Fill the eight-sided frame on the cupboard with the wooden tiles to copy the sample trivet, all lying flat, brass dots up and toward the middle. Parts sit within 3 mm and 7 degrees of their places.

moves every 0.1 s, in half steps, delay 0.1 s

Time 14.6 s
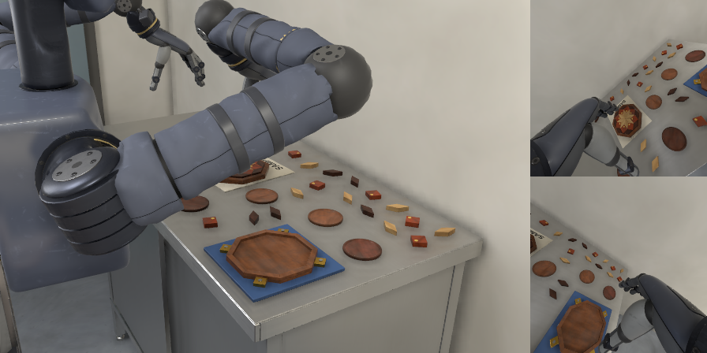C525 R503594503500600500589500545096t515488623i521606624m504606625r487607622l472604602e526554425 L448594576500600500411500455096t515512623i521394624m504394625r487393622l472396602e348560552

hold
Lm500502500
Li498500500m500519499r500511501l500502501
Li496500500m500544485r500542494l502524507
Li495500500m502555462r502563467l506554496
Lm502540456r503550448l507561468
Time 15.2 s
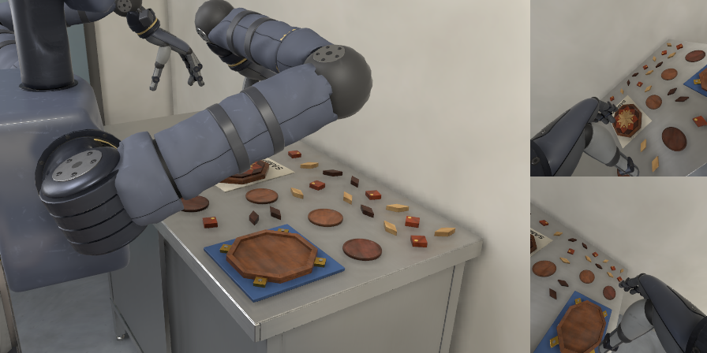C525 R503594503500600500589500545096t515488623i521606624m504606625r487607622l472604602e526554425 L448594576500600500411500455085t515512623i518395624m504428617r487423620l473411608e348560552

Li498500500l505538455
Ll501511465
Lm500501494l500500486
Lm500500495r500500495l501500495
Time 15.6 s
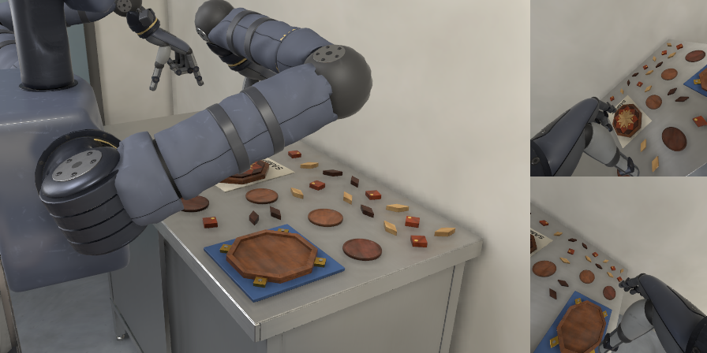C525 R503594503500600500589500545096t515488623i521606624m504606625r487607622l472604602e526554425 L448594576500600500411500455071t515512623i515395624m506457579r490460571l478462564e348560552

R500494500 L500494500l501499497
R500482500e500482500 L500482500r500500498l501500498e500484500
R500468500e500466500 L500468498r500500499l500499499e500466500
R500454498e500456500 L500454498e500456500
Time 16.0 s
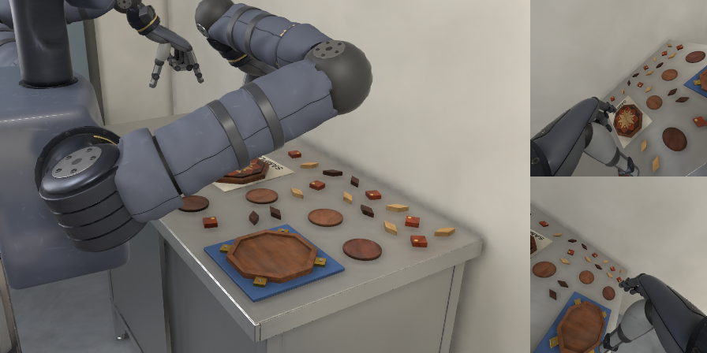C525 R503591503500600500589500545096t515488623i521606624m504606625r487607622l472604602e526553425 L448591576500600500411500455072t515512623i515394624m506456574r490460567l479462560e348559553

R498448498e498454500 L500448498l500499499e502456502
R500450498e498454500 L500450500e502458502
R500456500e500456500 L500456500e500458500
R500460500e500458500 L500458500e500458500
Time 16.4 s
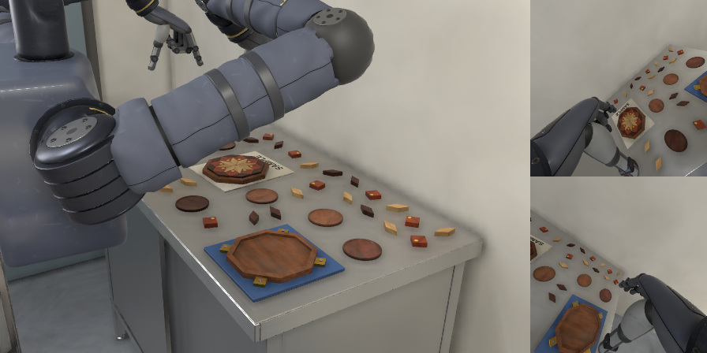C525 R503580503500600500589500545096t515488623i521606624m504606625r487607622l472604602e526543425 L448581576500600500411500455072t515512623i515394624m506457574r490460566l479461560e348550553

R500462500e500460500 L500460500e500458500
R500462498e500460500 L500462498e500458500
R500468498e502464500 L500468498e498458498
R500482500e502478500 L500482500e498470498
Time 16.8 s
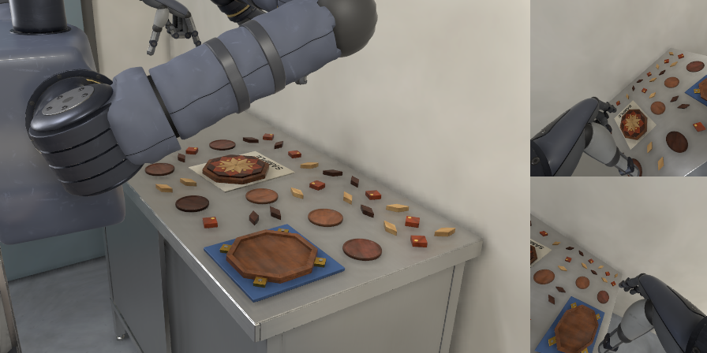C525 R503572503500600500589500545096t515488623i521606624m504606625r487607622l472604602e526534425 L448572576500600500411500455072t515512623i515394624m506457574r490460566l479461559e348541553

hold
L500500500
hold
hold
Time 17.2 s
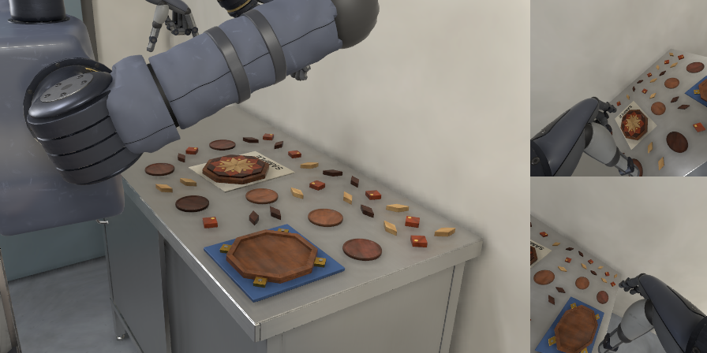C525 R503571503500600500589500545096t515488623i521606624m504606625r487607622l472604602e526531425 L448571576500600500411500455072t515512623i515394624m506457574r490460566l479461559e348537552

hold
hold
L506500503502502500500
L514504505502504500500
L521508510502506500500e518516524
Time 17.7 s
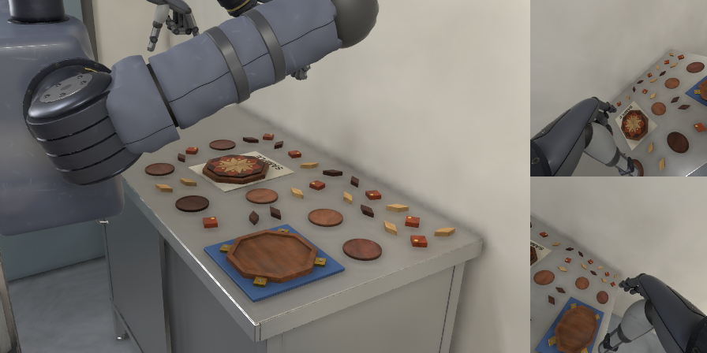C525 R503571503500600500589500545096t515488623i521606624m504606625r487607622l472604602e526531425 L448571576500600501410500456072t515512623i515394624m506457574r490460566l479461559e348537553

L527512513504508500500e525528533
L535514516506510501500e532536539
L543516516508512499500e542540542
L551520517508514499500
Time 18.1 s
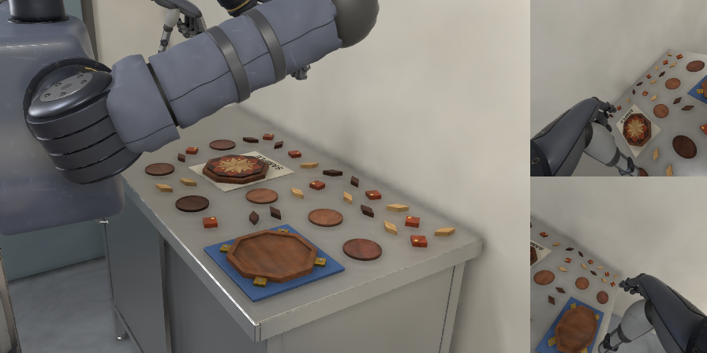C525 R503571503500600500589500545096t515488623i521606624m504606625r487607622l472604602e526531425 L455574579500600504408501461072t515512623i515394624m506457574r490460566l479461559e353542559

L558526518506514499500
L563530516506512497500
L569534515506512497500
L571538513506512497500
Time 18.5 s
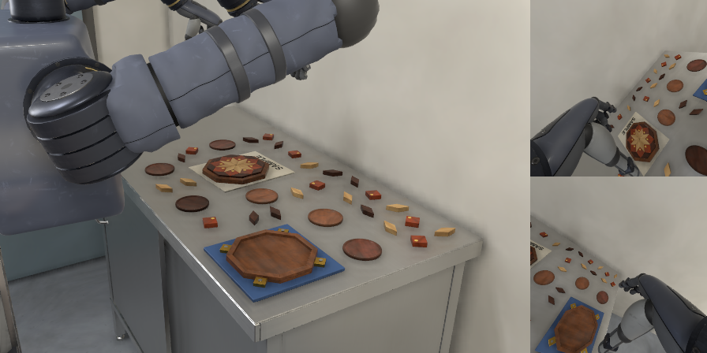C525 R503571503500600500589500545096t515488623i521606624m504606625r487607622l472604602e526531425 L467580583502600509404504471072t515512623i515394624m506457574r490460566l479461559e365553569

L573546512504510496500
L574550508504508496500e577584518
L574554502502508496500e577588510
R500500498 L571560495500506498500e576588500
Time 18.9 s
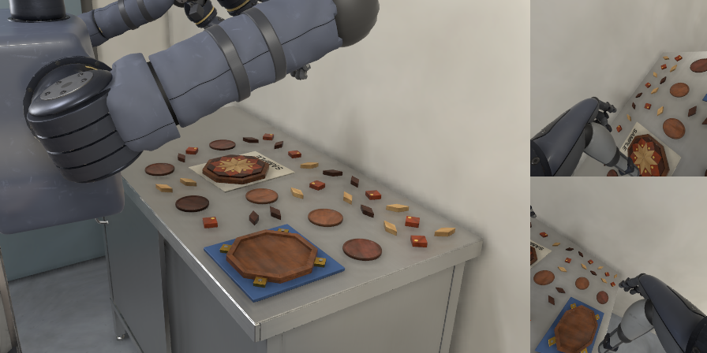C525 R503570503500600500589500545096t515488623i521606624m504606625r487607622l472604602e526531425 L483590586505599511403507478072t515512623i515394624m506457574r490460566l479461559e381571576

L569562491498504498500e577590490
L566564487e572586481
L558566482496502500500e569584473
L553566477496502502500e566580467
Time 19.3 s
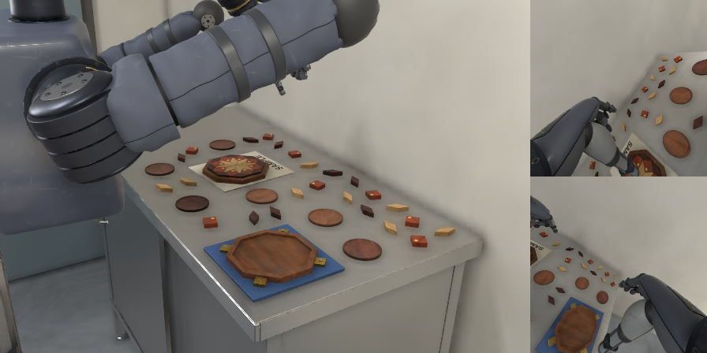C525 R503571503500600500589500545096t515488623i521606624m504606625r487607622l472604602e526531425 L498604584506599509402508481072t515512623i515394624m506457574r490460566l479461559e398590574

L547564473496500504500e560572462
L543562470494498503500e554564459
L535556471494498503500e546556459
L529552471496500504500e538548460
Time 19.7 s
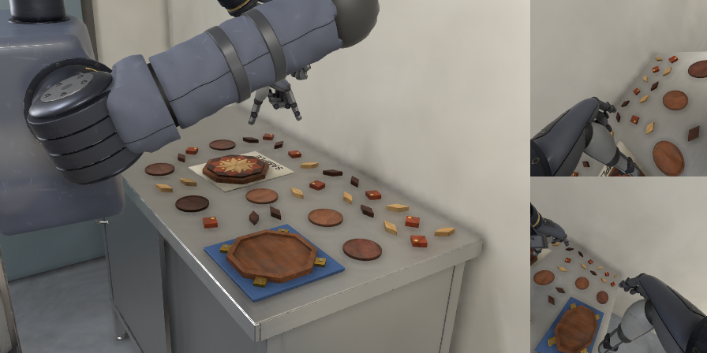C525 R503571503500600500589500545096t515488623i521606624m504606625r487607622l472604602e526531425 L508618578504600504402504480072t515512623i515394624m506457574r490460566l479461559e411605566

L523544472496500504500e532538463
L519536476496500504500e527530469
L514526481496500504500e521522476
L507516489e514514485
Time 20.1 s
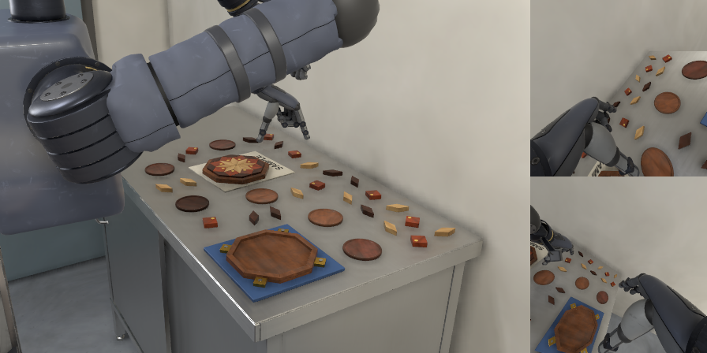C525 R503571503500600500589500545096t515488623i521606624m504606625r487607622l472604602e526531425 L512627573501600501402501480072t515512623i515394624m506457574r490460566l479461559e418614558

L503508494
hold
hold
L500502500t500497501i500503501
L502504500t500489501i500511501
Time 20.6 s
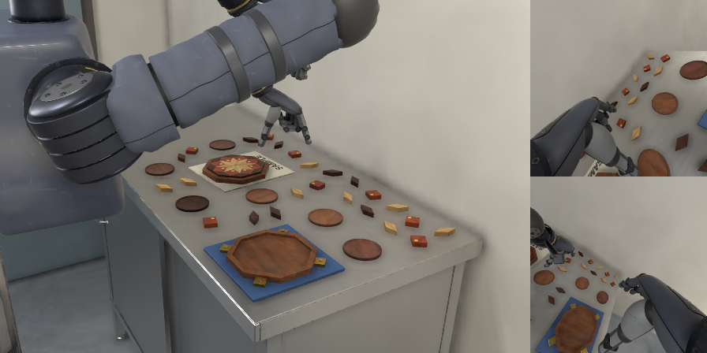C525 R503571503500600500589500545096t515488623i521606624m504606625r487607622l472604602e526531425 L513628572500600500402500480072t515512623i515394624m506457574r490460566l479461559e420616556

L504508502t500489501i500511501
L506512503t500489500i500512497
L508516505t500491496i500513488
L508520505t500489490i501514483
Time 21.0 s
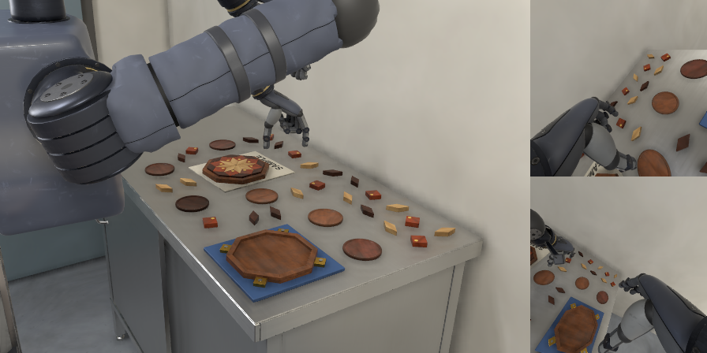C525 R503571503500600500589500545096t515488623i521606624m504606625r487607622l472604602e526531425 L514630572500600500402500480053t515500624i515408625m506457574r490460566l479461559e420616556

L509524507t501488483i501511486
L511528507t501490486i501509494
L511530507t501489492i500503499
L511532507t499497497i500504500
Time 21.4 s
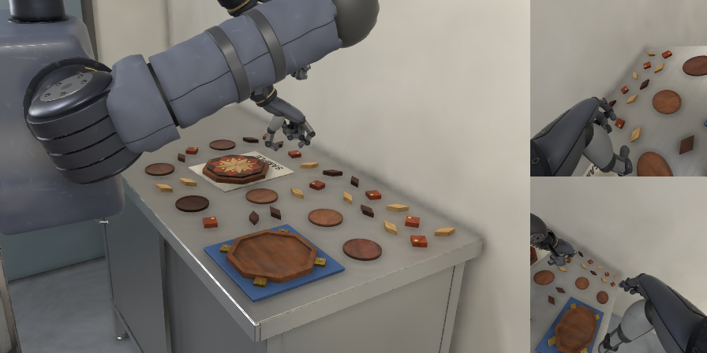C525 R503571503500600500589500545096t515488623i521606624m504606625r487607622l472604602e526531425 L516635574500600500402500480030t517485609i517425608m506457574r490460566l479461559e421617555

L511534507t500495499
L511534507t500498499i501504499r500500499
L509534507t500499500i500501500r500499500
L509534507t500499500i500503499
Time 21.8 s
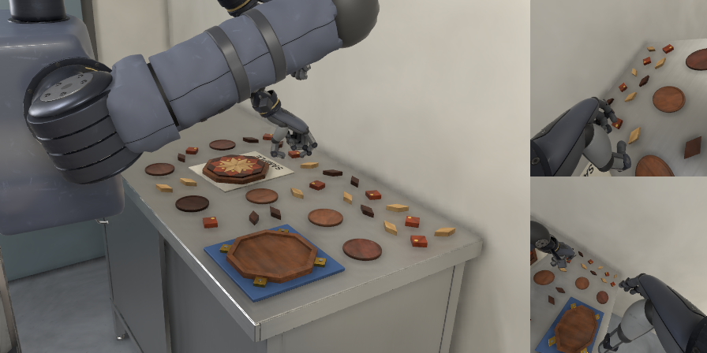C525 R503571503500600500589500545096t515488623i521606624m504606625r487607622l472604602e526531425 L518642575500600500402500480021t516479606i517429608m506457574r490460566l479461559e421619553

L509534507t501494499i501506498m500500497r500500497l500500498
L508532505t501499500i500499500m501500500r499500500l500501500
L506530503t500501500m500500501r500500501l500500501
L506528503m500500502
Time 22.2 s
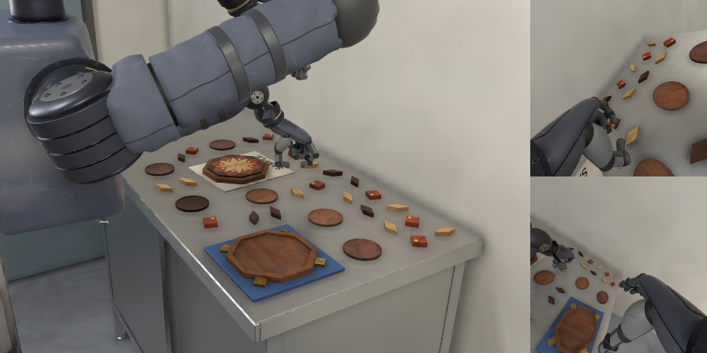C525 R503571503500600500589500545096t515488623i521606624m504606625r487607622l472604602e526531425 L520650577500600500402500480015t517475606i518433606m506457572r490460565l479461558e422620552

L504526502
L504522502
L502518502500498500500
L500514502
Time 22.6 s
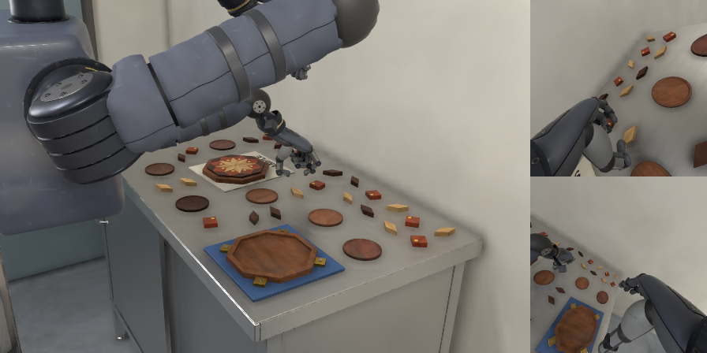C525 R503571503500600500589500545096t515488623i521606624m504606625r487607622l472604602e526531425 L521655577500600500402500480020t517478606i517429607m506457574r490460566l479461560e423621551

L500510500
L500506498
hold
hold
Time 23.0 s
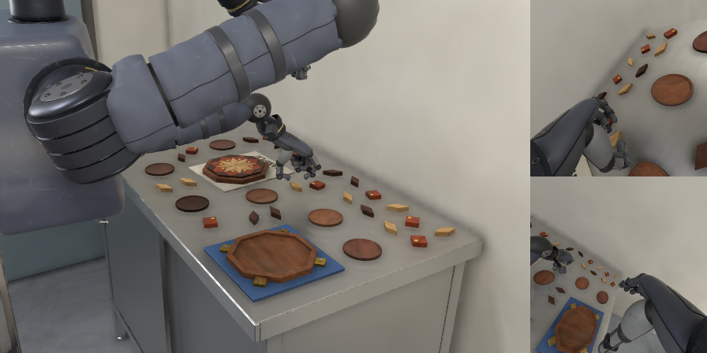C525 R503571503500600500589500545096t515488623i521606624m504606625r487607622l472604602e526531425 L521658578500600500402500479020t517478606i517429607m506457574r490460566l479461560e423622550

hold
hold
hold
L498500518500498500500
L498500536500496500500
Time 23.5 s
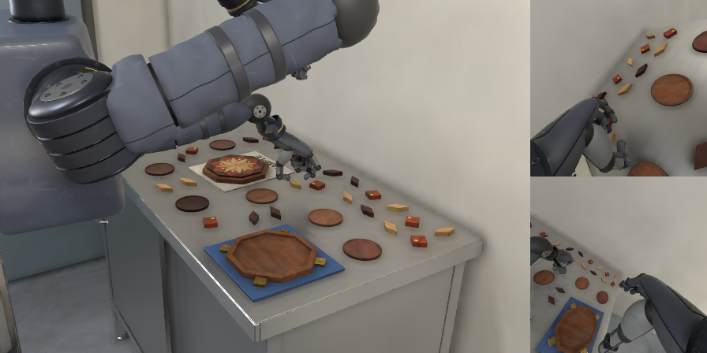C525 R503571503500600500589500545096t515488623i521606624m504606625r487607622l472604602e526531425 L521658577500600500402500479020t517478606i517429607m506457574r490460566l479461560e423622550

L497498552500496500500
L496498556500494500500
L495498548
L497500532502496500500
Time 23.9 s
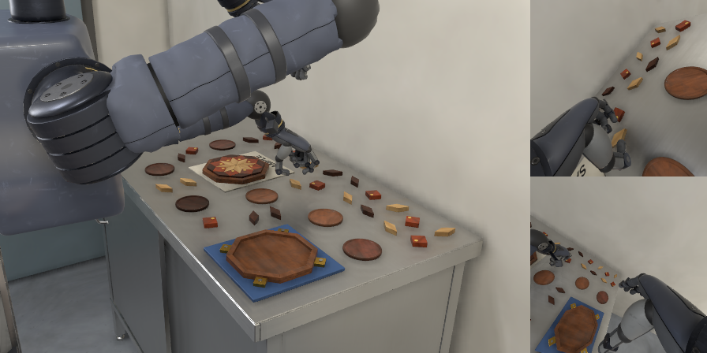C525 R503571503500600500589500545096t515488623i521606624m504606625r487607622l472604602e526531425 L521658587500600500403500476020t517478606i517429607m506457574r490460566l479461560e425619552

L498500516
hold
hold
hold
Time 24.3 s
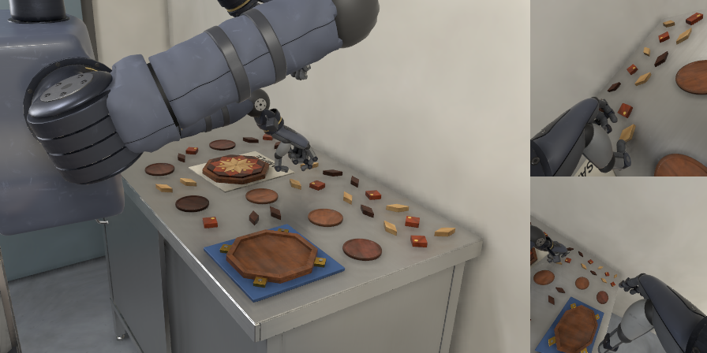C525 R503571503500600500589500545096t515488623i521606624m504606625r487607622l472604602e526531425 L520658592500600500403500475020t517478606i517429607m506457574r490460566l479461560e425618553

hold
L502514502500506500500
L504528502500512500500
L502532500500512500500
L502528500500508500500
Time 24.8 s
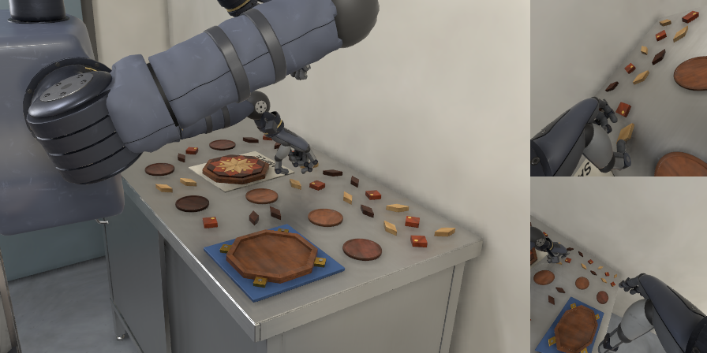C525 R503571503500600500589500545096t515488623i521606624m504606625r487607622l472604602e526531425 L520661592500600500402500479020t517478606i517429607m506457574r490460566l479461560e426617553

L500526500
L500522500
L498516500
L500512500
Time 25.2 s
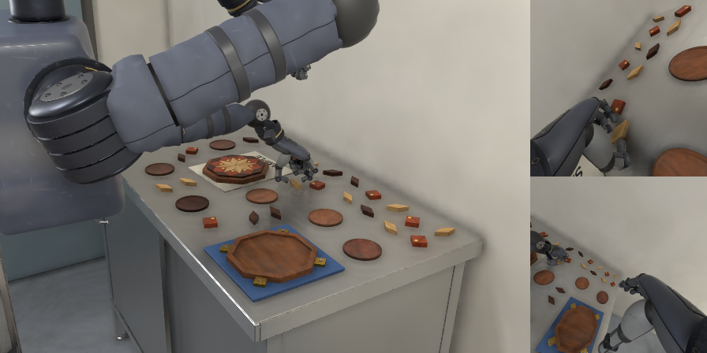C525 R503571503500600500589500545096t515488623i521606624m504606625r487607622l472604602e526531425 L521666592500600500402500482020t517478606i517429607m506457574r490460566l479461560e427618552

L500508500
L500506498
L500504498
hold
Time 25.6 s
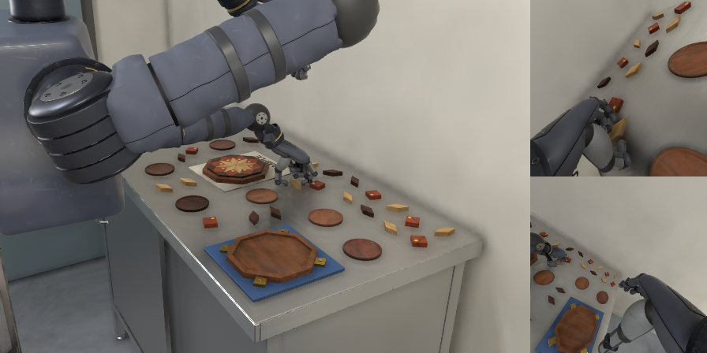C525 R503571503500600500589500545096t515488623i521606624m504606625r487607622l472604602e526531425 L521668592500600500402500482020t517478606i517429607m506457574r490460566l479461560e427618552

L500500500
hold
hold
L500502500
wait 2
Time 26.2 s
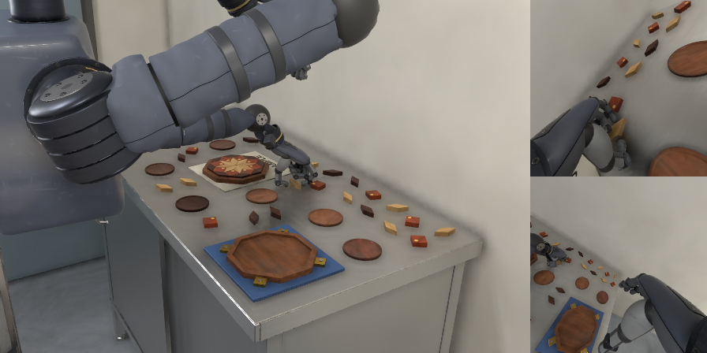C525 R503571503500600500589500545096t515488623i521606624m504606625r487607622l472604602e526531425 L521669592500600500402500482020t517478606i517429607m506457574r490460566l479461560e427618552

L500500500
hold
hold
hold
L500502500
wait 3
Li500499501
L498502498
hold
L500504500
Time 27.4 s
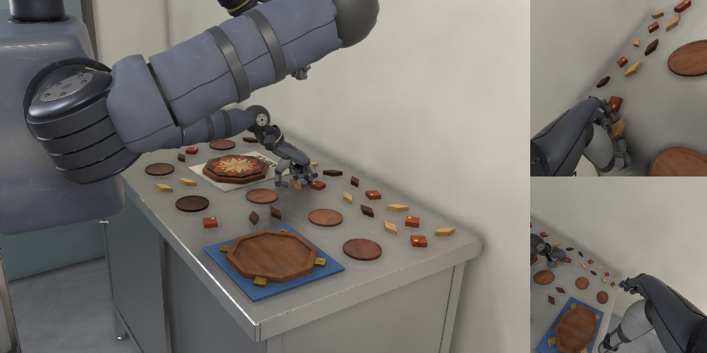C525 R503571503500600500589500545096t515488623i521606624m504606625r487607622l472604602e526531425 L521669592500600500402500482020t517478606i517429607m506457574r490460566l479461560e427618552

Li499499501
hold
L500502500
L500494504
L501486508500498500500
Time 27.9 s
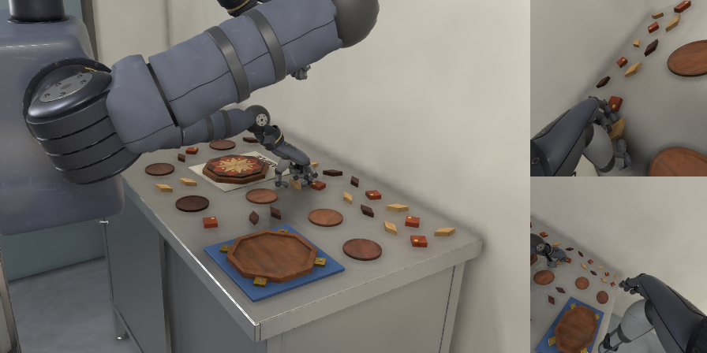C525 R503571503500600500589500545096t515488623i521606624m504606625r487607622l472604602e526531425 L521669592500600500402500482020t517478606i517429607m506457574r490460566l479461560e427618552

L503486506
Li500501499
hold
hold
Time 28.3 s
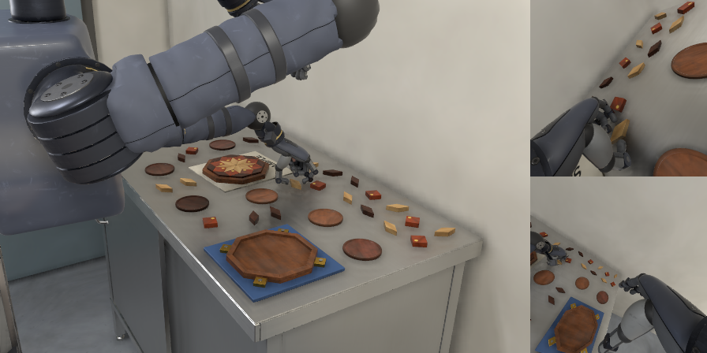C525 R503571503500600500589500545096t515488623i521606624m504606625r487607622l472604602e526531425 L521667593500600500402500481021t517478606i517428608m506457574r490460566l479461560e428618552

L500500500
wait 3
Lt501495500i501505500
hold
Li501505500
Lt500498500i500505500
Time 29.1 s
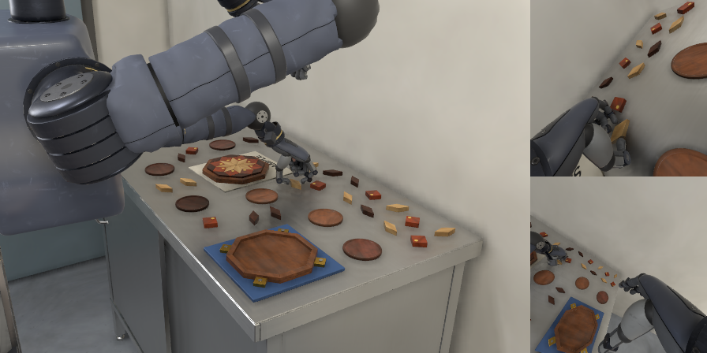C525 R503571503500600500589500545096t515488623i521606624m504606625r487607622l472604602e526531425 L521667593500600500402500481015t517475606i517432607m506457574r490460566l479461560e428618552

Li500505500
Lt500498500i500505500
Lt500497500i500505500
Lt500496500i500505500
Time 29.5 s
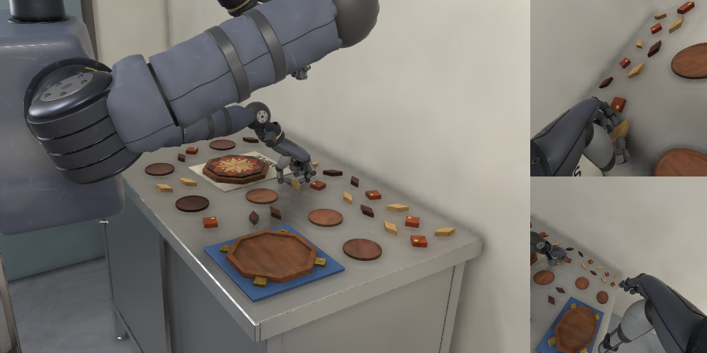C525 R503571503500600500589500545096t515488623i521606624m504606625r487607622l472604602e526531425 L521667593500600500402500481010t517472606i518438608m506457574r490460566l479461560e428618552

Lt500499499i500501499r500500499l500500499
Lt501498498i501503498m500500497r500500497l500500497
L500498500
L500490500t500496499i501505498m500500497r500500497l501500497
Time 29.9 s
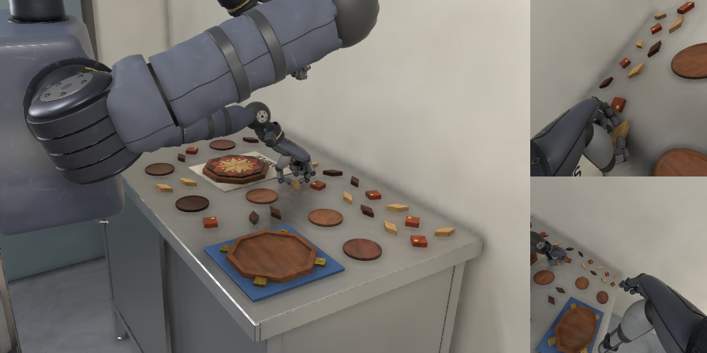C525 R503571503500600500589500545096t515488623i521606624m504606625r487607622l472604602e526531425 L521667593500600500402500481009t518471606i518438608m506457573r490460564l479461558e428618552

L500482500m500500497r500500497l501499498
L500476500
L500480500m500500497r500500497l500499498
hold
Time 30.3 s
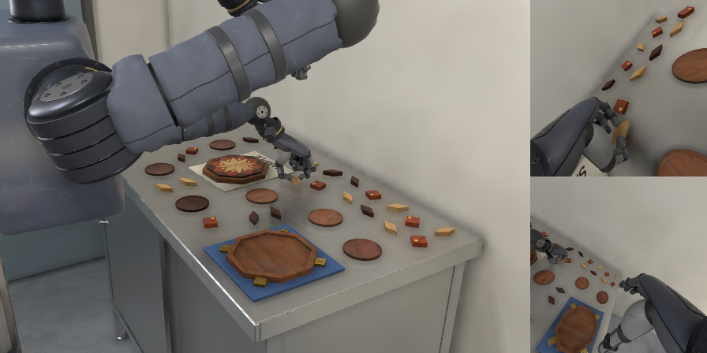C525 R503571503500600500589500545096t515488623i521606624m504606625r487607622l472604602e526531425 L521664593500600500402500481008t518471607i518438608m506457569r490460561l479460555e427617553

hold
Lm500499498r499499499l500500499
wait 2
L499482492498498500500
L498466480498496500500
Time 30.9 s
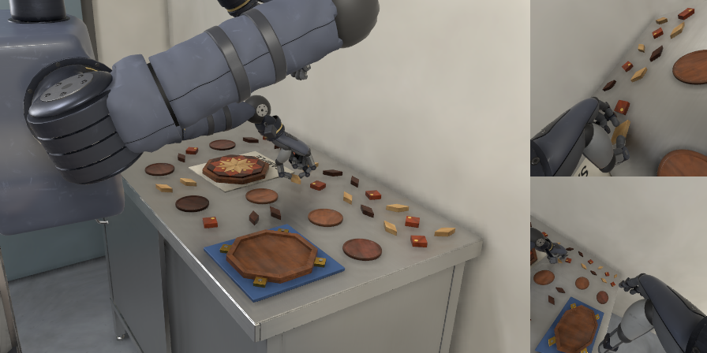C525 R503571503500600500589500545096t515488623i521606624m504606625r487607622l472604602e526531425 L521663593500600500402500481009t518471607i518438608m506456566r490459559l478459553e427617553

L495462453498492500500
L492468423498490500500
L490480396498488500500
L490490384498488500500
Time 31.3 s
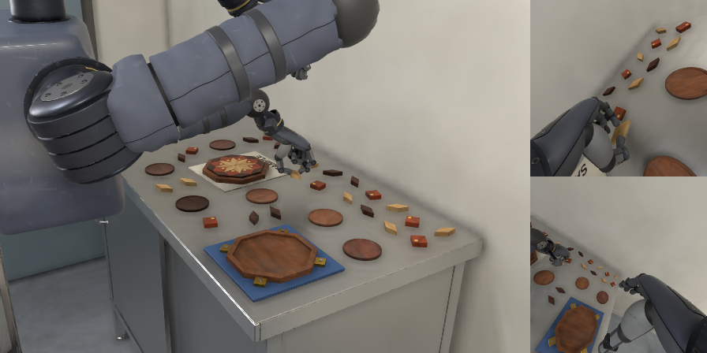C525 R503571503500600500589500545096t515488623i521606624m504606625r487607622l472604602e526531425 L520656584501600499403500476009t518471607i518438608m506456566r490459559l478459553e423620552

L488498378498486500500
L488500378498486500500
L488500378498486502500
L488500378498488502500
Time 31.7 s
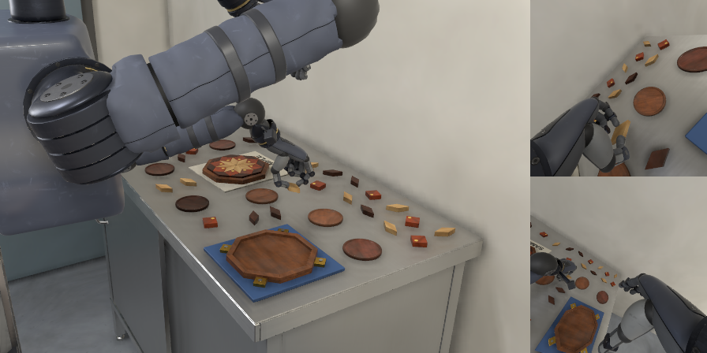C525 R503571503500600500589500545096t515488623i521606624m504606625r487607622l472604602e526531425 L518655558501600498406501466009t518471607i518438608m506456566r490459559l478459553e418628543

L488500378498488500500
L490500380498486500500
L490500380498486500500
L488500378498486500500e510520441
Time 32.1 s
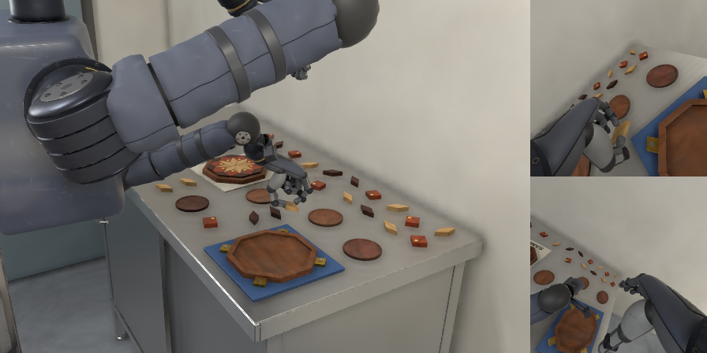C525 R503571503500600500589500545096t515488623i521606624m504606625r487607622l472604602e526531425 L516655532502600497410500457009t518471607i518438608m506456566r490459559l478459553e418636530

L488502380498488500500e514512459
L490502386498488500500e522502480
L492508405500490502500e525496494
L493514427500494500500e519496492
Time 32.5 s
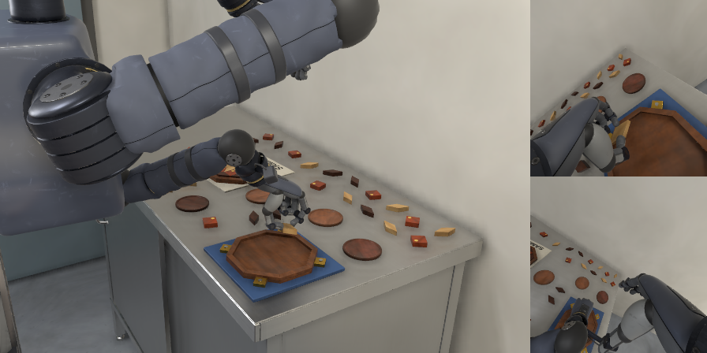C525 R503571503500600500589500545096t515488623i521606624m504606625r487607622l472604602e526531425 L514655506503600496414500448009t518471607i518438608m506456566r490459559l478459553e421639521

L495518451e507502487
L497516472
L499510488498500502500
hold
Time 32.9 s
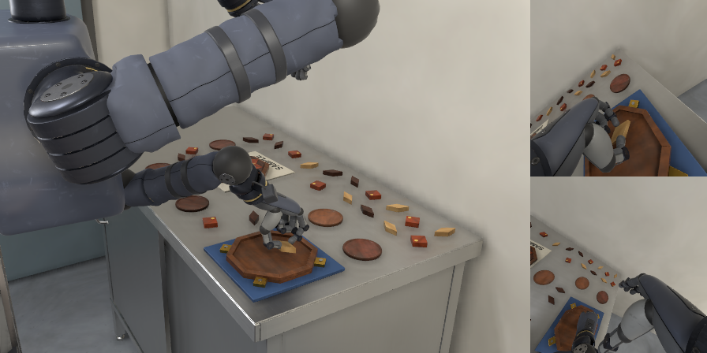C525 R503571503500600500589500545096t515488623i521606624m504606625r487607622l472604602e526531425 L513658495503600496416501446009t518471607i518438608m506456566r490459559l478459553e423639519

hold
hold
hold
L498506502
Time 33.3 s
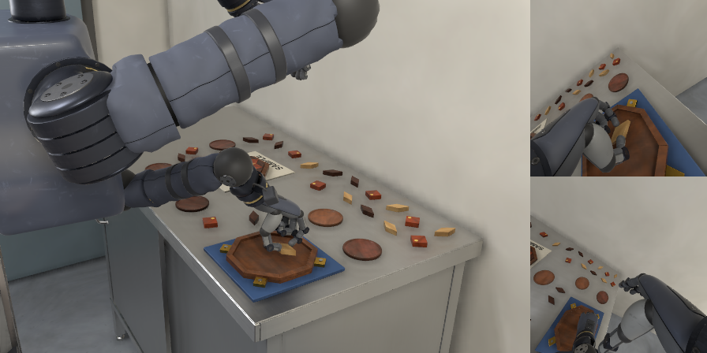C525 R503571503500600500589500545096t515488623i521606624m504606625r487607622l472604602e526531425 L513659494502600496416499446009t518471607i518438608m506456566r490459559l478459553e423639518

L498514502
L498518502
L500518500
L500514500502500500500
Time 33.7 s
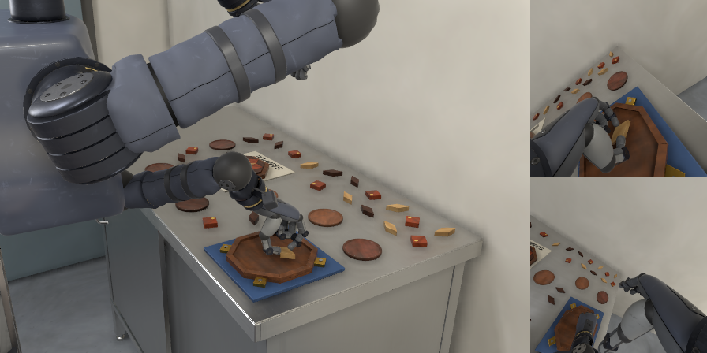C525 R503571503500600500589500545096t515488623i521606624m504606625r487607622l472604602e526531425 L513662495502600496416499446009t518471607i518438608m506456566r490459559l478459553e422639518

L500508500
hold
Lt499497497i500504499
hold
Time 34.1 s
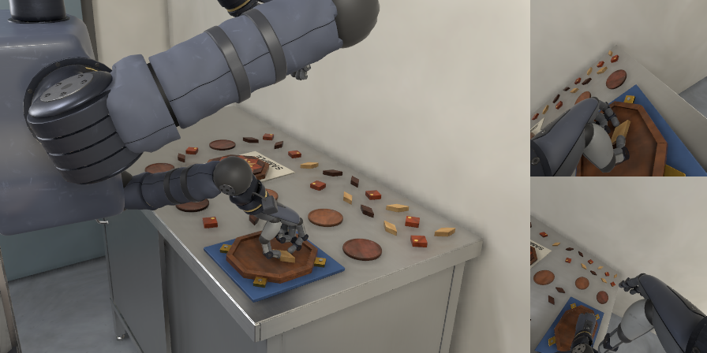C525 R503571503500600500589500545096t515488623i521606624m504606625r487607622l472604602e526531425 L513663495502600496416500446009t518471607i518438608m506456566r490459559l478459553e422639518

hold
hold
Lt500499499i500503499
Lt500500501i500501500
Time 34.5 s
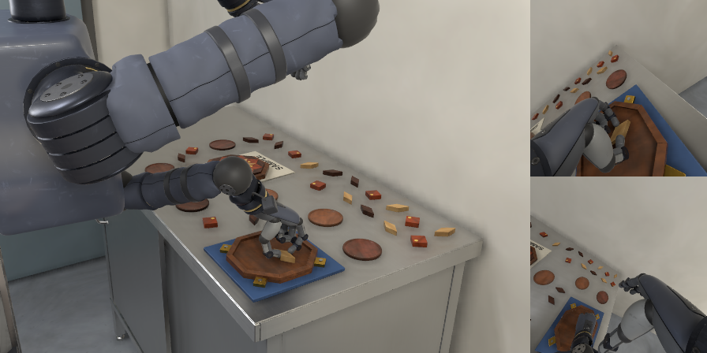C525 R503571503500600500589500545096t515488623i521606624m504606625r487607622l472604602e526531425 L513663495502600496416500446008t517470607i518437609m506456566r490459559l478459553e422639518

Lt500502500i500499500
Lt500503500i500497500
Lt500506501i499492499m500500501r500500501l500500501
Lt500503500i500494499m500501504r500500502l500500502
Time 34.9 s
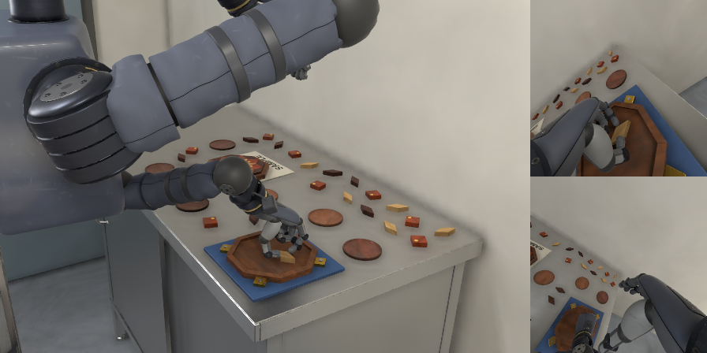C525 R503571503500600500589500545096t515488623i521606624m504606625r487607622l472604602e526531425 L513663495502600496416500446012t517472607i517435609m506456566r490459559l478459553e422639518

Li500497499m500500506
Li500500499m500500506r500500502l500500502
L500496500m500500504r500500502
L500488500r500500502l500500502
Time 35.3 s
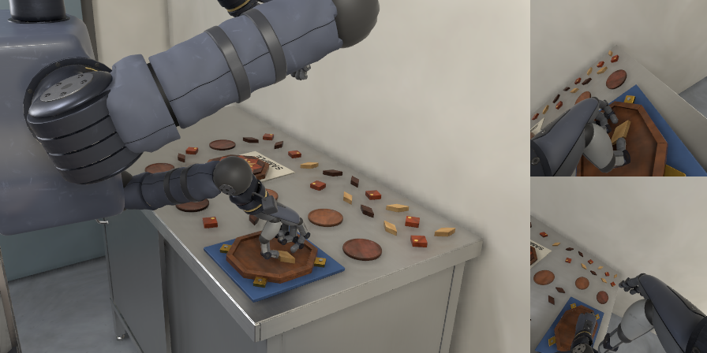C525 R503571503500600500589500545096t515488623i521606624m504606625r487607622l472604602e526531425 L513663495502600496416500446016t517475607i517431608m506456572r490459562l478459556e422639518

L502478504r500500502
L502470516m500500501r500500502
L504470541502498500500r500500502l501500501
L507474571r500500502
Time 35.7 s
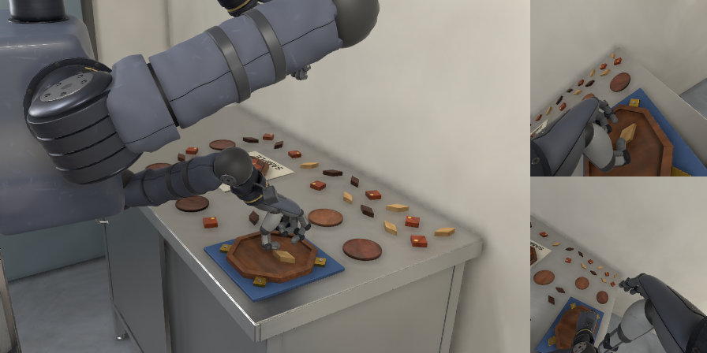C525 R503571503500600500589500545096t515488623i521606624m504606625r487607622l472604602e526531425 L513658497502600497416500446016t517475607i517431608m506456574r490459564l478459557e423639519

L504482599502498502500
L500490617r500501501l500501501e479478568
L493496624500498500500e469476571
L485500627500496500500e459476566
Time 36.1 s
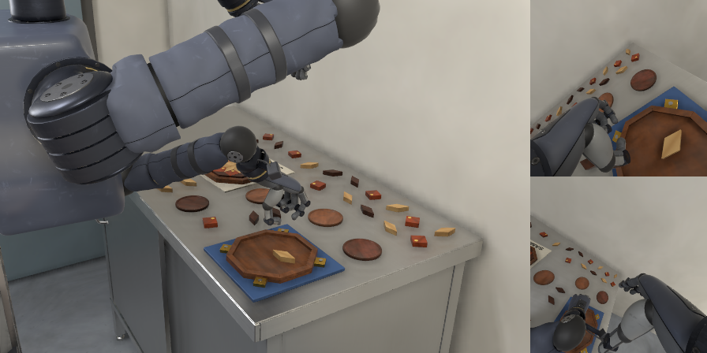C525 R503571503500600500589500545096t515488623i521606624m504606625r487607622l472604602e526531425 L513655519501600498417500445016t517475607i517431608m506456574r490460566l478460559e421635529

L473502624502496500500e452474559
L466500619
L454498616502498500500
L442500611
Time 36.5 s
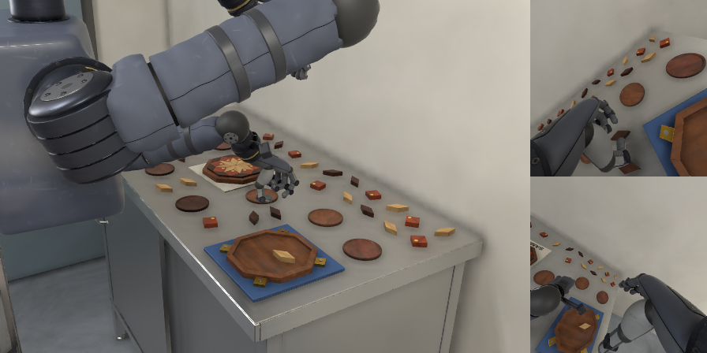C525 R503571503500600500589500545096t515488623i521606624m504606625r487607622l472604602e526531425 L507655545501600498418500443016t517475607i517431608m506456574r490460566l478460559e411630543

L433500606502496500500
L424500599
L414500592502496502500
L407500583
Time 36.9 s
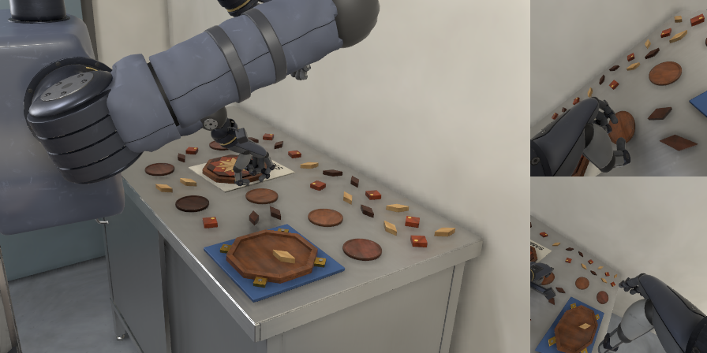C525 R503571503500600500589500545096t515488623i521606624m504606625r487607622l472604602e526531425 L492655568501600499419500441016t517475607i517431608m506456574r490460566l478460559e394622552

L402500576500496500500
L396500570
L391504561502498502500
L392510553502498502500
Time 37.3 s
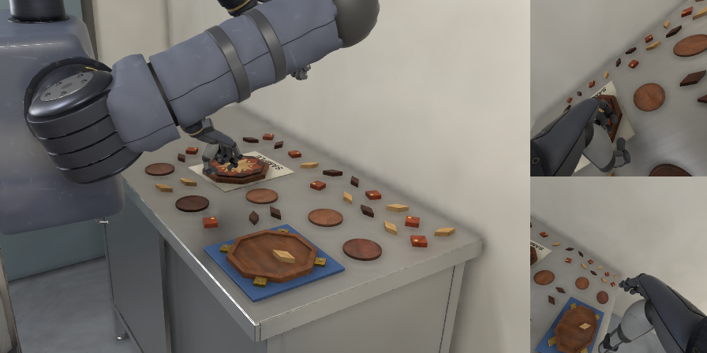C525 R503571503500600500589500545096t515488623i521606624m504606625r487607622l472604602e526531425 L470655583501600499420500439016t517475607i517431608m506456574r490460566l478460559e373609556

L403520542
L423532530500498500500
L446534519
L469528509500498502500
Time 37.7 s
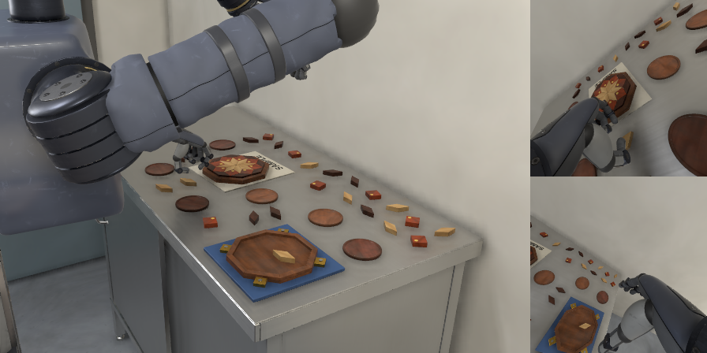C525 R503571503500600500589500545096t515488623i521606624m504606625r487607622l472604602e526531425 L451660591501600500421501439016t517475607i517431608m506456574r490460566l478460559e357599553

L487518505
L496508502
hold
hold
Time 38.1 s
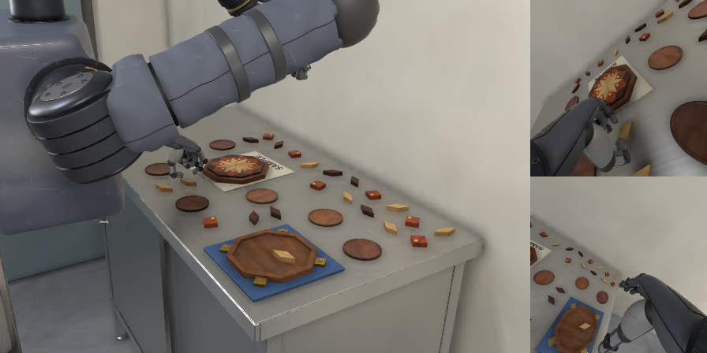C525 R503571503500600500589500545096t515488623i521606624m504606625r487607622l472604602e526531425 L448663592500600500421500438016t517475607i517431608m506456574r490460566l478460559e355599551

L500500498
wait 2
L502514498500498500500
L504524498
L504522498
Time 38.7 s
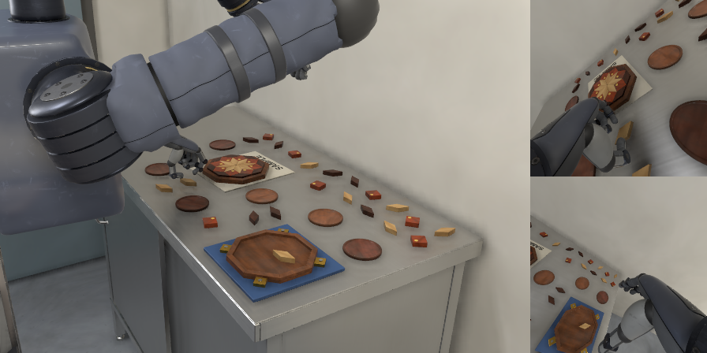C525 R503571503500600500589500545096t515488623i521606624m504606625r487607622l472604602e526531425 L448664592500600500422500438016t517475607i517431608m506456574r490460566l478460559e355600551

L500514500
hold
hold
hold
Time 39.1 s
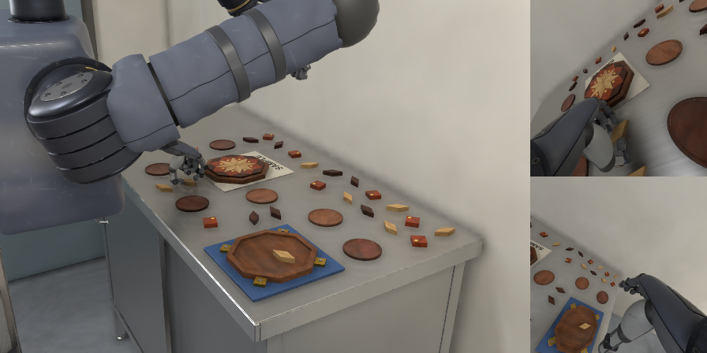C525 R503571503500600500589500545096t515488623i521606624m504606625r487607622l472604602e526531425 L449667592500600500422500437016t517475607i517431608m506456574r490460566l478460559e356602550

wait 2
Lt500495500i500505500
hold
Li500505500
Li500505500
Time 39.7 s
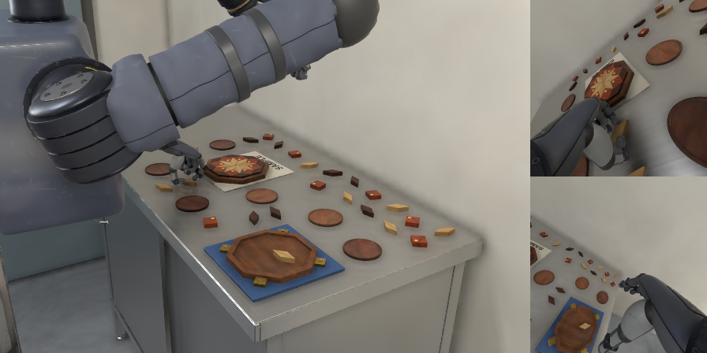C525 R503571503500600500589500545096t515488623i521606624m504606625r487607622l472604602e526531425 L449667592500600500422500437010t517471607i517435608m506456574r490460566l478460559e356602550

Li500505500
Lt500502499i500501499
Lt500499498i500502498m500500497r500499498l501500499
Lr500500497l501500497
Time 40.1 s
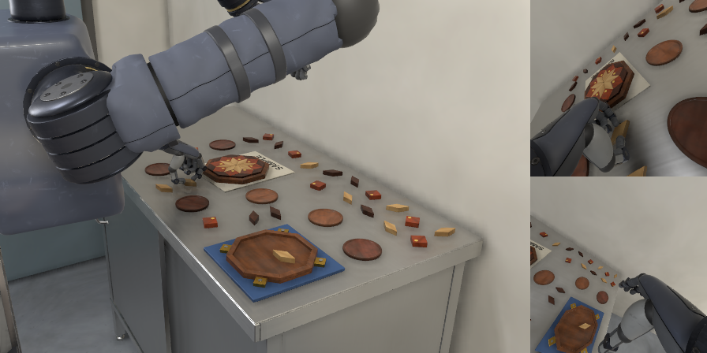C525 R503571503500600500589500545096t515488623i521606624m504606625r487607622l472604602e526531425 L449667592500600500422500437009t517471606i518438608m506456574r490460566l478460559e356602550

L500496500t501497499i501504499m500500497r500500497
L500488498m500500497r500500497l500500498
L502482498t500498499m500500497r500500497l500500498
L502478500m500500497l500499498
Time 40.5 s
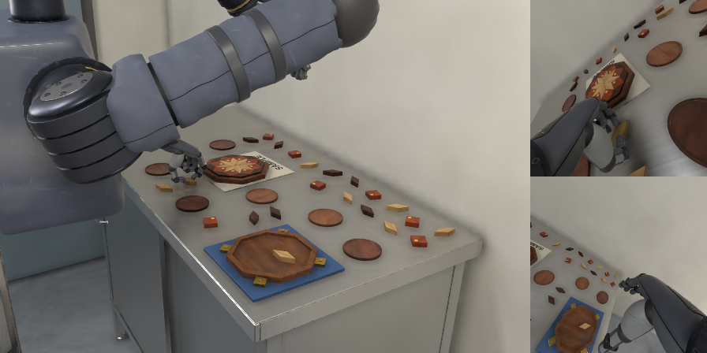C525 R503571503500600500589500545096t515488623i521606624m504606625r487607622l472604602e526531425 L449666592500600500422500437008t518470606i518438608m506456570r490460562l479460556e355601550

L500482500m500500497r500499498
hold
hold
L500498500
hold
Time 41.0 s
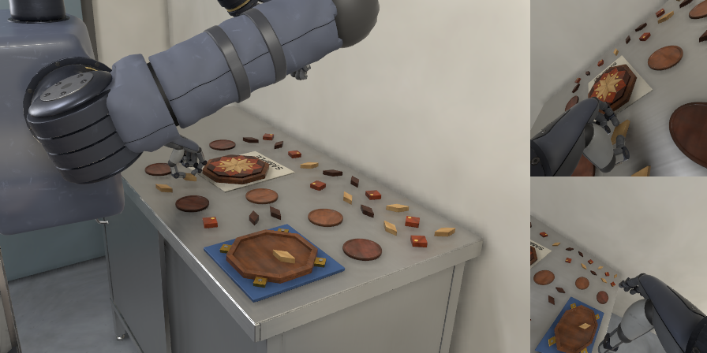C525 R503571503500600500589500545096t515488623i521606624m504606625r487607622l472604602e526531425 L449663592500600500422500437008t518470607i518438608m506456566r490459560l478459554e355600551

hold
hold
L509484495500502500500
L521468490500508498500
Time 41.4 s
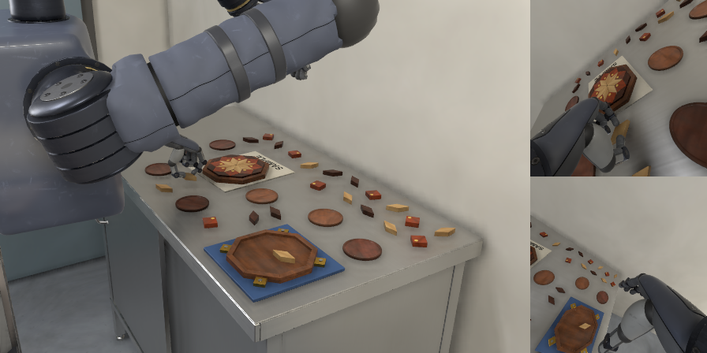C525 R503571503500600500589500545096t515488623i521606624m504606625r487607622l472604602e526531425 L449663592500600500422500438008t518470607i518438608m506456566r490459560l478459554e355600551

L550462481500514498500
L578470468498518500500
L597480454498522500500
L606490445498526500500
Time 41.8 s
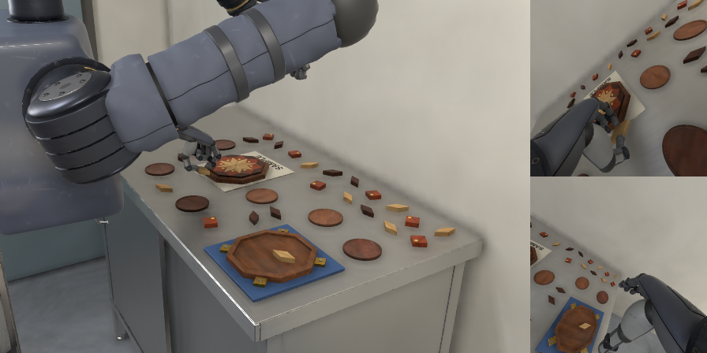C525 R503571503500600500589500545096t515488623i521606624m504606625r487607622l472604602e526531425 L461656587500600499416500446008t518470607i518438608m506456566r490459560l478459554e360598557

L607496435498526498500
L604498426498526498500
L597498417498526498500
L590496411500526498500
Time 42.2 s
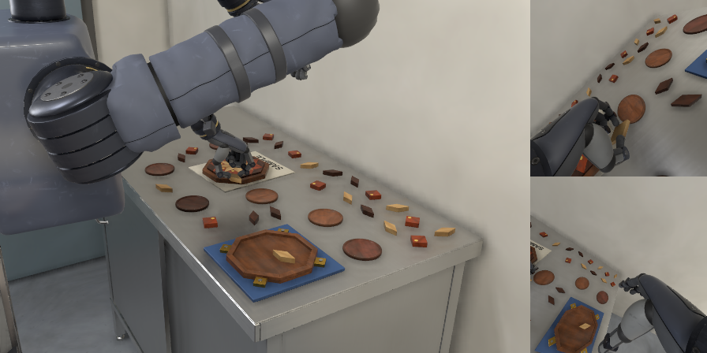C525 R503571503500600500589500545096t515488623i521606624m504606625r487607622l472604602e526531425 L484655573500600498407500464008t518470607i518438608m506456566r490459560l478459554e378607561

L580498404500526498500
L573500397498526500500
L562500390498524500500
L550498384498524498500
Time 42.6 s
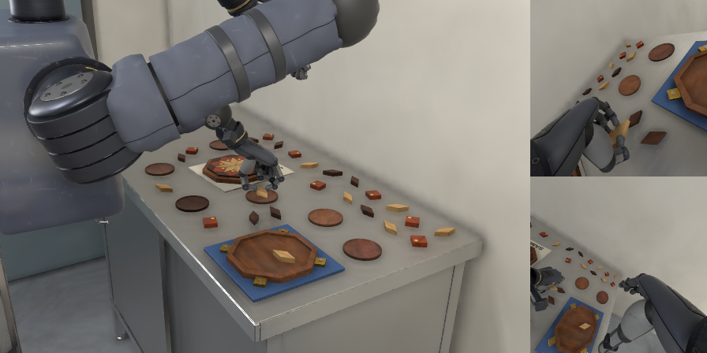C525 R503571503500600500589500545096t515488623i521606624m504606625r487607622l472604602e526531425 L501655552500600497402499482008t518470607i518438608m506456566r490459560l478459554e396617557

L538498379498526498500
L529498378498526500500
L517500377498526500500
L509500374498526500500
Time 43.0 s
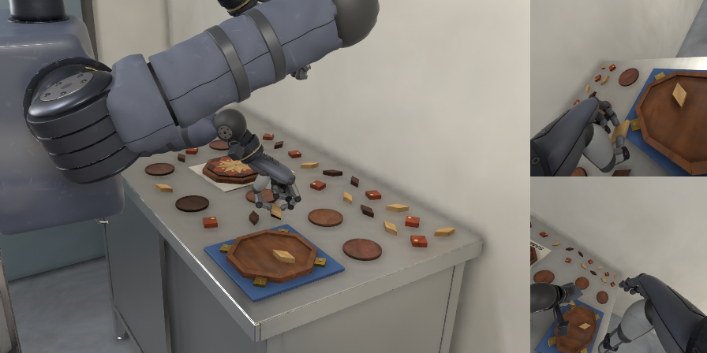C525 R503571503500600500589500545096t515488623i521606624m504606625r487607622l472604602e526531425 L509655526500600496400500501008t518470607i518438608m506456566r490459560l478459554e409624551

L501502375498524500500
L494504383498522500500
L490510400500518500500
L490514423500512500500
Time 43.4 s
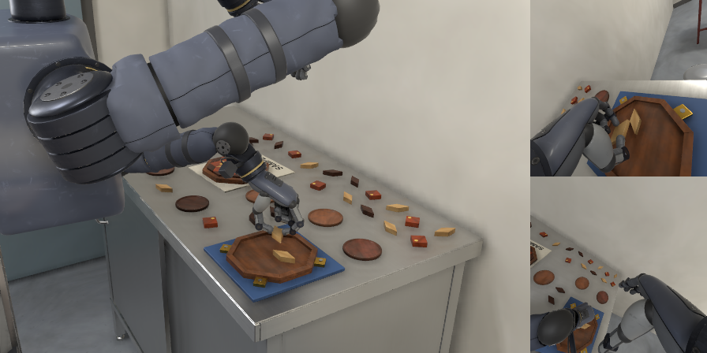C525 R503571503500600500589500545096t515488623i521606624m504606625r487607622l472604602e526531425 L509656500499600496402500518008t518470607i518438608m506456566r490459560l478459554e416629542

L491516449
L495514473
L497508490
hold
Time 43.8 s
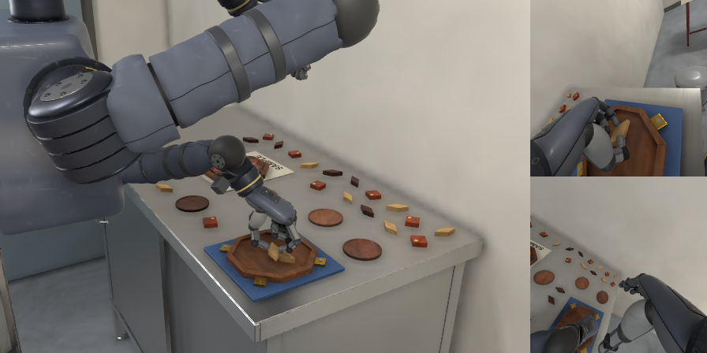C525 R503571503500600500589500545096t515488623i521606624m504606625r487607622l472604602e526531425 L508659491499600496402500522008t518470607i518438608m506456566r490459560l478459554e418632537

hold
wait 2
L500504500
L500508500
L500510500
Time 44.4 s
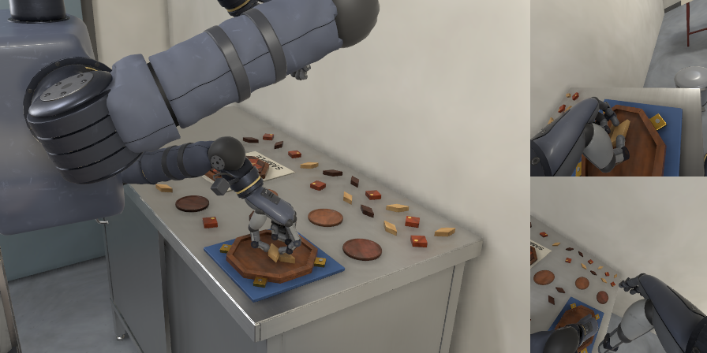C525 R503571503500600500589500545096t515488623i521606624m504606625r487607622l472604602e526531425 L508659491499600496402500522008t518470607i518438608m506456566r490459560l478459554e417632536

L500510500
L500508502
L502504504
L504504504
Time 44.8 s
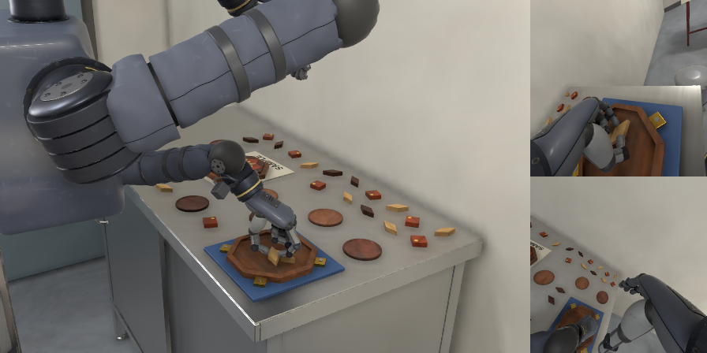C525 R503571503500600500589500545096t515488623i521606624m504606625r487607622l472604602e526531425 L508661491499600496402500522008t518470607i518438608m506456566r490459560l478459554e417633536

L502506502
L500506500
L498506498
hold
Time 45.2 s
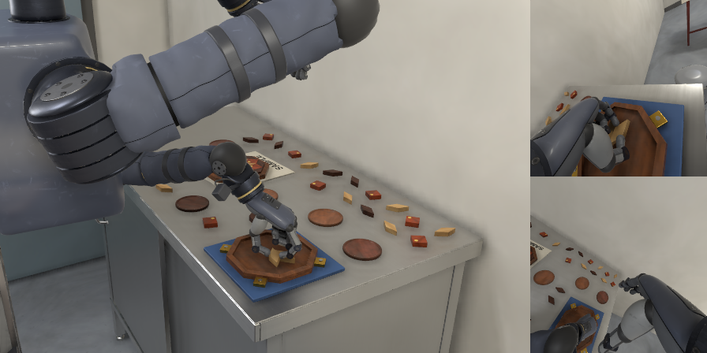C525 R503571503500600500589500545096t515488623i521606624m504606625r487607622l472604602e526531425 L508662491499600496402500521008t518470607i518438608m506456566r490459560l478459554e417633536

hold
L500500500
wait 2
Lt499499500i500502499
Lt500499500i500501500
Lt500502500i500498500
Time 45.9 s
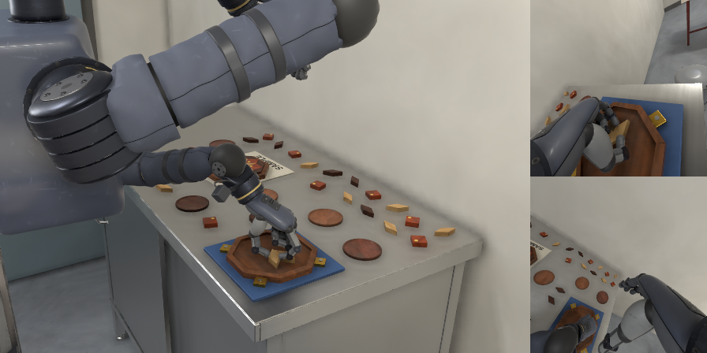C525 R503571503500600500589500545096t515488623i521606624m504606625r487607622l472604602e526531425 L508663491499600496402500522008t517470607i518438608m506456566r490459560l478459554e416633536

Lt500504501i500497500
Lt500505500i500494500m500500501r500500501l500500501
Li499495500m500500504r500500502l500500502
Lt500501499m500500506
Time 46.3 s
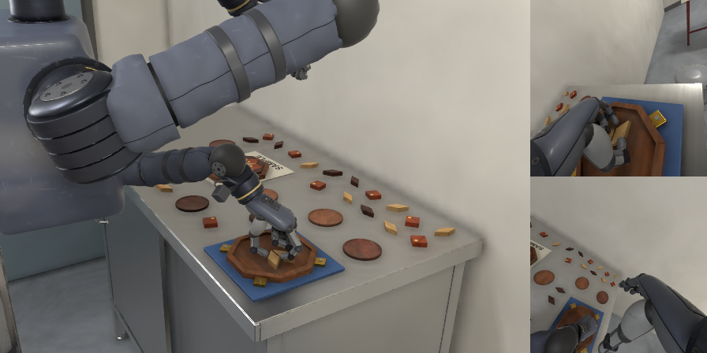C525 R503571503500600500589500545096t515488623i521606624m504606625r487607622l472604602e526531425 L508663491499600496402500522015t518475607i518433608m506456567r490459561l478459555e416633536

Lm500500505r500500502l500500502
L500496500m500500504r500500502
L500488500r500500502l500500502
L501478506502498500500r500500502
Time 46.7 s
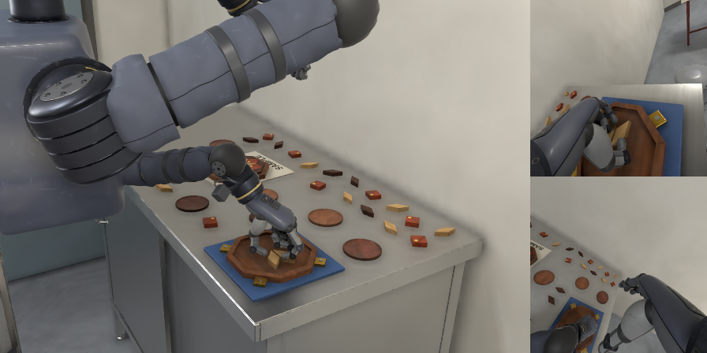C525 R503571503500600500589500545096t515488623i521606624m504606625r487607622l472604602e526531425 L508662491499600496402500522016t518475606i517431608m506456573r490459563l478459557e416633536

L502470518502494500500r500500502
L504470543500488500500l500501501
L505476573500482500500r500501501
L502484601502478500500l501501501
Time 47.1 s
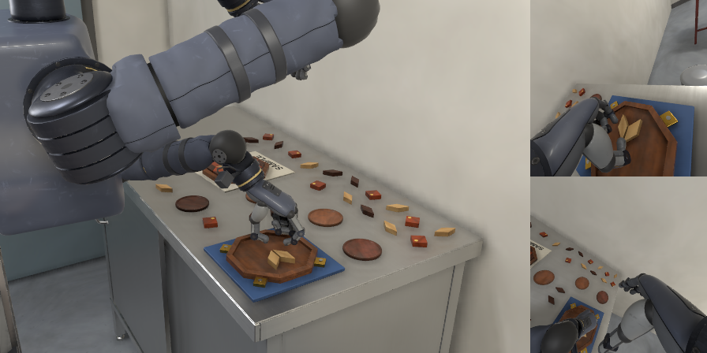C525 R503571503500600500589500545096t515488623i521606624m504606625r487607622l472604602e526531425 L509656498499600496401500515016t518475606i517431608m506456574r490459565l478460559e417631538

L494492618502476500500
L485498625502476500500
L475500624502474500500
L464500621502474500500
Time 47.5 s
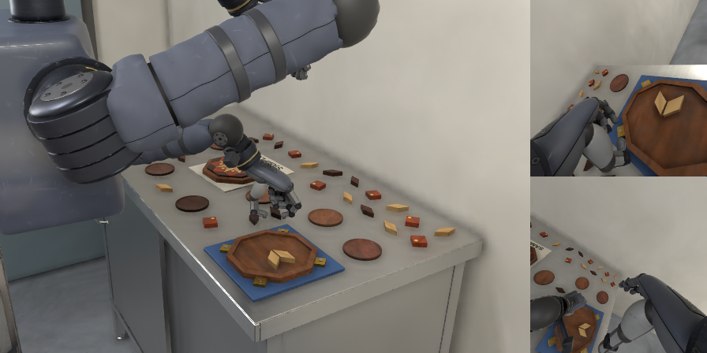C525 R503571503500600500589500545096t515488623i521606624m504606625r487607622l472604602e526531425 L507655523500600497400500498016t518475606i517431608m506456574r490460566l479461559e410627547

L454500616502474500500
L440500611502474500500
L429500603502474500500
L418500596502474500500
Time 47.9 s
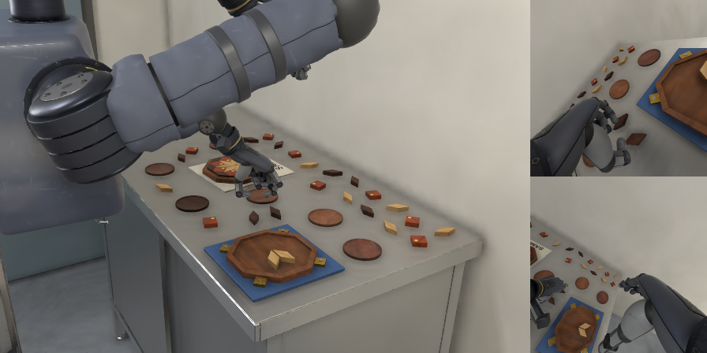C525 R503571503500600500589500545096t515488623i521606624m504606625r487607622l472604602e526531425 L495655547500600498402500478016t518475606i517431608m506456574r490460566l479461559e395620554

L409502587502474500500
L402500578502474500500
L396500572502474500500
L395500562500474502500e406436492
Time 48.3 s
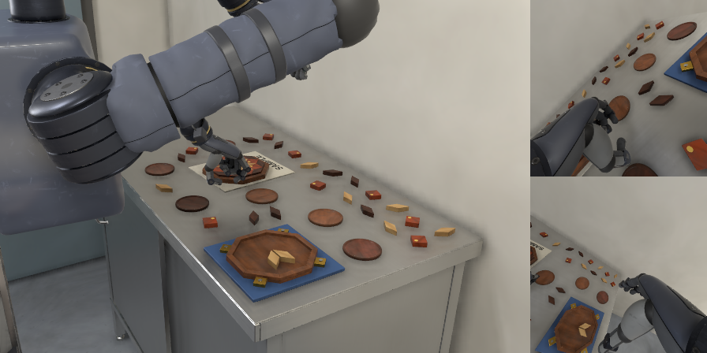C525 R503571503500600500589500545096t515488623i521606624m504606625r487607622l472604602e526531425 L475655566501600500408501460016t518475606i517431608m506456574r490460566l479461559e374608558

L394502552500476502500e411468463
L391506545502476502500e414490441
L387512541502474502500e417494429
L392520535500476502500e429496428
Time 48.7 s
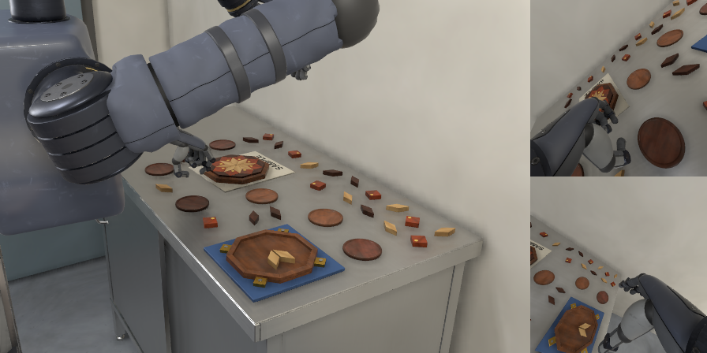C525 R503571503500600500589500545096t515488623i521606624m504606625r487607622l472604602e526531425 L452655577501600500417501444016t517475606i517431608m506456574r490460566l479461559e355599552

L411530527500484502500
L436536518500492502500
L463532508
L481522504
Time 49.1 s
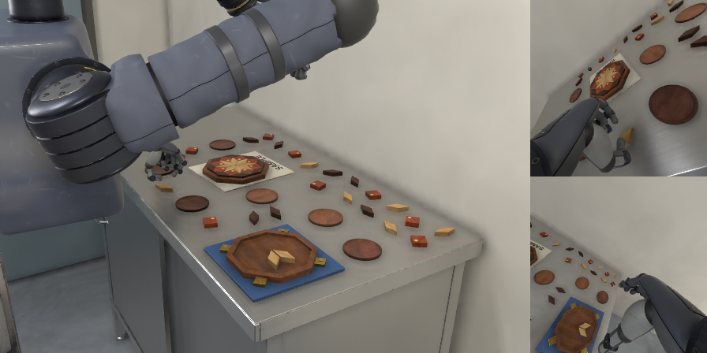C525 R503571503500600500589500545096t515488623i521606624m504606625r487607622l472604602e526531425 L435661581500600500423500436016t517475606i517431608m506456574r490460566l479461559e343597539

hold
hold
hold
hold
hold
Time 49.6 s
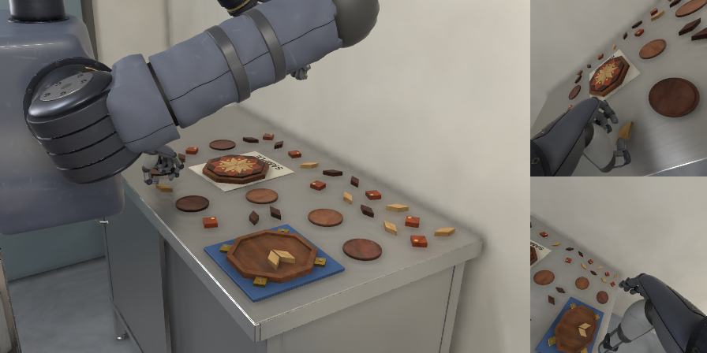C525 R503571503500600500589500545096t515488623i521606624m504606625r487607622l472604602e526531425 L434663582500600500423500436016t517475606i517431608m506456574r490460566l479461559e342598538

L502512498
L502524498502502500500
L500522498
L500514500
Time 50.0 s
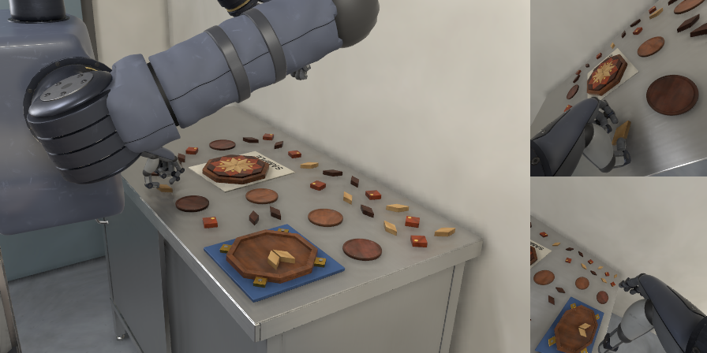C525 R503571503500600500589500545096t515488623i521606624m504606625r487607622l472604602e526531425 L434666582500600500423500437016t517475606i517431608m506456574r490460566l479461559e342599538

hold
hold
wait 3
Lt500495500i501506500
hold
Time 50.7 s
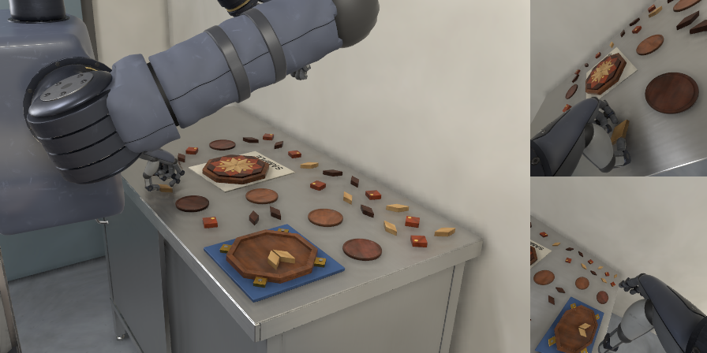C525 R503571503500600500589500545096t515488623i521606624m504606625r487607622l472604602e526531425 L434667582500600501423500437016t517475606i517431608m506456574r490460566l479461559e343600537

Li500506500
Lt500498500i500506500
Lt500503500i500501499
Lt500501499i501502498m500500499r500500499
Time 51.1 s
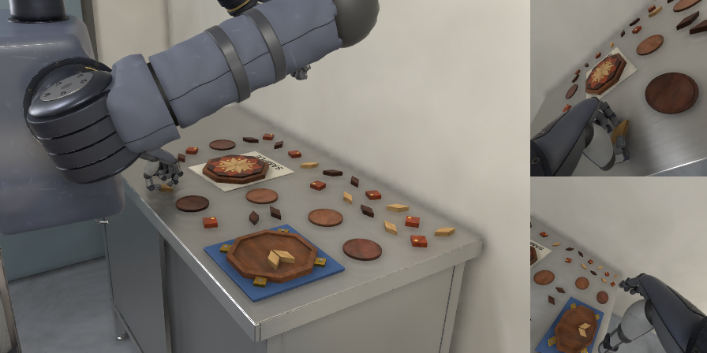C525 R503571503500600500589500545096t515488623i521606624m504606625r487607622l472604602e526531425 L434667582500600501423500437009t517471607i518438609m506456574r490460566l479461559e343600537

Lt500499499i501502498m500500497r500500497l500500497
Lt500497499i500504499
L500496500m500500497r500500497
L500490500m500500497r500500497l500499498
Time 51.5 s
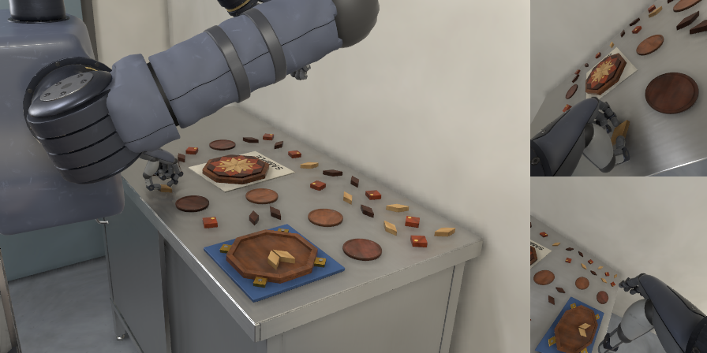C525 R503571503500600500589500545096t515488623i521606624m504606625r487607622l472604602e526531425 L434667582500600501423500437009t517471607i518438608m506456571r490460563l479461557e343600537

L500482500i501504498m500500497l501499498
L500478498m500500497r500499498l500499498
L500482498
L500490500
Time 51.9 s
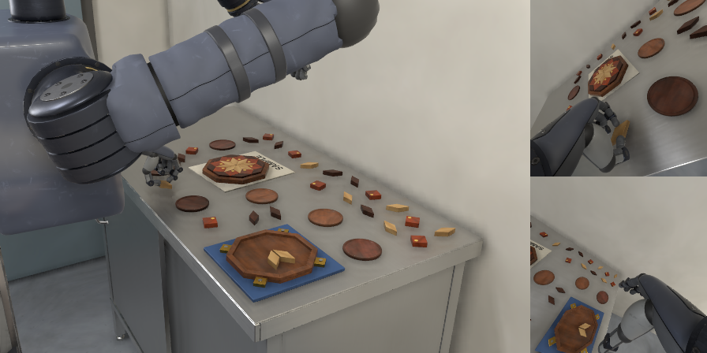C525 R503571503500600500589500545096t515488623i521606624m504606625r487607622l472604602e526531425 L434664581500600500423500437009t518471607i518438608m506456568r490460560l479459554e342598537

Lr499499499
hold
hold
hold
L510484497498500500500
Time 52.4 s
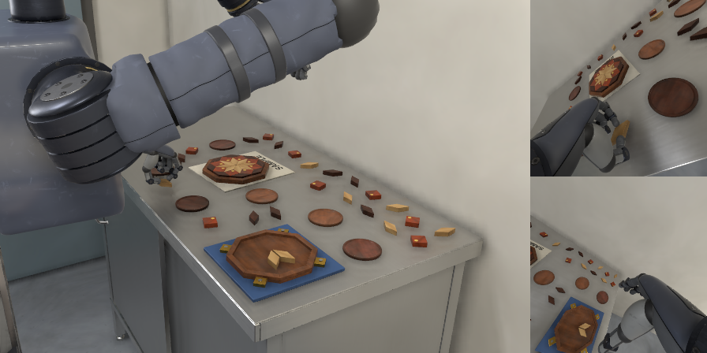C525 R503571503500600500589500545096t515488623i521606624m504606625r487607622l472604602e526531425 L434663582500600501423500437009t518471607i518438608m506456567r490459559l478459554e342598538

L523468494498502500500
L550464487
L577470478498502498500e545510549
L600478468498504498500e566520559
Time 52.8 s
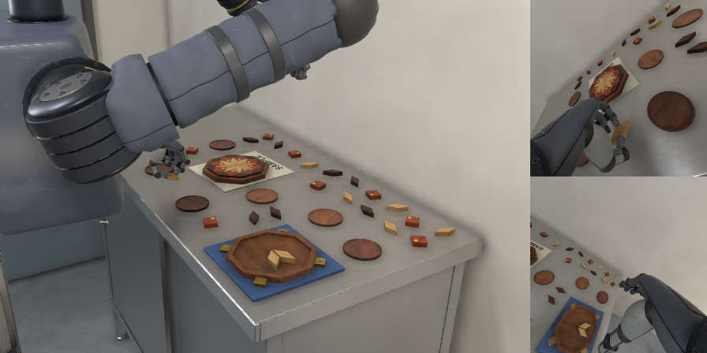C525 R503571503500600500589500545096t515488623i521606624m504606625r487607622l472604602e526531425 L442657580500600500422500437009t518471607i518438608m506456567r490459559l478459554e344598541

L611488459
L612496451500504500500
L608498443500504500500
L603498432498504498500
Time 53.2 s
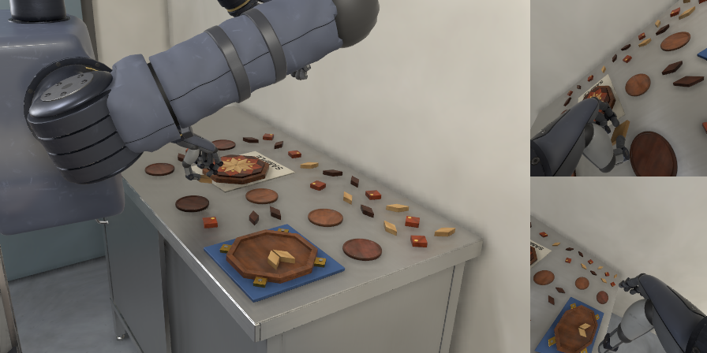C525 R503571503500600500589500545096t515488623i521606624m504606625r487607622l472604602e526531425 L465655571500600499420500439009t518471607i518438608m506456567r490459559l478459554e361605553

L598498424498504496500
L589498415498506498500
L582498406
L571498399498504498500
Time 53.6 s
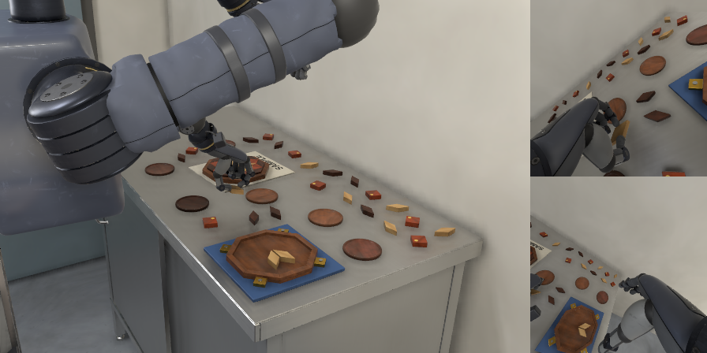C525 R503571503500600500589500545096t515488623i521606624m504606625r487607622l472604602e526531425 L485655554501600498419500442009t518471607i518438608m506456567r490459559l478459554e383620551

L559500391498504498500
L546500386498504498500
L536500383498504498500
L526502384498504498500
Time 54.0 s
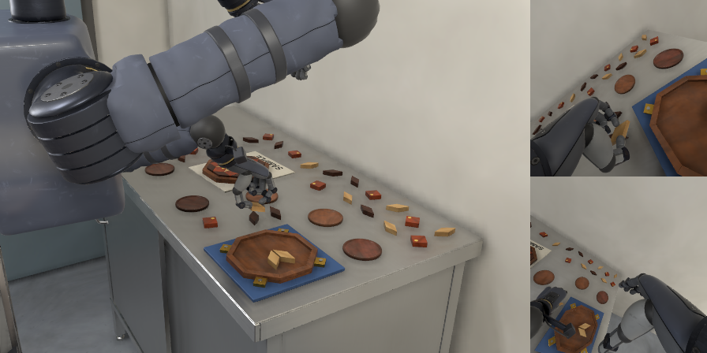C525 R503571503500600500589500545096t515488623i521606624m504606625r487607622l472604602e526531425 L497655531502600497417500444009t518471607i518438608m506456567r490459559l478459554e400631541

L518504387500504500500
L508510402500504500500
L502514424
L499516450e506508477
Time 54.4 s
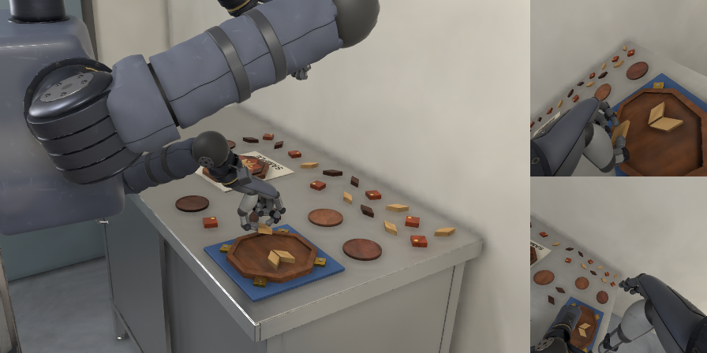C525 R503571503500600500589500545096t515488623i521606624m504606625r487607622l472604602e526531425 L501657509503600497415501447009t518471607i518438608m506456567r490459559l478459554e409638528

L499514472
L499508490
hold
hold
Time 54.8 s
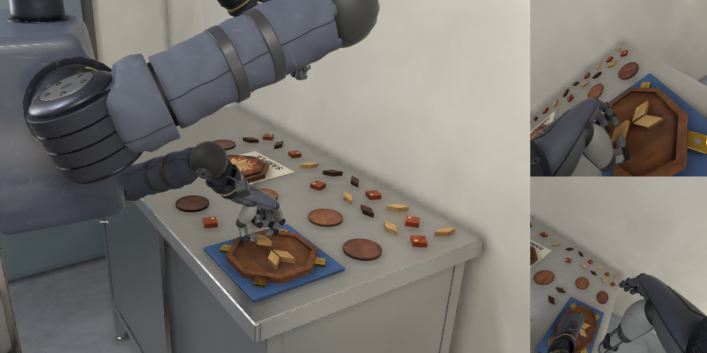C525 R503571503500600500589500545096t515488623i521606624m504606625r487607622l472604602e526531425 L501659503503600496416500447009t518471607i518438608m506456567r490459559l478459554e410639524

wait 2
L500504500
L498508500
L498510500
L500508500
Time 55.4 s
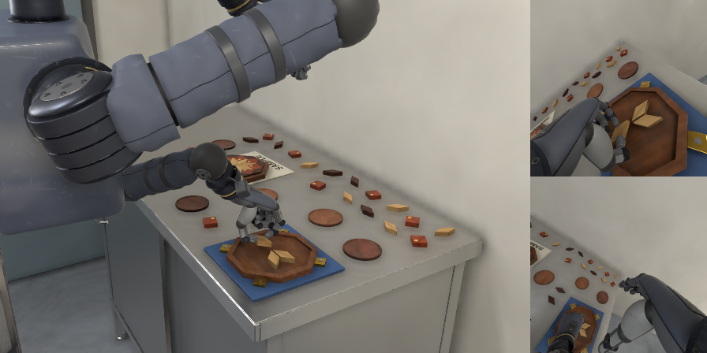C525 R503571503500600500589500545096t515488623i521606624m504606625r487607622l472604602e526531425 L501660503503600496415500447009t518471607i518438608m506456567r490459559l478459554e409639524

L502506498
hold
L500504498
L500508500
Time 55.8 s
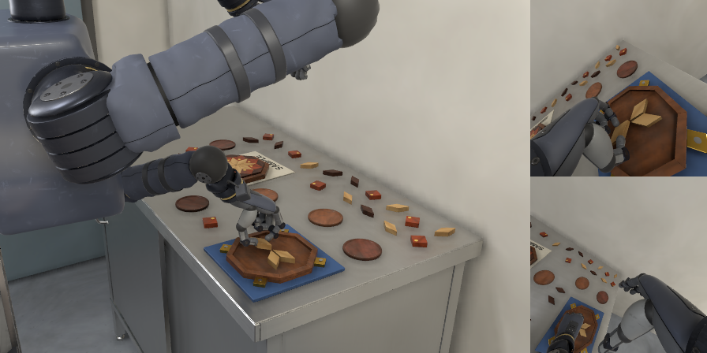C525 R503571503500600500589500545096t515488623i521606624m504606625r487607622l472604602e526531425 L501661503503600496415500447009t518471607i518438608m506456567r490459559l478459554e409639524

L500510500
L500510500
L498508500
hold
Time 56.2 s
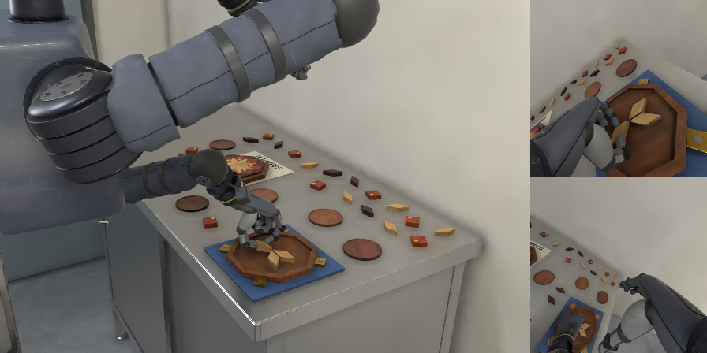C525 R503571503500600500589500545096t515488623i521606624m504606625r487607622l472604602e526531425 L501663503503600496415500447009t518471607i518438608m506456567r490459559l478459554e408639524

L500500500
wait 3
Lt499499499i500502499
Lt499500500i500501500
Lt500502500i500498500
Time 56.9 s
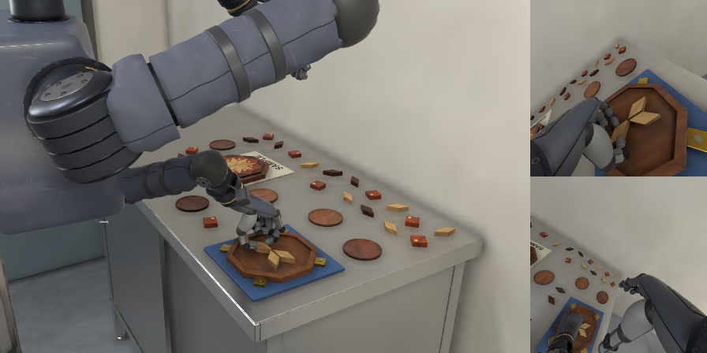C525 R503571503500600500589500545096t515488623i521606624m504606625r487607622l472604602e526531425 L501664503503600496415500447009t518471607i518438608m506456567r490459559l478459554e408639524

Lt500504501i500497500
Lt500505501i499493500m500500501r500500501l500500501
Lt500502500m500500504r500501503l501501502
Lt500500499m500500505r500502503l501502503
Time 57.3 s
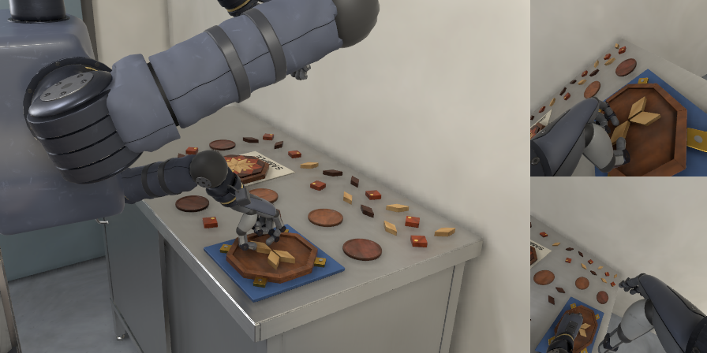C525 R503571503500600500589500545096t515488623i521606624m504606625r487607622l472604602e526531425 L501663503503600496415500447014t517475608i518435608m506456567r490459560l478459554e408639524

Lm500500505r500501503l501502503
L500494500
L500486498502500502500m500500502r500500502l500500502
L500474500502496502500r500500502
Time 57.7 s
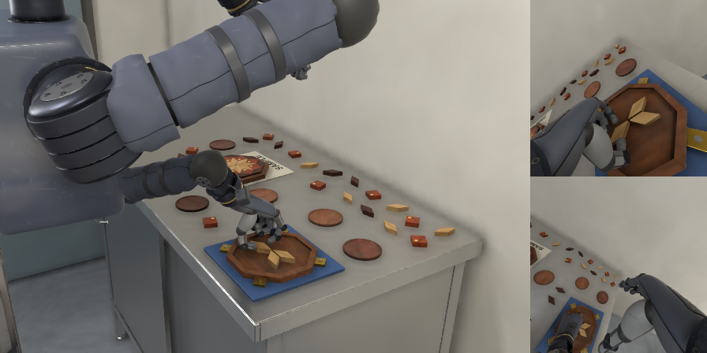C525 R503571503500600500589500545096t515488623i521606624m504606625r487607622l472604602e526531425 L501663503503600496415500447016t517475607i517431608m506457573r490460563l479461558e408639524

L502462504502492502500
L506450525502484500500r500499501
L511440551502476500500
L510448581502470502500
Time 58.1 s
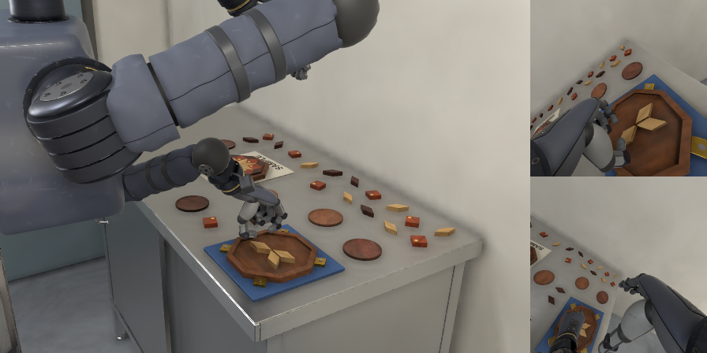C525 R503571503500600500589500545096t515488623i521606624m504606625r487607622l472604602e526531425 L501655505502600498419500441016t517475607i517431608m506457574r490460565l478461559e413639523

L507468607502466502500e521486532
L500486623502466502500e502484540
L487494625502464502500e488486537
L471498622502464502500e478488534
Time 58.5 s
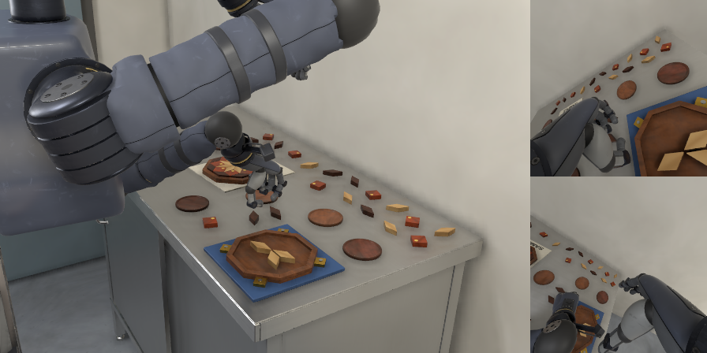C525 R503571503500600500589500545096t515488623i521606624m504606625r487607622l472604602e526531425 L502648526501600499435500424016t517475607i517431608m506457574r490460566l478461559e417636529

L458500616502464502500e469490531
L451500602502468500500e463492526
L451500583502472500500e464492522
L458500560502482500500
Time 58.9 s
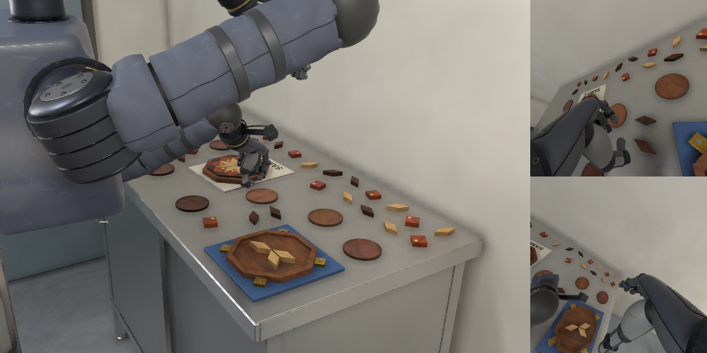C525 R503571503500600500589500545096t515488623i521606624m504606625r487607622l472604602e526531425 L494647551500600500457500410016t517475607i517431608m506457574r490460566l478461559e411634535

L470498539502492500500
L482500520
hold
hold
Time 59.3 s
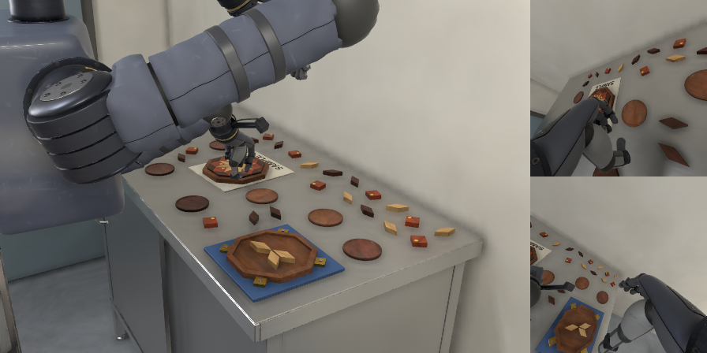C525 R503571503500600500589500545096t515488623i521606624m504606625r487607622l472604602e526531425 L487647561500600500465500406016t517475607i517431608m506457574r490460566l478461559e405633538

hold
hold
hold
B500500496
B500500490
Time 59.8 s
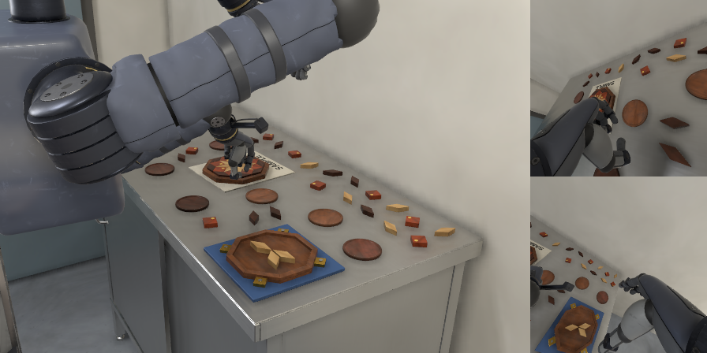C525 R503571503500600500589500545096t515488623i521606624m504606625r487607622l472604602e526531425 L487647561500600501465501407016t517475607i517431608m506457574r490460566l478461559e405633538

B500500482
B500500474
L502500498 B500500466
B500500460
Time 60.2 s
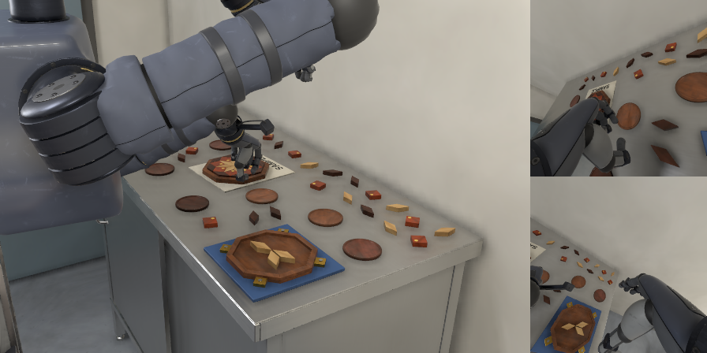C525 R506571499500600500591500541096t515488623i521606624m504606625r487607622l472604602e525531420 L493647557500600500460500408016t517475607i517431608m506457574r490460566l478461559e409633538

R500500496 B500500454
L500498498 B500500448
B500500441
B500500436
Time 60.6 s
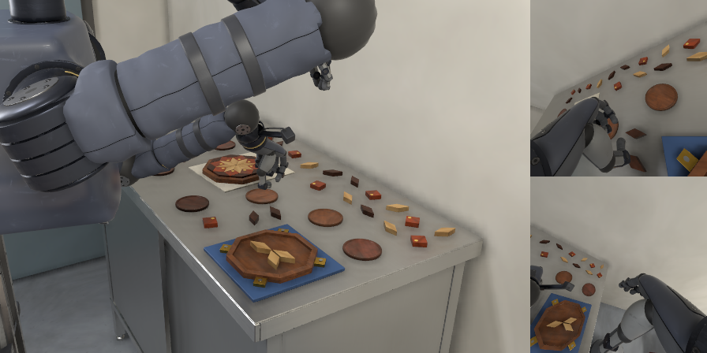C525 R513571486500600500596500528096t515488623i521606624m504606625r487607622l472604602e522531405 L508647545500600500448500414016t517475607i517431608m506457574r490460566l478461559e423633538

L500500498 B500500432
L500500498 B500500428
R500500498 L500500498 B500500424
B500500420
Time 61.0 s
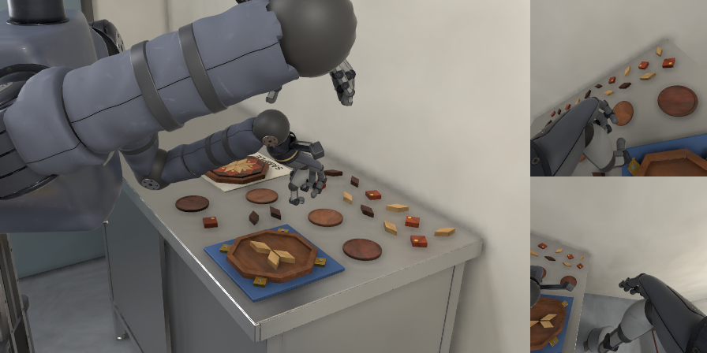C525 R521571465500600500600500509096t515488623i521606624m504606625r487607622l472604602e513531384 L528647524500600500432500427016t517475607i517431608m506457574r490460566l478461559e443633534

B500500418
B500500416
B500500415
B500500414
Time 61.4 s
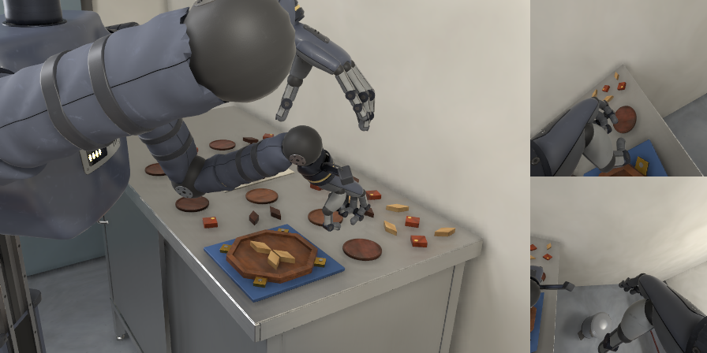C525 R524571438500600500599500484096t515488623i521606624m504606625r487607622l472604602e496531361 L545647494500600500416500445016t517475607i517431608m506457574r490460566l478461559e465633524

B500500415
B500500416
B500500417
B500500419
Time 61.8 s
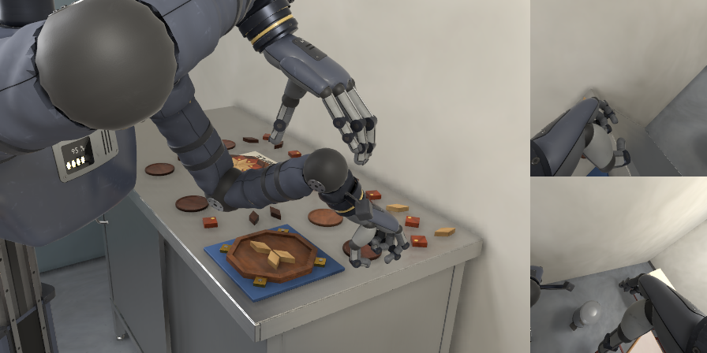C525 R520571410500600500592500460096t515488623i521606624m504606625r487607622l472604602e474531343 L554647459500600500405500468016t517475607i517431608m506457574r490460566l478461559e485633508

B500500422
B500500426
B500500430
B500500435
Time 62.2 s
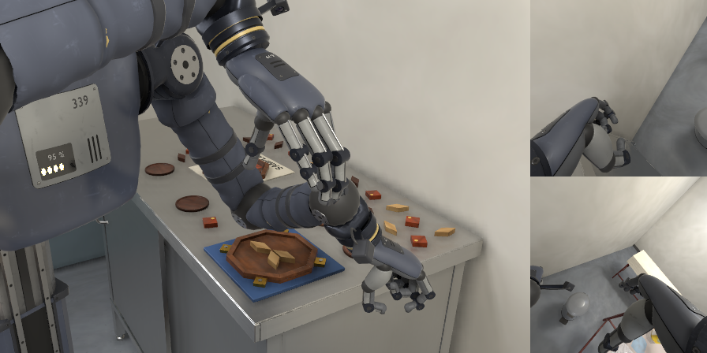C525 R510571386500600500580500440096t515488623i521606624m504606625r487607622l472604602e450531331 L555647425500600500400500491016t517475607i517431608m506457574r490460566l478461559e499633490

B500500440
B500500446
B500500452
R502498502 B500500458
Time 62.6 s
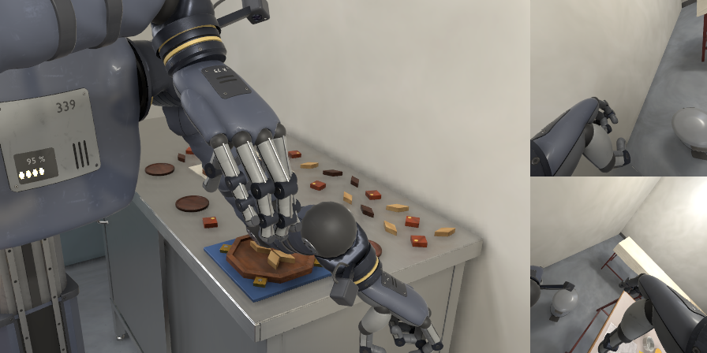C525 R499571369500600500567500426096t515488623i521606624m504606625r487607622l472604602e430531326 L551647400501600500400501509016t517475607i517431608m506457574r490460566l478461559e507633473

L502500502 B500500465
B500500472
B500500480
L500500502 B500500487
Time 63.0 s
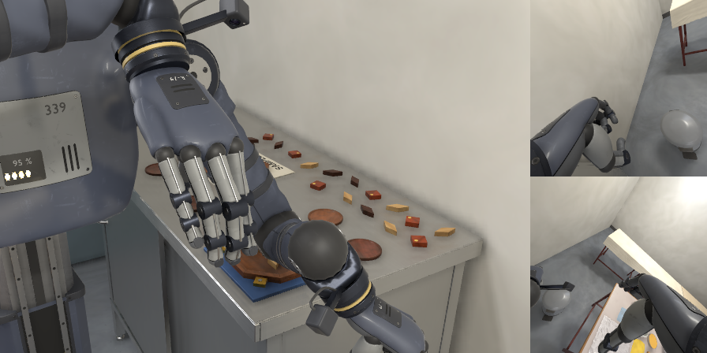C525 R491571360500600500559500419096t515488623i521606624m504606625r487607622l472604602e418531325 L546647385501600500402501520016t517475607i517431608m506457574r490460566l478461559e510633463

R502500502 L500500504
hold
hold
hold
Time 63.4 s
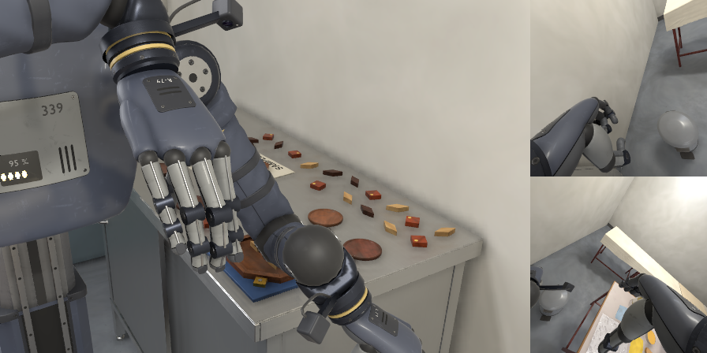C525 R490571359500600500557500418096t515488623i521606624m504606625r487607622l472604602e416531325 L544647383501600500403501522016t517475607i517431608m506457574r490460566l478461559e510633461

hold
R498500500
hold
hold
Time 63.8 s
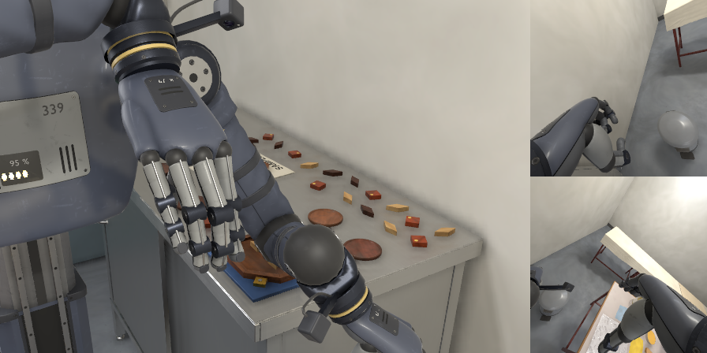C525 R490571359500600500557500418096t515488623i521606624m504606625r487607622l472604602e416531325 L544647383501600500402501522016t517475607i517431608m506457574r490460566l478461559e510633461

L513500515500494500500
L527500535500486500500
L542500557500478500500
L557498574500472500500
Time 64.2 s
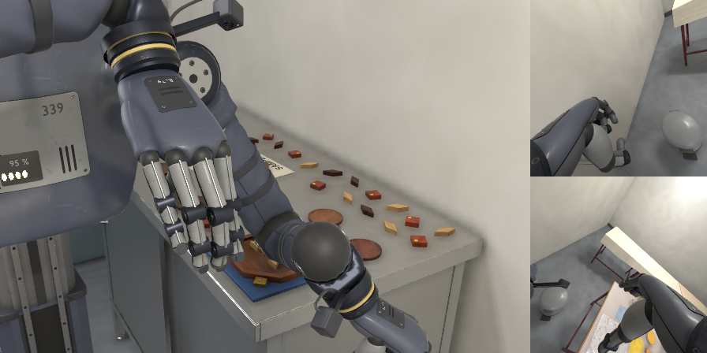C525 R490571359500600500557500418096t515488623i521606624m504606625r487607622l472604602e416531325 L548648388500600500401500515016t517475607i517431608m506457574r490460566l478461559e510633463

L567500591500466500500
L572500600500462500500e503488553
L572500606500460500500e503486553
L569500608500460500500
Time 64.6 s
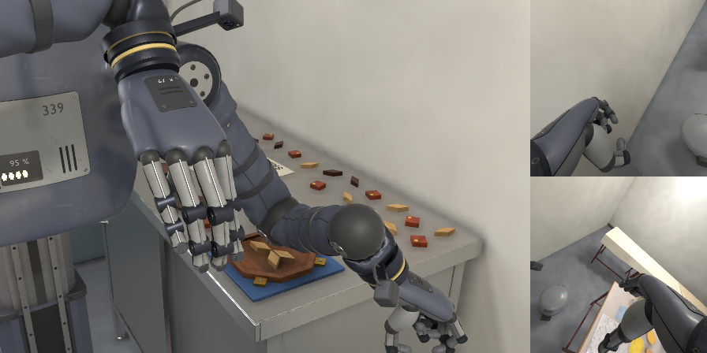C525 R490571359500600500557500418096t515488623i521606624m504606625r487607622l472604602e416531325 L562647408500600499401500490016t517475607i517431608m506457574r490460566l478461559e510631474

L567500607502460500500
L565498609502462498500
L561498611502462498500
L559500613500460500500e499486532
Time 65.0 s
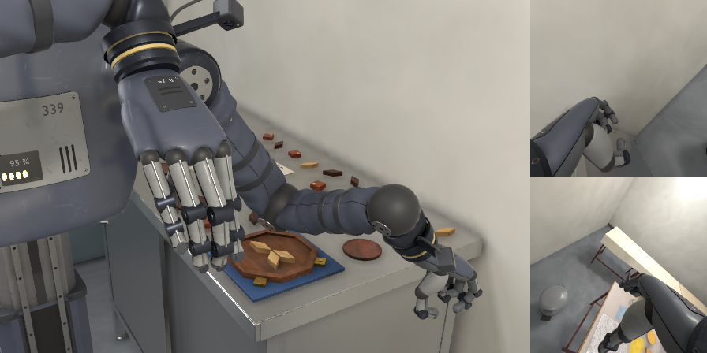C525 R490571359500600500557500418096t515488623i521606624m504606625r487607622l472604602e416531325 L576647431500600500408500462016t517475607i517431608m506457574r490460566l478461559e510629483

L557500614500460500500e503486528
L554500616502460498500e504488524
L548500616502460500500e504488521
L544500617502460500500
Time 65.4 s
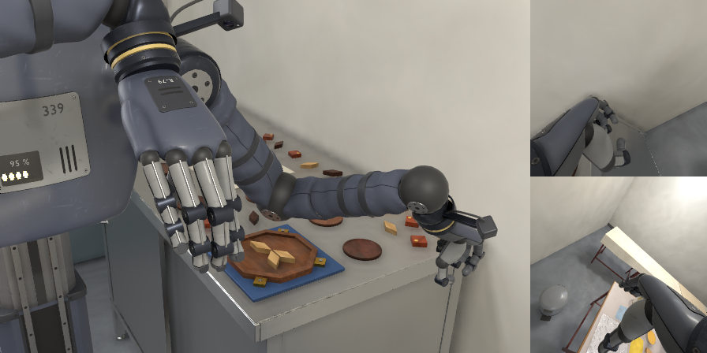C525 R490571359500600500557500418096t515488623i521606624m504606625r487607622l472604602e416531325 L588647456500600500423500436016t517475607i517431608m506457574r490460566l478461559e510626489

L542500619500460498500
L538500622500462498500
L534500624502462500500
L530498624502460500500e518476518
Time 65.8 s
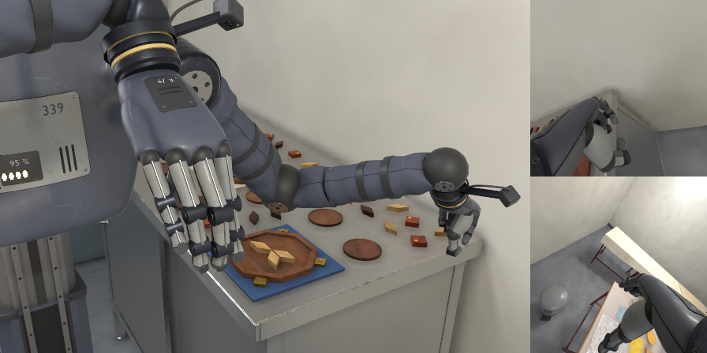C525 R490571359500600500557500418096t515488623i521606624m504606625r487607622l472604602e416531325 L596647482500600499444499417016t517475607i517431608m506457574r490460566l478461559e511623492

L526498623502460500500e520474518
L521500625502460500500e520474516
L515502626502460498500e523472514
L511504624502462498500e525468515
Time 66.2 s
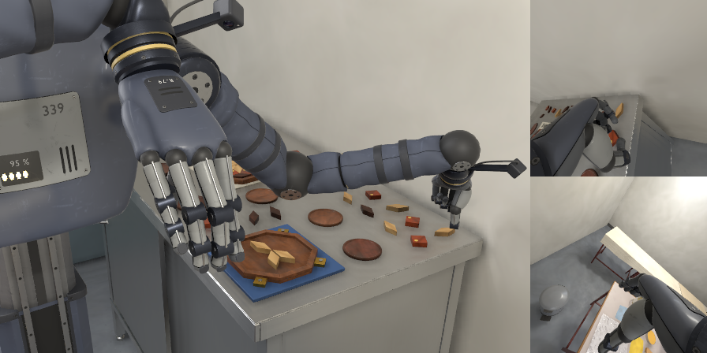C525 R490571359500600500557500418096t515488623i521606624m504606625r487607622l472604602e416531325 L601647509500600499471499404016t517475607i517431608m506457574r490460566l478461559e515618496

L506524615502462500500
L504546601502464500500
L501560568502476500500
L500562538
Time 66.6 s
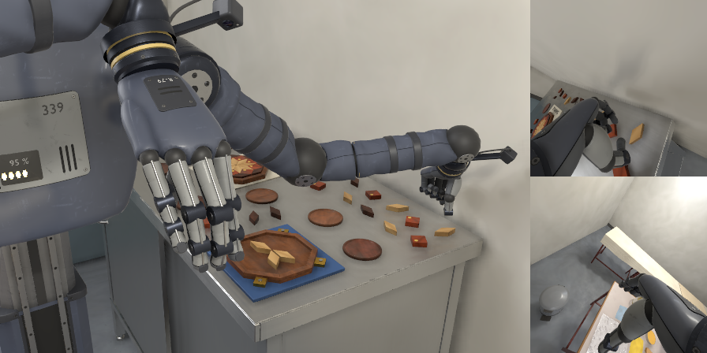C525 R490571359500600500557500418096t515488623i521606624m504606625r487607622l472604602e416531325 L602654533500600499498499400016t517475607i517431608m506457574r490460566l478461559e520612498

L500548516502498498500
L499528506
L498512502
hold
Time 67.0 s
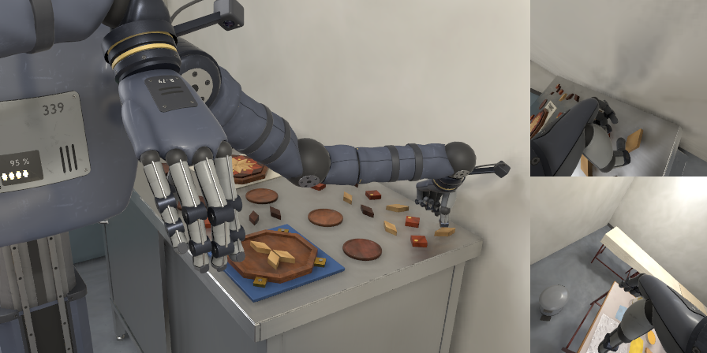C525 R490571359500600500557500418096t515488623i521606624m504606625r487607622l472604602e416531325 L602663536500600500500500400016t517475607i517431608m506457574r490460566l478461559e522612496

hold
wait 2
L500492500
L500486498
L507486487500502500500
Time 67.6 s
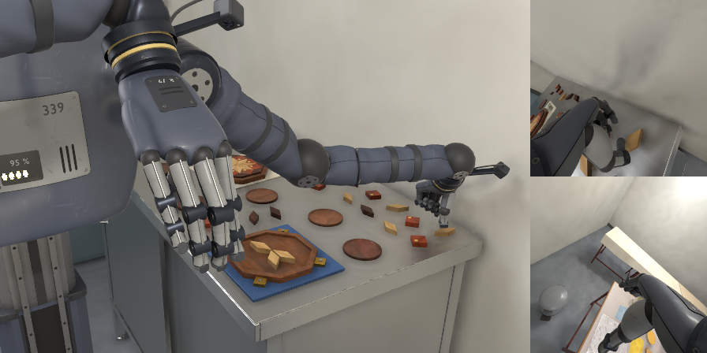C525 R490571359500600500557500418096t515488623i521606624m504606625r487607622l472604602e416531325 L602662536501600500500500400016t517475607i517431608m506457574r490460566l478461559e521612496

L515494475500504500500
L515506475500504500500
L510514481500504500500
L505512490
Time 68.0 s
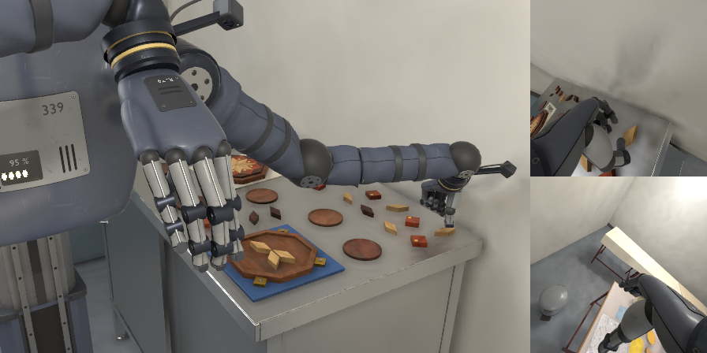C525 R490571359500600500557500418096t515488623i521606624m504606625r487607622l472604602e416531325 L605661532501600500498500400016t517475607i517431608m506457574r490460566l478461559e523611495

hold
hold
hold
hold
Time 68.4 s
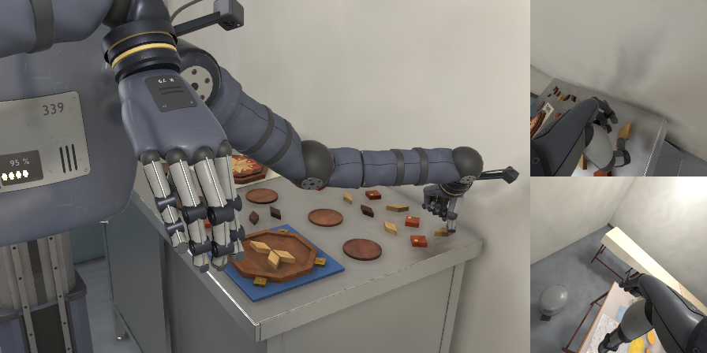C525 R490571359500600500557500418096t515488623i521606624m504606625r487607622l472604602e416531325 L605663531501600500496500400016t517475607i517431608m506457574r490460566l478461559e523612494

L498512500
L498524500
L498522500500500502500
L500512500
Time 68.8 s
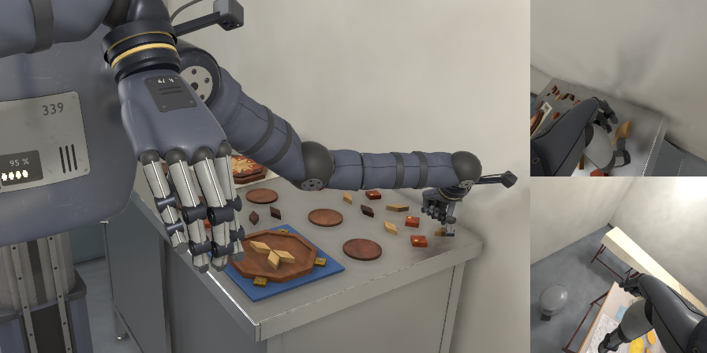C525 R490571359500600500557500418096t515488623i521606624m504606625r487607622l472604602e416531325 L605666531500600500496500400016t517475607i517431608m506457574r490460566l478461559e523612493

hold
hold
L500500500
hold
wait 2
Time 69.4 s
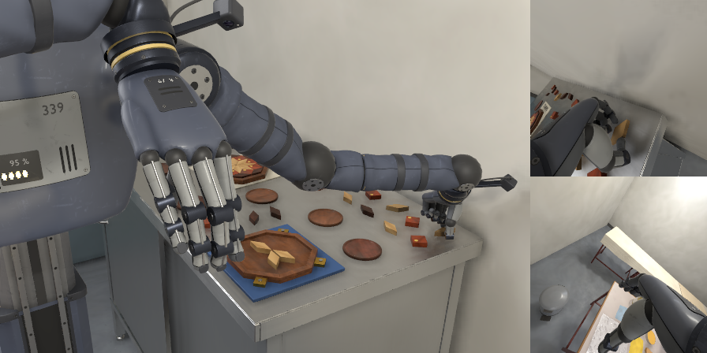C525 R490571359500600500557500418096t515488623i521606624m504606625r487607622l472604602e416531325 L605667531500600500496500400016t517475607i517431608m506457574r490460566l478461559e524612493

Lt500495500i500505500
hold
Li501505500
Li501506500
Lt500499500i501506500
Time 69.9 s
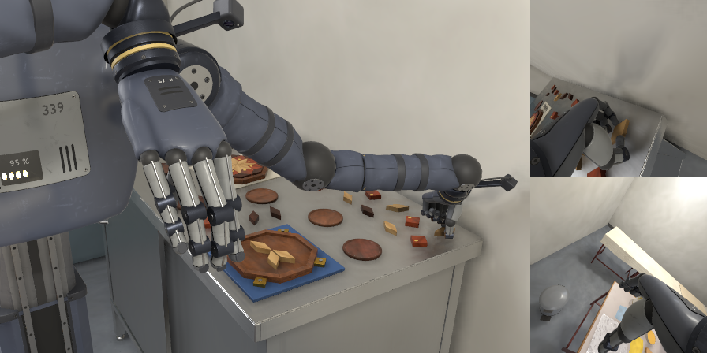C525 R490571359500600500557500418096t515488623i521606624m504606625r487607622l472604602e416531325 L605667531500600500496500400009t517470607i518436608m506457574r490460566l478461559e524612493

Lt500502499i500501499
Lt500499498i500502497m500500498r500500498l501499499
Li500501498m500500497r500500497l501500497
L500496500t501496499i501503499m500500497l501500497
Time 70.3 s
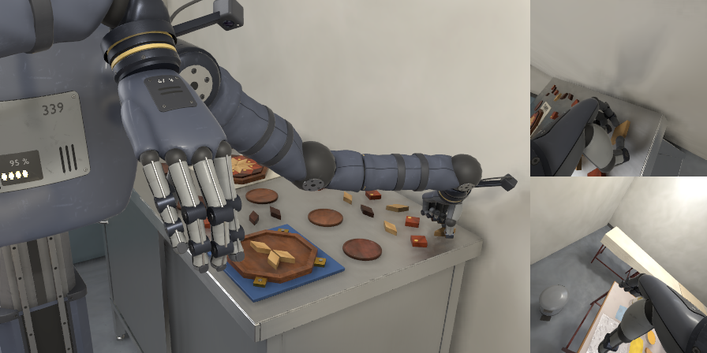C525 R490571359500600500557500418096t515488623i521606624m504606625r487607622l472604602e416531325 L605667531500600500496500400009t517472606i518438607m506456573r490460565l479461558e524612493

L500490500m500500497r500500497
L500482500m500500497r500500497l500499498
L498478500m500500497
L498482500
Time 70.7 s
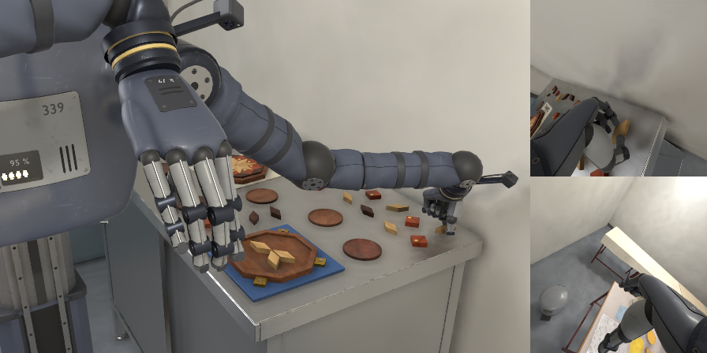C525 R490571359500600500557500418096t515488623i521606624m504606625r487607622l472604602e416531325 L605665531500600500496500400008t518470607i518437608m507456569r490460561l479460555e524612493

L500490500m500499498r500499499l500499499
hold
hold
hold
L498500500
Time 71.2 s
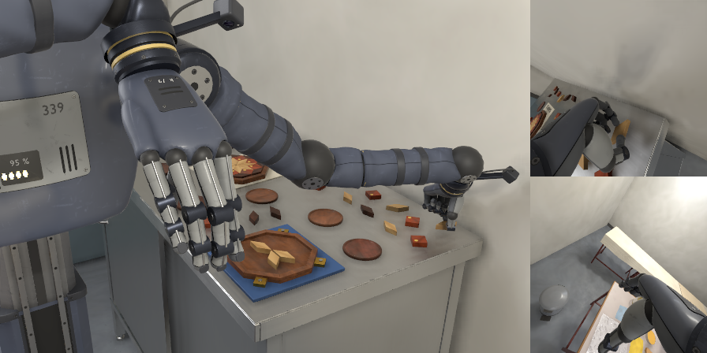C525 R490571359500600500557500418096t515488623i521606624m504606625r487607622l472604602e416531325 L605663531500600500496500400009t518470607i518437608m506455566r490459560l478459554e524611494

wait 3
L500490500500522500500
L498478500500544500500
L494474499500552500500e447516545
L492474499498554498500e449510545
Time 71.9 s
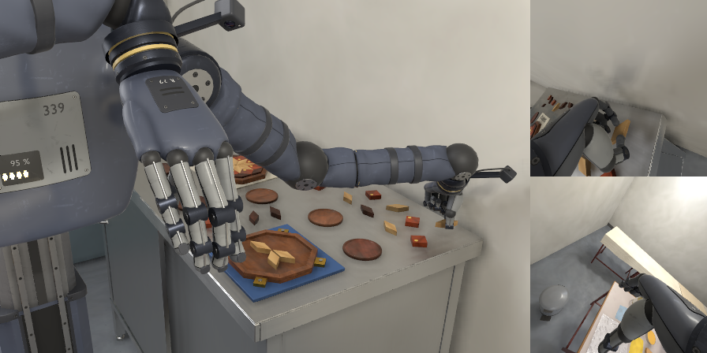C525 R490571359500600500557500418096t515488623i521606624m504606625r487607622l472604602e416531325 L605661531500600500481500402009t518470607i518437608m506455566r490459560l478459554e519614497

L492476497498554500500
L490476495500552500500
L486480495500552500500
L483482494500552498500
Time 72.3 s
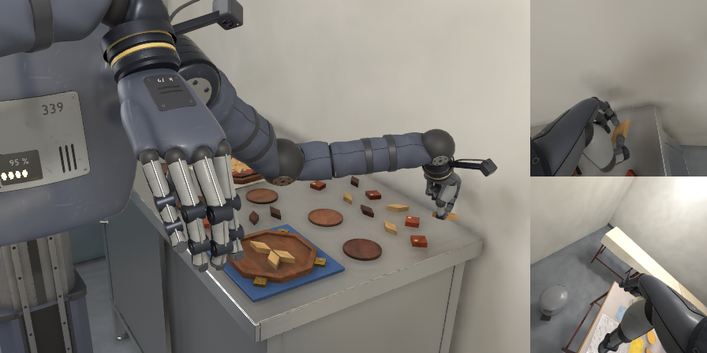C525 R490571359500600500557500418096t515488623i521606624m504606625r487607622l472604602e416531325 L603656530500600500445500417009t518470607i518437608m506455566r490459560l478459554e509615505

L479486494500552498500
L477492494500552500500
L477494492500554500500
L477498492498554500500
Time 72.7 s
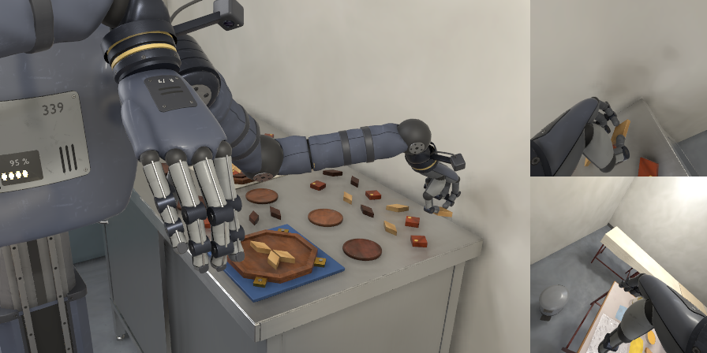C525 R490571359500600500557500418096t515488623i521606624m504606625r487607622l472604602e416531325 L599653529500600500417500444009t518470607i518437608m506455566r490459560l478459554e499615512

L477500492498552500500
L477500492500552500500
L475498491500552500500
L475500491500550500500
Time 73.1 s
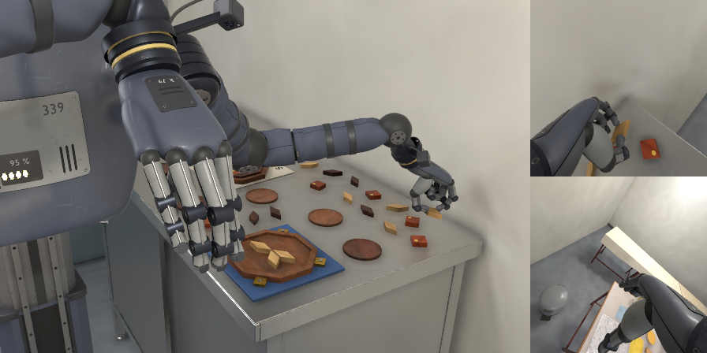C525 R490571359500600500557500418096t515488623i521606624m504606625r487607622l472604602e416531325 L594652527500600500402500480009t518470607i518437608m506455566r490459560l478459554e491613517

L477500492500540500500
L481500492500528500500
L486500495498516500500
hold
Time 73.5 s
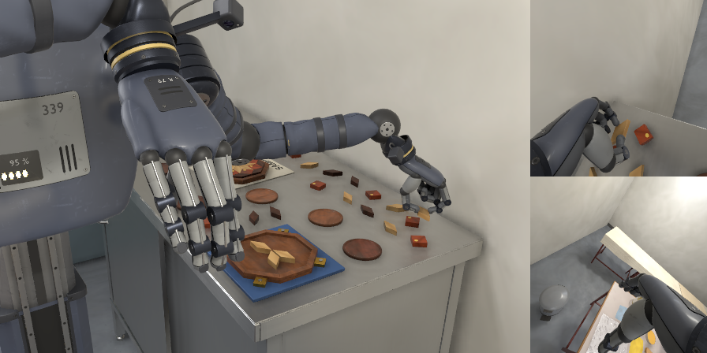C525 R490571359500600500557500418096t515488623i521606624m504606625r487607622l472604602e416531325 L590652525500600500400500510009t518470607i518437608m506455566r490459560l478459554e487611520

hold
hold
B497500500
B490500500
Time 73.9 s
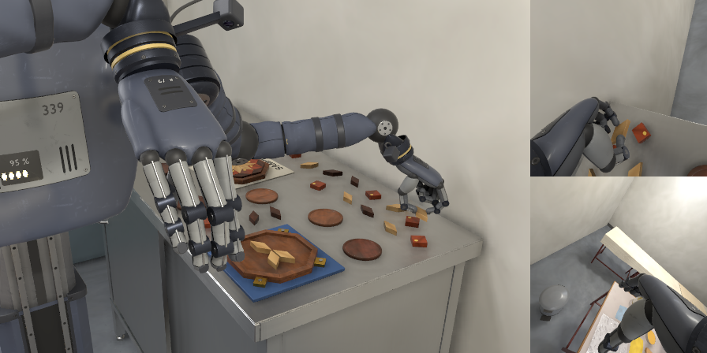C525 R490571359500600500557500418096t515488623i521606624m504606625r487607622l472604602e416531325 L589652525501600500401501512009t518470607i518437608m506455566r490459560l478459554e487611520

B478500500
L497498506500500500500 B466500500
B456500500
B448500500
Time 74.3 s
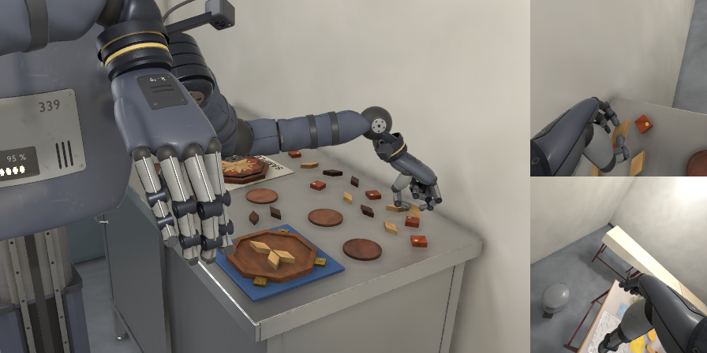C525 R486571365499600501557501418096t515488623i521606624m504606625r487607622l472604602e411531332 L585652531500600500401500512009t518470607i518437608m506455566r490459560l478459554e482611527

B441500500
L498500500 B436500500
B433500500
B433500500
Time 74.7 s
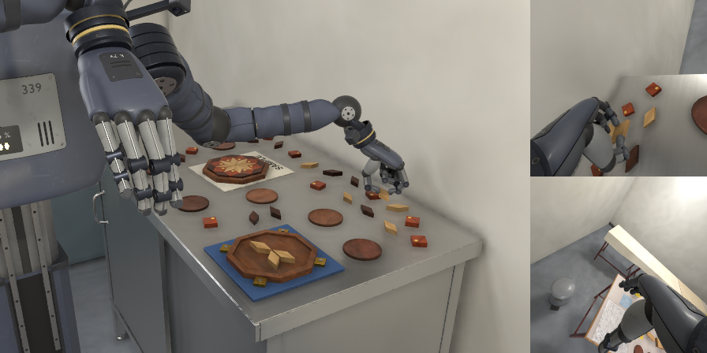C525 R471571386500600500557500418096t515488623i521606624m504606625r487607622l472604602e397531352 L570652552500600500401500512009t518470607i518437608m506455566r490459560l478459554e468611547

B435500500
B439500500
B445500500
B454500500
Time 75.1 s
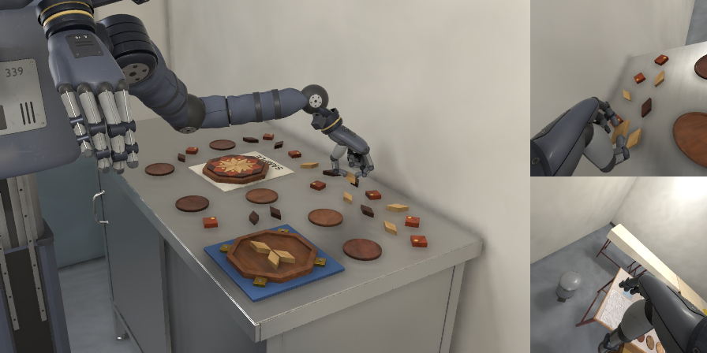C525 R455570410500600500557500418096t515488623i521606624m504606625r487607622l472604602e381531375 L554652575500600500401500512009t518470607i518437608m506455566r490459560l478459554e452611570

B463500500
B474500500
B485500500
hold
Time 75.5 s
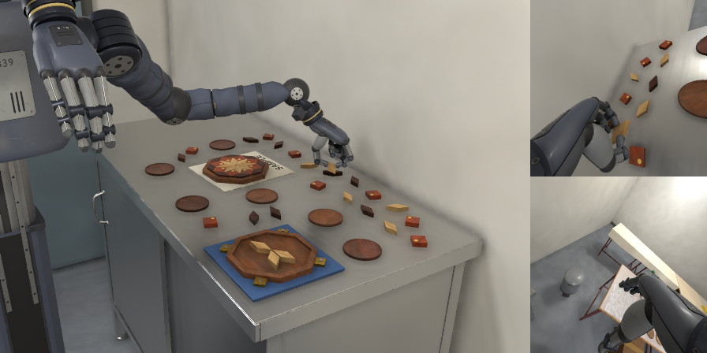C525 R445570423500600500557500418096t515488623i521606624m504606625r487607622l472604602e371531389 L544652589501600499401501512009t518470607i518437608m506455566r490459560l478459554e442611584

hold
hold
hold
hold
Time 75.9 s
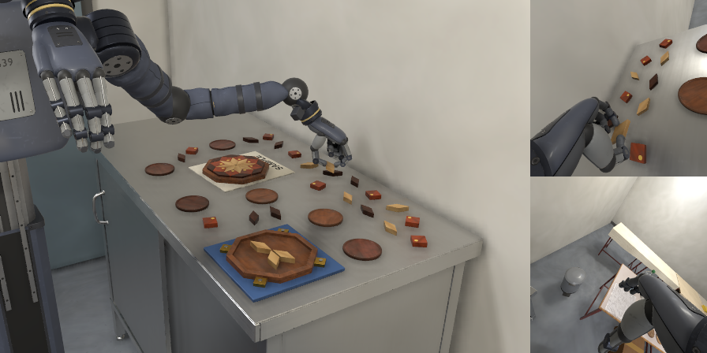C525 R445571423500600500557500418096t515488623i521606624m504606625r487607622l472604602e371531390 L544652589500600500401500512009t518470607i518437608m506455566r490459560l478459554e442611585

hold
hold
hold
L504500476500512500500
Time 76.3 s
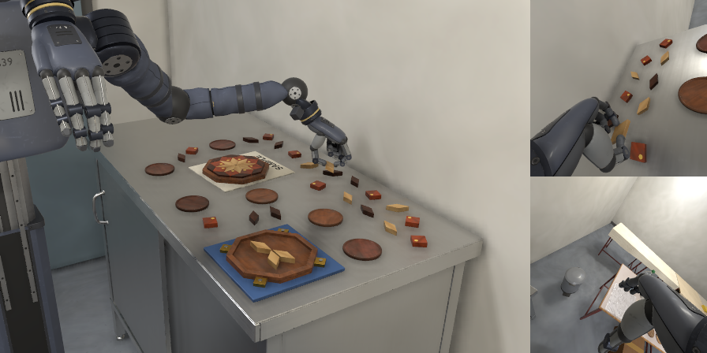C525 R445570424500600500557500418096t515488623i521606624m504606625r487607622l472604602e371531390 L544652590500600500401500512009t518470607i518437608m506455566r490459560l478459554e442611585

L507500452500524500500
L510498427498536500500
L507498408498546502500
L501498396498554502500
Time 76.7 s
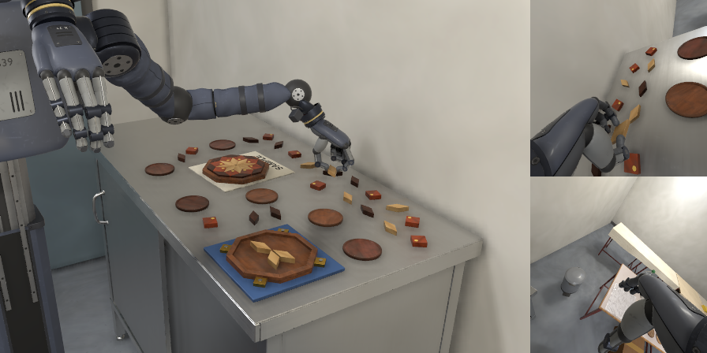C525 R445571424500600500557500418096t515488623i521606624m504606625r487607622l472604602e371531390 L545652581500600499404500528009t518470607i518437608m506455566r490459560l478459554e444611584

L493500391498556500500
L485500390498556500500
L477498393498556502500
L469498394498556502500
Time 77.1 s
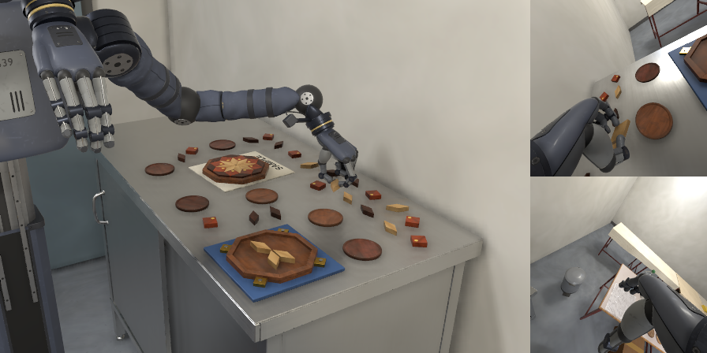C525 R445571424500600500557500418096t515488623i521606624m504606625r487607622l472604602e371531390 L544652558499600499423500563009t518470607i518437608m506455566r490459560l478459554e450610582

L464500396498554502500
L460500397498554502500
L454498401498556502500
L450498402500556502500
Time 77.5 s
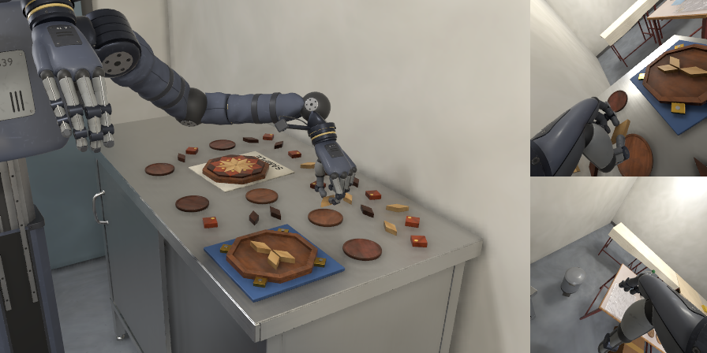C525 R445571424500600500557500418096t515488623i521606624m504606625r487607622l472604602e371531390 L537652535498600499455500589009t518470607i518437608m506455566r490459560l478459554e455610580

L447498404500554502500
L443502406498554502500
L441508410498554502500
L444516420500546502500
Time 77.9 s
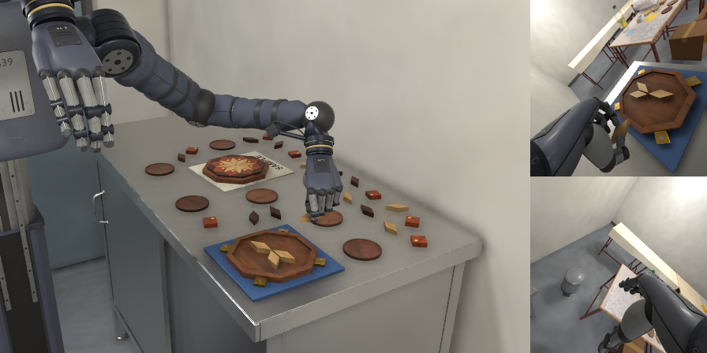C525 R445571424500600500557500418096t515488623i521606624m504606625r487607622l472604602e371531390 L526652514496600500494500600009t518470607i518437608m506455566r490459560l478459554e462610577

L451524433500536502500
L466526456498520500500e513502487
L482522476498508500500e503504494
L493512491
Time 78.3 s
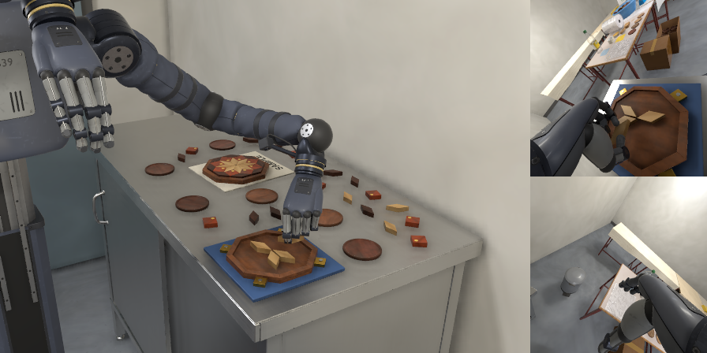C525 R445571423500600500557500418096t515488623i521606624m504606625r487607622l472604602e371531390 L516657500496600501521500598009t518470607i518437608m506455566r490459560l478459554e467610573

L498504498
hold
hold
hold
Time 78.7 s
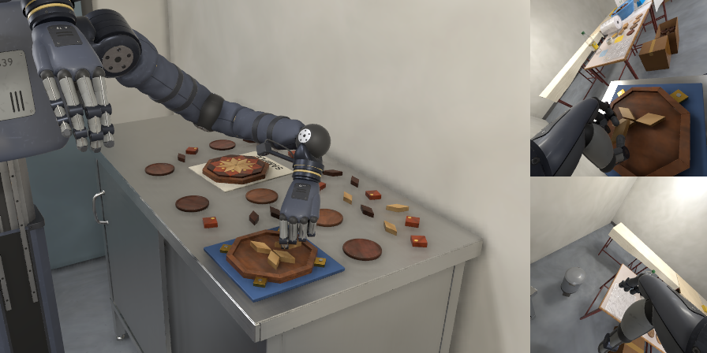C525 R445571424500600500557500418096t515488623i521606624m504606625r487607622l472604602e371531390 L516659499496600501522500598009t518470607i518437608m506455566r490459560l478459554e467611572

L497500506500498500500
L497502512
L497506510500498500500
L498508502
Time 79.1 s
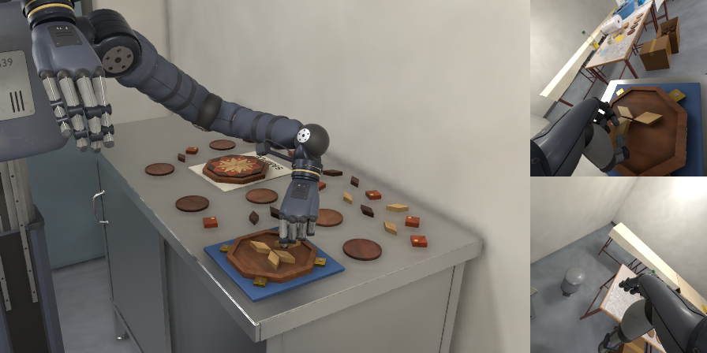C525 R445571424500600500557500418096t515488623i521606624m504606625r487607622l472604602e371531390 L515659500496600501521500598009t518470607i518437608m506455566r490459560l478459554e466611573

L500508500
L500508498
L498506496
L496502496
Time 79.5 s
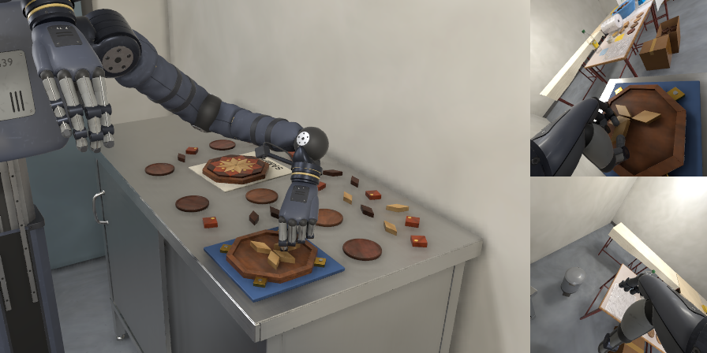C525 R445571424500600500557500418096t515488623i521606624m504606625r487607622l472604602e371531390 L515661500496600501521500598009t518470607i518437608m506455566r490459560l478459554e465612573

L498502498
L498506500
L498506500
L498504500
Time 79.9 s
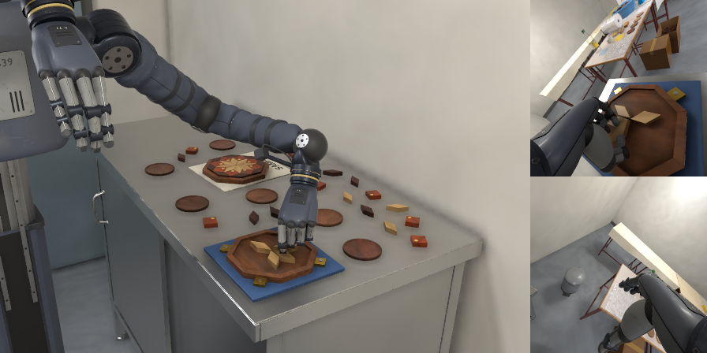C525 R445571424500600500557500418096t515488623i521606624m504606625r487607622l472604602e371531390 L515662500496600501521500598009t518470607i518437608m506455566r490459560l478459554e465612572

L500502500
hold
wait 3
Lt499499499i500502499
Lt501500500i500501500
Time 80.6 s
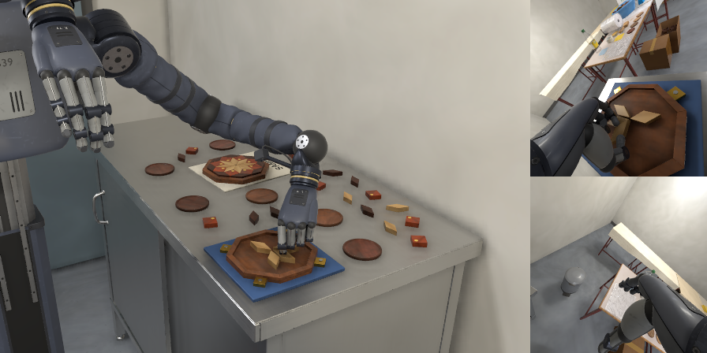C525 R445571424500600500557500418096t515488623i521606624m504606625r487607622l472604602e371531390 L515662500496600501521500598009t518470607i518437608m506455566r490459560l478459554e465612572

Lt500502500i500498500
Lt500504501i500497500
Lt499505500i499494500m500500501r500500501l500500501
Lt499503500m500501504r500500502l500500502
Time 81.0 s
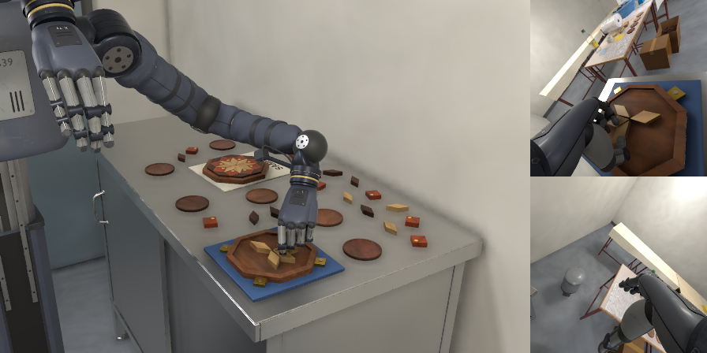C525 R445571424500600500557500418096t515488623i521606624m504606625r487607622l472604602e371531390 L515662500496600501521500598013t518473607i518435608m506455566r490459560l478459554e465612572

Lm500501505r500501505
Li500499499m500501505l500500502
L500496500m500500504
L498488500r500500502l500500502
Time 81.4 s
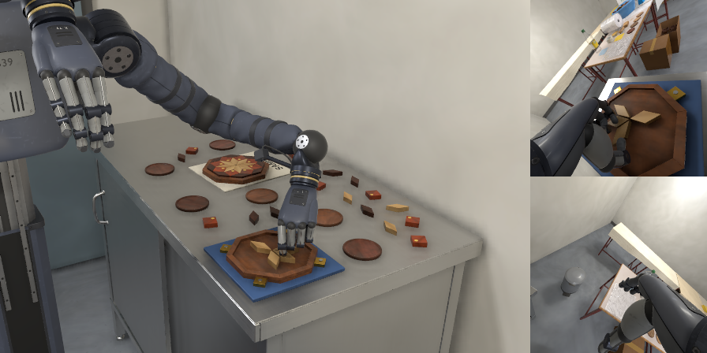C525 R445571424500600500557500418096t515488623i521606624m504606625r487607622l472604602e371531390 L515662500496600501521500598016t517475607i517431608m506457572r490460564l478459556e465612572

L504478504500490500500
L515470512500472498500l501502502
L526470523500458498500l501502502
L535480532500450500500l500501501
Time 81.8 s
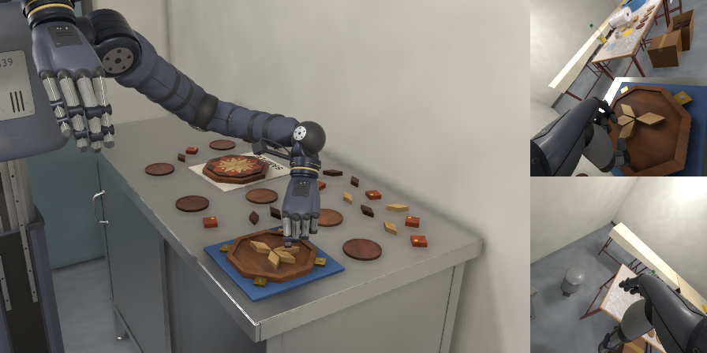C525 R445571423500600500557500418096t515488623i521606624m504606625r487607622l472604602e371531390 L517657501496600500507500600016t517475607i518431607m506456574r490460566l478460559e463612574

L540488538500448500500l500500501
L544494539500446498500
L544496539500446498500
L544498539500446498500
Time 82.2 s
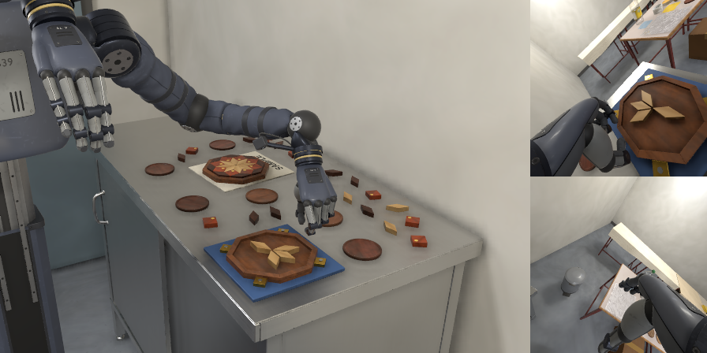C525 R445571424500600500557500418096t515488623i521606624m504606625r487607622l472604602e371531390 L526655509497600499469500595016t517475607i518431607m506456574r490460566l478461560e457613577

L544500539502446498500
L544500539502446500500
L544500537500446500500
L544500537500446498500
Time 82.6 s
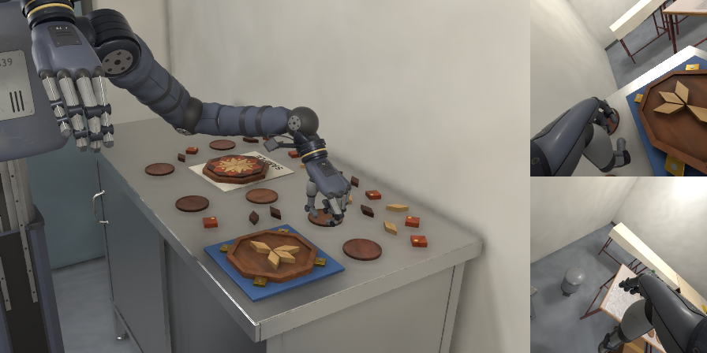C525 R445571424500600500557500418096t515488623i521606624m504606625r487607622l472604602e371531390 L535655518498600498434500575016t517475607i518431607m506456574r490460566l478461560e454615577

L544500537502446498500
L544500537502448498500
L544500539502446498500
L544500539502446500500
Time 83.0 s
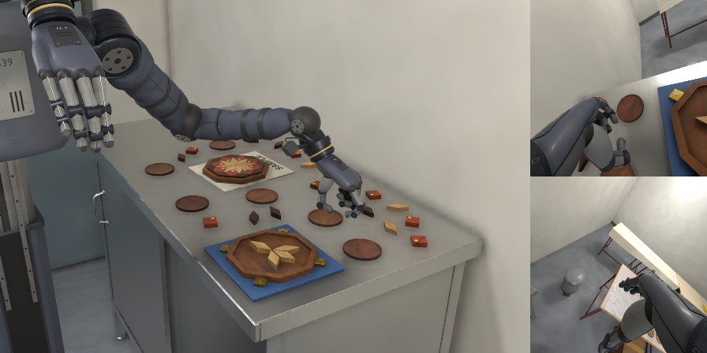C525 R445571424500600500557500418096t515488623i521606624m504606625r487607622l472604602e371531390 L545655526499600498410500544016t517475607i518431607m506456574r490460566l478461560e453618574

L544500537502446500500
L544498537502446500500
L544498537502446498500
L544500537502446498500
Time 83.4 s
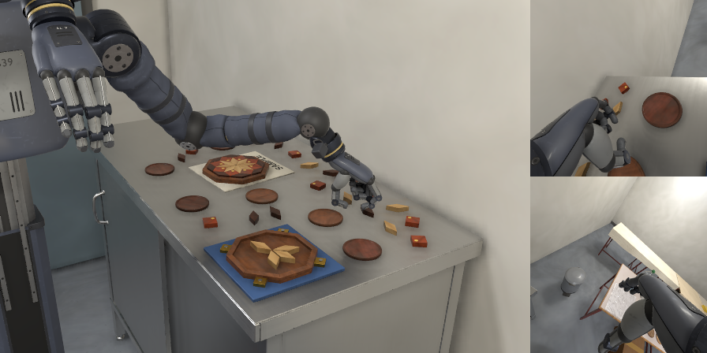C525 R445571424500600500557500418096t515488623i521606624m504606625r487607622l472604602e371531390 L554655535500600498400500504016t517475607i518431607m506456574r490460566l478461560e456621568

L544500537502446500500
L544498539502446500500
L544500539502446500500
L544500537502448500500
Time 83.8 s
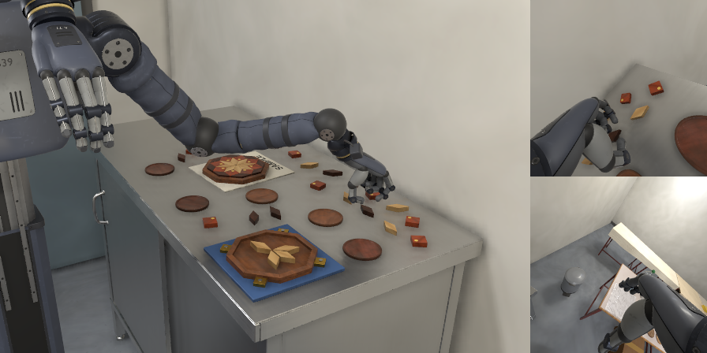C525 R445571424500600500557500418096t515488623i521606624m504606625r487607622l472604602e371531390 L564655543500600499406500465016t517475607i518431607m506456574r490460566l478461560e464623560

L544500537502448500500
L544500537502446500500
L544504537500446500500
L544508537500446500500
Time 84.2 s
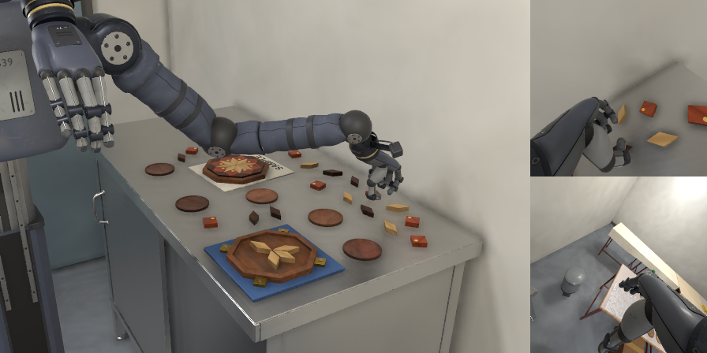C525 R445571424500600500557500418096t515488623i521606624m504606625r487607622l472604602e371531390 L573655551500600500428499431016t517475607i518431607m506456574r490460566l478461560e475619551

L543516537502450500500
L539526534502456498500
L530530525502470498500
L516528516500486500500
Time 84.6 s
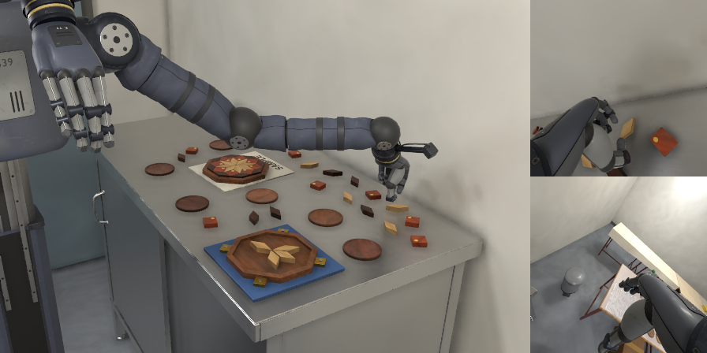C525 R445571424500600500557500418096t515488623i521606624m504606625r487607622l472604602e371531390 L582659559500600500455500410016t517475607i518431607m506456574r490460566l478461560e488610541

L507520509500496500500
hold
hold
hold
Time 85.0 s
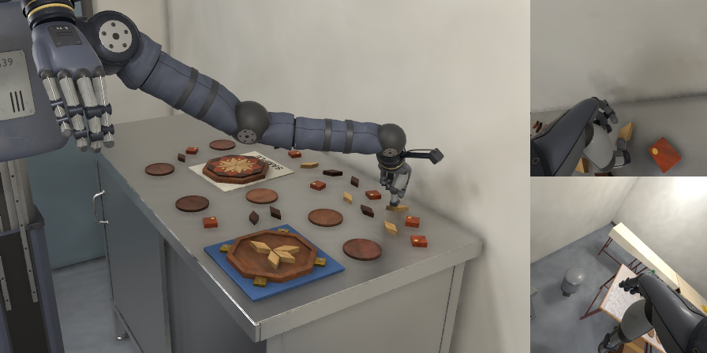C525 R445571424500600500557500418096t515488623i521606624m504606625r487607622l472604602e371531390 L584663561500600500459500409016t517475607i518431607m506456574r490460566l478461560e492606538

hold
hold
L500514500500502500500
L500526500500504500500
L500524498
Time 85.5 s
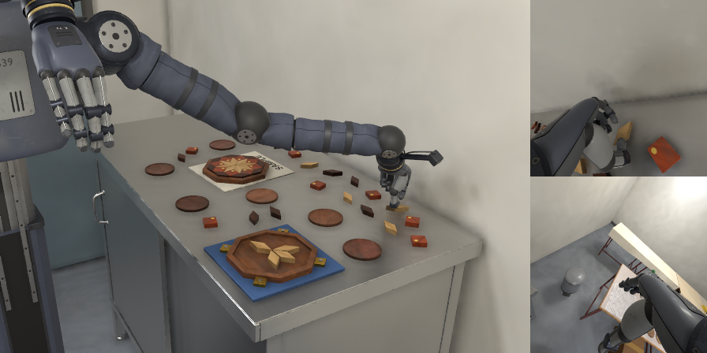C525 R445571424500600500557500418096t515488623i521606624m504606625r487607622l472604602e371531390 L584665560500600500458500409016t517475607i518431607m506456574r490460566l478461560e492606538

L500512498
hold
hold
hold
hold
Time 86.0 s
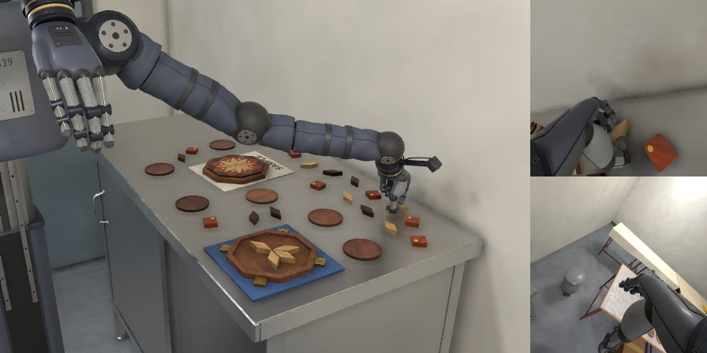C525 R445571424500600500557500418096t515488623i521606624m504606625r487607622l472604602e371531390 L584667560500600500457500410016t517475607i518431607m506456574r490460566l478461560e493606537

L500500500
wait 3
Lt500495499i500505500
hold
Lt500496500
Lt500498500i500505500
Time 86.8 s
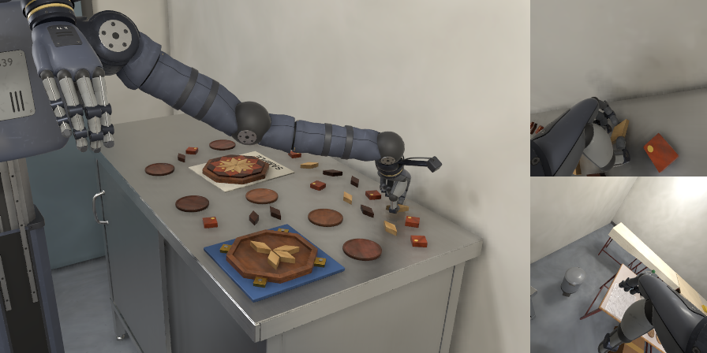C525 R445571424500600500557500418096t515488623i521606624m504606625r487607622l472604602e371531390 L584667560500600500457500410011t517472606i518435607m506456574r490460566l478461560e493606537

hold
Lt500503500i500501500
Lt500499499i500501499m500500499r500500499l500500499
Li500501499m500500497r500500497l501500497
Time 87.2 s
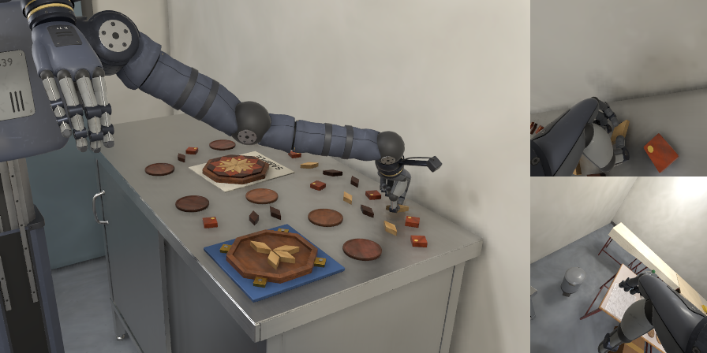C525 R445571424500600500557500418096t515488623i521606624m504606625r487607622l472604602e371531390 L584667560500600500457500410009t517471607i518438608m507456574r490460566l478461560e493606537

L500496500t500497499i500503499
L498490500i501504499m500500497r500500497l501500497
L498482500m500500497r500500497l500500498
L498478500m500500497l500500498
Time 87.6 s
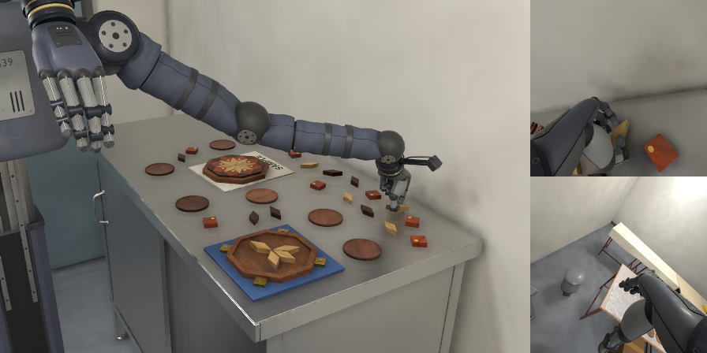C525 R445571424500600500557500418096t515488623i521606624m504606625r487607622l472604602e371531390 L584666560500600500457500410008t517470606i518437608m507456571r490460563l479461557e492606537

L500480500m500500497r500499498l500499498
hold
hold
Lr499499499l500500499
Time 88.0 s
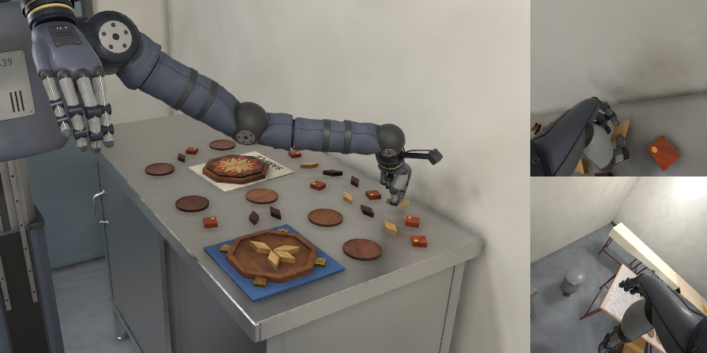C525 R445571424500600500557500418096t515488623i521606624m504606625r487607622l472604602e371531390 L584663560500600500457500410008t517470607i518437608m507456567r490459560l479460554e492606538

hold
hold
L492480495500514498500
L483462486500528498500
L463462470500538500500
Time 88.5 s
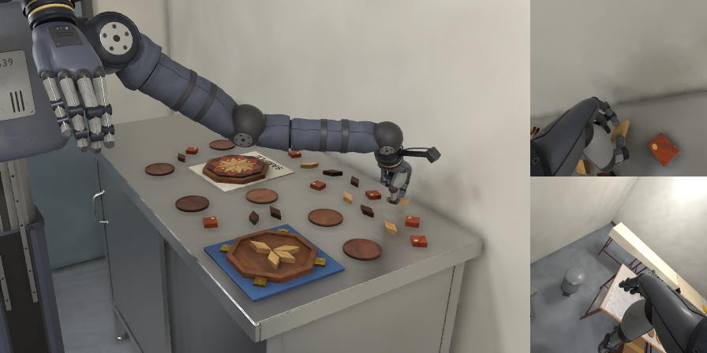C525 R445571423500600500557500418096t515488623i521606624m504606625r487607622l472604602e371531390 L583660559501600500451500413008t517470607i518437608m507456567r490459559l478460554e490608540

L446472454498546500500e432550553
L433482445498552500500e424550555
L426492438498554500500e423544548
L424500436498556500500
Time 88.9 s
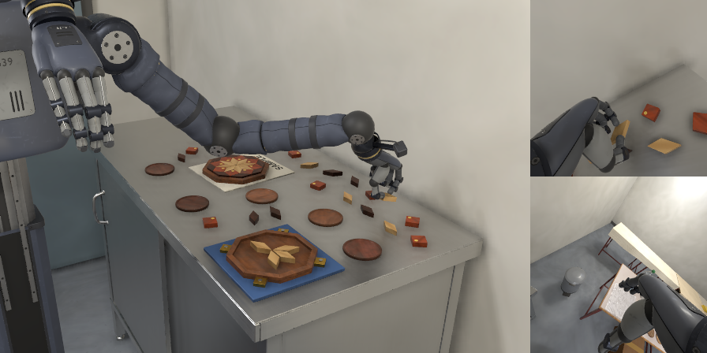C525 R445571424500600500557500418096t515488623i521606624m504606625r487607622l472604602e371531390 L571655549501600499424501435008t517470607i518437608m507456567r490459559l478460554e476619551

L426500438498556500500
L424500438498556500500
L424502436498556502500
L424502436498556502500
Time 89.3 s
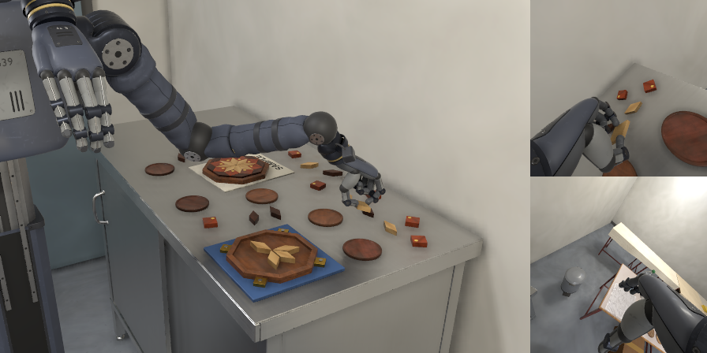C525 R445571424500600500557500418096t515488623i521606624m504606625r487607622l472604602e371531390 L555655536501600499405501470008t517470607i518437608m507456567r490459559l478460554e460625559

L426500438498556500500
L426502438498556502500e458492540
L426502438496556502500e466486541
L426502438496558502500e470484537
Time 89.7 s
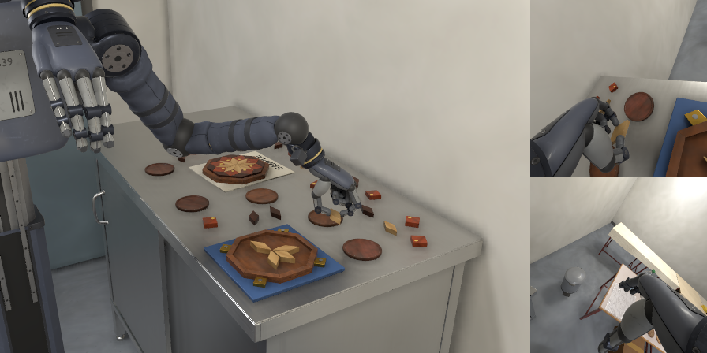C525 R445571424500600500557500418096t515488623i521606624m504606625r487607622l472604602e371531390 L540655522500600498401500511008t517470607i518437608m507456567r490459559l478460554e450625567

L424502438498558502500
L424500438498556502500
L424500438498556502500
L424502440498556502500
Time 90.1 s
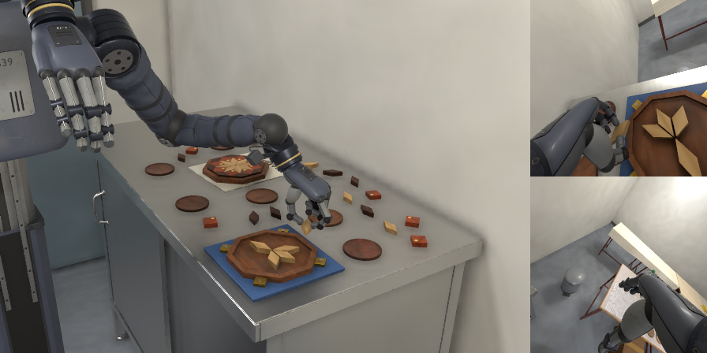C525 R445571424500600500557500418096t515488623i521606624m504606625r487607622l472604602e371531390 L523655509498600497414500551008t517470607i518437608m507456567r490459559l478460554e444622574

L426504440498556502500
L429508445498548502500
L435514447498540502500
L450518461500524502500
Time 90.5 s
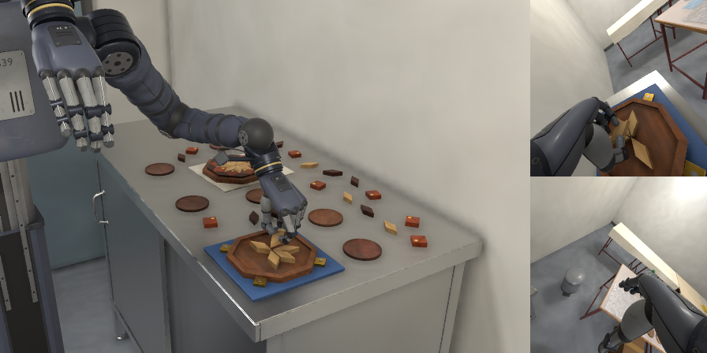C525 R445571424500600500557500418096t515488623i521606624m504606625r487607622l472604602e371531390 L508656497497600498439500579008t517470607i518437608m507456567r490459559l478460554e444618578

L470516477
L487510489
L494504495498500500500
L500500500
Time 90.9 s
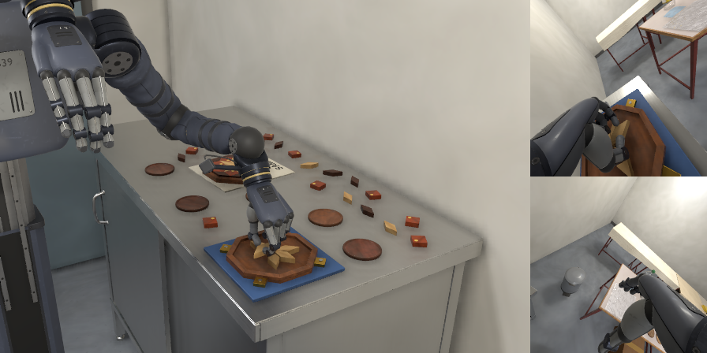C525 R445571424500600500557500418096t515488623i521606624m504606625r487607622l472604602e371531390 L502659492496600498444500583008t517470607i518437608m507456567r490459559l478460554e444619577

hold
hold
hold
L500504502
L502508502
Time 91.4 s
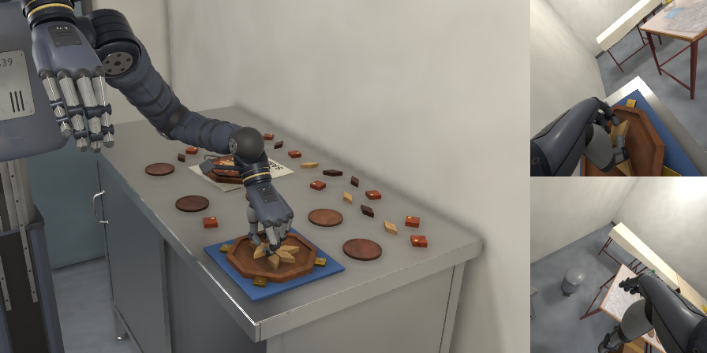C525 R445571424500600500557500418096t515488623i521606624m504606625r487607622l472604602e371531390 L502659492496600497445500583008t517470607i518437608m507456567r490459559l478460554e444619577

L502510502
L502510500
L502506500
L504502500
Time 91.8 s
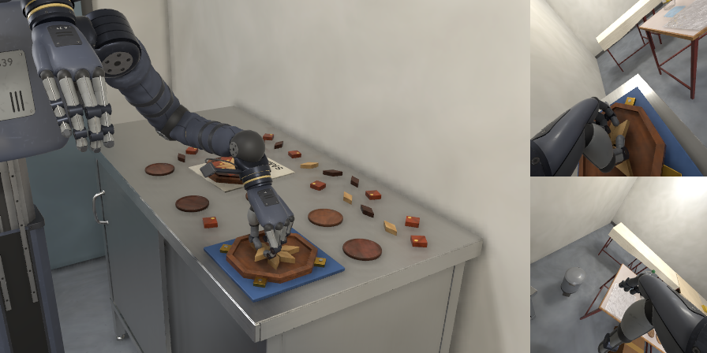C525 R445571424500600500557500418096t515488623i521606624m504606625r487607622l472604602e371531390 L503661492496600497445500583008t517470607i518437608m507456567r490459559l478460554e443619577

L504504500
L502506500
L500508500
L498508500
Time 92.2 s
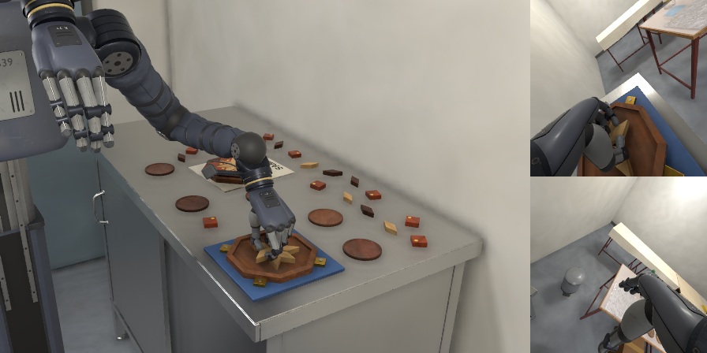C525 R445571424500600500557500418096t515488623i521606624m504606625r487607622l472604602e371531390 L503662493496600497445500583008t517470607i518437608m507456567r490459559l478460554e444619577

hold
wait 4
Lt500499499i500502499
Lt501500500i500501500
Lt500502500i500498500
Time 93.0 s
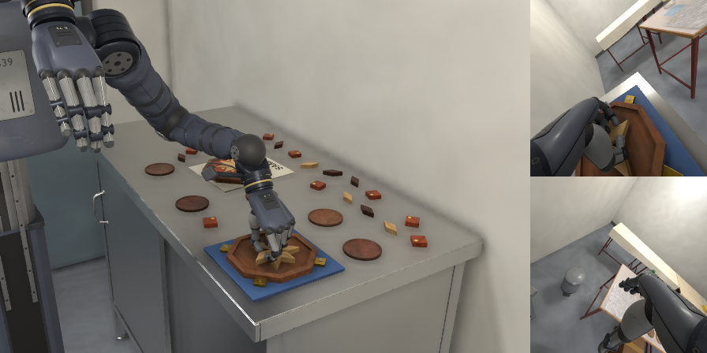C525 R445571424500600500557500418096t515488623i521606624m504606625r487607622l472604602e371531390 L503663493496600497445500583008t517470607i518437608m507456567r490459559l478460554e443619577

Lt500503500i500497500
Lt499506501i499493500m500500501r500500501l500500501
Lt499508501i499491500m500500504r500500502l501501502
Lm500500506l501502503
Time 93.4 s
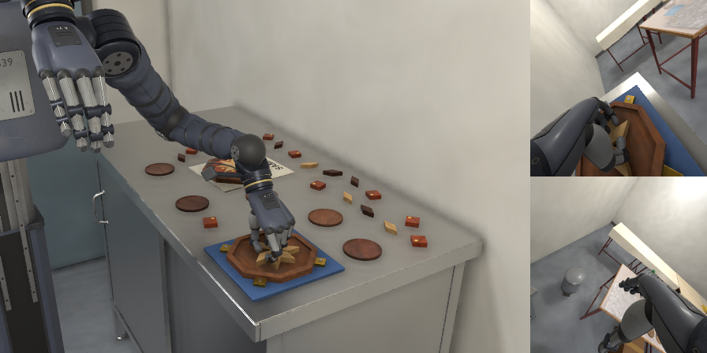C525 R445571424500600500557500418096t515488623i521606624m504606625r487607622l472604602e371531390 L503663493496600497445500583013t518474607i518434608m507456567r490459559l478460554e443619577

Lt499503499i499496499r500500502l501501503
Lm500500503r500500502l500501502
Lt500500499r500500502l500500502
L500496500m500500501r500500502
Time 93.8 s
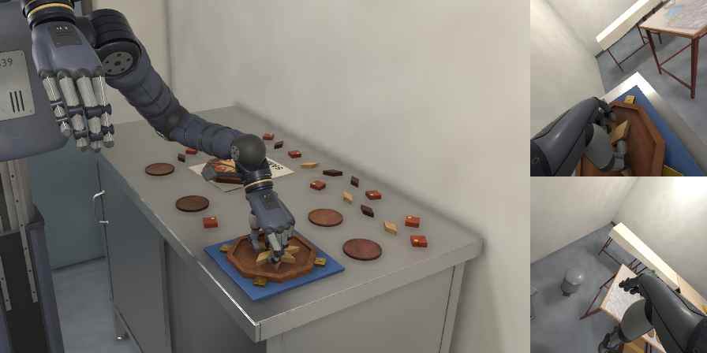C525 R445571424500600500557500418096t515488623i521606624m504606625r487607622l472604602e371531390 L503663493496600497445500583023t516479607i517427607m507456573r490459563l479461557e443619577

L500488500502500498500r500500502l501500502
L504478502502498498500
L513470507500494500500r500501501
L534470520500490500500r500501501
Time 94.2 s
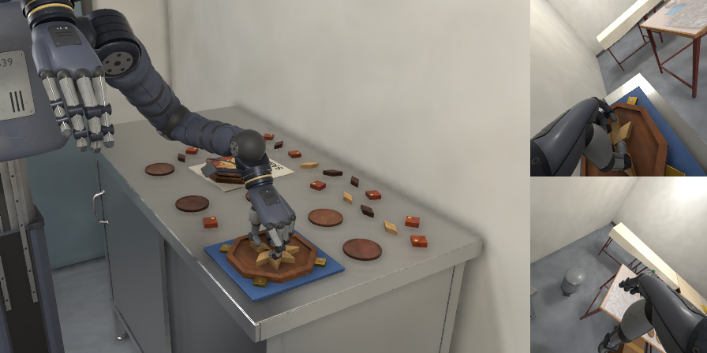C525 R445571424500600500557500418096t515488623i521606624m504606625r487607622l472604602e371531390 L504660493497600498444500583023t517480606i517427607m507456574r490459565l479462559e444619577

L561476534502484498500l500499500
L584484547502480498500
L599492556500478498500
L606498561500476498500
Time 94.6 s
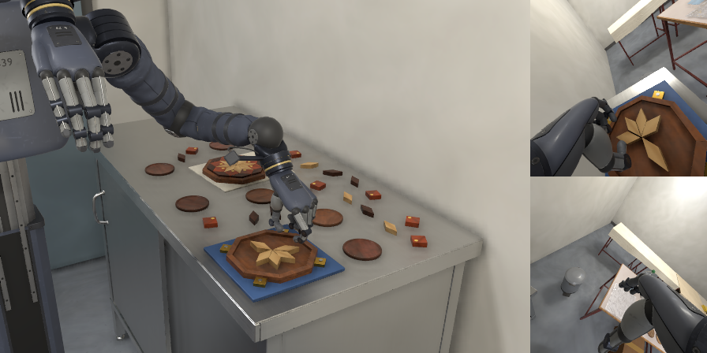C525 R445571424500600500557500418096t515488623i521606624m504606625r487607622l472604602e371531390 L518655501498600498434500575023t517480606i517427607m507456574r490460566l479461559e448617577

L608500561502474498500
L608500561502474498500
L606500561502474498500
L606500561502476498500
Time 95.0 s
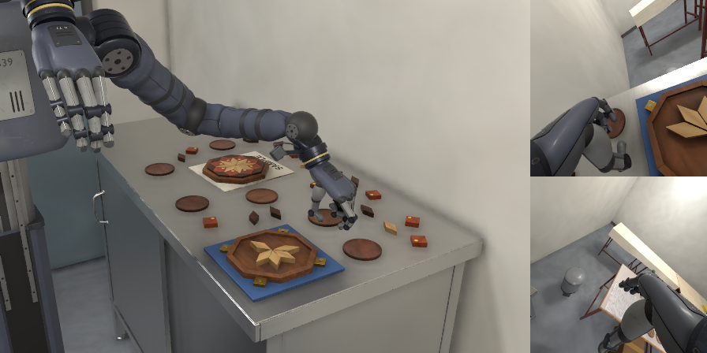C525 R445571424500600500557500418096t515488623i521606624m504606625r487607622l472604602e371531390 L541655515499600499421500561023t517480606i517427607m507456574r490460566l479461559e456615575

L609500559502476498500
L609500559502474498500
L607500559502474498500
L607502559502476498500
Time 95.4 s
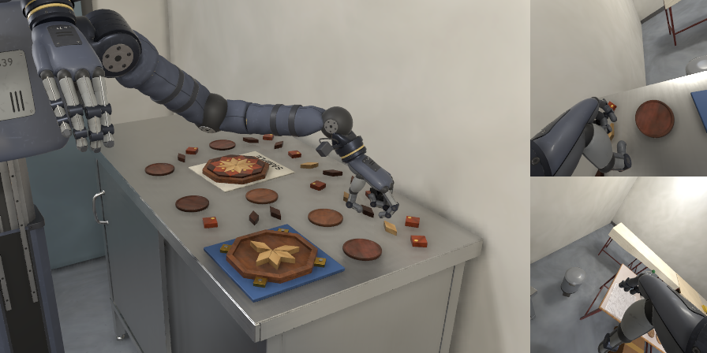C525 R445571424500600500557500418096t515488623i521606624m504606625r487607622l472604602e371531390 L564655528499600499411499546023t517480606i517427607m507456574r490460566l479461559e468611571

L605506559502476498500
L593516552502478496500
L572530540502484498500
L548534527502490498500
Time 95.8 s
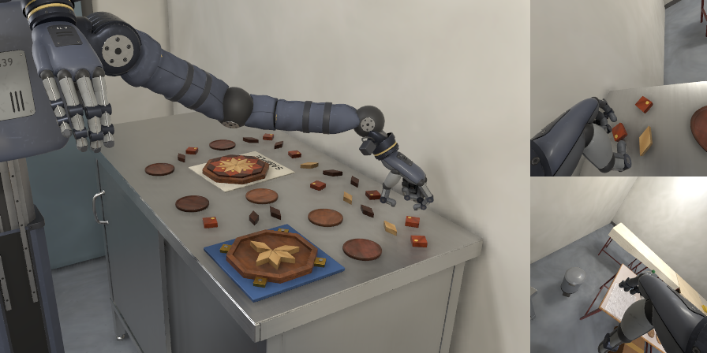C525 R445571424500600500557500418096t515488623i521606624m504606625r487607622l472604602e371531390 L585658540499600500405500531023t517480606i517427607m507456574r490460566l479461559e482604561

L527528515
L510520505
L502510500
hold
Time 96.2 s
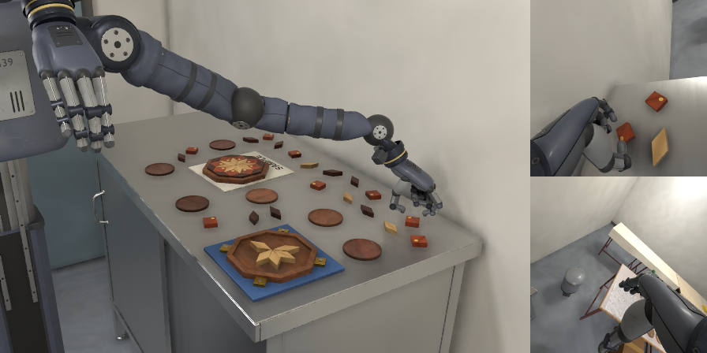C525 R445571424500600500557500418096t515488623i521606624m504606625r487607622l472604602e371531390 L590663543500600500404500528023t517480606i517427607m507456574r490460566l479461559e489602553

hold
hold
hold
L498512500500502500500
L498522500
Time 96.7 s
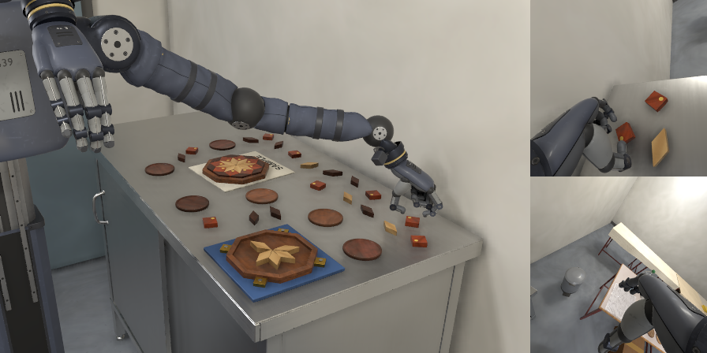C525 R445571424500600500557500418096t515488623i521606624m504606625r487607622l472604602e371531390 L590663543500600500404500528023t517480606i517427607m507456574r490460566l479461559e489602553

L500522498
L502512498
L500504500
hold
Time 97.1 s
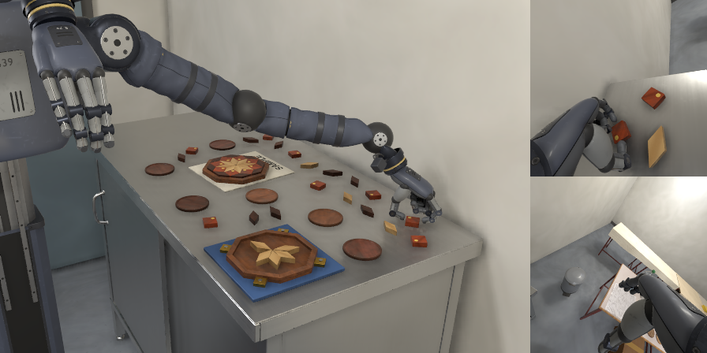C525 R445571424500600500557500418096t515488623i521606624m504606625r487607622l472604602e371531390 L590667543500600500404500529023t517480606i517427607m507456574r490460566l479461559e490603550

hold
hold
L500500500
hold
hold
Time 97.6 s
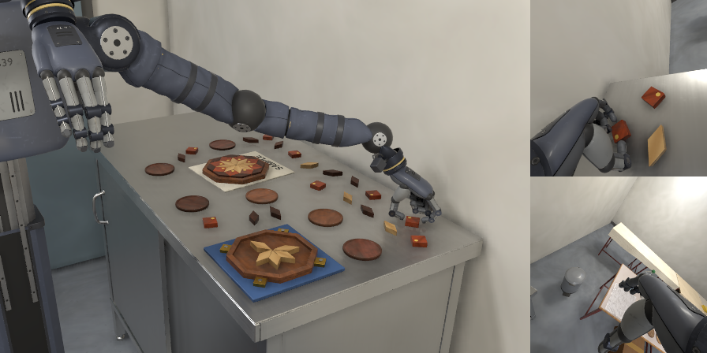C525 R445571424500600500557500418096t515488623i521606624m504606625r487607622l472604602e371531390 L590667543500600500404500529023t517480606i517427607m507456574r490460566l479461559e490603551

hold
Lt500495500i500505500
hold
Li500505500
Li501505500
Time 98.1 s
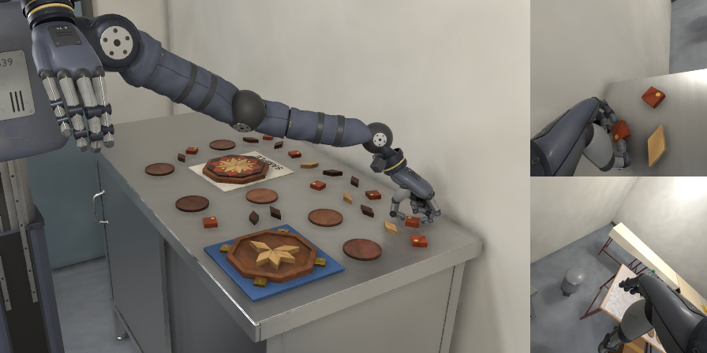C525 R445571424500600500557500418096t515488623i521606624m504606625r487607622l472604602e371531390 L590667543500600500404500529018t517476606i517430607m507456574r490460566l479461559e490603550

Lt501499500i501505500
Lt500502500i500501500
Lt500499499i500501499m500500498r500499498l500500498
Lm500500497r500500497
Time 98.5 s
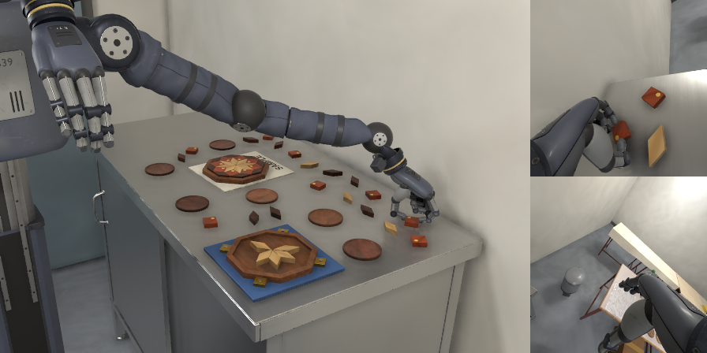C525 R445571424500600500557500418096t515488623i521606624m504606625r487607622l472604602e371531390 L590667543500600500404500529016t517476607i517434608m507456574r490460566l479461559e490603550

L500496500t500496499i500504499m500500497r500500497l501500497
L500490500m500500497r500500497
L500482500i501504499m500500497r500500497l501499498
L500478500m500500497l500500498
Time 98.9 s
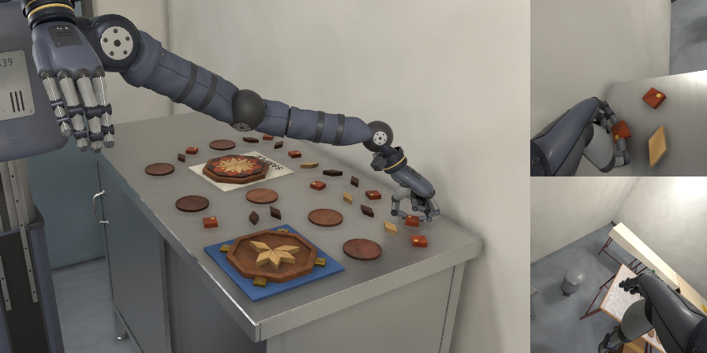C525 R445571424500600500557500418096t515488623i521606624m504606625r487607622l472604602e371531390 L590666543500600500404500529015t517475607i517433608m507456570r490460562l479461556e489603551

L500480500t500498499m500500497r500499498l500499498
L498490500
hold
hold
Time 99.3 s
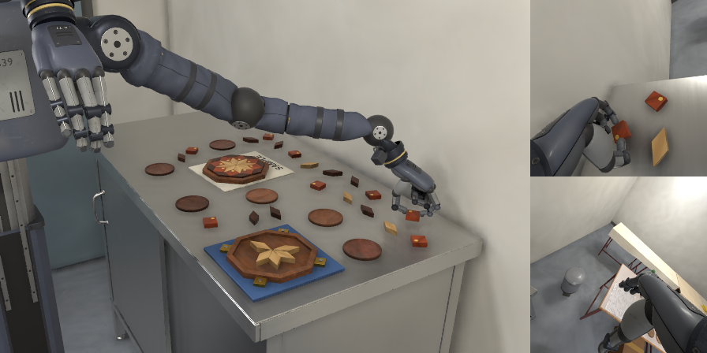C525 R445571424500600500557500418096t515488623i521606624m504606625r487607622l472604602e371531390 L590663543500600500404500529015t517475607i518433608m507456566r490459560l479459554e489602553

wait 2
L492482495498504500500
L481466488498510500500
L457462471498514500500
L430468455498518502500
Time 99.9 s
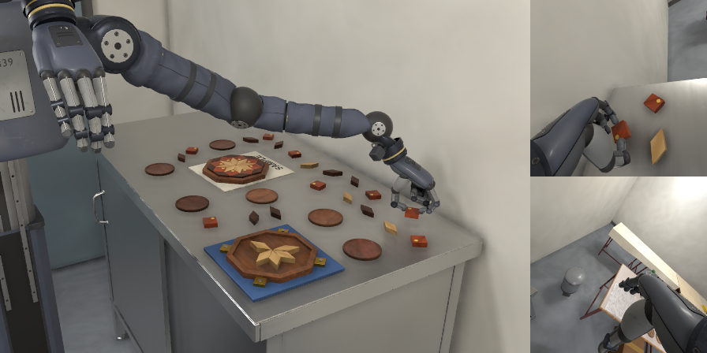C525 R445571424500600500557500418096t515488623i521606624m504606625r487607622l472604602e371531390 L588659542500600500405500532015t517475607i518433608m507456566r490459560l479459554e487603556

L409480442498522502500
L398490435498524502500
L392500431498526504500
L393500429498526504500
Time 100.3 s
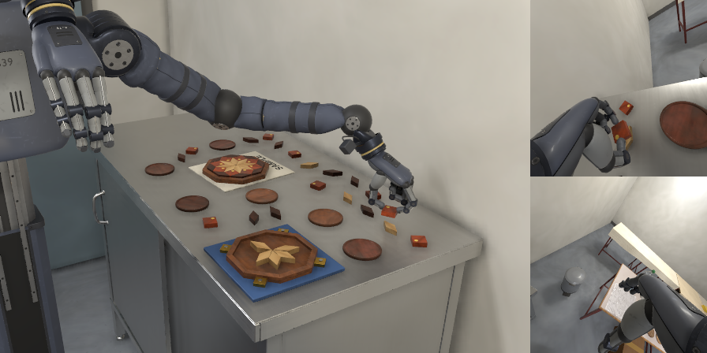C525 R445571424500600500557500418096t515488623i521606624m504606625r487607622l472604602e371531390 L571655530500600499411500546015t517475607i518433608m507456566r490459560l479459554e475608567

L395500429496526502500
L395502429496524502500
L395502429498524504500
L393500429498526504500
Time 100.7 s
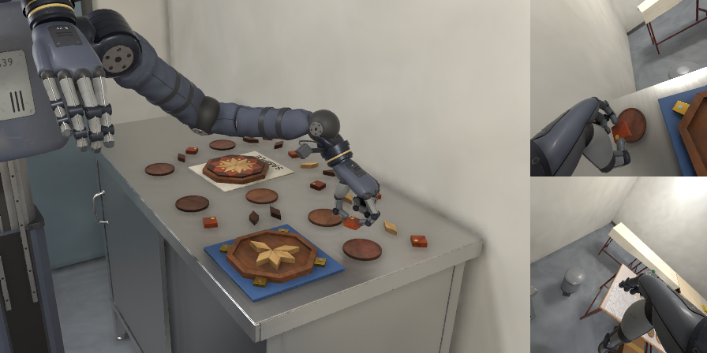C525 R445571424500600500557500418096t515488623i521606624m504606625r487607622l472604602e371531390 L548655515499600497421501561015t517475607i518433608m507456566r490459560l479459554e463614572

L395500429498526502500
L395502429498526502500
L397502429498526504500
L400502434498524504500
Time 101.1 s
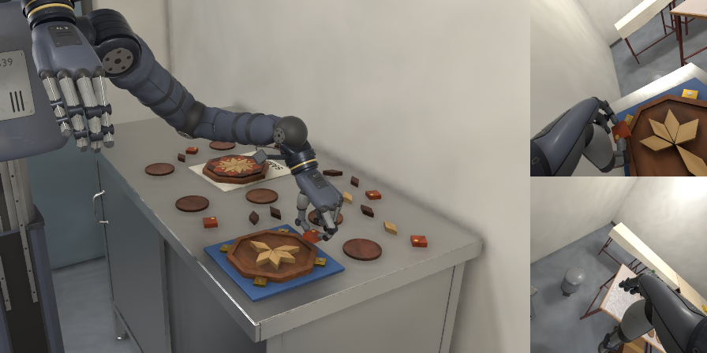C525 R445571424500600500557500418096t515488623i521606624m504606625r487607622l472604602e371531390 L526655499497600497434500575015t517475607i518433608m507456566r490459560l479459554e455617574

L415508443500518502500
L432514455500512500500
L457516469
L476514483
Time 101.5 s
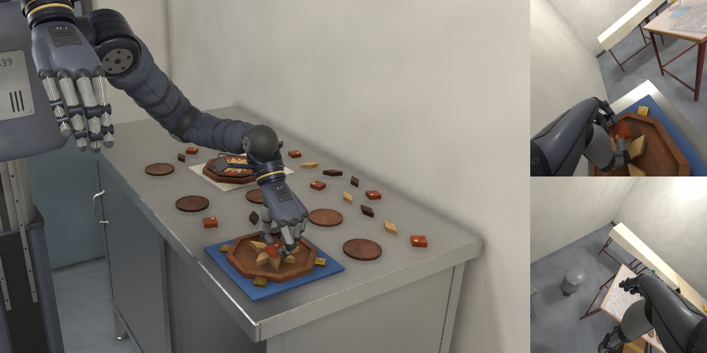C525 R445571424500600500557500418096t515488623i521606624m504606625r487607622l472604602e371531390 L508657487496600497445500583015t517475607i518433608m507456566r490459560l479459554e452619573

L489508493
L496504498500502502500
hold
hold
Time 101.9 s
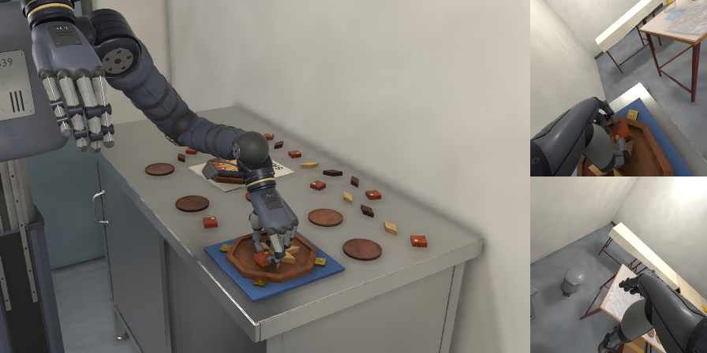C525 R445571424500600500557500418096t515488623i521606624m504606625r487607622l472604602e371531390 L504659485495600497445500584015t517475607i518433608m507456566r490459560l479459554e450621572

hold
L502504500
L502508500
L500510500
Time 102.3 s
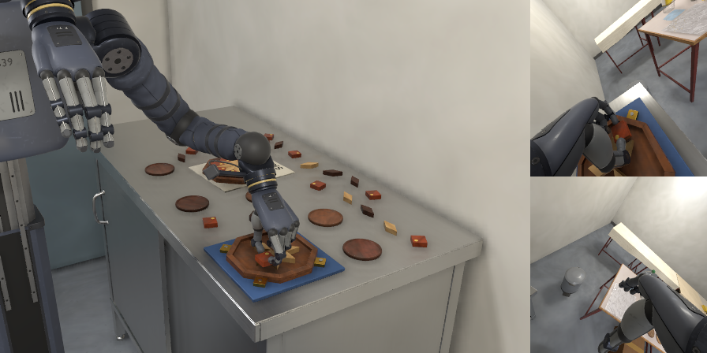C525 R445571424500600500557500418096t515488623i521606624m504606625r487607622l472604602e371531390 L505659485495600497446500584015t517475607i518433608m507456566r490459560l479459554e451621572

L500510500
L500506504
L501502506
L501504506
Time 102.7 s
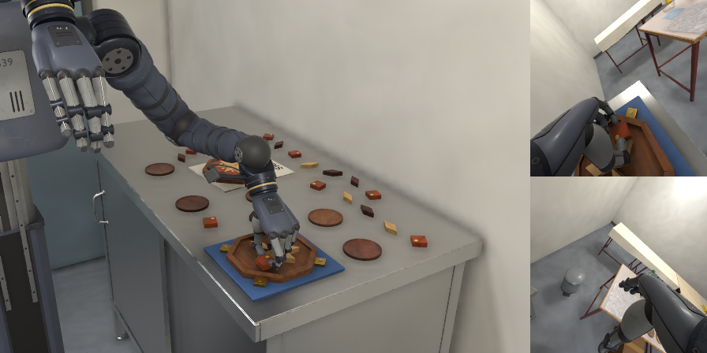C525 R445571424500600500557500418096t515488623i521606624m504606625r487607622l472604602e371531390 L505661485495600497446500584015t517475607i518433608m507456566r490459560l479459554e450621572

L500506502
L498506500
L498504498
L500502498
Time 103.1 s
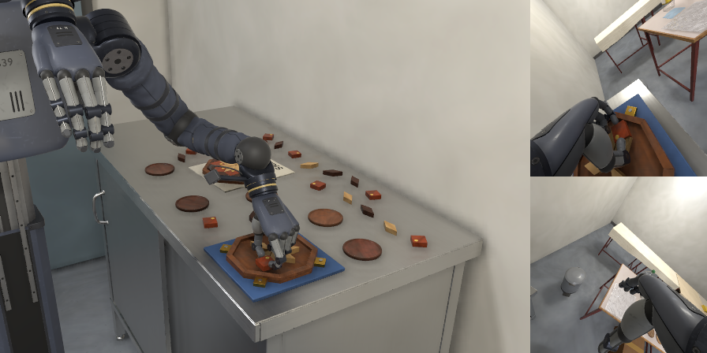C525 R445571424500600500557500418096t515488623i521606624m504606625r487607622l472604602e371531390 L505662486495600497446500584015t517475607i518433608m507456566r490459560l479459554e449621573

L500500498
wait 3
Lt500499499i500502499
Lt501500500i500501500
Lt500502500i500498500
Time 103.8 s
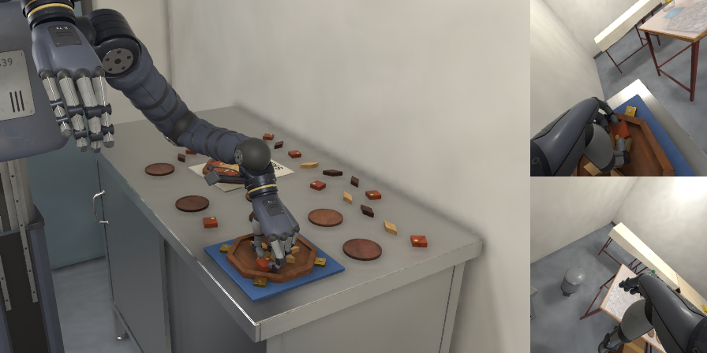C525 R445571424500600500557500418096t515488623i521606624m504606625r487607622l472604602e371531390 L505662485495600497446500584015t517475607i518433608m507456566r490459560l479459554e449621572

Lt499503500i500497500
Lt499505500i499493500m500500501r500500501l500500501
Lt499503500i499495500m500500504r500501503l500501502
Lm500500506r500502503l500501504
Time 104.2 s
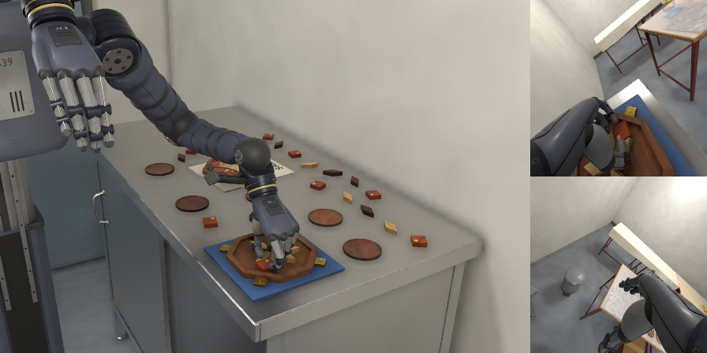C525 R445571424500600500557500418096t515488623i521606624m504606625r487607622l472604602e371531390 L505662485495600497446500584020t517478607i517430608m507456566r490459560l479459554e449621572

Lm500500506r500501503l500501504
L500496500500500498500r500500502
L500488500r500500502
L506478503500496498500r500500502l501500501
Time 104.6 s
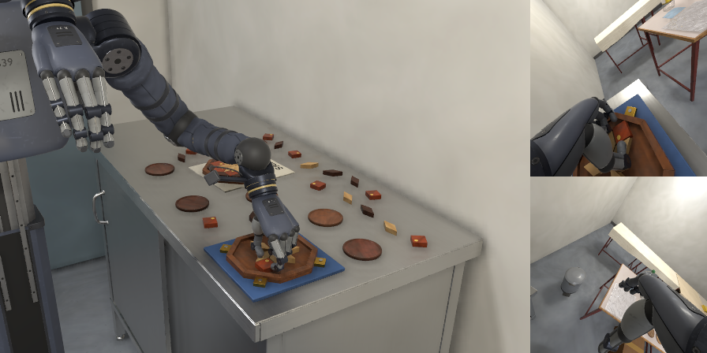C525 R445571424500600500557500418096t515488623i521606624m504606625r487607622l472604602e371531390 L505662485496600497446500584023t516480607i517427608m507457573r490460564l478461558e449621572

L517470508500490498500i500500499
L541470516502484498500m500500501r500499501
L570478527502476498500
L595488538502468500500
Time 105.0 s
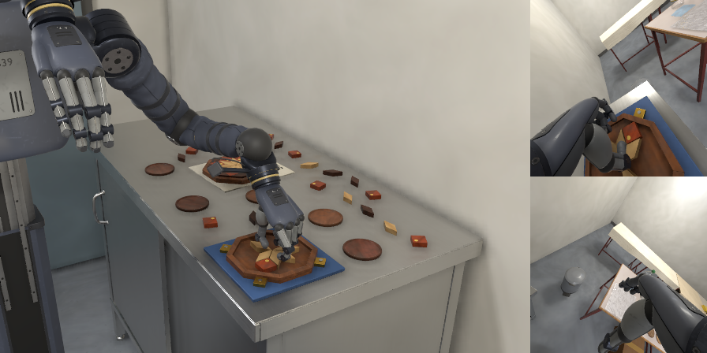C525 R445571424500600500557500418096t515488623i521606624m504606625r487607622l472604602e371531390 L509657487497600498440500580023t516480607i517427607m507456574r490460566l479461559e451620572

L610494545500464500500
L616498548500462498500
L616500548502462496500
L618498546502462498500
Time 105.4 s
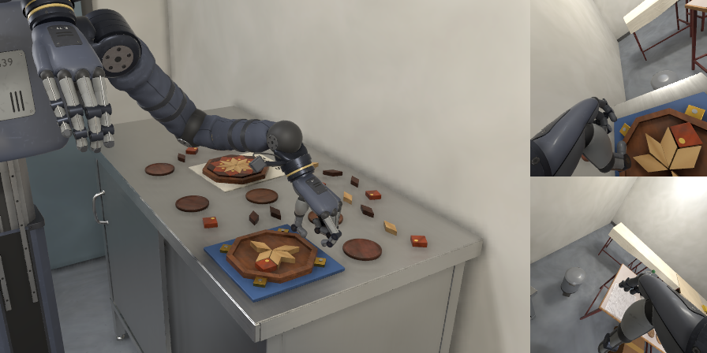C525 R445571424500600500557500418096t515488623i521606624m504606625r487607622l472604602e371531390 L531655496498600497422500563023t516480607i517427607m507456574r490460566l479461559e458620569

L618500546502462498500
L618500546504462498500
L618500548504462498500
L616502548502462496500
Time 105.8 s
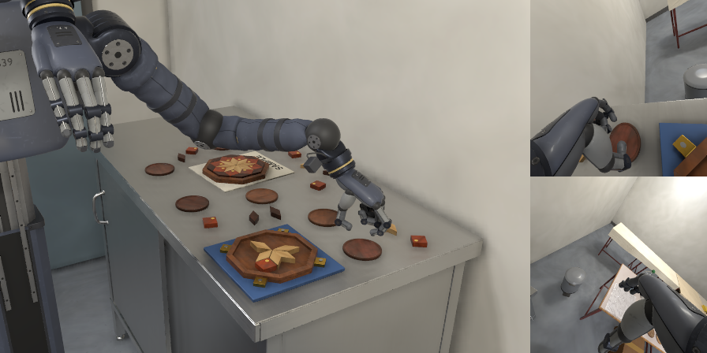C525 R445571424500600500557500418096t515488623i521606624m504606625r487607622l472604602e371531390 L556655507499600498408499539023t516480607i517427607m507456574r490460566l479461559e469618561

L614506546502462496500
L602514541502466498500
L583528533502474498500
L554536522502484498500
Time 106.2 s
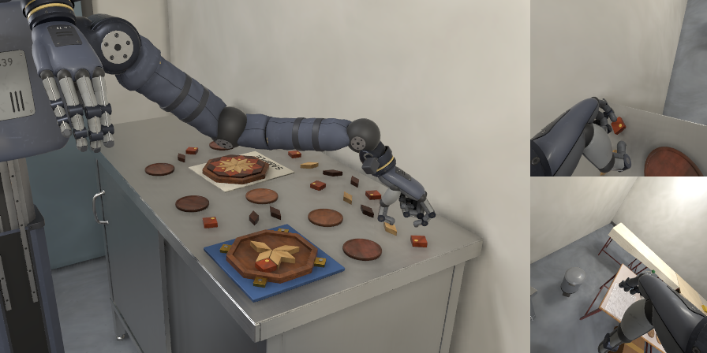C525 R445571424500600500557500418096t515488623i521606624m504606625r487607622l472604602e371531390 L580656517499600499401499512023t516480607i517427607m507456574r490460566l479461559e482613551

L529530511
L512520503
hold
L500502500
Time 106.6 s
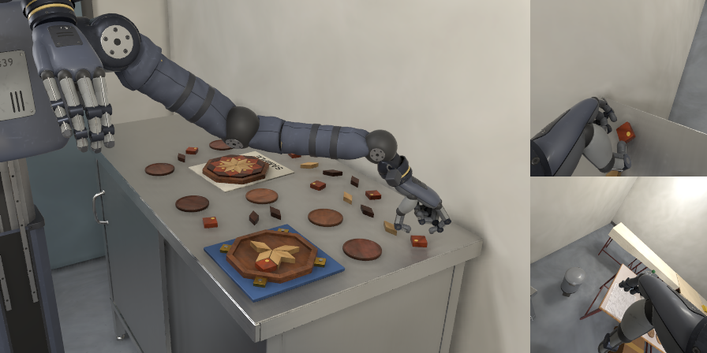C525 R445571424500600500557500418096t515488623i521606624m504606625r487607622l472604602e371531390 L588663520500600500400500505023t516480607i517427607m507456574r490460566l479461559e487611544

hold
hold
hold
L500512500500498500500
L502524500
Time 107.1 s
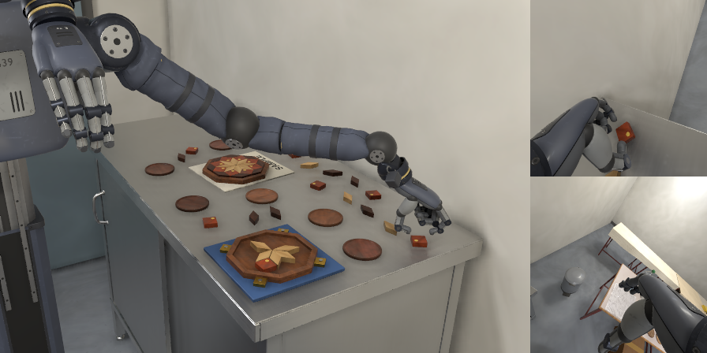C525 R445571424500600500557500418096t515488623i521606624m504606625r487607622l472604602e371531390 L588663520500600500400500505023t516480607i517427607m507456574r490460566l479461559e487611544

L500522498500498500500
L500512498
L500506500
hold
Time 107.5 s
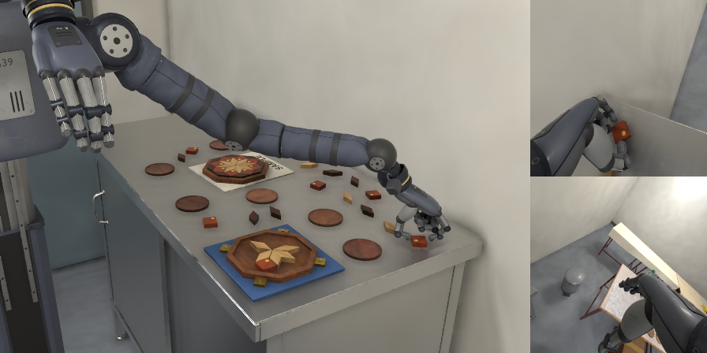C525 R445571424500600500557500418096t515488623i521606624m504606625r487607622l472604602e371531390 L588667520500600500400500504023t516480607i517427607m507456574r490460566l479461559e487611542

hold
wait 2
Lt501494499i501505500
hold
hold
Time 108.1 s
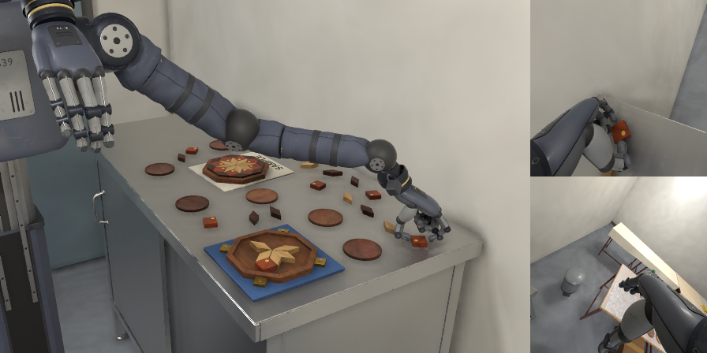C525 R445571424500600500557500418096t515488623i521606624m504606625r487607622l472604602e371531390 L588667520500600500400500504021t516479607i517428607m507456574r490460566l479461559e487612542

Lt500498500i500504500
Lt500502500i500502500
Lm500500499
Lt500500499i500502499m500500497r500500497l500500497
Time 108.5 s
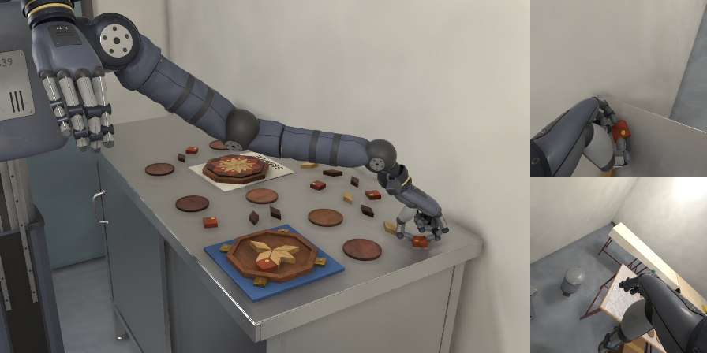C525 R445571424500600500557500418096t515488623i521606624m504606625r487607622l472604602e371531390 L588667520500600500400500504016t517476606i517432608m507456574r490460566l479461559e487611542

Lt500497499i500503499
L500494500m500500497r500500497
L498488500m500500497r500500497l500500498
L500482500m500500497l500500498
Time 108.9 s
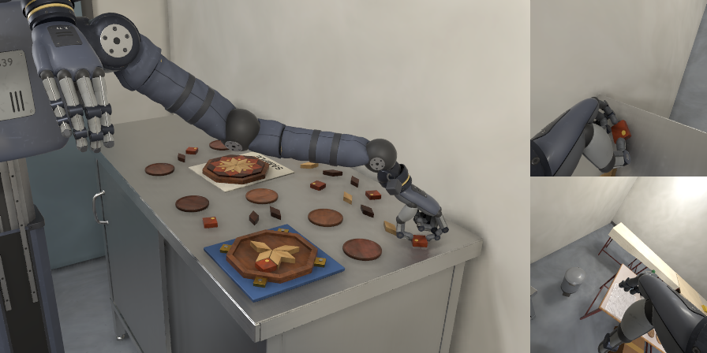C525 R445571424500600500557500418096t515488623i521606624m504606625r487607622l472604602e371531390 L588667520500600500400500504015t517475606i517433607m507456571r490460563l479461557e487611542

L500478500i501504499m500500497r500499498l500499498
L500480500m500500497r499499498l500499498
hold
hold
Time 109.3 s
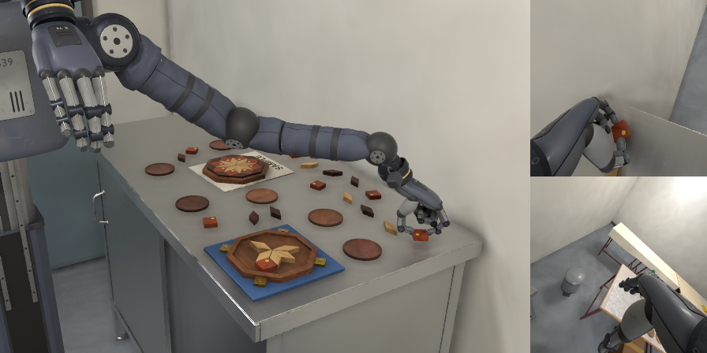C525 R445571424500600500557500418096t515488623i521606624m504606625r487607622l472604602e371531390 L588663520500600500400500504015t517475606i518432608m507456567r490459560l478459554e487611543

hold
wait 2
L492482497498508500500
L481466494498516500500
L455462487498524500500
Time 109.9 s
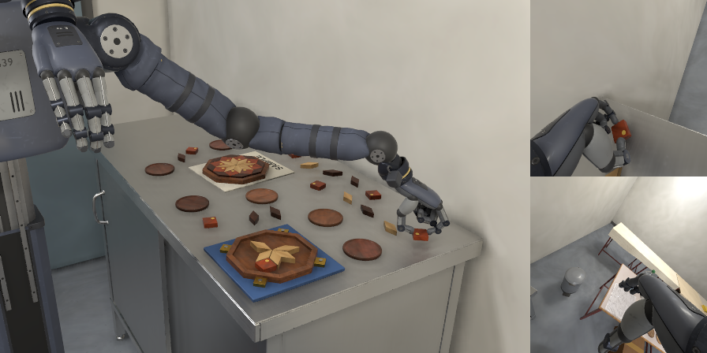C525 R445571424500600500557500418096t515488623i521606624m504606625r487607622l472604602e371531390 L588662520500600500400500506015t517475606i518432608m507456566r490459559l478459554e487611544

L428468477498532500500
L407480468498540502500
L393492463498544502500
L387498460496544502500
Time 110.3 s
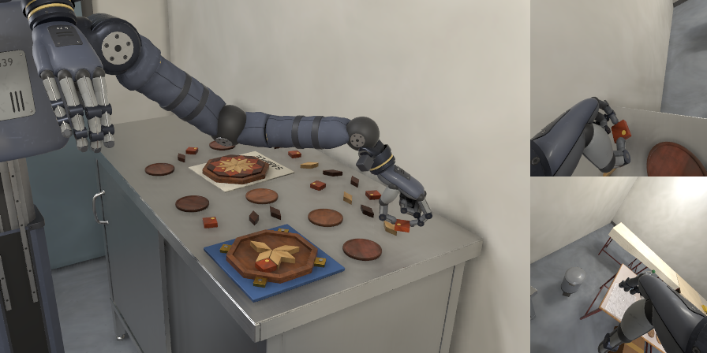C525 R445571424500600500557500418096t515488623i521606624m504606625r487607622l472604602e371531390 L574655515500600499404501528015t517475606i518432608m507456566r490459559l478459554e479614556

L386502458496546504500
L385502460498546504500
L387500460498546504500
L389502461498546504500
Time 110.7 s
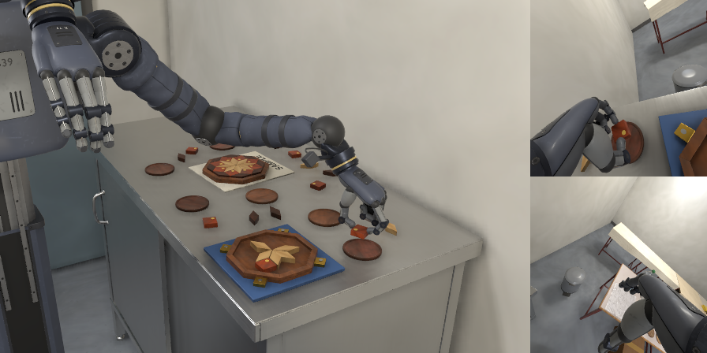C525 R445571424500600500557500418096t515488623i521606624m504606625r487607622l472604602e371531390 L551655506499600497419500558015t517475606i518432608m507456566r490459559l478459554e466617565

L393504463498542504500
L409510467498536502500
L428516473498528502500
L453518483
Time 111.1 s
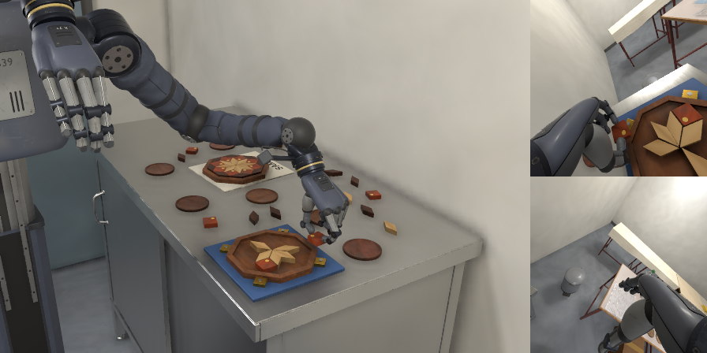C525 R445571424500600500557500418096t515488623i521606624m504606625r487607622l472604602e371531390 L529656498497600497440500580015t517475606i518432608m507456566r490459559l478459554e458618571

L473518491500504502500
L486510495
hold
L500500500
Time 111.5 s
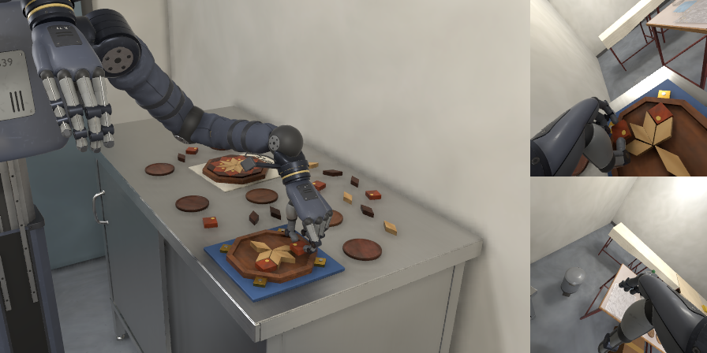C525 R445571424500600500557500418096t515488623i521606624m504606625r487607622l472604602e371531390 L522659496496600497445500584015t517475606i518432608m507456566r490459559l478459554e454619572

hold
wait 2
L500504500
L500508500
L500510500
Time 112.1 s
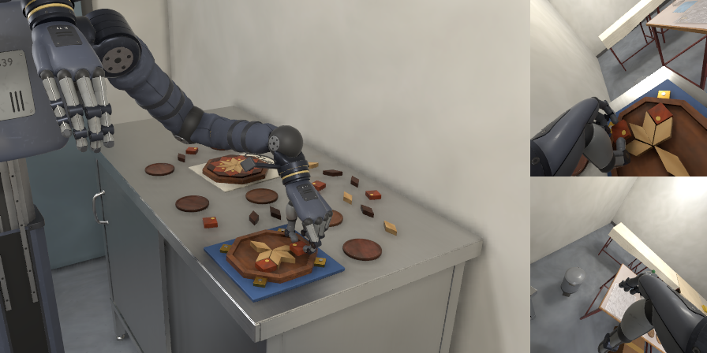C525 R445571424500600500557500418096t515488623i521606624m504606625r487607622l472604602e371531390 L522659496496600497445500584015t517475606i518432608m507456566r490459559l478459554e454619572

L500510500
L496506502
L492502501
L494504501
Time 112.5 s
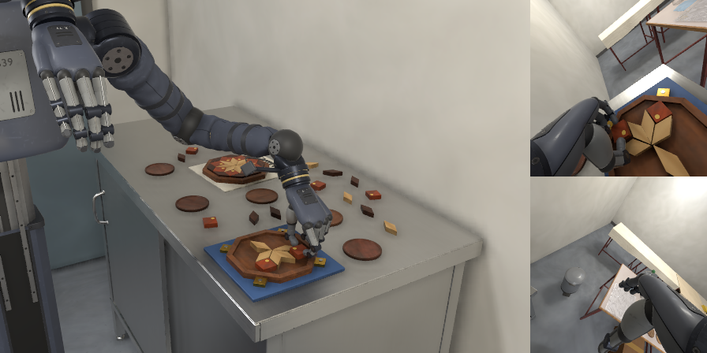C525 R445571424500600500557500418096t515488623i521606624m504606625r487607622l472604602e371531390 L522661496496600497445500584015t517475606i518432608m507456566r490459559l478459554e454620572

L498506500
L500506500
hold
hold
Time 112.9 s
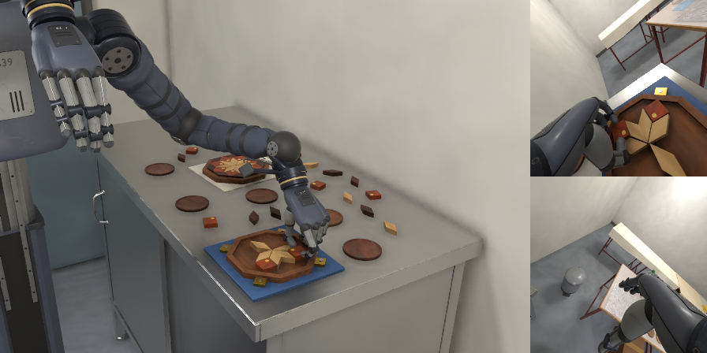C525 R445571424500600500557500418096t515488623i521606624m504606625r487607622l472604602e371531390 L521662496496600497445500584015t517475606i518432608m507456566r490459559l478459554e453620572

L500500500
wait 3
Lt500499500i500502499
Lt501500500i500501500
Lt500502500i500498500
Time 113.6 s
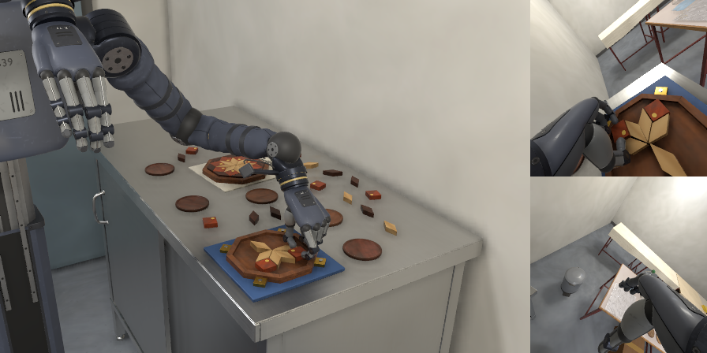C525 R445571424500600500557500418096t515488623i521606624m504606625r487607622l472604602e371531390 L521662496496600497445500584015t517475607i517433608m507456566r490459559l478459554e453620572

Lt500503500i500497500
Lt499503500i500495500m500500501r500500501l500500501
Lt499502500i499497500m500500504r500501503l500500502
Lm500500506r500502503l500500503
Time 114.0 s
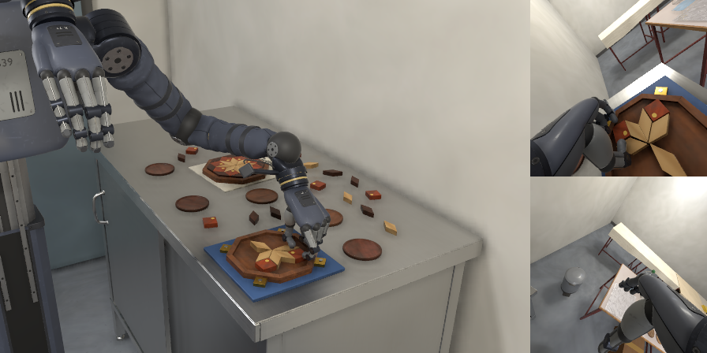C525 R445571424500600500557500418096t515488623i521606624m504606625r487607622l472604602e371531390 L521662496496600497445500584020t517478607i517429608m507456567r490459560l478459554e453620572

Lm500500506r500501503l500500502
L500496500l500500502
L500486500500502498500r500500502
L500472498502494496500r500500502
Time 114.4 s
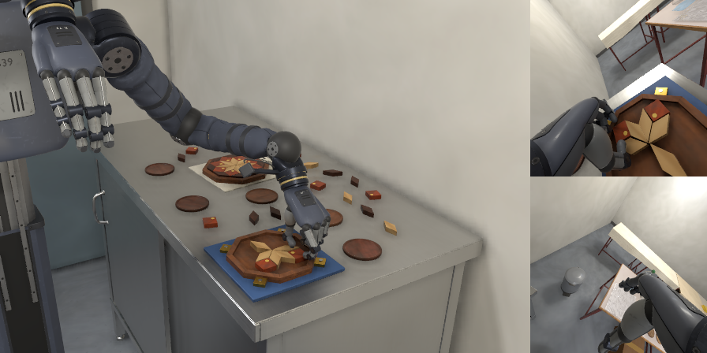C525 R445571424500600500557500418096t515488623i521606624m504606625r487607622l472604602e371531390 L521662496496600497445500584021t517478607i517428608m507457573r490461563l478460557e453620572

L503456494502480496500l501500501
L512446479502464498500r500499501
L527442456504454498500r500499501
L535454435504448498500l500501501
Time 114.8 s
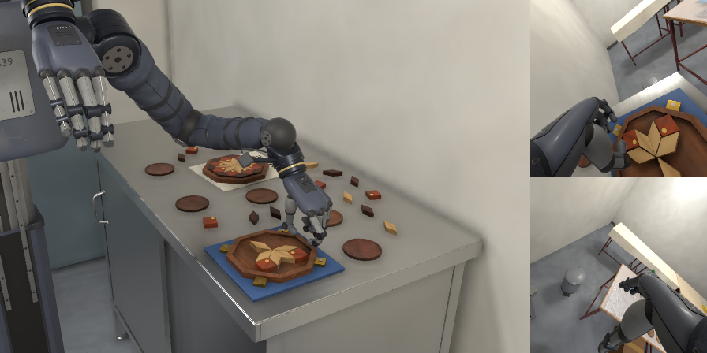C525 R445571424500600500557500418096t515488623i521606624m504606625r487607622l472604602e371531390 L523652493498600498431500572021t517478607i517428608m507456574r490460565l478460558e454621570

L538476423502448498500
L533492429502458498500
L521496448500474498500
L509498471500486498500
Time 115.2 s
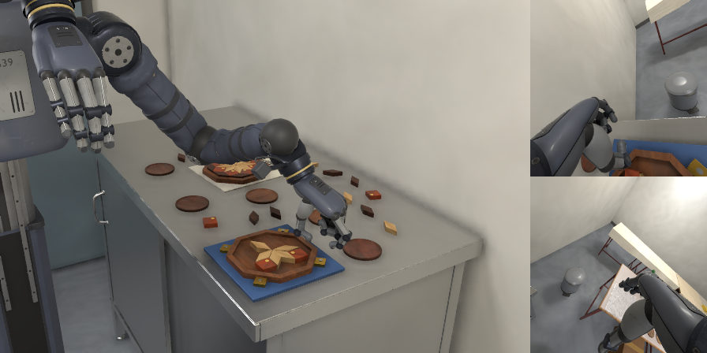C525 R445571423500600500557500418096t515488623i521606624m504606625r487607622l472604602e371531390 L531647478500600500411500545021t517478607i517428608m507456574r490460566l478460559e465625554

L501500488
hold
hold
hold
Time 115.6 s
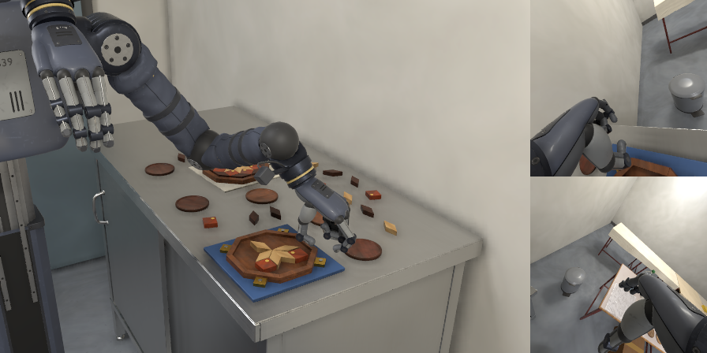C525 R445571424500600500557500418096t515488623i521606624m504606625r487607622l472604602e371531390 L531647476500600500409500542021t517478607i517428608m507456574r490460566l478460559e467627549

B496500501
B484500504
B471500508
B466500510
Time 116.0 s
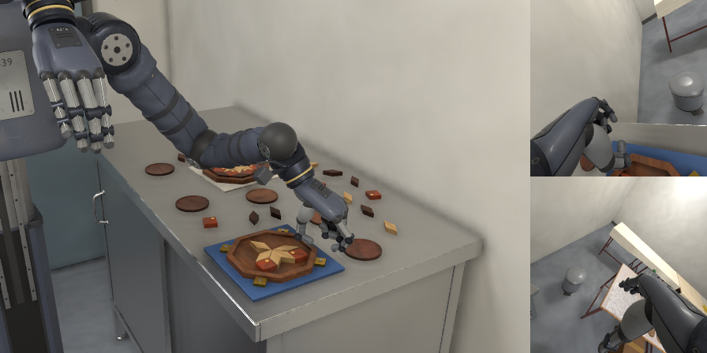C525 R444571426499600501558501418096t515488623i521606624m504606625r487607622l472604602e370531392 L530648479500600501409500541021t517478607i517428608m507456574r490460566l478460559e465627552

B472500509
B486500507
L505504490 B498500513
B502500528
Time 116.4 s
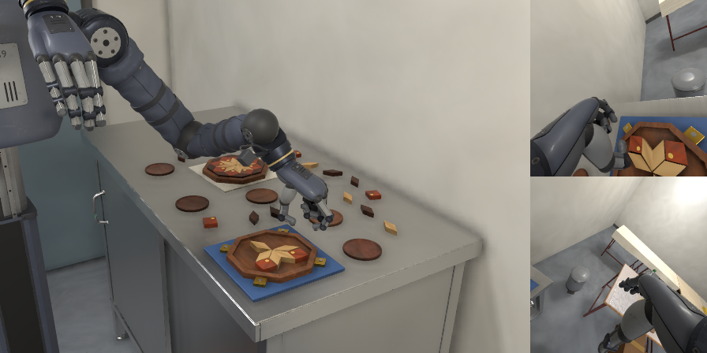C525 R438569440501600499560499420096t515488623i521606624m504606625r487607622l472604602e366531401 L523646494501600499408501539021t517478607i517428608m507456574r490460566l478460559e457627563

L507506493 B502500546
R501498510 B501500557
L496496518m500500501 B500500560
B499500555
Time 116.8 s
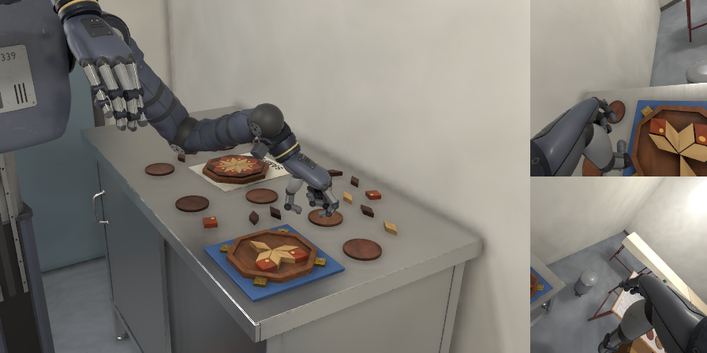C525 R450571448500600500570500429096t515488623i521606624m504606625r487607622l472604602e380531402 L526648515500600500403500526021t517478607i517428608m507456574r490460566l478460559e451626574

B499500542
B500500523
L499498490
R496498496 L499498494
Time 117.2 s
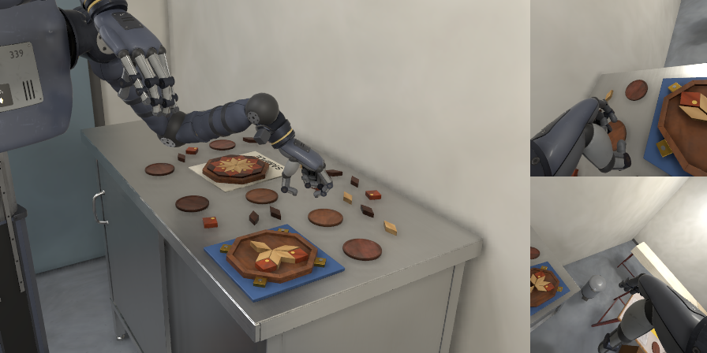C525 R456571459500600500577500437096t515488623i521606624m504606625r487607622l472604602e394531406 L525648533500600500401500516021t517478607i517428608m507457574r490460566l478460559e442626586

R496498500
hold
hold
hold
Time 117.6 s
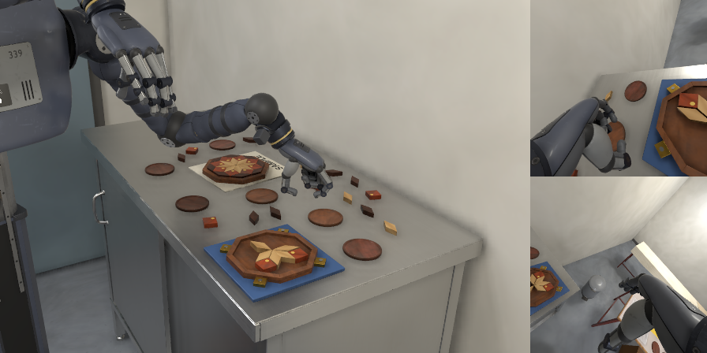C525 R456570458500600500577500437096t515488623i521606624m504606625r487607622l472604602e394531406 L525647532500600500401500516021t517478607i517428608m507456574r490460566l478460559e443627585

hold
hold
hold
hold
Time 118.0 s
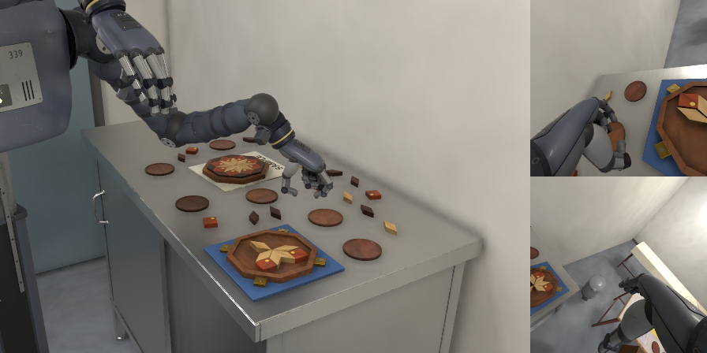C525 R456571458500600500577500437096t515488623i521606624m504606625r487607622l472604602e394531405 L525647532500600500401500516021t517478607i517428608m507456574r490460566l478460559e443627585

L522500500500498500500t500499500i500502500
L548500501t500496499i500504499m500500497r500500498l501500499
L578498502500496500500t500499500i500501500m499500500r500500501l501500501
L600500502500492500500t500497499i500503499m500500498r500500499l501500499
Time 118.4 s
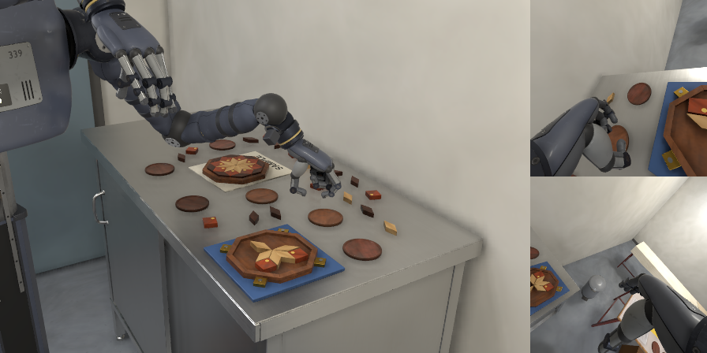C525 R456571458500600500577500437096t515488623i521606624m504606625r487607622l472604602e394531405 L532647532500600500401500515018t517476606i517431607m507456573r490460565l479460559e446626583

L618500502500492500500t500501500i500501500m500500501r500500501l500500501
L626502503500492498500t500498499i500503499m500500499r500500499l500500499
L626512503500492498500t500501500i500501500m500500501r500500501l500500501
L618530502500492498500t500498500i500503500m500500499r500500498l500500499
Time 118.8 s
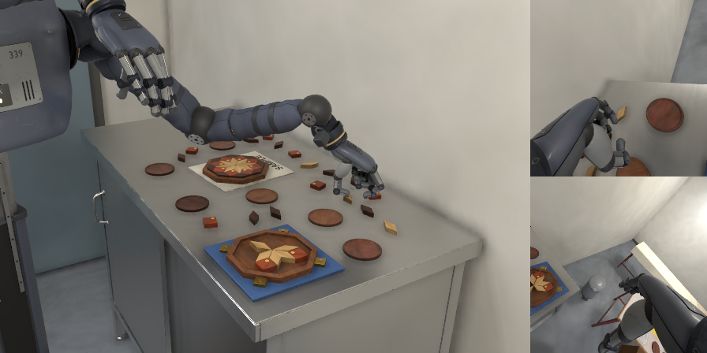C525 R456571458500600500577500437096t515488623i521606624m504606625r487607622l472604602e394531405 L557648533500600500400500509015t517475606i517433607m506457573r490460565l479460559e462620573

L590552501500492498500t501500501i500499501m500500501r500500501l500500501
L556566500500494498500
L528558499500496498500
L512538499m500500501
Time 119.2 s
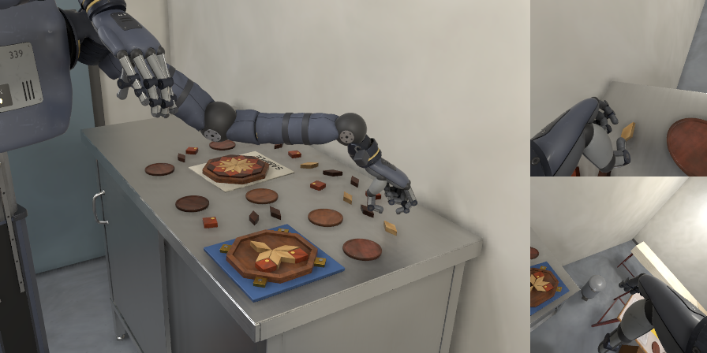C525 R456571458500600500577500437096t515488623i521606624m504606625r487607622l472604602e394531406 L574659534499600500400499504015t517475606i517432608m506457574r490460566l478461559e473613560

L504520500
hold
hold
hold
hold
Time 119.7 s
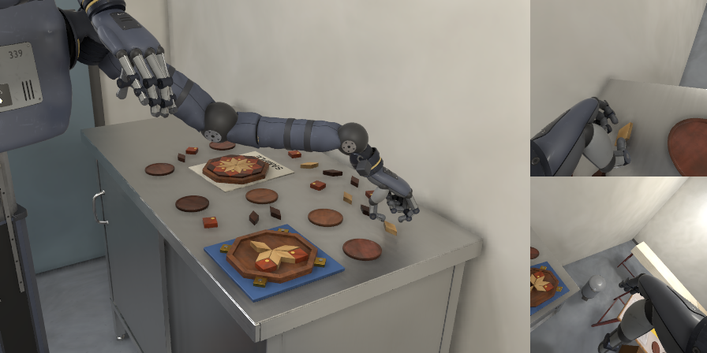C525 R456571458500600500577500437096t515488623i521606624m504606625r487607622l472604602e394531406 L575663534500600500400500504016t518475606i517432608m506457574r490460566l478461560e474613558

L500512500500498500500
L500524502
L500522500500498500500
L500512500
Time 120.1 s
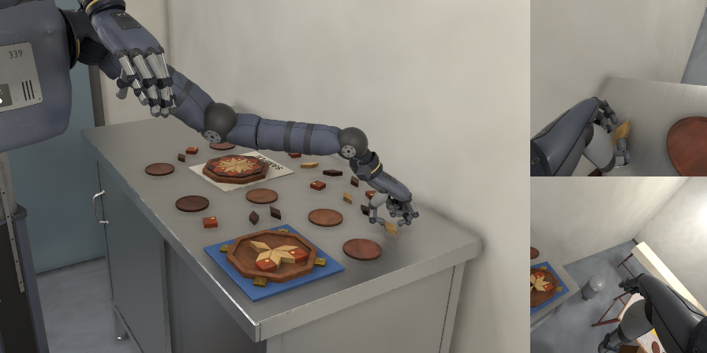C525 R456571458500600500577500437096t515488623i521606624m504606625r487607622l472604602e394531406 L575666534500600500400500503016t518475606i517432608m506457574r490460566l478461560e474613557

L500506500
hold
hold
hold
hold
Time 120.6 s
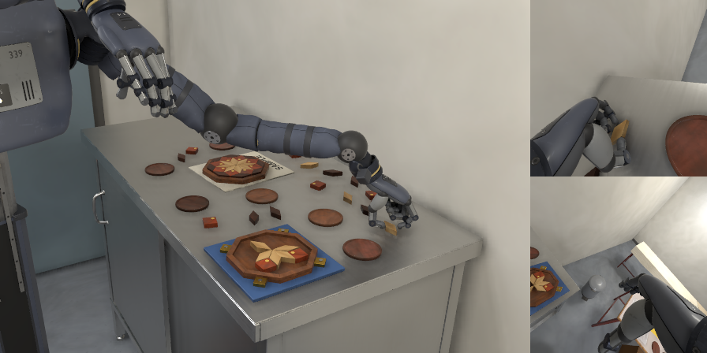C525 R456571458500600500577500437096t515488623i521606624m504606625r487607622l472604602e394531405 L575667534500600500400500502016t518475606i517432608m506457574r490460566l478461560e474613556

Lt500495500i501505500
L500498500
Li500505500
Lt500498500i500505500
Li500503500
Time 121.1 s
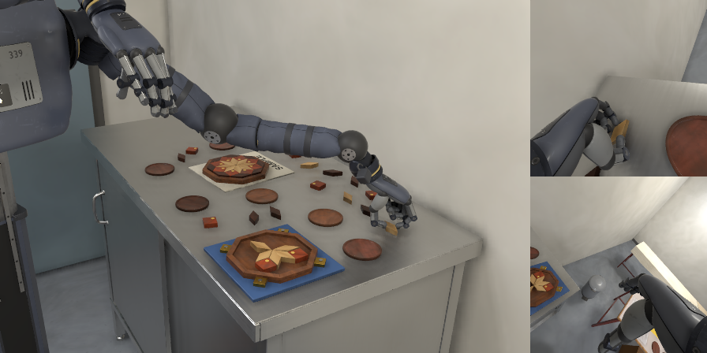C525 R456571458500600500577500437096t515488623i521606624m504606625r487607622l472604602e394531405 L575667534500600500400500502009t518471607i518437608m506457574r490460566l478461560e474613556

Lt500501499i501502499m500500499r500500499l501500499
Lt500499498i501502498m500500497r500500497l501500497
Lt500497498i500504498
L498496500t500496499i500504499m500500497r500500497
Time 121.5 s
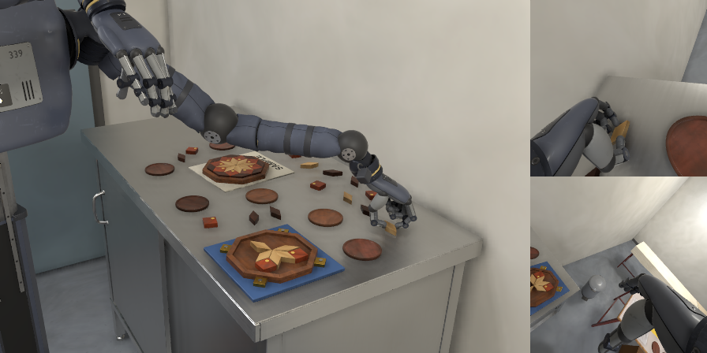C525 R456571458500600500577500437096t515488623i521606624m504606625r487607622l472604602e394531406 L575667534500600500400500502009t517471606i518438608m506457572r490460564l479460558e474613556

L498488500t500497499m500500497r500500497l500500498
L500482500i501505498m500500497l500500498
L500478500m500500497r500499498l500500498
L500482500
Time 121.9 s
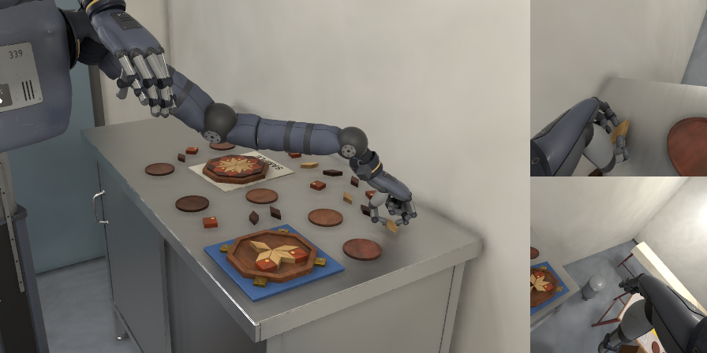C525 R456571458500600500577500437096t515488623i521606624m504606625r487607622l472604602e394531406 L575665534500600500400500502008t518470607i518438609m506457569r490460561l479460555e474613557

Lm500499498r500499498l500499499
L498498500
hold
hold
hold
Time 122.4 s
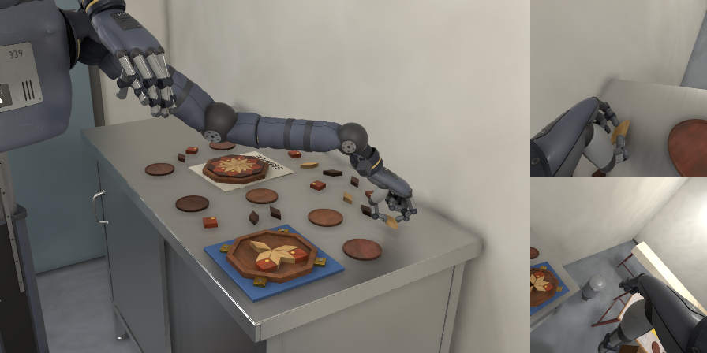C525 R456571458500600500577500437096t515488623i521606624m504606625r487607622l472604602e394531406 L575663534500600500400500502009t518470607i518438609m506456566r490459559l478459554e474613558

L490480497498508500500
L477462490498520500500
L446460476498532500500
L413470463498542500500
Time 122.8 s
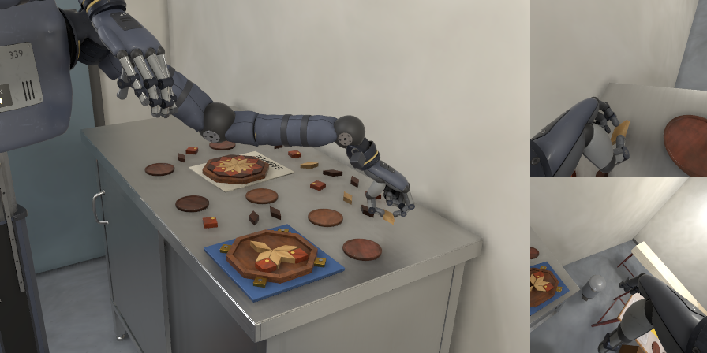C525 R456571458500600500577500437096t515488623i521606624m504606625r487607622l472604602e394531406 L572658532500600499401500512009t518470607i518438609m506456566r490459559l478459554e472614561

L388484454498550502500
L379494449498552502500
L375500445496554502500
L375502445498556504500
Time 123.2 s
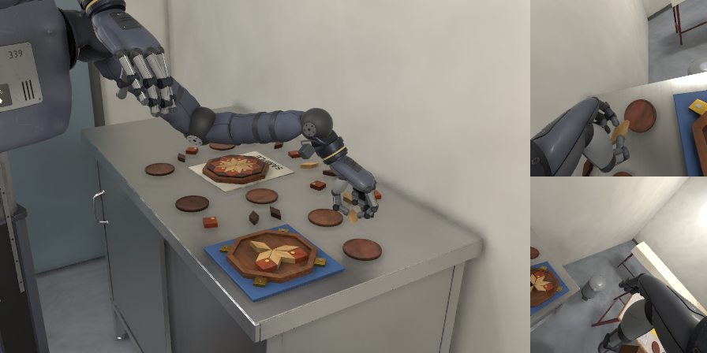C525 R456571458500600500577500437096t515488623i521606624m504606625r487607622l472604602e394531406 L548655522500600498411501546009t518470607i518438609m506456566r490459559l478459554e461620573

L377502447498554504500
L381504448498552504500
L394508453498548504500
L412514461498540502500
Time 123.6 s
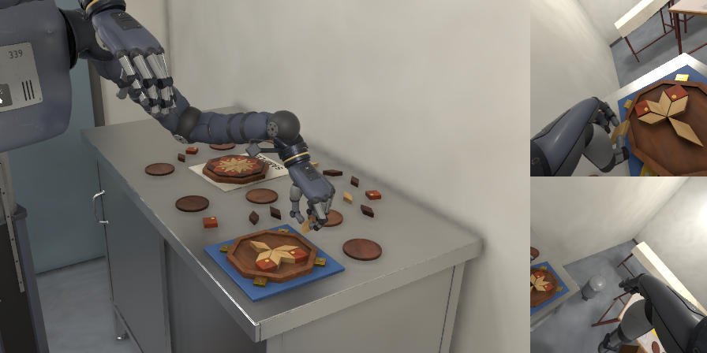C525 R456571458500600500577500437096t515488623i521606624m504606625r487607622l472604602e394531405 L523655511498600498435500576009t518470607i518438609m506456566r490459559l478459554e452623582

L440518474498522502500
L465518484500508502500
L485512492
hold
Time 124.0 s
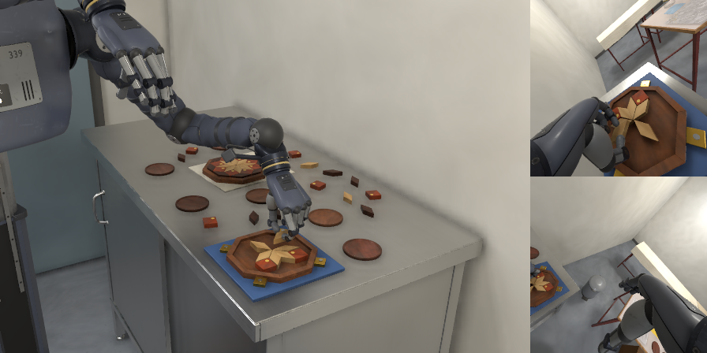C525 R456571458500600500577500437096t515488623i521606624m504606625r487607622l472604602e394531406 L511659505497600498447500585009t518470607i518438609m506456566r490459559l478459554e448624584

hold
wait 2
L502502500
L502506498500498500500
L500510498
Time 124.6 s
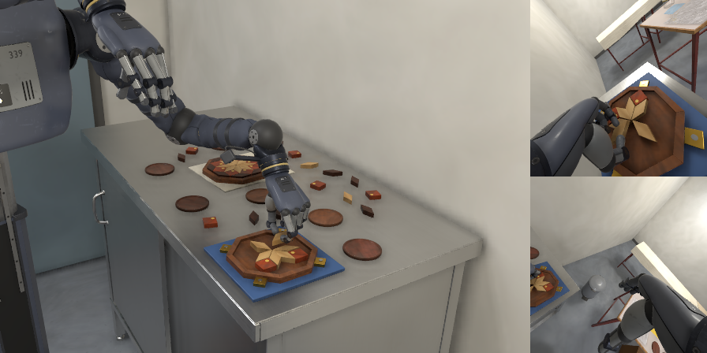C525 R456571458500600500577500437096t515488623i521606624m504606625r487607622l472604602e394531406 L511659505497600498447500585009t518470607i518438609m506456566r490459559l478459554e448624584

L500510498
L500506498
L500502496
L500504496
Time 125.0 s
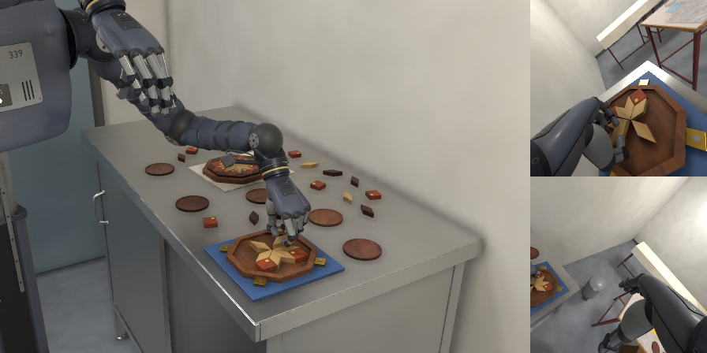C525 R456571458500600500577500437096t515488623i521606624m504606625r487607622l472604602e394531406 L511661505497600498446500584009t518470607i518438609m506456566r490459559l478459554e447625583

L498508498
hold
L498504500
hold
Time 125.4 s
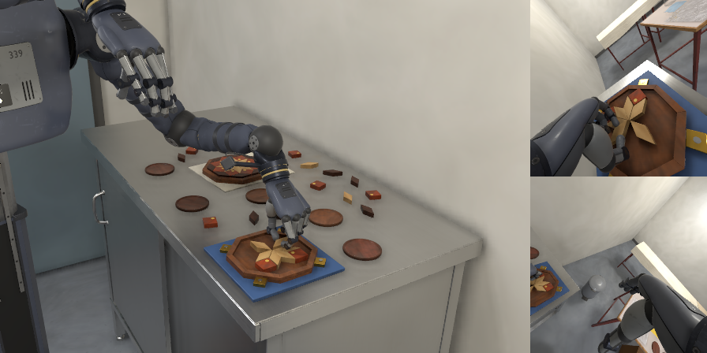C525 R456571458500600500577500437096t515488623i521606624m504606625r487607622l472604602e394531406 L511662504497600498446500584009t518470607i518438609m506456566r490459559l478459554e447625583

hold
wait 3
Lt500499499i501503499
Lt499500500i500501500
Lt500502500i500498500
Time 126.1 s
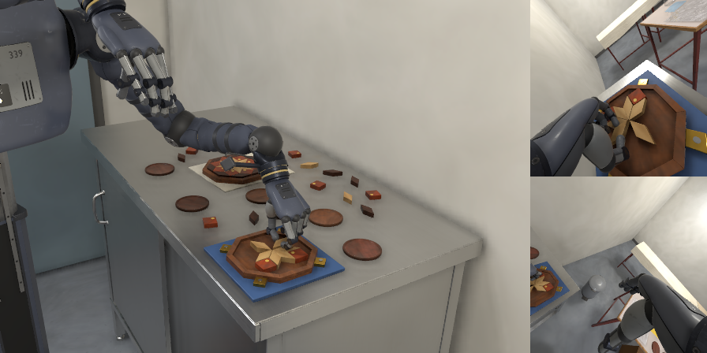C525 R456571458500600500577500437096t515488623i521606624m504606625r487607622l472604602e394531406 L511662504497600498446500584009t518470607i518438609m506456566r490459559l478459554e447625583

Lt500503500i499497500
Lt500505500i499493500m500500501r500500501l500500501
Lm500501504r500500502l500501502
Lt500501500i500497499m500501505r500500503l501502503
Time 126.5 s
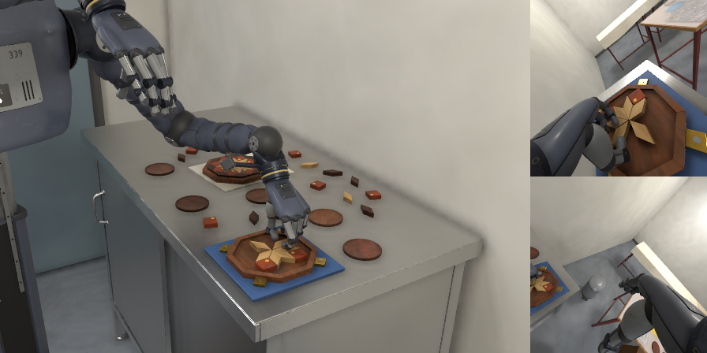C525 R456571458500600500577500437096t515488623i521606624m504606625r487607622l472604602e394531406 L511662504497600498446500584014t518473607i517434609m506456567r490459559l478459554e447625583

Lm500500505r500500503l501501504
L500494500m500500504r500500503l501501503
L500486500l500500502
L503478508500494500500r500500502
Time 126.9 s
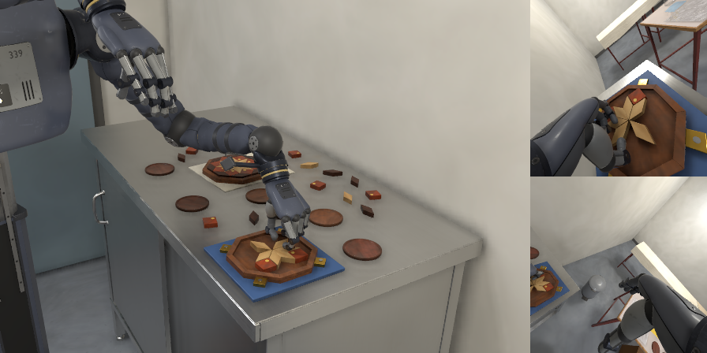C525 R456571458500600500577500437096t515488623i521606624m504606625r487607622l472604602e394531406 L511662504497600498446500584016t518475607i517431608m506456573r490459563l479461558e447625583

L508472521500482500500l500500501
L514472544500468500500
L523480569500456498500r500501501
L527488585502448498500
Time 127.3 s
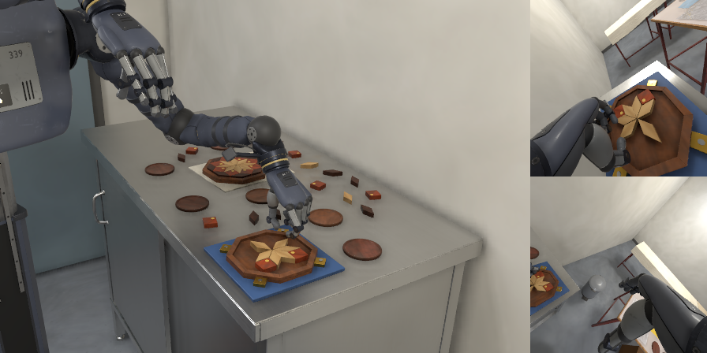C525 R456571458500600500577500437096t515488623i521606624m504606625r487607622l472604602e394531405 L513657509497600497436500577016t518474607i517431608m506457574r490459565l479461559e446624586

L529494589502444500500
L531498590502444500500e463512506
L529500591502446500500
L527502591502446500500
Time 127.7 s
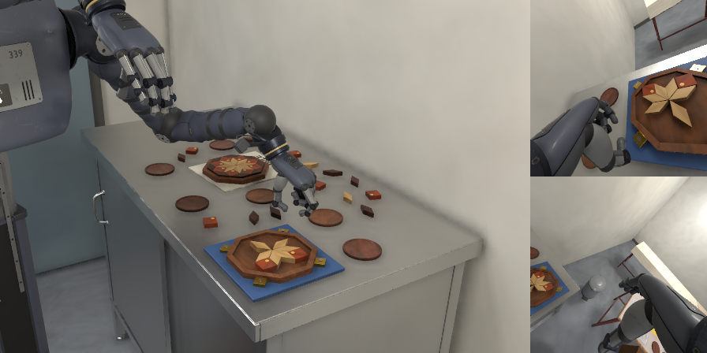C525 R456571458500600500577500437096t515488623i521606624m504606625r487607622l472604602e394531405 L519655528499600497411500546015t518474607i517431608m506457574r490460566l479461560e438626590

L525502593502444500500
L525502593502444500500
L523500593502446500500
L521500593502446500500
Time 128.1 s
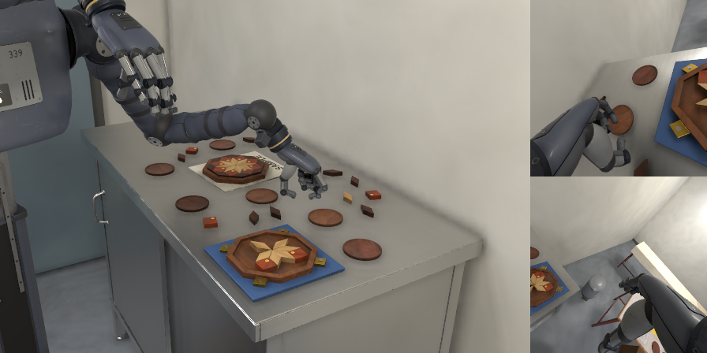C525 R456571458500600500577500437096t515488623i521606624m504606625r487607622l472604602e394531405 L524655548500600497400500507015t518474607i517431608m506457574r490460566l479461560e433628589

L519502592504444500500
L519502592504444500500
L517500594502446500500
L515500594502446500500
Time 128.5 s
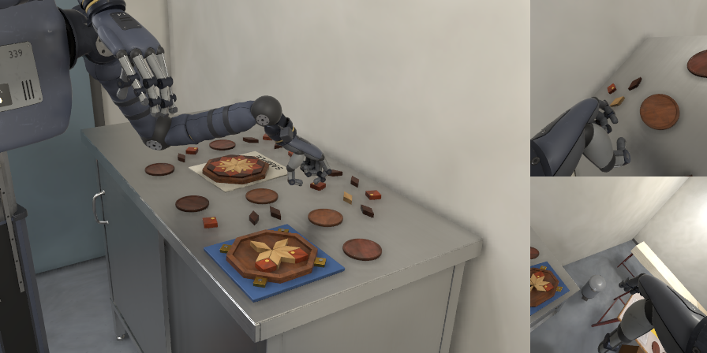C525 R456571458500600500577500437096t515488623i521606624m504606625r487607622l472604602e394531405 L528655568500600498406500467015t518474607i517431608m506457574r490460566l479461560e432630587

L515500594502446500500
L513500594502446500500
L511500594502446502500
L508500595502444502500e534488499
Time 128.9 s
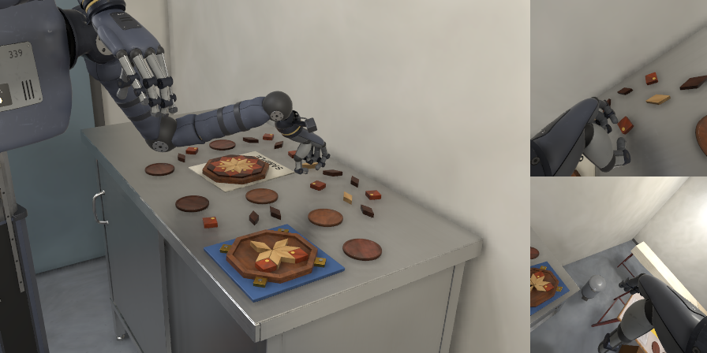C525 R456571458500600500577500437096t515488623i521606624m504606625r487607622l472604602e394531405 L531655588501600499426500432015t518474607i517431608m506457574r490460566l479461560e435630585

L506498595502444500500e538484504
L504502595502446500500
L504504595502446500500
L501516587502452500500
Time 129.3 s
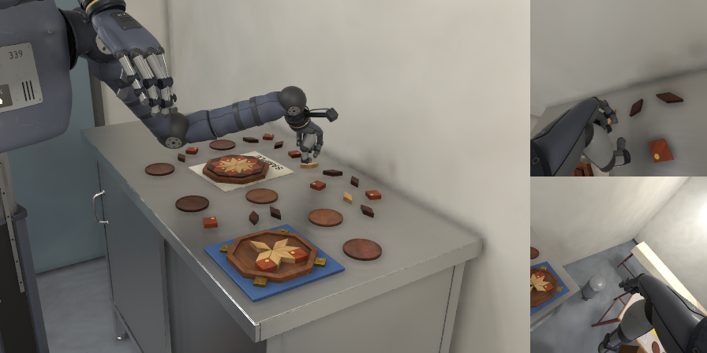C525 R456571458500600500577500437096t515488623i521606624m504606625r487607622l472604602e394531405 L532655609501600499460500408015t518474607i517431608m506457574r490460566l479461560e443627585

L500530574502464500500
L498534554500478500500
L499528532500490500500
L499518514
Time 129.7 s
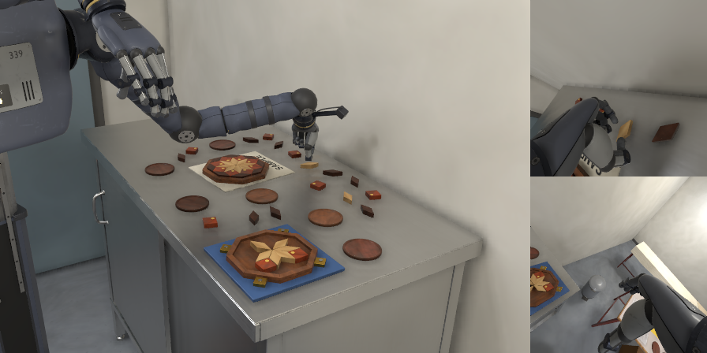C525 R456571458500600500577500437096t515488623i521606624m504606625r487607622l472604602e394531405 L532661625500600499486499401015t518474607i517431608m506457574r490460566l479461560e449623585

L500508502
hold
hold
hold
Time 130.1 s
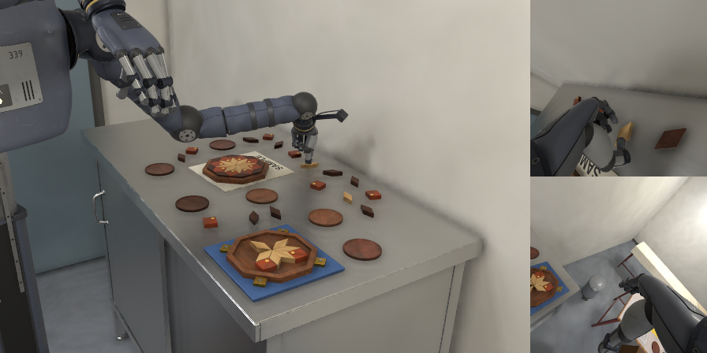C525 R456571458500600500577500437096t515488623i521606624m504606625r487607622l472604602e394531406 L532663627500600500488500401015t518474607i517431608m506457574r490460566l479461560e450623585

hold
L500512500
L500522498500498500500
L500522498
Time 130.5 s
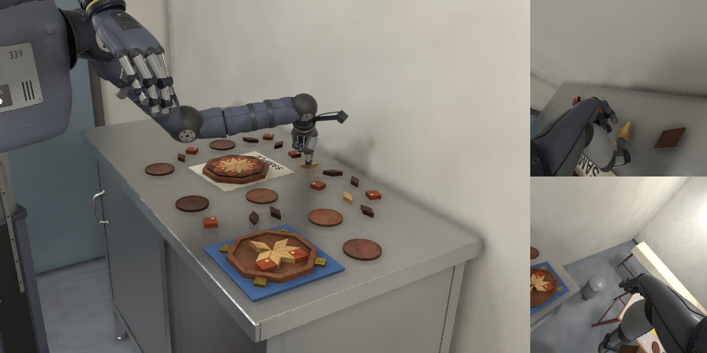C525 R456571458500600500577500437096t515488623i521606624m504606625r487607622l472604602e394531406 L532665627500600500488500401015t518474607i517431608m506457574r490460566l479461560e450623585

L500512498
hold
hold
hold
hold
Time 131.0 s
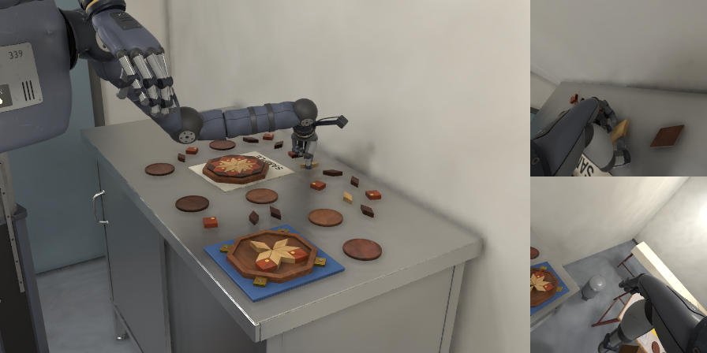C525 R456571458500600500577500437096t515488623i521606624m504606625r487607622l472604602e394531406 L532667626500600500488500401015t518474607i517431608m506457574r490460566l479461560e450623584

L500500500
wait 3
Lt500495500i500505500
hold
Li501505500
Li501505500
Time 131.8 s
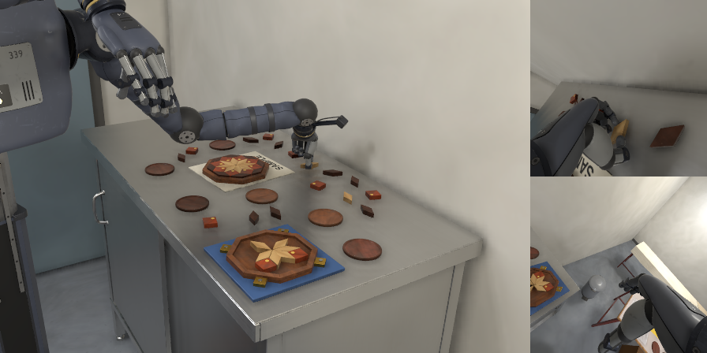C525 R456571458500600500577500437096t515488623i521606624m504606625r487607622l472604602e394531406 L532667626500600500488500401009t518470607i517435608m506457574r490460566l479461560e450623584

Li500503500
Lt500501499i500502499r500500499l500500499
Lt500499498i500502498m500500497r500500497l501500498
Lt500498498i501504498l501500497
L500496500t500496499m500500497r500500497
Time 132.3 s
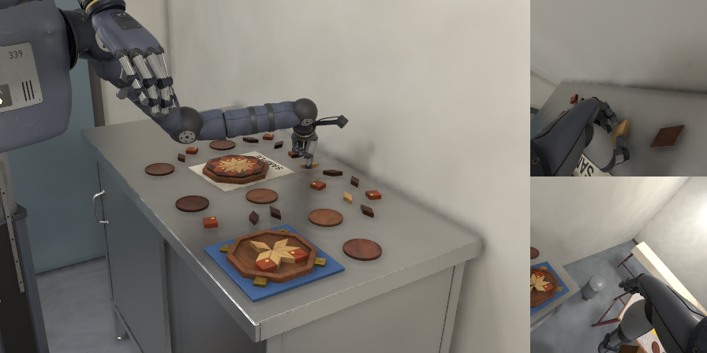C525 R456571458500600500577500437096t515488623i521606624m504606625r487607622l472604602e394531406 L532667626500600500488500401009t517471606i518438608m506457573r490460565l479461559e450623584

L500490500t500497499m500500497r500500497l500500497
L500482502m500500497
L498478500m500500497r500499498l500499498
L498482500
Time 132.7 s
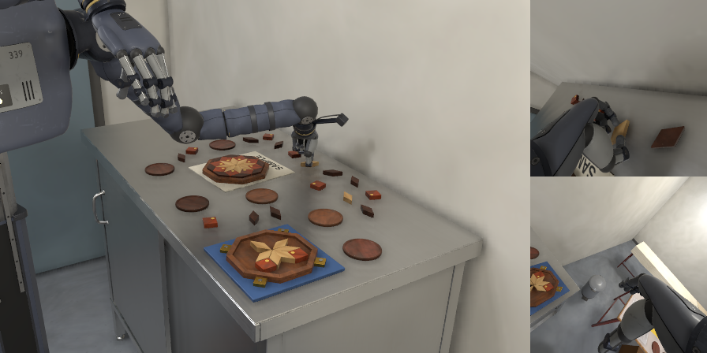C525 R456571458500600500577500437096t515488623i521606624m504606625r487607622l472604602e394531406 L532665627500600500488500401008t518470607i518437608m506456569r491460561l479461555e450623584

L500490500
Lm500499499r499499499l500499499
hold
hold
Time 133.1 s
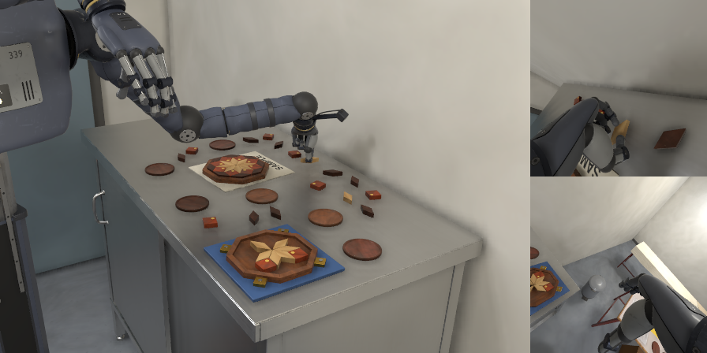C525 R456571458500600500577500437096t515488623i521606624m504606625r487607622l472604602e394531406 L532663627500600500488500401009t518470607i518437608m506456566r490459559l479460554e450623584

hold
L499482490500508500500
L500464476500518500500
L502460444500530498500e473510505
L501470410500540498500e468518499
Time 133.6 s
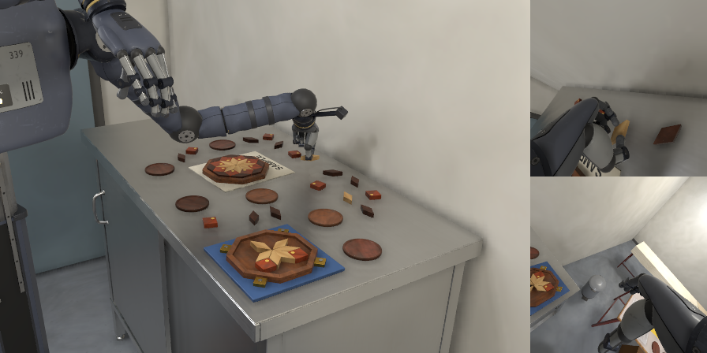C525 R456571458500600500577500437096t515488623i521606624m504606625r487607622l472604602e394531406 L532659624500600500482500402009t518470607i518437608m506456566r490459559l478459554e449623585

L498484383500548500500e463526490
L495494371498550500500e463528486
L489500368498552500500
L485500368498552498500
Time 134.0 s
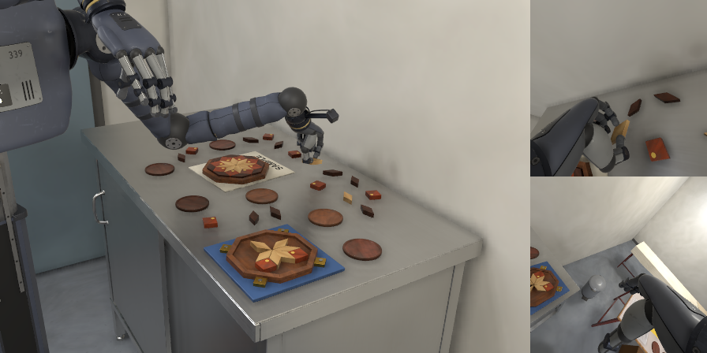C525 R456571458500600500577500437096t515488623i521606624m504606625r487607622l472604602e394531406 L533655602501600500451500413009t518470607i518437608m506456566r490459559l478459554e441628583

L479500369498552498500
L475500369498554500500
L471500368496554500500e478508498
L469500370496552500500
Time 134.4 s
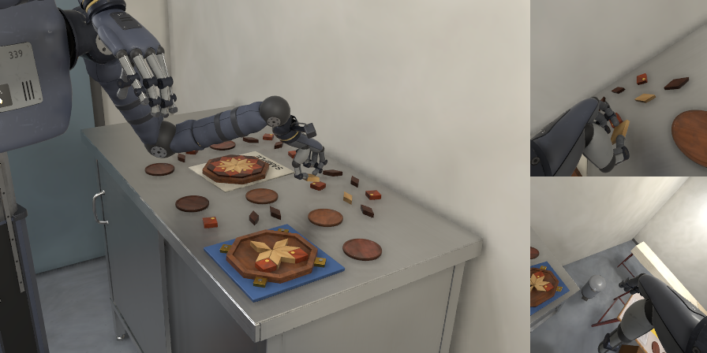C525 R456571458500600500577500437096t515488623i521606624m504606625r487607622l472604602e394531406 L529655573502600499422501438009t518470607i518437608m506456566r490459559l478459554e435632580

L465500374498552500500
L460502375498552500500
L456502375498552500500
L453500375496552500500
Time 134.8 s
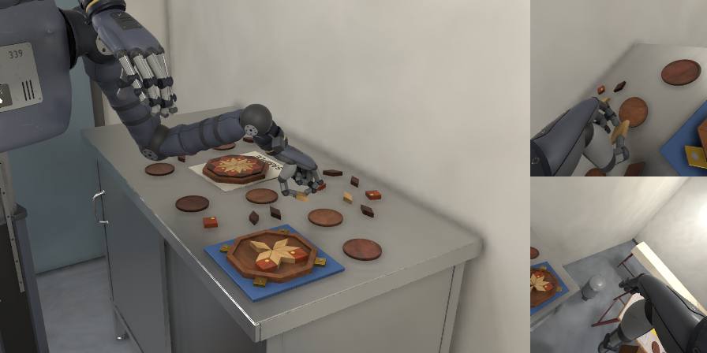C525 R456571458500600500577500437096t515488623i521606624m504606625r487607622l472604602e394531406 L522655546501600497404500472009t518470607i518437608m506456566r490459559l478459554e432634579

L450500378496552502500e507502493
L452504384498550502500
L456508401500540500500
L464514422498526500500
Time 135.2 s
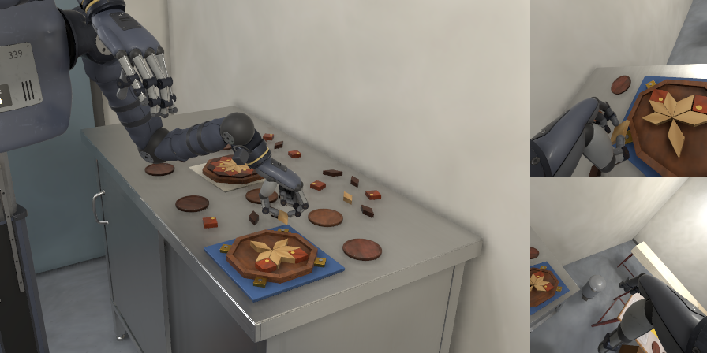C525 R456571458500600500577500437096t515488623i521606624m504606625r487607622l472604602e394531406 L511656520499600496400500510009t518470607i518437608m506456566r490459559l478459554e433635577

L475516449498512500500
L485514470
L493508487
hold
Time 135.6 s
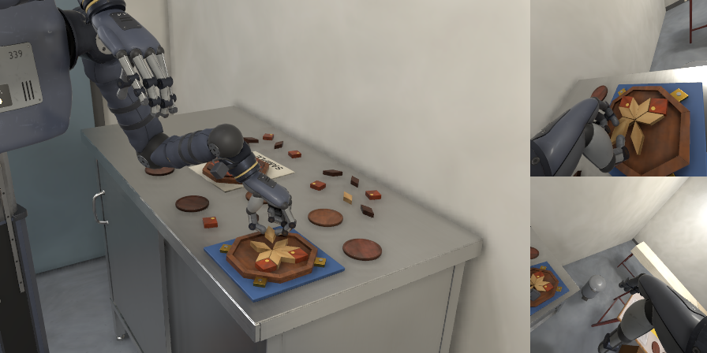C525 R456571458500600500577500437096t515488623i521606624m504606625r487607622l472604602e394531406 L506659507499600496402500522009t518470607i518437608m506456566r490459559l478459554e432637572

hold
hold
hold
L500504502
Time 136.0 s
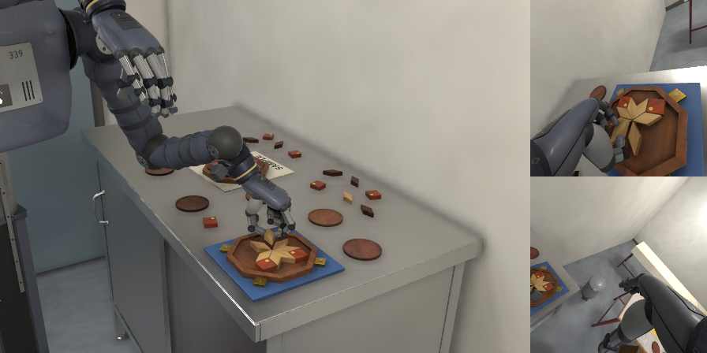C525 R456571458500600500577500437096t515488623i521606624m504606625r487607622l472604602e394531406 L506659507499600496402500521009t518470607i518437608m506456566r490459559l478459554e432637572

L502510502
L502512502
L500508500
L500504496
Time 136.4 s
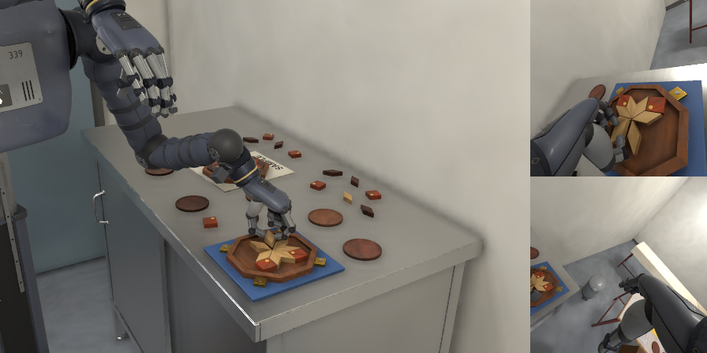C525 R456571458500600500577500437096t515488623i521606624m504606625r487607622l472604602e394531406 L506661507499600496402500521009t518470607i518437608m506456566r490459559l478459554e431637572

L501502492
L501504494
L500508498
hold
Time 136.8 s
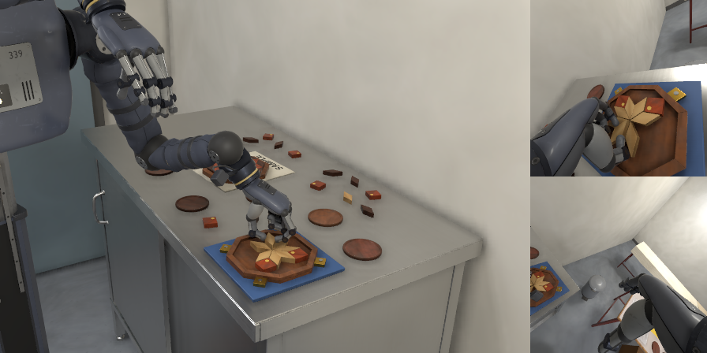C525 R456571458500600500577500437096t515488623i521606624m504606625r487607622l472604602e394531406 L506662506499600496402500521009t518470607i518437608m506456566r490459559l478459554e431637571

L498504498
hold
hold
hold
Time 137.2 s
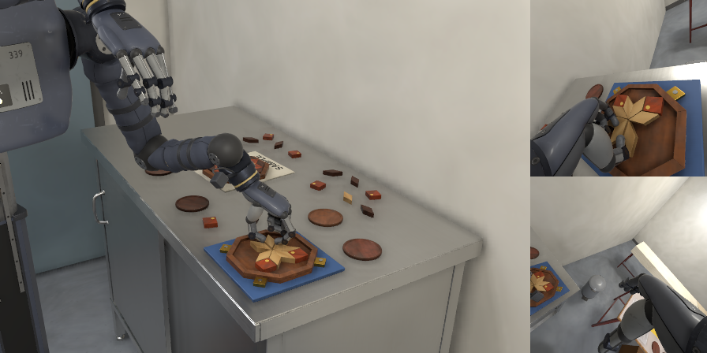C525 R456571458500600500577500437096t515488623i521606624m504606625r487607622l472604602e394531406 L506663506499600496402500521009t518470607i518437608m506456566r490459559l478459554e431637571

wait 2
Lt500499499i500502499
Lt501500500i500501500
Lt500502500i500498500
Lt500503500i500497500
Lt499505500i499494500m500500501r500500501l500500501
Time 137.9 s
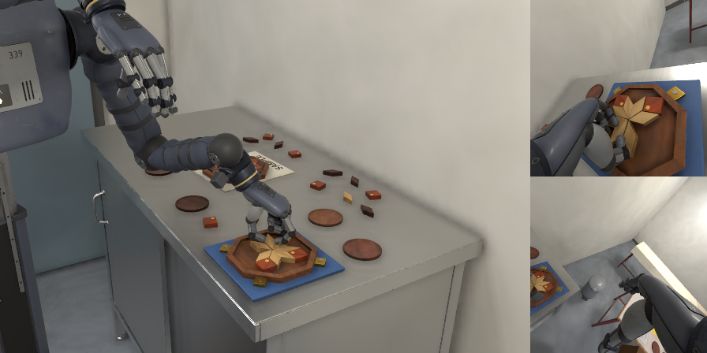C525 R456571458500600500577500437096t515488623i521606624m504606625r487607622l472604602e394531406 L506663506499600496402500521009t518471607i518437608m506456566r490459559l478459554e431637571

Lt499503500m500501504r500501503l500501502
Lm500501505r500502503l501502503
Lm500500505r500501503l501501503
L500494500m500500504r500500502l501501503
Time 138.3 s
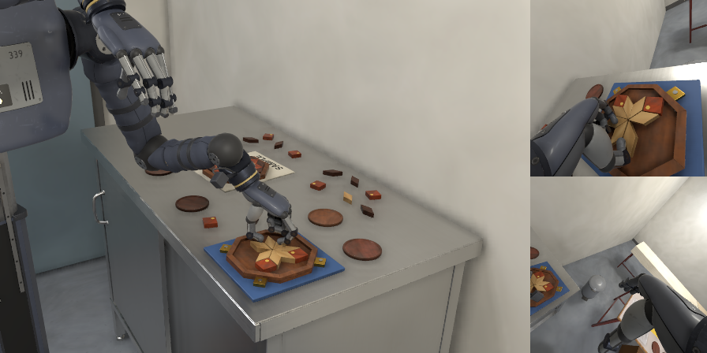C525 R456571458500600500577500437096t515488623i521606624m504606625r487607622l472604602e394531406 L506663506499600496402500521016t517475607i517432608m506456570r490460562l478461556e431637571

L500486500r500500502
L505478507502500500500r500500502l500500502
L514470520
L532470543502500500500r500499501
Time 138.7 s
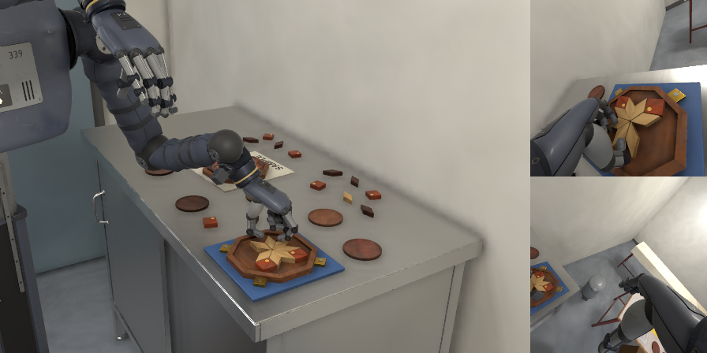C525 R456571458500600500577500437096t515488623i521606624m504606625r487607622l472604602e394531406 L506660506499600496402500521016t517475607i517431608m506456574r490460565l479461559e432637571

L551478570502498500500
L567490589502496500500
L576496602
L578498606502498498500
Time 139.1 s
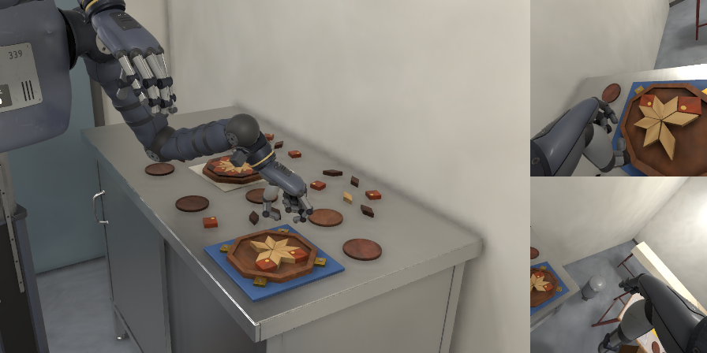C525 R456571458500600500577500437096t515488623i521606624m504606625r487607622l472604602e394531405 L516655520499600498402500520016t517475607i517431608m506456574r490460566l479461559e437633578

L580500607502496498500
L580500607
L578500606502496500500
L578502606502496498500
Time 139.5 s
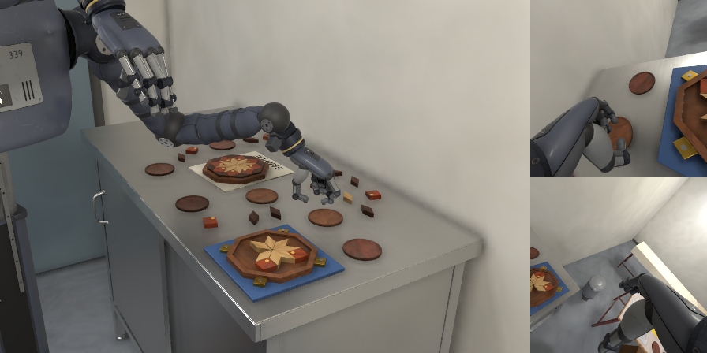C525 R456571458500600500577500437096t515488623i521606624m504606625r487607622l472604602e394531405 L533655543499600498402500518016t517475607i517431608m506456574r490460566l479461559e442626587

L578504604502496498500
L571512594
L559526576502498498500
L539534554
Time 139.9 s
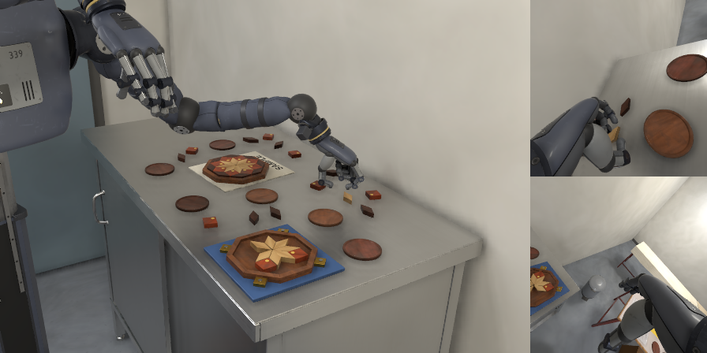C525 R456571458500600500577500437096t515488623i521606624m504606625r487607622l472604602e394531405 L549657565499600499401499516016t517475607i517431608m506456574r490460566l479461559e449619591

L521534528
L509522511
L502510502
hold
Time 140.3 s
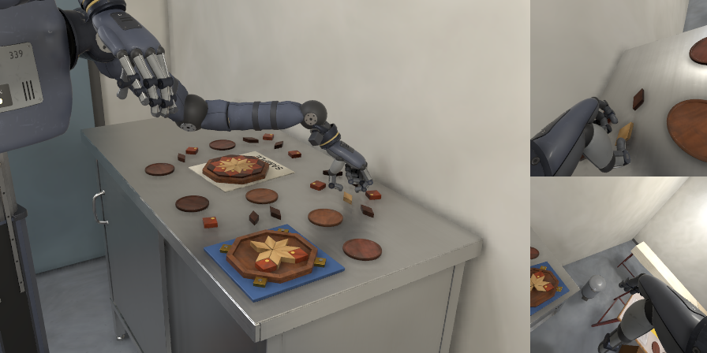C525 R456571458500600500577500437096t515488623i521606624m504606625r487607622l472604602e394531405 L555663573500600500401500515016t517475607i517431608m506456574r490460566l479461559e453617590

hold
hold
hold
L498512498500498500500
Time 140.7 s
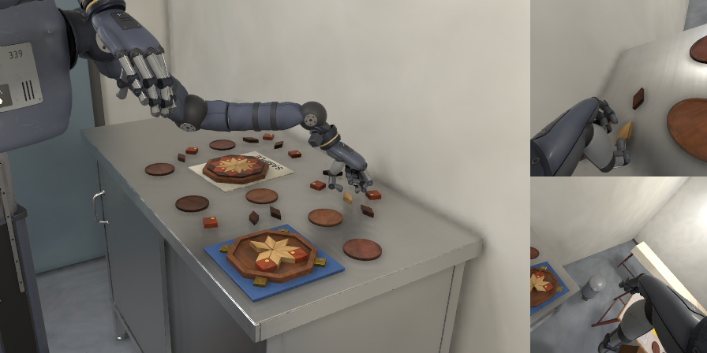C525 R456571458500600500577500437096t515488623i521606624m504606625r487607622l472604602e394531406 L555663573500600500401500515016t517475607i517431608m506456574r490460566l479461559e452617590

L498522498
L498522500
L500512500
L500504500
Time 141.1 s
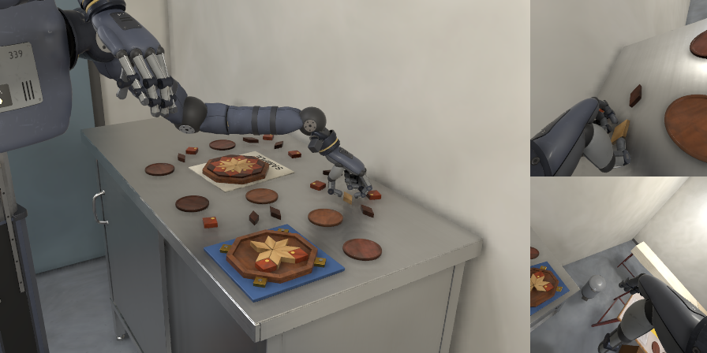C525 R456571458500600500577500437096t515488623i521606624m504606625r487607622l472604602e394531406 L555667573500600500401500514016t517475607i517431608m506456574r490460566l479461559e452618589

L500500500
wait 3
Lt501495500i501505500
hold
Lt500496500i500505500
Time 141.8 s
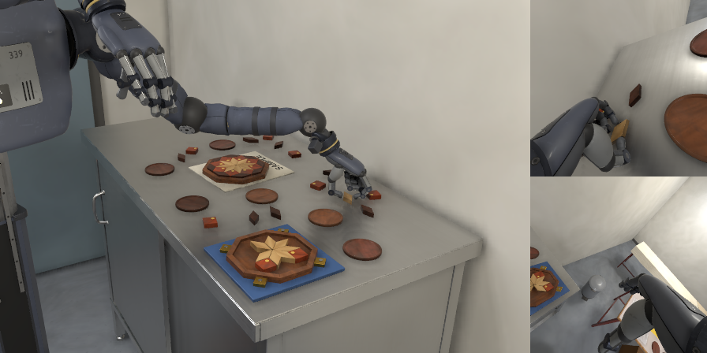C525 R456571458500600500577500437096t515488623i521606624m504606625r487607622l472604602e394531406 L555667573500600500401500515012t518473607i518434608m506456574r490460566l479461559e452618589

Li501505500
Lt500499500i501505500
Lt500501499i500502499
Lt500499498i500502498m500500497r500500497l501499498
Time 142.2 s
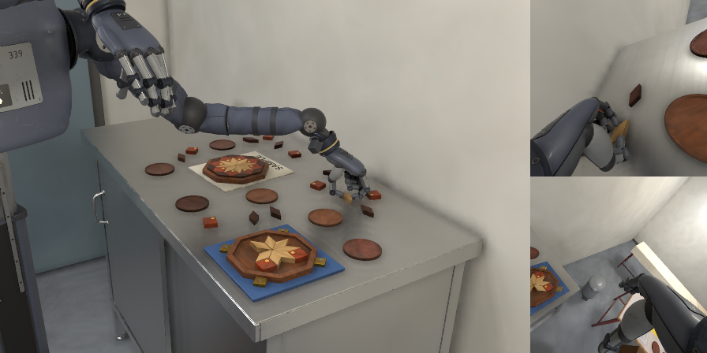C525 R456571458500600500577500437096t515488623i521606624m504606625r487607622l472604602e394531406 L555667573500600500401500515009t518471607i518438609m506456574r490460566l479461559e452618589

hold
L500496500t500496499i500504499m500500497r500500497l501500497
L500490500m500500497r500500497l500500498
L500482500m500500497l500500498
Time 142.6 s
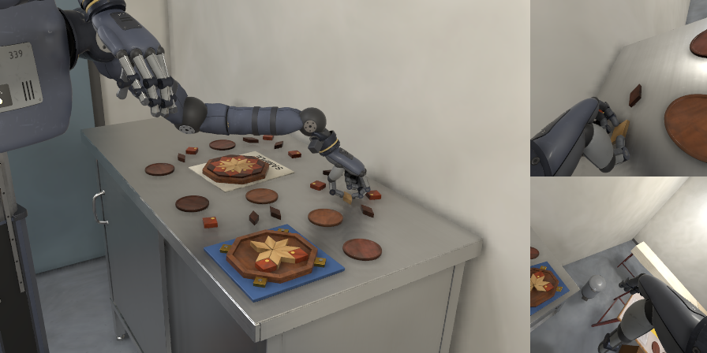C525 R456571458500600500577500437096t515488623i521606624m504606625r487607622l472604602e394531406 L555667573500600500401500515009t518471607i518438608m507456570r490460562l479460557e452618589

L498478500m500500497r500499498l500500498
L498482500
Lr500499498l500499498
hold
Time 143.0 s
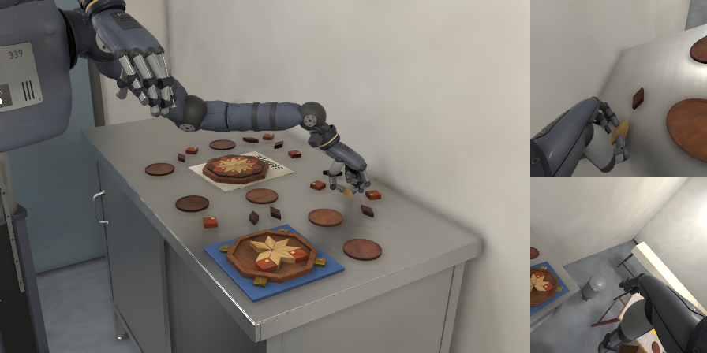C525 R456571458500600500577500437096t515488623i521606624m504606625r487607622l472604602e394531406 L555663573500600500401500515008t517470607i518438609m507456567r490459560l479460554e452618590

L500498500
hold
hold
hold
L495482491498510500500
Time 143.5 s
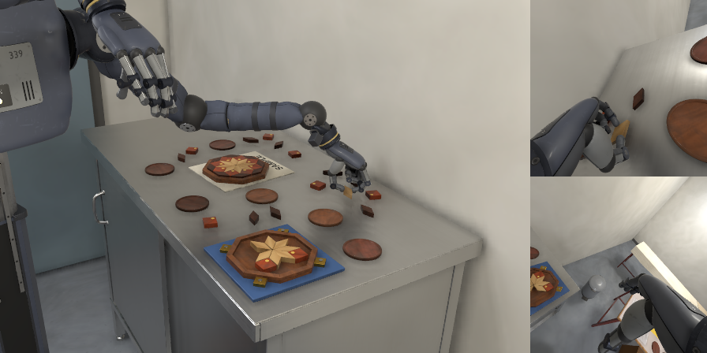C525 R456571458500600500577500437096t515488623i521606624m504606625r487607622l472604602e394531406 L555663573500600500401500515008t518470607i518438609m507456567r490459559l478459553e452617590

L488464479498522500500
L472460455500536500500
L455470429498548502500
L444484416498554502500
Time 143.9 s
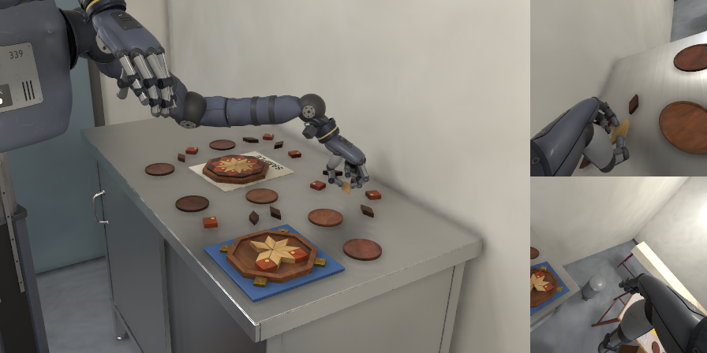C525 R456571458500600500577500437096t515488623i521606624m504606625r487607622l472604602e394531406 L552657568500600500404500529008t518470607i518438609m507456567r490459559l478459553e452616593

L441492410498554502500
L437498407498554502500
L437500409498556502500
L437502411498556502500
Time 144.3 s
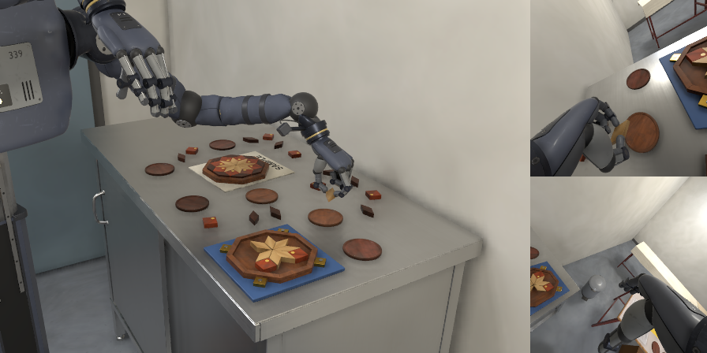C525 R456571458500600500577500437096t515488623i521606624m504606625r487607622l472604602e394531406 L540655549499600499423500564008t518470607i518438609m507456567r490459559l478459553e450616594

L435500411498556502500
L433500411498556502500
L433500411498556502500
L433500413498556504500
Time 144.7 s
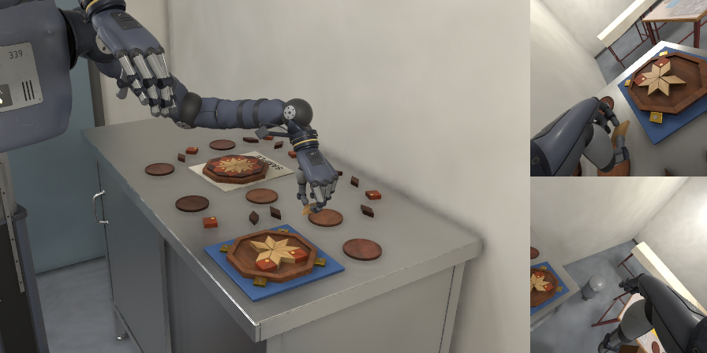C525 R456571458500600500577500437096t515488623i521606624m504606625r487607622l472604602e394531406 L526655530498600499455500589008t518470607i518438609m507456567r490459559l478459553e451617592

L430500414500554504500
L430500416500554502500
L430502418498554502500
L435506425498546502500
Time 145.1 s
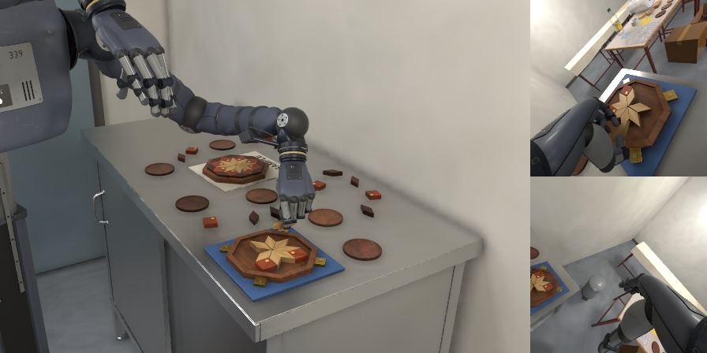C525 R456571458500600500577500437096t515488623i521606624m504606625r487607622l472604602e394531406 L511655512496600501495499600008t518470607i518438609m507456567r490459559l478459553e456618586

L444512436500536500500
L460516456500520500500
L477516473
L489510489
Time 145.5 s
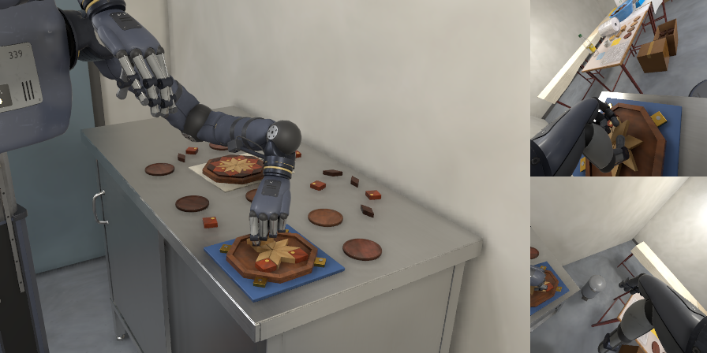C525 R456571458500600500577500437096t515488623i521606624m504606625r487607622l472604602e394531406 L500658498496600502521499598008t518470607i518438609m507456567r490459559l478459553e458620578

L496502498498500500500
hold
hold
hold
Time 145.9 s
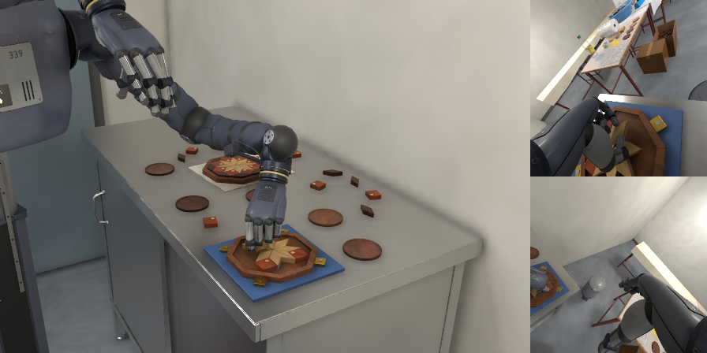C525 R456571458500600500577500437096t515488623i521606624m504606625r487607622l472604602e394531406 L499659497496600501522500598008t518470607i518438609m507456567r490459559l478459553e458621577

L500504502500504500500
L502508502500508500500
L502510500
L500510500
L504506500
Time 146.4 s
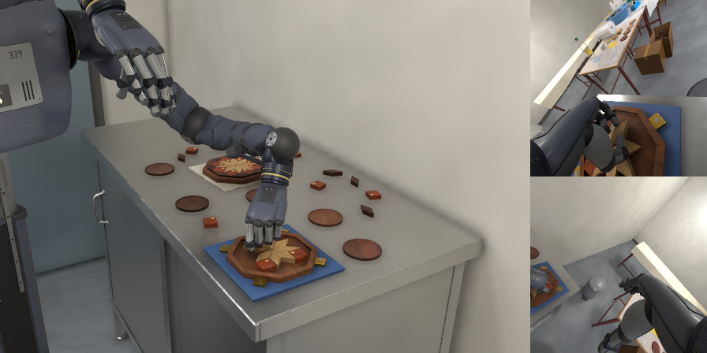C525 R456571458500600500577500437096t515488623i521606624m504606625r487607622l472604602e394531406 L499660497496600501525500597008t518470607i518438609m507456567r490459559l478459553e458621577

L506502501
L506502501
L502506500
L500506500
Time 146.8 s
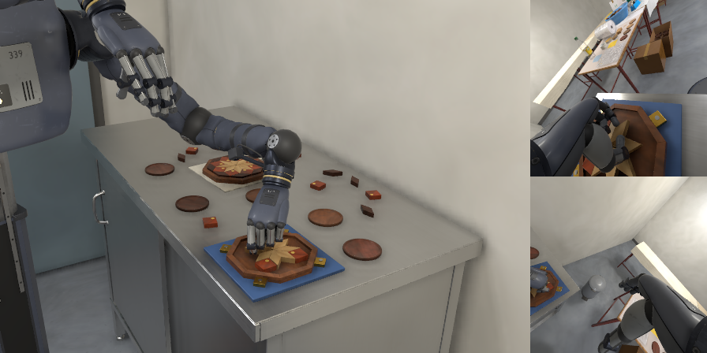C525 R456571458500600500577500437096t515488623i521606624m504606625r487607622l472604602e394531406 L500661497496600501525500597008t518470607i518438609m507456567r490459559l478459553e458621576

L498506500
hold
hold
hold
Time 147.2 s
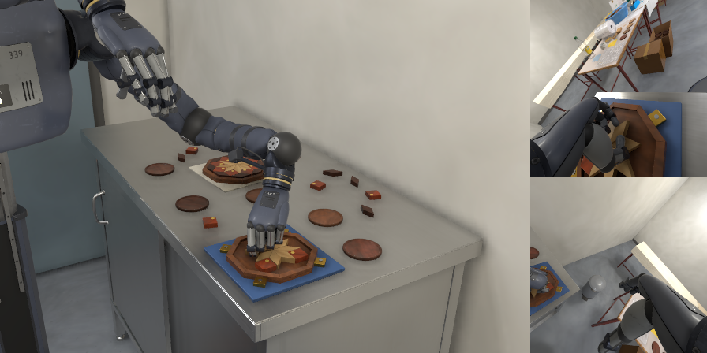C525 R456571458500600500577500437096t515488623i521606624m504606625r487607622l472604602e394531406 L500663497496600501525500597008t518470607i518438609m507456567r490459559l478459553e458622576

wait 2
Lt500499500i500503499
Lt501500500i500501500
Lt500502500i500498500
Lt500503500i500496500
Lt499505500i499493500m500500501r500500501l500500501
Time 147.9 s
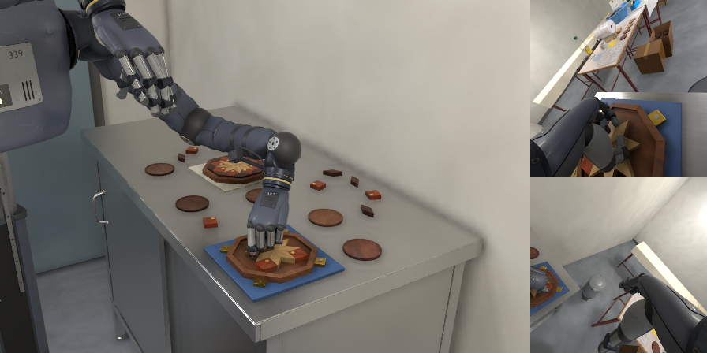C525 R456571458500600500577500437096t515488623i521606624m504606625r487607622l472604602e394531406 L500663497496600501525500597009t518471607i518438609m507456567r490459559l478459553e458622576

Lt499509500i499490499m500500504r500500502l500501502
Lt499506500m500500505l501502503
Lt499503499m500500505r500500502l501501503
Lr500500502l501501503
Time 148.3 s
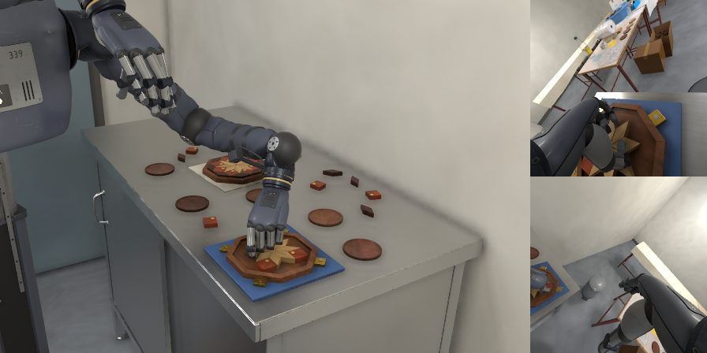C525 R456571458500600500577500437096t515488623i521606624m504606625r487607622l472604602e394531406 L500662497496600501525500597022t517479607i517428608m507457570r490459560l478460555e458622576

Lm500500502r500500502l500500502
L500496500i500501500r500500502l500500502
L500488500r500500502
L505478507500492500500
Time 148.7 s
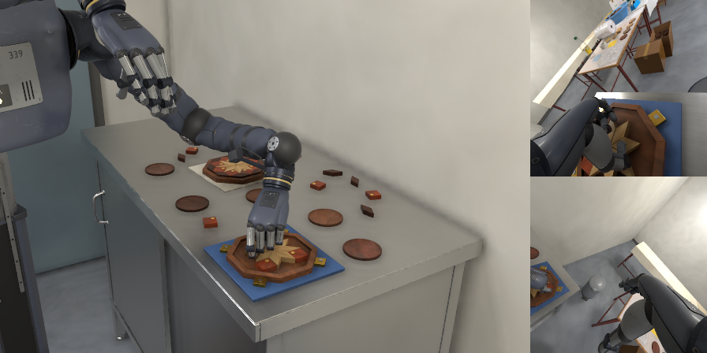C525 R456571458500600500577500437096t515488623i521606624m504606625r487607622l472604602e394531406 L500662497496600501525500597023t516479606i517426608m507457574r490459563l479461558e458622576

L514470518500476500500r500500502l500500501
L527472531500462498500r500501501e483496530
L538480546500452498500r500501501
L543488555500448500500
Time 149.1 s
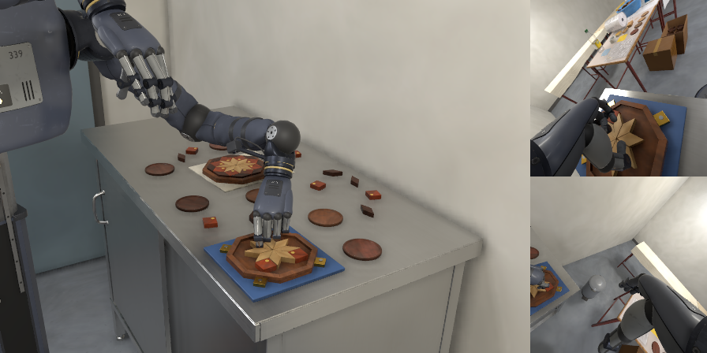C525 R456571458500600500577500437096t515488623i521606624m504606625r487607622l472604602e394531405 L503657500496600500510500600022t516479606i517427608m507457574r490459565l479461559e457620580

L544494557500446500500
L544496557500446498500
L542498559502446498500
L542500559502446498500
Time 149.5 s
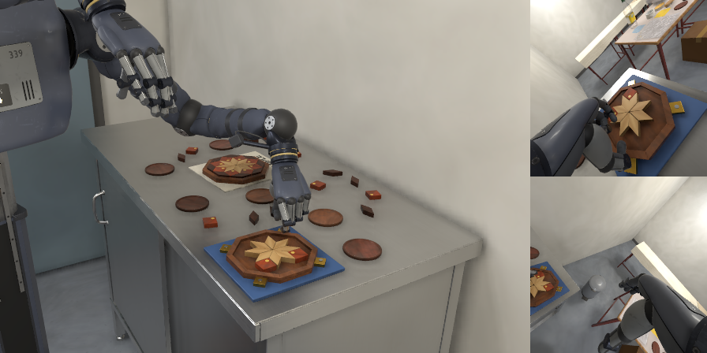C525 R456571458500600500577500437096t515488623i521606624m504606625r487607622l472604602e394531405 L512655513497600499470500595022t516479606i517427608m507457574r490460566l479461560e451619588

L540500560502446498500e471510513
L538500560500446500500
L536502562500446500500
L534500562502446498500
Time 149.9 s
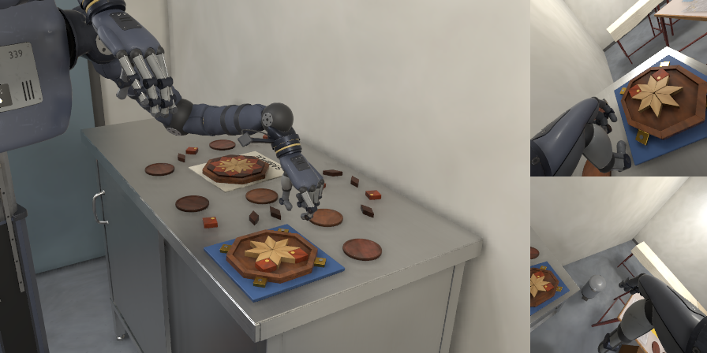C525 R456571458500600500577500437096t515488623i521606624m504606625r487607622l472604602e394531405 L521655526498600498435500576022t516479606i517427608m507457574r490460566l479461560e445621592

L534500564502446498500
L531500566502446498500
L527500567502446500500
L526500565502446500500
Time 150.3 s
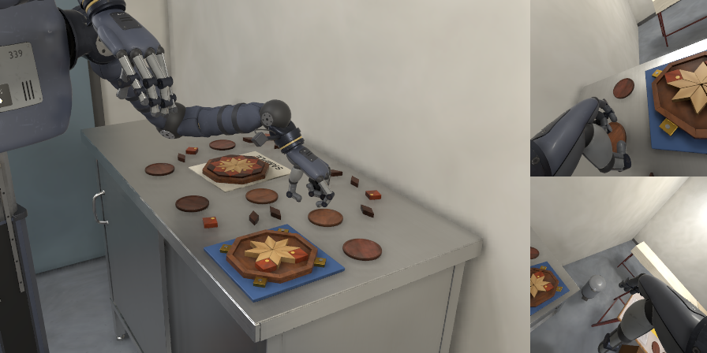C525 R456571458500600500577500437096t515488623i521606624m504606625r487607622l472604602e394531405 L528655540499600498410500544022t516479606i517427608m507457574r490460566l479461560e440623592

L525500567502446500500
L523500569504446500500
L519500568504446500500
L515500568502446500500
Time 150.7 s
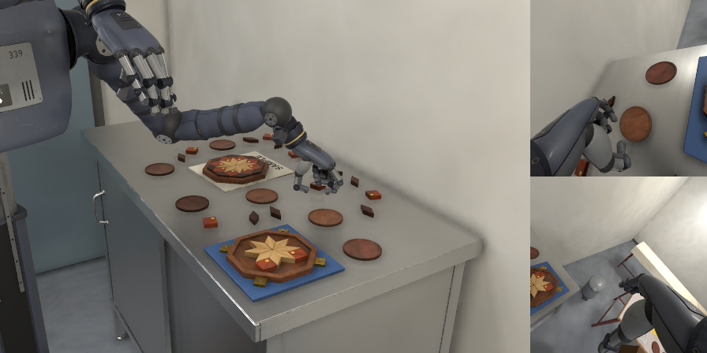C525 R456571458500600500577500437096t515488623i521606624m504606625r487607622l472604602e394531405 L533655554500600499400500505022t516479606i517427608m507457574r490460566l479461560e438626589

L513500570502446500500
L511498571502448500500
L509500571502448500500
L505502571502446500500
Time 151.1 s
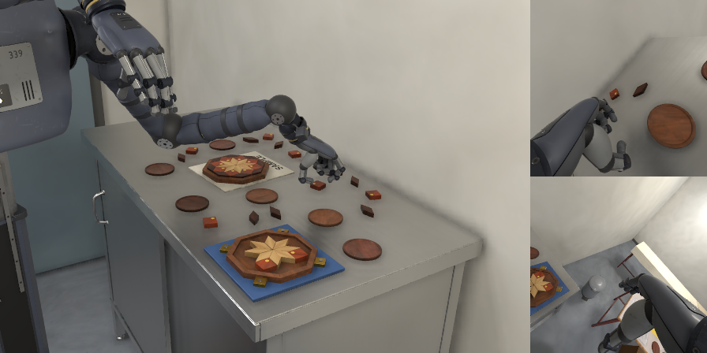C525 R456571458500600500577500437096t515488623i521606624m504606625r487607622l472604602e394531406 L536655570500600499406499466022t516479606i517427608m507457574r490460566l479461560e439628586

L503508571502446500500
L499516568502450500500
L498528562502458500500
L497532548502472500500
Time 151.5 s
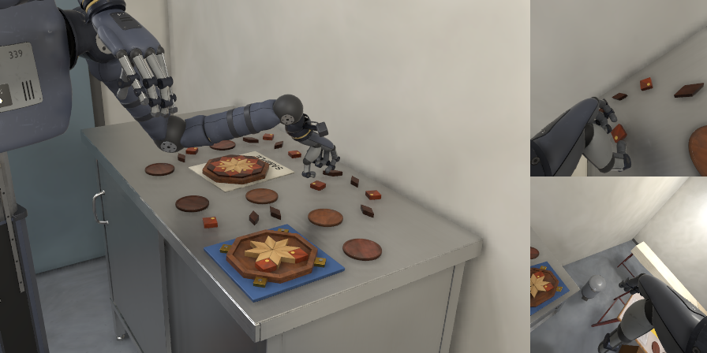C525 R456571458500600500577500437096t515488623i521606624m504606625r487607622l472604602e394531406 L537657585500600500426500433022t516479606i517427608m507457574r490460566l479461560e441629582

L497530528
L497520512500498500500
hold
L500500500
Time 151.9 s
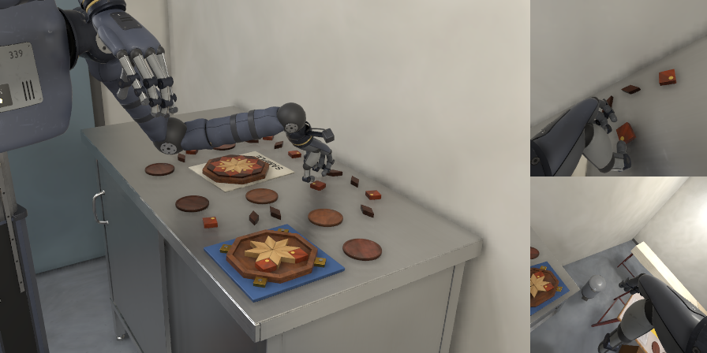C525 R456571458500600500577500437096t515488623i521606624m504606625r487607622l472604602e394531405 L536663592500600500435500424022t516479606i517427608m507457574r490460566l479461560e440630581

hold
hold
hold
L500512498
L500522496500498500500
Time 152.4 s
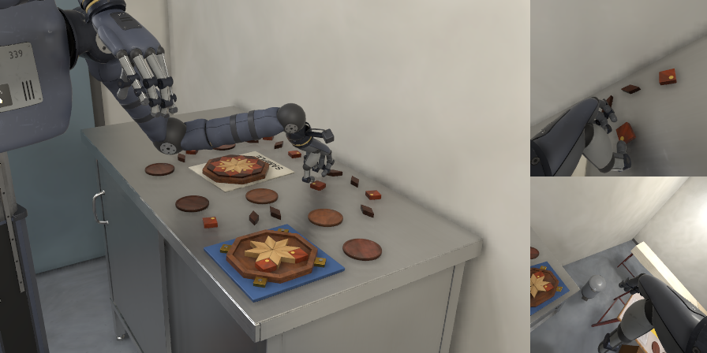C525 R456571458500600500577500437096t515488623i521606624m504606625r487607622l472604602e394531405 L536663592500600500435500424022t516479606i517427608m507457574r490460566l479461560e440630581

L500522498
L500512498
L500506500
hold
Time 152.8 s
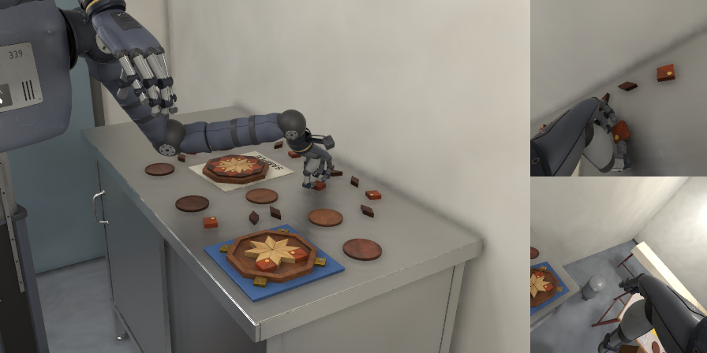C525 R456571458500600500577500437096t515488623i521606624m504606625r487607622l472604602e394531405 L536667592500600500436500423022t516479606i517427608m507457574r490460566l479461560e440631580

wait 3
Lt501495500i501505500
hold
Li501505500
Lt500498500i500505500
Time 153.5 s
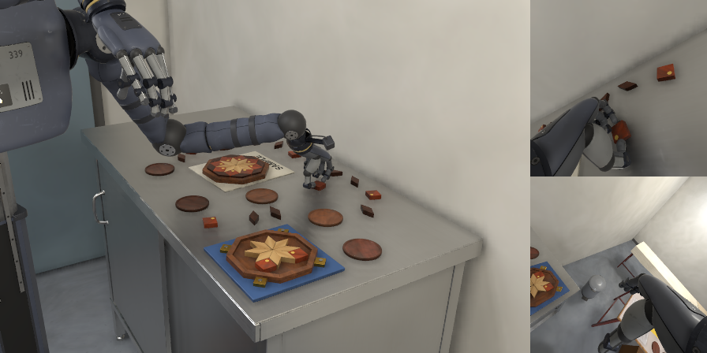C525 R456571458500600500577500437096t515488623i521606624m504606625r487607622l472604602e394531406 L536667592500600500436500423017t517476606i517431608m507457574r490460566l479461560e440631580

Lt500501500i499500500
Li500502499m500500499r500500499l500500499
Lt500499499m500500497r500500497l501500497
Lt500497499i501504499
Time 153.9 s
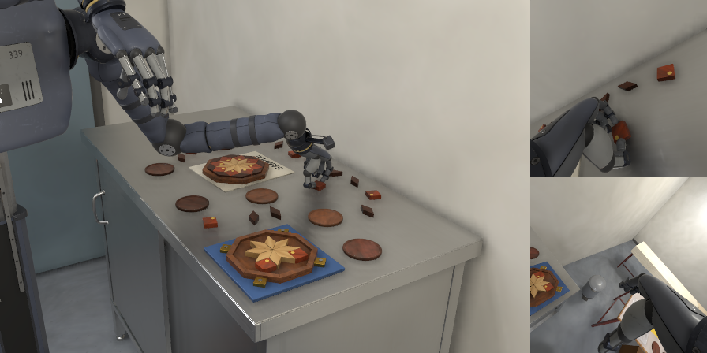C525 R456571458500600500577500437096t515488623i521606624m504606625r487607622l472604602e394531406 L536667592500600500436500423016t517476606i517433608m507457573r490460565l478461559e440631580

L500496500m500500497r500500497l501500497
L500488500m500500497r500500497
L500482500m500500497l500499498
L500478500m500500497r499499498
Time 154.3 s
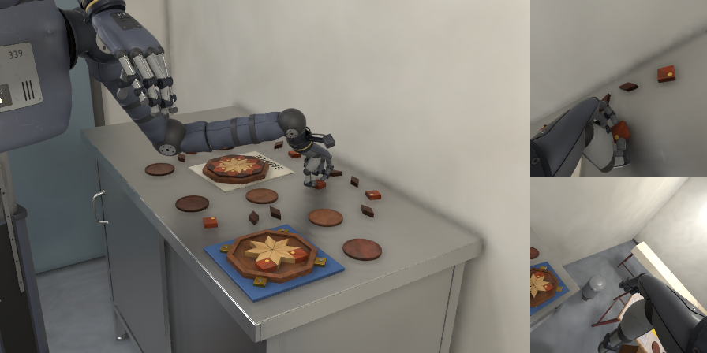C525 R456571458500600500577500437096t515488623i521606624m504606625r487607622l472604602e394531406 L536666592500600500436500423015t517475607i518433608m507456569r491460561l479461556e440630580

L500482500l500499499
L500490500
hold
hold
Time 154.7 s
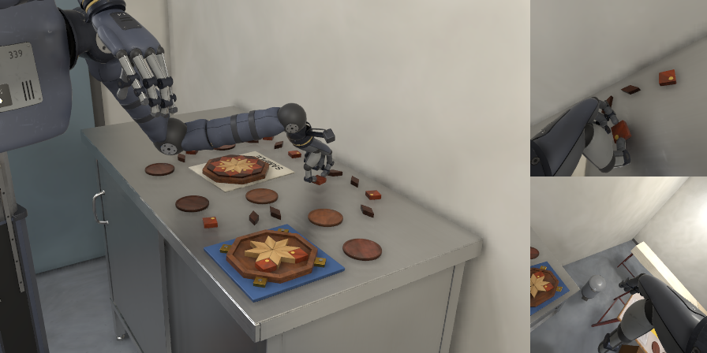C525 R456571458500600500577500437096t515488623i521606624m504606625r487607622l472604602e394531406 L536663592500600500436500423015t517475607i518433608m507456567r490459560l479460554e441630580

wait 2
L499480490500506498500
L496464476500514498500
L494462445498522498500
L493470413498528498500e496504496
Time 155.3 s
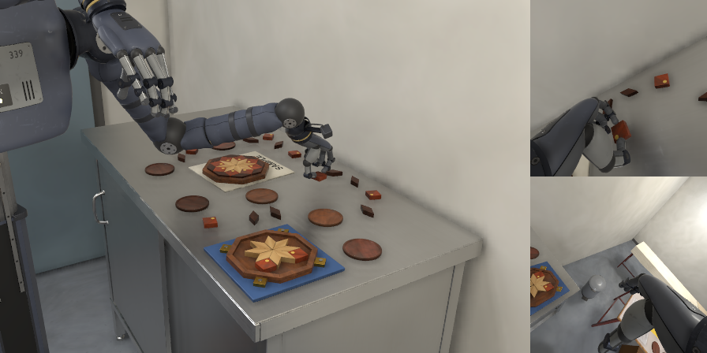C525 R456571458500600500577500437096t515488623i521606624m504606625r487607622l472604602e394531406 L536658588501600500431500428015t517475607i518433608m507456567r490459560l479460554e440630581

L489482388498534500500e497506488
L487492376498536500500e496510481
L483500370498538500500
L481500371498538500500
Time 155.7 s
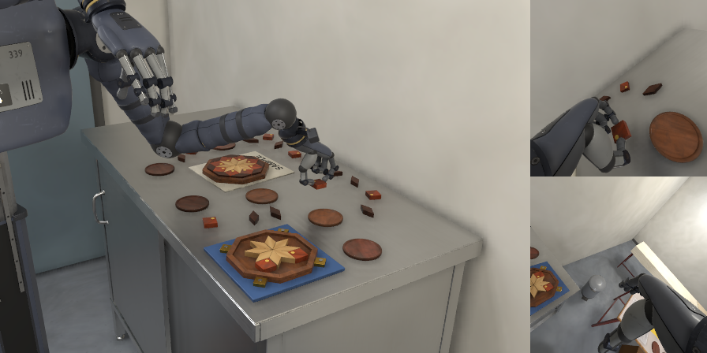C525 R456571458500600500577500437096t515488623i521606624m504606625r487607622l472604602e394531406 L534655564501600499415500447015t517475607i518433608m507456567r490459560l479460554e440631579

L477500373496538500500
L475500373496538500500
L473500373498538500500
L471498374496538500500
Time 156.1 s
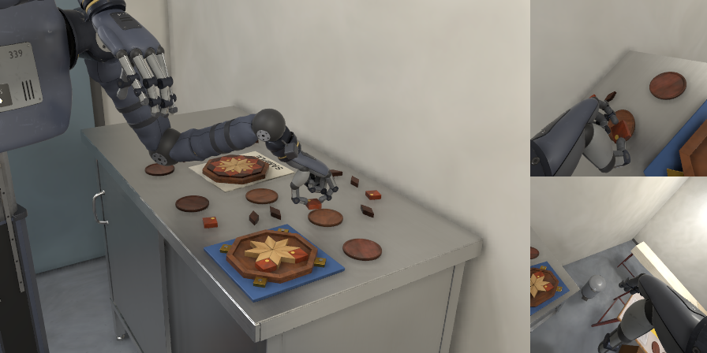C525 R456571458500600500577500437096t515488623i521606624m504606625r487607622l472604602e394531406 L529655536501600497404500473015t517475607i518433608m507456567r490459560l479460554e440634572

L466500376496538500500e509504471
L464500376496538500500
L464500378498538500500
L464502384498536500500
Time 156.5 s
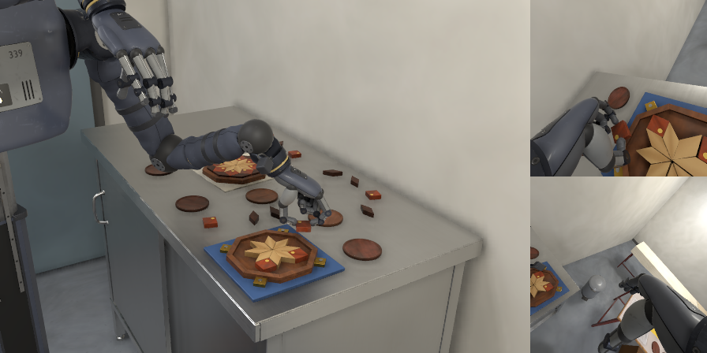C525 R456571458500600500577500437096t515488623i521606624m504606625r487607622l472604602e394531406 L522655509500600495400500501015t517475607i518433608m507456567r490459560l479460554e442635565

L466508400498528500500
L470514421498520500500
L479516448
L489516471500504500500
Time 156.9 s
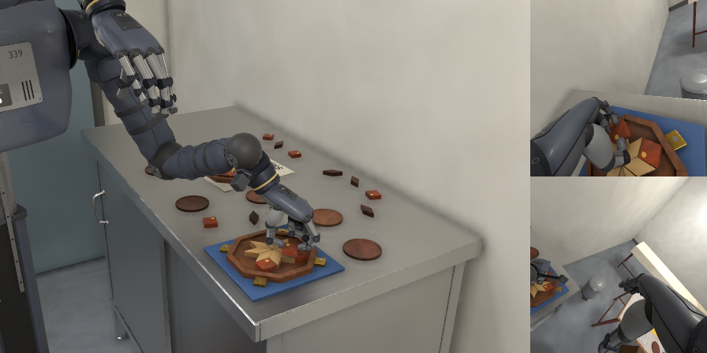C525 R456571458500600500577500437096t515488623i521606624m504606625r487607622l472604602e394531406 L516657489499600495402500520015t517475607i518433608m507456567r490459560l479460554e443636556

L495510487
hold
hold
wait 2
L500504502
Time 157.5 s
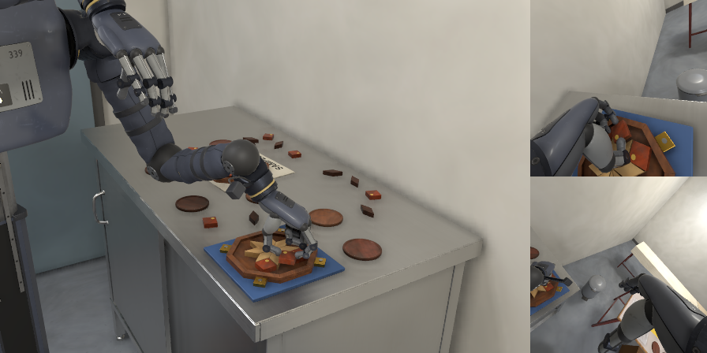C525 R456571458500600500577500437096t515488623i521606624m504606625r487607622l472604602e394531405 L515659487499600495402500521015t517475607i518433608m507456567r490459560l479460554e443637553

L500508502
L500510502
L500508502
L498506504
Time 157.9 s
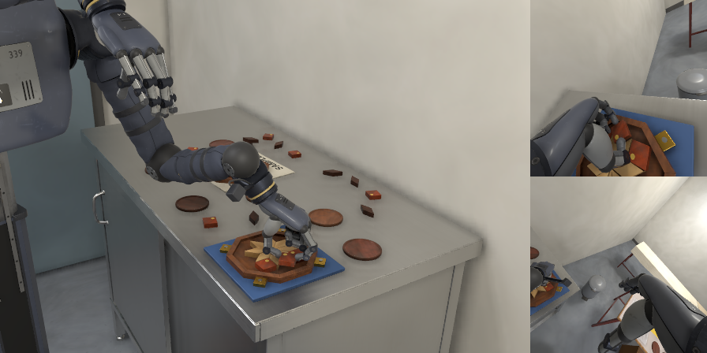C525 R456571458500600500577500437096t515488623i521606624m504606625r487607622l472604602e394531405 L515661487499600495402500521015t517475607i518433608m507456567r490459560l479460554e442637554

L495504506
L495504506
L498506502
L500506498
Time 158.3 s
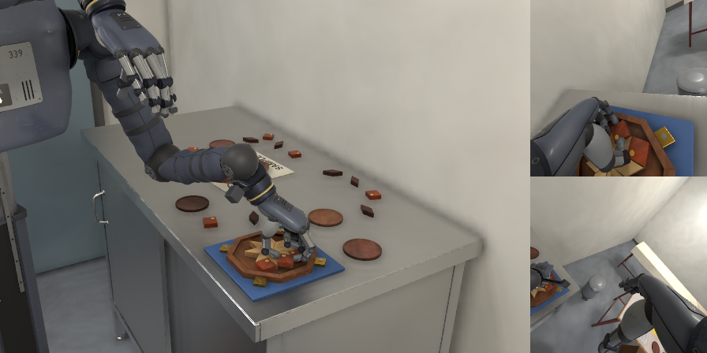C525 R456571458500600500577500437096t515488623i521606624m504606625r487607622l472604602e394531405 L514662488499600495402500521015t517475607i518433608m507456567r490459560l479460554e441637555

hold
hold
L500500498
hold
L500500500
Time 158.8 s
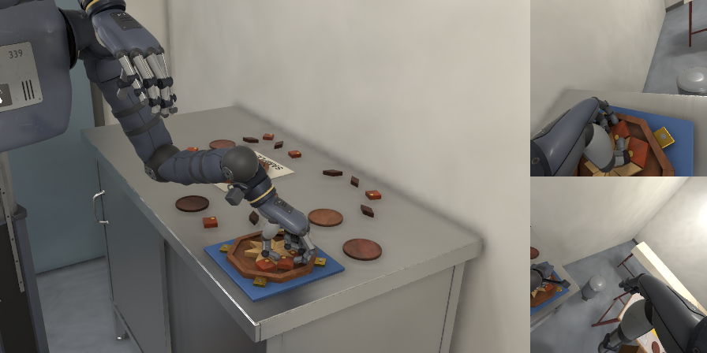C525 R456571458500600500577500437096t515488623i521606624m504606625r487607622l472604602e394531405 L515663487499600495402500521015t517475607i518433608m507456567r490459560l479460554e441637554

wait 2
Lt500499500i500502499
Lt501500500i500501500
Lt500502500i500498500
Lt500503500i500497500
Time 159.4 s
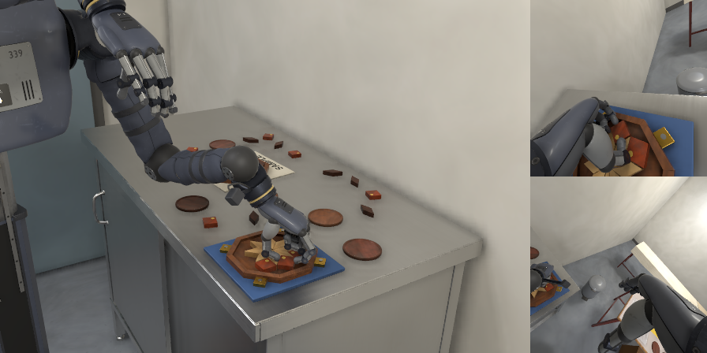C525 R456571458500600500577500437096t515488623i521606624m504606625r487607622l472604602e394531405 L515663488499600495402500521015t518475607i517433608m507456567r490459560l479460554e441637554

Lt499505500i499493500m500500501r500500501l500500501
Lt499503500i499495500m500500504r500500502l500501502
Lm500500505r500499503l501502503
Li500500499m500500505r500499503l501501503
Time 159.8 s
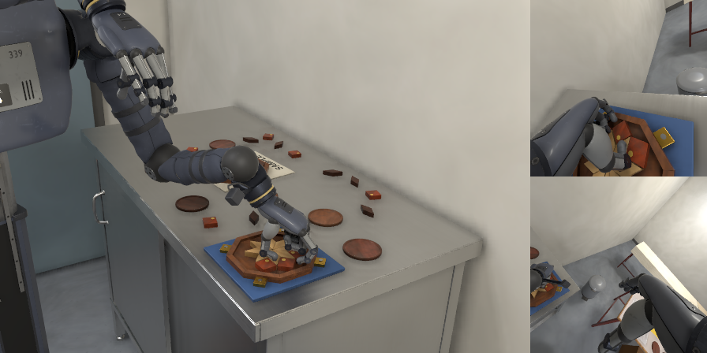C525 R456571458500600500577500437096t515488623i521606624m504606625r487607622l472604602e394531405 L515663488499600495402500521023t517480607i517427608m507457569r490459561l478460556e441637554

L500494500r500500502
L500486500m500500502r500500502l500500502
L503478506500498500500
L512470519502496500500r500501501l500500501
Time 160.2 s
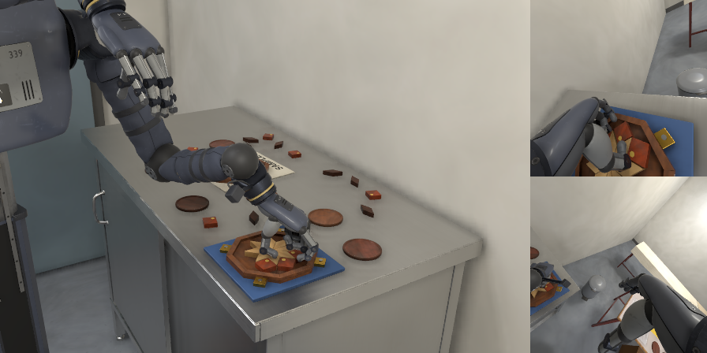C525 R456571458500600500577500437096t515488623i521606624m504606625r487607622l472604602e394531405 L515661488499600495402500521023t516480607i517427607m507457573r490459564l479461559e441637554

L526470541502492500500r500501501
L543478569502490500500
L557490590502488500500
L566496603502486500500r500500501
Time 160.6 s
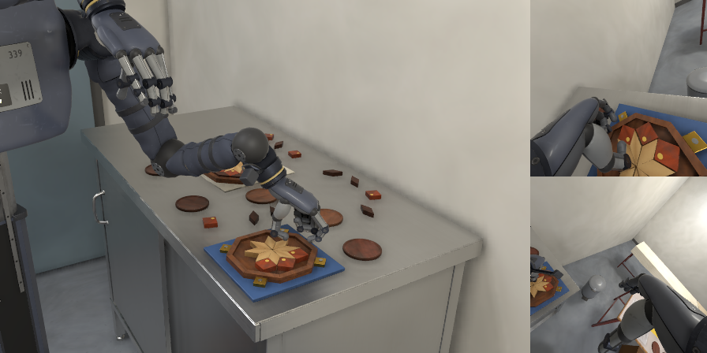C525 R456571458500600500577500437096t515488623i521606624m504606625r487607622l472604602e394531405 L522655499500600496401500515023t516480607i517427607m507457574r490460565l479461559e444635557

L569500608502484500500
L571500610502484500500e521476548
L571500610502484498500
L571500610502484498500
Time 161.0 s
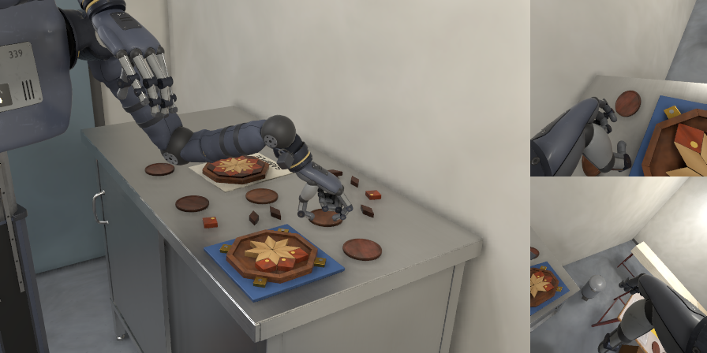C525 R456571458500600500577500437096t515488623i521606624m504606625r487607622l472604602e394531405 L536655522499600497400500503023t516480607i517427607m507457574r490460566l479461559e448631567

L569500610502484500500
L569498610502484500500
L569498610502484498500
L569500610502484498500
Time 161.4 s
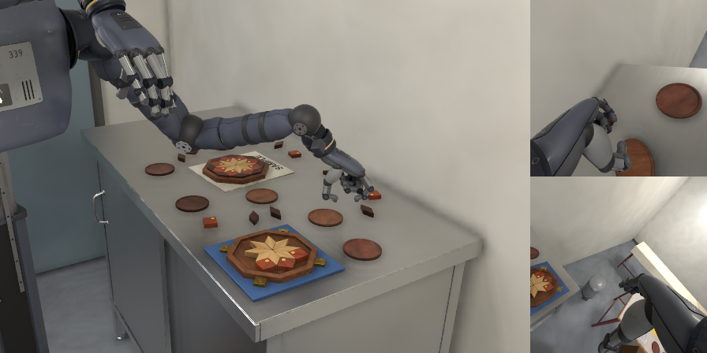C525 R456571458500600500577500437096t515488623i521606624m504606625r487607622l472604602e394531405 L551655546499600498400499491023t516480607i517427607m507457574r490460566l479461559e454626574

L569502608502484500500
L570504606502484500500
L561514595502486498500
L549530575502490498500
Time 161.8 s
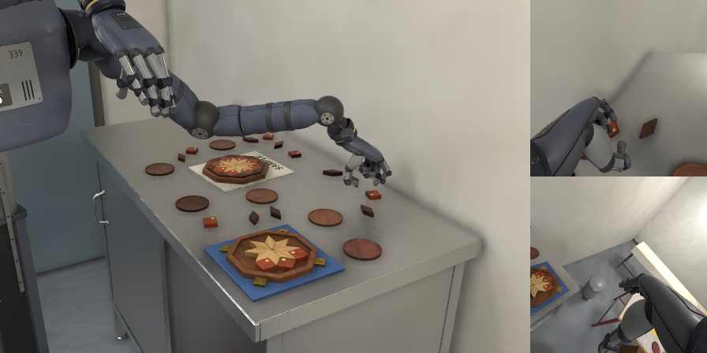C525 R456571458500600500577500437096t515488623i521606624m504606625r487607622l472604602e394531405 L566656569499600499402499480023t516480607i517427607m507457574r490460566l479461559e462618577

L531536549502494498500
L517530526
L507520509
L502508502
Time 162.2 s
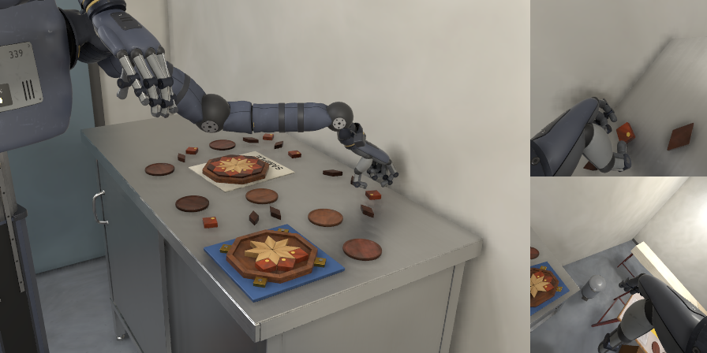C525 R456571458500600500577500437096t515488623i521606624m504606625r487607622l472604602e394531405 L572663579500600500403500476023t516480607i517427607m507457574r490460566l479461559e467613576

hold
hold
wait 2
L500512498
L498522498500502500500
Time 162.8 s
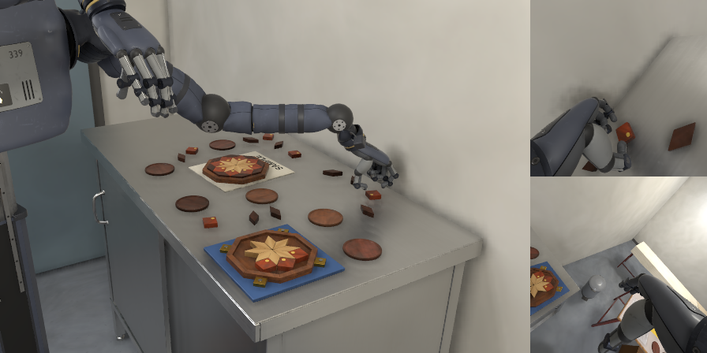C525 R456571458500600500577500437096t515488623i521606624m504606625r487607622l472604602e394531405 L572663579500600500403500476023t516480607i517427607m507457574r490460566l479461559e468613575

L498522500
L500514500
hold
L500500500
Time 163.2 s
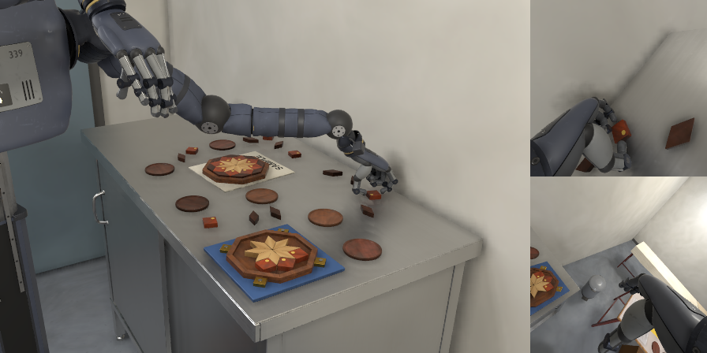C525 R456571458500600500577500437096t515488623i521606624m504606625r487607622l472604602e394531405 L572667579500600500403500477023t516480607i517427607m507457574r490460566l479461559e468613574

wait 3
Lt500494499i500505500
hold
hold
Lt501498500i501505500
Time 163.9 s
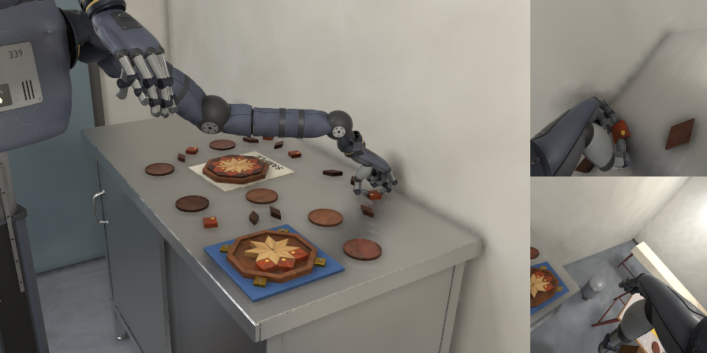C525 R456571458500600500577500437096t515488623i521606624m504606625r487607622l472604602e394531405 L572667579500600500403500477017t516476606i517431607m507457574r490460566l479461559e468613574

Lt500503500i500501500
Lt500501499i500503499m500500498r500500498l500499498
L498496500t500499499i500501499m500500497r500500497l501500497
L498488500t500497499i500503499m500500497l501500497
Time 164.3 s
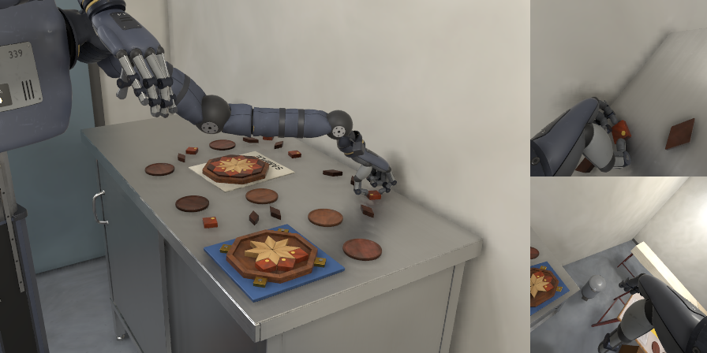C525 R456571458500600500577500437096t515488623i521606624m504606625r487607622l472604602e394531405 L572667579500600500403500477017t517476606i517433607m507457573r490460566l478461559e468613574

L500480500m500500497r500500497l501499498
L500476500m500500497r500500497l500499498
L500482500i501504499m500500497l500499498
Lr500499498
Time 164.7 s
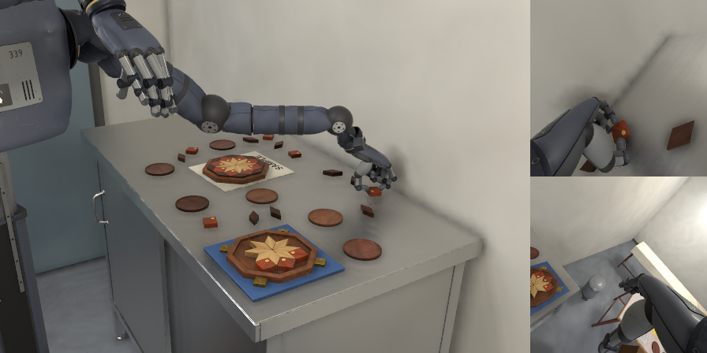C525 R456571458500600500577500437096t515488623i521606624m504606625r487607622l472604602e394531405 L572664579500600500403500477015t517475606i517433608m507457569r490459562l479460556e468613575

L500498500m500499498r500499498l500499499
hold
hold
hold
L495482493500502500500
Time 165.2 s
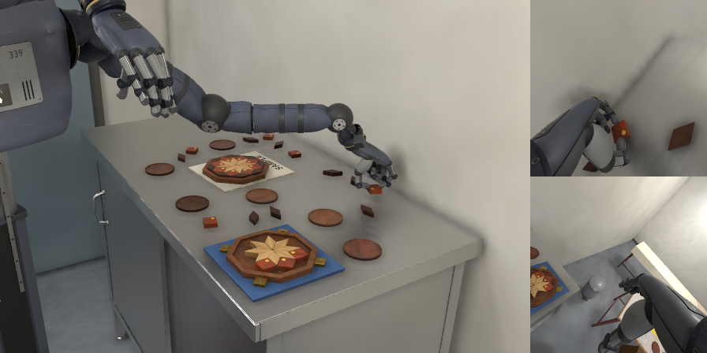C525 R456571458500600500577500437096t515488623i521606624m504606625r487607622l472604602e394531405 L572663579500600500403500477016t517475606i518433608m507456566r490459559l478459554e468613576

L486466482498506500500
L468462459498510500500
L450470435498514500500
L436482415498516500500
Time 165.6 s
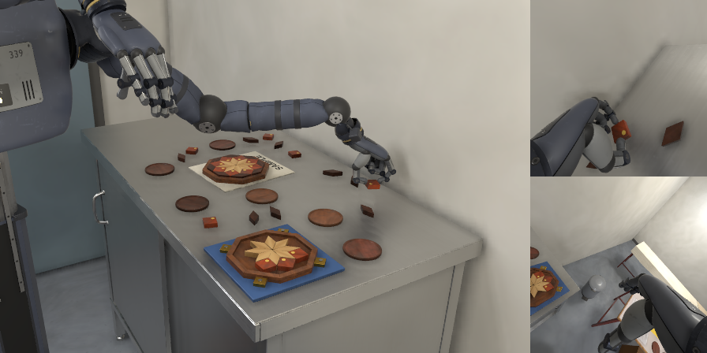C525 R456571458500600500577500437096t515488623i521606624m504606625r487607622l472604602e394531405 L569657575500600499402500481016t517475606i518433608m507456566r490459559l478459554e464615578

L427492404496518502500
L424498398496518502500
L426500398498518502500
L426502400498518502500
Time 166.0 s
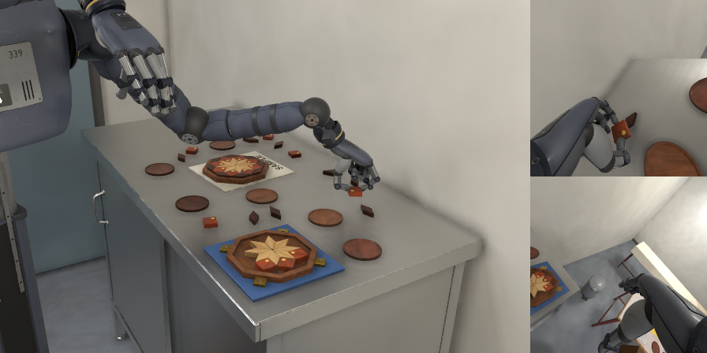C525 R456571458500600500577500437096t515488623i521606624m504606625r487607622l472604602e394531405 L554655555501600497400500493016t517475606i518433608m507456566r490459559l478459554e455623579

L424500400498518502500e469526491
L424500400496518502500e471522489
L426500400496518502500
L428502400498518502500
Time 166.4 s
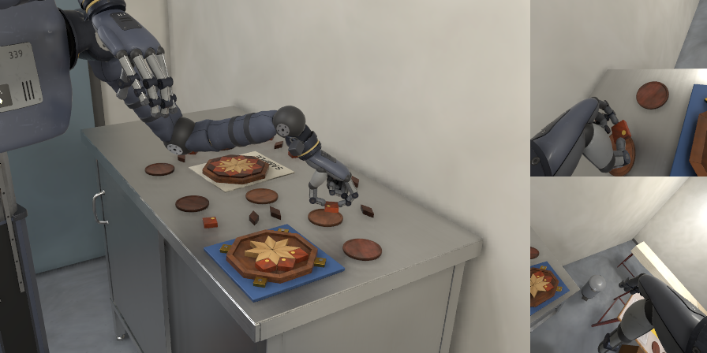C525 R456571458500600500577500437096t515488623i521606624m504606625r487607622l472604602e394531406 L538655533500600496400500506016t517475606i518433608m507456566r490459559l478459554e447629576

L429504404498518500500
L440508417498514500500
L452514437500510502500
L470516459
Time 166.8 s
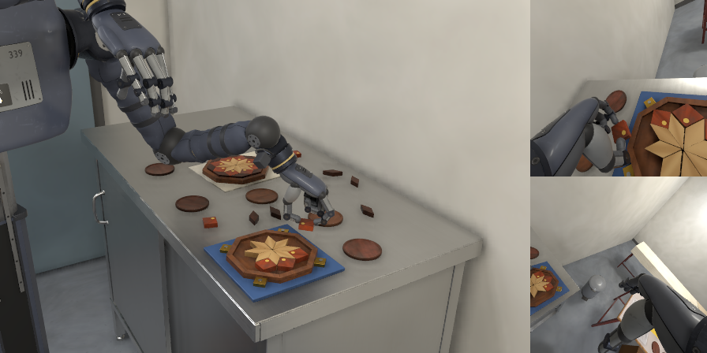C525 R456571458500600500577500437096t515488623i521606624m504606625r487607622l472604602e394531406 L524656513499600495402500518016t517475606i518433608m507456566r490459559l478459554e442633570

L482516476498502500500
L493510489
hold
hold
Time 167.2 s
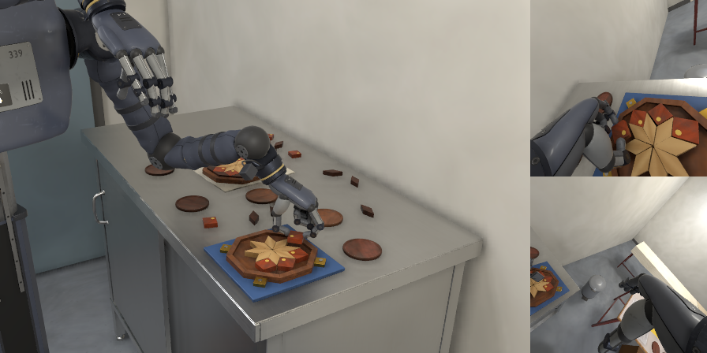C525 R456571458500600500577500437096t515488623i521606624m504606625r487607622l472604602e394531405 L520659507499600494402500521016t517475606i518433608m507456566r490459559l478459554e440635568

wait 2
L500504502
L500508502
L498510502
L498510500
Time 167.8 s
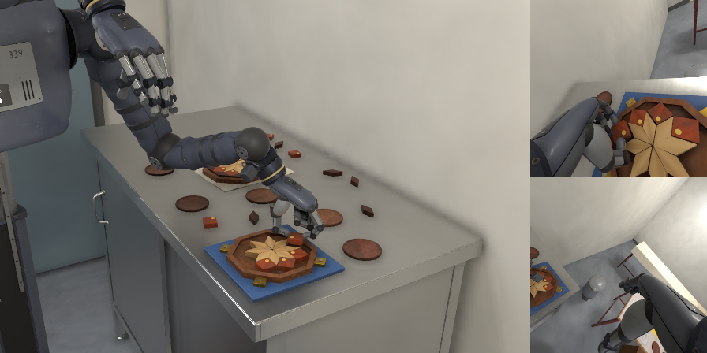C525 R456571458500600500577500437096t515488623i521606624m504606625r487607622l472604602e394531405 L520660507499600494402500521016t517475606i518433608m507456566r490459559l478459554e440635568

L496506498
L494502495
L494504497
L498506500
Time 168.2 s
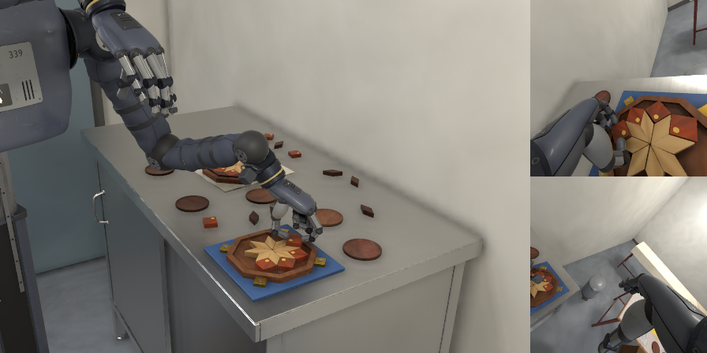C525 R456571458500600500577500437096t515488623i521606624m504606625r487607622l472604602e394531405 L519661507499600494402500521016t517475606i518433608m507456566r490459559l478459554e439636568

L500506500
hold
hold
L500500500
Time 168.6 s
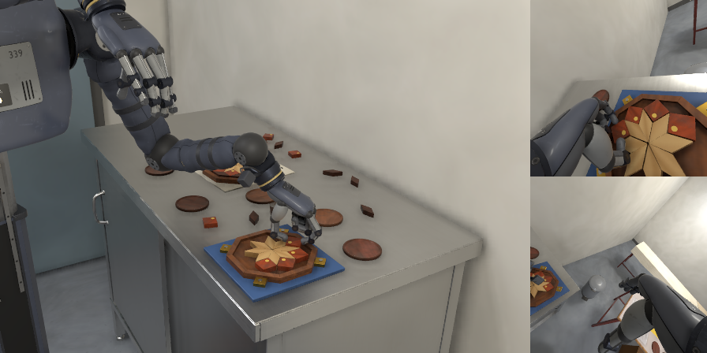C525 R456571458500600500577500437096t515488623i521606624m504606625r487607622l472604602e394531405 L519663506499600494402500521016t517475606i518433608m507456566r490459559l478459554e438636568

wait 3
Lt500499500i500502499
Lt501500500i500501500
Lt500502500i500498500
Lt499503500i500497500
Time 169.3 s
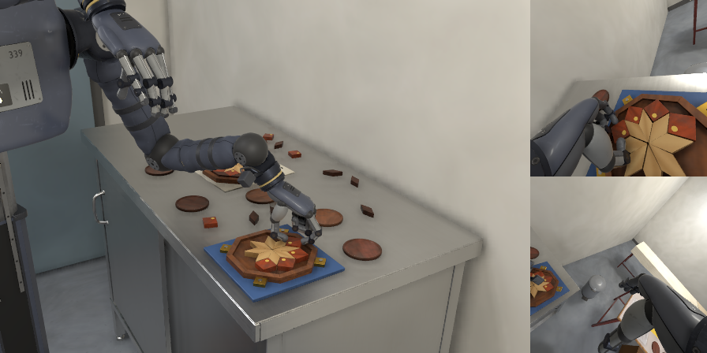C525 R456571458500600500577500437096t515488623i521606624m504606625r487607622l472604602e394531405 L519663506499600494402500521016t517475607i517433608m507456566r490459559l478459554e438636568

Lt499503500i499495500m500500501r500500501l500500501
Lm500501504r500500502l500502503
Lm500500505r500500503l500501504
Lm500500505r500499503l501501503
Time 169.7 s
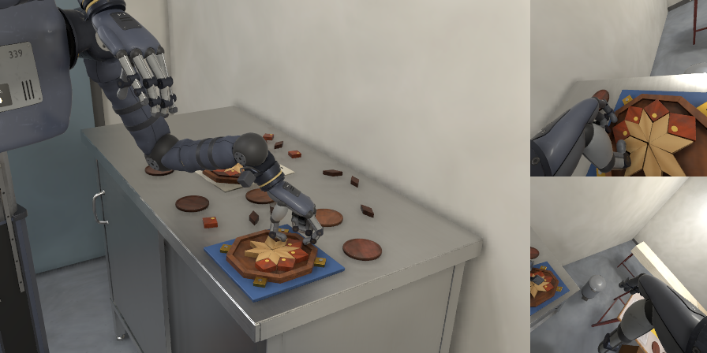C525 R456571458500600500577500437096t515488623i521606624m504606625r487607622l472604602e394531405 L519663506499600494402500521021t516478606i517428608m507456569r490459561l478460556e438636568

L500494500m500500504r500500502l501501502
L500486500502500500500r500500502l500500501
L503476508502496500500l500500502
L506470523502488500500r500500502l500500501
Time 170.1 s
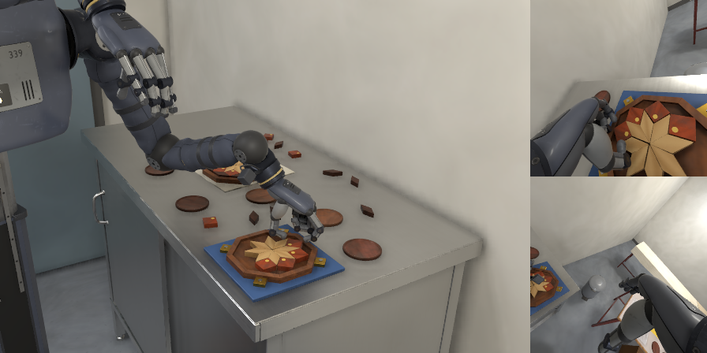C525 R456571458500600500577500437096t515488623i521606624m504606625r487607622l472604602e394531405 L519661507499600495402500521021t516478606i517428608m507456574r490459564l478461558e439636567

L513470550502478500500r500501501
L524478581502468500500r500501501
L531490608502462500500m500500501r500501501
L534496622502458500500
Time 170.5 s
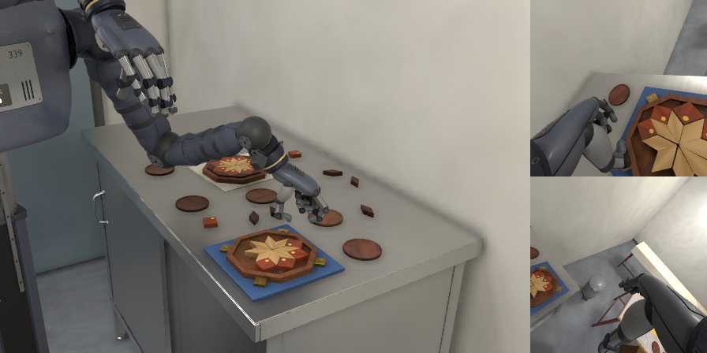C525 R456571458500600500577500437096t515488623i521606624m504606625r487607622l472604602e394531405 L522655520500600496400500502021t516478606i517428608m507456574r490459565l478461559e439635570

L535500628502456500500
L537500628504454500500
L537500626504454500500e508490523
L535500626504454500500e512486521
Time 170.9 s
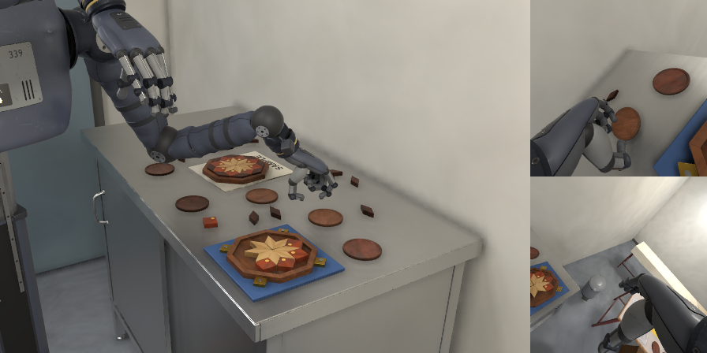C525 R456571458500600500577500437096t515488623i521606624m504606625r487607622l472604602e394531405 L530655547500600497405500470021t516478606i517428608m507456575r490460566l478461559e438633575

L537500628502454500500e516486518
L537500628502454500500
L537500628504456500500
L537500626504456502500
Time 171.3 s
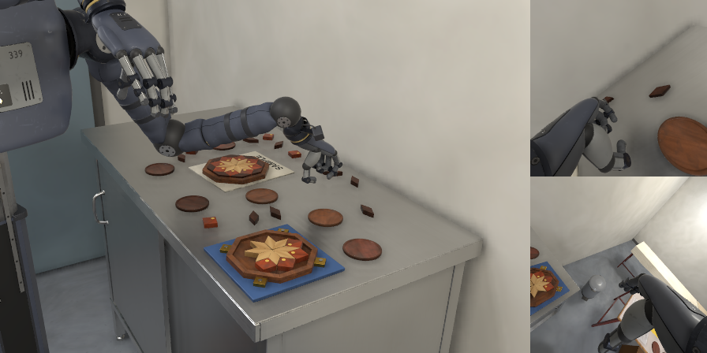C525 R456571458500600500577500437096t515488623i521606624m504606625r487607622l472604602e394531405 L537655575500600498420499440021t516478606i517428608m507456575r490460566l478461559e441631579

L538500624502454500500
L536504624502454500500
L533514612502462500500
L527528591502472500500
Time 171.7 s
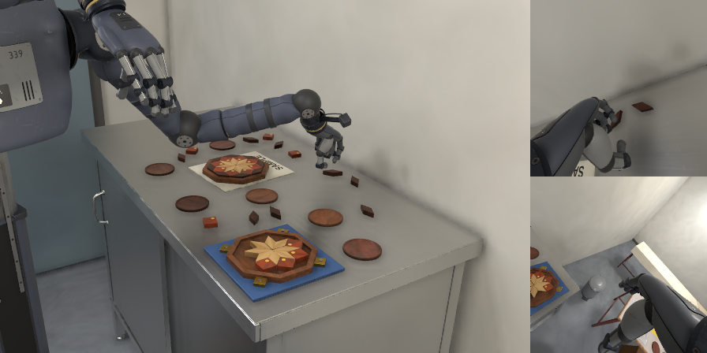C525 R456571458500600500577500437096t515488623i521606624m504606625r487607622l472604602e394531405 L545656602500600499444499417021t516478606i517428608m507456575r490460566l478461559e450625581

L518536560502482500500
L509532531
L503520512
hold
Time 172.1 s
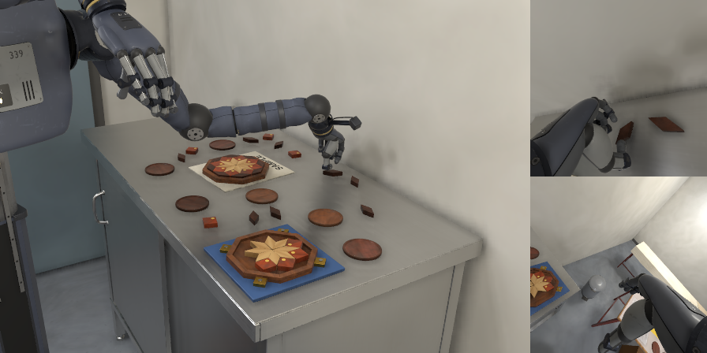C525 R456571458500600500577500437096t515488623i521606624m504606625r487607622l472604602e394531405 L548663613499600499454499411021t516478606i517428608m507456575r490460566l478461559e456620581

L500500500
hold
hold
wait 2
L500512498
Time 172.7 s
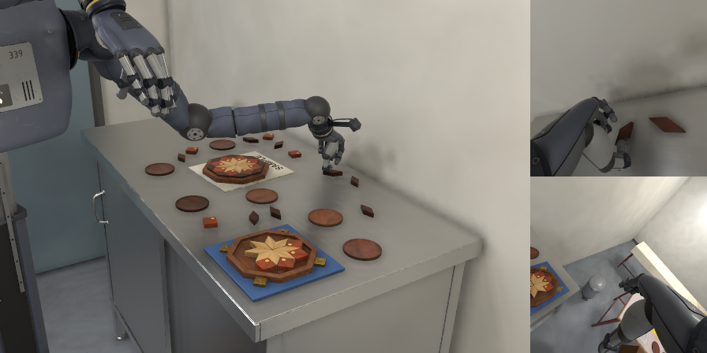C525 R456571458500600500577500437096t515488623i521606624m504606625r487607622l472604602e394531406 L548663614500600500454500411021t516478606i517428608m507456575r490460566l478461559e456620581

L502522498
L502520498
L500512500
L498506500
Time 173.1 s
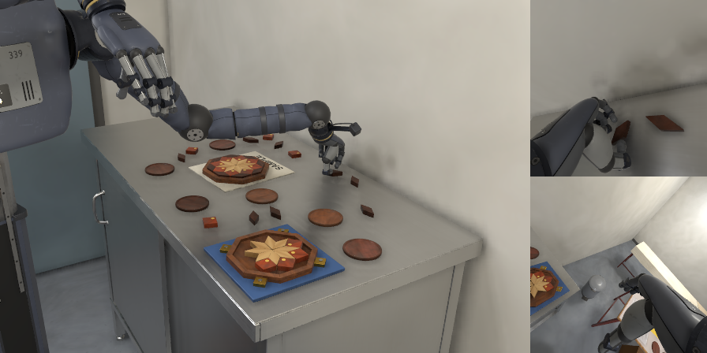C525 R456571458500600500577500437096t515488623i521606624m504606625r487607622l472604602e394531406 L548666613500600500454500411021t516478606i517428608m507456575r490460566l478461559e456621581

L498502500
hold
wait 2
Lt501495500i501505500
hold
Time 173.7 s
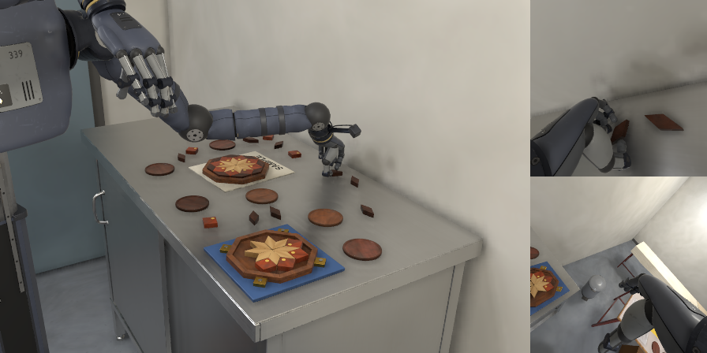C525 R456571458500600500577500437096t515488623i521606624m504606625r487607622l472604602e394531406 L548667613500600500453500411021t516478606i517428608m507456575r490460566l478461559e456621580

Li501505500
Li500505500
L500500500t500499500i500505500
Lt500498500i500505500
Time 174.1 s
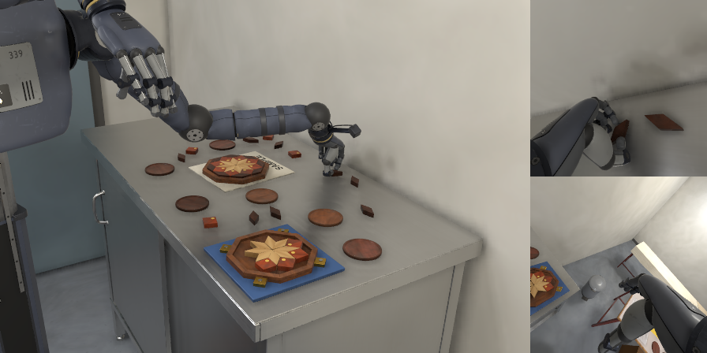C525 R456571458500600500577500437096t515488623i521606624m504606625r487607622l472604602e394531406 L548667613500600500453500411013t517473606i518434608m507456575r490460566l478461559e456621580

Lt500497500i501505500
Lt500496500i501505500
Lt500500499i500501499
Lt500498498i500503497m500500497r500500498l501500498
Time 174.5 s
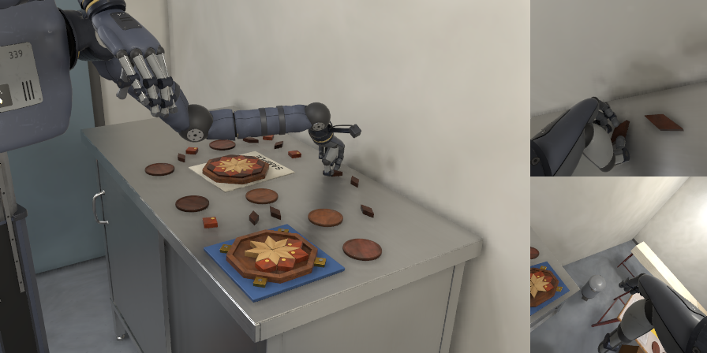C525 R456571458500600500577500437096t515488623i521606624m504606625r487607622l472604602e394531406 L548667613500600500453500411009t517472607i518439609m507456575r490460566l478461559e456621580

L500498500r500500497e499496506
L500490500t501497499i501504499m500500497l501500497
L500482500t500497499m500500497r500500497
L498478500m500500497r500500497l500500498
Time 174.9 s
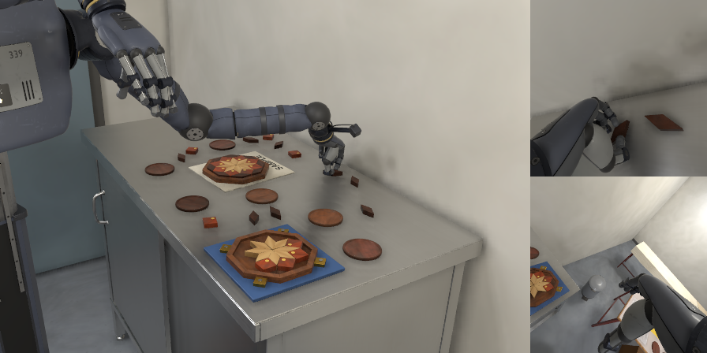C525 R456571458500600500577500437096t515488623i521606624m504606625r487607622l472604602e394531406 L548666613499600500453500412009t518471606i518438608m507456572r490460564l479461557e456620581

L500480500m500500497l500499498
L500490500
Lm500500498r499499498l500499499
hold
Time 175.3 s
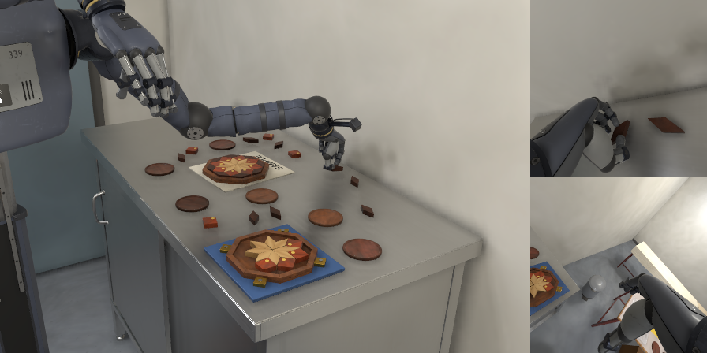C525 R456571458500600500577500437096t515488623i521606624m504606625r487607622l472604602e394531406 L548663613500600500454500411008t518470607i518438609m507456568r490460561l479460555e456620582

hold
hold
L497482492500506498500
L494466479500514498500
L489462451498522498500
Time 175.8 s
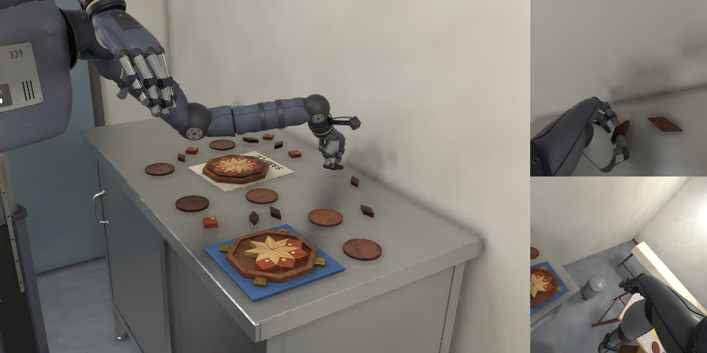C525 R456571458500600500577500437096t515488623i521606624m504606625r487607622l472604602e394531405 L548661612500600500451500413008t518470607i518438609m507456567r490459559l479459554e455620582

L482468424498528500500
L478480399500534500500
L476492385500540500500e465526492
L472500379498542500500e465524492
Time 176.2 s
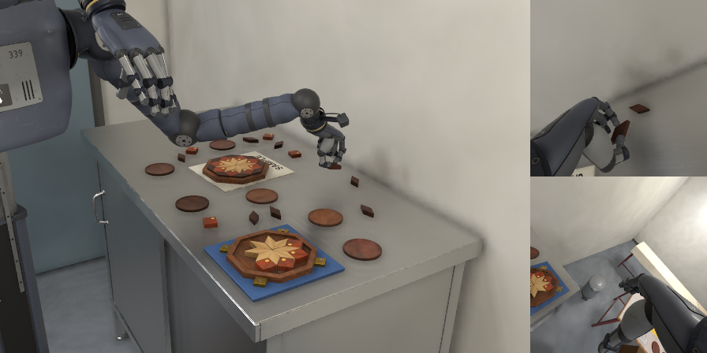C525 R456571458500600500577500437096t515488623i521606624m504606625r487607622l472604602e394531406 L545655595501600500433500426008t518470607i518438609m507456567r490459559l478459554e449625582

L472500379498540500500e471522489
L474500379498540500500
L474500379496542500500
L474500379496542500500
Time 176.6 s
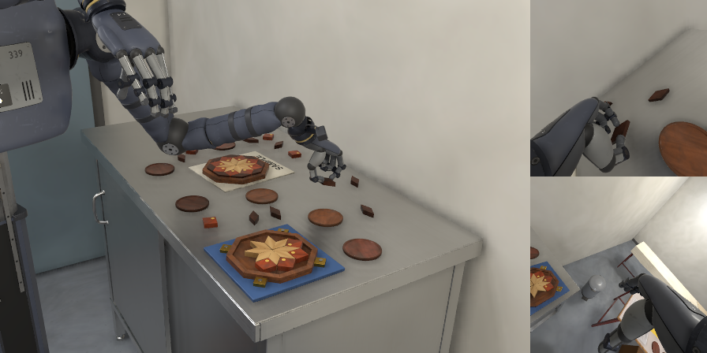C525 R456571458500600500577500437096t515488623i521606624m504606625r487607622l472604602e394531406 L539655568501600499414500450008t518470607i518438609m507456567r490459559l478459554e443630579

L474500379498540500500
L474500379498540500500
L474500381498540500500
L474498381496540500500
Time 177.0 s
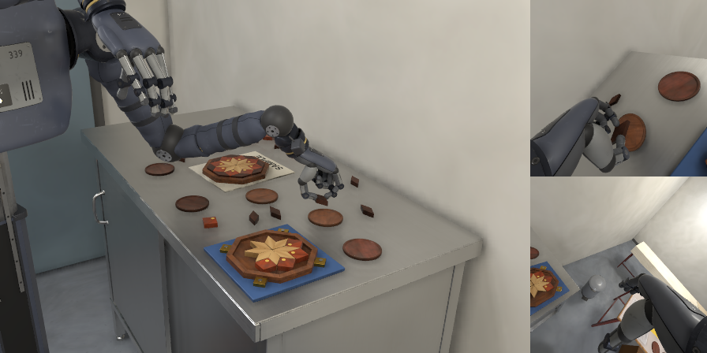C525 R456571458500600500577500437096t515488623i521606624m504606625r487607622l472604602e394531406 L534655542501600497403500478008t518470607i518438609m507456567r490459559l478459554e441632575

L474498379496540500500e514502477
L474500381498540500500e519500474
L475504389500538500500
L480508405498530502500
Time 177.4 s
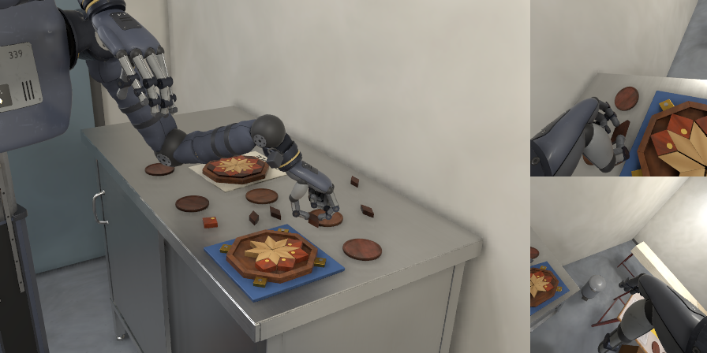C525 R456571458500600500577500437096t515488623i521606624m504606625r487607622l472604602e394531406 L529655517500600496400500507008t518470607i518438609m507456567r490459559l478459554e444633569

L484514424498518502500
L489516451498508500500
L495514473
L497508490
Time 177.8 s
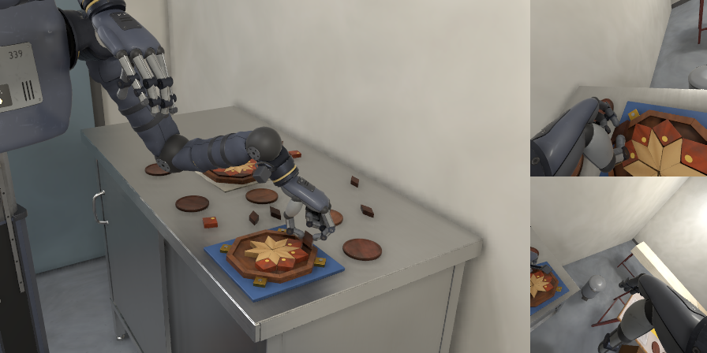C525 R456571458500600500577500437096t515488623i521606624m504606625r487607622l472604602e394531406 L526658502499600496402500519008t518470607i518438609m507456567r490459559l478459554e446634562

L498502498500500500500
L500500502
hold
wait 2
L500504502
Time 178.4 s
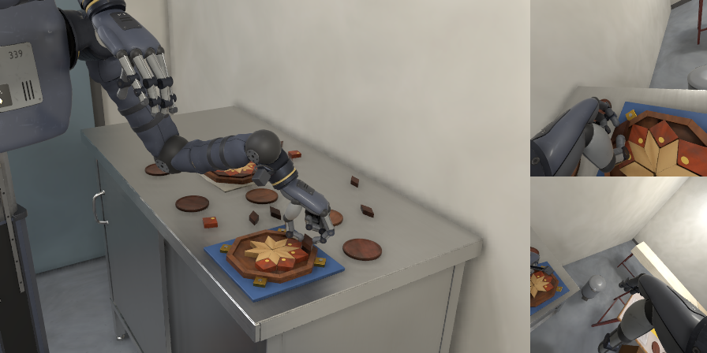C525 R456571458500600500577500437096t515488623i521606624m504606625r487607622l472604602e394531406 L526659502499600495402500519008t518470607i518438609m507456567r490459559l478459554e446634561

L500508502
L500510502
L498508500
L496506500
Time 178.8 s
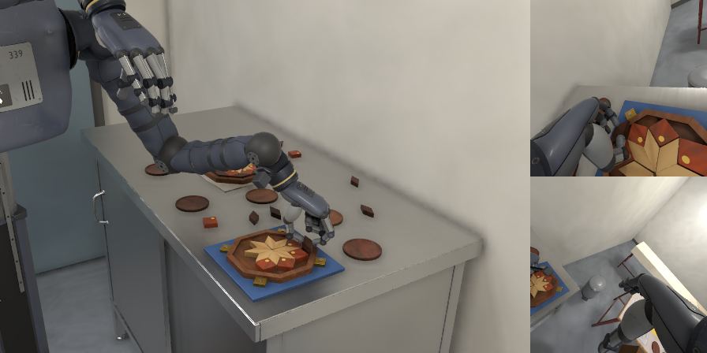C525 R456571458500600500577500437096t515488623i521606624m504606625r487607622l472604602e394531405 L526660502499600496402500519008t518470607i518438609m507456567r490459559l478459554e445635561

L494504499
L494504499
L498506500
L500506498
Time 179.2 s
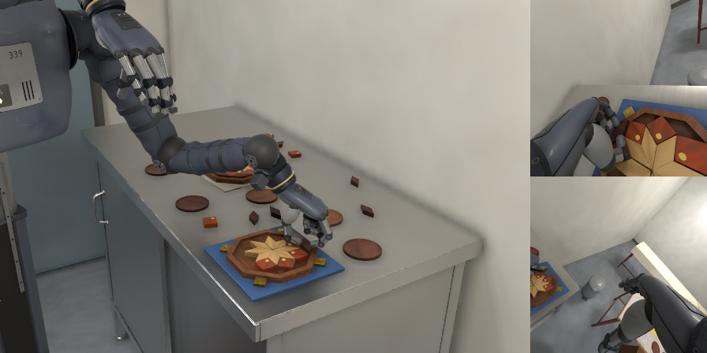C525 R456571458500600500577500437096t515488623i521606624m504606625r487607622l472604602e394531405 L525662502499600496402500519008t518470607i518438609m507456567r490459559l478459554e444635562

L500504498
hold
L500500500
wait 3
Lt500499499i500503498
Lt501500500i500501500
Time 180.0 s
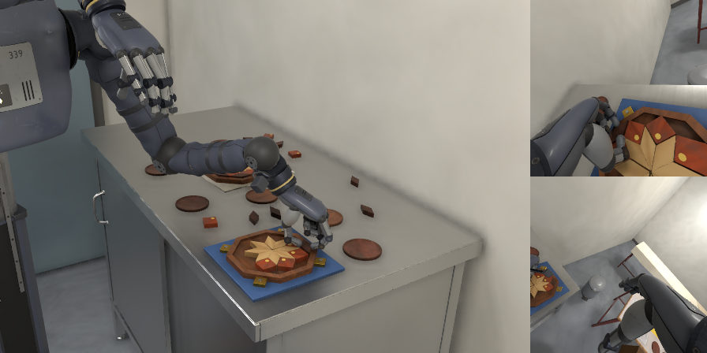C525 R456571458500600500577500437096t515488623i521606624m504606625r487607622l472604602e394531406 L525662502499600496402500519008t518470607i518438609m507456567r490459559l478459554e444635561

Lt500502500i500498500
Lt500503500i500497500
Lt499505500i499493500m500500501r500500501l500500501
Lt499503499i499494499m500500504r500500502l500500502
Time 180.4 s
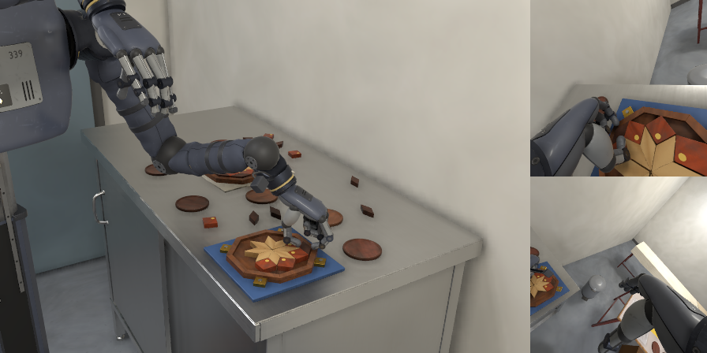C525 R456571458500600500577500437096t515488623i521606624m504606625r487607622l472604602e394531406 L525662502499600496402500519012t518473607i518436609m507456567r490459559l478460554e444635561

Lt499501500i499497499m500500505r500500504l500500503
Lm500500505r500500504l500500502
L500496500r500501503l500500502
L500488500m500500502r500500502
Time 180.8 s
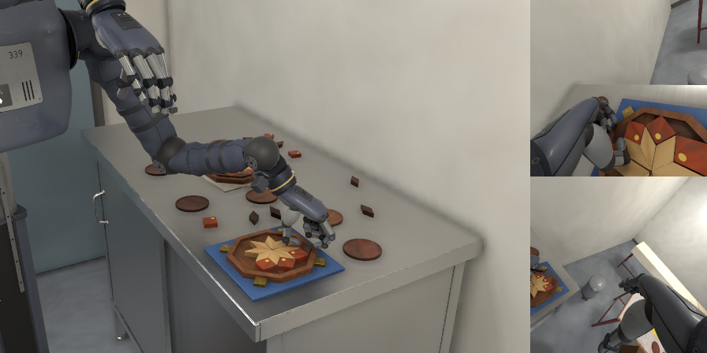C525 R456571458500600500577500437096t515488623i521606624m504606625r487607622l472604602e394531406 L525662502499600496402500519016t517475607i517431608m507456572r490459564l478460557e444635561

L505476507502500500500r500500502
L514468518502498498500
L530470539502494498500l501501501
L550480565502490500500
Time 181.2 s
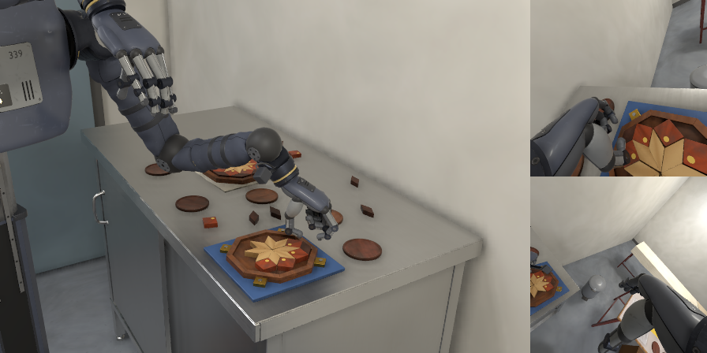C525 R456571458500600500577500437096t515488623i521606624m504606625r487607622l472604602e394531406 L527657504500600497402500518016t517475607i517431608m507456574r490460566l478460558e446634562

L565488587502486500500
L574494598502486500500l500501501
L578498602502486500500
L578500602502486498500
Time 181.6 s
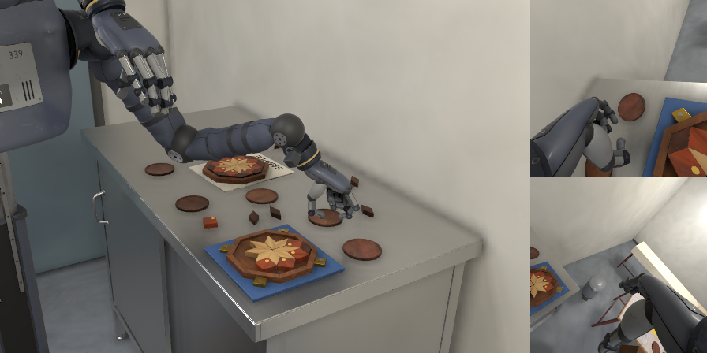C525 R456571458500600500577500437096t515488623i521606624m504606625r487607622l472604602e394531405 L541655523499600498400500509016t517475607i517431608m507456574r490460566l478461559e451630567

L578502602502486498500
L576504602504486500500
L569512591502486500500
L557528574502488498500
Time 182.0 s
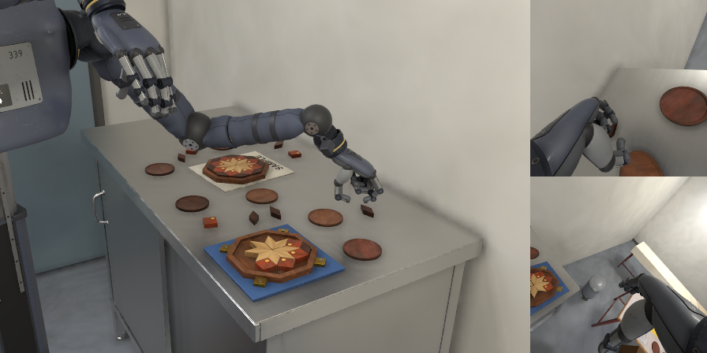C525 R456571458500600500577500437096t515488623i521606624m504606625r487607622l472604602e394531405 L557656545499600500400499498016t517475607i517431608m507456574r490460566l478461560e458623572

L539536552502492498500
L521532528
L509522511
hold
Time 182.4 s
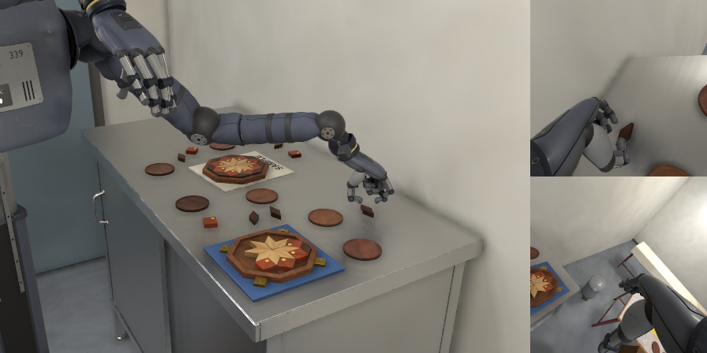C525 R456571458500600500577500437096t515488623i521606624m504606625r487607622l472604602e394531405 L565662555499600500400499493016t517475607i517431608m507456574r490460566l478461560e462620572

hold
hold
hold
hold
L498512500
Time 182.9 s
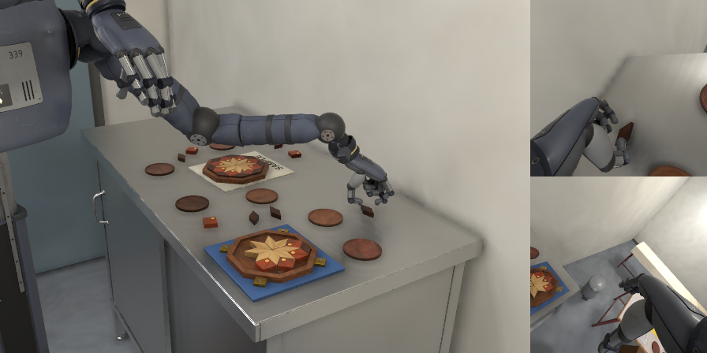C525 R456571458500600500577500437096t515488623i521606624m504606625r487607622l472604602e394531406 L565663556500600500400500493016t517475607i517431608m507456574r490460566l478461560e462620572

L498522500
L498522500
L500512498
hold
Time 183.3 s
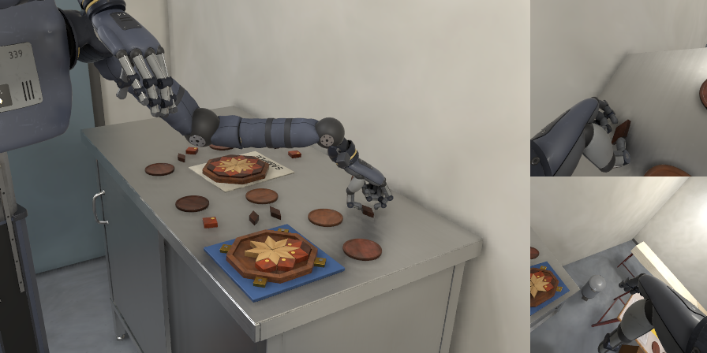C525 R456571458500600500577500437096t515488623i521606624m504606625r487607622l472604602e394531406 L564667556500600500400500493016t517475607i517431608m507456574r490460566l478461560e462621571

hold
L498500500
hold
hold
hold
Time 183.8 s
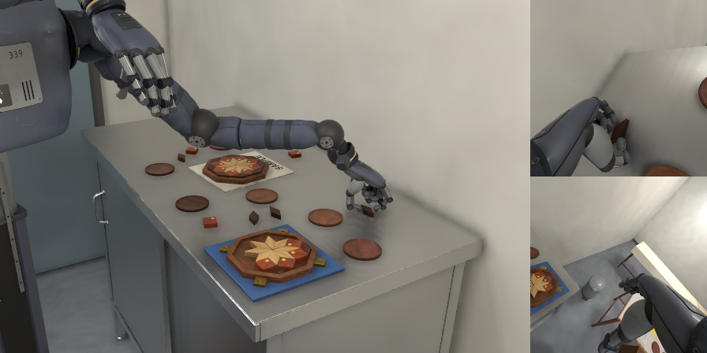C525 R456571458500600500577500437096t515488623i521606624m504606625r487607622l472604602e394531406 L564667555500600500400500493016t517475607i517431608m507456574r490460566l478461560e462621571

Lt501495500i501505500
hold
Li501505500
Li501505500
Li500503500
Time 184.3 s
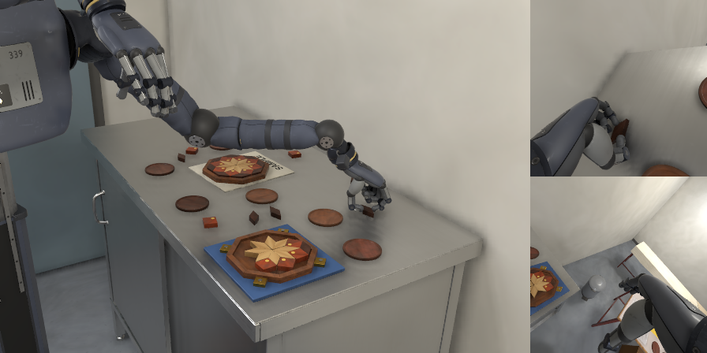C525 R456571458500600500577500437096t515488623i521606624m504606625r487607622l472604602e394531406 L564667555500600500400500493009t518470607i518436608m507456574r490460566l478461560e462621571

Lt500501499i500502499r500500499
L500500500t500499498i500502498m500500497r500500497l501499498
hold
L500496500t500496499i500503499m500500497r500500497l501499497
L500488500t500497499m500500497r500500497
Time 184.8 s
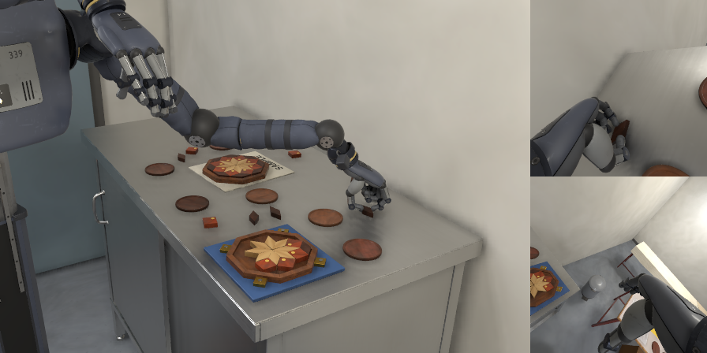C525 R456571458500600500577500437096t515488623i521606624m504606625r487607622l472604602e394531406 L564667555500600500400500493009t518471606i518438607m507456571r490460564l479461558e462621571

L500482500i501504499m500500497l500500498
L500478500m500500497r500499497l500500498
L500482500
L500490502
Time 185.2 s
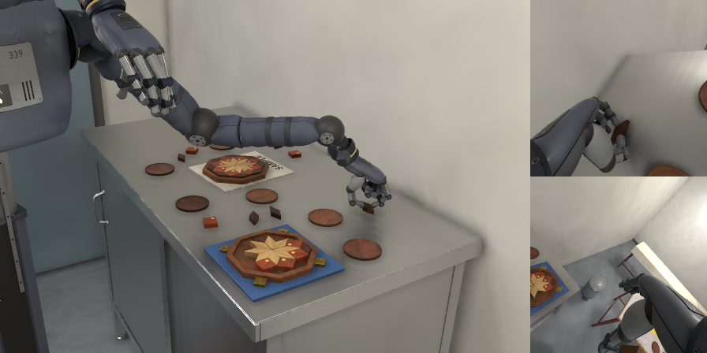C525 R456571458500600500577500437096t515488623i521606624m504606625r487607622l472604602e394531406 L564664555500600500400500493008t518470607i518437608m507456568r490460561l479460555e462620572

hold
Lm500500499r500499499l500499499
hold
hold
L495480491498508500500
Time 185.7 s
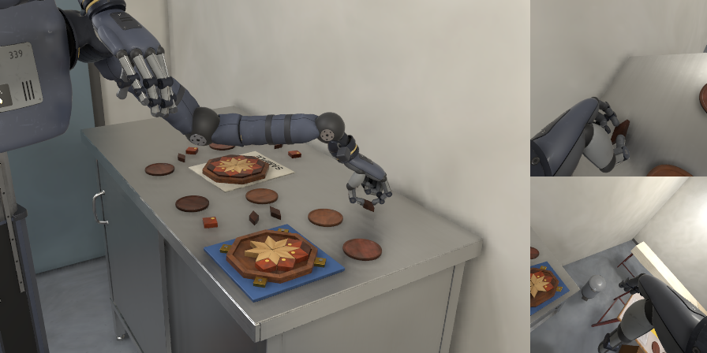C525 R456571458500600500577500437096t515488623i521606624m504606625r487607622l472604602e394531406 L564663556500600500400500493008t518470607i518437608m507456566r490458559l478459554e462620572

L486464478498516500500
L470460455498528500500
L451470427498538500500
L439482405498544502500
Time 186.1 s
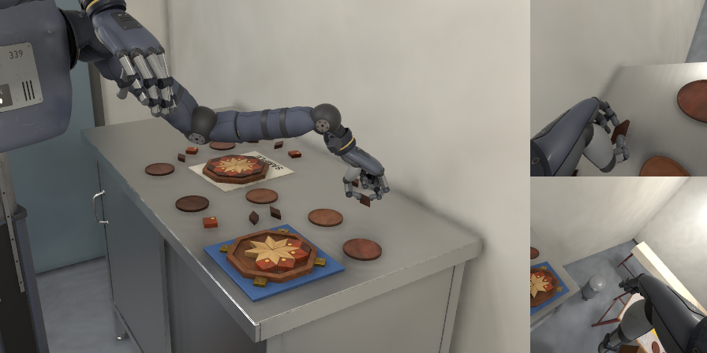C525 R456571458500600500577500437096t515488623i521606624m504606625r487607622l472604602e394531406 L560656549500600499400500509008t518470607i518437608m507456566r490458559l478459554e461620574

L432494395498548502500
L431500390498550502500
L429502390496550502500
L431500390496550502500
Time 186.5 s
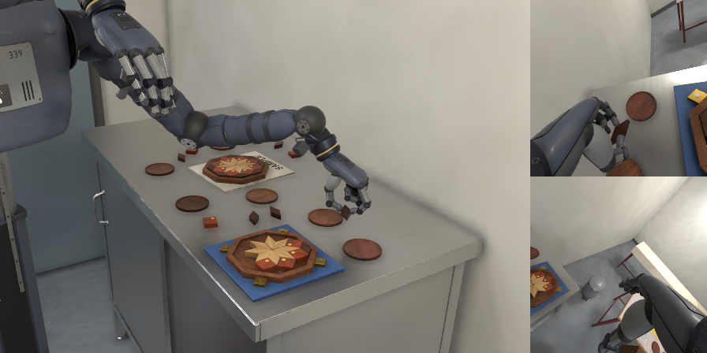C525 R456571458500600500577500437096t515488623i521606624m504606625r487607622l472604602e394531406 L546655526499600498410500543008t518470607i518437608m507456566r490458559l478459554e457623575

L431500390498550502500
L431498392498550502500
L432500395498548502500
L443508408498540502500
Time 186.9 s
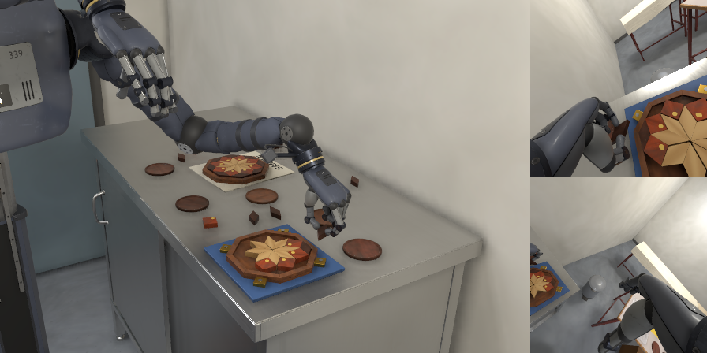C525 R456571458500600500577500437096t515488623i521606624m504606625r487607622l472604602e394531406 L532655503497600498431500572008t518470607i518437608m507456566r490458559l478459554e457625571

L453514427498530502500
L469516451498518502500
L483516472
L493510489
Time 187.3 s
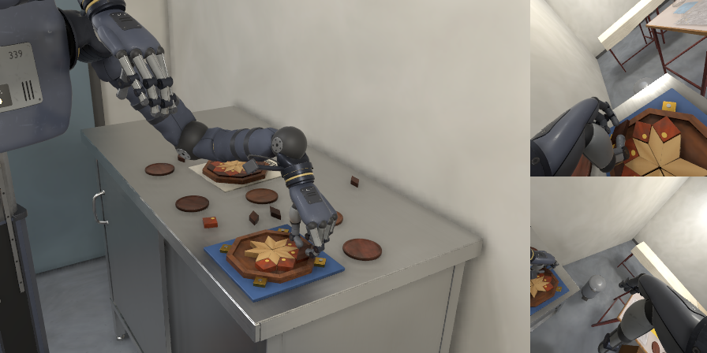C525 R456571458500600500577500437096t515488623i521606624m504606625r487607622l472604602e394531406 L523658489496600498446500584008t518470607i518437608m507456566r490458559l478459554e457627564

hold
hold
L500500500
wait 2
L498504502
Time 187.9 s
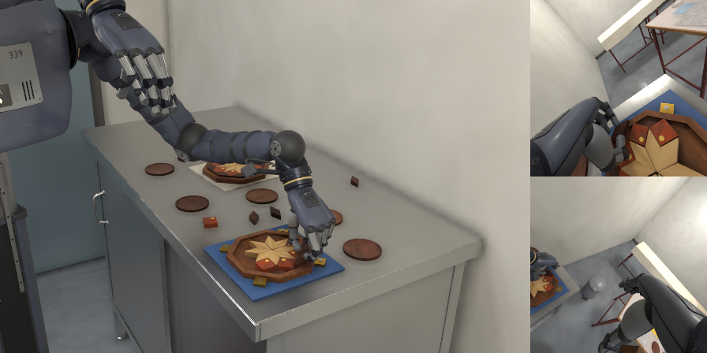C525 R456571458500600500577500437096t515488623i521606624m504606625r487607622l472604602e394531406 L522659488496600497446500584008t518470607i518437608m507456566r490458559l478459554e457627564

L498508502
L500510502
L500510502
L496506502
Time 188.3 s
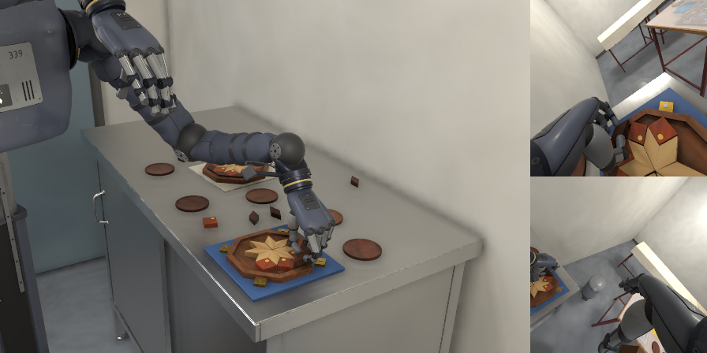C525 R456571458500600500577500437096t515488623i521606624m504606625r487607622l472604602e394531405 L522661488496600497446500584008t518470607i518437608m507456566r490458559l478459554e456627564

L494504501
L496504502
L498506502
L500504500
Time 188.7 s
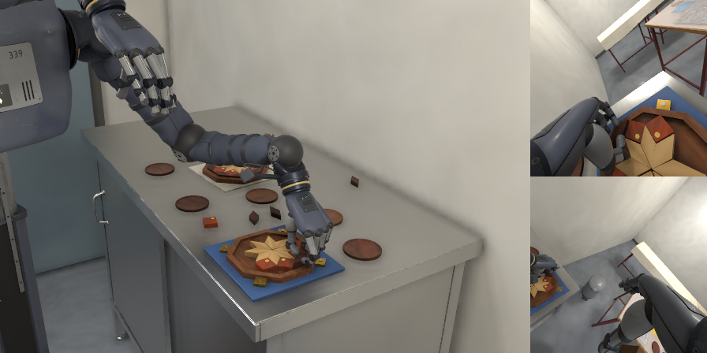C525 R456571458500600500577500437096t515488623i521606624m504606625r487607622l472604602e394531405 L521662488496600497446500584008t518470607i518437608m507456566r490458559l478459554e456628564

L502504498
hold
hold
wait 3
Lt500499500i500503499
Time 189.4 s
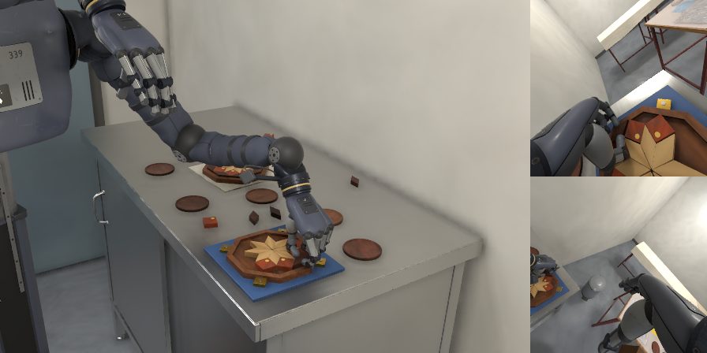C525 R456571458500600500577500437096t515488623i521606624m504606625r487607622l472604602e394531406 L522663488496600497446500584008t518470607i518437608m507456566r490458559l478459554e455628564

Lt500499500i500501500
Lt500502500i500498500
Lt500503500i500497500
Lt500506501i500494500m500500501r500500501l500500501
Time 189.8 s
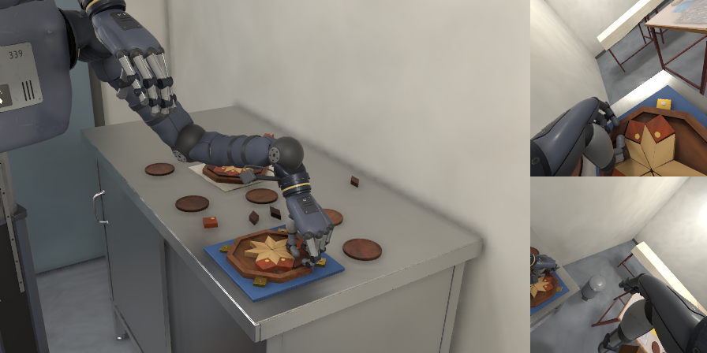C525 R456571458500600500577500437096t515488623i521606624m504606625r487607622l472604602e394531406 L522663488496600497446500584010t518471607i518437608m507456566r490458559l478459554e455628564

Lt499503500i499495500m500500504r500502503l500500502
Lm500500506r500502503
Li499499499m500500506r500502503l500500502
L498496500t500500499r500500502
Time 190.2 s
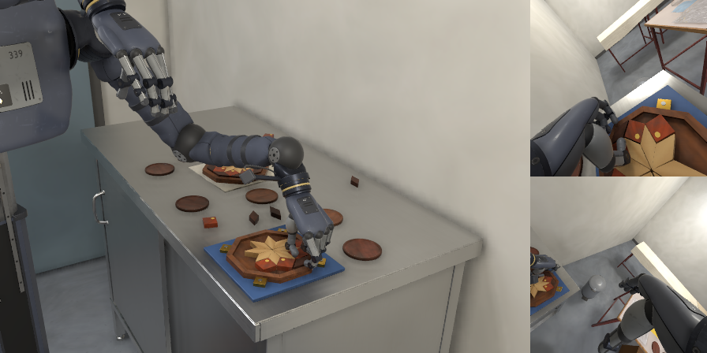C525 R456571458500600500577500437096t515488623i521606624m504606625r487607622l472604602e394531406 L522663488496600497446500584016t517475607i517431608m507456571r490460562l478459555e455628564

L498488500502500498500r500500502l500500502
L501478508502494498500m499500501r500500502
L508468519500488498500r500500502
L516470542500478500500r500500502l501502502
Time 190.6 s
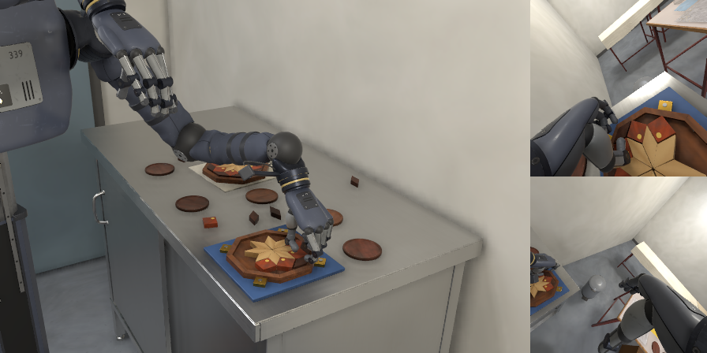C525 R456571458500600500577500437096t515488623i521606624m504606625r487607622l472604602e394531406 L522659489497600498444500583016t517475606i517431607m506456574r490460564l478459558e456628565

L525478571500468500500
L534488596502460500500l500501501
L543494613502454498500l500500501
L544498619502452498500
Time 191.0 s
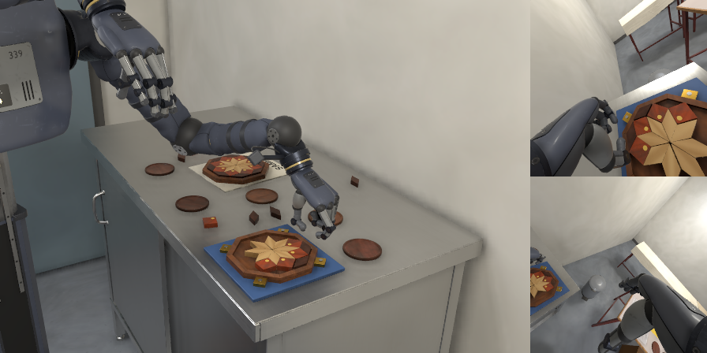C525 R456571458500600500577500437096t515488623i521606624m504606625r487607622l472604602e394531405 L528655506498600498425500566016t517475606i517431607m506456574r490460566l478461559e454627572

L544500619502452500500e476500534
L544500619502450500500
L546502619502450500500
L546500619502452498500
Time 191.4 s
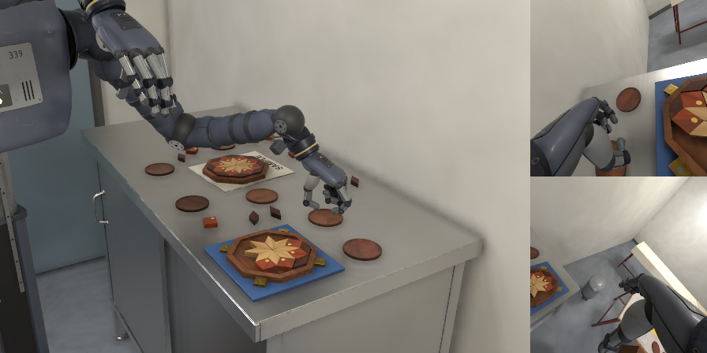C525 R456571458500600500577500437096t515488623i521606624m504606625r487607622l472604602e394531405 L537655532499600498406500535016t517475606i517431607m506457574r490460566l478461560e449626580

L546500619502452498500
L544500619502450500500
L544500619502450500500
L544500619504450500500
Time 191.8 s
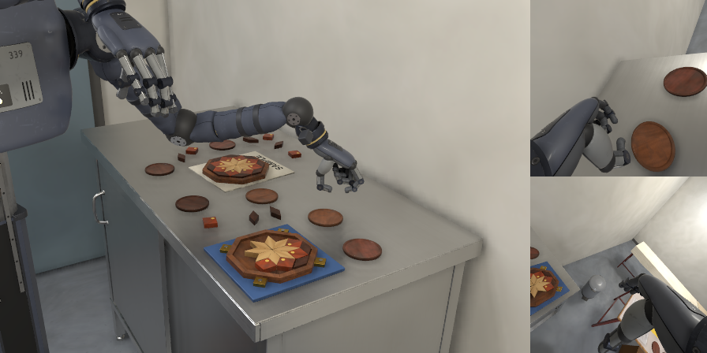C525 R456571458500600500577500437096t515488623i521606624m504606625r487607622l472604602e394531405 L547655558500600498400500499016t517475606i517431607m506457574r490460566l478461560e448625583

L546500617504450500500
L546502617502452500500
L545506615502452500500
L540516603502460500500
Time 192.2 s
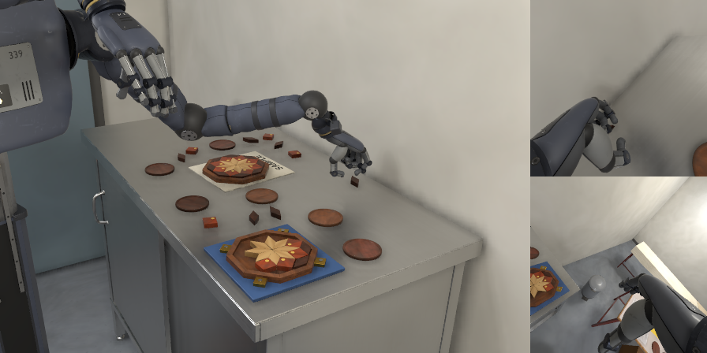C525 R456571458500600500577500437096t515488623i521606624m504606625r487607622l472604602e394531405 L556655583500600499407499463016t517475606i517431607m506456574r490460566l478461560e453621584

L530530579502472498500
L519536552502484498500
L511530525
L505518509502498500500
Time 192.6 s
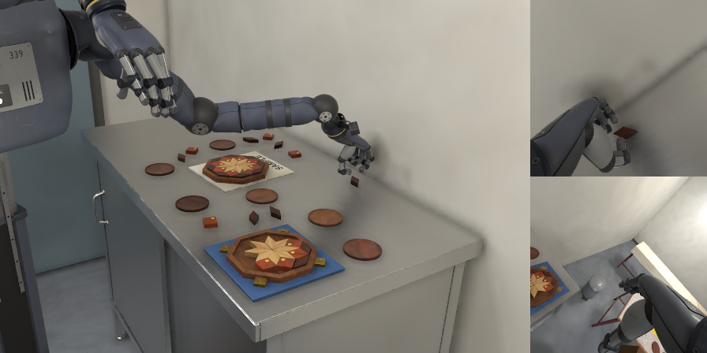C525 R456571458500600500577500437096t515488623i521606624m504606625r487607622l472604602e394531406 L562661599500600499415500447016t517475606i517431607m506456574r490460566l478461560e460617582

L502508502
hold
hold
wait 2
L500512500
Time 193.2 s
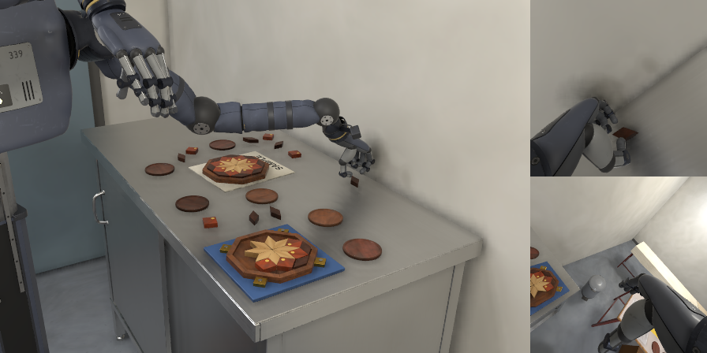C525 R456571458500600500577500437096t515488623i521606624m504606625r487607622l472604602e394531406 L562663600500600500416500446016t517475606i517431607m506456574r490460566l478461560e461616582

L500524498
L500522498
L500512500
hold
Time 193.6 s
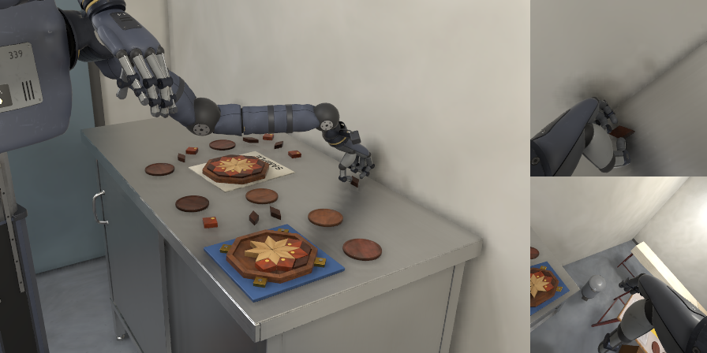C525 R456571458500600500577500437096t515488623i521606624m504606625r487607622l472604602e394531406 L562667599500600500416500446016t517475606i517431607m506456574r490460566l478461560e461617581

L498502500
hold
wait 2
Lt500495500i500505500
hold
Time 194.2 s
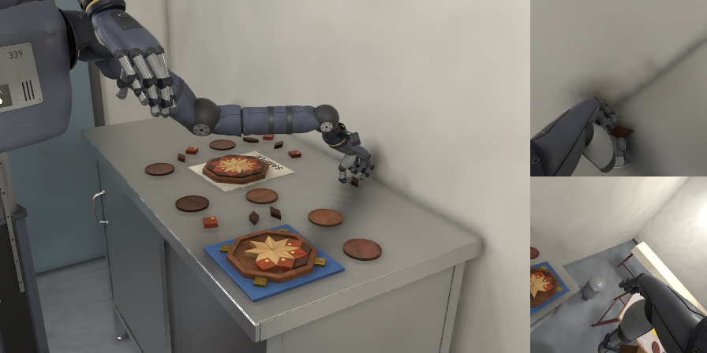C525 R456571458500600500577500437096t515488623i521606624m504606625r487607622l472604602e394531406 L562667599500600500416500446016t517475606i517431607m506456574r490460566l478461560e461617581

hold
Li500505500
Lt500499500
Li500503500
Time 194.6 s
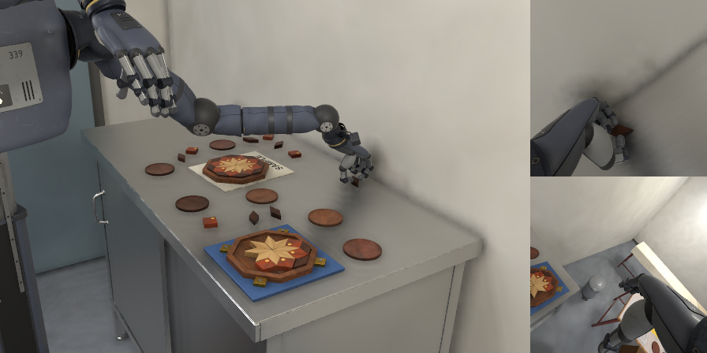C525 R456571458500600500577500437096t515488623i521606624m504606625r487607622l472604602e394531406 L562667599500600500416500446009t517470606i518436608m506457574r490460566l478461560e461617581

Lt500500499i500501499r500499499l500500499
Lt500499499i500502498m500500497r500500497l501500497
L500496500t501497499i501504498
L500490500m501500497r500500497l501500497
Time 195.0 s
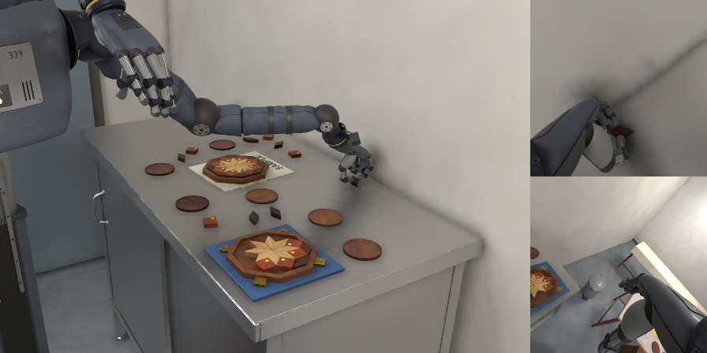C525 R456571458500600500577500437096t515488623i521606624m504606625r487607622l472604602e394531406 L562667599500600500416500446009t517471606i518437608m506457573r490460565l479461559e461617581

L500482500m501500497r500500497l500500498
L498478500m500500497l500500498
L500480500m500500497r500499498l500499498
hold
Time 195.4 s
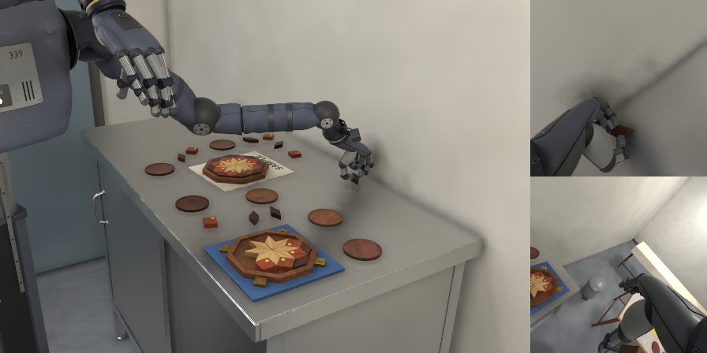C525 R456571458500600500577500437096t515488623i521606624m504606625r487607622l472604602e394531406 L562664599500600500416500446008t518470607i518437608m507457569r490460561l479461556e461616581

hold
Lt499497498m500499499r499499499l500500499
hold
hold
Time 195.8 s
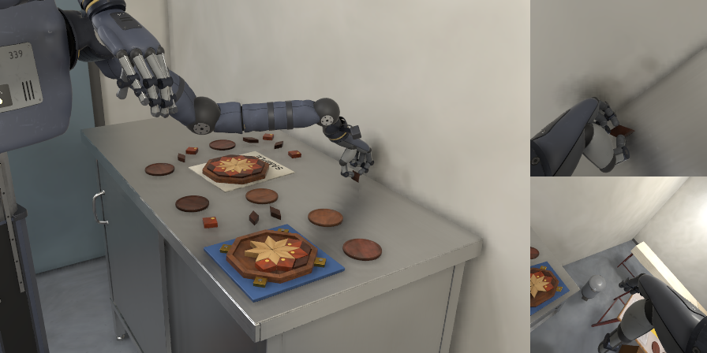C525 R456571458500600500577500437096t515488623i521606624m504606625r487607622l472604602e394531406 L562663599500600500416500446008t518470607i518437608m507456567r490459560l479460554e461616582

L495482493498508500500
L490464481498516500500
L479460454498526498500
L465468426498532500500
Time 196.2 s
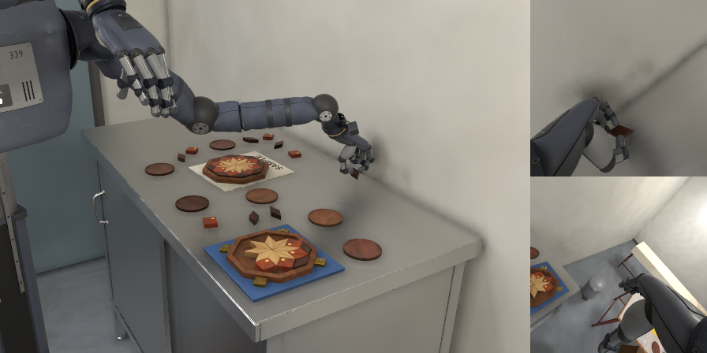C525 R456571458500600500577500437096t515488623i521606624m504606625r487607622l472604602e394531406 L561659598500600499413500451009t517470607i518437608m507456566r490459559l478460554e459616583

L454482403498538500500
L449492388498544500500
L448500384498546500500e461522506
L448500384498546500500
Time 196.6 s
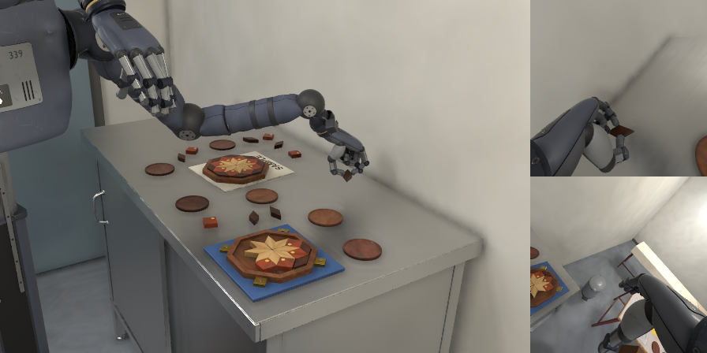C525 R456571458500600500577500437096t515488623i521606624m504606625r487607622l472604602e394531406 L553655578501600499403501477009t517470607i518437608m507456566r490459559l478460554e451622585

L448500384498546502500
L448500384498544502500
L448502382498544502500
L448502382498546502500
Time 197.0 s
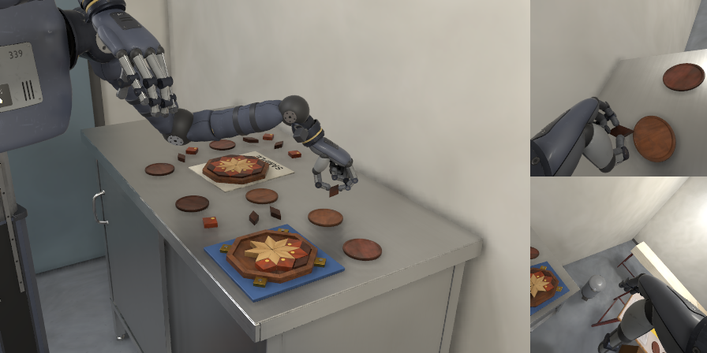C525 R456571458500600500577500437096t515488623i521606624m504606625r487607622l472604602e394531406 L542655554500600498400500510009t517470607i518437608m507456566r490459559l478460554e445625585

L450500384498546500500
L450500384498544500500
L448500384496544502500
L448498384496546502500
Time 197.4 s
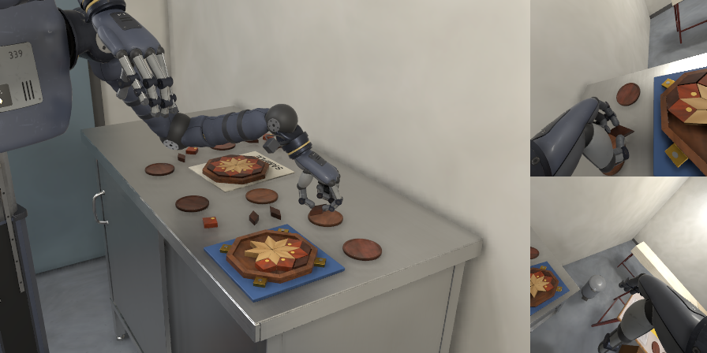C525 R456571458500600500577500437096t515488623i521606624m504606625r487607622l472604602e394531406 L531655529499600498409500542009t517470607i518437608m507456566r490459559l478460554e445627582

L450498384498546502500
L450498384498544502500
L449500386498544502500
L451504392498542500500
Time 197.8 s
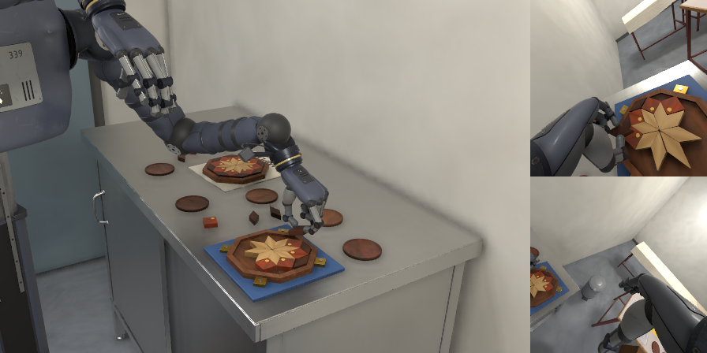C525 R456571458500600500577500437096t515488623i521606624m504606625r487607622l472604602e394531406 L521655504497600497428500569009t517470607i518437608m507456566r490459559l478460554e450628575

L459510409500530500500
L469514428500516500500
L481514454498508500500
L488514477
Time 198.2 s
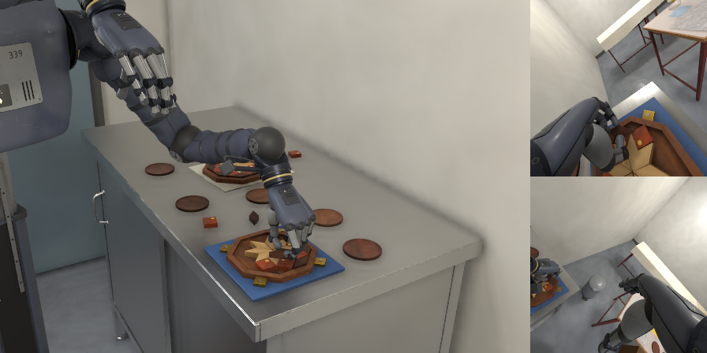C525 R456571458500600500577500437096t515488623i521606624m504606625r487607622l472604602e394531406 L512657484496600498446500584009t517470607i518437608m507456566r490459559l478460554e453629565

L495508491
hold
hold
hold
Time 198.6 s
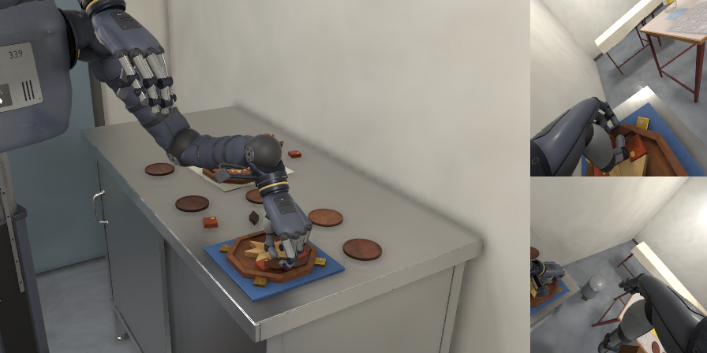C525 R456571458500600500577500437096t515488623i521606624m504606625r487607622l472604602e394531406 L510659480496600497447501585009t517470607i518437608m507456566r490459559l478460554e453630563

L500500500
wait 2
L500504500
L500508500
L498512500
L498510502
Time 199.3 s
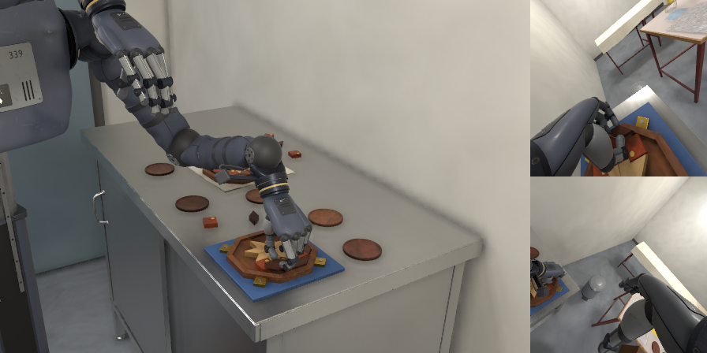C525 R456571458500600500577500437096t515488623i521606624m504606625r487607622l472604602e394531405 L511660480496600497447501585009t517470607i518437608m507456566r490459559l478460554e452630563

L500506504
L499502506
L500504504
L500506502
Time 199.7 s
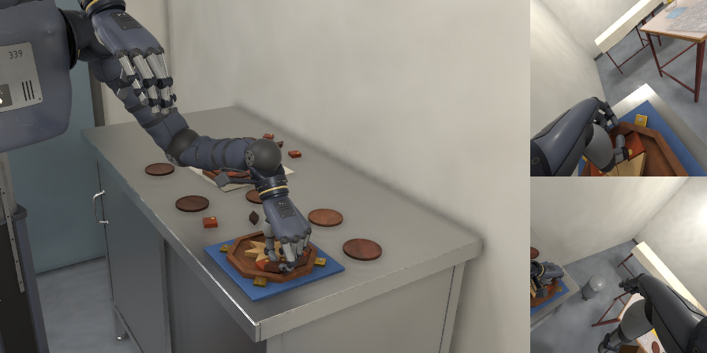C525 R456571458500600500577500437096t515488623i521606624m504606625r487607622l472604602e394531405 L510661481496600497447501585009t517470607i518437608m507456566r490459559l478460554e452631563

L500506500
L498504498
L498502498
hold
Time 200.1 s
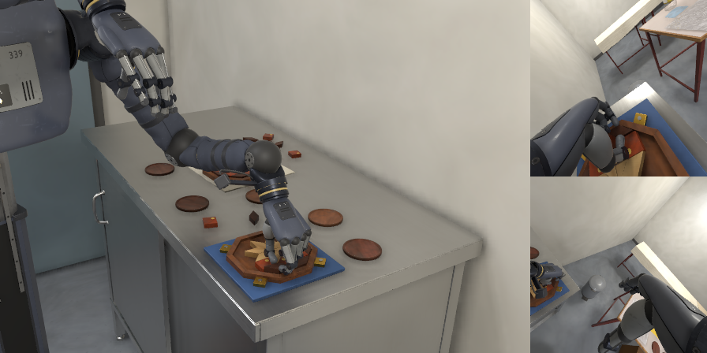C525 R456571458500600500577500437096t515488623i521606624m504606625r487607622l472604602e394531405 L510662481496600497447500585009t517470607i518437608m507456566r490459559l478460554e451631563

hold
hold
hold
Lt500498499i500502500
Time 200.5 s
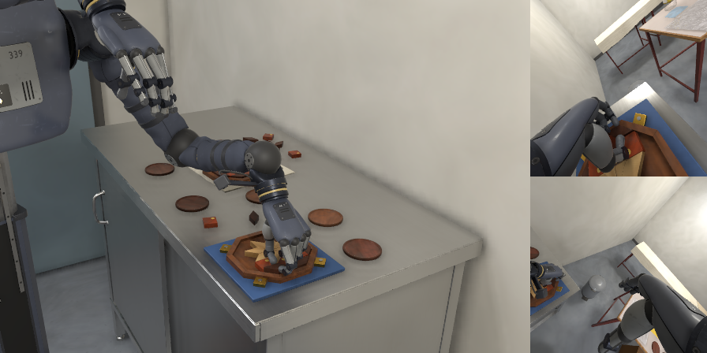C525 R456571458500600500577500437096t515488623i521606624m504606625r487607622l472604602e394531406 L510662481496600497447501585009t517470607i518437608m507456566r490459559l478460554e451631563

Lt499500500i500501500
Lt500502500i500498500
Lt500504501i500497499
Lt500505500i499494500m500500501r500500501l500500501
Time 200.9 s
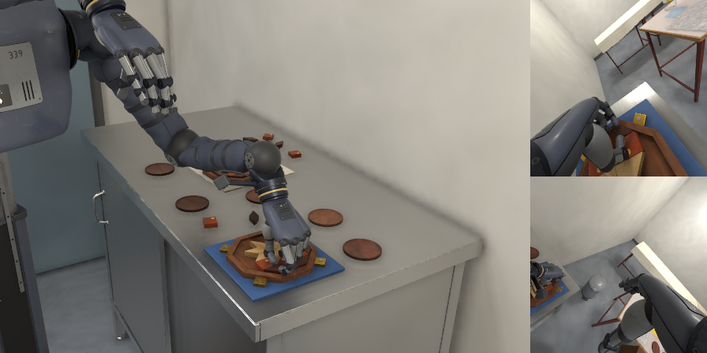C525 R456571458500600500577500437096t515488623i521606624m504606625r487607622l472604602e394531406 L510662481496600497447501585010t517471607i518436608m507456566r490459559l478460554e451631563

Lt500508500i499491500m500501504r500501503l500500502
Li499493500m500501505r500502503l500500503
Lt499504500m500500505r500502503l500500503
Lm500500504r500500502
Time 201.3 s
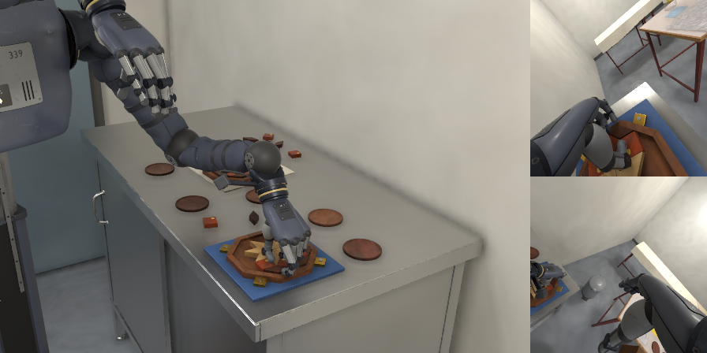C525 R456571458500600500577500437096t515488623i521606624m504606625r487607622l472604602e394531406 L510662481496600497447501585022t517479607i517427608m507457571r490460562l478460556e451631563

Lr500500502l501500502
L500496500r500500502
L500488500502500500500r500500502
L498476500502504498500m500500501l500501501
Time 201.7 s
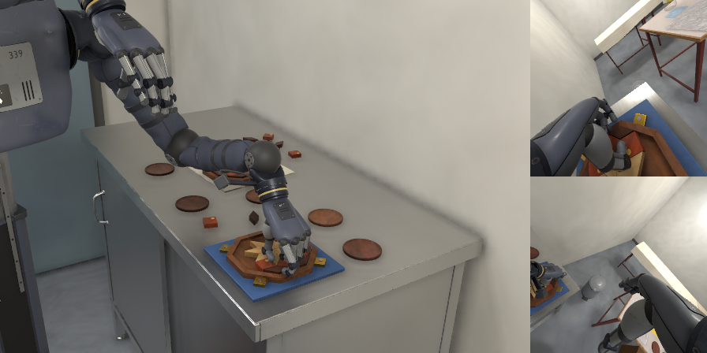C525 R456571458500600500577500437096t515488623i521606624m504606625r487607622l472604602e394531406 L510662481496600497447500585023t516480607i517427608m507457574r490461565l479460558e451631563

L496464498502514498500r500499501e514490497
L487452489500528498500
L473444473500540498500
L452452463502546498500
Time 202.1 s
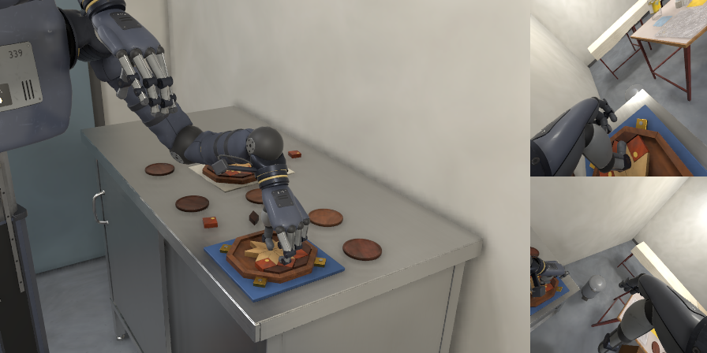C525 R456571458500600500577500437096t515488623i521606624m504606625r487607622l472604602e394531405 L508653479498600499459500591023t516480607i517427608m507457574r490460566l478461559e455629563

L434468455502550498500
L422484456500552498500
L416494461498550498500
L417498469498548500500
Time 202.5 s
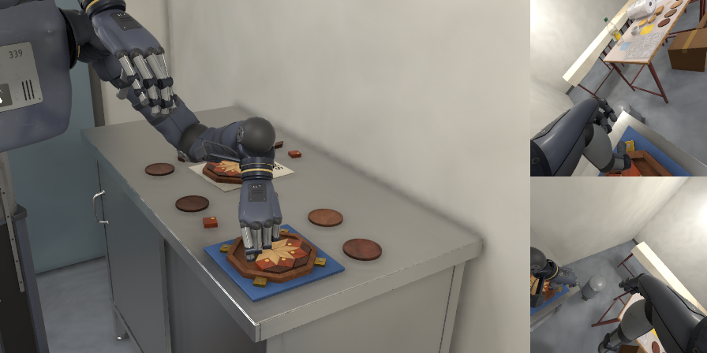C525 R456571458500600500577500437096t515488623i521606624m504606625r487607622l472604602e394531405 L494648470500600500495500600023t516480607i517427608m507457574r490460566l478461559e460626559

L420500478500546500500
L435500485500534500500
L454500493500518500500
L472500497
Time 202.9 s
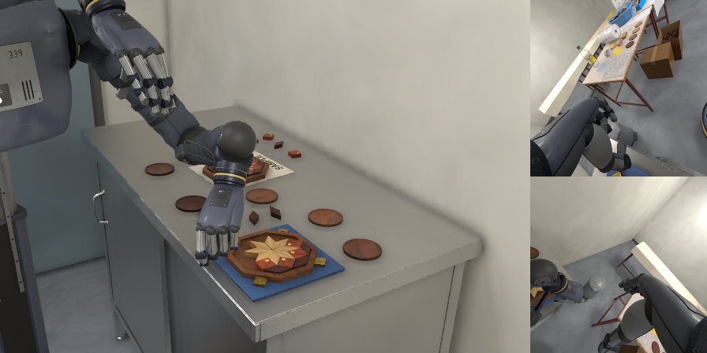C525 R456571458500600500577500437096t515488623i521606624m504606625r487607622l472604602e394531405 L479647465500600500524500597023t516480607i517427608m507457574r490460566l478461559e460627556

L488500499500502502500
hold
L502500500500500500500
hold
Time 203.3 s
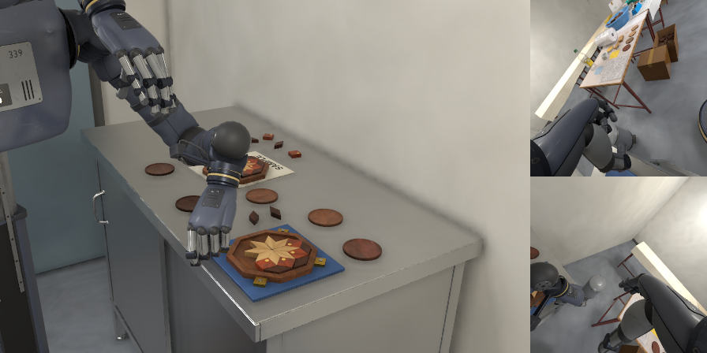C525 R456571458500600500577500437096t515488623i521606624m504606625r487607622l472604602e394531405 L477647465500600500526500597023t516480607i517427608m507457574r490460566l478461559e459627556

hold
B500500503
B500500513
L500500500 B500500528
R502500504 L502500502 B500500544
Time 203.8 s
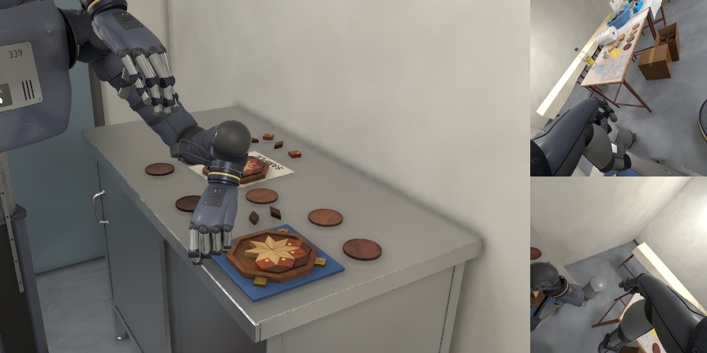C525 R457571460500600500579500438096t515488623i521606624m504606625r487607622l472604602e395531406 L478647468500600500523500597023t516480607i517427608m507457574r490460566l478461559e458627557

B500500556
B500500565
L500500504 B500500570
B500500573
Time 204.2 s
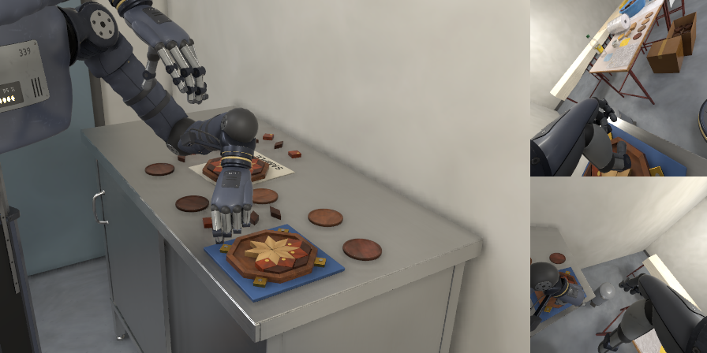C525 R465571478500600500588500453096t515488623i521606624m504606625r487607622l472604602e411531413 L484647489500600500506500600023t516480607i517427608m507457574r490460566l478461559e450627572

B500500573
R500500500 B500500571
B500500564
B500500555
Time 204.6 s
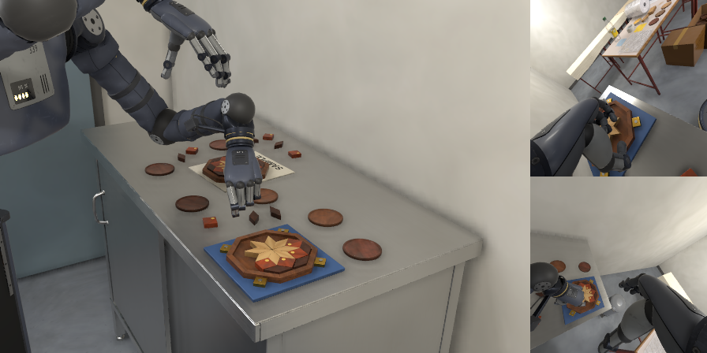C525 R470571501500600500596500473096t515488623i521606624m504606625r487607622l472604602e432531426 L486647516500600500485500599023t516480607i517427608m507457574r490460566l478461559e436627590

B500500543
B500500529
R498498496 L500498496 B500500514
R499498494 L501500494
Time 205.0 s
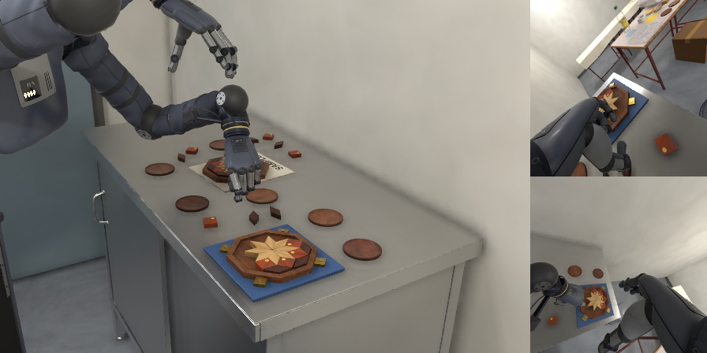C525 R471571514500600500599500484096t515488623i521606624m504606625r487607622l472604602e443531437 L485647531500600500474500596023t516480607i517427608m507457574r490460566l478461559e425627600

hold
hold
hold
hold
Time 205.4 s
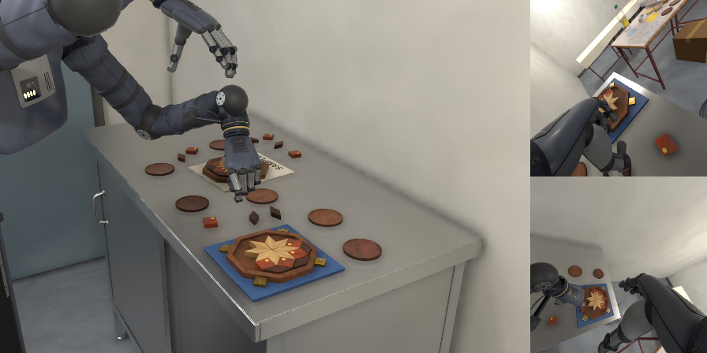C525 R471570513500600500599500484096t515488623i521606624m504606625r487607622l472604602e444531437 L485648530500600500473500596023t516480607i517427608m507457574r490460566l478461559e424627600

L492506503
L481512506
L471522511
L460532514
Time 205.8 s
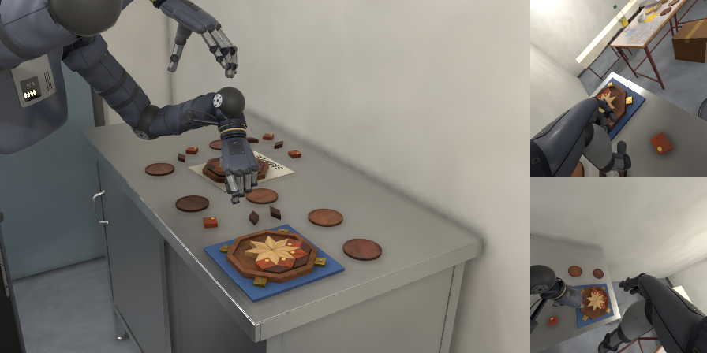C525 R471571513500600500599500484096t515488623i521606624m504606625r487607622l472604602e444531437 L483649531500600500473500596023t516480607i517427608m507457574r490460566l478461559e423628601

L456540516
L456542516
L465542512
L473538507
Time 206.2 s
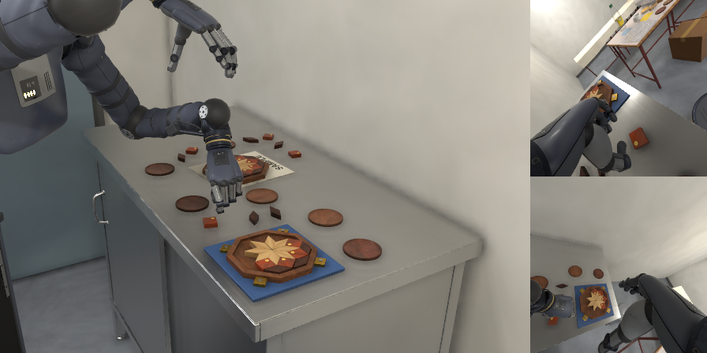C525 R471570513500600500599500484096t515488623i521606624m504606625r487607622l472604602e444531437 L474658534500600500474500596023t516480607i517427608m507457574r490460566l478461559e413629606

L485526505500502500500
L492516503
L498508502
hold
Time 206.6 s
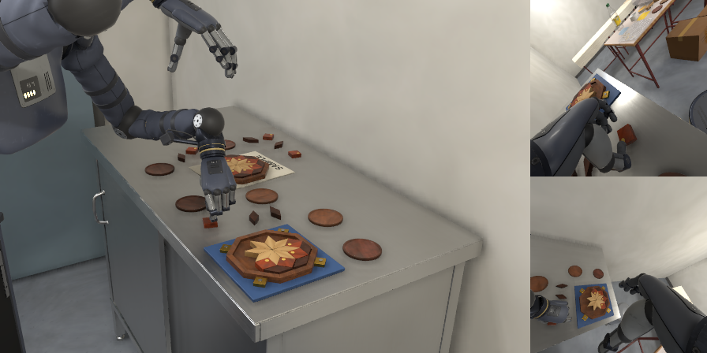C525 R471571513500600500599500484096t515488623i521606624m504606625r487607622l472604602e444531437 L471663535500600500474500597023t516480607i517427608m507457574r490460566l478461559e408630608

hold
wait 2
L498508502
L498514504500502500500
L498516504
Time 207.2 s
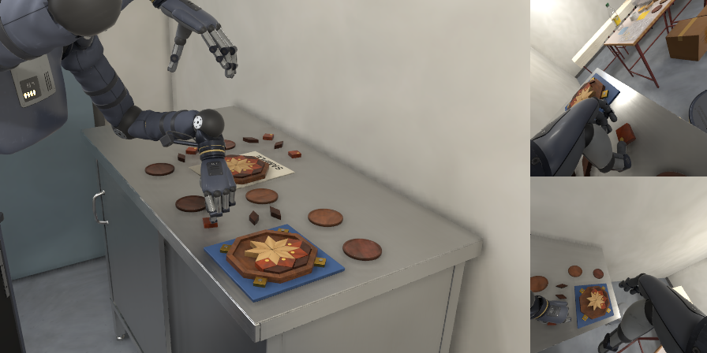C525 R471571513500600500599500484096t515488623i521606624m504606625r487607622l472604602e444531437 L471664535500600500474500597023t516480607i517427608m507457574r490460566l478461559e407630608

L498512502
L500510500
L500510500
hold
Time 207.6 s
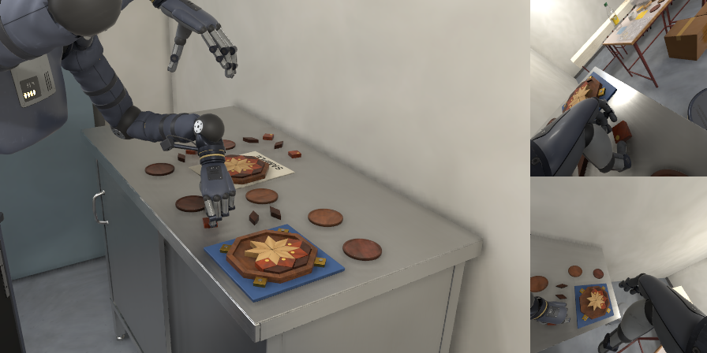C525 R471570513500600500599500484096t515488623i521606624m504606625r487607622l472604602e444531437 L471667536500600500475500597023t516480607i517427608m507457574r490460566l478461559e406630608

hold
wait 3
Lt501494500i500505500
hold
Li501505500
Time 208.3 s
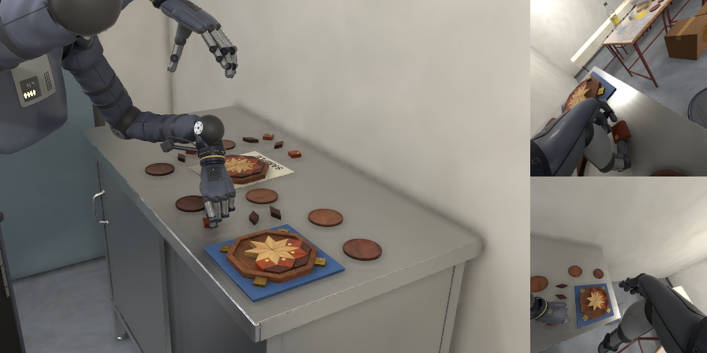C525 R471570513500600500599500484096t515488623i521606624m504606625r487607622l472604602e444531437 L471667536500600500475500597021t516479607i517428608m507457574r490460566l478461559e406630608

Li501505500
Lt499503500i500501500
Lt500501499i500502499m500500499r500500499
L500500500t500499498i500502498m500500497r500500497l501500497
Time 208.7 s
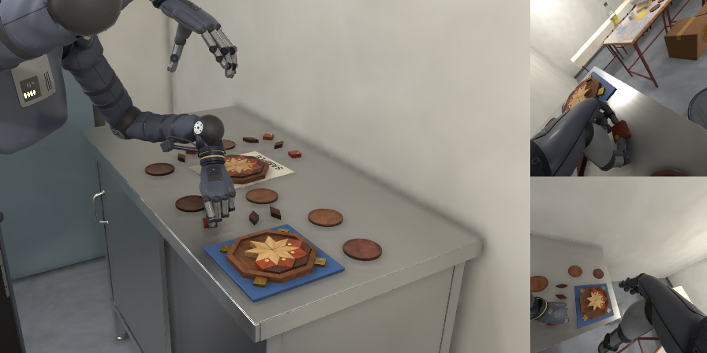C525 R471570513500600500599500484096t515488623i521606624m504606625r487607622l472604602e444531437 L471667536500600500475500597016t517476607i517433608m507457574r490460566l478461559e406630608

Lt500497499i500504499
L500496500m500500497r500500497
L500488500m500500497r500500497l500500498
L500482500m500500497l500499498
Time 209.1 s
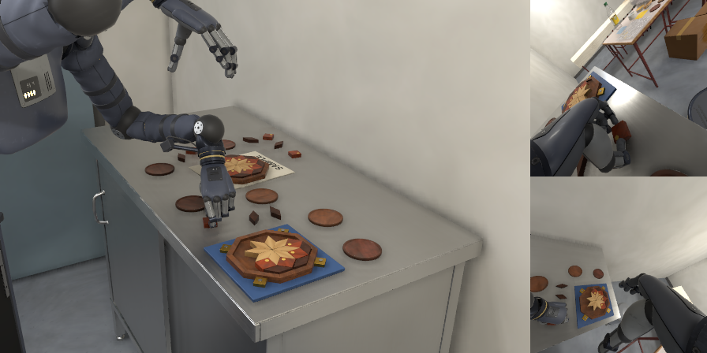C525 R471571513500600500599500484096t515488623i521606624m504606625r487607622l472604602e444531437 L471667536500600500475500597015t517475607i517433608m507457571r490460563l479461557e406630608

L500478500i501504498m500500497r500499498
L500482500m500500497r500499498l500499498
L500490500
hold
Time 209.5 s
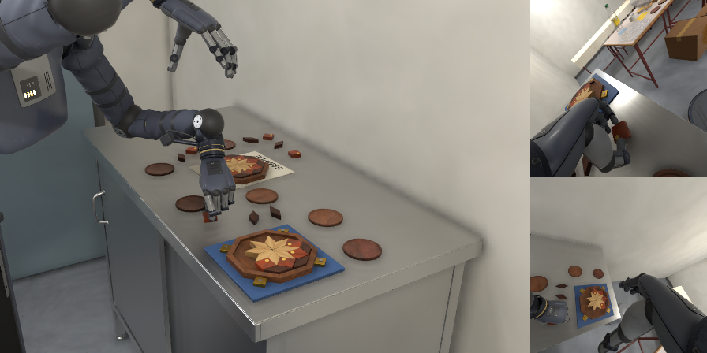C525 R471570513500600500599500484096t515488623i521606624m504606625r487607622l472604602e444531437 L471663536500600500475500597015t517475607i517433608m507456567r490459560l478460554e407629609

hold
hold
hold
L505482490500506502500
L514466477500512504500e539500476
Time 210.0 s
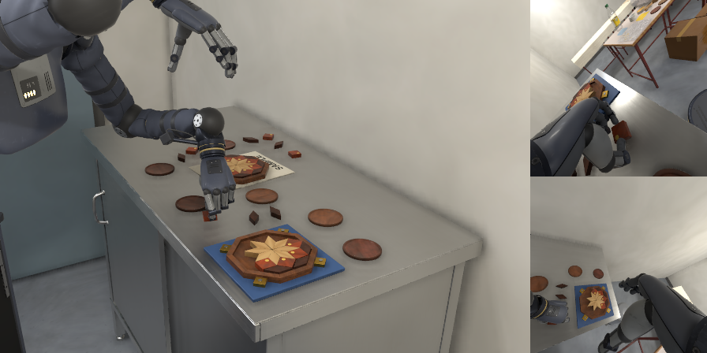C525 R471570513500600500599500484096t515488623i521606624m504606625r487607622l472604602e444531437 L471663536500600500476500597015t517475607i518433608m507457566r490459559l478459553e408629609

L533464453500518504500
L550472427500522502500
L560482406500526502500
L563490396500530504500
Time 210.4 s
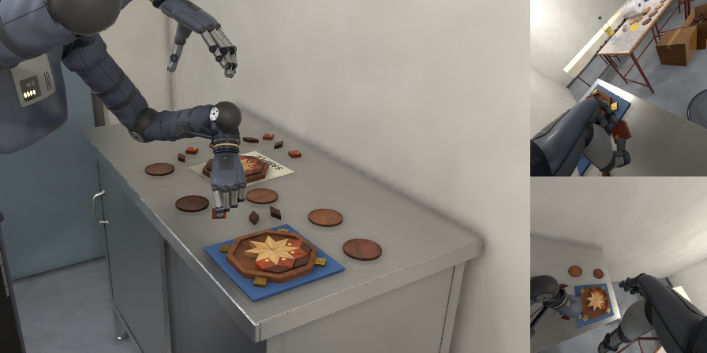C525 R471570513500600500599500484096t515488623i521606624m504606625r487607622l472604602e444531437 L479656524498600500490500599015t517475607i518433608m507457566r490459559l478459553e420629600

L560496389500530504500
L555498391500530502500
L542506404500526500500
L530512419500520500500
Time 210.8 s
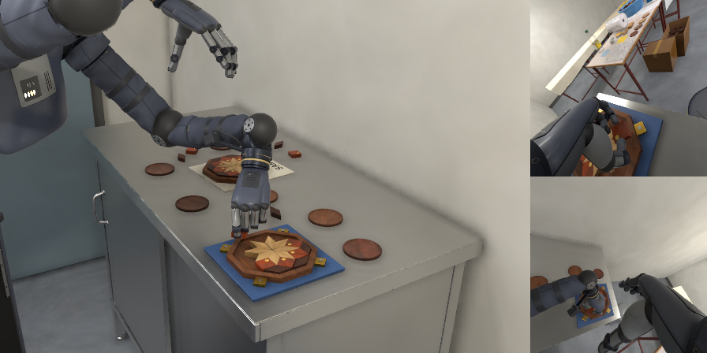C525 R471571513500600500599500484096t515488623i521606624m504606625r487607622l472604602e444531437 L491655501495600501512500599015t517475607i518433608m507457566r490459559l478459553e440623577

L520518446500512500500
L511516471
L503512488
hold
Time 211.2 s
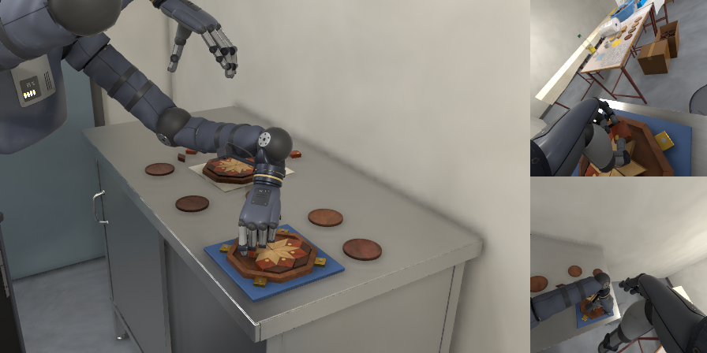C525 R471571513500600500599500484096t515488623i521606624m504606625r487607622l472604602e444531437 L495659491494600502520499598015t517475607i518433608m507457566r490459559l478459553e447618564

hold
hold
hold
L500504502
L500510502
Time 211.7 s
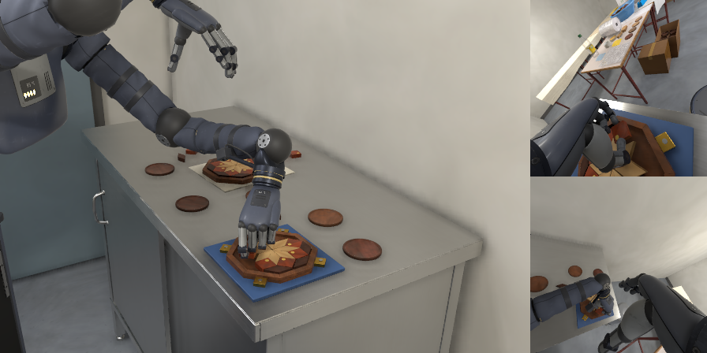C525 R471571513500600500599500484096t515488623i521606624m504606625r487607622l472604602e444531437 L495659490495600501519500598015t517475607i518433608m507457566r490459559l478459553e447618563

L500512502
L500510500
L502504502
L506502503
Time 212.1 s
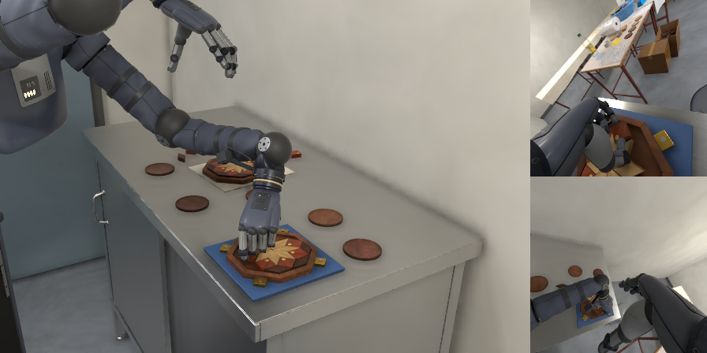C525 R471571513500600500599500484096t515488623i521606624m504606625r487607622l472604602e444531437 L495661491495600501519500598015t517475607i518433608m507457566r490459559l478459553e446619563

L506504503
L502506500
L498506500
L496504500
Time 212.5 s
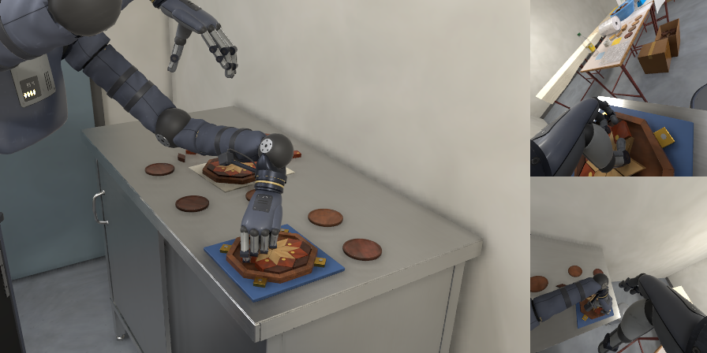C525 R471571513500600500599500484096t515488623i521606624m504606625r487607622l472604602e444531437 L496662491495600501519500598015t517475607i518433608m507457566r490459559l478459553e446618563

hold
hold
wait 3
L500500500t500499499i500502499
Lt501500500i500501500
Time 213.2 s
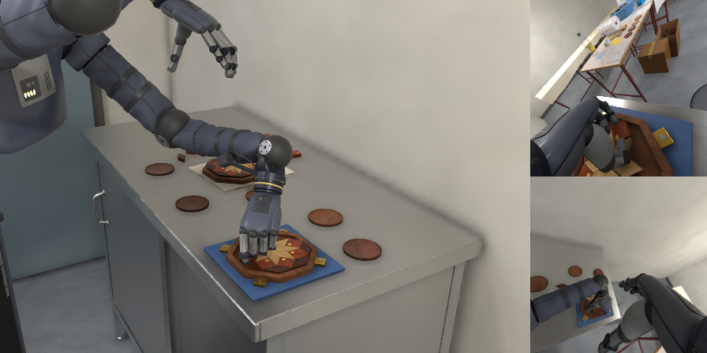C525 R471571513500600500599500484096t515488623i521606624m504606625r487607622l472604602e444531437 L496663491495600501519500598015t517475607i518433608m507457566r490459559l478459553e446619563

Lt500502500i500498500
Lt499503500i500497500
Lt499505500i500494500m500500501r500500501l500500501
Lt499503500i499495500m500500504r500500502l501501502
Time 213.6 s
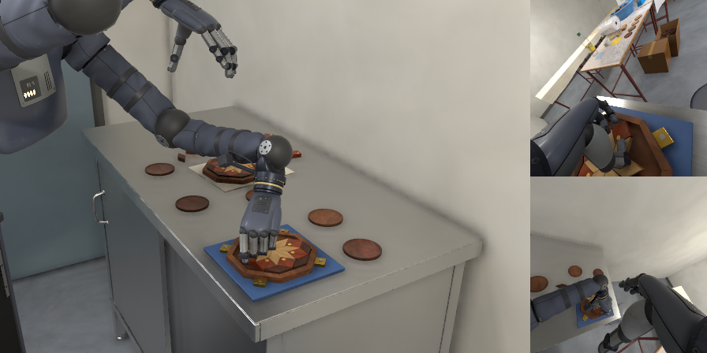C525 R471571513500600500599500484096t515488623i521606624m504606625r487607622l472604602e444531437 L496663491495600501519500598019t517478607i517431608m507457566r490459559l478459553e446619563

Lm500500506r500501504l501501504
Lm500500505r500501504l500501504
L500496500t500500499m500500504r500500504l500501504
L500488500r500500502l500500502
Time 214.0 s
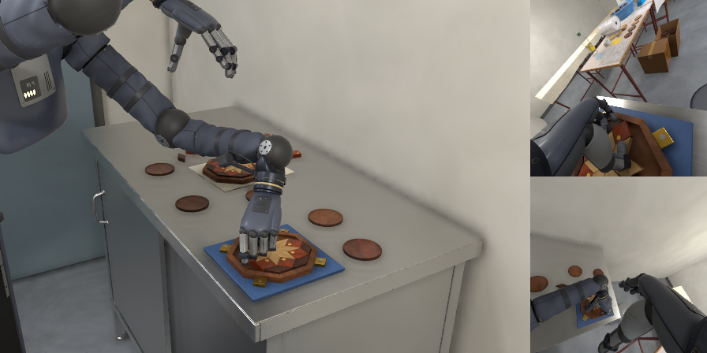C525 R471570513500600500599500484096t515488623i521606624m504606625r487607622l472604602e444531437 L496663491495600501519500598023t516480607i516427608m507457572r490460564l478461558e446619563

L503478506498498498500r500500502
L508470517498492498500
L520472540500486500500
L535478568500480500500
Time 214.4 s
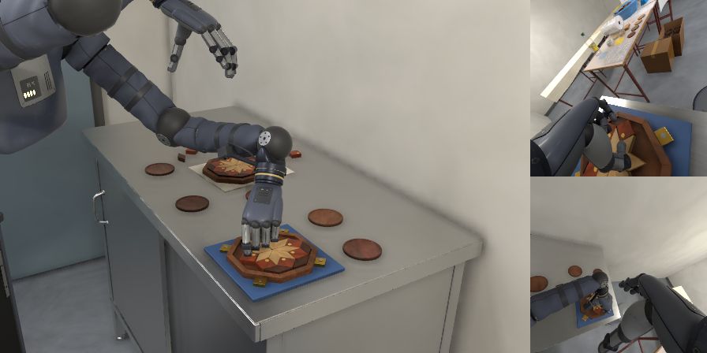C525 R471570513500600500599500484096t515488623i521606624m504606625r487607622l472604602e444531437 L497658493496600500516500599023t516480606i516427608m507457574r490460566l479461559e446619565

L545486595500474500500
L545494611500470500500
L542498621500468498500
L536500624500466498500
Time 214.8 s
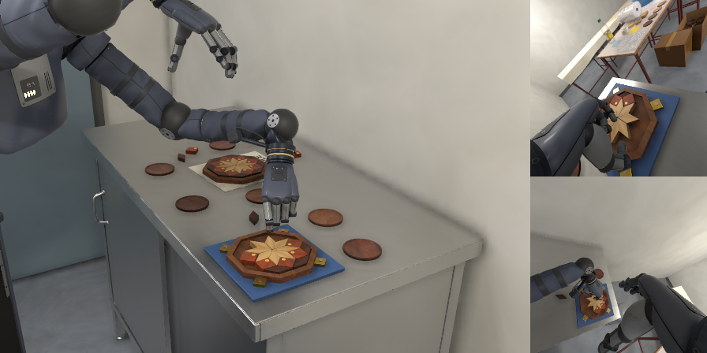C525 R471571513500600500599500484096t515488623i521606624m504606625r487607622l472604602e444531437 L506655514496600500496500600023t516480606i516427608m507457574r490460566l479461559e445619578

L527500625500466500500
L519500629500468500500
L509500630502468498500
L499500629502466498500
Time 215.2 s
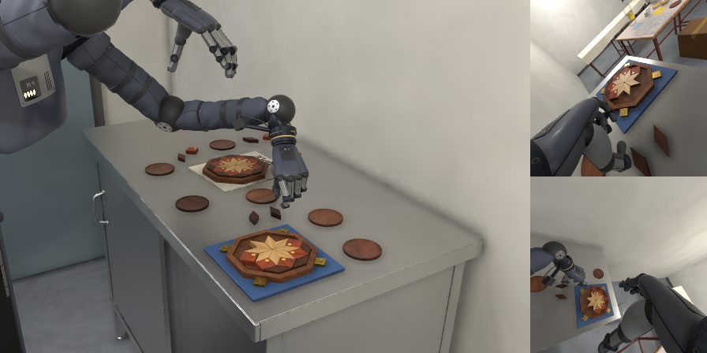C525 R471571513500600500599500484096t515488623i521606624m504606625r487607622l472604602e444531437 L511655542497600499471501596023t516480606i516427608m507457574r490460566l479461559e439619594

L489500628500466500500e443504571
L479500627500468500500
L469502624502468500500
L461500623502468498500
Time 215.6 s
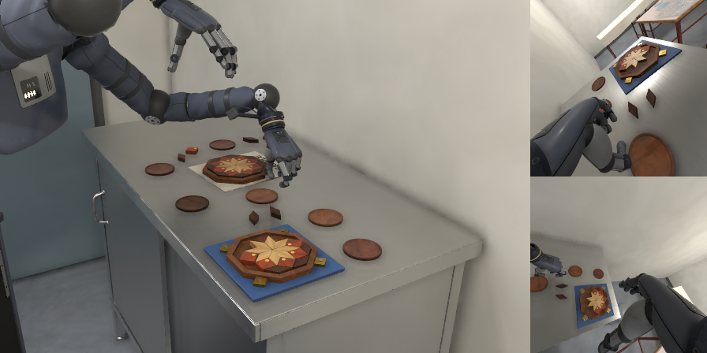C525 R471571513500600500599500484096t515488623i521606624m504606625r487607622l472604602e444531437 L508655569498600498449500586023t516480606i516427608m507457574r490460566l479461559e426620610

L454500620502468498500
L446500617500468500500
L438502612500466500500e405484549
L432502610502466500500e402486536
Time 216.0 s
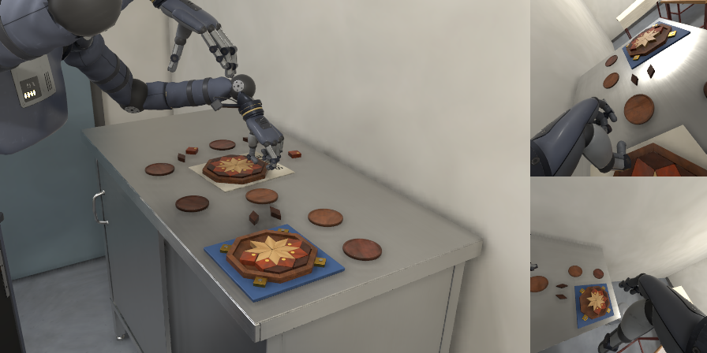C525 R471570513500600500599500484096t515488623i521606624m504606625r487607622l472604602e444531437 L497655595499600498429501571023t516480606i516427608m507457574r490460566l479461559e408616625

L427502605502468500500e399488526
L421500603502468500500e400490516
L416502598502468502500
L414502596502466502500
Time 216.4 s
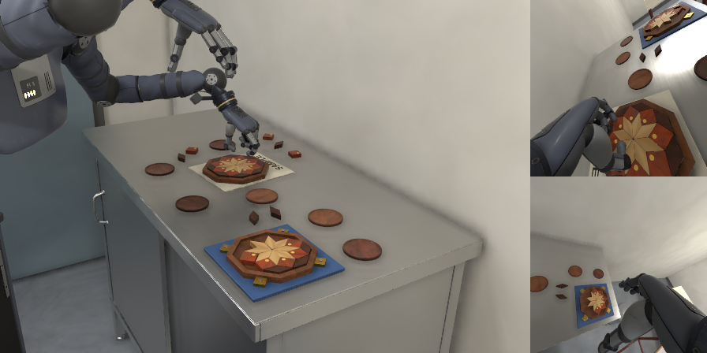C525 R471571513500600500599500484096t515488623i521606624m504606625r487607622l472604602e444531437 L481655617501600499414501551023t516480606i516427608m507457574r490460566l479461559e386614630

L410504593502466500500
L406504591502468500500
L405508587500468502500
L407516581500468502500
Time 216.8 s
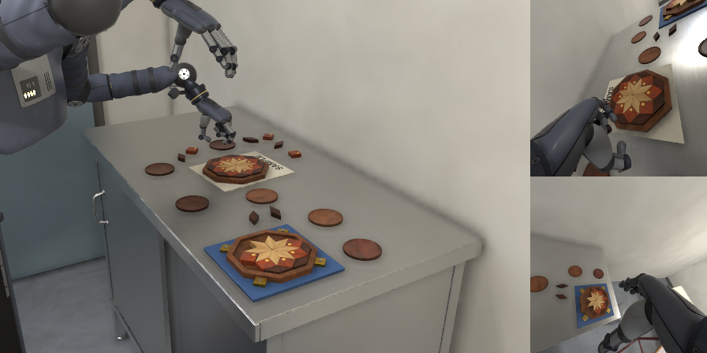C525 R471570513500600500599500484096t515488623i521606624m504606625r487607622l472604602e444531437 L462655637501600500404501529023t516480606i516427608m507457574r490460566l479461559e365613627

L417526568500476502500
L434534552500488502500
L458534534
L478526518
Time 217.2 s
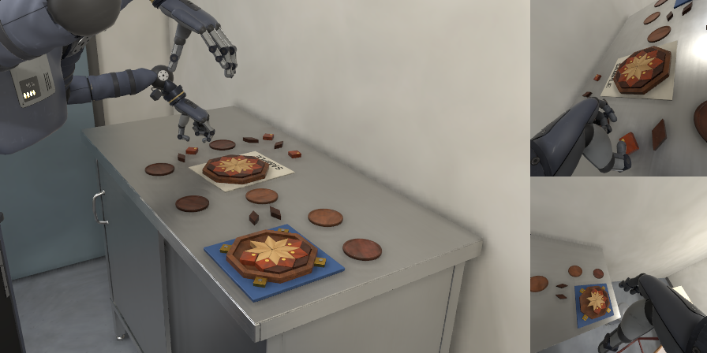C525 R471570513500600500599500484096t515488623i521606624m504606625r487607622l472604602e444531437 L445660650500600499401500515023t516480606i516427608m507457574r490460566l479461559e353614621

L491514505
L498506500
hold
hold
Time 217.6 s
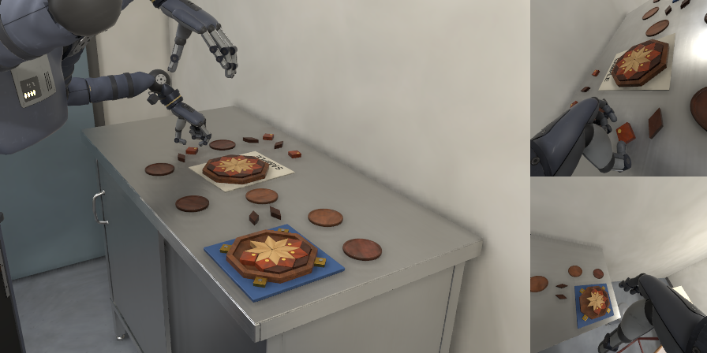C525 R471571513500600500599500484096t515488623i521606624m504606625r487607622l472604602e444531437 L443663652500600500401500515023t516480606i516427608m507457574r490460566l479461559e352614619

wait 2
L500512500500502500500
L498522498500504500500
L498520498500504500500
L500512500
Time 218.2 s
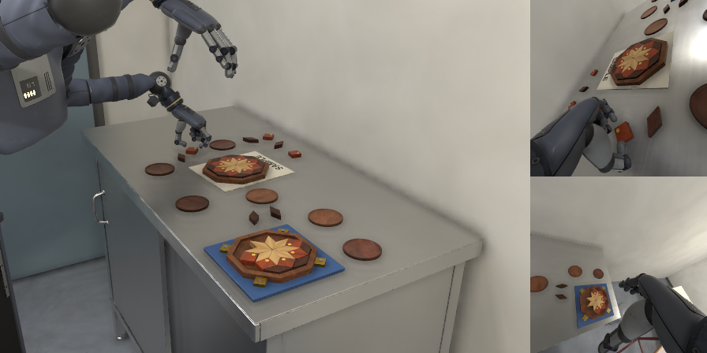C525 R471570513500600500599500484096t515488623i521606624m504606625r487607622l472604602e444531437 L443666652500600500401500517023t516480606i516427608m507457574r490460566l479461559e352615619

L500506500
hold
hold
hold
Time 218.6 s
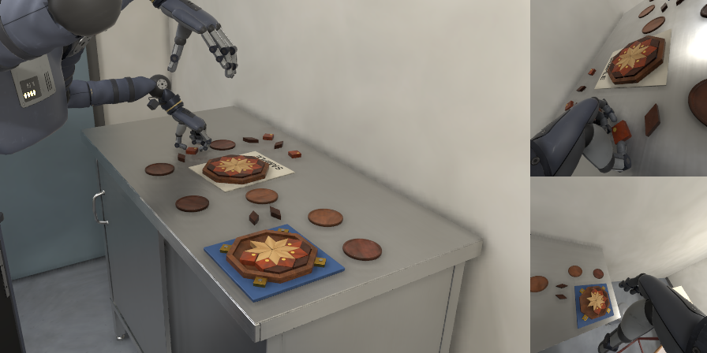C525 R471570513500600500599500484096t515488623i521606624m504606625r487607622l472604602e444531437 L443667651500600500402500517023t516480606i516427608m507457574r490460566l479461559e352615619

hold
Lt501495500i501505499
hold
Li501505500
Lt500498500i500504500
Lt500498500i500504500
Lt500502500i500501500
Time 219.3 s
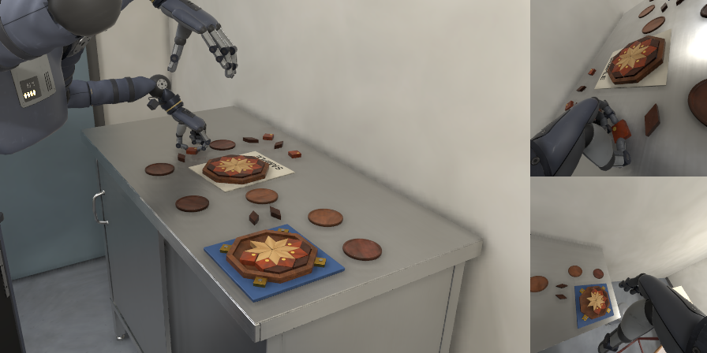C525 R471570513500600500599500484096t515488623i521606624m504606625r487607622l472604602e444531437 L443667651500600500402500517016t517475606i517433608m507457574r490460566l479461559e352615619

Lt500500499i501502499m500500498r500499498l500500498
Lt500499499i500502499m500500497r500500497
L500496500t500497499i500504499m500500497r500500497l501500497
L500490500m500500497r500500497
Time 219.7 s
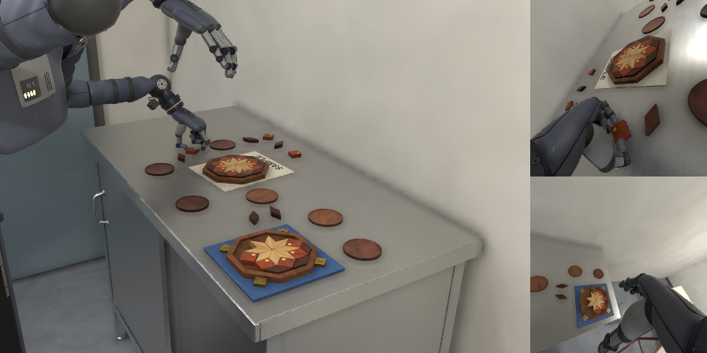C525 R471570513500600500599500484096t515488623i521606624m504606625r487607622l472604602e444531437 L443667652500600500402500517016t517476606i517433607m507457572r490460564l478461557e352615619

L500482500m500500497r500500497l501499498
L500478500t500498499m500500497l500499498
L500482500m500500497r500499498
hold
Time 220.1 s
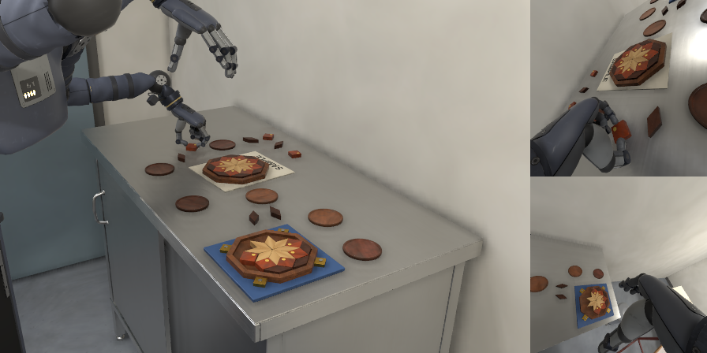C525 R471570513500600500599500484096t515488623i521606624m504606625r487607622l472604602e444531437 L443664652500600500402500517015t517475607i517433608m507457568r490460561l479460555e352614620

hold
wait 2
L500498498
hold
hold
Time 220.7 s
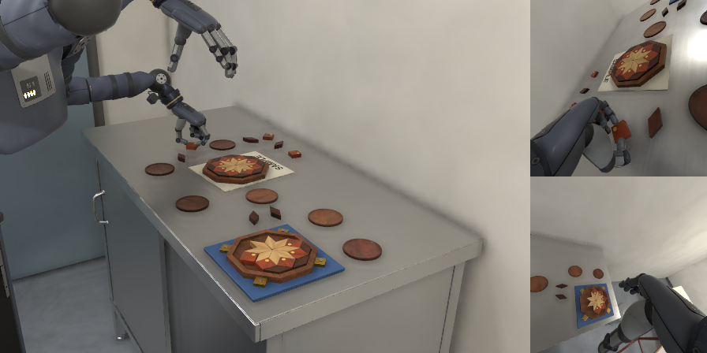C525 R471570513500600500599500484096t515488623i521606624m504606625r487607622l472604602e444531437 L443663651500600500402500517015t517475607i517433608m507457567r490459560l479460554e352614620

hold
L509484495500504500500
L522468486500506500500
L548462467500510500500
L574470447498514500500
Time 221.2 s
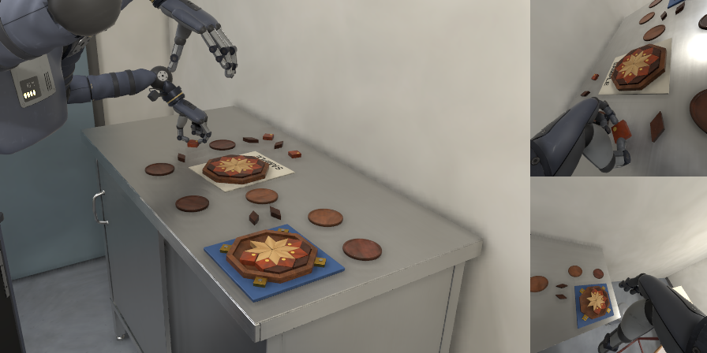C525 R471570513500600500599500484096t515488623i521606624m504606625r487607622l472604602e444531437 L445660650500600500402500520015t517475607i517433608m507457567r490459560l479460554e353613621

L593480431498516500500
L600490422498518500500
L601496414498518500500
L598498411500518500500
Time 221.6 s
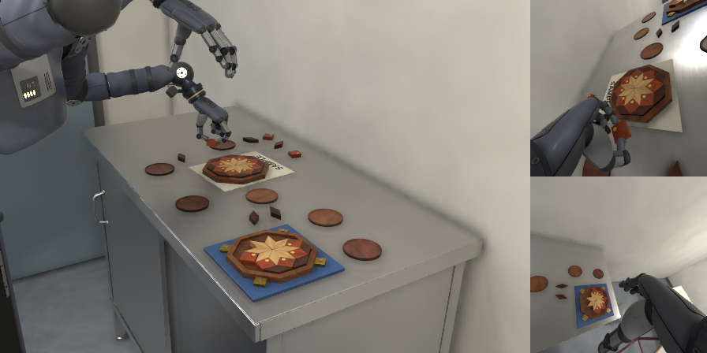C525 R471570513500600500599500484096t515488623i521606624m504606625r487607622l472604602e444531437 L464655637500600499405500531015t517475607i517433608m507457567r490459560l479460554e366613628

L592498407500518500500
L590498403498518500500
L587500398498518500500e594514487
L581500394498518498500
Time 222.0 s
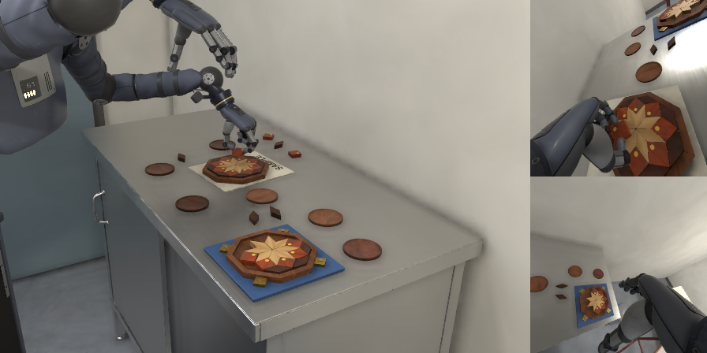C525 R471570513500600500599500484096t515488623i521606624m504606625r487607622l472604602e444531437 L484655617498600498410499543015t517475607i517433608m507457567r490459560l479460554e386613631

L574500387498518498500
L566498384498518500500
L557498379498518500500
L549498376498518500500
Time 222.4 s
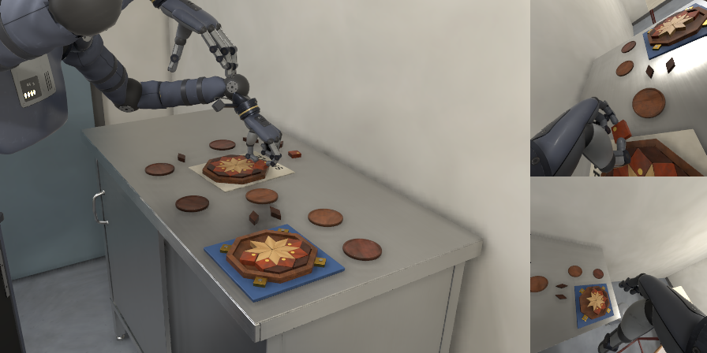C525 R471571513500600500599500484096t515488623i521606624m504606625r487607622l472604602e444531437 L501655594498600498417499555015t517475607i517433608m507457567r490459560l479460554e406617625

L537500373498518500500
L525498370498518500500
L513500369498518500500
L503498368498518500500e541522430
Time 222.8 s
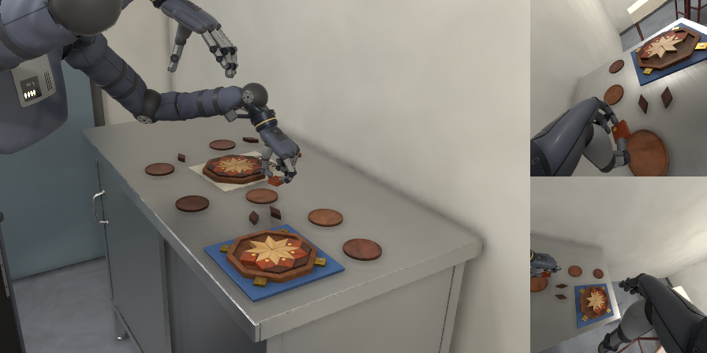C525 R471571513500600500599500484096t515488623i521606624m504606625r487607622l472604602e444531437 L509655567497600498425499566015t517475607i517433608m507457567r490459560l479460554e421621612

L491498368498518500500e531522429
L481500369498518500500t498499499i501504498m500499500r499499499l500500499
L471500372498518500500
L460500375498518500500
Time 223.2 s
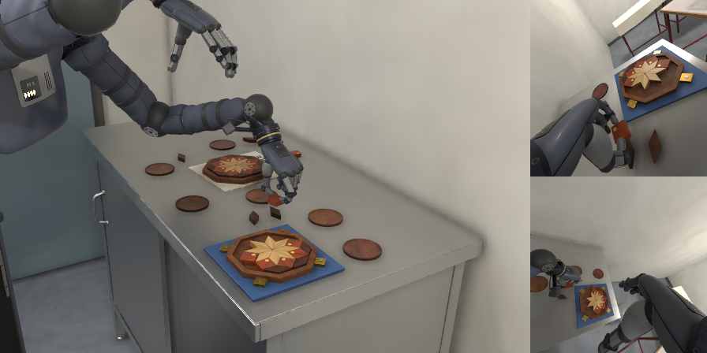C525 R471570513500600500599500484096t515488623i521606624m504606625r487607622l472604602e444531437 L509655539496600497434500575015t517475607i517433608m507456566r490459560l479460554e429625597

L452500378500518500500
L449504386500516500500
L453510407500510500500
L463514430498504500500
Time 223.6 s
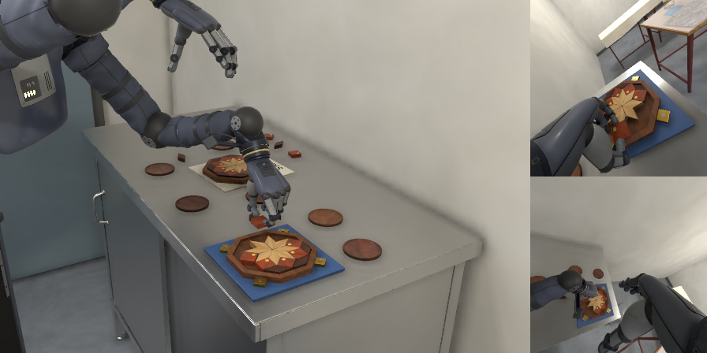C525 R471571513500600500599500484096t515488623i521606624m504606625r487607622l472604602e444531437 L499656513495600498445499583016t516475607i518433608m507456566r490458559l478460553e432628584

L474516457498502500500
L486514478
L495508493
Lt501498499
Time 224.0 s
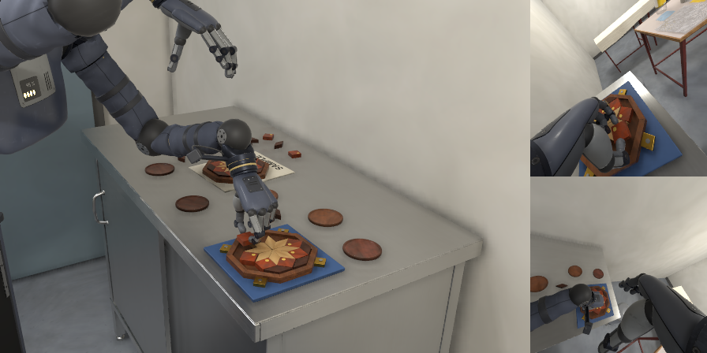C525 R471570513500600500599500484096t515488623i521606624m504606625r487607622l472604602e444531437 L494659502495600497447500585016t516475607i518433608m507456566r490458559l478460553e430630579

hold
hold
hold
L498504500
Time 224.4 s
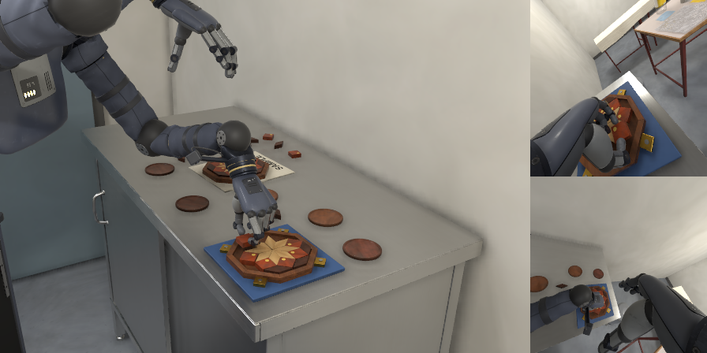C525 R471571513500600500599500484096t515488623i521606624m504606625r487607622l472604602e444531437 L494659502495600497447500584016t517475607i518433608m507456566r490458559l478460553e430631579

L498508500
L498510498
L500508498
L504506498
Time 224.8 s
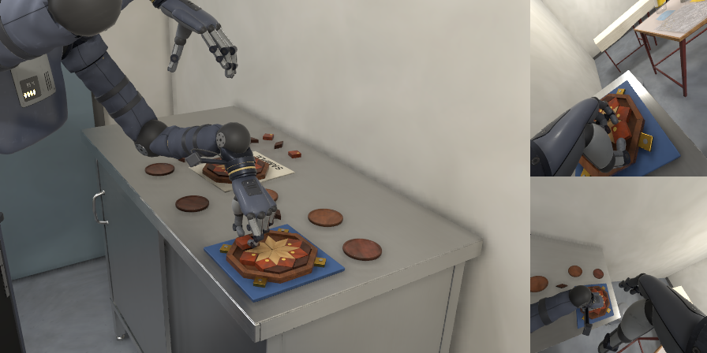C525 R471571513500600500599500484096t515488623i521606624m504606625r487607622l472604602e444531437 L493660502495600497446500584016t517475607i518433608m507456566r490458559l478460553e430631579

L506504499
L504504498
L502504500
L498504500
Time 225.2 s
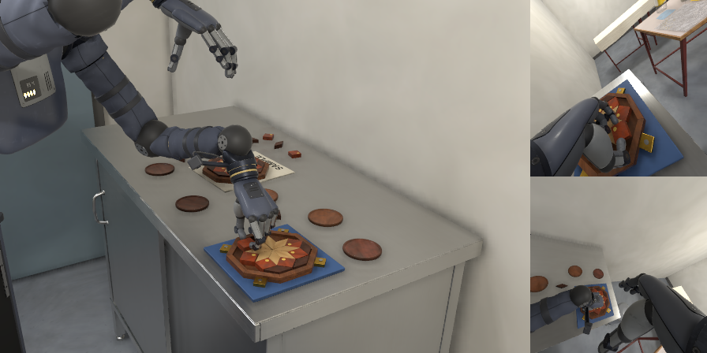C525 R471571513500600500599500484096t515488623i521606624m504606625r487607622l472604602e444531437 L494662502495600497447500584016t517475607i518433608m507456566r490458559l478460553e430631578

L498504500
L498502500
hold
hold
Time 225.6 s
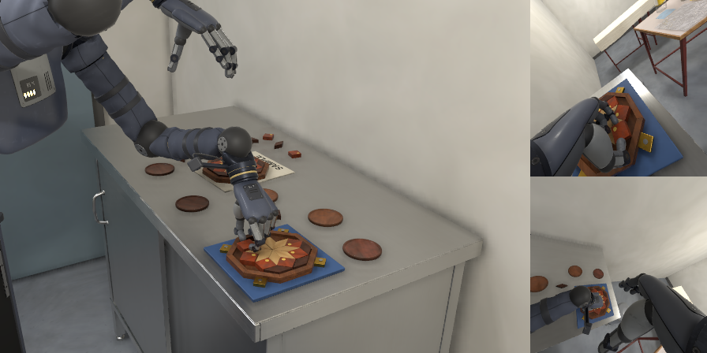C525 R471570513500600500599500484096t515488623i521606624m504606625r487607622l472604602e444531437 L494662502495600497447500585016t517475607i518433608m507456566r490458559l478460553e430631578

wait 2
Lt500499499i500502499
Lt500499500i500501500
Lt500502500i500498500
Lt500503500i500497500
Lt499505500i499494500m500500501r500500501l500500501
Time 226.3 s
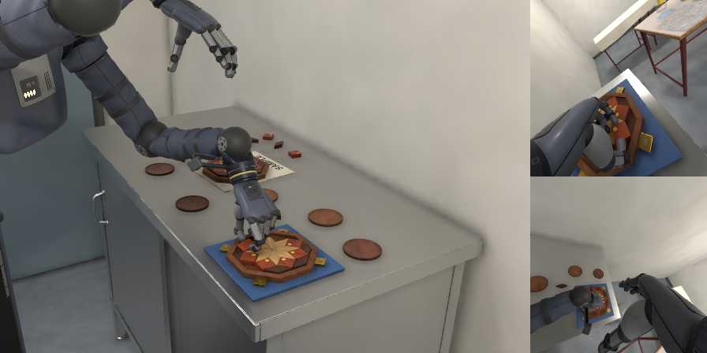C525 R471570513500600500599500484096t515488623i521606624m504606625r487607622l472604602e444531437 L494662502495600497447500584016t517475607i517433608m507456566r490458559l478460553e429631578

Lm500501504r500501503l500501502
Lt500501500m500501505r500501505l501502503
Lm500500505r500501505l501502503
L500496500m500500504r500501503
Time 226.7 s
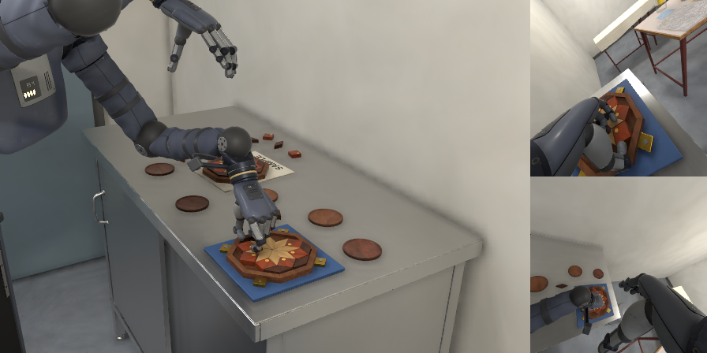C525 R471570513500600500599500484096t515488623i521606624m504606625r487607622l472604602e444531437 L494662502495600497446500584023t516480607i517427608m507457570r490459562l478461555e429631578

L498488500r500500502l500500502
L501478508502496498500
L504470522502490498500
L509470547500484498500l501499501
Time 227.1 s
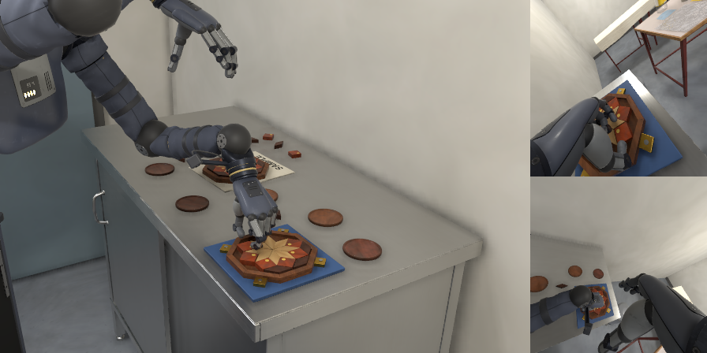C525 R471571513500600500599500484096t515488623i521606624m504606625r487607622l472604602e444531437 L494660502496600497446500584022t517479607i516427608m507457574r490460565l478462558e430631579

L516478580500476500500
L521488607500470500500
L524496623502468500500l500500501e465500563
L525500627502466498500
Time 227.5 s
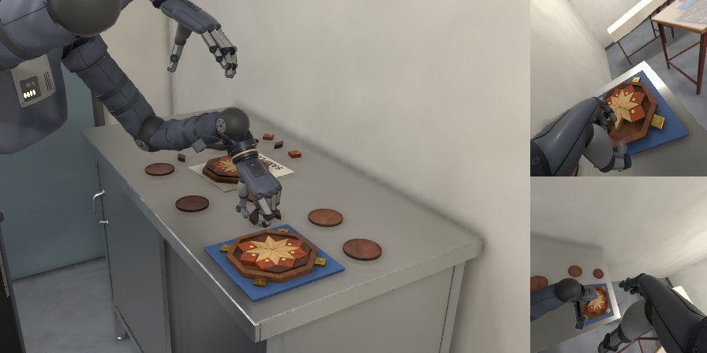C525 R471570513500600500599500484096t515488623i521606624m504606625r487607622l472604602e444531437 L497655518497600497432500574022t517479607i516427608m507457574r490459566l479461559e427630588

L525500627502464498500
L525500627502466500500
L527500627502466500500
L527500629502464500500
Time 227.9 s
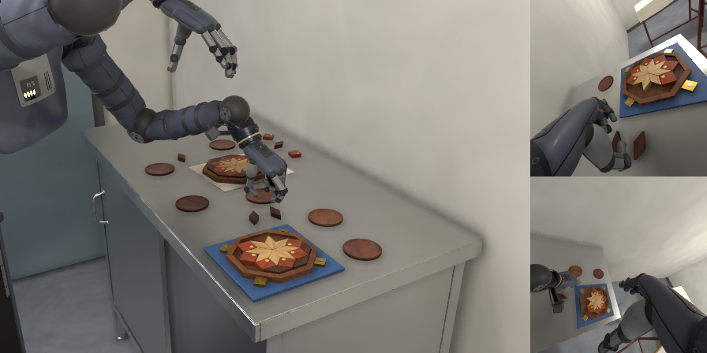C525 R471570513500600500599500484096t515488623i521606624m504606625r487607622l472604602e444531437 L502655545499600498416500554022t517479607i516427608m507457574r490459566l479461560e419629601

L527502629502464498500
L525500627502466498500
L525500627502466500500
L527500627502464500500
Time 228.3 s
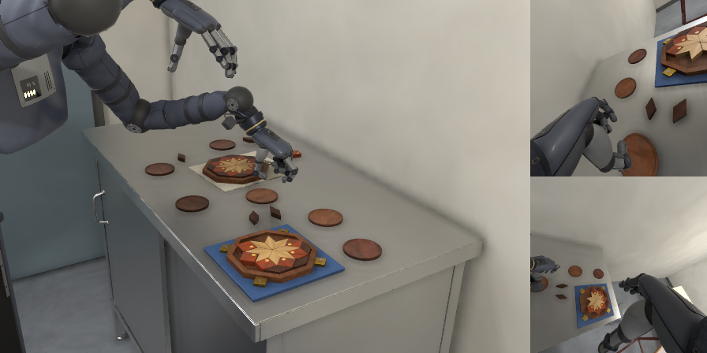C525 R471571513500600500599500484096t515488623i521606624m504606625r487607622l472604602e444531437 L508655573500600498405500531022t517479607i516427608m507457574r490459566l479461560e413626611

L527500627502464500500
L525500629502464500500
L525500629502464498500e505488515
L525500627502466498500
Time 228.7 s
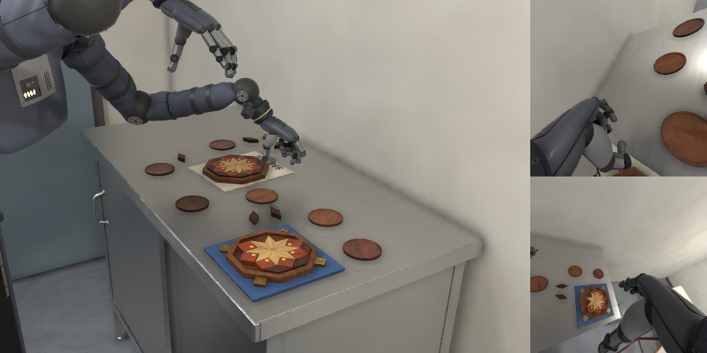C525 R471571513500600500599500484096t515488623i521606624m504606625r487607622l472604602e444531437 L513655601500600499400500504022t517479607i516427608m507457574r490459566l479461560e412622617

L527498627502466500500
L527500627504464500500
L526506623502464500500
L523518609502472500500
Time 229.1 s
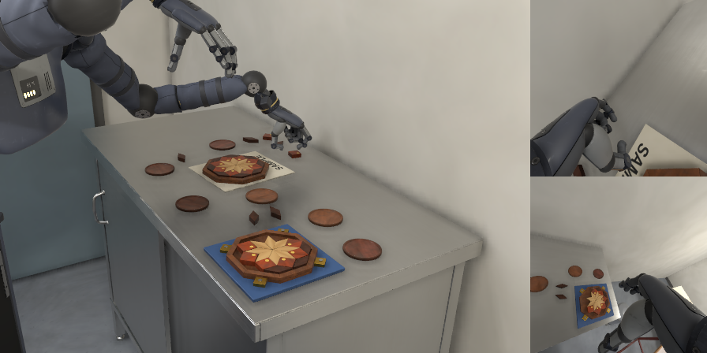C525 R471570513500600500599500484096t515488623i521606624m504606625r487607622l472604602e444531437 L518655629500600499402500478022t517479607i516427608m507457574r490459566l479461560e416618619

L518530584502482500500
L511536553
L505530527502498498500
L503518508
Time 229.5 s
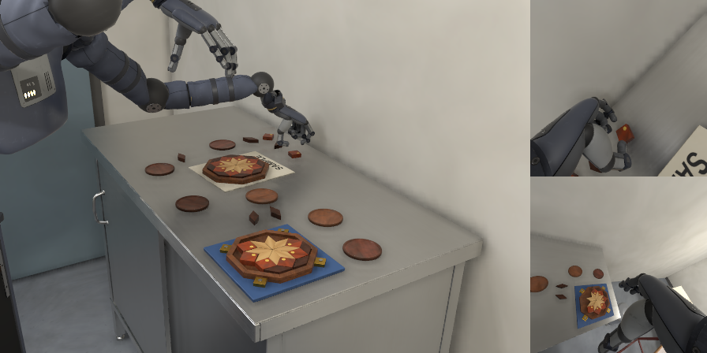C525 R471571513500600500599500484096t515488623i521606624m504606625r487607622l472604602e444531437 L522661648500600500407499464022t517479607i516427608m507457574r490459566l479461560e422614619

hold
hold
L500500498
hold
hold
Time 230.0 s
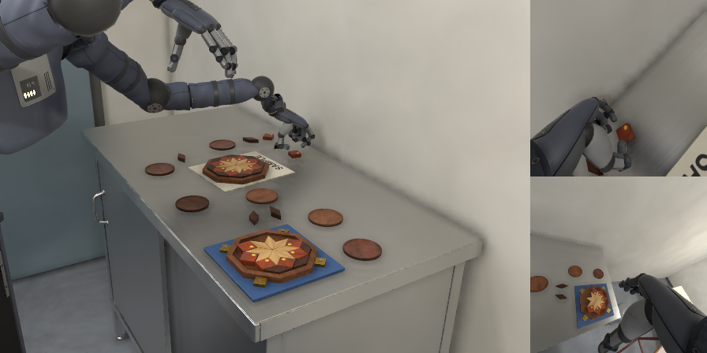C525 R471570513500600500599500484096t515488623i521606624m504606625r487607622l472604602e444531437 L522663649500600500407500464022t517479607i516427608m507457574r490459566l479461560e422614619

hold
L500512498500496500500
L498524498500494500500
L498522498
L498512500
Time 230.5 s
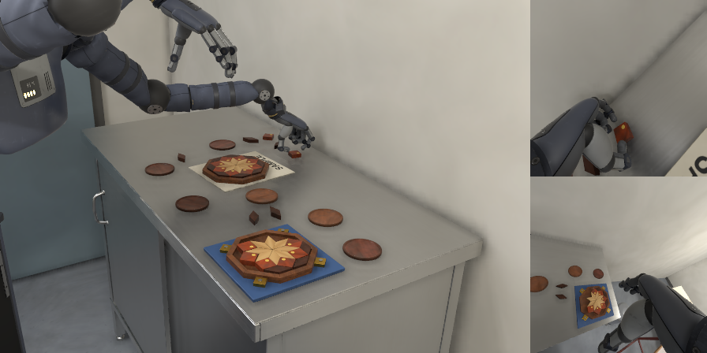C525 R471570513500600500599500484096t515488623i521606624m504606625r487607622l472604602e444531437 L522666649500600500407500462022t517479607i516427608m507457574r490459566l479461560e423615618

L500504500
L500502500
hold
hold
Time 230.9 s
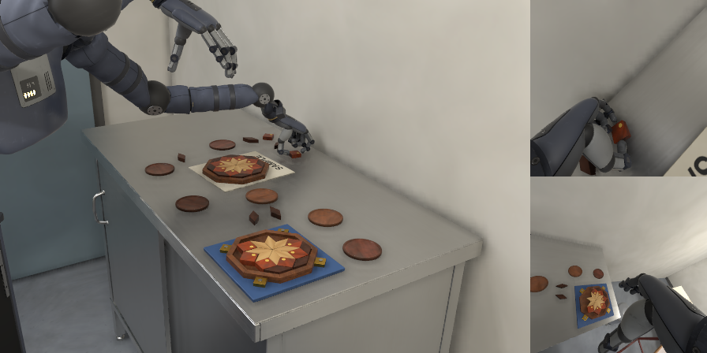C525 R471571513500600500599500484096t515488623i521606624m504606625r487607622l472604602e444531437 L522667649500600500408500462022t517479607i516427608m507457574r490459566l479461560e423616617

hold
Lt500495500i500505500
hold
L500498500i500505500
Lt500498499i500505500
Lt500502499i500501499
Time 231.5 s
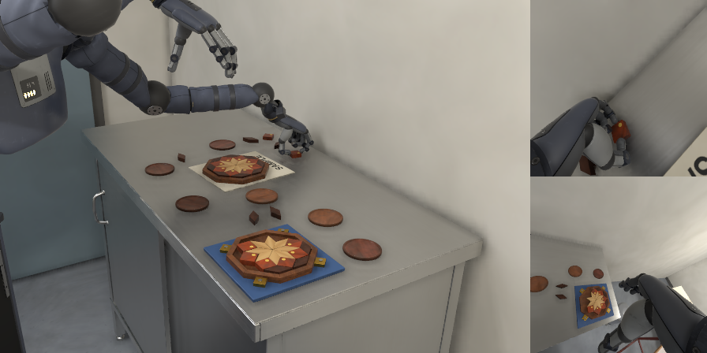C525 R471570513500600500599500484096t515488623i521606624m504606625r487607622l472604602e444531437 L522667649500600500408500462016t517475607i517432608m507457574r490459566l479461560e423616617

Lt500500499i500502499m500500499r500500499l500500499
L498496500m500500497r500500497l501500497
L498488500t500497499i500503499
L500482500i500504499m500500497r500500497l501500497
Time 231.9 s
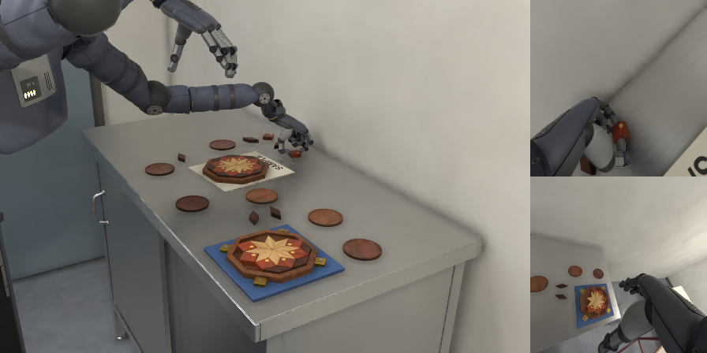C525 R471571513500600500599500484096t515488623i521606624m504606625r487607622l472604602e444531437 L522667649500600500408500462016t517476606i517433608m507457572r490459564l479461558e423616618

L500478500i501504499m500500497r500500497l500500498
L500482500m500500497l500499498
L500490500m500500497r500499498l500499498
Lr500499498
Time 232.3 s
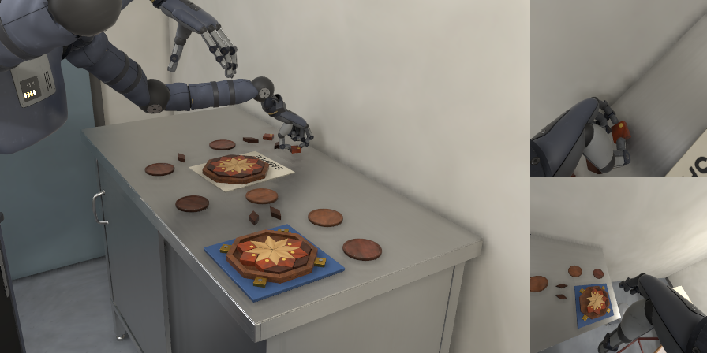C525 R471570513500600500599500484096t515488623i521606624m504606625r487607622l472604602e444531437 L522663649500600501408500462015t517475606i518433608m507457568r490460561l479460555e422615619

hold
hold
hold
L497482490498502500500
L494464475498506500500
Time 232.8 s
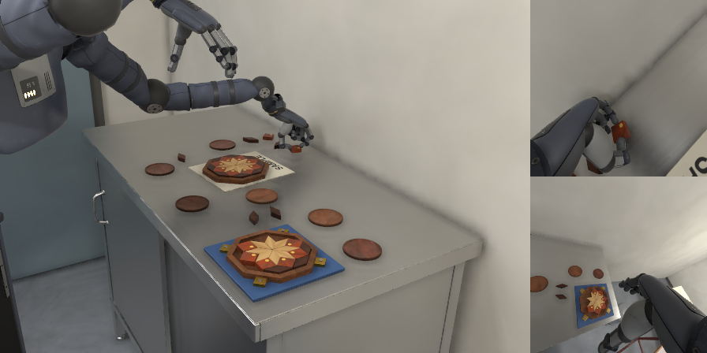C525 R471571513500600500599500484096t515488623i521606624m504606625r487607622l472604602e444531437 L522663649500600500408500462015t517475606i518433608m507457567r490459559l479460554e422615619

L490460443498510500500
L483470410498512500500
L480482385498514500500
L477492373498516500500
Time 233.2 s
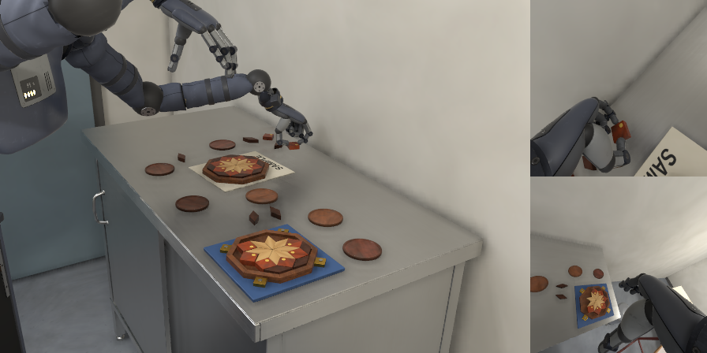C525 R471570513500600500599500484096t515488623i521606624m504606625r487607622l472604602e444531437 L520655634501600499405500469015t517475606i518433608m507457567r490459559l479460554e418617619

L475498367498516500500
L475502367498516500500
L477500369498516502500
L477500369498518502500
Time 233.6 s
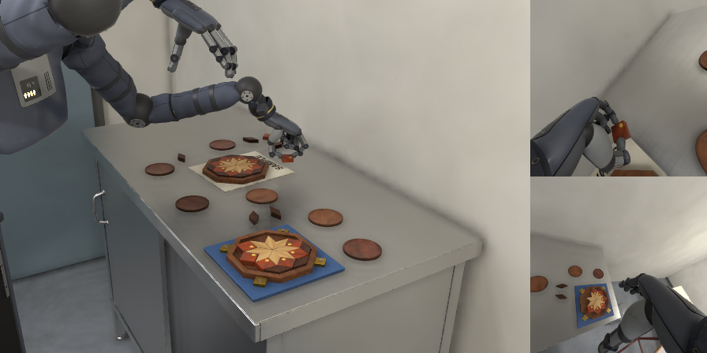C525 R471571513500600500599500484096t515488623i521606624m504606625r487607622l472604602e444531437 L515655606501600498402501480015t517475606i518433608m507457567r490459559l479460554e413624614

L477500367498518500500
L477500367496516500500
L477498367496516500500
L477498369498516500500
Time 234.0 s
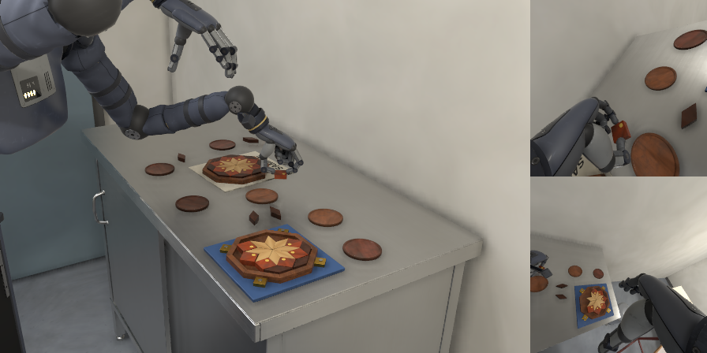C525 R471571513500600500599500484096t515488623i521606624m504606625r487607622l472604602e444531437 L510655577501600496400500492015t517475606i518433608m507457567r490459559l479460554e413629605

L477500369498516500500
L475500369498518502500
L475500369498518502500
L477500369498516500500
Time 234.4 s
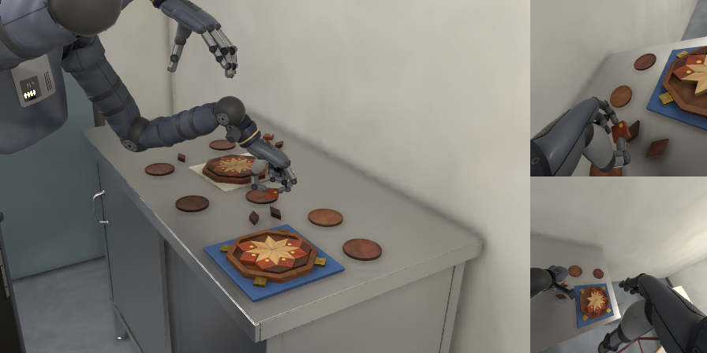C525 R471570513500600500599500484096t515488623i521606624m504606625r487607622l472604602e444531437 L506655549500600495400500505015t517475606i518433608m507457567r490459559l479460554e416634594

L477500369498516500500
L477502375498516500500
L481508391500512500500e524496458
L485514414500508500500e525492476
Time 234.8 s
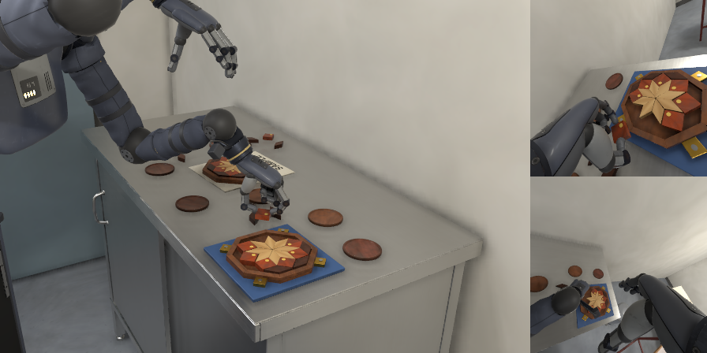C525 R471570513500600500599500484096t515488623i521606624m504606625r487607622l472604602e444531437 L501655522499600494401500517015t517475606i518433608m507457567r490459559l479460554e420636579

L491516447e515494487
L495516471e507498495
L497510490e504498500
hold
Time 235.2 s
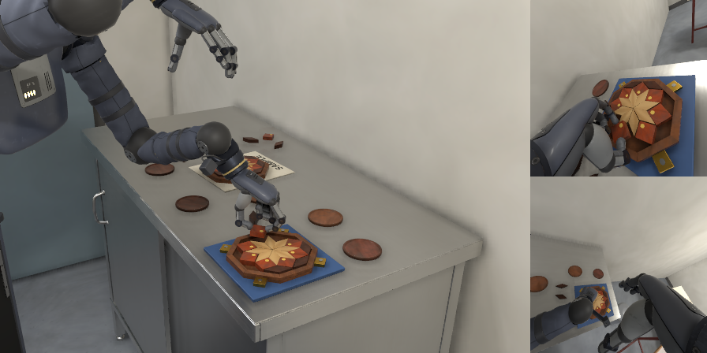C525 R471571513500600500599500484096t515488623i521606624m504606625r487607622l472604602e444531437 L499659511499600495402500519015t517475606i518433608m507457567r490459559l479460554e424635575

hold
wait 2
L500506502
L498510502
L498512502
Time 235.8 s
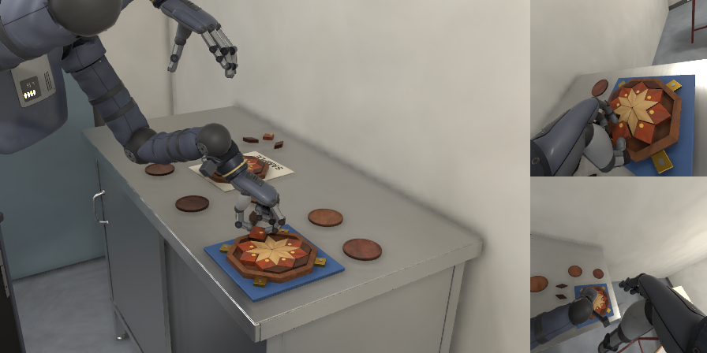C525 R471571513500600500599500484096t515488623i521606624m504606625r487607622l472604602e444531437 L499660511499600494402500519015t517475606i518433608m507457567r490459559l479460554e424635576

L500510500
L502506496500498500500
L503502492
L503502494
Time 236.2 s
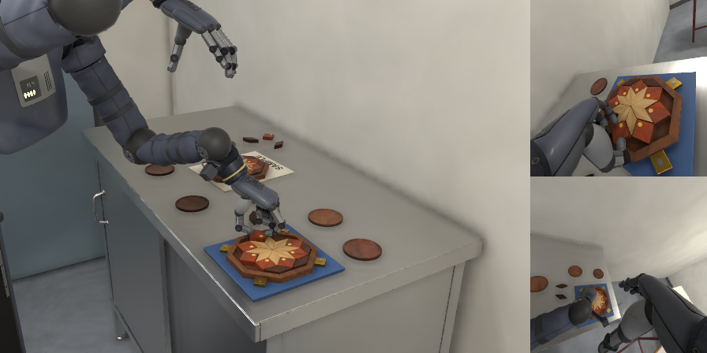C525 R471570513500600500599500484096t515488623i521606624m504606625r487607622l472604602e444531437 L500661511499600494402500518015t517475606i518433608m507457567r490459559l479460554e423635575

L500506498
L498506500
L498504502
hold
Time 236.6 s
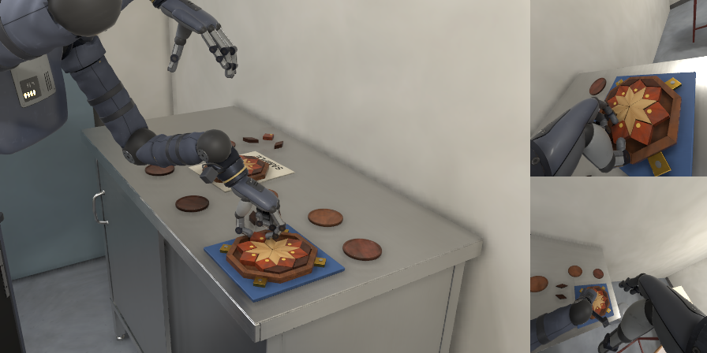C525 R471570513500600500599500484096t515488623i521606624m504606625r487607622l472604602e444531437 L500662510499600494402500518015t517475606i518433608m507457567r490459559l479460554e423635575

hold
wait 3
Lt500499500i500503499
Lt500499500i500501500
Lt500502500i500498500
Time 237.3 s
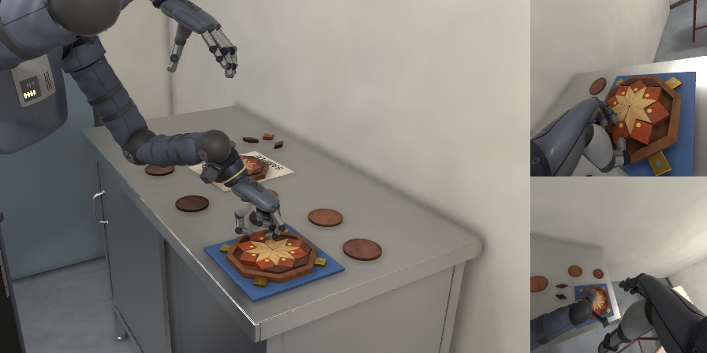C525 R471570513500600500599500484096t515488623i521606624m504606625r487607622l472604602e444531437 L500662511499600494402500518015t517475607i518433608m507457567r490459559l479460554e423635575

Lt500503500i500497500
Lt499506500i499494500m500500501r500500501l500500501
Lt499503500m500500504r500501503l500501502
Lm500500505r500502503l501502503
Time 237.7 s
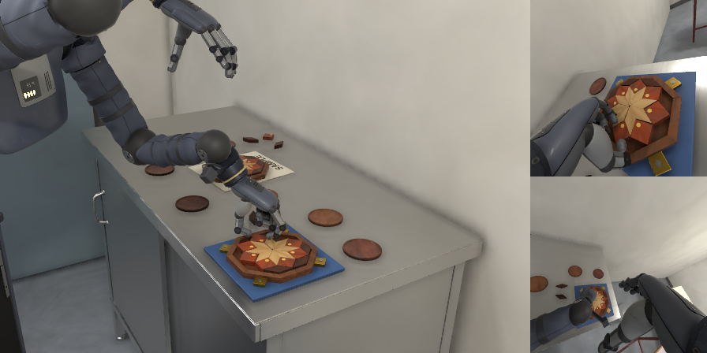C525 R471571513500600500599500484096t515488623i521606624m504606625r487607622l472604602e444531437 L500662511499600494402500518020t517478607i517429608m507457567r490459560l479460554e423635575

Lm500500505r500501503l501501503
L500496500r500500502
L500488500m500500502r500500502l500500502
L499478506502498500500r500500502
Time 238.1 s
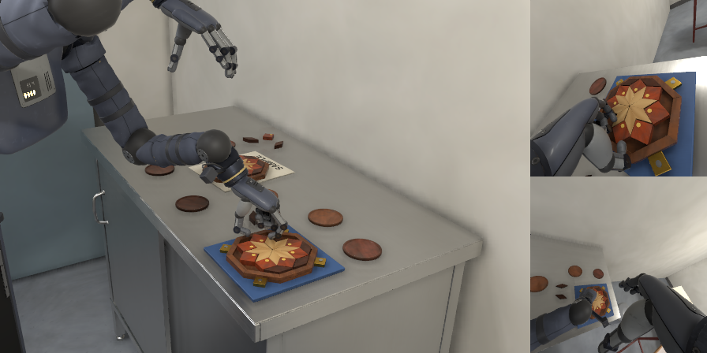C525 R471571513500600500599500484096t515488623i521606624m504606625r487607622l472604602e444531437 L500662511499600494402500518023t516479607i517427608m507457573r490460563l479461557e423635575

L500470518502492500500r500500502
L503470547502486500500l500499501
L506478579502478500500
L507486605502472500500
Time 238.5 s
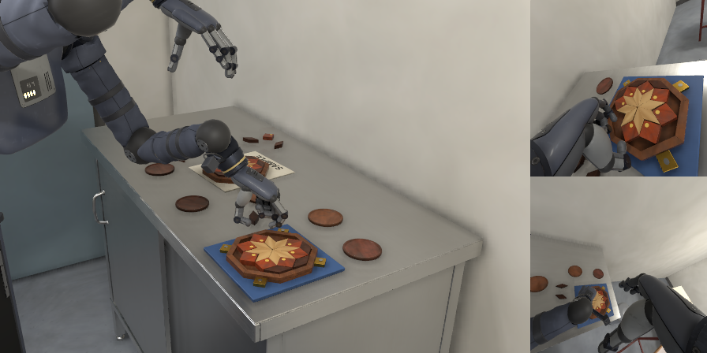C525 R471571513500600500599500484096t515488623i521606624m504606625r487607622l472604602e444531437 L500657515499600496401500513023t516479607i517427608m507457574r490460566l479461559e423635576

L507494623500468500500
L507500629500466500500e471496563
L505500631502466500500e474494562
L507498631502466500500e474492556
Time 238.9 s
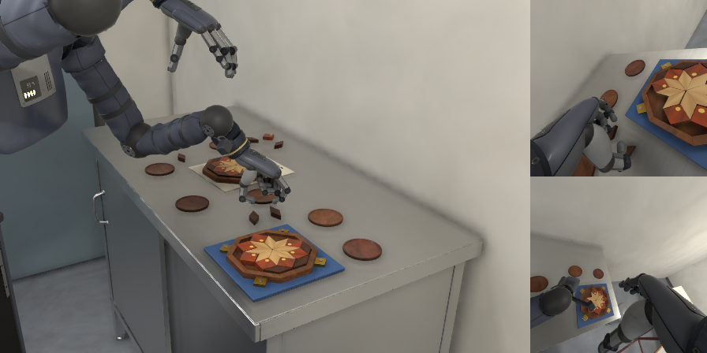C525 R471570513500600500599500484096t515488623i521606624m504606625r487607622l472604602e444531437 L501655540500600496401500490023t516479607i517427608m507457574r490460566l479461560e418635588

L507500629502466500500e475490552
L505500629502466500500
L503502629502466500500
L503500631502466500500
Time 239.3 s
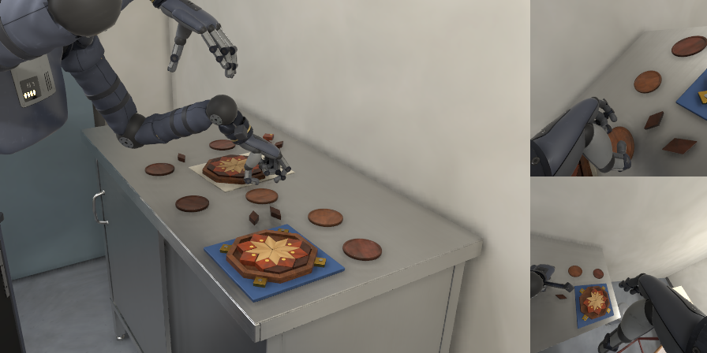C525 R471570513500600500599500484096t515488623i521606624m504606625r487607622l472604602e444531437 L502655568501600497406500465023t516479607i517427608m507457574r490460566l479461560e412633600

L505500631504466502500
L503500631504466502500
L503500629502466500500
L503500629502466500500e495480534
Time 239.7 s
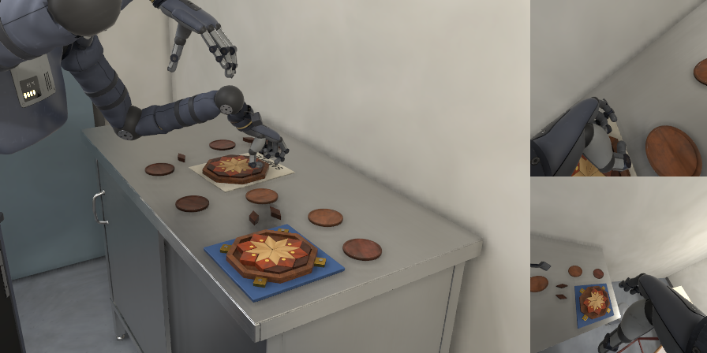C525 R471570513500600500599500484096t515488623i521606624m504606625r487607622l472604602e444531437 L502655597501600498418500443023t516479607i517427608m507457574r490460566l479461560e408630607

L501500631502464500500
L501500631502464500500
L501500631502466502500
L501498631502466502500
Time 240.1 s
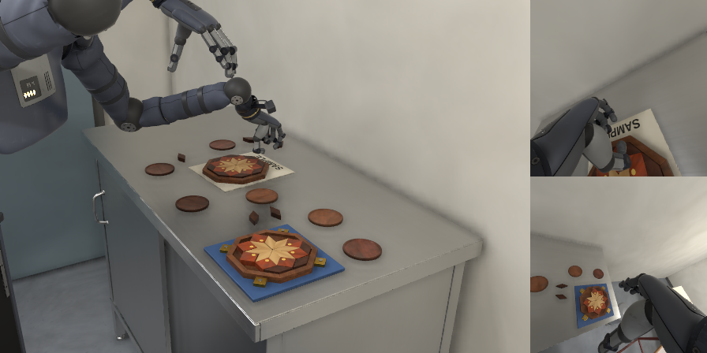C525 R471570513500600500599500484096t515488623i521606624m504606625r487607622l472604602e444531437 L502655625501600499435500424023t516479607i517427608m507457574r490460566l479461560e407626614

L499498631502466500500
L499500629502466500500e524470525
L497498630502466500500
L497502628502466500500
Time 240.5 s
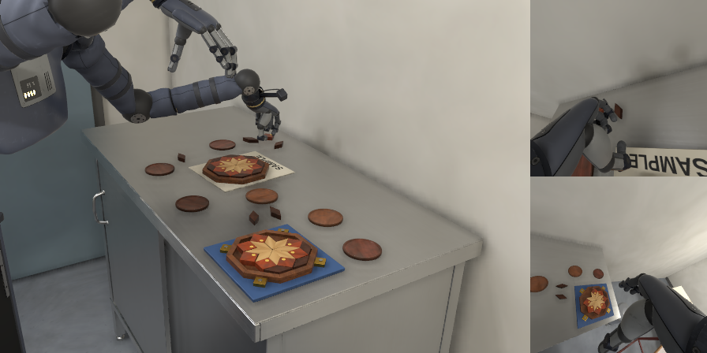C525 R471571513500600500599500484096t515488623i521606624m504606625r487607622l472604602e444531437 L502655653500600499457499410023t516479607i517427608m507457574r490460566l479461560e412621618

L497508624502466500500
L499518608502474500500
L498530582502486500500
L499534550
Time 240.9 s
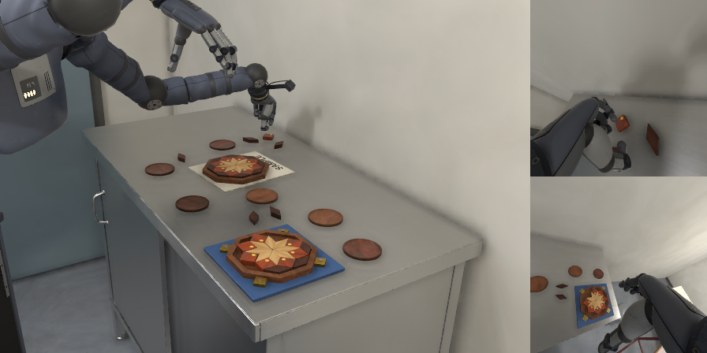C525 R471570513500600500599500484096t515488623i521606624m504606625r487607622l472604602e444531437 L501657679500600499479499402023t516479607i517427608m507457574r490460566l479461560e422612622

L499526526
L501516510
hold
L500502498
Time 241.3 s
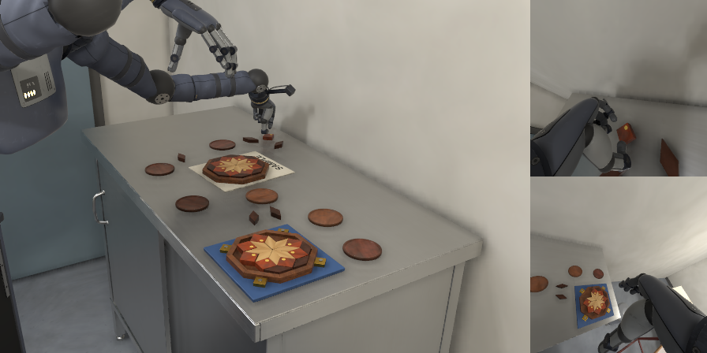C525 R471570513500600500599500484096t515488623i521606624m504606625r487607622l472604602e444531437 L500663687500600499481499402023t516479607i517427608m507457574r490460566l479461560e425609622

hold
hold
hold
L500512498
L500524498
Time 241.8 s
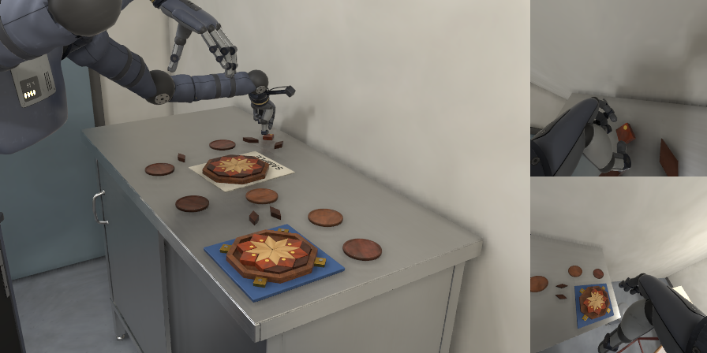C525 R471570513500600500599500484096t515488623i521606624m504606625r487607622l472604602e444531437 L500663687500600500480500402023t516479607i517427608m507457574r490460566l479461560e425609622

L500522498
L500512500
hold
hold
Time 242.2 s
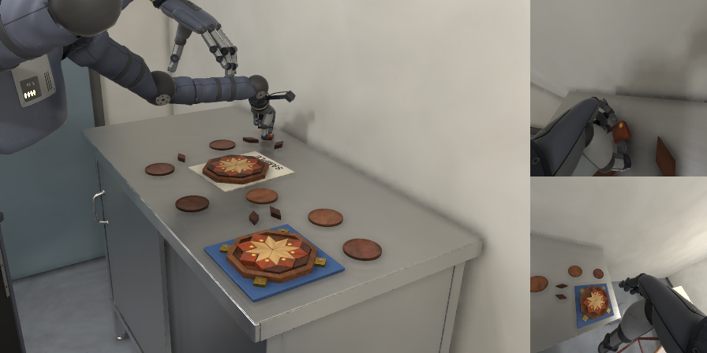C525 R471571513500600500599500484096t515488623i521606624m504606625r487607622l472604602e444531437 L501667686500600500480500402023t516479607i517427608m507457574r490460566l479461560e426610621

L500500498
hold
hold
hold
Lt501495500i501506500
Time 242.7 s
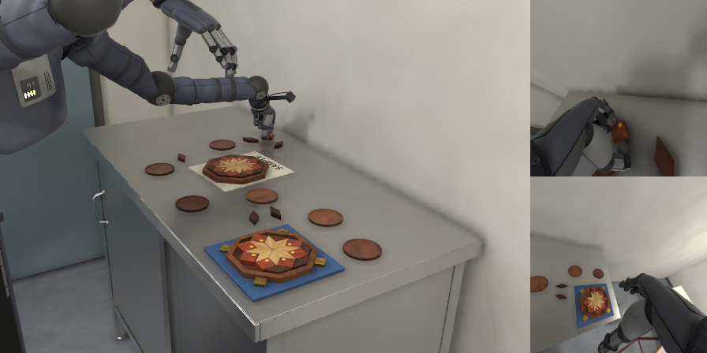C525 R471571513500600500599500484096t515488623i521606624m504606625r487607622l472604602e444531437 L501667686500600500480500402023t516479607i517427608m507457574r490460566l479461560e426610621

hold
Li501506500
Lt500498500i500506500
Lt500502499i500502499
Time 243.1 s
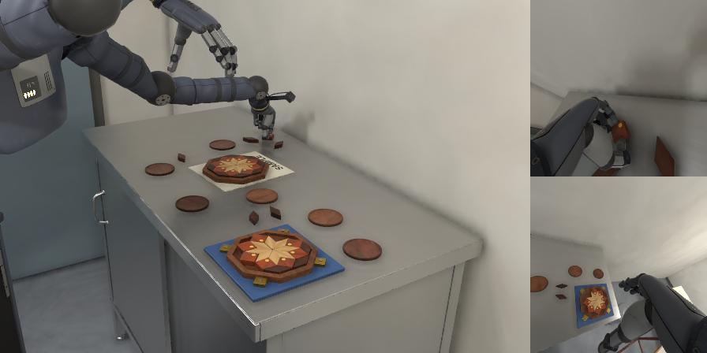C525 R471570513500600500599500484096t515488623i521606624m504606625r487607622l472604602e444531437 L501667686500600500480500402016t517475607i517432608m507457574r490460566l479461560e426610621

Lt500500499i500503498m500500498r500499498l500500498
L500496500t500498499m500500497r500500497
L500490500t500496499i500503499m500500497r500500497l501500497
L498482500m500500497r500500497
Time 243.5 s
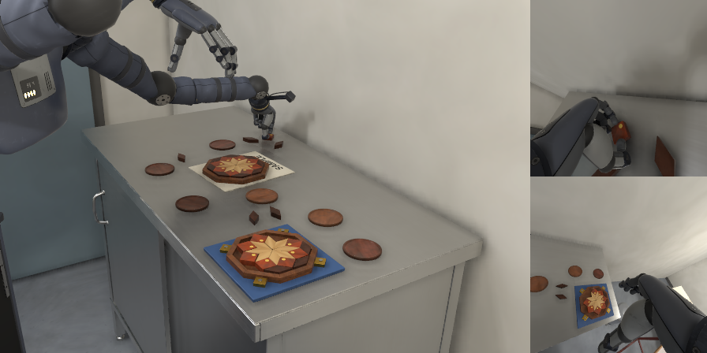C525 R471571513500600500599500484096t515488623i521606624m504606625r487607622l472604602e444531437 L501667686500600500480500402016t517476607i517434608m507457571r490460564l478461558e426610621

L498476500m500500497r500500497l501499498
L500480500m500500497l500500498
L500490500
Li501505498m500499498r500499498l500499498
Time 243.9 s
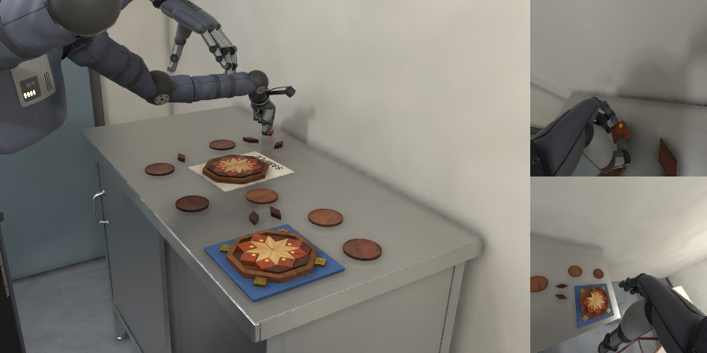C525 R471570513500600500599500484096t515488623i521606624m504606625r487607622l472604602e444531437 L501663686500600500480500402015t517475607i517433608m507457568r490460561l479460555e425610622

hold
hold
hold
L501482492500508498500
L500464478500518498500
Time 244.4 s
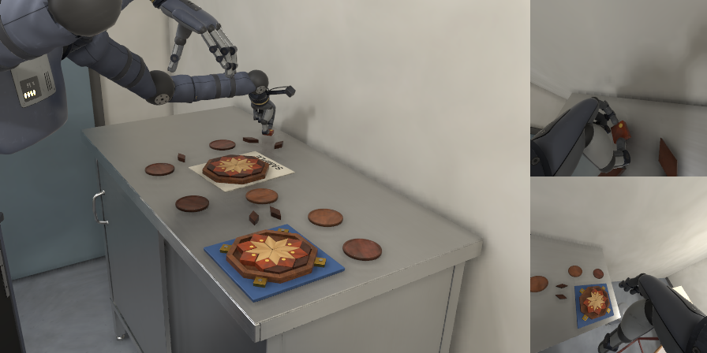C525 R471571513500600500599500484096t515488623i521606624m504606625r487607622l472604602e444531437 L501663686500600500480500402016t517475607i517433608m507456566r490459559l479459553e425609622

L499460448500530498500
L503468416500538500500
L503482390498546500500e441530502
L505492376498550500500e444528498
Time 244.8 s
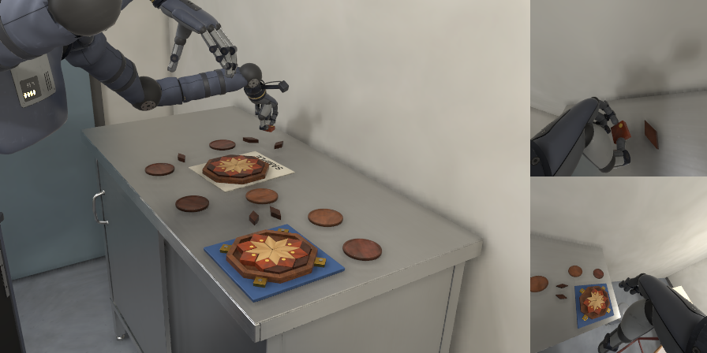C525 R471570513500600500599500484096t515488623i521606624m504606625r487607622l472604602e444531437 L501655673501600500457501409016t517475607i517433608m507456566r490459559l479459553e416614623

L505500368498552500500e450526495
L505502368498552500500e461522492
L505502368498554500500e471516493
L507502368496554500500e479512494
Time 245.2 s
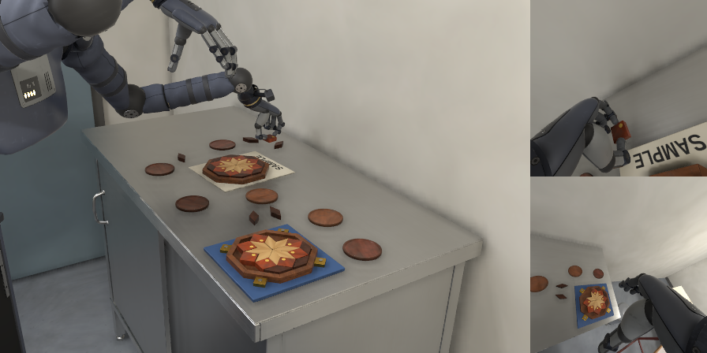C525 R471570513500600500599500484096t515488623i521606624m504606625r487607622l472604602e444531437 L503655646501600500427501432016t517475607i517433608m507456566r490459559l479459553e405620622

L507502368496552500500
L507500370498552500500
L507500370498552498500
L507500368496554498500
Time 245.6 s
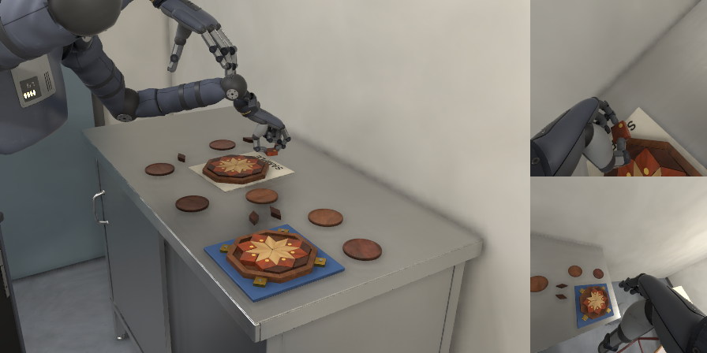C525 R471571513500600500599500484096t515488623i521606624m504606625r487607622l472604602e444531437 L504655618501600499406500465016t517475607i517433608m507456566r490459559l479459553e402622621

L505500368496554500500
L507500370498552500500
L507500370498552500500
L507500370498552502500
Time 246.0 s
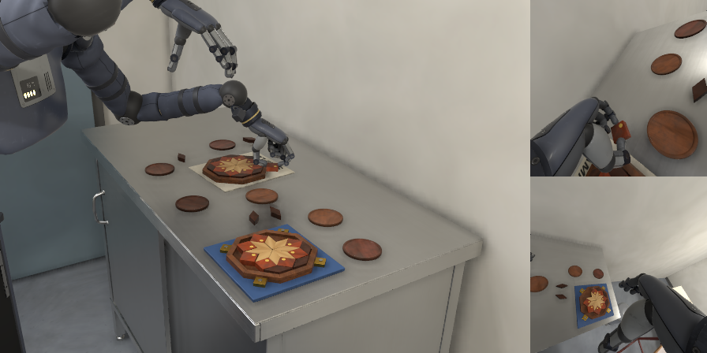C525 R471570513500600500599500484096t515488623i521606624m504606625r487607622l472604602e444531437 L506655590500600497400500503016t517475607i517433608m507456566r490459559l479459553e406623618

L507498370496552502500
L507498370496552500500
L505500370498552500500
L505500370498552500500
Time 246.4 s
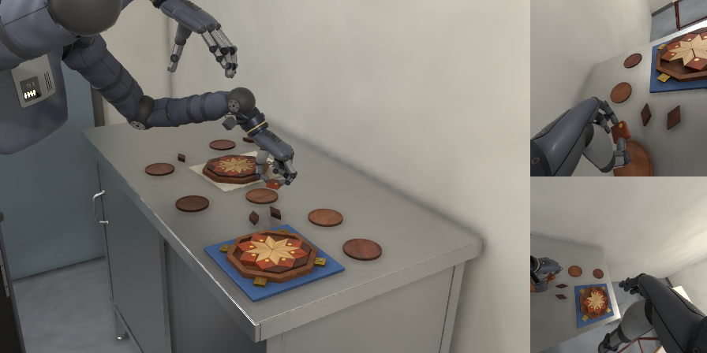C525 R471570513500600500599500484096t515488623i521606624m504606625r487607622l472604602e444531437 L508655562498600496409500541016t517475607i517433608m507456566r490459559l479459553e416624611

L507500370498552500500
L507500372498552500500
L505500374500550500500
L504502380500546500500
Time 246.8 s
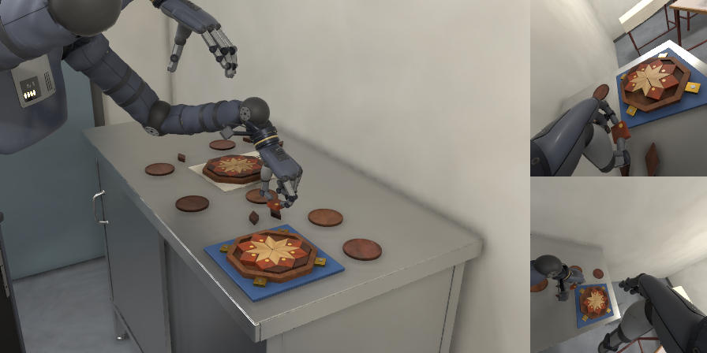C525 R471570513500600500599500484096t515488623i521606624m504606625r487607622l472604602e444531437 L509655534496600497431500572016t517475607i517433608m507456566r490459559l479459553e430624599

L504508400498530500500
L504514424498514500500
L501516454
L500514476
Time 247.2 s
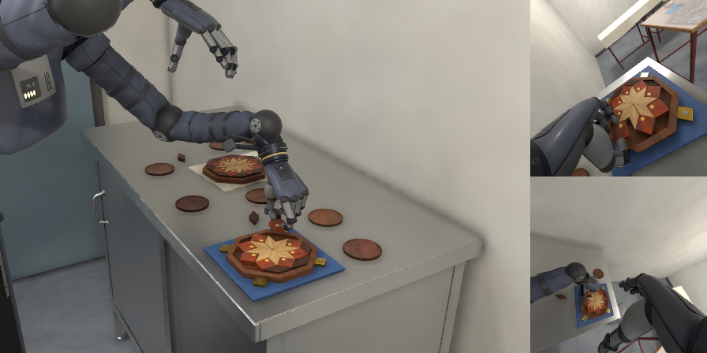C525 R471571513500600500599500484096t515488623i521606624m504606625r487607622l472604602e444531437 L510658514495600497446500584016t517475607i517433608m507456566r490459559l479459553e439623585

hold
hold
hold
L500500500
hold
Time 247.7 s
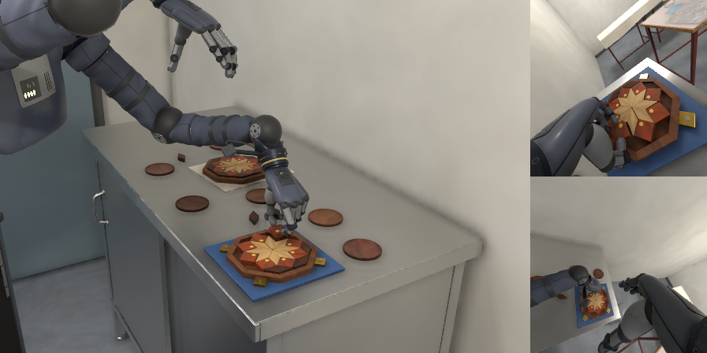C525 R471571513500600500599500484096t515488623i521606624m504606625r487607622l472604602e444531437 L510659513496600497446500584016t517475607i517433608m507456566r490459559l479459553e439623583

hold
L498502500
L498506500500498500500
L500510500
L500510500
L498506496
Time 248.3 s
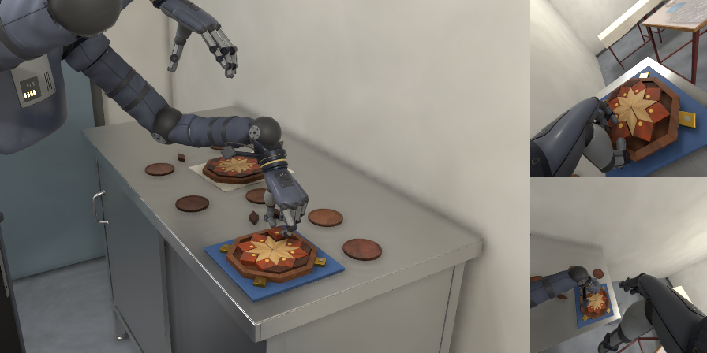C525 R471571513500600500599500484096t515488623i521606624m504606625r487607622l472604602e444531437 L510660513496600497445500584016t517475607i517433608m507456566r490459559l479459553e439624582

L497504492
L499504494
L500506498
L500506500
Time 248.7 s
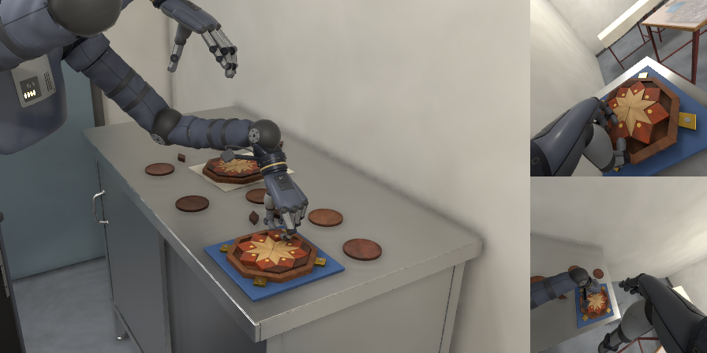C525 R471570513500600500599500484096t515488623i521606624m504606625r487607622l472604602e444531437 L510661512496600497445500584016t517475607i517433608m507456566r490459559l479459553e439624582

L498504502
hold
hold
hold
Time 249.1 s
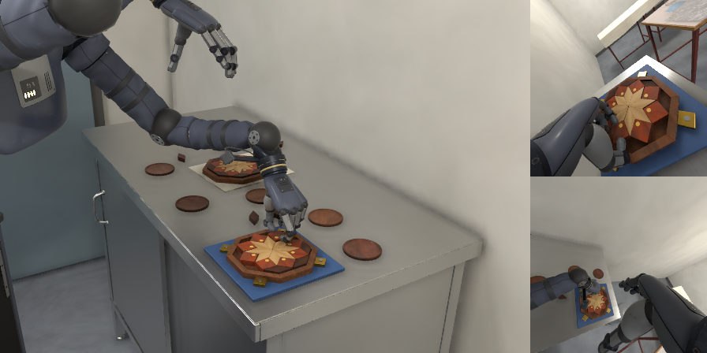C525 R471571513500600500599500484096t515488623i521606624m504606625r487607622l472604602e444531437 L510662512495600497445500584016t517475607i517433608m507456566r490459559l479459553e438624582

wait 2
Lt499499499i500502499
Lt499500500i500501500
Lt500502500i500498500
Lt500503500i500497500
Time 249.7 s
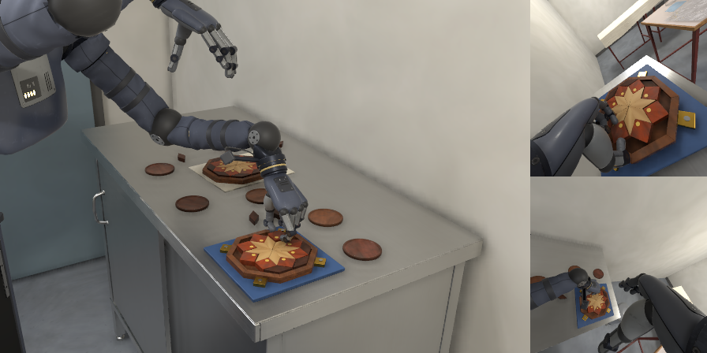C525 R471571513500600500599500484096t515488623i521606624m504606625r487607622l472604602e444531437 L510662512496600497445500584016t517475607i517433608m507456566r490459559l479459553e438624582

Lt500504500i499494500m500500501r500500501l500500501
Lt500502500m500501504r500500502
Li500498500m500501505l500500503
Li500500499m500500505r500500502
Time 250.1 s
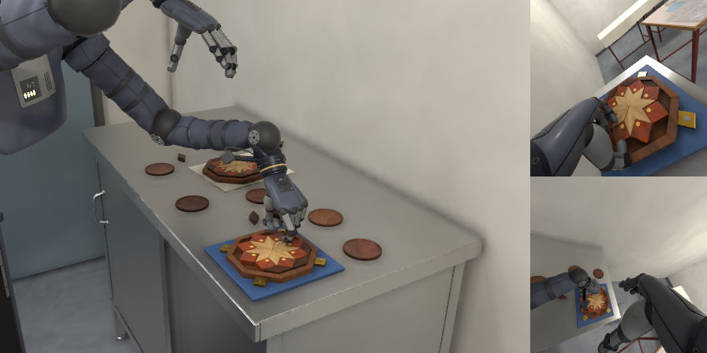C525 R471571513500600500599500484096t515488623i521606624m504606625r487607622l472604602e444531437 L510662512496600497445500584022t517479607i516428608m507456568r490459560l479459554e438624582

L500496500m500500504r500500502
L500488500l500500502
L499478506502492498500r500500502
L498472518502478498500
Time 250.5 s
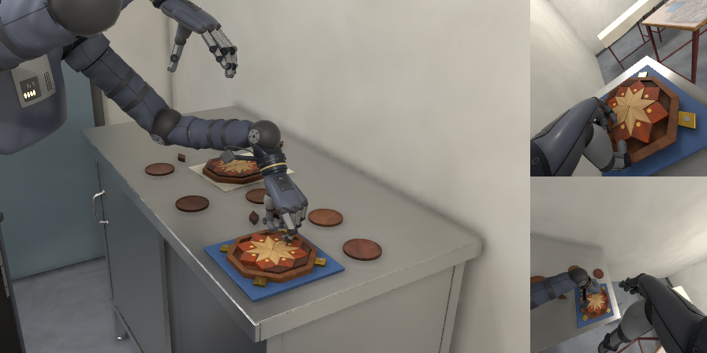C525 R471571513500600500599500484096t515488623i521606624m504606625r487607622l472604602e444531437 L510661512496600497445500584021t517479607i517428608m507457573r491459562l478459557e439624582

L497474534502466498500r499500502l500501501
L499480552502456498500r499500502
L498488562502450498500r500500502
L497492566502448498500l501501501e460520520
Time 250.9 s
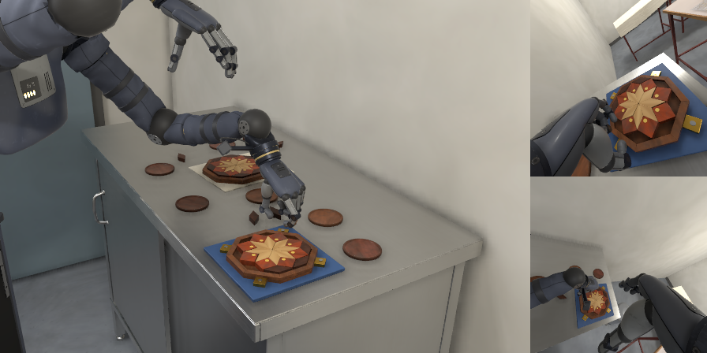C525 R471570513500600500599500484096t515488623i521606624m504606625r487607622l472604602e444531437 L510656519498600498428500569021t517479607i517428608m507457574r490459565l478460558e435626586

L497498564502450498500
L498500562502450498500
L497504564502450500500
L497508564502450500500
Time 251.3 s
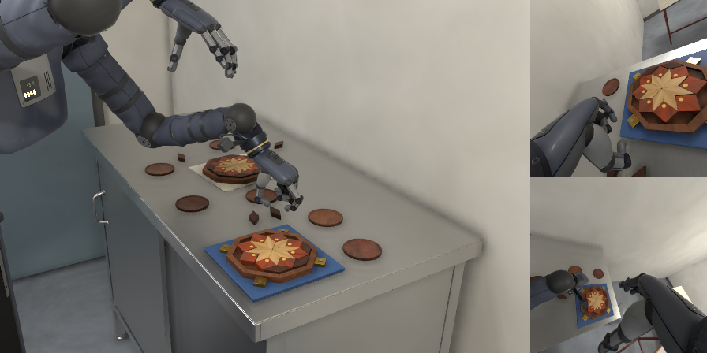C525 R471570513500600500599500484096t515488623i521606624m504606625r487607622l472604602e444531437 L509655533500600498407500537021t517479607i517428608m507457574r490459566l479461559e427630590

L498516562504450500500
L498526556504450500500
L498532544502460500500
L497532526500476500500
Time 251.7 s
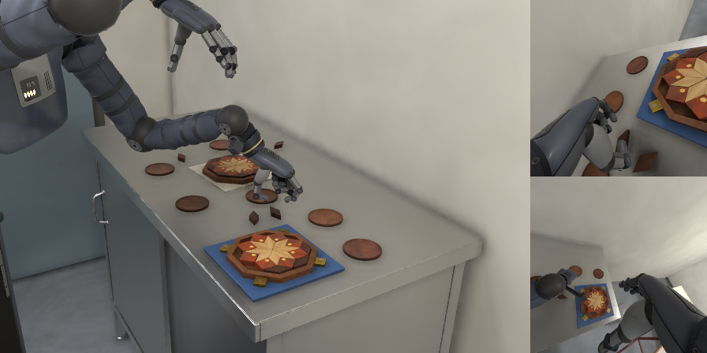C525 R471571513500600500599500484096t515488623i521606624m504606625r487607622l472604602e444531437 L509658546500600500400500500021t517479607i517428608m507457574r490459566l479461559e420633590

L499522512500490500500
L502510504
hold
hold
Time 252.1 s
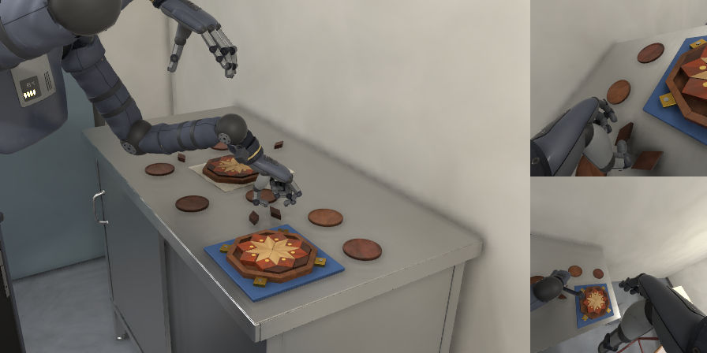C525 R471570513500600500599500484096t515488623i521606624m504606625r487607622l472604602e444531437 L508663550500600500401500489021t517479607i517428608m507457574r490459566l479461559e418634590

hold
hold
L498510500
L498522500
L498522500
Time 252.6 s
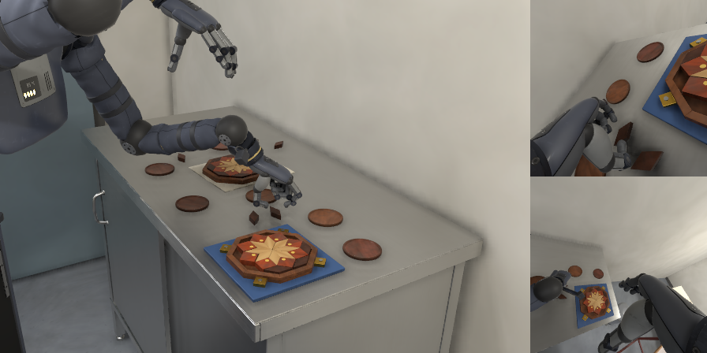C525 R471570513500600500599500484096t515488623i521606624m504606625r487607622l472604602e444531437 L508665550500600500401500489021t517479607i517428608m507457574r490459566l479461559e417634590

L500512498
hold
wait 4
Lt500495500i500505500
hold
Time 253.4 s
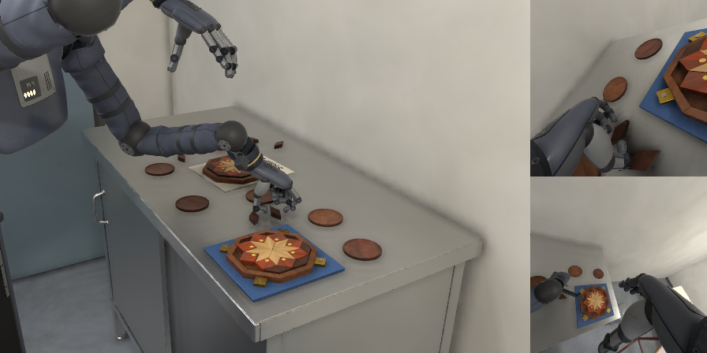C525 R471570513500600500599500484096t515488623i521606624m504606625r487607622l472604602e444531437 L508667550500600500401500489021t517479607i517428608m507457574r490459566l479461559e417635589

Li500505500
Li501505500
Lt500499500i500505500
Lt501498500i501505500
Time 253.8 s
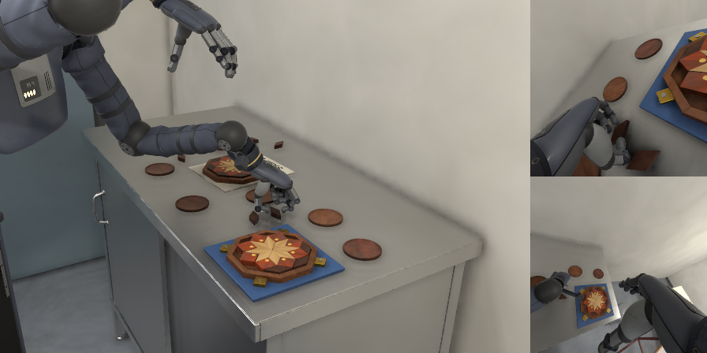C525 R471570513500600500599500484096t515488623i521606624m504606625r487607622l472604602e444531437 L508667550500600500401500489013t517474607i517434608m507457574r490459566l479461559e417635589

Lt501497499i501505500
Lt501496499i501505500
Lt500497500i500502500
Lt500498499i500502498r500500499
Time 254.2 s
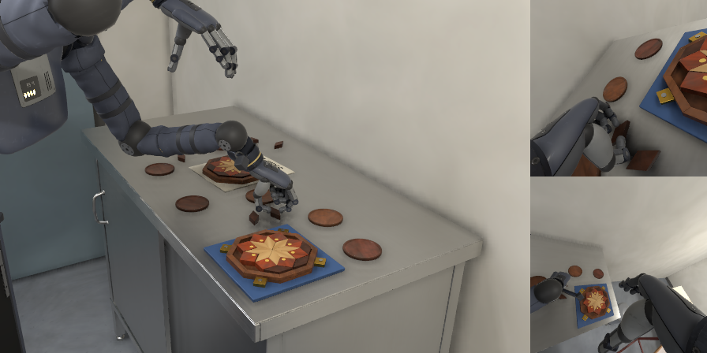C525 R471570513500600500599500484096t515488623i521606624m504606625r487607622l472604602e444531437 L508667550500600500401500489009t518472607i518439608m507457574r490459566l479461559e417635589

Li500503498m500500497r500500497l500500498
Lt500498498
L500498500m500500497r500500497l500500497
L498490500m500500497r500500497
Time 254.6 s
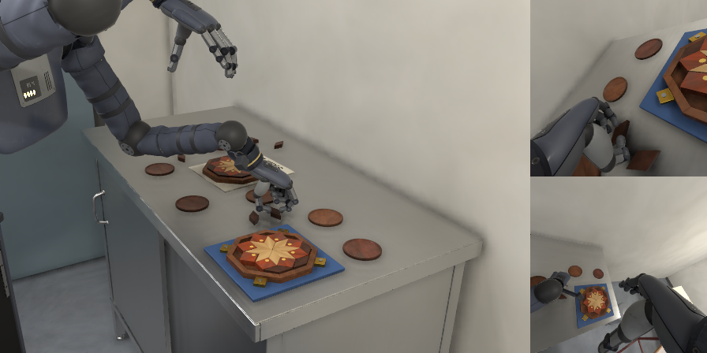C525 R471571513500600500599500484096t515488623i521606624m504606625r487607622l472604602e444531437 L508667550500600500401500489009t518471607i518438608m507457571r490459564l479461558e417635589

L500482500m500500497l501499498
L500478500
L500482500m500499498r499499498l500499498
hold
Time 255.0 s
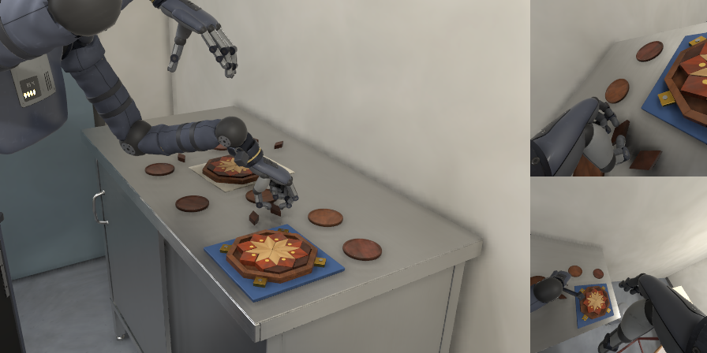C525 R471570513500600500599500484096t515488623i521606624m504606625r487607622l472604602e444531437 L508664550500600500401500489009t518471607i518438608m507457568r490459561l479460555e417635589

hold
hold
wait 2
L501480492500494500500
L504464478498486500500
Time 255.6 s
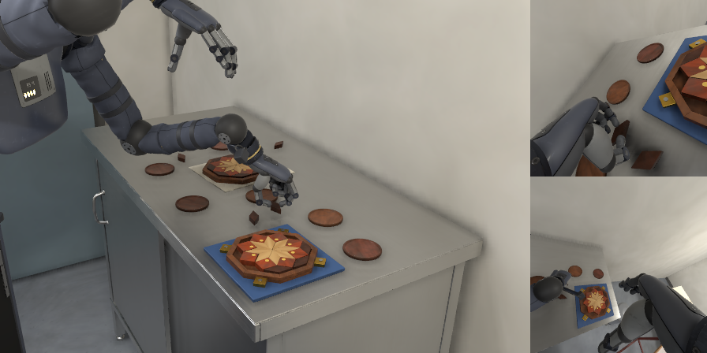C525 R471570513500600500599500484096t515488623i521606624m504606625r487607622l472604602e444531437 L508663550500600500401500489009t518471607i518438608m507456567r490459559l478460554e418634589

L513460447498476500500
L520470420498470500500e547494418
L527482394498464500500e564478422
L530496386498462498500e577462432
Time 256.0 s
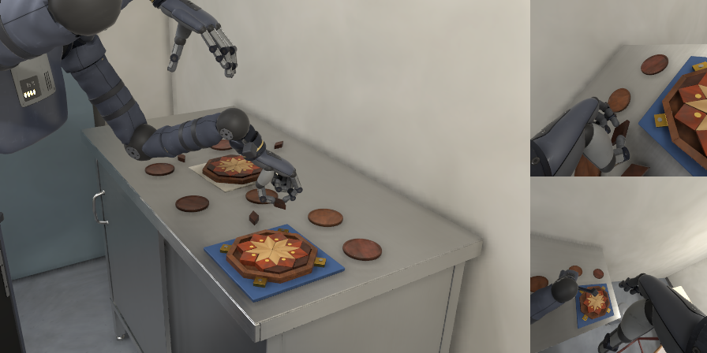C525 R471570514500600500599500484096t515488623i521606624m504606625r487607622l472604602e444531437 L511656540500600498403500474009t518471607i518438608m507456567r490459559l478460554e424634578

L526504400498466498500e565460434
L520512420496472498500e539470430
L514516445496482500500
L507516467498492500500
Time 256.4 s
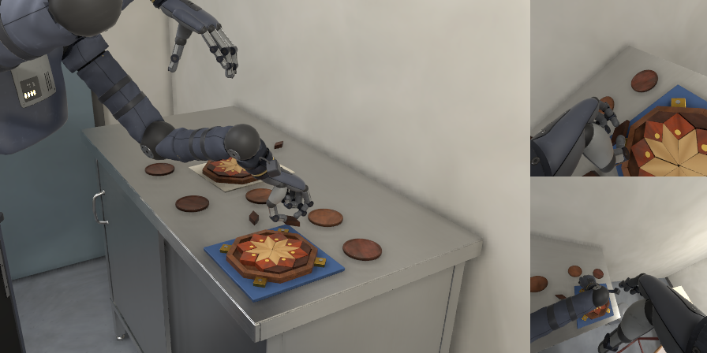C525 R471570513500600500599500484096t515488623i521606624m504606625r487607622l472604602e444531437 L517657519502600497413500451009t518471607i518438608m507456567r490459559l478460554e437627563

L503508486500496498500
L500502496
hold
Lt499499499i501504498m500500499
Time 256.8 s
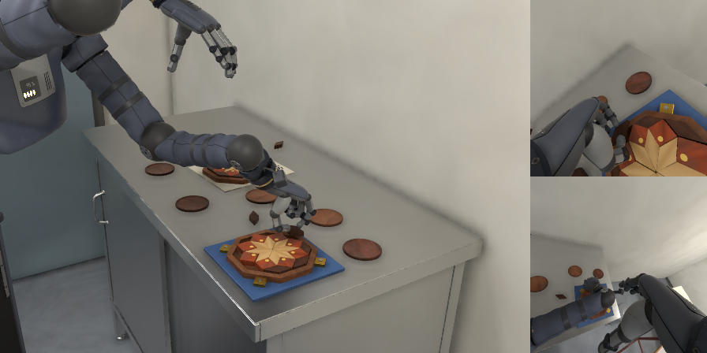C525 R471570513500600500599500484096t515488623i521606624m504606625r487607622l472604602e444531437 L518659514503600497415501447009t518471607i518438608m507456567r490459559l478460554e438625558

hold
hold
L500506500
L500510500500502502500
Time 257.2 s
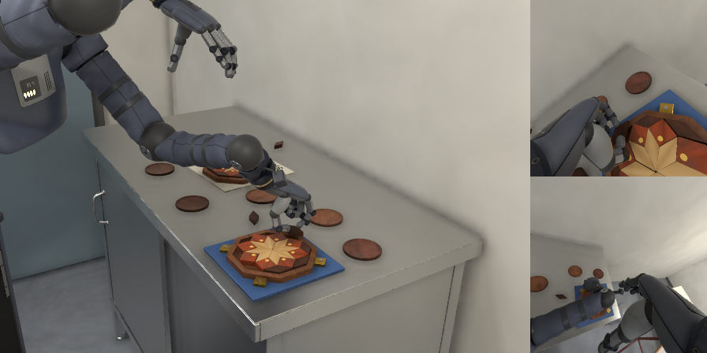C525 R471570513500600500599500484096t515488623i521606624m504606625r487607622l472604602e444531437 L518659514503600497415501447009t517471607i518438608m507456566r490459559l478460554e438626558

L498512500
L498508500
L498506498
L496502496
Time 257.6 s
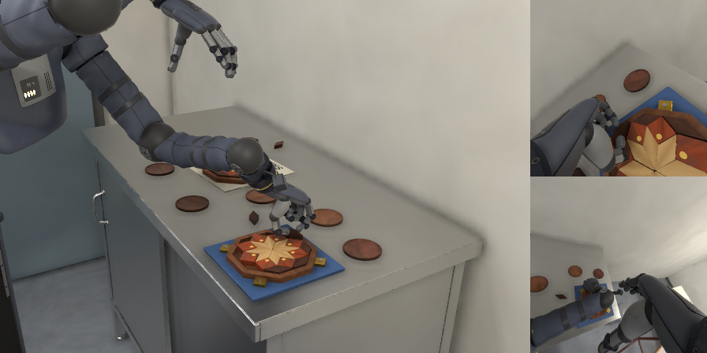C525 R471571513500600500599500484096t515488623i521606624m504606625r487607622l472604602e444531437 L518661514502600496415500448009t517471607i518438608m507456566r490459559l478460554e438626558

L496504496
L498506498
L500506500
L502504500
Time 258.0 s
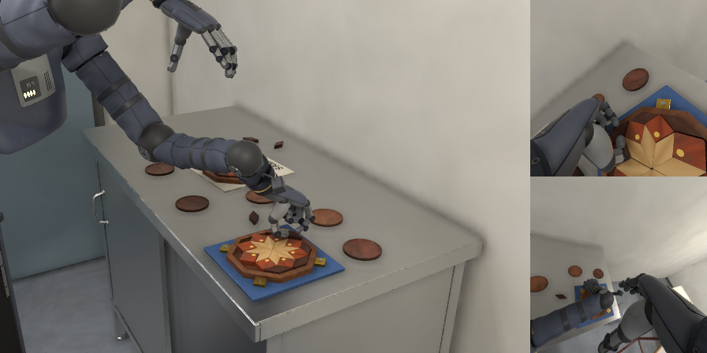C525 R471570513500600500599500484096t515488623i521606624m504606625r487607622l472604602e444531437 L517662513502600496415500448009t517471607i518438608m507456566r490459559l478460554e437626558

hold
L500500500
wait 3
Li500502499
Lt500499500i500501500
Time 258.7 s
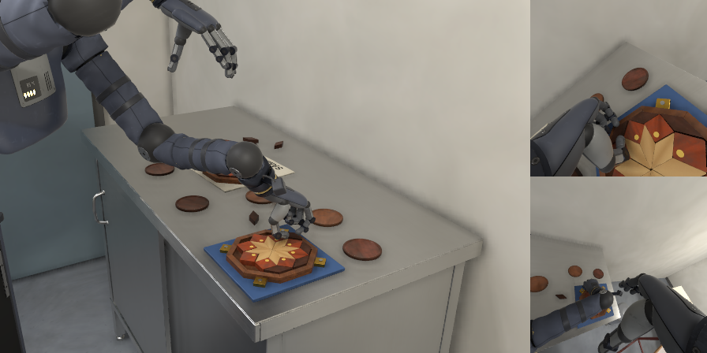C525 R471570513500600500599500484096t515488623i521606624m504606625r487607622l472604602e444531437 L517663513502600496415500448009t517471607i518438608m507456566r490459559l478460554e437626558

Lt500502500i500498500
Lt500503500i500497500
Lt500505501i500495500
Lt500502500i499495500m500501504r500500502l500501502
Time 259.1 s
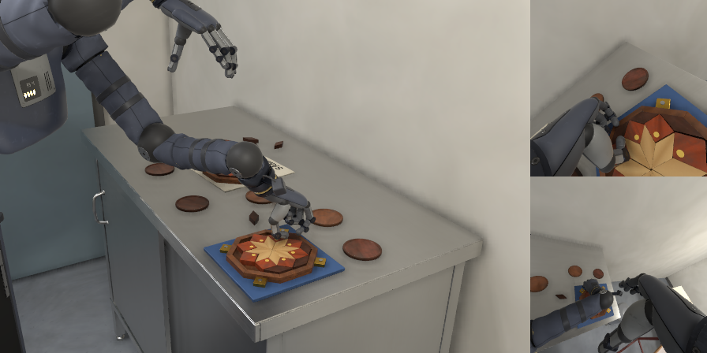C525 R471570513500600500599500484096t515488623i521606624m504606625r487607622l472604602e444531437 L517663513502600496415500448011t517473607i518437608m507456566r490459559l478460554e437626558

Lm500500505r500499503l500501504
Lm500500506r500500504
L500496500m500500504r500500502l501501503
L500488500m499501503r500500502l501500502
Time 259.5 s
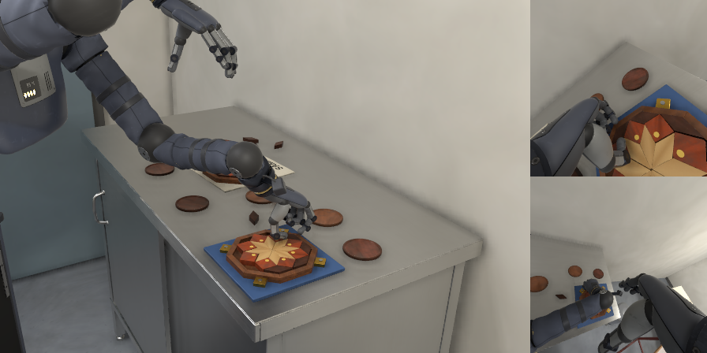C525 R471571513500600500599500484096t515488623i521606624m504606625r487607622l472604602e444531437 L517663513502600496415500448016t517475607i517432608m507456571r490458562l478461557e437626558

L499476508500498500500r500500502
L496468522500494500500m500500501
L493470550502488500500r500501501
L487478583502482500500r500501501
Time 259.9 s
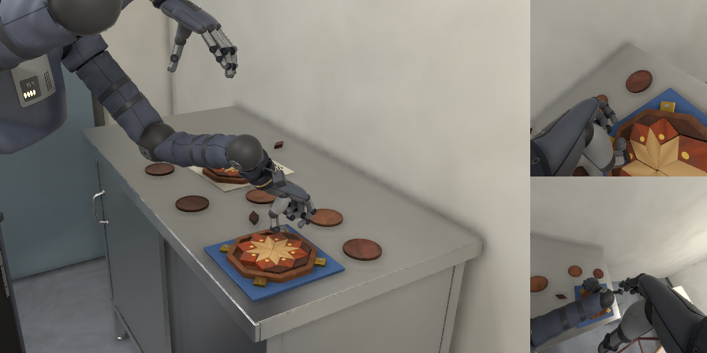C525 R471571513500600500599500484096t515488623i521606624m504606625r487607622l472604602e444531437 L517658515502600496416500446015t517475607i517432608m506457574r490459565l479461559e438626559

L485488611502478500500
L483496627500476502500e478516578
L480500633500476502500e476512582
L478500632502476502500
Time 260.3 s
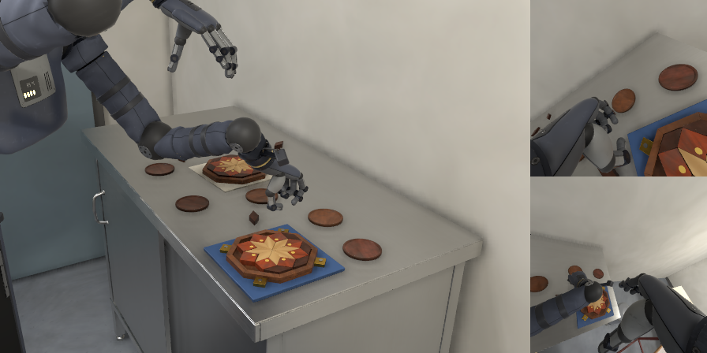C525 R471571513500600500599500484096t515488623i521606624m504606625r487607622l472604602e444531437 L514655537502600498425500434016t517475607i517432608m506457574r490460566l479461559e434629571

L479500631502476502500
L479500631502476500500
L478500632502474500500
L478500632502474502500e469494567
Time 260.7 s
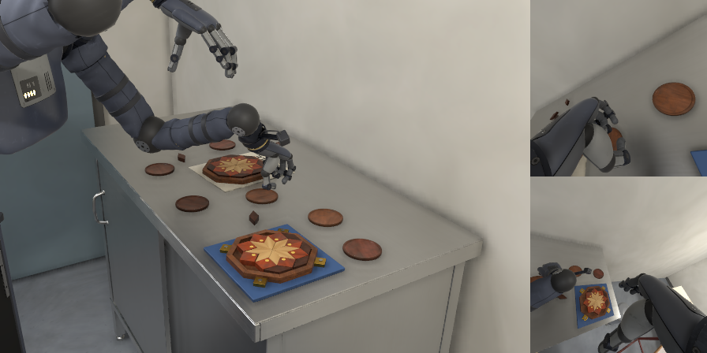C525 R471570513500600500599500484096t515488623i521606624m504606625r487607622l472604602e444531437 L509655565502600498438500422016t517475607i517432608m506457574r490460566l479461559e426631587

L478500632502474502500e469488567
L478498632502476500500e467488563
L477500630500476500500e466488557
L477500630500474502500e471486551
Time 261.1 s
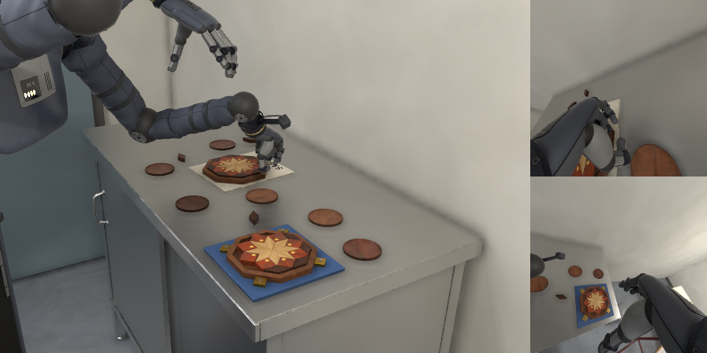C525 R471570513500600500599500484096t515488623i521606624m504606625r487607622l472604602e444531437 L504655594502600499454500411016t517475607i517432608m506457574r490460566l479461559e419629601

L476500632502474502500e473482548
L476500632502476502500e475480546
L474500632502476500500e477480544
L475498630502476500500e482478538
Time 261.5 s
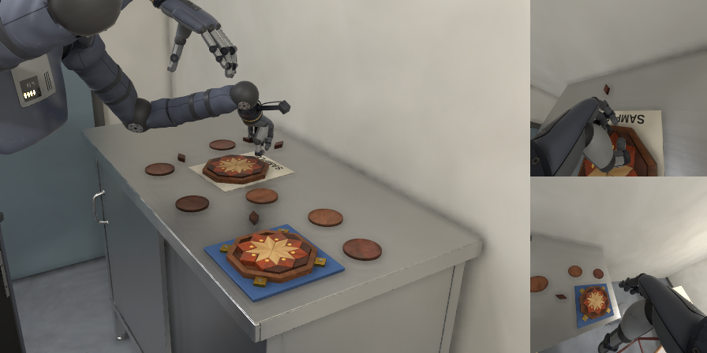C525 R471570513500600500599500484096t515488623i521606624m504606625r487607622l472604602e444531437 L498655622500600499471500404016t517475607i517432608m506457574r490460566l479461559e413625612

L473500630502474502500e486476535
L474500632500474500500e493474533
L475502630500476500500e497474532
L473504626502476500500e503474526
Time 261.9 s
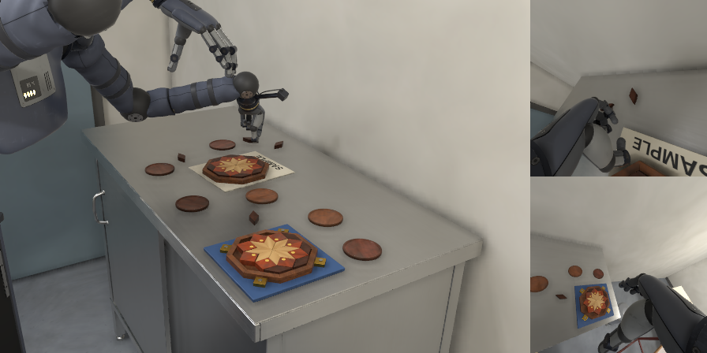C525 R471570513500600500599500484096t515488623i521606624m504606625r487607622l472604602e444531437 L492655650500600499489499401016t517475607i517432608m506457574r490460566l479461559e410620620

L477516610502480500500e506478521
L481530585502488500500
L488536555
L495530528
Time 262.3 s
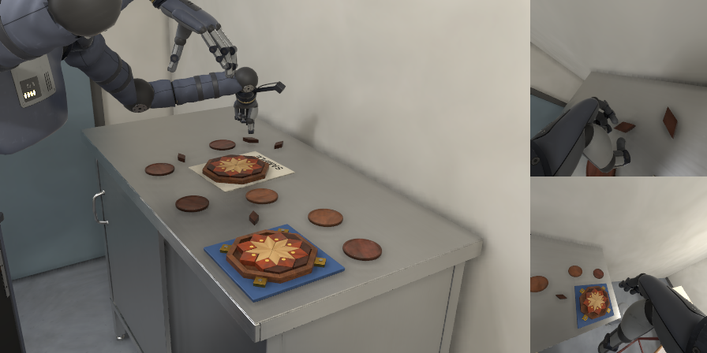C525 R471571513500600500599500484096t515488623i521606624m504606625r487607622l472604602e444531437 L487659674500600499503499400016t517475607i517432608m506457574r490460566l479461559e411616624

L497518510
hold
hold
hold
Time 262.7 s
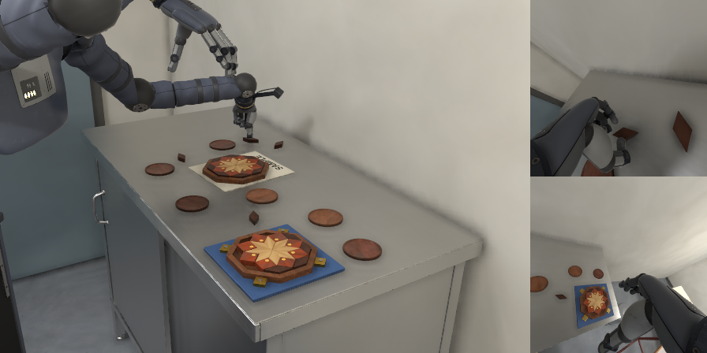C525 R471570513500600500599500484096t515488623i521606624m504606625r487607622l472604602e444531437 L486663678500600500503500400016t517475607i517432608m506457574r490460566l479461559e411616624

hold
hold
L502512500500498500500
L502524498
L502522498
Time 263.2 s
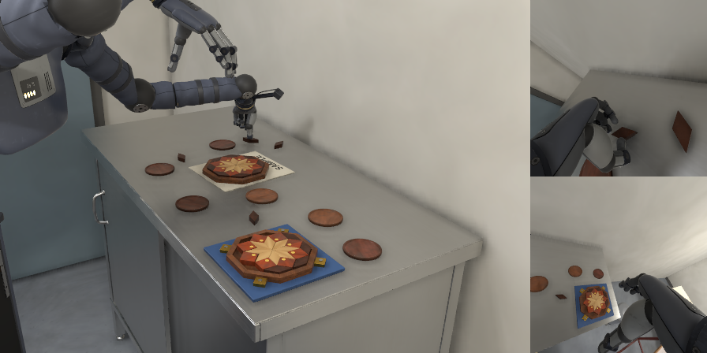C525 R471570513500600500599500484096t515488623i521606624m504606625r487607622l472604602e444531437 L486665678500600500504500400016t517475607i517432608m506457574r490460566l479461559e411616624

L500512500
L500506500
hold
hold
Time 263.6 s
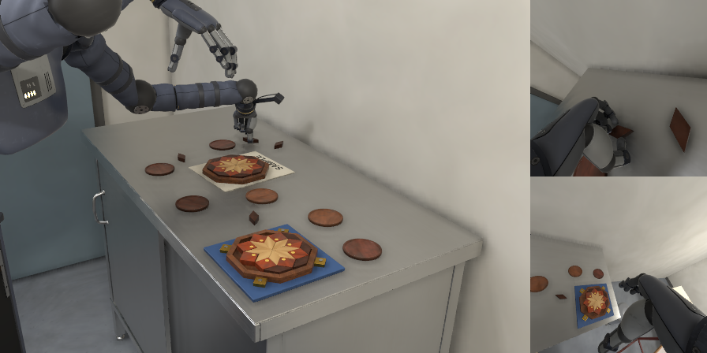C525 R471570513500600500599500484096t515488623i521606624m504606625r487607622l472604602e444531437 L487667678500600500504500400016t517475607i517432608m506457574r490460566l479461559e412617623

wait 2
Lt500495500i501506500
hold
Li501506500
Lt500498500i500506500
Lt500501499i500502499
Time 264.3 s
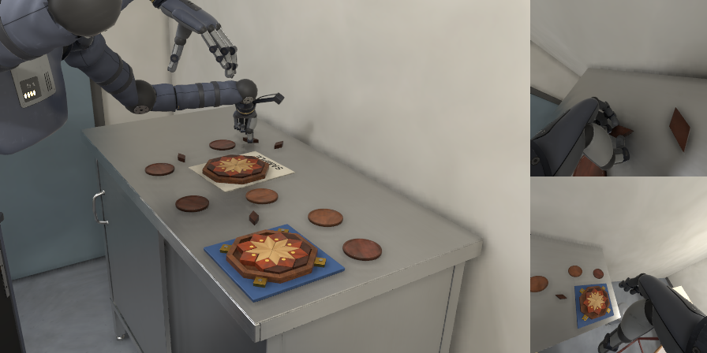C525 R471570513500600500599500484096t515488623i521606624m504606625r487607622l472604602e444531437 L487667678500600500504500400009t517471607i518437609m506457574r490460566l479461559e412617623

Lt500499498i500503497m500500497r500500497l500500498
L500496500
L500488500t501496499i501504499m500500497r500500497l501500497
L498480500m500500497r500500497
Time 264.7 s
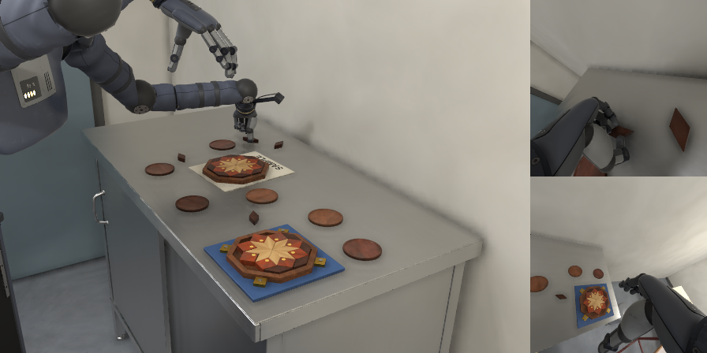C525 R471571513500600500599500484096t515488623i521606624m504606625r487607622l472604602e444531437 L487667678500600500504500400009t517471606i518438607m507456571r490460563l478461557e412617623

L498478500t500497499m500500497l501499498
L500482500m500500497r500499498l500499498
L500490500
hold
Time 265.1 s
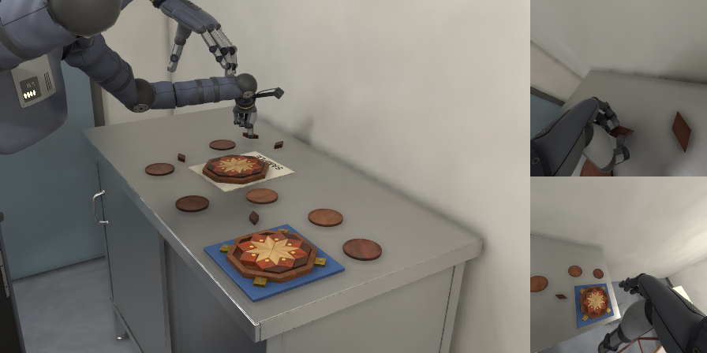C525 R471570513500600500599500484096t515488623i521606624m504606625r487607622l472604602e444531437 L486663678500600500504500400008t518471607i518438609m507456568r490459561l479460555e411616624

Lm500499499r500499498l500500499
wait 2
L503480490500510500500
L506464477500522498500
L513462447500534498500
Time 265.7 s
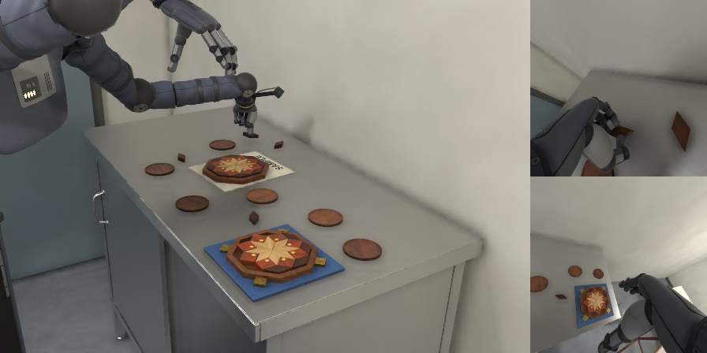C525 R471571513500600500599500484096t515488623i521606624m504606625r487607622l472604602e444531437 L487661677500600500501500400009t518470607i518438609m507455567r490458559l478460554e411616624

L521470416498546500500
L527482394498552500500e468508503
L528492388500554498500
L526498386500556498500
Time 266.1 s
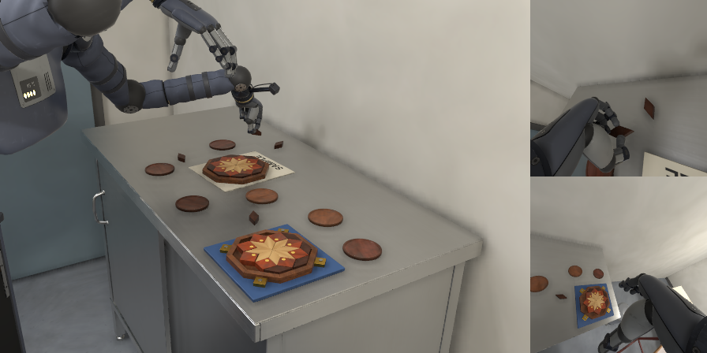C525 R471570513500600500599500484096t515488623i521606624m504606625r487607622l472604602e444531437 L491655661501600500471500404009t518470607i518438609m507455567r490458559l478460554e404617625

L524502384498558500500
L524500384498556500500
L522500384498556500500
L520500383496556500500e500498500
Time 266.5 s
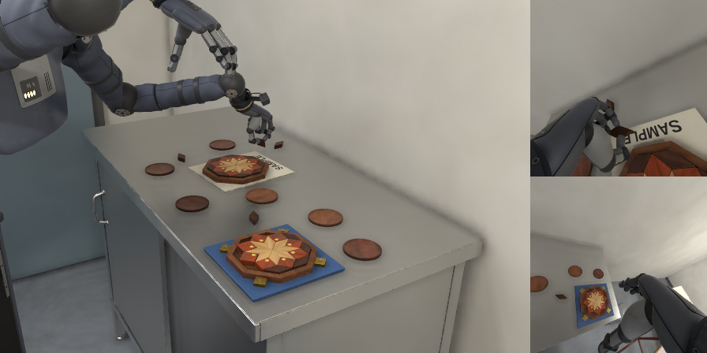C525 R471570513500600500599500484096t515488623i521606624m504606625r487607622l472604602e444531437 L497655637501600500434501425009t518470607i518438609m507455567r490458559l478460554e400619624

L518500383496556500500e504496500
L516500383498556498500e510498499
L514500383498556498500
L514498383498556500500
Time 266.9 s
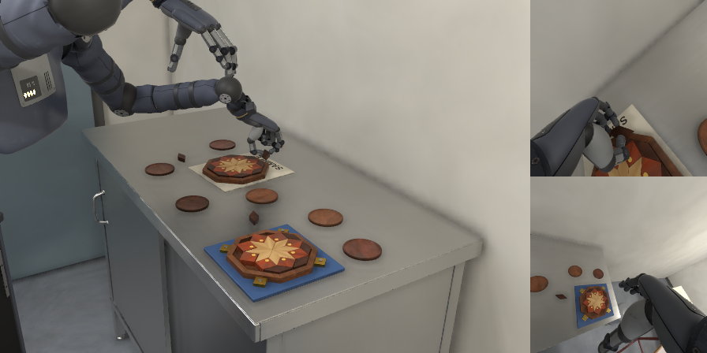C525 R471571513500600500599500484096t515488623i521606624m504606625r487607622l472604602e444531437 L501655612501600498409500458009t518470607i518438609m507455567r490458559l478460554e401619624

L512498383496556500500
L510500382496556500500
L508500382498556500500
L508500382498556500500
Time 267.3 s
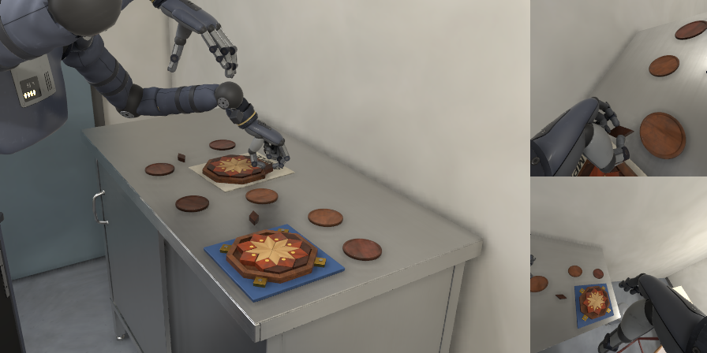C525 R471570513500600500599500484096t515488623i521606624m504606625r487607622l472604602e444531437 L504655586500600497400500498009t518470607i518438609m507455567r490458559l478460554e407619622

L506500382498556500500
L504500382498556500500
L502498384498556500500
L500498383498556500500
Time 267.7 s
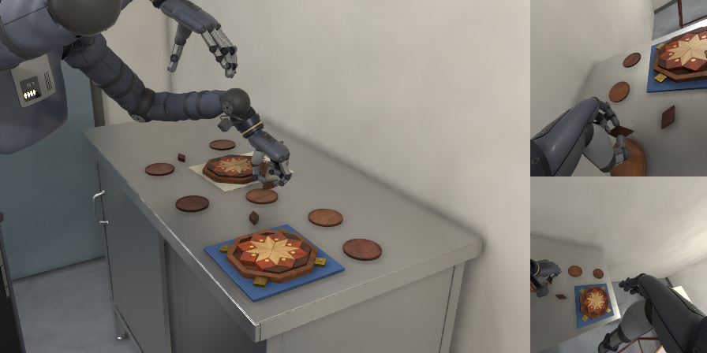C525 R471570513500600500599500484096t515488623i521606624m504606625r487607622l472604602e444531437 L505655561498600497408500539009t518470607i518438609m507455567r490458559l478460554e418621615

L498500381498556500500
L496500381498556500500
L494502385498552500500
L494508399500536500500
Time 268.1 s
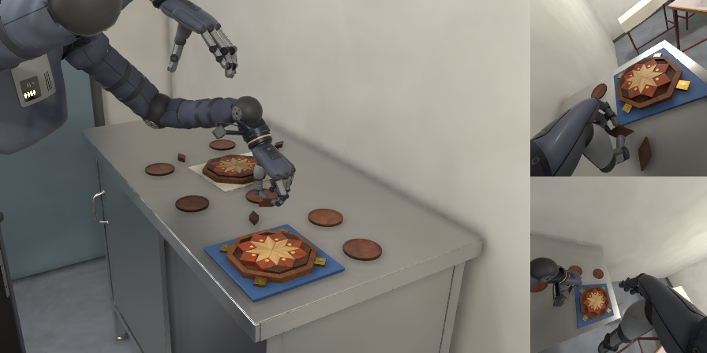C525 R471570513500600500599500484096t515488623i521606624m504606625r487607622l472604602e444531437 L505655536497600497432500573009t518470607i518438609m507455567r490458559l478460554e430621604

L494514419500520500500
L495516447
L497514474
L499508492500500500500
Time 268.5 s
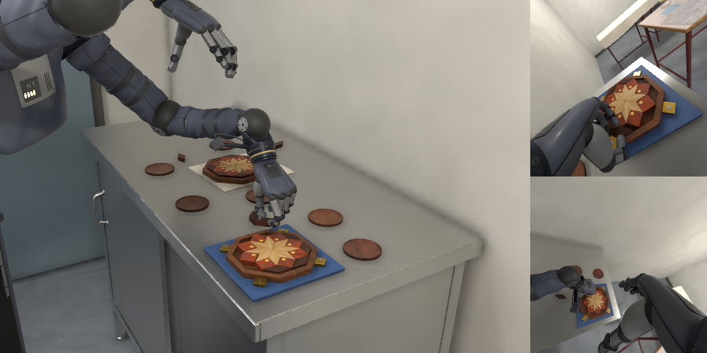C525 R471571513500600500599500484096t515488623i521606624m504606625r487607622l472604602e444531437 L504658518496600498447500584009t518470607i518438609m507455567r490458559l478460554e437622592

hold
hold
hold
hold
L498504500
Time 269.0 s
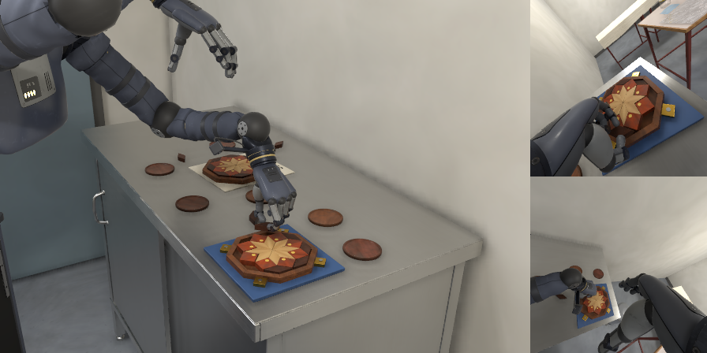C525 R471571513500600500599500484096t515488623i521606624m504606625r487607622l472604602e444531437 L504659517496600498447500585009t518470607i518438609m507455567r490458559l478460554e437622591

L498508500
L498510500
L500510498
L500506496
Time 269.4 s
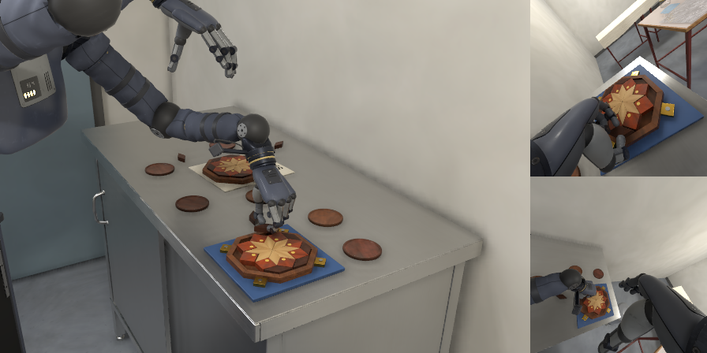C525 R471571513500600500599500484096t515488623i521606624m504606625r487607622l472604602e444531437 L504660517496600498446500584009t518470607i518438609m507455567r490458559l478460554e436623591

L501502494
L500504496
L500506498
L498506502
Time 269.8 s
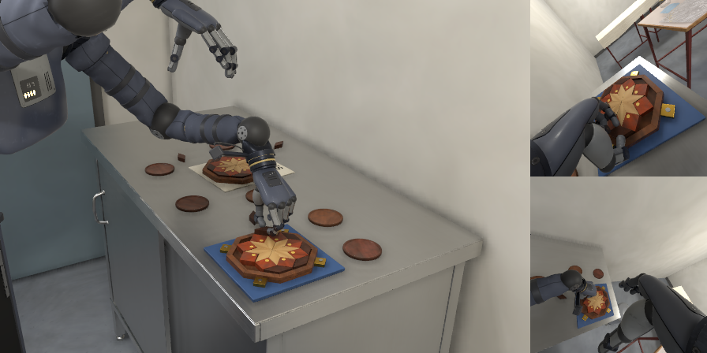C525 R471571513500600500599500484096t515488623i521606624m504606625r487607622l472604602e444531437 L504661516496600498447500584009t518470607i518438609m507455567r490458559l478460554e436623590

L498504502
hold
hold
L500500500
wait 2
L500500500t499499499i500503499
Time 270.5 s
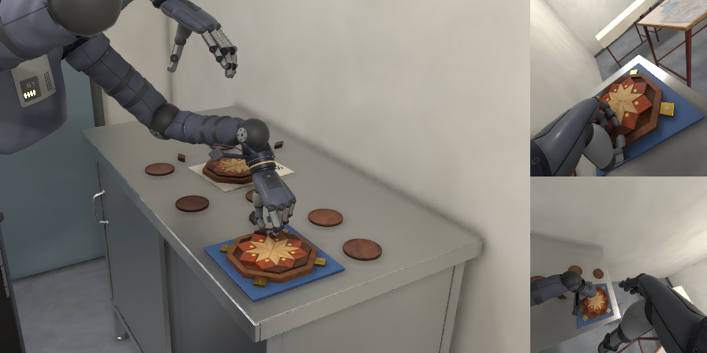C525 R471570513500600500599500484096t515488623i521606624m504606625r487607622l472604602e444531437 L504662516496600498447500584009t518470607i518438609m507455567r490458559l478460554e436623590

Lt501500500i500501500
Lt500502500i500498500
Lt500503500i500497500
Lt500505500i500495500
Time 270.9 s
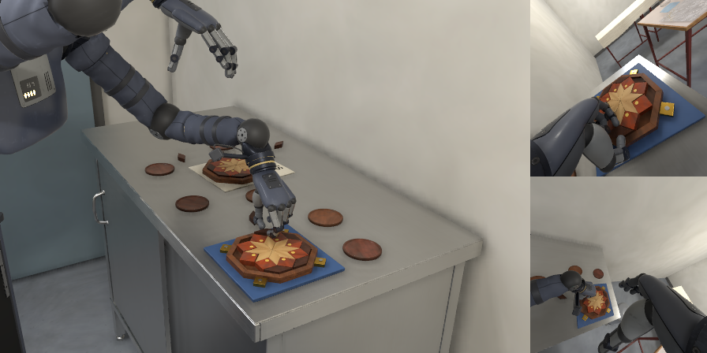C525 R471570513500600500599500484096t515488623i521606624m504606625r487607622l472604602e444531437 L504662516496600498446500584010t518472607i518437609m507455567r490458559l478460554e436623590

Lt499503499i499494499m500501503r500501502l500500502
Li499496499m500501505r500502503l501502503
Lm500500505r500502504l501502503
L500494500m500500504r500502503l501501503
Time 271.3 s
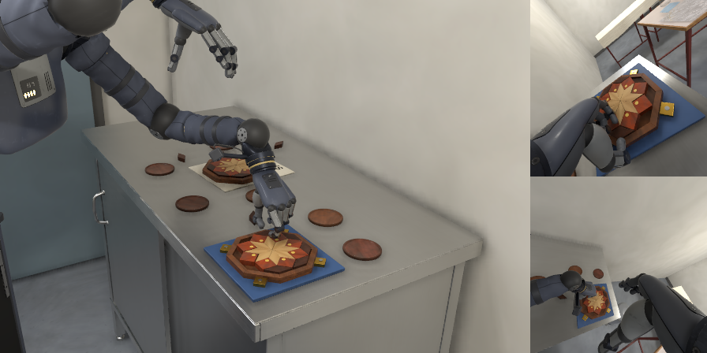C525 R471570513500600500599500484096t515488623i521606624m504606625r487607622l472604602e444531437 L504662516496600498447500584016t517475606i517431608m507457570r490460561l479461556e436623590

L500486500i500501500m500500503r500500502l500500502
L503478508500496498500r500500502
L508472521500492498500l500500501
L515472548500486500500r500500502l500500501
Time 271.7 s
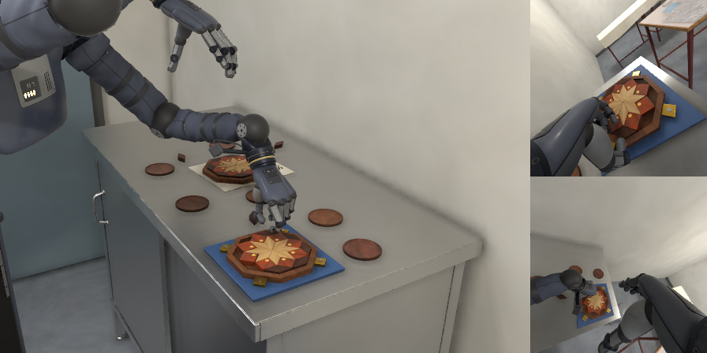C525 R471571513500600500599500484096t515488623i521606624m504606625r487607622l472604602e444531437 L504659517497600498445500583016t517475606i517432608m507456574r490460564l479461558e436623591

L526478579500482500500
L527488607500476500500r500499501
L522496623500474498500
L511500630502472498500
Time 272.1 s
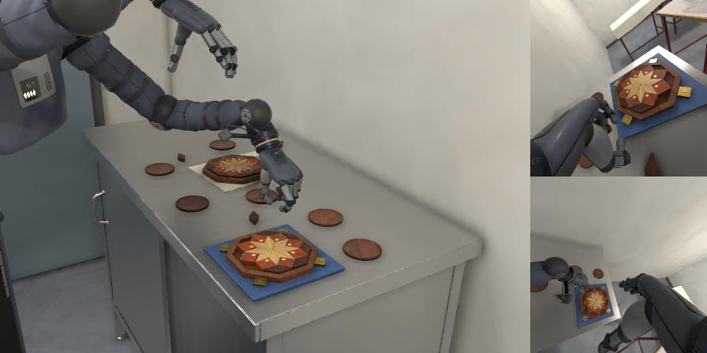C525 R471571513500600500599500484096t515488623i521606624m504606625r487607622l472604602e444531437 L509655535498600498433500574016t517475606i517432608m507456574r490460566l479461559e434620600

L499500633502472500500
L483500631500472500500
L469500627500472500500e428478575
L457500624502472500500e420472572
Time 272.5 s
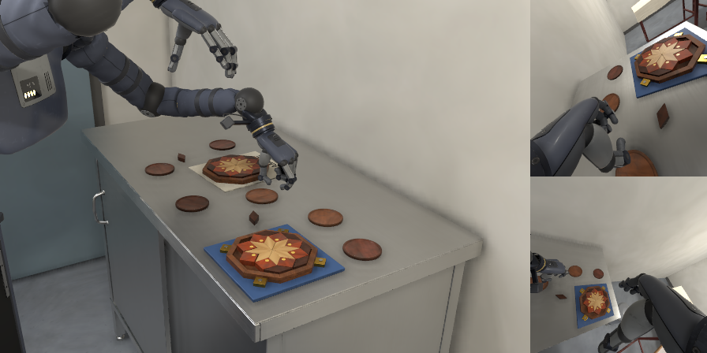C525 R471571513500600500599500484096t515488623i521606624m504606625r487607622l472604602e444531437 L507655564499600498419500559016t517475606i517432608m507456574r490460566l479461559e423617617

L446500619502470500500
L436500614502470500500
L429500605502472500500
L424500599502474500500e395466542
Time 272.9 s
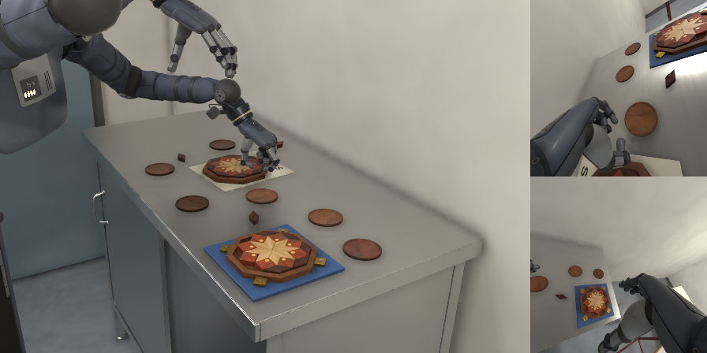C525 R471571513500600500599500484096t515488623i521606624m504606625r487607622l472604602e444531437 L495655589500600498408500540016t517475606i517432608m507456574r490460566l479461559e404609632

L414502596502474500500e382492514
L406504595502472502500e374502497
L400504592502472502500
L397504588502472502500
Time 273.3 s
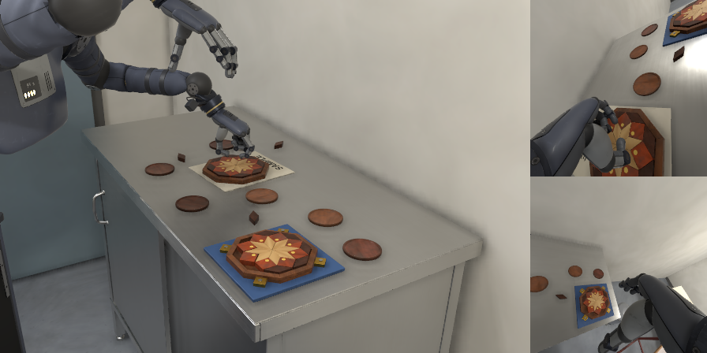C525 R471570513500600500599500484096t515488623i521606624m504606625r487607622l472604602e444531437 L477654609501600499402501521016t517475606i517432608m507456574r490460566l479461559e379604637

L393504584502470502500
L391506579502470502500e379510441
L390514573502472502500e388528418
L399524564502476502500e411536410
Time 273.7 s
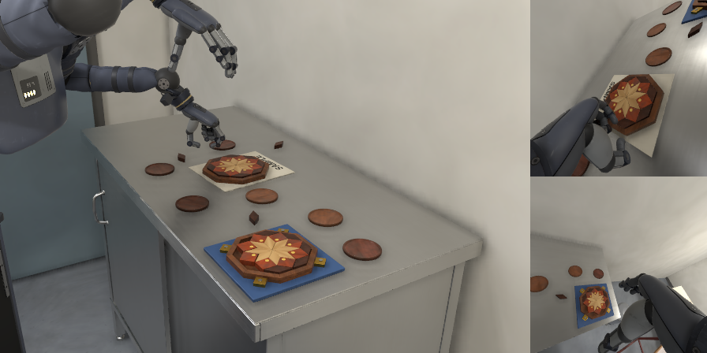C525 R471570513500600500599500484096t515488623i521606624m504606625r487607622l472604602e444531437 L454655626501600500400501500016t517475606i517432608m507456574r490460566l479461559e353604629

L417534548500484502500e438534419
L442536532500492502500e464530438
L468532519
L487520509
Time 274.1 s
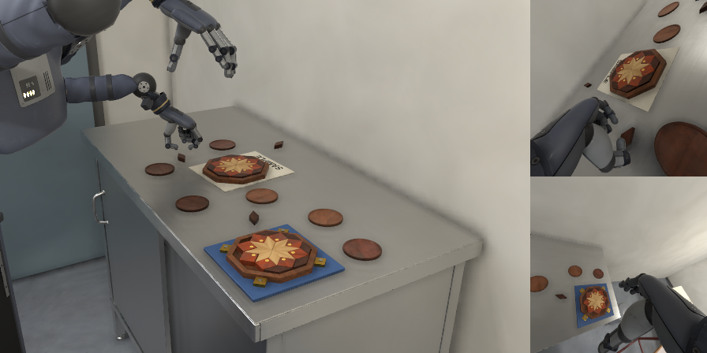C525 R471570513500600500599500484096t515488623i521606624m504606625r487607622l472604602e444531437 L438661636500600500401500489016t517475606i517432608m507456574r490460566l479461559e339610612

L496510502
hold
hold
hold
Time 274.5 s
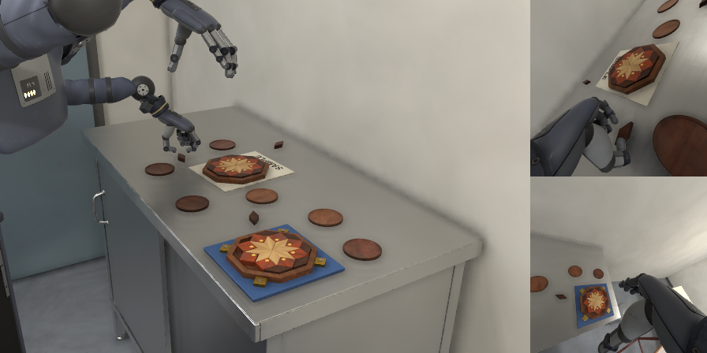C525 R471571513500600500599500484096t515488623i521606624m504606625r487607622l472604602e444531437 L437663636500600500401500490016t517475606i517432608m507456574r490460566l479461559e338611611

L500500500
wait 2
L500512500
L500522500
L500520500
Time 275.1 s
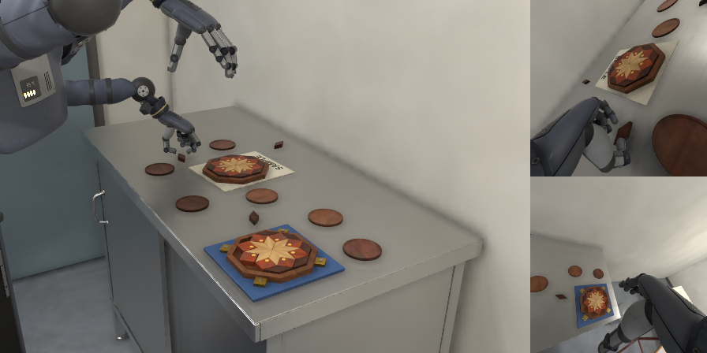C525 R471570513500600500599500484096t515488623i521606624m504606625r487607622l472604602e444531437 L437665636500600500401500490016t517475606i517432608m507456574r490460566l479461559e338611611

L500512500
L500506500
hold
hold
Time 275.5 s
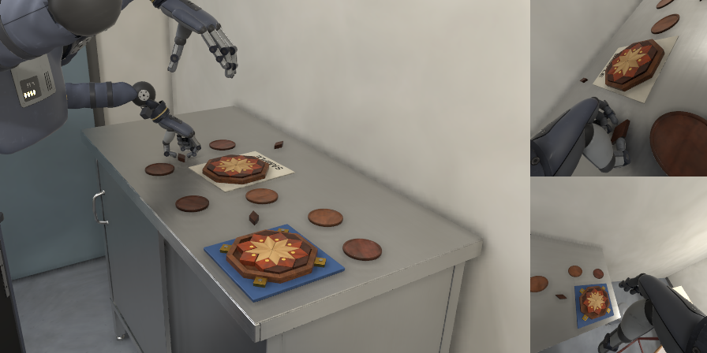C525 R471570513500600500599500484096t515488623i521606624m504606625r487607622l472604602e444531437 L437667636500600500401500490016t517475606i517432608m507456574r490460566l479461559e339612610

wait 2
Lt501495500i501505500
hold
Lt500496500i500505500
Lt500498500i500505500
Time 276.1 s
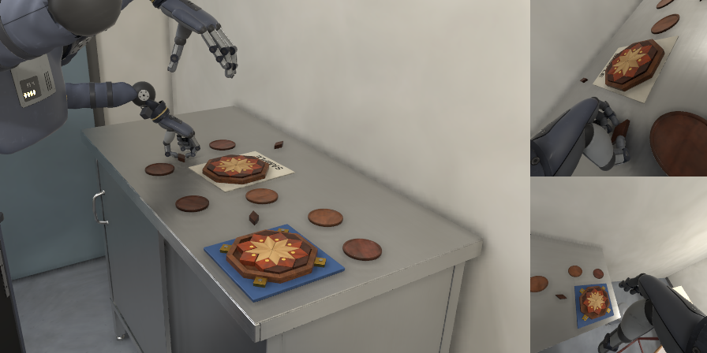C525 R471570513500600500599500484096t515488623i521606624m504606625r487607622l472604602e444531437 L437667636500600500401500490010t518471606i518436608m507456574r490460566l479461559e339612610

Li501505500
Lt500501500i501502499
Lt500499499i501502498m500500497r500500497l500499498
Ll501500497
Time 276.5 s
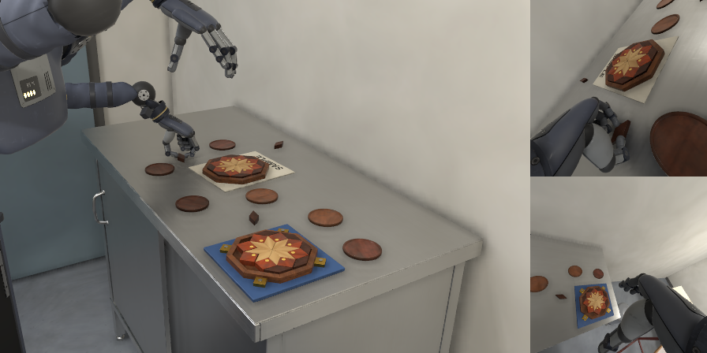C525 R471570513500600500599500484096t515488623i521606624m504606625r487607622l472604602e444531437 L437667636500600500401500490009t518471607i518438608m507456574r490460566l479461559e339612610

L500496500t500496499i500504499m500500497r500500497l501499497
L500490500m500500497r500500497l501499498
L500482498500502498500m500500497l500499498
L500478498m500500497r500499498
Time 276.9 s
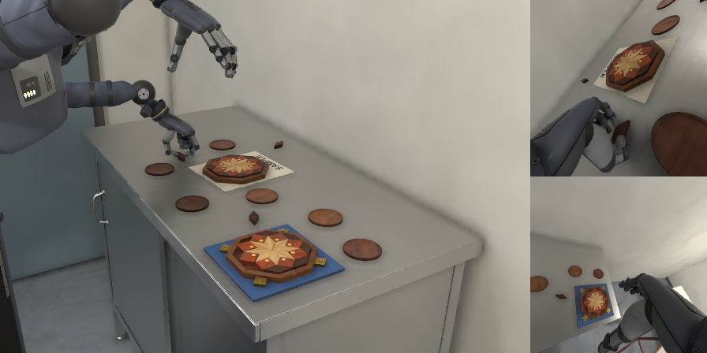C525 R471571513500600500599500484096t515488623i521606624m504606625r487607622l472604602e444531437 L437666636500600500401500490008t518471607i518438609m507456570r490460562l479460555e338612610

L500482500500500500500
hold
L500498500m500500499r499499498l500500499
hold
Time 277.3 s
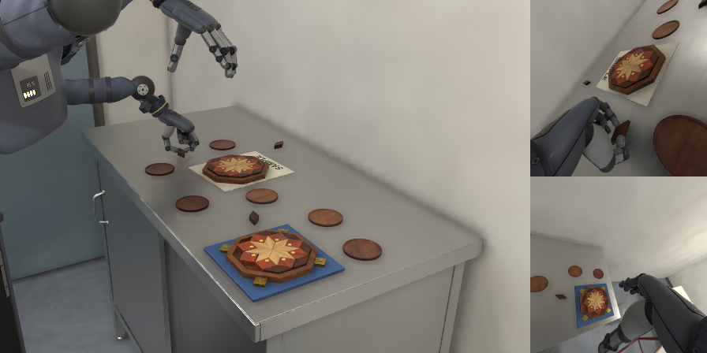C525 R471570513500600500599500484096t515488623i521606624m504606625r487607622l472604602e444531437 L437663636500600500400500490008t518470607i518438609m507456567r490458559l479460554e338611611

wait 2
L509484495500504500500
L520468486500508500500
L545464470498514500500
L569470453498518500500
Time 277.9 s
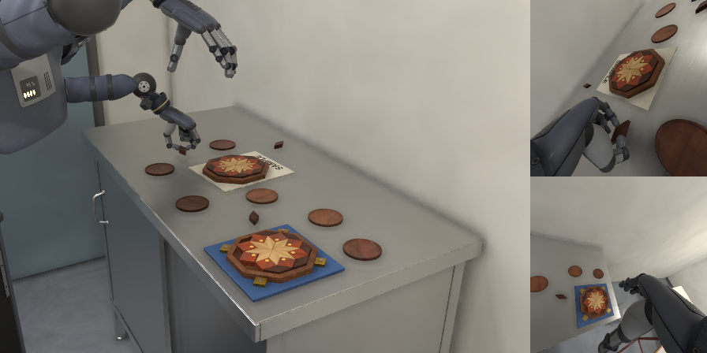C525 R471570513500600500599500484096t515488623i521606624m504606625r487607622l472604602e444531437 L439660635500600500400500493008t518470607i518438609m507456567r490458559l478460554e339610613

L589480439498522500500
L596490429500526500500
L598496424500526500500
L597496417498526500500
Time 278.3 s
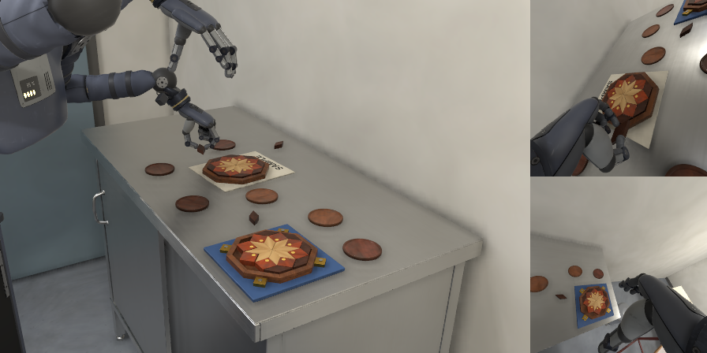C525 R471570513500600500599500484096t515488623i521606624m504606625r487607622l472604602e444531437 L457655623500600499400500509008t518470607i518438609m507456567r490458559l478460554e354612622

L591498415498526500500
L587498412498524500500
L586498406498524500500e608518501
L580498402498526500500e608522485
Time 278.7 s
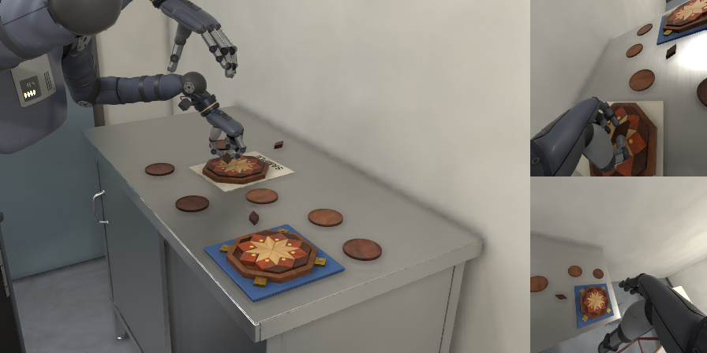C525 R471570513500600500599500484096t515488623i521606624m504606625r487607622l472604602e444531437 L477655605499600498404499528008t518470607i518438609m507456567r490458559l478460554e377614629

L575500397498526498500
L567500392498526498500
L558500385498526500500
L550498381498526500500
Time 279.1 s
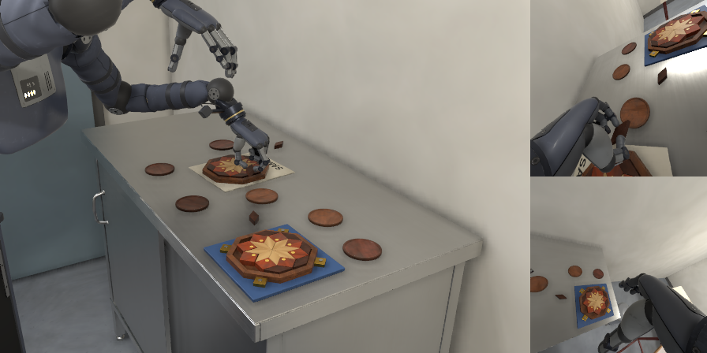C525 R471571513500600500599500484096t515488623i521606624m504606625r487607622l472604602e444531437 L493655584498600498411499545008t518470607i518438609m507456567r490458559l478460554e400619624

L539498377496526500500
L529498376496526500500
L515500375498526500500
L503500374500524500500
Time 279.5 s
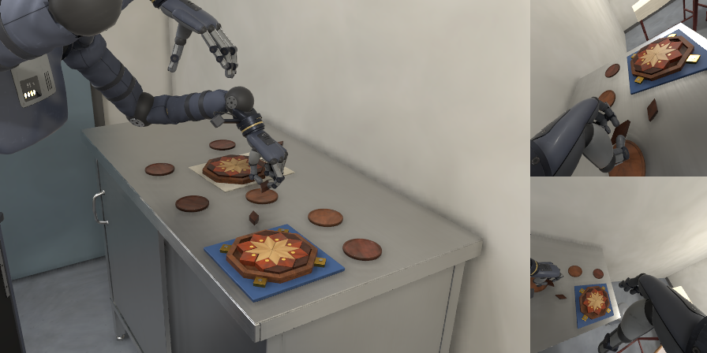C525 R471571513500600500599500484096t515488623i521606624m504606625r487607622l472604602e444531437 L502655559497600497421500562008t518470607i518438609m507456567r490458559l478460554e417623612

L489498374498524500500e537520429
L478498377498526500500e529518431
L466502382498526500500
L461504391500522498500
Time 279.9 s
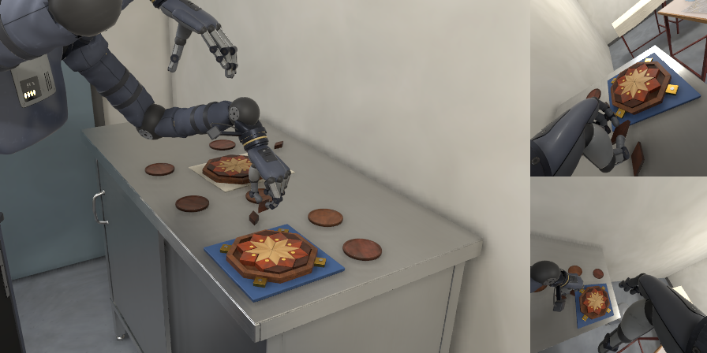C525 R471571513500600500599500484096t515488623i521606624m504606625r487607622l472604602e444531437 L501655532496600497434500575008t518470607i518438609m507456567r490458559l478460554e427627597

L461508412500514498500
L467512432498508500500
L478516458
L488514479
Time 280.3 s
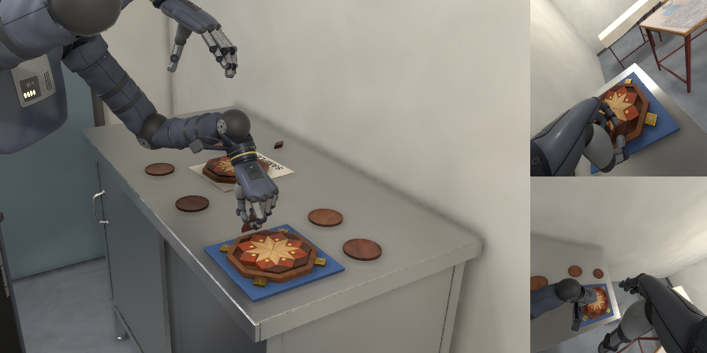C525 R471570513500600500599500484096t515488623i521606624m504606625r487607622l472604602e444531437 L494657512497600498444500583008t518470607i518438609m507456567r490458559l478460554e428630587

L495508491
hold
hold
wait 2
L500504502
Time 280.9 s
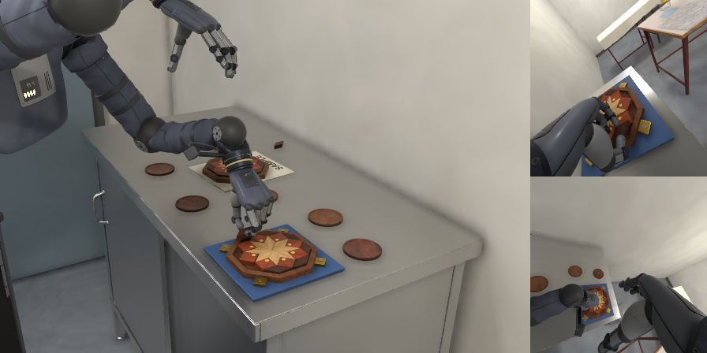C525 R471571513500600500599500484096t515488623i521606624m504606625r487607622l472604602e444531437 L492659509496600497444500583008t518470607i518438609m507456567r490458559l478460554e428631585

L500510502
L500512502
L500510500
L502504498
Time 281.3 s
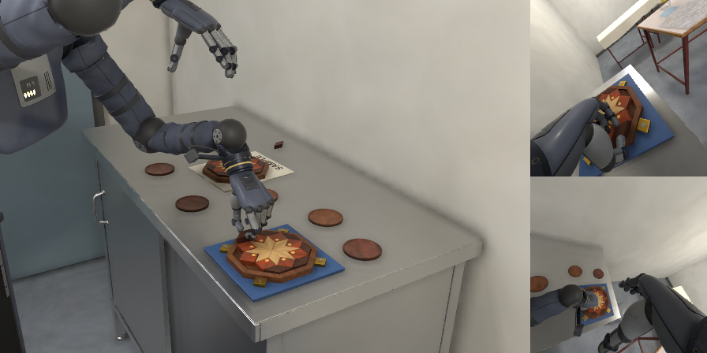C525 R471571513500600500599500484096t515488623i521606624m504606625r487607622l472604602e444531437 L492661509496600497444500583008t518470607i518438609m507456567r490458559l478460554e427631585

L502502496
L502504496
L502506498
L500506500
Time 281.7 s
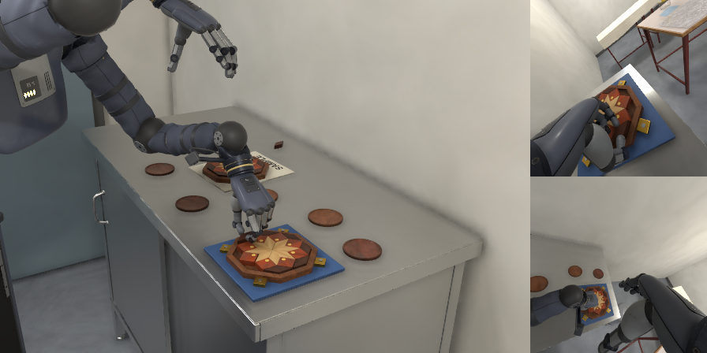C525 R471571513500600500599500484096t515488623i521606624m504606625r487607622l472604602e444531437 L493662509496600497444500583008t518470607i518438609m507456567r490458559l478460554e427631585

hold
L498502502
hold
hold
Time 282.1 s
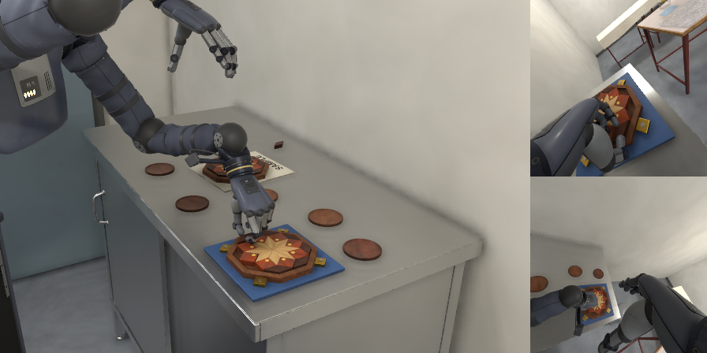C525 R471570513500600500599500484096t515488623i521606624m504606625r487607622l472604602e444531437 L493662509497600497444500583008t517470607i518438609m507456567r490458559l478460554e427631585

hold
hold
hold
hold
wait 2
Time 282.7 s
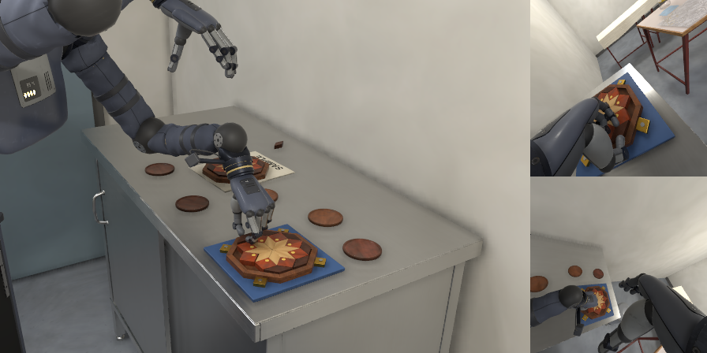C525 R471571513500600500599500484096t515488623i521606624m504606625r487607622l472604602e444531437 L493662509496600497444500583008t517470607i518438609m507456567r490458559l478460554e427631585

Lt500498499i500502499
Lt500500501i500501500
Lt500502500i500498500
Lt500504501i500497500
Lt500505500i500493500m500500501r500500501l500500501
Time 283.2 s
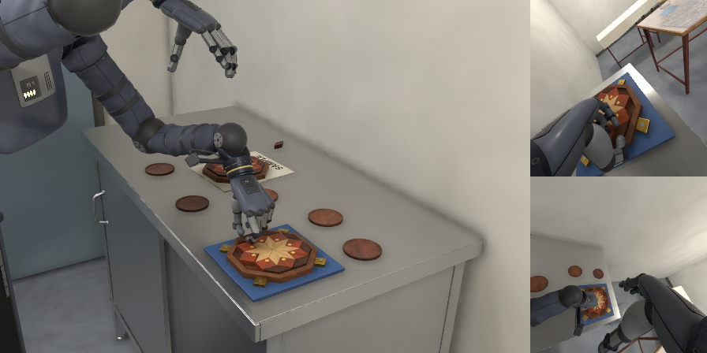C525 R471571513500600500599500484096t515488623i521606624m504606625r487607622l472604602e444531437 L493662509496600497444500583010t517471607i518437609m507456567r490458559l478460554e427631585

Lt500503499i499495499m500500504r500502503l500500502
Lm500500506r500501505l500500503
Lr500501505l500500503
L498494500m500500503r500499503
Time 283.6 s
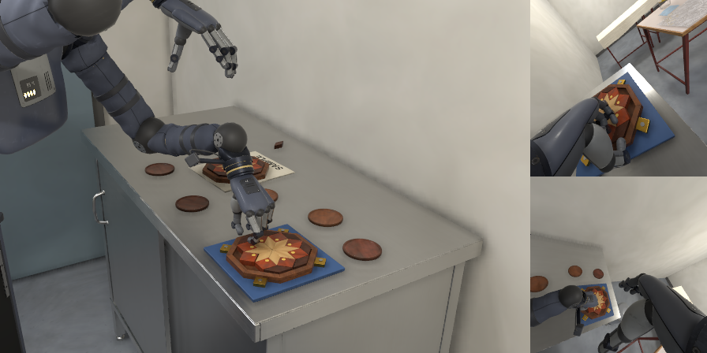C525 R471570513500600500599500484096t515488623i521606624m504606625r487607622l472604602e444531437 L493662509496600497444500583016t517475607i517431608m507456571r490460563l478460556e427631585

L498488500502500498500m500500502r500500502l500500502
L503478508502494498500r500500502
L510470519502482498500l501500501
L516470542502470498500
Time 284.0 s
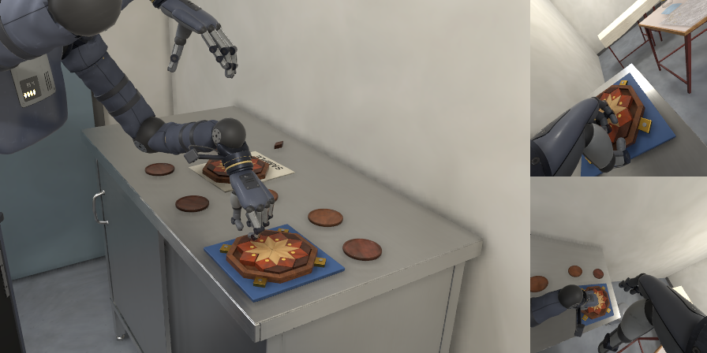C525 R471571513500600500599500484096t515488623i521606624m504606625r487607622l472604602e444531437 L493659510497600498441500581016t517475607i517431608m507456574r490460566l478460558e427631585

L521478569502458498500l501501501
L519490590502450498500
L512500600502448498500
L502514595502450498500
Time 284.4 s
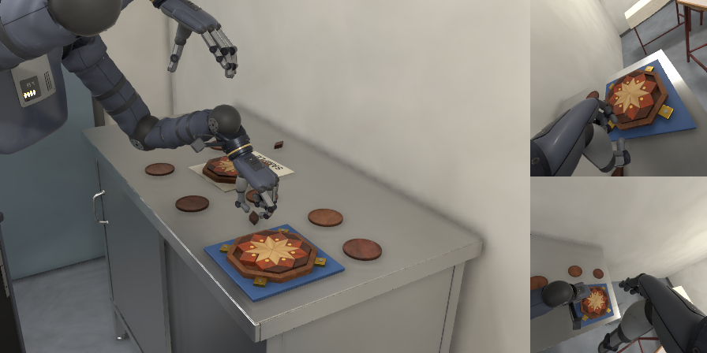C525 R471571513500600500599500484096t515488623i521606624m504606625r487607622l472604602e444531437 L497655526499600499418500558016t517475607i517431608m507456574r490460566l479461559e423631591

L495526584502454498500
L493534564502464500500
L494532538502478500500
L496524516502490500500
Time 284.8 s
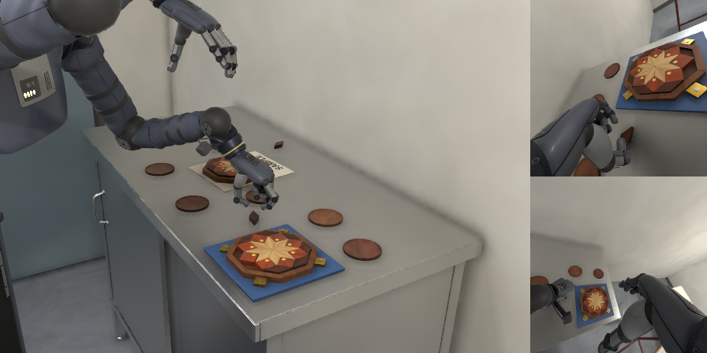C525 R471570513500600500599500484096t515488623i521606624m504606625r487607622l472604602e444531437 L496661542500600500405500531016t517475607i517431608m507456574r490460566l479461559e412634597

hold
hold
hold
hold
L500500500
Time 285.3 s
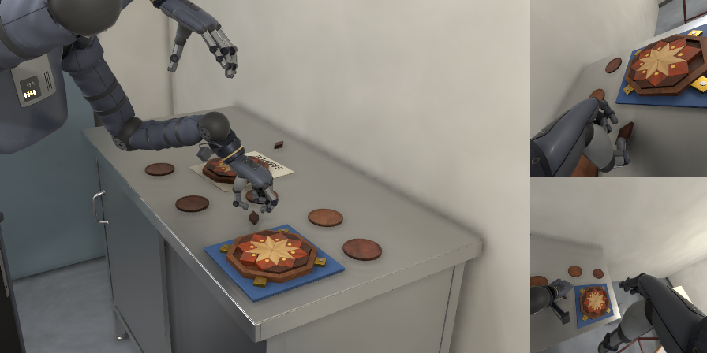C525 R471570513500600500599500484096t515488623i521606624m504606625r487607622l472604602e444531437 L496663543500600500404500529016t517475607i517431608m507456574r490460566l479461559e410634597

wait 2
L500512500
L500524500
L498524498
L500512498
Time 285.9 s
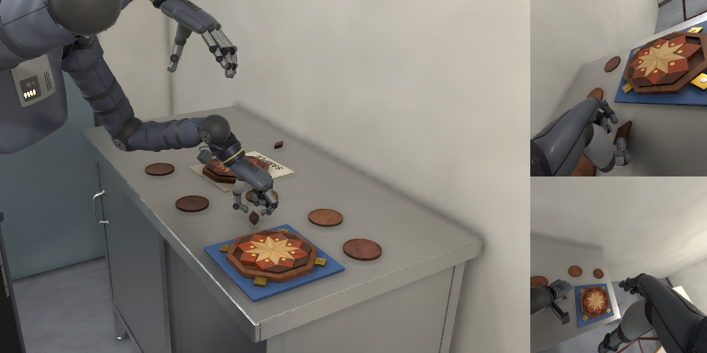C525 R471570513500600500599500484096t515488623i521606624m504606625r487607622l472604602e444531437 L496666543500600500404500529016t517475607i517431608m507456574r490460566l479461559e410635597

L500506500
hold
hold
hold
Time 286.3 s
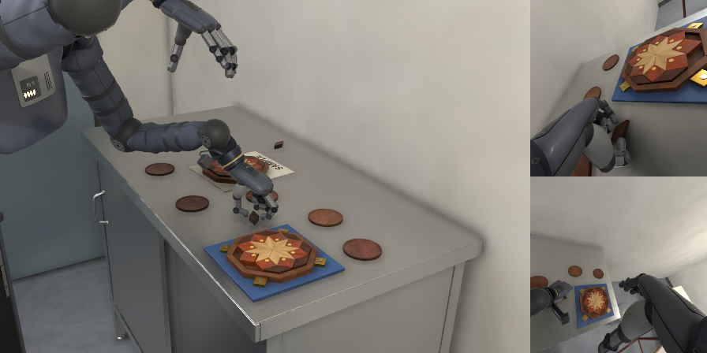C525 R471570513500600500599500484096t515488623i521606624m504606625r487607622l472604602e444531437 L496667543500600500404500529016t517475607i517431608m507456574r490460566l479461559e409635596

hold
Lt500495500i501505500
hold
Li500505500
Lt500498500i500505500
Li500505500
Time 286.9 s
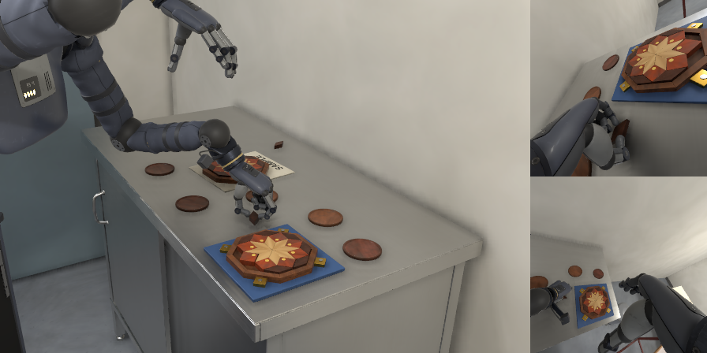C525 R471570513500600500599500484096t515488623i521606624m504606625r487607622l472604602e444531437 L496667543500600500404500529009t517470607i518436608m507456574r490460566l479461559e409635596

Lt500502499i500501499
Lt500499498i500502498m500500498r500500498l500500498
Lm500500497r500500497
L500496500t501497499i501504499m500500497l501500497
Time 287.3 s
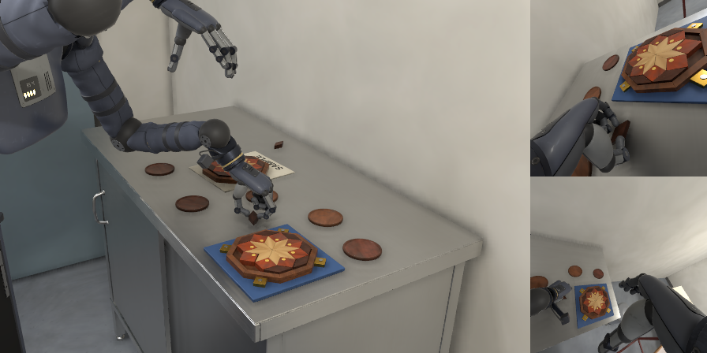C525 R471571513500600500599500484096t515488623i521606624m504606625r487607622l472604602e444531437 L496667543500600500404500529009t517471606i518438608m507456573r490460565l479461558e409635596

L498488500m500500497r500500497
L500482500t500498499m500500497r500500497l501499498
L500480500m500500497r500500497l500499498
L500482500
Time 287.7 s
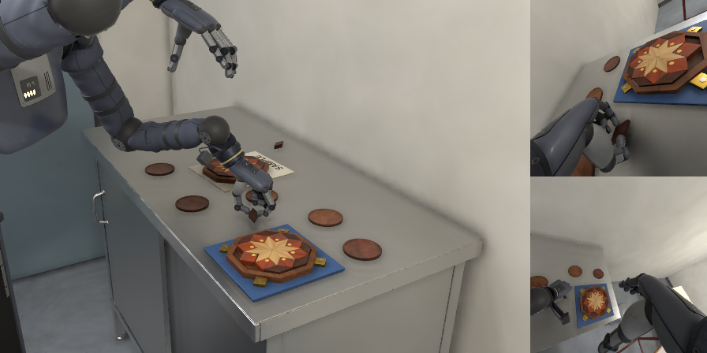C525 R471570513500600500599500484096t515488623i521606624m504606625r487607622l472604602e444531437 L496665543500600500404500529008t518470607i518438608m507456569r490460562l479460555e409635597

hold
Lm500500498r500499498l500500499
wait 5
L500498498
hold
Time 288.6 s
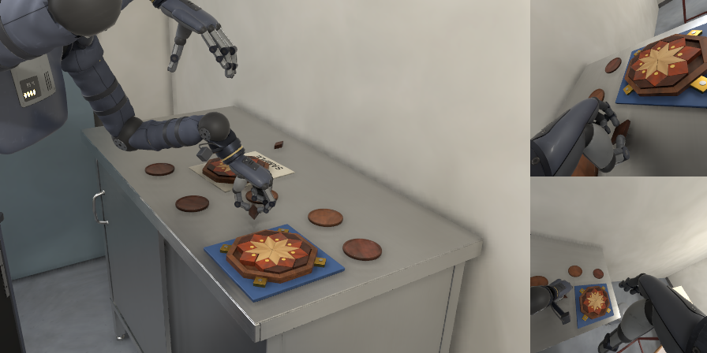C525 R471570513500600500599500484096t515488623i521606624m504606625r487607622l472604602e444531437 L496663543500600500404500529008t518470607i518438608m507456566r490459559l478460554e410634597

hold
hold
L501482492498498500500
L502466478
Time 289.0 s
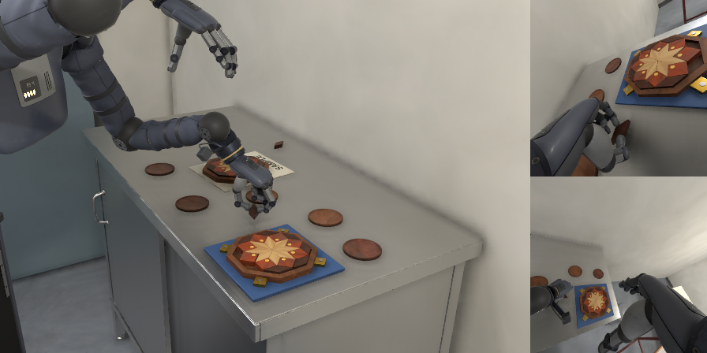C525 R471571513500600500599500484096t515488623i521606624m504606625r487607622l472604602e444531437 L496663543500600500404500528008t518470607i518438608m507456566r490459559l478460554e410634597

L505462448498496500500
L506470420498494502500
L503480396498494502500
L496490383498494500500
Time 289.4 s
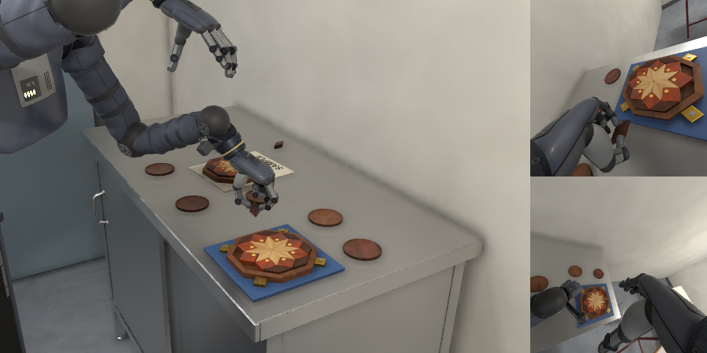C525 R471570513500600500599500484096t515488623i521606624m504606625r487607622l472604602e444531437 L497656530499600498403500525008t518470607i518438608m507456566r490459559l478460554e416635588

L484498382496494500500e535496437
L473500387496494500500e550482467
L469506406498494500500e548478481
L469514426498496502500e534484481
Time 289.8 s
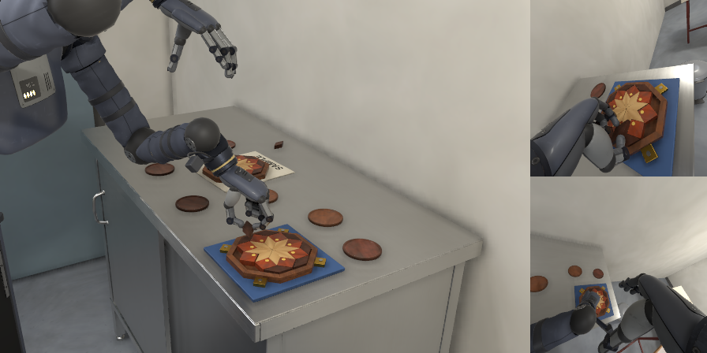C525 R471570513500600500599500484096t515488623i521606624m504606625r487607622l472604602e444531437 L493655505500600496402501521008t518470607i518438608m507456566r490459559l478460554e424635575

L477518453e514494485
L485516472e499500488
L491510487e497502494
hold
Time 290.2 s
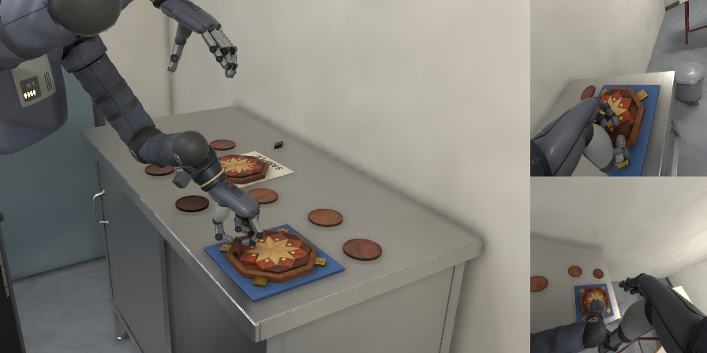C525 R471570513500600500599500484096t515488623i521606624m504606625r487607622l472604602e444531437 L489659496499600496402500520008t518470607i518438608m507456566r490459559l478460554e428633571

hold
hold
hold
hold
L500504500500498500500
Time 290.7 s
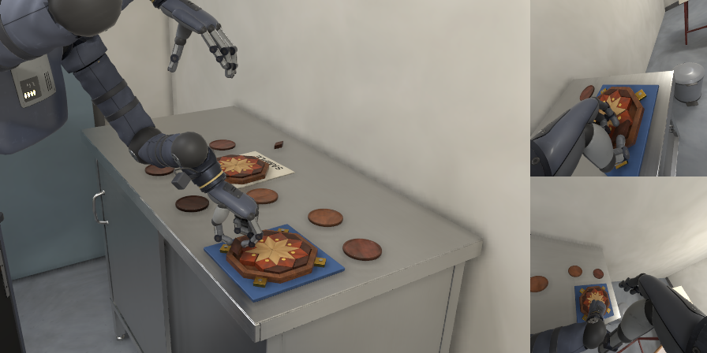C525 R471571513500600500599500484096t515488623i521606624m504606625r487607622l472604602e444531437 L489659496499600495402500520008t518470607i518438608m507456566r490459559l478460554e428633571

L500508500
L500510500
L500510500
L504506500
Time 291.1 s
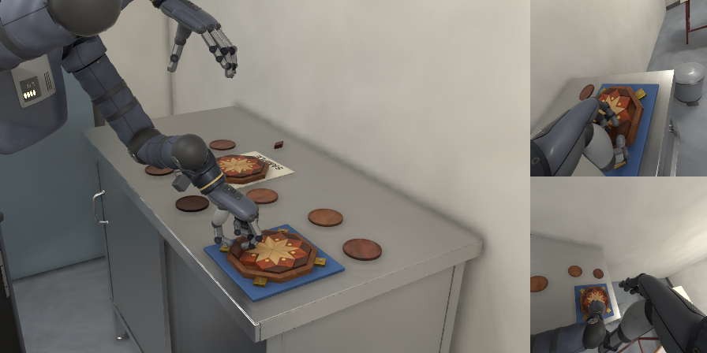C525 R471570513500600500599500484096t515488623i521606624m504606625r487607622l472604602e444531437 L489660496499600495402500519008t518470607i518438608m507456566r490459559l478460554e427633571

L506504503
L504504500
L502506500
L498506500
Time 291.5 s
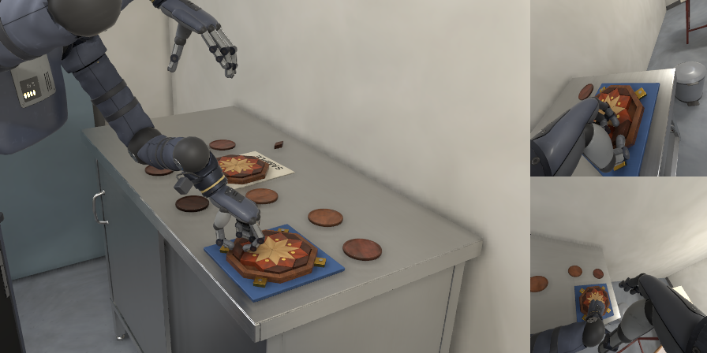C525 R471570513500600500599500484096t515488623i521606624m504606625r487607622l472604602e444531437 L490662496499600495402500519008t518470607i518438608m507456566r490459559l478460554e427633571

hold
hold
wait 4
Lt499499500i500502499
Lt501500500i500501500
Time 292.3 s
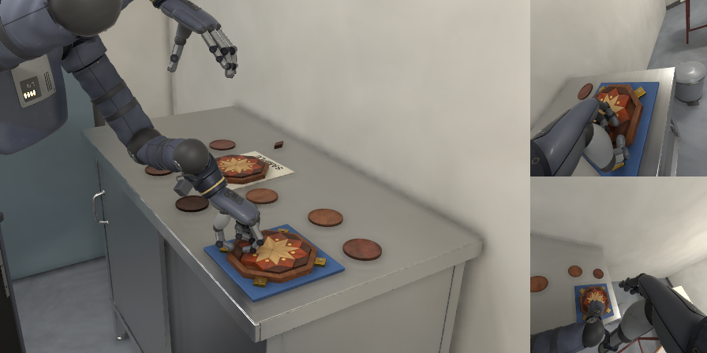C525 R471571513500600500599500484096t515488623i521606624m504606625r487607622l472604602e444531437 L490662496499600495402500519008t518470607i518438608m507456566r490459559l478460554e427633571

Lt500502500i500498500
Lt500504501i500497500
Lt499505500i499493500m500500501r500500501l500500501
Lt499502499m500500504r500501503l500500502
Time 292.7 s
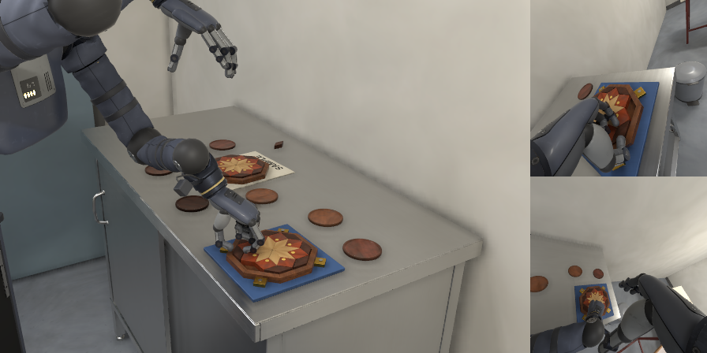C525 R471571513500600500599500484096t515488623i521606624m504606625r487607622l472604602e444531437 L490662496499600495402500519011t518472607i518436608m507456566r490459559l478460554e427633571

Li499497499m500500506r500502503l500500503
Lm500500506r500502503l500500503
L500496500r500500502
L500488500m499500502r500500502l500500502
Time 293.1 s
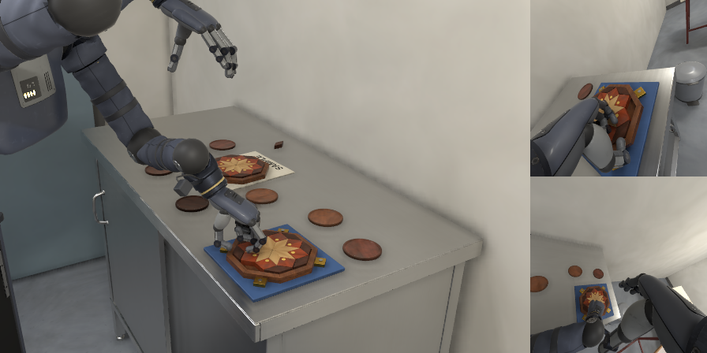C525 R471570513500600500599500484096t515488623i521606624m504606625r487607622l472604602e444531437 L490662496499600495402500519016t517475606i517431608m507457572r490461562l478460557e427633571

L501478506
L504470517502500498500m500500501r500500502
L512470543r500499502l501501501
L519478574l501501501
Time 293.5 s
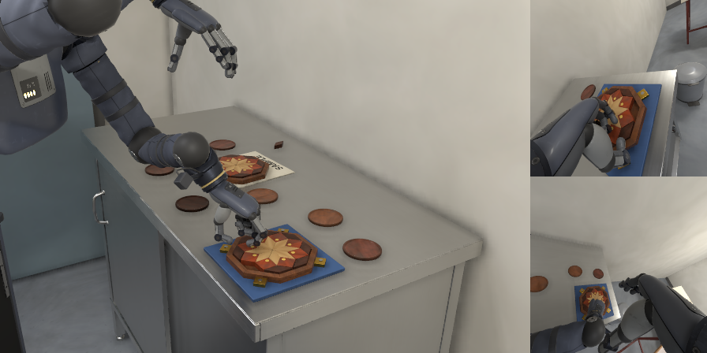C525 R471570513500600500599500484096t515488623i521606624m504606625r487607622l472604602e444531437 L490658497499600496402500519015t517474606i517431608m506457574r490461565l478460558e428633572

L524488601500498500500
L528494617e490482594
L527498625
L527500627502500500500
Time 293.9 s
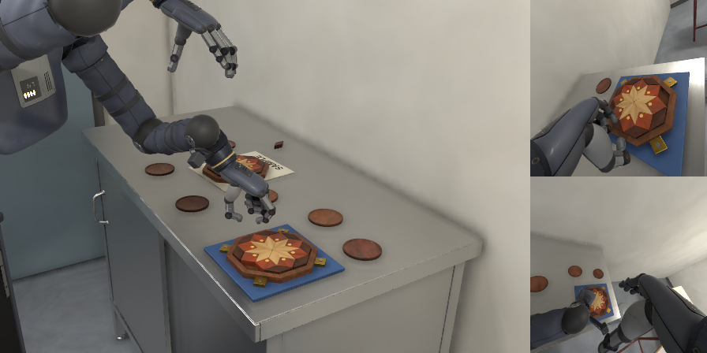C525 R471570513500600500599500484096t515488623i521606624m504606625r487607622l472604602e444531437 L495655517500600496402501518015t517474606i517431608m506457574r490460566l479461559e427631587

L525502625
L525500625
L523500627502498500500
L523500629
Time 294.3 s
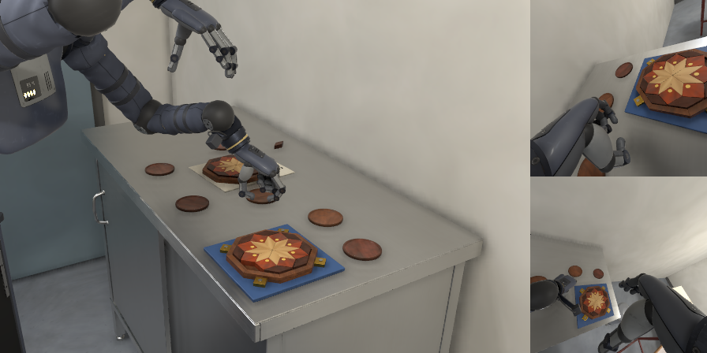C525 R471571513500600500599500484096t515488623i521606624m504606625r487607622l472604602e444531437 L500655545500600497402500518015t517474606i517431608m506457574r490460566l479461559e421624607

L521500629
L521500629
L519500627
L517500626502498500500
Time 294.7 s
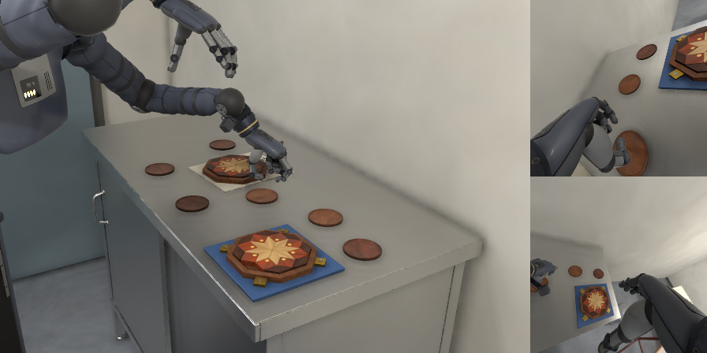C525 R471571513500600500599500484096t515488623i521606624m504606625r487607622l472604602e444531437 L504655572500600498401500517015t517474606i517431608m506457574r490460566l479461559e415614624

L515500628
L513500628
L513500630
L511500630
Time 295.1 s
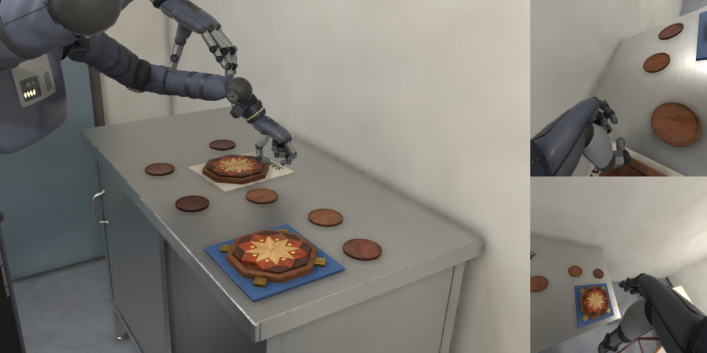C525 R471571513500600500599500484096t515488623i521606624m504606625r487607622l472604602e444531437 L508655600500600499401500516015t517474606i517431608m506457574r490460566l479461559e409603634

L509500630502498498500
L507500627
L507500627
L505500629502500500500
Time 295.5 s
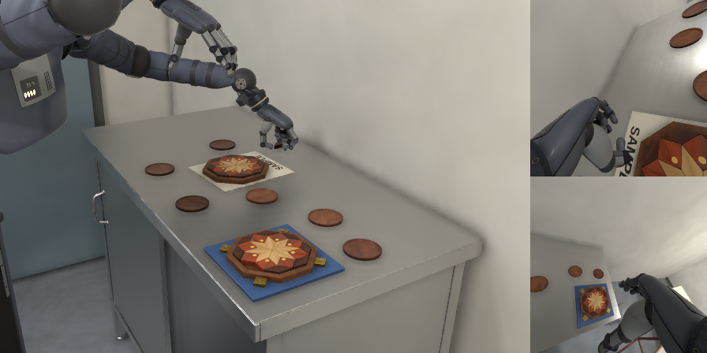C525 R471570513500600500599500484096t515488623i521606624m504606625r487607622l472604602e444531437 L509655628500600499401501516015t517474606i517431608m506457574r490460566l479461559e407595639

L505502627
L503508625
L501518607
L500532580
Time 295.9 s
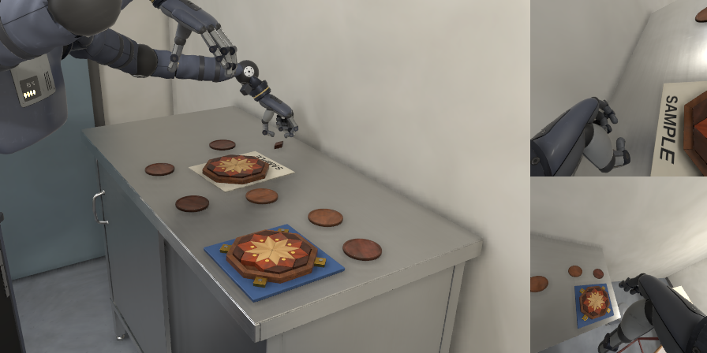C525 R471570513500600500599500484096t515488623i521606624m504606625r487607622l472604602e444531437 L510655655500600499401501515015t517474606i517431608m506457574r490460566l479461559e412595637

L499536550
L500530524
L499518510
hold
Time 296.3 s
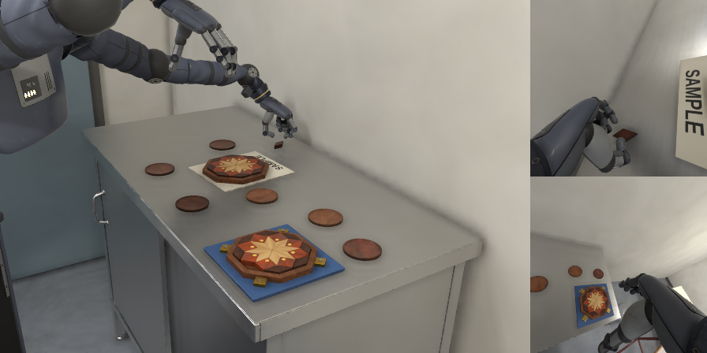C525 R471571513500600500599500484096t515488623i521606624m504606625r487607622l472604602e444531437 L510662668500600499401501516015t517474606i517431608m506457574r490460566l479461559e422597632

hold
L500500500
hold
hold
hold
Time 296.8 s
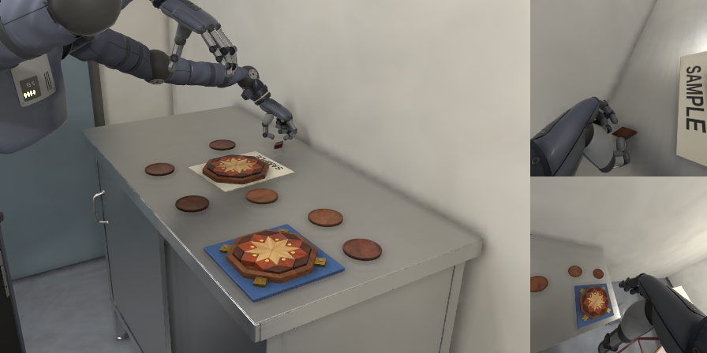C525 R471570513500600500599500484096t515488623i521606624m504606625r487607622l472604602e444531437 L510663668500600500401500515015t517474606i517431608m506457574r490460566l479461559e423597632

L502512500500498500500
L502522500
L502522498
L500514500
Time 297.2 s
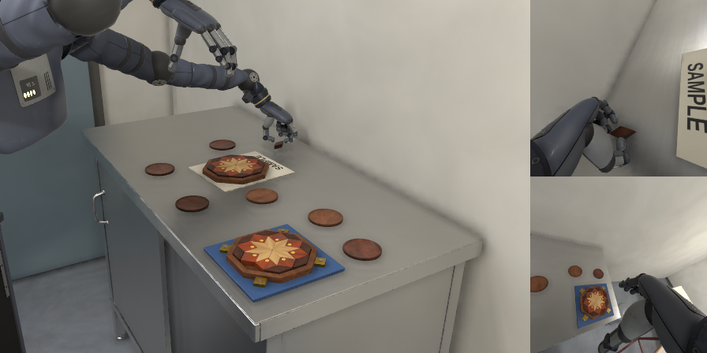C525 R471570513500600500599500484096t515488623i521606624m504606625r487607622l472604602e444531437 L510666668500600500401500515015t517474606i517431608m506457574r490460566l479461559e425598630

hold
hold
hold
hold
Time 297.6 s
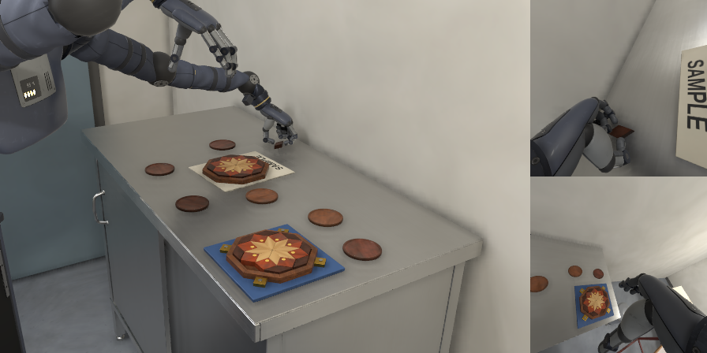C525 R471570513500600500599500484096t515488623i521606624m504606625r487607622l472604602e444531437 L510667668500600500401500515015t517474606i517431608m506457574r490460566l479461559e426598629

hold
Lt501495500i501505500
L500500500
Lt500496500i500505500
Li500505500
Lt500499500i501505500
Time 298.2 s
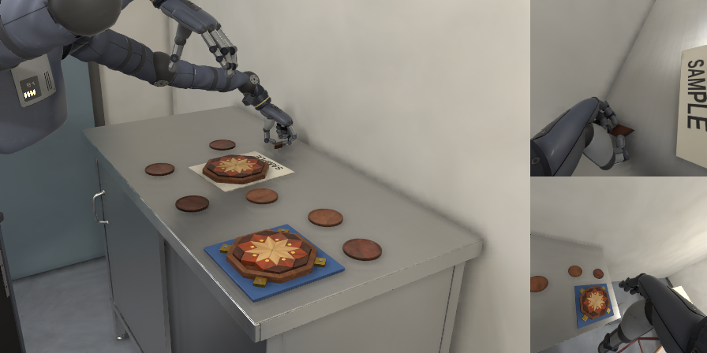C525 R471570513500600500599500484096t515488623i521606624m504606625r487607622l472604602e444531437 L510667668500600500401500515009t518470606i518436608m506457574r490460566l479461559e426598629

Lt500502499i500501499
Lt500499499i500502498m500500497r500500497l500500498
hold
L500496500t500496499i500503499m500500497r500500497l500500497
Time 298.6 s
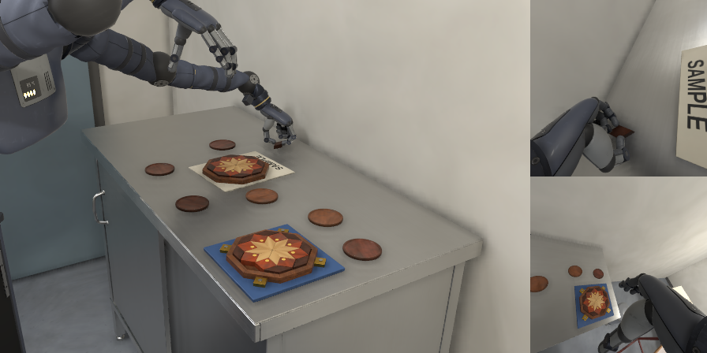C525 R471571513500600500599500484096t515488623i521606624m504606625r487607622l472604602e444531437 L510667668500600500401500515009t517471606i518438607m507457573r490460565l479461559e426598629

L500490498m500500497r500500497
L500484498m500500497r500500497l501499498
L498478500m500500497l501499498
L500480502m500500497r500499498l500499498
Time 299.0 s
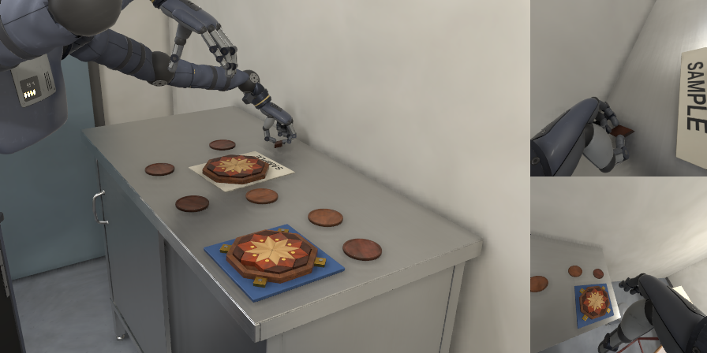C525 R471571513500600500599500484096t515488623i521606624m504606625r487607622l472604602e444531437 L510666668500600500401500515008t517470606i518437608m507456569r490460561l479460556e425598630

L500490500
hold
hold
hold
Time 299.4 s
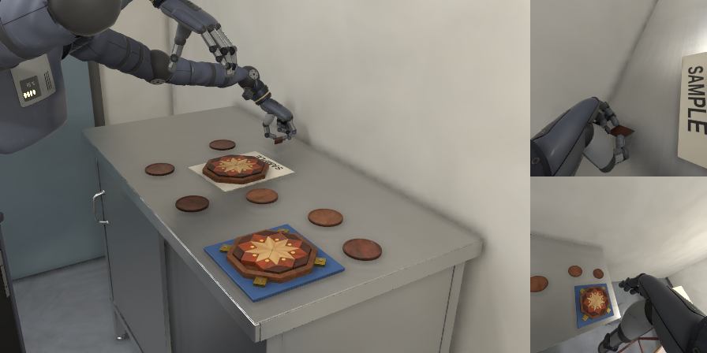C525 R471570513500600500599500484096t515488623i521606624m504606625r487607622l472604602e444531437 L510663668500600500401500515008t517470606i518437608m507456566r490459559l478459554e423598631

hold
L499482492500504500500
L498464480500510500500
L499460452500518500500
L496468417498524500500e461494524
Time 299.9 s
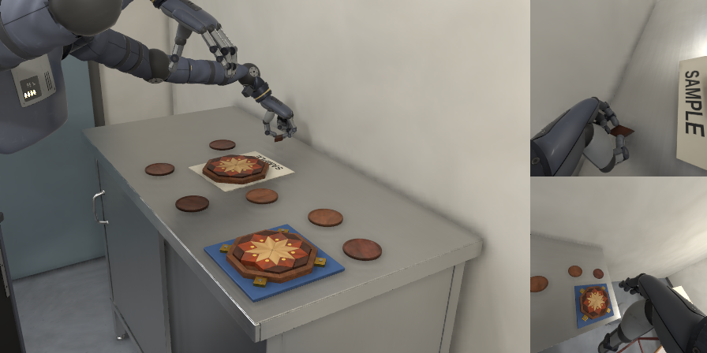C525 R471571513500600500599500484096t515488623i521606624m504606625r487607622l472604602e444531437 L510659666500600500402500518008t517470606i518437608m507456566r490459559l478459554e421597633

L495480391498530502500
L495492377498532502500
L497498371498532500500
L495500369498534500500
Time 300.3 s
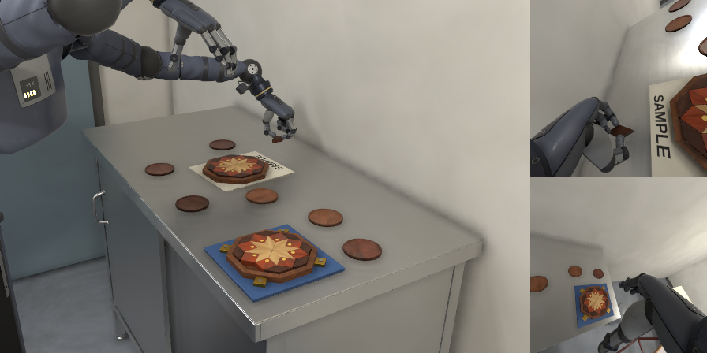C525 R471570513500600500599500484096t515488623i521606624m504606625r487607622l472604602e444531437 L510655645499600500407500538008t517470606i518437608m507456566r490459559l478459554e414596637

L495500369498534502500
L493500371498534502500
L493498371498532500500
L493500373498532500500
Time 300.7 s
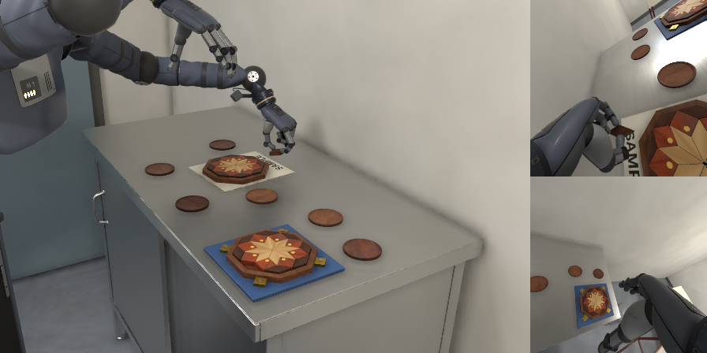C525 R471570513500600500599500484096t515488623i521606624m504606625r487607622l472604602e444531437 L509655617499600499420499559008t517470606i518437608m507456566r490459559l479459554e414600635

L491500372498534502500
L491498372498534502500e533522469
L491498370498534500500e536522465
L491500370498532500500
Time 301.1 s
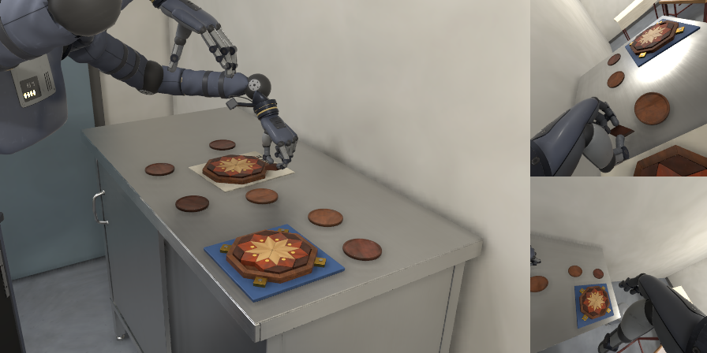C525 R471571513500600500599500484096t515488623i521606624m504606625r487607622l472604602e444531437 L508655590498600499437500577008t517470606i518437608m507456566r490459559l479459554e419605629

L489500372498532500500
L487498372500532502500
L487498372500534502500
L487500372498534502500
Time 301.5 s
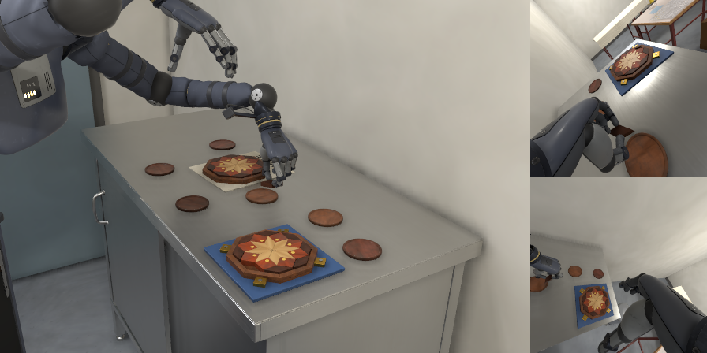C525 R471570513500600500599500484096t515488623i521606624m504606625r487607622l472604602e444531437 L506655562497600499457500590008t517470606i518437608m507456566r490459559l479459554e428611619

L487500374498532500500
L487498372500532500500
L485498372500532500500
L483500372500534500500
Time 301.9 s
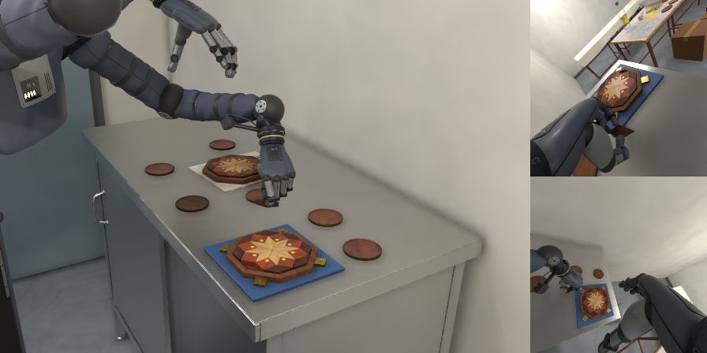C525 R471570513500600500599500484096t515488623i521606624m504606625r487607622l472604602e444531437 L503655535496600500480500598008t517470606i518437608m507456566r490459559l479459554e439614603

L483500374500534500500
L483500374500532500500
L483500376498530500500
L482504384498528500500
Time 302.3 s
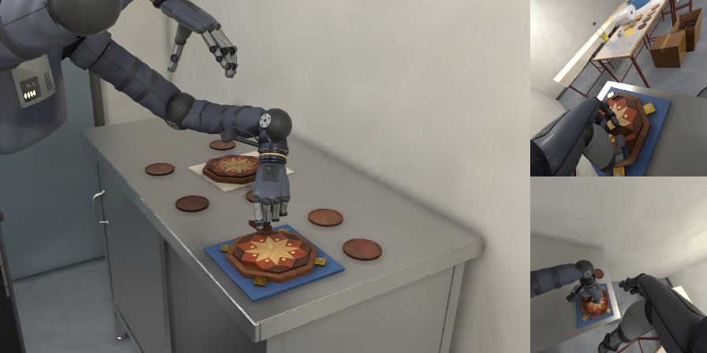C525 R471570513500600500599500484096t515488623i521606624m504606625r487607622l472604602e444531437 L500655507496600501505499600008t517470606i518437608m507456566r490459559l479459554e448614582

L486510404500518500500
L489514427
L493514455
L496512479
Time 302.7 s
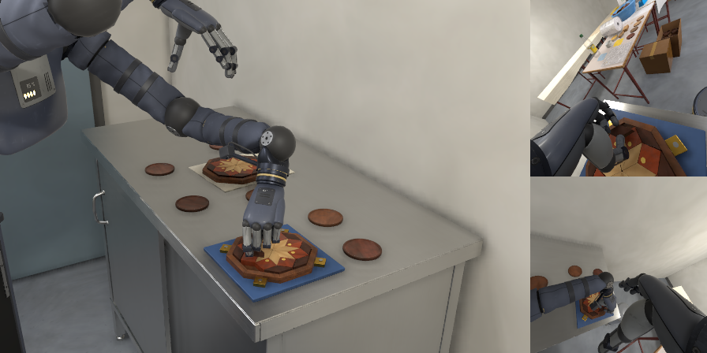C525 R471570513500600500599500484096t515488623i521606624m504606625r487607622l472604602e444531437 L497657486495600501519500598008t517470606i518437608m507456566r490459559l479459554e452612564

L499508494
hold
hold
hold
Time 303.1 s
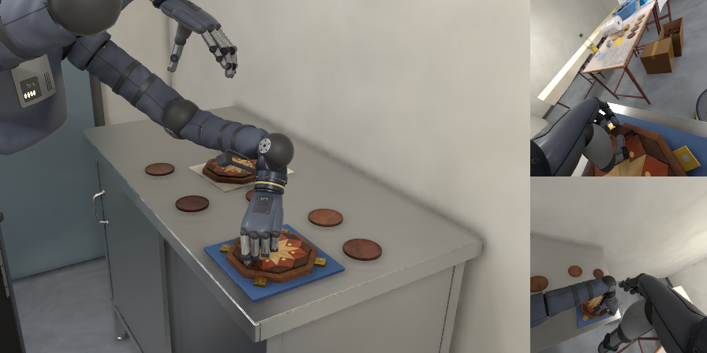C525 R471571513500600500599500484096t515488623i521606624m504606625r487607622l472604602e444531437 L497659483496600501519500598008t517470606i518437608m507456566r490459559l479459554e452612561

hold
L498504502500502500500
L498508502
L498512500
L500510500
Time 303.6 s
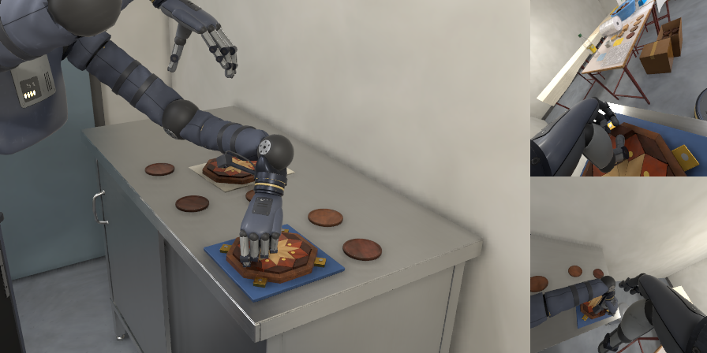C525 R471571513500600500599500484096t515488623i521606624m504606625r487607622l472604602e444531437 L497660483496600501520500598008t517470606i518437608m507456566r490459559l479459554e452613562

L502506502
L502502504
L502504504
L500506502
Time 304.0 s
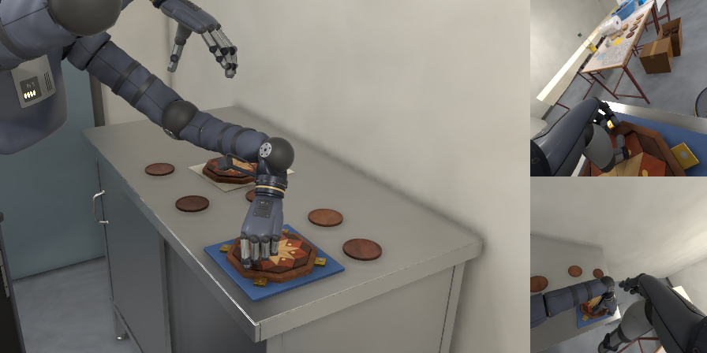C525 R471571513500600500599500484096t515488623i521606624m504606625r487607622l472604602e444531437 L497661484496600501520500598008t517470606i518437608m507456566r490459559l479459554e451613561

L500506500
L498504498
hold
hold
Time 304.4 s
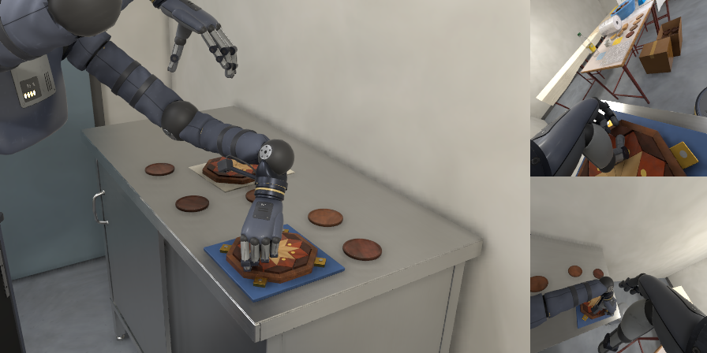C525 R471571513500600500599500484096t515488623i521606624m504606625r487607622l472604602e444531437 L497662484496600501520500598008t518470606i518437608m507456566r490459559l479459554e451613561

hold
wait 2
L500500500t500499499i500502499
Lt501500500i500501500
Lt500502500i500498500
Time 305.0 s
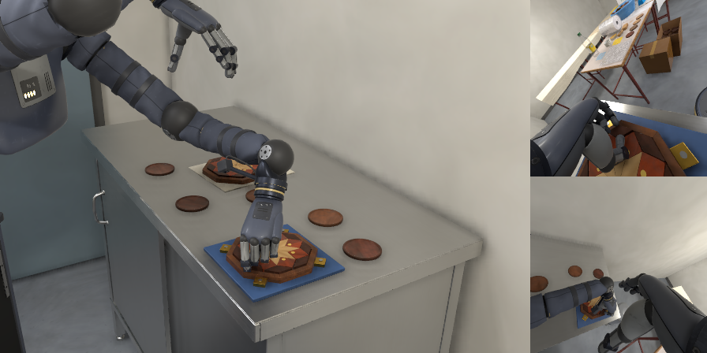C525 R471571513500600500599500484096t515488623i521606624m504606625r487607622l472604602e444531437 L497662484496600501520500598008t518470606i518437608m507456566r490459559l479459554e451613561

Lt500504501i500497500
Lt499504500i499495500m500500501r500500501l500500501
Lm500500504r500500502l500500502
Lm500500506r500500504
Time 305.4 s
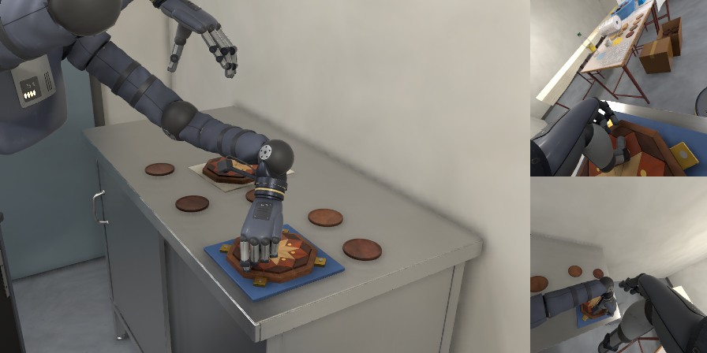C525 R471570513500600500599500484096t515488623i521606624m504606625r487607622l472604602e444531437 L497662484496600501520500598013t518473607i517434608m507456566r490459560l478459554e451613561

Lm500500506l500500502
L500496500r499500503
L500488500i500501500l500500502
L500476502498500498500r500500502
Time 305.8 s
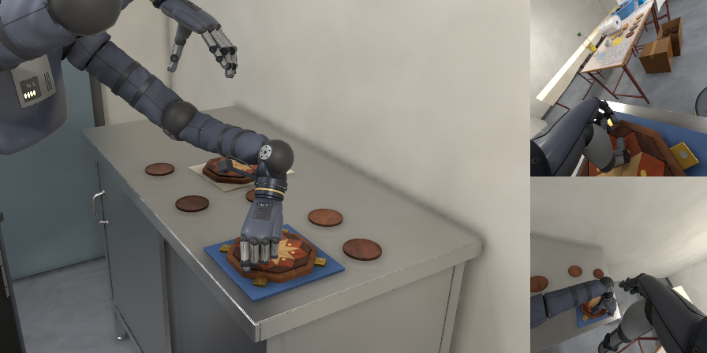C525 R471571513500600500599500484096t515488623i521606624m504606625r487607622l472604602e444531437 L497662484496600501520500598015t517474606i517432608m507457573r490459564l478459557e451613561

L502464502498500496500t500499500m500500501
L511452509l500501501
L528438519500500498500
L553442536500500498500
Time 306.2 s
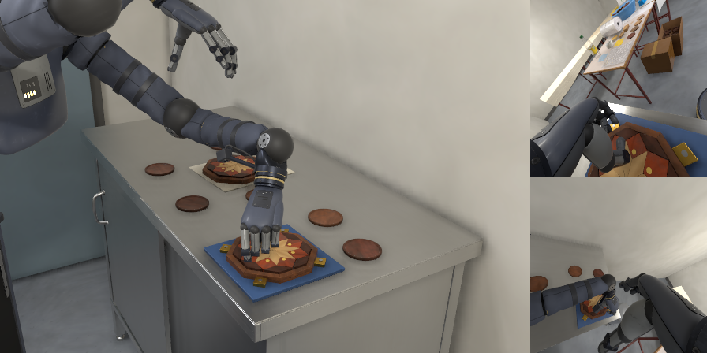C525 R471570513500600500599500484096t515488623i521606624m504606625r487607622l472604602e444531437 L498655485498600500520500598014t517474606i517433608m507457574r490459565l478460558e452612563

L577462552500500498500l501501501
L585482557
L575494550498500498500
L556498538
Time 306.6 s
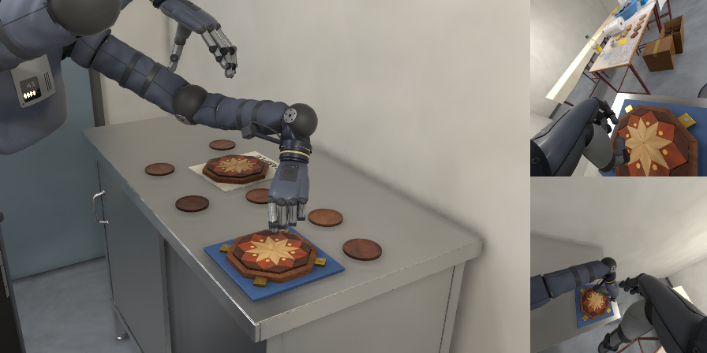C525 R471570513500600500599500484096t515488623i521606624m504606625r487607622l472604602e444531437 L512646494499600500520500598014t517473606i517433608m507457574r490459566l479461559e458603564

L540500526
L521498512
L508500505
L502500500
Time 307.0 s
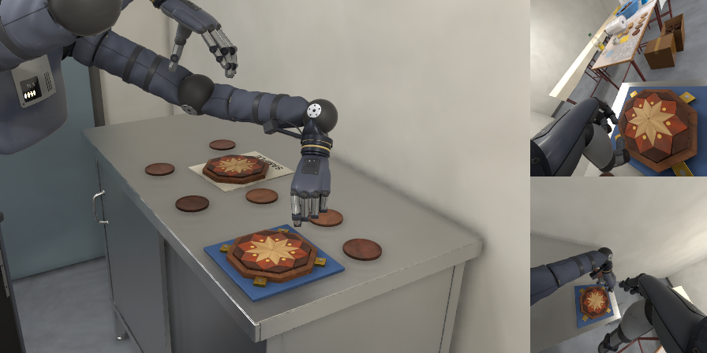C525 R471570513500600500599500484096t515488623i521606624m504606625r487607622l472604602e444531437 L521646501500600499520501598013t517473606i517433608m507457574r490459566l479461560e461597561

L500500500
hold
hold
L489490505t500504500i500496500
L479478510t498510502i498488501
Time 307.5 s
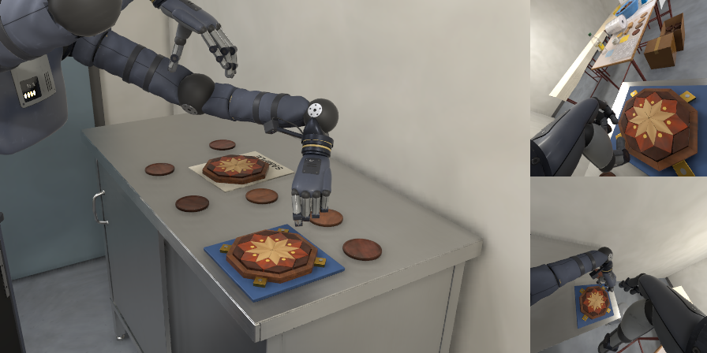C525 R471570513500600500599500484096t515488623i521606624m504606625r487607622l472604602e444531437 L522646501500600500520500598013t517473606i517433608m507457574r490459566l479461560e461597561

L468466517t497515510i498481513
L460456522t499519516i499479517e492514556
L455452524t500527514i500479512
L458452522t500522507i500486504
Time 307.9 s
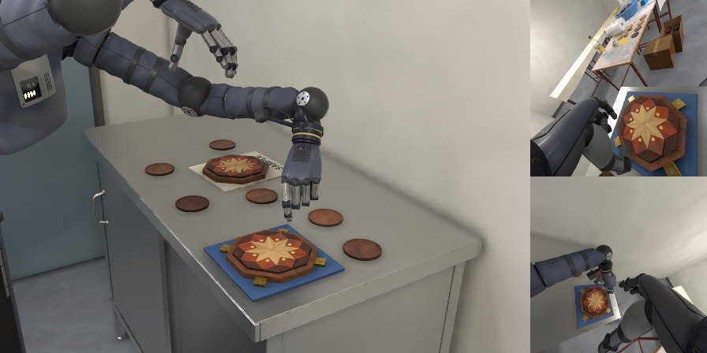C525 R471570513500600500599500484096t515488623i521606624m504606625r487607622l472604602e444531437 L515639504500600500520500598039t515489617i515412621m507457574r490459566l479461560e460601571

L464460516t500514500i500491500
L471468513t500506499i500494499
L479478510
L487486507
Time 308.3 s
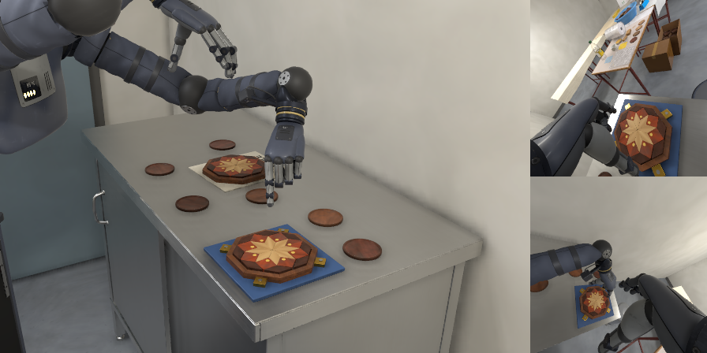C525 R471571513500600500599500484096t515488623i521606624m504606625r487607622l472604602e444531437 L507631508501600500520500598070t515511623i515396624m507457574r490459566l479461560e458602579

hold
L500498500
hold
hold
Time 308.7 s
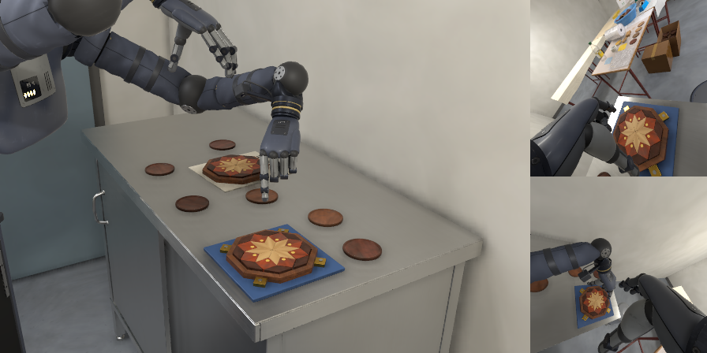C525 R471571513500600500599500484096t515488623i521606624m504606625r487607622l472604602e444531437 L506629508500600500520500598072t515513623i515394624m507457574r490459566l479461560e457602581

hold
hold
hold
hold
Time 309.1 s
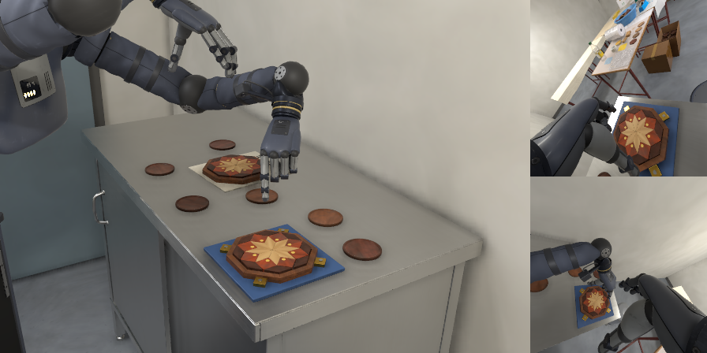C525 R471570513500600500599500484096t515488623i521606624m504606625r487607622l472604602e444531437 L506629508500600500520500598072t515513623i515394624m507457574r490459566l479461560e457602581

hold
hold
hold
hold
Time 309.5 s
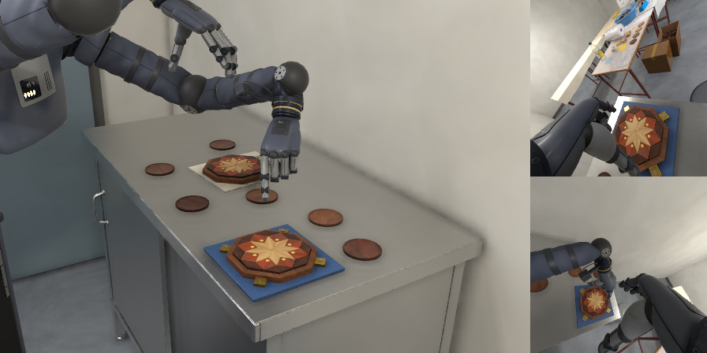C525 R471571513500600500599500484096t515488623i521606624m504606625r487607622l472604602e444531437 L506629508500600500520500598072t515513623i515394624m507457574r490459566l479461560e457602581

done
